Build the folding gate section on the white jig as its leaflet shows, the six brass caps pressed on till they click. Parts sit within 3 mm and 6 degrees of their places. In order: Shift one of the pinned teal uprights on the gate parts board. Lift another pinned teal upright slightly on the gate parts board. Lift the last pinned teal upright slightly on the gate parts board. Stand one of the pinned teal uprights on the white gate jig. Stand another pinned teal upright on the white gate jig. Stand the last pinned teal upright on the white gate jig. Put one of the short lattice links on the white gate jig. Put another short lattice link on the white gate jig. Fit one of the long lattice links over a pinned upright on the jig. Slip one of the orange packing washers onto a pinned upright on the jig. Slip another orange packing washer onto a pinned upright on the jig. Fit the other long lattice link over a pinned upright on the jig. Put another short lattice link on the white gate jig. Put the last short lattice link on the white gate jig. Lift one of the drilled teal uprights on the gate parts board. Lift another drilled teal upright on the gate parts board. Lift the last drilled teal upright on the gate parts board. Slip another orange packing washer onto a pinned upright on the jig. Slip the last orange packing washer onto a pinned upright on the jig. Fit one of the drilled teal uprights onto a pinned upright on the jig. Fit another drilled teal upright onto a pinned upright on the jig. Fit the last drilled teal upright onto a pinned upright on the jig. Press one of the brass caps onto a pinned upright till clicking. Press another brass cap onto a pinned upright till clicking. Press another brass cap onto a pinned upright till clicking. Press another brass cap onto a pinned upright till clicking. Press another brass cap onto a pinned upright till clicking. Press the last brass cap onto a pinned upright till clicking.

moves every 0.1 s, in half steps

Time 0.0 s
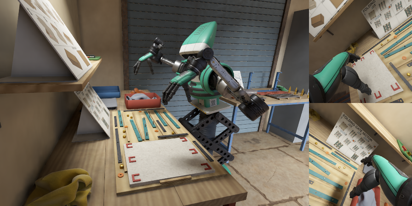C517 R486539542501600500403501476096t515488623i521606624m504606625r487607622l472604602e507514630 L529553429500600501597500525096t515512623i521394624m504394625r487393622l472396602e616561432

hold
R502492501 L502492501
R504476502e502490496 L502476501e492490503
R504458500499500502500e505476496 L504458502499500502500e491476504
R504444500e509462496 L504444502e494460503
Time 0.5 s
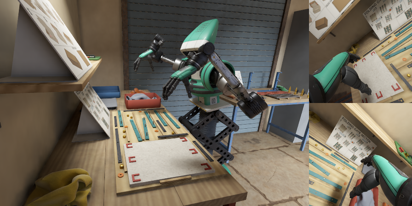C517 R486532542500600500403500476096t515488623i521606624m504606625r487607622l472604602e508511629 L529547429499600500597501525096t515512623i521394624m504394625r487393622l472396602e614558432

R504446502e509464496 L504448502e495454502
R500450500e509462496 L500450500e497452501
R496458498e510462498 L498458499e501456503
R498464499e510464498 L497462501e500462504
R498466499e509466500 L497466501e497466505
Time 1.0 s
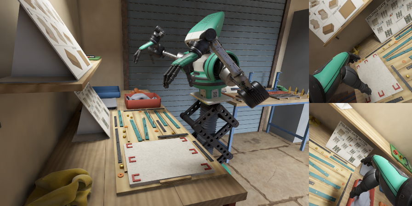C517 R486520542500600500403500476096t515488623i521606624m504606625r487607622l472604602e510501628 L529535429499600500597501525096t515512623i521394624m504394625r487393622l472396602e614546433

R497478501e506472501 L498476499e496476507
R497494501501500498500e502490501 L498492499501500498500e495492506
R498502499
L497504501
hold
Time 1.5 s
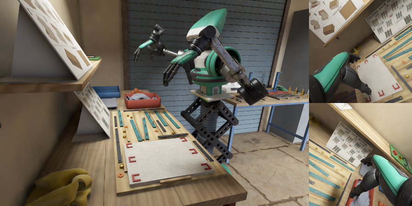C517 R486519542501600500403501476096t515488623i521606624m504606625r487607622l472604602e511498628 L529534429500600501597499525096t515512623i521394624m504394625r487393622l472396602e613543434

hold
B500501501
B501506505
B502514513
B503524522
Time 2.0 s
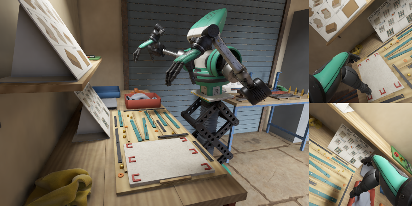C517 R487519536501600500404501474096t515488623i521606624m504606625r487607622l472604602e510498624 L532533424500600500596500528096t515512623i521394624m504394625r487393622l472396602e615543431

B504533530
B505541537
B506548543
B506554548
B506559552
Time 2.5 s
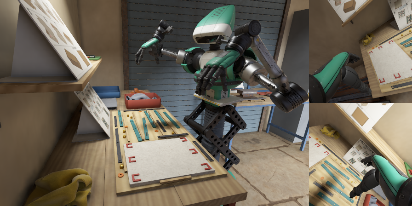C517 R495519494501600500409501459096t515488623i521606624m504606625r487607622l472604602e506498588 L557533390500600500591500542096t515512623i521394624m504394625r487393622l472396602e637543412

B506562555
B507563557
B507563557
B507562556
B506559553
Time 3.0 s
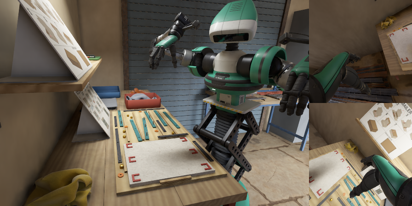C517 R517519440501600501419501442096t515488623i521606624m504606625r487607622l472604602e508498535 L599533351500600501580500559096t515512623i521394624m504394625r487393622l472396602e672543390

B506555549
B505549544
B505542538
B504534531
B504526523
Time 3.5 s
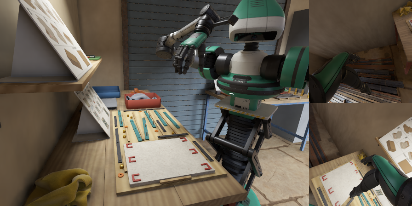C517 R539519407500600501428501431096t515488623i521606624m504606625r487607622l472604602e517498497 L633534330500600501571500570096t515512623i521394624m504394625r487393622l472396602e701543378

B502516515
B501507507
hold
hold
hold
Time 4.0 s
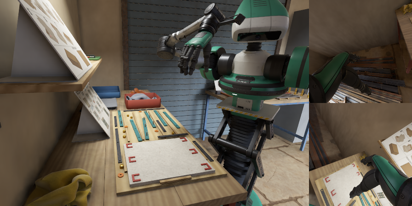C517 R542519404501600500429501429096t515488623i521606624m504606625r487607622l472604602e519498490 L637533329500600500570500572096t515512623i521394624m504394625r487393622l472396602e707543376

hold
hold
hold
hold
hold
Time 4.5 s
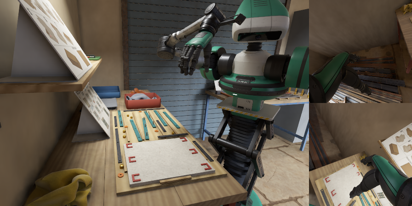C517 R542519404501600501429501429096t515488623i521606624m504606625r487607622l472604602e519498490 L637533329500600501570500572096t515512623i521394624m504394625r487393622l472396602e707543376

L500498500
hold
L500500500
R502502501499500497500
R506504501499500493500
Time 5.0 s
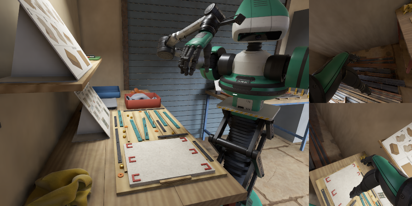C517 R542519404502600500429502429096t515488623i521606624m504606625r487607622l472604602e519498490 L637533329500600501570500572096t515512623i521394624m504394625r487393622l472396602e706543376

R512508502498502486500e497500510
R519510503498504478500e498496512
R524512506498504474500e497498514
R529512506498506470500e496500516
R535512507497508462500e494500524
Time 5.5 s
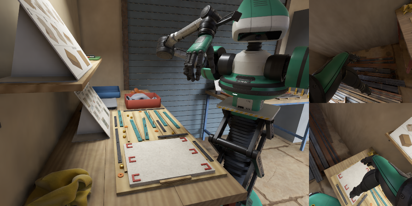C517 R549522404524597498428516432096t515488623i521606624m504606625r487607622l472604602e518498493 L637533329500600501570500572096t515512623i521394624m504394625r487393622l472396602e706543376

R541510508497510453500e493504526
R546504511498514447500e493506526
R550498513499518441500e493506530
R553490512500520435500e494504533
R553480512502526427500e493508539
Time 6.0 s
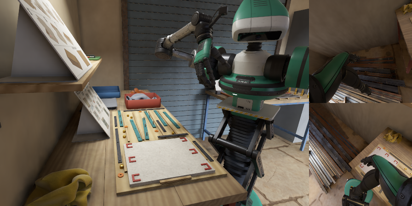C517 R564521406568572489436551442096t515488623i521606624m504606625r487607622l472604602e517499501 L637533329500600501570500572096t515512623i521394624m504394625r487393622l472396602e706543376

R551466511505530421500e495506540
R545456510510534417500e496506543
R535442507513538410500e497506544
R523428503516542405500e498508546
R507420499521544400500e499510549
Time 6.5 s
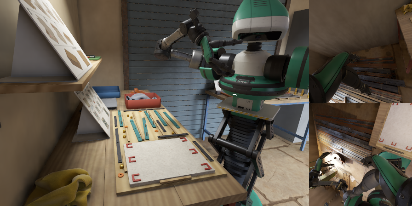C517 R575504407592506462480592466096t515488623i521606624m504606625r487607622l472604602e516500512 L637533329500600501570500572096t515512623i521394624m504394625r487393622l472396602e706543376

R487414495526546394500e500514547
R462412491531546390500e502514548
R439416491533546386500e504514548
R417426490535546381500e506516553
R398440492537544377500e508518554
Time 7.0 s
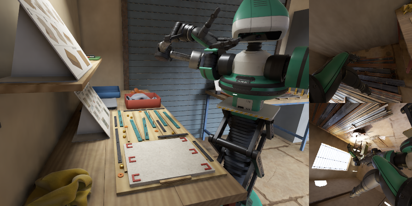C517 R558480403538449423564575483096t515488623i521606624m504606625r487607622l472604602e517504525 L637533329500600501570500572096t515512623i521394624m504394625r487393622l472396602e706543376

R380456496538542376500e512512551
R370478502537538373500e512516549
R365502508537536370500e513520548
R365528517537534370500e516522551
R372546525535532369500e518520548
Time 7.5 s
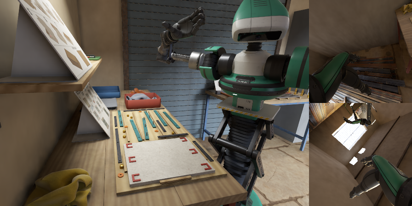C517 R521481405461483410591481464096t515488623i521606624m504606625r487607622l472604602e520507537 L637533329500600501570500572096t515512623i521394624m504394625r487393622l472396602e706543376

R388564534532530370500
R404580540529528371500
R419590546527526376500
R437600551527526383500
R451614555532526397500
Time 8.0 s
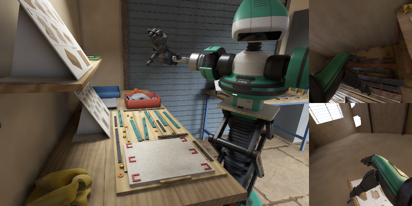C517 R500508417462555426517425436096t515488623i521606624m504606625r487607622l472604602e525513548 L637533329500600501570500572096t515512623i521394624m504394625r487393622l472396602e706543376

R460636563539526417500
R472656571551520441500
R488660579560510464500
R503646581561496482500
R514622577555484490500
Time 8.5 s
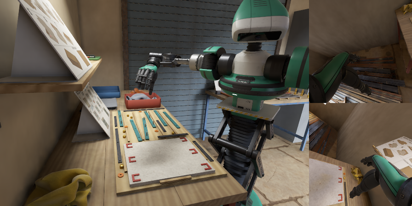C517 R498548438486593466485464408096t515488623i521606624m504606625r487607622l472604602e530517556 L637533329500600501570500572096t515512623i521394624m504394625r487393622l472396602e706543376

R522600570547478493500
R525582565539476495500
R524566558532476494500
R523552551526478493500
R522542543520480492500
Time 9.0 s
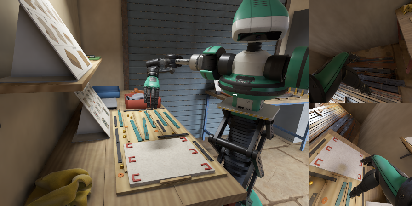C517 R505567455496600493504493400096t515488623i521606624m504606625r487607622l472604602e533519559 L637533329500600501570500572096t515512623i521394624m504394625r487393622l472396602e706543376

R522532536514484494500
R517522527512488495500
R512514520509490496500
R506508510
hold
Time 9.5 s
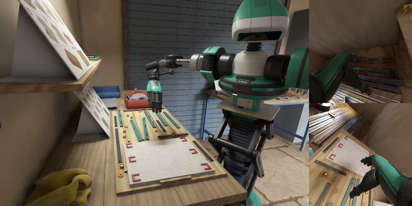C517 R508572461500600500513500401096t515488623i521606624m504606625r487607622l472604602e534519561 L637533329500600501570500572096t515512623i521394624m504394625r487393622l472396602e706543376

R500500500
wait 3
Ri499500500m500491500r500498500
Ri497500500m500470494r500475500l501490505
Ri495500500m501447474r501445484l504460505
Ri495500500m502449453r502440459l507438484
Rm502469457r502461446l506447457
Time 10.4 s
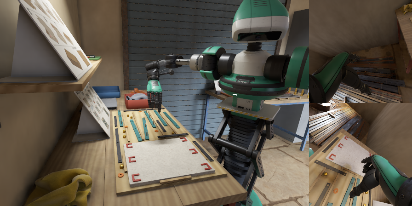C517 R508572461500600500513500401076t515488623i517605624m505554600r488553606l476564607e534519561 L637533329500600501570500572096t515512623i521394624m504394625r487393622l472396602e706543376

Rl503474456
Rl500497472
Rm500500497l500500493
Rm500500499l501500498
Rl501500498
hold
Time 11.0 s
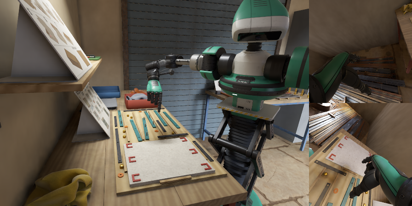C517 R508572461500600500513500401072t515488623i515605624m506544575r490540567l479538561e534519561 L637533329500600501570500572096t515512623i521394624m504394625r487393622l472396602e706543376

Ri500498501l500501498
R498502499t500506502i500488502 L493500501500506500500
R496506498t500511502i500483502 L480504503500514500500
R496508500t500511501 L464506504500522500500
R494510499t500511500i500490500 L450510505500530500500
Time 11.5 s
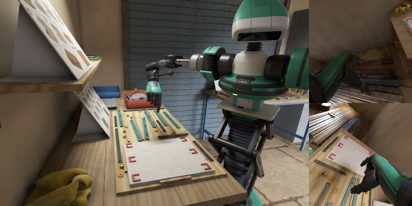C517 R508573461500600500513500401052t515499625i515589626m506544575r490540567l478539560e534519560 L632534329500600501578499563096t515512623i521394624m504394625r487393622l472396602e706541375

R492512498t500509499i500490499 L443510506500534500500
R492514498t500510500i500490500 L440510507500536500500
R492514498t500511500i500489500 L438510506499538502500
R492516498t500512500i500488500 L438510506499538502500
R490516497t500510500i500488500 L438512506501538503500
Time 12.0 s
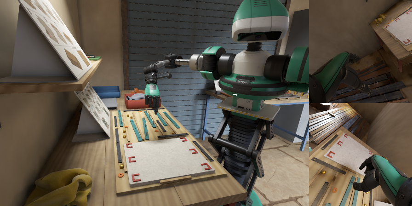C517 R505577460500600500513500401028t515515625i515572626m506544574r490540567l478539560e533519559 L616537331501600500594499534096t515512623i521394624m504394625r487393622l472396602e703534370

R488518496t500509500i500488500 L436512505501538503500
R488520496t500509500i500494500 L436512505499538502500
R488522496t500510500i500495500 L438510506499538502500
R488522496500500500500t500508500 L440508507499536502500
R488524496t501510497i502486496m500500498r500500498l500500499 L440510507499536502500
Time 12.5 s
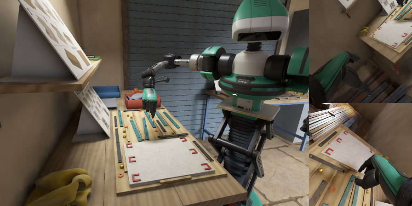C517 R502583459500600500513500401010t515528625i515562626m506544574r490540567l478539560e531519557 L600540333500600500600500500096t515512623i521394624m504394625r487393622l472396602e685539364

R487524495t500502500i500499500m500500499r500500499l501500500 L438510506500538500500
R485526494t500503499i500498499 L438510506500538500500
R485526494t501513496i502490496m500500499r500500498l501500498 L438510506499536502500
R486528497500500500500t499500501i499504501m500500501r500500501l500500501 L440512507499536502500
R488528498t500502500i500499500r501500500l500500499 L440512507500536500500
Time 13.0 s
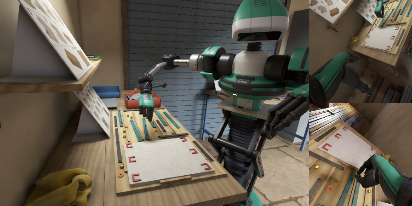C517 R498590458500600500513500401000t516536623i517555624m506544573r490540565l479539559e528520553 L584544334500600501594500466096t515512623i521394624m504394625r487393622l472396602e666539362

R490526497t499494503i498510503r500500501l500500501 L440510507498538499500
R490524497 L440510507499536502500
R490524497 L443510506499536502500
R490522497t500499500 L450508505500532500500
R495520497 L459506505500524500500
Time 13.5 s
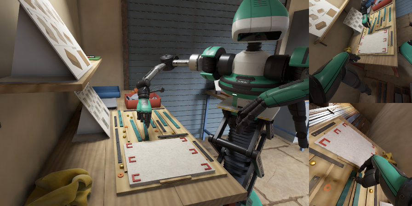C517 R496597457500600500513500401006t515532625i515561626m506544574r490540566l479539559e526521550 L569546336500600501579500439096t515512623i521394624m504394625r487393622l472396602e646534363

R496518498 L474504502499514502500
R496516498e493494492 L490502502
R496516498e494496490
R498514499 L502498501500500500500
R500516500
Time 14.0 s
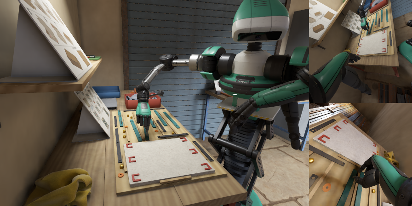C517 R495601457500600500513500401006t515532624i515561626m506544574r490540566l479539559e524521548 L567547336500600500576500435096t515512623i521394624m504394625r487393622l472396602e642532364

R497512501
R499512502
R502510501
R501506498
R500506500
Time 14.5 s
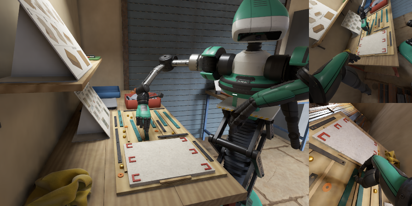C517 R495604457500600500513500401006t515532624i515561626m506544574r490540566l479539559e524521547 L567547336500600500576500435096t515512623i521394624m504394625r487393622l472396602e642532364

hold
hold
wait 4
R501504503
R503508506
R503510506
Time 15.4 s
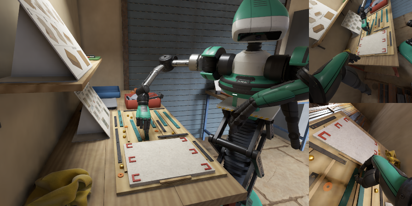C517 R495605457500600500513500401006t515532624i515561626m506544574r490540566l479539559e524522547 L567547336500600500576500435096t515512623i521394624m504394625r487393622l472396602e642532364

R503510504
R501510503
R501510503
R502510501
hold
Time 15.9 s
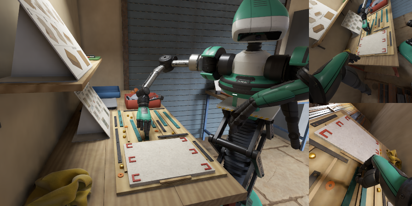C517 R496608458500600500513500401006t515532624i515561626m506544574r490540566l479539559e524522547 L567547336500600500576500435096t515512623i521394624m504394625r487393622l472396602e642532364

R500502500
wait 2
Rt500501500i500499500
Rt500506500i501495500
hold
Rt500505500i501494500
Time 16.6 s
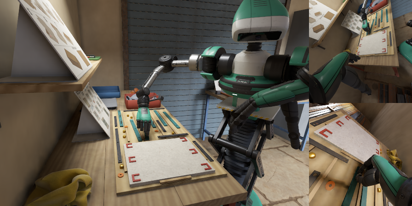C517 R495608458500600500513500401000t515536625i516557626m506544574r490540566l479539559e524522547 L567547336500600500576500435096t515512623i521394624m504394625r487393622l472396602e642532364

Rt500505500i500494500
Rt500505500i500494500
Rt500503499i500496499
Rt501507497i502492497m500500498r500500499l500500499
Rt501512495i502489495m500500497r500500497l501500497
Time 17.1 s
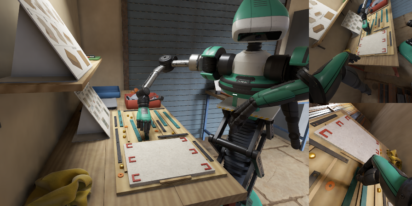C517 R496608458500600500513500401000t515537625i517553626m506544573r490540565l478539559e524522547 L567547336500600500576500435096t515512623i521394624m504394625r487393622l472396602e642532364

Rt502514494i502490495m500500497
Rt501515495i501492496m500500497r500500497
Rt501513496m500500497r500500497l501501498
Rt501513496i502490496m500500497l501500498
hold
Rt501512496m500500497r500501497l500500498
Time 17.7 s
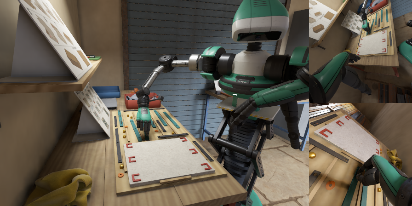C517 R495608458500600500513500401000t515539624i517554626m506544568r490540561l479539555e524522547 L567547336500600500576500435096t515512623i521394624m504394625r487393622l472396602e642532364

hold
hold
Rt501511496i501488495m500500497r500501498l500501498
R501498498
hold
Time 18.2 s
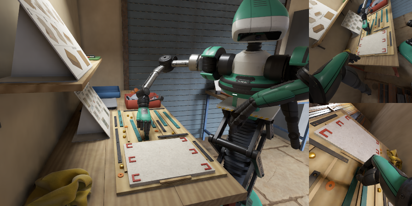C517 R496608458500600500513500401000t515538624i516554625m506544564r490542557l479541552e524522547 L567547336500600500576500435096t515512623i521394624m504394625r487393622l472396602e642532364

Ri502489496m500501498r500501499l500501499
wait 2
R502494501
R501490503497498501500
R498486504496498500500
R500484504494500499500
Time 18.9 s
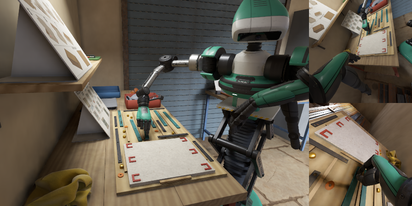C517 R495607458500600499514499401000t515539624i516554626m506545563r490542557l478541551e524522548 L567547336500600500576500435096t515512623i521394624m504394625r487393622l472396602e642532364

R500480504492500498500
R501478503491500500500
R501480489492500498500
R505486473
R507492461498500499500
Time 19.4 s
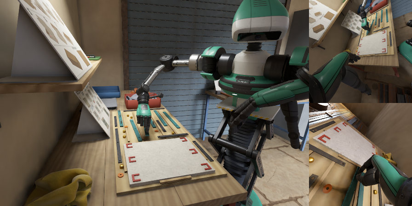C517 R496603456501600492514492401000t515538624i516554626m506545563r490542557l478541551e525522549 L567547336500600500576500435096t515512623i521394624m504394625r487393622l472396602e642532364

R506496454
R505498455
R508498463
R518498482499492502500
R528498499499488502500
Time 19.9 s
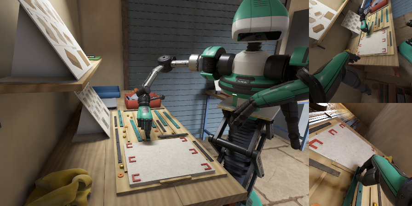C517 R498603446501600492516492402000t515538624i516554626m506545563r490542557l478541551e522522543 L567547336500600500576500435096t515512623i521394624m504394625r487393622l472396602e642532364

R523502503500490500500
R509504500503496499500
R501506498504500500500
R501508498504500500500
R501506498504500502500
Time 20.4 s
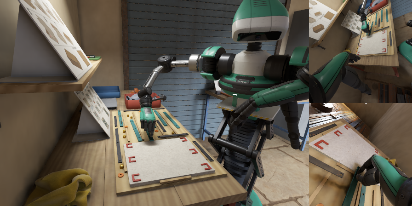C517 R501604446502600494520494402000t515538624i516554626m506545563r490542557l478541551e521523542 L567547336500600500576500435096t515512623i521394624m504394625r487393622l472396602e642532364

R501504498
R501500498502500501500
R500500500
hold
hold
R502498501
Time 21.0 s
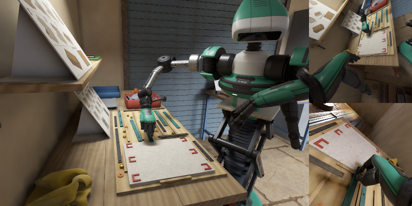C517 R501605446501600496520496402000t515538624i516554626m506545563r490542557l478541551e521523541 L567547336500600500576500435096t515512623i521394624m504394625r487393622l472396602e642532364

hold
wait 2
R500500500t501506498i501494498
Rt500501500i500499500
Rt500499500i500501500
Rt500498500i500502500
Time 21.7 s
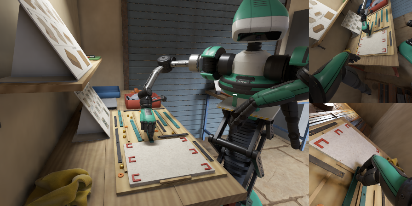C517 R501605446501600496520496402000t515537624i516555626m506545563r490542557l478541551e521523541 L567547336500600500576500435096t515512623i521394624m504394625r487393622l472396602e642532364

Rt500498500
Rt500497500i499503500
Rt500495500i499506500m500499504r500499502l500499501
Rr500498506l501498505
Rm500499508l500499504
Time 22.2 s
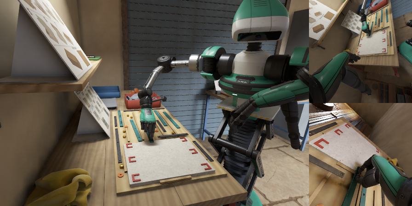C517 R501605446501600496520496402005t515532624i516561626m506544566r490541559l478540553e521523541 L567547336500600500576500435096t515512623i521394624m504394625r487393622l472396602e642532364

Rm500500505l500499503
Rm500500504r500500502l500500502
Rm500500502r500500502
Rm500500502l500500502
Rm500500502r500500502
Rm500500502r500500502l500500502
hold
Rm500500502
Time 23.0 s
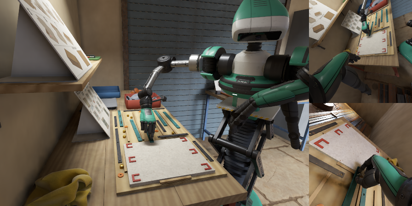C517 R501605446501600496520496402007t515531624i516562626m507544573r490540566l478540559e521523541 L567547336500600500576500435096t515512623i521394624m504394625r487393622l472396602e642532364

R500490500t500501500l501499501
R502474501
R501462512
R501458532
R503466554503498499500
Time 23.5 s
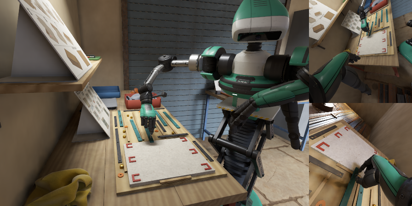C517 R501599449501600496520496402006t515532624i516562626m507544575r490540566l479539560e523521546 L567547336500600500576500435096t515512623i521394624m504394625r487393622l472396602e642532364

R503478576
R504488590503496499500
R505496598503496499500
R504500599504496500500
R504502599e558504558 Le502500501
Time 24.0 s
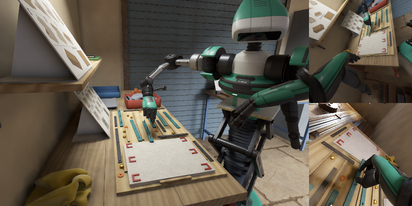C517 R502596472500600498523498403006t515532624i516562626m507544575r490540566l479539560e535520562 L567547336500600500576500435096t515512623i521394624m504394625r487393622l472396602e642532364

R504504595503496499500
R505508586502496501500
R504520574
R502530553503498499500
R500534530
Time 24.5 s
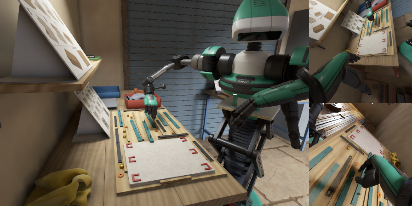C517 R504599493500600499525499403006t515532624i516562626m507544575r490540566l479539560e547521571 L567547336500600500576500435096t515512623i521394624m504394625r487393622l472396602e642532364

R501532512
R501522503
hold
R500500500
hold
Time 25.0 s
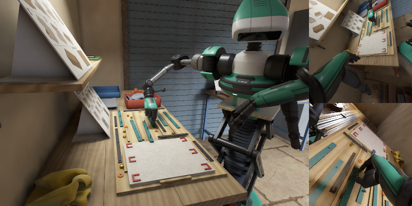C517 R504604494500600500525500403006t515532624i516562626m507544575r490540566l479539560e546521571 L567547336500600500576500435096t515512623i521394624m504394625r487393622l472396602e642532364

hold
R500500500
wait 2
R500502500
R503506499
R503510499
R501512498
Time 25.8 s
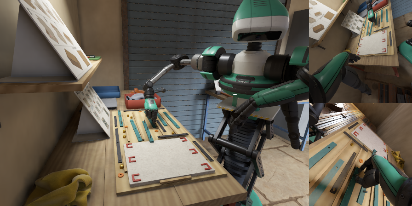C517 R504606494500600500525500403006t515532624i516562626m507544575r490540566l479539560e546521570 L567547336500600500576500435096t515512623i521394624m504394625r487393622l472396602e642532364

R500512500
R500510500
R500508500
R500506500
hold
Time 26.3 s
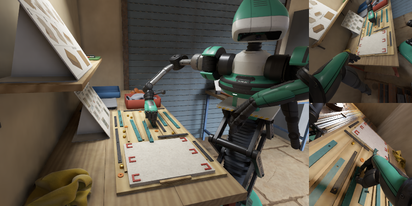C517 R504608494500600500525500403006t515532624i516562626m507544575r490540566l479539560e545521569 L567547336500600500576500435096t515512623i521394624m504394625r487393622l472396602e642532364

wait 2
Rt500505500i501494500
hold
Ri501493500
Rt500504500i501493500
Rt500504500i500494499
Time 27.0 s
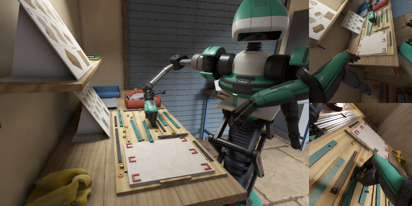C517 R504608494500600500525500403000t515537625i517556626m507544575r490540566l479539560e545521569 L567547336500600500576500435096t515512623i521394624m504394625r487393622l472396602e642532364

Rt500501500i500496499
Rt501506498i501493497m500500498r500500499l500501499
Rt501511496i502489496m500500497r500500497l500500497
Rt501512495i502487495l501500497
Rt501512495i502487495m500500497r500500497l501500497
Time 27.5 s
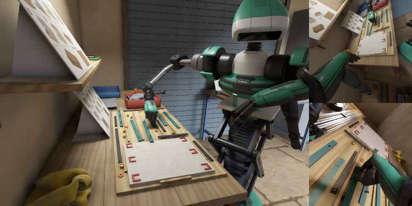C517 R504608494500600500525500403000t515538624i516554626m507544572r490540563l479539557e545521569 L567547336500600500576500435096t515512623i521394624m504394625r487393622l472396602e642532364

Rt501512496m500500497r500500497l501501497
Rm500500497
Rm500500497r500500497l500500498
Rm500500497r500500497l500500498
hold
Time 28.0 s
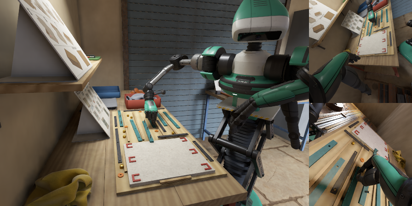C517 R504608494500600500525500403000t515538624i516554626m507544568r491540559l479540554e545521569 L567547336500600500576500435096t515512623i521394624m504394625r487393622l472396602e642532364

R499496502m500500497r499501498l500501498
R501494503
R500482504494500499500m500500497r499501498
R500462509484500496500
R498450512478500495500t502512496m500501498r500501499l500501499
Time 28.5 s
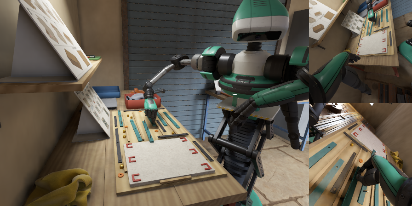C517 R504604495501600495525495403000t515538624i516554626m507544564r490541557l479541552e547521571 L567547336500600500576500435096t515512623i521394624m504394625r487393622l472396602e642532364

R496446516478500495500
R494454520480500494500
R492466528487500495500r500502499e523514512
R492482532493500496500
R492492532
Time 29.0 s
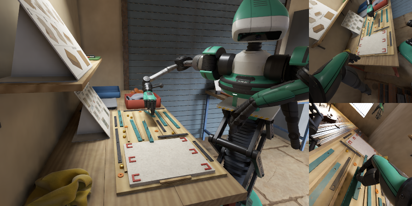C517 R503594500505598480525479405000t515538624i516554626m507545563r490543556l478542551e555523575 L567547336500600500576500435096t515512623i521394624m504394625r487393622l472396602e642532364

R506496523498494499500
R531498510500484500500
R552500500501476498500
R558498501501474498500
R547506500504480502500
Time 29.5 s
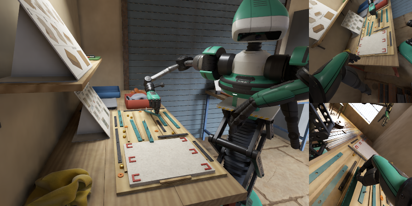C517 R511594503509598480538478410000t515538624i516554626m507545563r490543556l478542551e557523577 L567547336500600500576500435096t515512623i521394624m504394625r487393622l472396602e642532364

R526522493511490506500
R510532489517498507500
R505536487520500508500
R506534489518500509500
R506528489514500507500
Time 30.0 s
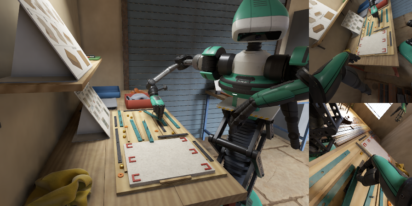C517 R515602501503600494543493410000t515538624i516554626m507545563r490543556l478542551e554521575 L567547336500600500576500435096t515512623i521394624m504394625r487393622l472396602e642532364

R505518494511500506500
R504512497507500504500
R501506498
hold
hold
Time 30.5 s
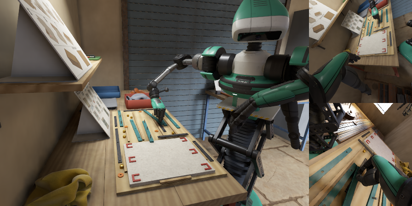C517 R515606501500600500543500410000t515538624i516553626m507545563r490543556l478542551e552520574 L567547336500600500576500435096t515512623i521394624m504394625r487393622l472396602e642532364

R500498500
hold
R500500500t501506498i501494498
Rt500501500i500499500
Rt500499500i500501500
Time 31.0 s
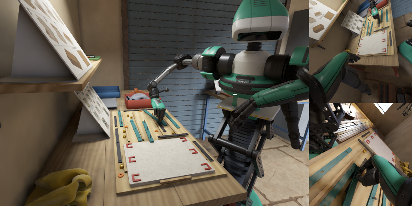C517 R515606501500600500543500410000t515537624i516554626m507545563r490543556l478542551e552520574 L567547336500600500576500435096t515512623i521394624m504394625r487393622l472396602e642532364

Rt500498500i500501500
Rt500498500i500502500
Rt500497500i499503500
Rt500495500i499508499m500499504r500498504l500499503
Rt500497500i499506500
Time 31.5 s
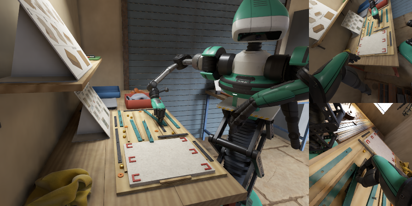C517 R515606501500600500543500410003t515533625i516558626m507545563r490543556l478541551e552520574 L567547336500600500576500435096t515512623i521394624m504394625r487393622l472396602e642532364

Rm500499508r500498507l500498506
Rm500500505
Rm499501504l500500503
Rm499500502r500500502l501500502
Rm500500502r500500502
Rm500500502r500500502l501499502
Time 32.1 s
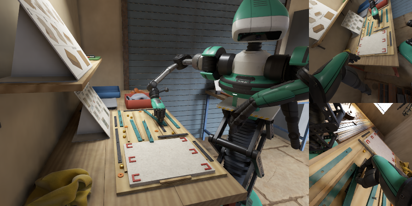C517 R515606501500600500543500410007t515531625i515563626m506544572r490541564l479539558e552520574 L567547336500600500576500435096t515512623i521394624m504394625r487393622l472396602e642532364

Rm500500502r500500502
R494492499500502500500l500500501
R485482499500504500500
R468476497500506500500m500500501
R446480494500510500500
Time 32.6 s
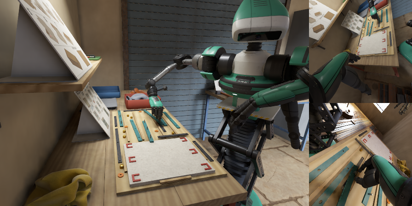C517 R510602500500600500540500408007t515531625i515562626m506544574r490541566l479539559e551520574 L567547336500600500576500435096t515512623i521394624m504394625r487393622l472396602e642532364

R425488492500514500500
R410494491500516500500
R402496489502518501500
R397498489502518501500
R396498488499518502500
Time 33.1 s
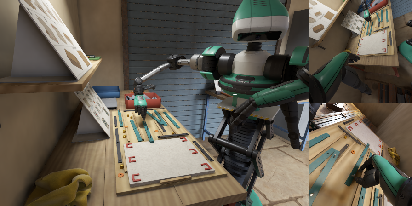C517 R486601498501600500525500403007t515531625i515562626m506544574r490541566l479539559e539521565 L567547336500600500576500435096t515512623i521394624m504394625r487393622l472396602e642532364

R396500488499520502500
R397500489501520503500
R404500490501518503500
R416502492501516503500
R431506493501512503500
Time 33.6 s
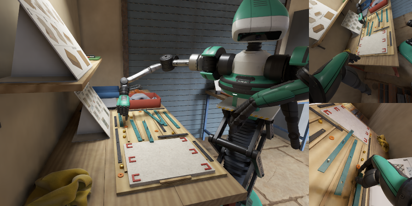C517 R461602496501600500509500400007t515531625i515562626m506544574r490541566l479539559e526521550 L567547336500600500576500435096t515512623i521394624m504394625r487393622l472396602e642532364

R446508494499510502500
R463512497
R480512499501504503500
hold
hold
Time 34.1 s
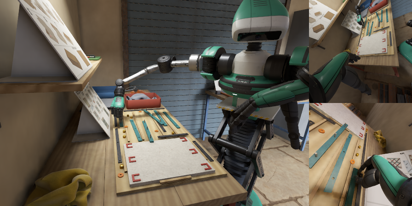C517 R454604495500600500505500400007t515531625i515562626m506544574r490541566l479539559e521523542 L567547336500600500576500435096t515512623i521394624m504394625r487393622l472396602e642532364

R501498503500500500500
hold
R500500500
hold
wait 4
R499500502
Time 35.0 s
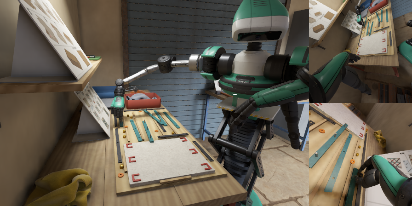C517 R454604495500600500505500400007t515531625i515562626m506544574r490541566l479539559e521523542 L567547336500600500576500435096t515512623i521394624m504394625r487393622l472396602e642532364

hold
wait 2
R502502501
R501508503
R500510504
R500510504
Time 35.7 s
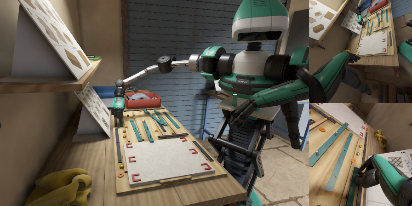C517 R454606496500600500505500400007t515531625i515562626m506544574r490541566l479539559e521524542 L567547336500600500576500435096t515512623i521394624m504394625r487393622l472396602e642532364

R501510503
R502512501
R500510500
R500508500
hold
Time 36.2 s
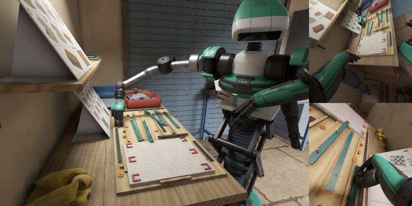C517 R454608496500600500505500400007t515531625i515562626m506544574r490541566l479539559e521525541 L567547336500600500576500435096t515512623i521394624m504394625r487393622l472396602e642532364

hold
hold
Rt500506500i501493500
hold
Rt500506500i501492500
Rt500505500i501493499
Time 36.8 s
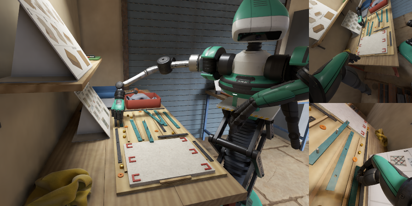C517 R454608496500600500505500400000t515537625i516556627m506544574r490541566l479539559e521525541 L567547336500600500576500435096t515512623i521394624m504394625r487393622l472396602e642532364

Rt500505500i500498499
Rt501501500i501495499
Rt501506497i502491497m500500499r500500499
Rt501510496i502485495m500500497r500500497l500500497
R500502500t501513495i502484494l501500497
Rm500500497r500500497
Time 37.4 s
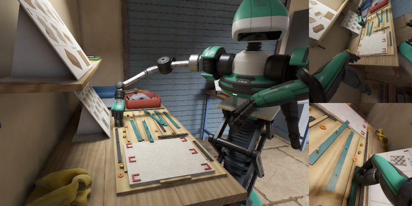C517 R454609496500600500505500400000t515538624i516554626m506544572r490541563l479539557e521525541 L567547336500600500576500435096t515512623i521394624m504394625r487393622l472396602e642532364

Rm500500497r500500497l501501497
R499498502499500497500m500500497
R499496502m500500497r500500497
R498486504495500497500m500500497r500500497l500500498
R499472506488500498500
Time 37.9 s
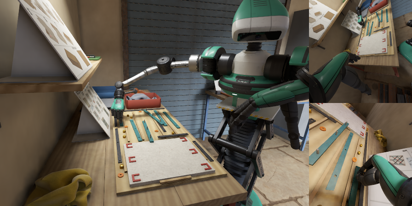C517 R454607497502600497505497400000t515538624i516554626m506544567r490541559l479540554e521525540 L567547336500600500576500435096t515512623i521394624m504394625r487393622l472396602e642532364

R498460508484500496500m500500497r500501497l500500498
R499456511482500495500
R500460504484500496500m500500497l500501499e505506512
R503472490488500496500
R507482479493500496500i502487495m500501498r499501499l500501499
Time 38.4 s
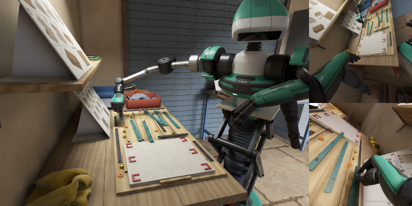C517 R454598496505599484505484401000t515538625i516554626m506544564r490541557l478541552e522525543 L567547336500600500576500435096t515512623i521394624m504394625r487393622l472396602e642532364

R509490471
R517496480499496502500
R533498497499486502500
R545496513500478500500
R549496519500474500500
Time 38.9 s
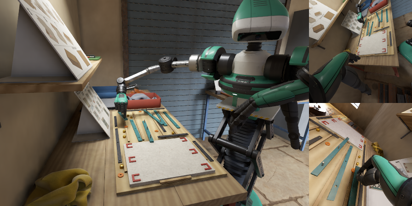C517 R461597494506599484516483403000t515538624i516554626m506545563r490542556l478541551e524524546 L567547336500600500576500435096t515512623i521394624m504394625r487393622l472396602e642532364

R542502515502480501500
R525516504507490504500
R510524494513496505500
R506528489517498507500
R503526490514500507500
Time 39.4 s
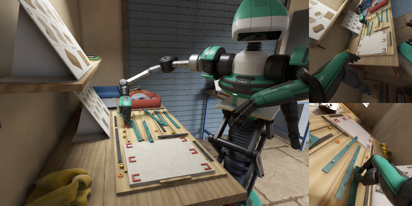C517 R466603495503600494524494403000t515538624i516554626m506545563r490542556l478541551e525524549 L567547336500600500576500435096t515512623i521394624m504394625r487393622l472396602e642532364

R504522493512500507500
R505514496509500505500
R504508497505500503500
R501504498
R500502500502500501500
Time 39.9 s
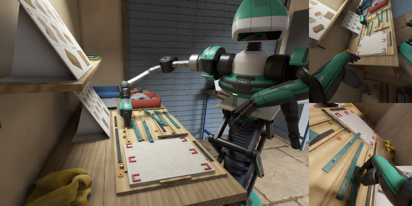C517 R467606494501600500524500403000t515538624i516554626m506545563r490542556l478541551e525524548 L567547336500600500576500435096t515512623i521394624m504394625r487393622l472396602e642532364

hold
hold
R500500500t501511497i502490497
Rt501504499i501496499
Rt500499500i500501500
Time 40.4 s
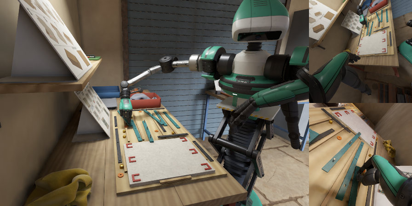C517 R467606494500600500524500403000t515538625i517554626m506545563r490542556l478541551e525524548 L567547336500600500576500435096t515512623i521394624m504394625r487393622l472396602e642532364

Rt500499500
Rt500498500i500502500
Rt500498500i500502500
Rt500495499i499506499m500500501r500500501l500500501
Rt500494500i498509499m500499505r500500503l500500503
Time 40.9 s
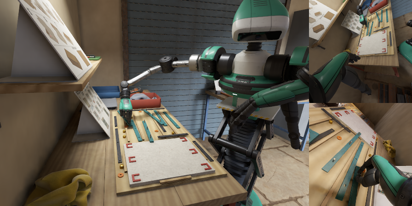C517 R466606494500600500524500403003t515533624i516558625m506545563r490542557l478541552e525524548 L567547336500600500576500435096t515512623i521394624m504394625r487393622l472396602e642532364

Rt500496500i498510499m500499504r500499503l500499503
Rt500499500i499504500m500499507r500498507l501498505
Ri500499500m500501504r500499505l500499503
Rm500501504r500499504l500500503
Rm500500502r500500502l500500502
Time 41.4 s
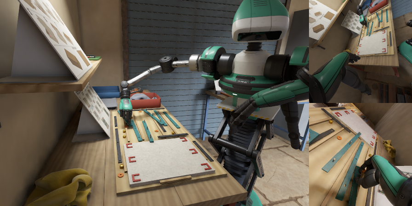C517 R466606494500600500524500403007t515531624i515563625m507545571r490540564l478540557e525524548 L567547336500600500576500435096t515512623i521394624m504394625r487393622l472396602e642532364

Rm500500502r500500502
Rm500500502r500500502
R500498500l501500501
R502486501
R502474501m500499501
R500464500
R500464500l500499501
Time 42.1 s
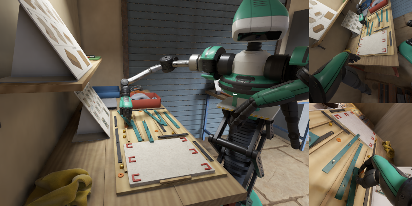C517 R467602494500600500524500403007t515531624i515562625m507544574r490540566l479540559e526523550 L567547336500600500576500435096t515512623i521394624m504394625r487393622l472396602e642532364

R500476500
R500490500
hold
hold
Rt500499500i500502501m500500501
Rt500491502i500512503m499500510
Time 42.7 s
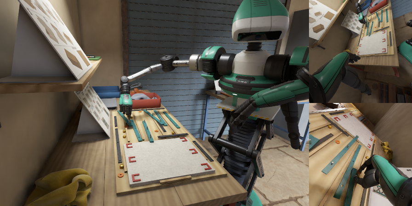C517 R467599494500600500524500403007t515531624i515563625m507543574r490540566l478539560e526522551 L567547336500600500576500435096t515512623i521394624m504394625r487393622l472396602e642532364

Rt500476502i502525502m498510530
Rt500464500i505534499m497534546
Rt500466497i505530497m500553540
Ri506520497m502552521
Ri504509498m502531504
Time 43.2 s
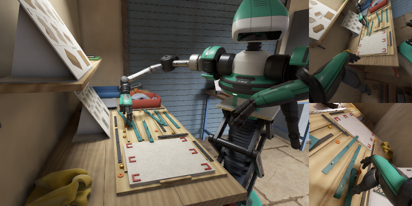C517 R467599494500600500524500403091t515491624i521603625m505591626r490540566l478539560e526522551 L567547336500600500576500435096t515512623i521394624m504394625r487393622l472396602e642532364

Rm501515499
hold
hold
hold
R504494497500504500500t500509501i501495501m500494500
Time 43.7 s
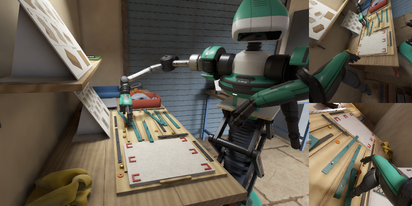C517 R467599494500600500523500403096t515489623i523606624m506606625r490540566l478539560e526522551 L567547336500600500576500435096t515512623i521394624m504394625r487393622l472396602e642532364

R507490495500510500500t500514501i501489501m500488500
R513490493500518500500t500515501i500488501m500487501
R516492490500524500500t500512500i500488500m500487500
R520496488501530498500t500512500i500488500m500488500
R522496484499536497500t500514500i500489500m500488500
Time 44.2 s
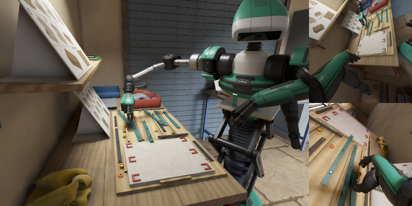C517 R470597491501600501503501400062t515510624i524586626m506586625r490540566l478539560e530520556 L567547336500600500576500435096t515512623i521394624m504394625r487393622l472396602e642532364

R524496483498538499500t500513500i500489500m500488500
R525496482498538499500t500511500i500488500m500488500
R527498483498538499500t500509500i500488500m500488500
R526500484498538499500t500499500i500499500m500499500
R524500483500538500500t501504499i500497499m500497499r500500499l501501499
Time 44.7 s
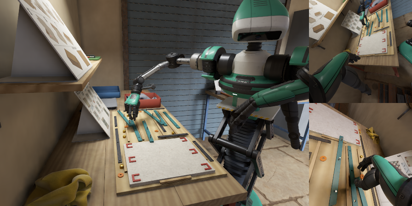C517 R477597487501600500468500405036t515522625i524574626m506573625r490540566l478539560e537518563 L567547336500600500576500435096t515512623i521394624m504394625r487393622l472396602e642532364

R525500482501540498500t500502500i500496500m500496500r501500500l501500500e516498517
R525498482499540497500t500503500i500496500m500497500r500500499
R525498482498538499500t500506499i500496500m500497500r500500498l500500499
R526500484498538499500t500499500i500499500m501500500r499500500l500501500
R525500482499540497500t500504499i500498499m500498499
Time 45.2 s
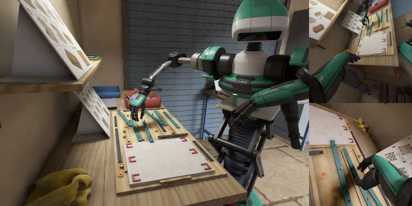C517 R484597482502600499437500422027t515526624i524569625m506569625r490540565l479539559e540516566 L567547336500600500576500435096t515512623i521394624m504394625r487393622l472396602e642532364

R525500482499540497500t500499500i500499500m500499500r500500501l500500501
R525502482498538499500t500503500i500498500m500498500
R524502483500538500500t501506499i499497500m500497500r500500498l500500498
R523504483500540500500t501510498i499495499m500495499r500500497l501500497
R523506483498540499500t500497500i500501500m500501500r500500501l501500500
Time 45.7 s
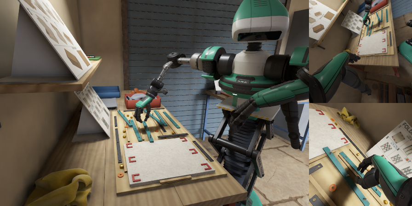C517 R490598477502600497414500449015t516534623i523564625m506564624r490540564l479539557e539517565 L567547336500600500576500435096t515512623i521394624m504394625r487393622l472396602e642532364

R523508483498540499500r500500502l500500501
R521510486500536500500t499492502l500500502
R518512487500532500500
R514512491500526500500
R510514494500520500500
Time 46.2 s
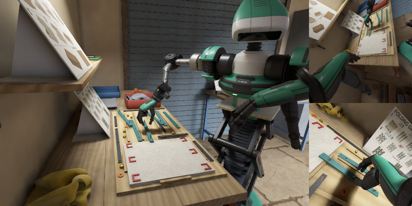C517 R494600474501600496403500475027t515525625i523567625m506568625r490540566l479539559e533520560 L567547336500600500576500435096t515512623i521394624m504394625r487393622l472396602e642532364

R506520497500512500500
R504528497
R503526499
R503520499
R500510500
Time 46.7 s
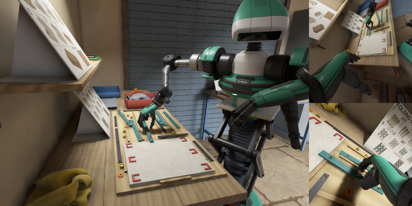C517 R495606473501600496402500479027t515525625i523567625m506568625r490540566l479539559e531521557 L567547336500600500576500435096t515512623i521394624m504394625r487393622l472396602e642532364

hold
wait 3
R500502500
R500506500501502498500
R502510501
R502510501
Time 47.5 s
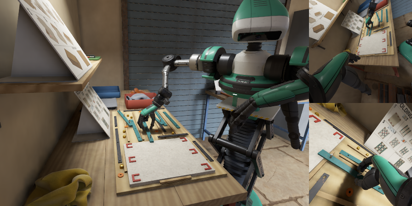C517 R495608473501600496402501480027t515525625i523567625m506568625r490540566l479539559e530522556 L567547336500600500576500435096t515512623i521394624m504394625r487393622l472396602e642532364

R500512500
R500510500
hold
hold
R500500500t500502500
Rt500506500i500496501m500496501
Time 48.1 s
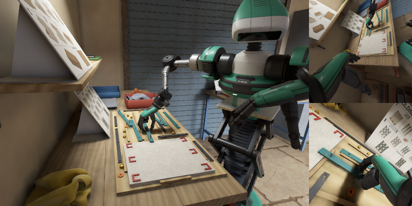C517 R495610473501600496402501480027t515526625i523567625m506568625r490540566l479539559e530522555 L567547336500600500576500435096t515512623i521394624m504394625r487393622l472396602e642532364

Rt500506500
Rt500506500i500495500m500495500
Rt500501500i500493500m500494500
Ri500493499m500494499
Rt500506499i500497499m500498499
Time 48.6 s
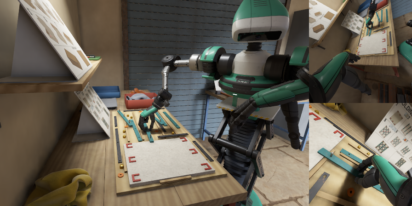C517 R495610473501600496402501480017t515529625i524561626m506562626r490540566l479539559e530523555 L567547336500600500576500435096t515512623i521394624m504394625r487393622l472396602e642532364

Rt501515495i499495497m500496497r500500498l500500498
Rt502523492i498493497m499494496r500500497
Rt503523492i498491497m499492496l501500497
Rt502521493i498490497m499491496r500500497
Ri499489496r500500497l501501498
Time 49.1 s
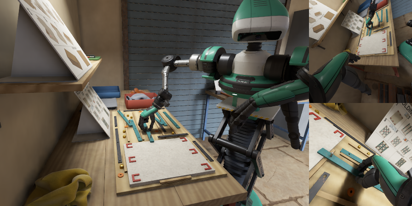C517 R495610473501600496402501480015t515532624i523562626m506562625r490540562l479539556e530523555 L567547336500600500576500435096t515512623i521394624m504394625r487393622l472396602e642532364

Rl501500498
Rt503520493r500500497l500500498
hold
Ri498490497r500501497l500500498
hold
Rr500501498l500501498
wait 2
R501492498r500501499l500501499
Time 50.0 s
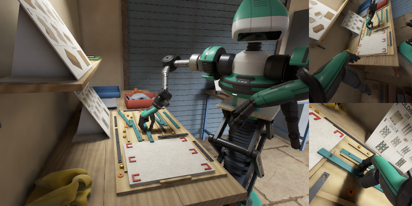C517 R495610473501600496402501480015t515532624i524562625m506562625r490541557l478541552e530523555 L567547336500600500576500435096t515512623i521394624m504394625r487393622l472396602e642532364

R501486498
R501482498500498500500
R501482498500496500500i498489496r499501499
R504474488500490500500
R508470477500484500500
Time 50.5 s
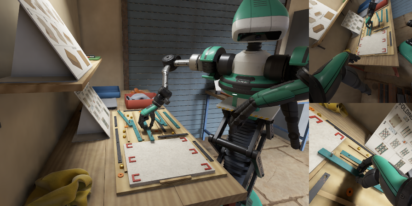C517 R495606472502600497403501476015t515532624i523562625m506562625r490542556l478541551e530522556 L567547336500600500576500435096t515512623i521394624m504394625r487393622l472396602e642532364

R515472458502478501500
R521480443502472501500
R523486431500466500500
R523492426500464500500
R524494424500462500500e473508457
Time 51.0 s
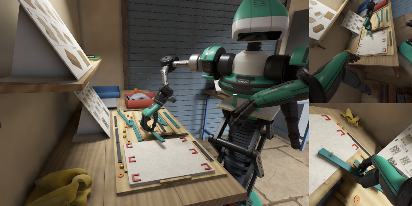C517 R500602457502600498413501452015t515532624i523562625m506562625r490542556l478541551e526524550 L567547336500600500576500435096t515512623i521394624m504394625r487393622l472396602e642532364

R527496426500460500500e474506455
R525496427499460502500e476506451
R526498425499462502500
R526494425499462502500
R527496426500460500500
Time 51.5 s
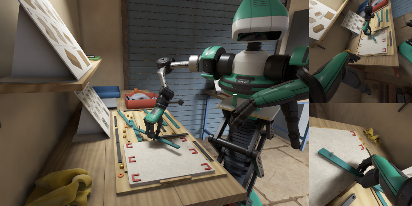C517 R506602437502600500435501424015t515532624i523562625m506562625r490542556l478541551e519526537 L567547336500600500576500435096t515512623i521394624m504394625r487393622l472396602e642532364

R525496427500460500500
R523496426499462502500
R525496427499462502500
R526496425499460502500e487498434
R526496425499460502500e491494432
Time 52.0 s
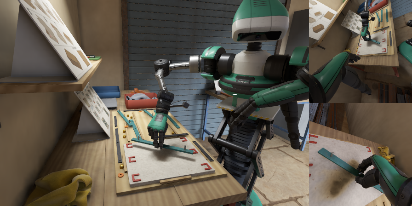C517 R513603418502600501467502406015t515532624i523562625m506562625r490542556l478541551e515527520 L567547336500600500576500435096t515512623i521394624m504394625r487393622l472396602e642532364

R526494425497462501500e494496429
R527494426497462501500
R526496428499462502500
R525496427499462502500
R524498429499464502500
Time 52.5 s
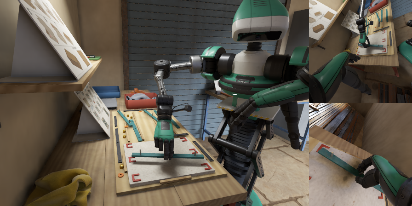C517 R519602398501600501501501400015t515532624i523562625m506562625r490542556l478541551e515528501 L567547336500600500576500435096t515512623i521394624m504394625r487393622l472396602e642532364

R522502437499468502500
R519502447499474502500
R513506462497480501500
R509508475497486501500
R506506489499492502500
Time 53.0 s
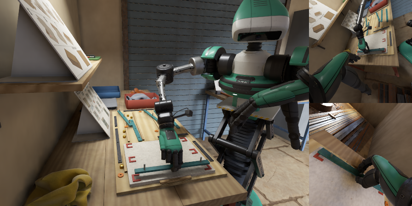C517 R523605385500600501523500403015t515532624i523562625m506562625r490542556l478541551e519533488 L567547336500600500576500435096t515512623i521394624m504394625r487393622l472396602e642532364

R502498496500496500500
R500496500
hold
hold
hold
hold
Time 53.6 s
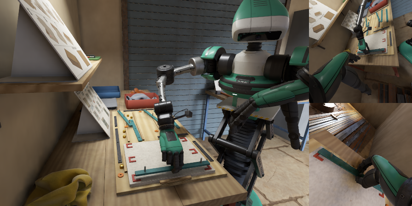C517 R523605384501600501525501403015t515532624i523562625m506562625r490542556l478541551e519533487 L567547336500600500576500435096t515512623i521394624m504394625r487393622l472396602e642532364

hold
hold
R499500502
R497504501
R496506503
R497506501
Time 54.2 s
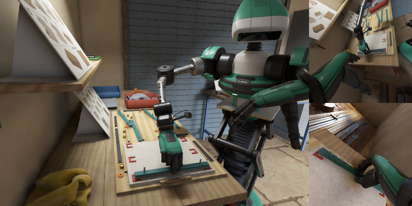C517 R522607385501600501525500403015t515532624i523562625m506562625r490542556l478541551e519534487 L567547336500600500576500435096t515512623i521394624m504394625r487393622l472396602e642532364

R499508502
R500506500
R500502500
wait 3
Rt501520493r500501500
hold
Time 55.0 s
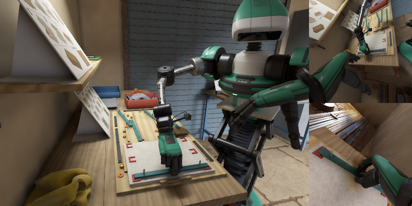C517 R522608385501600501525501403015t515532624i523562625m506562625r490543556l478541551e519535486 L567547336500600500576500435096t515512623i521394624m504394625r487393622l472396602e642532364

hold
R502500501t501510497i499494498m500496498
Rt501500500i500501500m500499500r500499500
Rt501499500m500501500
Rt501498500i500502500m500501500
R499500502t501498500i500502500m500502500
Rt500498500i500502500m500502500e498494499
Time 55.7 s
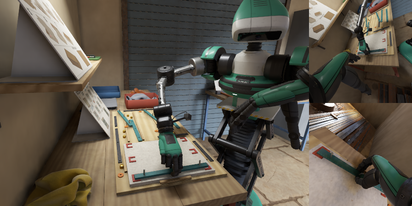C517 R522608385500600501525500403019t515530624i523564626m506564625r490542556l478541551e519535486 L567547336500600500576500435096t515512623i521394624m504394625r487393622l472396602e642532364

Rt500498500
Rt500498500
Rt500498500
Rm500499500
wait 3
R500500500497496501500t500502500i500497500m500497500r500498510l501498508
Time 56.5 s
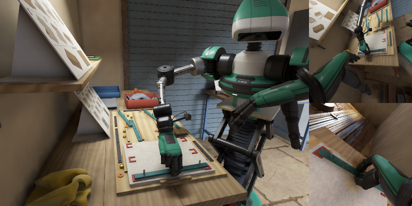C517 R522608385501600501525500403023t515528624i523566626m506565625r490542556l478541551e519534486 L567547336500600500576500435096t515512623i521394624m504394625r487393622l472396602e642532364

R501498498497494501500t500505500i500495500m500495500
Ri500494500m500495500
Rt500504500i500499499m500500499
Rt501504499i500497499m500497499
Rt501512496i499494498m500494497r500501498l500500498
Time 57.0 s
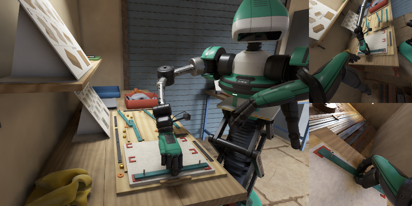C517 R522608384500600500528500404017t515530625i524562625m506562626r490540566l479539559e519535486 L567547336500600500576500435096t515512623i521394624m504394625r487393622l472396602e642532364

Rt502519493i499490497m500490496r500500497
Ri498490497l501500497
Rt502519494i498489497m499490496r500500497
R502492501r500500497l501501498
R502488501l500500498
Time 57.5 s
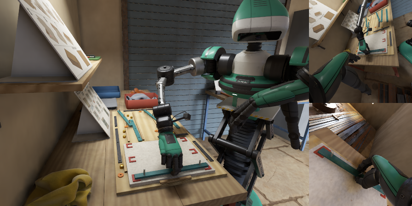C517 R522608385500600500528500404015t515531624i523561626m506561625r490540561l479540555e519534486 L567547336500600500576500435096t515512623i521394624m504394625r487393622l472396602e642532364

R500482500r500500497l500500498
R500482500
R500486500r500501497l500501498
R500490500
hold
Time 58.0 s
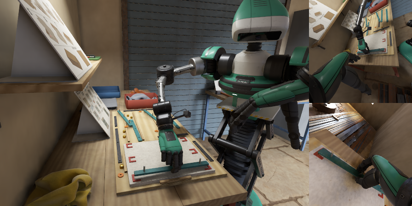C517 R522605384500600500528499404015t515531624i523561626m506561625r490541558l479541553e519533487 L567547336500600500576500435096t515512623i521394624m504394625r487393622l472396602e642532364

Rr500501498l500501498
hold
hold
R502502501r499502499
R502506501501502498500
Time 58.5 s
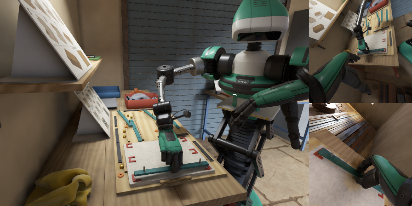C517 R522606384500600500527499404015t515531624i523561626m506561625r490542556l478542551e519533487 L567547336500600500576500435096t515512623i521394624m504394625r487393622l472396602e642532364

R502508501
R500506500501502498500
R500506500
R502506501
hold
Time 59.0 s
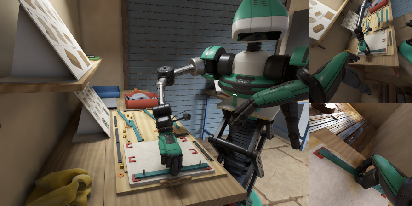C517 R522608384502600500526500403015t515531624i523561626m506561625r490543556l478542551e519535486 L567547336500600500576500435096t515512623i521394624m504394625r487393622l472396602e642532364

hold
hold
hold
hold
R500500500t501510497i499495498m500495498
Rt500499500i500499500m500499500
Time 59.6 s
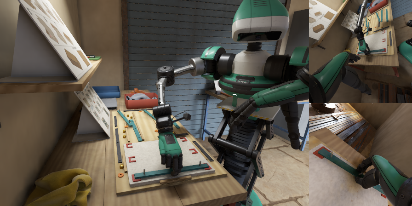C517 R522608384501600500526500404015t515531624i523561626m506561625r490543556l478542551e520535486 L567547336500600500576500435096t515512623i521394624m504394625r487393622l472396602e642532364

Ri500501500m500501500
Rt500498500i500502500m500502500
Rt500499500i500503500m500503500
Rt500498500i500503500m500503500
Rt500498500
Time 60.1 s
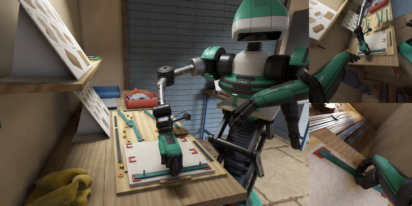C517 R522608384501600500526500404021t515528624i523564626m506564626r490543556l478542551e520535486 L567547336500600500576500435096t515512623i521394624m504394625r487393622l472396602e642532364

Rt500498500
Rt500498500
hold
hold
hold
hold
hold
Rt501500500
hold
hold
Rt500501500
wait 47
R499482502t500497500i500503500m500503500r500499502l500499501
R500464504r500498504l500499504
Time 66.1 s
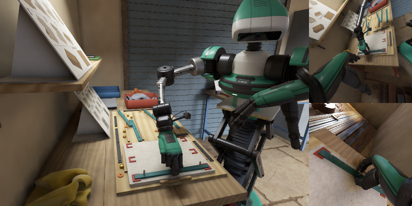C517 R522606384501600500526500404026t515526624i523567626m506567626r490542557l478541551e519535486 L567547336500600500576500435096t515512623i521394624m504394625r487393622l472396602e642532364

R498448517498504499500t500499500r501497505l500499503e485468524
R495448536500510500500r500499506l501499505
R489460564500520500500r500500504
R488478588501526498500r500500504l500500503
R485490603501528498500l500500502
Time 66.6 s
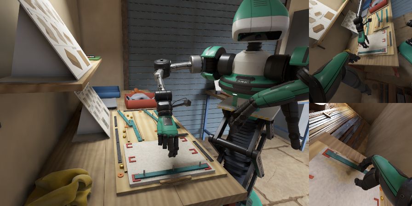C517 R520596400502600499511499401027t515526624i523568626m506568626r490540564l478540557e515526501 L567547336500600500576500435096t515512623i521394624m504394625r487393622l472396602e642532364

R483496606500528500500r500500502l500500502
R482500608500530500500
R484502609503530499500r500500501
R484502609503528499500l501499501
R484502609503528499500
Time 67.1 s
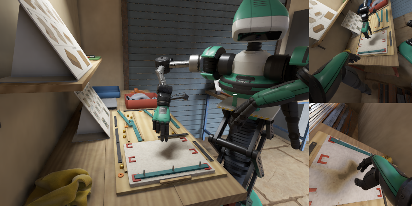C517 R516596428501600499485499401027t515526624i523568626m506568626r490540566l479539559e517524530 L567547336500600500576500435096t515512623i521394624m504394625r487393622l472396602e642532364

R484500609503530499500
R484500609503530499500
R482502608503530499500
R482502608502530501500
R484502609502528501500
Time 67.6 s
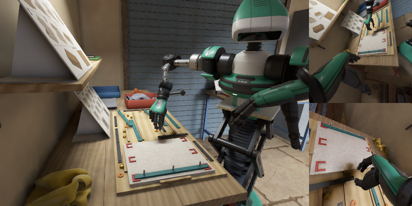C517 R512596456500600499458499409027t515526624i523568626m506568626r490540566l479539560e530521556 L567547336500600500576500435096t515512623i521394624m504394625r487393622l472396602e642532364

R484500609501528498500e575486580
R482500608501530498500e582486572
R483500606502530501500e585488563
R484500607502528501500e588482555
R484500607501528498500e589482546
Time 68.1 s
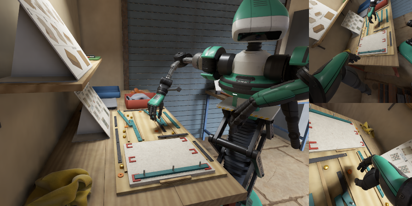C517 R508595485500600499436500423027t515526624i523568626m506568626r490540566l479539560e552516574 L567547336500600500576500435096t515512623i521394624m504394625r487393622l472396602e642532364

R482500608503530499500e586480538
R483500606503530499500e582478529
R484500607502530501500e579476521
R483502606500528500500e571476515
R483506602500528500500e559480508
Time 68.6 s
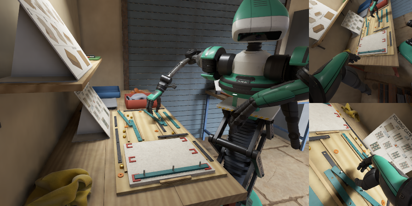C517 R504596513500600500418500443027t515526624i523568626m506568626r490540566l479539560e574511581 L567547336500600500576500435096t515512623i521394624m504394625r487393622l472396602e642532364

R486514592503526499500e545490505
R491530568503520499500
R494540542500512500500
R496540520500506500500
R497532505
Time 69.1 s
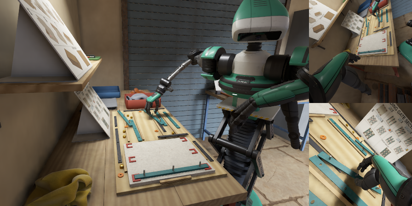C517 R503604526501600500411501455027t515526624i523568626m506568626r490540566l479539560e580511582 L567547336500600500576500435096t515512623i521394624m504394625r487393622l472396602e642532364

R500516500
R501504498
hold
R500500500
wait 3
R500502500
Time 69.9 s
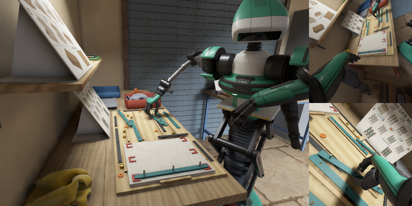C517 R502605526501600500411501455027t515526624i523568626m506568626r490540566l479539560e579513582 L567547336500600500576500435096t515512623i521394624m504394625r487393622l472396602e642532364

R500506500502500501500
R500510500
R502510501
R500510500
R500510500
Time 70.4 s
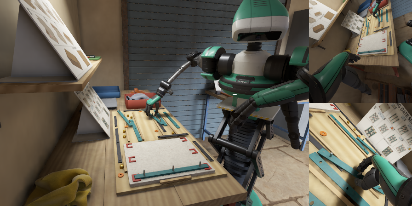C517 R503608526500600501411501455027t515526624i523568626m506568626r490540566l479539560e578515582 L567547336500600500576500435096t515512623i521394624m504394625r487393622l472396602e642532364

R501510498
R501506498
R500502500
hold
hold
Rt500501500i500496499m500497499
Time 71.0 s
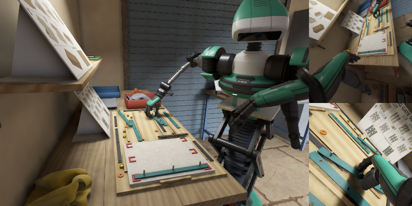C517 R503609526500600501411501455027t515526624i523568626m506568626r490540566l479539560e578516582 L567547336500600500576500435096t515512623i521394624m504394625r487393622l472396602e642532364

Rt500504500i500493499m500494499
Ri500494500m500495500
Rt500504500i500496500m500496500
Rt500504500i500496500m500496500
Rt500499500i500501500m500495500
Rt500502499i500498499m500499499
Rt501510497i499495498m500497498r500500498l500500498
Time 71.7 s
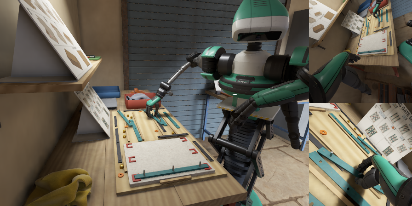C517 R502609526500600501411501455018t515529624i524562625m506561626r490540566l479539560e578516582 L567547336500600500576500435096t515512623i521394624m504394625r487393622l472396602e642532364

Rt501518494i499491497m500494496r500500497l500500497
Rt502520494i499490497m500491496l501500497
Rt501518494r500500497l501501497
Ri498490497m499492497r500500497
Rl500500498
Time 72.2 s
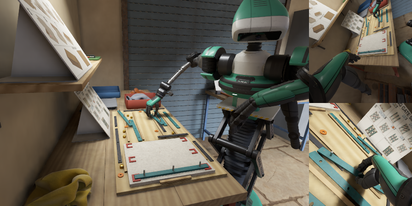C517 R503609526500600501411501455015t515531624i524561625m506561625r490540561l479540555e578516582 L567547336500600500576500435096t515512623i521394624m504394625r487393622l472396602e642532364

Rr500500497l500500498
hold
Rt502518494r500501497l500501498
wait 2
R500494500r500501498l500501499
R501490498
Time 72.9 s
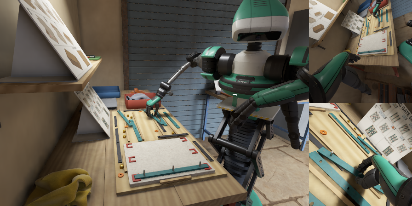C517 R503609526500600501411501455015t515531624i523561625m506561625r490541557l479541552e578516582 L567547336500600500576500435096t515512623i521394624m504394625r487393622l472396602e642532364

R501486498499498502500
R502484496499496502500r499501499l500501499
R503478486500492500500e498488499
R503470472500490500500e492486498
R506472454500484500500e480488496
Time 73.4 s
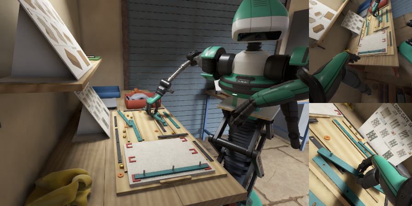C517 R503604522500600501414500449015t515531624i523561625m506561625r490542556l478542551e578513582 L567547336500600500576500435096t515512623i521394624m504394625r487393622l472396602e642532364

R509480435500478500500e467496494
R511488420500474500500
R513492407500470500500
R515496399500468500500
R515496395500466500500
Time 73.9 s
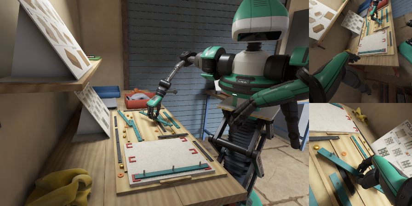C517 R506602499500600501430501429015t515531624i523561625m506561625r490542556l478542551e564514579 L567547336500600500576500435096t515512623i521394624m504394625r487393622l472396602e642532364

R513496394498464499500
R515496395498464499500e419520460
R515496395500464500500
R515496395499464502500
R516496393497464501500
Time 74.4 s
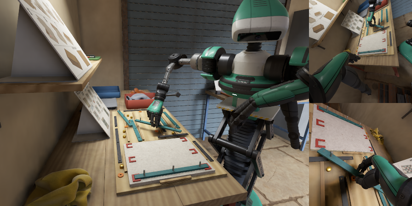C517 R509602471500600501457501410015t515531624i523561625m506561625r490542556l478542551e542519568 L567547336500600500576500435096t515512623i521394624m504394625r487393622l472396602e642532363

R515496395498466499500
R515496395500466500500
R515496395499464502500
R515496395499464502500
R515494395498466499500e448506405
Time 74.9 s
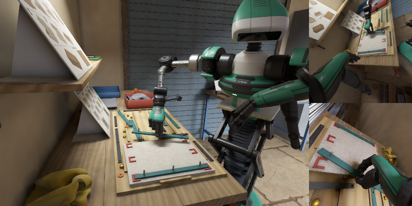C517 R512603443500600501489501401015t515531624i523561625m506561625r490542556l478542551e524523546 L567547336500600500576500435096t515512623i521394624m504394625r487393622l472396602e642532363

R514494396498466499500e455502400
R512494400499468502500e465504403
R512498412499470502500e476508413
R511498422497474501500e484510419
R509500435497478501500
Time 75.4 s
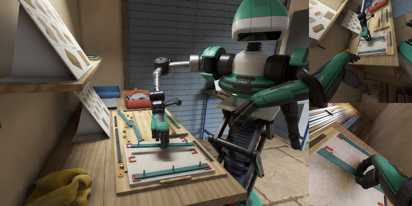C517 R515603418500600500516500401015t515531624i523561625m506561625r490542556l478542551e515525522 L567547336500600500576500435096t515512623i521394624m504394625r487393622l472396602e642532364

R508502446500482500500
R506506463500488500500
R504508475498492499500
R503506490
R500498496499498502500
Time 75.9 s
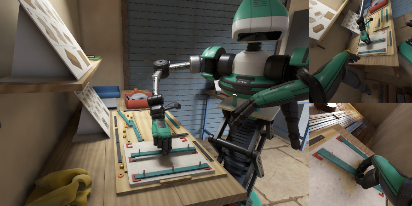C517 R516605411501600500525500403015t515531624i523561625m506561625r490542556l478542551e514528511 L567547336500600500576500435096t515512623i521394624m504394625r487393622l472396602e642532363

R500496500499498502500
hold
hold
hold
hold
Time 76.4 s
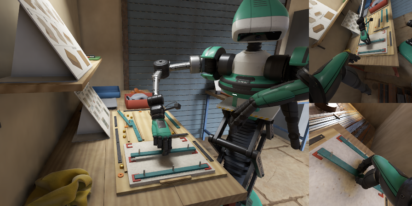C517 R516605411500600500526500403015t515531624i523561625m506561625r490542556l478542551e514528511 L567547336500600500576500435096t515512623i521394624m504394625r487393622l472396602e642532364

hold
hold
R502500501501500498500t501516495r500501500
R500504500t501515496i499491497m500493497
R500506500501500498500t501513496i499492497m500494497
R500504500501500498500
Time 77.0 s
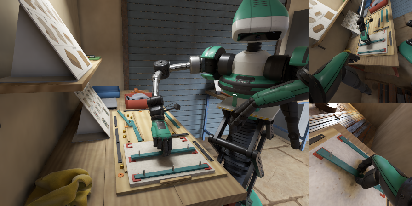C517 R516607411501600501526500403015t515531624i524561625m506561625r490543556l478542551e514529511 L567547336500600500576500435096t515512623i521394624m504394625r487393622l472396602e642532364

R499504502t501512497i499493498m500494498
R500504500i499494498m500495498
R500502500
hold
Rt501512497
hold
Rt501511497
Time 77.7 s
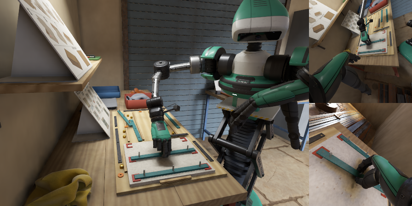C517 R516608411502600501526500403015t515531624i524561625m507561625r490543556l478542551e514529510 L567547336500600500576500435096t515512623i521394624m504394625r487393622l472396602e642532364

hold
hold
R502498501502502501500
R502498501502504501500
hold
hold
R500498500
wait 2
R500500500t501509498i499496499m499496499
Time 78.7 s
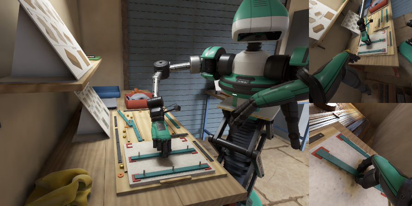C517 R516608411501600502524501403016t515531624i524561625m507561625r490543556l478542551e514529510 L567547336500600500576500435096t515512623i521394624m504394625r487393622l472396602e642532364

Rt500503499i500499499m500499499
Rt500499500i500501500m500501500
Ri500501500m500501500
Rt500498500i500502500m500502500
Rt500498500i500502500m500502500
Rt500498500m500502500
Rt500498500
hold
Rt500498500
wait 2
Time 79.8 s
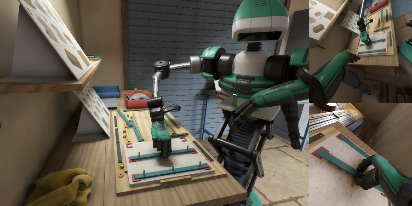C517 R516608411501600502524501403023t515526624i524564625m506565625r490543556l478542551e514529510 L567547336500600500576500435096t515512623i521394624m504394625r487393622l472396602e642532364

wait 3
R502500501t501500500
R502502501m501501500
R502502501503500499500
hold
R500502500500500500500t500501500
hold
R499500502i500501500
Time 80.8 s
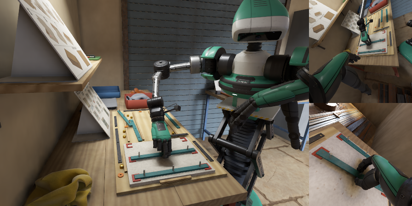C517 R516608411502600502524502403023t516527624i524564625m507565625r490543556l478542551e514529510 L567547336500600500576500435096t515512623i521394624m504394625r487393622l472396602e642532364

hold
R498500504m499500500
R500500504
R499500506
R499500506
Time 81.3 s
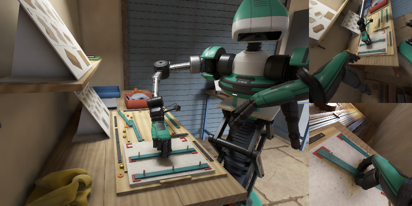C517 R516608412502600502524502403023t515527624i524565625m506566625r490543556l478542551e514529511 L567547336500600500576500435096t515512623i521394624m504394625r487393622l472396602e642532364

R498500508i500499500
Rm500499500
R499500502
R501500498
R500500496i500499500m500499500
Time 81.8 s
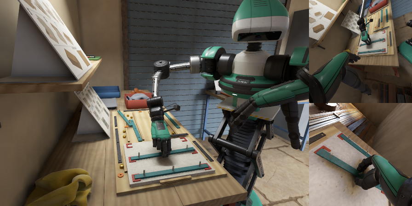C517 R515608413502600502524502403023t515527624i524565625m506565625r490543556l478542551e514529511 L567547336500600500576500435096t515512623i521394624m504394625r487393622l472396602e642532364

R501500494i500499500m500499500
R501500494
R503500495
R503500495
R504500493i500501500m500501500
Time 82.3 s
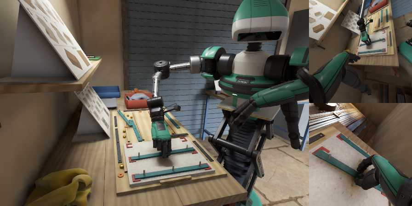C517 R516608411502600502524502403023t515526624i524563625m506564625r490543556l478542551e514529510 L567547336500600500576500435096t515512623i521394624m504394625r487393622l472396602e642532364

R502500492
R501500494t500502500
R500500500
R498500504t500503500
R499500506
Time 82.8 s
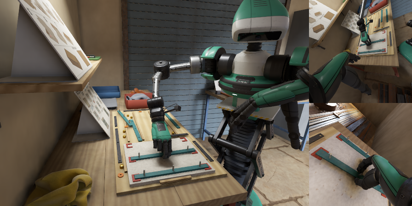C517 R516608410502600502524502403023t515527625i524564625m506565625r490543556l478542551e514529509 L567547336500600500576500435096t515512623i521394624m504394625r487393622l472396602e642532364

R499500506t499502500
hold
hold
hold
Rt500499500
hold
hold
Rt500498500
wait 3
Rt500499500
hold
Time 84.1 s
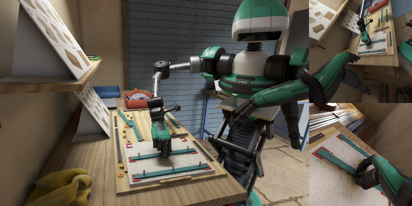C517 R516608411502600502524502403023t515527624i524564625m506565625r490543556l478542551e514529510 L567547336500600500576500435096t515512623i521394624m504394625r487393622l472396602e642532364

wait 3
R501500498t500501500
R502500496
R501500494e500494491
R501500494
R501500498
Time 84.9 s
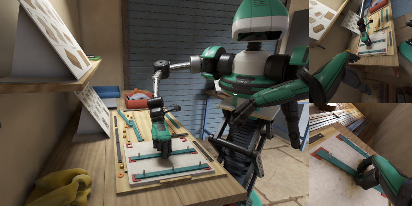C517 R516608410502600502524502403023t515527624i524564625m506565625r490543556l478542551e514528509 L567547336500600500576500435096t515512623i521394624m504394625r487393622l472396602e642532364

R500502504t501501500
R499500506t501501500
R499500506
hold
hold
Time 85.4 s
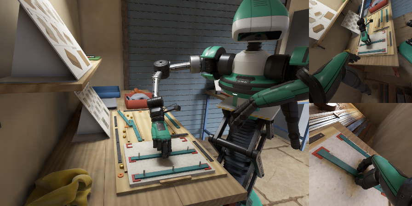C517 R516608411502600502524502403022t515527624i524564625m506565625r490543556l478542551e514528510 L567547336500600500576500435096t515512623i521394624m504394625r487393622l472396602e642532364

hold
hold
Rt500499500
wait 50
R500482500t500498500i500502500m500502500
R499464502
R496448507500504500500i500503500m500502500r500499502l500499501
R491444518500508500500r500497503l500498504
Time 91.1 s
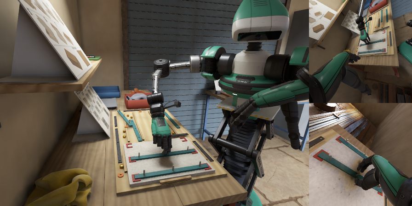C517 R515602412502600502523502403026t515526624i524566625m506567625r490543556l478542551e514526512 L567547336500600500576500435096t515512623i521394624m504394625r487393622l472396602e642532364

R475452543500516500500r500498506l501498506
R458470571500524500500r500500505l500499504
R450486587500530500500r500500503l500500502e514482586
R445494591500532500500r500500502l500500502e519484584
R445498591500534500500r500500502
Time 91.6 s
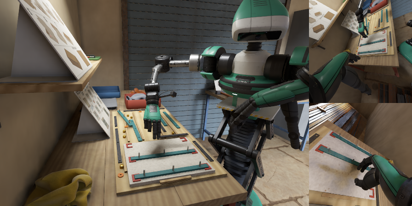C517 R505594429501600501501501400027t515525624i524568625m506567625r490541563l478540557e517521531 L567547336500600500576500435096t515512623i521394624m504394625r487393622l472396602e642532364

R445500591500532500500r500500502
R447500592500532500500r500500502l501500501
R447500592500532500500l501500501
R447500592500532500500
R445500591502532501500r500499501l500499501
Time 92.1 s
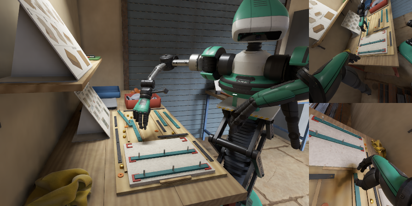C517 R491594454501600500471501404027t515525624i524568625m506567625r490541565l479540559e526521551 L567547336500600500576500435096t515512623i521394624m504394625r487393622l472396602e642532364

R445500591502534501500
R445500591500534500500
R447500592500532500500
R447500592502532501500
R444500593502532501500e532500533
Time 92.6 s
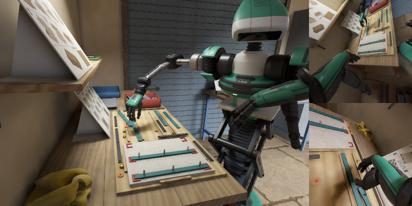C517 R478594478501600500444501417027t515525624i524568625m506567625r490540566l478539559e536519562 L567547336500600500576500435096t515512623i521394624m504394625r487393622l472396602e642532364

R444498593500532500500e530502529
R445500591500532500500e525502525
R446498589500534500500e522498518
R447500592502534501500e516498513
R447504592502532501500e514500512
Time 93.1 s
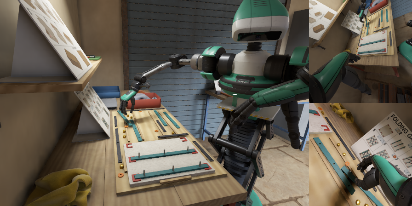C517 R463594502501600500422501438027t515525624i524568625m506567625r490540566l478539559e543519568 L567547336500600500576500435096t515512623i521394624m504394625r487393622l472396602e642532364

R451510585502530501500
R457520573502526501500
R472536549502518501500
R484546526501510503500
R494542508
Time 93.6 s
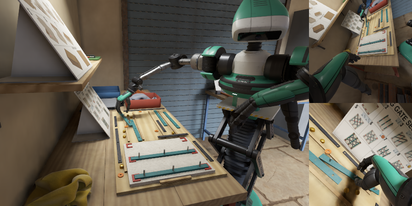C517 R454601519501600501411501454027t515525624i524568625m506567625r490540566l478539559e542519568 L567547336500600500576500435096t515512623i521394624m504394625r487393622l472396602e642532364

R499532502500502500500
hold
R500504500
hold
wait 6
R501502498
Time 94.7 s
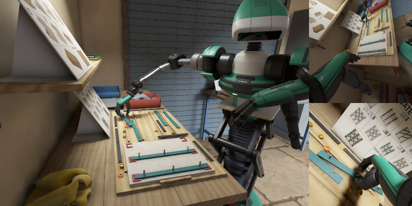C517 R454606519501600501411501455027t515525624i524568625m506567625r490540566l478539559e540520566 L567547336500600500576500435096t515512623i521394624m504394625r487393622l472396602e642532364

R501506498
R503510499501500503500
R503510499
R502512501500500500500
R502510501
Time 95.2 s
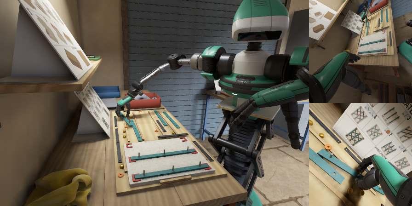C517 R454608519500600501411500455027t515525624i524568625m506567625r490540566l478539559e540520566 L567547336500600500576500435096t515512623i521394624m504394625r487393622l472396602e642532364

R502510501
R500506500
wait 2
Rt500502500i500499500m500499500
Rt500505500i500496500m500496500
hold
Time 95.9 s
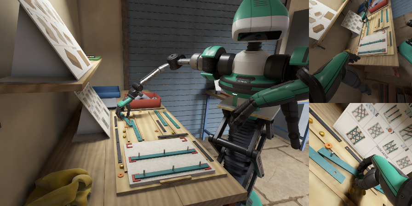C517 R455610519500600501411500455024t515527624i524567625m506566625r490540566l478539559e539520565 L567547336500600500576500435096t515512623i521394624m504394625r487393622l472396602e642532364

Rt500504500i500496500m500496500
Rt500499500i500496500m500496500
Ri500496500m500496500
Ri500496500m500501500
Rt500507498i499498499m500498499
Rt501515496i499495498m499495497r500500497l501501498
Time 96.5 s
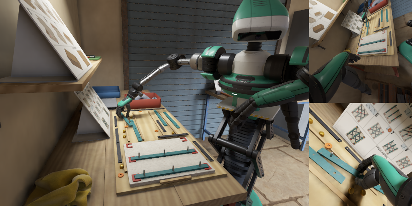C517 R454610519500600501411500455017t515529624i524561625m506562625r490540566l478539559e539520565 L567547336500600500576500435096t515512623i521394624m504394625r487393622l472396602e642532364

Rt502521494i498492497m499491497
Rr500500497l501501497
Ri499491497m500492497r500500497
Rr500500497l500500498
Rm500491496r500500497l500500498
Rt501518494r500500497l500500498
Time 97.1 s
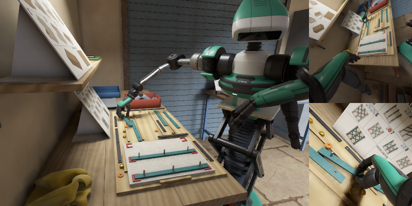C517 R455610519500600501411500455015t515531624i524561625m506561625r490540560l479540555e539520565 L567547336500600500576500435096t515512623i521394624m504394625r487393622l472396602e642532364

hold
Rr500501497l500501498
hold
R501494498
R501490498r500501499l500501498
R501486498500498500500
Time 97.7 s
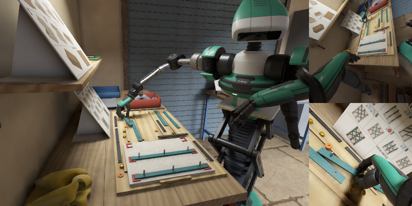C517 R455609518500600501411501455015t515531624i524561625m507561625r490541557l478541552e539520566 L567547336500600500576500435096t515512623i521394624m504394625r487393622l472396602e642532364

R501482498500496500500
R508476489500492500500r499501499
R518470478500486500500
R528472460500480500500
R539478448500474500500
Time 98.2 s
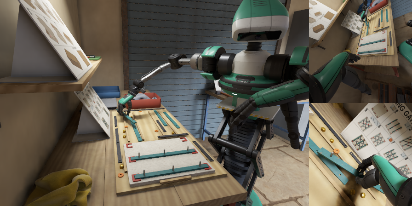C517 R459604512500600501417501444015t515531624i524561625m507561625r490542556l478542551e541519567 L567547336500600500576500435096t515512623i521394624m504394625r487393622l472396602e642532364

R547488432500470500500e503504504
R552494426500466500500e496508498
R554496422500464500500
R554496422498462499500
R557496422498462499500
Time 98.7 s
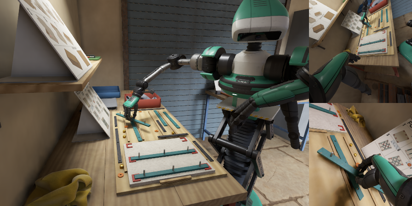C517 R472603493500600501439500421015t515531624i524561625m507561625r490542556l478542551e540520566 L567547336500600500576500435096t515512623i521394624m504394625r487393622l472396602e642532364

R554496422500462500500
R554496422500462500500
R555496421498462499500
R554496422498462499500
R556498423501462498500
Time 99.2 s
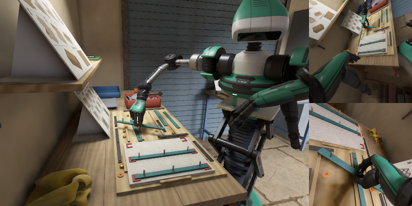C517 R486603472500600500470500405015t515531624i524561625m507561625r490542556l478542551e534520560 L567547336500600500576500435096t515512623i521394624m504394625r487393622l472396602e642532364

R556498423500464500500
R554496422500464500500
R554496422500462500500
R554496422498464499500e464502445
R552496428498466499500
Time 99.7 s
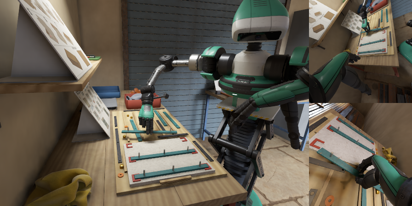C517 R500603451500600500503500400015t515531624i524561625m507561625r490542556l478542551e525522548 L567547336500600500576500435096t515512623i521394624m504394625r487393622l472396602e642532364

R546496434500470500500
R540502444500474500500
R534502452498478499500
R525506466500484500500
R517508477500488500500
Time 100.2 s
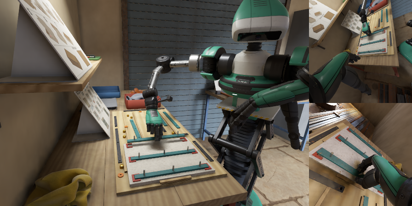C517 R509604438500600501523501403015t515531624i524561625m507561625r490542556l478542551e519523536 L567547336500600500576500435096t515512623i521394624m504394625r487393622l472396602e642532364

R508504489
R504500497500496500500
hold
hold
hold
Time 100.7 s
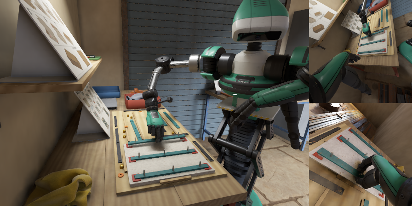C517 R509605437500600501526501403015t515531624i524561625m507561625r490542556l478542551e518524534 L567547336500600500576500435096t515512623i521394624m504394625r487393622l472396602e642532364

hold
hold
hold
hold
R502500501497502501500
R502504501496504503500
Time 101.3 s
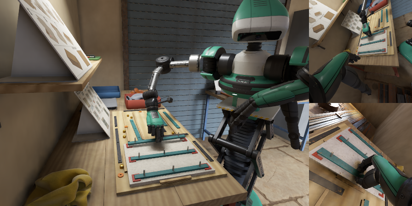C517 R509606438500600500525500403015t515531624i524561625m507561625r490542556l478542551e518524534 L567547336500600500576500435096t515512623i521394624m504394625r487393622l472396602e642532364

R501506503
R502504501499502502500
R502504501
R502504501
R500502500499500502500
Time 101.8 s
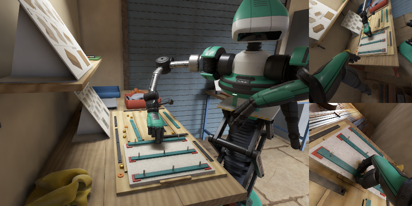C517 R509608438499600499524499403015t515531624i524561625m507561625r490542556l478542551e518524535 L567547336500600500576500435096t515512623i521394624m504394625r487393622l472396602e642532364

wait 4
R502500501t501509498i499496499m499495498
Rt499500500i500499500m500499500
Rt500499500i500501500m500501500
Rt500498500i500501500m500502500
Rt500498500i500502500
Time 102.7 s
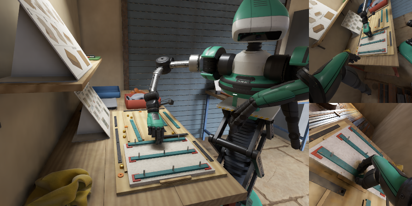C517 R509608438498600499524499403019t515529624i524563625m506563625r490542556l478542551e518524535 L567547336500600500576500435096t515512623i521394624m504394625r487393622l472396602e642532364

hold
hold
hold
Rt501498500
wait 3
R501500498t500499500
R500500496
R500500496
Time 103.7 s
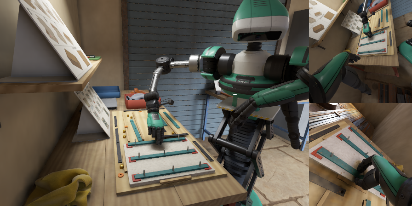C517 R509608437498600499524499403022t515527624i524564625m506564625r490542556l478542551e518524534 L567547336500600500576500435096t515512623i521394624m504394625r487393622l472396602e642532364

R500500496
R501500498t500501500
R499500502
R499500506t500502500
R499500506
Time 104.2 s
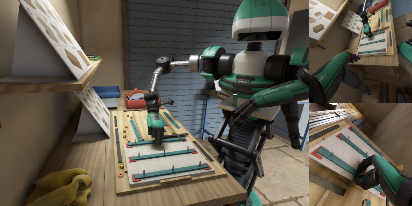C517 R509608438498600499524499403021t515528624i524564625m506564625r490542556l478542551e518524534 L567547336500600500576500435096t515512623i521394624m504394625r487393622l472396602e642532364

R499500506
hold
R499500506
R499500506i500500499
Rm501500499
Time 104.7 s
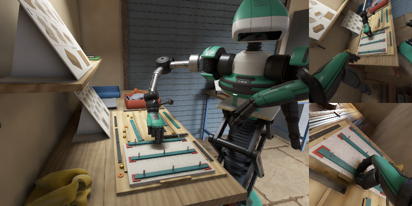C517 R509608439498600499524499403021t515528624i524565625m506565626r490542556l478542551e519524535 L567547336500600500576500435096t515512623i521394624m504394625r487393622l472396602e642532364

R501500498i500499499
R500500496
R501500494i500499500
Re497492494
hold
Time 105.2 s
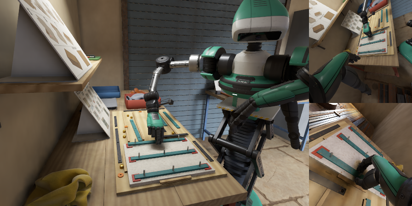C517 R509608438498600499524499403021t515528624i524564625m507564625r490542556l478542551e518524534 L567547336500600500576500435096t515512623i521394624m504394625r487393622l472396602e642532364

Rt499500500
Rm499500500
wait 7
Rt500501499
hold
hold
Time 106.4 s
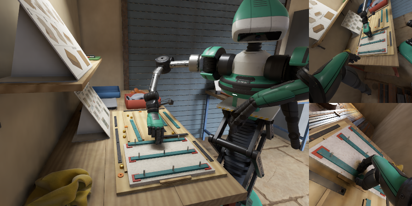C517 R509608438498600499524499403021t515528623i524564625m506564625r490542556l478542551e518523534 L567547336500600500576500435096t515512623i521394624m504394625r487393622l472396602e642532363

hold
hold
Rt500500501
hold
hold
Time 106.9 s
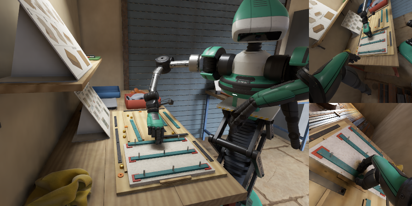C517 R509608438498600499524499403021t514528624i524564625m506564625r490542556l478542551e518523534 L567547336500600500576500435096t515512623i521394624m504394625r487393622l472396602e642532363

R501500498t501500500
R502500496
R503500495
R504500493
R502500496
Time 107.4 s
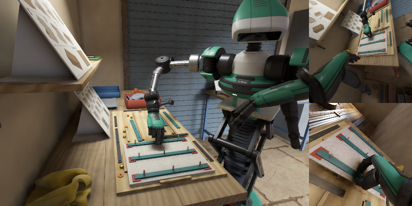C517 R510608437498600499524499403023t515526624i524564625m506564625r490542556l478542551e518523533 L567547336500600500576500435096t515512623i521394624m504394625r487393622l472396602e642532363

R499500502t500502500
R497500505
R499500506t500503499
R499500506
Rt500501500
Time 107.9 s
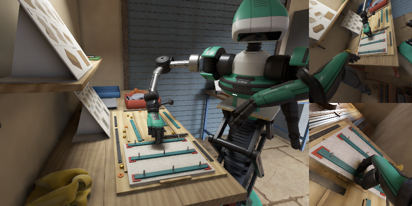C517 R509608438498600499524499403020t515530623i524564625m506564625r490542556l478542551e518523534 L567547336500600500576500435096t515512623i521394624m504394625r487393622l472396602e642532363

Rt500499500
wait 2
R500486500
R500468500
R511456510i500501500m500501500r500499501l500499501
R526452527501500498500t500500501r501497503
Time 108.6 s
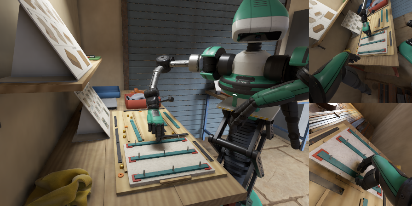C517 R510602438498600499524499403021t515528623i524564625m506565625r490542556l478542551e519522537 L567547336500600500576500435096t515512623i521394624m504394625r487393622l472396602e642532363

R546462547i500501501m500501501r500499506l501498505
R562478562501498498500i500501501r500499505l501499503
R570496568501498498500l501499506
R568508568504498497500t500499500r500500502
R555522554r500500502l500499504
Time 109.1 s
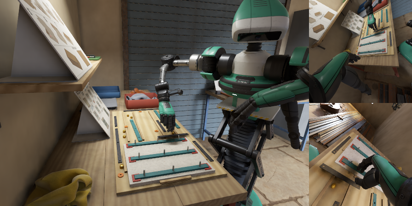C517 R526598453499600499525500403022t515528624i524566626m506566626r490540562l479539557e528521554 L567547336500600500576500435096t515512623i521394624m504394625r487393622l472396602e642532363

R540536537r500500502l500500502
R522540518r500500502
R508536506r500500502
R501524503
hold
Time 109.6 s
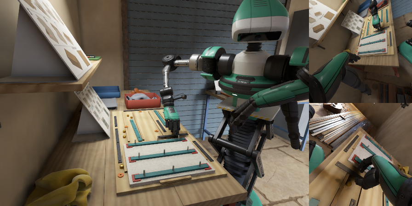C517 R531606459500600500525500403023t515527624i524566626m506566626r490540565l478539559e530522556 L567547336500600500576500435096t515512623i521394624m504394625r487393622l472396602e642532363

R500500500
hold
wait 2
R500502500
R500508500498500499500
R500512500
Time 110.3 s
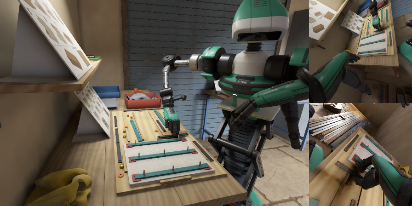C517 R531607458500600500525500403023t515527624i524566626m506566626r490540566l478539559e530522556 L567547336500600500576500435096t515512623i521394624m504394625r487393622l472396602e642532363

R500512500
R500510500
R500510500
R500508500
hold
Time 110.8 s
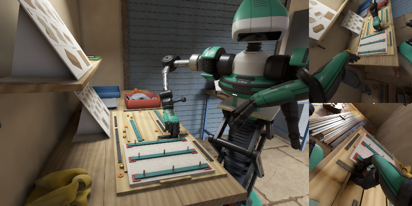C517 R531610458500600500525500403023t515527624i524566626m506566626r490540566l478539559e529523555 L567547336500600500576500435096t515512623i521394624m504394625r487393622l472396602e642532363

R502502501
hold
hold
Rt500502500i500497500m500498500
Rt500505500i500494500m500495500
R500500500t500505500i500494500m500495500
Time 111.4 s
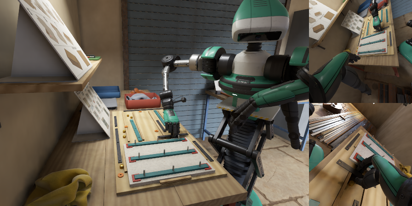C517 R531610459500600499525499403017t515530624i524562626m506562626r490540566l478539559e529523555 L567547336500600500576500435096t515512623i521394624m504394625r487393622l472396602e642532363

Rt500505500i500494500m500495500
Rt500505500i500493500m500495500
Rt500500499i499499500m500494500
Rt500506498i499496498m500498498
Rt501512496i498494497m500497497r500501498l501500498
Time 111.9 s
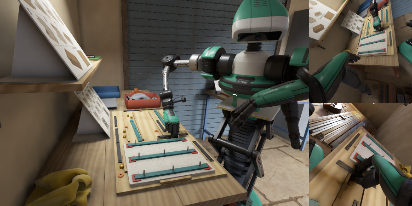C517 R531610458500600500525500403013t515531624i524558626m506558626r490540566l478539559e529523554 L567547336500600500576500435096t515512623i521394624m504394625r487393622l472396602e642532363

Rt502518495i499493497m500496497r500500497
Rt502516495m500494497l501500497
Rr500500497
Ri498492497r500500497l501500498
Rt502514496l500500498
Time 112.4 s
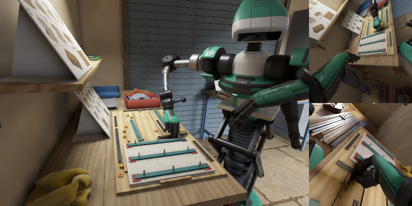C517 R531610458500600500525500403011t515533624i524559625m507559625r490540561l479539556e529523554 L567547336500600500576500435096t515512623i521394624m504394625r487393622l472396602e642532363

Rm499493497r500500497l500500498
hold
Rr500501497l500501498
R500494500
R500488500
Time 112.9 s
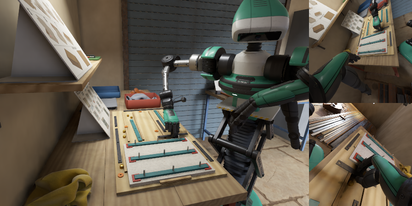C517 R531610458500600500525500403011t515533624i524558625m506559625r490540558l478540553e529523555 L567547336500600500576500435096t515512623i521394624m504394625r487393622l472396602e642532363

R500484500r500501499l500501498
R502482501
R500468500500502500500
R499454497500506500500i499493498r499501499l500501499
R493450483501510498500
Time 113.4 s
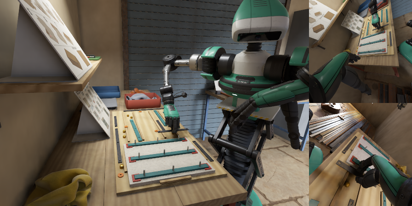C517 R531602458500600499522499402011t515533624i524559626m506559625r490542556l478542551e531521557 L567547336500600500576500435096t515512623i521394624m504394625r487393622l472396602e642532363

R486456463501516498500
R475470435500522500500
R469484413500526500500e450498427
R463492399500530500500e446494406
R461494394499534502500
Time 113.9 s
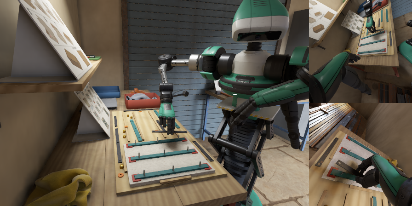C517 R523596438501600500500500400011t515533624i524559626m506559625r490542556l478542551e522521544 L567547336500600500576500435096t515512623i521394624m504394625r487393622l472396602e642532364

R463498395499536502500
R463500395499536502500
R461498394499536502500
R462498396499534502500
R464500404499532502500e492506403
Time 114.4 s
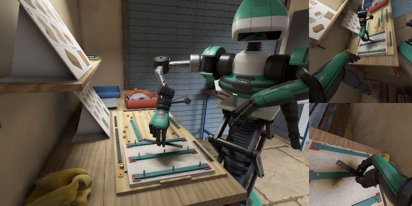C517 R512596411501600501469501405011t515533624i524559626m506559625r490542556l478542551e514523517 L567547336500600500576500435096t515512623i521394624m504394625r487393622l472396602e642532364

R468500415499528502500e499504411
R474502430499524502500e503504425
R480504444499520502500
R485510460499514502500
R489512474499510502500
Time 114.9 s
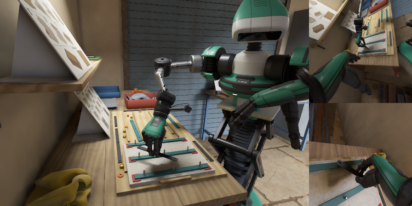C517 R506598395501600501452501412011t515533624i524559626m506559625r490542556l478542551e515524498 L567547336500600500576500435096t515512623i521394624m504394625r487393622l472396602e642532364

R493508487500506500500
R497502496500504500500
R500498500499502502500
hold
hold
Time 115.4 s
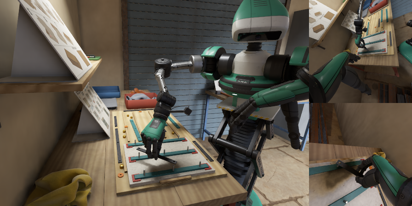C517 R506599394500600500450500413011t515533624i524559626m506559625r490542556l478542551e515525496 L567547336500600500576500435096t515512623i521394624m504394625r487393622l472396602e642532364

R499500502
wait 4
R502500501501500503500
R502504501500502504500
R502504501499502506500
R502504501499502506500
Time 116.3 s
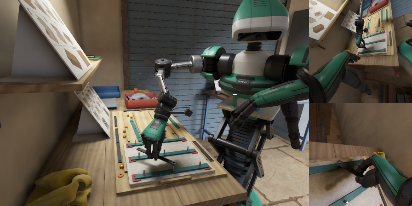C517 R506600394497600500449499414011t515533624i524559626m506559625r490542556l478542551e515526496 L567547336500600500576500435096t515512623i521394624m504394625r487393622l472396602e642532364

R502504501
R502506501501500503500
R502508501
R500508500
R497506496
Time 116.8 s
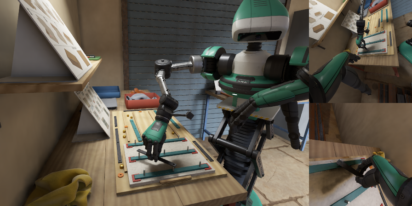C517 R506602394495600501449498414011t515533624i524559626m506559625r490542556l478542551e515526496 L567547336500600500576500435096t515512623i521394624m504394625r487393622l472396602e642532364

R497502494
R498498495
R497498496
R496498495
hold
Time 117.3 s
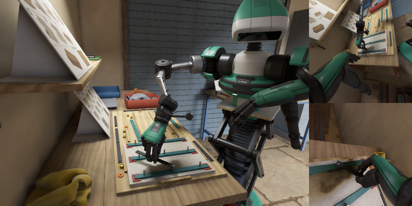C517 R505602393495600501449498414011t515533624i524558626m506559625r490542556l478542551e516527494 L567547336500600500576500435096t515512623i521394624m504394625r487393622l472396602e642532364

R502498501
R503498506
R504498509
R503500506
R503504504498500499500
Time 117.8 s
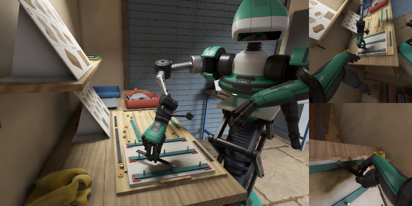C517 R506602394495600500449498414011t515533624i524559626m506559625r490542556l478542551e515527495 L567547336500600500576500435096t515512623i521394624m504394625r487393622l472396602e642532364

R499506502497500496500t501515495m499494498r500501500
R499506502497500494500
R499506502495500493500
R499508502497500494500
R499508502
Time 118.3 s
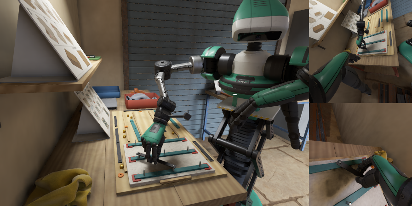C517 R506604394500600497449498414011t515533624i524559626m505559626r490543556l478542551e515528497 L567547336500600500576500435096t515512623i521394624m504394625r487393622l472396602e642532364

R500508500
R500508500
R500510500
R500510500
R500508500
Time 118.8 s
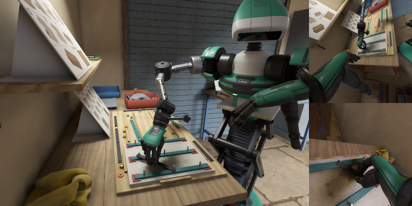C517 R505607394500600497449498414011t515533624i524559626m505559625r490543556l478542551e516530496 L567547336500600500576500435096t515512623i521394624m504394625r487393622l472396602e642532364

R502506501
hold
hold
hold
R500500500t501508498i499496499m500497499
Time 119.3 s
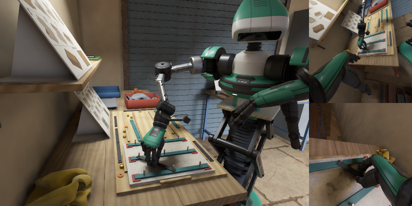C517 R506608394500600497449498414011t515533624i524559626m505559626r490543556l478542551e516530496 L567547336500600500576500435096t515512623i521394624m504394625r487393622l472396602e642532364

Rt500501500i500499500m500499500
Rt500499500i500501500m500501500
Rt500499500i500502500m500502500
Rt500498500i500502500m500502500
Rt500497500i500503500m500503500
Rt500495500i500506500m500504500r500498502l500499501
Rt501494500i500504500r500499504l501497503
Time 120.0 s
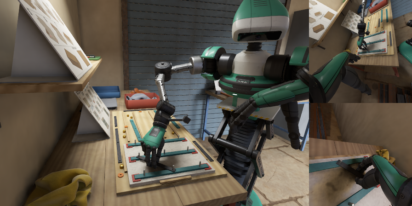C517 R506608394500600497449498414021t514529624i524565626m506564626r490542557l478542551e516530496 L567547336500600500576500435096t515512623i521394624m504394625r487393622l472396602e642532364

Ri500503499l501498506
Rt501496500i500500499m501501499r500499506l501499504
Rl500500502
Rr500499505l500500502
Rr500500502
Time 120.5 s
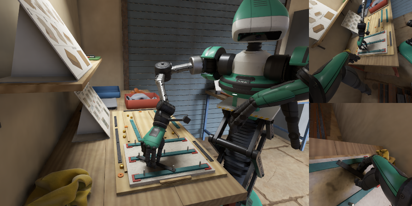C517 R506608394500600497449498414026t515525624i524566625m506566625r490540565l478540557e516530496 L567547336500600500576500435096t515512623i521394624m504394625r487393622l472396602e642532364

Rr500500502
Rt500500501l501500502
R500492500
R500476500t500501500e496484503
R500462500t500502499e495476504
R501456503t500503499
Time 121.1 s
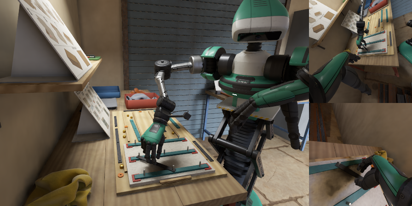C517 R506603394500600497449498414024t515526624i524566625m506566625r490540566l479540559e515528497 L567547336500600500576500435096t515512623i521394624m504394625r487393622l472396602e642532364

R499462502
R500478500
hold
hold
hold
Rt499497501i499505501m500497499
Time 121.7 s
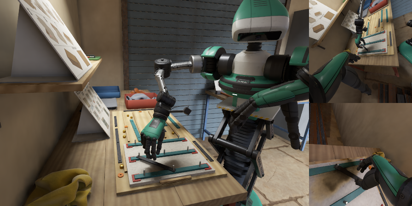C517 R505599394500600497449498414023t515527624i524566625m506566625r490540566l479540559e515525498 L567547336500600500576500435096t515512623i521394624m504394625r487393622l472396602e642532364

Rt499486503i498518503m499486488
Rt499472501i497530501m499477469
Rt500466499i494532498m499481456
Rt501473497i494523496m501492464
Ri495511497
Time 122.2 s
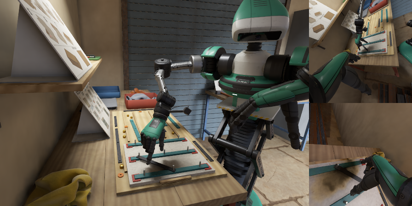C517 R505599394500600497449498414067t515491624i517604625m506543578r490540566l479540559e515525498 L567547336500600500576500435096t515512623i521394624m504394625r487393622l472396602e642532364

Rm501501494
Rm500501498
R499500502t500507501i499498500
R493500512500502500500t499513501i499493501
R486500527500506500500t500515500i500488501
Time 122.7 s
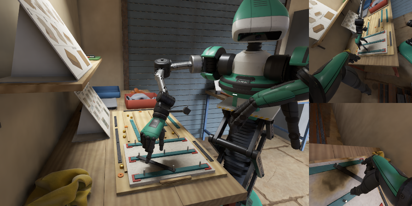C517 R505599396500600497448498415058t515497624i515598626m506544575r490540566l479540559e515525498 L567547336500600500576500435096t515512623i521394624m504394625r487393622l472396602e642532364

R477500540500508500500t500513494i500490500
R472500549500510500500t500512488
R466502561500512500500t501511484i500493491
R461502570500514500500t501510488i500489484e498492560
R455502578500514500500t501512493i501489483e501490564
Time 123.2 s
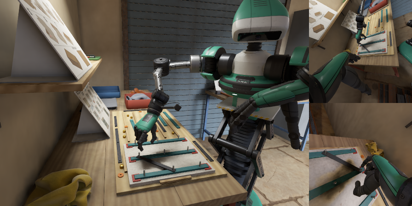C517 R496599411499600497439497421031t516516608i515580614m506544575r490540566l479540559e514525511 L567547336500600500576500435096t515512623i521394624m504394625r487393622l472396602e642532364

R453500581501514498500t501510497i501491489e504494565
R452502583501516498500t500506499i501490496e508496567
R453502581500516500500t500505500i501489500e509494564
R455502582502516501500t499498500i500499500m500500499
R452502583502516501500t500501499i500499499m500500498r500500499l500500499
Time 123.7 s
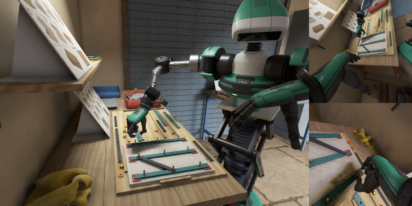C517 R484600433499600498428498430017t516524606i517570608m506544574r490540566l479540559e516523528 L567547336500600500576500435096t515512623i521394624m504394625r487393622l472396602e642532364

R453502581500516500500t500498500i500497500m500499500r500500501l500499501
R452502583500518500500t501503500m500500501r500500501
R454502584503518499500t501504501m500500501
R454502584503516499500t500501500r500500499
R453502581500516500500t501503499i501496498m500500498r500500498l500501498
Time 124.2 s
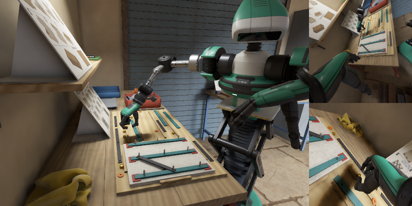C517 R472600455499600498418498442013t517527607i517566608m506543574r490540566l479539560e521523543 L567547336500600500576500435096t515512623i521394624m504394625r487393622l472396602e642532363

R451502580500516500500t500501500i500499500m500501500r500500499l500501500
R453502581502516501500t500501499i500497499m500500499
R454502584502516501500t500500501i500501501m500500501r500500501
R452502583500516500500
R453502581500516500500
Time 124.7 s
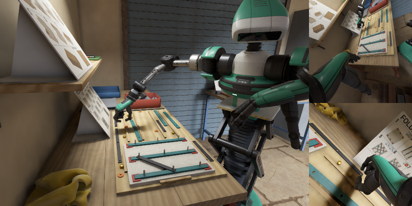C517 R459601477499600499411498455011t517528607i518565608m506543574r490540566l478540560e527522552 L567547336500600500576500435096t515512623i521394624m504394625r487393622l472396602e642532363

R452502583502518501500
R453502581502516501500
R453502581500516500500
R455504581500516500500
R458512575500516500500
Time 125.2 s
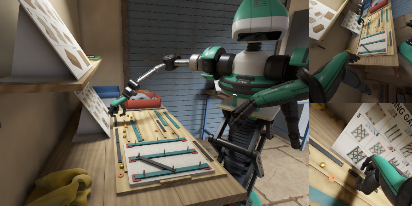C517 R447602499499600500405499468011t517528607i518565608m506543574r490540566l478540560e530521556 L567547336500600500576500435096t515512623i521394624m504394625r487393622l472396602e642532363

R462520564502514501500
R475530543502510501500
R488538523
R495536509
R498528504
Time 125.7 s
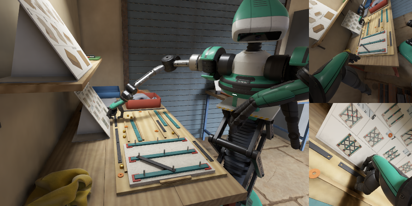C517 R443610507498600500403499474011t517528607i518565608m506543574r490540566l478540560e529522555 L567547336500600500576500435096t515512623i521394624m504394625r487393622l472396602e642532363

R500514500
hold
R500500500
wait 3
R502502501
R501506503499502502500
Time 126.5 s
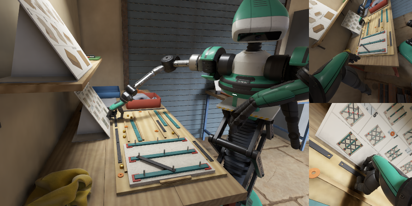C517 R443612507498600501403498474011t517528607i518565608m506543574r490540566l478540560e528523554 L567547336500600500576500435096t515512623i521394624m504394625r487393622l472396602e642532363

R501510503
R499510502
R499510502
R500510500
R500510500
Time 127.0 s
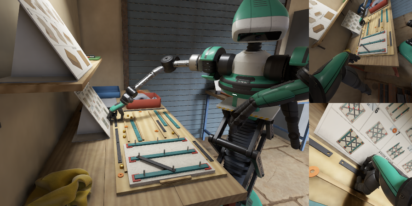C517 R443615508497600500403498475011t517528607i518565608m506543574r490540566l478540560e528523553 L567547336500600500576500435096t515512623i521394624m504394625r487393622l472396602e642532363

R500510500
R502508501
hold
hold
Rt500503500i500497500
R500506500t500505500i500495500
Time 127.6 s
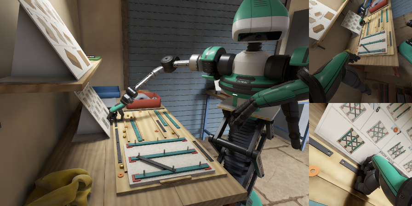C517 R443615507497600500403497475010t517529606i518565608m506543574r490540566l478540560e528524553 L567547336500600500576500435096t515512623i521394624m504394625r487393622l472396602e642532364

R500504500
Ri500495500
Ri500495501
Rt500498500i500499500
Rt501502499i501497498m500500499r500500498l501500499
Rt501503498i501496497m500500497r500500497l501500497
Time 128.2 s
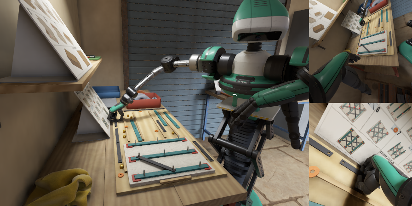C517 R442615507497600500403497475004t517532606i518560607m506543574r490540566l478540560e528524553 L567547336500600500576500435096t515512623i521394624m504394625r487393622l472396602e642532363

Rt500502499i500498499
Rt500503499i500496499m500500497r500500497
Rt501503499i501495498m500500497l500500498
R499504502t501504498i501494498m500500497r500501498l500500498
hold
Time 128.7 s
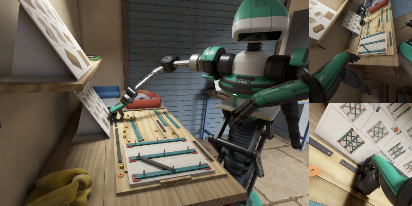C517 R443615507497600500403497475004t518533606i518560608m506544568r490540561l479540556e528524553 L567547336500600500576500435096t515512623i521394624m504394625r487393622l472396602e642532363

Rt501505498i501493497m500501498r500501498l500501498
Rt500506497m500501498r500501498
Rt501507497i502492496m500501498r500501498l500501498
hold
Rt501508496i502491495m500500498r500501498l500501498
hold
R500500500
R500498500t500509496i500490495m500500498r499501498l500500499
R501496498
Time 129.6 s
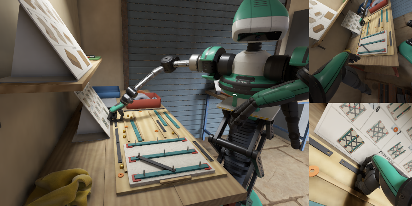C517 R442615508497600500403498475004t518533606i519560607m506545564r490542557l478542552e528524553 L567547336500600500576500435096t515512623i521394624m504394625r487393622l472396602e642532363

R501492498
R500484500
R500470500
R503456499
R506442497500496500500
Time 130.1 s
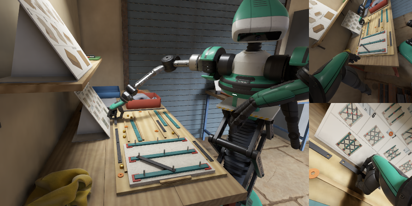C517 R443610507497600500403497475004t518533606i518560608m506545563r489543556l478542551e529522555 L567547336500600500576500435096t515512623i521394624m504394625r487393622l472396602e642532363

R514438487500492500500
R536450467500490500500
R557466447500486500500
R573482434501482498500
R578494428501480498500
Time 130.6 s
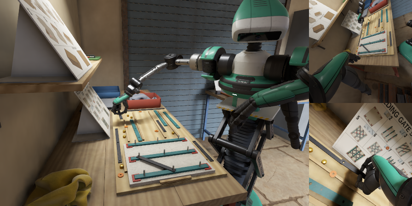C517 R453599497497600500407497464004t518533606i518560608m506545563r489543556l478542551e534519560 L567547336500600500576500435096t515512623i521394624m504394625r487393622l472396602e642532363

R579500426499480497500
R579500426498480499500
R579500426500480500500
R579500426500478500500
R579498426499478497500
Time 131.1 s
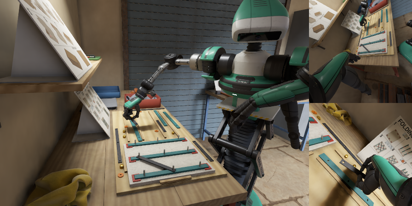C517 R474599477497600500415497448004t518533606i518560608m506545563r489543556l478542551e533519560 L567547336500600500576500435096t515512623i521394624m504394625r487393622l472396602e642532363

R579498426499480497500
R578500428501480498500
R578500428500478500500
R579500426500478500500
R579500426500480500500
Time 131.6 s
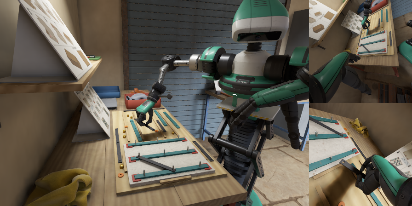C517 R494599458498600499426498432004t518533606i518560608m506545563r489543556l478542551e528522553 L567547336500600500576500435096t515512623i521394624m504394625r487393622l472396602e642532364

R579498426498480499500e471512456
R579498426498480499500e470510446
R578498428500480500500
R576500434501480498500
R566500440500482500500
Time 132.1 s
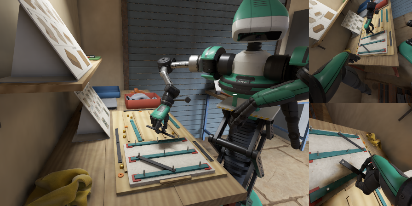C517 R515599438499600499440498420004t518533606i518560608m506545563r489543556l478542551e521526540 L567547336500600500576500435096t515512623i521394624m504394625r487393622l472396602e642532364

R557500447500486500500
R548502455500488500500
R539506464498490499500e488506458
R529510475498492499500
R517510484
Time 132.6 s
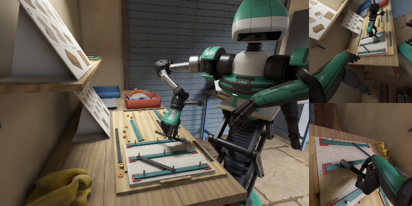C517 R526600427499600498448498414004t518533606i518560608m506545563r489543556l478542551e517529528 L567547336500600500576500435096t515512623i521394624m504394625r487393622l472396602e642532363

R508506493500498500500
R503502499500498500500
hold
hold
hold
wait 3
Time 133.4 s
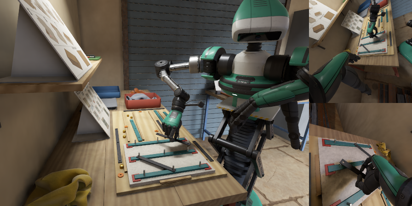C517 R527601426499600498450498414004t518533606i518560608m506545563r489543556l478542551e516530527 L567547336500600500576500435096t515512623i521394624m504394625r487393622l472396602e642532363

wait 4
R502500501501500503500
R502502501503498504500
R502504501504496505500
R500504500504496505500
R500504500503498504500
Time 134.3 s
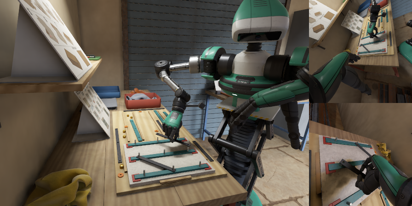C517 R527602427497600501451499413004t518533606i518560608m506545563r489543556l478542551e516530526 L567547336500600500576500435096t515512623i521394624m504394625r487393622l472396602e642532363

R500504500
R500506500
R500508500
R501506503
R503504504
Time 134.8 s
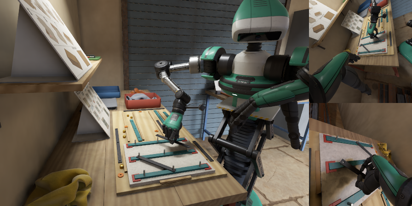C517 R527604427496600501452499412004t518533606i518560608m506545563r489543556l478542551e516531525 L567547336500600500576500435096t515512623i521394624m504394625r487393622l472396602e642532363

hold
R500500500
R498502499
R498504499499500497500
R500504500497500494500
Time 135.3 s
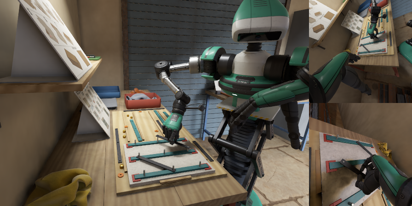C517 R527605427497600501452499412004t518533606i518560608m506545563r489543556l478542551e516531525 L567547336500600500576500435096t515512623i521394624m504394625r487393622l472396602e642532363

R499506502495500493500
R499506502497500494500
R500508500497500496500t500509494i502490495
R500508500
R502510501
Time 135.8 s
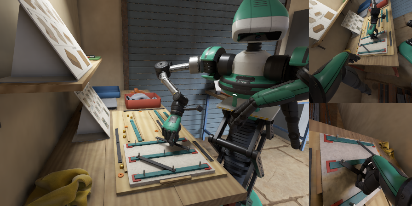C517 R527607427501600498452499412004t518533606i518560608m506545563r489543556l478542551e517532527 L567547336500600500576500435096t515512623i521394624m504394625r487393622l472396602e642532363

R502508501
R500508500
R500508500
R502508501
hold
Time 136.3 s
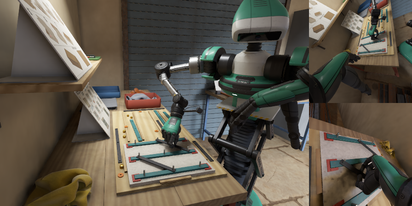C517 R527610427501600498452499413004t518533606i518560608m506545563r489543556l478542551e517533526 L567547336500600500576500435096t515512623i521394624m504394625r487393622l472396602e642532363

R500500500
hold
hold
R500500500t499506497i501493497
Rt500502499i500498499
Rt500499500i500501500
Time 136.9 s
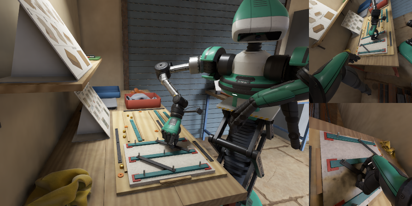C517 R527610427501600498452499413004t517533606i518560608m506545563r489543556l478542551e517533526 L567547336500600500576500435096t515512623i521394624m504394625r487393622l472396602e642532363

Rt500498500i500502500
Rt500497501i500503500
Rt500497500i499504500m500500501
Rt500496500i499504500m500499505r500500503l500500503
Rm500500506r500499504l501498505
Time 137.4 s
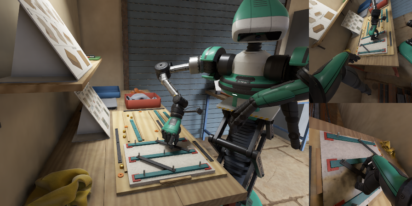C517 R527610427501600498452499412011t517529606i517565608m506544566r489543558l478541553e517533526 L567547336500600500576500435096t515512623i521394624m504394625r487393622l472396602e642532363

Rm500500506r501497505l501499503
Rm500500506r500498505l501498505
Rm500499505r500500503
Rr500501503l500499504
Ri500500499m500500502r500500502
hold
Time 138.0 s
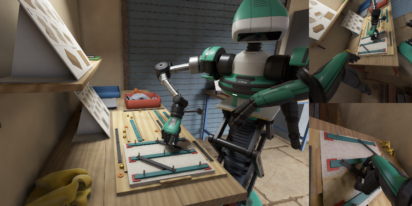C517 R527610427501600498452499412012t517528606i517566608m506543574r490541565l478539559e517533526 L567547336500600500576500435096t515512623i521394624m504394625r487393622l472396602e642532363

Rr500499501l501500500
R499496502t500501500i500499500
R494480503500502500500r500500501
R481468506500506500500
R459466513500514500500
R435476520500522500500
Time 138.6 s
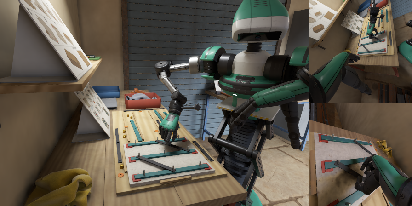C517 R523605428501600498447499415011t518528606i517565608m506543574r490540566l479539559e517531529 L567547336500600500576500435096t515512623i521394624m504394625r487393622l472396602e642532363

R412486526500528500500
R398494530500532500500e504484518
R395500533502536501500
R393500532502536501500
R392500534502536501500
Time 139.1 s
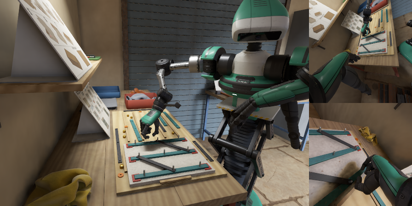C517 R497603436500600499425499434011t517528606i517565608m506543574r490540566l479539559e518528534 L567547336500600500576500435096t515512623i521394624m504394625r487393622l472396602e642532364

R392500534501534503500
R393500532501534503500
R393500532499536502500
R398504530500534500500e494500481
R406510528502530501500e492500473
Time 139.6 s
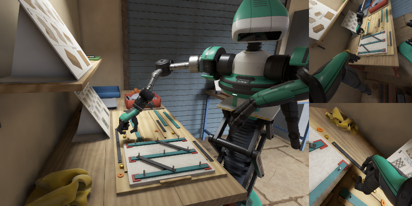C517 R469604445499600499408499461011t517528606i517565608m506543574r490540566l479539559e518528532 L567547336500600500576500435096t515512623i521394624m504394625r487393622l472396602e642532364

R426522520501526503500
R449534516501520503500
R475536509
R492530503
R500516500
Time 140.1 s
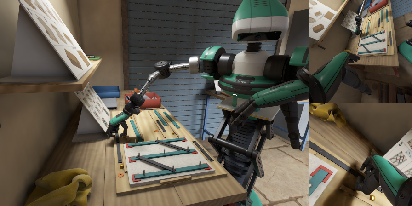C517 R457612449498600500403498474011t517528606i517565608m506543574r490540566l479539559e516531526 L567547336500600500576500435096t515512623i521394624m504394625r487393622l472396602e642532363

hold
hold
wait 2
R500500500
R500504500
R502510501
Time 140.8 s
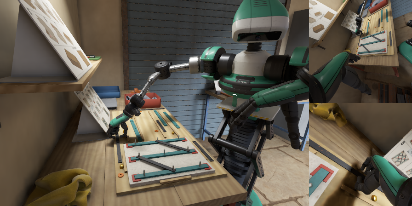C517 R457613449498600500404498474011t517528606i517565608m506543574r490540566l479539559e516531526 L567547336500600500576500435096t515512623i521394624m504394625r487393622l472396602e642532363

R502512501500502500500
R499510502
R499510502
R500510500
R501508498
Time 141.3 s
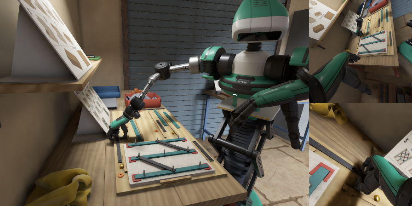C517 R457616449498600500403498475011t517528606i518565607m506543574r490540566l479539559e517532525 L567547336500600500576500435096t515512623i521394624m504394625r487393622l472396602e642532363

R502506501
hold
Rt500500501
Ri500500501
Rt500502501i500497501
R500504500t500504500i500495500
Rt500505500
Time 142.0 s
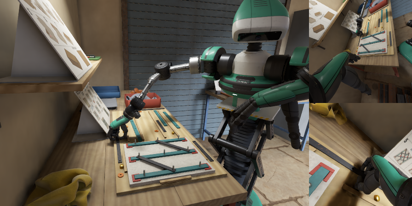C517 R457616449498600500403498475007t517531606i518562608m506543574r490540566l479539559e517532525 L567547336500600500576500435096t515512623i521394624m504394625r487393622l472396602e642532364

Ri500495500
Ri500495500
Rt500497500i500500501
Rt501501498i501497498m500500499r500500499
Rm500500497r500500498l500500498
Rt501503499i501496499r500500497
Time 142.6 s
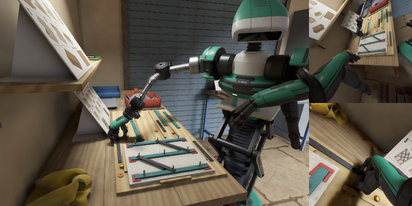C517 R457616449498600500403498475004t518532605i519559607m506544573r490540565l479539559e517533525 L567547336500600500576500435096t515512623i521394624m504394625r487393622l472396602e642532363

R503504499i500496499m500500497r500500497l500500498
Rt500503499m500500497r500500497l500501498
Rt500504499i500494498m500500497l501501498
Rt500504498i501494497m500500497r500501498l501501498
hold
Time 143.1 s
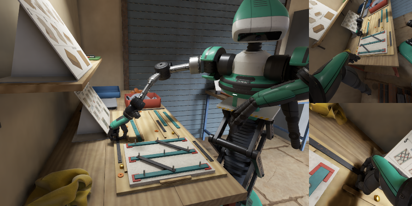C517 R457616449498600500403498475004t517533606i518560607m506544568r490541561l479540555e517533525 L567547336500600500576500435096t515512623i521394624m504394625r487393622l472396602e642532364

Rt501505497i502492496m500501498r500501498l500500498
hold
Rt501507497i502491496m500501498r500501498l500501498
hold
Rt500508496i501490495m500500498r500501498l500501498
R500500500
R501500498503498499500
R504496497506498501500m500500498r499501498
R505482496513498505500
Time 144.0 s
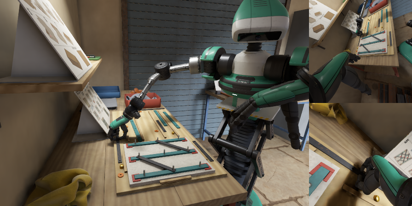C517 R457616449498600502403498474004t518533606i518560608m506545564r490543557l478541552e516532524 L567547336500600500576500435096t515512623i521394624m504394625r487393622l472396602e642532363

R503466495520498506500
R502456492522500505500
R500456496521500507500
R498466508518500505500
R493480526512500504500
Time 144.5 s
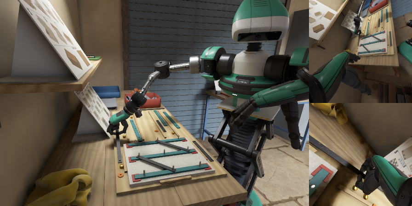C517 R457606449493598520404498473004t518533606i518560608m507545563r489543556l478541551e515530521 L567547336500600500576500435096t515512623i521394624m504394625r487393622l472396602e642532363

R488490541506500501500
R485496551
R484498557
R485500560
R485498560
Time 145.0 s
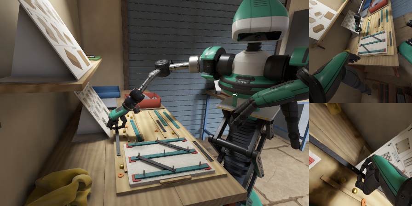C517 R454605462492597522404499473004t518533606i518560608m507545563r489543556l478541551e517528530 L567547336500600500576500435096t515512623i521394624m504394625r487393622l472396602e642532364

R483498559
R484498557
R486500553
R487498545
R493498535500502500500
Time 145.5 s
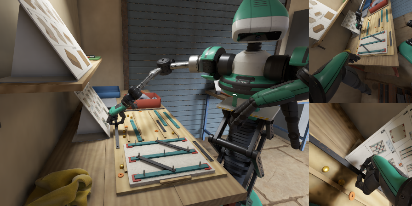C517 R450605476493597522404499473004t518533606i518560608m507545563r489543556l478541551e520527539 L567547336500600500576500435096t515512623i521394624m504394625r487393622l472396602e642532363

R508498523499510502500
R526498516499518502500
R537498511500522500500
R545498510501526498500
R550498508503530499500e497494496
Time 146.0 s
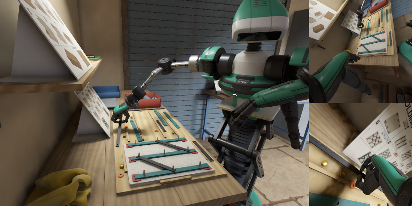C517 R457605481495597523401498488004t518533606i518560608m507545563r489543556l478541551e522526542 L567547336500600500576500435096t515512623i521394624m504394625r487393622l472396602e642532363

R555498506502534501500
R558498501500536500500
R563500497501536498500
R565500493501538498500
R569500489501540498500
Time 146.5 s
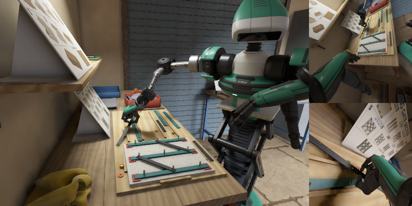C517 R472605481502597523402498520004t518533606i518560608m507545563r489543556l478541551e521526540 L567547336500600500576500435096t515512623i521394624m504394625r487393622l472396602e642532363

R567500483501540498500
R566500478501540498500
R563498474501538498500
R560498473501538498500
R557498469501536498500
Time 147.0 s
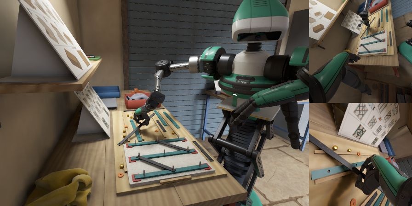C517 R489605475510597521415498553004t518533606i518560608m507545563r489543556l478541551e518530531 L567547336500600500576500435096t515512623i521394624m504394625r487393622l472396602e642532363

R553500467501534498500e489510451
R546500468501532498500
R539498469501528498500
R534498470501524498500
R527502474499520502500
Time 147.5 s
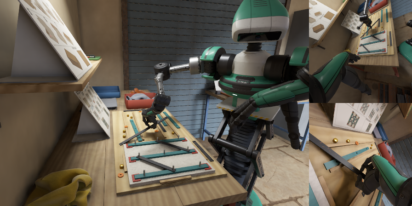C517 R501605467516597518433497574004t518533606i518560608m507545563r489543556l478541551e516533519 L567547336500600500576500435096t515512623i521394624m504394625r487393622l472396602e642532363

R518512487494512508500
R510522498489504512500
R504528505485500515500
R504530505485500515500
R505524503488500514500
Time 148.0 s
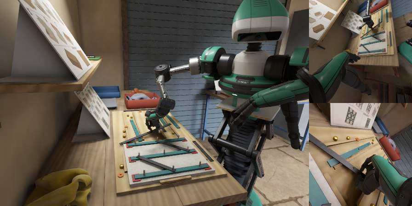C517 R503611465506600508437497578004t518533606i518559608m507545563r489543556l478541551e516536520 L567547336500600500576500435096t515512623i521394624m504394625r487393622l472396602e642532363

R506518501490500511500t499509495l500501499
R504512502494500508500
R502506501
R501506503499500502500
hold
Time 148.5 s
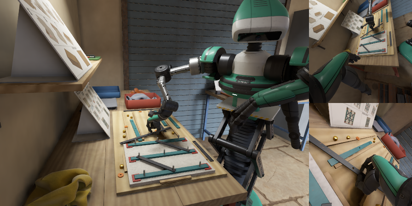C517 R503613465499600503437497578004t518533606i518560608m507545563r489543556l478542551e517537522 L567547336500600500576500435096t515512623i521394624m504394625r487393622l472396602e642532363

hold
R500500500500500500500
hold
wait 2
R500498500
hold
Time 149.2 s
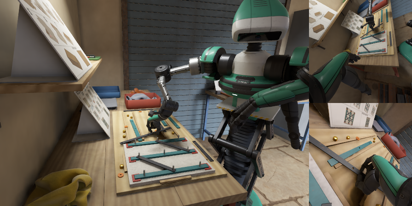C517 R503613465499600502438497578004t518533606i518560608m507545563r489543556l478542551e517537522 L567547336500600500576500435096t515512623i521394624m504394625r487393622l472396602e642532363

hold
hold
R500500500t500507496i502491495
Rt500503498i501496498
Rt500499500i500501500
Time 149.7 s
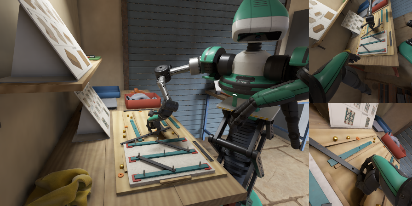C517 R503613465499600502438497578005t517533606i518560608m507545563r489543556l478542551e517537522 L567547336500600500576500435096t515512623i521394624m504394625r487393622l472396602e642532363

hold
Rt500498500i500502500
Rt500497500i499503500
Rt500495500i499504500
Rt500497500i499504500m500499505r500498504l501498503
Rm500498507r500499503l501497505
Rm500499509r500498507l501497505
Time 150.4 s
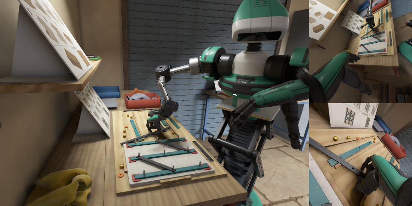C517 R503613465499600502438497578011t517528606i517565608m507543567r490542558l478540553e517537522 L567547336500600500576500435096t515512623i521394624m504394625r487393622l472396602e642532363

Rm500500506r500500504l500499505
Rm500501504
Rm500500502r500500502l500500503
Rm500500502r500500502l501500502
hold
Rr500500502
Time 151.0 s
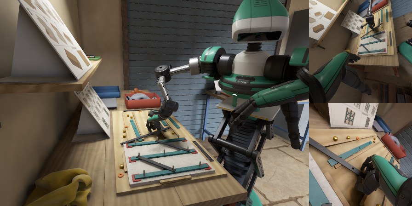C517 R503613465499600502438497578011t517528606i517566608m507543574r490541564l479539559e517537522 L567547336500600500576500435096t515512623i521394624m504394625r487393622l472396602e642532363

R502490501
R501480503r500499501
R501468503
R502464501
R500472500
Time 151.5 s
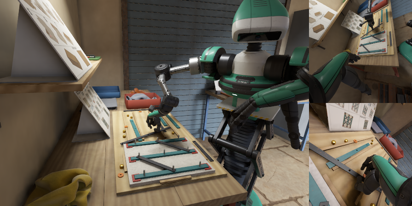C517 R504607465499600502437497578011t517528606i517566608m507543574r490540566l479539559e517535524 L567547336500600500576500435096t515512623i521394624m504394625r487393622l472396602e642532363

R500486500
hold
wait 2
Rt500499502i500502503m500500501
Rt501491511i500512512m499502515
Rt502476518i502526517m498514536
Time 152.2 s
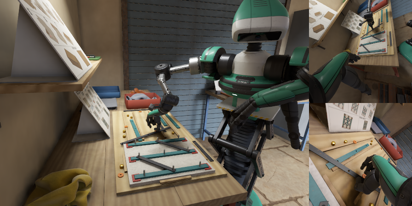C517 R503606465499600502438497578020t518523613i517574617m506543583r490540566l479539559e517534524 L567547336500600500576500435096t515512623i521394624m504394625r487393622l472396602e642532363

Rt499467515i506534512m499545547
Rt498471507i505526504m501559535
Rt497483500i505513499m502543516
Rt498492498i502504499m501525501
hold
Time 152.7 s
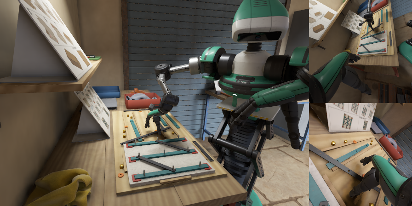C517 R503606465499600502438497578096t516489623i523604625m506603626r490540566l479539559e517535524 L567547336500600500576500435096t515512623i521394624m504394625r487393622l472396602e642532363

hold
Rm500502500
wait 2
Rt500502501i500499500
R498498499t500511502i500494501m500494500
Rt500517501i500489500m500488500
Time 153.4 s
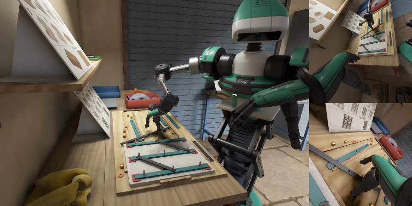C517 R503606465499600502438497578091t515494625i523597627m506603625r490540566l479539559e517534524 L567547336500600500576500435096t515512623i521394624m504394625r487393622l472396602e642532363

R496498498t500514501m500488500
R497498496t500509499m500488500
R497498496t500510500i501494499m500488500
R497498496t500514500i501489500m500488500
R495498497t500513500i500488500m500488500
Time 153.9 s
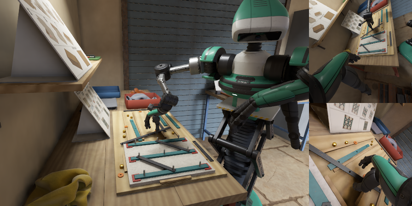C517 R502605464499600502438497578054t515514625i524584625m506583625r490540566l479539559e517535523 L567547336500600500576500435096t515512623i521394624m504394625r487393622l472396602e642532363

R496500495t500510500i500488500m500488500
R496500495501498498500t500509500i500488500m500488500
R496500495t500509500i500488500m500488500
R496498495498500499500t500500499i500499500m500499500
R496498495t500507498i499496499m500496498r500500499l500500499
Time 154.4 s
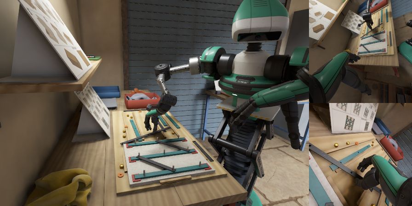C517 R501605463500600502437498578031t515525624i524571625m506570626r490540566l479539559e517535522 L567547336500600500576500435096t515512623i521394624m504394625r487393622l472396602e642532363

R495500497t500502500i500496500m500497500r500500501l500500501
R494500495t500505499i500496499m500496499r501500500l500500499
R494500495t501509498i500495499m500495499r500500498l500501498
R494500495t500499500i500501500m501500500r500500501l501500500
R496500495t500503500i500498500m500498500r500500499l501500500
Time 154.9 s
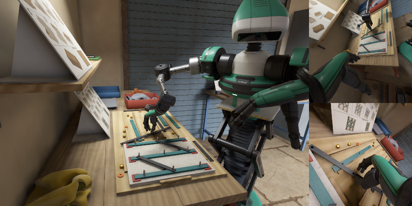C517 R499606462500600502437498578019t516531623i524566625m506565624r490540565l479539559e516535521 L567547336500600500576500435096t515512623i521394624m504394625r487393622l472396602e642532363

R496500495t499495502i500501501m500502501r500500502l500499502
R496500495t500501500i500499500m500499500r500500501l500500501
R496500495t499497501i500500501m500501501r500500501
R495500497
R495500497498498499500
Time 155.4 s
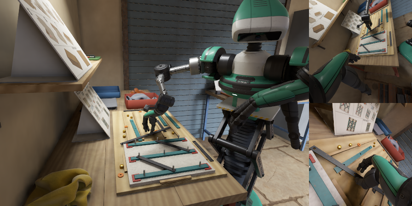C517 R498606461500600502437498578022t515529624i524566626m506565625r490540566l479539560e516535520 L567547336500600500576500435096t515512623i521394624m504394625r487393622l472396602e642532363

R497500496t500499500
R497500496
hold
R496500498
R496500498
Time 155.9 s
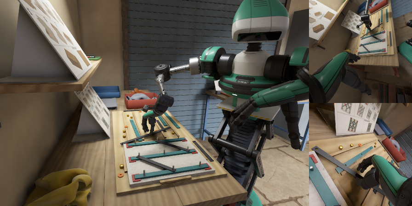C517 R497606460500600501436499577022t515528624i524565626m506566626r490540566l479539560e516535520 L567547336500600500576500435096t515512623i521394624m504394625r487393622l472396602e642532363

hold
R499502497
hold
R498502499
hold
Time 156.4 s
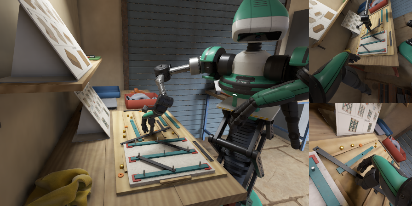C517 R497607459500600501437499577022t515528624i524565626m506566626r490540566l479539560e516535519 L567547336500600500576500435096t515512623i521394624m504394625r487393622l472396602e642532363

hold
R502500501
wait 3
R500502500
R500506500500502500500
R500510500
R501512503
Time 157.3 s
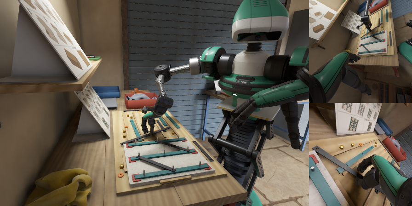C517 R497608459500600501437499578022t515528624i524565626m506566626r490540566l479539560e516536519 L567547336500600500576500435096t515512623i521394624m504394625r487393622l472396602e642532363

R501512503
R500510500
R500506500
hold
hold
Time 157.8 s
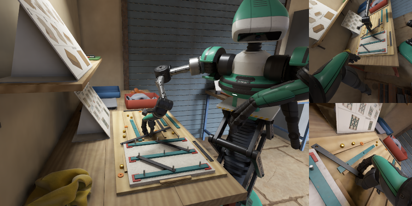C517 R497610460500600501437499578022t515528624i524565626m506566626r490540566l479539560e516537519 L567547336500600500576500435096t515512623i521394624m504394625r487393622l472396602e642532363

hold
Rt500504500i500494500m500495500
hold
Rt500504500i500493499m500494499
Rt500504500i500493499m500494499
Rt500499500i500499500m500495500
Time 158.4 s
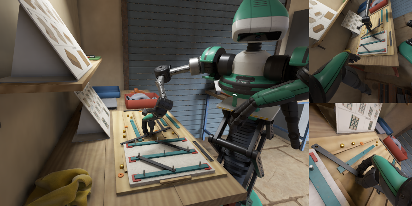C517 R497610460500600501437499578013t515531625i524559626m506559625r490540566l479539560e516537519 L567547336500600500576500435096t515512623i521394624m504394625r487393622l472396602e642532363

Rt500503499i499498499m500499499
Rt501510497i499496498m500498498r500500498l500500498
Rt502516495i499493497m500496497r500500497
Rt502517495i499492498m500494498l501500497
Rt501515495m499494497r500500497l501501497
Ri498492497r500500497
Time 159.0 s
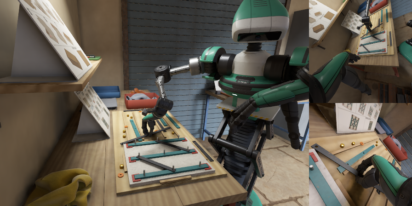C517 R497610460500600501437499578011t515533624i524559626m506559625r490540563l479540556e516537519 L567547336500600500576500435096t515512623i521394624m504394625r487393622l472396602e642532363

Rr500500497l500500498
Rr500500497l500500498
hold
Rr500501497l500501498
R500496500
R500490500
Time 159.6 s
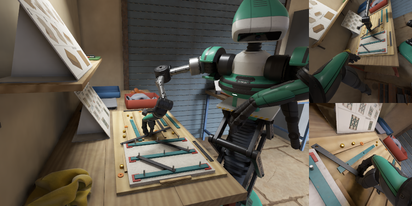C517 R497610460500600501437499578011t515533624i523559625m506559625r490541558l479541553e516537519 L567547336500600500576500435096t515512623i521394624m504394625r487393622l472396602e642532363

R500486500r499501498l500501498
R500484500
R502476501e496486503
R502458501500498500500m500494498r500502499e496478507
R501452498500494500500
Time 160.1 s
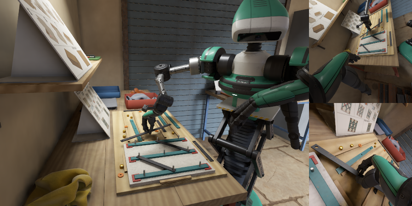C517 R497604460500600501437499577011t515533624i523559625m506559625r490542556l478542551e516534520 L567547336500600500576500435096t515512623i521394624m504394625r487393622l472396602e642532363

R503460495501488498500
R507472488501480498500
R508476480500474500500
R511482474500470500500
R514486469500466500500
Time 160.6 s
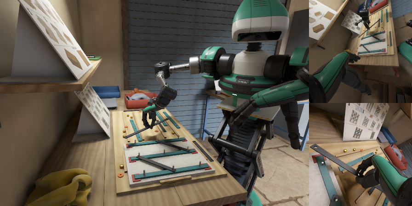C517 R498597456501600502423500564011t515533624i523559625m506559625r490543556l478542551e516531521 L567547336500600500576500435096t515512623i521394624m504394625r487393622l472396602e642532364

R515490467500462500500
R513494466499462502500
R513496466497460501500
R516498465498460499500
R515498467500460500500e497492496
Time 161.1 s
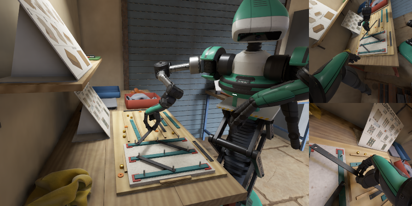C517 R502596447500600501406500533011t515533624i523559625m506559625r490543556l478542551e515531520 L567547336500600500576500435096t515512623i521394624m504394625r487393622l472396602e642532364

R516498465500462500500e497490496
R514498464500462500500
R514498464498460499500
R515500467498460499500
R515498467499460502500
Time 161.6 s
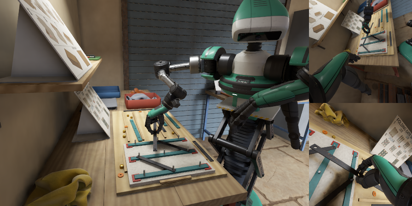C517 R506596437501600501400501498011t515533624i523559625m506559625r490543556l478542551e515530519 L567547336500600500576500435096t515512623i521394624m504394625r487393622l472396602e642532364

R513498466499462502500
R515500467498462499500
R513500466498460499500
R515498467500460500500e498492495
R516498465500462500500t501514496m500493497
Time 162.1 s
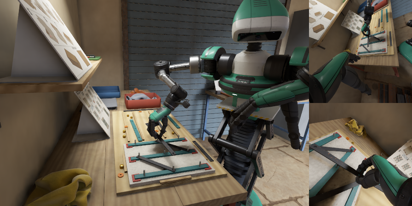C517 R509596428500600502407501463011t515533624i523559625m506559625r490543556l478542551e515529519 L567547336500600500576500435096t515512623i521394624m504394625r487393622l472396602e642532363

R514498464498462499500
R513498466498460499500
R515500467497460501500
R515500467499462502500
R515502467500462500500
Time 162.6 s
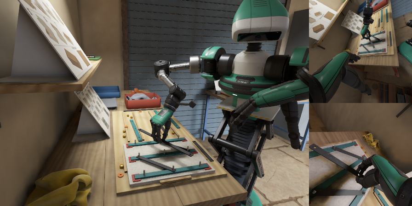C517 R513597419500600501426501433011t514533624i523559625m506559625r490543556l478542551e515529517 L567547336500600500576500435096t515512623i521394624m504394625r487393622l472396602e642532363

R513502466498464499500
R512504468498468499500e498494486
R511506474500474500500
R509506482500482500500
R505508491498488499500
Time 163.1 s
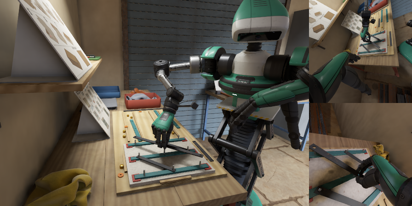C517 R516599412500600501447501415011t514533624i523559625m506559625r490543556l478542551e514528513 L567547336500600500576500435096t515512623i521394624m504394625r487393622l472396602e642532363

R502504496498492499500
R500500500500496500500
hold
hold
Rt503514495i499493498m499492496
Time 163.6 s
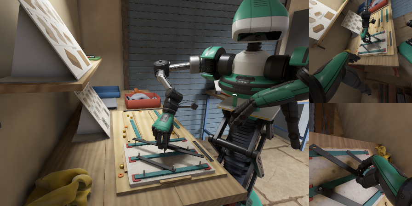C517 R516599411500600501450501413011t514533624i523559625m506559625r490543556l478542551e514528513 L567547336500600500576500435096t515512623i521394624m504394625r487393622l472396602e642532364

hold
hold
hold
R500498500499502502500
R498500499497504501500
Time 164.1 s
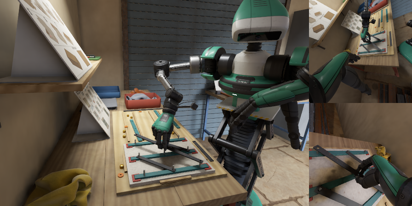C517 R516599411500600501449501414011t516533624i523559626m506559625r490543556l478542551e514529513 L567547336500600500576500435096t515512623i521394624m504394625r487393622l472396602e642532364

R498500499497506501500
R498500499497506501500
R499500497
R501504498499502502500t500514496i499492497m500494497
R500506500
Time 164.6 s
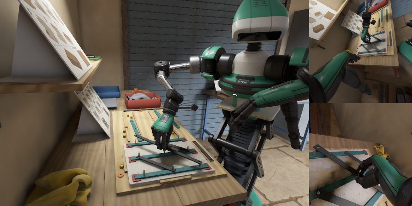C517 R515600410499600499446498416011t516533624i523559626m506559625r490543556l478542551e514529513 L567547336500600500576500435096t515512623i521394624m504394625r487393622l472396602e642532364

R501506503
R502504505
R503502506
R505500507
R505498507
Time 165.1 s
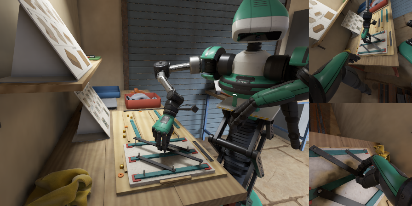C517 R516601412499600499446498416011t514532624i524558625m506559625r490543556l478542551e515530513 L567547336500600500576500435096t515512623i521394624m504394625r487393622l472396602e642532364

R503498506
hold
R499498497
R498498495
R497498492
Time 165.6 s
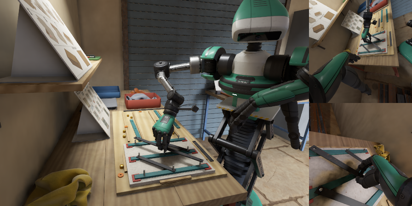C517 R516601412499600499446498416011t514532624i524558625m506559625r490543556l478542551e515530514 L567547336500600500576500435096t515512623i521394624m504394625r487393622l472396602e642532364

R497500494
R499502497
R500506500501500503500
R502506501503500504500
R503508499503500504500t503515495i499493498
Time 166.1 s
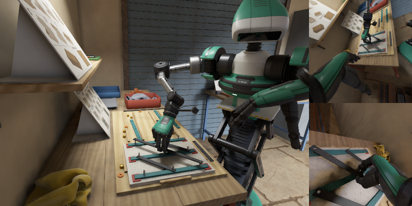C517 R516603411497600500446498416011t514532624i524558625m506559625r490543556l478542551e515531512 L567547336500600500576500435096t515512623i521394624m504394625r487393622l472396602e642532364

R503508499503500504500
R500508500
R500506500
R500506500
R502506501
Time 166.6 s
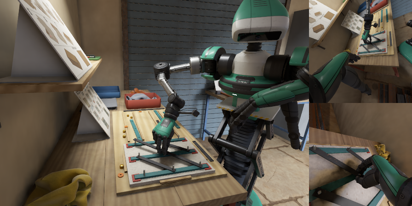C517 R516605411496600501446498416011t515533624i524559625m506559625r490543556l478542551e515532511 L567547336500600500576500435096t515512623i521394624m504394625r487393622l472396602e642532364

R502504501
hold
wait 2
R500500500t501508498i499496499m500496499
Rt500501500i500499500m500499500
Rt500499500i500501500m500501500
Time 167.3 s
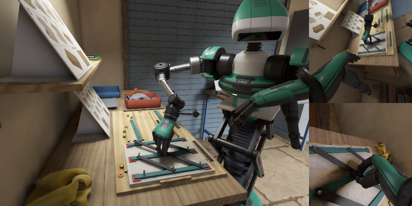C517 R516606411496600501446498416013t515532624i524560626m506560625r490543556l478542551e515532511 L567547336500600500576500435096t515512623i521394624m504394625r487393622l472396602e642532364

Rt500498500i500501500m500501500
Rt500498500i500502500m500502500
Rt500497500i500503500m500503500
Rt500495500i500503500
Rt500498500i500504500m500503500r500499502l500499502
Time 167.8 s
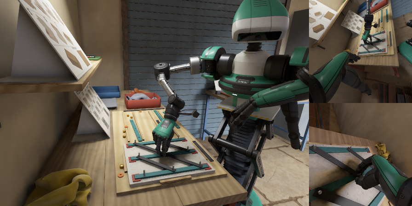C517 R516606411496600501446498416020t514528624i524563626m506564625r490543556l478542551e515532511 L567547336500600500576500435096t515512623i521394624m504394625r487393622l472396602e642532364

Rr500498506l501498505
Rm500502500r500498504l500499504
Rr500497504l500499502
Rr500498504l500500502
hold
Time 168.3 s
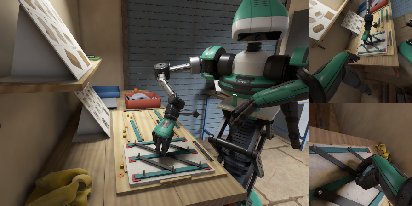C517 R516606411496600501446498416022t515528624i524565626m506566625r490539563l478540556e515532511 L567547336500600500576500435096t515512623i521394624m504394625r487393622l472396602e642532364

hold
R500484500r500500502l500500502
R502470501
R502462501r500501501e495480504
R500464500r500501501l501500501e496480503
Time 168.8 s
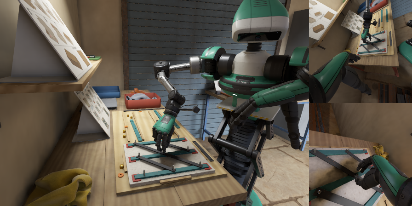C517 R516600411496600501446498416022t515528624i524565626m506566625r490540565l478540558e514530512 L567547336500600500576500435096t515512623i521394624m504394625r487393622l472396602e642532363

R500476500
hold
Rl500499501
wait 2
Rt500495501i499506501m500496498
Rt500483502i497519502m499484486
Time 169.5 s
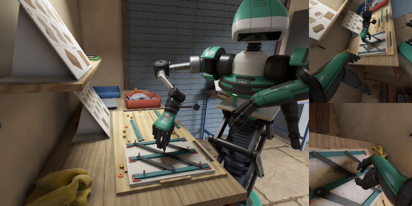C517 R516598411496600501446498416023t514528624i524567626m506565625r490540566l478539560e514529512 L567547336500600500576500435096t515512623i521394624m504394625r487393622l472396602e642532363

Rt500470501i494531500m499477466
Rt500466498i495533497m500483456
Rt501475497i494522496m501493468
Ri496510497
Rm500500495
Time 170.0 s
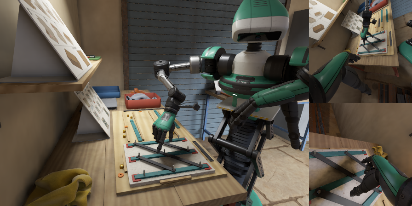C517 R516598411496600501446498416070t515489623i516605624m506543578r490540566l478539560e514529512 L567547336500600500576500435096t515512623i521394624m504394625r487393622l472396602e642532363

Rm500501496
R500496500t500507501i500498501
R500482500t500513501i500492501
R500462500t500515500i500489501
R501444503t500512495i500488500
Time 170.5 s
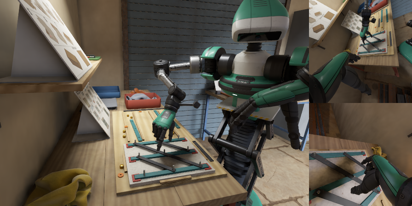C517 R516594411496600501446498416055t515500624i515597625m506544575r490540566l478539560e514527513 L567547336500600500576500435096t515512623i521394624m504394625r487393622l472396602e642532363

R501430503t500511489i500487491
R500414500t501512484i500487485
R502404501t501510487i501488484e498460504
R501400503t501511492i501490490e499458506
R501404507500496500500t500510497i501489496e501464512
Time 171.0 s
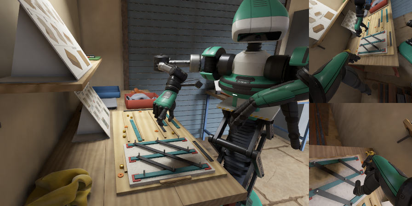C517 R516572411496600500446498416027t517518607i516577608m506544575r490540566l478539560e514519515 L567547336500600500576500435096t515512623i521394624m504394625r487393622l472396602e642532363

R497424528500486500500t499502499i500497499m500500499
R492450554500474500500i500499500
R489474582501464498500t500500499i500498500
R486488599499458497500t501502500
R484498607499456497500t501503500m500500501
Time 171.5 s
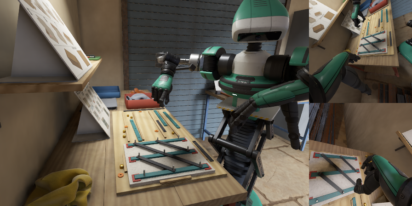C517 R514560426496600499468498405020t516522606i517570608m506544574r490540566l478539560e518516534 L567547336500600500576500435096t515512623i521394624m504394625r487393622l472396602e642532363

R484500607501456498500i500498500
R485502605502456496500t500505499i501495499m500500498r500500498l501501498
R485502605502456496500t500499500i500499500m501500500r499500500l501500500
R484502607500458496500t500501500i500501500m500500501r500500501
R484504607500458496500m500500501r500500501l500500501
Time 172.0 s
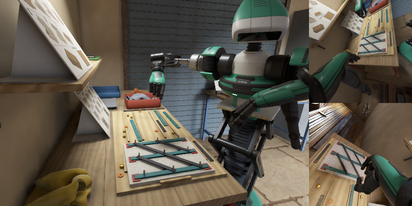C517 R511560454498600498507498400016t517524606i517568607m507544574r490540566l479539559e532517558 L567547336500600500576500435096t515512623i521394624m504394625r487393622l472396602e642532363

R486512604502456496500
R486524595502458496500e532508533
R490546567502468496500
R493566535503480499500t500499500
R497588514503490499500
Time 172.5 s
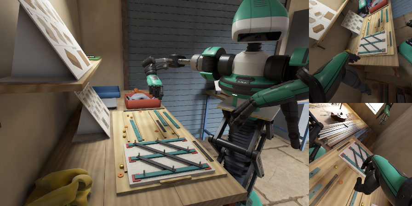C517 R509568474501600497537497407016t517525606i517569607m506544574r490540566l479539560e540518566 L567547336500600500576500435096t515512623i521394624m504394625r487393622l472396602e642532363

R498602504
R500608500
R500606500
R500600500
R500592500
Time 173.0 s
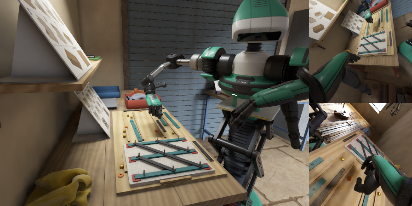C517 R508595475502600498538498408017t517525606i517569607m506544574r490540566l479539560e536519562 L567547336500600500576500435096t515512623i521394624m504394625r487393622l472396602e642532363

R502578501
R502564501
R500548500
R500534500
R500516500
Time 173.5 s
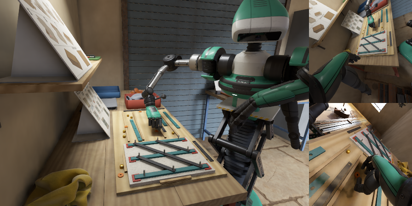C517 R508611475502600498538498408017t517525606i517569607m506544574r490540566l479539560e532522558 L567547336500600500576500435096t515512623i521394624m504394625r487393622l472396602e642532363

hold
hold
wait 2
R499502502
R499508502
R499510502500502500500
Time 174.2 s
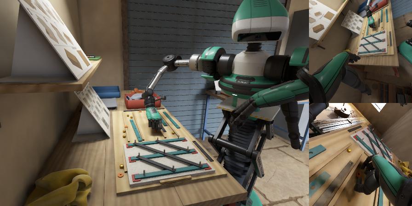C517 R508613475501600498538498408017t517525606i517569607m506544574r490540566l479539560e531522557 L567547336500600500576500435096t515512623i521394624m504394625r487393622l472396602e642532363

R500510500
R500510500
R500512500
R500510500
R500506500
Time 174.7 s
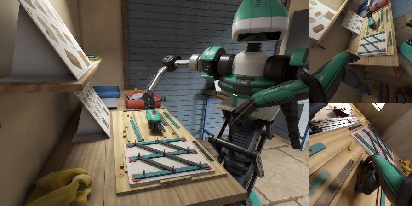C517 R508615475501600498538498407017t517525606i517569607m506544574r490540566l479539560e531522556 L567547336500600500576500435096t515512623i521394624m504394625r487393622l472396602e642532363

R502506501t500500501
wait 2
Rt501504501i501496501
R501504498
R503502499i500495500
Rt500503500i500495500
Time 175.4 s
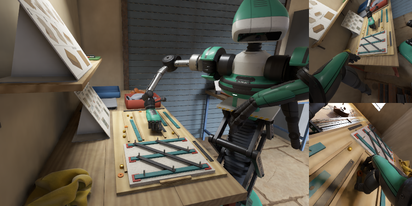C517 R508615475501600498538498407012t517528606i518565608m506544574r490540566l479539560e531522556 L567547336500600500576500435096t515512623i521394624m504394625r487393622l472396602e642532363

Ri500495500
Rt500502500i500495500
R500502500t500499500i500499500
Rt500501499i500498499m500500499r500500499l500500499
Rt501503499i501497498m500500497r500500497l500500498
Rt501504499i501496499l501500497
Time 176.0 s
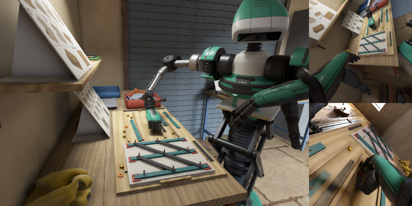C517 R508615475501600498538498407008t517529606i518562607m506544572r490540565l478539558e531522556 L567547336500600500576500435096t515512623i521394624m504394625r487393622l472396602e642532363

Rm500500497r500500497
Rm500500497r500500497l501500498
R502504501m500500497l500501498
Ri500495498r500501498
R502502501
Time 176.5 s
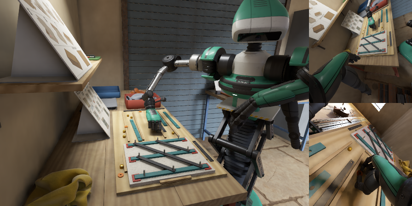C517 R508615475501600498538498407008t518530606i518562608m506544568r490541561l479540555e531522556 L567547336500600500576500435096t515512623i521394624m504394625r487393622l472396602e642532363

hold
hold
R500492500
R500482500
R500466500t499502499i501495498m500500499r500501499l500500499
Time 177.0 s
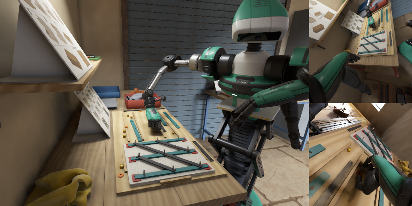C517 R508613475501600498538498407007t518530606i518562608m506544568r490541561l479540555e531522557 L567547336500600500576500435096t515512623i521394624m504394625r487393622l472396602e642532363

R502454501t499501499i501496498m500501498r500501498l500501498
R507448495500506500500
R517448484500514500500
R536460462500526500500
R553476442500538500500m500500501l500499501
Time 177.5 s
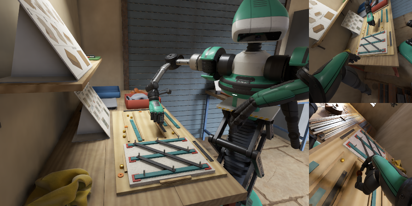C517 R513601469501600498524498403008t518530607i518562608m506545566r490542559l478541553e535519562 L567547336500600500576500435096t515512623i521394624m504394625r487393622l472396602e642532363

R561488435500540500500
R561494435500540500500
R559498436500540500500t500502498m500500499l501501499
R558500438498538499500t500503498i501495498m500500498r499501498
R553502442498536499500t501504499i501496499m500500497l500501498
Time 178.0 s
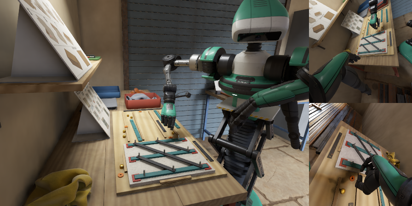C517 R528600452500600499490499401004t517532605i519558606m506544565r490542558l479541553e531522557 L567547336500600500576500435096t515512623i521394624m504394625r487393622l472396602e642532363

R544504451500530500500t500501502i499500502m500499508r500498508l500498507
R529504466500522500500t500503502i500498502
R513502484t500503501i500497502
Rt500504500i501495500r500500502
Rt500504500i500495500
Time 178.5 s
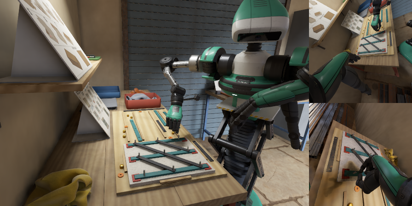C517 R533601446500600499477499403000t518537606i519553608m506543574r490540566l479539560e526525550 L567547336500600500576500435096t515512623i521394624m504394625r487393622l472396602e642532363

R496500500500502500500t500497500i499507500
R479500498500512500500t500490500i498514500
R458500494500522500500t499488501i498514500
R437500494500532500500
R422502493500540500500t500497500
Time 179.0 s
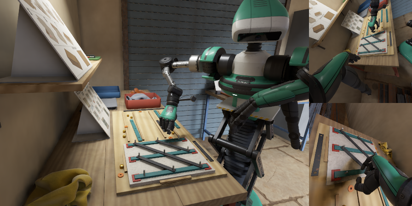C517 R523601445500600499460499408014t517526607i517567608m506543574r490540566l479539560e525525549 L567547336500600500576500435096t515512623i521394624m504394625r487393622l472396602e642532363

R406502494500548500500
R413502502500552500500t500500499
R463506523499556502500
R519508542501556503500
R563510547501554503500
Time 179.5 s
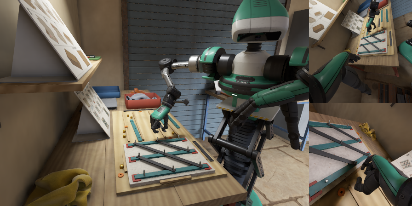C517 R514603451499600499422499438014t517526606i517567608m506543574r490540566l479539560e524527547 L567547336500600500576500435096t515512623i521394624m504394625r487393622l472396602e642532363

R580514542500550500500
R570524530500542500500
R549534519502530501500e486526466
R527536509502516501500
R509528505
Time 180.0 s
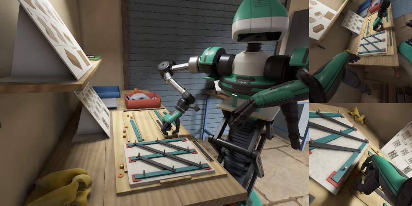C517 R526610456498600499408498462014t517526606i517567608m506543574r490540566l479539560e522533541 L567547336500600500576500435096t515512623i521394624m504394625r487393622l472396602e642532363

R503516504
hold
hold
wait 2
R500500500
R500506500
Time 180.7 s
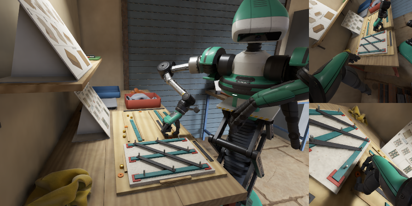C517 R527611456498600500408498462014t517526606i517567608m506543574r490540566l479539560e522533541 L567547336500600500576500435096t515512623i521394624m504394625r487393622l472396602e642532363

R501510498
R501512498
R500510500
R501510503
R502512501
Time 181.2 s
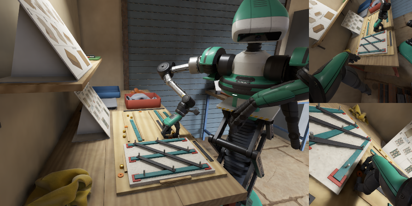C517 R527614456498600500408498462014t517526606i517567608m506543574r490540566l479539560e522535540 L567547336500600500576500435096t515512623i521394624m504394625r487393622l472396602e642532363

R502512501
R500500500
R499498502
hold
Rt501500500
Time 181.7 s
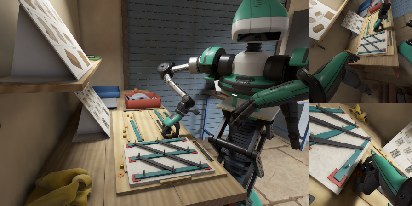C517 R527614456498600500408498462014t517526606i517567608m506543574r490540566l479539560e522535540 L567547336500600500576500435096t515512623i521394624m504394625r487393622l472396602e642532363

hold
hold
R500486500
R502470501
R500460500
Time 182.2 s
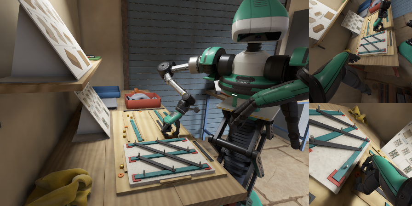C517 R527610456498600500408498462014t518527606i517567608m506543574r490540566l479539560e522534541 L567547336500600500576500435096t515512623i521394624m504394625r487393622l472396602e642532363

R500460500
R500474500
hold
hold
R502500501
Ri500501500
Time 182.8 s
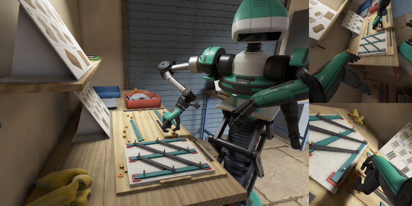C517 R527606456498600500408498462014t518527606i517567608m506543574r490540566l479539560e523532542 L567547336500600500576500435096t515512623i521394624m504394625r487393622l472396602e642532363

Rt513507503i500508503m499500506r500500501
Rt534522501i500533509m498510532r499500517l500499504
Rt546541490i502557502m497553551r496527548l497508529
Rt536554475i508563486m498597530r493579546l487542544
Rt510556466i508543480m500598495r493598516l481574527
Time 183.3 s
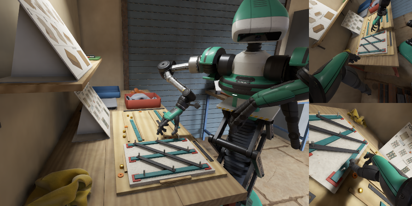C517 R527606456498600500408498462035t569572594i521631607m503614626r485587621l471559600e523532542 L567547336500600500576500435096t515512623i521394624m504394625r487393622l472396602e642532363

Rt492542472i508519486m501561476r496575488l481572500
Rt489522484i504504496m501514491r499532482l491538488
Rt494504499i502496504m500492507r500511491l498510493
Rt495492511i502490510m500450522r501478513l500495503
Rt490484518i502479517m501405498r505423513l508459511
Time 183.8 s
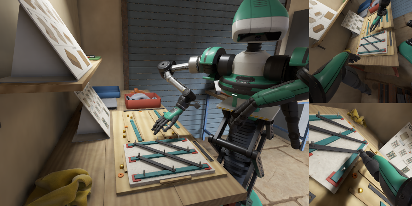C517 R527606456498600500408498462013t557598580i528635605m504619624r483628611l459611595e523532542 L567547336500600500576500435096t515512623i521394624m504394625r487393622l472396602e642532363

Rt480480517i502475517m501406457r507398475l518426489
Rt479485511m501441442r506426442l518432459
Rt485493503i500489506m500484459l516466452
Rt492497501i500495503l506495472
Rt498497502m500500493
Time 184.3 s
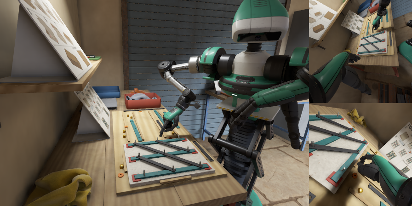C517 R527606456498600500408498462000t533581594i529611621m505539569r490538561l478537557e523532542 L567547336500600500576500435096t515512623i521394624m504394625r487393622l472396602e642532363

R497500501t500496501m500501495r500500498l500500498
R486496502499492502500l500500498
R470492502498482504500
R453494503497472505500t499500500r500500499l500500498
R443496506497464505500
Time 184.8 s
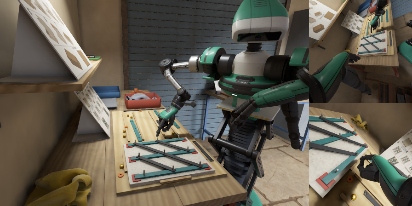C517 R519605457495600498415495448000t533578595i529610622m505540564r490538559l478537555e525529547 L567547336500600500576500435096t515512623i521394624m504394625r487393622l472396602e642532363

R436498514495456504500
R442498524495452506500
R485498537492450507500
R534500547492450507500
R561502548493450505500
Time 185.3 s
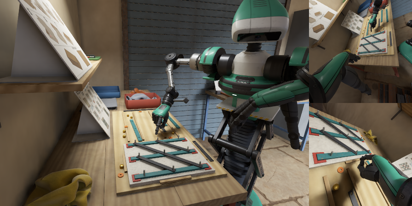C517 R516605465492599491445488417000t533578595i529610622m505540564r490538558l478537554e535519562 L567547336500600500576500435096t515512623i521394624m504394625r487393622l472396602e642532363

R566506542492452503500
R557512534493458501500
R544520528495466502500
R527522517497478501500
R514522507498488499500
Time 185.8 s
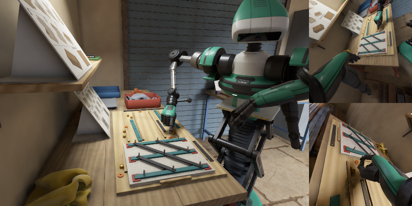C517 R528609471494599484472483405000t533578595i529610622m505540564r490538558l478537554e543513568 L567547336500600500576500435096t515512623i521394624m504394625r487393622l472396602e642532363

R505514503
hold
hold
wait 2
R500502500
R500506500
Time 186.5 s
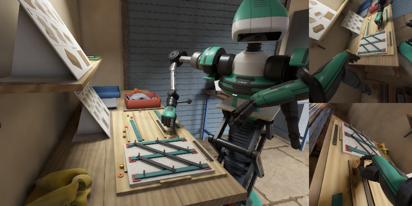C517 R528610472495599484473483405000t533578595i529610622m505540564r490538558l478537554e542514568 L567547336500600500576500435096t515512623i521394624m504394625r487393622l472396602e642532363

R500510500
R498512499
R500512500
R501510498500498500500
R500510500
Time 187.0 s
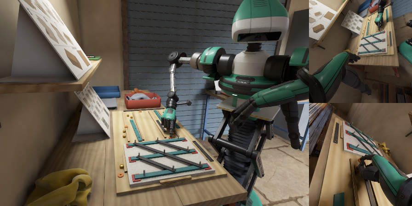C517 R528613471495599484474483405000t533578595i529610622m505540564r490538558l478537554e541516567 L567547336500600500576500435096t515512623i521394624m504394625r487393622l472396602e642532363

R500510500
R500508500
R500506500i500499500
Ri500498500
hold
hold
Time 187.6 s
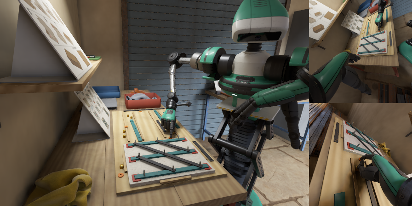C517 R528614471495598483474482405000t533578595i529612620m505540564r490538558l478537554e541517567 L567547336500600500576500435096t515512623i521394624m504394625r487393622l472396602e642532363

R500506500i500497501
R500508500
Ri499496501
Ri499496502
hold
hold
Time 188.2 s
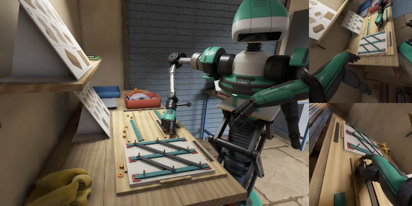C517 R528614471495598482474482405000t533578595i529612620m505540564r490538558l478537554e541518567 L567547336500600500576500435096t515512623i521394624m504394625r487393622l472396602e642532363

R501506507i499495502
R500506513i499494502
R499506520
R498506526i499493503
R499506529i499492503
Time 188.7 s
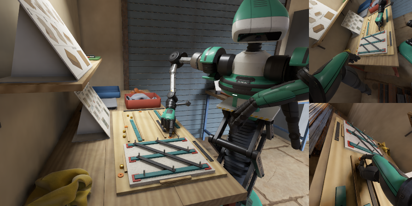C517 R528615475495598482474482405000t533578595i529613620m505540564r490538558l478537554e543517568 L567547336500600500576500435096t515512623i521394624m504394625r487393622l472396602e642532363

R499506529
R500506522i499491503
R498506517i499491503
R499502511i499490503
R498496508
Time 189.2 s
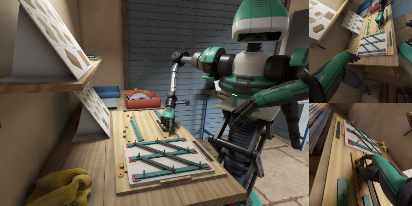C517 R528614479495598483474482405000t533578595i529610621m505540564r490538558l478537554e547515571 L567547336500600500576500435096t515512623i521394624m504394625r487393622l472396602e642532363

R500492504i499491503
R501488503
R502490501i499497501
Ri500502500
Ri501506498
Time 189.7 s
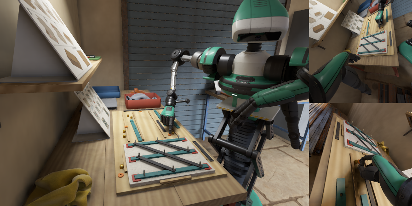C517 R527612479495599484474483405000t533578595i528604623m505540564r490538558l478537554e547512571 L567547336500600500576500435096t515512623i521394624m504394625r487393622l472396602e642532363

Ri501507498
R500498500
R500484500
R502468501
R502458501
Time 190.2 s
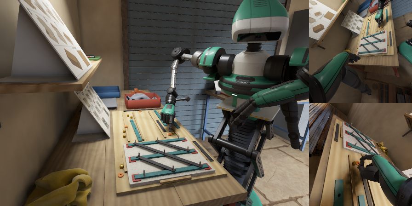C517 R528608479495599484474483405000t533578595i529610622m505540564r490538558l478537554e547509571 L567547336500600500576500435096t515512623i521394624m504394625r487393622l472396602e642532363

R501458498
R501472498
hold
hold
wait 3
Rt500493508i498500500
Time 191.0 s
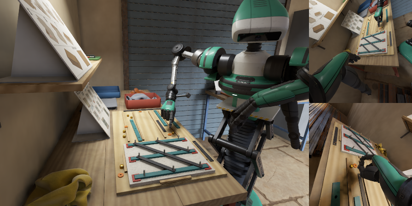C517 R528603479495599484474483405000t533578595i529610622m505540564r490538558l478537554e549503570 L567547336500600500576500435096t515512623i521394624m504394625r487393622l472396602e642532363

Rt497473523i493499501m501501503r500500501l500501501
Rt490438531i490497502m501501505r500501503
Rt487424522i491496502m501502508r500502506l501501503
Rt486438507i493496501l501500502
Rt490463496m500502505r500501504l501501504
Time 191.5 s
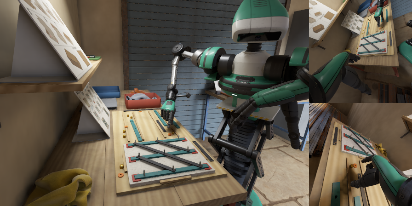C517 R528603479495599484474483405055t520504627i517606624m506542571r490539563l479538557e549503570 L567547336500600500576500435096t515512623i521394624m504394625r487393622l472396602e642532363

Rt495484496m500502503
Rt498493498
Rr500501501
hold
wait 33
R500482500t500508502i500490502
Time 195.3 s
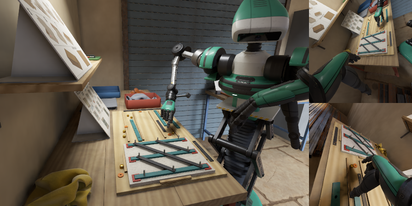C517 R528603479495599484474483405071t515488623i516605624m506544574r490540566l479539560e549503570 L567547336500600500576500435096t515512623i521394624m504394625r487393622l472396602e642532363

R500466500t500514501i500485501
R502474501t500515500i500483496
R502490501t500512495i500487489
Rt499510490i500488484
Rt500511484i500490488
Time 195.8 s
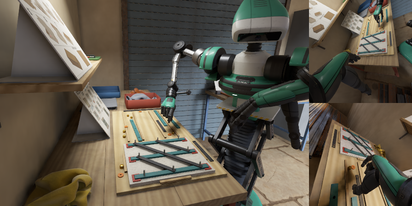C517 R528599479495599484474483405040t515507620i516582615m506544574r490540566l479539560e550499570 L567547336500600500576500435096t515512623i521394624m504394625r487393622l472396602e642532363

Rt501510486i501490493
Rt501511491i501491498
R500500500t500505498i500500499 L500496500
R500500500500502500500t500505499i500498499m500500498r500500499l500500499e498506504 L502490501e495496504
R500502500i500498500m500499500r499500500l500501500e495506506 L502480501e491488509
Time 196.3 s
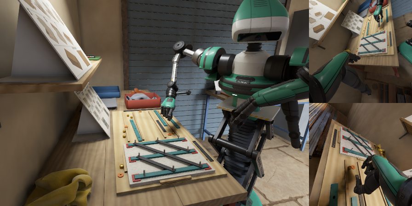C517 R528599479495599484474483405023t516520607i517573607m506544574r490540566l479539559e550499570 L567546336500600500576500435096t515512623i521394624m504394625r487393622l472396602e642532364

R500502500500500500500m500499500r499500500l500500501e491504504 L502472501e492478511
Rt500502500m500500501r500500501l500500501e488504505 L502468501e492468511
Rt501500500e488502505 L499466502e491462513
Rt501503500i501497499m500501499r500500499l500500498e489502503 L500462500e493458514
R500500500t500499500i500499500m500501500r500500499l501500500e490500502 L500462500e491458513
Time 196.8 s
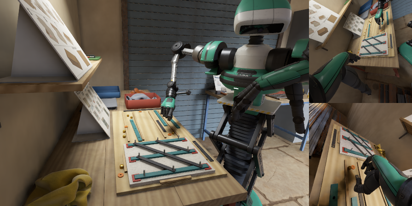C517 R528599479495599484474483405018t517523606i517569608m506544574r490540566l478539560e548500571 L567537336500600500576500435096t515512623i521394624m504394625r487393622l472396602e639523367

Rt500502499i500497499m500500499l501500499e493498501 L500462500e491458513
Rt500501500i500501500m500500501r500500501l500500501e493498501 L500464500e493458512
R500498500e492496498 L498468499e493458512
Re495494497 L499474497e494466511
Re496496498 L500480500e495476509
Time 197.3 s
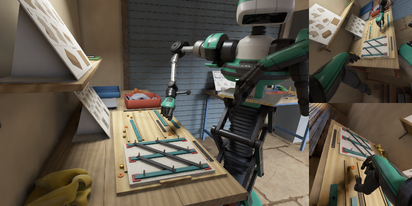C517 R528599479495599484474483405016t517525606i517568607m506544574r490540566l478539560e546499571 L567528336500600500576500435096t515512623i521394624m504394625r487393622l472396602e637512370

R500500500 L500490500e495488506
Le495496504
hold
hold
hold
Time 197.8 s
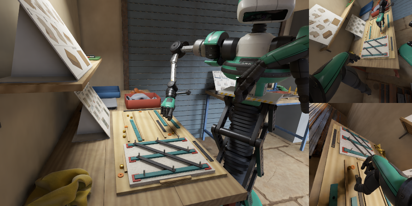C517 R528599479496599484474483405016t517525606i517569607m506544575r490540566l478539560e545499571 L567527336500600500576500435096t515512623i521394624m504394625r487393622l472396602e636511371

hold
hold
hold
Re494492495 Le502500501
hold
Re489490492 Le502500501
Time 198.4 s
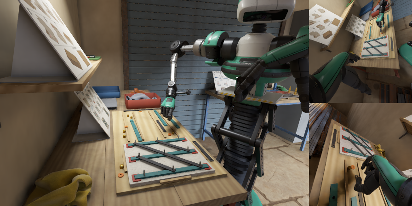C517 R527599479495599484473483405016t517525606i517569607m506544575r490540566l478539560e544498570 L567527336500600500576500435096t515512623i521394624m504394625r487393622l472396602e636511371

hold
Re490490493 Le502500501
hold
R502500501e489490490 Le500500500
Re491492491
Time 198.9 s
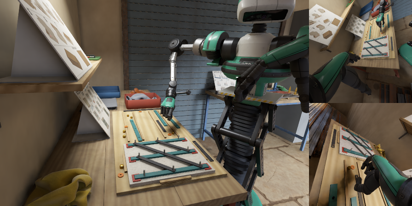C517 R527599479495599484474483405016t517525606i517569607m506544575r490540566l478539560e542496568 L567527336500600500576500435096t515512623i521394624m504394625r487393622l472396602e637511371

Re489490490 Le498498499
hold
Re491492491 Le498500499
hold
R502500501e490490488
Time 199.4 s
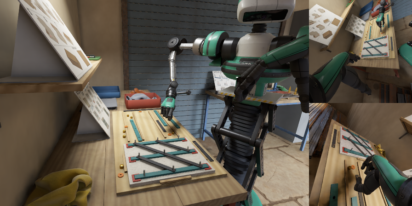C517 R527599479495599484474483405016t517525606i517569607m506544575r490540566l478539560e540493566 L567527336500600500576500435096t515512623i521394624m504394625r487393622l472396602e636511371

R500488500e493480492
R502462501e504460500
R498428499e519438508
R504412502e529422509
R502398501e541414508
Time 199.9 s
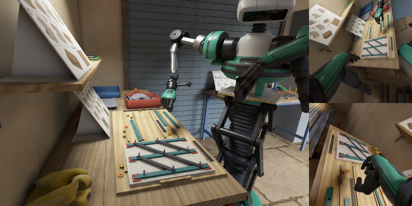C517 R528583479495599484474483405016t517525606i517569607m506544575r490540566l478539560e543481566 L567527336500600500576500435096t515512623i521394624m504394625r487393622l472396602e636511371

R500394500e552414509
R500400500e560426511
R498416499501494498500e554450513
R498438495501488498500e539474512
R499462493503484499500e517492507
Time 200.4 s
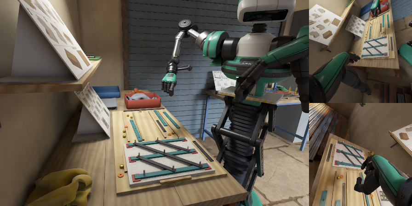C517 R528562479496599485479484403016t517525606i517569607m506544575r490540566l478539560e556464568 L567527336500600500576500435096t515512623i521394624m504394625r487393622l472396602e636511371

R499476488503480499500e499502502
R498484487503478499500
R497486485503478499500
R500490479504476500500
R500494475504476500500
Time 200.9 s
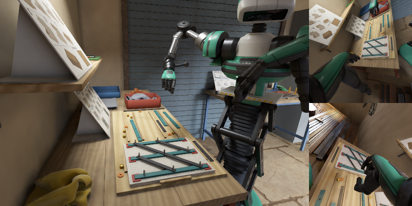C517 R528558475499599488500488401016t517525606i517569607m506544575r490540566l478539560e553466568 L567527336500600500576500435096t515512623i521394624m504394625r487393622l472396602e636511371

R499494472504474500500
R499496472504474500500
R498500474504474500500
R498504474504474500500
R499506472506474501500
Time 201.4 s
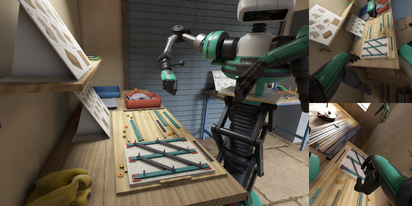C517 R527559468502600493524493403016t517525606i517569607m506544575r490540566l478539560e543473564 L567527336500600500576500435096t515512623i521394624m504394625r487393622l472396602e637511371

R500508475505476503500
R499510481504478502500
R498514486502478501500
R499516488504480502500
R500524491504482502500
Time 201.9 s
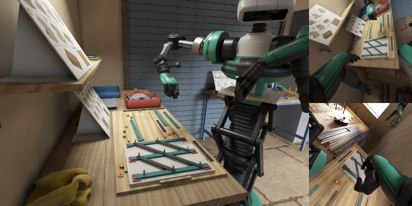C517 R527562463501600497543497410016t517525606i517569607m506544575r490540566l478539560e536486561 L567527336500600500576500435096t515512623i521394624m504394625r487393622l472396602e637511371

R501542494504484502500
R500564496502488501500
R499586497
R500600500
R502606501
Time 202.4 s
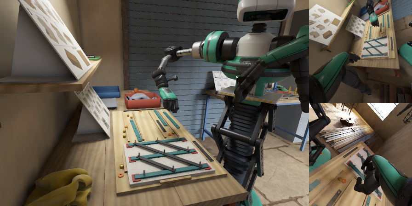C517 R527583463502600498549498413016t517525606i517569607m506544575r490540566l478539560e534507559 L567527336500600500576500435096t515512623i521394624m504394625r487393622l472396602e637511371

R500604500
R501598498
R501588498
R500574500
R500560500
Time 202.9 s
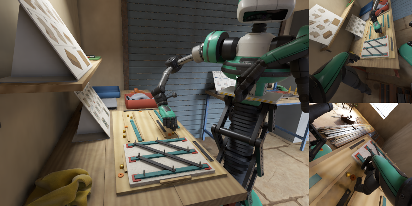C517 R526606463502600498549498413016t517525606i517569607m506544575r490540566l478539560e537525555 L567527336500600500576500435096t515512623i521394624m504394625r487393622l472396602e637511371

R500542500
R502528501
hold
hold
hold
hold
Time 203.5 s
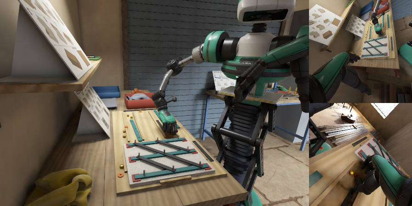C517 R527612463501600498549498413016t517525606i517569607m506544575r490540566l478539560e538529553 L567527336500600500576500435096t515512623i521394624m504394625r487393622l472396602e637511371

R500500500
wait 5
R497502505500498500500
R497504510502496501500
R497504510
R500508504
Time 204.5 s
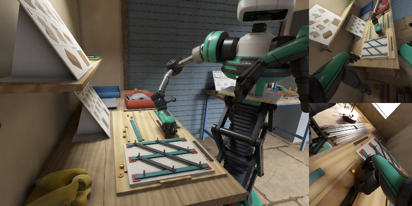C517 R526612464501600499550498414016t517525606i517569607m506544575r490540566l478539560e538529553 L567527336500600500576500435096t515512623i521394624m504394625r487393622l472396602e637511371

R501510503
R500512500
R500512500
R500512500
R500508500
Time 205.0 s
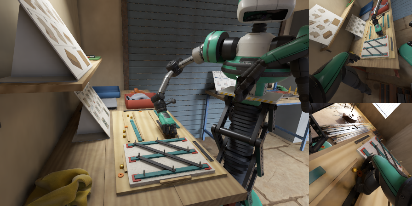C517 R526615464501600499550499413016t517525606i517569607m506544575r490540566l478539560e538530553 L567527336500600500576500435096t515512623i521394624m504394625r487393622l472396602e636511371

R502508501
hold
R500500500
hold
Rt500499501
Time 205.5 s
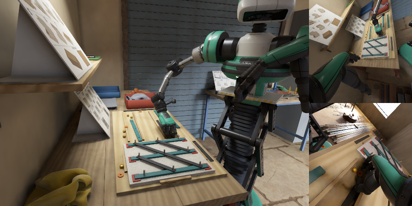C517 R526615464501600499550499414016t517525606i517569607m506544575r490540566l478539560e538530553 L567527336500600500576500435096t515512623i521394624m504394625r487393622l472396602e637511371

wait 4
R501502503
hold
hold
Rt500501500
R500502500t501505500i500496501
hold
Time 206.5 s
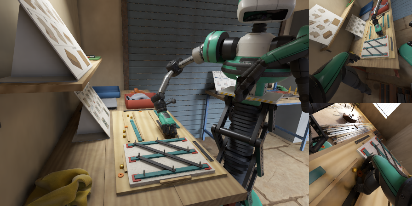C517 R526615464501600499550499414015t517526607i517568608m506544575r490540566l478539560e538530553 L567527336500600500576500435096t515512623i521394624m504394625r487393622l472396602e637511371

Ri500495500
Ri501495500
Rt500502500i500495500
Rt500502500i500495500
Rt500499499i500499499
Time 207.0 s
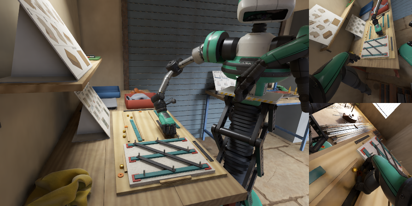C517 R526615464501600499550499414008t517529607i518561608m506544575r490540566l478539560e538530553 L567527336500600500576500435096t515512623i521394624m504394625r487393622l472396602e636511371

Rt500502498i500498498m500500499r500500499l501500499
Rt501503498i501497498m500500497r500500497l501500497
Rt501504499i501496499
R502502501m500500497r500500497
Rt500502499m500500497r500500497l500500498
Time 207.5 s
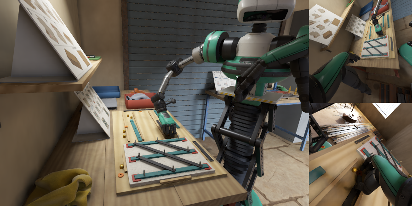C517 R526615464501600499550499414008t518530606i518562608m506544572r490540563l479539557e538530553 L567527336500600500576500435096t515512623i521394624m504394625r487393622l472396602e637511371

Rm500500497l500500498
Rt500503499i500494498m500500497r500500497l500501498
R502502501
Rm500500497r500501498l501501498
R500502500
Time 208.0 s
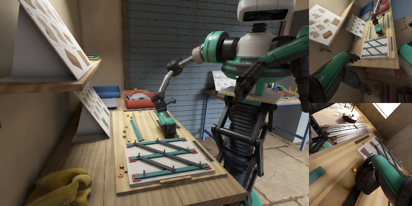C517 R526615464501600499550498414007t517531606i518562608m506544567r490540560l479540554e538530553 L567527336500600500576500435096t515512623i521394624m504394625r487393622l472396602e637511371

hold
Ri501494497m500500499r500501499l500501499
hold
R500500500
R500496500
R500488500
R500476500t500505498i501493498r500501499l500500499
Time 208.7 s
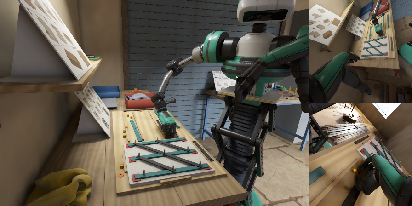C517 R526614464501600499550499414007t517531607i518561608m506544565r490541558l479541553e538529553 L567527336500600500576500435096t515512623i521394624m504394625r487393622l472396602e637511371

R500464500i501493497m500501499
R501458498500504500500t501506497m500501498r499501498
R504456493500508500500
R508460480500520500500
R515468463501532498500
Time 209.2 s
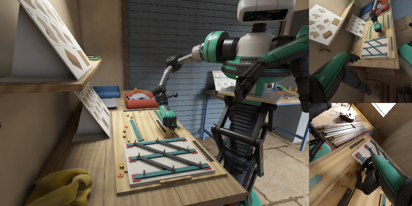C517 R527604462500600499544499410007t518531607i518560608m506545563r490542557l478541552e536523556 L567527336500600500576500435096t515512623i521394624m504394625r487393622l472396602e637511371

R524480449501540498500
R527490440501542498500
R527496440499540497500
R523500447499536497500
R520504458500528500500e524556483
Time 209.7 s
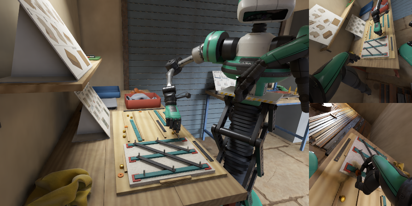C517 R533601448502600499510499401007t518531607i518560608m506545563r489542557l478541552e537530552 L567527336500600500576500435096t515512623i521394624m504394625r487393622l472396602e636511371

R513506471500520500500e542570488
R507506488500512500500e540556496
Re522526500
R500500500
hold
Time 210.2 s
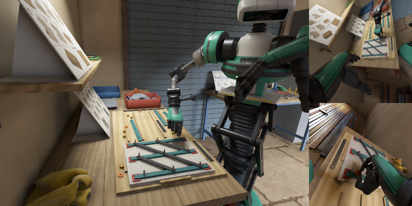C517 R535602444502600499500499400007t518531607i518560608m506545563r489542557l478541552e544540550 L567527336500600500576500435096t515512623i521394624m504394625r487393622l472396602e637511371

hold
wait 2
R500500500499500502500
R500502500e509508505
R500504500496500503500e515512506
R499504502495502504500e517512507
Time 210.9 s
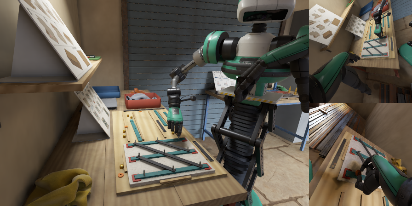C517 R535603444501600498501498400007t518531607i518560608m506545563r489542557l478541552e545542551 L567527336500600500576500435096t515512623i521394624m504394625r487393622l472396602e637511371

R497502501495502504500e517512507
R498504499496500503500e517514502
R498504499e516514499
R500504500e514512498
R500506500e514514498
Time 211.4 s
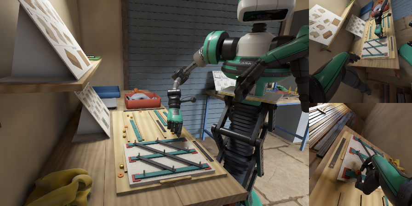C517 R534604444499600495500495400007t518531607i518560608m506545563r489542557l478541552e550545551 L567527336500600500576500435096t515512623i521394624m504394625r487393622l472396602e637511371

R500506500e514514498
R500506500e514514498
R500508500e515514497
R500510500e517516498
R502512501e518516496
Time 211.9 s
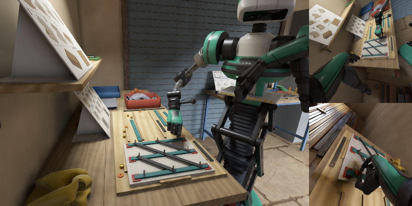C517 R534606444499600495500495400007t518531607i518560608m506545563r489542557l478541552e554549550 L567527336500600500576500435096t515512623i521394624m504394625r487393622l472396602e637511371

R500512500e518514496
R500510500e518514496
R499510502e514512496
R500512500
R500508500
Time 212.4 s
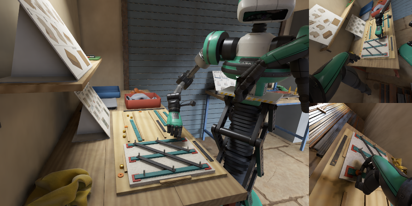C517 R534609444499600495500495400007t518531607i518561608m506545563r489542557l478541552e557552549 L567527336500600500576500435096t515512623i521394624m504394625r487393622l472396602e637511371

hold
hold
Rt499504498i501494497l500500499
Rt500501499i500498499l500500499
Rt500499500i500501500l500500501
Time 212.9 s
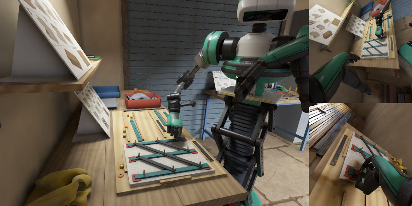C517 R534609444498600495500495400007t518531607i518561608m506545563r489542556l478541551e557552549 L567527336500600500576500435096t515512623i521394624m504394625r487393622l472396602e636511371

Rt500498500i500502500l500500501
Rt500497500i500502500
R500500500t500497500i500503500
Rt500494500i499507500m500499502r500500502l501500501
Rt499496500m500499505l501499503
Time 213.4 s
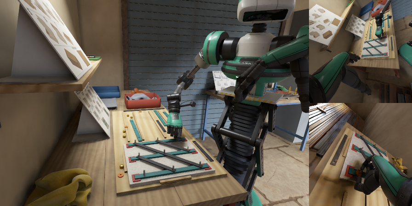C517 R534610444499600495500495400015t518526607i517567608m506544564r489542558l478541553e557552549 L567527336500600500576500435096t515512623i521394624m504394625r487393622l472396602e636511371

Rm500498507r501498506
Rm500499507r500499504l501498505
Rm500500506r500500504
Rr500500503l501499504
Rl500500502
Rr500500502
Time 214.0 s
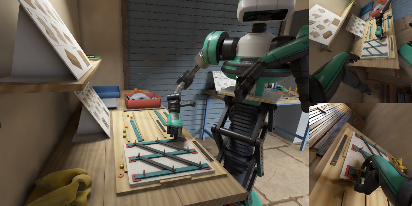C517 R534610444498600495500495400017t517524607i517569608m506544574r490541565l479539559e557552549 L567527336500600500576500435096t515512623i521394624m504394625r487393622l472396602e636511371

Rr500499501
R500496500r500499501
R500482500r500499501e509506500
R500466500e516510499
R502452501
R501440503
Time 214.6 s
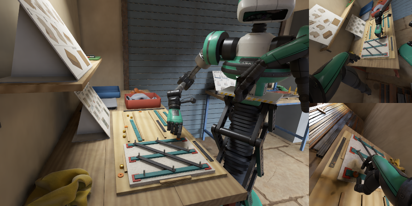C517 R534603444498600495500495400017t517524607i517569608m506544574r490540566l478539559e559553549 L567527336500600500576500435096t515512623i521394624m504394625r487393622l472396602e636511371

R499434502e505504498
R500434500e508510493
R502442501
R500454500
R500476500
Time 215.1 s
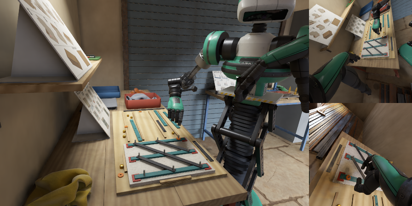C517 R534588444498600495500495400017t517524607i517569608m506544574r490540566l478539559e559553549 L567527336500600500576500435096t515512623i521394624m504394625r487393622l472396602e636511371

hold
hold
L500502500
R500512500e523532487 L500514500e495518502
R500530500e542564477 L500532500e490540502
R502546501501500498500e546580472 L500546500e489558499
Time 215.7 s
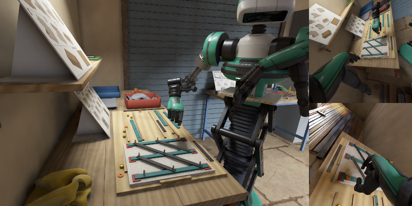C517 R534590444499600495500495400017t517524607i517569608m506544574r490540566l478539559e563559546 L567530336500600500576500435096t515512623i521394624m504394625r487393622l472396602e636515371

R500542500e539576473 L499542497e490558497
R500532500e535566473 L501530498e491548495
R500514500499500502500e529544475 Le494528499
Re520520483
R500496500
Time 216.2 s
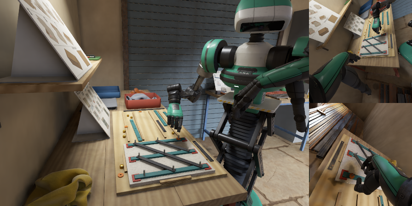C517 R534597444498600495500495400017t517524607i517569608m506544574r490540566l478539559e571573540 L567537336500600500576500435096t515512623i521394624m504394625r487393622l472396602e634525370

L501500503
hold
R500500500
R500488500
R500472500
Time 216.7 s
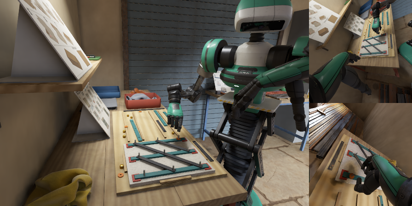C517 R534596444498600495500495400017t517524607i517569608m506544574r490540566l478539559e571573540 L567537336500600500576500435096t515512623i521394624m504394625r487393622l472396602e634525371

R500458500
R500450500
R500454500
R500464500
R500478500
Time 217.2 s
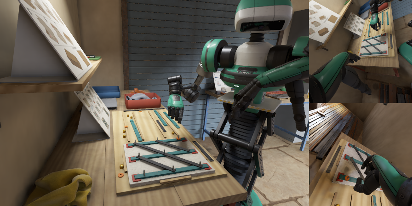C517 R534585444498600495500495400017t517524607i517569608m506544574r490540566l478539559e567573537 L567537336500600500576500435096t515512623i521394624m504394625r487393622l472396602e634525371

hold
hold
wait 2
R503498499500498500500
R507496495497494501500
R510494489495488502500e489494503
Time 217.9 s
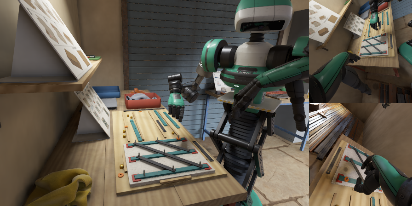C517 R535584443498600494503494400017t517524607i517569608m506544574r490540566l478539559e566573537 L567537336500600500576500435096t515512623i521394624m504394625r487393622l472396602e634525371

R515494485493482501500e484492505
R518492482492478503500e482490504
R524490481489472503500e480490503
R529486479487468502500e475488505
R534484477484466501500e472486506
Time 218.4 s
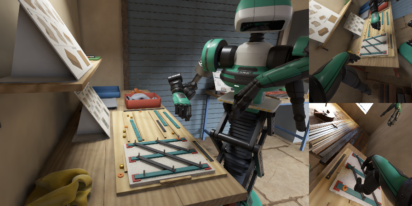C517 R541581438499599485527486405017t517524607i517569608m506544574r490540566l478539559e561570538 L567537336500600500576500435096t515512623i521394624m504394625r487393622l472396602e634525371

R537482477481464501500e469482507
R539480478479460500500e467478507
R541478478478460500500e464474508
R542476481476460499500e463472510
R542476484472462497500e460470511
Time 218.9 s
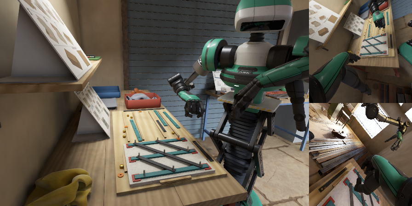C517 R552575431507594466558469425017t517524607i517569608m506544574r490540566l478539559e551564540 L567537336500600500576500435096t515512623i521394624m504394625r487393622l472396602e634525371

R539474486471464496500e459466513
R532472490471468494500e459460513
R525468491470472493500e459456513
R516470490469478490500e461452514
R505472491470486489500e465450515
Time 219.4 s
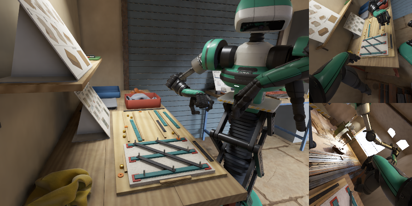C517 R559567428523581446572449453017t517524607i517569608m506544574r490540566l478539559e541553543 L567537336500600500576500435096t515512623i521394624m504394625r487393622l472396602e634525371

R489470492472496490500e467446516
R473474491475504491500e467442519
R455478490476514494500e472440519
R436484489480522496500e475436521
R415492494485532499500e480434521
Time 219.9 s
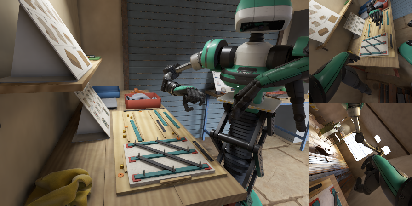C517 R548561424520567429564436457017t517524607i517569608m506544574r490540566l478539559e532537548 L567537336500600500576500435096t515512623i521394624m504394625r487393622l472396602e634525371

R396500500491540504500e485430524
R379508511497546510500e491430525
R363514525502552514500e498430526
R349522543510556516500e502430526
R339528565517558520500e507430526
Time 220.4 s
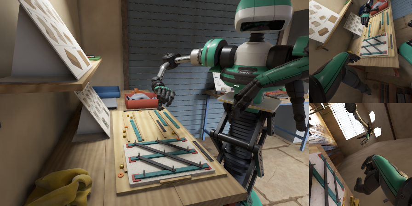C517 R511565432479569430545444431017t517524607i517569608m506544574r490540566l478539559e531519555 L567537336500600500576500435096t515512623i521394624m504394625r487393622l472396602e634525371

R335530590525560522500
R338532616532560521500
R348530639537558520500
R363524663539558516500
R379514678542556511500
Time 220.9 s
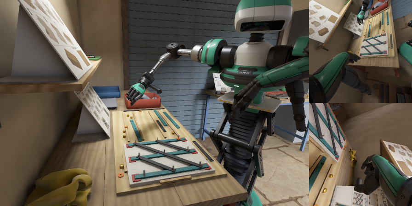C517 R470573470440577476508475403017t517524607i517569608m506544574r490540566l478539559e536501563 L567537336500600500576500435096t515512623i521394624m504394625r487393622l472396602e634525371

R398498681537556503500e541450530
R419480672527556496500e544466532
R441468659517554489500e548480534
R464470650511550483500e547484531
R487478640505546478500e549494532
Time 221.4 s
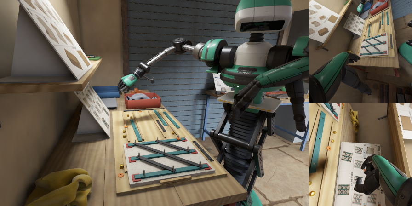C517 R454568515447582519460496408017t517524607i517569608m506544574r490540566l478539559e548492570 L567537336500600500576500435096t515512623i521394624m504394625r487393622l472396602e634525371

R506484627500540475500e550504533
R521492610494534472500e548508530
R532498594488530471500e547510527
R541502578484524471500e544514523
R545506564482518475500e543514521
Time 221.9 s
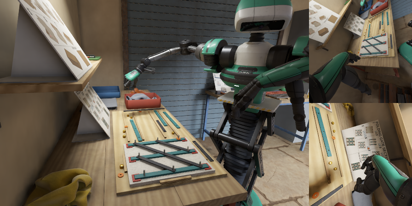C517 R463567541475594521436501423017t517524607i517569608m506544574r490540566l478539559e561494578 L567537336500600500576500435096t515512623i521394624m504394625r487393622l472396602e634525371

R548510559483514476500e543510518
R547510556484510478500
R546512551485508481500
R545512544485506485500e533508510
R540510535486504488500e529504509
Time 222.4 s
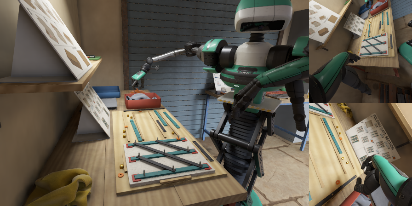C517 R476571554492599508430501428017t517524607i517569608m506544574r490540566l478539559e571497582 L567537336500600500576500435096t515512623i521394624m504394625r487393622l472396602e634525371

R533506527487504491500e524504506
R527504521489502492500e522504505
R523504517490502493500e516506504
R516502513491502495500e510504503
R511500508
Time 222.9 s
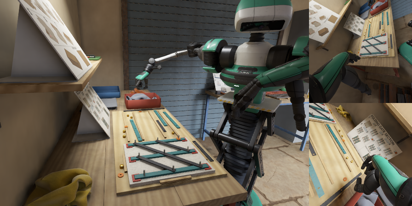C517 R482572558498600499429498430017t517524607i517569608m506544574r490540566l478539559e577498583 L567537336500600500576500435096t515512623i521394624m504394625r487393622l472396602e634525371

R507500504498500499500
hold
hold
R496516500
R494534499
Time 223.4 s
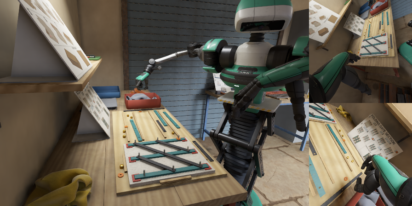C517 R483574558498600498429498430017t517524607i517569608m506544574r490540566l478539559e577499583 L567537336500600500576500435096t515512623i521394624m504394625r487393622l472396602e634525371

R492552498
R490564497
R488578496
R486588497
R486590497
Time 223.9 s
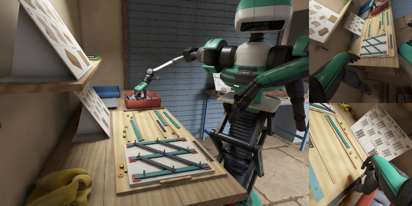C517 R480594557499600498429498430017t517524607i517569608m506544574r490540566l478539559e570507582 L567537336500600500576500435096t515512623i521394624m504394625r487393622l472396602e634525371

R488584496
R492572498503498499500
R494558499
R497542501
R500530500
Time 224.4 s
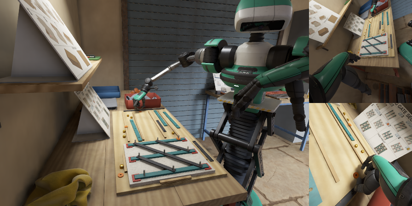C517 R478610557500600499430499429017t517524607i517569608m506544574r490540566l478539559e562516579 L567537336500600500576500435096t515512623i521394624m504394625r487393622l472396602e634525371

R500516500
R500504500
hold
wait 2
R502502501
R504506500499502502500
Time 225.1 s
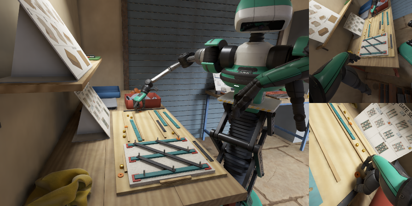C517 R478612557499600499429499429017t517524607i517569608m506544574r490540566l478539559e562517579 L567537336500600500576500435096t515512623i521394624m504394625r487393622l472396602e634525371

R505508498
R505510498
R503510499
R502510501
R500510500
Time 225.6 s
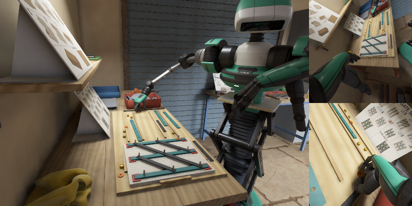C517 R479615557499600499429498430017t517524607i517569608m506544574r490540566l478539559e562519579 L567537336500600500576500435096t515512623i521394624m504394625r487393622l472396602e634525371

R500510500
R500508500
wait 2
Rt501501500
Ri500500499
Rt501505500i501495500
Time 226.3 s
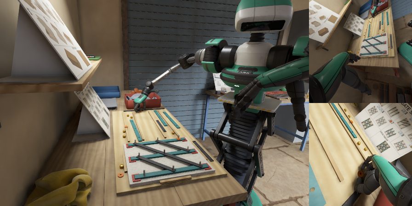C517 R479615556498600499429498430017t517525606i517569607m506544574r490540566l478539559e562519579 L567537336500600500576500435096t515512623i521394624m504394625r487393622l472396602e634525371

R502504501
R500502500
Ri500495500
Ri500495500
Rt499502500i500495500
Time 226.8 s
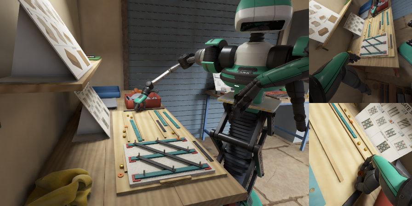C517 R479615556498600499429498430009t518529606i518562608m507544574r490540566l478539559e562519579 L567537336500600500576500435096t515512623i521394624m504394625r487393622l472396602e634525371

Rt499499500i500499500
Rt500502499i501498499m500500499r500500499l501500499
Rt501504498i501496497m500500497r500500497l501500497
Rt501505498i501495497
Rt501506498i501493497m500500497r500500497
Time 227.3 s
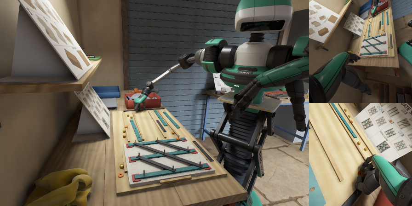C517 R479615556498600498429498430008t518530606i518562607m507544571r490540563l479539557e562519579 L567537336500600500576500435096t515512623i521394624m504394625r487393622l472396602e634525371

Rm500500497r500500497l500500498
Rm500500497l501500498
Rm500500497r500500497l501501498
Rm500500497r500500497l500501498
hold
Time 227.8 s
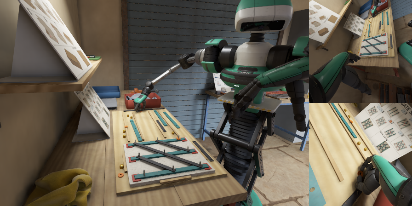C517 R479615556498600499429498430008t518530606i518562608m507544567r490540559l479540554e562519579 L567537336500600500576500435096t515512623i521394624m504394625r487393622l472396602e634525371

Rm500500497r500501497l500500498
hold
Rm500501498l500501498
R500496500
R500490500m500501499r499502499
R502476501
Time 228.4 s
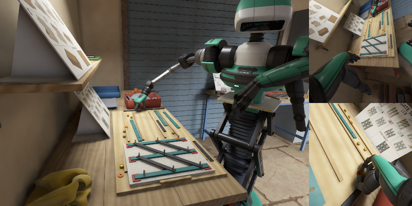C517 R479614556498600499429498430008t518530607i518561607m507545563r490542556l478541551e562519579 L567537336500600500576500435096t515512623i521394624m504394625r487393622l472396602e634525371

R503462499
R504452493
R503446477
R505454451
R509470423
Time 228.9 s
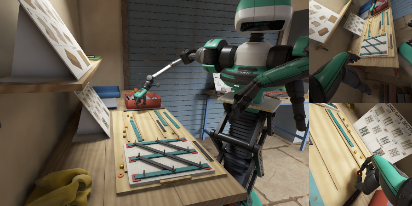C517 R480602550498600499429498430008t518530607i518561607m507545563r490542556l478541551e565511581 L567537336500600500576500435096t515512623i521394624m504394625r487393622l472396602e634525371

R510486404
R510494395
R512498391
R512500391
R513502398498500499500
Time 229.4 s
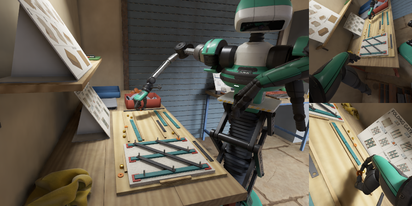C517 R482601522498600499429498430008t518530607i518561607m507545563r490542556l478541551e554500576 L567537336500600500576500435096t515512623i521394624m504394625r487393622l472396602e634525371

R513502414e449474464
R511502427e459488470
R510500426498500499500t500506497i501494498e472510481
R512500412
R511496397
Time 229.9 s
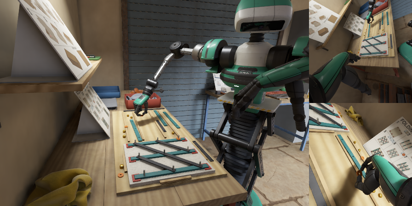C517 R485601500499600498429498429007t518531607i518562608m507545563r490542556l478541551e544500569 L567537336500600500576500435096t515512623i521394624m504394625r487393622l472396602e634525371

R509496392
R509498392
R509498392
R512498391
R512498391
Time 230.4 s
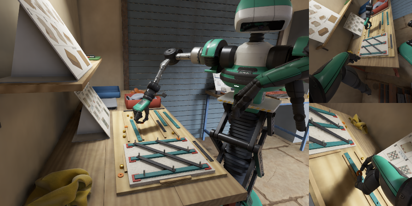C517 R487601471499600498429498429007t518531607i518562608m507545563r490542556l478541551e533511559 L567537336500600500576500435096t515512623i521394624m504394625r487393622l472396602e634525371

R511498393
R511498393
R514498392
R514498392e466530419
R511498393e470528412
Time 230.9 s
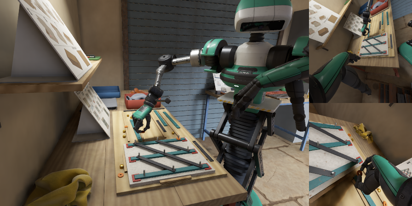C517 R490601442499600498429498430007t518531607i518562608m507545563r490542556l478541551e523521541 L567537336500600500576500435096t515512623i521394624m504394625r487393622l472396602e634525371

R509496392501500503500
R514500392
R514498392
R514498392
R511498393
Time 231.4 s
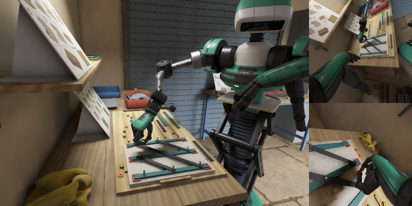C517 R492601414499600499429498429007t518531607i518562608m507545563r490542556l478541551e519529516 L567537336500600500576500435096t515512623i521394624m504394625r487393622l472396602e634525371

R511498393
R512498396e515508397
R512498400
R511498411
R509502423
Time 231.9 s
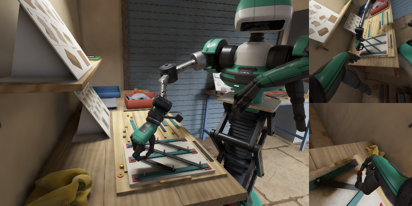C517 R495601388499600499429499430007t518531607i518562608m507545563r490542556l478541551e523532489 L567537336500600500576500435096t515512623i521394624m504394625r487393622l472396602e634525371

R506504437
R504506450
R502510467
R501510480
hold
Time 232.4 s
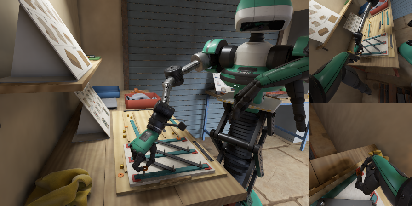C517 R496604378498600499429498430007t518531607i518562608m507545563r490542556l478541551e530533476 L567537336500600500576500435096t515512623i521394624m504394625r487393622l472396602e634525371

R501502498
hold
hold
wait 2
R498502504497500501500
R495502504496500503500
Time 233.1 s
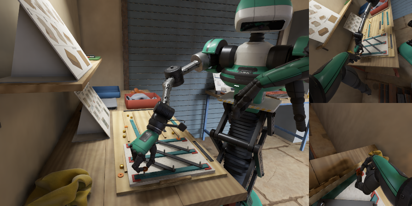C517 R495604378497600498429497430007t518531607i518562608m507545563r490542556l478541551e530534476 L567537336500600500576500435096t515512623i521394624m504394625r487393622l472396602e634525371

R495504504496500503500
R499504502498500504500
R499504502
R500504500
R500504500
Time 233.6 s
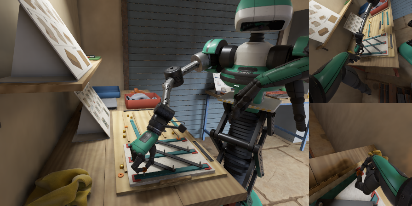C517 R495605378495600497429494430007t518531607i518562608m507545563r490542556l478541551e530534477 L567537336500600500576500435096t515512623i521394624m504394625r487393622l472396602e634525371

R500506500
R500508500
R500510500
R500510500
R500510500
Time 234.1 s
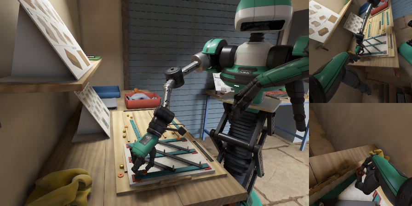C517 R495608378496600497429495430007t518531607i518562608m507545563r490542556l478541551e530535477 L567537336500600500576500435096t515512623i521394624m504394625r487393622l472396602e634525371

R500510500
R499512502
R500512500
R500510500
hold
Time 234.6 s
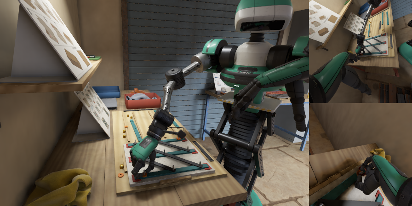C517 R495610378496600497429495430007t518531607i518562608m507545563r490542556l478541551e532537476 L567537336500600500576500435096t515512623i521394624m504394625r487393622l472396602e634525371

hold
Rt501505497
Rt500502499i500497499
Rt500499500i500501500
hold
Rt500498500i500502500
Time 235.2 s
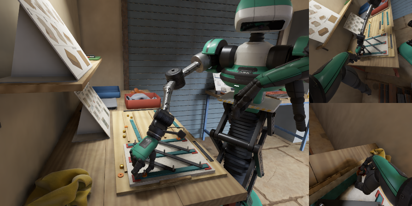C517 R495611378496600497429495430008t518530607i518562608m507545563r490542556l478541551e532537476 L567537336500600500576500435096t515512623i521394624m504394625r487393622l472396602e634525371

Rt500497500i500503500
Rt499495500i499506500m500499502r500499502l500499501
Ri499506500m500499506r500499504l500499503
Rm500498507
Rm500499507r500499506l501499505
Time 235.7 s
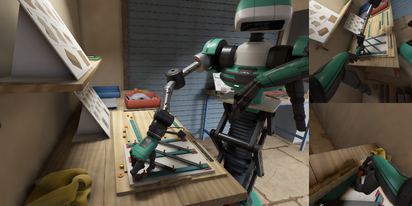C517 R495611378496600497429495430016t517525607i517569608m507543569r490541560l478540554e532537476 L567537336500600500576500435096t515512623i521394624m504394625r487393622l472396602e634525371

Rm500500505r500499505
Rm500501504r500499505l500500503
Rr500500502l500500502
Rr500500502l500500502
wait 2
R500488500
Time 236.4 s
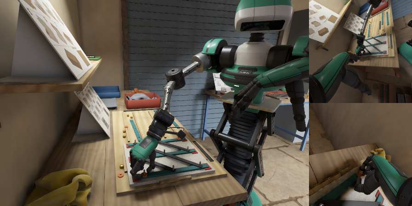C517 R495611378496600497429495430017t517525607i517570608m507544574r490540566l478540559e532537476 L567537336500600500576500435096t515512623i521394624m504394625r487393622l472396602e634525371

R500476500
R499464502e484480510
R501458503
R499456502
R500460500
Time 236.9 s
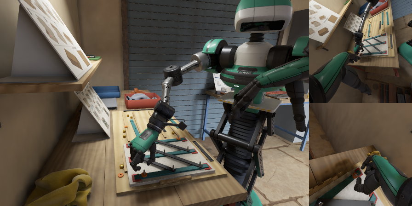C517 R495602378495600497429494430017t517525607i517570608m507544574r490540566l478540559e528533478 L567537336500600500576500435096t515512623i521394624m504394625r487393622l472396602e634525371

R500474500
hold
hold
hold
Rt508504502i499506503m499500503
Rt532520501i499528508m498505525r500498510l501499503
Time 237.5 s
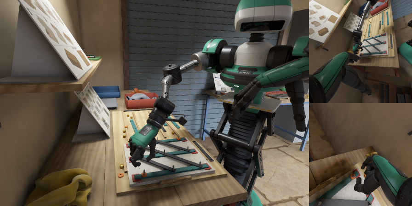C517 R495599378496600497429495430017t519525607i517571609m506544575r490540566l478540559e527531479 L567537336500600500576500435096t515512623i521394624m504394625r487393622l472396602e634525371

Rt546539492i502555501m497543550r498519544l498504525
Rt541555478i505558491m499596533r493568551l490534544
Rt515559466i509541485m504599505r493601522l485572531
Rt491545472i508519488m497569478r495583493l484578502
Rt489525481i505507493m499516490r499540481l488544489
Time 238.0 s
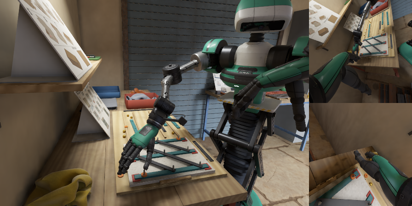C517 R495599378496600497429495430032t567595579i524638603m507645610r483631610l465602601e527531479 L567537336500600500576500435096t515512623i521394624m504394625r487393622l472396602e634525371

Rt492508495i503500500r500510491
Rt496494509i502490509m499463519r501487509l499498502
Rt490485517i503483514m500413504r504433516l503471512
Rt482480519i502474518m501400461r507401483l512431498
Rt479484512m501431443r506417449l515426466
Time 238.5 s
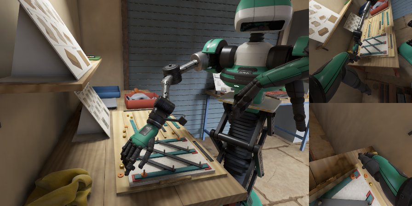C517 R495599378496600497429495430000t549590589i529623614m505561614r486574618l470584604e527531479 L567537336500600500576500435096t515512623i521394624m504394625r487393622l472396602e634525371

Rt484490505r504463441l508452453
Rt492496501i500495502l505488464
Rt498498499m500500493l504500489
R502498501t500497501m500501495r500501497l502501495
R507498513500494500500t500497501l501501497
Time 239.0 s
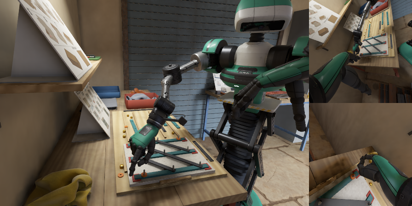C517 R495599378496600497429495430000t534580594i529610621m506539566r490537559l478536557e527531479 L567537336500600500576500435096t515512623i521394624m504394625r487393622l472396602e634525371

R517500527498488499500t500498501m500501498l500500498
R528502546497480501500t499499500l500501499
R538502561497472501500
R547502574497466501500t499500500e470490592
R553502584497460501500e473484599
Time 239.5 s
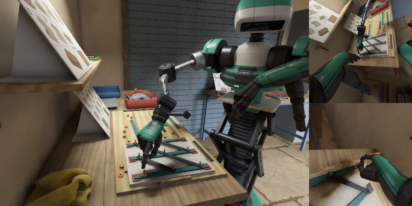C517 R503599391495600494445492417000t533578594i529610621m506540564r490538559l478538554e521531496 L567537336500600500576500435096t515512623i521394624m504394625r487393622l472396602e634525371

R556502591497456501500e480482602
R559504594497456501500e489480603
R561504595497456501500
R559504594498456499500
R559506594498456499500
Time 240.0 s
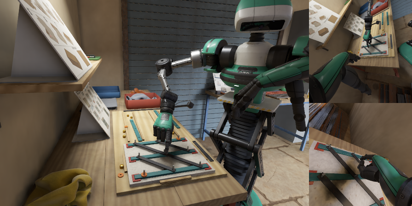C517 R518599415497599489481489403000t533578595i529610621m506540564r490538559l478538554e519526523 L567537336500600500576500435096t515512623i521394624m504394625r487393622l472396602e634525371

R559504594496456498500
R559504594496456498500
R559504594498454499500
R559504594499454497500
R558504592497456496500
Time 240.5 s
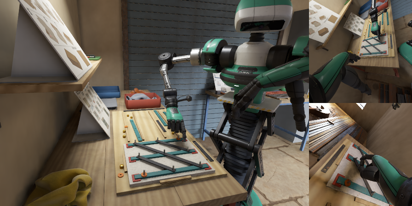C517 R534600439502599486520486403000t533578595i529610621m506540564r490538559l478538554e523518543 L567537336500600500576500435096t515512623i521394624m504394625r487393622l472396602e634525371

R555508585497458496500
R551516579497460496500
R539528559497470496500
R523540537498480499500
R511542517
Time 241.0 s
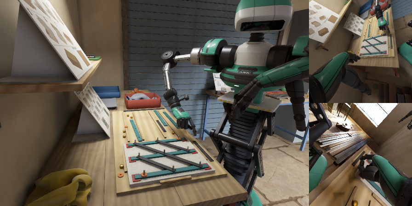C517 R546605456508599485547483414000t533578595i529610621m506540564r490538559l478538554e528516552 L567537336500600500576500435096t515512623i521394624m504394625r487393622l472396602e634525371

R503536506501496498500
R502522501
hold
R500500500
hold
hold
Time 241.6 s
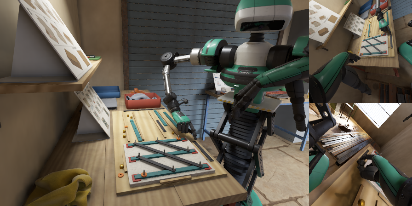C517 R547610457509599485549483414000t533578595i529610621m506540564r490538559l478538554e528518550 L567537336500600500576500435096t515512623i521394624m504394625r487393622l472396602e634525371

hold
R499506502
R499510502499500502500
R499512502
R499510502
R500510500
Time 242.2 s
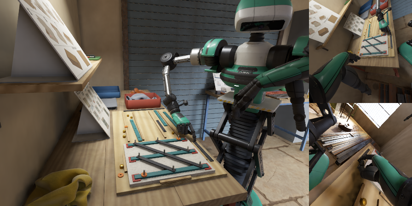C517 R546613458508599485549483414000t533578595i529610621m506540564r490538559l478538554e527519550 L567537336500600500576500435096t515512623i521394624m504394625r487393622l472396602e634525371

R500510500
R500510500
R500508500
R500506500500500500500
Ri499498501
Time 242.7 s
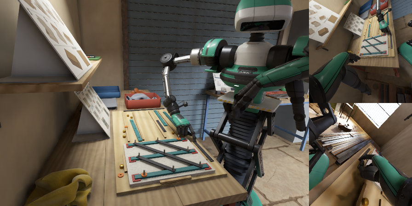C517 R546614457509598484549482415000t533578595i529612620m506540564r490538559l478538554e527520549 L567537336500600500576500435096t515512623i521394624m504394625r487393622l472396602e634525371

Ri499497501
hold
Ri499496502
R502506501
Ri499496502
R499508502i499496502
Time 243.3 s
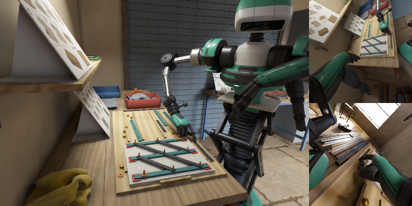C517 R547614457509598484549481415000t533578595i529611621m506540564r490538559l478538554e527520549 L567537336500600500576500435096t515512623i521394624m504394625r487393622l472396602e634525371

R499508502i499496502
hold
Ri499495502
hold
Ri500495501
R498506504
R495508509
R493508517
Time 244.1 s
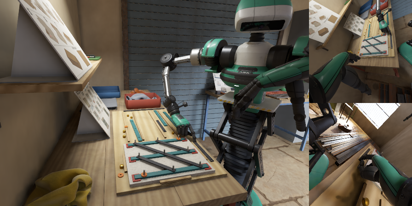C517 R546615458509598484549481415000t533578595i529612620m506540564r490538559l478538554e527520550 L567537336500600500576500435096t515512623i521394624m504394625r487393622l472396602e634525371

R491508525
R490510531
R488512536i500492503
R485512542
R483514545
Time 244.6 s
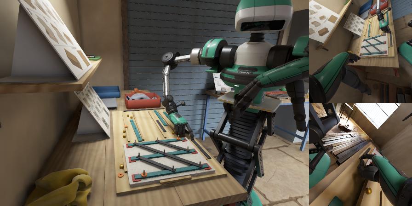C517 R544615465509598483549481415000t533578595i529616619m506540564r490538559l478538554e530518554 L567537336500600500576500435096t515512623i521394624m504394625r487393622l472396602e634525371

R483516545
R484516548i500488505
R484516548i500486505
R484518548i499484506
R483518550i499482507
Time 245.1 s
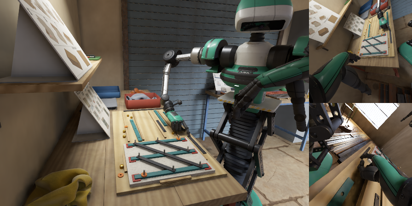C517 R541616475510598483548480415000t533578595i530620616m506540564r490538559l478538554e533515558 L567537336500600500576500435096t515512623i521394624m504394625r487393622l472396602e634525371

R482520552i499479508
R483520550i499477508
R484520548i499476509
R483520545i499474510
R486522540i499472510
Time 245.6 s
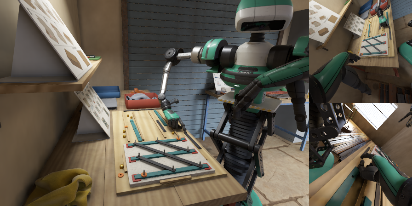C517 R537617484511598481548479415000t532579593i530621616m506540564r490538559l478538554e535511561 L567537336500600500576500435096t515512623i521394624m504394625r487393622l472396602e634525371

R488522536i498471510
R488520532i498469510
R491520527t500498502i498467510
Ri498466511
Rt500498502i498465510
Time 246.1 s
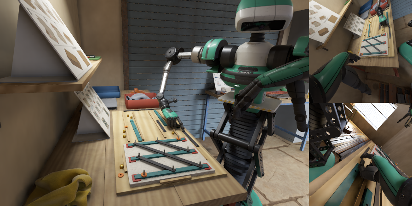C517 R536617488511598481548478415000t532579594i530620617m506540564r490538559l478538554e536510563 L567537336500600500576500435096t515512623i521394624m504394625r487393622l472396602e634525371

Rt500498502i497464510
Ri497465509
Ri497465509
hold
Ri496465508
R496522512
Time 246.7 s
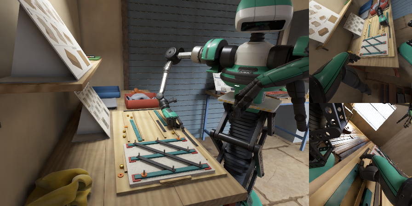C517 R536616489512597480548477415000t533577595i531617618m506540564r490538559l478538554e536510563 L567537336500600500576500435096t515512623i521394624m504394625r487393622l472396602e634525371

R496518512i496464508
R496514512t500501499
R496508512
R496504512i496465507
R494508511i496466506
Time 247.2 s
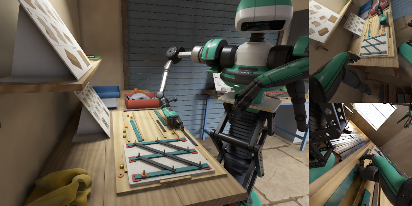C517 R536614489511598481548478415000t533578595i530609621m506540564r490538559l478538554e537509563 L567537336500600500576500435096t515512623i521394624m504394625r487393622l472396602e634525371

hold
R495516509
Ri496474503
hold
hold
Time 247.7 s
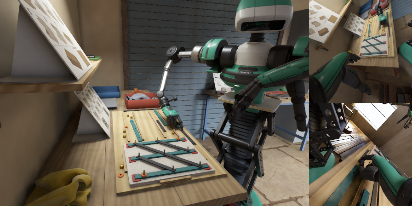C517 R536614489511598481548478415000t533578595i528603623m506540564r490538559l478538554e537508564 L567537336500600500576500435096t515512623i521394624m504394625r487393622l472396602e634525371

hold
Ri497477503
R495518509i497478503
R495516509i497479503
R495512509i497480503
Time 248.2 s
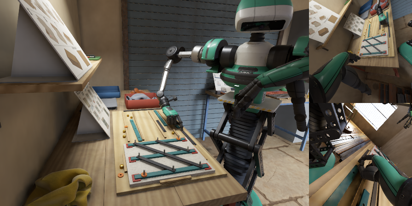C517 R536614489511598482549479415000t533578595i528603623m506540564r490538559l478538554e537508564 L567537336500600500576500435096t515512623i521394624m504394625r487393622l472396602e634525371

R494508508i498481503
R494506508i498482503
R495506506506502505500
R495506506504506505500i499487502
R495504506504506505500i499490502
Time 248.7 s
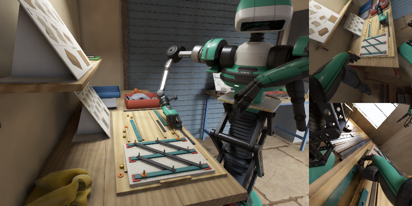C517 R535613490510598483547480414000t533578595i528599624m506540564r490538559l478538554e538507565 L567537336500600500576500435096t515512623i521394624m504394625r487393622l472396602e634525371

R495504504504506505500i499492502
R494502503504508505500i498493501
R492500503504510505500i498496501
R492500503503510504500i498498500
R492498503504510502500i499499500
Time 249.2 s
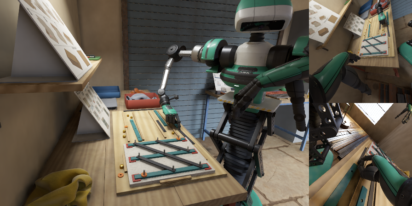C517 R534612490507598484541482410000t533578595i527598625m506540564r490538559l478538554e539506566 L567537336500600500576500435096t515512623i521394624m504394625r487393622l472396602e634525371

R492496503502512501500i499501500
R492496503502512501500i500502500
R490496502501512503500i501508498
R489496503502512501500i502509497
R487496502502514501500i502509497
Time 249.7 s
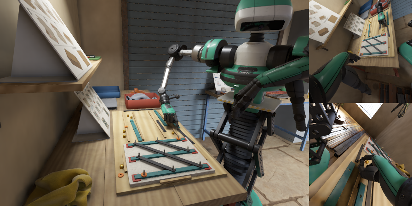C517 R531611491504599485531484406000t533578595i528606623m506540564r490538559l478538554e541504567 L567537336500600500576500435096t515512623i521394624m504394625r487393622l472396602e634525371

R488498501500514500500
R488498501499514502500e512502511
R487498502501512503500
R487498502502514501500
R489500503502514501500
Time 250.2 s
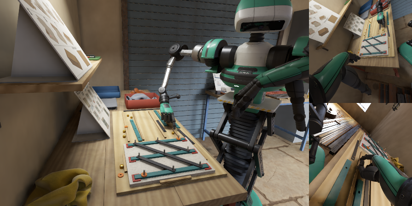C517 R528611491501599485519485403000t533578595i529609622m506540564r490538559l478538554e543504569 L567537336500600500576500435096t515512623i521394624m504394625r487393622l472396602e634525371

R487500502500514500500
R487500502500512500500e508506506
R487500502501514503500e510506507
R487500502501514503500e510504507
R488500501500514500500e508504506
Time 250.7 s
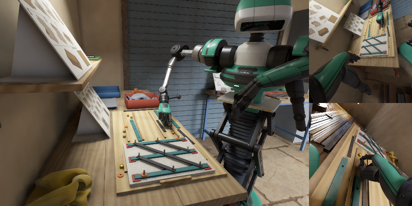C517 R524611492498599486507486401000t533578595i529609622m506540564r490538559l478538554e545504570 L567537336500600500576500435096t515512623i521394624m504394625r487393622l472396602e634525371

R488500501500512500500
R488498501502512501500
R490500502502512501500
R492500503499510502500
R492500503499510502500
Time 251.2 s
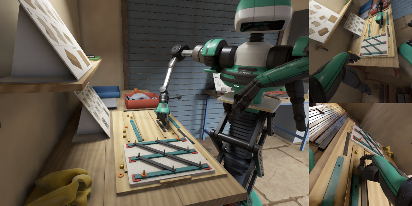C517 R521611492496599486496486401000t533578595i529609622m506540564r490538559l478538554e546504571 L567537336500600500576500435096t515512623i521394624m504394625r487393622l472396602e634525371

R490500502500508500500e508508506
R493500501500508500500
R493500501502508501500
R496502500502506501500
R496502500500506500500
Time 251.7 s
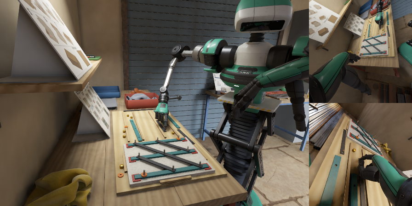C517 R520611492495599487490487401000t533578595i529609622m506540564r490538559l478538554e547505572 L567537336500600500576500435096t515512623i521394624m504394625r487393622l472396602e634525371

R495502502
Re508508506
R499502502
hold
hold
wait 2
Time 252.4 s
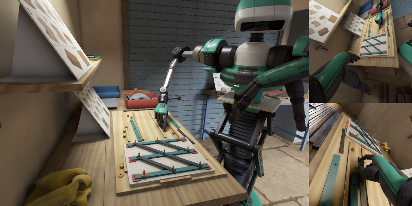C517 R519612492495599487488486402000t533578595i529609622m506540564r490538559l478538554e548507573 L567537336500600500576500435096t515512623i521394624m504394625r487393622l472396602e634525371

hold
R501498498500502500500
R502496496496502498500
R503492495493502496500
R503492495493502496500
R502500496
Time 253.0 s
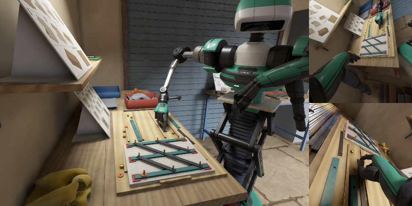C517 R520611491497598483486483402000t533578595i529609622m506540564r490538559l478538554e550508574 L567537336500600500576500435096t515512623i521394624m504394625r487393622l472396602e634525371

R501508498
R500512500
R499510502
R499510502
R499510502e500514500
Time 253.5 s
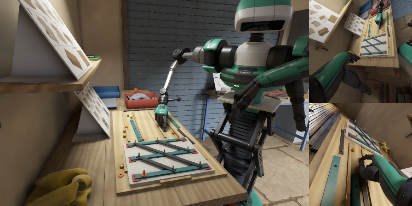C517 R520614491497598483486483402000t533578595i529610621m506540564r490538559l478538554e549510573 L567537336500600500576500435096t515512623i521394624m504394625r487393622l472396602e634525371

R500510500e501514503
Re500506500
hold
hold
hold
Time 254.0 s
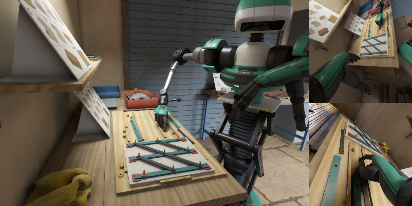C517 R520614491497598482486482403000t533578595i529611621m506540564r490538559l478538554e550512574 L567537336500600500576500435096t515512623i521394624m504394625r487393622l472396602e634525371

R499506502i499497501
R499506502503500499500
hold
Ri500496502
hold
Ri500496502
Ri499495502
hold
R500506500
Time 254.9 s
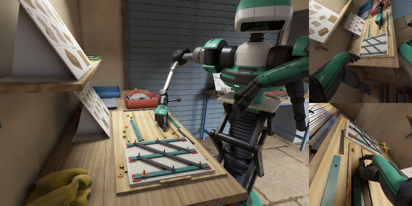C517 R520614491498598482486481403000t533578595i529611621m506540564r490538559l478538554e550512574 L567537336500600500576500435096t515512623i521394624m504394625r487393622l472396602e634525371

R502506496
R505508491
R508508484i500496501
R511508479
R514510473i501496501
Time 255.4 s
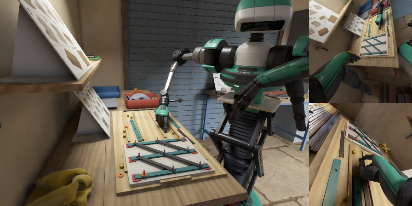C517 R521614487497598481486481403000t533578595i527610621m506540564r490538559l478538554e549512573 L567537336500600500576500435096t515512623i521394624m504394625r487393622l472396602e634525371

R516510470i502496501
R518510466
R520512463
R520512461i502495502
R520512463
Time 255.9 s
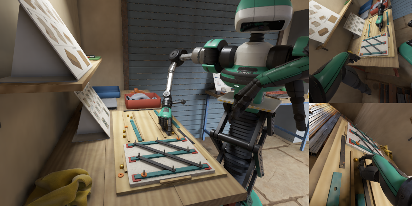C517 R525614478498598481486481403000t533578595i529610621m506540564r490538559l478538554e543513569 L567537336500600500576500435096t515512623i521394624m504394625r487393622l472396602e634525371

R520514466
R519514467i501495502e460498465
R517514473e460496463
R515516476
R510516481
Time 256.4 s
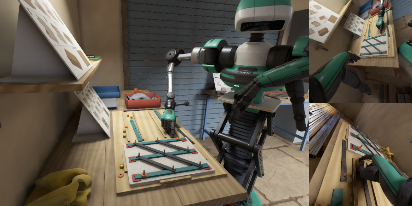C517 R529614471498598481486481403000t533578595i529610621m506540564r490538559l478538554e537513563 L567537336500600500576500435096t515512623i521394624m504394625r487393622l472396602e634525371

R509516487i501494502
R506512492
R504506497
R503500499i500494502
R504494500
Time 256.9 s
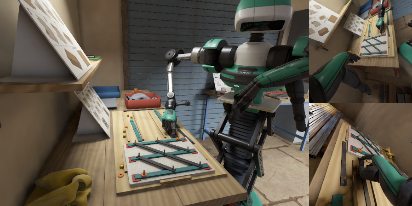C517 R530614469498598482486482403000t533578595i529607622m506540564r490538559l478538554e536513562 L567537336500600500576500435096t515512623i521394624m504394625r487393622l472396602e634525371

Ri500497502
R502498501i500499501
hold
Ri499498501
R500500500500500500500i499499500
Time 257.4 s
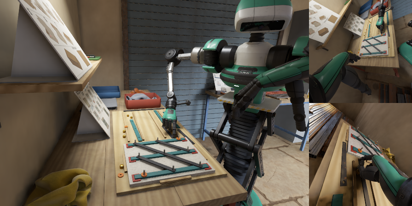C517 R530613469498598483486482403000t533578595i529606623m506540564r490538559l478538554e536513562 L567537336500600500576500435096t515512623i521394624m504394625r487393622l472396602e634525371

R500494500
R500488500e496488498 Le500500500
R503484499i500504498e494484499
R504480497501500498500i500505498e495478497 Le500500500
R501474498e496476498 Le501500498
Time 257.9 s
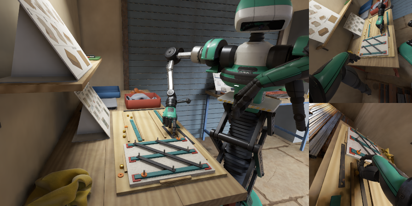C517 R530610469497599483486483402000t533578595i528609622m506540564r490538559l478538554e536510562 L567537336500600500576500435096t515512623i521394624m504394625r487393622l472396602e634524371

R503472499e498472499 Le499500497
R501468498e500468500 Le501498498
R501470498e499470497
R500482500
hold
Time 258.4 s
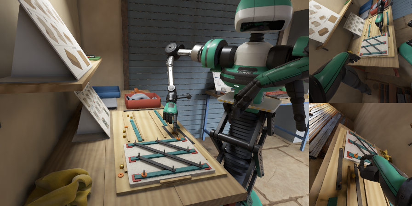C517 R530603469498599483487483402000t533578595i528610621m506540564r490538559l478538554e536503562 L567537336500600500576500435096t515512623i521394624m504394625r487393622l472396602e634525370

hold
R500500500
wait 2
Re493490492
R499500502500502500500
Re492490489
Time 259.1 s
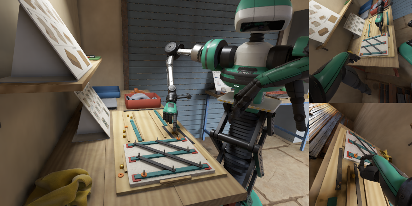C517 R530603469498599483486483402000t533578595i528610621m506540564r490538559l478538554e535502561 L567537336500600500576500435096t515512623i521394624m504394625r487393622l472396602e634525370

Re490486488
Re488482485
R499498502e489482483
Re489480483
Re487482477
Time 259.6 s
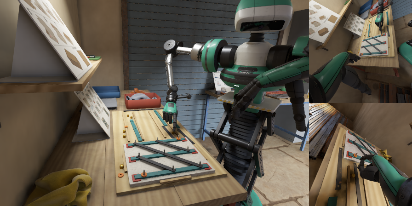C517 R530603469497599483486483402000t533578595i528610621m506540564r490538559l478538554e532497557 L567537336500600500576500435096t515512623i521394624m504394625r487393622l472396602e634524370

R500500500e484478471
R497500501e482474466
Re479468455
R500498500498494499500e483472459
R503498499498482499500e495492488
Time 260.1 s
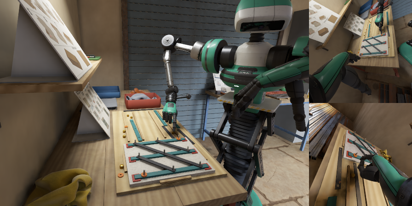C517 R530603469498599483488483402000t533578595i528610621m506540564r490538559l478538554e527490547 L567537336500600500576500435096t515512623i521394624m504394625r487393622l472396602e634525370

R498498499499472502500e500500500
R495500504499466502500e490486472
R496500507500466500500
R498498504503462499500
R498498504502450501500
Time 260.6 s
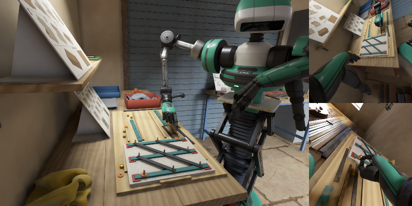C517 R530603470502598483517483403000t533578595i528610621m506540564r490538559l478538554e524484536 L567537336500600500576500435096t515512623i521394624m504394625r487393622l472396602e634525370

R499498506500438500500e483470387
R498496512501436498500e490484416
R495494518501442498500e495496454
R493494521500456500500e498500478
R492494523500470500500e499500493
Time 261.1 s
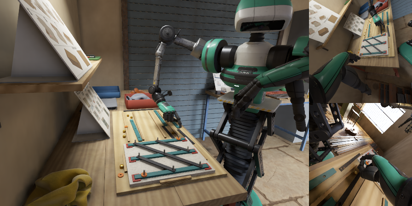C517 R529602473511598486562482424000t533578595i528610621m506540564r490538559l478538554e521480518 L567537336500600500576500435096t515512623i521394624m504394625r487393622l472396602e634525370

R489492521502484501500e502498505
R479490518504496502500e503496520
R450490517505516503500e505496530
R418486514508534506500e508490524
R391484510511552508500e508488515
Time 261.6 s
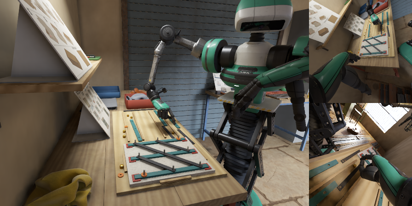C517 R518599478508599490559487421000t533578595i528610621m506540564r490538559l478538554e522479522 L567537336500600500576500435096t515512623i521394624m504394625r487393622l472396602e634524370

R373484510514564507500e507488508
R371484514514570507500e504492505
R383486520515572506500
R412488530512570504500
R445492541505568503500
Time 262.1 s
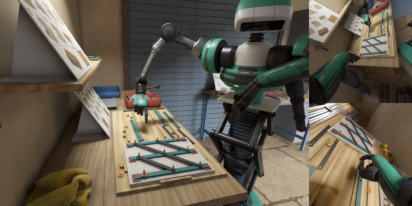C517 R488596483500600500503500400000t533578595i528610621m506540564r490538559l478538554e524477524 L567537336500600500576500435096t515512623i521394624m504394625r487393622l472396602e634525370

R473498556501566503500
R493500562498564504500
R505502550499548502500
R509502534499532502500
R508502527499526502500
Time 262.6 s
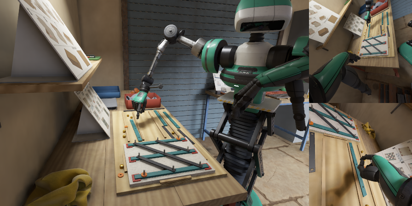C517 R485595496498600500456500410000t533578595i528610621m506540564r490538559l478538554e531477544 L567537336500600500576500435096t515512623i521394624m504394625r487393622l472396602e634525370

R507500526499524502500
R505500530499524502500
R506500528499522502500
R506498523499520502500
R507498517499516502500
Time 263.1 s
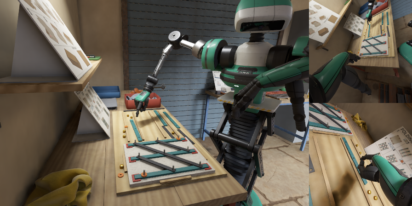C517 R486595504496600500437498422000t533578595i528610621m506540564r490538559l478538554e541485562 L567537336500600500576500435096t515512623i521394624m504394625r487393622l472396602e634525370

R509502509500512500500e537546549
R506502510500512500500
R505500512499512502500
R502498517499514502500
R504498518499514502500
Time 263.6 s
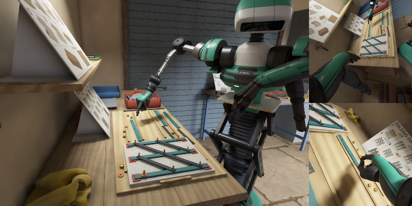C517 R488596507496600500428496430000t533578595i528610621m506540564r490538559l478538554e549493571 L567537336500600500576500435096t515512623i521394624m504394625r487393622l472396602e634525370

R504500518499514502500
R504500518499514502500
R505500516499514502500
R510500532501524503500e537512524
R520502565499548506500e569528536
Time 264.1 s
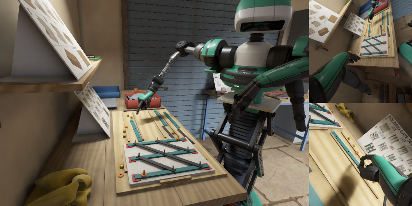C517 R490596513494600500418495442000t533578595i528610621m506540564r490538559l478538554e556497576 L567537336500600500576500435096t515512623i521394624m504394625r487393622l472396602e634525370

R530504590495566509500e598540545
R535506597494570511500e610548540
R535506597497568510500e601546526
R532510594500564509500e592548514
R530512590500558509500e573532507
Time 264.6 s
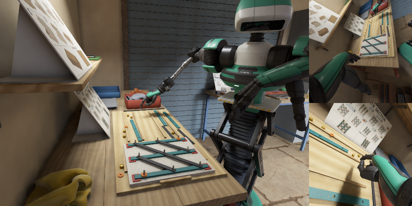C517 R498598537485599503401485499000t533578595i528610621m506540564r490538559l478538554e582509585 L567537336500600500576500435096t515512623i521394624m504394625r487393622l472396602e634524370

R527512586501550507500e546508502
R520512583502542505500e520486501
R514514577503534506500e500480500
R508514567502526505500e485474499
R502514553501516503500e480476499
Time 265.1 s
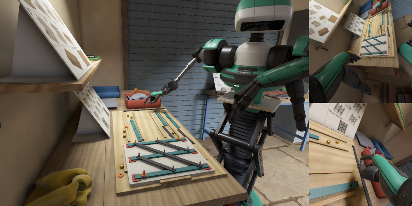C517 R503601558481598510408479534000t533578595i528610621m506540564r490538559l478538554e588506585 L567537336500600500576500435096t515512623i521394624m504394625r487393622l472396602e634524370

R495522540e470482498
R491538529e459496497
R492540519e463506497
R497524510e472500497
Re481492497
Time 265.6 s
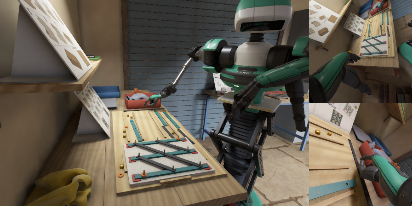C517 R502609565481598510409479536000t533578595i528610621m506540564r490538559l478538554e580505584 L567537336500600500576500435096t515512623i521394624m504394625r487393622l472396602e634525370

hold
hold
hold
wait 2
R501502498500502500500
R502504496499502497500
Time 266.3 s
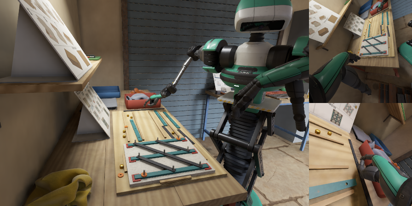C517 R502609565481598511409479537000t533578595i528610621m506540564r490538559l478538554e579504584 L567537336500600500576500435096t515512623i521394624m504394625r487393622l472396602e634524370

R502508496497502496500
R504510497496502495500
R503510499
R502510501
R500510500
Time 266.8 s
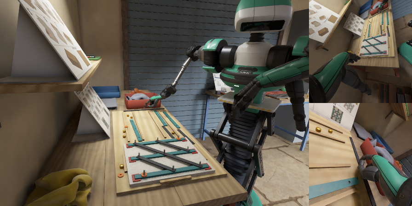C517 R503611565484598509409482538000t533578595i528610621m506540564r490538559l478538554e577505584 L567537336500600500576500435096t515512623i521394624m504394625r487393622l472396602e634524370

R499510497
R499512497
R500512500
R499510502
R501506503
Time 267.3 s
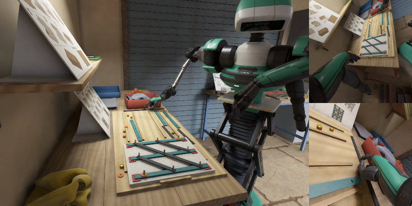C517 R502614564483598509410481538000t533578595i528611621m506540564r490538559l478538554e576507584 L567537336500600500576500435096t515512623i521394624m504394625r487393622l472396602e634524370

hold
Ri500498501
R499504502499500497500i500498501
hold
Ri500498501
R498504499i500497501
R498504495
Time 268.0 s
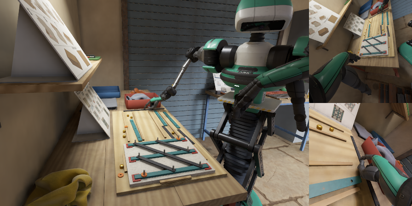C517 R502614564483598509410481538000t533578595i529611621m506540564r490538559l478538554e576507584 L567537336500600500576500435096t515512623i521394624m504394625r487393622l472396602e634525370

R497504489
R497504485
R497504480
R495504479i502496501
R497504480i502495502
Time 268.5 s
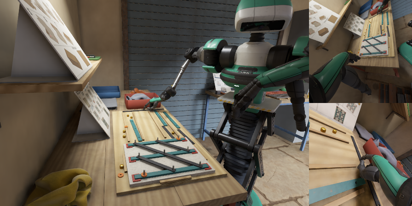C517 R501614561483598509410481539000t533578595i528611620m506540564r490538559l478538554e574508583 L567537336500600500576500435096t515512623i521394624m504394625r487393622l472396602e634525370

R498504483
R499502488
R499498493i501494502
R500492496
R502486496i501494502
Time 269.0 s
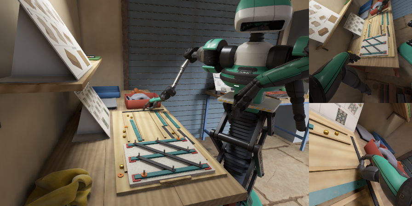C517 R501613558484598508410482538000t533578595i529608622m506540564r490538559l478538554e573508583 L567537336500600500576500435096t515512623i521394624m504394625r487393622l472396602e634525370

R501480498
R500474500i500501500
R503478499i499504499
R502488501
R500496500
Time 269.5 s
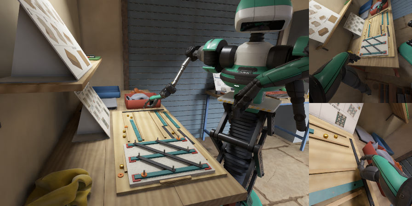C517 R501609558484598508409482538000t533578595i529609622m506540564r490538559l478538554e575505584 L567537336500600500576500435096t515512623i521394624m504394625r487393622l472396602e634524370

hold
hold
R500490500
R501478498
R503472499
R501472498
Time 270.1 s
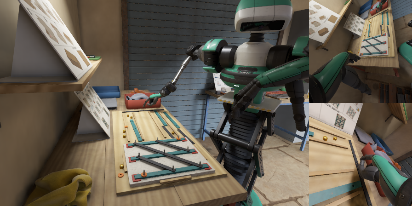C517 R501605558484598508409482538000t533578595i529609622m506540564r490538559l478538554e577502584 L567537336500600500576500435096t515512623i521394624m504394625r487393622l472396602e634524370

R500482500
R500494500
hold
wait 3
Rt500494508i498500500
Rt497472524i493499501m500501503r500500501l500500501
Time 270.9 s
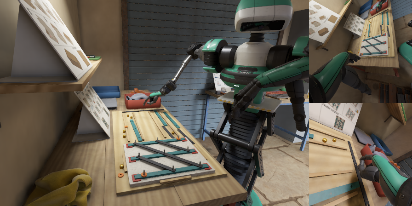C517 R501603558484598508409482538000t533577596i528609622m506540564r490538559l478538554e578501584 L567537336500600500576500435096t515512623i521394624m504394625r487393622l472396602e634524370

Rt490442531i490497502m500501505r500501503
Rt487428523i491497502m501502508r500500503l501501503
Rt486435506i493497501r500502505l501500502
Rt490460497m500502505r500501504l501501503
Rm500502503l500501503
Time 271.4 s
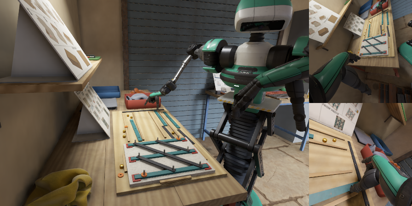C517 R501603558484598508409482538065t517494625i516606624m506542572r490539564l479538557e578501584 L567537336500600500576500435096t515512623i521394624m504394625r487393622l472396602e634524370

hold
R500498500t499505501i499497501r500501501
R500492500t500511501i500492502
R502484501t500513501i500489502
R500480500500502500500t500510499i500488501
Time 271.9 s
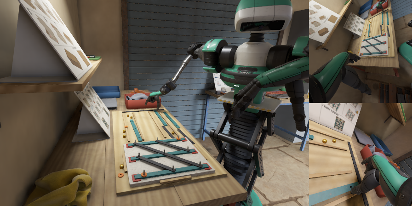C517 R501601558484598508409482538057t515499625i515598626m506544574r490540566l479539560e579500584 L567537336500600500576500435096t515512623i521394624m504394625r487393622l472396602e634524370

R497478501500504500500t500509493i500489495
R494480499498508499500t500511486i500490491
R491484500498512499500t500511484i500490484
R488486501499518497500t501509488i501490486
R482486500499522497500t501511494i501490491
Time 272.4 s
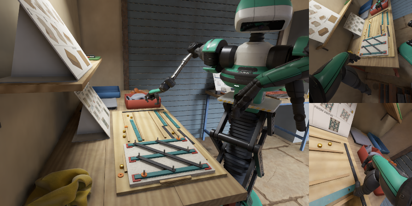C517 R500596558486599509413483547031t516515609i516579611m506544574r490540566l479539560e578499584 L567537336500600500576500435096t515512623i521394624m504394625r487393622l472396602e634524370

R477488501499524497500t501510498i501490497
R471488503499526497500t501509499i501490499
R470490502499528497500t501507500i501495500
R470492502499530497500t500503500
R470494502498530499500t499496499i500498499m500500499l500500499
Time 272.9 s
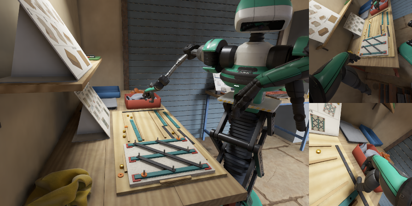C517 R493594559490599511427486567013t517528607i517568608m506544574r490540566l479539560e570502582 L567537336500600500576500435096t515512623i521394624m504394625r487393622l472396602e634525370

R470496502496530498500t500496500i500498500m499500500l501500500
R469496504496528498500t501501500
R469498504498528499500e465520489
R469500504498528499500t500501500
R471504503496528498500t500502499i501496499m501500499r500500499l500500499
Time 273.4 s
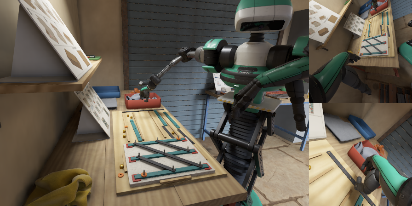C517 R485594560494599510447489584013t517527607i517566608m506544574r490540566l479539560e560507579 L567537336500600500576500435096t515512623i521394624m504394625r487393622l472396602e634524370

R473506504496528500500t500501500i500499500m501500500r499500500l499500500
R473508504497528501500t500502499i500498499
R480512503497524501500t500501500i499501500m500500501r500500501l500500501
R486514502497520501500
R490512502497518501500
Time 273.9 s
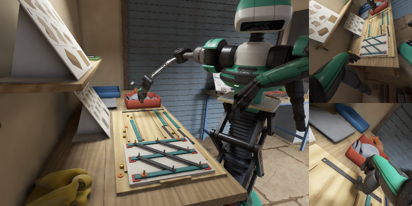C517 R479597561496600508467491594010t517529606i518565607m506543574r490540566l479539560e551509574 L567537336500600500576500435096t515512623i521394624m504394625r487393622l472396602e634524370

R495512502497514501500
R496522503
R498534504500502500500
R499536502
R498532499
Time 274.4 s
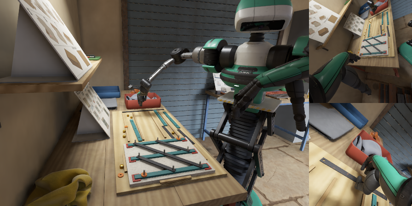C517 R478603561496600507474492596010t517529606i518565607m506543574r490540566l479539560e546510571 L567537336500600500576500435096t515512623i521394624m504394625r487393622l472396602e634524370

R500526500
R499520502
R499516502
R500512500
R500506500
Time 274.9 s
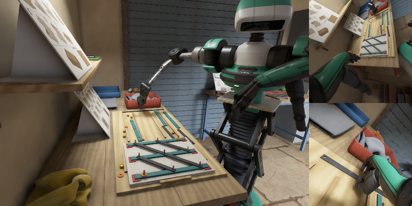C517 R478609561496600507474492596010t517529606i518565607m506543574r490540566l479539560e543510569 L567537336500600500576500435096t515512623i521394624m504394625r487393622l472396602e634524370

R500502500
hold
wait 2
R503500499498500499500
R504504497497502496500
R505506494496502495500
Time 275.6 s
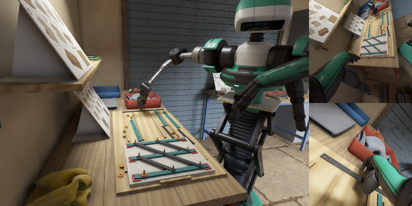C517 R478610561497600506474493596010t517529606i518565607m506543574r490540566l479539560e542510568 L567537336500600500576500435096t515512623i521394624m504394625r487393622l472396602e634524370

R505508496496500495500
R505508498
R503510499496500498500
R502510501
R499512502
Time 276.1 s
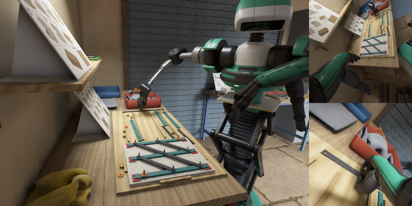C517 R479612560500600503474497597010t517529606i518565607m506543574r490540566l479539560e542511568 L567537336500600500576500435096t515512623i521394624m504394625r487393622l472396602e634524370

R500512500
R501512498
R500510500
R500510500
R502508501
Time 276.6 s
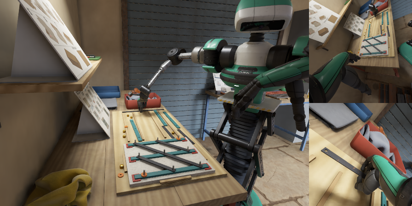C517 R479615560499600503474497597010t517529606i518565607m506543574r490540566l479539560e540511566 L567537336500600500576500435096t515512623i521394624m504394625r487393622l472396602e634524370

hold
Rt500499501i500501501
R502506501501500498500
Rt500499502
Ri500500501
R502504501t500504501i500496501
hold
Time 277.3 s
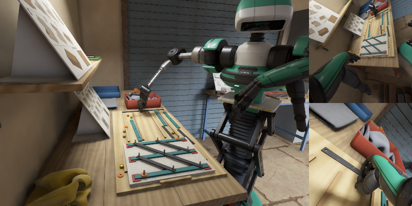C517 R479615560500600503474497597009t518530606i518564607m506543574r490540566l479539560e540511566 L567537336500600500576500435096t515512623i521394624m504394625r487393622l472396602e634524370

R501504503i500495500
Rt500503500i501495500
hold
Rt500499500i500499500
R500504500t500501499i500497499m500500498r500500498l500500498
Rt500503498i500496498m500500497r500500497
R501502498m500500497l500500497
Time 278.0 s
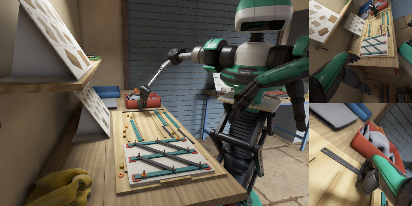C517 R479615561500600503474497597004t518533606i518560607m506544573r490540565l479539559e540511566 L567537336500600500576500435096t515512623i521394624m504394625r487393622l472396602e634524370

Rm500500497r500500497
Rt501504498i501495498m500500497l501501498
hold
Rt500505498i501494498m500500497r500501498l500501498
R500504500i501493497r500501498l500500498
Rt500507497i501492497m500500497r500501498l500500498
Rt501507497m500501498r499501498l500501498
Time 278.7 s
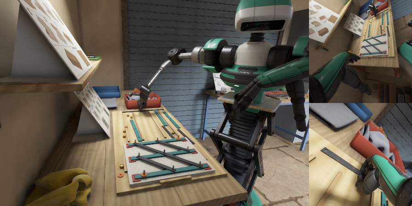C517 R479615560500600503474497597004t518533606i518560607m507544566r490541560l479540554e540511566 L567537336500600500576500435096t515512623i521394624m504394625r487393622l472396602e634524370

Rt501508496i502491496m500501498r499501498
hold
R500500500t501509496i502490495m500500498r500501498l500500498
R498500499499500502500
R498498499498500504500
R502488501497500510500
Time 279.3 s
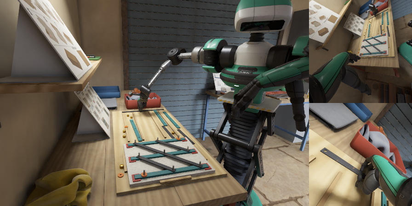C517 R479615560498600502474497597004t518533606i519560608m507544564r490543557l478541551e540511566 L567537336500600500576500435096t515512623i521394624m504394625r487393622l472396602e634524370

R504472502496500516500
R506460501493500521500
R508458502492500523500
R497464501494500520500
R482476495497500514500
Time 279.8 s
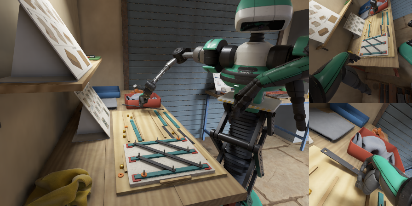C517 R478606560480598498475497597004t518533606i519560608m507544564r490543557l478541551e550509574 L567537336500600500576500435096t515512623i521394624m504394625r487393622l472396602e634524370

R467486490498500508500
R457494487
R457498487
R464498488
R479498484500494500500
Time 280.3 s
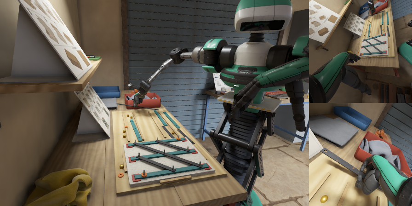C517 R468605557478598497475497597004t518533606i519560608m507544564r490543557l478541551e545510570 L567537336500600500576500435096t515512623i521394624m504394625r487393622l472396602e634524370

R499498477500486500500
R512498468500478500500
R518498462499474502500
R521498457499470502500
R524498454500468500500
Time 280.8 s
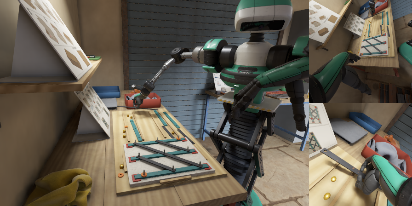C517 R472605547479597492454497589004t518533606i519560608m507544564r490543557l478541551e546509571 L567537336500600500576500435096t515512623i521394624m504394625r487393622l472396602e634524370

R527498453500466500500e521500516
R532498456500466500500
R532498460500468500500
R532500465500470500500
R530500468498472499500
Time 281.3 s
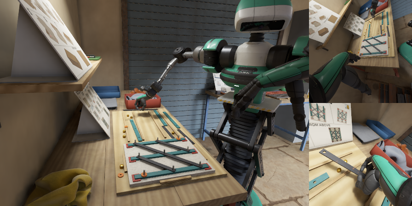C517 R479605536482598487430497571004t518533606i519560608m507544564r490543557l478541551e551508574 L567537336500600500576500435096t515512623i521394624m504394625r487393622l472396602e634524370

R526500475498478499500
R516506483505486496500
R506518489512494490500
R497526494516498486500
R494528495517500484500
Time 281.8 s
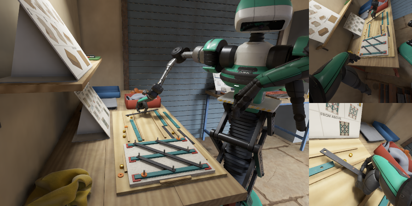C517 R482609533491599493424498564004t518533606i519560608m507544564r490543557l478541551e548508572 L567537336500600500576500435096t515512623i521394624m504394625r487393622l472396602e634524370

R496526495515502488500
R497520496512502490500
R501512498508500493500
R501506498506500497500
R500504500504500497500
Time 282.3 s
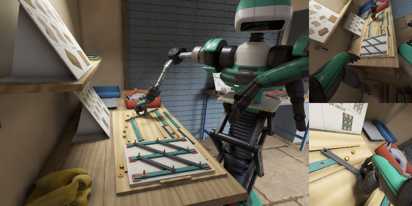C517 R482613533498600502424497565004t518533606i518560608m507544564r490543557l478541551e541510567 L567537336500600500576500435096t515512623i521394624m504394625r487393622l472396602e634524370

R500504500
hold
hold
R500500500
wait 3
R500498500
hold
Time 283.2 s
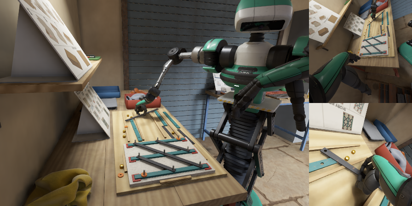C517 R482613533499600502424498565004t518533606i518560608m507544564r490543557l478541551e541510567 L567537336500600500576500435096t515512623i521394624m504394625r487393622l472396602e634524370

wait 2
R500500500t501508496i501491496m500501499r500501499l500501500
Rt500504498i500496498m500500499r500500499
Rt500499500i500501500m500499500r500499500l500499500
Rm500499501r500499501l500499500
Rt500497500i500502500
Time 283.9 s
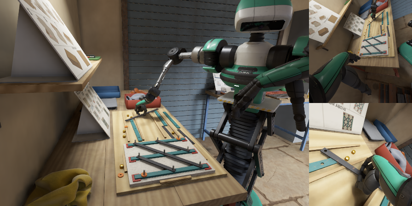C517 R482613533499600502424498565005t518532606i518560608m507544564r490542557l478541551e541510567 L567537336500600500576500435096t515512623i521394624m504394625r487393622l472396602e634524370

Rt500497501i500503500
Rt500495501i500505500
Rt500497500i499504500m500500505r500500502l501498502
Rm500500506r500497504l501499505
Rm500500506r500498506l501499504
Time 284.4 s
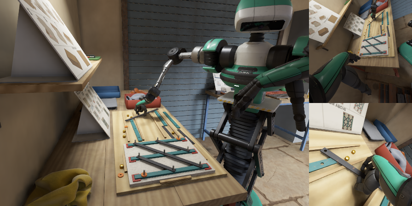C517 R482613533499600502424498565012t518528606i517566608m507544569r490540560l478539554e540510567 L567537336500600500576500435096t515512623i521394624m504394625r487393622l472396602e634524370

Rm500500506r500500504
Rr500501503l500500502
Rr500500502
Rr500500502l500500502
Rm500500501r500500502
Rl501500502
R500490500
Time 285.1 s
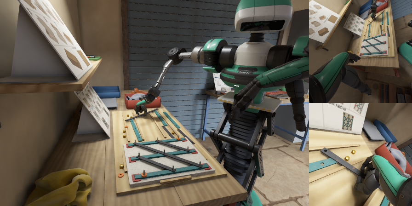C517 R482613533499600502424498565012t518528606i517566608m507544574r490541566l478539558e540510567 L567537336500600500576500435096t515512623i521394624m504394625r487393622l472396602e634524370

R502478501
R502466501l500500501
R500462500
R500474500
R500488500
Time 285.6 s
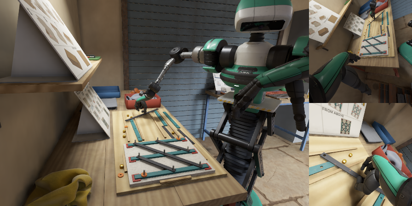C517 R482606533499600502424498565012t518528606i517566608m507544574r490541566l479539560e544509570 L567537336500600500576500435096t515512623i521394624m504394625r487393622l472396602e634524370

hold
hold
hold
Rt500499503i500503504m499500503
Rt500490512i498513513m499500516
Rt502475517i502528517m498518538
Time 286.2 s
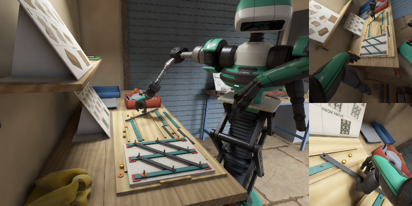C517 R482605533499600502424498565021t518522614i516574618m506543584r490541566l479539560e544508570 L567537336500600500576500435096t515512623i521394624m504394625r487393622l472396602e634524370

Rt501466514i503534511m500551546
Rt500470505i505523503m501556534
Rt496483499i506509499m502542513
Ri504503499m501522500
Rm500509499
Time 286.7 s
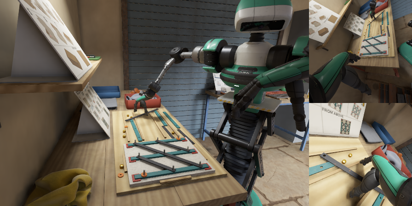C517 R482605533499600502424498565096t516488623i523601626m506604625r490541566l479539560e544508570 L567537336500600500576500435096t515512623i521394624m504394625r487393622l472396602e634524370

hold
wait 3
R502500501t500509501i501498500m500496500
R501500503t500515501i501492500m500490500
R503500504t500516501i500491500m500488500
R503500504t500514500m500488500
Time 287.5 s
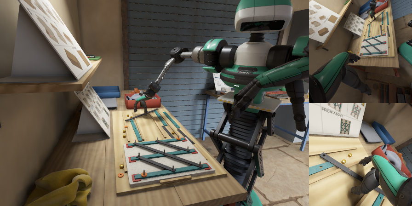C517 R482605533499600502424498565079t515501624i524594626m506597625r490541566l479539560e545508570 L567537336500600500576500435096t515512623i521394624m504394625r487393622l472396602e634524370

R503500504t500514500i500492499m500488500
R504500505t500514500i500490499m500488500
Rt500514500i500489500m500488500
R504500505t500511500i500488500m500488500
R504500505t500509500i500488500m500488500
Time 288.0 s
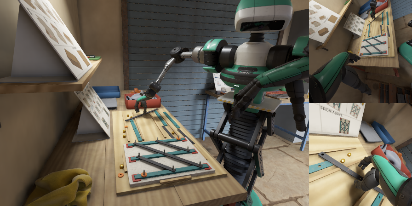C517 R483606534499600502424498565043t515521624i524580625m506579625r490541566l479539560e545508571 L567537336500600500576500435096t515512623i521394624m504394625r487393622l472396602e634524370

R504500505499500497500t500507500i500488500m500488500
R505500503t500501500i500490500m500495500
R504498505t500502500i500495500m500495500
R503500504t500499500i500499500m500499500
R503500504t500506499i500498499m500496499r500500499l500500499
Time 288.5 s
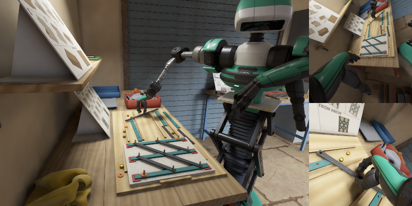C517 R484606535500600502424499565026t515526624i524567625m506567625r490541566l479539560e546508571 L567537336500600500576500435096t515512623i521394624m504394625r487393622l472396602e634524370

R504500505t499500500i500499500m500499500r500499500l501500500
R504500505t500506499i500496500m500496499r500500499l500500499
R504500505t500499500i500500501m500500501r500500501l500500501
R503500504t501504499i500499499m500498499r499500500l500500499
R503500504498500499500t500497501i500501500m500501501r500500501l500500501
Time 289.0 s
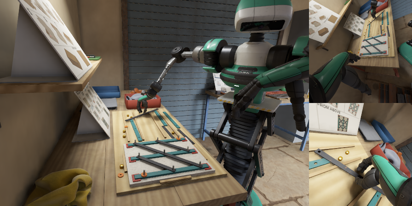C517 R485606536500600502424499565020t515530624i524565625m506565625r490540566l478539559e547507572 L567537336500600500576500435096t515512623i521394624m504394625r487393622l472396602e634524370

R503500504t500498501m500501500
R503500504
R503500504
R504500502
R504500502
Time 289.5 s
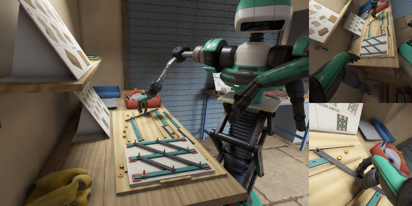C517 R485606537500600501424500565023t515528624i524566625m506566625r490540566l478539560e548507573 L567537336500600500576500435096t515512623i521394624m504394625r487393622l472396602e634524370

R503500504
hold
R502500501
R502500501
hold
R501500503
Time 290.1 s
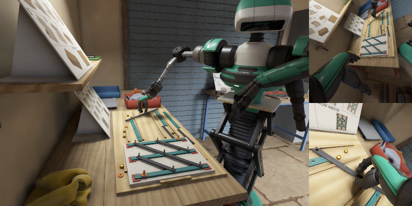C517 R486606537500600501424500565023t515528624i524566625m506566625r490540566l478539560e549507573 L567537336500600500576500435096t515512623i521394624m504394625r487393622l472396602e634524370

hold
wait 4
R501502498
R501508498
R500510500
R500512500500498500500
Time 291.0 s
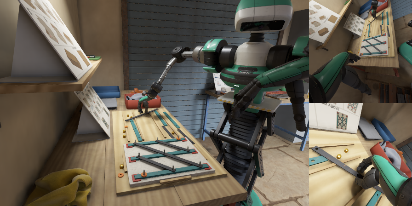C517 R486608538500600501424500565023t515528624i524566625m506566625r490540566l478539560e548507572 L567537336500600500576500435096t515512623i521394624m504394625r487393622l472396602e634524370

R500512500
R500510500
R502506501
R502504501
hold
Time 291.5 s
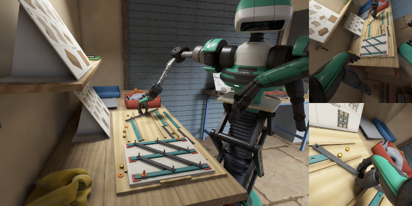C517 R486610538500600501423500564023t515528624i524566625m506566625r490540566l478539560e547508572 L567537336500600500576500435096t515512623i521394624m504394625r487393622l472396602e634524370

hold
Rt500504500i500497500m500497500
Rt500506500i500495500m500495500
Ri500495500
Rt500505500i500495500m500495500
Rt500505500m500495500
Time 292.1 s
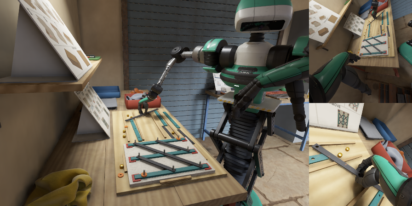C517 R486610538500600501423500564013t515532625i524561626m506561626r490540566l478539560e547508572 L567537336500600500576500435096t515512623i521394624m504394625r487393622l472396602e634524370

Rt500504498i500498499m500498499l501500499
Rt501511496i499496498m500497498r500500497l501500498
Rt501516494i499493497m500494496l501500497
Rt501516495r500500497
Ri499492498r500500497l501500497
Rr500500497
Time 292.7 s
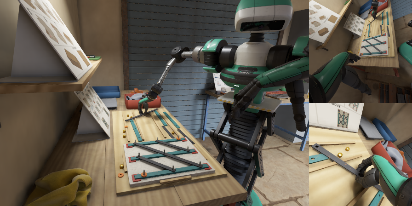C517 R486610538500600501423500564011t515534624i524560625m507560625r490540562l479539556e547508572 L567537336500600500576500435096t515512623i521394624m504394625r487393622l472396602e634524370

Rr500500497l500500498
Rr500500497l500500498
hold
Rr500501497l500501498
R500498500
R500492500
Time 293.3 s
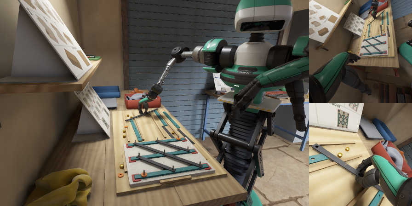C517 R486610538500600501423500564011t515534624i524560626m507560625r491541558l479540553e547508572 L567537336500600500576500435096t515512623i521394624m504394625r487393622l472396602e634524370

R500488500t502515495r499501498l500501498
R500484500
R500480500
R500464500m499493497r500502499l500501500
R503450495e526498516
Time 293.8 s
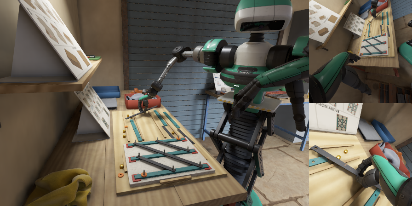C517 R486604538500600501423499564011t515534624i524560626m506561625r490542556l478542551e549506573 L567537336500600500576500435096t515512623i521394624m504394625r487393622l472396602e634524370

R507444474
R514450448500498500500
R519468420500496500500
R523486401501496498500
R524496393501496498500
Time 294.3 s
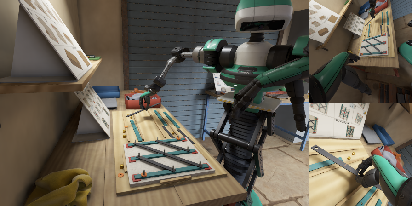C517 R490595519500600501422500562011t515534624i524560626m506560625r490543556l478542551e546507571 L567537336500600500576500435096t515512623i521394624m504394625r487393622l472396602e634524371

R528498391500496500500
R528498391500496500500
R528498391498496499500
R528500391498496499500
R528500391500496500500
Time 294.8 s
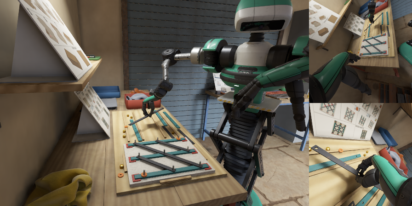C517 R497595490500600501419500559011t515534624i524560626m506560625r490543556l478542551e529512554 L567537336500600500576500435096t515512623i521394624m504394625r487393622l472396602e634524370

R526498390500496500500e446512404
R526498390500496500500
R526496390498494499500
R530498391
R530498391500496500500
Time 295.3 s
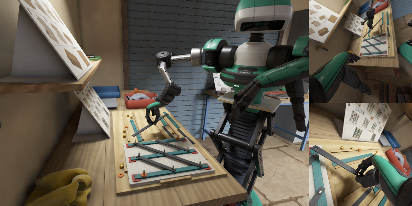C517 R504596461501600501417500556011t515534624i524560626m506560625r490543556l478542551e518516528 L567537336500600500576500435096t515512623i521394624m504394625r487393622l472396602e634524370

R528498391500496500500e489512392
R528498391497496501500e497508394
R527498392497494501500e505510396
R529498393e513512398
R527498397500496500500
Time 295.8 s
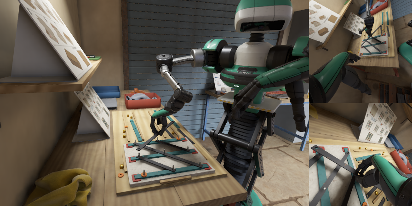C517 R510596432500600501415500553011t515534624i524560626m506560625r490543556l478542551e517519499 L567537336500600500576500435096t515512623i521394624m504394625r487393622l472396602e634525370

R524498407
R522500419498496499500i498491497m500494498
R517502432
R514504444
R510508460499498502500
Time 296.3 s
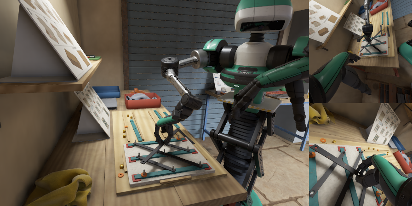C517 R515597413501600501414500551011t515534624i524560626m506561625r490543556l478542551e524523481 L567537336500600500576500435096t515512623i521394624m504394625r487393622l472396602e634525370

R506510476
R503508490
hold
hold
hold
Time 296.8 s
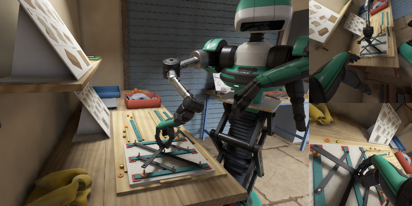C517 R515599411500600500414500551011t515534624i524560626m506561625r490543556l478542551e526524477 L567537336500600500576500435096t515512623i521394624m504394625r487393622l472396602e634525370

hold
hold
hold
hold
R500500500499500502500
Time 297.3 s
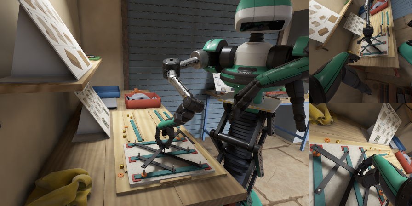C517 R515599411500600500414500551011t515534624i524560626m506561625r490543556l478542551e526524477 L567537336500600500576500435096t515512623i521394624m504394625r487393622l472396602e634525370

R502502501500500504500
R502502501499500506500
R502504501499502506500e502496496
R502504501498502504500
R502504501
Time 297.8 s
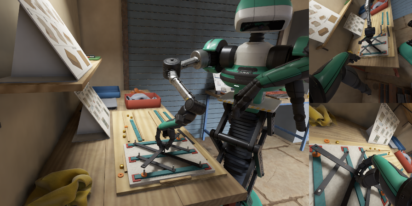C517 R515600411496600499414497552011t515534624i524560626m506561625r490543556l478542551e526524477 L567537336500600500576500435096t515512623i521394624m504394625r487393622l472396602e634524370

R499504502499500502500
R500506500
R504506497
R508504497
R508500497
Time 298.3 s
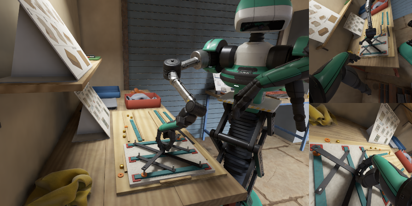C517 R516602411495600499414496552011t515534624i524560626m506561625r490543556l478542551e527525476 L567537336500600500576500435096t515512623i521394624m504394625r487393622l472396602e634525370

R506498497
R505498498
R505498498
R502498501
R495498504
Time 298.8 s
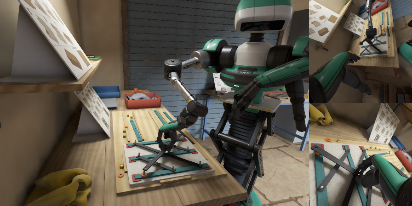C517 R517601410495600499414496552011t515534624i524560626m506560625r490543556l478542551e527525475 L567537336500600500576500435096t515512623i521394624m504394625r487393622l472396602e634525370

R493500505
R493500505
R496502503503500499500
R497504501
R500506500503500499500
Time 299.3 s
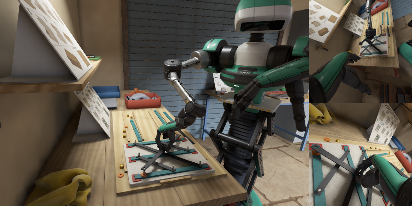C517 R516602411496600500414496552011t515534624i524560626m506560625r490543556l478542551e527525476 L567537336500600500576500435096t515512623i521394624m504394625r487393622l472396602e634525370

R500508500504500497500
R501508498504500497500
R501506498
R500504500
R500502500
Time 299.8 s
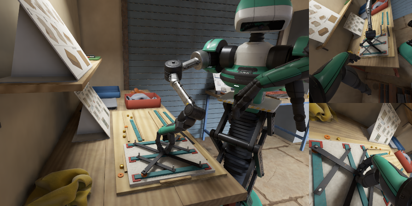C517 R516605411497600502414496552011t515534624i524560626m506560625r490543556l478542551e528527475 L567537336500600500576500435096t515512623i521394624m504394625r487393622l472396602e634525370

R500500500
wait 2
Rt501510497i499494498m500495498
Rt500503499i500498499m500499499
Rt500499500i500501500m500501500
R502500501t500499500i500502500m500502500
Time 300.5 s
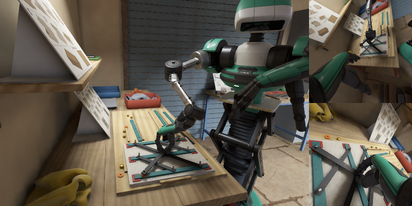C517 R516605411497600502414496552013t515533624i524561626m506561625r490543556l478542551e528527475 L567537336500600500576500435096t515512623i521394624m504394625r487393622l472396602e634525370

Rt500498500i500502500m500502500
Rt500497500i500503500m500503500
Rt500495500i500504500m500503500
Rt500495500
hold
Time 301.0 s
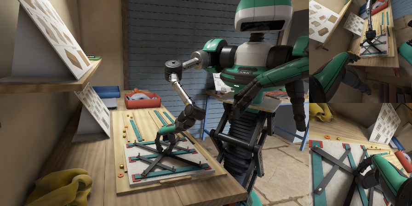C517 R516605411497600502414496552021t515529624i524565626m506565625r490543556l478542551e528527475 L567537336500600500576500435096t515512623i521394624m504394625r487393622l472396602e634525370

Rt500497500
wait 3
R500498500 L502496501
R501484498e510528515 L502484501e500486504
R501466498t501501500e524548528 L502466501e498464508
R499456502t500501500r500499502l500500503e537548528 L501454503e497448510
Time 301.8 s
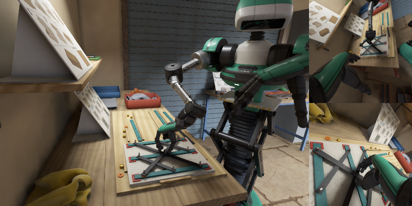C517 R516601410497600502414497551024t515527624i524566626m506565625r490543556l478542551e530532477 L567533336500600500576500435096t515512623i521394624m504394625r487393622l472396602e634521371

R500460504r500498506l501498505e547542522 L501456503e499448511
R501472503500500500500r500498504l501497504e554542517 L500470500e498458508
R501490503r500498506l501498504e555550511 Le499478506
R501504503r500499505l500500502e537540506
Rl500500502e515522501
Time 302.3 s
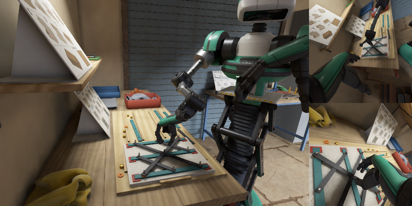C517 R516595411498600502414497551023t515528624i524566626m506565625r490540563l479539557e542542481 L567527336500600500576500435096t515512623i521394624m504394625r487393622l472396602e633512373

Rl500500502
Rr500500501
Rr500500501
Rt500497501i500505501m500498498
Rt500486503i498517503m499486488
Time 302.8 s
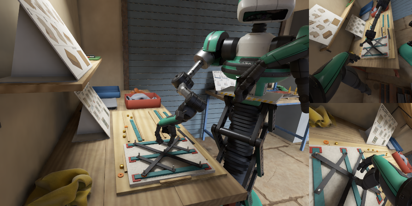C517 R516595411497600502414496551024t515527624i524567626m506565625r490540566l478539559e542543481 L567527336500600500576500435096t515512623i521394624m504394625r487393622l472396602e633512373

Rt500472502i496530501m499479470
Rt500466498i492532497m499482458
Rt500474496i494523495m501492464
Ri495511496m501498482
Rm501499494
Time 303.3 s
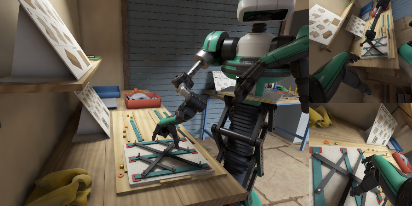C517 R516595411497600502414496551069t515490623i516605624m506543578r490540566l478539559e542543481 L567527336500600500576500435096t515512623i521394624m504394625r487393622l472396602e633512373

Ri499501500m500500497
Rm500501497
hold
hold
R505500507500498500500t500508502i500497501
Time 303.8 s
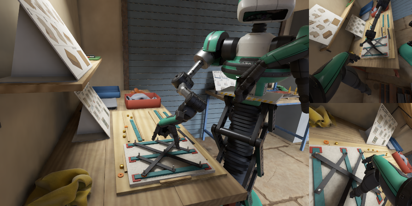C517 R516595411497600502414496551071t515488623i515606624m506544574r490540566l478539559e542543481 L567527336500600500576500435096t515512623i521394624m504394625r487393622l472396602e633512373

R509500514500494500500t500513502i500492502
R512500520500490500500t500515500i500489502
R515500524500488500500t500512496i500488500
R519502528500486500500t500509491i500489494
R521504534500484500500t501511484i500490490
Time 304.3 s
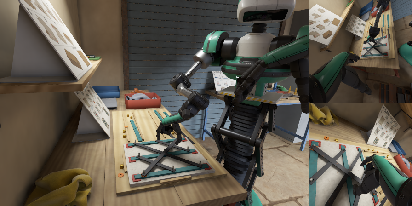C517 R520595417497600502409496542042t515508619i515587623m506544574r490540566l478539559e540545489 L567527336500600500576500435096t515512623i521394624m504394625r487393622l472396602e633512373

R522504536501482498500t501509486i501489483
R525504538501480498500t501511490i501489487
R528504542500478500500t501511496i501490492
R529504547500476500500t501510499i501490498e483498559
R532504551501476498500i501495500
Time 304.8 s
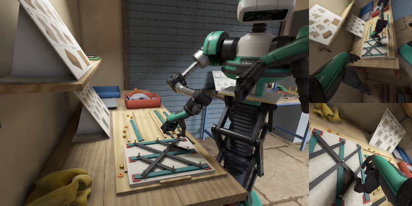C517 R527597428497600501403497523017t517525607i517571608m506544574r490540566l478539559e537547503 L567527336500600500576500435096t515512623i521394624m504394625r487393622l472396602e633512373

R533504549501476498500t499499499i500498499m500500499r500500499
R533506549500474500500t499495500i500498500m500500499r500500501
R533506549500474500500t500499500i500496500m500500501r500500501
R533504549500476500500t501503500m500500501
R532504551501476498500i500497500
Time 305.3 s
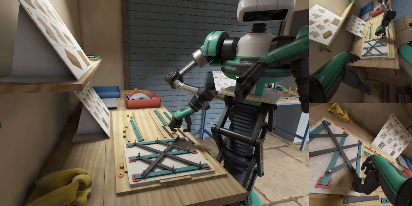C517 R536598441497600500400497500015t517525606i517567608m506543575r490540567l478539559e535545519 L567527336500600500576500435096t515512623i521394624m504394625r487393622l472396602e633512373

R530506550501474498500t501505500e489476555
R531506548500474500500t500502499i500497499m500500499r500500499e490474553
R531508548500476500500t500500501i500499500m500500499e494476551
R530510545500476500500t500499500i500499500
R528514542500478500500t500503499i500496499m500500499r500500498l501500499
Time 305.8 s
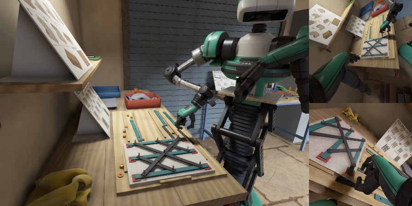C517 R544600453497600500403497477012t517527607i518565607m506543574r490540566l478539559e533539533 L567527336500600500576500435096t515512623i521394624m504394625r487393622l472396602e633513373

R523518537501480498500t500502500i500501500m500500501r500500501l500500501
R517520527501484498500t500501500r500500501
R511522517500488500500
R506526510
R502530505
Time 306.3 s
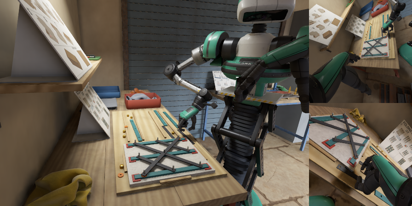C517 R548606459497600500406498467011t517529606i518566607m506543574r490540566l478539560e534536540 L567527336500600500576500435096t515512623i521394624m504394625r487393622l472396602e633513373

R502528501
R500522500
R500516500
R500512500
hold
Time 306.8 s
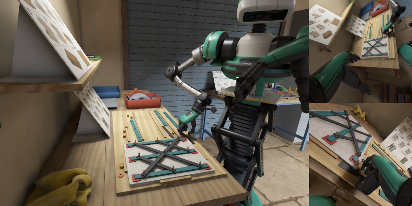C517 R548611459498600500406498467011t517529606i518566607m506543574r490540566l478539560e535538539 L567527336500600500576500435096t515512623i521394624m504394625r487393622l472396602e633513373

R502502501
hold
R500500500
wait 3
R500502500
R500506500500498500500
R501510503
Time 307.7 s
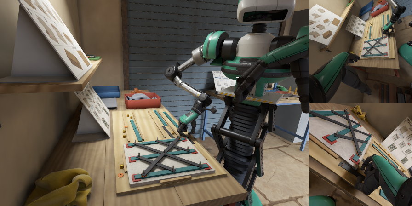C517 R548612459498600500406498467011t517529606i518566607m506543574r490540566l478539560e535538539 L567527336500600500576500435096t515512623i521394624m504394625r487393622l472396602e633513373

R501512503
R499512502
R500510500
R500510500
R500510500
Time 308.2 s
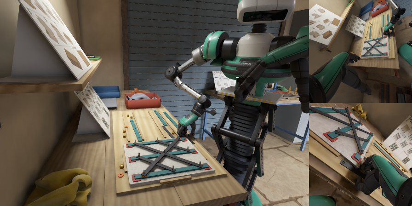C517 R548615459498600500406498466011t517529606i518566607m506543574r490540566l478539560e536539539 L567527336500600500576500435096t515512623i521394624m504394625r487393622l472396602e633513373

R500508500
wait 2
Rt501499501i500499501
Rt501499502
Rt501504501i500496501
R499504502i500496501
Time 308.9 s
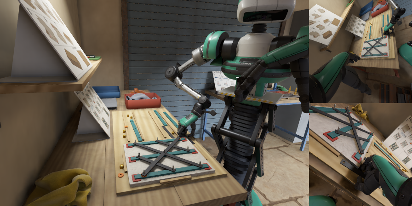C517 R548615459498600500406498466010t517529606i518565607m506543574r490540566l478539560e536539539 L567527336500600500576500435096t515512623i521394624m504394625r487393622l472396602e633513373

R499504502i501495500
R499502502i500495500
Rt500502500i500495500
Rt500501500i500501500
R500504500t500501499i500498499m500500499r500500499l501500499
Ri500497498m500500497r500500497l501500498
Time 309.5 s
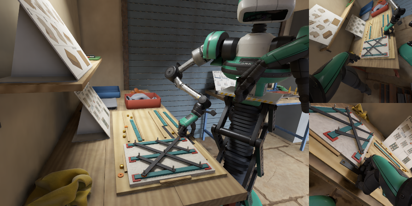C517 R548615459498600500406498466004t517533606i518560607m506543574r490540566l479539559e536539539 L567527336500600500576500435096t515512623i521394624m504394625r487393622l472396602e633513373

Rt501502499i501495499
Rm500500497r500500497l500500497
R499502502t501503499m500500497
Rt500504498i501494498m500500497r500501498l500500498
hold
Rt500505498i501493497m500500498r500501498l500501498
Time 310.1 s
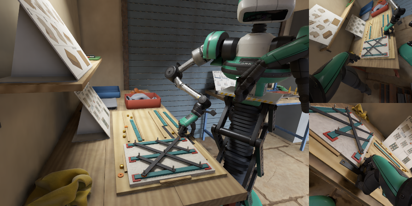C517 R548615459498600500406498466004t518533606i519560608m506543569r490541562l479540556e536539539 L567527336500600500576500435096t515512623i521394624m504394625r487393622l472396602e633513373

Rt500506497m500501498r500500497
hold
Rt500507497i501491496m500501498r500501498l500501498
hold
Rt501508496i502490495m500500497r499501498l500501498
R500498500
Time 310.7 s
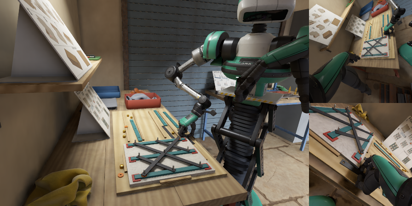C517 R548615459498600500406498466004t518533606i518560608m506545565r490542558l478542552e536539539 L567527336500600500576500435096t515512623i521394624m504394625r487393622l472396602e633513373

R499496502
R498492499t500509496m500500499r500501498l500500499
R500490500
R500482500
R500466500
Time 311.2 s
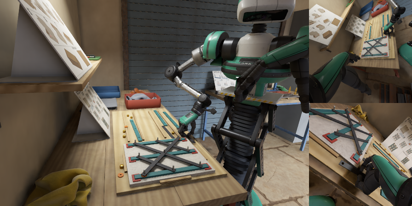C517 R548612459498600500406498466004t518533607i519559608m506545563r490543556l478542551e536539540 L567527336500600500576500435096t515512623i521394624m504394625r487393622l472396602e633513373

R498452499500502500500
R496446498500506500500
R487448491502512501500
R472458476502518501500
R453472460500524500500
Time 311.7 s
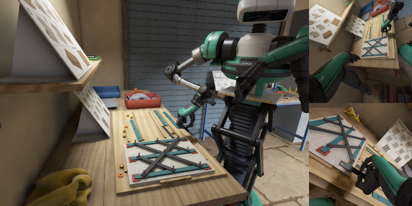C517 R544600456497600500403497476004t517533607i519559608m506545563r490543556l478542551e534537538 L567527336500600500576500435096t515512623i521394624m504394625r487393622l472396602e633513373

R437486449500528500500e491514448
R427492441500532500500e492518437
R424496438500536500500t501509495m500501499r500501500e497522433
R426498439500538500500e501522428
R426498439500538500500e503518425
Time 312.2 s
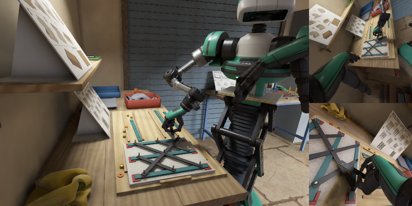C517 R524599441498600501400498508004t518533607i519559608m506545562r490543556l478542551e533542522 L567527336500600500576500435096t515512623i521394624m504394625r487393622l472396602e633513373

R426498439500536500500e505514421
R425498440501534503500e507508418
R427498441499534502500e509502419
R433498447499532502500e510496421
R443502454499528502500
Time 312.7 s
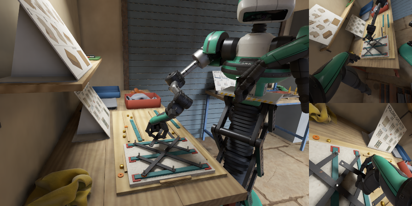C517 R505599426498600503407498538004t518533607i519559608m506545562r490543556l478542551e534544501 L567527336500600500576500435096t515512623i521394624m504394625r487393622l472396602e633513373

R451504461499522502500
R462506469499516502500
R473508479499512502500
R485510490499508502500
R493506496499506502500
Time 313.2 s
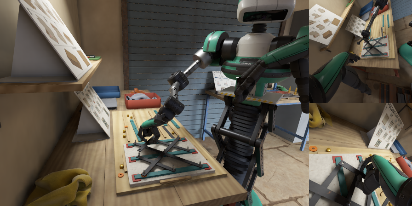C517 R498602420498600503413497549004t518533607i519559608m506545562r490543556l478542551e537542489 L567527336500600500576500435096t515512623i521394624m504394625r487393622l472396602e633513373

hold
hold
hold
Rt502510494
hold
hold
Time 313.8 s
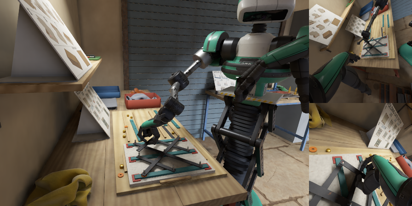C517 R497602420498600502414497550004t519533607i519559608m506545562r490543556l478542551e538542488 L567527336500600500576500435096t515512623i521394624m504394625r487393622l472396602e633513373

hold
R502500501502502496500
R502502501501502494500
R500502500502502492500
R500504500502504492500
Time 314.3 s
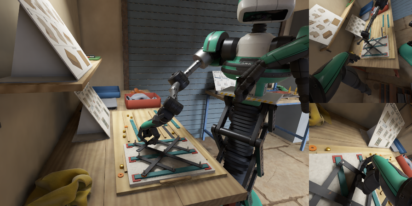C517 R498602420502600503414500551004t519533607i519559608m506545562r490543556l478542551e538542487 L567527336500600500576500435096t515512623i521394624m504394625r487393622l472396602e633513373

R501504498
R501504498500502496500
R500506500
R497506501
R495504504
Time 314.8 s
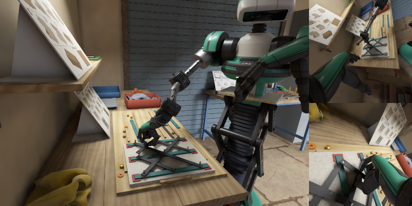C517 R498604420505600504415503553004t519533607i519559608m506545562r490543556l478542551e538542486 L567527336500600500576500435096t515512623i521394624m504394625r487393622l472396602e633513373

R496502503
hold
R503502499499500502500
R503504499
R502506501496500503500
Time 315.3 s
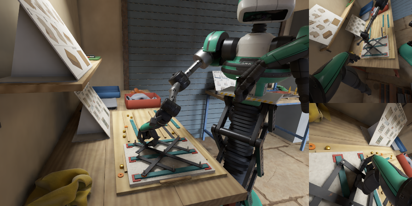C517 R497605420504600503415502553004t519533606i519559608m506545562r490543556l478542551e539542486 L567527336500600500576500435096t515512623i521394624m504394625r487393622l472396602e633513373

R502508501494500503500
R500500500500500500500
hold
hold
hold
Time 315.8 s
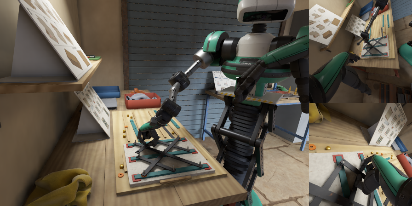C517 R497605419504600502415502553004t519533606i519559608m506545562r490543556l478542551e539542486 L567527336500600500576500435096t515512623i521394624m504394625r487393622l472396602e633513373

hold
hold
R500492500t500509495
R500486500
hold
hold
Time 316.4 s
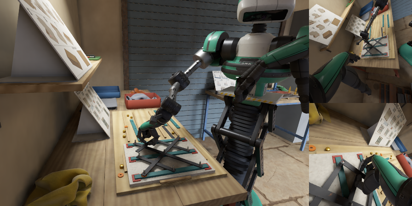C517 R497603420504600502415502553004t519533606i519559608m506545562r490543556l478542551e538542487 L567527336500600500576500435096t515512623i521394624m504394625r487393622l472396602e633513373

hold
R500498500
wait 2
R502498501
R502498501497498501500
R504498502496496503500
R504498500495494504500
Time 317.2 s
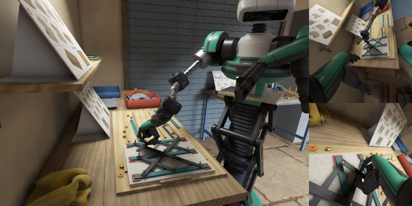C517 R498603420502600501414502551004t519533606i519559608m506545562r490543556l478542551e538542488 L567527336500600500576500435096t515512623i521394624m504394625r487393622l472396602e633513373

R504498500495494504500
R502498501495496504500
R502500501496498503500
R502504501
R499506502
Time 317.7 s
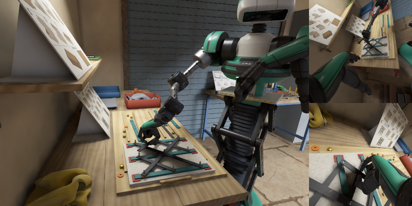C517 R498603420500600498413501549004t519533606i519559608m506545562r490543556l478542551e537543491 L567527336500600500576500435096t515512623i521394624m504394625r487393622l472396602e633513373

R497506501
R496504503
R496500503
hold
R500498500
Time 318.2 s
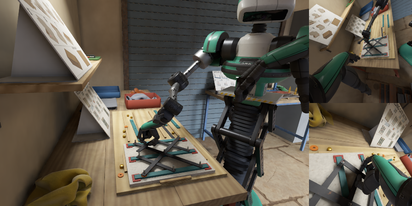C517 R497604420500600498413501549004t519533606i519559608m506545562r490543556l478542551e538543491 L567527336500600500576500435096t515512623i521394624m504394625r487393622l472396602e633513373

R503500499
R503504499503500499500
R501506498504500497500
R500506500506500497500
R500506500506500497500
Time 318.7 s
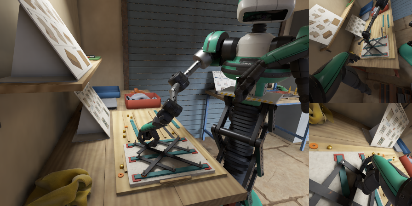C517 R498606420502600501413501549004t519533606i519559608m506545562r490543556l478542551e538543489 L567527336500600500576500435096t515512623i521394624m504394625r487393622l472396602e633513373

R500508500506500497500
R500508500
R500508500
R500508500
R500508500
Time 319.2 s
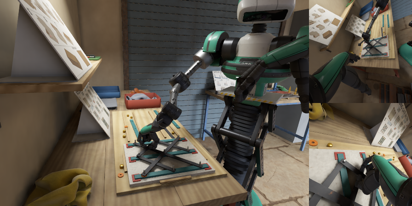C517 R498608420503600503413501549004t519533606i519559608m506545562r490543556l478542551e539543487 L567527336500600500576500435096t515512623i521394624m504394625r487393622l472396602e633513373

R500506500
hold
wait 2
R502500501t499505498i500495498
Rt500500499i500499500
R500500500t500499500i500501500
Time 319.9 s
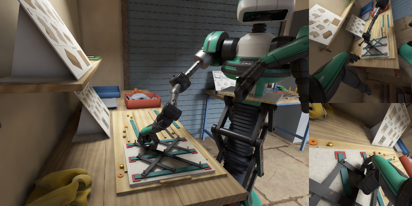C517 R498609420503600503413501549005t518533606i519560608m506545562r490543556l478542551e540543487 L567527336500600500576500435096t515512623i521394624m504394625r487393622l472396602e633513373

Rt500498500i500502500
Rt500497501i500503500
Rt500496500i500505500m500499502r500499501l500499501
Ri499505500m500498506r500500503l500500503
Rt499498500m500498507r500499504l501498505
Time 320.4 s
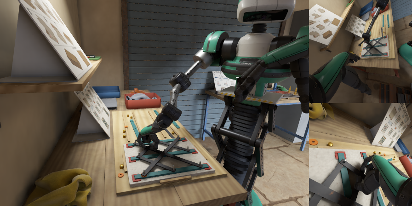C517 R498609420503600503413501549011t519528606i518565608m506544566r490543558l478541553e540543487 L567527336500600500576500435096t515512623i521394624m504394625r487393622l472396602e633513373

Rm500499507r500497505l501499503
Rm500500506r500498506l501498504
Rr500500503
Rm500500503r500501503l501499503
Rr500500502l500500502
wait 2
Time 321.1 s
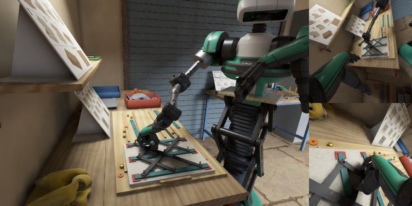C517 R498609420503600503413501549012t518528607i518566608m506543574r490541565l479539559e540543487 L567527336500600500576500435096t515512623i521394624m504394625r487393622l472396602e633513373

R503484504500498500500t500501500i500499500
R509472509500494500500
R520468522499486502500
R532474537499474502500
R546482554499464502500e474502593
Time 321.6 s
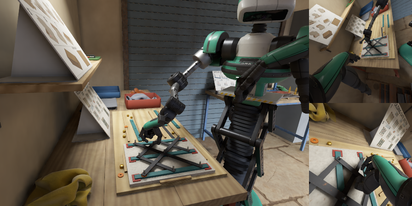C517 R502603424502600503408501539011t518529607i518565608m506543574r490541565l478539559e536544496 L567527336500600500576500435096t515512623i521394624m504394625r487393622l472396602e633513373

R559490565499458502500
R566498573502454501500
R569500575500452500500
R571502576499450502500
R569504575499450502500e491460604
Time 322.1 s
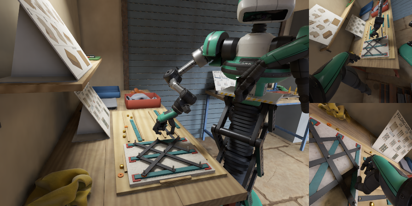C517 R518602442498600502400499499011t518529607i518565608m506543574r490541565l478539559e533541525 L567527336500600500576500435096t515512623i521394624m504394625r487393622l472396602e633513373

R561512568498456499500
R552520556498462499500
R536530539500472500500
R520536522500484500500
R507534508
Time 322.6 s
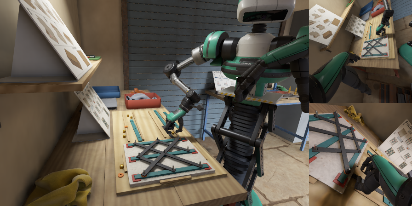C517 R530607454498600501405498469011t518529607i518565608m506543574r490541565l478539559e533535540 L567527336500600500576500435096t515512623i521394624m504394625r487393622l472396602e633513373

R503528504500498500500
R500516500
hold
hold
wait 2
R500502500
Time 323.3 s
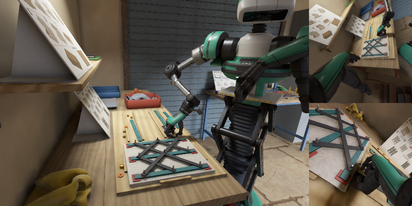C517 R531611455498600501405498468011t518529607i518565608m506543574r490541565l478539559e534536540 L567527336500600500576500435096t515512623i521394624m504394625r487393622l472396602e633513373

R501506498
R501510498498500499500
R500512500
R499512502
R502510501
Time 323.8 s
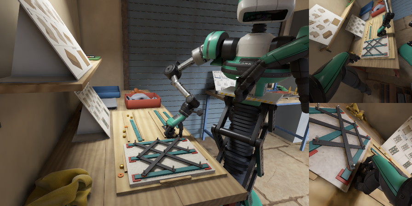C517 R530614455498600500405498468011t518529607i518565608m506543574r490541565l478539559e534537540 L567527336500600500576500435096t515512623i521394624m504394625r487393622l472396602e633513373

R500510500
R500508500
R500506500
hold
hold
Rt500504500i500496500
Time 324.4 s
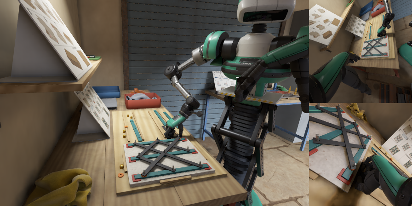C517 R531615455498600500405498468010t517529606i518565608m506543574r490541565l478539559e535537540 L567527336500600500576500435096t515512623i521394624m504394625r487393622l472396602e633513373

Ri500495500
R499504502
R499502502t500503500i500495500
Ri500496501
Rt500500501i500500501
Rt501501499i501498499m500500499
Rt501502498i501497498m500500498r500500498l501500498
Rt501504498i501495498m500500497r500500497
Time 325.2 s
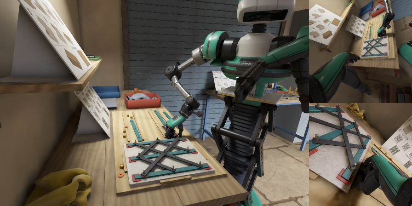C517 R531615455498600500405498468004t518533606i519560607m506543573r490541565l479539559e535537540 L567527336500600500576500435096t515512623i521394624m504394625r487393622l472396602e633513373

R502504501m500500497l501500498
Ri500494498m500500497r500500497l500501498
Rt500504498m500500497
Rt500505498i501493497r500501498l500501498
R499502502m500501498r500501498l500501498
Rt501506497i502492496m500501498r500501498
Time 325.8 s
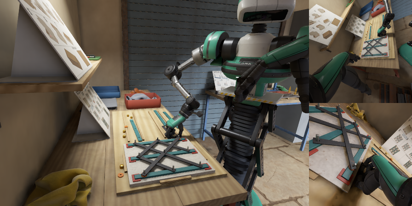C517 R531615455498600500405498468004t518533606i518560608m506544568r490541560l479541555e535537540 L567527336500600500576500435096t515512623i521394624m504394625r487393622l472396602e633513373

hold
Rt501508496i502491496m500500497r499501498l500500498
hold
Rt500509496i501490495r500501498l500501498
R500500500500500500500i501489495m500501498r500501498
hold
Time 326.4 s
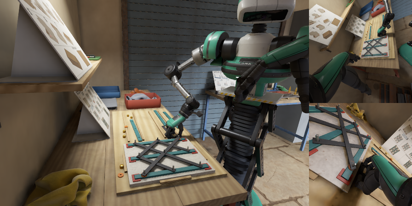C517 R531615455498600500405498468004t518533606i519559608m506545564r490543557l478542552e535537540 L567527336500600500576500435096t515512623i521394624m504394625r487393622l472396602e633513373

R501496503496500500500
R500486504488500496500
R498476504484500496500
R500470504480500494500
R495472504481504492500
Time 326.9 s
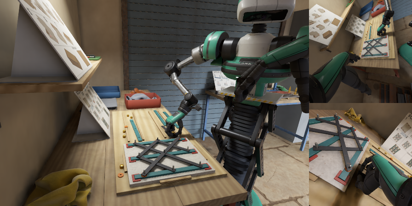C517 R531610455501599487405497469004t518533607i519559608m506545563r490543557l478542552e534533545 L567527336500600500576500435096t515512623i521394624m504394625r487393622l472396602e633513373

R482478500487512495500
R469486495492522498500
R461494493496528500500
R456498493498532499500
R455500495500534500500
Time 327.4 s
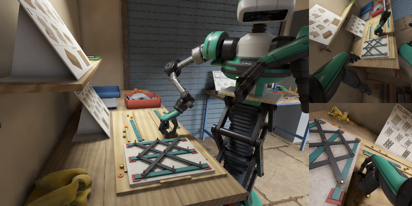C517 R521608454499598481400498491004t518533607i519559609m506545563r490543557l478542552e534532545 L567527336500600500576500435096t515512623i521394624m504394625r487393622l472396602e633513373

R454498498502534501500
R460498499502530501500
R470502500503522499500
R485510499509512500500
R496516495516504499500t501510495i501490494m500500499r500500499l500500499
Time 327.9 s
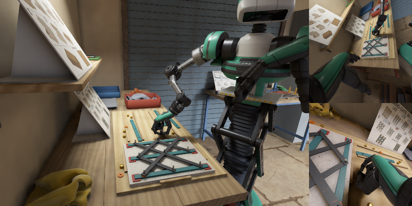C517 R513609454496599487401497511004t518533607i519559608m506545563r490543557l478542552e534537539 L567527336500600500576500435096t515512623i521394624m504394625r487393622l472396602e633513373

R501518494521500500500
R500518496519498499500e497514467
R502516496516498499500
R501510498512500499500
R501506498507500499500
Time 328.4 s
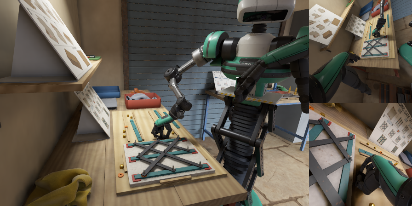C517 R513613453497600501401497510004t518533607i519559608m506545562r490543556l478542551e534541532 L567527336500600500576500435096t515512623i521394624m504394625r487393622l472396602e633513373

hold
R500502500
hold
hold
Rt501509496i501491495
Rt500504498i500496498
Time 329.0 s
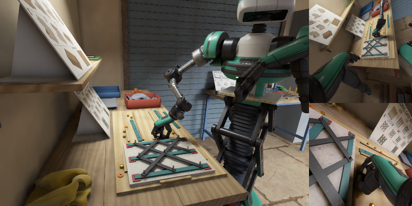C517 R513614453497600501401497510004t518533607i519559609m506545562r490543556l478542551e534541531 L567527336500600500576500435096t515512623i521394624m504394625r487393622l472396602e633513373

Rt500499500i500501500
hold
Rt500497500i500502500
Rt500497500i500503500
Rt500495501i500505500m500500501
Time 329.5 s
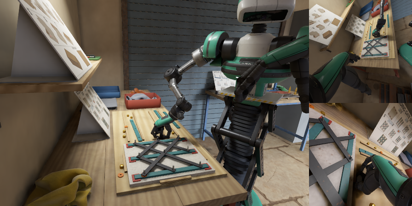C517 R513614453497600501401497510009t518530607i519562609m506545562r490543556l478542551e534541531 L567527336500600500576500435096t515512623i521394624m504394625r487393622l472396602e633513373

Rt500497500i499505499m500499505r500499502l500499501
Rm500499506r500498506l501498505
Rt500500499m500500506r500498505l501498504
Rm500500506r500497505l501499506
Rm500500505r500498503
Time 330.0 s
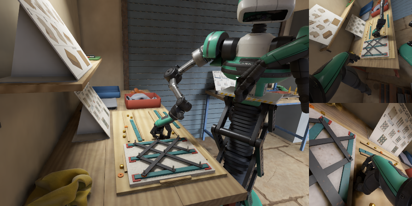C517 R513614453497600501401497510013t518527606i518566608m506544571r490540562l479539557e534541531 L567527336500600500576500435096t515512623i521394624m504394625r487393622l472396602e633513373

Rm500499504r500499503l500500504
Rl500500502
Rr500500502
Rr500501501
R500490500r500501501
R500478500r500501501
R500470500
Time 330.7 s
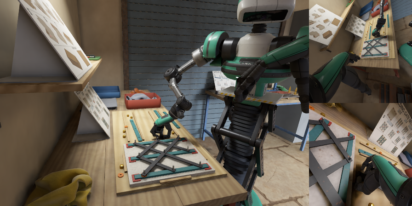C517 R513612453497600501401497510012t518527606i518566608m506543574r490540565l478539559e534541531 L567527336500600500576500435096t515512623i521394624m504394625r487393622l472396602e633513373

R502472501
R500482500
hold
R500498500
hold
hold
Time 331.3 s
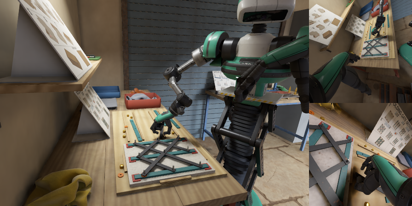C517 R513608453497600501401497510012t518527606i518566608m506543574r490540566l478539559e533540532 L567527336500600500576500435096t515512623i521394624m504394625r487393622l472396602e633513373

R500488500
R500478500
R500482500
hold
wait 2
Rt500500501i499501502m500500501
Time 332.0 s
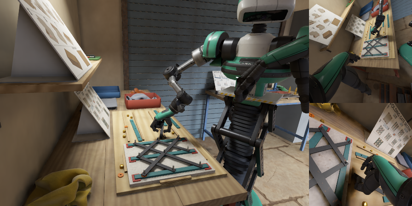C517 R513605453497600501401497510012t518527606i518566608m506543574r490540566l478539559e533539532 L567527336500600500576500435096t515512623i521394624m504394625r487393622l472396602e633513373

Rt500494509i499509511m499501512
Rt500480517i500524517m498514535
Rt499469516i503533514m499537547
Rt498469508i505526506m501558538
Rt498479500i506512500m502544518
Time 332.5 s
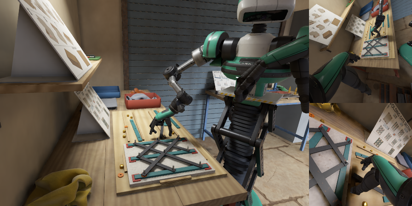C517 R513605453497600501401497510085t516494624i520602625m505587626r490540566l478539559e533539532 L567527336500600500576500435096t515512623i521394624m504394625r487393622l472396602e633513373

Rt498490498i505506498m501528502
Rm500512499
Ri501503499
Rt500499500
hold
hold
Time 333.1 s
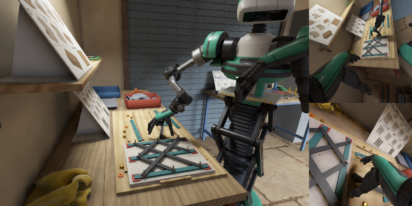C517 R514605453497600501401497510096t515488623i524606624m506606625r490540566l478539559e533539532 L567527336500600500576500435096t515512623i521394624m504394625r487393622l472396602e633513373

R501496503t500507502i500496501m500499500
R502496505t500513502i500489502m500493500
R501496507t500516501i500485501m500488500
R500496509t500512500i500487500m500488500
R502496510t500509500i500490500m500488500
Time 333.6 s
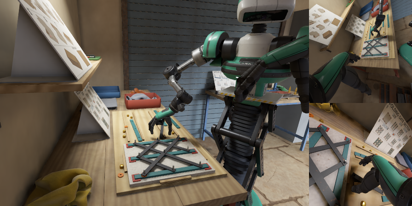C517 R514604454497600501401497510074t515503625i524591626m506595625r490540566l478539559e532538534 L567527336500600500576500435096t515512623i521394624m504394625r487393622l472396602e633513373

R501498512t500510500i500489500m500488500
R501498512501500498500t500514500i500488500m500488500
R502498514i500489500m500488500
R502500514t500510500i500488500m500488500
R502500514t500509500i500489500m500488500
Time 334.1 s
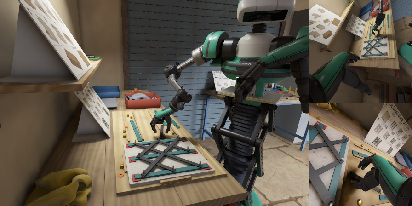C517 R514604458498600502401498510042t515519625i524574626m506577626r490540566l478539559e532536537 L567527336500600500576500435096t515512623i521394624m504394625r487393622l472396602e633513373

R503498515t500509500i500494500m500489500
R502498517t500504500i500496500m500494500
R501500519t500500499m500499500
R501502519t500505499i500495499m500497499r500500499
R503500520501498498500t500502500i500499500m500498500r500500501
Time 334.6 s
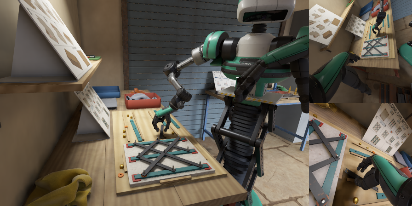C517 R515604462498600502401498510025t515526624i524566626m506568625r490540566l478539559e533534540 L567527336500600500576500435096t515512623i521394624m504394625r487393622l472396602e633513373

R501500519t500505499i500497499m500497499r500500499
R502500517t500499500i500502500m501500500r500500501
R502502517
R501502516
R502502514498500499500
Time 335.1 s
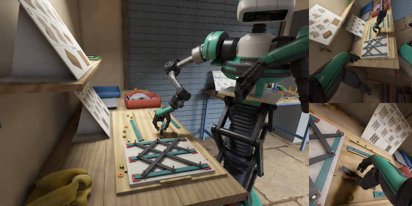C517 R515604467499600502400498509023t515528624i524566625m507566625r490540566l478539559e533531544 L567527336500600500576500435096t515512623i521394624m504394625r487393622l472396602e633513373

R502502513
R502502513m499500500
R501502512
R499502511
R501504507
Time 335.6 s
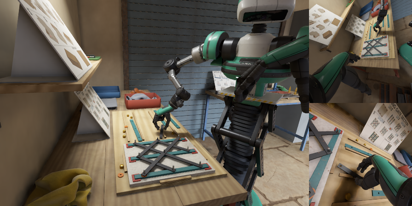C517 R515605470499600501400499509023t515528624i524566625m506566625r490540566l478539559e533529547 L567527336500600500576500435096t515512623i521394624m504394625r487393622l472396602e633513373

R501504507
R502504505
R502504505
R501504503
R499504502
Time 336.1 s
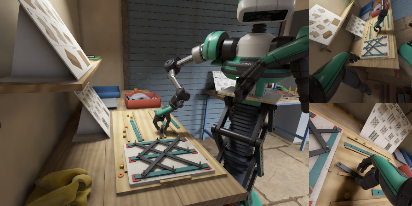C517 R516606471499600501400499509023t515528624i524566625m506566625r490540566l478539559e533528548 L567527336500600500576500435096t515512623i521394624m504394625r487393622l472396602e633513373

hold
hold
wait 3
R500502500501498498500
R502506501
R501510503
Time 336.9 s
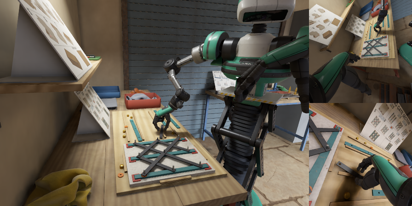C517 R516607471500600502400500508023t515528624i524566625m506566625r490540566l478539559e533529547 L567527336500600500576500435096t515512623i521394624m504394625r487393622l472396602e633513373

R502512501
R500512500e498500495
R500510500
R500506500
hold
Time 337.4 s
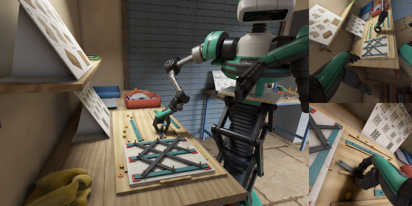C517 R516610471500600502400500508023t515528624i524566625m506566625r490540566l478539559e533529547 L567527336500600500576500435096t515512623i521394624m504394625r487393622l472396602e633512373

hold
hold
Rt500504500i500496500m500496500
hold
Ri500495500m500496500
Rt500503500i500495500m500495500
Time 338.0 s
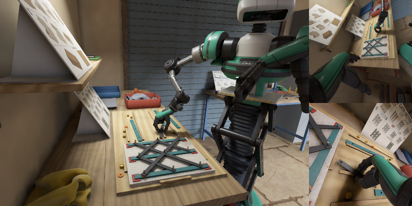C517 R516610471500600502400500508015t515531624i524562625m506562625r490540566l478539559e533529547 L567527336500600500576500435096t515512623i521394624m504394625r487393622l472396602e633513373

Rt500503500i500495500
Rt500499500i500499500m501500500
Rt500504499i499498499m500499499r500500499
Rt501510497i499496498m500496498r500500497l501500498
Rt502514496i499494498m499494497
Rr500500497l501500497
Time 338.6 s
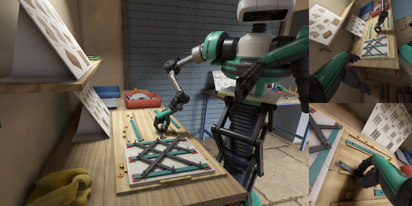C517 R516610471500600502400500508012t515533624i524560625m506560625r490540564l479539558e533529547 L567527336500600500576500435096t515512623i521394624m504394625r487393622l472396602e633513373

Rt501513496i499493498m500493497r500500497
Rr500500497l500500498
Rr500500497l500500498
Rr500500497l500500498
hold
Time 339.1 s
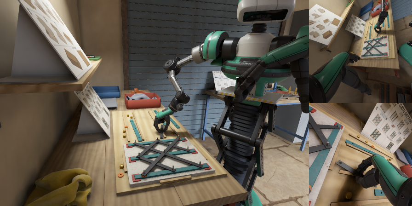C517 R516610471500600502400500508011t515533624i524559625m507560625r490540560l479540554e533529547 L567527336500600500576500435096t515512623i521394624m504394625r487393622l472396602e633513373

Rr500501497l500501498
hold
R500496500
R500492500r499501499l500501498
R500488500
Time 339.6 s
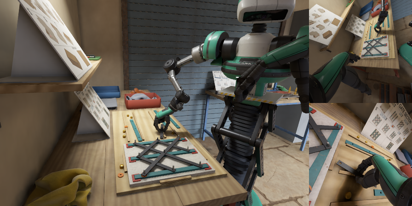C517 R516609471500600502400500508011t515533624i524559625m507560625r490541557l478541552e533529547 L567527336500600500576500435096t515512623i521394624m504394625r487393622l472396602e633513373

R500486500
R500478500t502513496r500501499
R500464500500502500500
R502454492500504500500
R506452476500508500500
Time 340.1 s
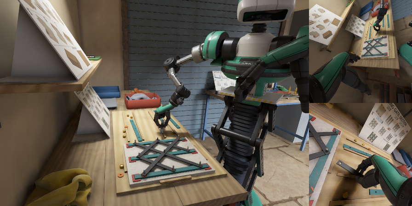C517 R516601470500600501401499510011t515533624i524559625m507560625r490542556l478541551e532526548 L567527336500600500576500435096t515512623i521394624m504394625r487393622l472396602e633512373

R512458452500510500500
R518472428500512500500
R522486410500514500500
R524496402500516500500e504562394
R525500400500516500500
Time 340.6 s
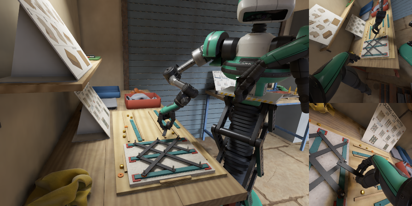C517 R521596449500600501403500523011t515533624i524559625m507560625r490542556l478541551e532539529 L567527336500600500576500435096t515512623i521394624m504394625r487393622l472396602e633513373

R524500398500516500500
R526500399500518500500
R525498400500518500500
R524498402499516502500
R523500404499516502500e533500393
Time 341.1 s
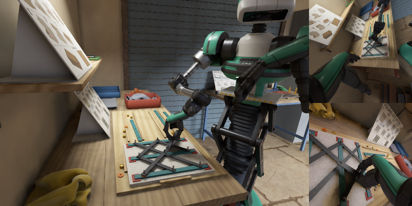C517 R527597423500600502407499538011t515533624i524559625m507560625r490542556l478541551e539548499 L567527336500600500576500435096t515512623i521394624m504394625r487393622l472396602e633513373

R522500410499514502500
R521500421499514502500
R519502433500512500500
R514504447498510499500
R509506457497506501500
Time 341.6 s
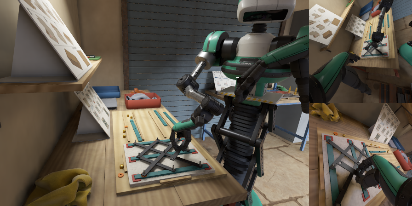C517 R531598404500600502412499548011t515533624i524559625m507560625r490542556l478541551e549545476 L567527336500600500576500435096t515512623i521394624m504394625r487393622l472396602e633513373

R507510470499504502500
R505510482499504502500
hold
hold
hold
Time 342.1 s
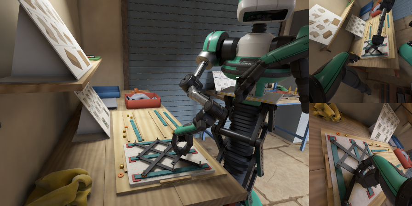C517 R532599401499600501414498550011t515533624i524559625m507560625r490542556l478541551e552544471 L567527336500600500576500435096t515512623i521394624m504394625r487393622l472396602e633513373

hold
hold
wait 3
R500500500502500501500
R501500498506500501500
R504500497509500505500
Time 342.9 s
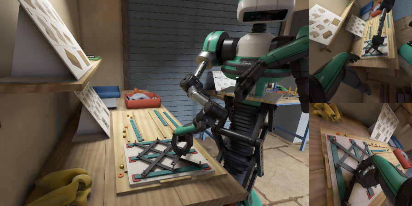C517 R532600401499600503413497550011t515533624i524559625m507560625r490542556l478541551e553544470 L567527336500600500576500435096t515512623i521394624m504394625r487393622l472396602e633513373

R504500497509502505500
R503500499509502505500
R503500499507500504500
R503500499505500503500
R503502499
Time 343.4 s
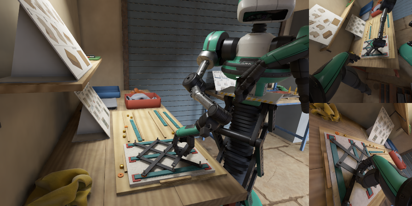C517 R532600400495599510414491550011t515533624i524559625m507560625r490542556l478541551e555542466 L567527336500600500576500435096t515512623i521394624m504394625r487393622l472396602e633513373

R500506500
R499508502
R496506503
R495502504
R494500503
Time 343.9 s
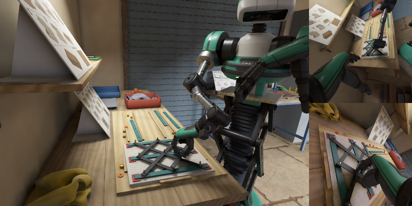C517 R532602401495599511414490550011t515533624i524559625m507560625r490542556l478541551e556542466 L567527336500600500576500435096t515512623i521394624m504394625r487393622l472396602e633513373

R494498503
R494498503
hold
R503500499
R506500497
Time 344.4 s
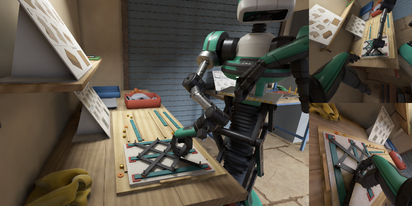C517 R531602401495599511414490550011t515533624i524559625m507560625r490542556l478541551e555542467 L567527336500600500576500435096t515512623i521394624m504394625r487393622l472396602e633513373

R508500497
R505500498
R504502500499500502500
R503504499496500503500
R502506501494500503500
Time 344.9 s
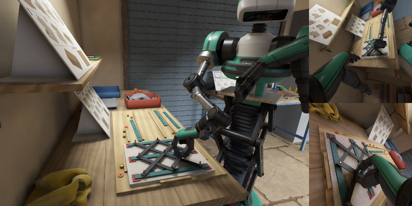C517 R532602401494599510414490550011t515533624i524559625m507559625r490542556l478541551e556543466 L567527336500600500576500435096t515512623i521394624m504394625r487393622l472396602e633513373

R501506503494500503500
R501508503494500503500i499494498m499495498r500501500
R500506500
R500506500
hold
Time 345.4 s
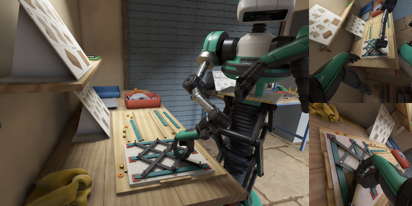C517 R532604401492599506414490551011t515533624i524559625m506560625r490543556l478541551e556544468 L567527336500600500576500435096t515512623i521394624m504394625r487393622l472396602e633513373

hold
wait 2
Rt501507498i499497499m500497499
Rt500501500i500499500m500499500
Rt500499500i500501500m500501500
Rt500498500i500501500m500501500
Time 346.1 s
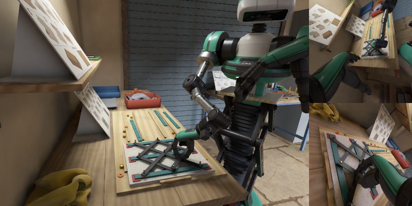C517 R532604401492600506414490551013t515533624i524561626m506561626r490543556l478541551e556544468 L567527336500600500576500435096t515512623i521394624m504394625r487393622l472396602e633513373

Rt500497500i500502500m500502500
Rt500497500i500503500m500503500
Rt500496500
Rt500496500
Rt500496500
hold
Rt500497501
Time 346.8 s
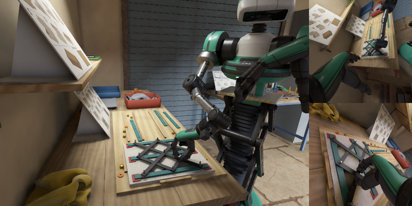C517 R532604401492600506414490551021t515528624i524564626m506564626r490543556l478541551e556544468 L567527336500600500576500435096t515512623i521394624m504394625r487393622l472396602e633513373

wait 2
R500494500
R500484500
R500476500t500501500i500501500m500501500r500499502l500499501
R502476501r500498504l501497503
R499486502r500499503l501498505e488494501
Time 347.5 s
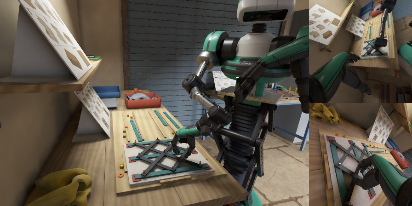C517 R532600401492600506414490551023t515527624i524565626m506565626r490542558l478540552e555544469 L567527336500600500576500435096t515512623i521394624m504394625r487393622l472396602e633513373

R499494502r500499506
hold
Rr500499505l500501503
R500500500i500501500r500500501l500500502
Rt514505500i501513501m500506501r500500501
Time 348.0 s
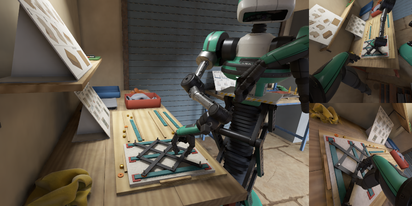C517 R532600401492600506414490551023t515528624i524565626m506565626r490540565l479540557e554543469 L567527336500600500576500435096t515512623i521394624m504394625r487393622l472396602e633513373

Rt538523492i502537498m500528504r500497513l500498506
Rt549542477i502561484m500559497r497520547l497506530
Rt537556462i501558476m498571483r492571552l488540546
Rt504558455i500539476m498559472r493603519l479577525
Ri500518485r495585488l483576498
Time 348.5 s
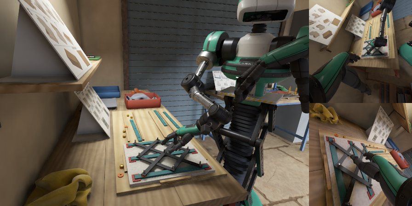C517 R532600401492600506414490551038t570585589i526634606m505641614r483602621l464573605e554543469 L567527336500600500576500435096t515512623i521394624m504394625r487393622l472396602e633513373

Rt490516487i500505495m499509492r500532486l494542487
Rt496501501i500497503m500490508r500504496l499510493
Rt497492511i501488511m500446524r502472515l501491506
Rt489485516i502477517m501402500r505423507l508456513
Rt479481515i503480514m501405457r507404468l517425489
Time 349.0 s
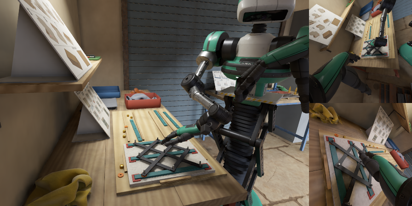C517 R532600401492600506414490551002t554595585i527628611m505596627r485606619l461603599e554543469 L567527336500600500576500435096t515512623i521394624m504394625r487393622l472396602e633513373

Rt478484509m500443442r505430444l517433460
Rt485491505i501492504r502475448l514466452
Rt494496501i500493503l505495471
Rt500497501m500500493r500501493l501500493
R498500504t500498500m500501495r500501497l500501497
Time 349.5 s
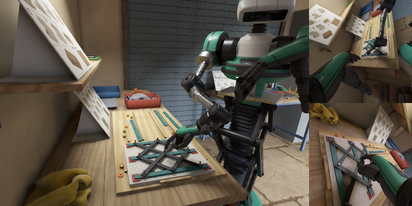C517 R532600401492600506414490551000t533580595i529611621m505540568r490537561l478537556e554543469 L567527336500600500576500435096t515512623i521394624m504394625r487393622l472396602e633513373

R492500516500498500500t500498500
R484500535t500499499l500500498
R474498554501496503500t500500499
R465500567501492503500
R456500583501490503500
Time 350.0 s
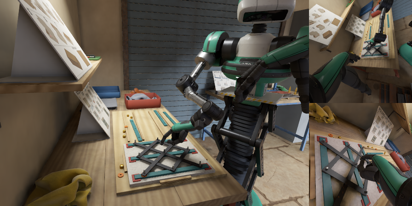C517 R527600411490599506413489548000t533578594i529610621m505541564r490538559l478537555e547547480 L567527336500600500576500435096t515512623i521394624m504394625r487393622l472396602e633513373

R452500595502492501500e449504597
R451500598504492502500e451494603
R448500599503490504500e457488604
R450502600503490504500e462484607
R449500602502490501500e468476608
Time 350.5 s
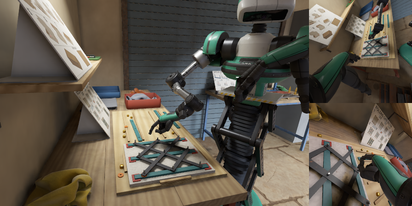C517 R514600437487599506409486539000t533578594i529610621m505541564r490538559l478537554e535545507 L567527336500600500576500435096t515512623i521394624m504394625r487393622l472396602e633513373

R449500602502490501500e474468606
R447500601501490503500e480458602
R450500600503490504500e486452599
R450500600503492504500e493444596
R452506597501492503500e497442587
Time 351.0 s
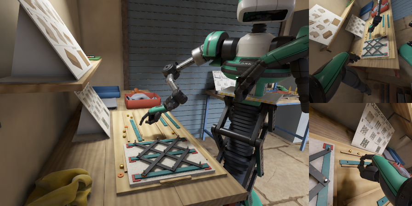C517 R501600464484599506406483531000t533578594i529610621m505541564r490538559l478537554e530534535 L567527336500600500576500435096t515512623i521394624m504394625r487393622l472396602e633513373

R454512587501492503500
R467528566501494503500
R479538543499496502500
R489540521500498500500
R495534509
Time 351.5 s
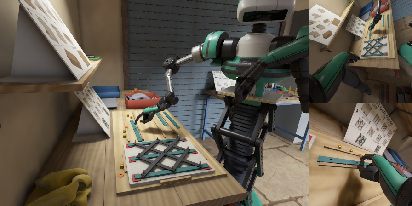C517 R493607479483598506405482526000t533578594i529610621m505541564r490538559l478537554e531527546 L567527336500600500576500435096t515512623i521394624m504394625r487393622l472396602e633513373

R500520500
hold
hold
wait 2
R500502500
R500506500500498500500
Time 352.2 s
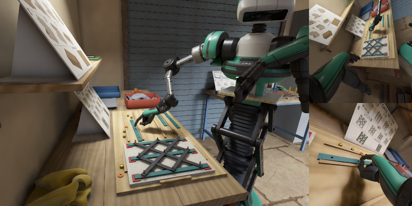C517 R493610479483598506405482526000t533578594i529610621m505541564r490538559l478537554e532528545 L567527336500600500576500435096t515512623i521394624m504394625r487393622l472396602e633513373

R501510503499498502500
R501512503
R500512500
R500510500
R500510500
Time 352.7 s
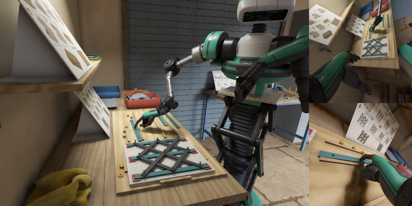C517 R493613479482598505405481525000t533578594i529610621m505541564r490538559l478537554e532529545 L567527336500600500576500435096t515512623i521394624m504394625r487393622l472396602e633513373

R500510500
hold
hold
R500504500i500499501
hold
hold
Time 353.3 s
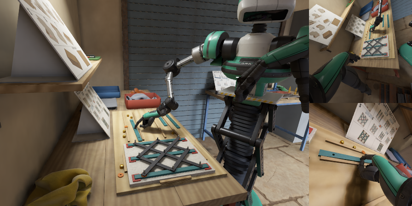C517 R493614479481598505405480525000t533578594i529611621m505541564r490538559l478537554e533530544 L567527336500600500576500435096t515512623i521394624m504394625r487393622l472396602e633513373

Ri500498501
R499506502
hold
Ri500499500
R500506500
Ri500498500
hold
Ri500497501
hold
R498504499i500496502
R494504495
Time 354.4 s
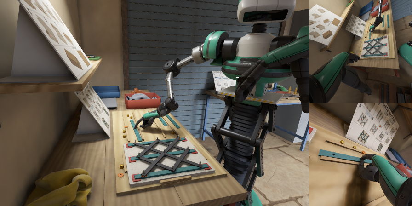C517 R493614479481598505405480525000t533578594i528610621m505541564r490538559l478537554e533531544 L567527336500600500576500435096t515512623i521394624m504394625r487393622l472396602e633513373

R490504488
R489506483
R485506481
R485504481
R489504483i502496502
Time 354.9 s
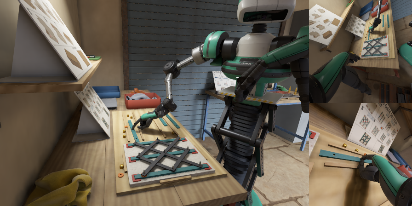C517 R490614475481598505405480525000t533578594i527611621m505541564r490538559l478537554e532533541 L567527336500600500576500435096t515512623i521394624m504394625r487393622l472396602e633513373

R491506486
R494502490
R497496494i502496501
R499490497
R500484500i502497501
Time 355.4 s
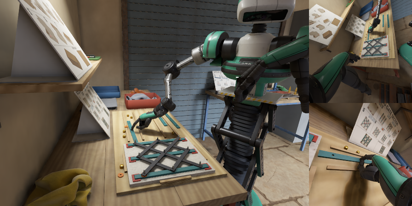C517 R489613473482598505405481525000t533578594i530608622m505541564r490538559l478537554e532533540 L567527336500600500576500435096t515512623i521394624m504394625r487393622l472396602e633513373

R500478500i501498501
R500474500i499501500
R500480500i499502499
R500490500
hold
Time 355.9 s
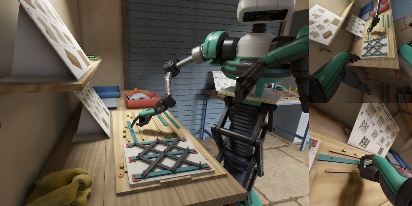C517 R489608473482598505405481525000t533578594i529609622m505541564r490538559l478537554e531531541 L567527336500600500576500435096t515512623i521394624m504394625r487393622l472396602e633513373

hold
hold
Re507510504
Re519526510
Re529536513
Re535540511
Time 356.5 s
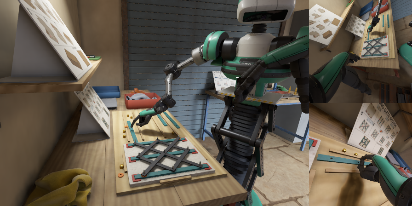C517 R489608473482598505405482525000t533578594i529609622m505541564r490538559l478537554e535535543 L567527336500600500576500435096t515512623i521394624m504394625r487393622l472396602e633513373

R499500502e538542509
R501502503500500500500e544546507
Re547550505
Re550552499
Re555552495
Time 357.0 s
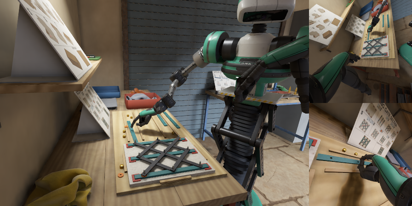C517 R489608473483598505405482525000t533578594i529609622m505541564r490538559l478537554e546547544 L567527336500600500576500435096t515512623i521394624m504394625r487393622l472396602e633513373

Re560552489
Re566550483
R501500503e567550476
Re568548470
Re570546462
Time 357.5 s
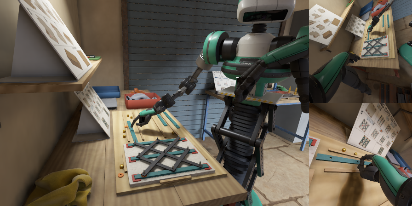C517 R489608473483598505405482525000t533578594i529609622m505541564r490538559l478537554e563561539 L567527336500600500576500435096t515512623i521394624m504394625r487393622l472396602e633513373

Re571540456
R501500498e570534449
Re571530442
R504500502e564522448
R505494512502494501500e536508492
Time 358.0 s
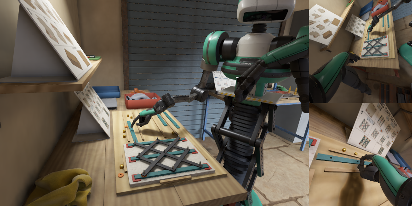C517 R489608473482598505405482525000t533578594i529609622m505541564r490538559l478537554e581569526 L567527336500600500576500435096t515512623i521394624m504394625r487393622l472396602e633513373

R507488526500484500500e514494539
R510488546500470500500e514480582
R518494561500460500500e520466608
R521496572500452500500e520448626
R524498576498448499500e514428632
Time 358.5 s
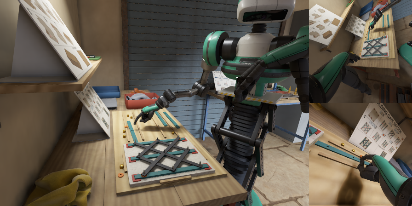C517 R492606486482598501402482496000t533578594i529609622m505541564r490538559l478537554e586563547 L567527336500600500576500435096t515512623i521394624m504394625r487393622l472396602e633513373

R523498577498446499500e506408630
R523498577500446500500e494390623
R522498579500446500500e480372611
R521498576498450499500e465362592
R515498558498460499500e461384561
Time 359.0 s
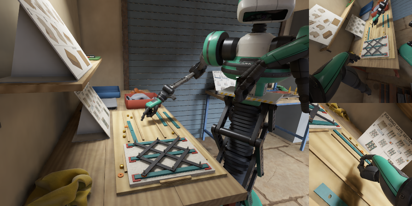C517 R499606505484598492415483450000t533578594i529609622m505541564r490538559l478537554e583533577 L567527336500600500576500435096t515512623i521394624m504394625r487393622l472396602e633512373

R511500540500472500500e470422532
R508500531500478500500e484450517
R508502531501480498500e502474510
R508502531501480498500e516496504
R511500535501476498500e526504502
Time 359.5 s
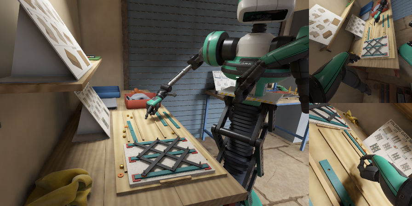C517 R502606513487599489428484433000t533578594i529609622m505541564r490538559l478537554e581521582 L567527336500600500576500435096t515512623i521394624m504394625r487393622l472396602e633513373

R511498535500474500500e524504501
R511498535500474500500
R511500535500474500500
R515500544500464500500e541548483
R520502560498452499500e536562474
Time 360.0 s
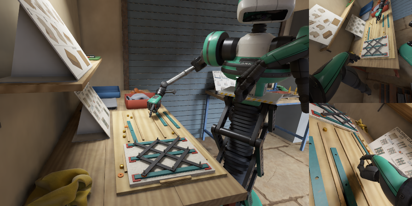C517 R505606524491599487448484416000t533578594i529609622m505541564r490538559l478537554e589526581 L567527336500600500576500435096t515512623i521394624m504394625r487393622l472396602e633513373

R525502569498446499500e518556474
R525500572500444500500e499542477
R524502574501444498500e481534481
R523502573501446498500e465518489
R523504573501446498500
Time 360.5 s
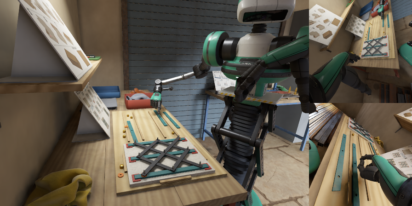C517 R511606542498598483493483402000t533578594i529609622m505541564r490538559l478537554e589537575 L567527336500600500576500435096t515512623i521394624m504394625r487393622l472396602e633513373

R523502573503444499500
R522504570504448497500
R518508561504454497500
R513512545503466499500
R509516530503480499500
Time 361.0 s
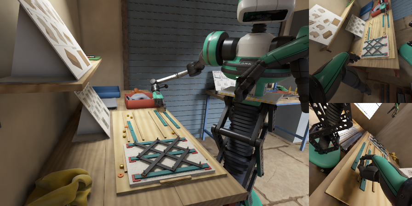C517 R517608559505598483534483407000t533578594i529609622m505541564r490538559l478537554e577533576 L567527336500600500576500435096t515512623i521394624m504394625r487393622l472396602e633513373

R505512516504490497500
hold
hold
R500498500500500500500
hold
R500500500
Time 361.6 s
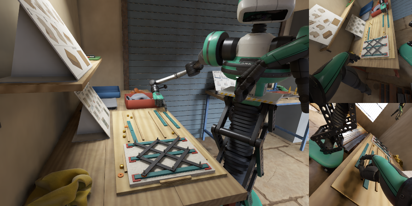C517 R517609561507599485538483409000t533578594i529609622m505541564r490538559l478537554e575533575 L567527336500600500576500435096t515512623i521394624m504394625r487393622l472396602e633513373

hold
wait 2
R498502499
R496506495500498500500
R494508495
R495510497500498500500
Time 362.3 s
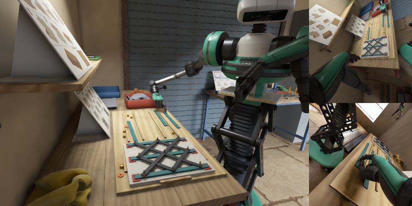C517 R516610560507599485538483409000t533578594i529609622m505541564r490538559l478537554e574534575 L567527336500600500576500435096t515512623i521394624m504394625r487393622l472396602e633513373

R498510499
R500510500
R501512498
R501512498
R500508500
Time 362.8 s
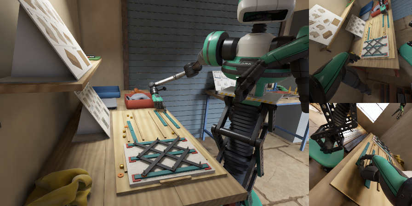C517 R516613560507598484539483409000t533578594i529610621m505541564r490538559l478537554e572535574 L567527336500600500576500435096t515512623i521394624m504394625r487393622l472396602e633513373

Ri499500500
hold
hold
R504504500i499498501
R508504502
R512506504
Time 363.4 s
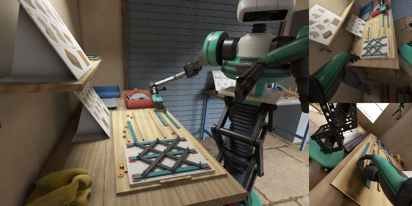C517 R517613560507598484539482410000t533578594i528611621m505541564r490538559l478537554e573535574 L567527336500600500576500435096t515512623i521394624m504394625r487393622l472396602e633513373

R514506503
R514504503i501497501
R512504504
R507500504i502496501
R505494503
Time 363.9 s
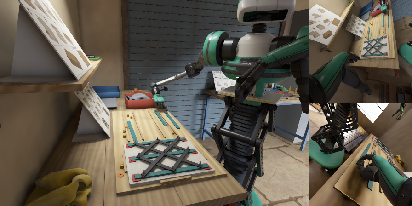C517 R519613560507598484538482409000t533578594i527611621m505541564r490538559l478537554e575535574 L567527336500600500576500435096t515512623i521394624m504394625r487393622l472396602e633513373

R504488502i502496502
R501480503i502497502
R499476502i501500500
R500476500i500501499e506484510
R500484500i499502499
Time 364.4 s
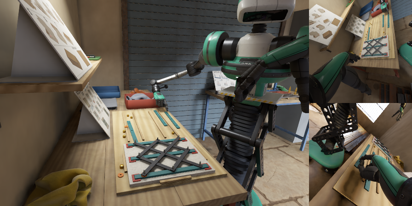C517 R519608561507599485539483409000t533578594i530608622m505541564r490538559l478537554e577532576 L567527336500600500576500435096t515512623i521394624m504394625r487393622l472396602e633513373

hold
hold
hold
R502500501500512500500
R501500503500524500500
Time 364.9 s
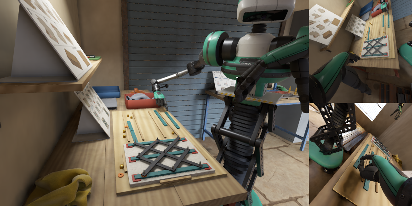C517 R519608561506599484533483407000t533578594i529610621m505541564r490538559l478537554e578532577 L567527336500600500576500435096t515512623i521394624m504394625r487393622l472396602e633513373

R502500505500534500500
R502500505500542500500e552516496
R503500506500548500500e563528488
R504500505500552500500
R503500504500552500500
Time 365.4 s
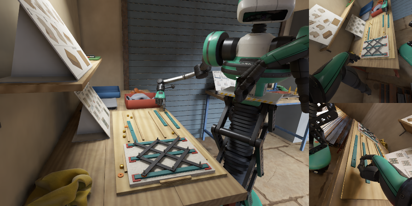C517 R520608562499599484493484402000t533578594i529610622m505541564r490538559l478537554e592537575 L567527336500600500576500435096t515512623i521394624m504394625r487393622l472396602e633513373

R503500506499550502500
R502500505499550502500
R502500505500552500500e564526468
R503500504500552500500
R503502504499550502500
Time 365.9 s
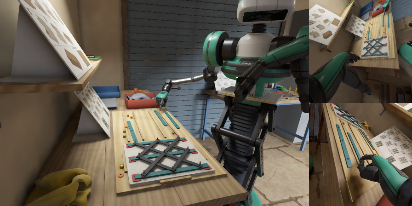C517 R520608564491599486450483415000t533578594i529610622m505541564r490538559l478537554e608542569 L567527336500600500576500435096t515512623i521394624m504394625r487393622l472396602e633513373

R504502505500550500500
R502502505500550500500
R503502504502548501500
R503502504502544501500
R501502503500534500500
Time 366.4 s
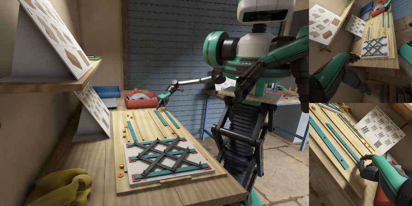C517 R520608565486599491419483444000t533578594i529610622m505541564r490538559l478537554e621543562 L567527336500600500576500435096t515512623i521394624m504394625r487393622l472396602e633513373

R501504503499524502500
hold
hold
R500498500500500500500
hold
R500500500
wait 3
R499502497
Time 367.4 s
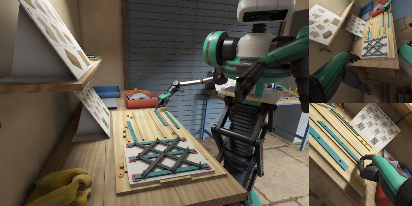C517 R520609565485598492415483450000t533578594i529610622m505541564r490538559l478537554e623544559 L567527336500600500576500435096t515512623i521394624m504394625r487393622l472396602e633513373

R499506497
R497510496502500501500
R496510498
R498510499
R500512500
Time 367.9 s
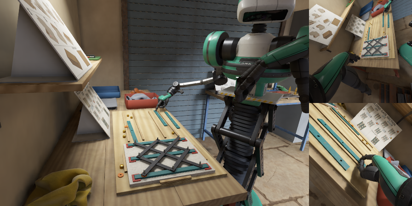C517 R519611565484598493415483450000t533578594i529610622m505541564r490538559l478537554e623545559 L567527336500600500576500435096t515512623i521394624m504394625r487393622l472396602e633513373

R500512500
R500510500
R501508498
hold
hold
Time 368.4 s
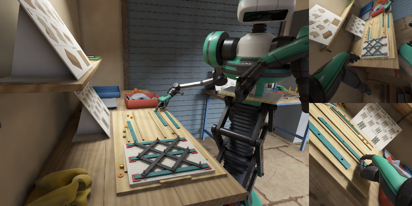C517 R520613565483598492415482450000t533578594i528611621m505541564r490538559l478537554e622546558 L567527336500600500576500435096t515512623i521394624m504394625r487393622l472396602e633513373

hold
R498506504
R496504507
R495504513i500498501
R495504518502500496500
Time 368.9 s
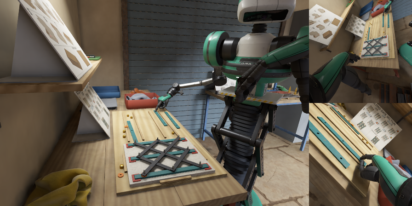C517 R519613566483598492416482450000t533578594i531612621m505541564r490538559l478537554e621546558 L567527336500600500576500435096t515512623i521394624m504394625r487393622l472396602e633513373

R494504520i498497501
R494504520
R497504519
R497502514i497495502
R498498508i497494502
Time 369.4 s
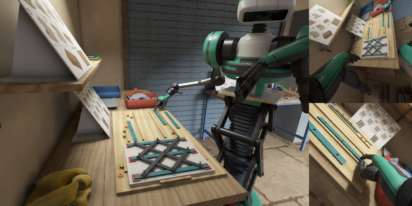C517 R518613570484598492416482450000t533578594i530612620m505541564r490538559l478537554e619546560 L567527336500600500576500435096t515512623i521394624m504394625r487393622l472396602e633513373

R500494504i497494502
R500486504i497494502
R501480503
R500476500i500499501
R500476500i502503499
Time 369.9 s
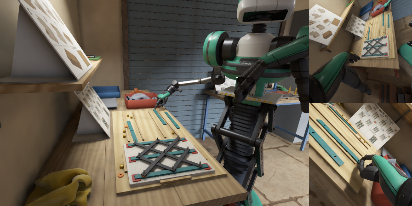C517 R518608570485599493415483450000t533578594i527606623m505541564r490538559l478537554e620544561 L567527336500600500576500435096t515512623i521394624m504394625r487393622l472396602e633513373

R500484500
Ri501503499
hold
hold
R500490500
R500482500
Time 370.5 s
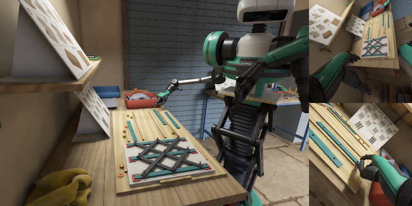C517 R518606570485599493415483450000t533578594i529610621m505541564r490538559l478537554e621543562 L567527336500600500576500435096t515512623i521394624m504394625r487393622l472396602e633513373

R502486501
hold
R500498500
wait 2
Rt499493508i498499500
R500500500t497473524i494498502m501500503r500500501
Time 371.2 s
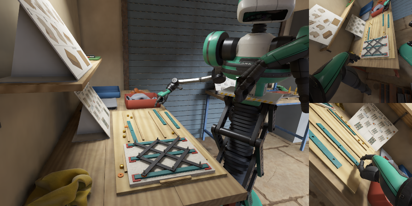C517 R518605570485599492415483450000t533575598i527609622m505541564r490538559l478537554e621543562 L567527336500600500576500435096t515512623i521394624m504394625r487393622l472396602e633513373

Rt490436532i490497502m501501506r500501503l501501501
Rt487425522i489496502m501503509l501500501
Rt485435506r500502505l501501504
Rm500502504r500501504
hold
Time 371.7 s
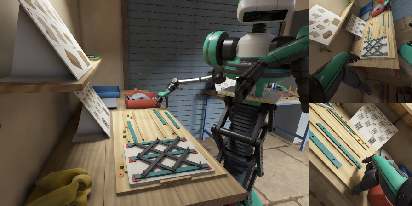C517 R518605570485599492415483450069t516491624i515606624m506543574r490539564l479538558e621543562 L567527336500600500576500435096t515512623i521394624m504394625r487393622l472396602e633513373

Rm500500501
R500498500t500505501i500498501r500501501l500501501
R500492500t500511501i500492502
R500484500t500513501i500489502
R500476500t500511498i500488501
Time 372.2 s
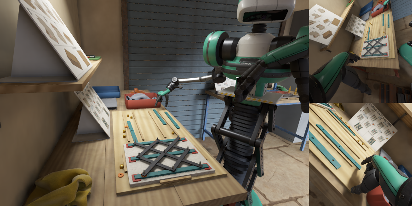C517 R518603570485599492415483450054t516500625i515596626m506543574r490540566l478539559e621542562 L567527336500600500576500435096t515512623i521394624m504394625r487393622l472396602e633513373

R502472501t500510493i500489495
R501466503t500512485i500490491
R499464502t500510484i500489484
R498458499t501509488i501490486
R500454500t501511495i501490491
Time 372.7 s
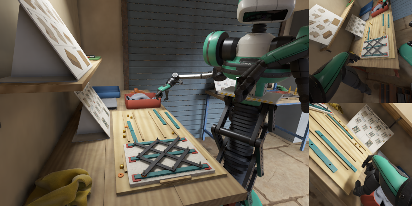C517 R518593570485599493415483450028t516517607i516577609m506543574r490540566l478539559e623539564 L567527336500600500576500435096t515512623i521394624m504394625r487393622l472396602e633513373

R500450500t501510498i501490497e505492503
R500448500t500504500i500495500e504506493
R495456497501504498500i501495500e499516488
R489468494503510495500t500499500e494518490
R477476488504514493500e486510502
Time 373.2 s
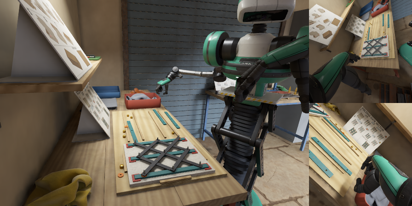C517 R516582569487599495412486454018t517523607i517568608m506543574r490540566l478539559e623540563 L567527336500600500576500435096t515512623i521394624m504394625r487393622l472396602e633513373

R465480484504516493500t500503500i500499500
R457490479503518490500t500501499i500497499
R452502479504520488500t500502500i500499500
R460514481505520491500i500498499
R471526487504516493500t500504499i500496499m500500498r500500498l501500498
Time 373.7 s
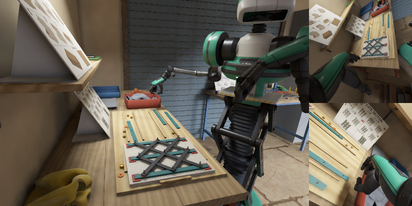C517 R506582565495600500405495469014t517525606i517566607m506543574r490540566l478539559e615541567 L567527336500600500576500435096t515512623i521394624m504394625r487393622l472396602e633513373

R484532492503512495500t500500499i499500500m500501500r500500501l501500500
R493538496502508496500t501500500i500502501r500500501
R499546497t500499501m500500501l500500501
R501552498t500500501
R500552500
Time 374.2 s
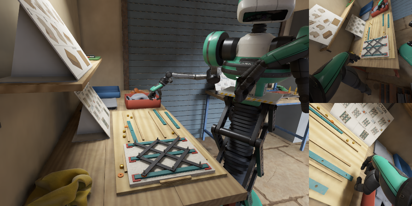C517 R505594564497600501404497473014t517526607i518567608m506544574r490540566l479539560e613544565 L567527336500600500576500435096t515512623i521394624m504394625r487393622l472396602e633513373

R500550500e498502499
R500546500e496498503
R502540501
R500534500
R500532500
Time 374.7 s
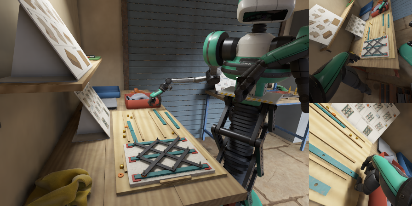C517 R505605564497600501404497473014t517526607i518567608m506544574r490540566l479539560e612545564 L567527336500600500576500435096t515512623i521394624m504394625r487393622l472396602e633513373

R500526500
R501522498
R500518500
R500512500
R500506500
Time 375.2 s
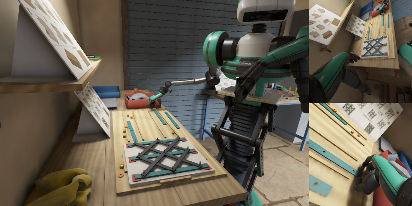C517 R505610564497600501404497473014t517526607i518567608m506544574r490540566l479539560e611547563 L567527336500600500576500435096t515512623i521394624m504394625r487393622l472396602e633513373

hold
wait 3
R500502500
R500506500
R499510497498500499500
R499510497
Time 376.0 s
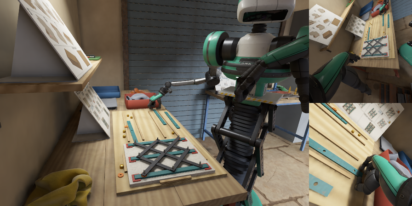C517 R504612564497600500404497473014t517526607i518567608m506544574r490540566l479539560e610547563 L567527336500600500576500435096t515512623i521394624m504394625r487393622l472396602e633513373

R498510499
R500512500
R500510500
R502508501
R500506500
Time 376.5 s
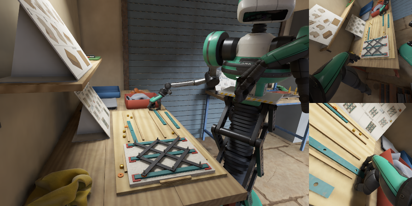C517 R504614564497600500404497473014t517526606i518567608m506544574r490540566l479539560e610548562 L567527336500600500576500435096t515512623i521394624m504394625r487393622l472396602e633513373

hold
R499506502
hold
Rt500501501i499498500
Rt500505500i500495500
R502504501
Ri500495500
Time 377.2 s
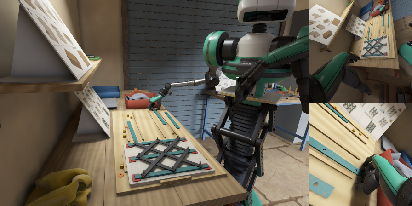C517 R504614564497600500404497473009t517529606i518564607m506543574r490540566l479539560e610548562 L567527336500600500576500435096t515512623i521394624m504394625r487393622l472396602e633513373

Ri501495500
Rt500499500i500498499r500500499
Rt501504498i501495497m500500497r500500497l500501498
Rt501508497i501492496l501500497
Rt501508497m500500497r500500497l501500497
Rt501509497i502490496m500500497r500500497l501501498
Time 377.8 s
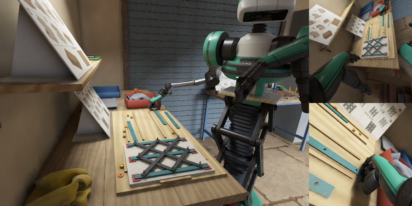C517 R504614564497600500404497473007t517531606i518562607m507543571r490540563l479539557e610548562 L567527336500600500576500435096t515512623i521394624m504394625r487393622l472396602e633513373

Rm500500497r500500497l501501498
Rm500500497r500500497l500500498
R500504500m500500497r500500497l500500498
hold
Rm500500497r500501497l500501498
hold
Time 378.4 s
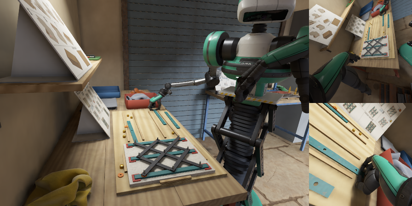C517 R504614564497600500404497474006t517531606i518562608m507544566r490541559l479540553e610548562 L567527336500600500576500435096t515512623i521394624m504394625r487393622l472396602e633513373

hold
R500500500m500501498r500501499l500501498
R500496500504498500500
R501484498509498500500
R501468498514500503500m500501499r499501499
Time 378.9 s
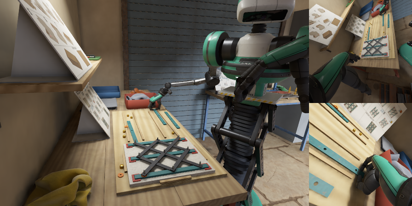C517 R504612564497600504404498473007t518531607i518562608m507545563r490542557l478542551e610548563 L567527336500600500576500435096t515512623i521394624m504394625r487393622l472396602e633513373

R502456496515500506500
R498456495515498506500
R485468490512492504500
R466480487508486502500
R453490482504480500500
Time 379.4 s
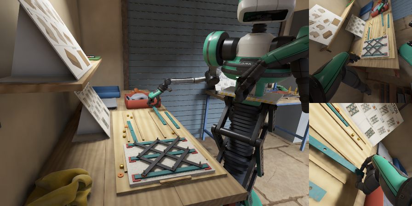C517 R500604562493599515406498466007t518531607i518562608m507545562r490543556l478542551e610546564 L567527336500600500576500435096t515512623i521394624m504394625r487393622l472396602e633513373

R445496480502476501500
R441498476500472500500
R438498467500470500500
R436498462500468500500
R438498459499468502500
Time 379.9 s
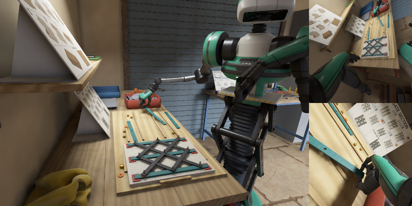C517 R484604554490599513418499442007t518531607i518562608m507545562r490543556l478542551e592545569 L567527336500600500576500435096t515512623i521394624m504394625r487393622l472396602e633513373

R439498457499468502500
R445500453499470502500
R452498454500472500500
R458498455500474500500
R465498459499476502500
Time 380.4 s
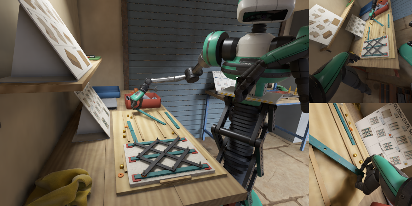C517 R470604542487599509436499423007t518531607i518562608m507545562r490543556l478542551e573544567 L567527336500600500576500435096t515512623i521394624m504394625r487393622l472396602e633513373

R473500465497480501500
R483510480496490495500
R493522496494496490500
R498528504490500488500
R498528504490500488500
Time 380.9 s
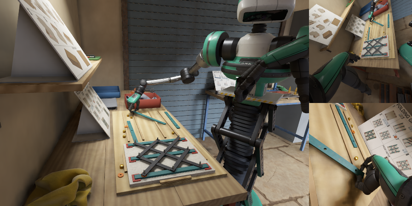C517 R467609539493600503442498419007t518531607i518561608m507545562r490543556l478542551e564544563 L567527336500600500576500435096t515512623i521394624m504394625r487393622l472396602e633513373

R497526501492500489500
R497520501495500493500
R500512500496500495500
R502510501497500496500
hold
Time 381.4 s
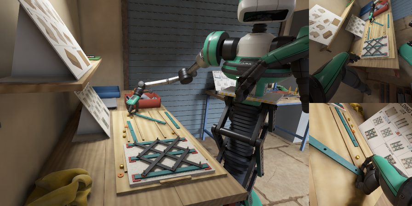C517 R467612539498600498442498419007t518531606i518562608m507545562r490543556l478542551e560545560 L567527336500600500576500435096t515512623i521394624m504394625r487393622l472396602e633513373

hold
hold
R497500501500500500500
hold
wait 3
R500498500
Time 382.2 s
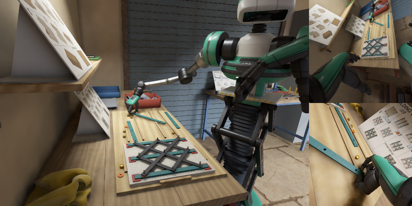C517 R466612539499600499442498419007t518531607i518562608m507545562r490543556l478542551e559545560 L567527336500600500576500435096t515512623i521394624m504394625r487393622l472396602e633513373

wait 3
R500500500t500507496i501492496
Rt500503499i500497499
Rt500499500i500501500
Rt500498500
Rt500497500i500502500
Rt500497500i500503500
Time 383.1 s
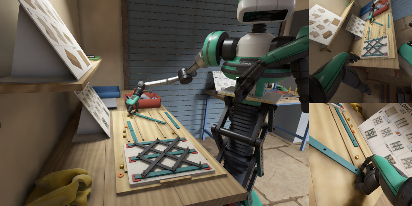C517 R466612539499600498442498419011t518529607i518563608m507545562r490543556l478542551e559545560 L567527336500600500576500435096t515512623i521394624m504394625r487393622l472396602e633513373

Rt500496500i500506500m500500501r500500501l500500501
Ri499504500m500499505r500500503l500499504
Rm500498507r500499503l501497504
Rm500498507r500498507l500499504
Rm500500506r500499504l500500502
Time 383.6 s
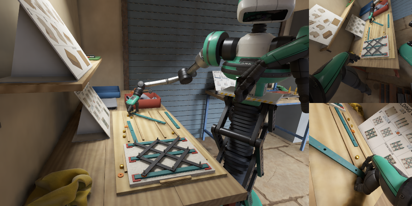C517 R466612539499600498442498419015t518525606i517568608m507543570r490541561l478540555e559545560 L567527336500600500576500435096t515512623i521394624m504394625r487393622l472396602e633513373

Rm500500505r500500504l501500502
Rr500500502l501500502
Rr500499503
Rr500500502l500500502
R502498501i500499500r500500502l500499502
R508490502500502500500t500501500l500500501
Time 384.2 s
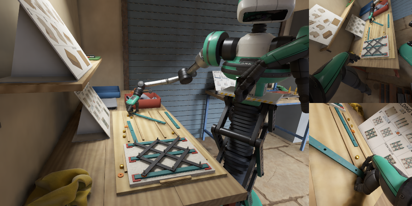C517 R467612539499600498442498419015t518525606i517568608m507543574r490541566l478539559e560545560 L567527336500600500576500435096t515512623i521394624m504394625r487393622l472396602e633513373

R517480502501506498500l501500501
R539474507501514498500l501500501
R562474507500522500500
R585482511500528500500
R599490514500532500500
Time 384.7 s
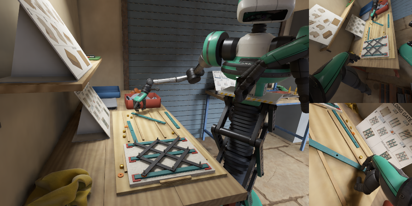C517 R482606541499600499428498430014t518526606i517567608m507543574r490541567l479539560e576545568 L567527336500600500576500435096t515512623i521394624m504394625r487393622l472396602e633513373

R606496513500534500500
R609496512500536500500
R610498510500536500500
R610498510500536500500
R605500510499534497500
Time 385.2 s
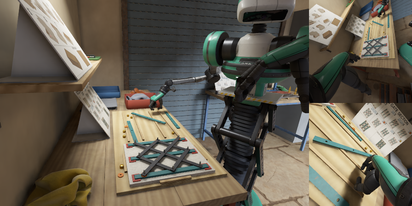C517 R510605543497600500410497457014t518526606i517567608m507543574r490541567l479539560e611543567 L567527336500600500576500435096t515512623i521394624m504394625r487393622l472396602e633513373

R598502511499532497500
R584510508501526498500
R565518505500522500500e565476471
R541524503500514500500e533472497
R523524503500508500500e510476512
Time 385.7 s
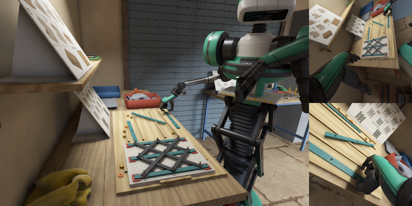C517 R527609545497600501403497476014t518526606i517567608m507543574r490541567l479539560e632538558 L567527336500600500576500435096t515512623i521394624m504394625r487393622l472396602e633513373

R510518503e500486513
Re499494506
hold
hold
hold
hold
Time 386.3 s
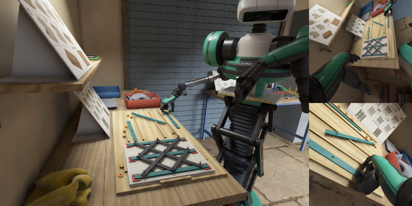C517 R528611545497600500403498476014t518526606i517567608m507543574r490541567l479539560e632536560 L567527336500600500576500435096t515512623i521394624m504394625r487393622l472396602e633513373

hold
R501504498
R502508496
R502510496
R501510498
R500512500
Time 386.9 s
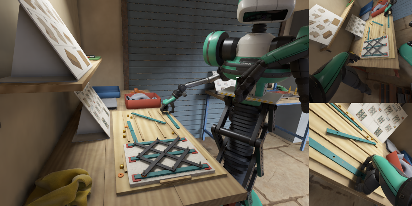C517 R528613545497600500403497476014t518526606i517567608m507543574r490541567l479539560e632537559 L567527336500600500576500435096t515512623i521394624m504394625r487393622l472396602e633513373

R500512500
R500510500
R500506500
Rt499500500
R500506500
Ri500501500
hold
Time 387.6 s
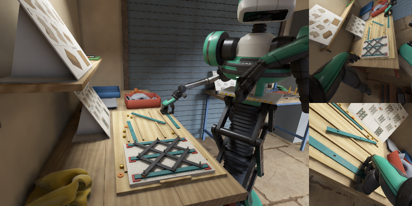C517 R528614545497600500403497477014t517526606i517567607m507543574r490541567l479539560e631538559 L567527336500600500576500435096t515512623i521394624m504394625r487393622l472396602e633513373

Rt500505501i500495501
R500504500i500496501
Ri500495501
R502504501i501495500
Rt500497500i501495500
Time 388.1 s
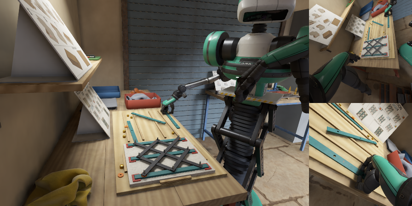C517 R528614544497600500403497476007t517530607i518562608m507543574r490541567l479539560e631538559 L567527336500600500576500435096t515512623i521394624m504394625r487393622l472396602e633513373

Rt500499499i500498499
R502504501t501503498i501496497m500500498r500500498l500500498
R502502501t501509497i501493496m500500497r500500497
Rt501509497i501492496m500500497l501500497
R500502500t501509497i502490496m500500497r500500497l501501497
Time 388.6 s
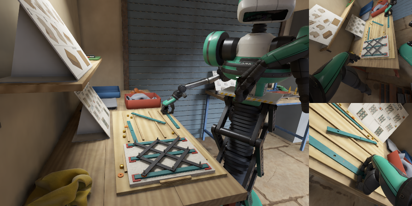C517 R528614545497600500403497476007t517531606i518562608m507543571r490540564l479539557e631538559 L567527336500600500576500435096t515512623i521394624m504394625r487393622l472396602e633513373

Rt501509496m500500497r500500497
Ri502489495m500500497r500500497l500500498
Rm500500497r500500497l500500498
hold
Rm500500497r500501497l500501498
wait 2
R497500501m500501498r500501498l500501498
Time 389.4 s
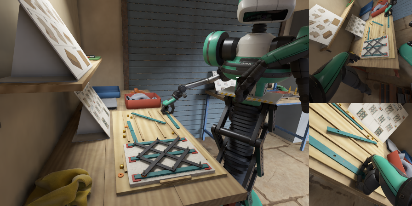C517 R528614545497600500403497476007t517531606i518562608m507543565r490541558l478541553e631538559 L567527336500600500576500435096t515512623i521394624m504394625r487393622l472396602e633513373

R497498501503500499500
R497484501509500500500e504496500
R499468497514500503500m500501499r500501499e510488503
R500458496518500505500e512484502
R502458496520500506500e512482504
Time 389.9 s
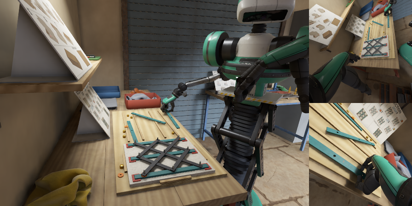C517 R528609545496599509403498476007t517531607i518561608m507545563r490542556l478542551e633536559 L567527336500600500576500435096t515512623i521394624m504394625r487393622l472396602e633513373

R497464510516500504500e502478514
R495478527511500501500e495478522
R490490540e489478526
R488496548
R488498553
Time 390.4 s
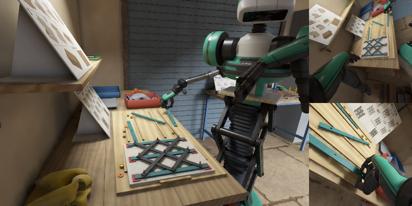C517 R526604552494598518403499476007t518531607i518561608m507545563r490543556l478542551e631530565 L567527336500600500576500435096t515512623i521394624m504394625r487393622l472396602e633513373

R491498552e489490512
R492498545e496500503
R489500537e494502503
R477500517501492503500e478498516
R465498498501484503500e461496527
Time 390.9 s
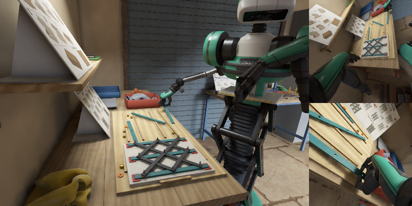C517 R523604562493598517403498474007t518531607i518561608m507545563r490543556l478542551e628528568 L567527336500600500576500435096t515512623i521394624m504394625r487393622l472396602e633512373

R453498487500478500500e446496535
R445498480500474500500e438506528
R439498475500470500500e439520518
R439500470500466500500e438534506
R440498464500466500500e443542497
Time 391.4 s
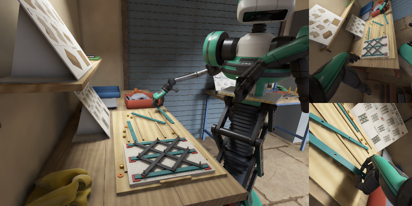C517 R508604557490598515413499451007t518531607i518561608m507545563r490543556l478542551e612532574 L567527336500600500576500435096t515512623i521394624m504394625r487393622l472396602e633513373

R442496460499466502500e443546488
R447498459500468500500e444550482
R453498460500470500500e445538485
R460498463500474500500
R468498470500480500500
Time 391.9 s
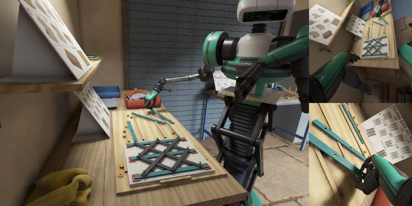C517 R495604546486598512430499428007t518531607i518561608m507545563r490543556l478542551e598541571 L567527336500600500576500435096t515512623i521394624m504394625r487393622l472396602e633513373

R482510484496490495500
R491522495489496490500
R496530503486500488500
R496528503488500489500
R499524502490500488500
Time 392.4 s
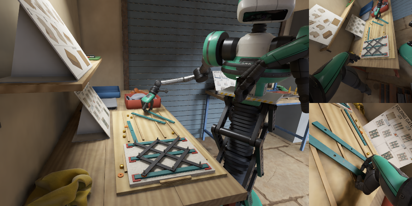C517 R492610544494600503434498425007t518531607i518561608m507545563r490543556l478542551e590543570 L567527336500600500576500435096t515512623i521394624m504394625r487393622l472396602e633513373

R497518501493500492500
R499512502496500495500
R499508502497500496500
hold
hold
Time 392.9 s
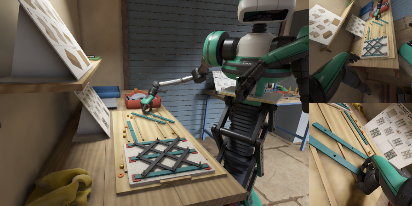C517 R492612544499600499434498425007t518531606i518562608m507545563r490543556l478542551e587544570 L567527336500600500576500435096t515512623i521394624m504394625r487393622l472396602e633513373

hold
R499500502
hold
hold
hold
R500498500
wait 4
R500500500t500505498i501494498
Rt500500499i500499500
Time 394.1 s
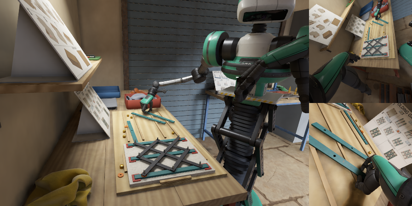C517 R491612545499600499434499425008t518531607i518561608m507545563r490543556l478542551e587544570 L567527336500600500576500435096t515512623i521394624m504394625r487393622l472396602e633513373

Rt500499500i500501500
Rt500498500i500502500
Rt500497500i500503499
Rt500496501i500503500
Rt499496500i499505500m500499504r500500503l500499503
Ri499504500m500498507r500499504
Rm500498507r500498507l501498506
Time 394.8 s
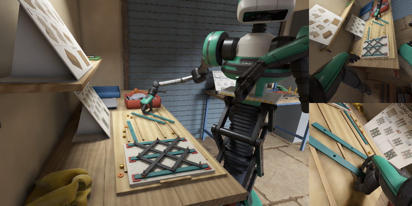C517 R491612545499600499434499425015t517526607i517568608m507544566r490542559l478541553e587544570 L567527336500600500576500435096t515512623i521394624m504394625r487393622l472396602e633513373

Rm500500506
Rm500500505r499500503l500500503
Rt500501500r500500502l500500502
Rr500500502l500500502
hold
Rr500500502
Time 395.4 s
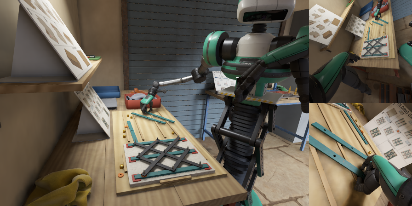C517 R491612545499600499434499425015t517526607i517568608m507543574r490541565l478539559e587544570 L567527336500600500576500435096t515512623i521394624m504394625r487393622l472396602e633513373

R500492500i500499500
R501480498
R500470482500502500500
R497466458500508500500
R494472434500512500500
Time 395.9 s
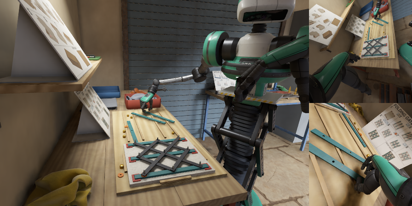C517 R491607540499600499432498427014t517526607i517568608m507543574r490541566l478539559e587543571 L567527336500600500576500435096t515512623i521394624m504394625r487393622l472396602e633513373

R491484414500514500500
R489492400500516500500
R490496393500516500500
R491498392500516500500
R490498391498516499500
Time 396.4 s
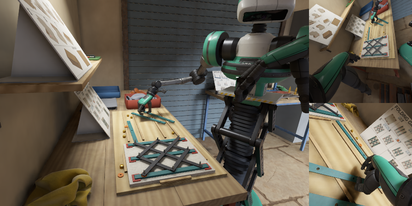C517 R489605515499600500423499437014t517526607i517568608m507543574r490541566l478539559e583547566 L567527336500600500576500435096t515512623i521394624m504394625r487393622l472396602e633513373

R490498391497516501500
R491500392499516502500
R491500392500516500500
R491498392500516500500
R491498392500516500500
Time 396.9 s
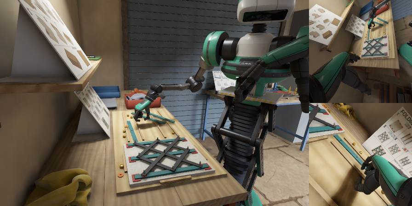C517 R486605487499600499414499449014t517526607i517568608m507543574r490541566l478539559e574558551 L567527336500600500576500435096t515512623i521394624m504394625r487393622l472396602e633513373

R491498392500516500500
R491498392500516500500
R491498392500516500500
R492500394501516503500
R493504401501514503500
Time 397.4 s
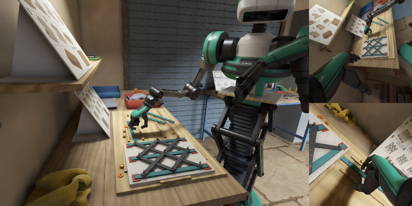C517 R483605459498600500407499463014t517526607i517568608m507543574r490541566l478539559e567566527 L567527336500600500576500435096t515512623i521394624m504394625r487393622l472396602e633513373

R495510414500512500500
R495520432500510500500
R497526453499508502500
R500528475
R501522494
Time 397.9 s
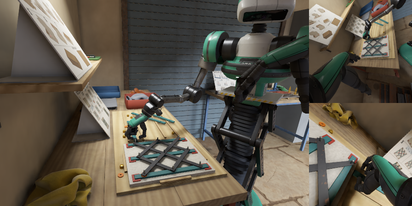C517 R482611443498600500404498471014t517526607i517568608m507543574r490541566l478539559e564566512 L567527336500600500576500435096t515512623i521394624m504394625r487393622l472396602e633513373

hold
R502502501
hold
R500500500
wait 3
R500502500
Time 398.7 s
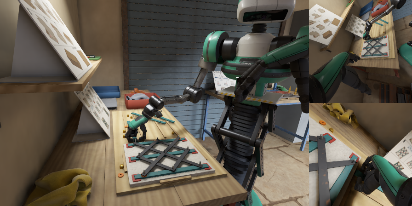C517 R482612443498600500404498471014t517526607i517568608m507543574r490541566l478539559e565566512 L567527336500600500576500435096t515512623i521394624m504394625r487393622l472396602e633513373

R498506499
R499510497
R499510497
R500510500502500501500
R500510500
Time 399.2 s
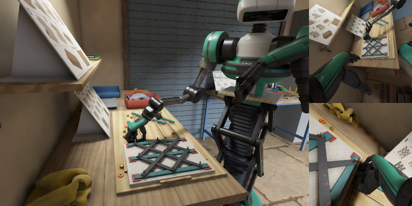C517 R481614443498600500404498471014t517526607i517568608m507543574r490541566l478539559e565566511 L567527336500600500576500435096t515512623i521394624m504394625r487393622l472396602e633513373

R500510500
hold
R501508503
Rt501501500
hold
Ri500499500
R502506501t500505500i500495500
hold
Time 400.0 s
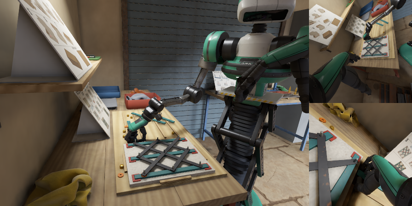C517 R481615443497600501404498471013t517527606i517566607m507543574r490541566l478539559e565566511 L567527336500600500576500435096t515512623i521394624m504394625r487393622l472396602e633513373

hold
R499504502t500501501i500496501
Rt500497501i501496501
Rt500499500i500499500
Rt500504498i500497498m500500499r500500498l501500499
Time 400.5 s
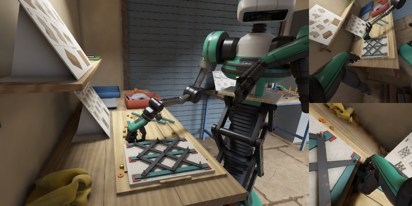C517 R481615442497600501404498471009t518528606i518561608m507543574r490541566l478539559e565566511 L567527336500600500576500435096t515512623i521394624m504394625r487393622l472396602e633513373

Rt501509497i501495497m500500497r500500497l501500497
Rt501510496i502493496
Rt501508497m500500497r500500497
Rt501510496i502490495m500500497r500500497l500500498
Rm500500497l500500498
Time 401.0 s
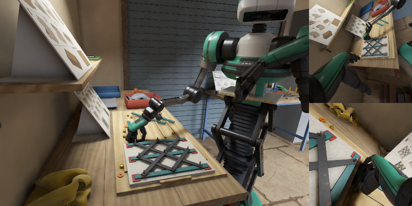C517 R481615443497600501404498471006t518531606i519562607m507543569r490541562l479540555e565566511 L567527336500600500576500435096t515512623i521394624m504394625r487393622l472396602e633513373

Rm500500497r500500497l500500498
Rt500509496m500500497l500501498
Rm500500497r500501497l500501498
hold
Rm500501497r500501498l500501498
hold
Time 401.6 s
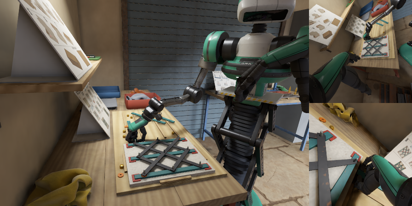C517 R481615443497600501404498471006t518531606i519562607m507544565r490541558l478541552e565566511 L567527336500600500576500435096t515512623i521394624m504394625r487393622l472396602e633513373

Rr499501498
hold
R500500500
hold
R502500501496498498500
R502490501492498498500
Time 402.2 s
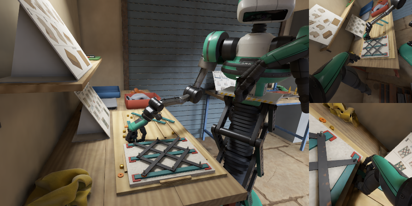C517 R481615443498600500404498470007t518531606i519562608m507544563r490542556l478541551e565566511 L567527336500600500576500435096t515512623i521394624m504394625r487393622l472396602e633513373

R501474503488500496500
R497460505484500496500
R499458506482500495500
R511464510487494495500
R527472514490488497500
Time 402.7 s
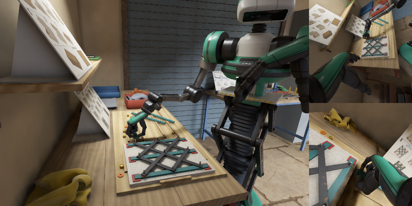C517 R482607443502599487405498469007t518531606i519562608m507544563r490542556l478541551e566567516 L567527336500600500576500435096t515512623i521394624m504394625r487393622l472396602e633513373

R541486521495482497500
R551494524498476499500
R556498527500472500500
R559498533500470500500
R561500539500468500500
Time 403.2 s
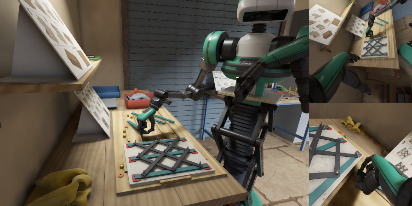C517 R496605450505599486414498449007t518531606i519562608m507544563r490542556l478541551e572566530 L567527336500600500576500435096t515512623i521394624m504394625r487393622l472396602e633513373

R561500543501468498500
R559500547501468498500
R555498549498468499500
R548498550498470499500
R542500549501472498500
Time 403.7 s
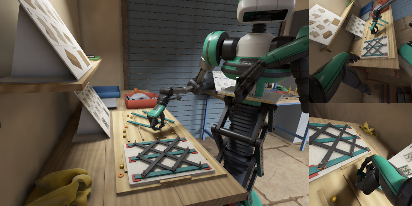C517 R511605461510599488432498427007t518531606i519562608m507544563r490542556l478541551e577560549 L567527336500600500576500435096t515512623i521394624m504394625r487393622l472396602e633513373

R536500544501476498500
R530500538500480500500
R520510526503486504500
R508520511505494507500
R504528500508498511500
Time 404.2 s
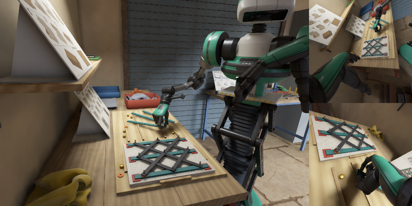C517 R518607469509599492444498417007t518531606i519562608m507544563r490542556l478541551e579554559 L567527336500600500576500435096t515512623i521394624m504394625r487393622l472396602e633513373

R505528496510500512500
R505524496508500511500
R504520497506500510500
R503514499505500507500
R501508498
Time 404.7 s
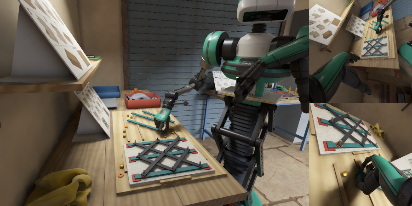C517 R518613469500600498444498417007t518531606i519562608m507544563r490542556l478541551e582556556 L567527336500600500576500435096t515512623i521394624m504394625r487393622l472396602e633513373

R500506500
hold
R502506501500500500500
hold
R500500500
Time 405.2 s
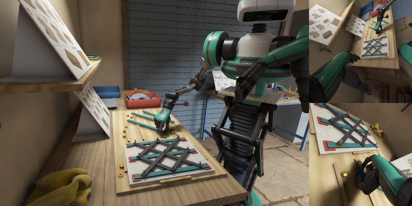C517 R518613469499600498444498417007t518531606i519562608m507544563r490542556l478541551e582556556 L567527336500600500576500435096t515512623i521394624m504394625r487393622l472396602e633513373

hold
hold
R500500500
hold
R500498500
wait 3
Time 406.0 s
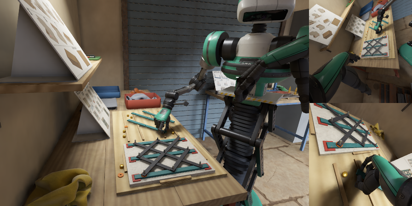C517 R518613469499600499444499417007t518531606i519562608m507544563r490542556l478541551e582556556 L567527336500600500576500435096t515512623i521394624m504394625r487393622l472396602e633513373

R500500500t500506497i500494497
Rt500501500i500499500
Rt500499500i500501500
Rt500498500i500502500
Rt500497501i500502500
Rt500497500i500503500
Rt500496500i500504500
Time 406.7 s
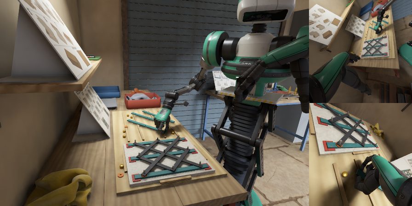C517 R518613469499600499444498417012t518528607i519565608m507544563r490542556l478541551e582556556 L567527336500600500576500435096t515512623i521394624m504394625r487393622l472396602e633513373

Rm500500501r500500501l500500501
hold
hold
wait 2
R496488503t499499500i499501500m500499504r500500502l500500502
R491476504500496500500m500500506l501498505
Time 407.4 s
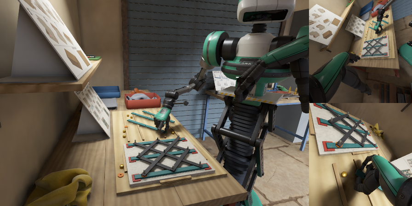C517 R518611469499600499444498417016t518525607i518568608m507544566r490542558l478541553e582556556 L567527336500600500576500435096t515512623i521394624m504394625r487393622l472396602e633513373

R470470509502488501500i499501500m500500506r500498506l501499504
R448472513500478500500i499501500m500500506
R423480518500470500500r500500503l500500502
R407488521500466500500m500500503r500500502
R399494524500464500500r500500502l500500502e414468484
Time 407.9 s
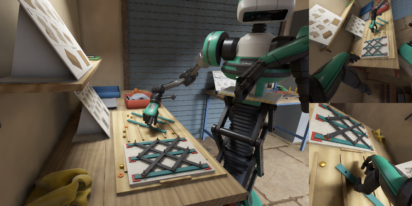C517 R500606473499600500466499406017t517525607i517569608m507544573r490541564l478540558e564548559 L567527336500600500576500435096t515512623i521394624m504394625r487393622l472396602e633513373

R398498523498462499500r500500502e423480466
R398498523498462499500r500500502l501500501
R398498521499462502500
R404500520499464502500l500499501
R413502520499466502500l500499501
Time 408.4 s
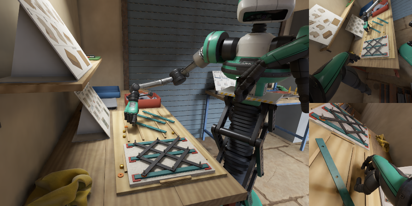C517 R474606480500600499498499400017t517525607i517569608m507544574r490540566l478540559e544544545 L567527336500600500576500435096t515512623i521394624m504394625r487393622l472396602e633513373

R425506517499470502500
R442510512500476500500
R462514507502486501500
R478516504502492501500
R489512503
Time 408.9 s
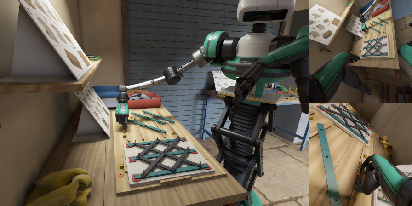C517 R462610483501600498514498401017t517524607i517569608m507544574r490540566l478539560e532540527 L567527336500600500576500435096t515512623i521394624m504394625r487393622l472396602e633513373

hold
hold
hold
hold
R501502503
R502506505499502502500
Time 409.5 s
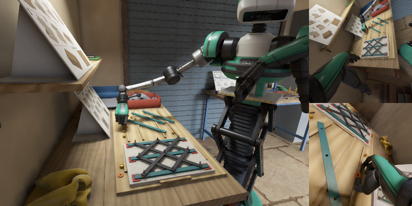C517 R462610483501600499514498401017t517524607i517569608m507544574r490540566l478539560e531539526 L567527336500600500576500435096t515512623i521394624m504394625r487393622l472396602e633513373

R502508505
R502510505
R501510503
R500510500502500501500
R500510500
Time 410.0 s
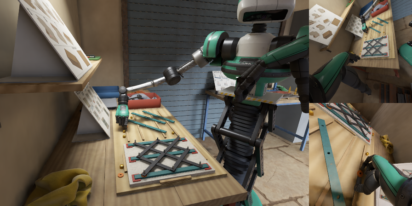C517 R462613484500600499513499401017t517525606i517569608m507544574r490540566l478539560e532540526 L567527336500600500576500435096t515512623i521394624m504394625r487393622l472396602e633513373

R500510500
hold
hold
R500500500
hold
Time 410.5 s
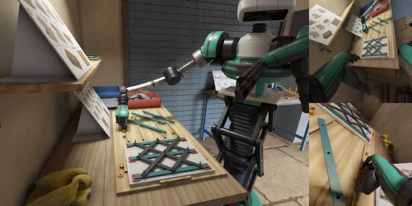C517 R462613484500600499513499401017t517525606i517569608m507544574r490540566l478539560e532540525 L567527336500600500576500435096t515512623i521394624m504394625r487393622l472396602e633513373

hold
hold
Rt499500500
hold
R500502500t500505500i500495500
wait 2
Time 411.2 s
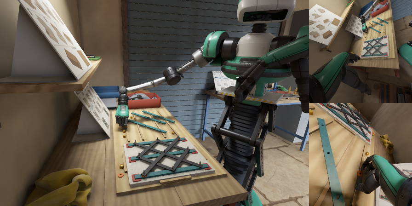C517 R462613484500600499513499401011t517528606i517565608m507544574r490540566l478539560e532540525 L567527336500600500576500435096t515512623i521394624m504394625r487393622l472396602e633513373

R502502501i501495500
hold
Rt500502500i500495500
Rt501499500i500499500
Rt500501499i500498499m500500499r500500499l501500499
Rt501502499m500500497r500500497l501500497
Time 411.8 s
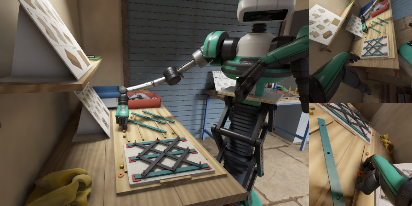C517 R462613484500600499513499401008t517529606i518561607m507544573r490540566l479539559e532540526 L567527336500600500576500435096t515512623i521394624m504394625r487393622l472396602e633513373

Rt501504499i501496499
R499502502m500500497r500500497
Rm500500497r500500497l500500498
Rm500500497
hold
Rt500503498i501494497m500500497r500501498l500501498
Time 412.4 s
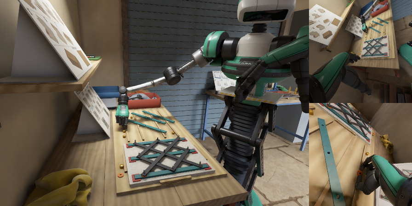C517 R462613484500600499513499401007t518531606i518562608m507544567r490540561l479539555e532540525 L567527336500600500576500435096t515512623i521394624m504394625r487393622l472396602e633513373

hold
Rt500505498i501493497m500500497r500501497l501501498
Rm500500497l501501498
hold
R500496500m500501498r500501498l500501498
R500488500
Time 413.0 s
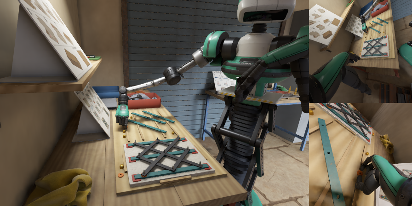C517 R462612484500600499513499401007t517531607i518562608m507544563r490541558l479541552e532540526 L567527336500600500576500435096t515512623i521394624m504394625r487393622l472396602e633513373

R500476500
R502462501r499501499
R504456497498506499500
R507456488498514499500
R512466468500524500500
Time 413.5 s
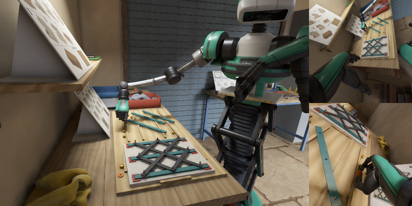C517 R463604483500600498509499400007t518531607i518561608m507545563r490542556l478542551e534540533 L567527336500600500576500435096t515512623i521394624m504394625r487393622l472396602e633512373

R519474447500536500500
R526484430500546500500
R530492421500552500500
R533496416498556499500
R534498414498556499500
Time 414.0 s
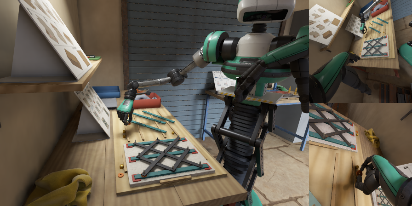C517 R469600465499600500468499405007t518531607i518561608m507545563r490542556l478542551e541545539 L567527336500600500576500435096t515512623i521394624m504394625r487393622l472396602e633512373

R534498414498554499500
R535500412498554499500
R533498416500554500500
R530500421500552500500
R526502430499546502500
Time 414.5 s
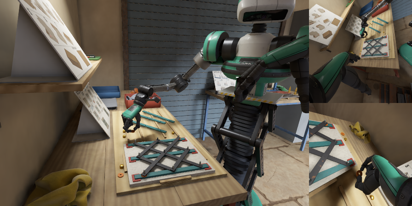C517 R477600442499600499428499431007t518531607i518561608m507545563r490542556l478542551e545554527 L567527336500600500576500435096t515512623i521394624m504394625r487393622l472396602e633512373

R522504441499538502500
R517508455502528501500
R511512470502520501500
R507510483500510500500
R503506495500504500500
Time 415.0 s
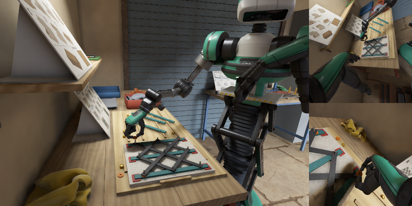C517 R481602432498600499413498450007t518531607i518561608m507545563r490542556l478542551e549558515 L567527336500600500576500435096t515512623i521394624m504394625r487393622l472396602e633513373

hold
hold
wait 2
R502500501498500499500
R502500501497500496500
R499500502494500495500
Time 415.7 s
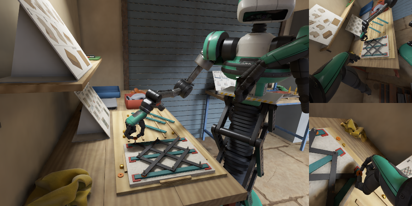C517 R482603431499600499413498450007t518531607i518561608m507545563r490542556l478542551e550558515 L567527336500600500576500435096t515512623i521394624m504394625r487393622l472396602e633513373

R499502502492500494500
R501504503490500493500
R501502503491500491500
R500502500493500492500
R500502500494500495500
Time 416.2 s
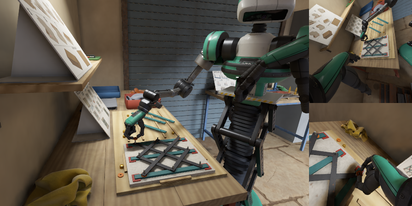C517 R482603432505599491413500450007t518531607i518561608m507545563r490542556l478542551e550558517 L567527336500600500576500435096t515512623i521394624m504394625r487393622l472396602e633513373

R502504501
R502504501
R500504500
R500506500
R500506500
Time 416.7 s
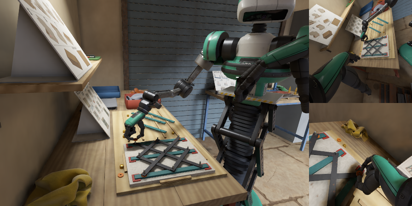C517 R482605432507599490413501450007t518531607i518561608m507545563r490542556l478542551e550559517 L567527336500600500576500435096t515512623i521394624m504394625r487393622l472396602e633513373

R500506500
R500508500
R500508500
R502508501
R502508501
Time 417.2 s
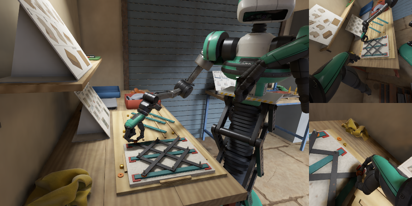C517 R482607431506599490413501450007t518531607i518561608m507545563r490542556l478542551e550559516 L567527336500600500576500435096t515512623i521394624m504394625r487393622l472396602e633513373

R500508500
R500508500
R500506500t500505496i501494498
hold
hold
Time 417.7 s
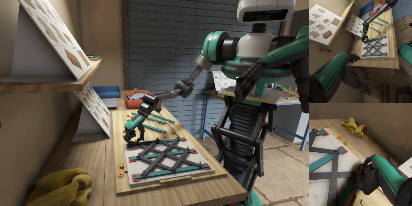C517 R482609432506599490413501450007t518531606i518562608m507545563r490542556l478542551e551559516 L567527336500600500576500435096t515512623i521394624m504394625r487393622l472396602e633513373

Rt500503498i501495498
Rt500501500i500498499
Rt500499500i500500499
Rt500498500i500501499
Rt500497500i500503500
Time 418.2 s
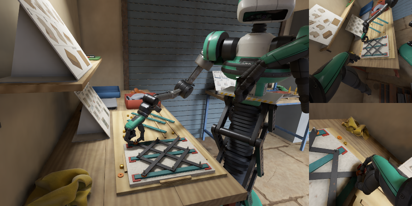C517 R482609432506599490413501450008t518530606i518562608m507545563r490542556l478542551e551559516 L567527336500600500576500435096t515512623i521394624m504394625r487393622l472396602e633513373

Rt500495500i499505500m500499502r500499502l500499501
Rt500495500i499506500m500499506
Rr500498506l501498505
Rm500500506r500499504l500499504
Rm499500506
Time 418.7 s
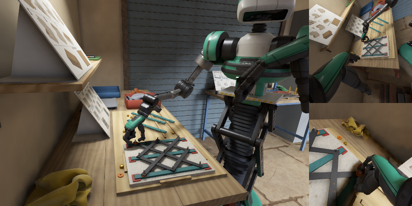C517 R482609432507599490413501450017t518525606i518569608m507544569r490540561l479540555e551559516 L567527336500600500576500435096t515512623i521394624m504394625r487393622l472396602e633513373

Rr500500502l500500502
hold
Rm500500501r500500502l501500502
Rm500500501r500500502
Rr500500502l500500502
R500498500r500500502
R500488500l500500501
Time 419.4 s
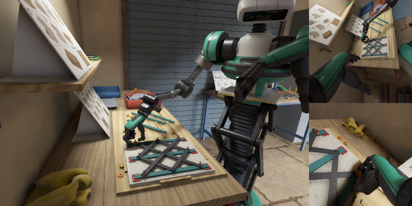C517 R482609432507599490413501450017t518525606i518569608m506544574r490540565l478539559e551559516 L567527336500600500576500435096t515512623i521394624m504394625r487393622l472396602e633513373

R502476501
R502466501
R499462502
R498460499
R500466500
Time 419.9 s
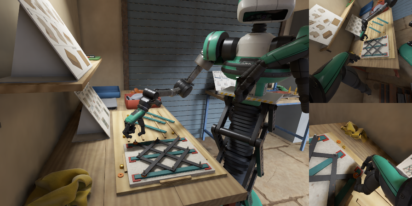C517 R482600431506599490413500450017t518525606i518569608m506544574r490540566l478540559e549558517 L567527336500600500576500435096t515512623i521394624m504394625r487393622l472396602e633513373

R500480500
R500492500
hold
hold
Rt503502501i499503502m500500501
Rt524514503i499521508m500499515r500499507l501500501
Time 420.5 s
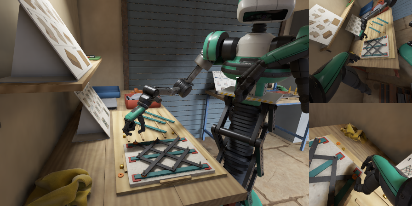C517 R482598431506599490413501450017t519525607i517571609m506544575r490540566l478540559e549558517 L567527336500600500576500435096t515512623i521394624m504394625r487393622l472396602e633513373

Rt543533496i501548505m498529546r499507532l500500517
Rt545550483i504564491m498581544r495547553l493521541
Rt525558470i507549485m499602515r493592534l482563537
Rt496552469i508523487m501578487r494592503l478581508
Rt487532479i507509492l486561487
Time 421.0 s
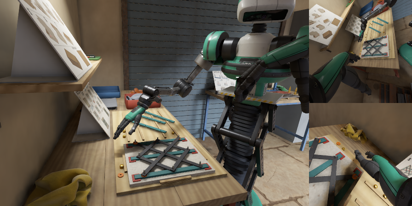C517 R482598431507599490413501450029t566597577i524638602m504644611r483630610l459607598e549558517 L567527336500600500576500435096t515512623i521394624m504394625r487393622l472396602e633513373

Rt490512492i504503497m500507494l496525485
Rt496497506i503495505m500477513r501494504l501504496
Rt494488514i502482515m500421512r503446517l504478514
Rt486482517i502476518m501397473r506405491l513435509
Rt477481514i502481512m501421445r506413452l518421477
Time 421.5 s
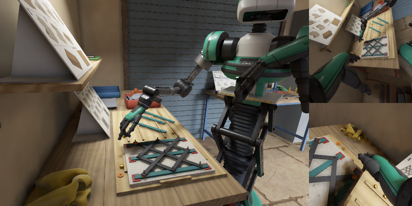C517 R482598431507599490413501450000t548589590i529622616m505552606r489562612l468575604e549558517 L567527336500600500576500435096t515512623i521394624m504394625r487393622l472396602e633513373

Rt481487507i501489506r503452443l513444455
Ri500491504m500496477l508480460
Rt496498500m500500493r501500490l503499484
Rt500498501m500501495r501501494l501501495
R500500491499500502500t500498500m500501496l501501496
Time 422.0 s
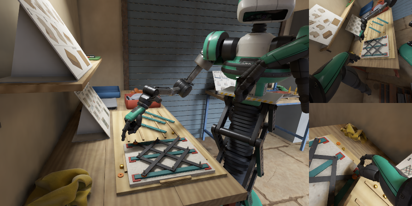C517 R482598431506599490413500450000t533579595i529610621m505540566r490537561l478538557e549558517 L567527336500600500576500435096t515512623i521394624m504394625r487393622l472396602e633513373

R502500474500498504500m500501497
R505502451501496507500
R506502433502494510500
R507504418502492514500
R509504405501490516500
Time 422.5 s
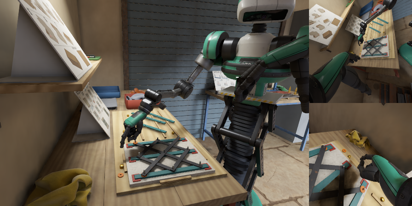C517 R482599415499600491416494446000t533578594i529610621m505540564r491537559l478538555e548557507 L567527336500600500576500435096t515512623i521394624m504394625r487393622l472396602e633513373

R510508399500490518500
R509514401500492518500
R508526416499492515500
R507538443498494512500e501482455
R504544471e494486477
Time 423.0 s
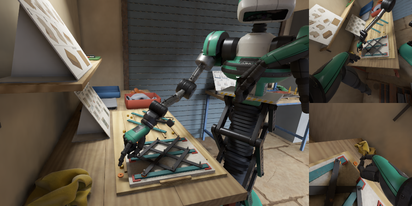C517 R484606395487599491421484440000t533578594i529610621m505540564r491537559l478538555e549553489 L567527336500600500576500435096t515512623i521394624m504394625r487393622l472396602e633512373

R501538489
R498526499499500502500
R500510500
hold
hold
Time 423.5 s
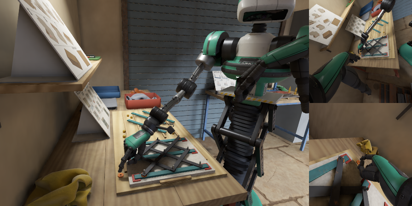C517 R484610394486599490422483440000t533578594i529610621m505540564r491537559l478538555e549552487 L567527336500600500576500435096t515512623i521394624m504394625r487393622l472396602e633512373

R499500502
R499500502
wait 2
R502502501
R501506503
R500510504
R500510504
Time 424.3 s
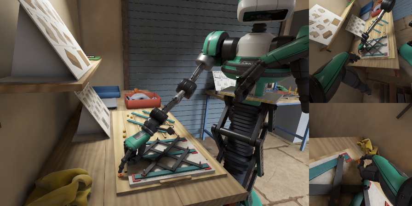C517 R483612395486598490422483440000t533578594i529610621m505540564r491537559l478538555e549552487 L567527336500600500576500435096t515512623i521394624m504394625r487393622l472396602e633512373

R501512503
R502512501
R502510501
R500510500
R500510500
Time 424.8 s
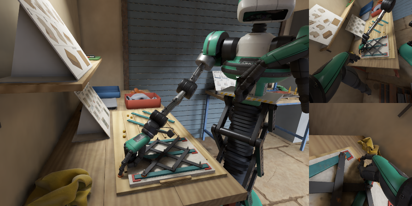C517 R483615395486598490422482440000t533578594i529610621m505540564r491537559l478538555e550552486 L567527336500600500576500435096t515512623i521394624m504394625r487393622l472396602e633512373

hold
R502506501
hold
Ri500498501
hold
R499506502
R499508502i500497502
hold
Ri500496502
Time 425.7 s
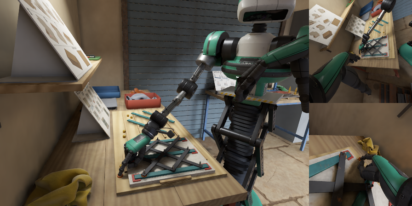C517 R484615395485598489422481441000t533578594i529612621m505540564r491537559l478538555e550553486 L567527336500600500576500435096t515512623i521394624m504394625r487393622l472396602e633512373

Ri500498501
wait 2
R500506504
R499508511
R495508518
R493508526503500499500i499496501
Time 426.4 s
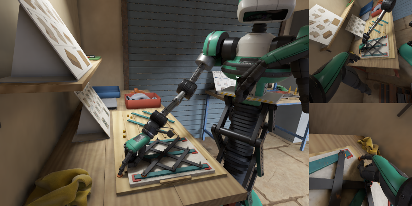C517 R483615396485598489422481440000t533578594i531614620m505540564r491537559l478538555e550553488 L567527336500600500576500435096t515512623i521394624m504394625r487393622l472396602e633512373

R492508532i498495501
R489510537
R490510540i497492502
R487512545
R484514552i498493502
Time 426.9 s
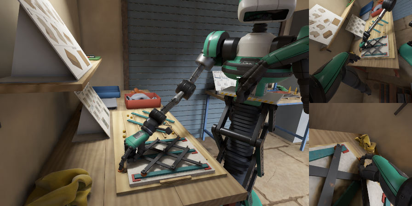C517 R482615402484598489422481440000t534581591i529610621m505540564r491537559l478538555e549555495 L567527335500600500576500435096t515512623i521394624m504394625r487393622l472396602e634512373

R480518560t499498503i498493502
R477520569i498493502
R474522579
R471526586t497495505
R472528583i499494502
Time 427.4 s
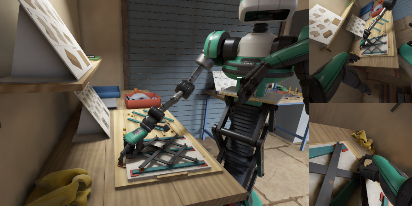C517 R479614411483598491422481441000t535582591i527608621m505540564r491537559l478538555e549557501 L568527335500600501576501435096t515512623i521394624m504394625r487393622l472396602e634512373

R474528579t496495505
R475528577i500494503
R476530576t495494506
R478530572i501494503
R480530568t495493506i502496502
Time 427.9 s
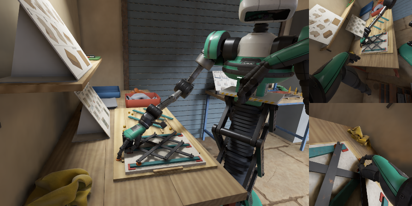C517 R477614419482598491421480442000t534582591i527608622m505540564r491537559l478538555e548557509 L568528335500600501576501435096t515512623i521394624m504394625r487393622l472396602e633512373

R481530567i502497501
R482530560t495492507
Rt495492508i502498501
Rt495491509
Rt496490509i502498501
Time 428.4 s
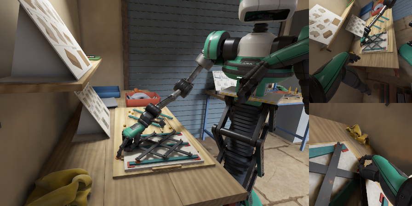C517 R476614422483598492421481442000t534581591i529609622m505540564r491537559l478538555e548557511 L568527335500600501576501435096t515512623i521394624m504394625r487393622l472396602e633512373

Rt496490509i502498501
Rt496489510
Rt496489510i501499500
Rt496489510
Rt496489510
Rt497488510
R490532545i500498500
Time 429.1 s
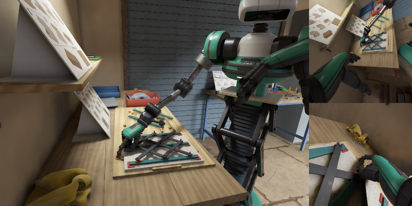C517 R476614421484598492421482442000t535579594i530609622m505540564r491537559l478538555e548557511 L568528335500600501576501435096t515512623i521394624m504394625r487393622l472396602e633512373

R491532538
R494532533
R496532525i499499500
R499532520t497490508
R500532513i499499501
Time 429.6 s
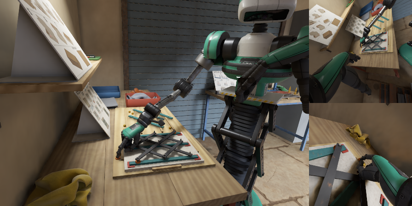C517 R476614421484598492421482442000t534576596i529608621m505540564r491537559l478538555e547557509 L567527336500600500576500435096t515512623i521394624m504394625r487393622l472396602e633512373

R502532510
R502530510t498493506
R502530510t498493506i501500500
Ri501500500
Rt498494505i501500500
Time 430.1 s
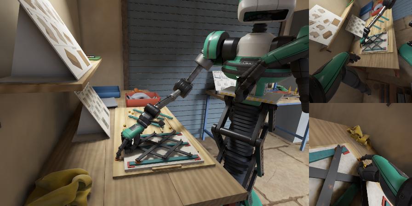C517 R476614419485598490421482441000t533573598i528610621m505540564r491537559l478538555e547557508 L567527336500600500576500435096t515512623i521394624m504394625r487393622l472396602e633512373

R502528514t499495504
hold
Rt499496503
Rt499497503i501498501
Rt500497502
Rt500498502
R501522512t500498501
R503516508t500499501i501497501
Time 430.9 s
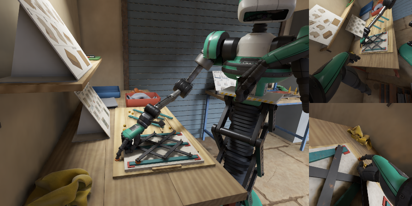C517 R476615419485598490422482441000t533575597i529611621m505540564r491537559l478538555e547557508 L567527336500600500576500435096t515512623i521394624m504394625r487393622l472396602e633512373

R502508505t500500501
R503500504t500500501
R502486501t500501500i501496501
R503474499t500501499i501496501
R500464500t500502498i500499500
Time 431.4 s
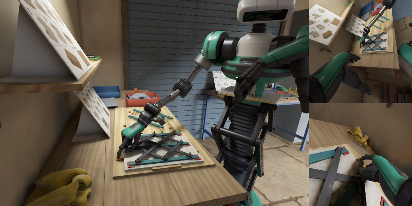C517 R477612419485598490422482440000t533576597i530608622m505540564r491537559l478538555e547557509 L567527336500600500576500435096t515512623i521394624m504394625r487393622l472396602e633512373

R500462500t500502498i499502500
R500468500
R500476500t499501499
R500484500
R500490500
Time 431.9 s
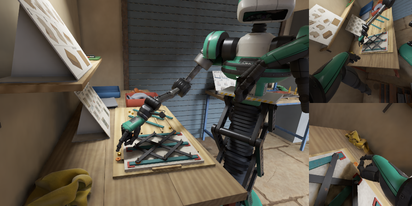C517 R477605419485598490422482440000t533578595i529610622m505540564r491537559l478538555e546556511 L567527336500600500576500435096t515512623i521394624m504394625r487393622l472396602e633512373

hold
Rt500500499
hold
hold
R506484501
R518468505501502498500
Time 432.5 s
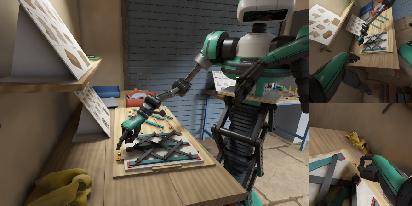C517 R478602419485598490422482440000t532578594i529610622m505540564r491537559l478538555e546556511 L567527336500600500576500435096t515512623i521394624m504394625r487393622l472396602e633512373

R537466511503506495500
R560476518504508493500
R581486522506510492500
R595494525507512490500e530518529
R601498526507514490500e533518528
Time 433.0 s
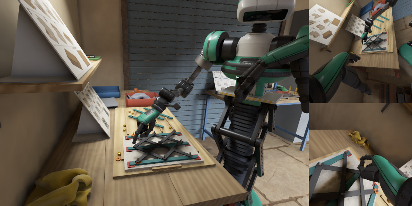C517 R497597424491599495416490447000t532578594i529610622m505540564r491537559l478538555e551559518 L567527336500600500576500435096t515512623i521394624m504394625r487393622l472396602e633512373

R603500527507514490500
R606500526507512488500
R606500526507512488500
R601502526507512488500
R595502525506512489500
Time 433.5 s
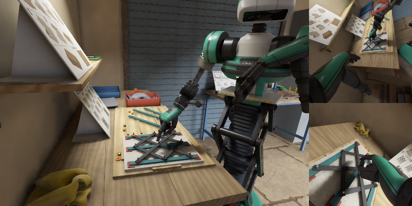C517 R524597431500600500410500457000t532578594i529610622m505540564r491537559l478538555e562564523 L567527336500600500576500435096t515512623i521394624m504394625r487393622l472396602e633512373

R582504520506510489500
R566508517505508491500
R546512511503506495500
R530512507502504496500
R516508504
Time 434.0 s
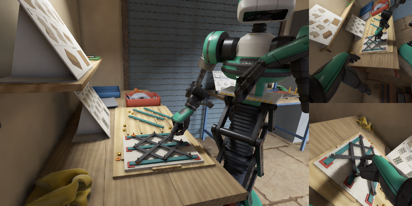C517 R538599434505600502408505462000t532578594i529610622m505540564r491537559l478538555e569567525 L567527336500600500576500435096t515512623i521394624m504394625r487393622l472396602e633512373

hold
hold
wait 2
R500502500
R500508500
R500512500502500501500
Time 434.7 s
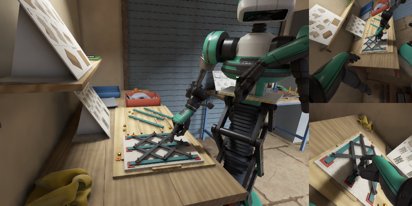C517 R538601434505600502408506462000t532578594i529610622m505540564r491537559l478538555e570567526 L567527336500600500576500435096t515512623i521394624m504394625r487393622l472396602e633512373

R500512500
R501510498e495498502
R503512499
R502512501
R501512503
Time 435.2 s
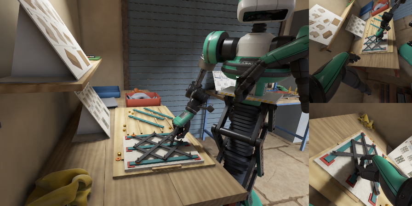C517 R538604434505600503408506462000t532578594i529610622m505540564r491537559l478538555e570566526 L567527336500600500576500435096t515512623i521394624m504394625r487393622l472396602e633512373

R500510500
R500510500
R500510500
R500512500
R500512500
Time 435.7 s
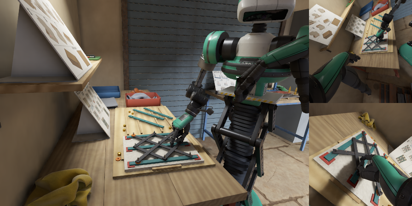C517 R538607434505600503408506462000t532578594i529610622m505540564r491537559l478538555e570567526 L567527336500600500576500435096t515512623i521394624m504394625r487393622l472396602e633512373

R500510500
R501504503
R500500504
R499498506
R497500505
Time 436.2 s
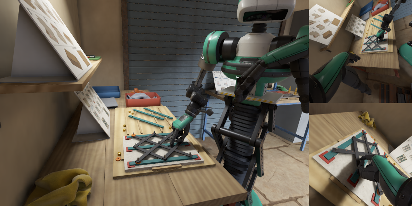C517 R538608435505600503408506462000t532578594i529610622m505540564r491537559l478538555e570566527 L567527336500600500576500435096t515512623i521394624m504394625r487393622l472396602e633512373

R497500505
R499500506
R499500506
Ri500501499
R500500504t500500501
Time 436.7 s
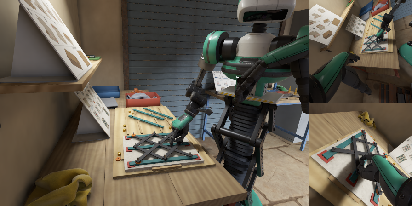C517 R538608436505600503408506462000t533578594i529610621m505540564r491537559l478538555e570566528 L567527336500600500576500435096t515512623i521394624m504394625r487393622l472396602e633512373

R500500504
Ri499500500
hold
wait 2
R500500504i498499500
hold
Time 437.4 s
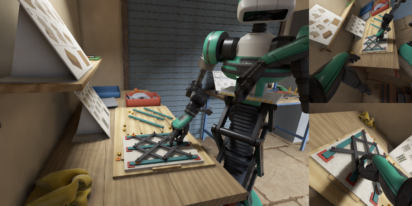C517 R538608437505600503408506462000t533578594i530611621m505540564r491537559l478538555e570566529 L567527336500600500576500435096t515512623i521394624m504394625r487393622l472396602e633512373

hold
R498498504i497499501
Ri497498501
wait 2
Ri496498501
hold
R500500500
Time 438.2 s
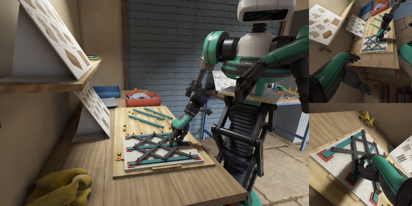C517 R538608437505600503408506461000t533578595i530611621m505540564r491537559l478538555e570566529 L567527336500600500576500435096t515512623i521394624m504394625r487393622l472396602e633512373

R501500498
R501498494
R502498492
R501494494i497498501
R502490496i499498501
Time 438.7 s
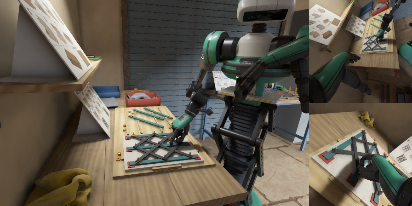C517 R538607435505600503408506462000t533578595i526609622m505540564r491537559l478538555e570566528 L567527336500600500576500435096t515512623i521394624m504394625r487393622l472396602e633512373

R501490498
Ri502500500
Ri503502499
hold
hold
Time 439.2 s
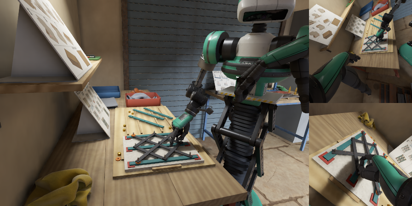C517 R538606435505600503408506462000t533578595i529610622m505540564r491537559l478538555e570566527 L567527336500600500576500435096t515512623i521394624m504394625r487393622l472396602e633512373

R500494500
R497490501
R494488503
R491490509
R489490512
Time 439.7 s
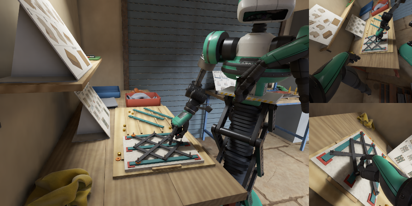C517 R536604436505600503408506462000t533578595i529610621m505540564r491537559l478538555e570566528 L567527336500600500576500435096t515512623i521394624m504394625r487393622l472396602e633512373

R486492513
R485494512
R484494514
R480494517
R477496517499500502500
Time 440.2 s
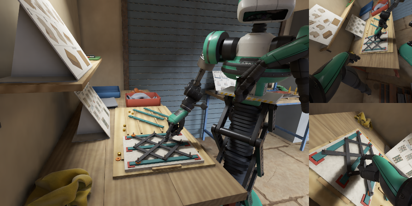C517 R532602440505600503408506462000t533578595i529610621m505540564r491537559l478538555e568565531 L567527336500600500576500435096t515512623i521394624m504394625r487393622l472396602e633512373

R476498519
R474498520
R473498522
R472498524e486488522
R472500524499500502500e485488524
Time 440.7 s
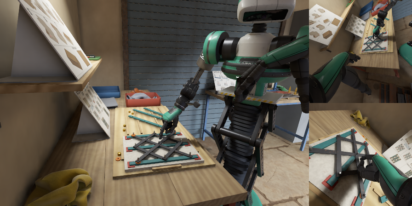C517 R525602446504600502408505462000t533578595i529610621m505540564r491537559l478538555e566563536 L567527336500600500576500435096t515512623i521394624m504394625r487393622l472396602e633512373

R470500523e488488523
R472500524
R470498527
R471500525499500502500
R469500524
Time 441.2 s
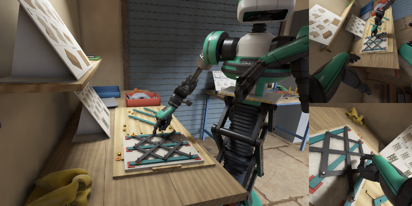C517 R517602452503600502408503462000t533578595i529610621m505540564r491537559l478538555e563559542 L567527336500600500576500435096t515512623i521394624m504394625r487393622l472396602e633512373

R469500524
R469500524
R469500524499500502500
R471500525
R471498525
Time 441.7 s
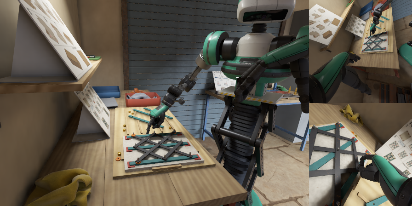C517 R509602458502600501408502462000t533578595i529610621m505540564r491537559l478538555e562556547 L567527336500600500576500435096t515512623i521394624m504394625r487393622l472396602e633513373

R472498524
R473500522499500502500
R475502521
R476502519
R479502518
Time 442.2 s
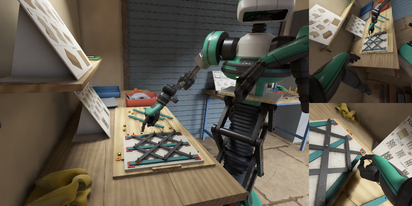C517 R502602464502600501408502462000t533578595i529610621m505540564r491537559l478538555e560553550 L567527336500600500576500435096t515512623i521394624m504394625r487393622l472396602e633513373

R480502517499500502500e492488511
R481504515
R484504514
R485504512
R488506510
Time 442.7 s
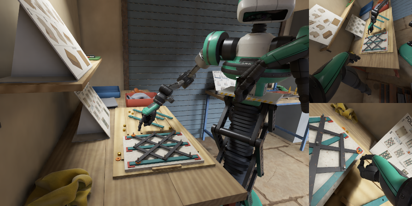C517 R498603468501600500408501462000t533578595i529610621m505540564r491537559l478538555e559551553 L567527336500600500576500435096t515512623i521394624m504394625r487393622l472396602e633513373

R491508509
R492508507
R495508504
R496506503
R499506502
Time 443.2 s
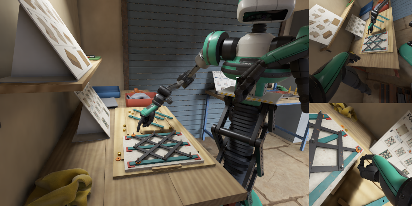C517 R496606469501600500408501462000t533578595i529610621m505540564r491537559l478538555e559551553 L567527336500600500576500435096t515512623i521394624m504394625r487393622l472396602e633513373

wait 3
R500500500
hold
hold
R501508498501500503500
R499516497
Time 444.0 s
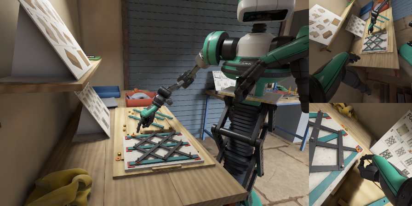C517 R496607469500600501408500461000t533578595i529610621m505540564r491537559l478538555e559551553 L567527336500600500576500435096t515512623i521394624m504394625r487393622l472396602e633513373

R499520497499500502500
R499518497
R500516500
R500512500
R501506498
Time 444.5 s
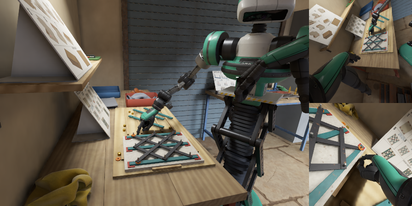C517 R496611468499600500408500462000t533578595i529610621m505540564r491537559l478538555e561553551 L567527336500600500576500435096t515512623i521394624m504394625r487393622l472396602e633513373

R503502495
R502500492
R502500492
R502500492
R503500490
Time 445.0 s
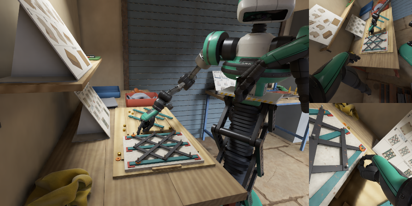C517 R496612467499600500408499462000t533578595i527609622m505540564r491537559l478538555e561554550 L567527336500600500576500435096t515512623i521394624m504394625r487393622l472396602e633513373

R505498487
R504498484i503501500
R506500480
R507500479i504502499
R507500474i506502499
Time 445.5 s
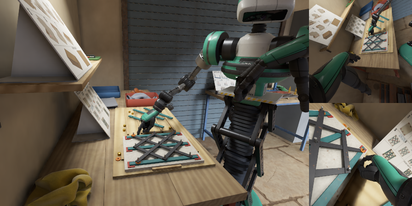C517 R497611464499600501407499464000t533578595i520607622m505540564r491537559l478538555e561555548 L567527337500600500576500435096t515512623i521394624m504394625r487393622l472396602e633513373

R507500470i509503499
R509500466i512505498
R511500465i514505498
R513500462i517505498
R512498459i521507498
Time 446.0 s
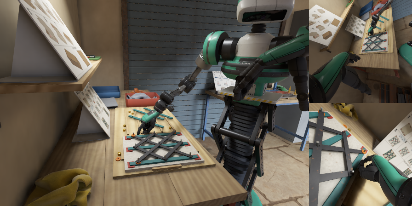C517 R497612462498600501406499467000t533578595i512606622m505540564r491537559l478538555e561557544 L567526337500600500576500435096t515512623i521394624m504394625r487393622l472396602e633513373

R513498455i524507497
R512498452i529507497
R514498448i532507497
R513496446i534506497
R513496446i536504497
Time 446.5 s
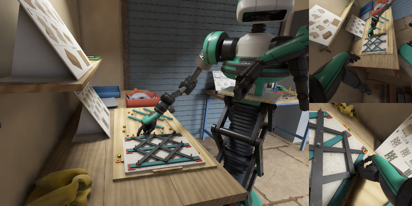C517 R498612457499600501405499469000t533578595i510608620m505540564r491537559l478538555e561559540 L567526337500600500576500435096t515512623i521394624m504394625r487393622l472396602e633513373

R514496448i537504497
R514496447
R514494447i537504498
R514494451i537502498
R513494457i537502498
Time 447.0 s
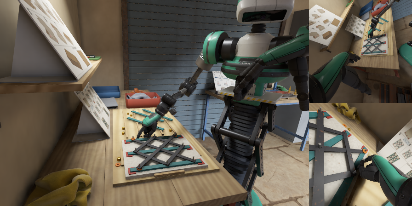C517 R499612452499600501405500469000t533578595i510612619m505540564r491537559l478538555e561561535 L567526337500600500576500435096t515512623i521394624m504394625r487393622l472396602e633513373

R510494464
Ri537501499
hold
hold
hold
R512494464
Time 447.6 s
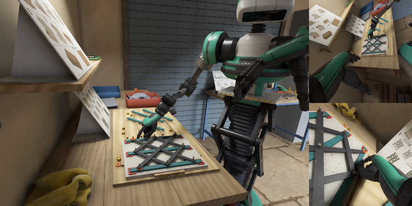C517 R499612452499600501405499469000t533578595i510611620m505540564r491537559l478538555e561561534 L567526337500600500576500435096t515512623i521394624m504394625r487393622l472396602e633513373

R512496459
R514496456
R515494454498480499500
R516494452
R515494454
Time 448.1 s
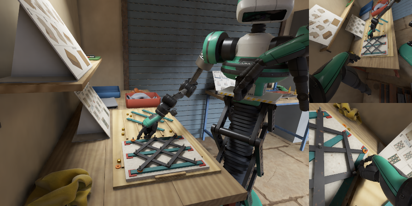C517 R499612449499600502405500469000t533578595i510612619m505540564r491537559l478538555e561562532 L567527337500600500576500435096t515512623i521394624m504394625r487393622l472396602e633513373

R516494456i537499499
R514494460i537500499
R514494460i537498499
R515494458i537499499
Ri537498499
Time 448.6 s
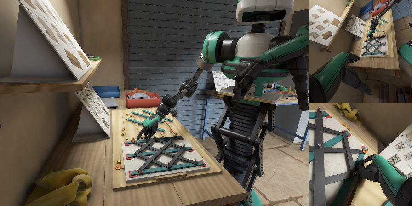C517 R500612447499600502405500470000t533578595i510612619m505540564r491537559l478538555e561562530 L566526338500600500576500435096t515512623i521394624m504394625r487393622l472396602e633513373

Ri536498499
R514494464i536497500
hold
R514494469
R511494474
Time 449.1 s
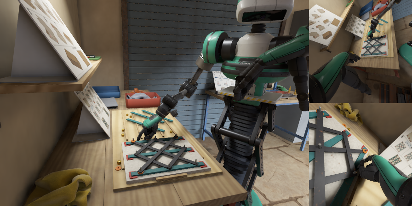C517 R500612447499600502405500469000t533578595i510612619m505540564r491537559l478538555e561562530 L567526337500600500576500435096t515512623i521394624m504394625r487393622l472396602e633513373

R509494482i536496501
R506494492
R504494502e489486526
R502496510i534495501e490484528
R501496512e492486528
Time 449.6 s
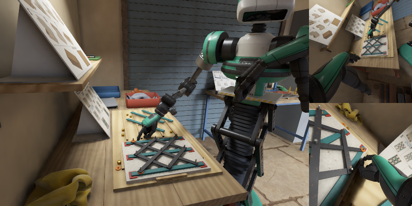C517 R499612451499600501406499466000t533578595i523612620m505540564r491537559l478538555e560560534 L567527336500600500576500435096t515512623i521394624m504394625r487393622l472396602e633512373

R502496513i525494500
R505494507i520493500
R507488504i515493500
R506482501i514494499
R504472500i511496499
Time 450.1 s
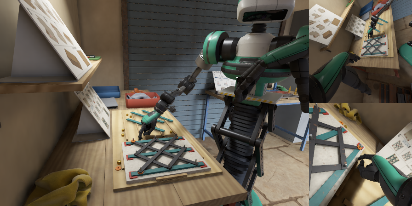C517 R498610455499600501407500464000t533578595i539605622m505540564r491537559l478538555e559559539 L567527336500600500576500435096t515512623i521394624m504394625r487393622l472396602e633513373

R504462497i508499499
R503454495i505501499
R500452500i490505500
R500456500i487505500
R499464502i488504500
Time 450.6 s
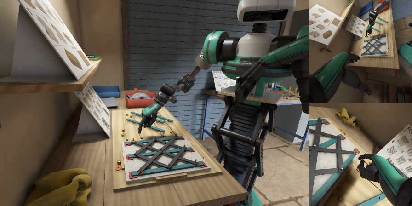C517 R499599454499600501408499461000t533578595i535609621m505540564r491537559l478538555e557556541 L567527336500600500576500435096t515512623i521394624m504394625r487393622l472396602e633512373

R499474502
R500480500i495501500
hold
R500496500
hold
hold
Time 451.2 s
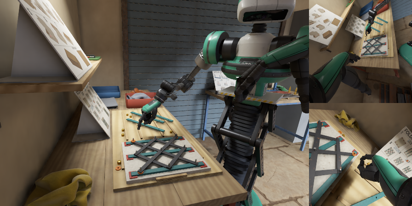C517 R499595454499600501408500461000t533578595i528610621m505540564r491537559l478538555e556556541 L567527336500600500576500435096t515512623i521394624m504394625r487393622l472396602e633513373

R496486491500496500500
R488472480499490502500
R478472461498478504500
R467480442497468505500
R457488423495458504500
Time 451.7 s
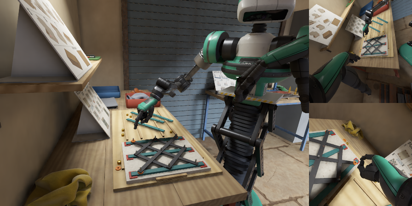C517 R493590445497600499416497445000t533578595i528610621m505540564r491537559l478538555e550554537 L567527336500600500576500435096t515512623i521394624m504394625r487393622l472396602e633513373

R450494410495452504500
R446498404493448505500
R445500403490448506500
R447500407490450506500
R452500411491454504500
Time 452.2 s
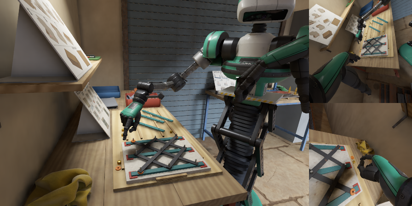C517 R478591420495600493449491414000t533578595i528610621m505540564r491537559l478538555e538549518 L567527336500600500576500435096t515512623i521394624m504394625r487393622l472396602e633513373

R459500424491460504500
R465504437494466503500
R476510456495476502500
R486512470496486503500
R494510486496494503500
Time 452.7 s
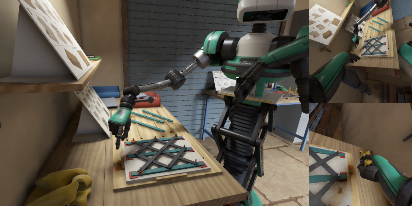C517 R471593408496599488470487406000t533578595i528610621m505540564r491537559l478538555e534542499 L567527336500600500576500435096t515512623i521394624m504394625r487393622l472396602e633513373

hold
R501500503500500500500
hold
R500500500
hold
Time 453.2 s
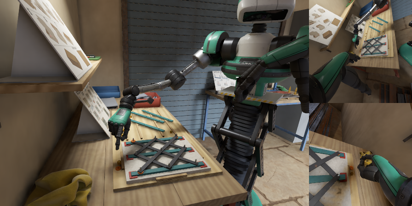C517 R471593408496599487470487405000t533578595i528610621m505540564r491537559l478538555e534542498 L567527336500600500576500435096t515512623i521394624m504394625r487393622l472396602e633512373

hold
R500500500 L500500500
R499512502e502516496 L500512500e498514499
R502530501e505538496 L500530500e496536498
R502550501e505556496 L500548500e496554495
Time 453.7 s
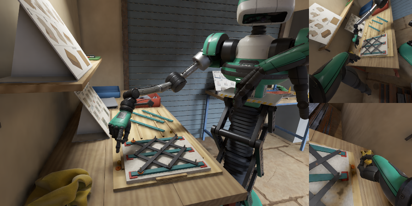C517 R471598408496599487470487405000t533578595i528610621m505540564r491537559l478538555e535545497 L567532336500600500576500435096t515512623i521394624m504394625r487393622l472396602e633516373

R498550499e505558496 L498548499e496558495
R498542499e502556496 L501542498e497554494
R500526500e499552502 L502528501e496546491
Re499536502 L504508502e497528494
R500498500 Le497508496
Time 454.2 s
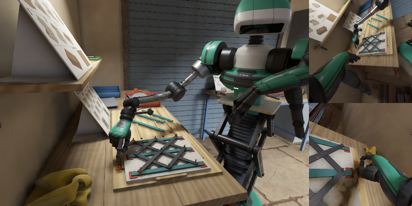C517 R471606408496599487470487405000t533578595i528610621m505540564r491537559l478538555e535559497 L567539336500600500576500435096t515512623i521394624m504394625r487393622l472396602e632529371

R500492500
hold
hold
hold
R500506500
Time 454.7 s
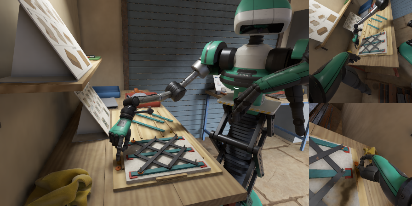C517 R471605408496599487470487405000t533578595i528610621m505540564r491537559l478538555e535559497 L567539336500600500576500435096t515512623i521394624m504394625r487393622l472396602e632529371

R500510500
R502512501
R502510501
R499512502
R499512502
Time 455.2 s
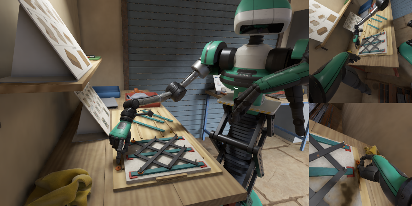C517 R471608408496599487470487405000t533578595i528610621m505540564r491537559l478538555e536559497 L567539336500600500576500435096t515512623i521394624m504394625r487393622l472396602e632529371

R500510500
R502510501
R502510501
R500512500
R500512500
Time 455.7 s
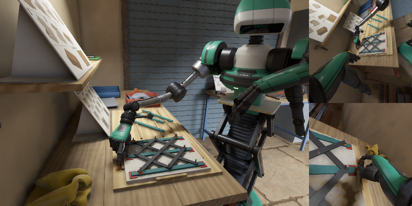C517 R471611408496599487470487405000t533578595i528610621m505540564r491537559l478538555e536560496 L567539336500600500576500435096t515512623i521394624m504394625r487393622l472396602e632529371

R500512500
R500512500
R500510500
R500510500
R502508501
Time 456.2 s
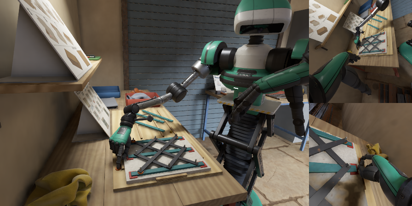C517 R471614408496599487470486405000t533578595i528611621m505540564r491537559l478538555e536560495 L567539336500600500576500435096t515512623i521394624m504394625r487393622l472396602e632529371

hold
Ri501499501
R500504500i501498501
hold
Ri501497501
hold
R500508500i500497501
hold
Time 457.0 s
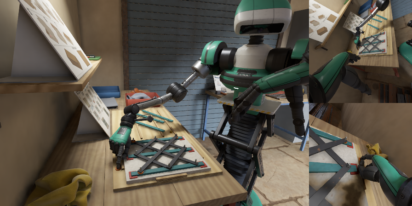C517 R471614408496599486470485406000t533578595i529611621m505540564r491537559l478538555e537560495 L567539336500600500576500435096t515512623i521394624m504394625r487393622l472396602e632529371

R502508501502498501500i500497501
hold
Ri500496502
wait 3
R499508506
R497508514
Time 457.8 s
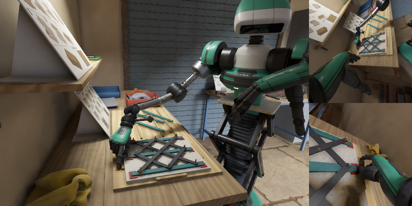C517 R471614408495599485471485406000t533578595i529611621m505540564r491537559l478538555e537560496 L567539336500600500576500435096t515512623i521394624m504394625r487393622l472396602e632529371

R495510522
R494510529i500496501
R491510534i499495502
R489512537
R489512537i498491503
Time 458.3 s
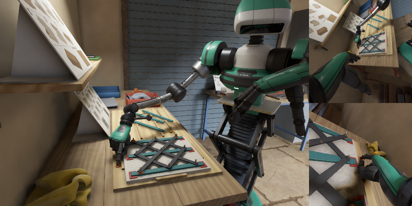C517 R469615414495599485471485405000t533578595i531614620m505540564r491537559l478538555e537561500 L567539336500600500576500435096t515512623i521394624m504394625r487393622l472396602e632529371

R489514537i498491503
R489514537
R490516540i497489504
R490516540
R490518540
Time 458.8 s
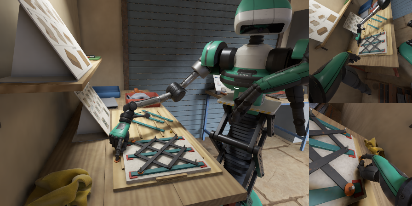C517 R466615423495599484471484406000t533578595i530615619m505540564r491537559l478538555e537562506 L567539336500600500576500435096t515512623i521394624m504394625r487393622l472396602e632529371

R490518540i497487504
R490518540i497486505 L497500501
R491518538i496482506
R491518534i496482506
R494520529i496481507
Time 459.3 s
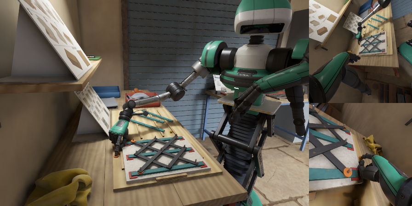C517 R464615430495599484472483406000t533578594i530615619m505540564r491537559l478538555e537562511 L567539336500600500576500435096t515512623i521394624m504394625r487393622l472396602e632529371

R496520525508502497500i496480507
hold
Ri496481506
Ri496480506
Ri496479506
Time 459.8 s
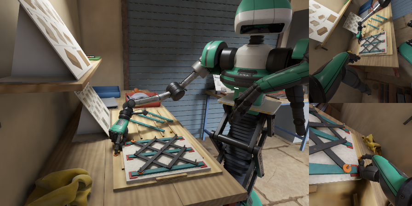C517 R464615432495598483471483406000t533578595i529614619m505540564r491537559l478538555e537563512 L567539336500600500576500435096t515512623i521394624m504394625r487393622l472396602e632529371

R500520509i496478506
R502518510513500498500i496477506
R503516508516500495500
R505514507519500494500i497478506
R505516507519500494500i498478506
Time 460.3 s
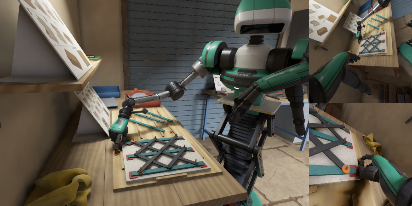C517 R464614433496599488470487405000t533578595i527611621m505540564r491537559l478538555e536562512 L567539336500600500576500435096t515512623i521394624m504394625r487393622l472396602e632529371

Ri498478506
R504522509
Ri499479505
hold
Ri500479505
R507522508
R510520512
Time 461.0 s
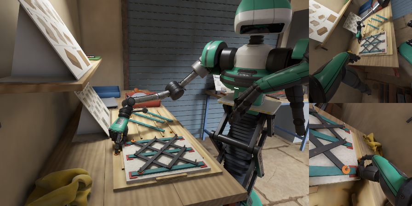C517 R464613433497599489470489405000t533578595i527609622m505540564r491537559l478538555e536561512 L567539336500600500576500435096t515512623i521394624m504394625r487393622l472396602e632529371

R508518515i500479504
R505518521i501480504
R503520524
R505520530
R506520532i498483504
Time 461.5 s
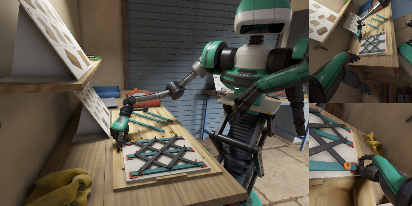C517 R465613437497599490470489405000t533578595i530607622m505540564r491537559l478538555e536562516 L567539336500600500576500435096t515512623i521394624m504394625r487393622l472396602e632529371

R504520536i498484504
R500520538
R497518541i497484504
R494518542i496485503
R493518544
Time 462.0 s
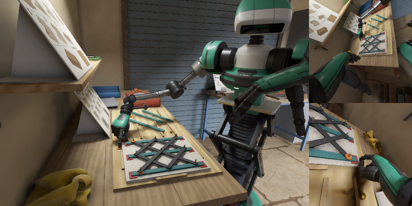C517 R464613445497599490471489405000t533578595i531608622m505540564r491537559l478538555e537562522 L567539336500600500576500435096t515512623i521394624m504394625r487393622l472396602e632529371

R493518544
R492518541i496486504
R492516537i495486504
R495516531
R496516520i495486504
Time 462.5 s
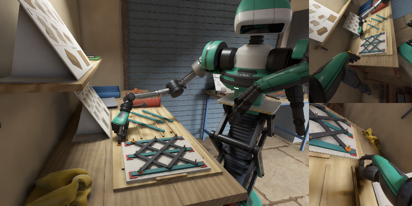C517 R463613453497599490471490405000t533578595i529608622m505540564r491537559l478538555e537561526 L567539336500600500576500435096t515512623i521394624m504394625r487393622l472396602e632529371

hold
Ri497487503
hold
R500516509
R500516518i497488503
R499516524
R498514526
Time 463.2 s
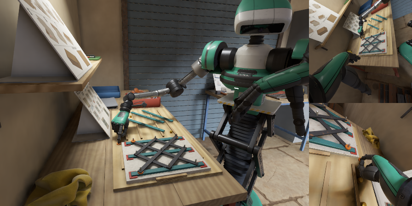C517 R462613455497599490471490405000t533578595i528609621m505540564r491537559l478538555e538561527 L567539336500600500576500435096t515512623i521394624m504394625r487393622l472396602e632529371

R500514525i498488503
R510514516
R520514508
R530514507i500488504
R536514510i501488504
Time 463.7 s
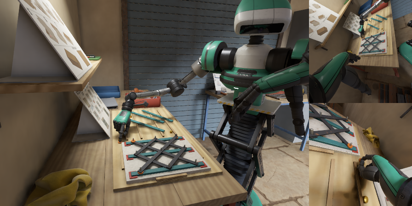C517 R465613458497600491470490405000t533578595i525608622m505540564r491537559l478538555e540561532 L567539336500600500576500435096t515512623i521394624m504394625r487393622l472396602e632529371

R539514512i501489503
R539514512i502490503
R539514512
R541514512i503491503
R540514514i503491503
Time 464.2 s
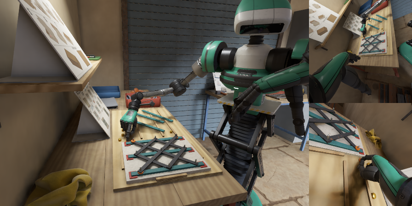C517 R474612459497600491470490405000t533578595i526608622m505540564r491537559l478538555e545562539 L567539336500600500576500435096t515512623i521394624m504394625r487393622l472396602e632529371

R536512514i503491502
R530512520i503491502
R522512527i503491502
R511512535505500498500i502492502
R502510539i500493502
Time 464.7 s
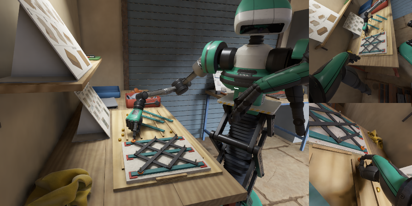C517 R480613464497600491470490405000t533578595i531609621m505540564r491537559l478538555e549562546 L567539336500600500576500435096t515512623i521394624m504394625r487393622l472396602e632529371

R497510541
R493508539i499492503
R492508537i498492503
R494508533
R496508525i497492503
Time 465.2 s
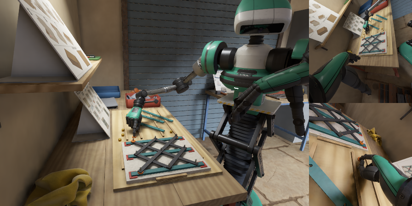C517 R479612473497600491470491405000t533578595i532609622m505540564r491537559l478538555e551560550 L567539336500600500576500435096t515512623i521394624m504394625r487393622l472396602e632529371

R497506514
R499500506i496492503
R500494504i496493502
R499486502i496494502
R500478500i497496501
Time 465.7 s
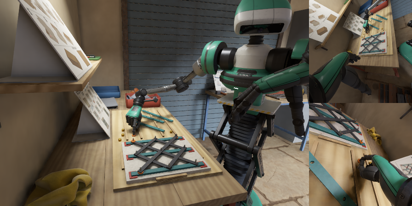C517 R478611475498600493470492405000t533578595i528603624m505540564r491537559l478538555e551559552 L567539336500600500576500435096t515512623i521394624m504394625r487393622l472396602e632529371

R501468498i500503499
R501466498i502507498
R500466500i502507498
R500472500i501504498
R500480500
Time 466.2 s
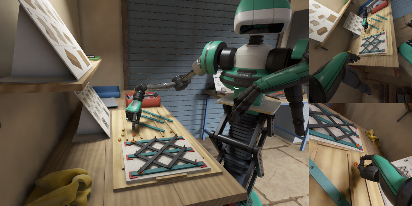C517 R478603475498600493470493405000t533578595i528609622m505540564r491537559l478538555e549556553 L567539336500600500576500435096t515512623i521394624m504394625r487393622l472396602e632529371

R500488500
R500494500
hold
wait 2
Rt500498503i499500501
Rt499482517i496499502m500500502r499501500
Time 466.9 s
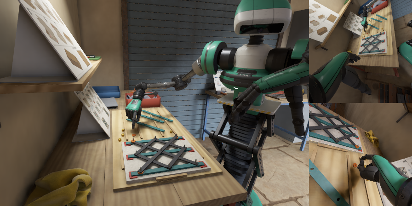C517 R478601474498600493470493405000t533577596i528610621m505540564r491537559l478538555e549556553 L567539336500600500576500435096t515512623i521394624m504394625r487393622l472396602e632529371

Rt493452531i491498502m501501505r500501501l500500501
Rt487426527i489496502m501503509r500502505l500501503
Rt486431513m501502507l501500503
Rt488453499i495498501m500502505r500500503
Rt493476495r500501503l500501502
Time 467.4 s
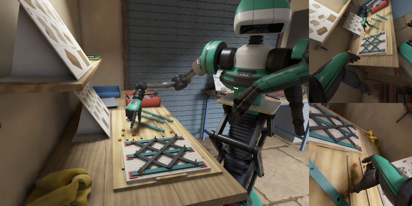C517 R478601474498600493470493405065t517494625i516605624m506543573r491539564l479538558e549556553 L567539336500600500576500435096t515512623i521394624m504394625r487393622l472396602e632529371

Rr500500502l500501502
Rt499496499l500501501
Rr499501501l500500501
hold
hold
R500498500i500499500
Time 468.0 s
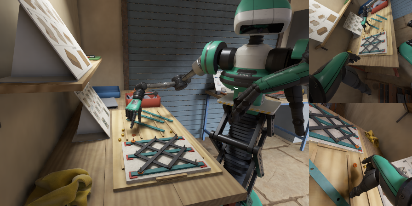C517 R478601474498600493470493405071t515488623i515604624m506543574r490540566l478539560e549556553 L567539336500600500576500435096t515512623i521394624m504394625r487393622l472396602e632529371

R500494500t500506501i500494501
R500490500t500511501i500489501
R500486500t500512501i500491500
R500484500t500511499
R499482497500498500500t500510494i500493491
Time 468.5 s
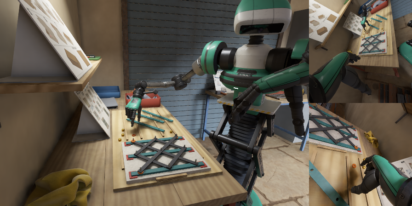C517 R478599474498600493470493405051t515501624i515591626m506543574r490540566l478539560e549555554 L567539336500600500576500435096t515512623i521394624m504394625r487393622l472396602e632529371

R500482496502496501500t500512486i500490485
R499482493503494499500t500511484i500489483
R498484490503492499500t501509488i501490489
R497486485503490499500t501511494i501490496
R498488478503488499500t500501500i500501501
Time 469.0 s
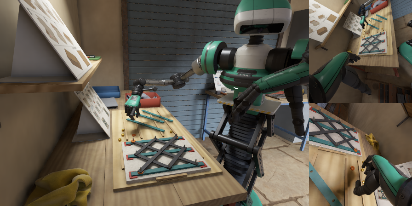C517 R478595472498600495476495403025t516518607i516574608m506543574r490540566l478539560e545553552 L567539336500600500576500435096t515512623i521394624m504394625r487393622l472396602e632529371

R496492473503486499500t500505498i500497498m500500498r500500498l501501498
R497498471505486498500t500502499i500496499m500500501r501500500l501500500
R496502469505486498500
R496506469504484500500t500502500r500500501
R496512473503486499500t500499500i500499500
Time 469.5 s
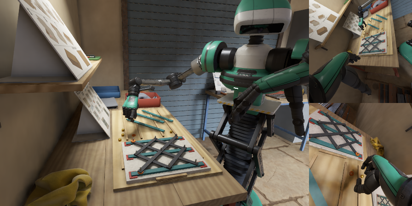C517 R477595465500600500489500401018t516523606i517569607m506543574r491540566l479539560e538552545 L567539336500600500576500435096t515512623i521394624m504394625r487393622l472396602e632529371

R498518478503488499500t500502499i500497499m500500499r500500499l500500499
R499520484503488499500t500499500i500499500m500501500r500500501l500501500
R500518491502490501500t500502500i500498500m500500499r500500499l500500499
R500518496502494501500t501501501i500502501m500500501r500500501l500500501
R501522498500496500500
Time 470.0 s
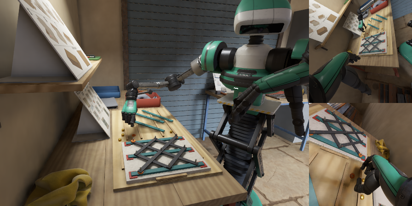C517 R476600461501600502498502400016t517524606i517567607m506543574r490540566l479539559e536553539 L567539336500600500576500435096t515512623i521394624m504394625r487393622l472396602e632529371

R500522500500498500500
R501524503
R501522503
R502520501
R500518500
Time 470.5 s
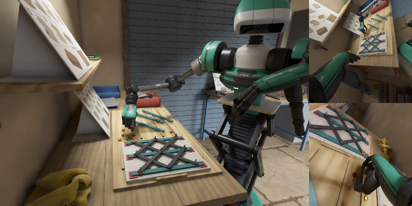C517 R476606462501600502499502400016t517525607i517569608m506543575r490540567l479539560e537555538 L567539336500600500576500435096t515512623i521394624m504394625r487393622l472396602e632529371

R500516500
R500512500
R500510500
R500510500
R500508500
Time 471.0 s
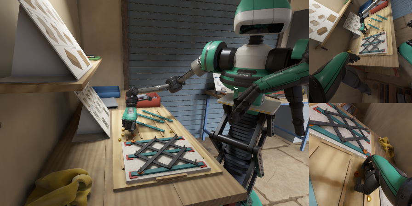C517 R476609462501600502499502400016t517525607i517569608m506543575r490540567l479539560e537556537 L567539336500600500576500435096t515512623i521394624m504394625r487393622l472396602e632529371

hold
hold
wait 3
R500502500
R501506498497500501500
R502508496495500502500
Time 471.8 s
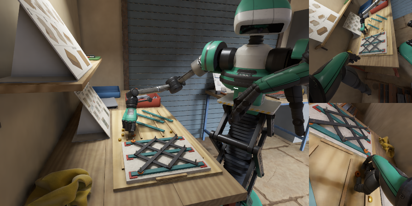C517 R476611461500600501499501400016t517525607i517569608m506543575r490540567l479539560e538557537 L567539336500600500576500435096t515512623i521394624m504394625r487393622l472396602e632529371

R501510498495500502500
R501512498
R500512500
R500510500
R500510500
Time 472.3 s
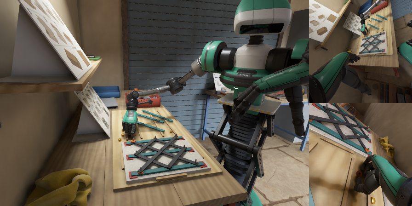C517 R476614461500600499499499400016t517525607i517569608m506543575r490540567l479539560e539558536 L567539336500600500576500435096t515512623i521394624m504394625r487393622l472396602e632529371

R501512498
R500512500
hold
R502506501
R502506501500500500500t499500500
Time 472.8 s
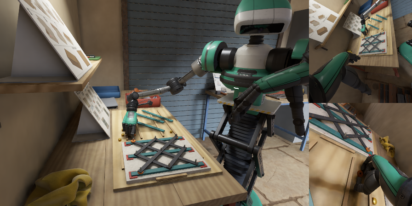C517 R476615461500600499499499400016t517525606i517569608m506543575r490540567l479539560e539559535 L567539336500600500576500435096t515512623i521394624m504394625r487393622l472396602e632529371

hold
Rt500502500i500498500
R502504501t500505500i500495500
hold
Ri500495500
Ri501495501
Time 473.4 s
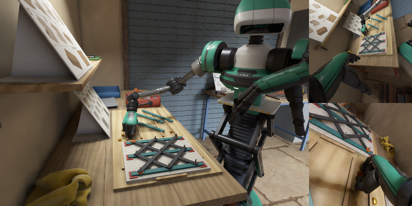C517 R476615461499600499499499400010t517529606i518565607m506543575r490540567l479539560e539559536 L567539336500600500576500435096t515512623i521394624m504394625r487393622l472396602e632529371

hold
Rt500502501i500495501
Rt500499500i500499499m500500499r500500499l500500499
R501504503t500502499i500497498m500500498r500500498l500500498
Rm500500497r500500497l501500497
R501502503t501504499i501496499m500500497r500500497
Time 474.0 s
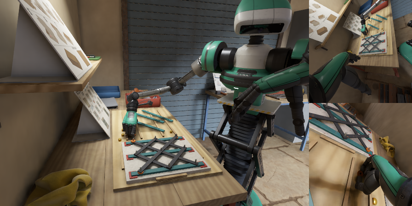C517 R476615461500600499499499400007t517530606i518562607m506543573r490540565l479539558e539559536 L567539336500600500576500435096t515512623i521394624m504394625r487393622l472396602e632529371

Rm500500497r500500497l501500497
Ri501494498m500500497r500500497
Rm500500497r500500497l500500498
Rt500503498m500500497r500500497l500501498
hold
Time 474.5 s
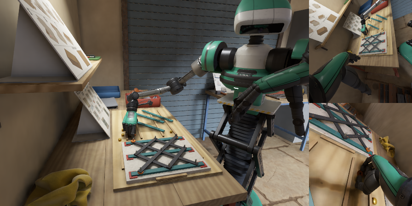C517 R476615461499600499499499400007t518531606i518562608m506543568r491540560l479539555e539559536 L567539336500600500576500435096t515512623i521394624m504394625r487393622l472396602e632529371

Rm500500497r500501498l500501498
hold
Rt499505498i501493497m500501497r499501498l500501498
R500500500
R500498500
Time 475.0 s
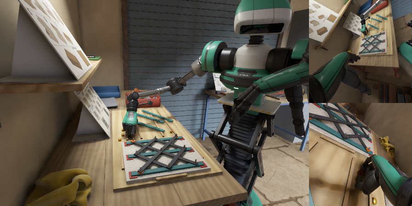C517 R476615461500600499499499400007t518531606i518562608m506544564r490541558l479541552e539559536 L567539336500600500576500435096t515512623i521394624m504394625r487393622l472396602e632529371

R500496500m500501499r500501499l500501499
R502490501
R502486501
R500482500m500500499r500501499
R499480502
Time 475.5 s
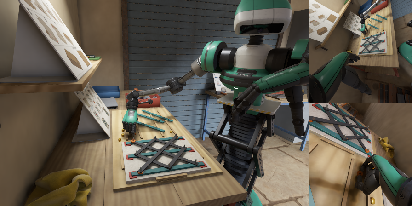C517 R477612461500600499499499400007t518531607i518562608m506545563r490542556l478542551e539558537 L567539336500600500576500435096t515512623i521394624m504394625r487393622l472396602e632529371

R499478502
R500480500
R500482500
R500484500
hold
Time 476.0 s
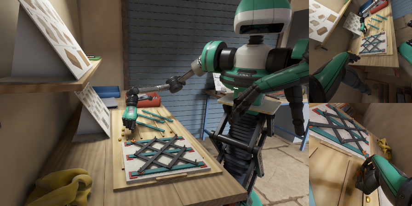C517 R476608461500600499499499400007t518531607i518562608m506545563r490542556l478542551e538556538 L567539336500600500576500435096t515512623i521394624m504394625r487393622l472396602e632529371

hold
hold
R500490500
R503480499
R509470491500504500500
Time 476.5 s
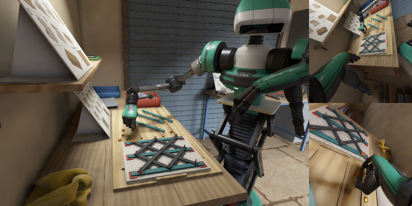C517 R477605461500600499499499400007t518531607i518562608m506545563r490542556l478542551e538556538 L567539336500600500576500435096t515512623i521394624m504394625r487393622l472396602e632529371

R520468483500508500500
R535472468500512500500
R549480454500516500500
R563490440501520498500
R571496433501522498500
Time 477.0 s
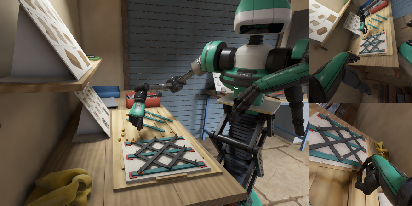C517 R489599449500600499485499401007t518531607i518562608m506545563r490542556l478542551e539557540 L567539336500600500576500435096t515512623i521394624m504394625r487393622l472396602e632529371

R576500429501524498500
R578500425500526500500
R581498423500526500500
R581498423501526498500
R580500425501526498500
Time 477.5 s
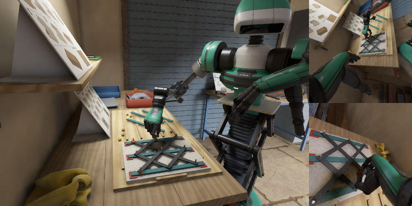C517 R509600429500600500462501407007t517531607i518562608m506545563r490542556l478542551e544565531 L567539336500600500576500435096t515512623i521394624m504394625r487393622l472396602e632529371

R580500425503526499500
R581500423503526499500
R581500423500526500500
R579500426500524500500
R576500429500524500500
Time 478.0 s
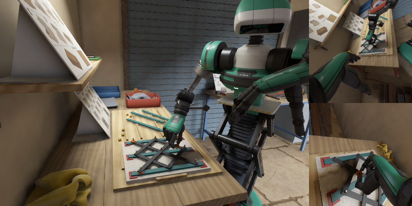C517 R530600409501600501442502419007t517531607i518562608m506545563r490542556l478542551e552574512 L567539336500600500576500435096t515512623i521394624m504394625r487393622l472396602e632529371

R568500434501522498500
R562502442501518498500
R552502453502516501500e522500446
R543506461502514501500e503494459
R530510473500508500500e494492472
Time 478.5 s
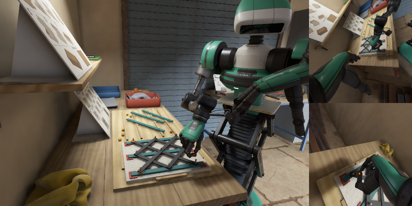C517 R544601396502600502430503429007t517531607i518562608m506545563r490542556l478542551e559575495 L567539336500600500576500435096t515512623i521394624m504394625r487393622l472396602e632529371

R518512482500504500500e494494486
R508508493e497496494
hold
hold
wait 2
R500500500498502499500
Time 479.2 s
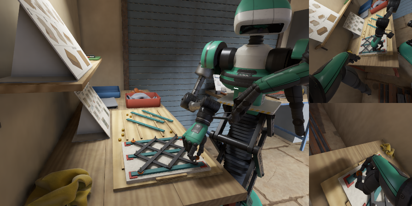C517 R545603395502600502429503430007t517531607i518562608m506545563r490542556l478542551e558575493 L567539336500600500576500435096t515512623i521394624m504394625r487393622l472396602e632529371

R499502502495502497500
R499502502493500496500
R498502504492498494500
R500504504492500494500
R500504504493500496500
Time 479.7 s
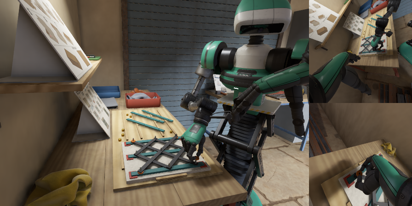C517 R545604395506600496429501430007t517531607i518562608m506545563r490542556l478542551e558576497 L567539336500600500576500435096t515512623i521394624m504394625r487393622l472396602e632529371

R499504502
R500504500498500499500
R500506500
R500506500
R500506500
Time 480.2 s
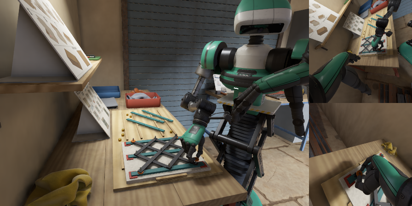C517 R545605395507600494429501430007t517531607i518562608m506545563r490542556l478542551e559576498 L567539336500600500576500435096t515512623i521394624m504394625r487393622l472396602e632529371

R502506501
R502508501
R500508500
R500508500
R500508500
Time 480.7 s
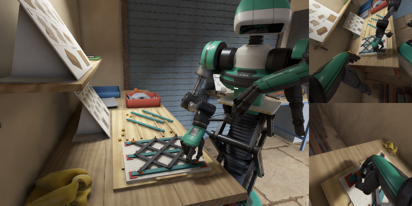C517 R545607395507600494429501430007t517531607i518562608m506545563r490542556l478542551e559576498 L567539336500600500576500435096t515512623i521394624m504394625r487393622l472396602e632529371

R500508500
R500508500
R500506500
hold
hold
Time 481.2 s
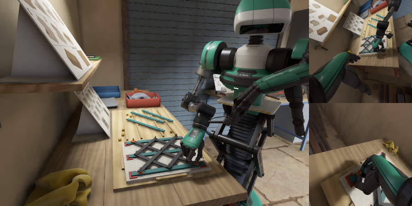C517 R545609395507600494429501430007t517531607i518562608m506545563r490542556l478542551e559577499 L567539336500600500576500435096t515512623i521394624m504394625r487393622l472396602e632529371

Rt499504498i501495498r500501500
Rt500501499i501498499r500501500
Rt500499500i500501500r500499500
Rt500498500r500499500
Rt500497500i499502500
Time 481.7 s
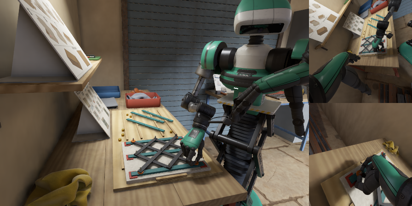C517 R545609395507600494429501430008t517530607i518562608m506545563r490542556l478542551e559577499 L567539336500600500576500435096t515512623i521394624m504394625r487393622l472396602e632529371

Rt500495501i499506500m500499503r500499502l500499502
Rt500495500i499507500m500499506r500499504l501498503
Rt500497500m500500507l501498506
Rm500500506r500499506
Rm500500506l500500503
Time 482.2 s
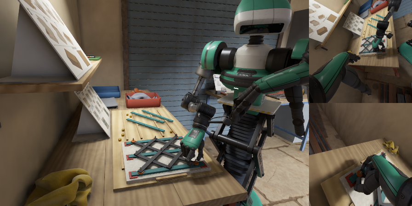C517 R545609395507600494429501430017t517525607i517569608m506544570r490541561l479540556e559577499 L567539336500600500576500435096t515512623i521394624m504394625r487393622l472396602e632529371

Rm500499504r500500504l500500502
Rr500500502l500500502
Rm500500501r500500502
hold
hold
R502488501
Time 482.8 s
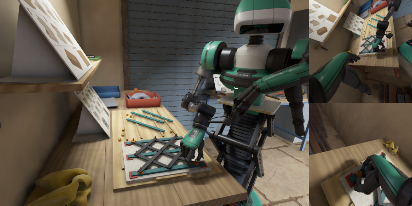C517 R545609395507600494429501430017t517525607i517570608m506544574r490540566l479540559e559577499 L567539336500600500576500435096t515512623i521394624m504394625r487393622l472396602e632529371

R501476503
R500464500
R500460500
R500460500
R502466501
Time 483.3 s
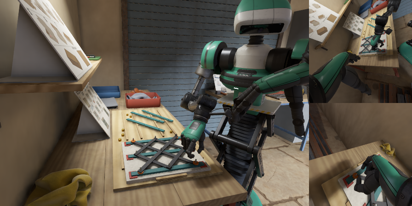C517 R545600395507600494429500430017t517525607i517570608m506544574r490540566l479540559e558576497 L567539336500600500576500435096t515512623i521394624m504394625r487393622l472396602e632529371

R500480500
R500492500
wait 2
Rt500500501i500501502m500500501
Rt501494508i500508510m499501512
Rt500482516i501522516m498509532
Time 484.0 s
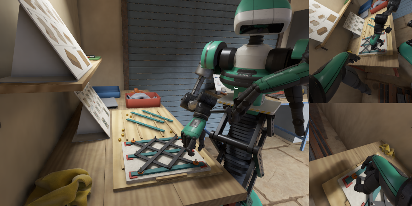C517 R545598395507600494429501430019t517524609i517572612m506543577r490540566l479540559e558576496 L567539336500600500576500435096t515512623i521394624m504394625r487393622l472396602e632529371

Rt499470516i504530514m499538547
Rt500471509i506526506m501559538
Rt498480500i506513500m502547518
Ri504504499m502528502
Rm500511499
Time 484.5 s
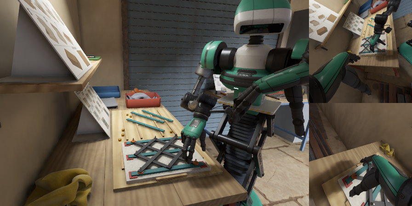C517 R545598395507600494429501430096t516489623i523604625m506600625r490540566l479540559e558576496 L567539336500600500576500435096t515512623i521394624m504394625r487393622l472396602e632529371

hold
Rm500503500
hold
hold
R494494511t499504501i500499500m500498500
R486490522500498500500t499512501i500493501m500493500
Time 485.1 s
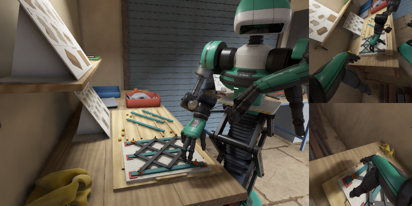C517 R545598396507600494429501430096t515489623i524605625m506606625r490540566l479540559e558576497 L567539336500600500576500435096t515512623i521394624m504394625r487393622l472396602e632529371

R479490536t500517501i500488500m500487500
R473494547502498501500t500514500i500492499m500487500e479496543
R466498557502498501500t500512500i500495498m500488500
R462500564502496501500t500513500i500494499m500488500
R457500573502496501500t500515500i500489500m500488500
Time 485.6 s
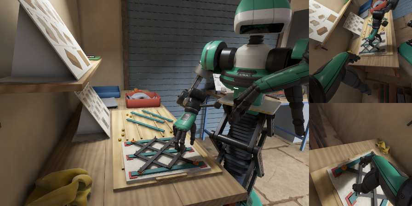C517 R537596409506600495430501428064t515510624i524591625m506587625r490540566l479540559e553575509 L567539336500600500576500435096t515512623i521394624m504394625r487393622l472396602e632529371

R454500575501496503500t500513500i500487500m500488500
R453500577501496503500t500510500i500487500m500488500
R455500578502496501500t500507500i500488500m500488500
R455500578504496502500t500501500i500489500m500495500
R455500578504496502500t500502500i500495500m500496500
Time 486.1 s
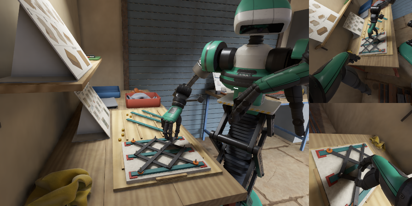C517 R526596429504600496433500425030t515525624i524571625m506570625r490540566l479540559e550569531 L567539336500600500576500435096t515512623i521394624m504394625r487393622l472396602e632529371

R452500579502496501500t500499500i500501500m500499500
R454500580502496501500t500504499i500500499m500497499r500500499e489450582
R454500580502496501500t500501500i500498500m500499500r499500500
R455500578502496501500t500502500i500498500m500499500
R453500577501496503500t500505499i500497500m500498499r500500499l500500499
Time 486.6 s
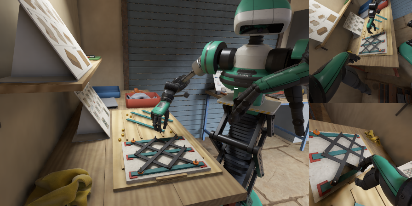C517 R514596450503600498436500423027t515526624i524568625m506568625r490540565l479540559e548557552 L567539336500600500576500435096t515512623i521394624m504394625r487393622l472396602e632529371

R454500580503496504500t500499500i500499500m500500501r500500501l500499501
R454500580m500501500
R454500580502496501500t500497501m500501501
R454500580502496501500
R454500580504496502500
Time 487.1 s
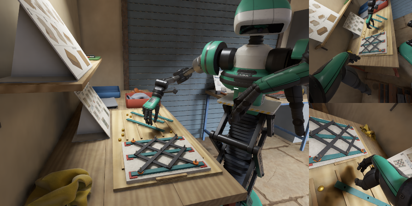C517 R502596470502600499440500420027t515526624i524568625m506568625r490540566l478539560e554545566 L567539336500600500576500435096t515512623i521394624m504394625r487393622l472396602e632529371

R455502578504496502500
R458506575503496504500
R462514568
R468522556502498501500
R479532536
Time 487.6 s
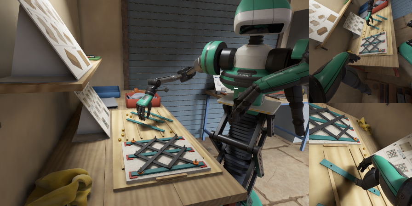C517 R491599488500600500442500418027t515526624i524568625m506568625r490540566l478539560e561544570 L567539336500600500576500435096t515512623i521394624m504394625r487393622l472396602e632529371

R488536519
R496534507
R502526501
R503512499
R500504500
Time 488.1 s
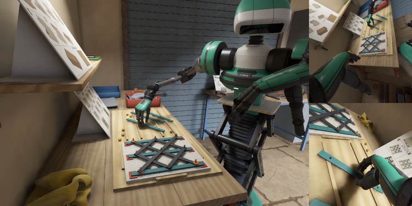C517 R490606491500600501443501418027t515526624i524568625m506568625r490540566l478539560e561545570 L567539336500600500576500435096t515512623i521394624m504394625r487393622l472396602e632529371

hold
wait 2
R500502500
R501506498500498500500
R501510498
R499510497499498502500
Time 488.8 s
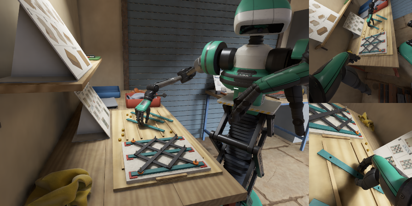C517 R490607491500600501443501418027t515526624i524568625m506568625r490540566l478539560e561545570 L567539336500600500576500435096t515512623i521394624m504394625r487393622l472396602e632529371

R501510498
R500512500
R500508500
hold
hold
Rt500504500i500498500m500496500
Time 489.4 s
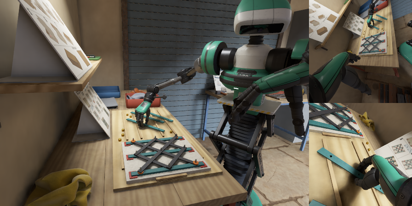C517 R490609490499600500444500417027t515526624i524568625m506568625r490540566l478539560e561546569 L567539336500600500576500435096t515512623i521394624m504394625r487393622l472396602e632529371

Rt500506500i500496500m500495500
Rm500495500
Rt500502500i500496500m500494500
R500500500t500499500i500496501m500495500
Ri500496500m500499499
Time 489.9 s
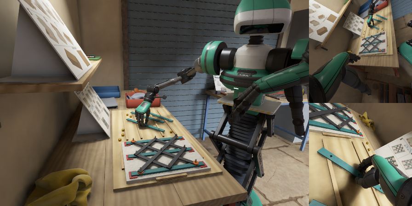C517 R490609490499600500444500417018t515529625i524563625m506562626r490540566l478539560e561546569 L567539336500600500576500435096t515512623i521394624m504394625r487393622l472396602e632529371

Ri500495500m500500499
Rt500504499i500498499m500497499
Rt501511497i499496498m500494498r500501498l501501498
Rt501518495i498493497m500491497r500500497
Rt502520494i498491497m499490496l501500497
Rr500500497l501500497
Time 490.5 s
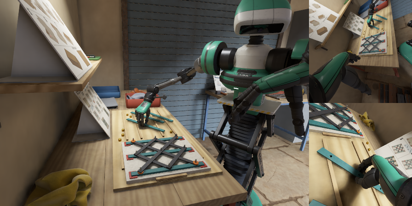C517 R490610490499600500444500417015t515530624i523560625m506560625r490540564l479539557e561546569 L567539336500600500576500435096t515512623i521394624m504394625r487393622l472396602e632529371

Rr500500497
Rr500500497l501500498
Rr500500497l500500498
hold
Rr500501497l500500498
R500498500
R500494500r500501498l500501498
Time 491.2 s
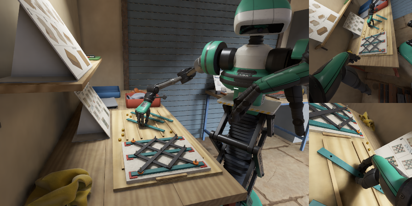C517 R490610490499600500444500417015t515530624i523560625m506560625r490540558l479539553e561546569 L567539336500600500576500435096t515512623i521394624m504394625r487393622l472396602e632529371

R500488500
R500484500
R500480500t501518494r500501499l500501499
R500466500500498500500
R502452496500496500500
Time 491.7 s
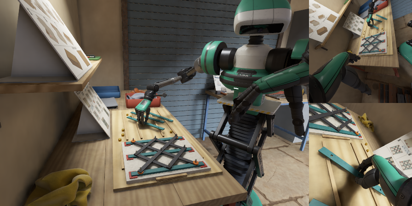C517 R490605490499600500444500417015t515530624i523561625m506560625r490541557l478541551e561545570 L567539336500600500576500435096t515512623i521394624m504394625r487393622l472396602e632529371

R505446482500492500500r499501499l500501499
R511450463501490498500
R518464435501486498500
R525480414500482500500e440474477
R529490402500478500500e428466469
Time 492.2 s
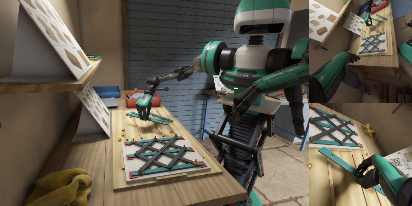C517 R493595478500600501453501412015t515530624i523561625m506560626r490542556l478542551e552541567 L567539336500600500576500435096t515512623i521394624m504394625r487393622l472396602e632529371

R531494399498476499500e422460459
R529498402498478499500e430476452
R527498410497480501500e455520445
R529498407497478501500e475560435
R532498400498476499500
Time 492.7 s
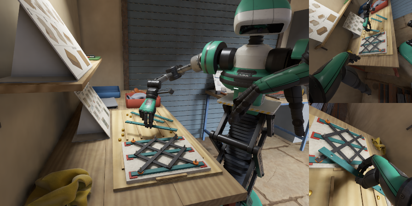C517 R500596454500600501471501404015t515530624i523561625m506560626r490542556l478542551e537541554 L567539336500600500576500435096t515512623i521394624m504394625r487393622l472396602e632529371

R532496395497474501500
R532496395497474501500t500518494m500490495r500501500
R532496395499476502500
R532496397500476500500
R532496400498476499500
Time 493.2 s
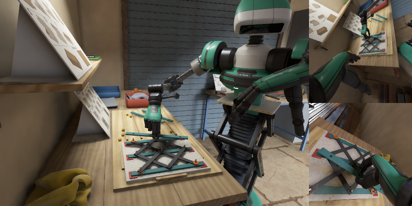C517 R508596426500600501494501400015t515530624i523560625m506560625r490543556l478542551e533556528 L567539336500600500576500435096t515512623i521394624m504394625r487393622l472396602e632529371

R532496400497476501500
R531496401499478502500
R530496405499478502500
R528498413497480501500
R526498425497482501500
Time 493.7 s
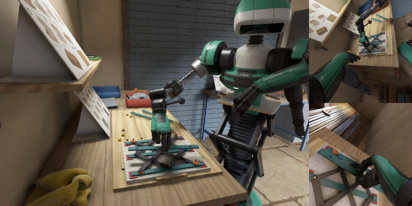C517 R515596401500600501514501401015t514530624i523560625m506560625r490543556l478542551e533558503 L567539336500600500576500435096t515512623i521394624m504394625r487393622l472396602e632529371

R521500439500486500500
R515504449500490500500
R512508464497492501500
R509510475497494501500
R505506487
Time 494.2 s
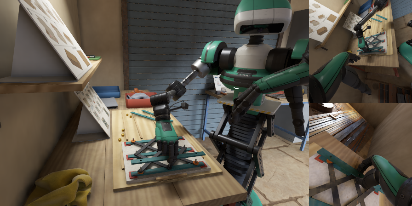C517 R519598388500600500524500403015t514530624i523560625m506560625r490543556l478542551e535556490 L567539336500600500576500435096t515512623i521394624m504394625r487393622l472396602e632529371

R502500496500498500500
hold
hold
hold
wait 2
R500498500
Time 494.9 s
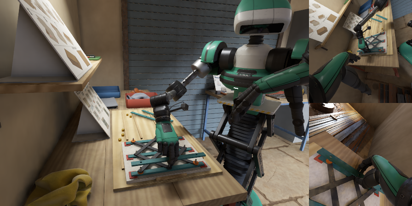C517 R519599388500600500525500403015t514530624i523560625m506560625r490543556l478542551e535556489 L567539336500600500576500435096t515512623i521394624m504394625r487393622l472396602e632529371

R500500500499500497500
R497500501497500494500
R497502501497500494500i499492498m499489495
R496502503497502494500
R499502502498500495500
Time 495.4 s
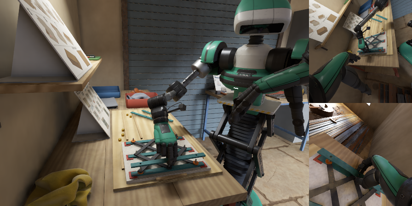C517 R519599388505600498524497403015t514530624i523560626m506560625r490543556l478542551e536557489 L567539336500600500576500435096t515512623i521394624m504394625r487393622l472396602e632529371

R499502502498500495500
R500504500499500497500
R500506500
R502504496
R503502495
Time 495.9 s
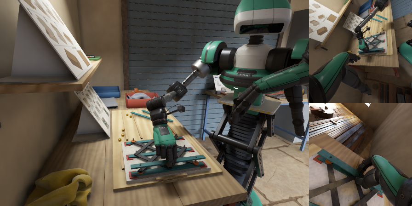C517 R519601387507600498525496403015t514530624i523560626m506560625r490543556l478542551e536557489 L567539336500600500576500435096t515512623i521394624m504394625r487393622l472396602e632529371

R504498493
R501498494
R501496494
R502498496
R502496501
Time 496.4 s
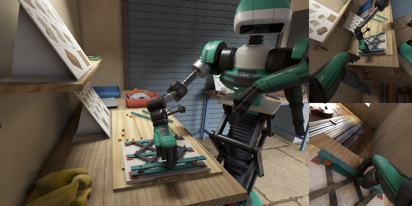C517 R519601386507600498524496403015t514530624i523560626m506560625r490543556l478542551e537557487 L567539336500600500576500435096t515512623i521394624m504394625r487393622l472396602e632529371

R499498506
R497498510
R500500509
R500502504499500502500
R501504503500500504500
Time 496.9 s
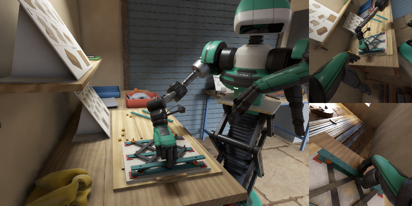C517 R519602388506600497525496403015t514530624i523560626m506560625r490543556l478542551e537557489 L567539336500600500576500435096t515512623i521394624m504394625r487393622l472396602e632529371

R502504501499500506500
R502506501498500508500
R502508501
R502506501498500504500t502518495m500488494
R500498500
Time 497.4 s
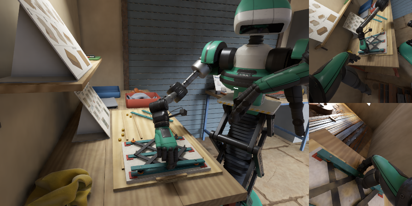C517 R519604388501600496525496403015t514530624i523560626m506560625r490543556l478542551e537558490 L567539336500600500576500435096t515512623i521394624m504394625r487393622l472396602e632529371

hold
R500494500
hold
hold
R502486501
R502478501
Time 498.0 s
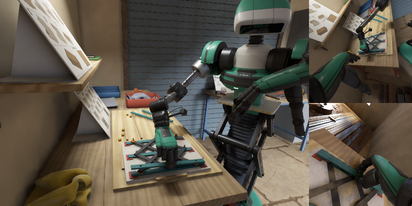C517 R519603388501600496525496403015t515530625i523560626m507559625r490543556l478542551e537558490 L567539336500600500576500435096t515512623i521394624m504394625r487393622l472396602e632529371

R500472500
R500476500
R500484500
hold
hold
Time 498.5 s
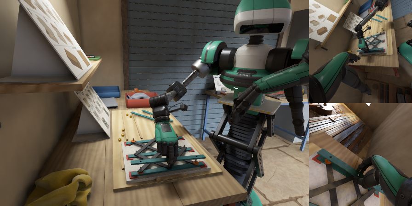C517 R519599387501600496525496403015t515530625i523560626m507559625r490543556l478542551e536557490 L567539336500600500576500435096t515512623i521394624m504394625r487393622l472396602e632529371

R502496501
hold
hold
hold
R500498500
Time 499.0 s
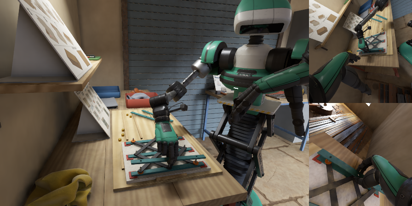C517 R519599388501600496525496403015t515530625i523560626m507559625r490543556l478542551e536557490 L567539336500600500576500435096t515512623i521394624m504394625r487393622l472396602e632529371

R501500498502498501500
R502502496504498500500
R502502496
R501504498502498501500
R500506500
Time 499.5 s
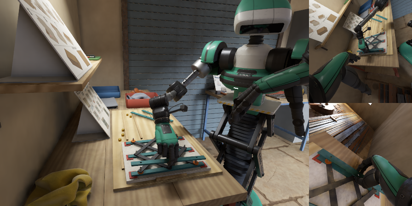C517 R519600387501600498526498404015t515530625i523560626m507559625r490543556l478542551e536557489 L567539336500600500576500435096t515512623i521394624m504394625r487393622l472396602e632529371

R501504503
R500504504
R499502506
R499498506
R499496506
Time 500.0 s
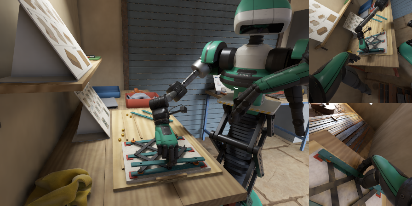C517 R519601388501600498527498404015t515530625i523560626m507559625r490543556l478542551e536557489 L567539336500600500576500435096t515512623i521394624m504394625r487393622l472396602e632529371

R498496508
R498498508
R499498506t500519494m499490495
hold
R502498496
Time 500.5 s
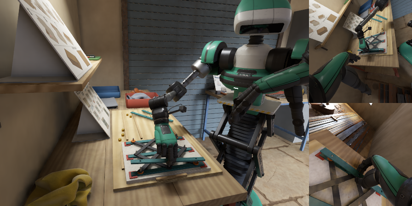C517 R518601389501600498526498404015t516530625i523560626m506559625r490543556l478542551e536558491 L567539336500600500576500435096t515512623i521394624m504394625r487393622l472396602e632529371

R502498492
R503496490
R502498492
R502502496501500498500
R500504500500500496500
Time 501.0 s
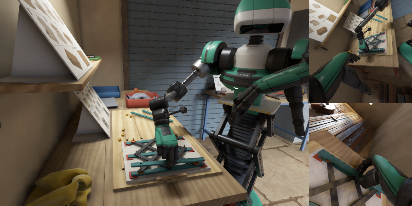C517 R519602387501600499527498404015t515530625i523560626m506559625r490543556l478542551e536557489 L567539336500600500576500435096t515512623i521394624m504394625r487393622l472396602e632529371

R499506502501500494500
R500506500501500494500
R500506500501500494500
R500504500
hold
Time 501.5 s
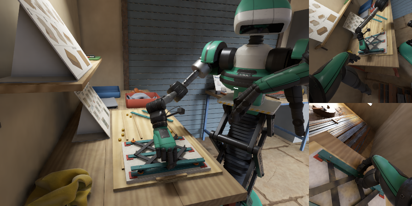C517 R519604387506600499526498404015t515530625i523560626m506559625r490543556l478542551e537557487 L567539336500600500576500435096t515512623i521394624m504394625r487393622l472396602e632529371

R500496500
hold
hold
hold
R502498501t500510498i500497499m500495498
Rt499500500i500499500m500499500
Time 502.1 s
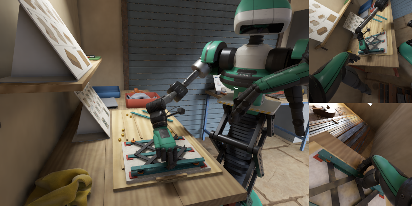C517 R519604387506600499526498404016t515529625i524560626m506559625r490543556l478542551e537557487 L567539336500600500576500435096t515512623i521394624m504394625r487393622l472396602e632529371

Rt500499500i500501500m500501500
Rt500499500i500502500m500502500
Rt500499500i500503500m500503500
Rt500497500i500504500m500503500
Rt500496500i500506500m500506500r500498503l501498503
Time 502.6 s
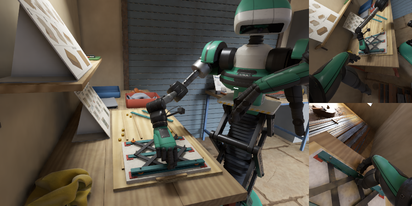C517 R519603387506600499526498404022t514526625i523564626m506563625r490543556l478542551e537557487 L567539336500600500576500435096t515512623i521394624m504394625r487393622l472396602e632529371

Rt501498500r500497504l500499503
Rt501500499m500504500r500498506l501498506
hold
Rm500501500
Rr500500502l500500502
Rr500500502l500500502
Rr500500502
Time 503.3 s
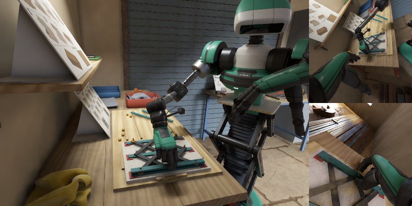C517 R519604387506600499526498404027t515526624i524568626m506568625r490540564l478540558e537557487 L567539336500600500576500435096t515512623i521394624m504394625r487393622l472396602e632529371

Rr500500502
Rr500500502l501500501
hold
R500492504
R497476510500502500500
R493466526500506500500
R490468549500510500500
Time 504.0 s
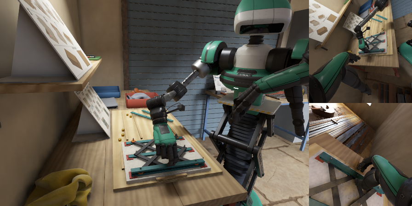C517 R518599390506600499525498403027t515526624i524568626m506568625r490540566l479540559e536557490 L567539336500600500576500435096t515512623i521394624m504394625r487393622l472396602e632529371

R484480573502514501500
R480490594502518501500
R477496603500520500500
R476500605500520500500
R476500607503520499500
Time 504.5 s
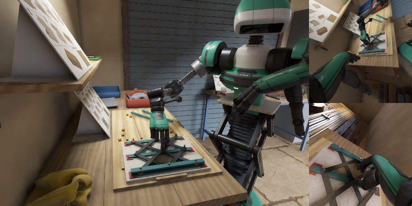C517 R514596413504600498509498400027t515526624i524568626m506568625r490540566l479540559e534559516 L567539336500600500576500435096t515512623i521394624m504394625r487393622l472396602e632529371

R477500608503520499500
R477502608502520501500
R476502610502522501500
R475502609500522500500
R475502609501520498500e510424602
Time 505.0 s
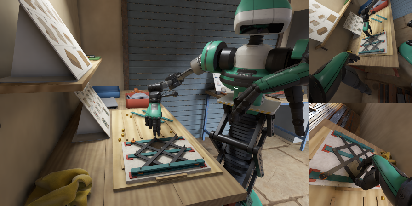C517 R508596442503600498490498401027t515526624i524568626m506568625r490540566l479540559e537550545 L567539336500600500576500435096t515512623i521394624m504394625r487393622l472396602e632529371

R479502600503518499500e508414588
R482500586502516501500e504404570
R484500573502514501500e515436553
R486500574503514499500e546496547
R484502591503518499500e580540549
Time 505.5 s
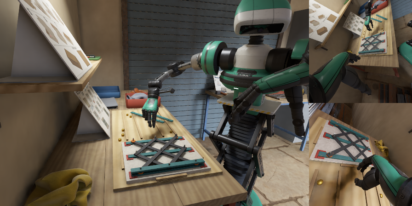C517 R503596463502600498476499403027t515526624i524568626m506568625r490540566l479540559e542534563 L567539336500600500576500435096t515512623i521394624m504394625r487393622l472396602e632529371

R479502609502520501500
R475504616504522502500
R476504614504522500500
R480504611504520500500
R480504611504520500500
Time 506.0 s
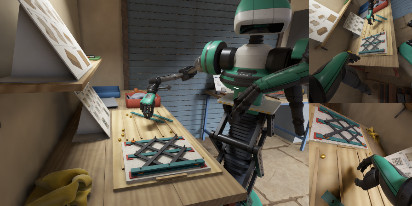C517 R498596491501600499458499409027t515526624i524568626m506568625r490540566l479540559e566542573 L567539336500600500576500435096t515512623i521394624m504394625r487393622l472396602e632529371

R480504611503520499500
R480506607503520499500
R483512602503520499500e550514504
R484522586503518499500e542528493
R490536562502512501500e529528488
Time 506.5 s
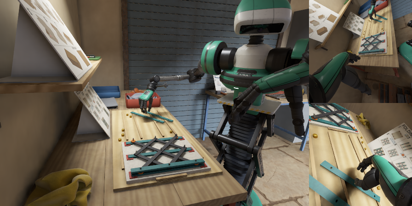C517 R493598518500600500443500418027t515526624i524568626m506568625r490540566l479540559e580546574 L567539336500600500576500435096t515512623i521394624m504394625r487393622l472396602e632529371

R493542535502508501500
R499538515
R500528504
hold
hold
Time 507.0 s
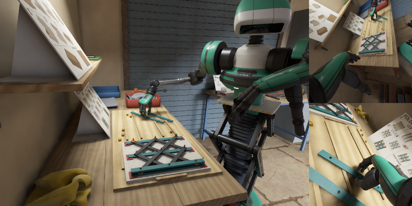C517 R492606523500600500440500420027t515526624i524568626m506568625r490540566l479540559e582549573 L567539336500600500576500435096t515512623i521394624m504394625r487393622l472396602e632529371

hold
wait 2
R501502498
R501506498
R499510497500498500500
R499512497
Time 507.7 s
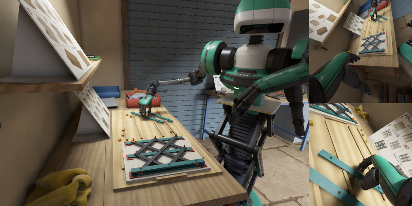C517 R492607522500600501441500420027t515526624i524568626m506568625r490540566l479540559e582550573 L567539336500600500576500435096t515512623i521394624m504394625r487393622l472396602e632529371

R499510497
R500510500
hold
hold
hold
Rt500504500i500494499m500495500
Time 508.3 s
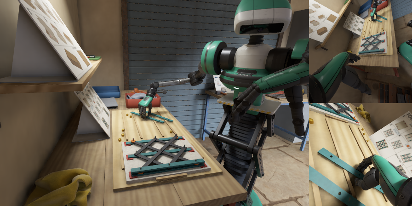C517 R491609522500600501441500419027t515526624i524568626m506568625r490540566l479540559e581550572 L567539336500600500576500435096t515512623i521394624m504394625r487393622l472396602e632529371

R500500500
Ri500494500m500495500
Rt500503500i500496500m500495500
Rt500499500i500501500m500495500
Rm500498500
Rt500506499i499496499m500498499r500500499
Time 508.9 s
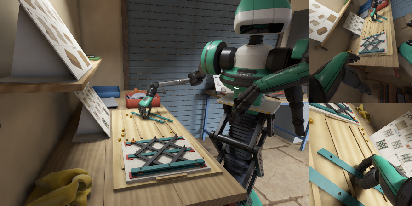C517 R491609522500600501441500419019t515528624i524563625m506561626r490540566l479540559e581550572 L567539336500600500576500435096t515512623i521394624m504394625r487393622l472396602e632529371

Rt501513497i499492498m500495497r500500497l500500497
Rt501518495i499490497m499492496
Rr500500497
Rt501517495i499491498m499492497r500500497l501500498
Rl501501498
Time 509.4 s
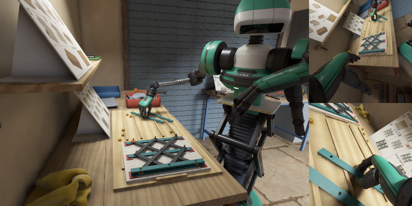C517 R491609522500600501441500419015t515530624i524560625m506560625r490540562l479540556e581550572 L567539336500600500576500435096t515512623i521394624m504394625r487393622l472396602e632529371

Rr500500497l501501498
Ri498491497r500501497l500500498
hold
Rr500501497l500500498
hold
R500496500
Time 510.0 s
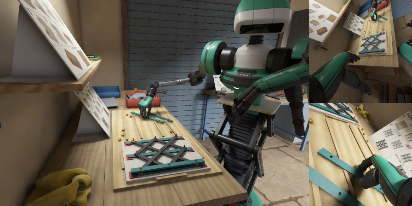C517 R491609522500600501441500419015t515530624i523560626m506560625r490541558l479540553e581550572 L567539336500600500576500435096t515512623i521394624m504394625r487393622l472396602e632529371

R500492500r500501498l500501499
R500486500
R500484500
R500474500
R500458500500498500500
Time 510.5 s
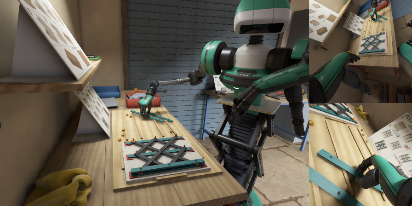C517 R491606522500600501441500419015t515530624i523560626m506560625r490542556l478541551e581549573 L567539336500600500576500435096t515512623i521394624m504394625r487393622l472396602e632529371

R503448490500494500500
R506446471500490500500
R510456447500486500500
R516472422501484498500
R519488404501480498500
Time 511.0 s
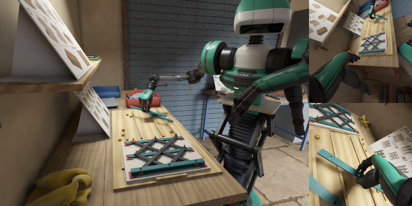C517 R493595512500600501449501414015t515530624i523560626m506560625r490542556l478541551e577547574 L567539336500600500576500435096t515512623i521394624m504394625r487393622l472396602e632529371

R520494398498478499500e446492492
R521496396497476501500
R522498394497476501500
R520496393500476500500
R520496393498474499500
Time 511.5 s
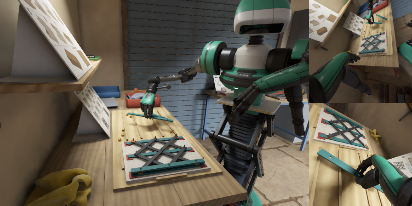C517 R499595484501600501468501405015t515530624i523560626m506560625r490542556l478541551e560544570 L567539336500600500576500435096t515512623i521394624m504394625r487393622l472396602e632529371

R521496391497474501500
R523498392497474501500
R523498397497476501500
R519496404497478501500e445514437
R519496404497478501500i499490497m500493497r499501500l500501499e467552426
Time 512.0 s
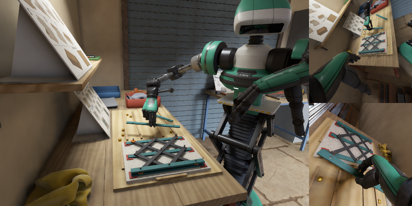C517 R504596458500600501490502400015t515530624i523560626m506560625r490542556l478541551e539540557 L567539336500600500576500435096t515512623i521394624m504394625r487393622l472396602e632529371

R523496397497476501500
R524496393497476501500
R524494393497476501500
R523496399498478499500
R520498411497480501500
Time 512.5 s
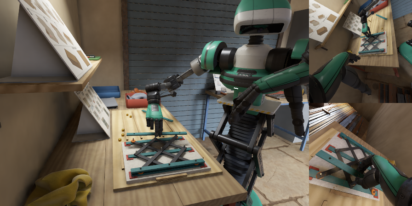C517 R509596431501600501511501401015t514530624i524560626m506561625r489543556l478542551e534555532 L567539336500600500576500435096t515512623i521394624m504394625r487393622l472396602e632529371

R518498423497482501500
R515500438499486502500
R513504450499490502500
R507508465498492499500
R504508480498494499500
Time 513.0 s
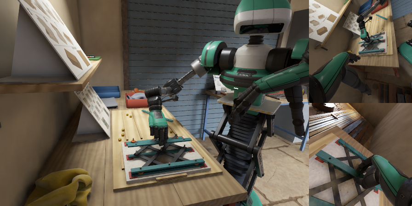C517 R512597416501600500523500403015t514530624i524560626m506561625r489543556l478542551e533558515 L567539336500600500576500435096t515512623i521394624m504394625r487393622l472396602e632529371

R502504492t503517495i498490496
R501500498499498502500
hold
hold
R502498501
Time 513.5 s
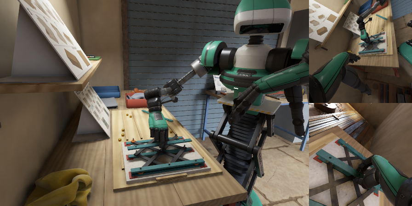C517 R512598415500600500525500403015t515530624i524560625m506560625r489543556l478542551e533558514 L567539336500600500576500435096t515512623i521394624m504394625r487393622l472396602e632529371

hold
hold
hold
R501498498501502498500
R501500498500502496500
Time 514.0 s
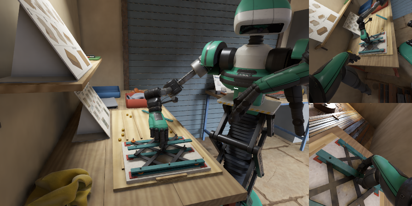C517 R512598414501600500524500403015t515530624i524560625m506560625r489543556l478542551e533558514 L567539336500600500576500435096t515512623i521394624m504394625r487393622l472396602e632529371

R501500498500504496500
R501502498501504494500
R504502497500504496500
R503502499500504496500
R502504501
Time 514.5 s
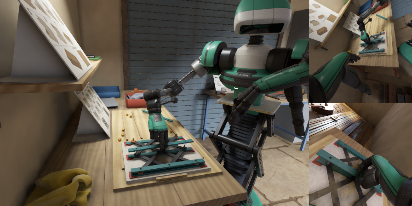C517 R513600414506600500521499402015t515530624i524560625m506560625r489543556l478542551e533559513 L567539336500600500576500435096t515512623i521394624m504394625r487393622l472396602e632529371

R500506500
R499506502
R499502506
R498500508
R498498508
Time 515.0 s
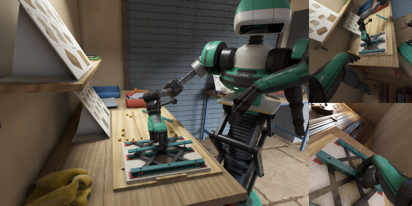C517 R513601415506600500521499402015t515530624i524559625m506561625r489543556l478542551e534559514 L567539336500600500576500435096t515512623i521394624m504394625r487393622l472396602e632529371

R498498508
R499496506
hold
R502498496t505517494
R504498493
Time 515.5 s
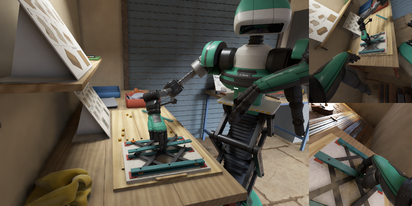C517 R513601415506600500521499402015t515530624i524559625m506561625r489543556l478542551e534559515 L567539336500600500576500435096t515512623i521394624m504394625r487393622l472396602e632529371

R503498490
R503500495499500502500
R503502499
R502504501498500504500
R502506501499500506500
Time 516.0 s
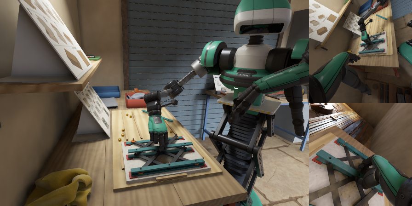C517 R513602414504600500521499402015t516530624i524560625m506561625r489543556l478542551e534560514 L567539336500600500576500435096t515512623i521394624m504394625r487393622l472396602e632529371

R504508502498500508500
R504508502
R502504501499500502500
R502500501499500502500
hold
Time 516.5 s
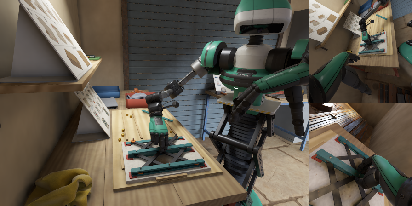C517 R513604414500600499521499402015t515530624i524560625m506561625r489543556l478542551e535560515 L567539336500600500576500435096t515512623i521394624m504394625r487393622l472396602e632529371

Rt503517495i498489496m500494498
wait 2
Rt502511497i499493497m500496498
Rt501503499i500498499m500499499
Rt500499500i500501500m500501500
Rt500499500i500502500m500502500
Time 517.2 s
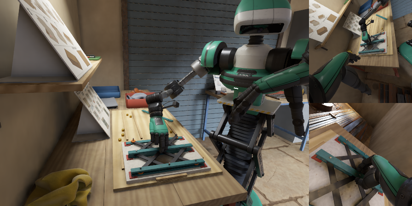C517 R513604414500600499521499402018t515528624i524561625m507562625r489543556l478542551e535560515 L567539336500600500576500435096t515512623i521394624m504394625r487393622l472396602e632529371

Rt500499500i500502500m500502500
R500500500t500498500i500503500m500503500
Rt500496500i500504500m500504500
Rt500497500i500505500m500505500r500499502l501498502
Rt500499500r501497504l500499503
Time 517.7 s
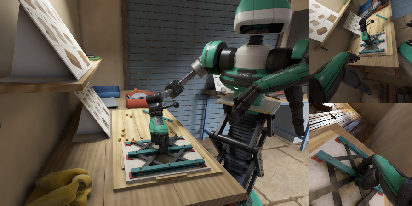C517 R513604414500600499521499402026t515525624i524566625m507567625r490542557l478541552e535560515 L567539336500600500576500435096t515512623i521394624m504394625r487393622l472396602e632529371

Rr500498506l500499504
Rr500499504l501498504
Rl501498505
Rr500500502
Rr500500502l500500503
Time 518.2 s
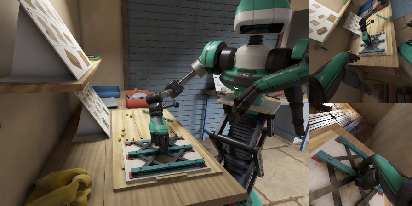C517 R513604414500600499521499402027t515525624i524567625m507568625r490540563l478539558e535560515 L567539336500600500576500435096t515512623i521394624m504394625r487393622l472396602e632529371

Rr500500502
R501494503r500500502
R500480509500502500500r500500502
R499468520500506500500
R497466544500510500500
R495474570500516500500
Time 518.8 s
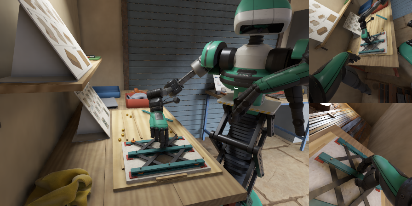C517 R513598419500600498517499402027t515525624i524567625m507568625r490540566l478539559e534559521 L567539336500600500576500435096t515512623i521394624m504394625r487393622l472396602e632529371

R495488592501522498500
R495496604501526498500
R494500610501526498500
R494500605501524498500
R495500592503522499500
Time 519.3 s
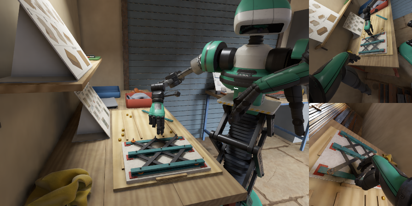C517 R512597445500600498496498400027t515525624i524567625m507568625r490540566l478539559e538548549 L567539336500600500576500435096t515512623i521394624m504394625r487393622l472396602e632529371

R495500579503518499500
R496500572503516499500e519436562
R497500575501518498500e549482557
R498502580501518498500e576520553
R495504592503520499500e593534551
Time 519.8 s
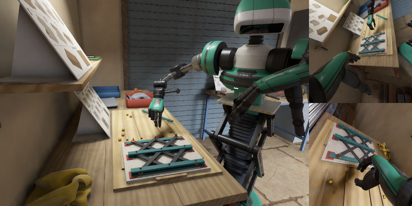C517 R512596465500600498480498402027t515526624i524567625m507568625r490540566l478539559e548539566 L567539336500600500576500435096t515512623i521394624m504394625r487393622l472396602e632529371

R493502603504524502500e604526548
R495502613503526499500e613520543
R496502615503526499500e614516533
R496504615503526499500e616526516
R495504613503526499500e614536499
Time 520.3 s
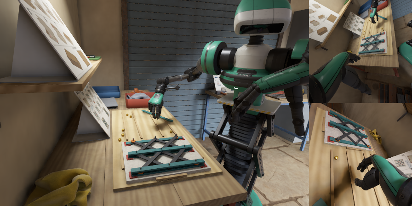C517 R510596493499600499459499409027t515526624i524567625m507568625r490540566l478539559e578545575 L567539336500600500576500435096t515512623i521394624m504394625r487393622l472396602e632529371

R496502611503526499500e605540485
R499502610504526497500e595542473
R500506608502526496500e578528476
R498512603501524498500
R498524589501522498500
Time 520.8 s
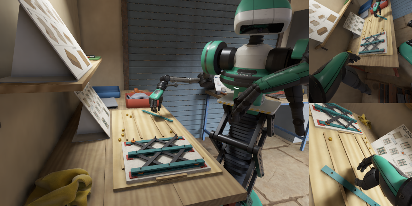C517 R509596521500600500439500421027t515526624i524567625m507568625r490540566l478539559e600552571 L567539336500600500576500435096t515512623i521394624m504394625r487393622l472396602e632529371

R500534565501516498500
R500540538501510498500
R501538516
R501528503
hold
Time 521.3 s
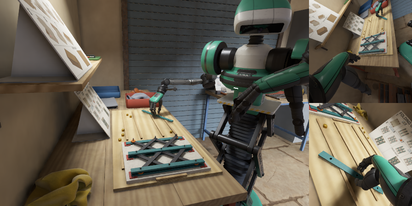C517 R509605531501600500432501426027t515526624i524567625m507568625r490540566l478539559e604553569 L567539336500600500576500435096t515512623i521394624m504394625r487393622l472396602e632529371

R500502500
hold
R500500500
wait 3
R498504499
R498508499
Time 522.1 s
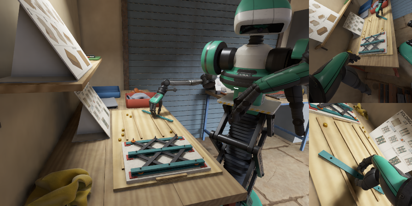C517 R509606530500600500432501426027t515526624i524567625m507568625r490540566l478539559e604553569 L567539336500600500576500435096t515512623i521394624m504394625r487393622l472396602e632529371

R498510499501500503500
R497510501
R500512500
R500510500
R500506500
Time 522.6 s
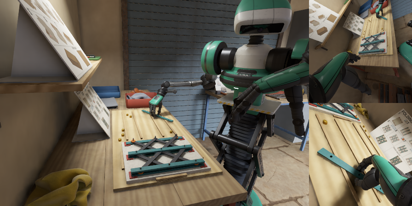C517 R508609530499600501432500426027t515526624i524567625m507568625r490540566l478539559e604554568 L567539336500600500576500435096t515512623i521394624m504394625r487393622l472396602e632529371

hold
Rm499500500
hold
Rt500503500i500497500m500496500
Rt500504500i500496500m500496500
Rt500504500i500496500m500496500
Rt500504500i500496500m500495500
Rt500501500i500496500m500495500
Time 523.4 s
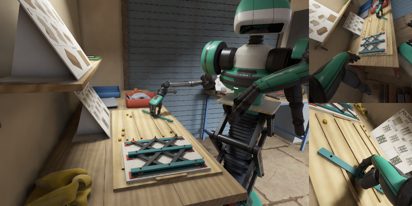C517 R508609531499600501432500426019t515529624i524563625m506563625r490540566l478539559e604554568 L567539336500600500576500435096t515512623i521394624m504394625r487393622l472396602e632529371

Rt500499500i500496500m500495500
Rt500502499i499499499m500499499
Rt501510498i499497499m500497498r500500499l501500499
Rt502518495i499495498m500495497r500500497l501500497
Rt502519494i499493498m499493497
Ri499492498m499492497r500500497
Rt501517495r500500497l501501498
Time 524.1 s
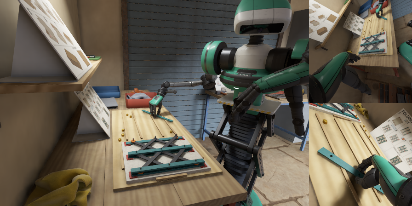C517 R508609531499600501432500426015t515531624i524561625m506561625r490540563l479539556e604554568 L567539336500600500576500435096t515512623i521394624m504394625r487393622l472396602e632529371

Rl501501498
Rr500500497l500501498
hold
Rr500501497l500500498
hold
R500498500r500501498l500501498
R500492500
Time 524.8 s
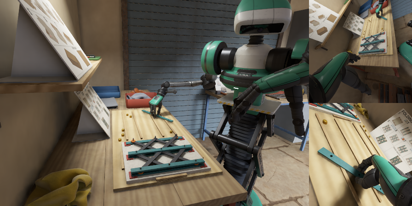C517 R508609530499600501432500426015t515531624i524561625m506561625r490541558l479541552e604554568 L567539336500600500576500435096t515512623i521394624m504394625r487393622l472396602e632529371

R500486500
R500484500m500491496r500501499l500501499
R500478500
R500462500500498500500
R501448494500494500500
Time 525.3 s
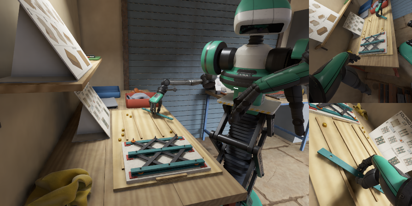C517 R508604531499600501433500426015t515531624i524561626m507561625r490542556l478542551e604553569 L567539336500600500576500435096t515512623i521394624m504394625r487393622l472396602e632529371

R500448479500490500500e487506500
R499458459501484498500e476522490
R499472429499478497500
R497482406500474500500
R498492395500470500500
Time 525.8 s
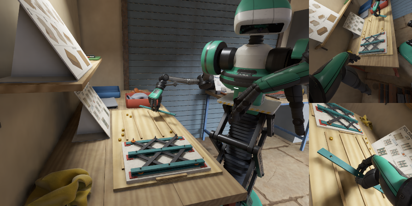C517 R508595517500600501445501416015t515531624i524561626m507561625r490542556l478542551e596555568 L567539336500600500576500435096t515512623i521394624m504394625r487393622l472396602e632529371

R499496391500466500500
R498498388498464499500
R498498388498466499500
R498498388497466501500
R499498386497464501500
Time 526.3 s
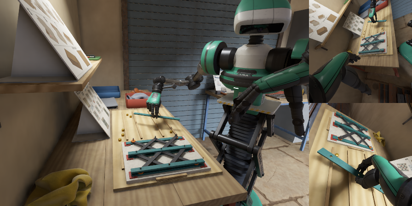C517 R507595488500600501474501404015t515531624i524561626m507561625r490542556l478542551e573556566 L567539336500600500576500435096t515512623i521394624m504394625r487393622l472396602e632529371

R499496386497464501500
R500496387497466501500
R500498389498466499500
R499498394498468499500
R498496404497472501500
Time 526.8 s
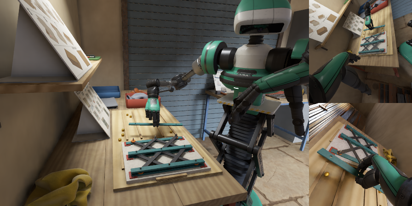C517 R507596459501600502505502400015t515531624i524561626m507561625r490542556l478542551e547555552 L567539336500600500576500435096t515512623i521394624m504394625r487393622l472396602e632529371

R502498415497474501500
R501500428497478501500
R501504442497482501500
R502508458497488501500
R502508474497492501500
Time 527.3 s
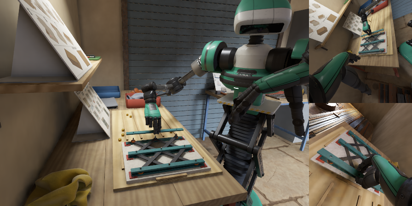C517 R506598442500600502523501403015t515531624i524561626m507561625r490542556l478542551e539558536 L567539336500600500576500435096t515512623i521394624m504394625r487393622l472396602e632529371

R501504489
R501500498500498500500
hold
R500496500
hold
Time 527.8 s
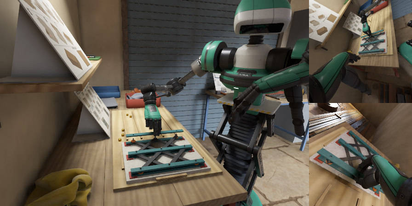C517 R506598441500600501525501403015t515531624i524561626m507561625r490542556l478542551e539559534 L567539336500600500576500435096t515512623i521394624m504394625r487393622l472396602e632529371

hold
hold
hold
R502498501497500501500
R502500501495500504500
R501500503495500506500
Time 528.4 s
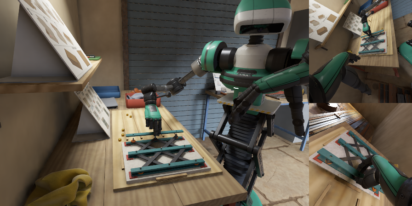C517 R506599441498600499525500403015t515531624i524561626m507561625r490542556l478542551e539559535 L567539336500600500576500435096t515512623i521394624m504394625r487393622l472396602e632529371

R501500503495500504500
R499500502496500503500
R499502502496500503500
R500506500
R501506498
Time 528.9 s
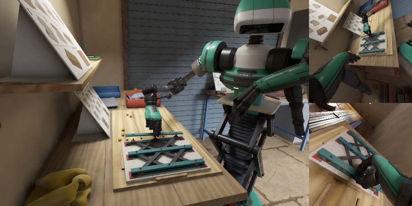C517 R506600441496600496525497403015t515531624i524561626m507561625r490542556l478542551e541560537 L567539336500600500576500435096t515512623i521394624m504394625r487393622l472396602e632529371

R502504496
R503502495
R504500493
R502498492
R501496494
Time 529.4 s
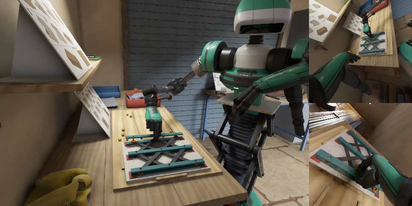C517 R507601440496600496525497403015t515531624i524561625m507561625r490542556l478542551e541560536 L567539336500600500576500435096t515512623i521394624m504394625r487393622l472396602e632529371

R502496496
R501498503
R499498506
R498498508
R498498508
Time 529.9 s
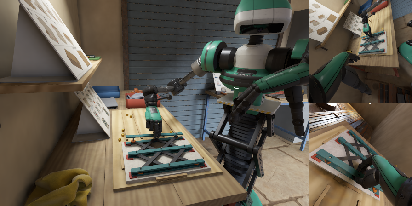C517 R507601440496600496525497403015t515531624i524561625m507561625r490542556l478542551e541560536 L567539336500600500576500435096t515512623i521394624m504394625r487393622l472396602e632529371

R500502504501500498500
R499504502502500496500
R498506499503500495500
R498506499501500494500
R500506500501500494500
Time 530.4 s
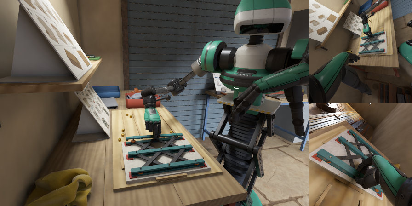C517 R506603441500600498525498403015t515531624i524561625m507561625r490542556l478542551e540560535 L567539336500600500576500435096t515512623i521394624m504394625r487393622l472396602e632529371

R500506500
hold
hold
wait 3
R502500501t501511497i499495498m499494498r500501500
Rt500503500i500499500m500499500r500501500
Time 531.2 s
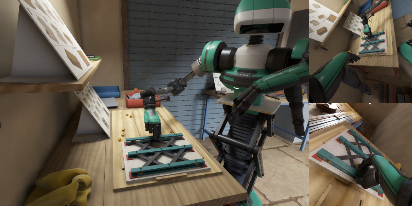C517 R506604441501600498525498403015t515530624i524561625m506561625r490543556l478542551e541561535 L567539336500600500576500435096t515512623i521394624m504394625r487393622l472396602e632529371

Rt500499500i500501500m500501500r500499500
Rt500499500i500502500m500502500r500499500
Rt500499500i500502500m500503500
R500500500t500498500i500503500m500503500
Rt500496500i500506500m500505500r500499502l500499501
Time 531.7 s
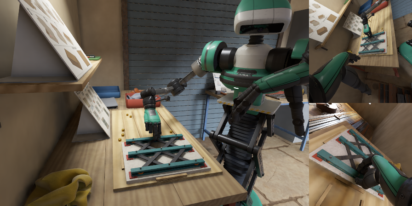C517 R506604441501600498525498403022t515527625i524564626m506564625r490542556l478542551e541561535 L567539336500600500576500435096t515512623i521394624m504394625r487393622l472396602e632529371

Ri500505500r500497503l501498505
Rt500499500i500503500r500499506l500499503
Rl501499505
Rr500500503l500499504
Rr500500502
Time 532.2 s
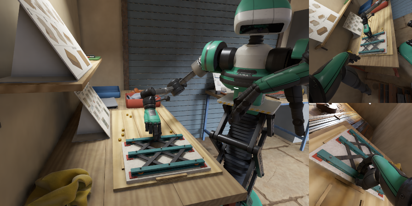C517 R506604441501600498525498403027t515526625i524568626m506567625r490540563l478540558e541561535 L567539336500600500576500435096t515512623i521394624m504394625r487393622l472396602e632529371

Rr500500502l500499502
Rr500500502
Rr500500502l501500501
R500496500
R500486500r500500501
R500476500
R500470500
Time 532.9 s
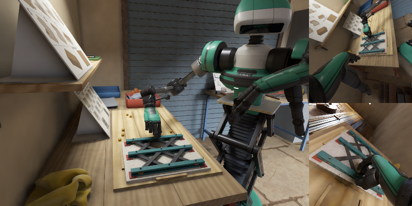C517 R506601441501600498525498403027t515526625i524568626m506568625r491540565l479539559e540560535 L567539336500600500576500435096t515512623i521394624m504394625r487393622l472396602e632529371

R500472500
R499484502
hold
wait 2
Rt500498500i499503501m500499499
Rt500489501i498514502m499488491
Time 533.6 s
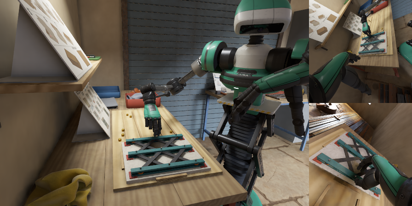C517 R506598441501600498525498403027t515525625i524569626m506567625r491540566l479539559e539559535 L567539336500600500576500435096t515512623i521394624m504394625r487393622l472396602e632529371

Rt500475501i496527501m499481475
Rt501468499i496531498m500478457
Rt500472497i494524496m502488461
Ri495512497m501498478
Rt500493498m500500491
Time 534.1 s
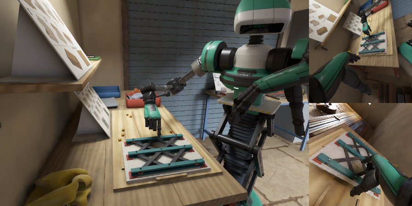C517 R506598441501600498525498403070t515489623i517605624m506544578r491540566l479539559e539559535 L567539336500600500576500435096t515512623i521394624m504394625r487393622l472396602e632529371

hold
hold
hold
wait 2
R496496500500502500500t500508502i499493502
R488496501500504500500t500514502i499487502
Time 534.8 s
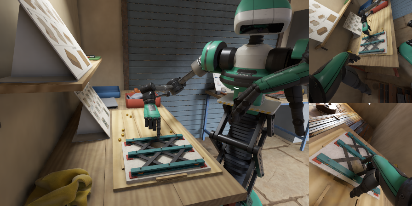C517 R506597441501600498524498403066t515491624i515602625m507543575r491540566l479539559e539559535 L567539336500600500576500435096t515512623i521394624m504394625r487393622l472396602e632529371

R483496502500506500500t500516501i500484501
R478496502500508500500t500512500i500489500
R475496505500510500500t500510499i500491499
R473498504502510501500t500512500i500489500
R469500504502512501500t500514500i500488500
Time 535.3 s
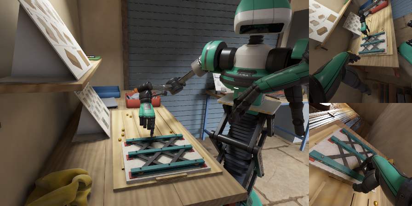C517 R499597442501600499516498401036t515512624i515581625m507543575r491540566l479539559e538558534 L567539336500600500576500435096t515512623i521394624m504394625r487393622l472396602e632529371

R464500504500514500500t500512500i500488500
R461498505500514500500t500509500i500488500
R460498504502516501500t500508500i500495500
R457500505502518501500t500507500i500495500
R454500505500518500500t500503500i500496500
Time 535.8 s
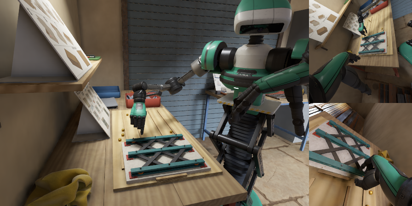C517 R488597443501600499501499400015t515526624i515569626m507543575r491540566l479539559e536558532 L567539336500600500576500435096t515512623i521394624m504394625r487393622l472396602e632529371

R452500506500518500500i500498500
R452500506502518501500t501504499i501494499m500500499
R452500506501518503500t500501500i500499500
R452500506501518503500t500504499i500495499
R452500506502518501500t501509498i501490497m500500497r500501498l500500498
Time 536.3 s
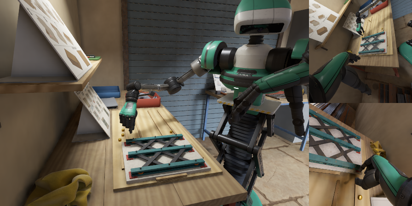C517 R475597445500600500485500401010t515529624i515564625m507543574r491540566l479539559e534556529 L567539336500600500576500435096t515512623i521394624m504394625r487393622l472396602e632529371

R452502504502518501500t500500501i500501500m499500500r500500501l500500501
R455504504500518500500t500497501l500500501
R460506504500518500500i499507502l500500501
R463510506502516501500
R467512503501514503500
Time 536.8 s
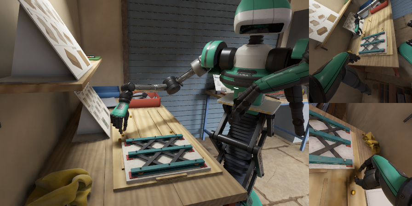C517 R464599446500600501470501405012t515528624i515565625m506543574r491540566l479539560e532555524 L567539336500600500576500435096t515512623i521394624m504394625r487393622l472396602e632529371

R476516503501510503500
R483518502500508500500
R490522502
R496522500
R500518500
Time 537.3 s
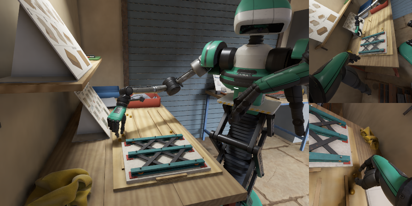C517 R461604447500600501465501406012t515528624i515565625m506543574r491540566l479539560e532556521 L567539336500600500576500435096t515512623i521394624m504394625r487393622l472396602e632529371

R502516501
R500514500
R500510500
R500504500
hold
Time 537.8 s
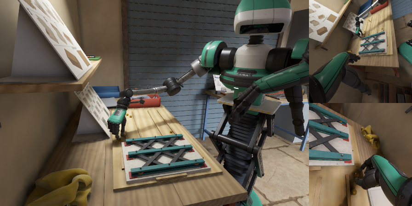C517 R461607447500600501465501406012t515528624i515565625m506543574r491540566l479539560e532557520 L567539336500600500576500435096t515512623i521394624m504394625r487393622l472396602e632529371

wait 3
R500502500
R500506500
R501510498501502503500
R501512498
R500512500500500500500
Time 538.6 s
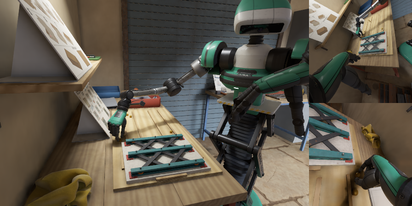C517 R461609446499600501464501407012t515528624i515565625m506543574r491540566l479539560e533557520 L567539336500600500576500435096t515512623i521394624m504394625r487393622l472396602e632529371

R500510500
R500508500
R500506500
hold
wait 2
Rt500506500i500495500
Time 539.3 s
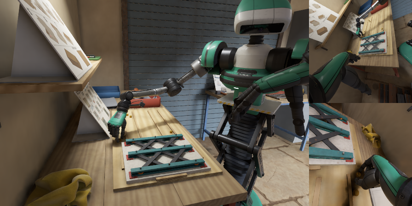C517 R461610446499600501465500406012t515527624i515565625m506543574r491540566l479539560e533557520 L567539336500600500576500435096t515512623i521394624m504394625r487393622l472396602e632529371

hold
Ri500495500
Rt500505500i501494500
Rt500504500i501493500
Rt500501499i501496499
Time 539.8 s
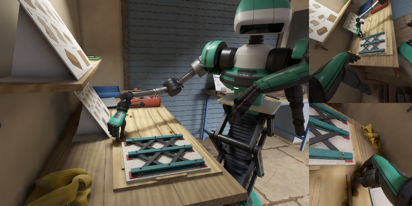C517 R460610446499600500465500406004t515533625i516561627m506543574r491540566l479539560e533557519 L567539336500600500576500435096t515512623i521394624m504394625r487393622l472396602e632529371

Rt500506498i501491497m500500499r499501498l500500499
Rt501512496i502487495m501500497r500500497l500500497
Rt501515495i502486495l501500497
Rm500500497r500500497
Rt502516495i502486495m500500497r500500497l501501498
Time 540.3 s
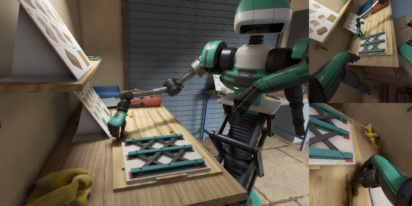C517 R460610446499600501465500406002t515534624i516559626m507543571r491540563l479539557e533557520 L567539336500600500576500435096t515512623i521394624m504394625r487393622l472396602e632529371

Rt502515495m500500497l500500498
Rm500500497r500500497l500500498
Rm500500497r500500497l500500498
hold
R501500503m500500497r500501497l500501498
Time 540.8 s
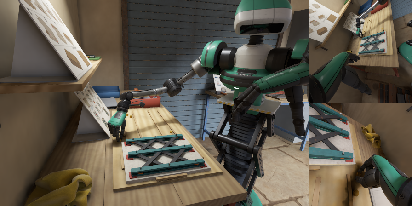C517 R460610446499600501465500406002t515534624i516559625m507544566r491540559l479540553e533557520 L567539336500600500576500435096t515512623i521394624m504394625r487393622l472396602e632529371

R501490503
R500476500
R500460500m500501498r499501499l500501499
R503450495
R509446482
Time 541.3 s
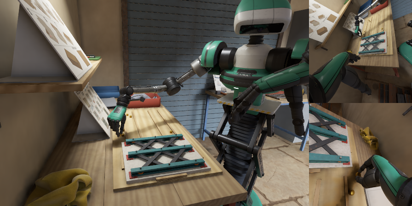C517 R461602446499600501464501407003t515534624i516559625m507545563r490541557l478541552e532556521 L567539336500600500576500435096t515512623i521394624m504394625r487393622l472396602e632529371

R520452461500498500500t503515495r500502499l500501499
R531466437500496500500
R540482419
R545490411500496500500
R548496408498496499500
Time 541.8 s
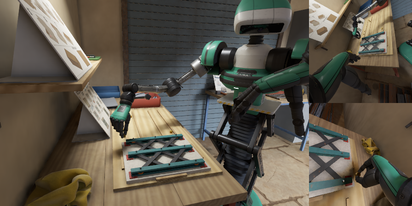C517 R470596427500600501467501406003t516534624i516559625m507545563r490543556l478542551e531556513 L567539336500600500576500435096t515512623i521394624m504394625r487393622l472396602e632529371

R548498408498496499500
R548498408500496500500
R548498408500496500500
R548498408500496500500
R546498411500496500500
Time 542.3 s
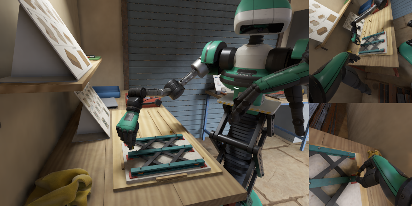C517 R482596402501600501470501404003t516534624i516559625m507545563r490543556l478542551e533556496 L567539336500600500576500435096t515512623i521394624m504394625r487393622l472396602e632529371

R542498416497496501500
R536500426
R533502438500498500500
R529504450500498500500
R521506459
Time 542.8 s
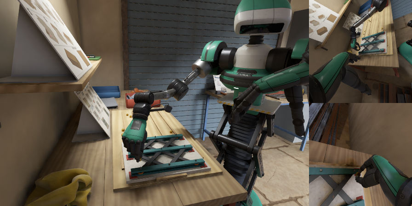C517 R491597385501600501473501404003t516534624i516559625m507545563r490543556l478542551e536553481 L567539336500600500576500435096t515512623i521394624m504394625r487393622l472396602e632529371

R514510473
R508510484
hold
hold
hold
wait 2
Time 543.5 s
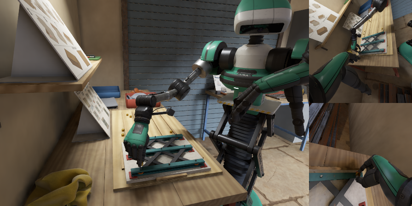C517 R492598382500600500473500404003t516534624i516559625m507545563r490543556l478542551e538552478 L567539336500600500576500435096t515512623i521394624m504394625r487393622l472396602e632529371

hold
R500502500501498503500
R500504500502498505500
R499506497501500507500
R499506497501500507500
R498504499
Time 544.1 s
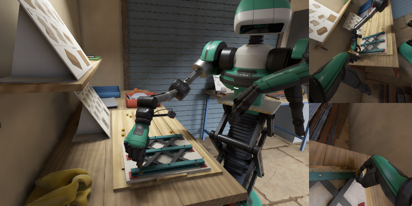C517 R491600382496600501473500404003t516534624i516559625m507545563r490543556l478542551e538552478 L567539336500600500576500435096t515512623i521394624m504394625r487393622l472396602e632529371

R498504499501500503500
R500504500
R500506500
R500506500
R502508501
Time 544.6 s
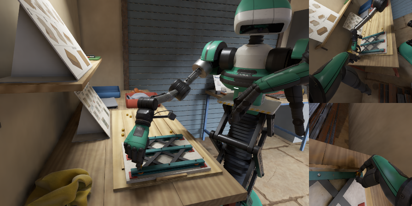C517 R491601382495600501473500404003t516534624i516559625m507545563r490543556l478542551e538552478 L567539336500600500576500435096t515512623i521394624m504394625r487393622l472396602e632529371

R502508501
R502510501
R502498501
hold
hold
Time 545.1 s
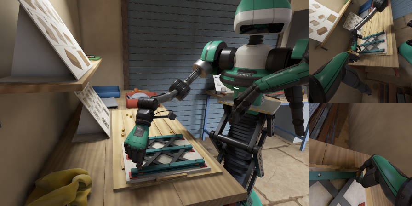C517 R491601382495600501473500404002t516535624i516559625m507545563r490543556l478542551e538553478 L567539336500600500576500435096t515512623i521394624m504394625r487393622l472396602e632529371

R500500500
hold
hold
R500492500
R500484500
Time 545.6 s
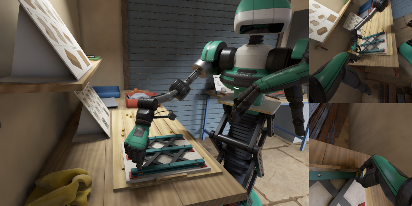C517 R491601382495600502473500404002t516534624i516559626m507545563r490543556l478542551e538552478 L567539336500600500576500435096t515512623i521394624m504394625r487393622l472396602e632529371

hold
hold
R502498501
hold
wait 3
R500500500501500503500
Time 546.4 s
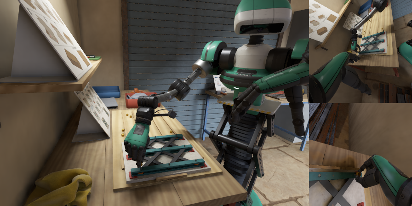C517 R491599382495600501473500404002t516534624i516559626m507545563r490543556l478542551e538552478 L567539336500600500576500435096t515512623i521394624m504394625r487393622l472396602e632529371

R500502500503500508500
R503504499503500511500
R504504500503500511500
R503502499503500511500
R503502499503500508500
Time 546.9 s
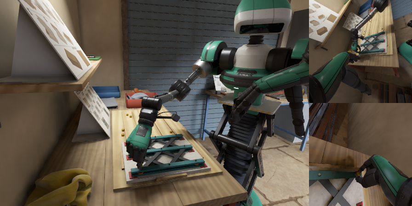C517 R491600382486599504473501404002t516534624i516559626m507545563r490543556l478542551e539553478 L567539336500600500576500435096t515512623i521394624m504394625r487393622l472396602e632529371

R503504499502500505500
hold
R500504500501500503500
R500504500
R500506500t501514496
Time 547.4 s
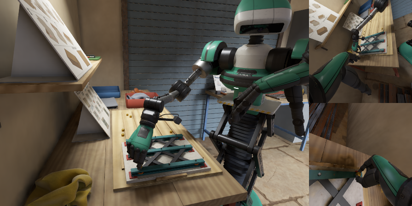C517 R492601381483598505473501404002t516535624i516559625m507545563r490543556l478542551e539554478 L567539336500600500576500435096t515512623i521394624m504394625r487393622l472396602e632529371

R502508501
R502510501
R502510501
R500498500
hold
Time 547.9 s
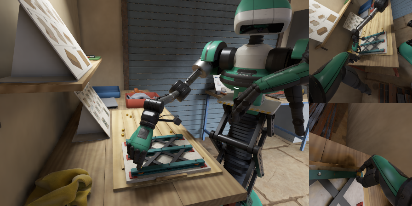C517 R491601381483598505473501404002t514535624i516559625m507545563r490543556l478542551e539554478 L567539336500600500576500435096t515512623i521394624m504394625r487393622l472396602e632529371

hold
hold
hold
hold
R502492501
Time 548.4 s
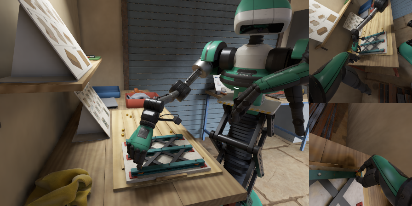C517 R491601381483598505473501404002t515535624i516559625m507545563r490543556l478542551e539554478 L567539336500600500576500435096t515512623i521394624m504394625r487393622l472396602e632529371

R502486501
R499488502t503514495
hold
hold
R500498500
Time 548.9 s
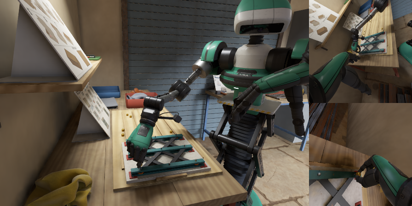C517 R491599382483598505473501404002t516535624i516559625m507545563r490543556l478542551e539554479 L567539336500600500576500435096t515512623i521394624m504394625r487393622l472396602e632529371

hold
hold
hold
R503500499500500504500
R503500499500500509500
R503502499501500512500
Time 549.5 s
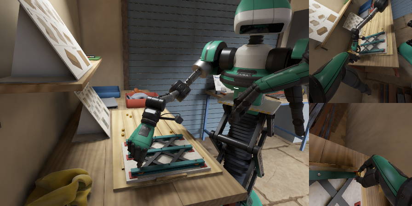C517 R492599381479598505473500404002t516535624i516559625m507545563r490543556l478542551e539554479 L567539336500600500576500435096t515512623i521394624m504394625r487393622l472396602e632529371

R504502502502498513500
R504502500502498514500
R502502501502500514500
R503502499502500514500
R503502499502500514500
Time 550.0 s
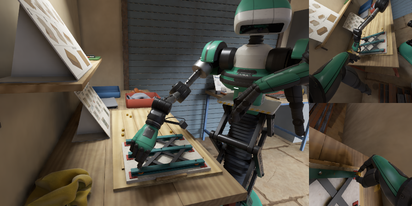C517 R492600381467594507474498403002t516535624i516559625m507545563r490543556l478542551e540556480 L567539336500600500576500435096t515512623i521394624m504394625r487393622l472396602e632529371

R503504499502500514500
R503504499502500510500
R503502499501500507500
R502502501502500505500
R502504501
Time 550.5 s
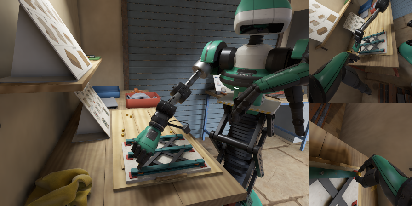C517 R492601381460591508475498403002t516535624i516559625m507545563r490543556l478542551e541557481 L567539336500600500576500435096t515512623i521394624m504394625r487393622l472396602e632529371

R502506501
R500506500
R500506500
R500510500
hold
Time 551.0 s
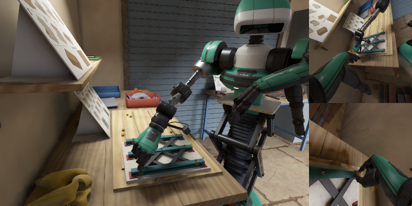C517 R492602381460591508475498403002t515535624i516559625m507545563r490543556l478542551e541557481 L567539336500600500576500435096t515512623i521394624m504394625r487393622l472396602e632529371

R500500500
hold
hold
hold
hold
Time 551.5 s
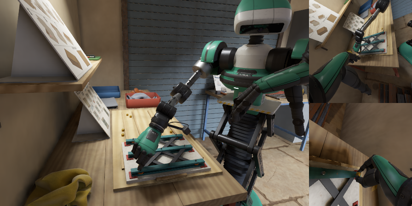C517 R492602381460591508475498403002t517534624i516559625m507545563r490543556l478542551e541557481 L567539336500600500576500435096t515512623i521394624m504394625r487393622l472396602e632529371

hold
R500494500
R499490502
R499488502
R502490501
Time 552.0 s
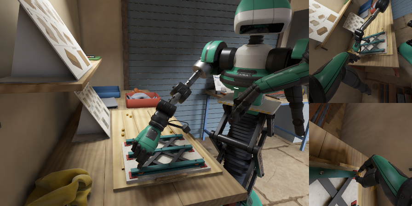C517 R492600381460591508475498403002t517534624i516559625m507545563r490543556l478542551e541557481 L567539336500600500576500435096t515512623i521394624m504394625r487393622l472396602e632529371

R502492501
hold
hold
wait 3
R503500499500498504500
R503502499501498507500
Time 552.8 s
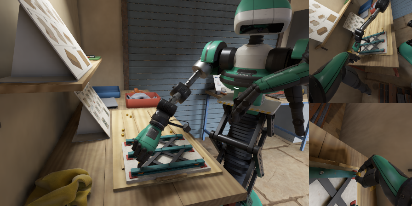C517 R492599381458590508475497403002t516534624i516559625m507545563r490543556l478542551e541557481 L567539336500600500576500435096t515512623i521394624m504394625r487393622l472396602e632529371

R503502499502500510500
R503502499501500512500
R504504500501500512500
R502504501502500510500
R502504501501500507500
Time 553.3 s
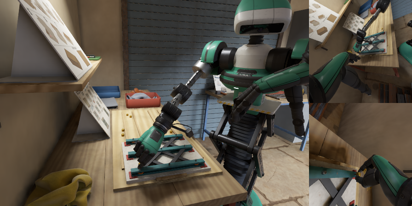C517 R492600381450586509476496403002t516534624i516559625m507545563r490543556l478542551e542558482 L567539336500600500576500435096t515512623i521394624m504394625r487393622l472396602e632529371

R502504501500500504500
R502504501
R500504500t500514495
R500504500
R500504500
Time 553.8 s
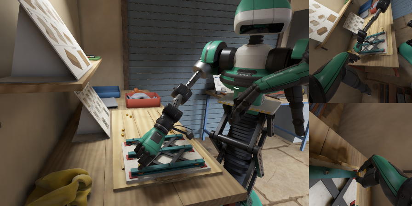C517 R493602381449585509476496403002t515534624i516559625m507545563r490543556l478542551e542559482 L567539336500600500576500435096t515512623i521394624m504394625r487393622l472396602e632529371

R500506500
R500508500
hold
hold
hold
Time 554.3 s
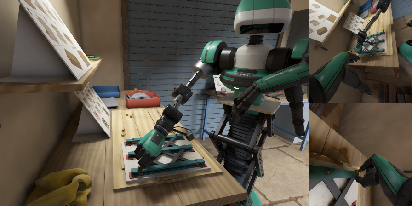C517 R493603381449586509476496403002t515534624i516559625m507545563r490543556l478542551e542559482 L567539336500600500576500435096t515512623i521394624m504394625r487393622l472396602e632529371

Rt503522492i504479491l500499501
Rt504529487i506472486
Rt504530487i505471486
Rl501500500
R500500500
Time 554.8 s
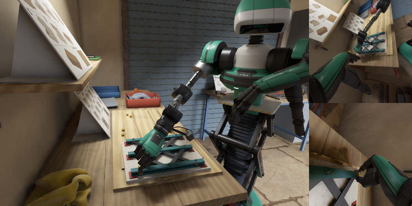C517 R493603381449586509476496403002t515535624i516558625m507545563r490543556l478541551e542559482 L567539336500600500576500435096t515512623i521394624m504394625r487393622l472396602e632529371

R500502500i505472486
R500506500
R500508500
R499508502t506530486
R499510502
R499512502
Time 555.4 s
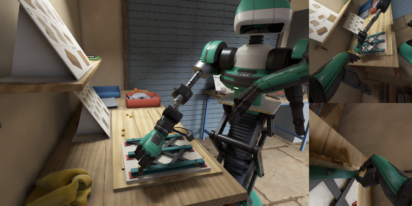C517 R493603381449585509476495403001t514535624i516558625m507545563r490543556l478542551e543559482 L567539336500600500576500435096t515512623i521394624m504394625r487393622l472396602e632529371

R499514502
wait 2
R499516502
R499518502
R499520502
R499524502
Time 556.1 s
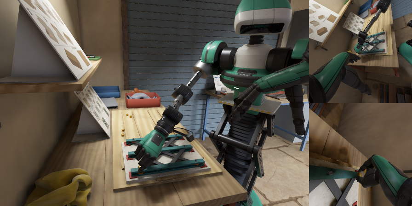C517 R493603381448585508476495403001t513535624i516558625m507545563r490543556l478542551e543560482 L567539337500600500576500435096t515512623i521394624m504394625r487393622l472396602e632529371

R499526502t508530487
R497528501t506530487
R497530501
R496504498501500498500
R497502501
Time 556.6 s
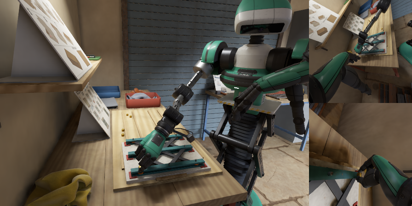C517 R493604381448585508476494403001t512535624i516558625m507545563r490543556l478542551e543560481 L567539337500600500576500435096t515512623i521394624m504394625r487393622l472396602e632529371

R496504500503500499500
hold
hold
hold
R498500499
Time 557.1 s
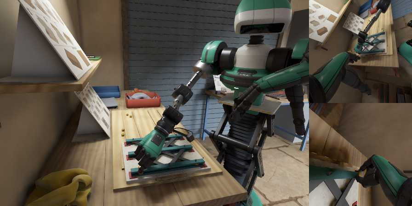C517 R493603381448585509476495403002t513534624i516557625m507545563r490543556l478542551e543560481 L567539336500600500576500435096t515512623i521394624m504394625r487393622l472396602e632529371

hold
hold
Rt504530487
Rt503525490i504477489
R499504502t501510497i501491497
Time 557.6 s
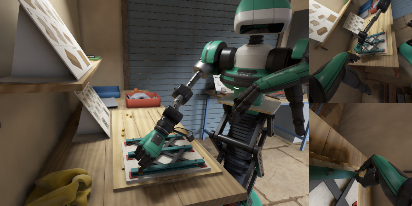C517 R493603381448585509476495403002t514534624i516557625m507545563r490543556l478542551e543560481 L567539336500600500576500435096t515512623i521394624m504394625r487393622l472396602e632529371

Rt500499500i500501500
R498504504t500499500i500501500
Rt500498500i500501500
Rt501498500i500502500
Rt501495500i500505500m500500501r500499501l500500501
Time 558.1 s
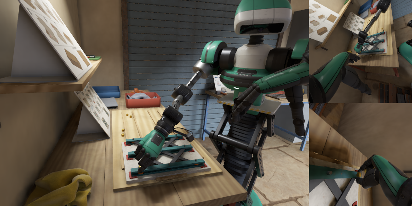C517 R493604381448585509476495403006t513531624i516560625m507545563r490543556l478542551e543560482 L567539336500600500576500435096t515512623i521394624m504394625r487393622l472396602e632529371

R499504502t501494500i499506500m500500502r500497503
Rt502495500i499507500m500499507r500498506l501498505
Rt501498500m500499505r500500505l500499503
Rt501501500i499501500m500497505r500500503
Rm500499504r500500502l501498503
Ri500498500r500500502l501498503
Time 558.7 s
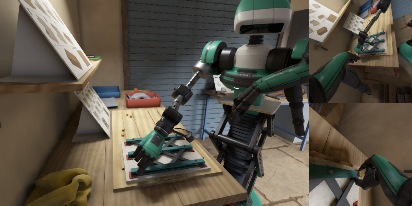C517 R493604381448585509476495403013t515527624i515567625m507542571r490541563l479539557e543560482 L567539336500600500576500435096t515512623i521394624m504394625r487393622l472396602e632529371

R500496500r500500502l501499504
Rm499501502r500500502l500500502
Rt500502500r500500502
R500498500t500501500
R500492500m500501501r500499501
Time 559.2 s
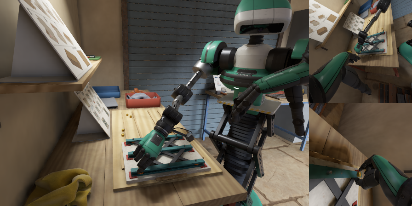C517 R493604381448585509476495403012t515528624i515566625m506543573r490541565l479539559e543560482 L567539336500600500576500435096t515512623i521394624m504394625r487393622l472396602e632529371

R500486500
R500480500
R502480501
R502484501
hold
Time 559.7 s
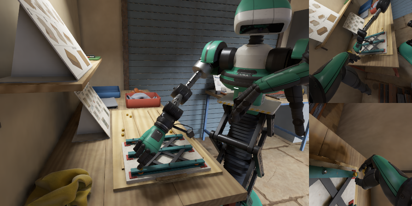C517 R493599381448585509476495403012t515528624i515566625m506544574r490540566l479539559e542559482 L567539336500600500576500435096t515512623i521394624m504394625r487393622l472396602e632529371

hold
hold
R494492515500498496500
R486486531499496493500
R477486553500492491500
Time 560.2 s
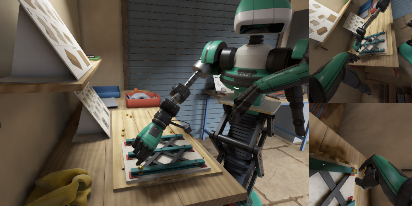C517 R491598385451587507478496403012t515528624i515566625m506544574r490540566l479539559e540559485 L567539336500600500576500435096t515512623i521394624m504394625r487393622l472396602e632529371

R471492568500490487500
R463496584498488483500
R459496596497486480500
R455498603500486479500
R454498605500486478500
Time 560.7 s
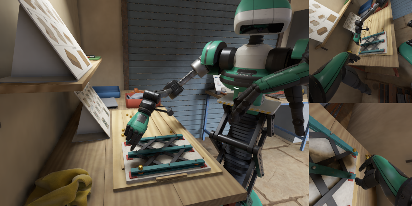C517 R482597409465593502489498401012t515528624i515566625m506544574r490540566l479539559e533558506 L567539336500600500576500435096t515512623i521394624m504394625r487393622l472396602e632529371

R454500605500484478500
R454498605500484478500
R454498605502486479500
R454500605503486477500
R454500605503484477500
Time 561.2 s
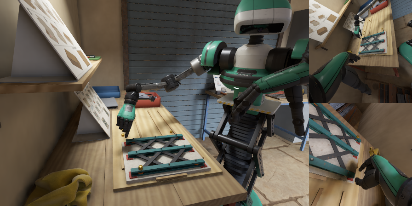C517 R471597436483599499502500400012t515528624i515566625m506544574r490540566l479539559e529552523 L567539336500600500576500435096t515512623i521394624m504394625r487393622l472396602e632529371

R455502603504484480500
R458506598504486480500
R463514587504488480500
R473528565503490486500
R483540541505492491500
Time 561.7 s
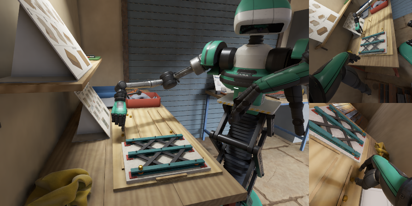C517 R463601458499600500514500401012t515528624i515566625m506544574r490540566l479539559e527547525 L567539336500600500576500435096t515512623i521394624m504394625r487393622l472396602e632529371

R492540520
R497532505
R500518500
hold
hold
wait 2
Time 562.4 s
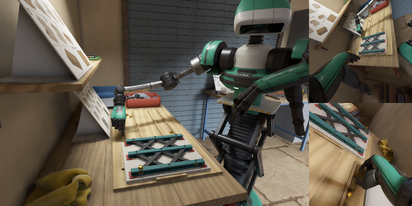C517 R462606459500600502515502401012t515528624i515566625m506544574r490540566l479539559e526548522 L567539336500600500576500435096t515512623i521394624m504394625r487393622l472396602e632529371

R502502501
R501506503498500499500
R499510502497500501500
R500512500
R500512500
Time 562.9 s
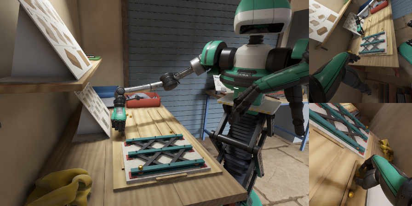C517 R462609460500600501515501401012t515528624i515566625m506544574r490540566l479539559e527549522 L567539336500600500576500435096t515512623i521394624m504394625r487393622l472396602e632529371

R500510500
R500510500
R502508501
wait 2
R499504502
hold
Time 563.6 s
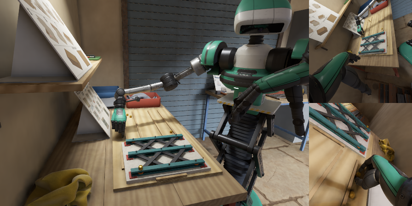C517 R462610460500600501515501401012t515528624i515566625m506544574r490540566l479539559e527549521 L567539336500600500576500435096t515512623i521394624m504394625r487393622l472396602e632529371

hold
Rt500502500i499498500
Rt500504500i500496500
Ri500495500
Rt500504500i500495500
Rt500504500i501494500
Ri501493499
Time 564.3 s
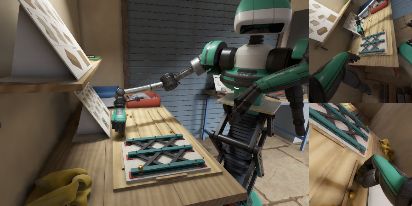C517 R462610459500600500515500401006t515533624i515563626m506544574r490540566l479539559e527549521 L567539336500600500576500435096t515512623i521394624m504394625r487393622l472396602e632529371

Rt500504500i501492499
Rt500501500i500495499
R501506503t501507498i502491497m500500499r500501499l500501499
Rt501512496i502486495m500500497r500500497l501500497
Rt502514495i503484495
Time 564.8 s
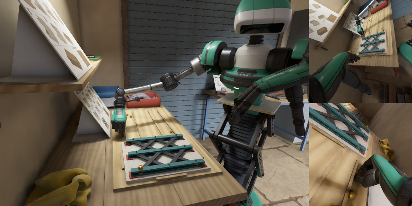C517 R462610459500600500515500401003t515534624i516560626m506544573r490540565l479539558e527549521 L567539336500600500576500435096t515512623i521394624m504394625r487393622l472396602e632529371

Rt501515495m500500497r500500497l501501497
Rt502514495m500500497r500500497l501500497
Rm500500497r500500497
Rm500500497r500500497l500500498
hold
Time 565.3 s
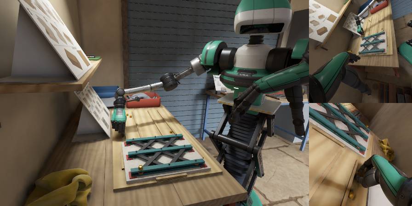C517 R462610459500600500515500401002t515534624i516560626m506544568r491540559l479539554e527549521 L567539336500600500576500435096t515512623i521394624m504394625r487393622l472396602e632529371

Rm500500497r500501497l500501498
R501504503
R501494503
R501482503m500500497r499501499l500501499
R499462502t502512496i501488495r499501499
R503450499i501488496
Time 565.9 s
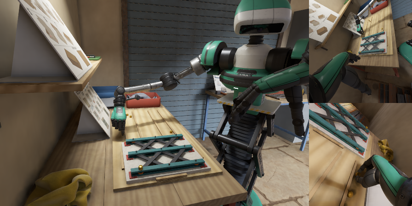C517 R462606460500600501515501401002t515534624i516559626m506544564r490541557l479541552e527548523 L567539336500600500576500435096t515512623i521394624m504394625r487393622l472396602e632529371

R510444481m500501499r500501499l500501499
R519448460500498500500
R531464433501496498500
R541480413501496498500e495502466
R545492402500496500500e497506458
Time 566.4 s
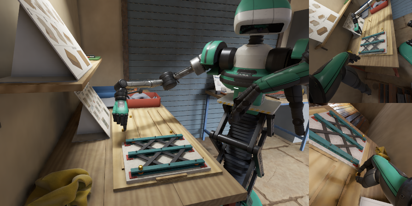C517 R468596447500600501517501401003t515534624i516559626m506545563r490542556l478542551e526547520 L567539336500600500576500435096t515512623i521394624m504394625r487393622l472396602e632529371

R548496401498496499500
R547498403498496499500
R545498406500496500500
R541500413
R536500422500498500500
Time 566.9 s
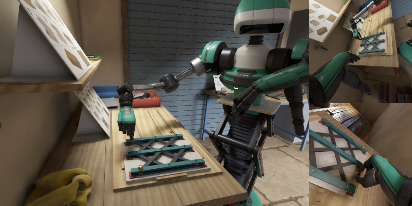C517 R479596422501600502520501402003t515534624i516559626m506545563r490542556l478542551e526549505 L567539336500600500576500435096t515512623i521394624m504394625r487393622l472396602e632529371

R531502437
R524504449500498500500
R517508464
R512512477
R506508489
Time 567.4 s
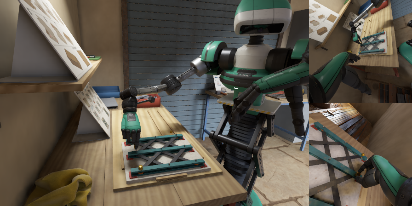C517 R485598409501600502521502402003t515534624i516559626m506545563r490542556l478542551e528549496 L567539336500600500576500435096t515512623i521394624m504394625r487393622l472396602e632529371

hold
hold
hold
hold
R502500501
R503504499499500502500
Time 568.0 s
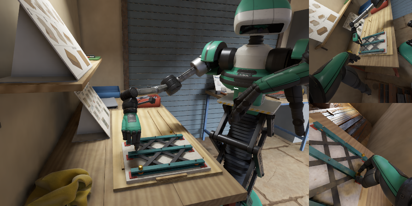C517 R485598409501600501521501402003t515534624i516559626m506545563r490542556l478542551e528549495 L567539336500600500576500435096t515512623i521394624m504394625r487393622l472396602e632529371

R501506498
R501506498501500503500
R503504499
R503504499
R500504500
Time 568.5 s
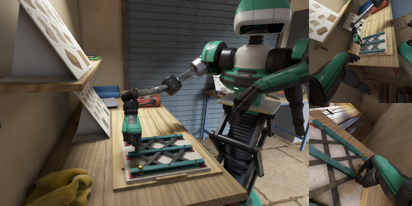C517 R485600408499600502521502402003t515534624i516559626m506545563r490542556l478542551e528550496 L567539336500600500576500435096t515512623i521394624m504394625r487393622l472396602e632529371

R500506500
R500506500t503513496r500501499
R500508500
R500506500
hold
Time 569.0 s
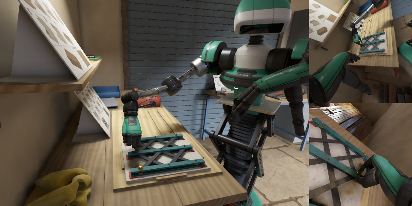C517 R485602408499600502521502402003t516534624i516560626m506545563r490543556l478542551e529550495 L567539336500600500576500435096t515512623i521394624m504394625r487393622l472396602e632529371

hold
Rt502515495i502486495r499500501
Rt503523491i504478491l500500501
Rt504526489i505475489
Rt504527488i505474488
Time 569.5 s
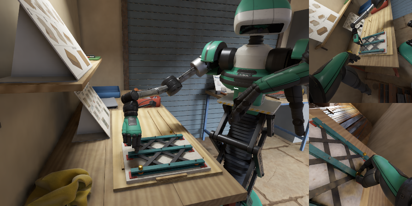C517 R485602408499600502521502402002t516535624i516559626m506545563r489543557l478542551e529550495 L567539336500600500576500435096t515512623i521394624m504394625r487393622l472396602e632529371

Rt504527488r500500499
R502504501i505473488
R502506501l500500499
R502508501t504528488i506472487
R503510499t504529487i506470485
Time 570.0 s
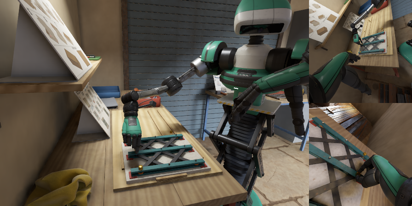C517 R485602408499600501521502402002t516535624i516559626m506545563r490543556l478542551e529550495 L567539336500600500576500435096t515512623i521394624m504394625r487393622l472396602e632529371

R503512499
R500512500
R500514500i506471486
hold
R502512501
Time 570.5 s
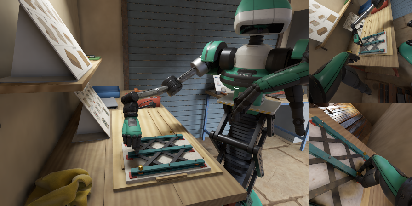C517 R485603408499600501521501402002t516535624i516559625m506545563r490543556l478542551e529550495 L567539336500600500576500435096t515512623i521394624m504394625r487393622l472396602e632529371

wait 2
R502510501t502515495i503485495
R502508501t499500500i500499500
R502506501t500499500i500501500
R502502501t500499500i499501500
R499498502t501499499i500502499
R499496502t501498500i500503500
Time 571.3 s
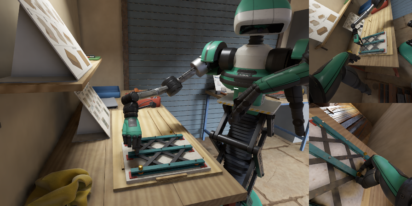C517 R485603408499600502521502402006t516532624i516561625m506545563r490543556l478542551e529551495 L567539336500600500576500435096t515512623i521394624m504394625r487393622l472396602e632529371

R500494500t500495500i500505500m500498503r500500503l501499503
R500492500m500499503r500499503
R500488500m500499507r500498507l501498506
R500484500t499499500r500499504l500499503
R500480500l501498503
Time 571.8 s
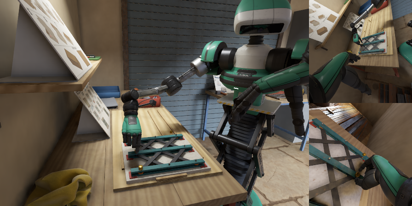C517 R485600408499600502521502402012t515527624i515566626m507544570r490541562l478540556e529550495 L567539336500600500576500435096t515512623i521394624m504394625r487393622l472396602e632529371

R502478501m500500502r500500502l501499503
R502484501m500500502
Rm500500502r500500502
Rm500500502r500500502l500500501
Rm500500502
R500500500m500500502
Rr500499501
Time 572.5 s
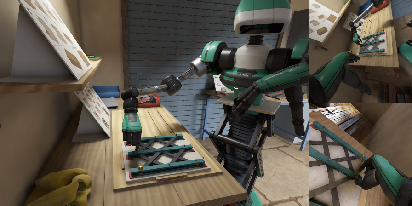C517 R485598408499600502521502402012t515527624i515566626m507543574r490541565l478539559e528550496 L567539336500600500576500435096t515512623i521394624m504394625r487393622l472396602e632529371

R497498510
R490496524
R482496543500498500500
R476498559
R470498575
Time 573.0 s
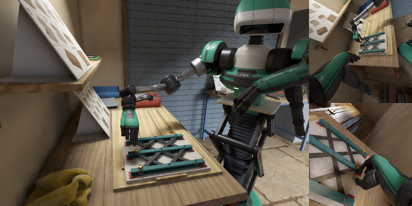C517 R481597418499600502522502402012t515527624i515566626m507543574r490540566l478539559e527550502 L567539336500600500576500435096t515512623i521394624m504394625r487393622l472396602e632529371

R465498588
R461500595e492490563
R459500600501498498500
R458500602
R460500601501498498500
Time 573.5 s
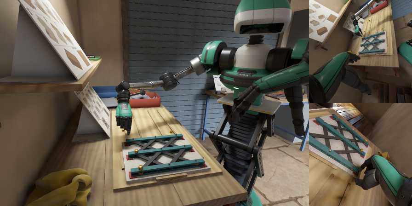C517 R471597444499600502523502403012t515527624i515566626m507543574r490540566l478539559e526548518 L567539336500600500576500435096t515512623i521394624m504394625r487393622l472396602e632529371

R460500601
R459500600500498500500
R460504598
R463510591501498498500
R470522575
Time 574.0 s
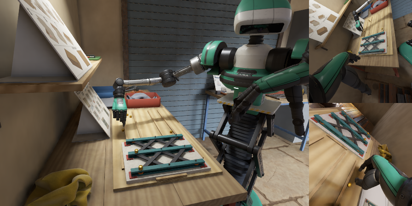C517 R461598469500600501525501403012t515527624i515566626m507543574r490540566l478539559e526544527 L567539336500600500576500435096t515512623i521394624m504394625r487393622l472396602e632529371

R480536551
R491542527
R497536510
R499524502
hold
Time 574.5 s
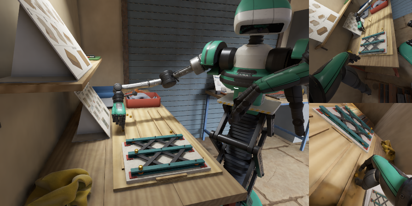C517 R459607475500600502525502403012t515527624i515566626m507543574r490540566l478539559e526545525 L567539336500600500576500435096t515512623i521394624m504394625r487393622l472396602e632529371

hold
hold
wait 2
R500502500
R502506501497500501500
R502510501
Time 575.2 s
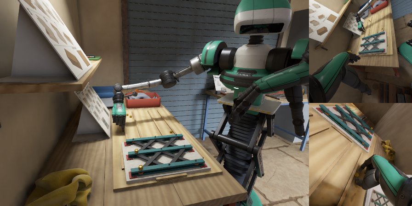C517 R460607475500600501525501403012t515527624i515566626m507543574r490540566l478539559e526546525 L567539336500600500576500435096t515512623i521394624m504394625r487393622l472396602e632529371

R502512501
R500512500
R500512500
R500508500
R500508500
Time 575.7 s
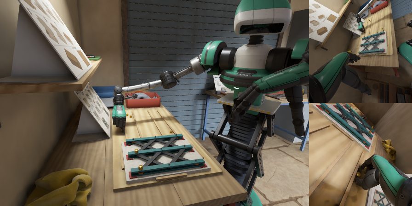C517 R460610474500600501525501403012t515527624i516566626m507543574r490540566l478539559e526547524 L567539336500600500576500435096t515512623i521394624m504394625r487393622l472396602e632529371

hold
R500500500500500500500i499500500
hold
hold
hold
hold
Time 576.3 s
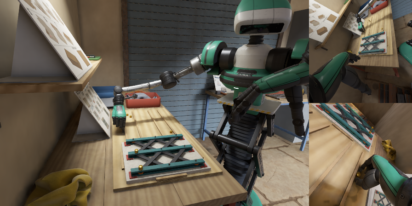C517 R460610474500600500525500403012t515527624i515566625m507543574r490540566l478539559e526547524 L567539336500600500576500435096t515512623i521394624m504394625r487393622l472396602e632529371

hold
Ri500499500
Rt500504500i500495500
Ri501495500
Ri501494500
Rt500503501i501494500
Rt500503501i501494500
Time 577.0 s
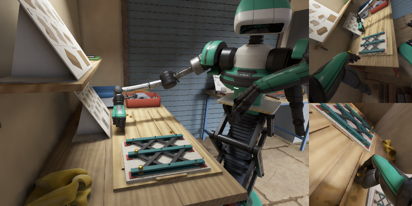C517 R460610474500600500525500403006t515531624i516561626m507543574r490540566l478539559e526547524 L567539336500600500576500435096t515512623i521394624m504394625r487393622l472396602e632529371

Rt500504500i501493499
Rt501504498i501494498
Rt501509496i501489496m500500498r500501498l501501498
Rt501515495i502485494m500500497r500500497
Rm500500497l501501497
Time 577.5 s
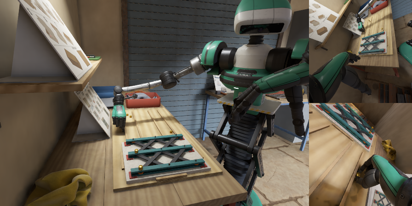C517 R459610474500600500525500403003t515532624i516558626m507544572r490540564l479539558e526547524 L567539336500600500576500435096t515512623i521394624m504394625r487393622l472396602e632529371

Rt501510498i502491497m500500497r500500497
Rt501506498i501495498m500500497r500500497l500500498
Rm500500497l500500498
Rt502508498i501493498m500500497r500500497l500500498
Rt502507498i501494498m500500497l500501498
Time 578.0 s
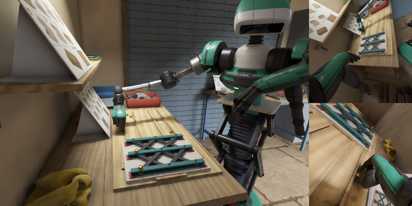C517 R459610474500600500525500403004t515532624i516558625m507544568r490540560l479540554e526547524 L567539336500600500576500435096t515512623i521394624m504394625r487393622l472396602e632529371

Rm500500497r500501498
Rm500501498l500501499
R502494501r500501499
R502482501
R502466501
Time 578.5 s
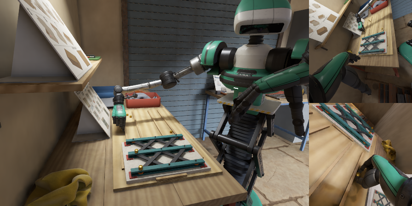C517 R460609474500600500525500403004t515532624i516558625m507545565r490541558l478541553e526546525 L567539336500600500576500435096t515512623i521394624m504394625r487393622l472396602e632529371

R500452500
R507446488
R516446470
R529458445
R538474423500502500500
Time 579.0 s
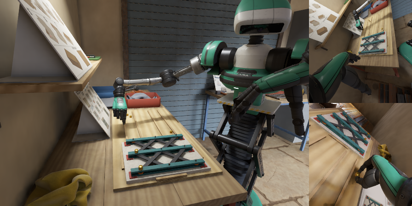C517 R463596468500600501525501403004t515532624i516558625m507545565r490541558l478541553e526545529 L567539336500600500576500435096t515512623i521394624m504394625r487393622l472396602e632529371

R546490409
R548498403501502498500
R545500411
R540500419500502500500
R535502433
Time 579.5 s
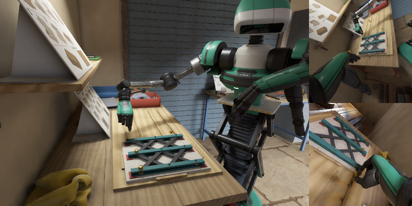C517 R474596445500600502523502403004t515532624i516558625m507545565r490541558l478541553e527549521 L567539336500600500576500435096t515512623i521394624m504394625r487393622l472396602e632529371

R530504443
R521506459
R515510472
R508510484
hold
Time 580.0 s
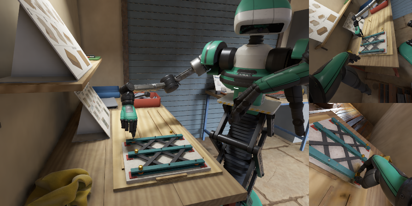C517 R479598434500600501523501403004t515532624i516558625m507545565r490541558l478541553e528551516 L567539336500600500576500435096t515512623i521394624m504394625r487393622l472396602e632529371

hold
hold
R502500501500502500500
hold
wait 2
R500500500
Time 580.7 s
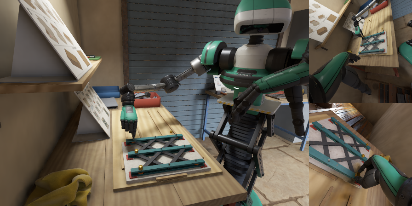C517 R479598434500600501522501402004t515532624i516558625m507545565r490541558l478541553e528551516 L567539336500600500576500435096t515512623i521394624m504394625r487393622l472396602e632529371

R497504501501500498500
R497506501
R498508499499500497500
R499506497
R498504499
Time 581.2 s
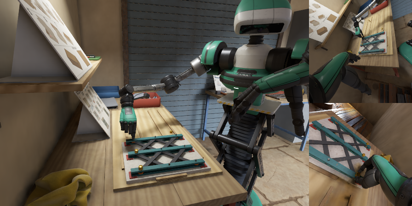C517 R479600434502600501522501402004t515532624i516558625m507545565r490541558l478541553e528552515 L567539336500600500576500435096t515512623i521394624m504394625r487393622l472396602e632529371

R500504500
R502504501
R502506501
R500508500
hold
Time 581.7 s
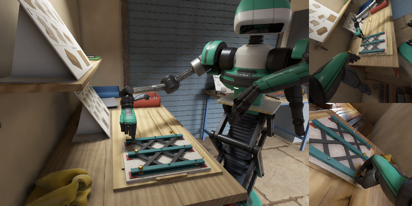C517 R479602434502600501522501402004t515532624i516558625m507545565r490541558l478541553e528552514 L567539336500600500576500435096t515512623i521394624m504394625r487393622l472396602e632529371

R500502500
hold
hold
Rt501509498i501492498r500501500
Rt501513496i501487496r500501499
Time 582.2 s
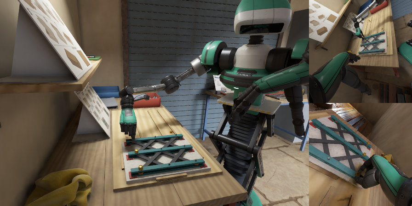C517 R479602434502600501522501402004t516533624i516558626m507545565r490542558l478541553e528552514 L567539336500600500576500435096t515512623i521394624m504394625r487393622l472396602e632529371

Rt501514496i502486496m500500499l500501499
Ri502486495m500500498r500501498
Rl500501499
R500502500
R500506500
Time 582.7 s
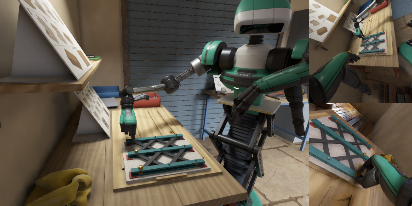C517 R479602434502600501522501402003t515533624i516557625m507545563r490543556l478542551e528552514 L567539336500600500576500435096t515512623i521394624m504394625r487393622l472396602e632529371

R500508500
R501508503t502516495i502486495
R501510503t502519493i503483493
R501512503t503522492i504480492
R502512501t503524491i504477490
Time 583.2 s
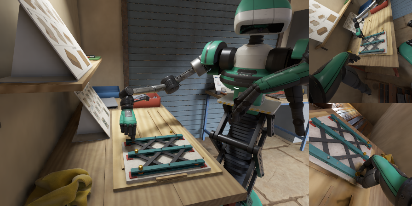C517 R478603434501600501522500402001t513535623i519557626m507545563r490543556l478542551e528552514 L567539336500600500576500435096t515512623i521394624m504394625r487393622l472396602e632529371

R504512502t505526490i504475488
Rt508527488i502472485
hold
Rt510527488i505474486l500500499
hold
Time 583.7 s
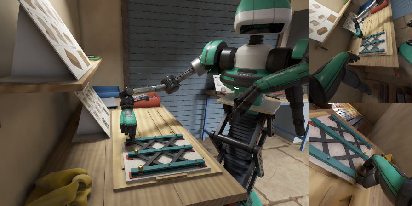C517 R478603434501600500522500402000t511536623i516555625m507545563r490543556l478542551e528552514 L567539336500600500576500435096t515512623i521394624m504394625r487393622l472396602e632529371

hold
R503514504
R503516504t511527487i505474487
R503520504
R503522504
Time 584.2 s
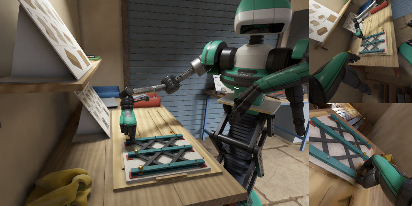C517 R478603434501600500522500402000t512536623i517555625m507545563r490543556l478542551e528552514 L567539336500600500576500435096t515512623i521394624m504394625r487393622l472396602e632529371

R503526504
R503528504
R498502499500500500500t506526489i505473486
hold
hold
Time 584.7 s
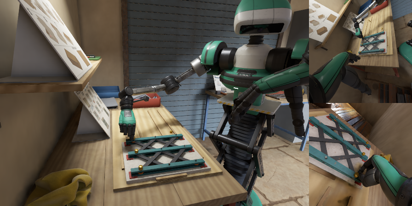C517 R477603433501600499522499402000t512548618i517549623m507545563r490543556l478542551e528552513 L567540336500600500576500435096t515512623i521394624m504394625r487393622l472396602e632529371

Rt506516493i505477487
Rt507514494
Ri504478488
Rt508514494i505477488
Rt508510496i504480490m500501498r499501498l500500499
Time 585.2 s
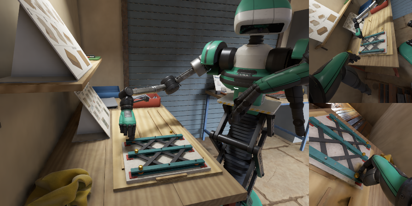C517 R478603433501600499522499402000t509549619i517549624m507545563r490543556l478542551e528553513 L567539336500600500576500435096t515512623i521394624m504394625r487393622l472396602e632529371

Rt506484505i499511502m499499508r500498507l501497507
R503502508t505478505i498517503
R503500508t505479504i499517503l501498506
Rt505482503i499512501m500500502
R502500501t504490502i500504500m500500502r500500502l500500502
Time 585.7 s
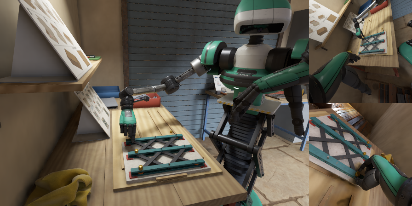C517 R478603434501600500522500402014t514526624i516567626m506544571r490541563l479539557e528553514 L567539337500600500576500435096t515512623i521394624m504394625r487393622l472396602e632529371

R498496499t501498501m500500502
Rt500502500i499500500m500500502r500500502
R500496500m500500502r500500502l501500501
R502494501t500502500
R502490501
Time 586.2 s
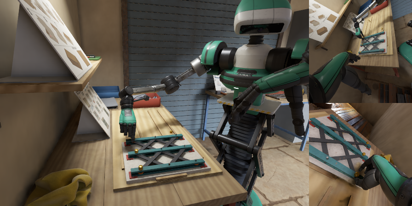C517 R478602434501600500522500402013t515527624i515568626m506543574r490541566l479539559e528552514 L567539336500600500576500435096t515512623i521394624m504394625r487393622l472396602e632529371

R500486500
R500482500
R500480500
R500486500
R500492500
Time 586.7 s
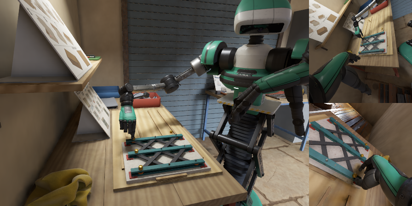C517 R478598434501600500522500402013t515527624i515568626m506543574r490541566l479539559e528551515 L567539336500600500576500435096t515512623i521394624m504394625r487393622l472396602e632529371

hold
hold
R505502507502500501500
R509502514502502501500
R507502513
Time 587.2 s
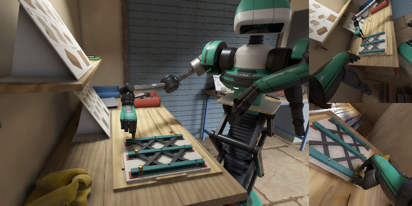C517 R479598435501600501521501402013t515527624i515568626m506543574r490541566l479539559e528552516 L567539336500600500576500435096t515512623i521394624m504394625r487393622l472396602e632529371

hold
hold
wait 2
Rt500502500i500496500
Rt500504500i500494500
Rt500504500i500493500
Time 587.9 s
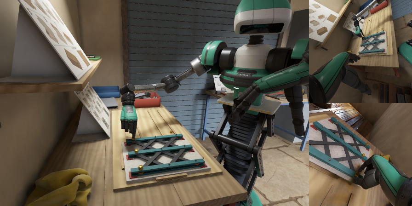C517 R479598436501600501521501402009t515530624i515563626m506544574r490541566l479539559e528552517 L567539336500600500576500435096t515512623i521394624m504394625r487393622l472396602e632529371

Rt500504500i501493500
Rt500504500i501493500
Ri501493500
Rt500504500i501493499
Rt500504500
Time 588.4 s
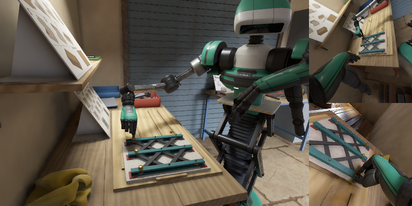C517 R479598436501600501521501402000t515535624i517553626m506544574r490541566l479539559e528552517 L567539336500600500576500435096t515512623i521394624m504394625r487393622l472396602e632529371

Rt500504500
Rt500504500
Rt500504500
Rt500505500i500499500
Rt500501500
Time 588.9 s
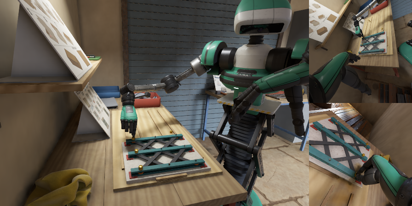C517 R479598436501600501521501402000t515540625i517553626m506544574r490541566l479539559e528552517 L567539336500600500576500435096t515512623i521394624m504394625r487393622l472396602e632529371

Rt500506498i501492498m500500499r500500499l500500499
R500504500t501512496i502487495m500500497r500500497l500500498
R500508500t501511496l501500497
R500510500t501505499i501495499m500500497r500500497
R499512502m500500497r500500497l500500497
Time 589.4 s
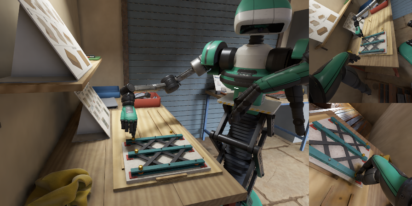C517 R479599435501600500521500402000t515540625i517550625m506544571r490541563l480539557e528552517 L567539336500600500576500435096t515512623i521394624m504394625r487393622l472396602e632529371

R501516503t501504498i501497499m500500497
R501520503r500501498l500501499
R501522503
R499500502500500500500l500501500
R498500504503500499500
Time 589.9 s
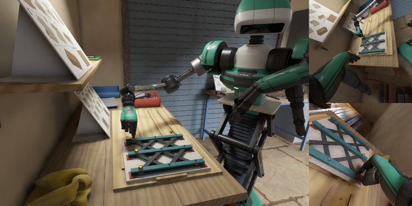C517 R479599435500600500521500402000t515539624i518551625m506544568r490541560l479540555e528552517 L567539336500600500576500435096t515512623i521394624m504394625r487393622l472396602e632529371

Rt500504499i500497499
hold
hold
hold
R498488512i501497499
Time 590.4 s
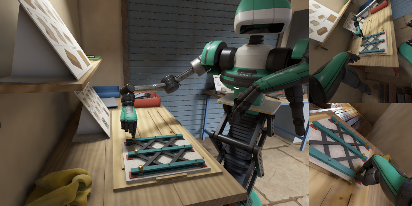C517 R479599436501600501521500402000t515540624i517551625m506544568r490541560l479540555e528552517 L567539336500600500576500435096t515512623i521394624m504394625r487393622l472396602e632529371

R497476528t500499499i500502500m500500501r499499501l500500501
R492474550500502500500t500492500i499510501m500500504r500498503l501499503
R489480569500504500500t500487500i498515500m500500506r500499505l500499504
R483488588500506500500i498514500l500499504
R481496601500506500500r500500502l500500502
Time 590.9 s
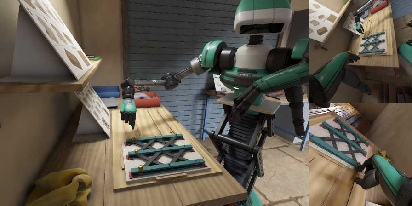C517 R476594453500600501517501402012t515528624i516565626m506544574r490540565l478539559e529550529 L567539336500600500576500435096t515512623i521394624m504394625r487393622l472396602e632529371

R479500609501508498500t500498500r500500501
R481500610501508498500
R480498611500506500500
R481498610500506500500
R480500611503508499500
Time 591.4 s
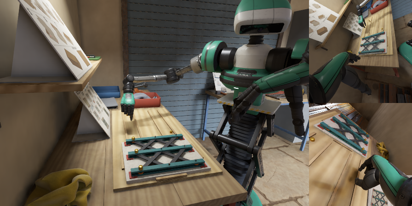C517 R471593481500600500511500401014t515527624i515567626m506544574r490540566l479539559e534543548 L567539336500600500576500435096t515512623i521394624m504394625r487393622l472396602e632529371

R480500611503508499500t500501500
R480500611500506500500
R481500610500506500500
R481500610503506499500
R481502610503506499500e512486520
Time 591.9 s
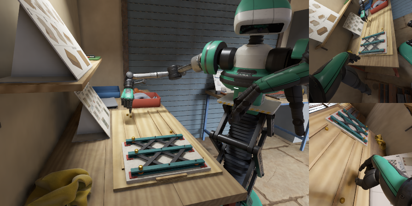C517 R466593510500600501505501400013t515528624i515567626m506544574r490540566l479539559e540539558 L567539336500600500576500435096t515512623i521394624m504394625r487393622l472396602e632529371

R485512603501506498500
R487524590500506500500
R492544559502504501500
R494556529503502499500
R496550507
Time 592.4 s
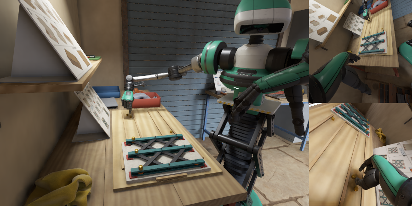C517 R463602527500600501502501400013t515528624i515567626m506544574r490540566l479539559e541539558 L567539336500600500576500435096t515512623i521394624m504394625r487393622l472396602e632529371

R500536500
R501520498
hold
hold
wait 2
R502502501
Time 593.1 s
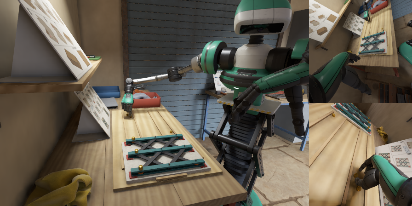C517 R463606527500600501502501400013t515528624i515567626m506544574r490540566l479539559e540541556 L567539336500600500576500435096t515512623i521394624m504394625r487393622l472396602e632529371

R502506501
R504510502
R502510501
R502512501
R500510500
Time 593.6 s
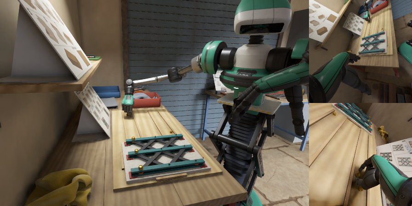C517 R464609527500600501502501400013t515528624i515567626m506544574r490540566l479539559e540542556 L567539336500600500576500435096t515512623i521394624m504394625r487393622l472396602e632529371

R500510500
R500508500
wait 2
Ri499500500
hold
Rt500503500i500497500
Rt500504500i500496500
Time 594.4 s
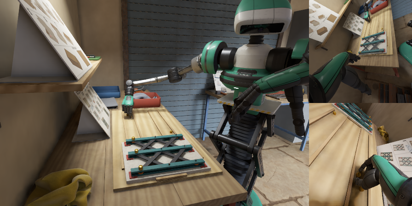C517 R464609527500600501502501400012t515528624i515567625m506544574r490540566l479539559e540543555 L567539336500600500576500435096t515512623i521394624m504394625r487393622l472396602e632529371

hold
Rt500503500i500495500
Rt500503500i501494500
Ri501493500
Rt500503500i501492499
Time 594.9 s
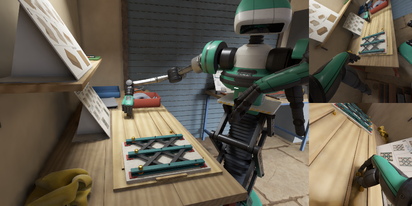C517 R464609527500600501502501400005t515533624i515563626m506544574r490540566l479539559e540543555 L567539336500600500576500435096t515512623i521394624m504394625r487393622l472396602e632529371

Rt500503500i501491499
Rt500502499i501493498
Rt501508497i502489496m500500498r500500498l500500499
Rt502513495i503484494m500500497r500500497l501500497
Rt502515495
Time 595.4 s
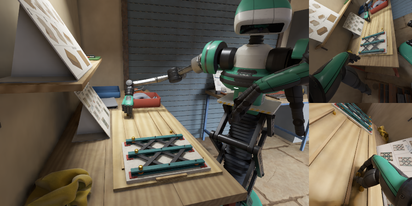C517 R464609527500600501502501400003t515533624i516559626m506544573r490540564l479539558e540543555 L567539336500600500576500435096t515512623i521394624m504394625r487393622l472396602e632529371

Rm500500497r500500497
Rm500500497r500500497l501500498
Rm500500497l500500498
Rm500500497r500500497l500500498
Rm500500497l500500498
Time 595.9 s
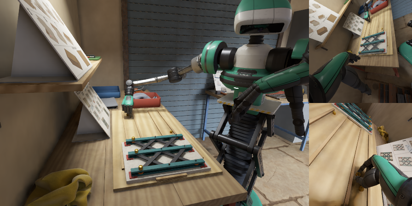C517 R464609527500600501501501400003t515534624i516559626m506544568r491540560l479539554e540543555 L567539336500600500576500435096t515512623i521394624m504394625r487393622l472396602e632529371

Rm500500497r500501497l500501498
hold
R502500501m500500497l500501498
R502492501r499501499
R501478503
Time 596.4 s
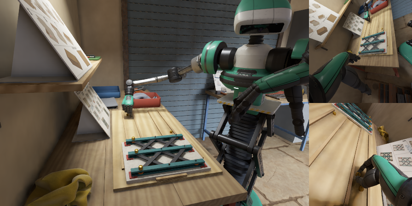C517 R464608527500600501502501400003t515534624i517559626m506544564r490541557l479540552e540543556 L567539336500600500576500435096t515512623i521394624m504394625r487393622l472396602e632529371

R501460503
R505448496m500501499r500501499l500501499e508476523
R512444481500502500500
R524450463
R538468441
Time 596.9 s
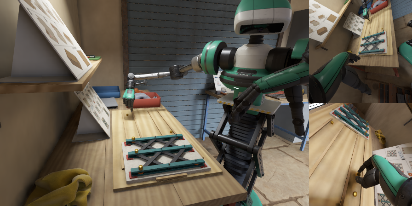C517 R467596521500600501501501400003t515534624i517558626m506545563r490542556l478541551e543539561 L567539336500600500576500435096t515512623i521394624m504394625r487393622l472396602e632529371

R549484424
R554492413498502499500
R556496410e521510511
R556498410t503514495i501487495r500501500
R558500411500502500500
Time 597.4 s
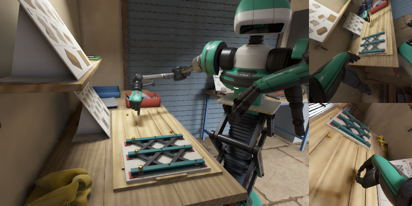C517 R482595498500600501500501400003t515534624i516559626m506545563r490542556l478541551e549541565 L567539336500600500576500435096t515512623i521394624m504394625r487393622l472396602e632529371

R556500410
R557500408
R557498408e486494493
R557498408498502499500e480488492
R556498410e473488486
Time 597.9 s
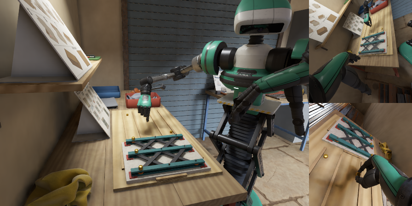C517 R497595474500600502498502400003t516534624i516559625m506545563r490543556l478541551e546540563 L567539336500600500576500435096t515512623i521394624m504394625r487393622l472396602e632529371

R557500408e469492477
R557500408497500501500
R557498408
R557498408497502501500
R556498405
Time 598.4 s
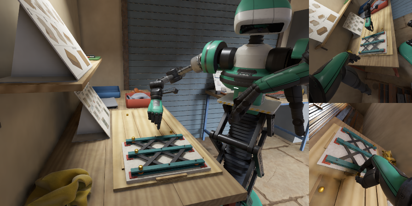C517 R512595450500600501497501400003t516534624i516559625m506545563r490543556l478541551e539543554 L567539336500600500576500435096t515512623i521394624m504394625r487393622l472396602e632529371

R558500406
R557498408
R559498409
R559498409500502500500
R559498409
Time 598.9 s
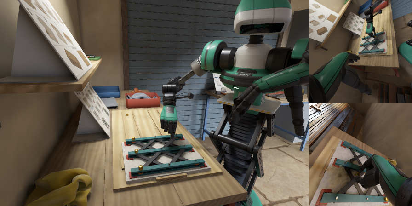C517 R527596426500600501496501400003t516534624i516559625m506545563r490543556l478541551e538558534 L567539336500600500576500435096t515512623i521394624m504394625r487393622l472396602e632529371

R558498411
R557500413
R554500418
R549500424497502501500
R543500435t500514496
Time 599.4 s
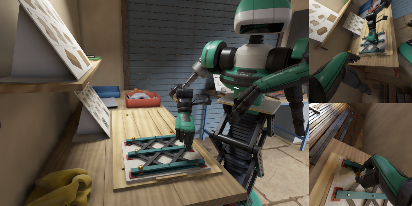C517 R540596404500600501495501400003t516534624i516559625m506545563r490543556l478541551e541566511 L567539336500600500576500435096t515512623i521394624m504394625r487393622l472396602e632529371

R537502447
R529506459
R520510470
R512512481
R505506491
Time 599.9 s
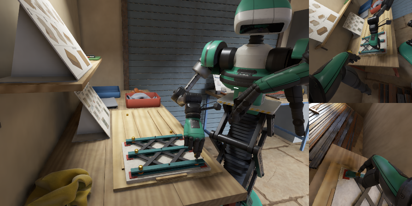C517 R546598395500600500494500400003t515534624i516559625m506545563r490543556l478541551e545568501 L567539336500600500576500435096t515512623i521394624m504394625r487393622l472396602e632529371

hold
hold
Rt502515495i502487496
hold
hold
hold
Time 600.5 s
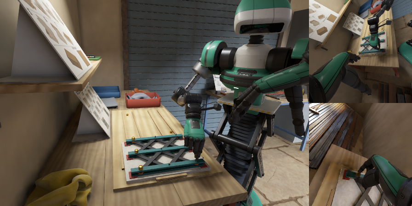C517 R546598395500600500494500400003t515534624i516559626m506545563r490543556l478541551e545568501 L567539336500600500576500435096t515512623i521394624m504394625r487393622l472396602e632529371

hold
R500502500503500499500
hold
R499504497502500501500
R499504497502500501500
R501504498
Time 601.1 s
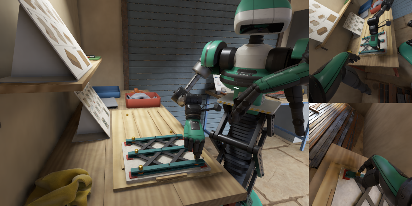C517 R546599395500600502494502400003t515534624i516559626m506545563r490543556l478541551e545568500 L567539336500600500576500435096t515512623i521394624m504394625r487393622l472396602e632529371

R502504501
R501506503
R499506502
R500508500
R500508500
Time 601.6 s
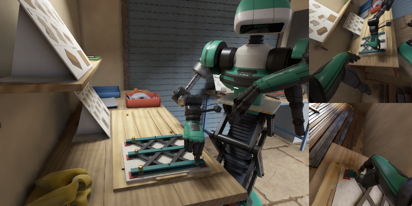C517 R546601395500600502494502400003t515534624i516559626m506545563r490543556l478541551e545568500 L567539336500600500576500435096t515512623i521394624m504394625r487393622l472396602e632529371

hold
hold
hold
Rt503514495i503485495
Rt504523491i504476490m500500501l500500501
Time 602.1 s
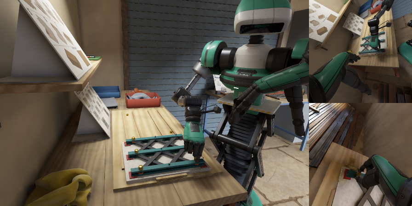C517 R546602395500600502494502400002t515535624i516560626m506545563r490543556l478541551e545568500 L567539336500600500576500435096t515512623i521394624m504394625r487393622l472396602e632529371

Rt505529487i506470486
Ri504470485
Rt507529487i502469484
R500502500i505469485m500500499l500500499
R500504500
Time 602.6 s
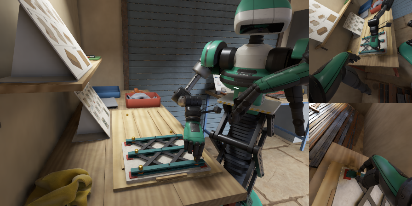C517 R546602395500600502494502400001t514536624i516559626m506545563r490543556l478541551e545568500 L567539336500600500576500435096t515512623i521394624m504394625r487393622l472396602e632529371

R502506501
R502508501
R499508502
R499510502
R499512502
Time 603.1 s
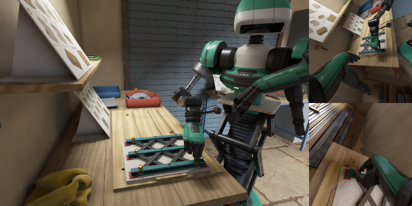C517 R546602395500600501494501400001t514535624i516559626m506545563r490543556l478541551e545568500 L567539336500600500576500435096t515512623i521394624m504394625r487393622l472396602e632529371

R502514501
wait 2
Rt508530486i506470486
hold
Rt506527488i505473488
R501508503t502513496i502487496
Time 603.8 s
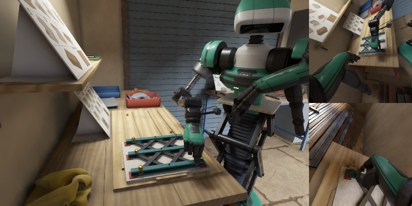C517 R546603395500600501495501400002t515535624i516559626m506545563r490543556l478541551e546569500 L567539336500600500576500435096t515512623i521394624m504394625r487393622l472396602e632529371

R501506503t499500500i500501500
R501504503t500499500
R499502502t500498500i500501500
R499498502t501498500i500501500
R499496502t501496500i500503500
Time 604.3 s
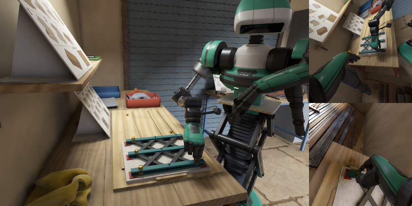C517 R546603395500600502494502400006t514532624i515562626m506545563r490543556l478541551e546569500 L567539336500600500576500435096t515512623i521394624m504394625r487393622l472396602e632529371

R500494500t501495500i500506499m500499505r500499502l501499503
R500494500m500499504r500498506
R500490500i499503499m500499508r500499504l501498506
R500486500i499500500m500500505r500499503l500499503
R500480500r500498503
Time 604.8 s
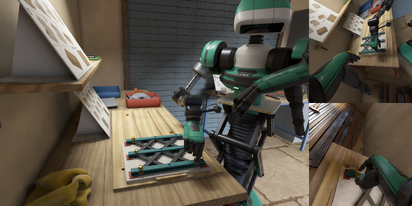C517 R546600395500600502494502400012t515528624i515567625m507544570r490541561l478539556e545568500 L567539336500600500576500435096t515512623i521394624m504394625r487393622l472396602e632529371

R502478501m500500502r500498504l500500502
R502482501i500499500m500500502
Rm500500502
R500498500m500500502r500501501l501500502
Rm500500502r500501501
hold
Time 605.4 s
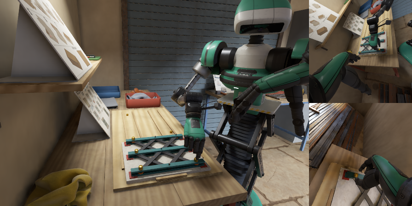C517 R546598395500600502494502400012t515528624i515566626m507543574r490540566l479539559e544568499 L567539336500600500576500435096t515512623i521394624m504394625r487393622l472396602e632529371

R493498510l500500501
R484496526500502500500
R472496544500504500500
R462496559500506500500
R451498571500506500500
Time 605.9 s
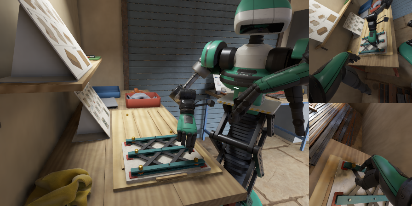C517 R539597405500600502491502400012t515528624i515566626m507543574r490540566l479539560e542567508 L567539336500600500576500435096t515512623i521394624m504394625r487393622l472396602e632529371

R446500582500506500500
R441500591500506500500
R440500593501508498500
R440500593501508498500
R440500593500508500500
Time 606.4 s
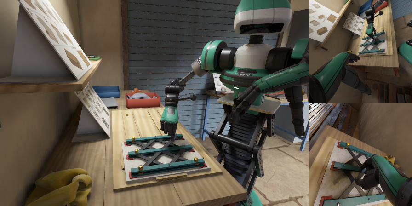C517 R524596429500600501485501401012t515528624i515566626m507543574r490540566l479539560e539560532 L567539336500600500576500435096t515512623i521394624m504394625r487393622l472396602e632529371

R437500594500508500500e499454588
R437500594503506499500
R439502595503508499500
R439500595500508500500
R439500595500508500500
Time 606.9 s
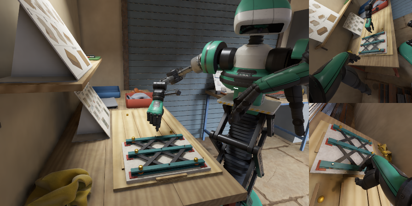C517 R508596454500600501479501402012t515528624i515566626m507543574r490540566l479539560e540545554 L567539336500600500576500435096t515512623i521394624m504394625r487393622l472396602e632529371

R439498595502508501500e518442557
R439500595502508501500e532474546
R438502596500508500500
R440502597501508498500
R441500595503508499500
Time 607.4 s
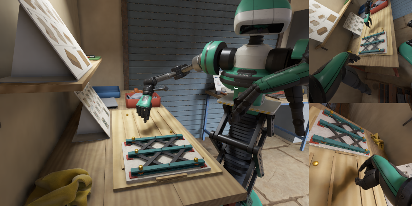C517 R493596478500600500472500404012t515528624i515566625m507543574r490540566l479539560e548539566 L567539336500600500576500435096t515512623i521394624m504394625r487393622l472396602e632529371

R441502595502506501500
R441502595502506501500
R441502595503508499500
R442502594501508498500
R442502594500508500500e500498500
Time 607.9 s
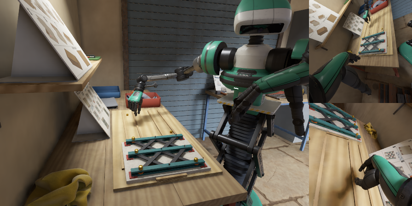C517 R477596503500600500466500406012t515528624i515566626m507543574r490540566l479539560e554542568 L567539336500600500576500435096t515512623i521394624m504394625r487393622l472396602e632529371

R442502594502508501500
R442500594502508501500
R443500592500506500500
R443504587500506500500
R446512582502506501500
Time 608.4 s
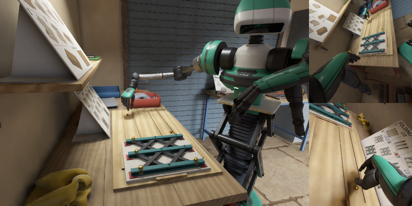C517 R461596527500600500460500408012t515528624i515566626m507543574r490540566l479539560e551541566 L567539336500600500576500435096t515512623i521394624m504394625r487393622l472396602e632529371

R457524565503506499500e470488484
R472536544e477494483
R486542522502502501500e485504485
R495536506
R500524500
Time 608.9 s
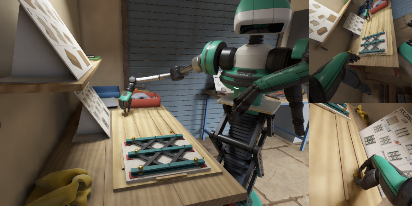C517 R456605535500600501458501409012t515528624i515566625m507543574r490540566l479539560e545541562 L567539336500600500576500435096t515512623i521394624m504394625r487393622l472396602e632529371

hold
hold
R500498500
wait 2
R500500500
R501504498
R501510498498502499500
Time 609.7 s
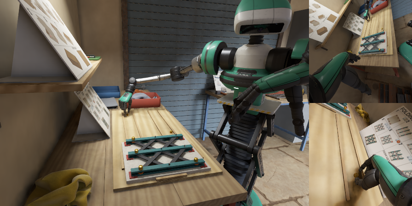C517 R456606535500600501458501409012t515528624i515566625m507543574r490540566l479539560e545541561 L567539336500600500576500435096t515512623i521394624m504394625r487393622l472396602e632529371

R503512499
R503510499
R501510498
R500510500
R500510500
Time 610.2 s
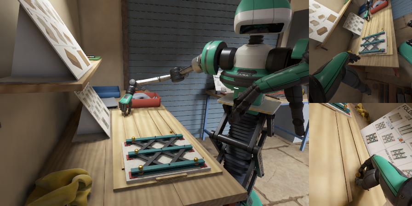C517 R456609535500600500457500410012t515528624i515566625m507543574r490540566l479539560e545543560 L567539336500600500576500435096t515512623i521394624m504394625r487393622l472396602e632529371

R500506500
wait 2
Rt500503500i500496500
Rt500504500i500495500
hold
Rt500503501i501494500
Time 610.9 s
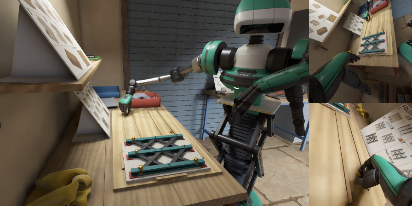C517 R456609535500600500457500410007t515531624i515563626m507543574r490540566l479539560e545543560 L567539336500600500576500435096t515512623i521394624m504394625r487393622l472396602e632529371

Rt500503501i501494500
Rt500504500i501493500
Rt500502499i501496499
Rt500507498i501492497m500500499l500500499
Rt501512496i502487495m500500497r500500497l500500497
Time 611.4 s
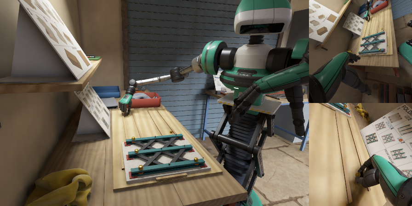C517 R456609535500600500457500410004t515532625i516560626m507544574r490540566l479539560e545543560 L567539336500600500576500435096t515512623i521394624m504394625r487393622l472396602e632529371

Rt502516495i503484494l501500497
Rm500500497r500500497
Rm500500497r500500497l501501498
R502504501m500500497l500500498
Ri501486495m500500497r500500497l500500498
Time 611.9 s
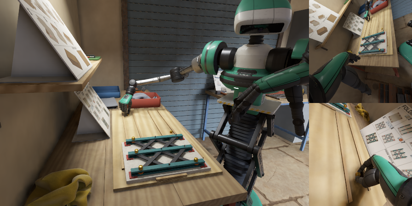C517 R456609535500600500457500410003t515533624i517558626m507544569r490540561l479540555e545543560 L567539336500600500576500435096t515512623i521394624m504394625r487393622l472396602e632529371

Rm500500497r500500497l500500498
hold
Rm500500497r500501497l500501498
R502500501
R501490503
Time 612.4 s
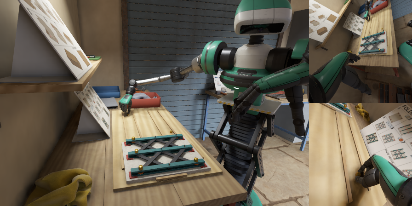C517 R457609535500600500457500410003t515533624i516558625m507544565r491541557l479541552e545543560 L567539336500600500576500435096t515512623i521394624m504394625r487393622l472396602e632529371

R499476502t503515495m500501498r499501499l500501499
R500456500t503513496i502488496l500501499
R505446494500498500500r499501499l500501499
R517444480t502513496r500501499
R532452460500496500500t501510497i501491497r500502499
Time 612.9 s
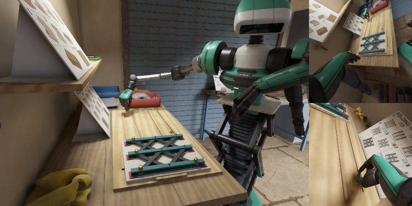C517 R458599533500600500458500409003t516533624i516558625m507545563r490542556l478542551e547540564 L567539336500600500576500435096t515512623i521394624m504394625r487393622l472396602e632529371

R549470437500494500500t501507498i501494498r500501500e533500524
R560486421500492500500t500509498i501492498e533506519
R564494412500490500500t501510497i502490497e528508515
R565498410498490499500t501512496i502488496e522508509
R565498410498492499500t501513496i502487496e517504507
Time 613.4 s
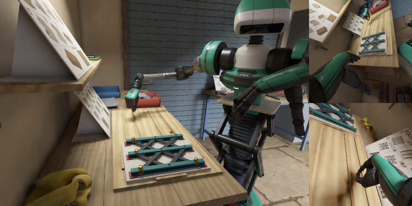C517 R473595512499600501465501406003t516534624i516559626m507545563r490543556l478542551e555541569 L567539336500600500576500435096t515512623i521394624m504394625r487393622l472396602e632529371

R567500411498492499500t501514495i502485495e511500506
R568500409500490500500t501513496i502487496e504500502
R566500408500490500500t501510497i502490497e496498500
R564498409498492499500t501507498i501493497
R567500411498492499500m500500501
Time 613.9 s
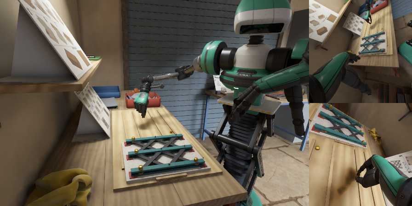C517 R491595489500600501472501404003t516534624i516559626m507545563r490543556l478542551e555540569 L567539336500600500576500435096t515512623i521394624m504394625r487393622l472396602e632529371

R565496410500490500500t501508498i501491497
R567498411500490500500t501510497i502490497
R566498408498492499500t501512497i502488497m500500499e452474479
R567500407498492499500t501513496i502487496e442468469
R567500407498490499500t501514495i502485495e442478460
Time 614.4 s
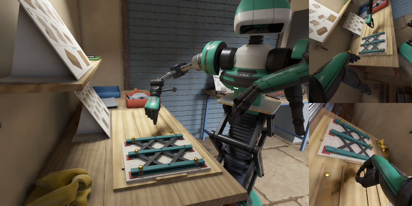C517 R508596465500600501480501402003t516534624i516559626m507545563r490543556l478542551e544535564 L567539336500600500576500435096t515512623i521394624m504394625r487393622l472396602e632529371

R565500410498490499500t501514495e464526452
R565498410497490501500e486574441
R569498407497490501500
R569498407500492500500
R566496413500492500500
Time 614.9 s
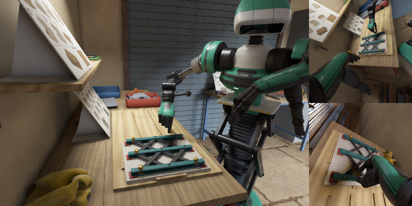C517 R525596441500600501488501401002t516534624i516559626m507545563r490543556l478542551e539551547 L567539336500600500576500435096t515512623i521394624m504394625r487393622l472396602e632529371

R560498421498492499500
R551502432497492501500t501513496i502486495
R542504445499494502500t501510497i502489496
R534506457500496500500t500507498i501492497
R523508469t500506499i501493498m499500501
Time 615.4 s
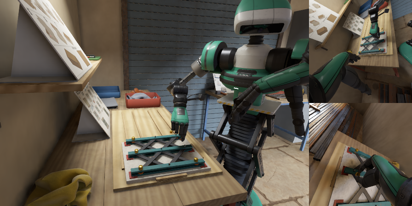C517 R538597424500600501494501400003t516534624i516559626m507545563r490543556l478542551e540562530 L567539336500600500576500435096t515512623i521394624m504394625r487393622l472396602e632529371

R515510481498498499500r500500501l501499501
R509508491m500500502
Rt501507498
hold
hold
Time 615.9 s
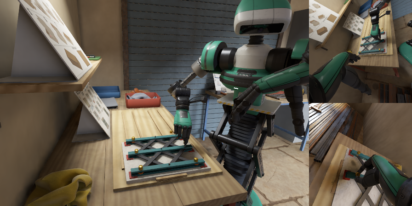C517 R540598422500600501494501400004t515533625i516559626m507545565r490543557l479541552e541564528 L567539336500600500576500435096t515512623i521394624m504394625r487393622l472396602e632529371

hold
hold
R496502500501500498500
R496504500
R496506498501500498500
hold
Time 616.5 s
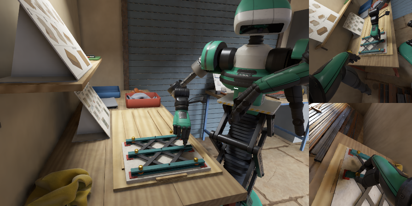C517 R539599422501600501494501400004t515533625i516559626m507545565r490543557l479541552e541564528 L567539336500600500576500435096t515512623i521394624m504394625r487393622l472396602e632529371

R500504500
R502506501
R502508501
R500508500
hold
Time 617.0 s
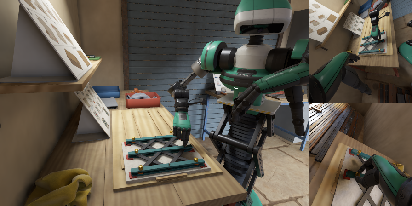C517 R539601421501600501494501400003t515533624i516559626m507545565r490543557l479541552e541564528 L567539336500600500576500435096t515512623i521394624m504394625r487393622l472396602e632529371

hold
hold
Rt501509497i502490496r500500501l500500501
Rt501514496i503485495
Rt501514495m500500499r500500499l500501499
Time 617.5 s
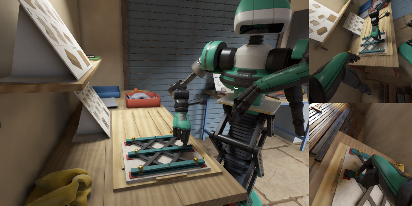C517 R539601421501600501494501400003t516534624i516559626m507545565r490543558l478541553e541564528 L567539336500600500576500435096t515512623i521394624m504394625r487393622l472396602e632529371

Ri502485495
Rm500500498
R502502501
R500506500
R500508500
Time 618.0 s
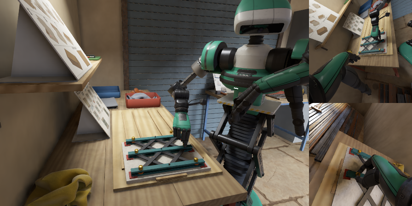C517 R539601421501600501494501400002t515534624i516559626m507545563r490543557l478542551e542564528 L567539336500600500576500435096t515512623i521394624m504394625r487393622l472396602e632529371

R502508501t502515495i503483493r500501499
R502510501t503518494i504480492
R499510502t503521492i505477490
R501512503t503525490i504474488
R502512501t504527488i506472486
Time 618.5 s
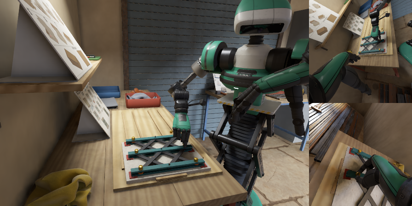C517 R539602421501600501494501400002t515535624i516558626m507545563r490543556l478542551e542565528 L567539336500600500576500435096t515512623i521394624m504394625r487393622l472396602e632529371

R502512501t504529487i506470485
hold
hold
hold
R501512503
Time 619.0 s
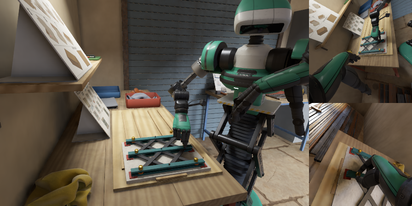C517 R539602421501600501494501400002t515535624i516558625m507545563r490543556l478542551e542565528 L567539336500600500576500435096t515512623i521394624m504394625r487393622l472396602e632529371

R501514503
R501516503
R501518503
R501522503
R501524503
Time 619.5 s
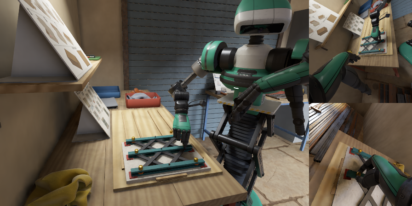C517 R539603421501600500494500400002t515535624i516558625m507545563r490543556l478542551e542565528 L567539336500600500576500435096t515512623i521394624m504394625r487393622l472396602e632529371

R498500499500500500500
R499500502503500499500
hold
hold
hold
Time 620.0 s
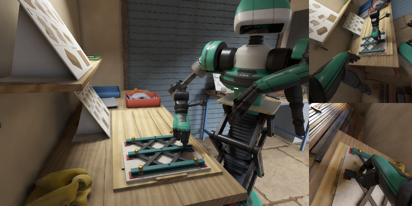C517 R539603421501600501494501400002t515534624i516558625m507545563r490543556l478542551e542565528 L567539336500600500576500435096t515512623i521394624m504394625r487393622l472396602e632529371

hold
R501500503t503527489i505473487
Rt501513496i502487495
R501498503t500499500i501500500
R501496503i500501500
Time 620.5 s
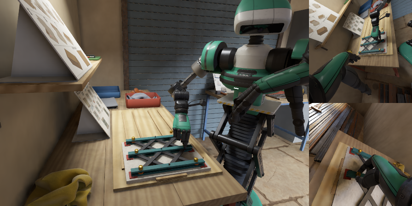C517 R539602421501600501494501400004t515534624i516560626m507545563r490543556l478542551e542565528 L567539336500600500576500435096t515512623i521394624m504394625r487393622l472396602e632529371

R501494503t501498500i500501500
R500494500t500498500i499501500
R500494500t500496500i499502499
R500494500t500495500i500504499m500499505r500498503l501498502
R500490500i500504499m500499504r500499503l500499503
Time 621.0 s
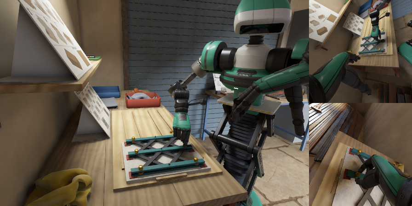C517 R539601422501600501494501400010t515529624i516564625m507544565r490542557l479541552e542564528 L567539336500600500576500435096t515512623i521394624m504394625r487393622l472396602e632529371

R500486500t500498500m499499508r500498507l501498506
R500480500r500499504l500499505
R500478500m500501504l500500503
R500484500i500499500m500500502r500500502l500500502
Rm500500502l500500502
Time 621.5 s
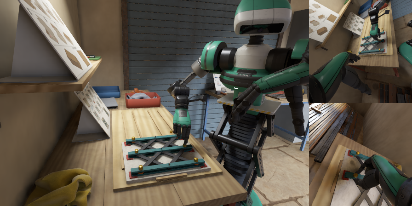C517 R539597421501600501494501400012t515527624i516566625m506544572r490541563l478540558e540564527 L567539336500600500576500435096t515512623i521394624m504394625r487393622l472396602e632529371

Rm500500502r500500502
Rm500500502r500500502
R501500503
R497500519500496500500
R492500537500494500500r500499501
R487500559500492500500
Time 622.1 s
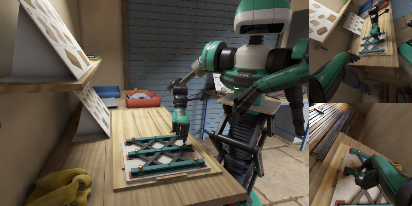C517 R538597427501600501497501400012t515527624i516566625m506543574r490540566l478540559e540562531 L567539336500600500576500435096t515512623i521394624m504394625r487393622l472396602e632529371

R483500575500490500500
R479500591500486500500
R479500600500484500500
R480500594502486501500
R482500581502488501500
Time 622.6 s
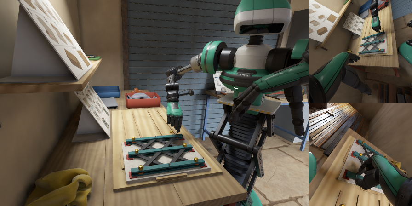C517 R533597450500600501510501400012t515527624i516566625m506543574r490540566l478540559e538542554 L567539336500600500576500435096t515512623i521394624m504394625r487393622l472396602e632529371

R482500572500488500500
R488500557500490500500e456320502
R494502537501492498500e449324464
R491502529502496501500
R497506528500496500500
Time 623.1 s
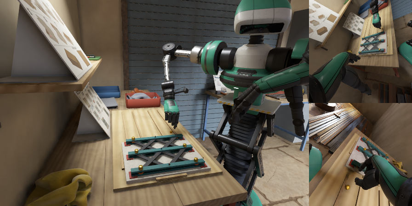C517 R531597462500600501517501402012t515528624i516566625m506543574r490540566l478540559e529503554 L567539336500600500576500435096t515512623i521394624m504394625r487393622l472396602e632529371

R493502530500496500500
R492504532500496500500
R492514532500494500500
R493532535502494501500
R495540527
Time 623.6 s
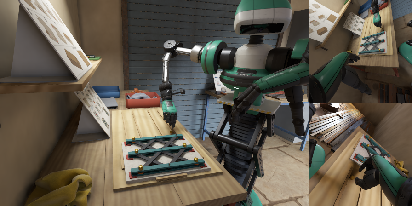C517 R529602470500600501521501402012t515528624i516566625m506543574r490540566l478540559e531498555 L567539336500600500576500435096t515512623i521394624m504394625r487393622l472396602e632529371

R499538515501498498500
R500526504
R502512501
hold
hold
hold
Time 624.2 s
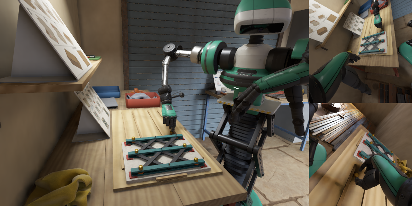C517 R529606471501600501522501402012t515528624i516566625m506543574r490540566l478540559e531504557 L567539336500600500576500435096t515512623i521394624m504394625r487393622l472396602e632529371

hold
R500502500
R500506500
R501510498499500502500
R503512499
R502512501
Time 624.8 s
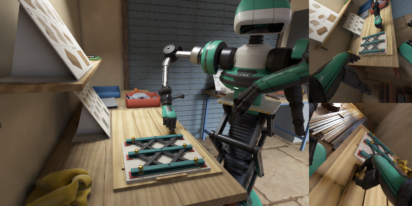C517 R530608471500600501522501402012t515528624i516566625m506543574r490540566l478540559e531506557 L567539336500600500576500435096t515512623i521394624m504394625r487393622l472396602e632529371

R500510500
R500510500
R500508500
R500506500
R500500500t500504500i500498500
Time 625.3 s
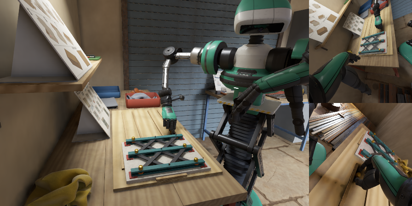C517 R530610471500600501522501402012t515527624i516565625m506543574r490540566l478540559e532509558 L567539336500600500576500435096t515512623i521394624m504394625r487393622l472396602e632529371

Rt501511498i501491498m500500498r500500498l501500498
Rt501518495i502483495m500500497r500500497
Rt501517494i502483494m500500497l501500497
Rt501515495m500500497r500500497
Rm500500497r500500497l500500498
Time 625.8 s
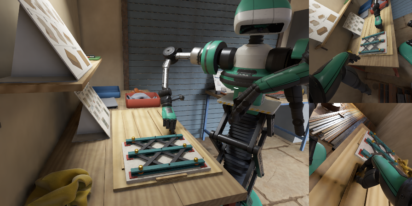C517 R529610471500600501522501402002t515535623i516560624m507543571r491540563l479540556e532509557 L567539336500600500576500435096t515512623i521394624m504394625r487393622l472396602e632529371

Rt501508498i501492498m500500497l500500498
Rm500500497r500500497l500500498
Rt501510497i501491497m500500497l500501498
Rt502511497i502489497m500500497r500500497l500501498
Rm500500497l500501498
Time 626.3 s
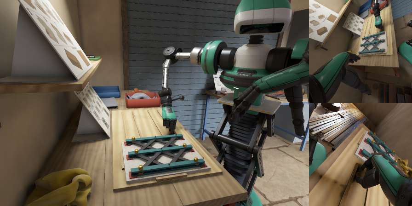C517 R529610471500600501522501402003t515534623i516560624m507544566r491540559l479540553e532509557 L567539336500600500576500435096t515512623i521394624m504394625r487393622l472396602e632529371

Rr499501498l500501498
hold
Rt501511497m500501499l500501499
Rr500502499
R500496500
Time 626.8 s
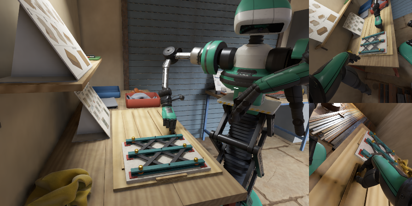C517 R529610471500600501522501402003t515534624i516560625m507544563r490541557l478542551e532509557 L567539336500600500576500435096t515512623i521394624m504394625r487393622l472396602e632529371

R500484500
R500472500t501512496i501488496m500501499r500501499
R500456500
R503448490
R505446469500506500500e495460484
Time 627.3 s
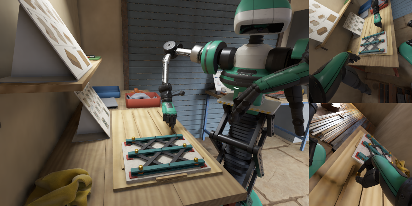C517 R530602470500600501522501402003t515534624i516560625m507545562r490543556l478542551e531499556 L567539336500600500576500435096t515512623i521394624m504394625r487393622l472396602e632529371

R507456452499510497500e488482476
R513476446499510497500e483512480
R509492448500510500500e485542490
R504496450500510500500e481534481
R503500452500512500500e472504454
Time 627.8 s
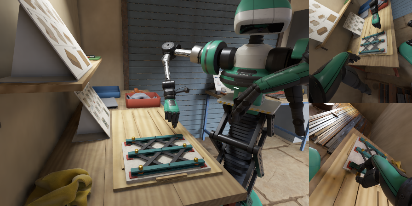C517 R532596457500600501514501401003t515534624i516560625m507546562r490543556l478542551e527502551 L567539336500600500576500435096t515512623i521394624m504394625r487393622l472396602e632529371

R506502449499510502500e470490446
R506504458497506501500
R505506473498504499500
R502502488
hold
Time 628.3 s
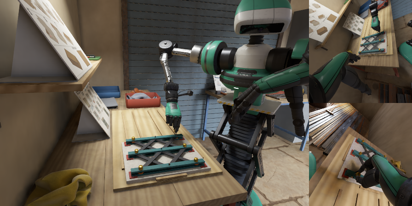C517 R533597448501600501509501400003t515534624i516560625m507546562r490543556l478542551e522500540 L567539336500600500576500435096t515512623i521394624m504394625r487393622l472396602e632529371

hold
hold
hold
R502502501
R503504499
R504508497
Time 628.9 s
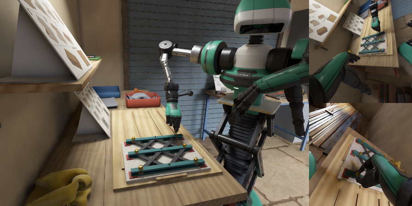C517 R533598448500600501509501400003t515534624i516560625m507546562r490543556l478542551e522500540 L567539336500600500576500435096t515512623i521394624m504394625r487393622l472396602e632529371

R504508497502500501500
R504508497
R503506499
R500506500e497496492
R500504500e497488489
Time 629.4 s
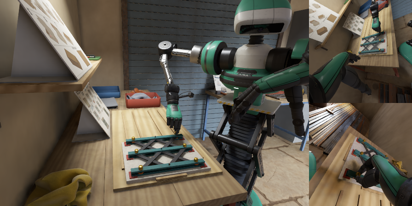C517 R534600447500600502509502400003t515534624i516560625m507546562r490543556l478542551e521501538 L567539336500600500576500435096t515512623i521394624m504394625r487393622l472396602e632529371

R500504500e497492492
R500506500
R499508502
R500504500
hold
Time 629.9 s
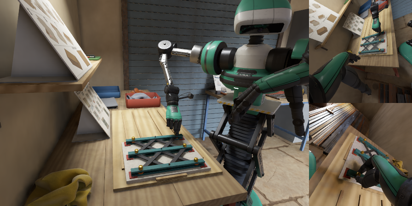C517 R534602447500600502509502400003t515534624i516560625m507546562r490543556l478542551e520500536 L567539336500600500576500435096t515512623i521394624m504394625r487393622l472396602e632529371

hold
Rt501513496i502487496
Rt503522492i504479491m500499501r500500501
Rt503528488i505473487
Rr500501500
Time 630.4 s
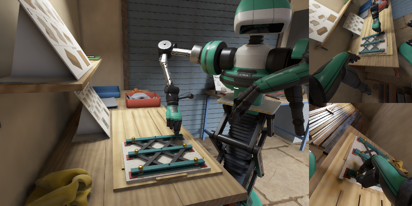C517 R534602447500600502509502400002t515535624i517559625m507545563r490542556l478542551e520500536 L567539336500600500576500435096t515512623i521394624m504394625r487393622l472396602e632529371

Rt504528488i504473487
R500502500
R500506500m500501499
R500508500
R499508502
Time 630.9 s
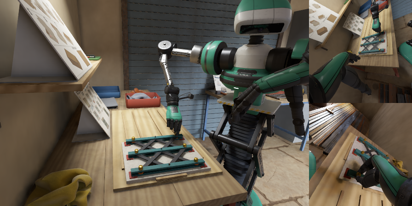C517 R534602447500600502509502400002t514535624i517558624m507545562r490543556l478542551e520501536 L567539336500600500576500435096t515512623i521394624m504394625r487393622l472396602e632529371

R499510502
R499512502t506529487
R499512502e497496489
R499512502e496494486
hold
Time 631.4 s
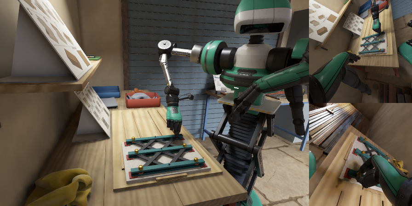C517 R534603447500600501509501400002t513535624i517558624m507545562r490543556l478542551e520500535 L567539336500600500576500435096t515512623i521394624m504394625r487393622l472396602e632528371

hold
hold
R498508504t505519493i503483493
R498506504t501505499i500496499
R499504502t500499500i499500500
R499502502t500498500i499501500
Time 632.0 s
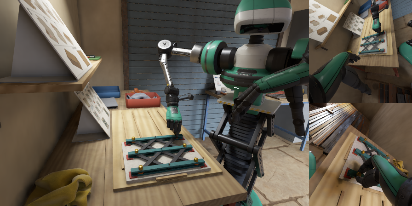C517 R534603447500600501509501400004t513534624i517559625m507545562r490543556l478542551e520500534 L567539336500600500576500435096t515512623i521394624m504394625r487393622l472396602e632529371

R499500502t500498500i500501500
R499496502t500498500i500502500
R499494502t500497500i500503500
R500494500
R500490500i500501499
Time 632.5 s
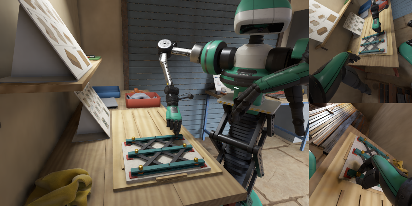C517 R534602447500600502509502400009t513530624i516563625m507545562r490543556l478542551e520499535 L567539336500600500576500435096t515512623i521394624m504394625r487393622l472396602e632528371

R500484500t501498500m500499503r500499502l500499501
R503480499i499501500m500498507r500498506l500498505
R503478499m499499508r500499504l500499503
R500486500t501499500i499502501m499499507r500497504l501498504
Rm500499504r500498504l501498503
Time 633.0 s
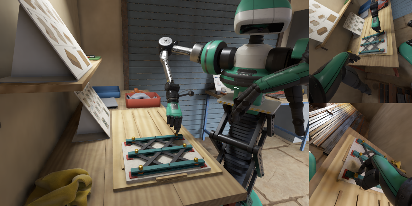C517 R534598447500600502508502400011t514528624i516565625m506544570r490541561l478540555e521495535 L567539336500600500576500435096t515512623i521394624m504394625r487393622l472396602e632528371

Rm500500503r500499505
Rm500500502l500500502
R500496500t501496500i500504500
R500480500t501491500i500509500m500500501l500500501
R503460499t500487500i499513500l500500501
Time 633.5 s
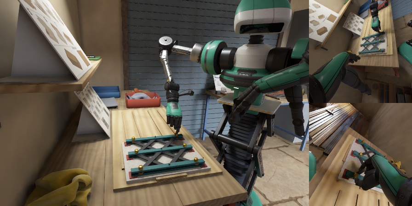C517 R534596447500600502508502400017t515524624i516569625m506543573r490540566l479539558e521494535 L567539336500600500576500435096t515512623i521394624m504394625r487393622l472396602e632528371

R503440499
R503424499i500505500
R499410502e539416507
R495404506e540458548
R478422529501502498500e538512590
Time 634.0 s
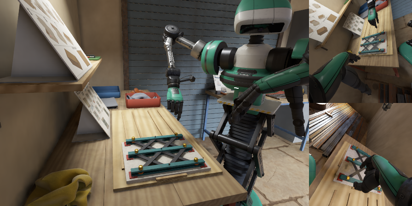C517 R533576448499600502508502400032t515514624i515579625m506543574r490540566l478539559e529477539 L567539336500600500576500435096t515512623i521394624m504394625r487393622l472396602e632528371

R460450556501504498500e540538600
R447474571e544534589
R438488580500502500500e548516568
R434498583500504500500e547502552
R437500582501506498500
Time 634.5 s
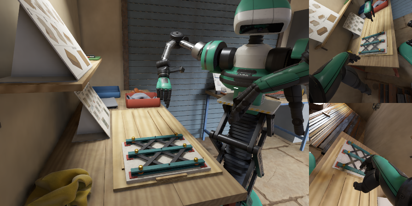C517 R519568466500600500504500400032t515514624i515579625m506543574r490540566l478539559e541483560 L567539336500600500576500435096t515512623i521394624m504394625r487393622l472396602e632529371

R441504573
R449506563502504501500
R461510549
R473512533
R486512518
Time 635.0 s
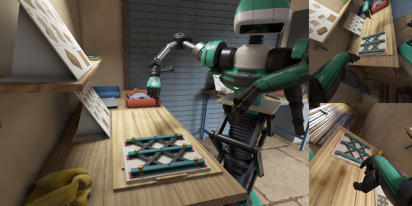C517 R507570481500600500500500400032t515514624i515579625m506543574r490540566l478539559e547485566 L567539336500600500576500435096t515512623i521394624m504394625r487393622l472396602e632529371

hold
hold
hold
hold
hold
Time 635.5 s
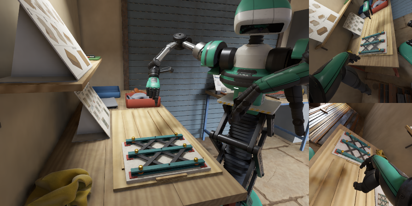C517 R507571481500600501500501400032t515514624i515579625m506543574r490540566l478539559e547485566 L567539336500600500576500435096t515512623i521394624m504394625r487393622l472396602e632529371

hold
hold
hold
hold
hold
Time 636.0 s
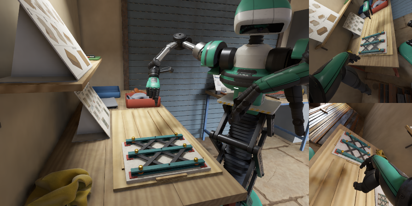C517 R507571481500600501500501400032t515514624i515579625m506543574r490540566l478539559e547485566 L567539336500600500576500435096t515512623i521394624m504394625r487393622l472396602e632529371

done
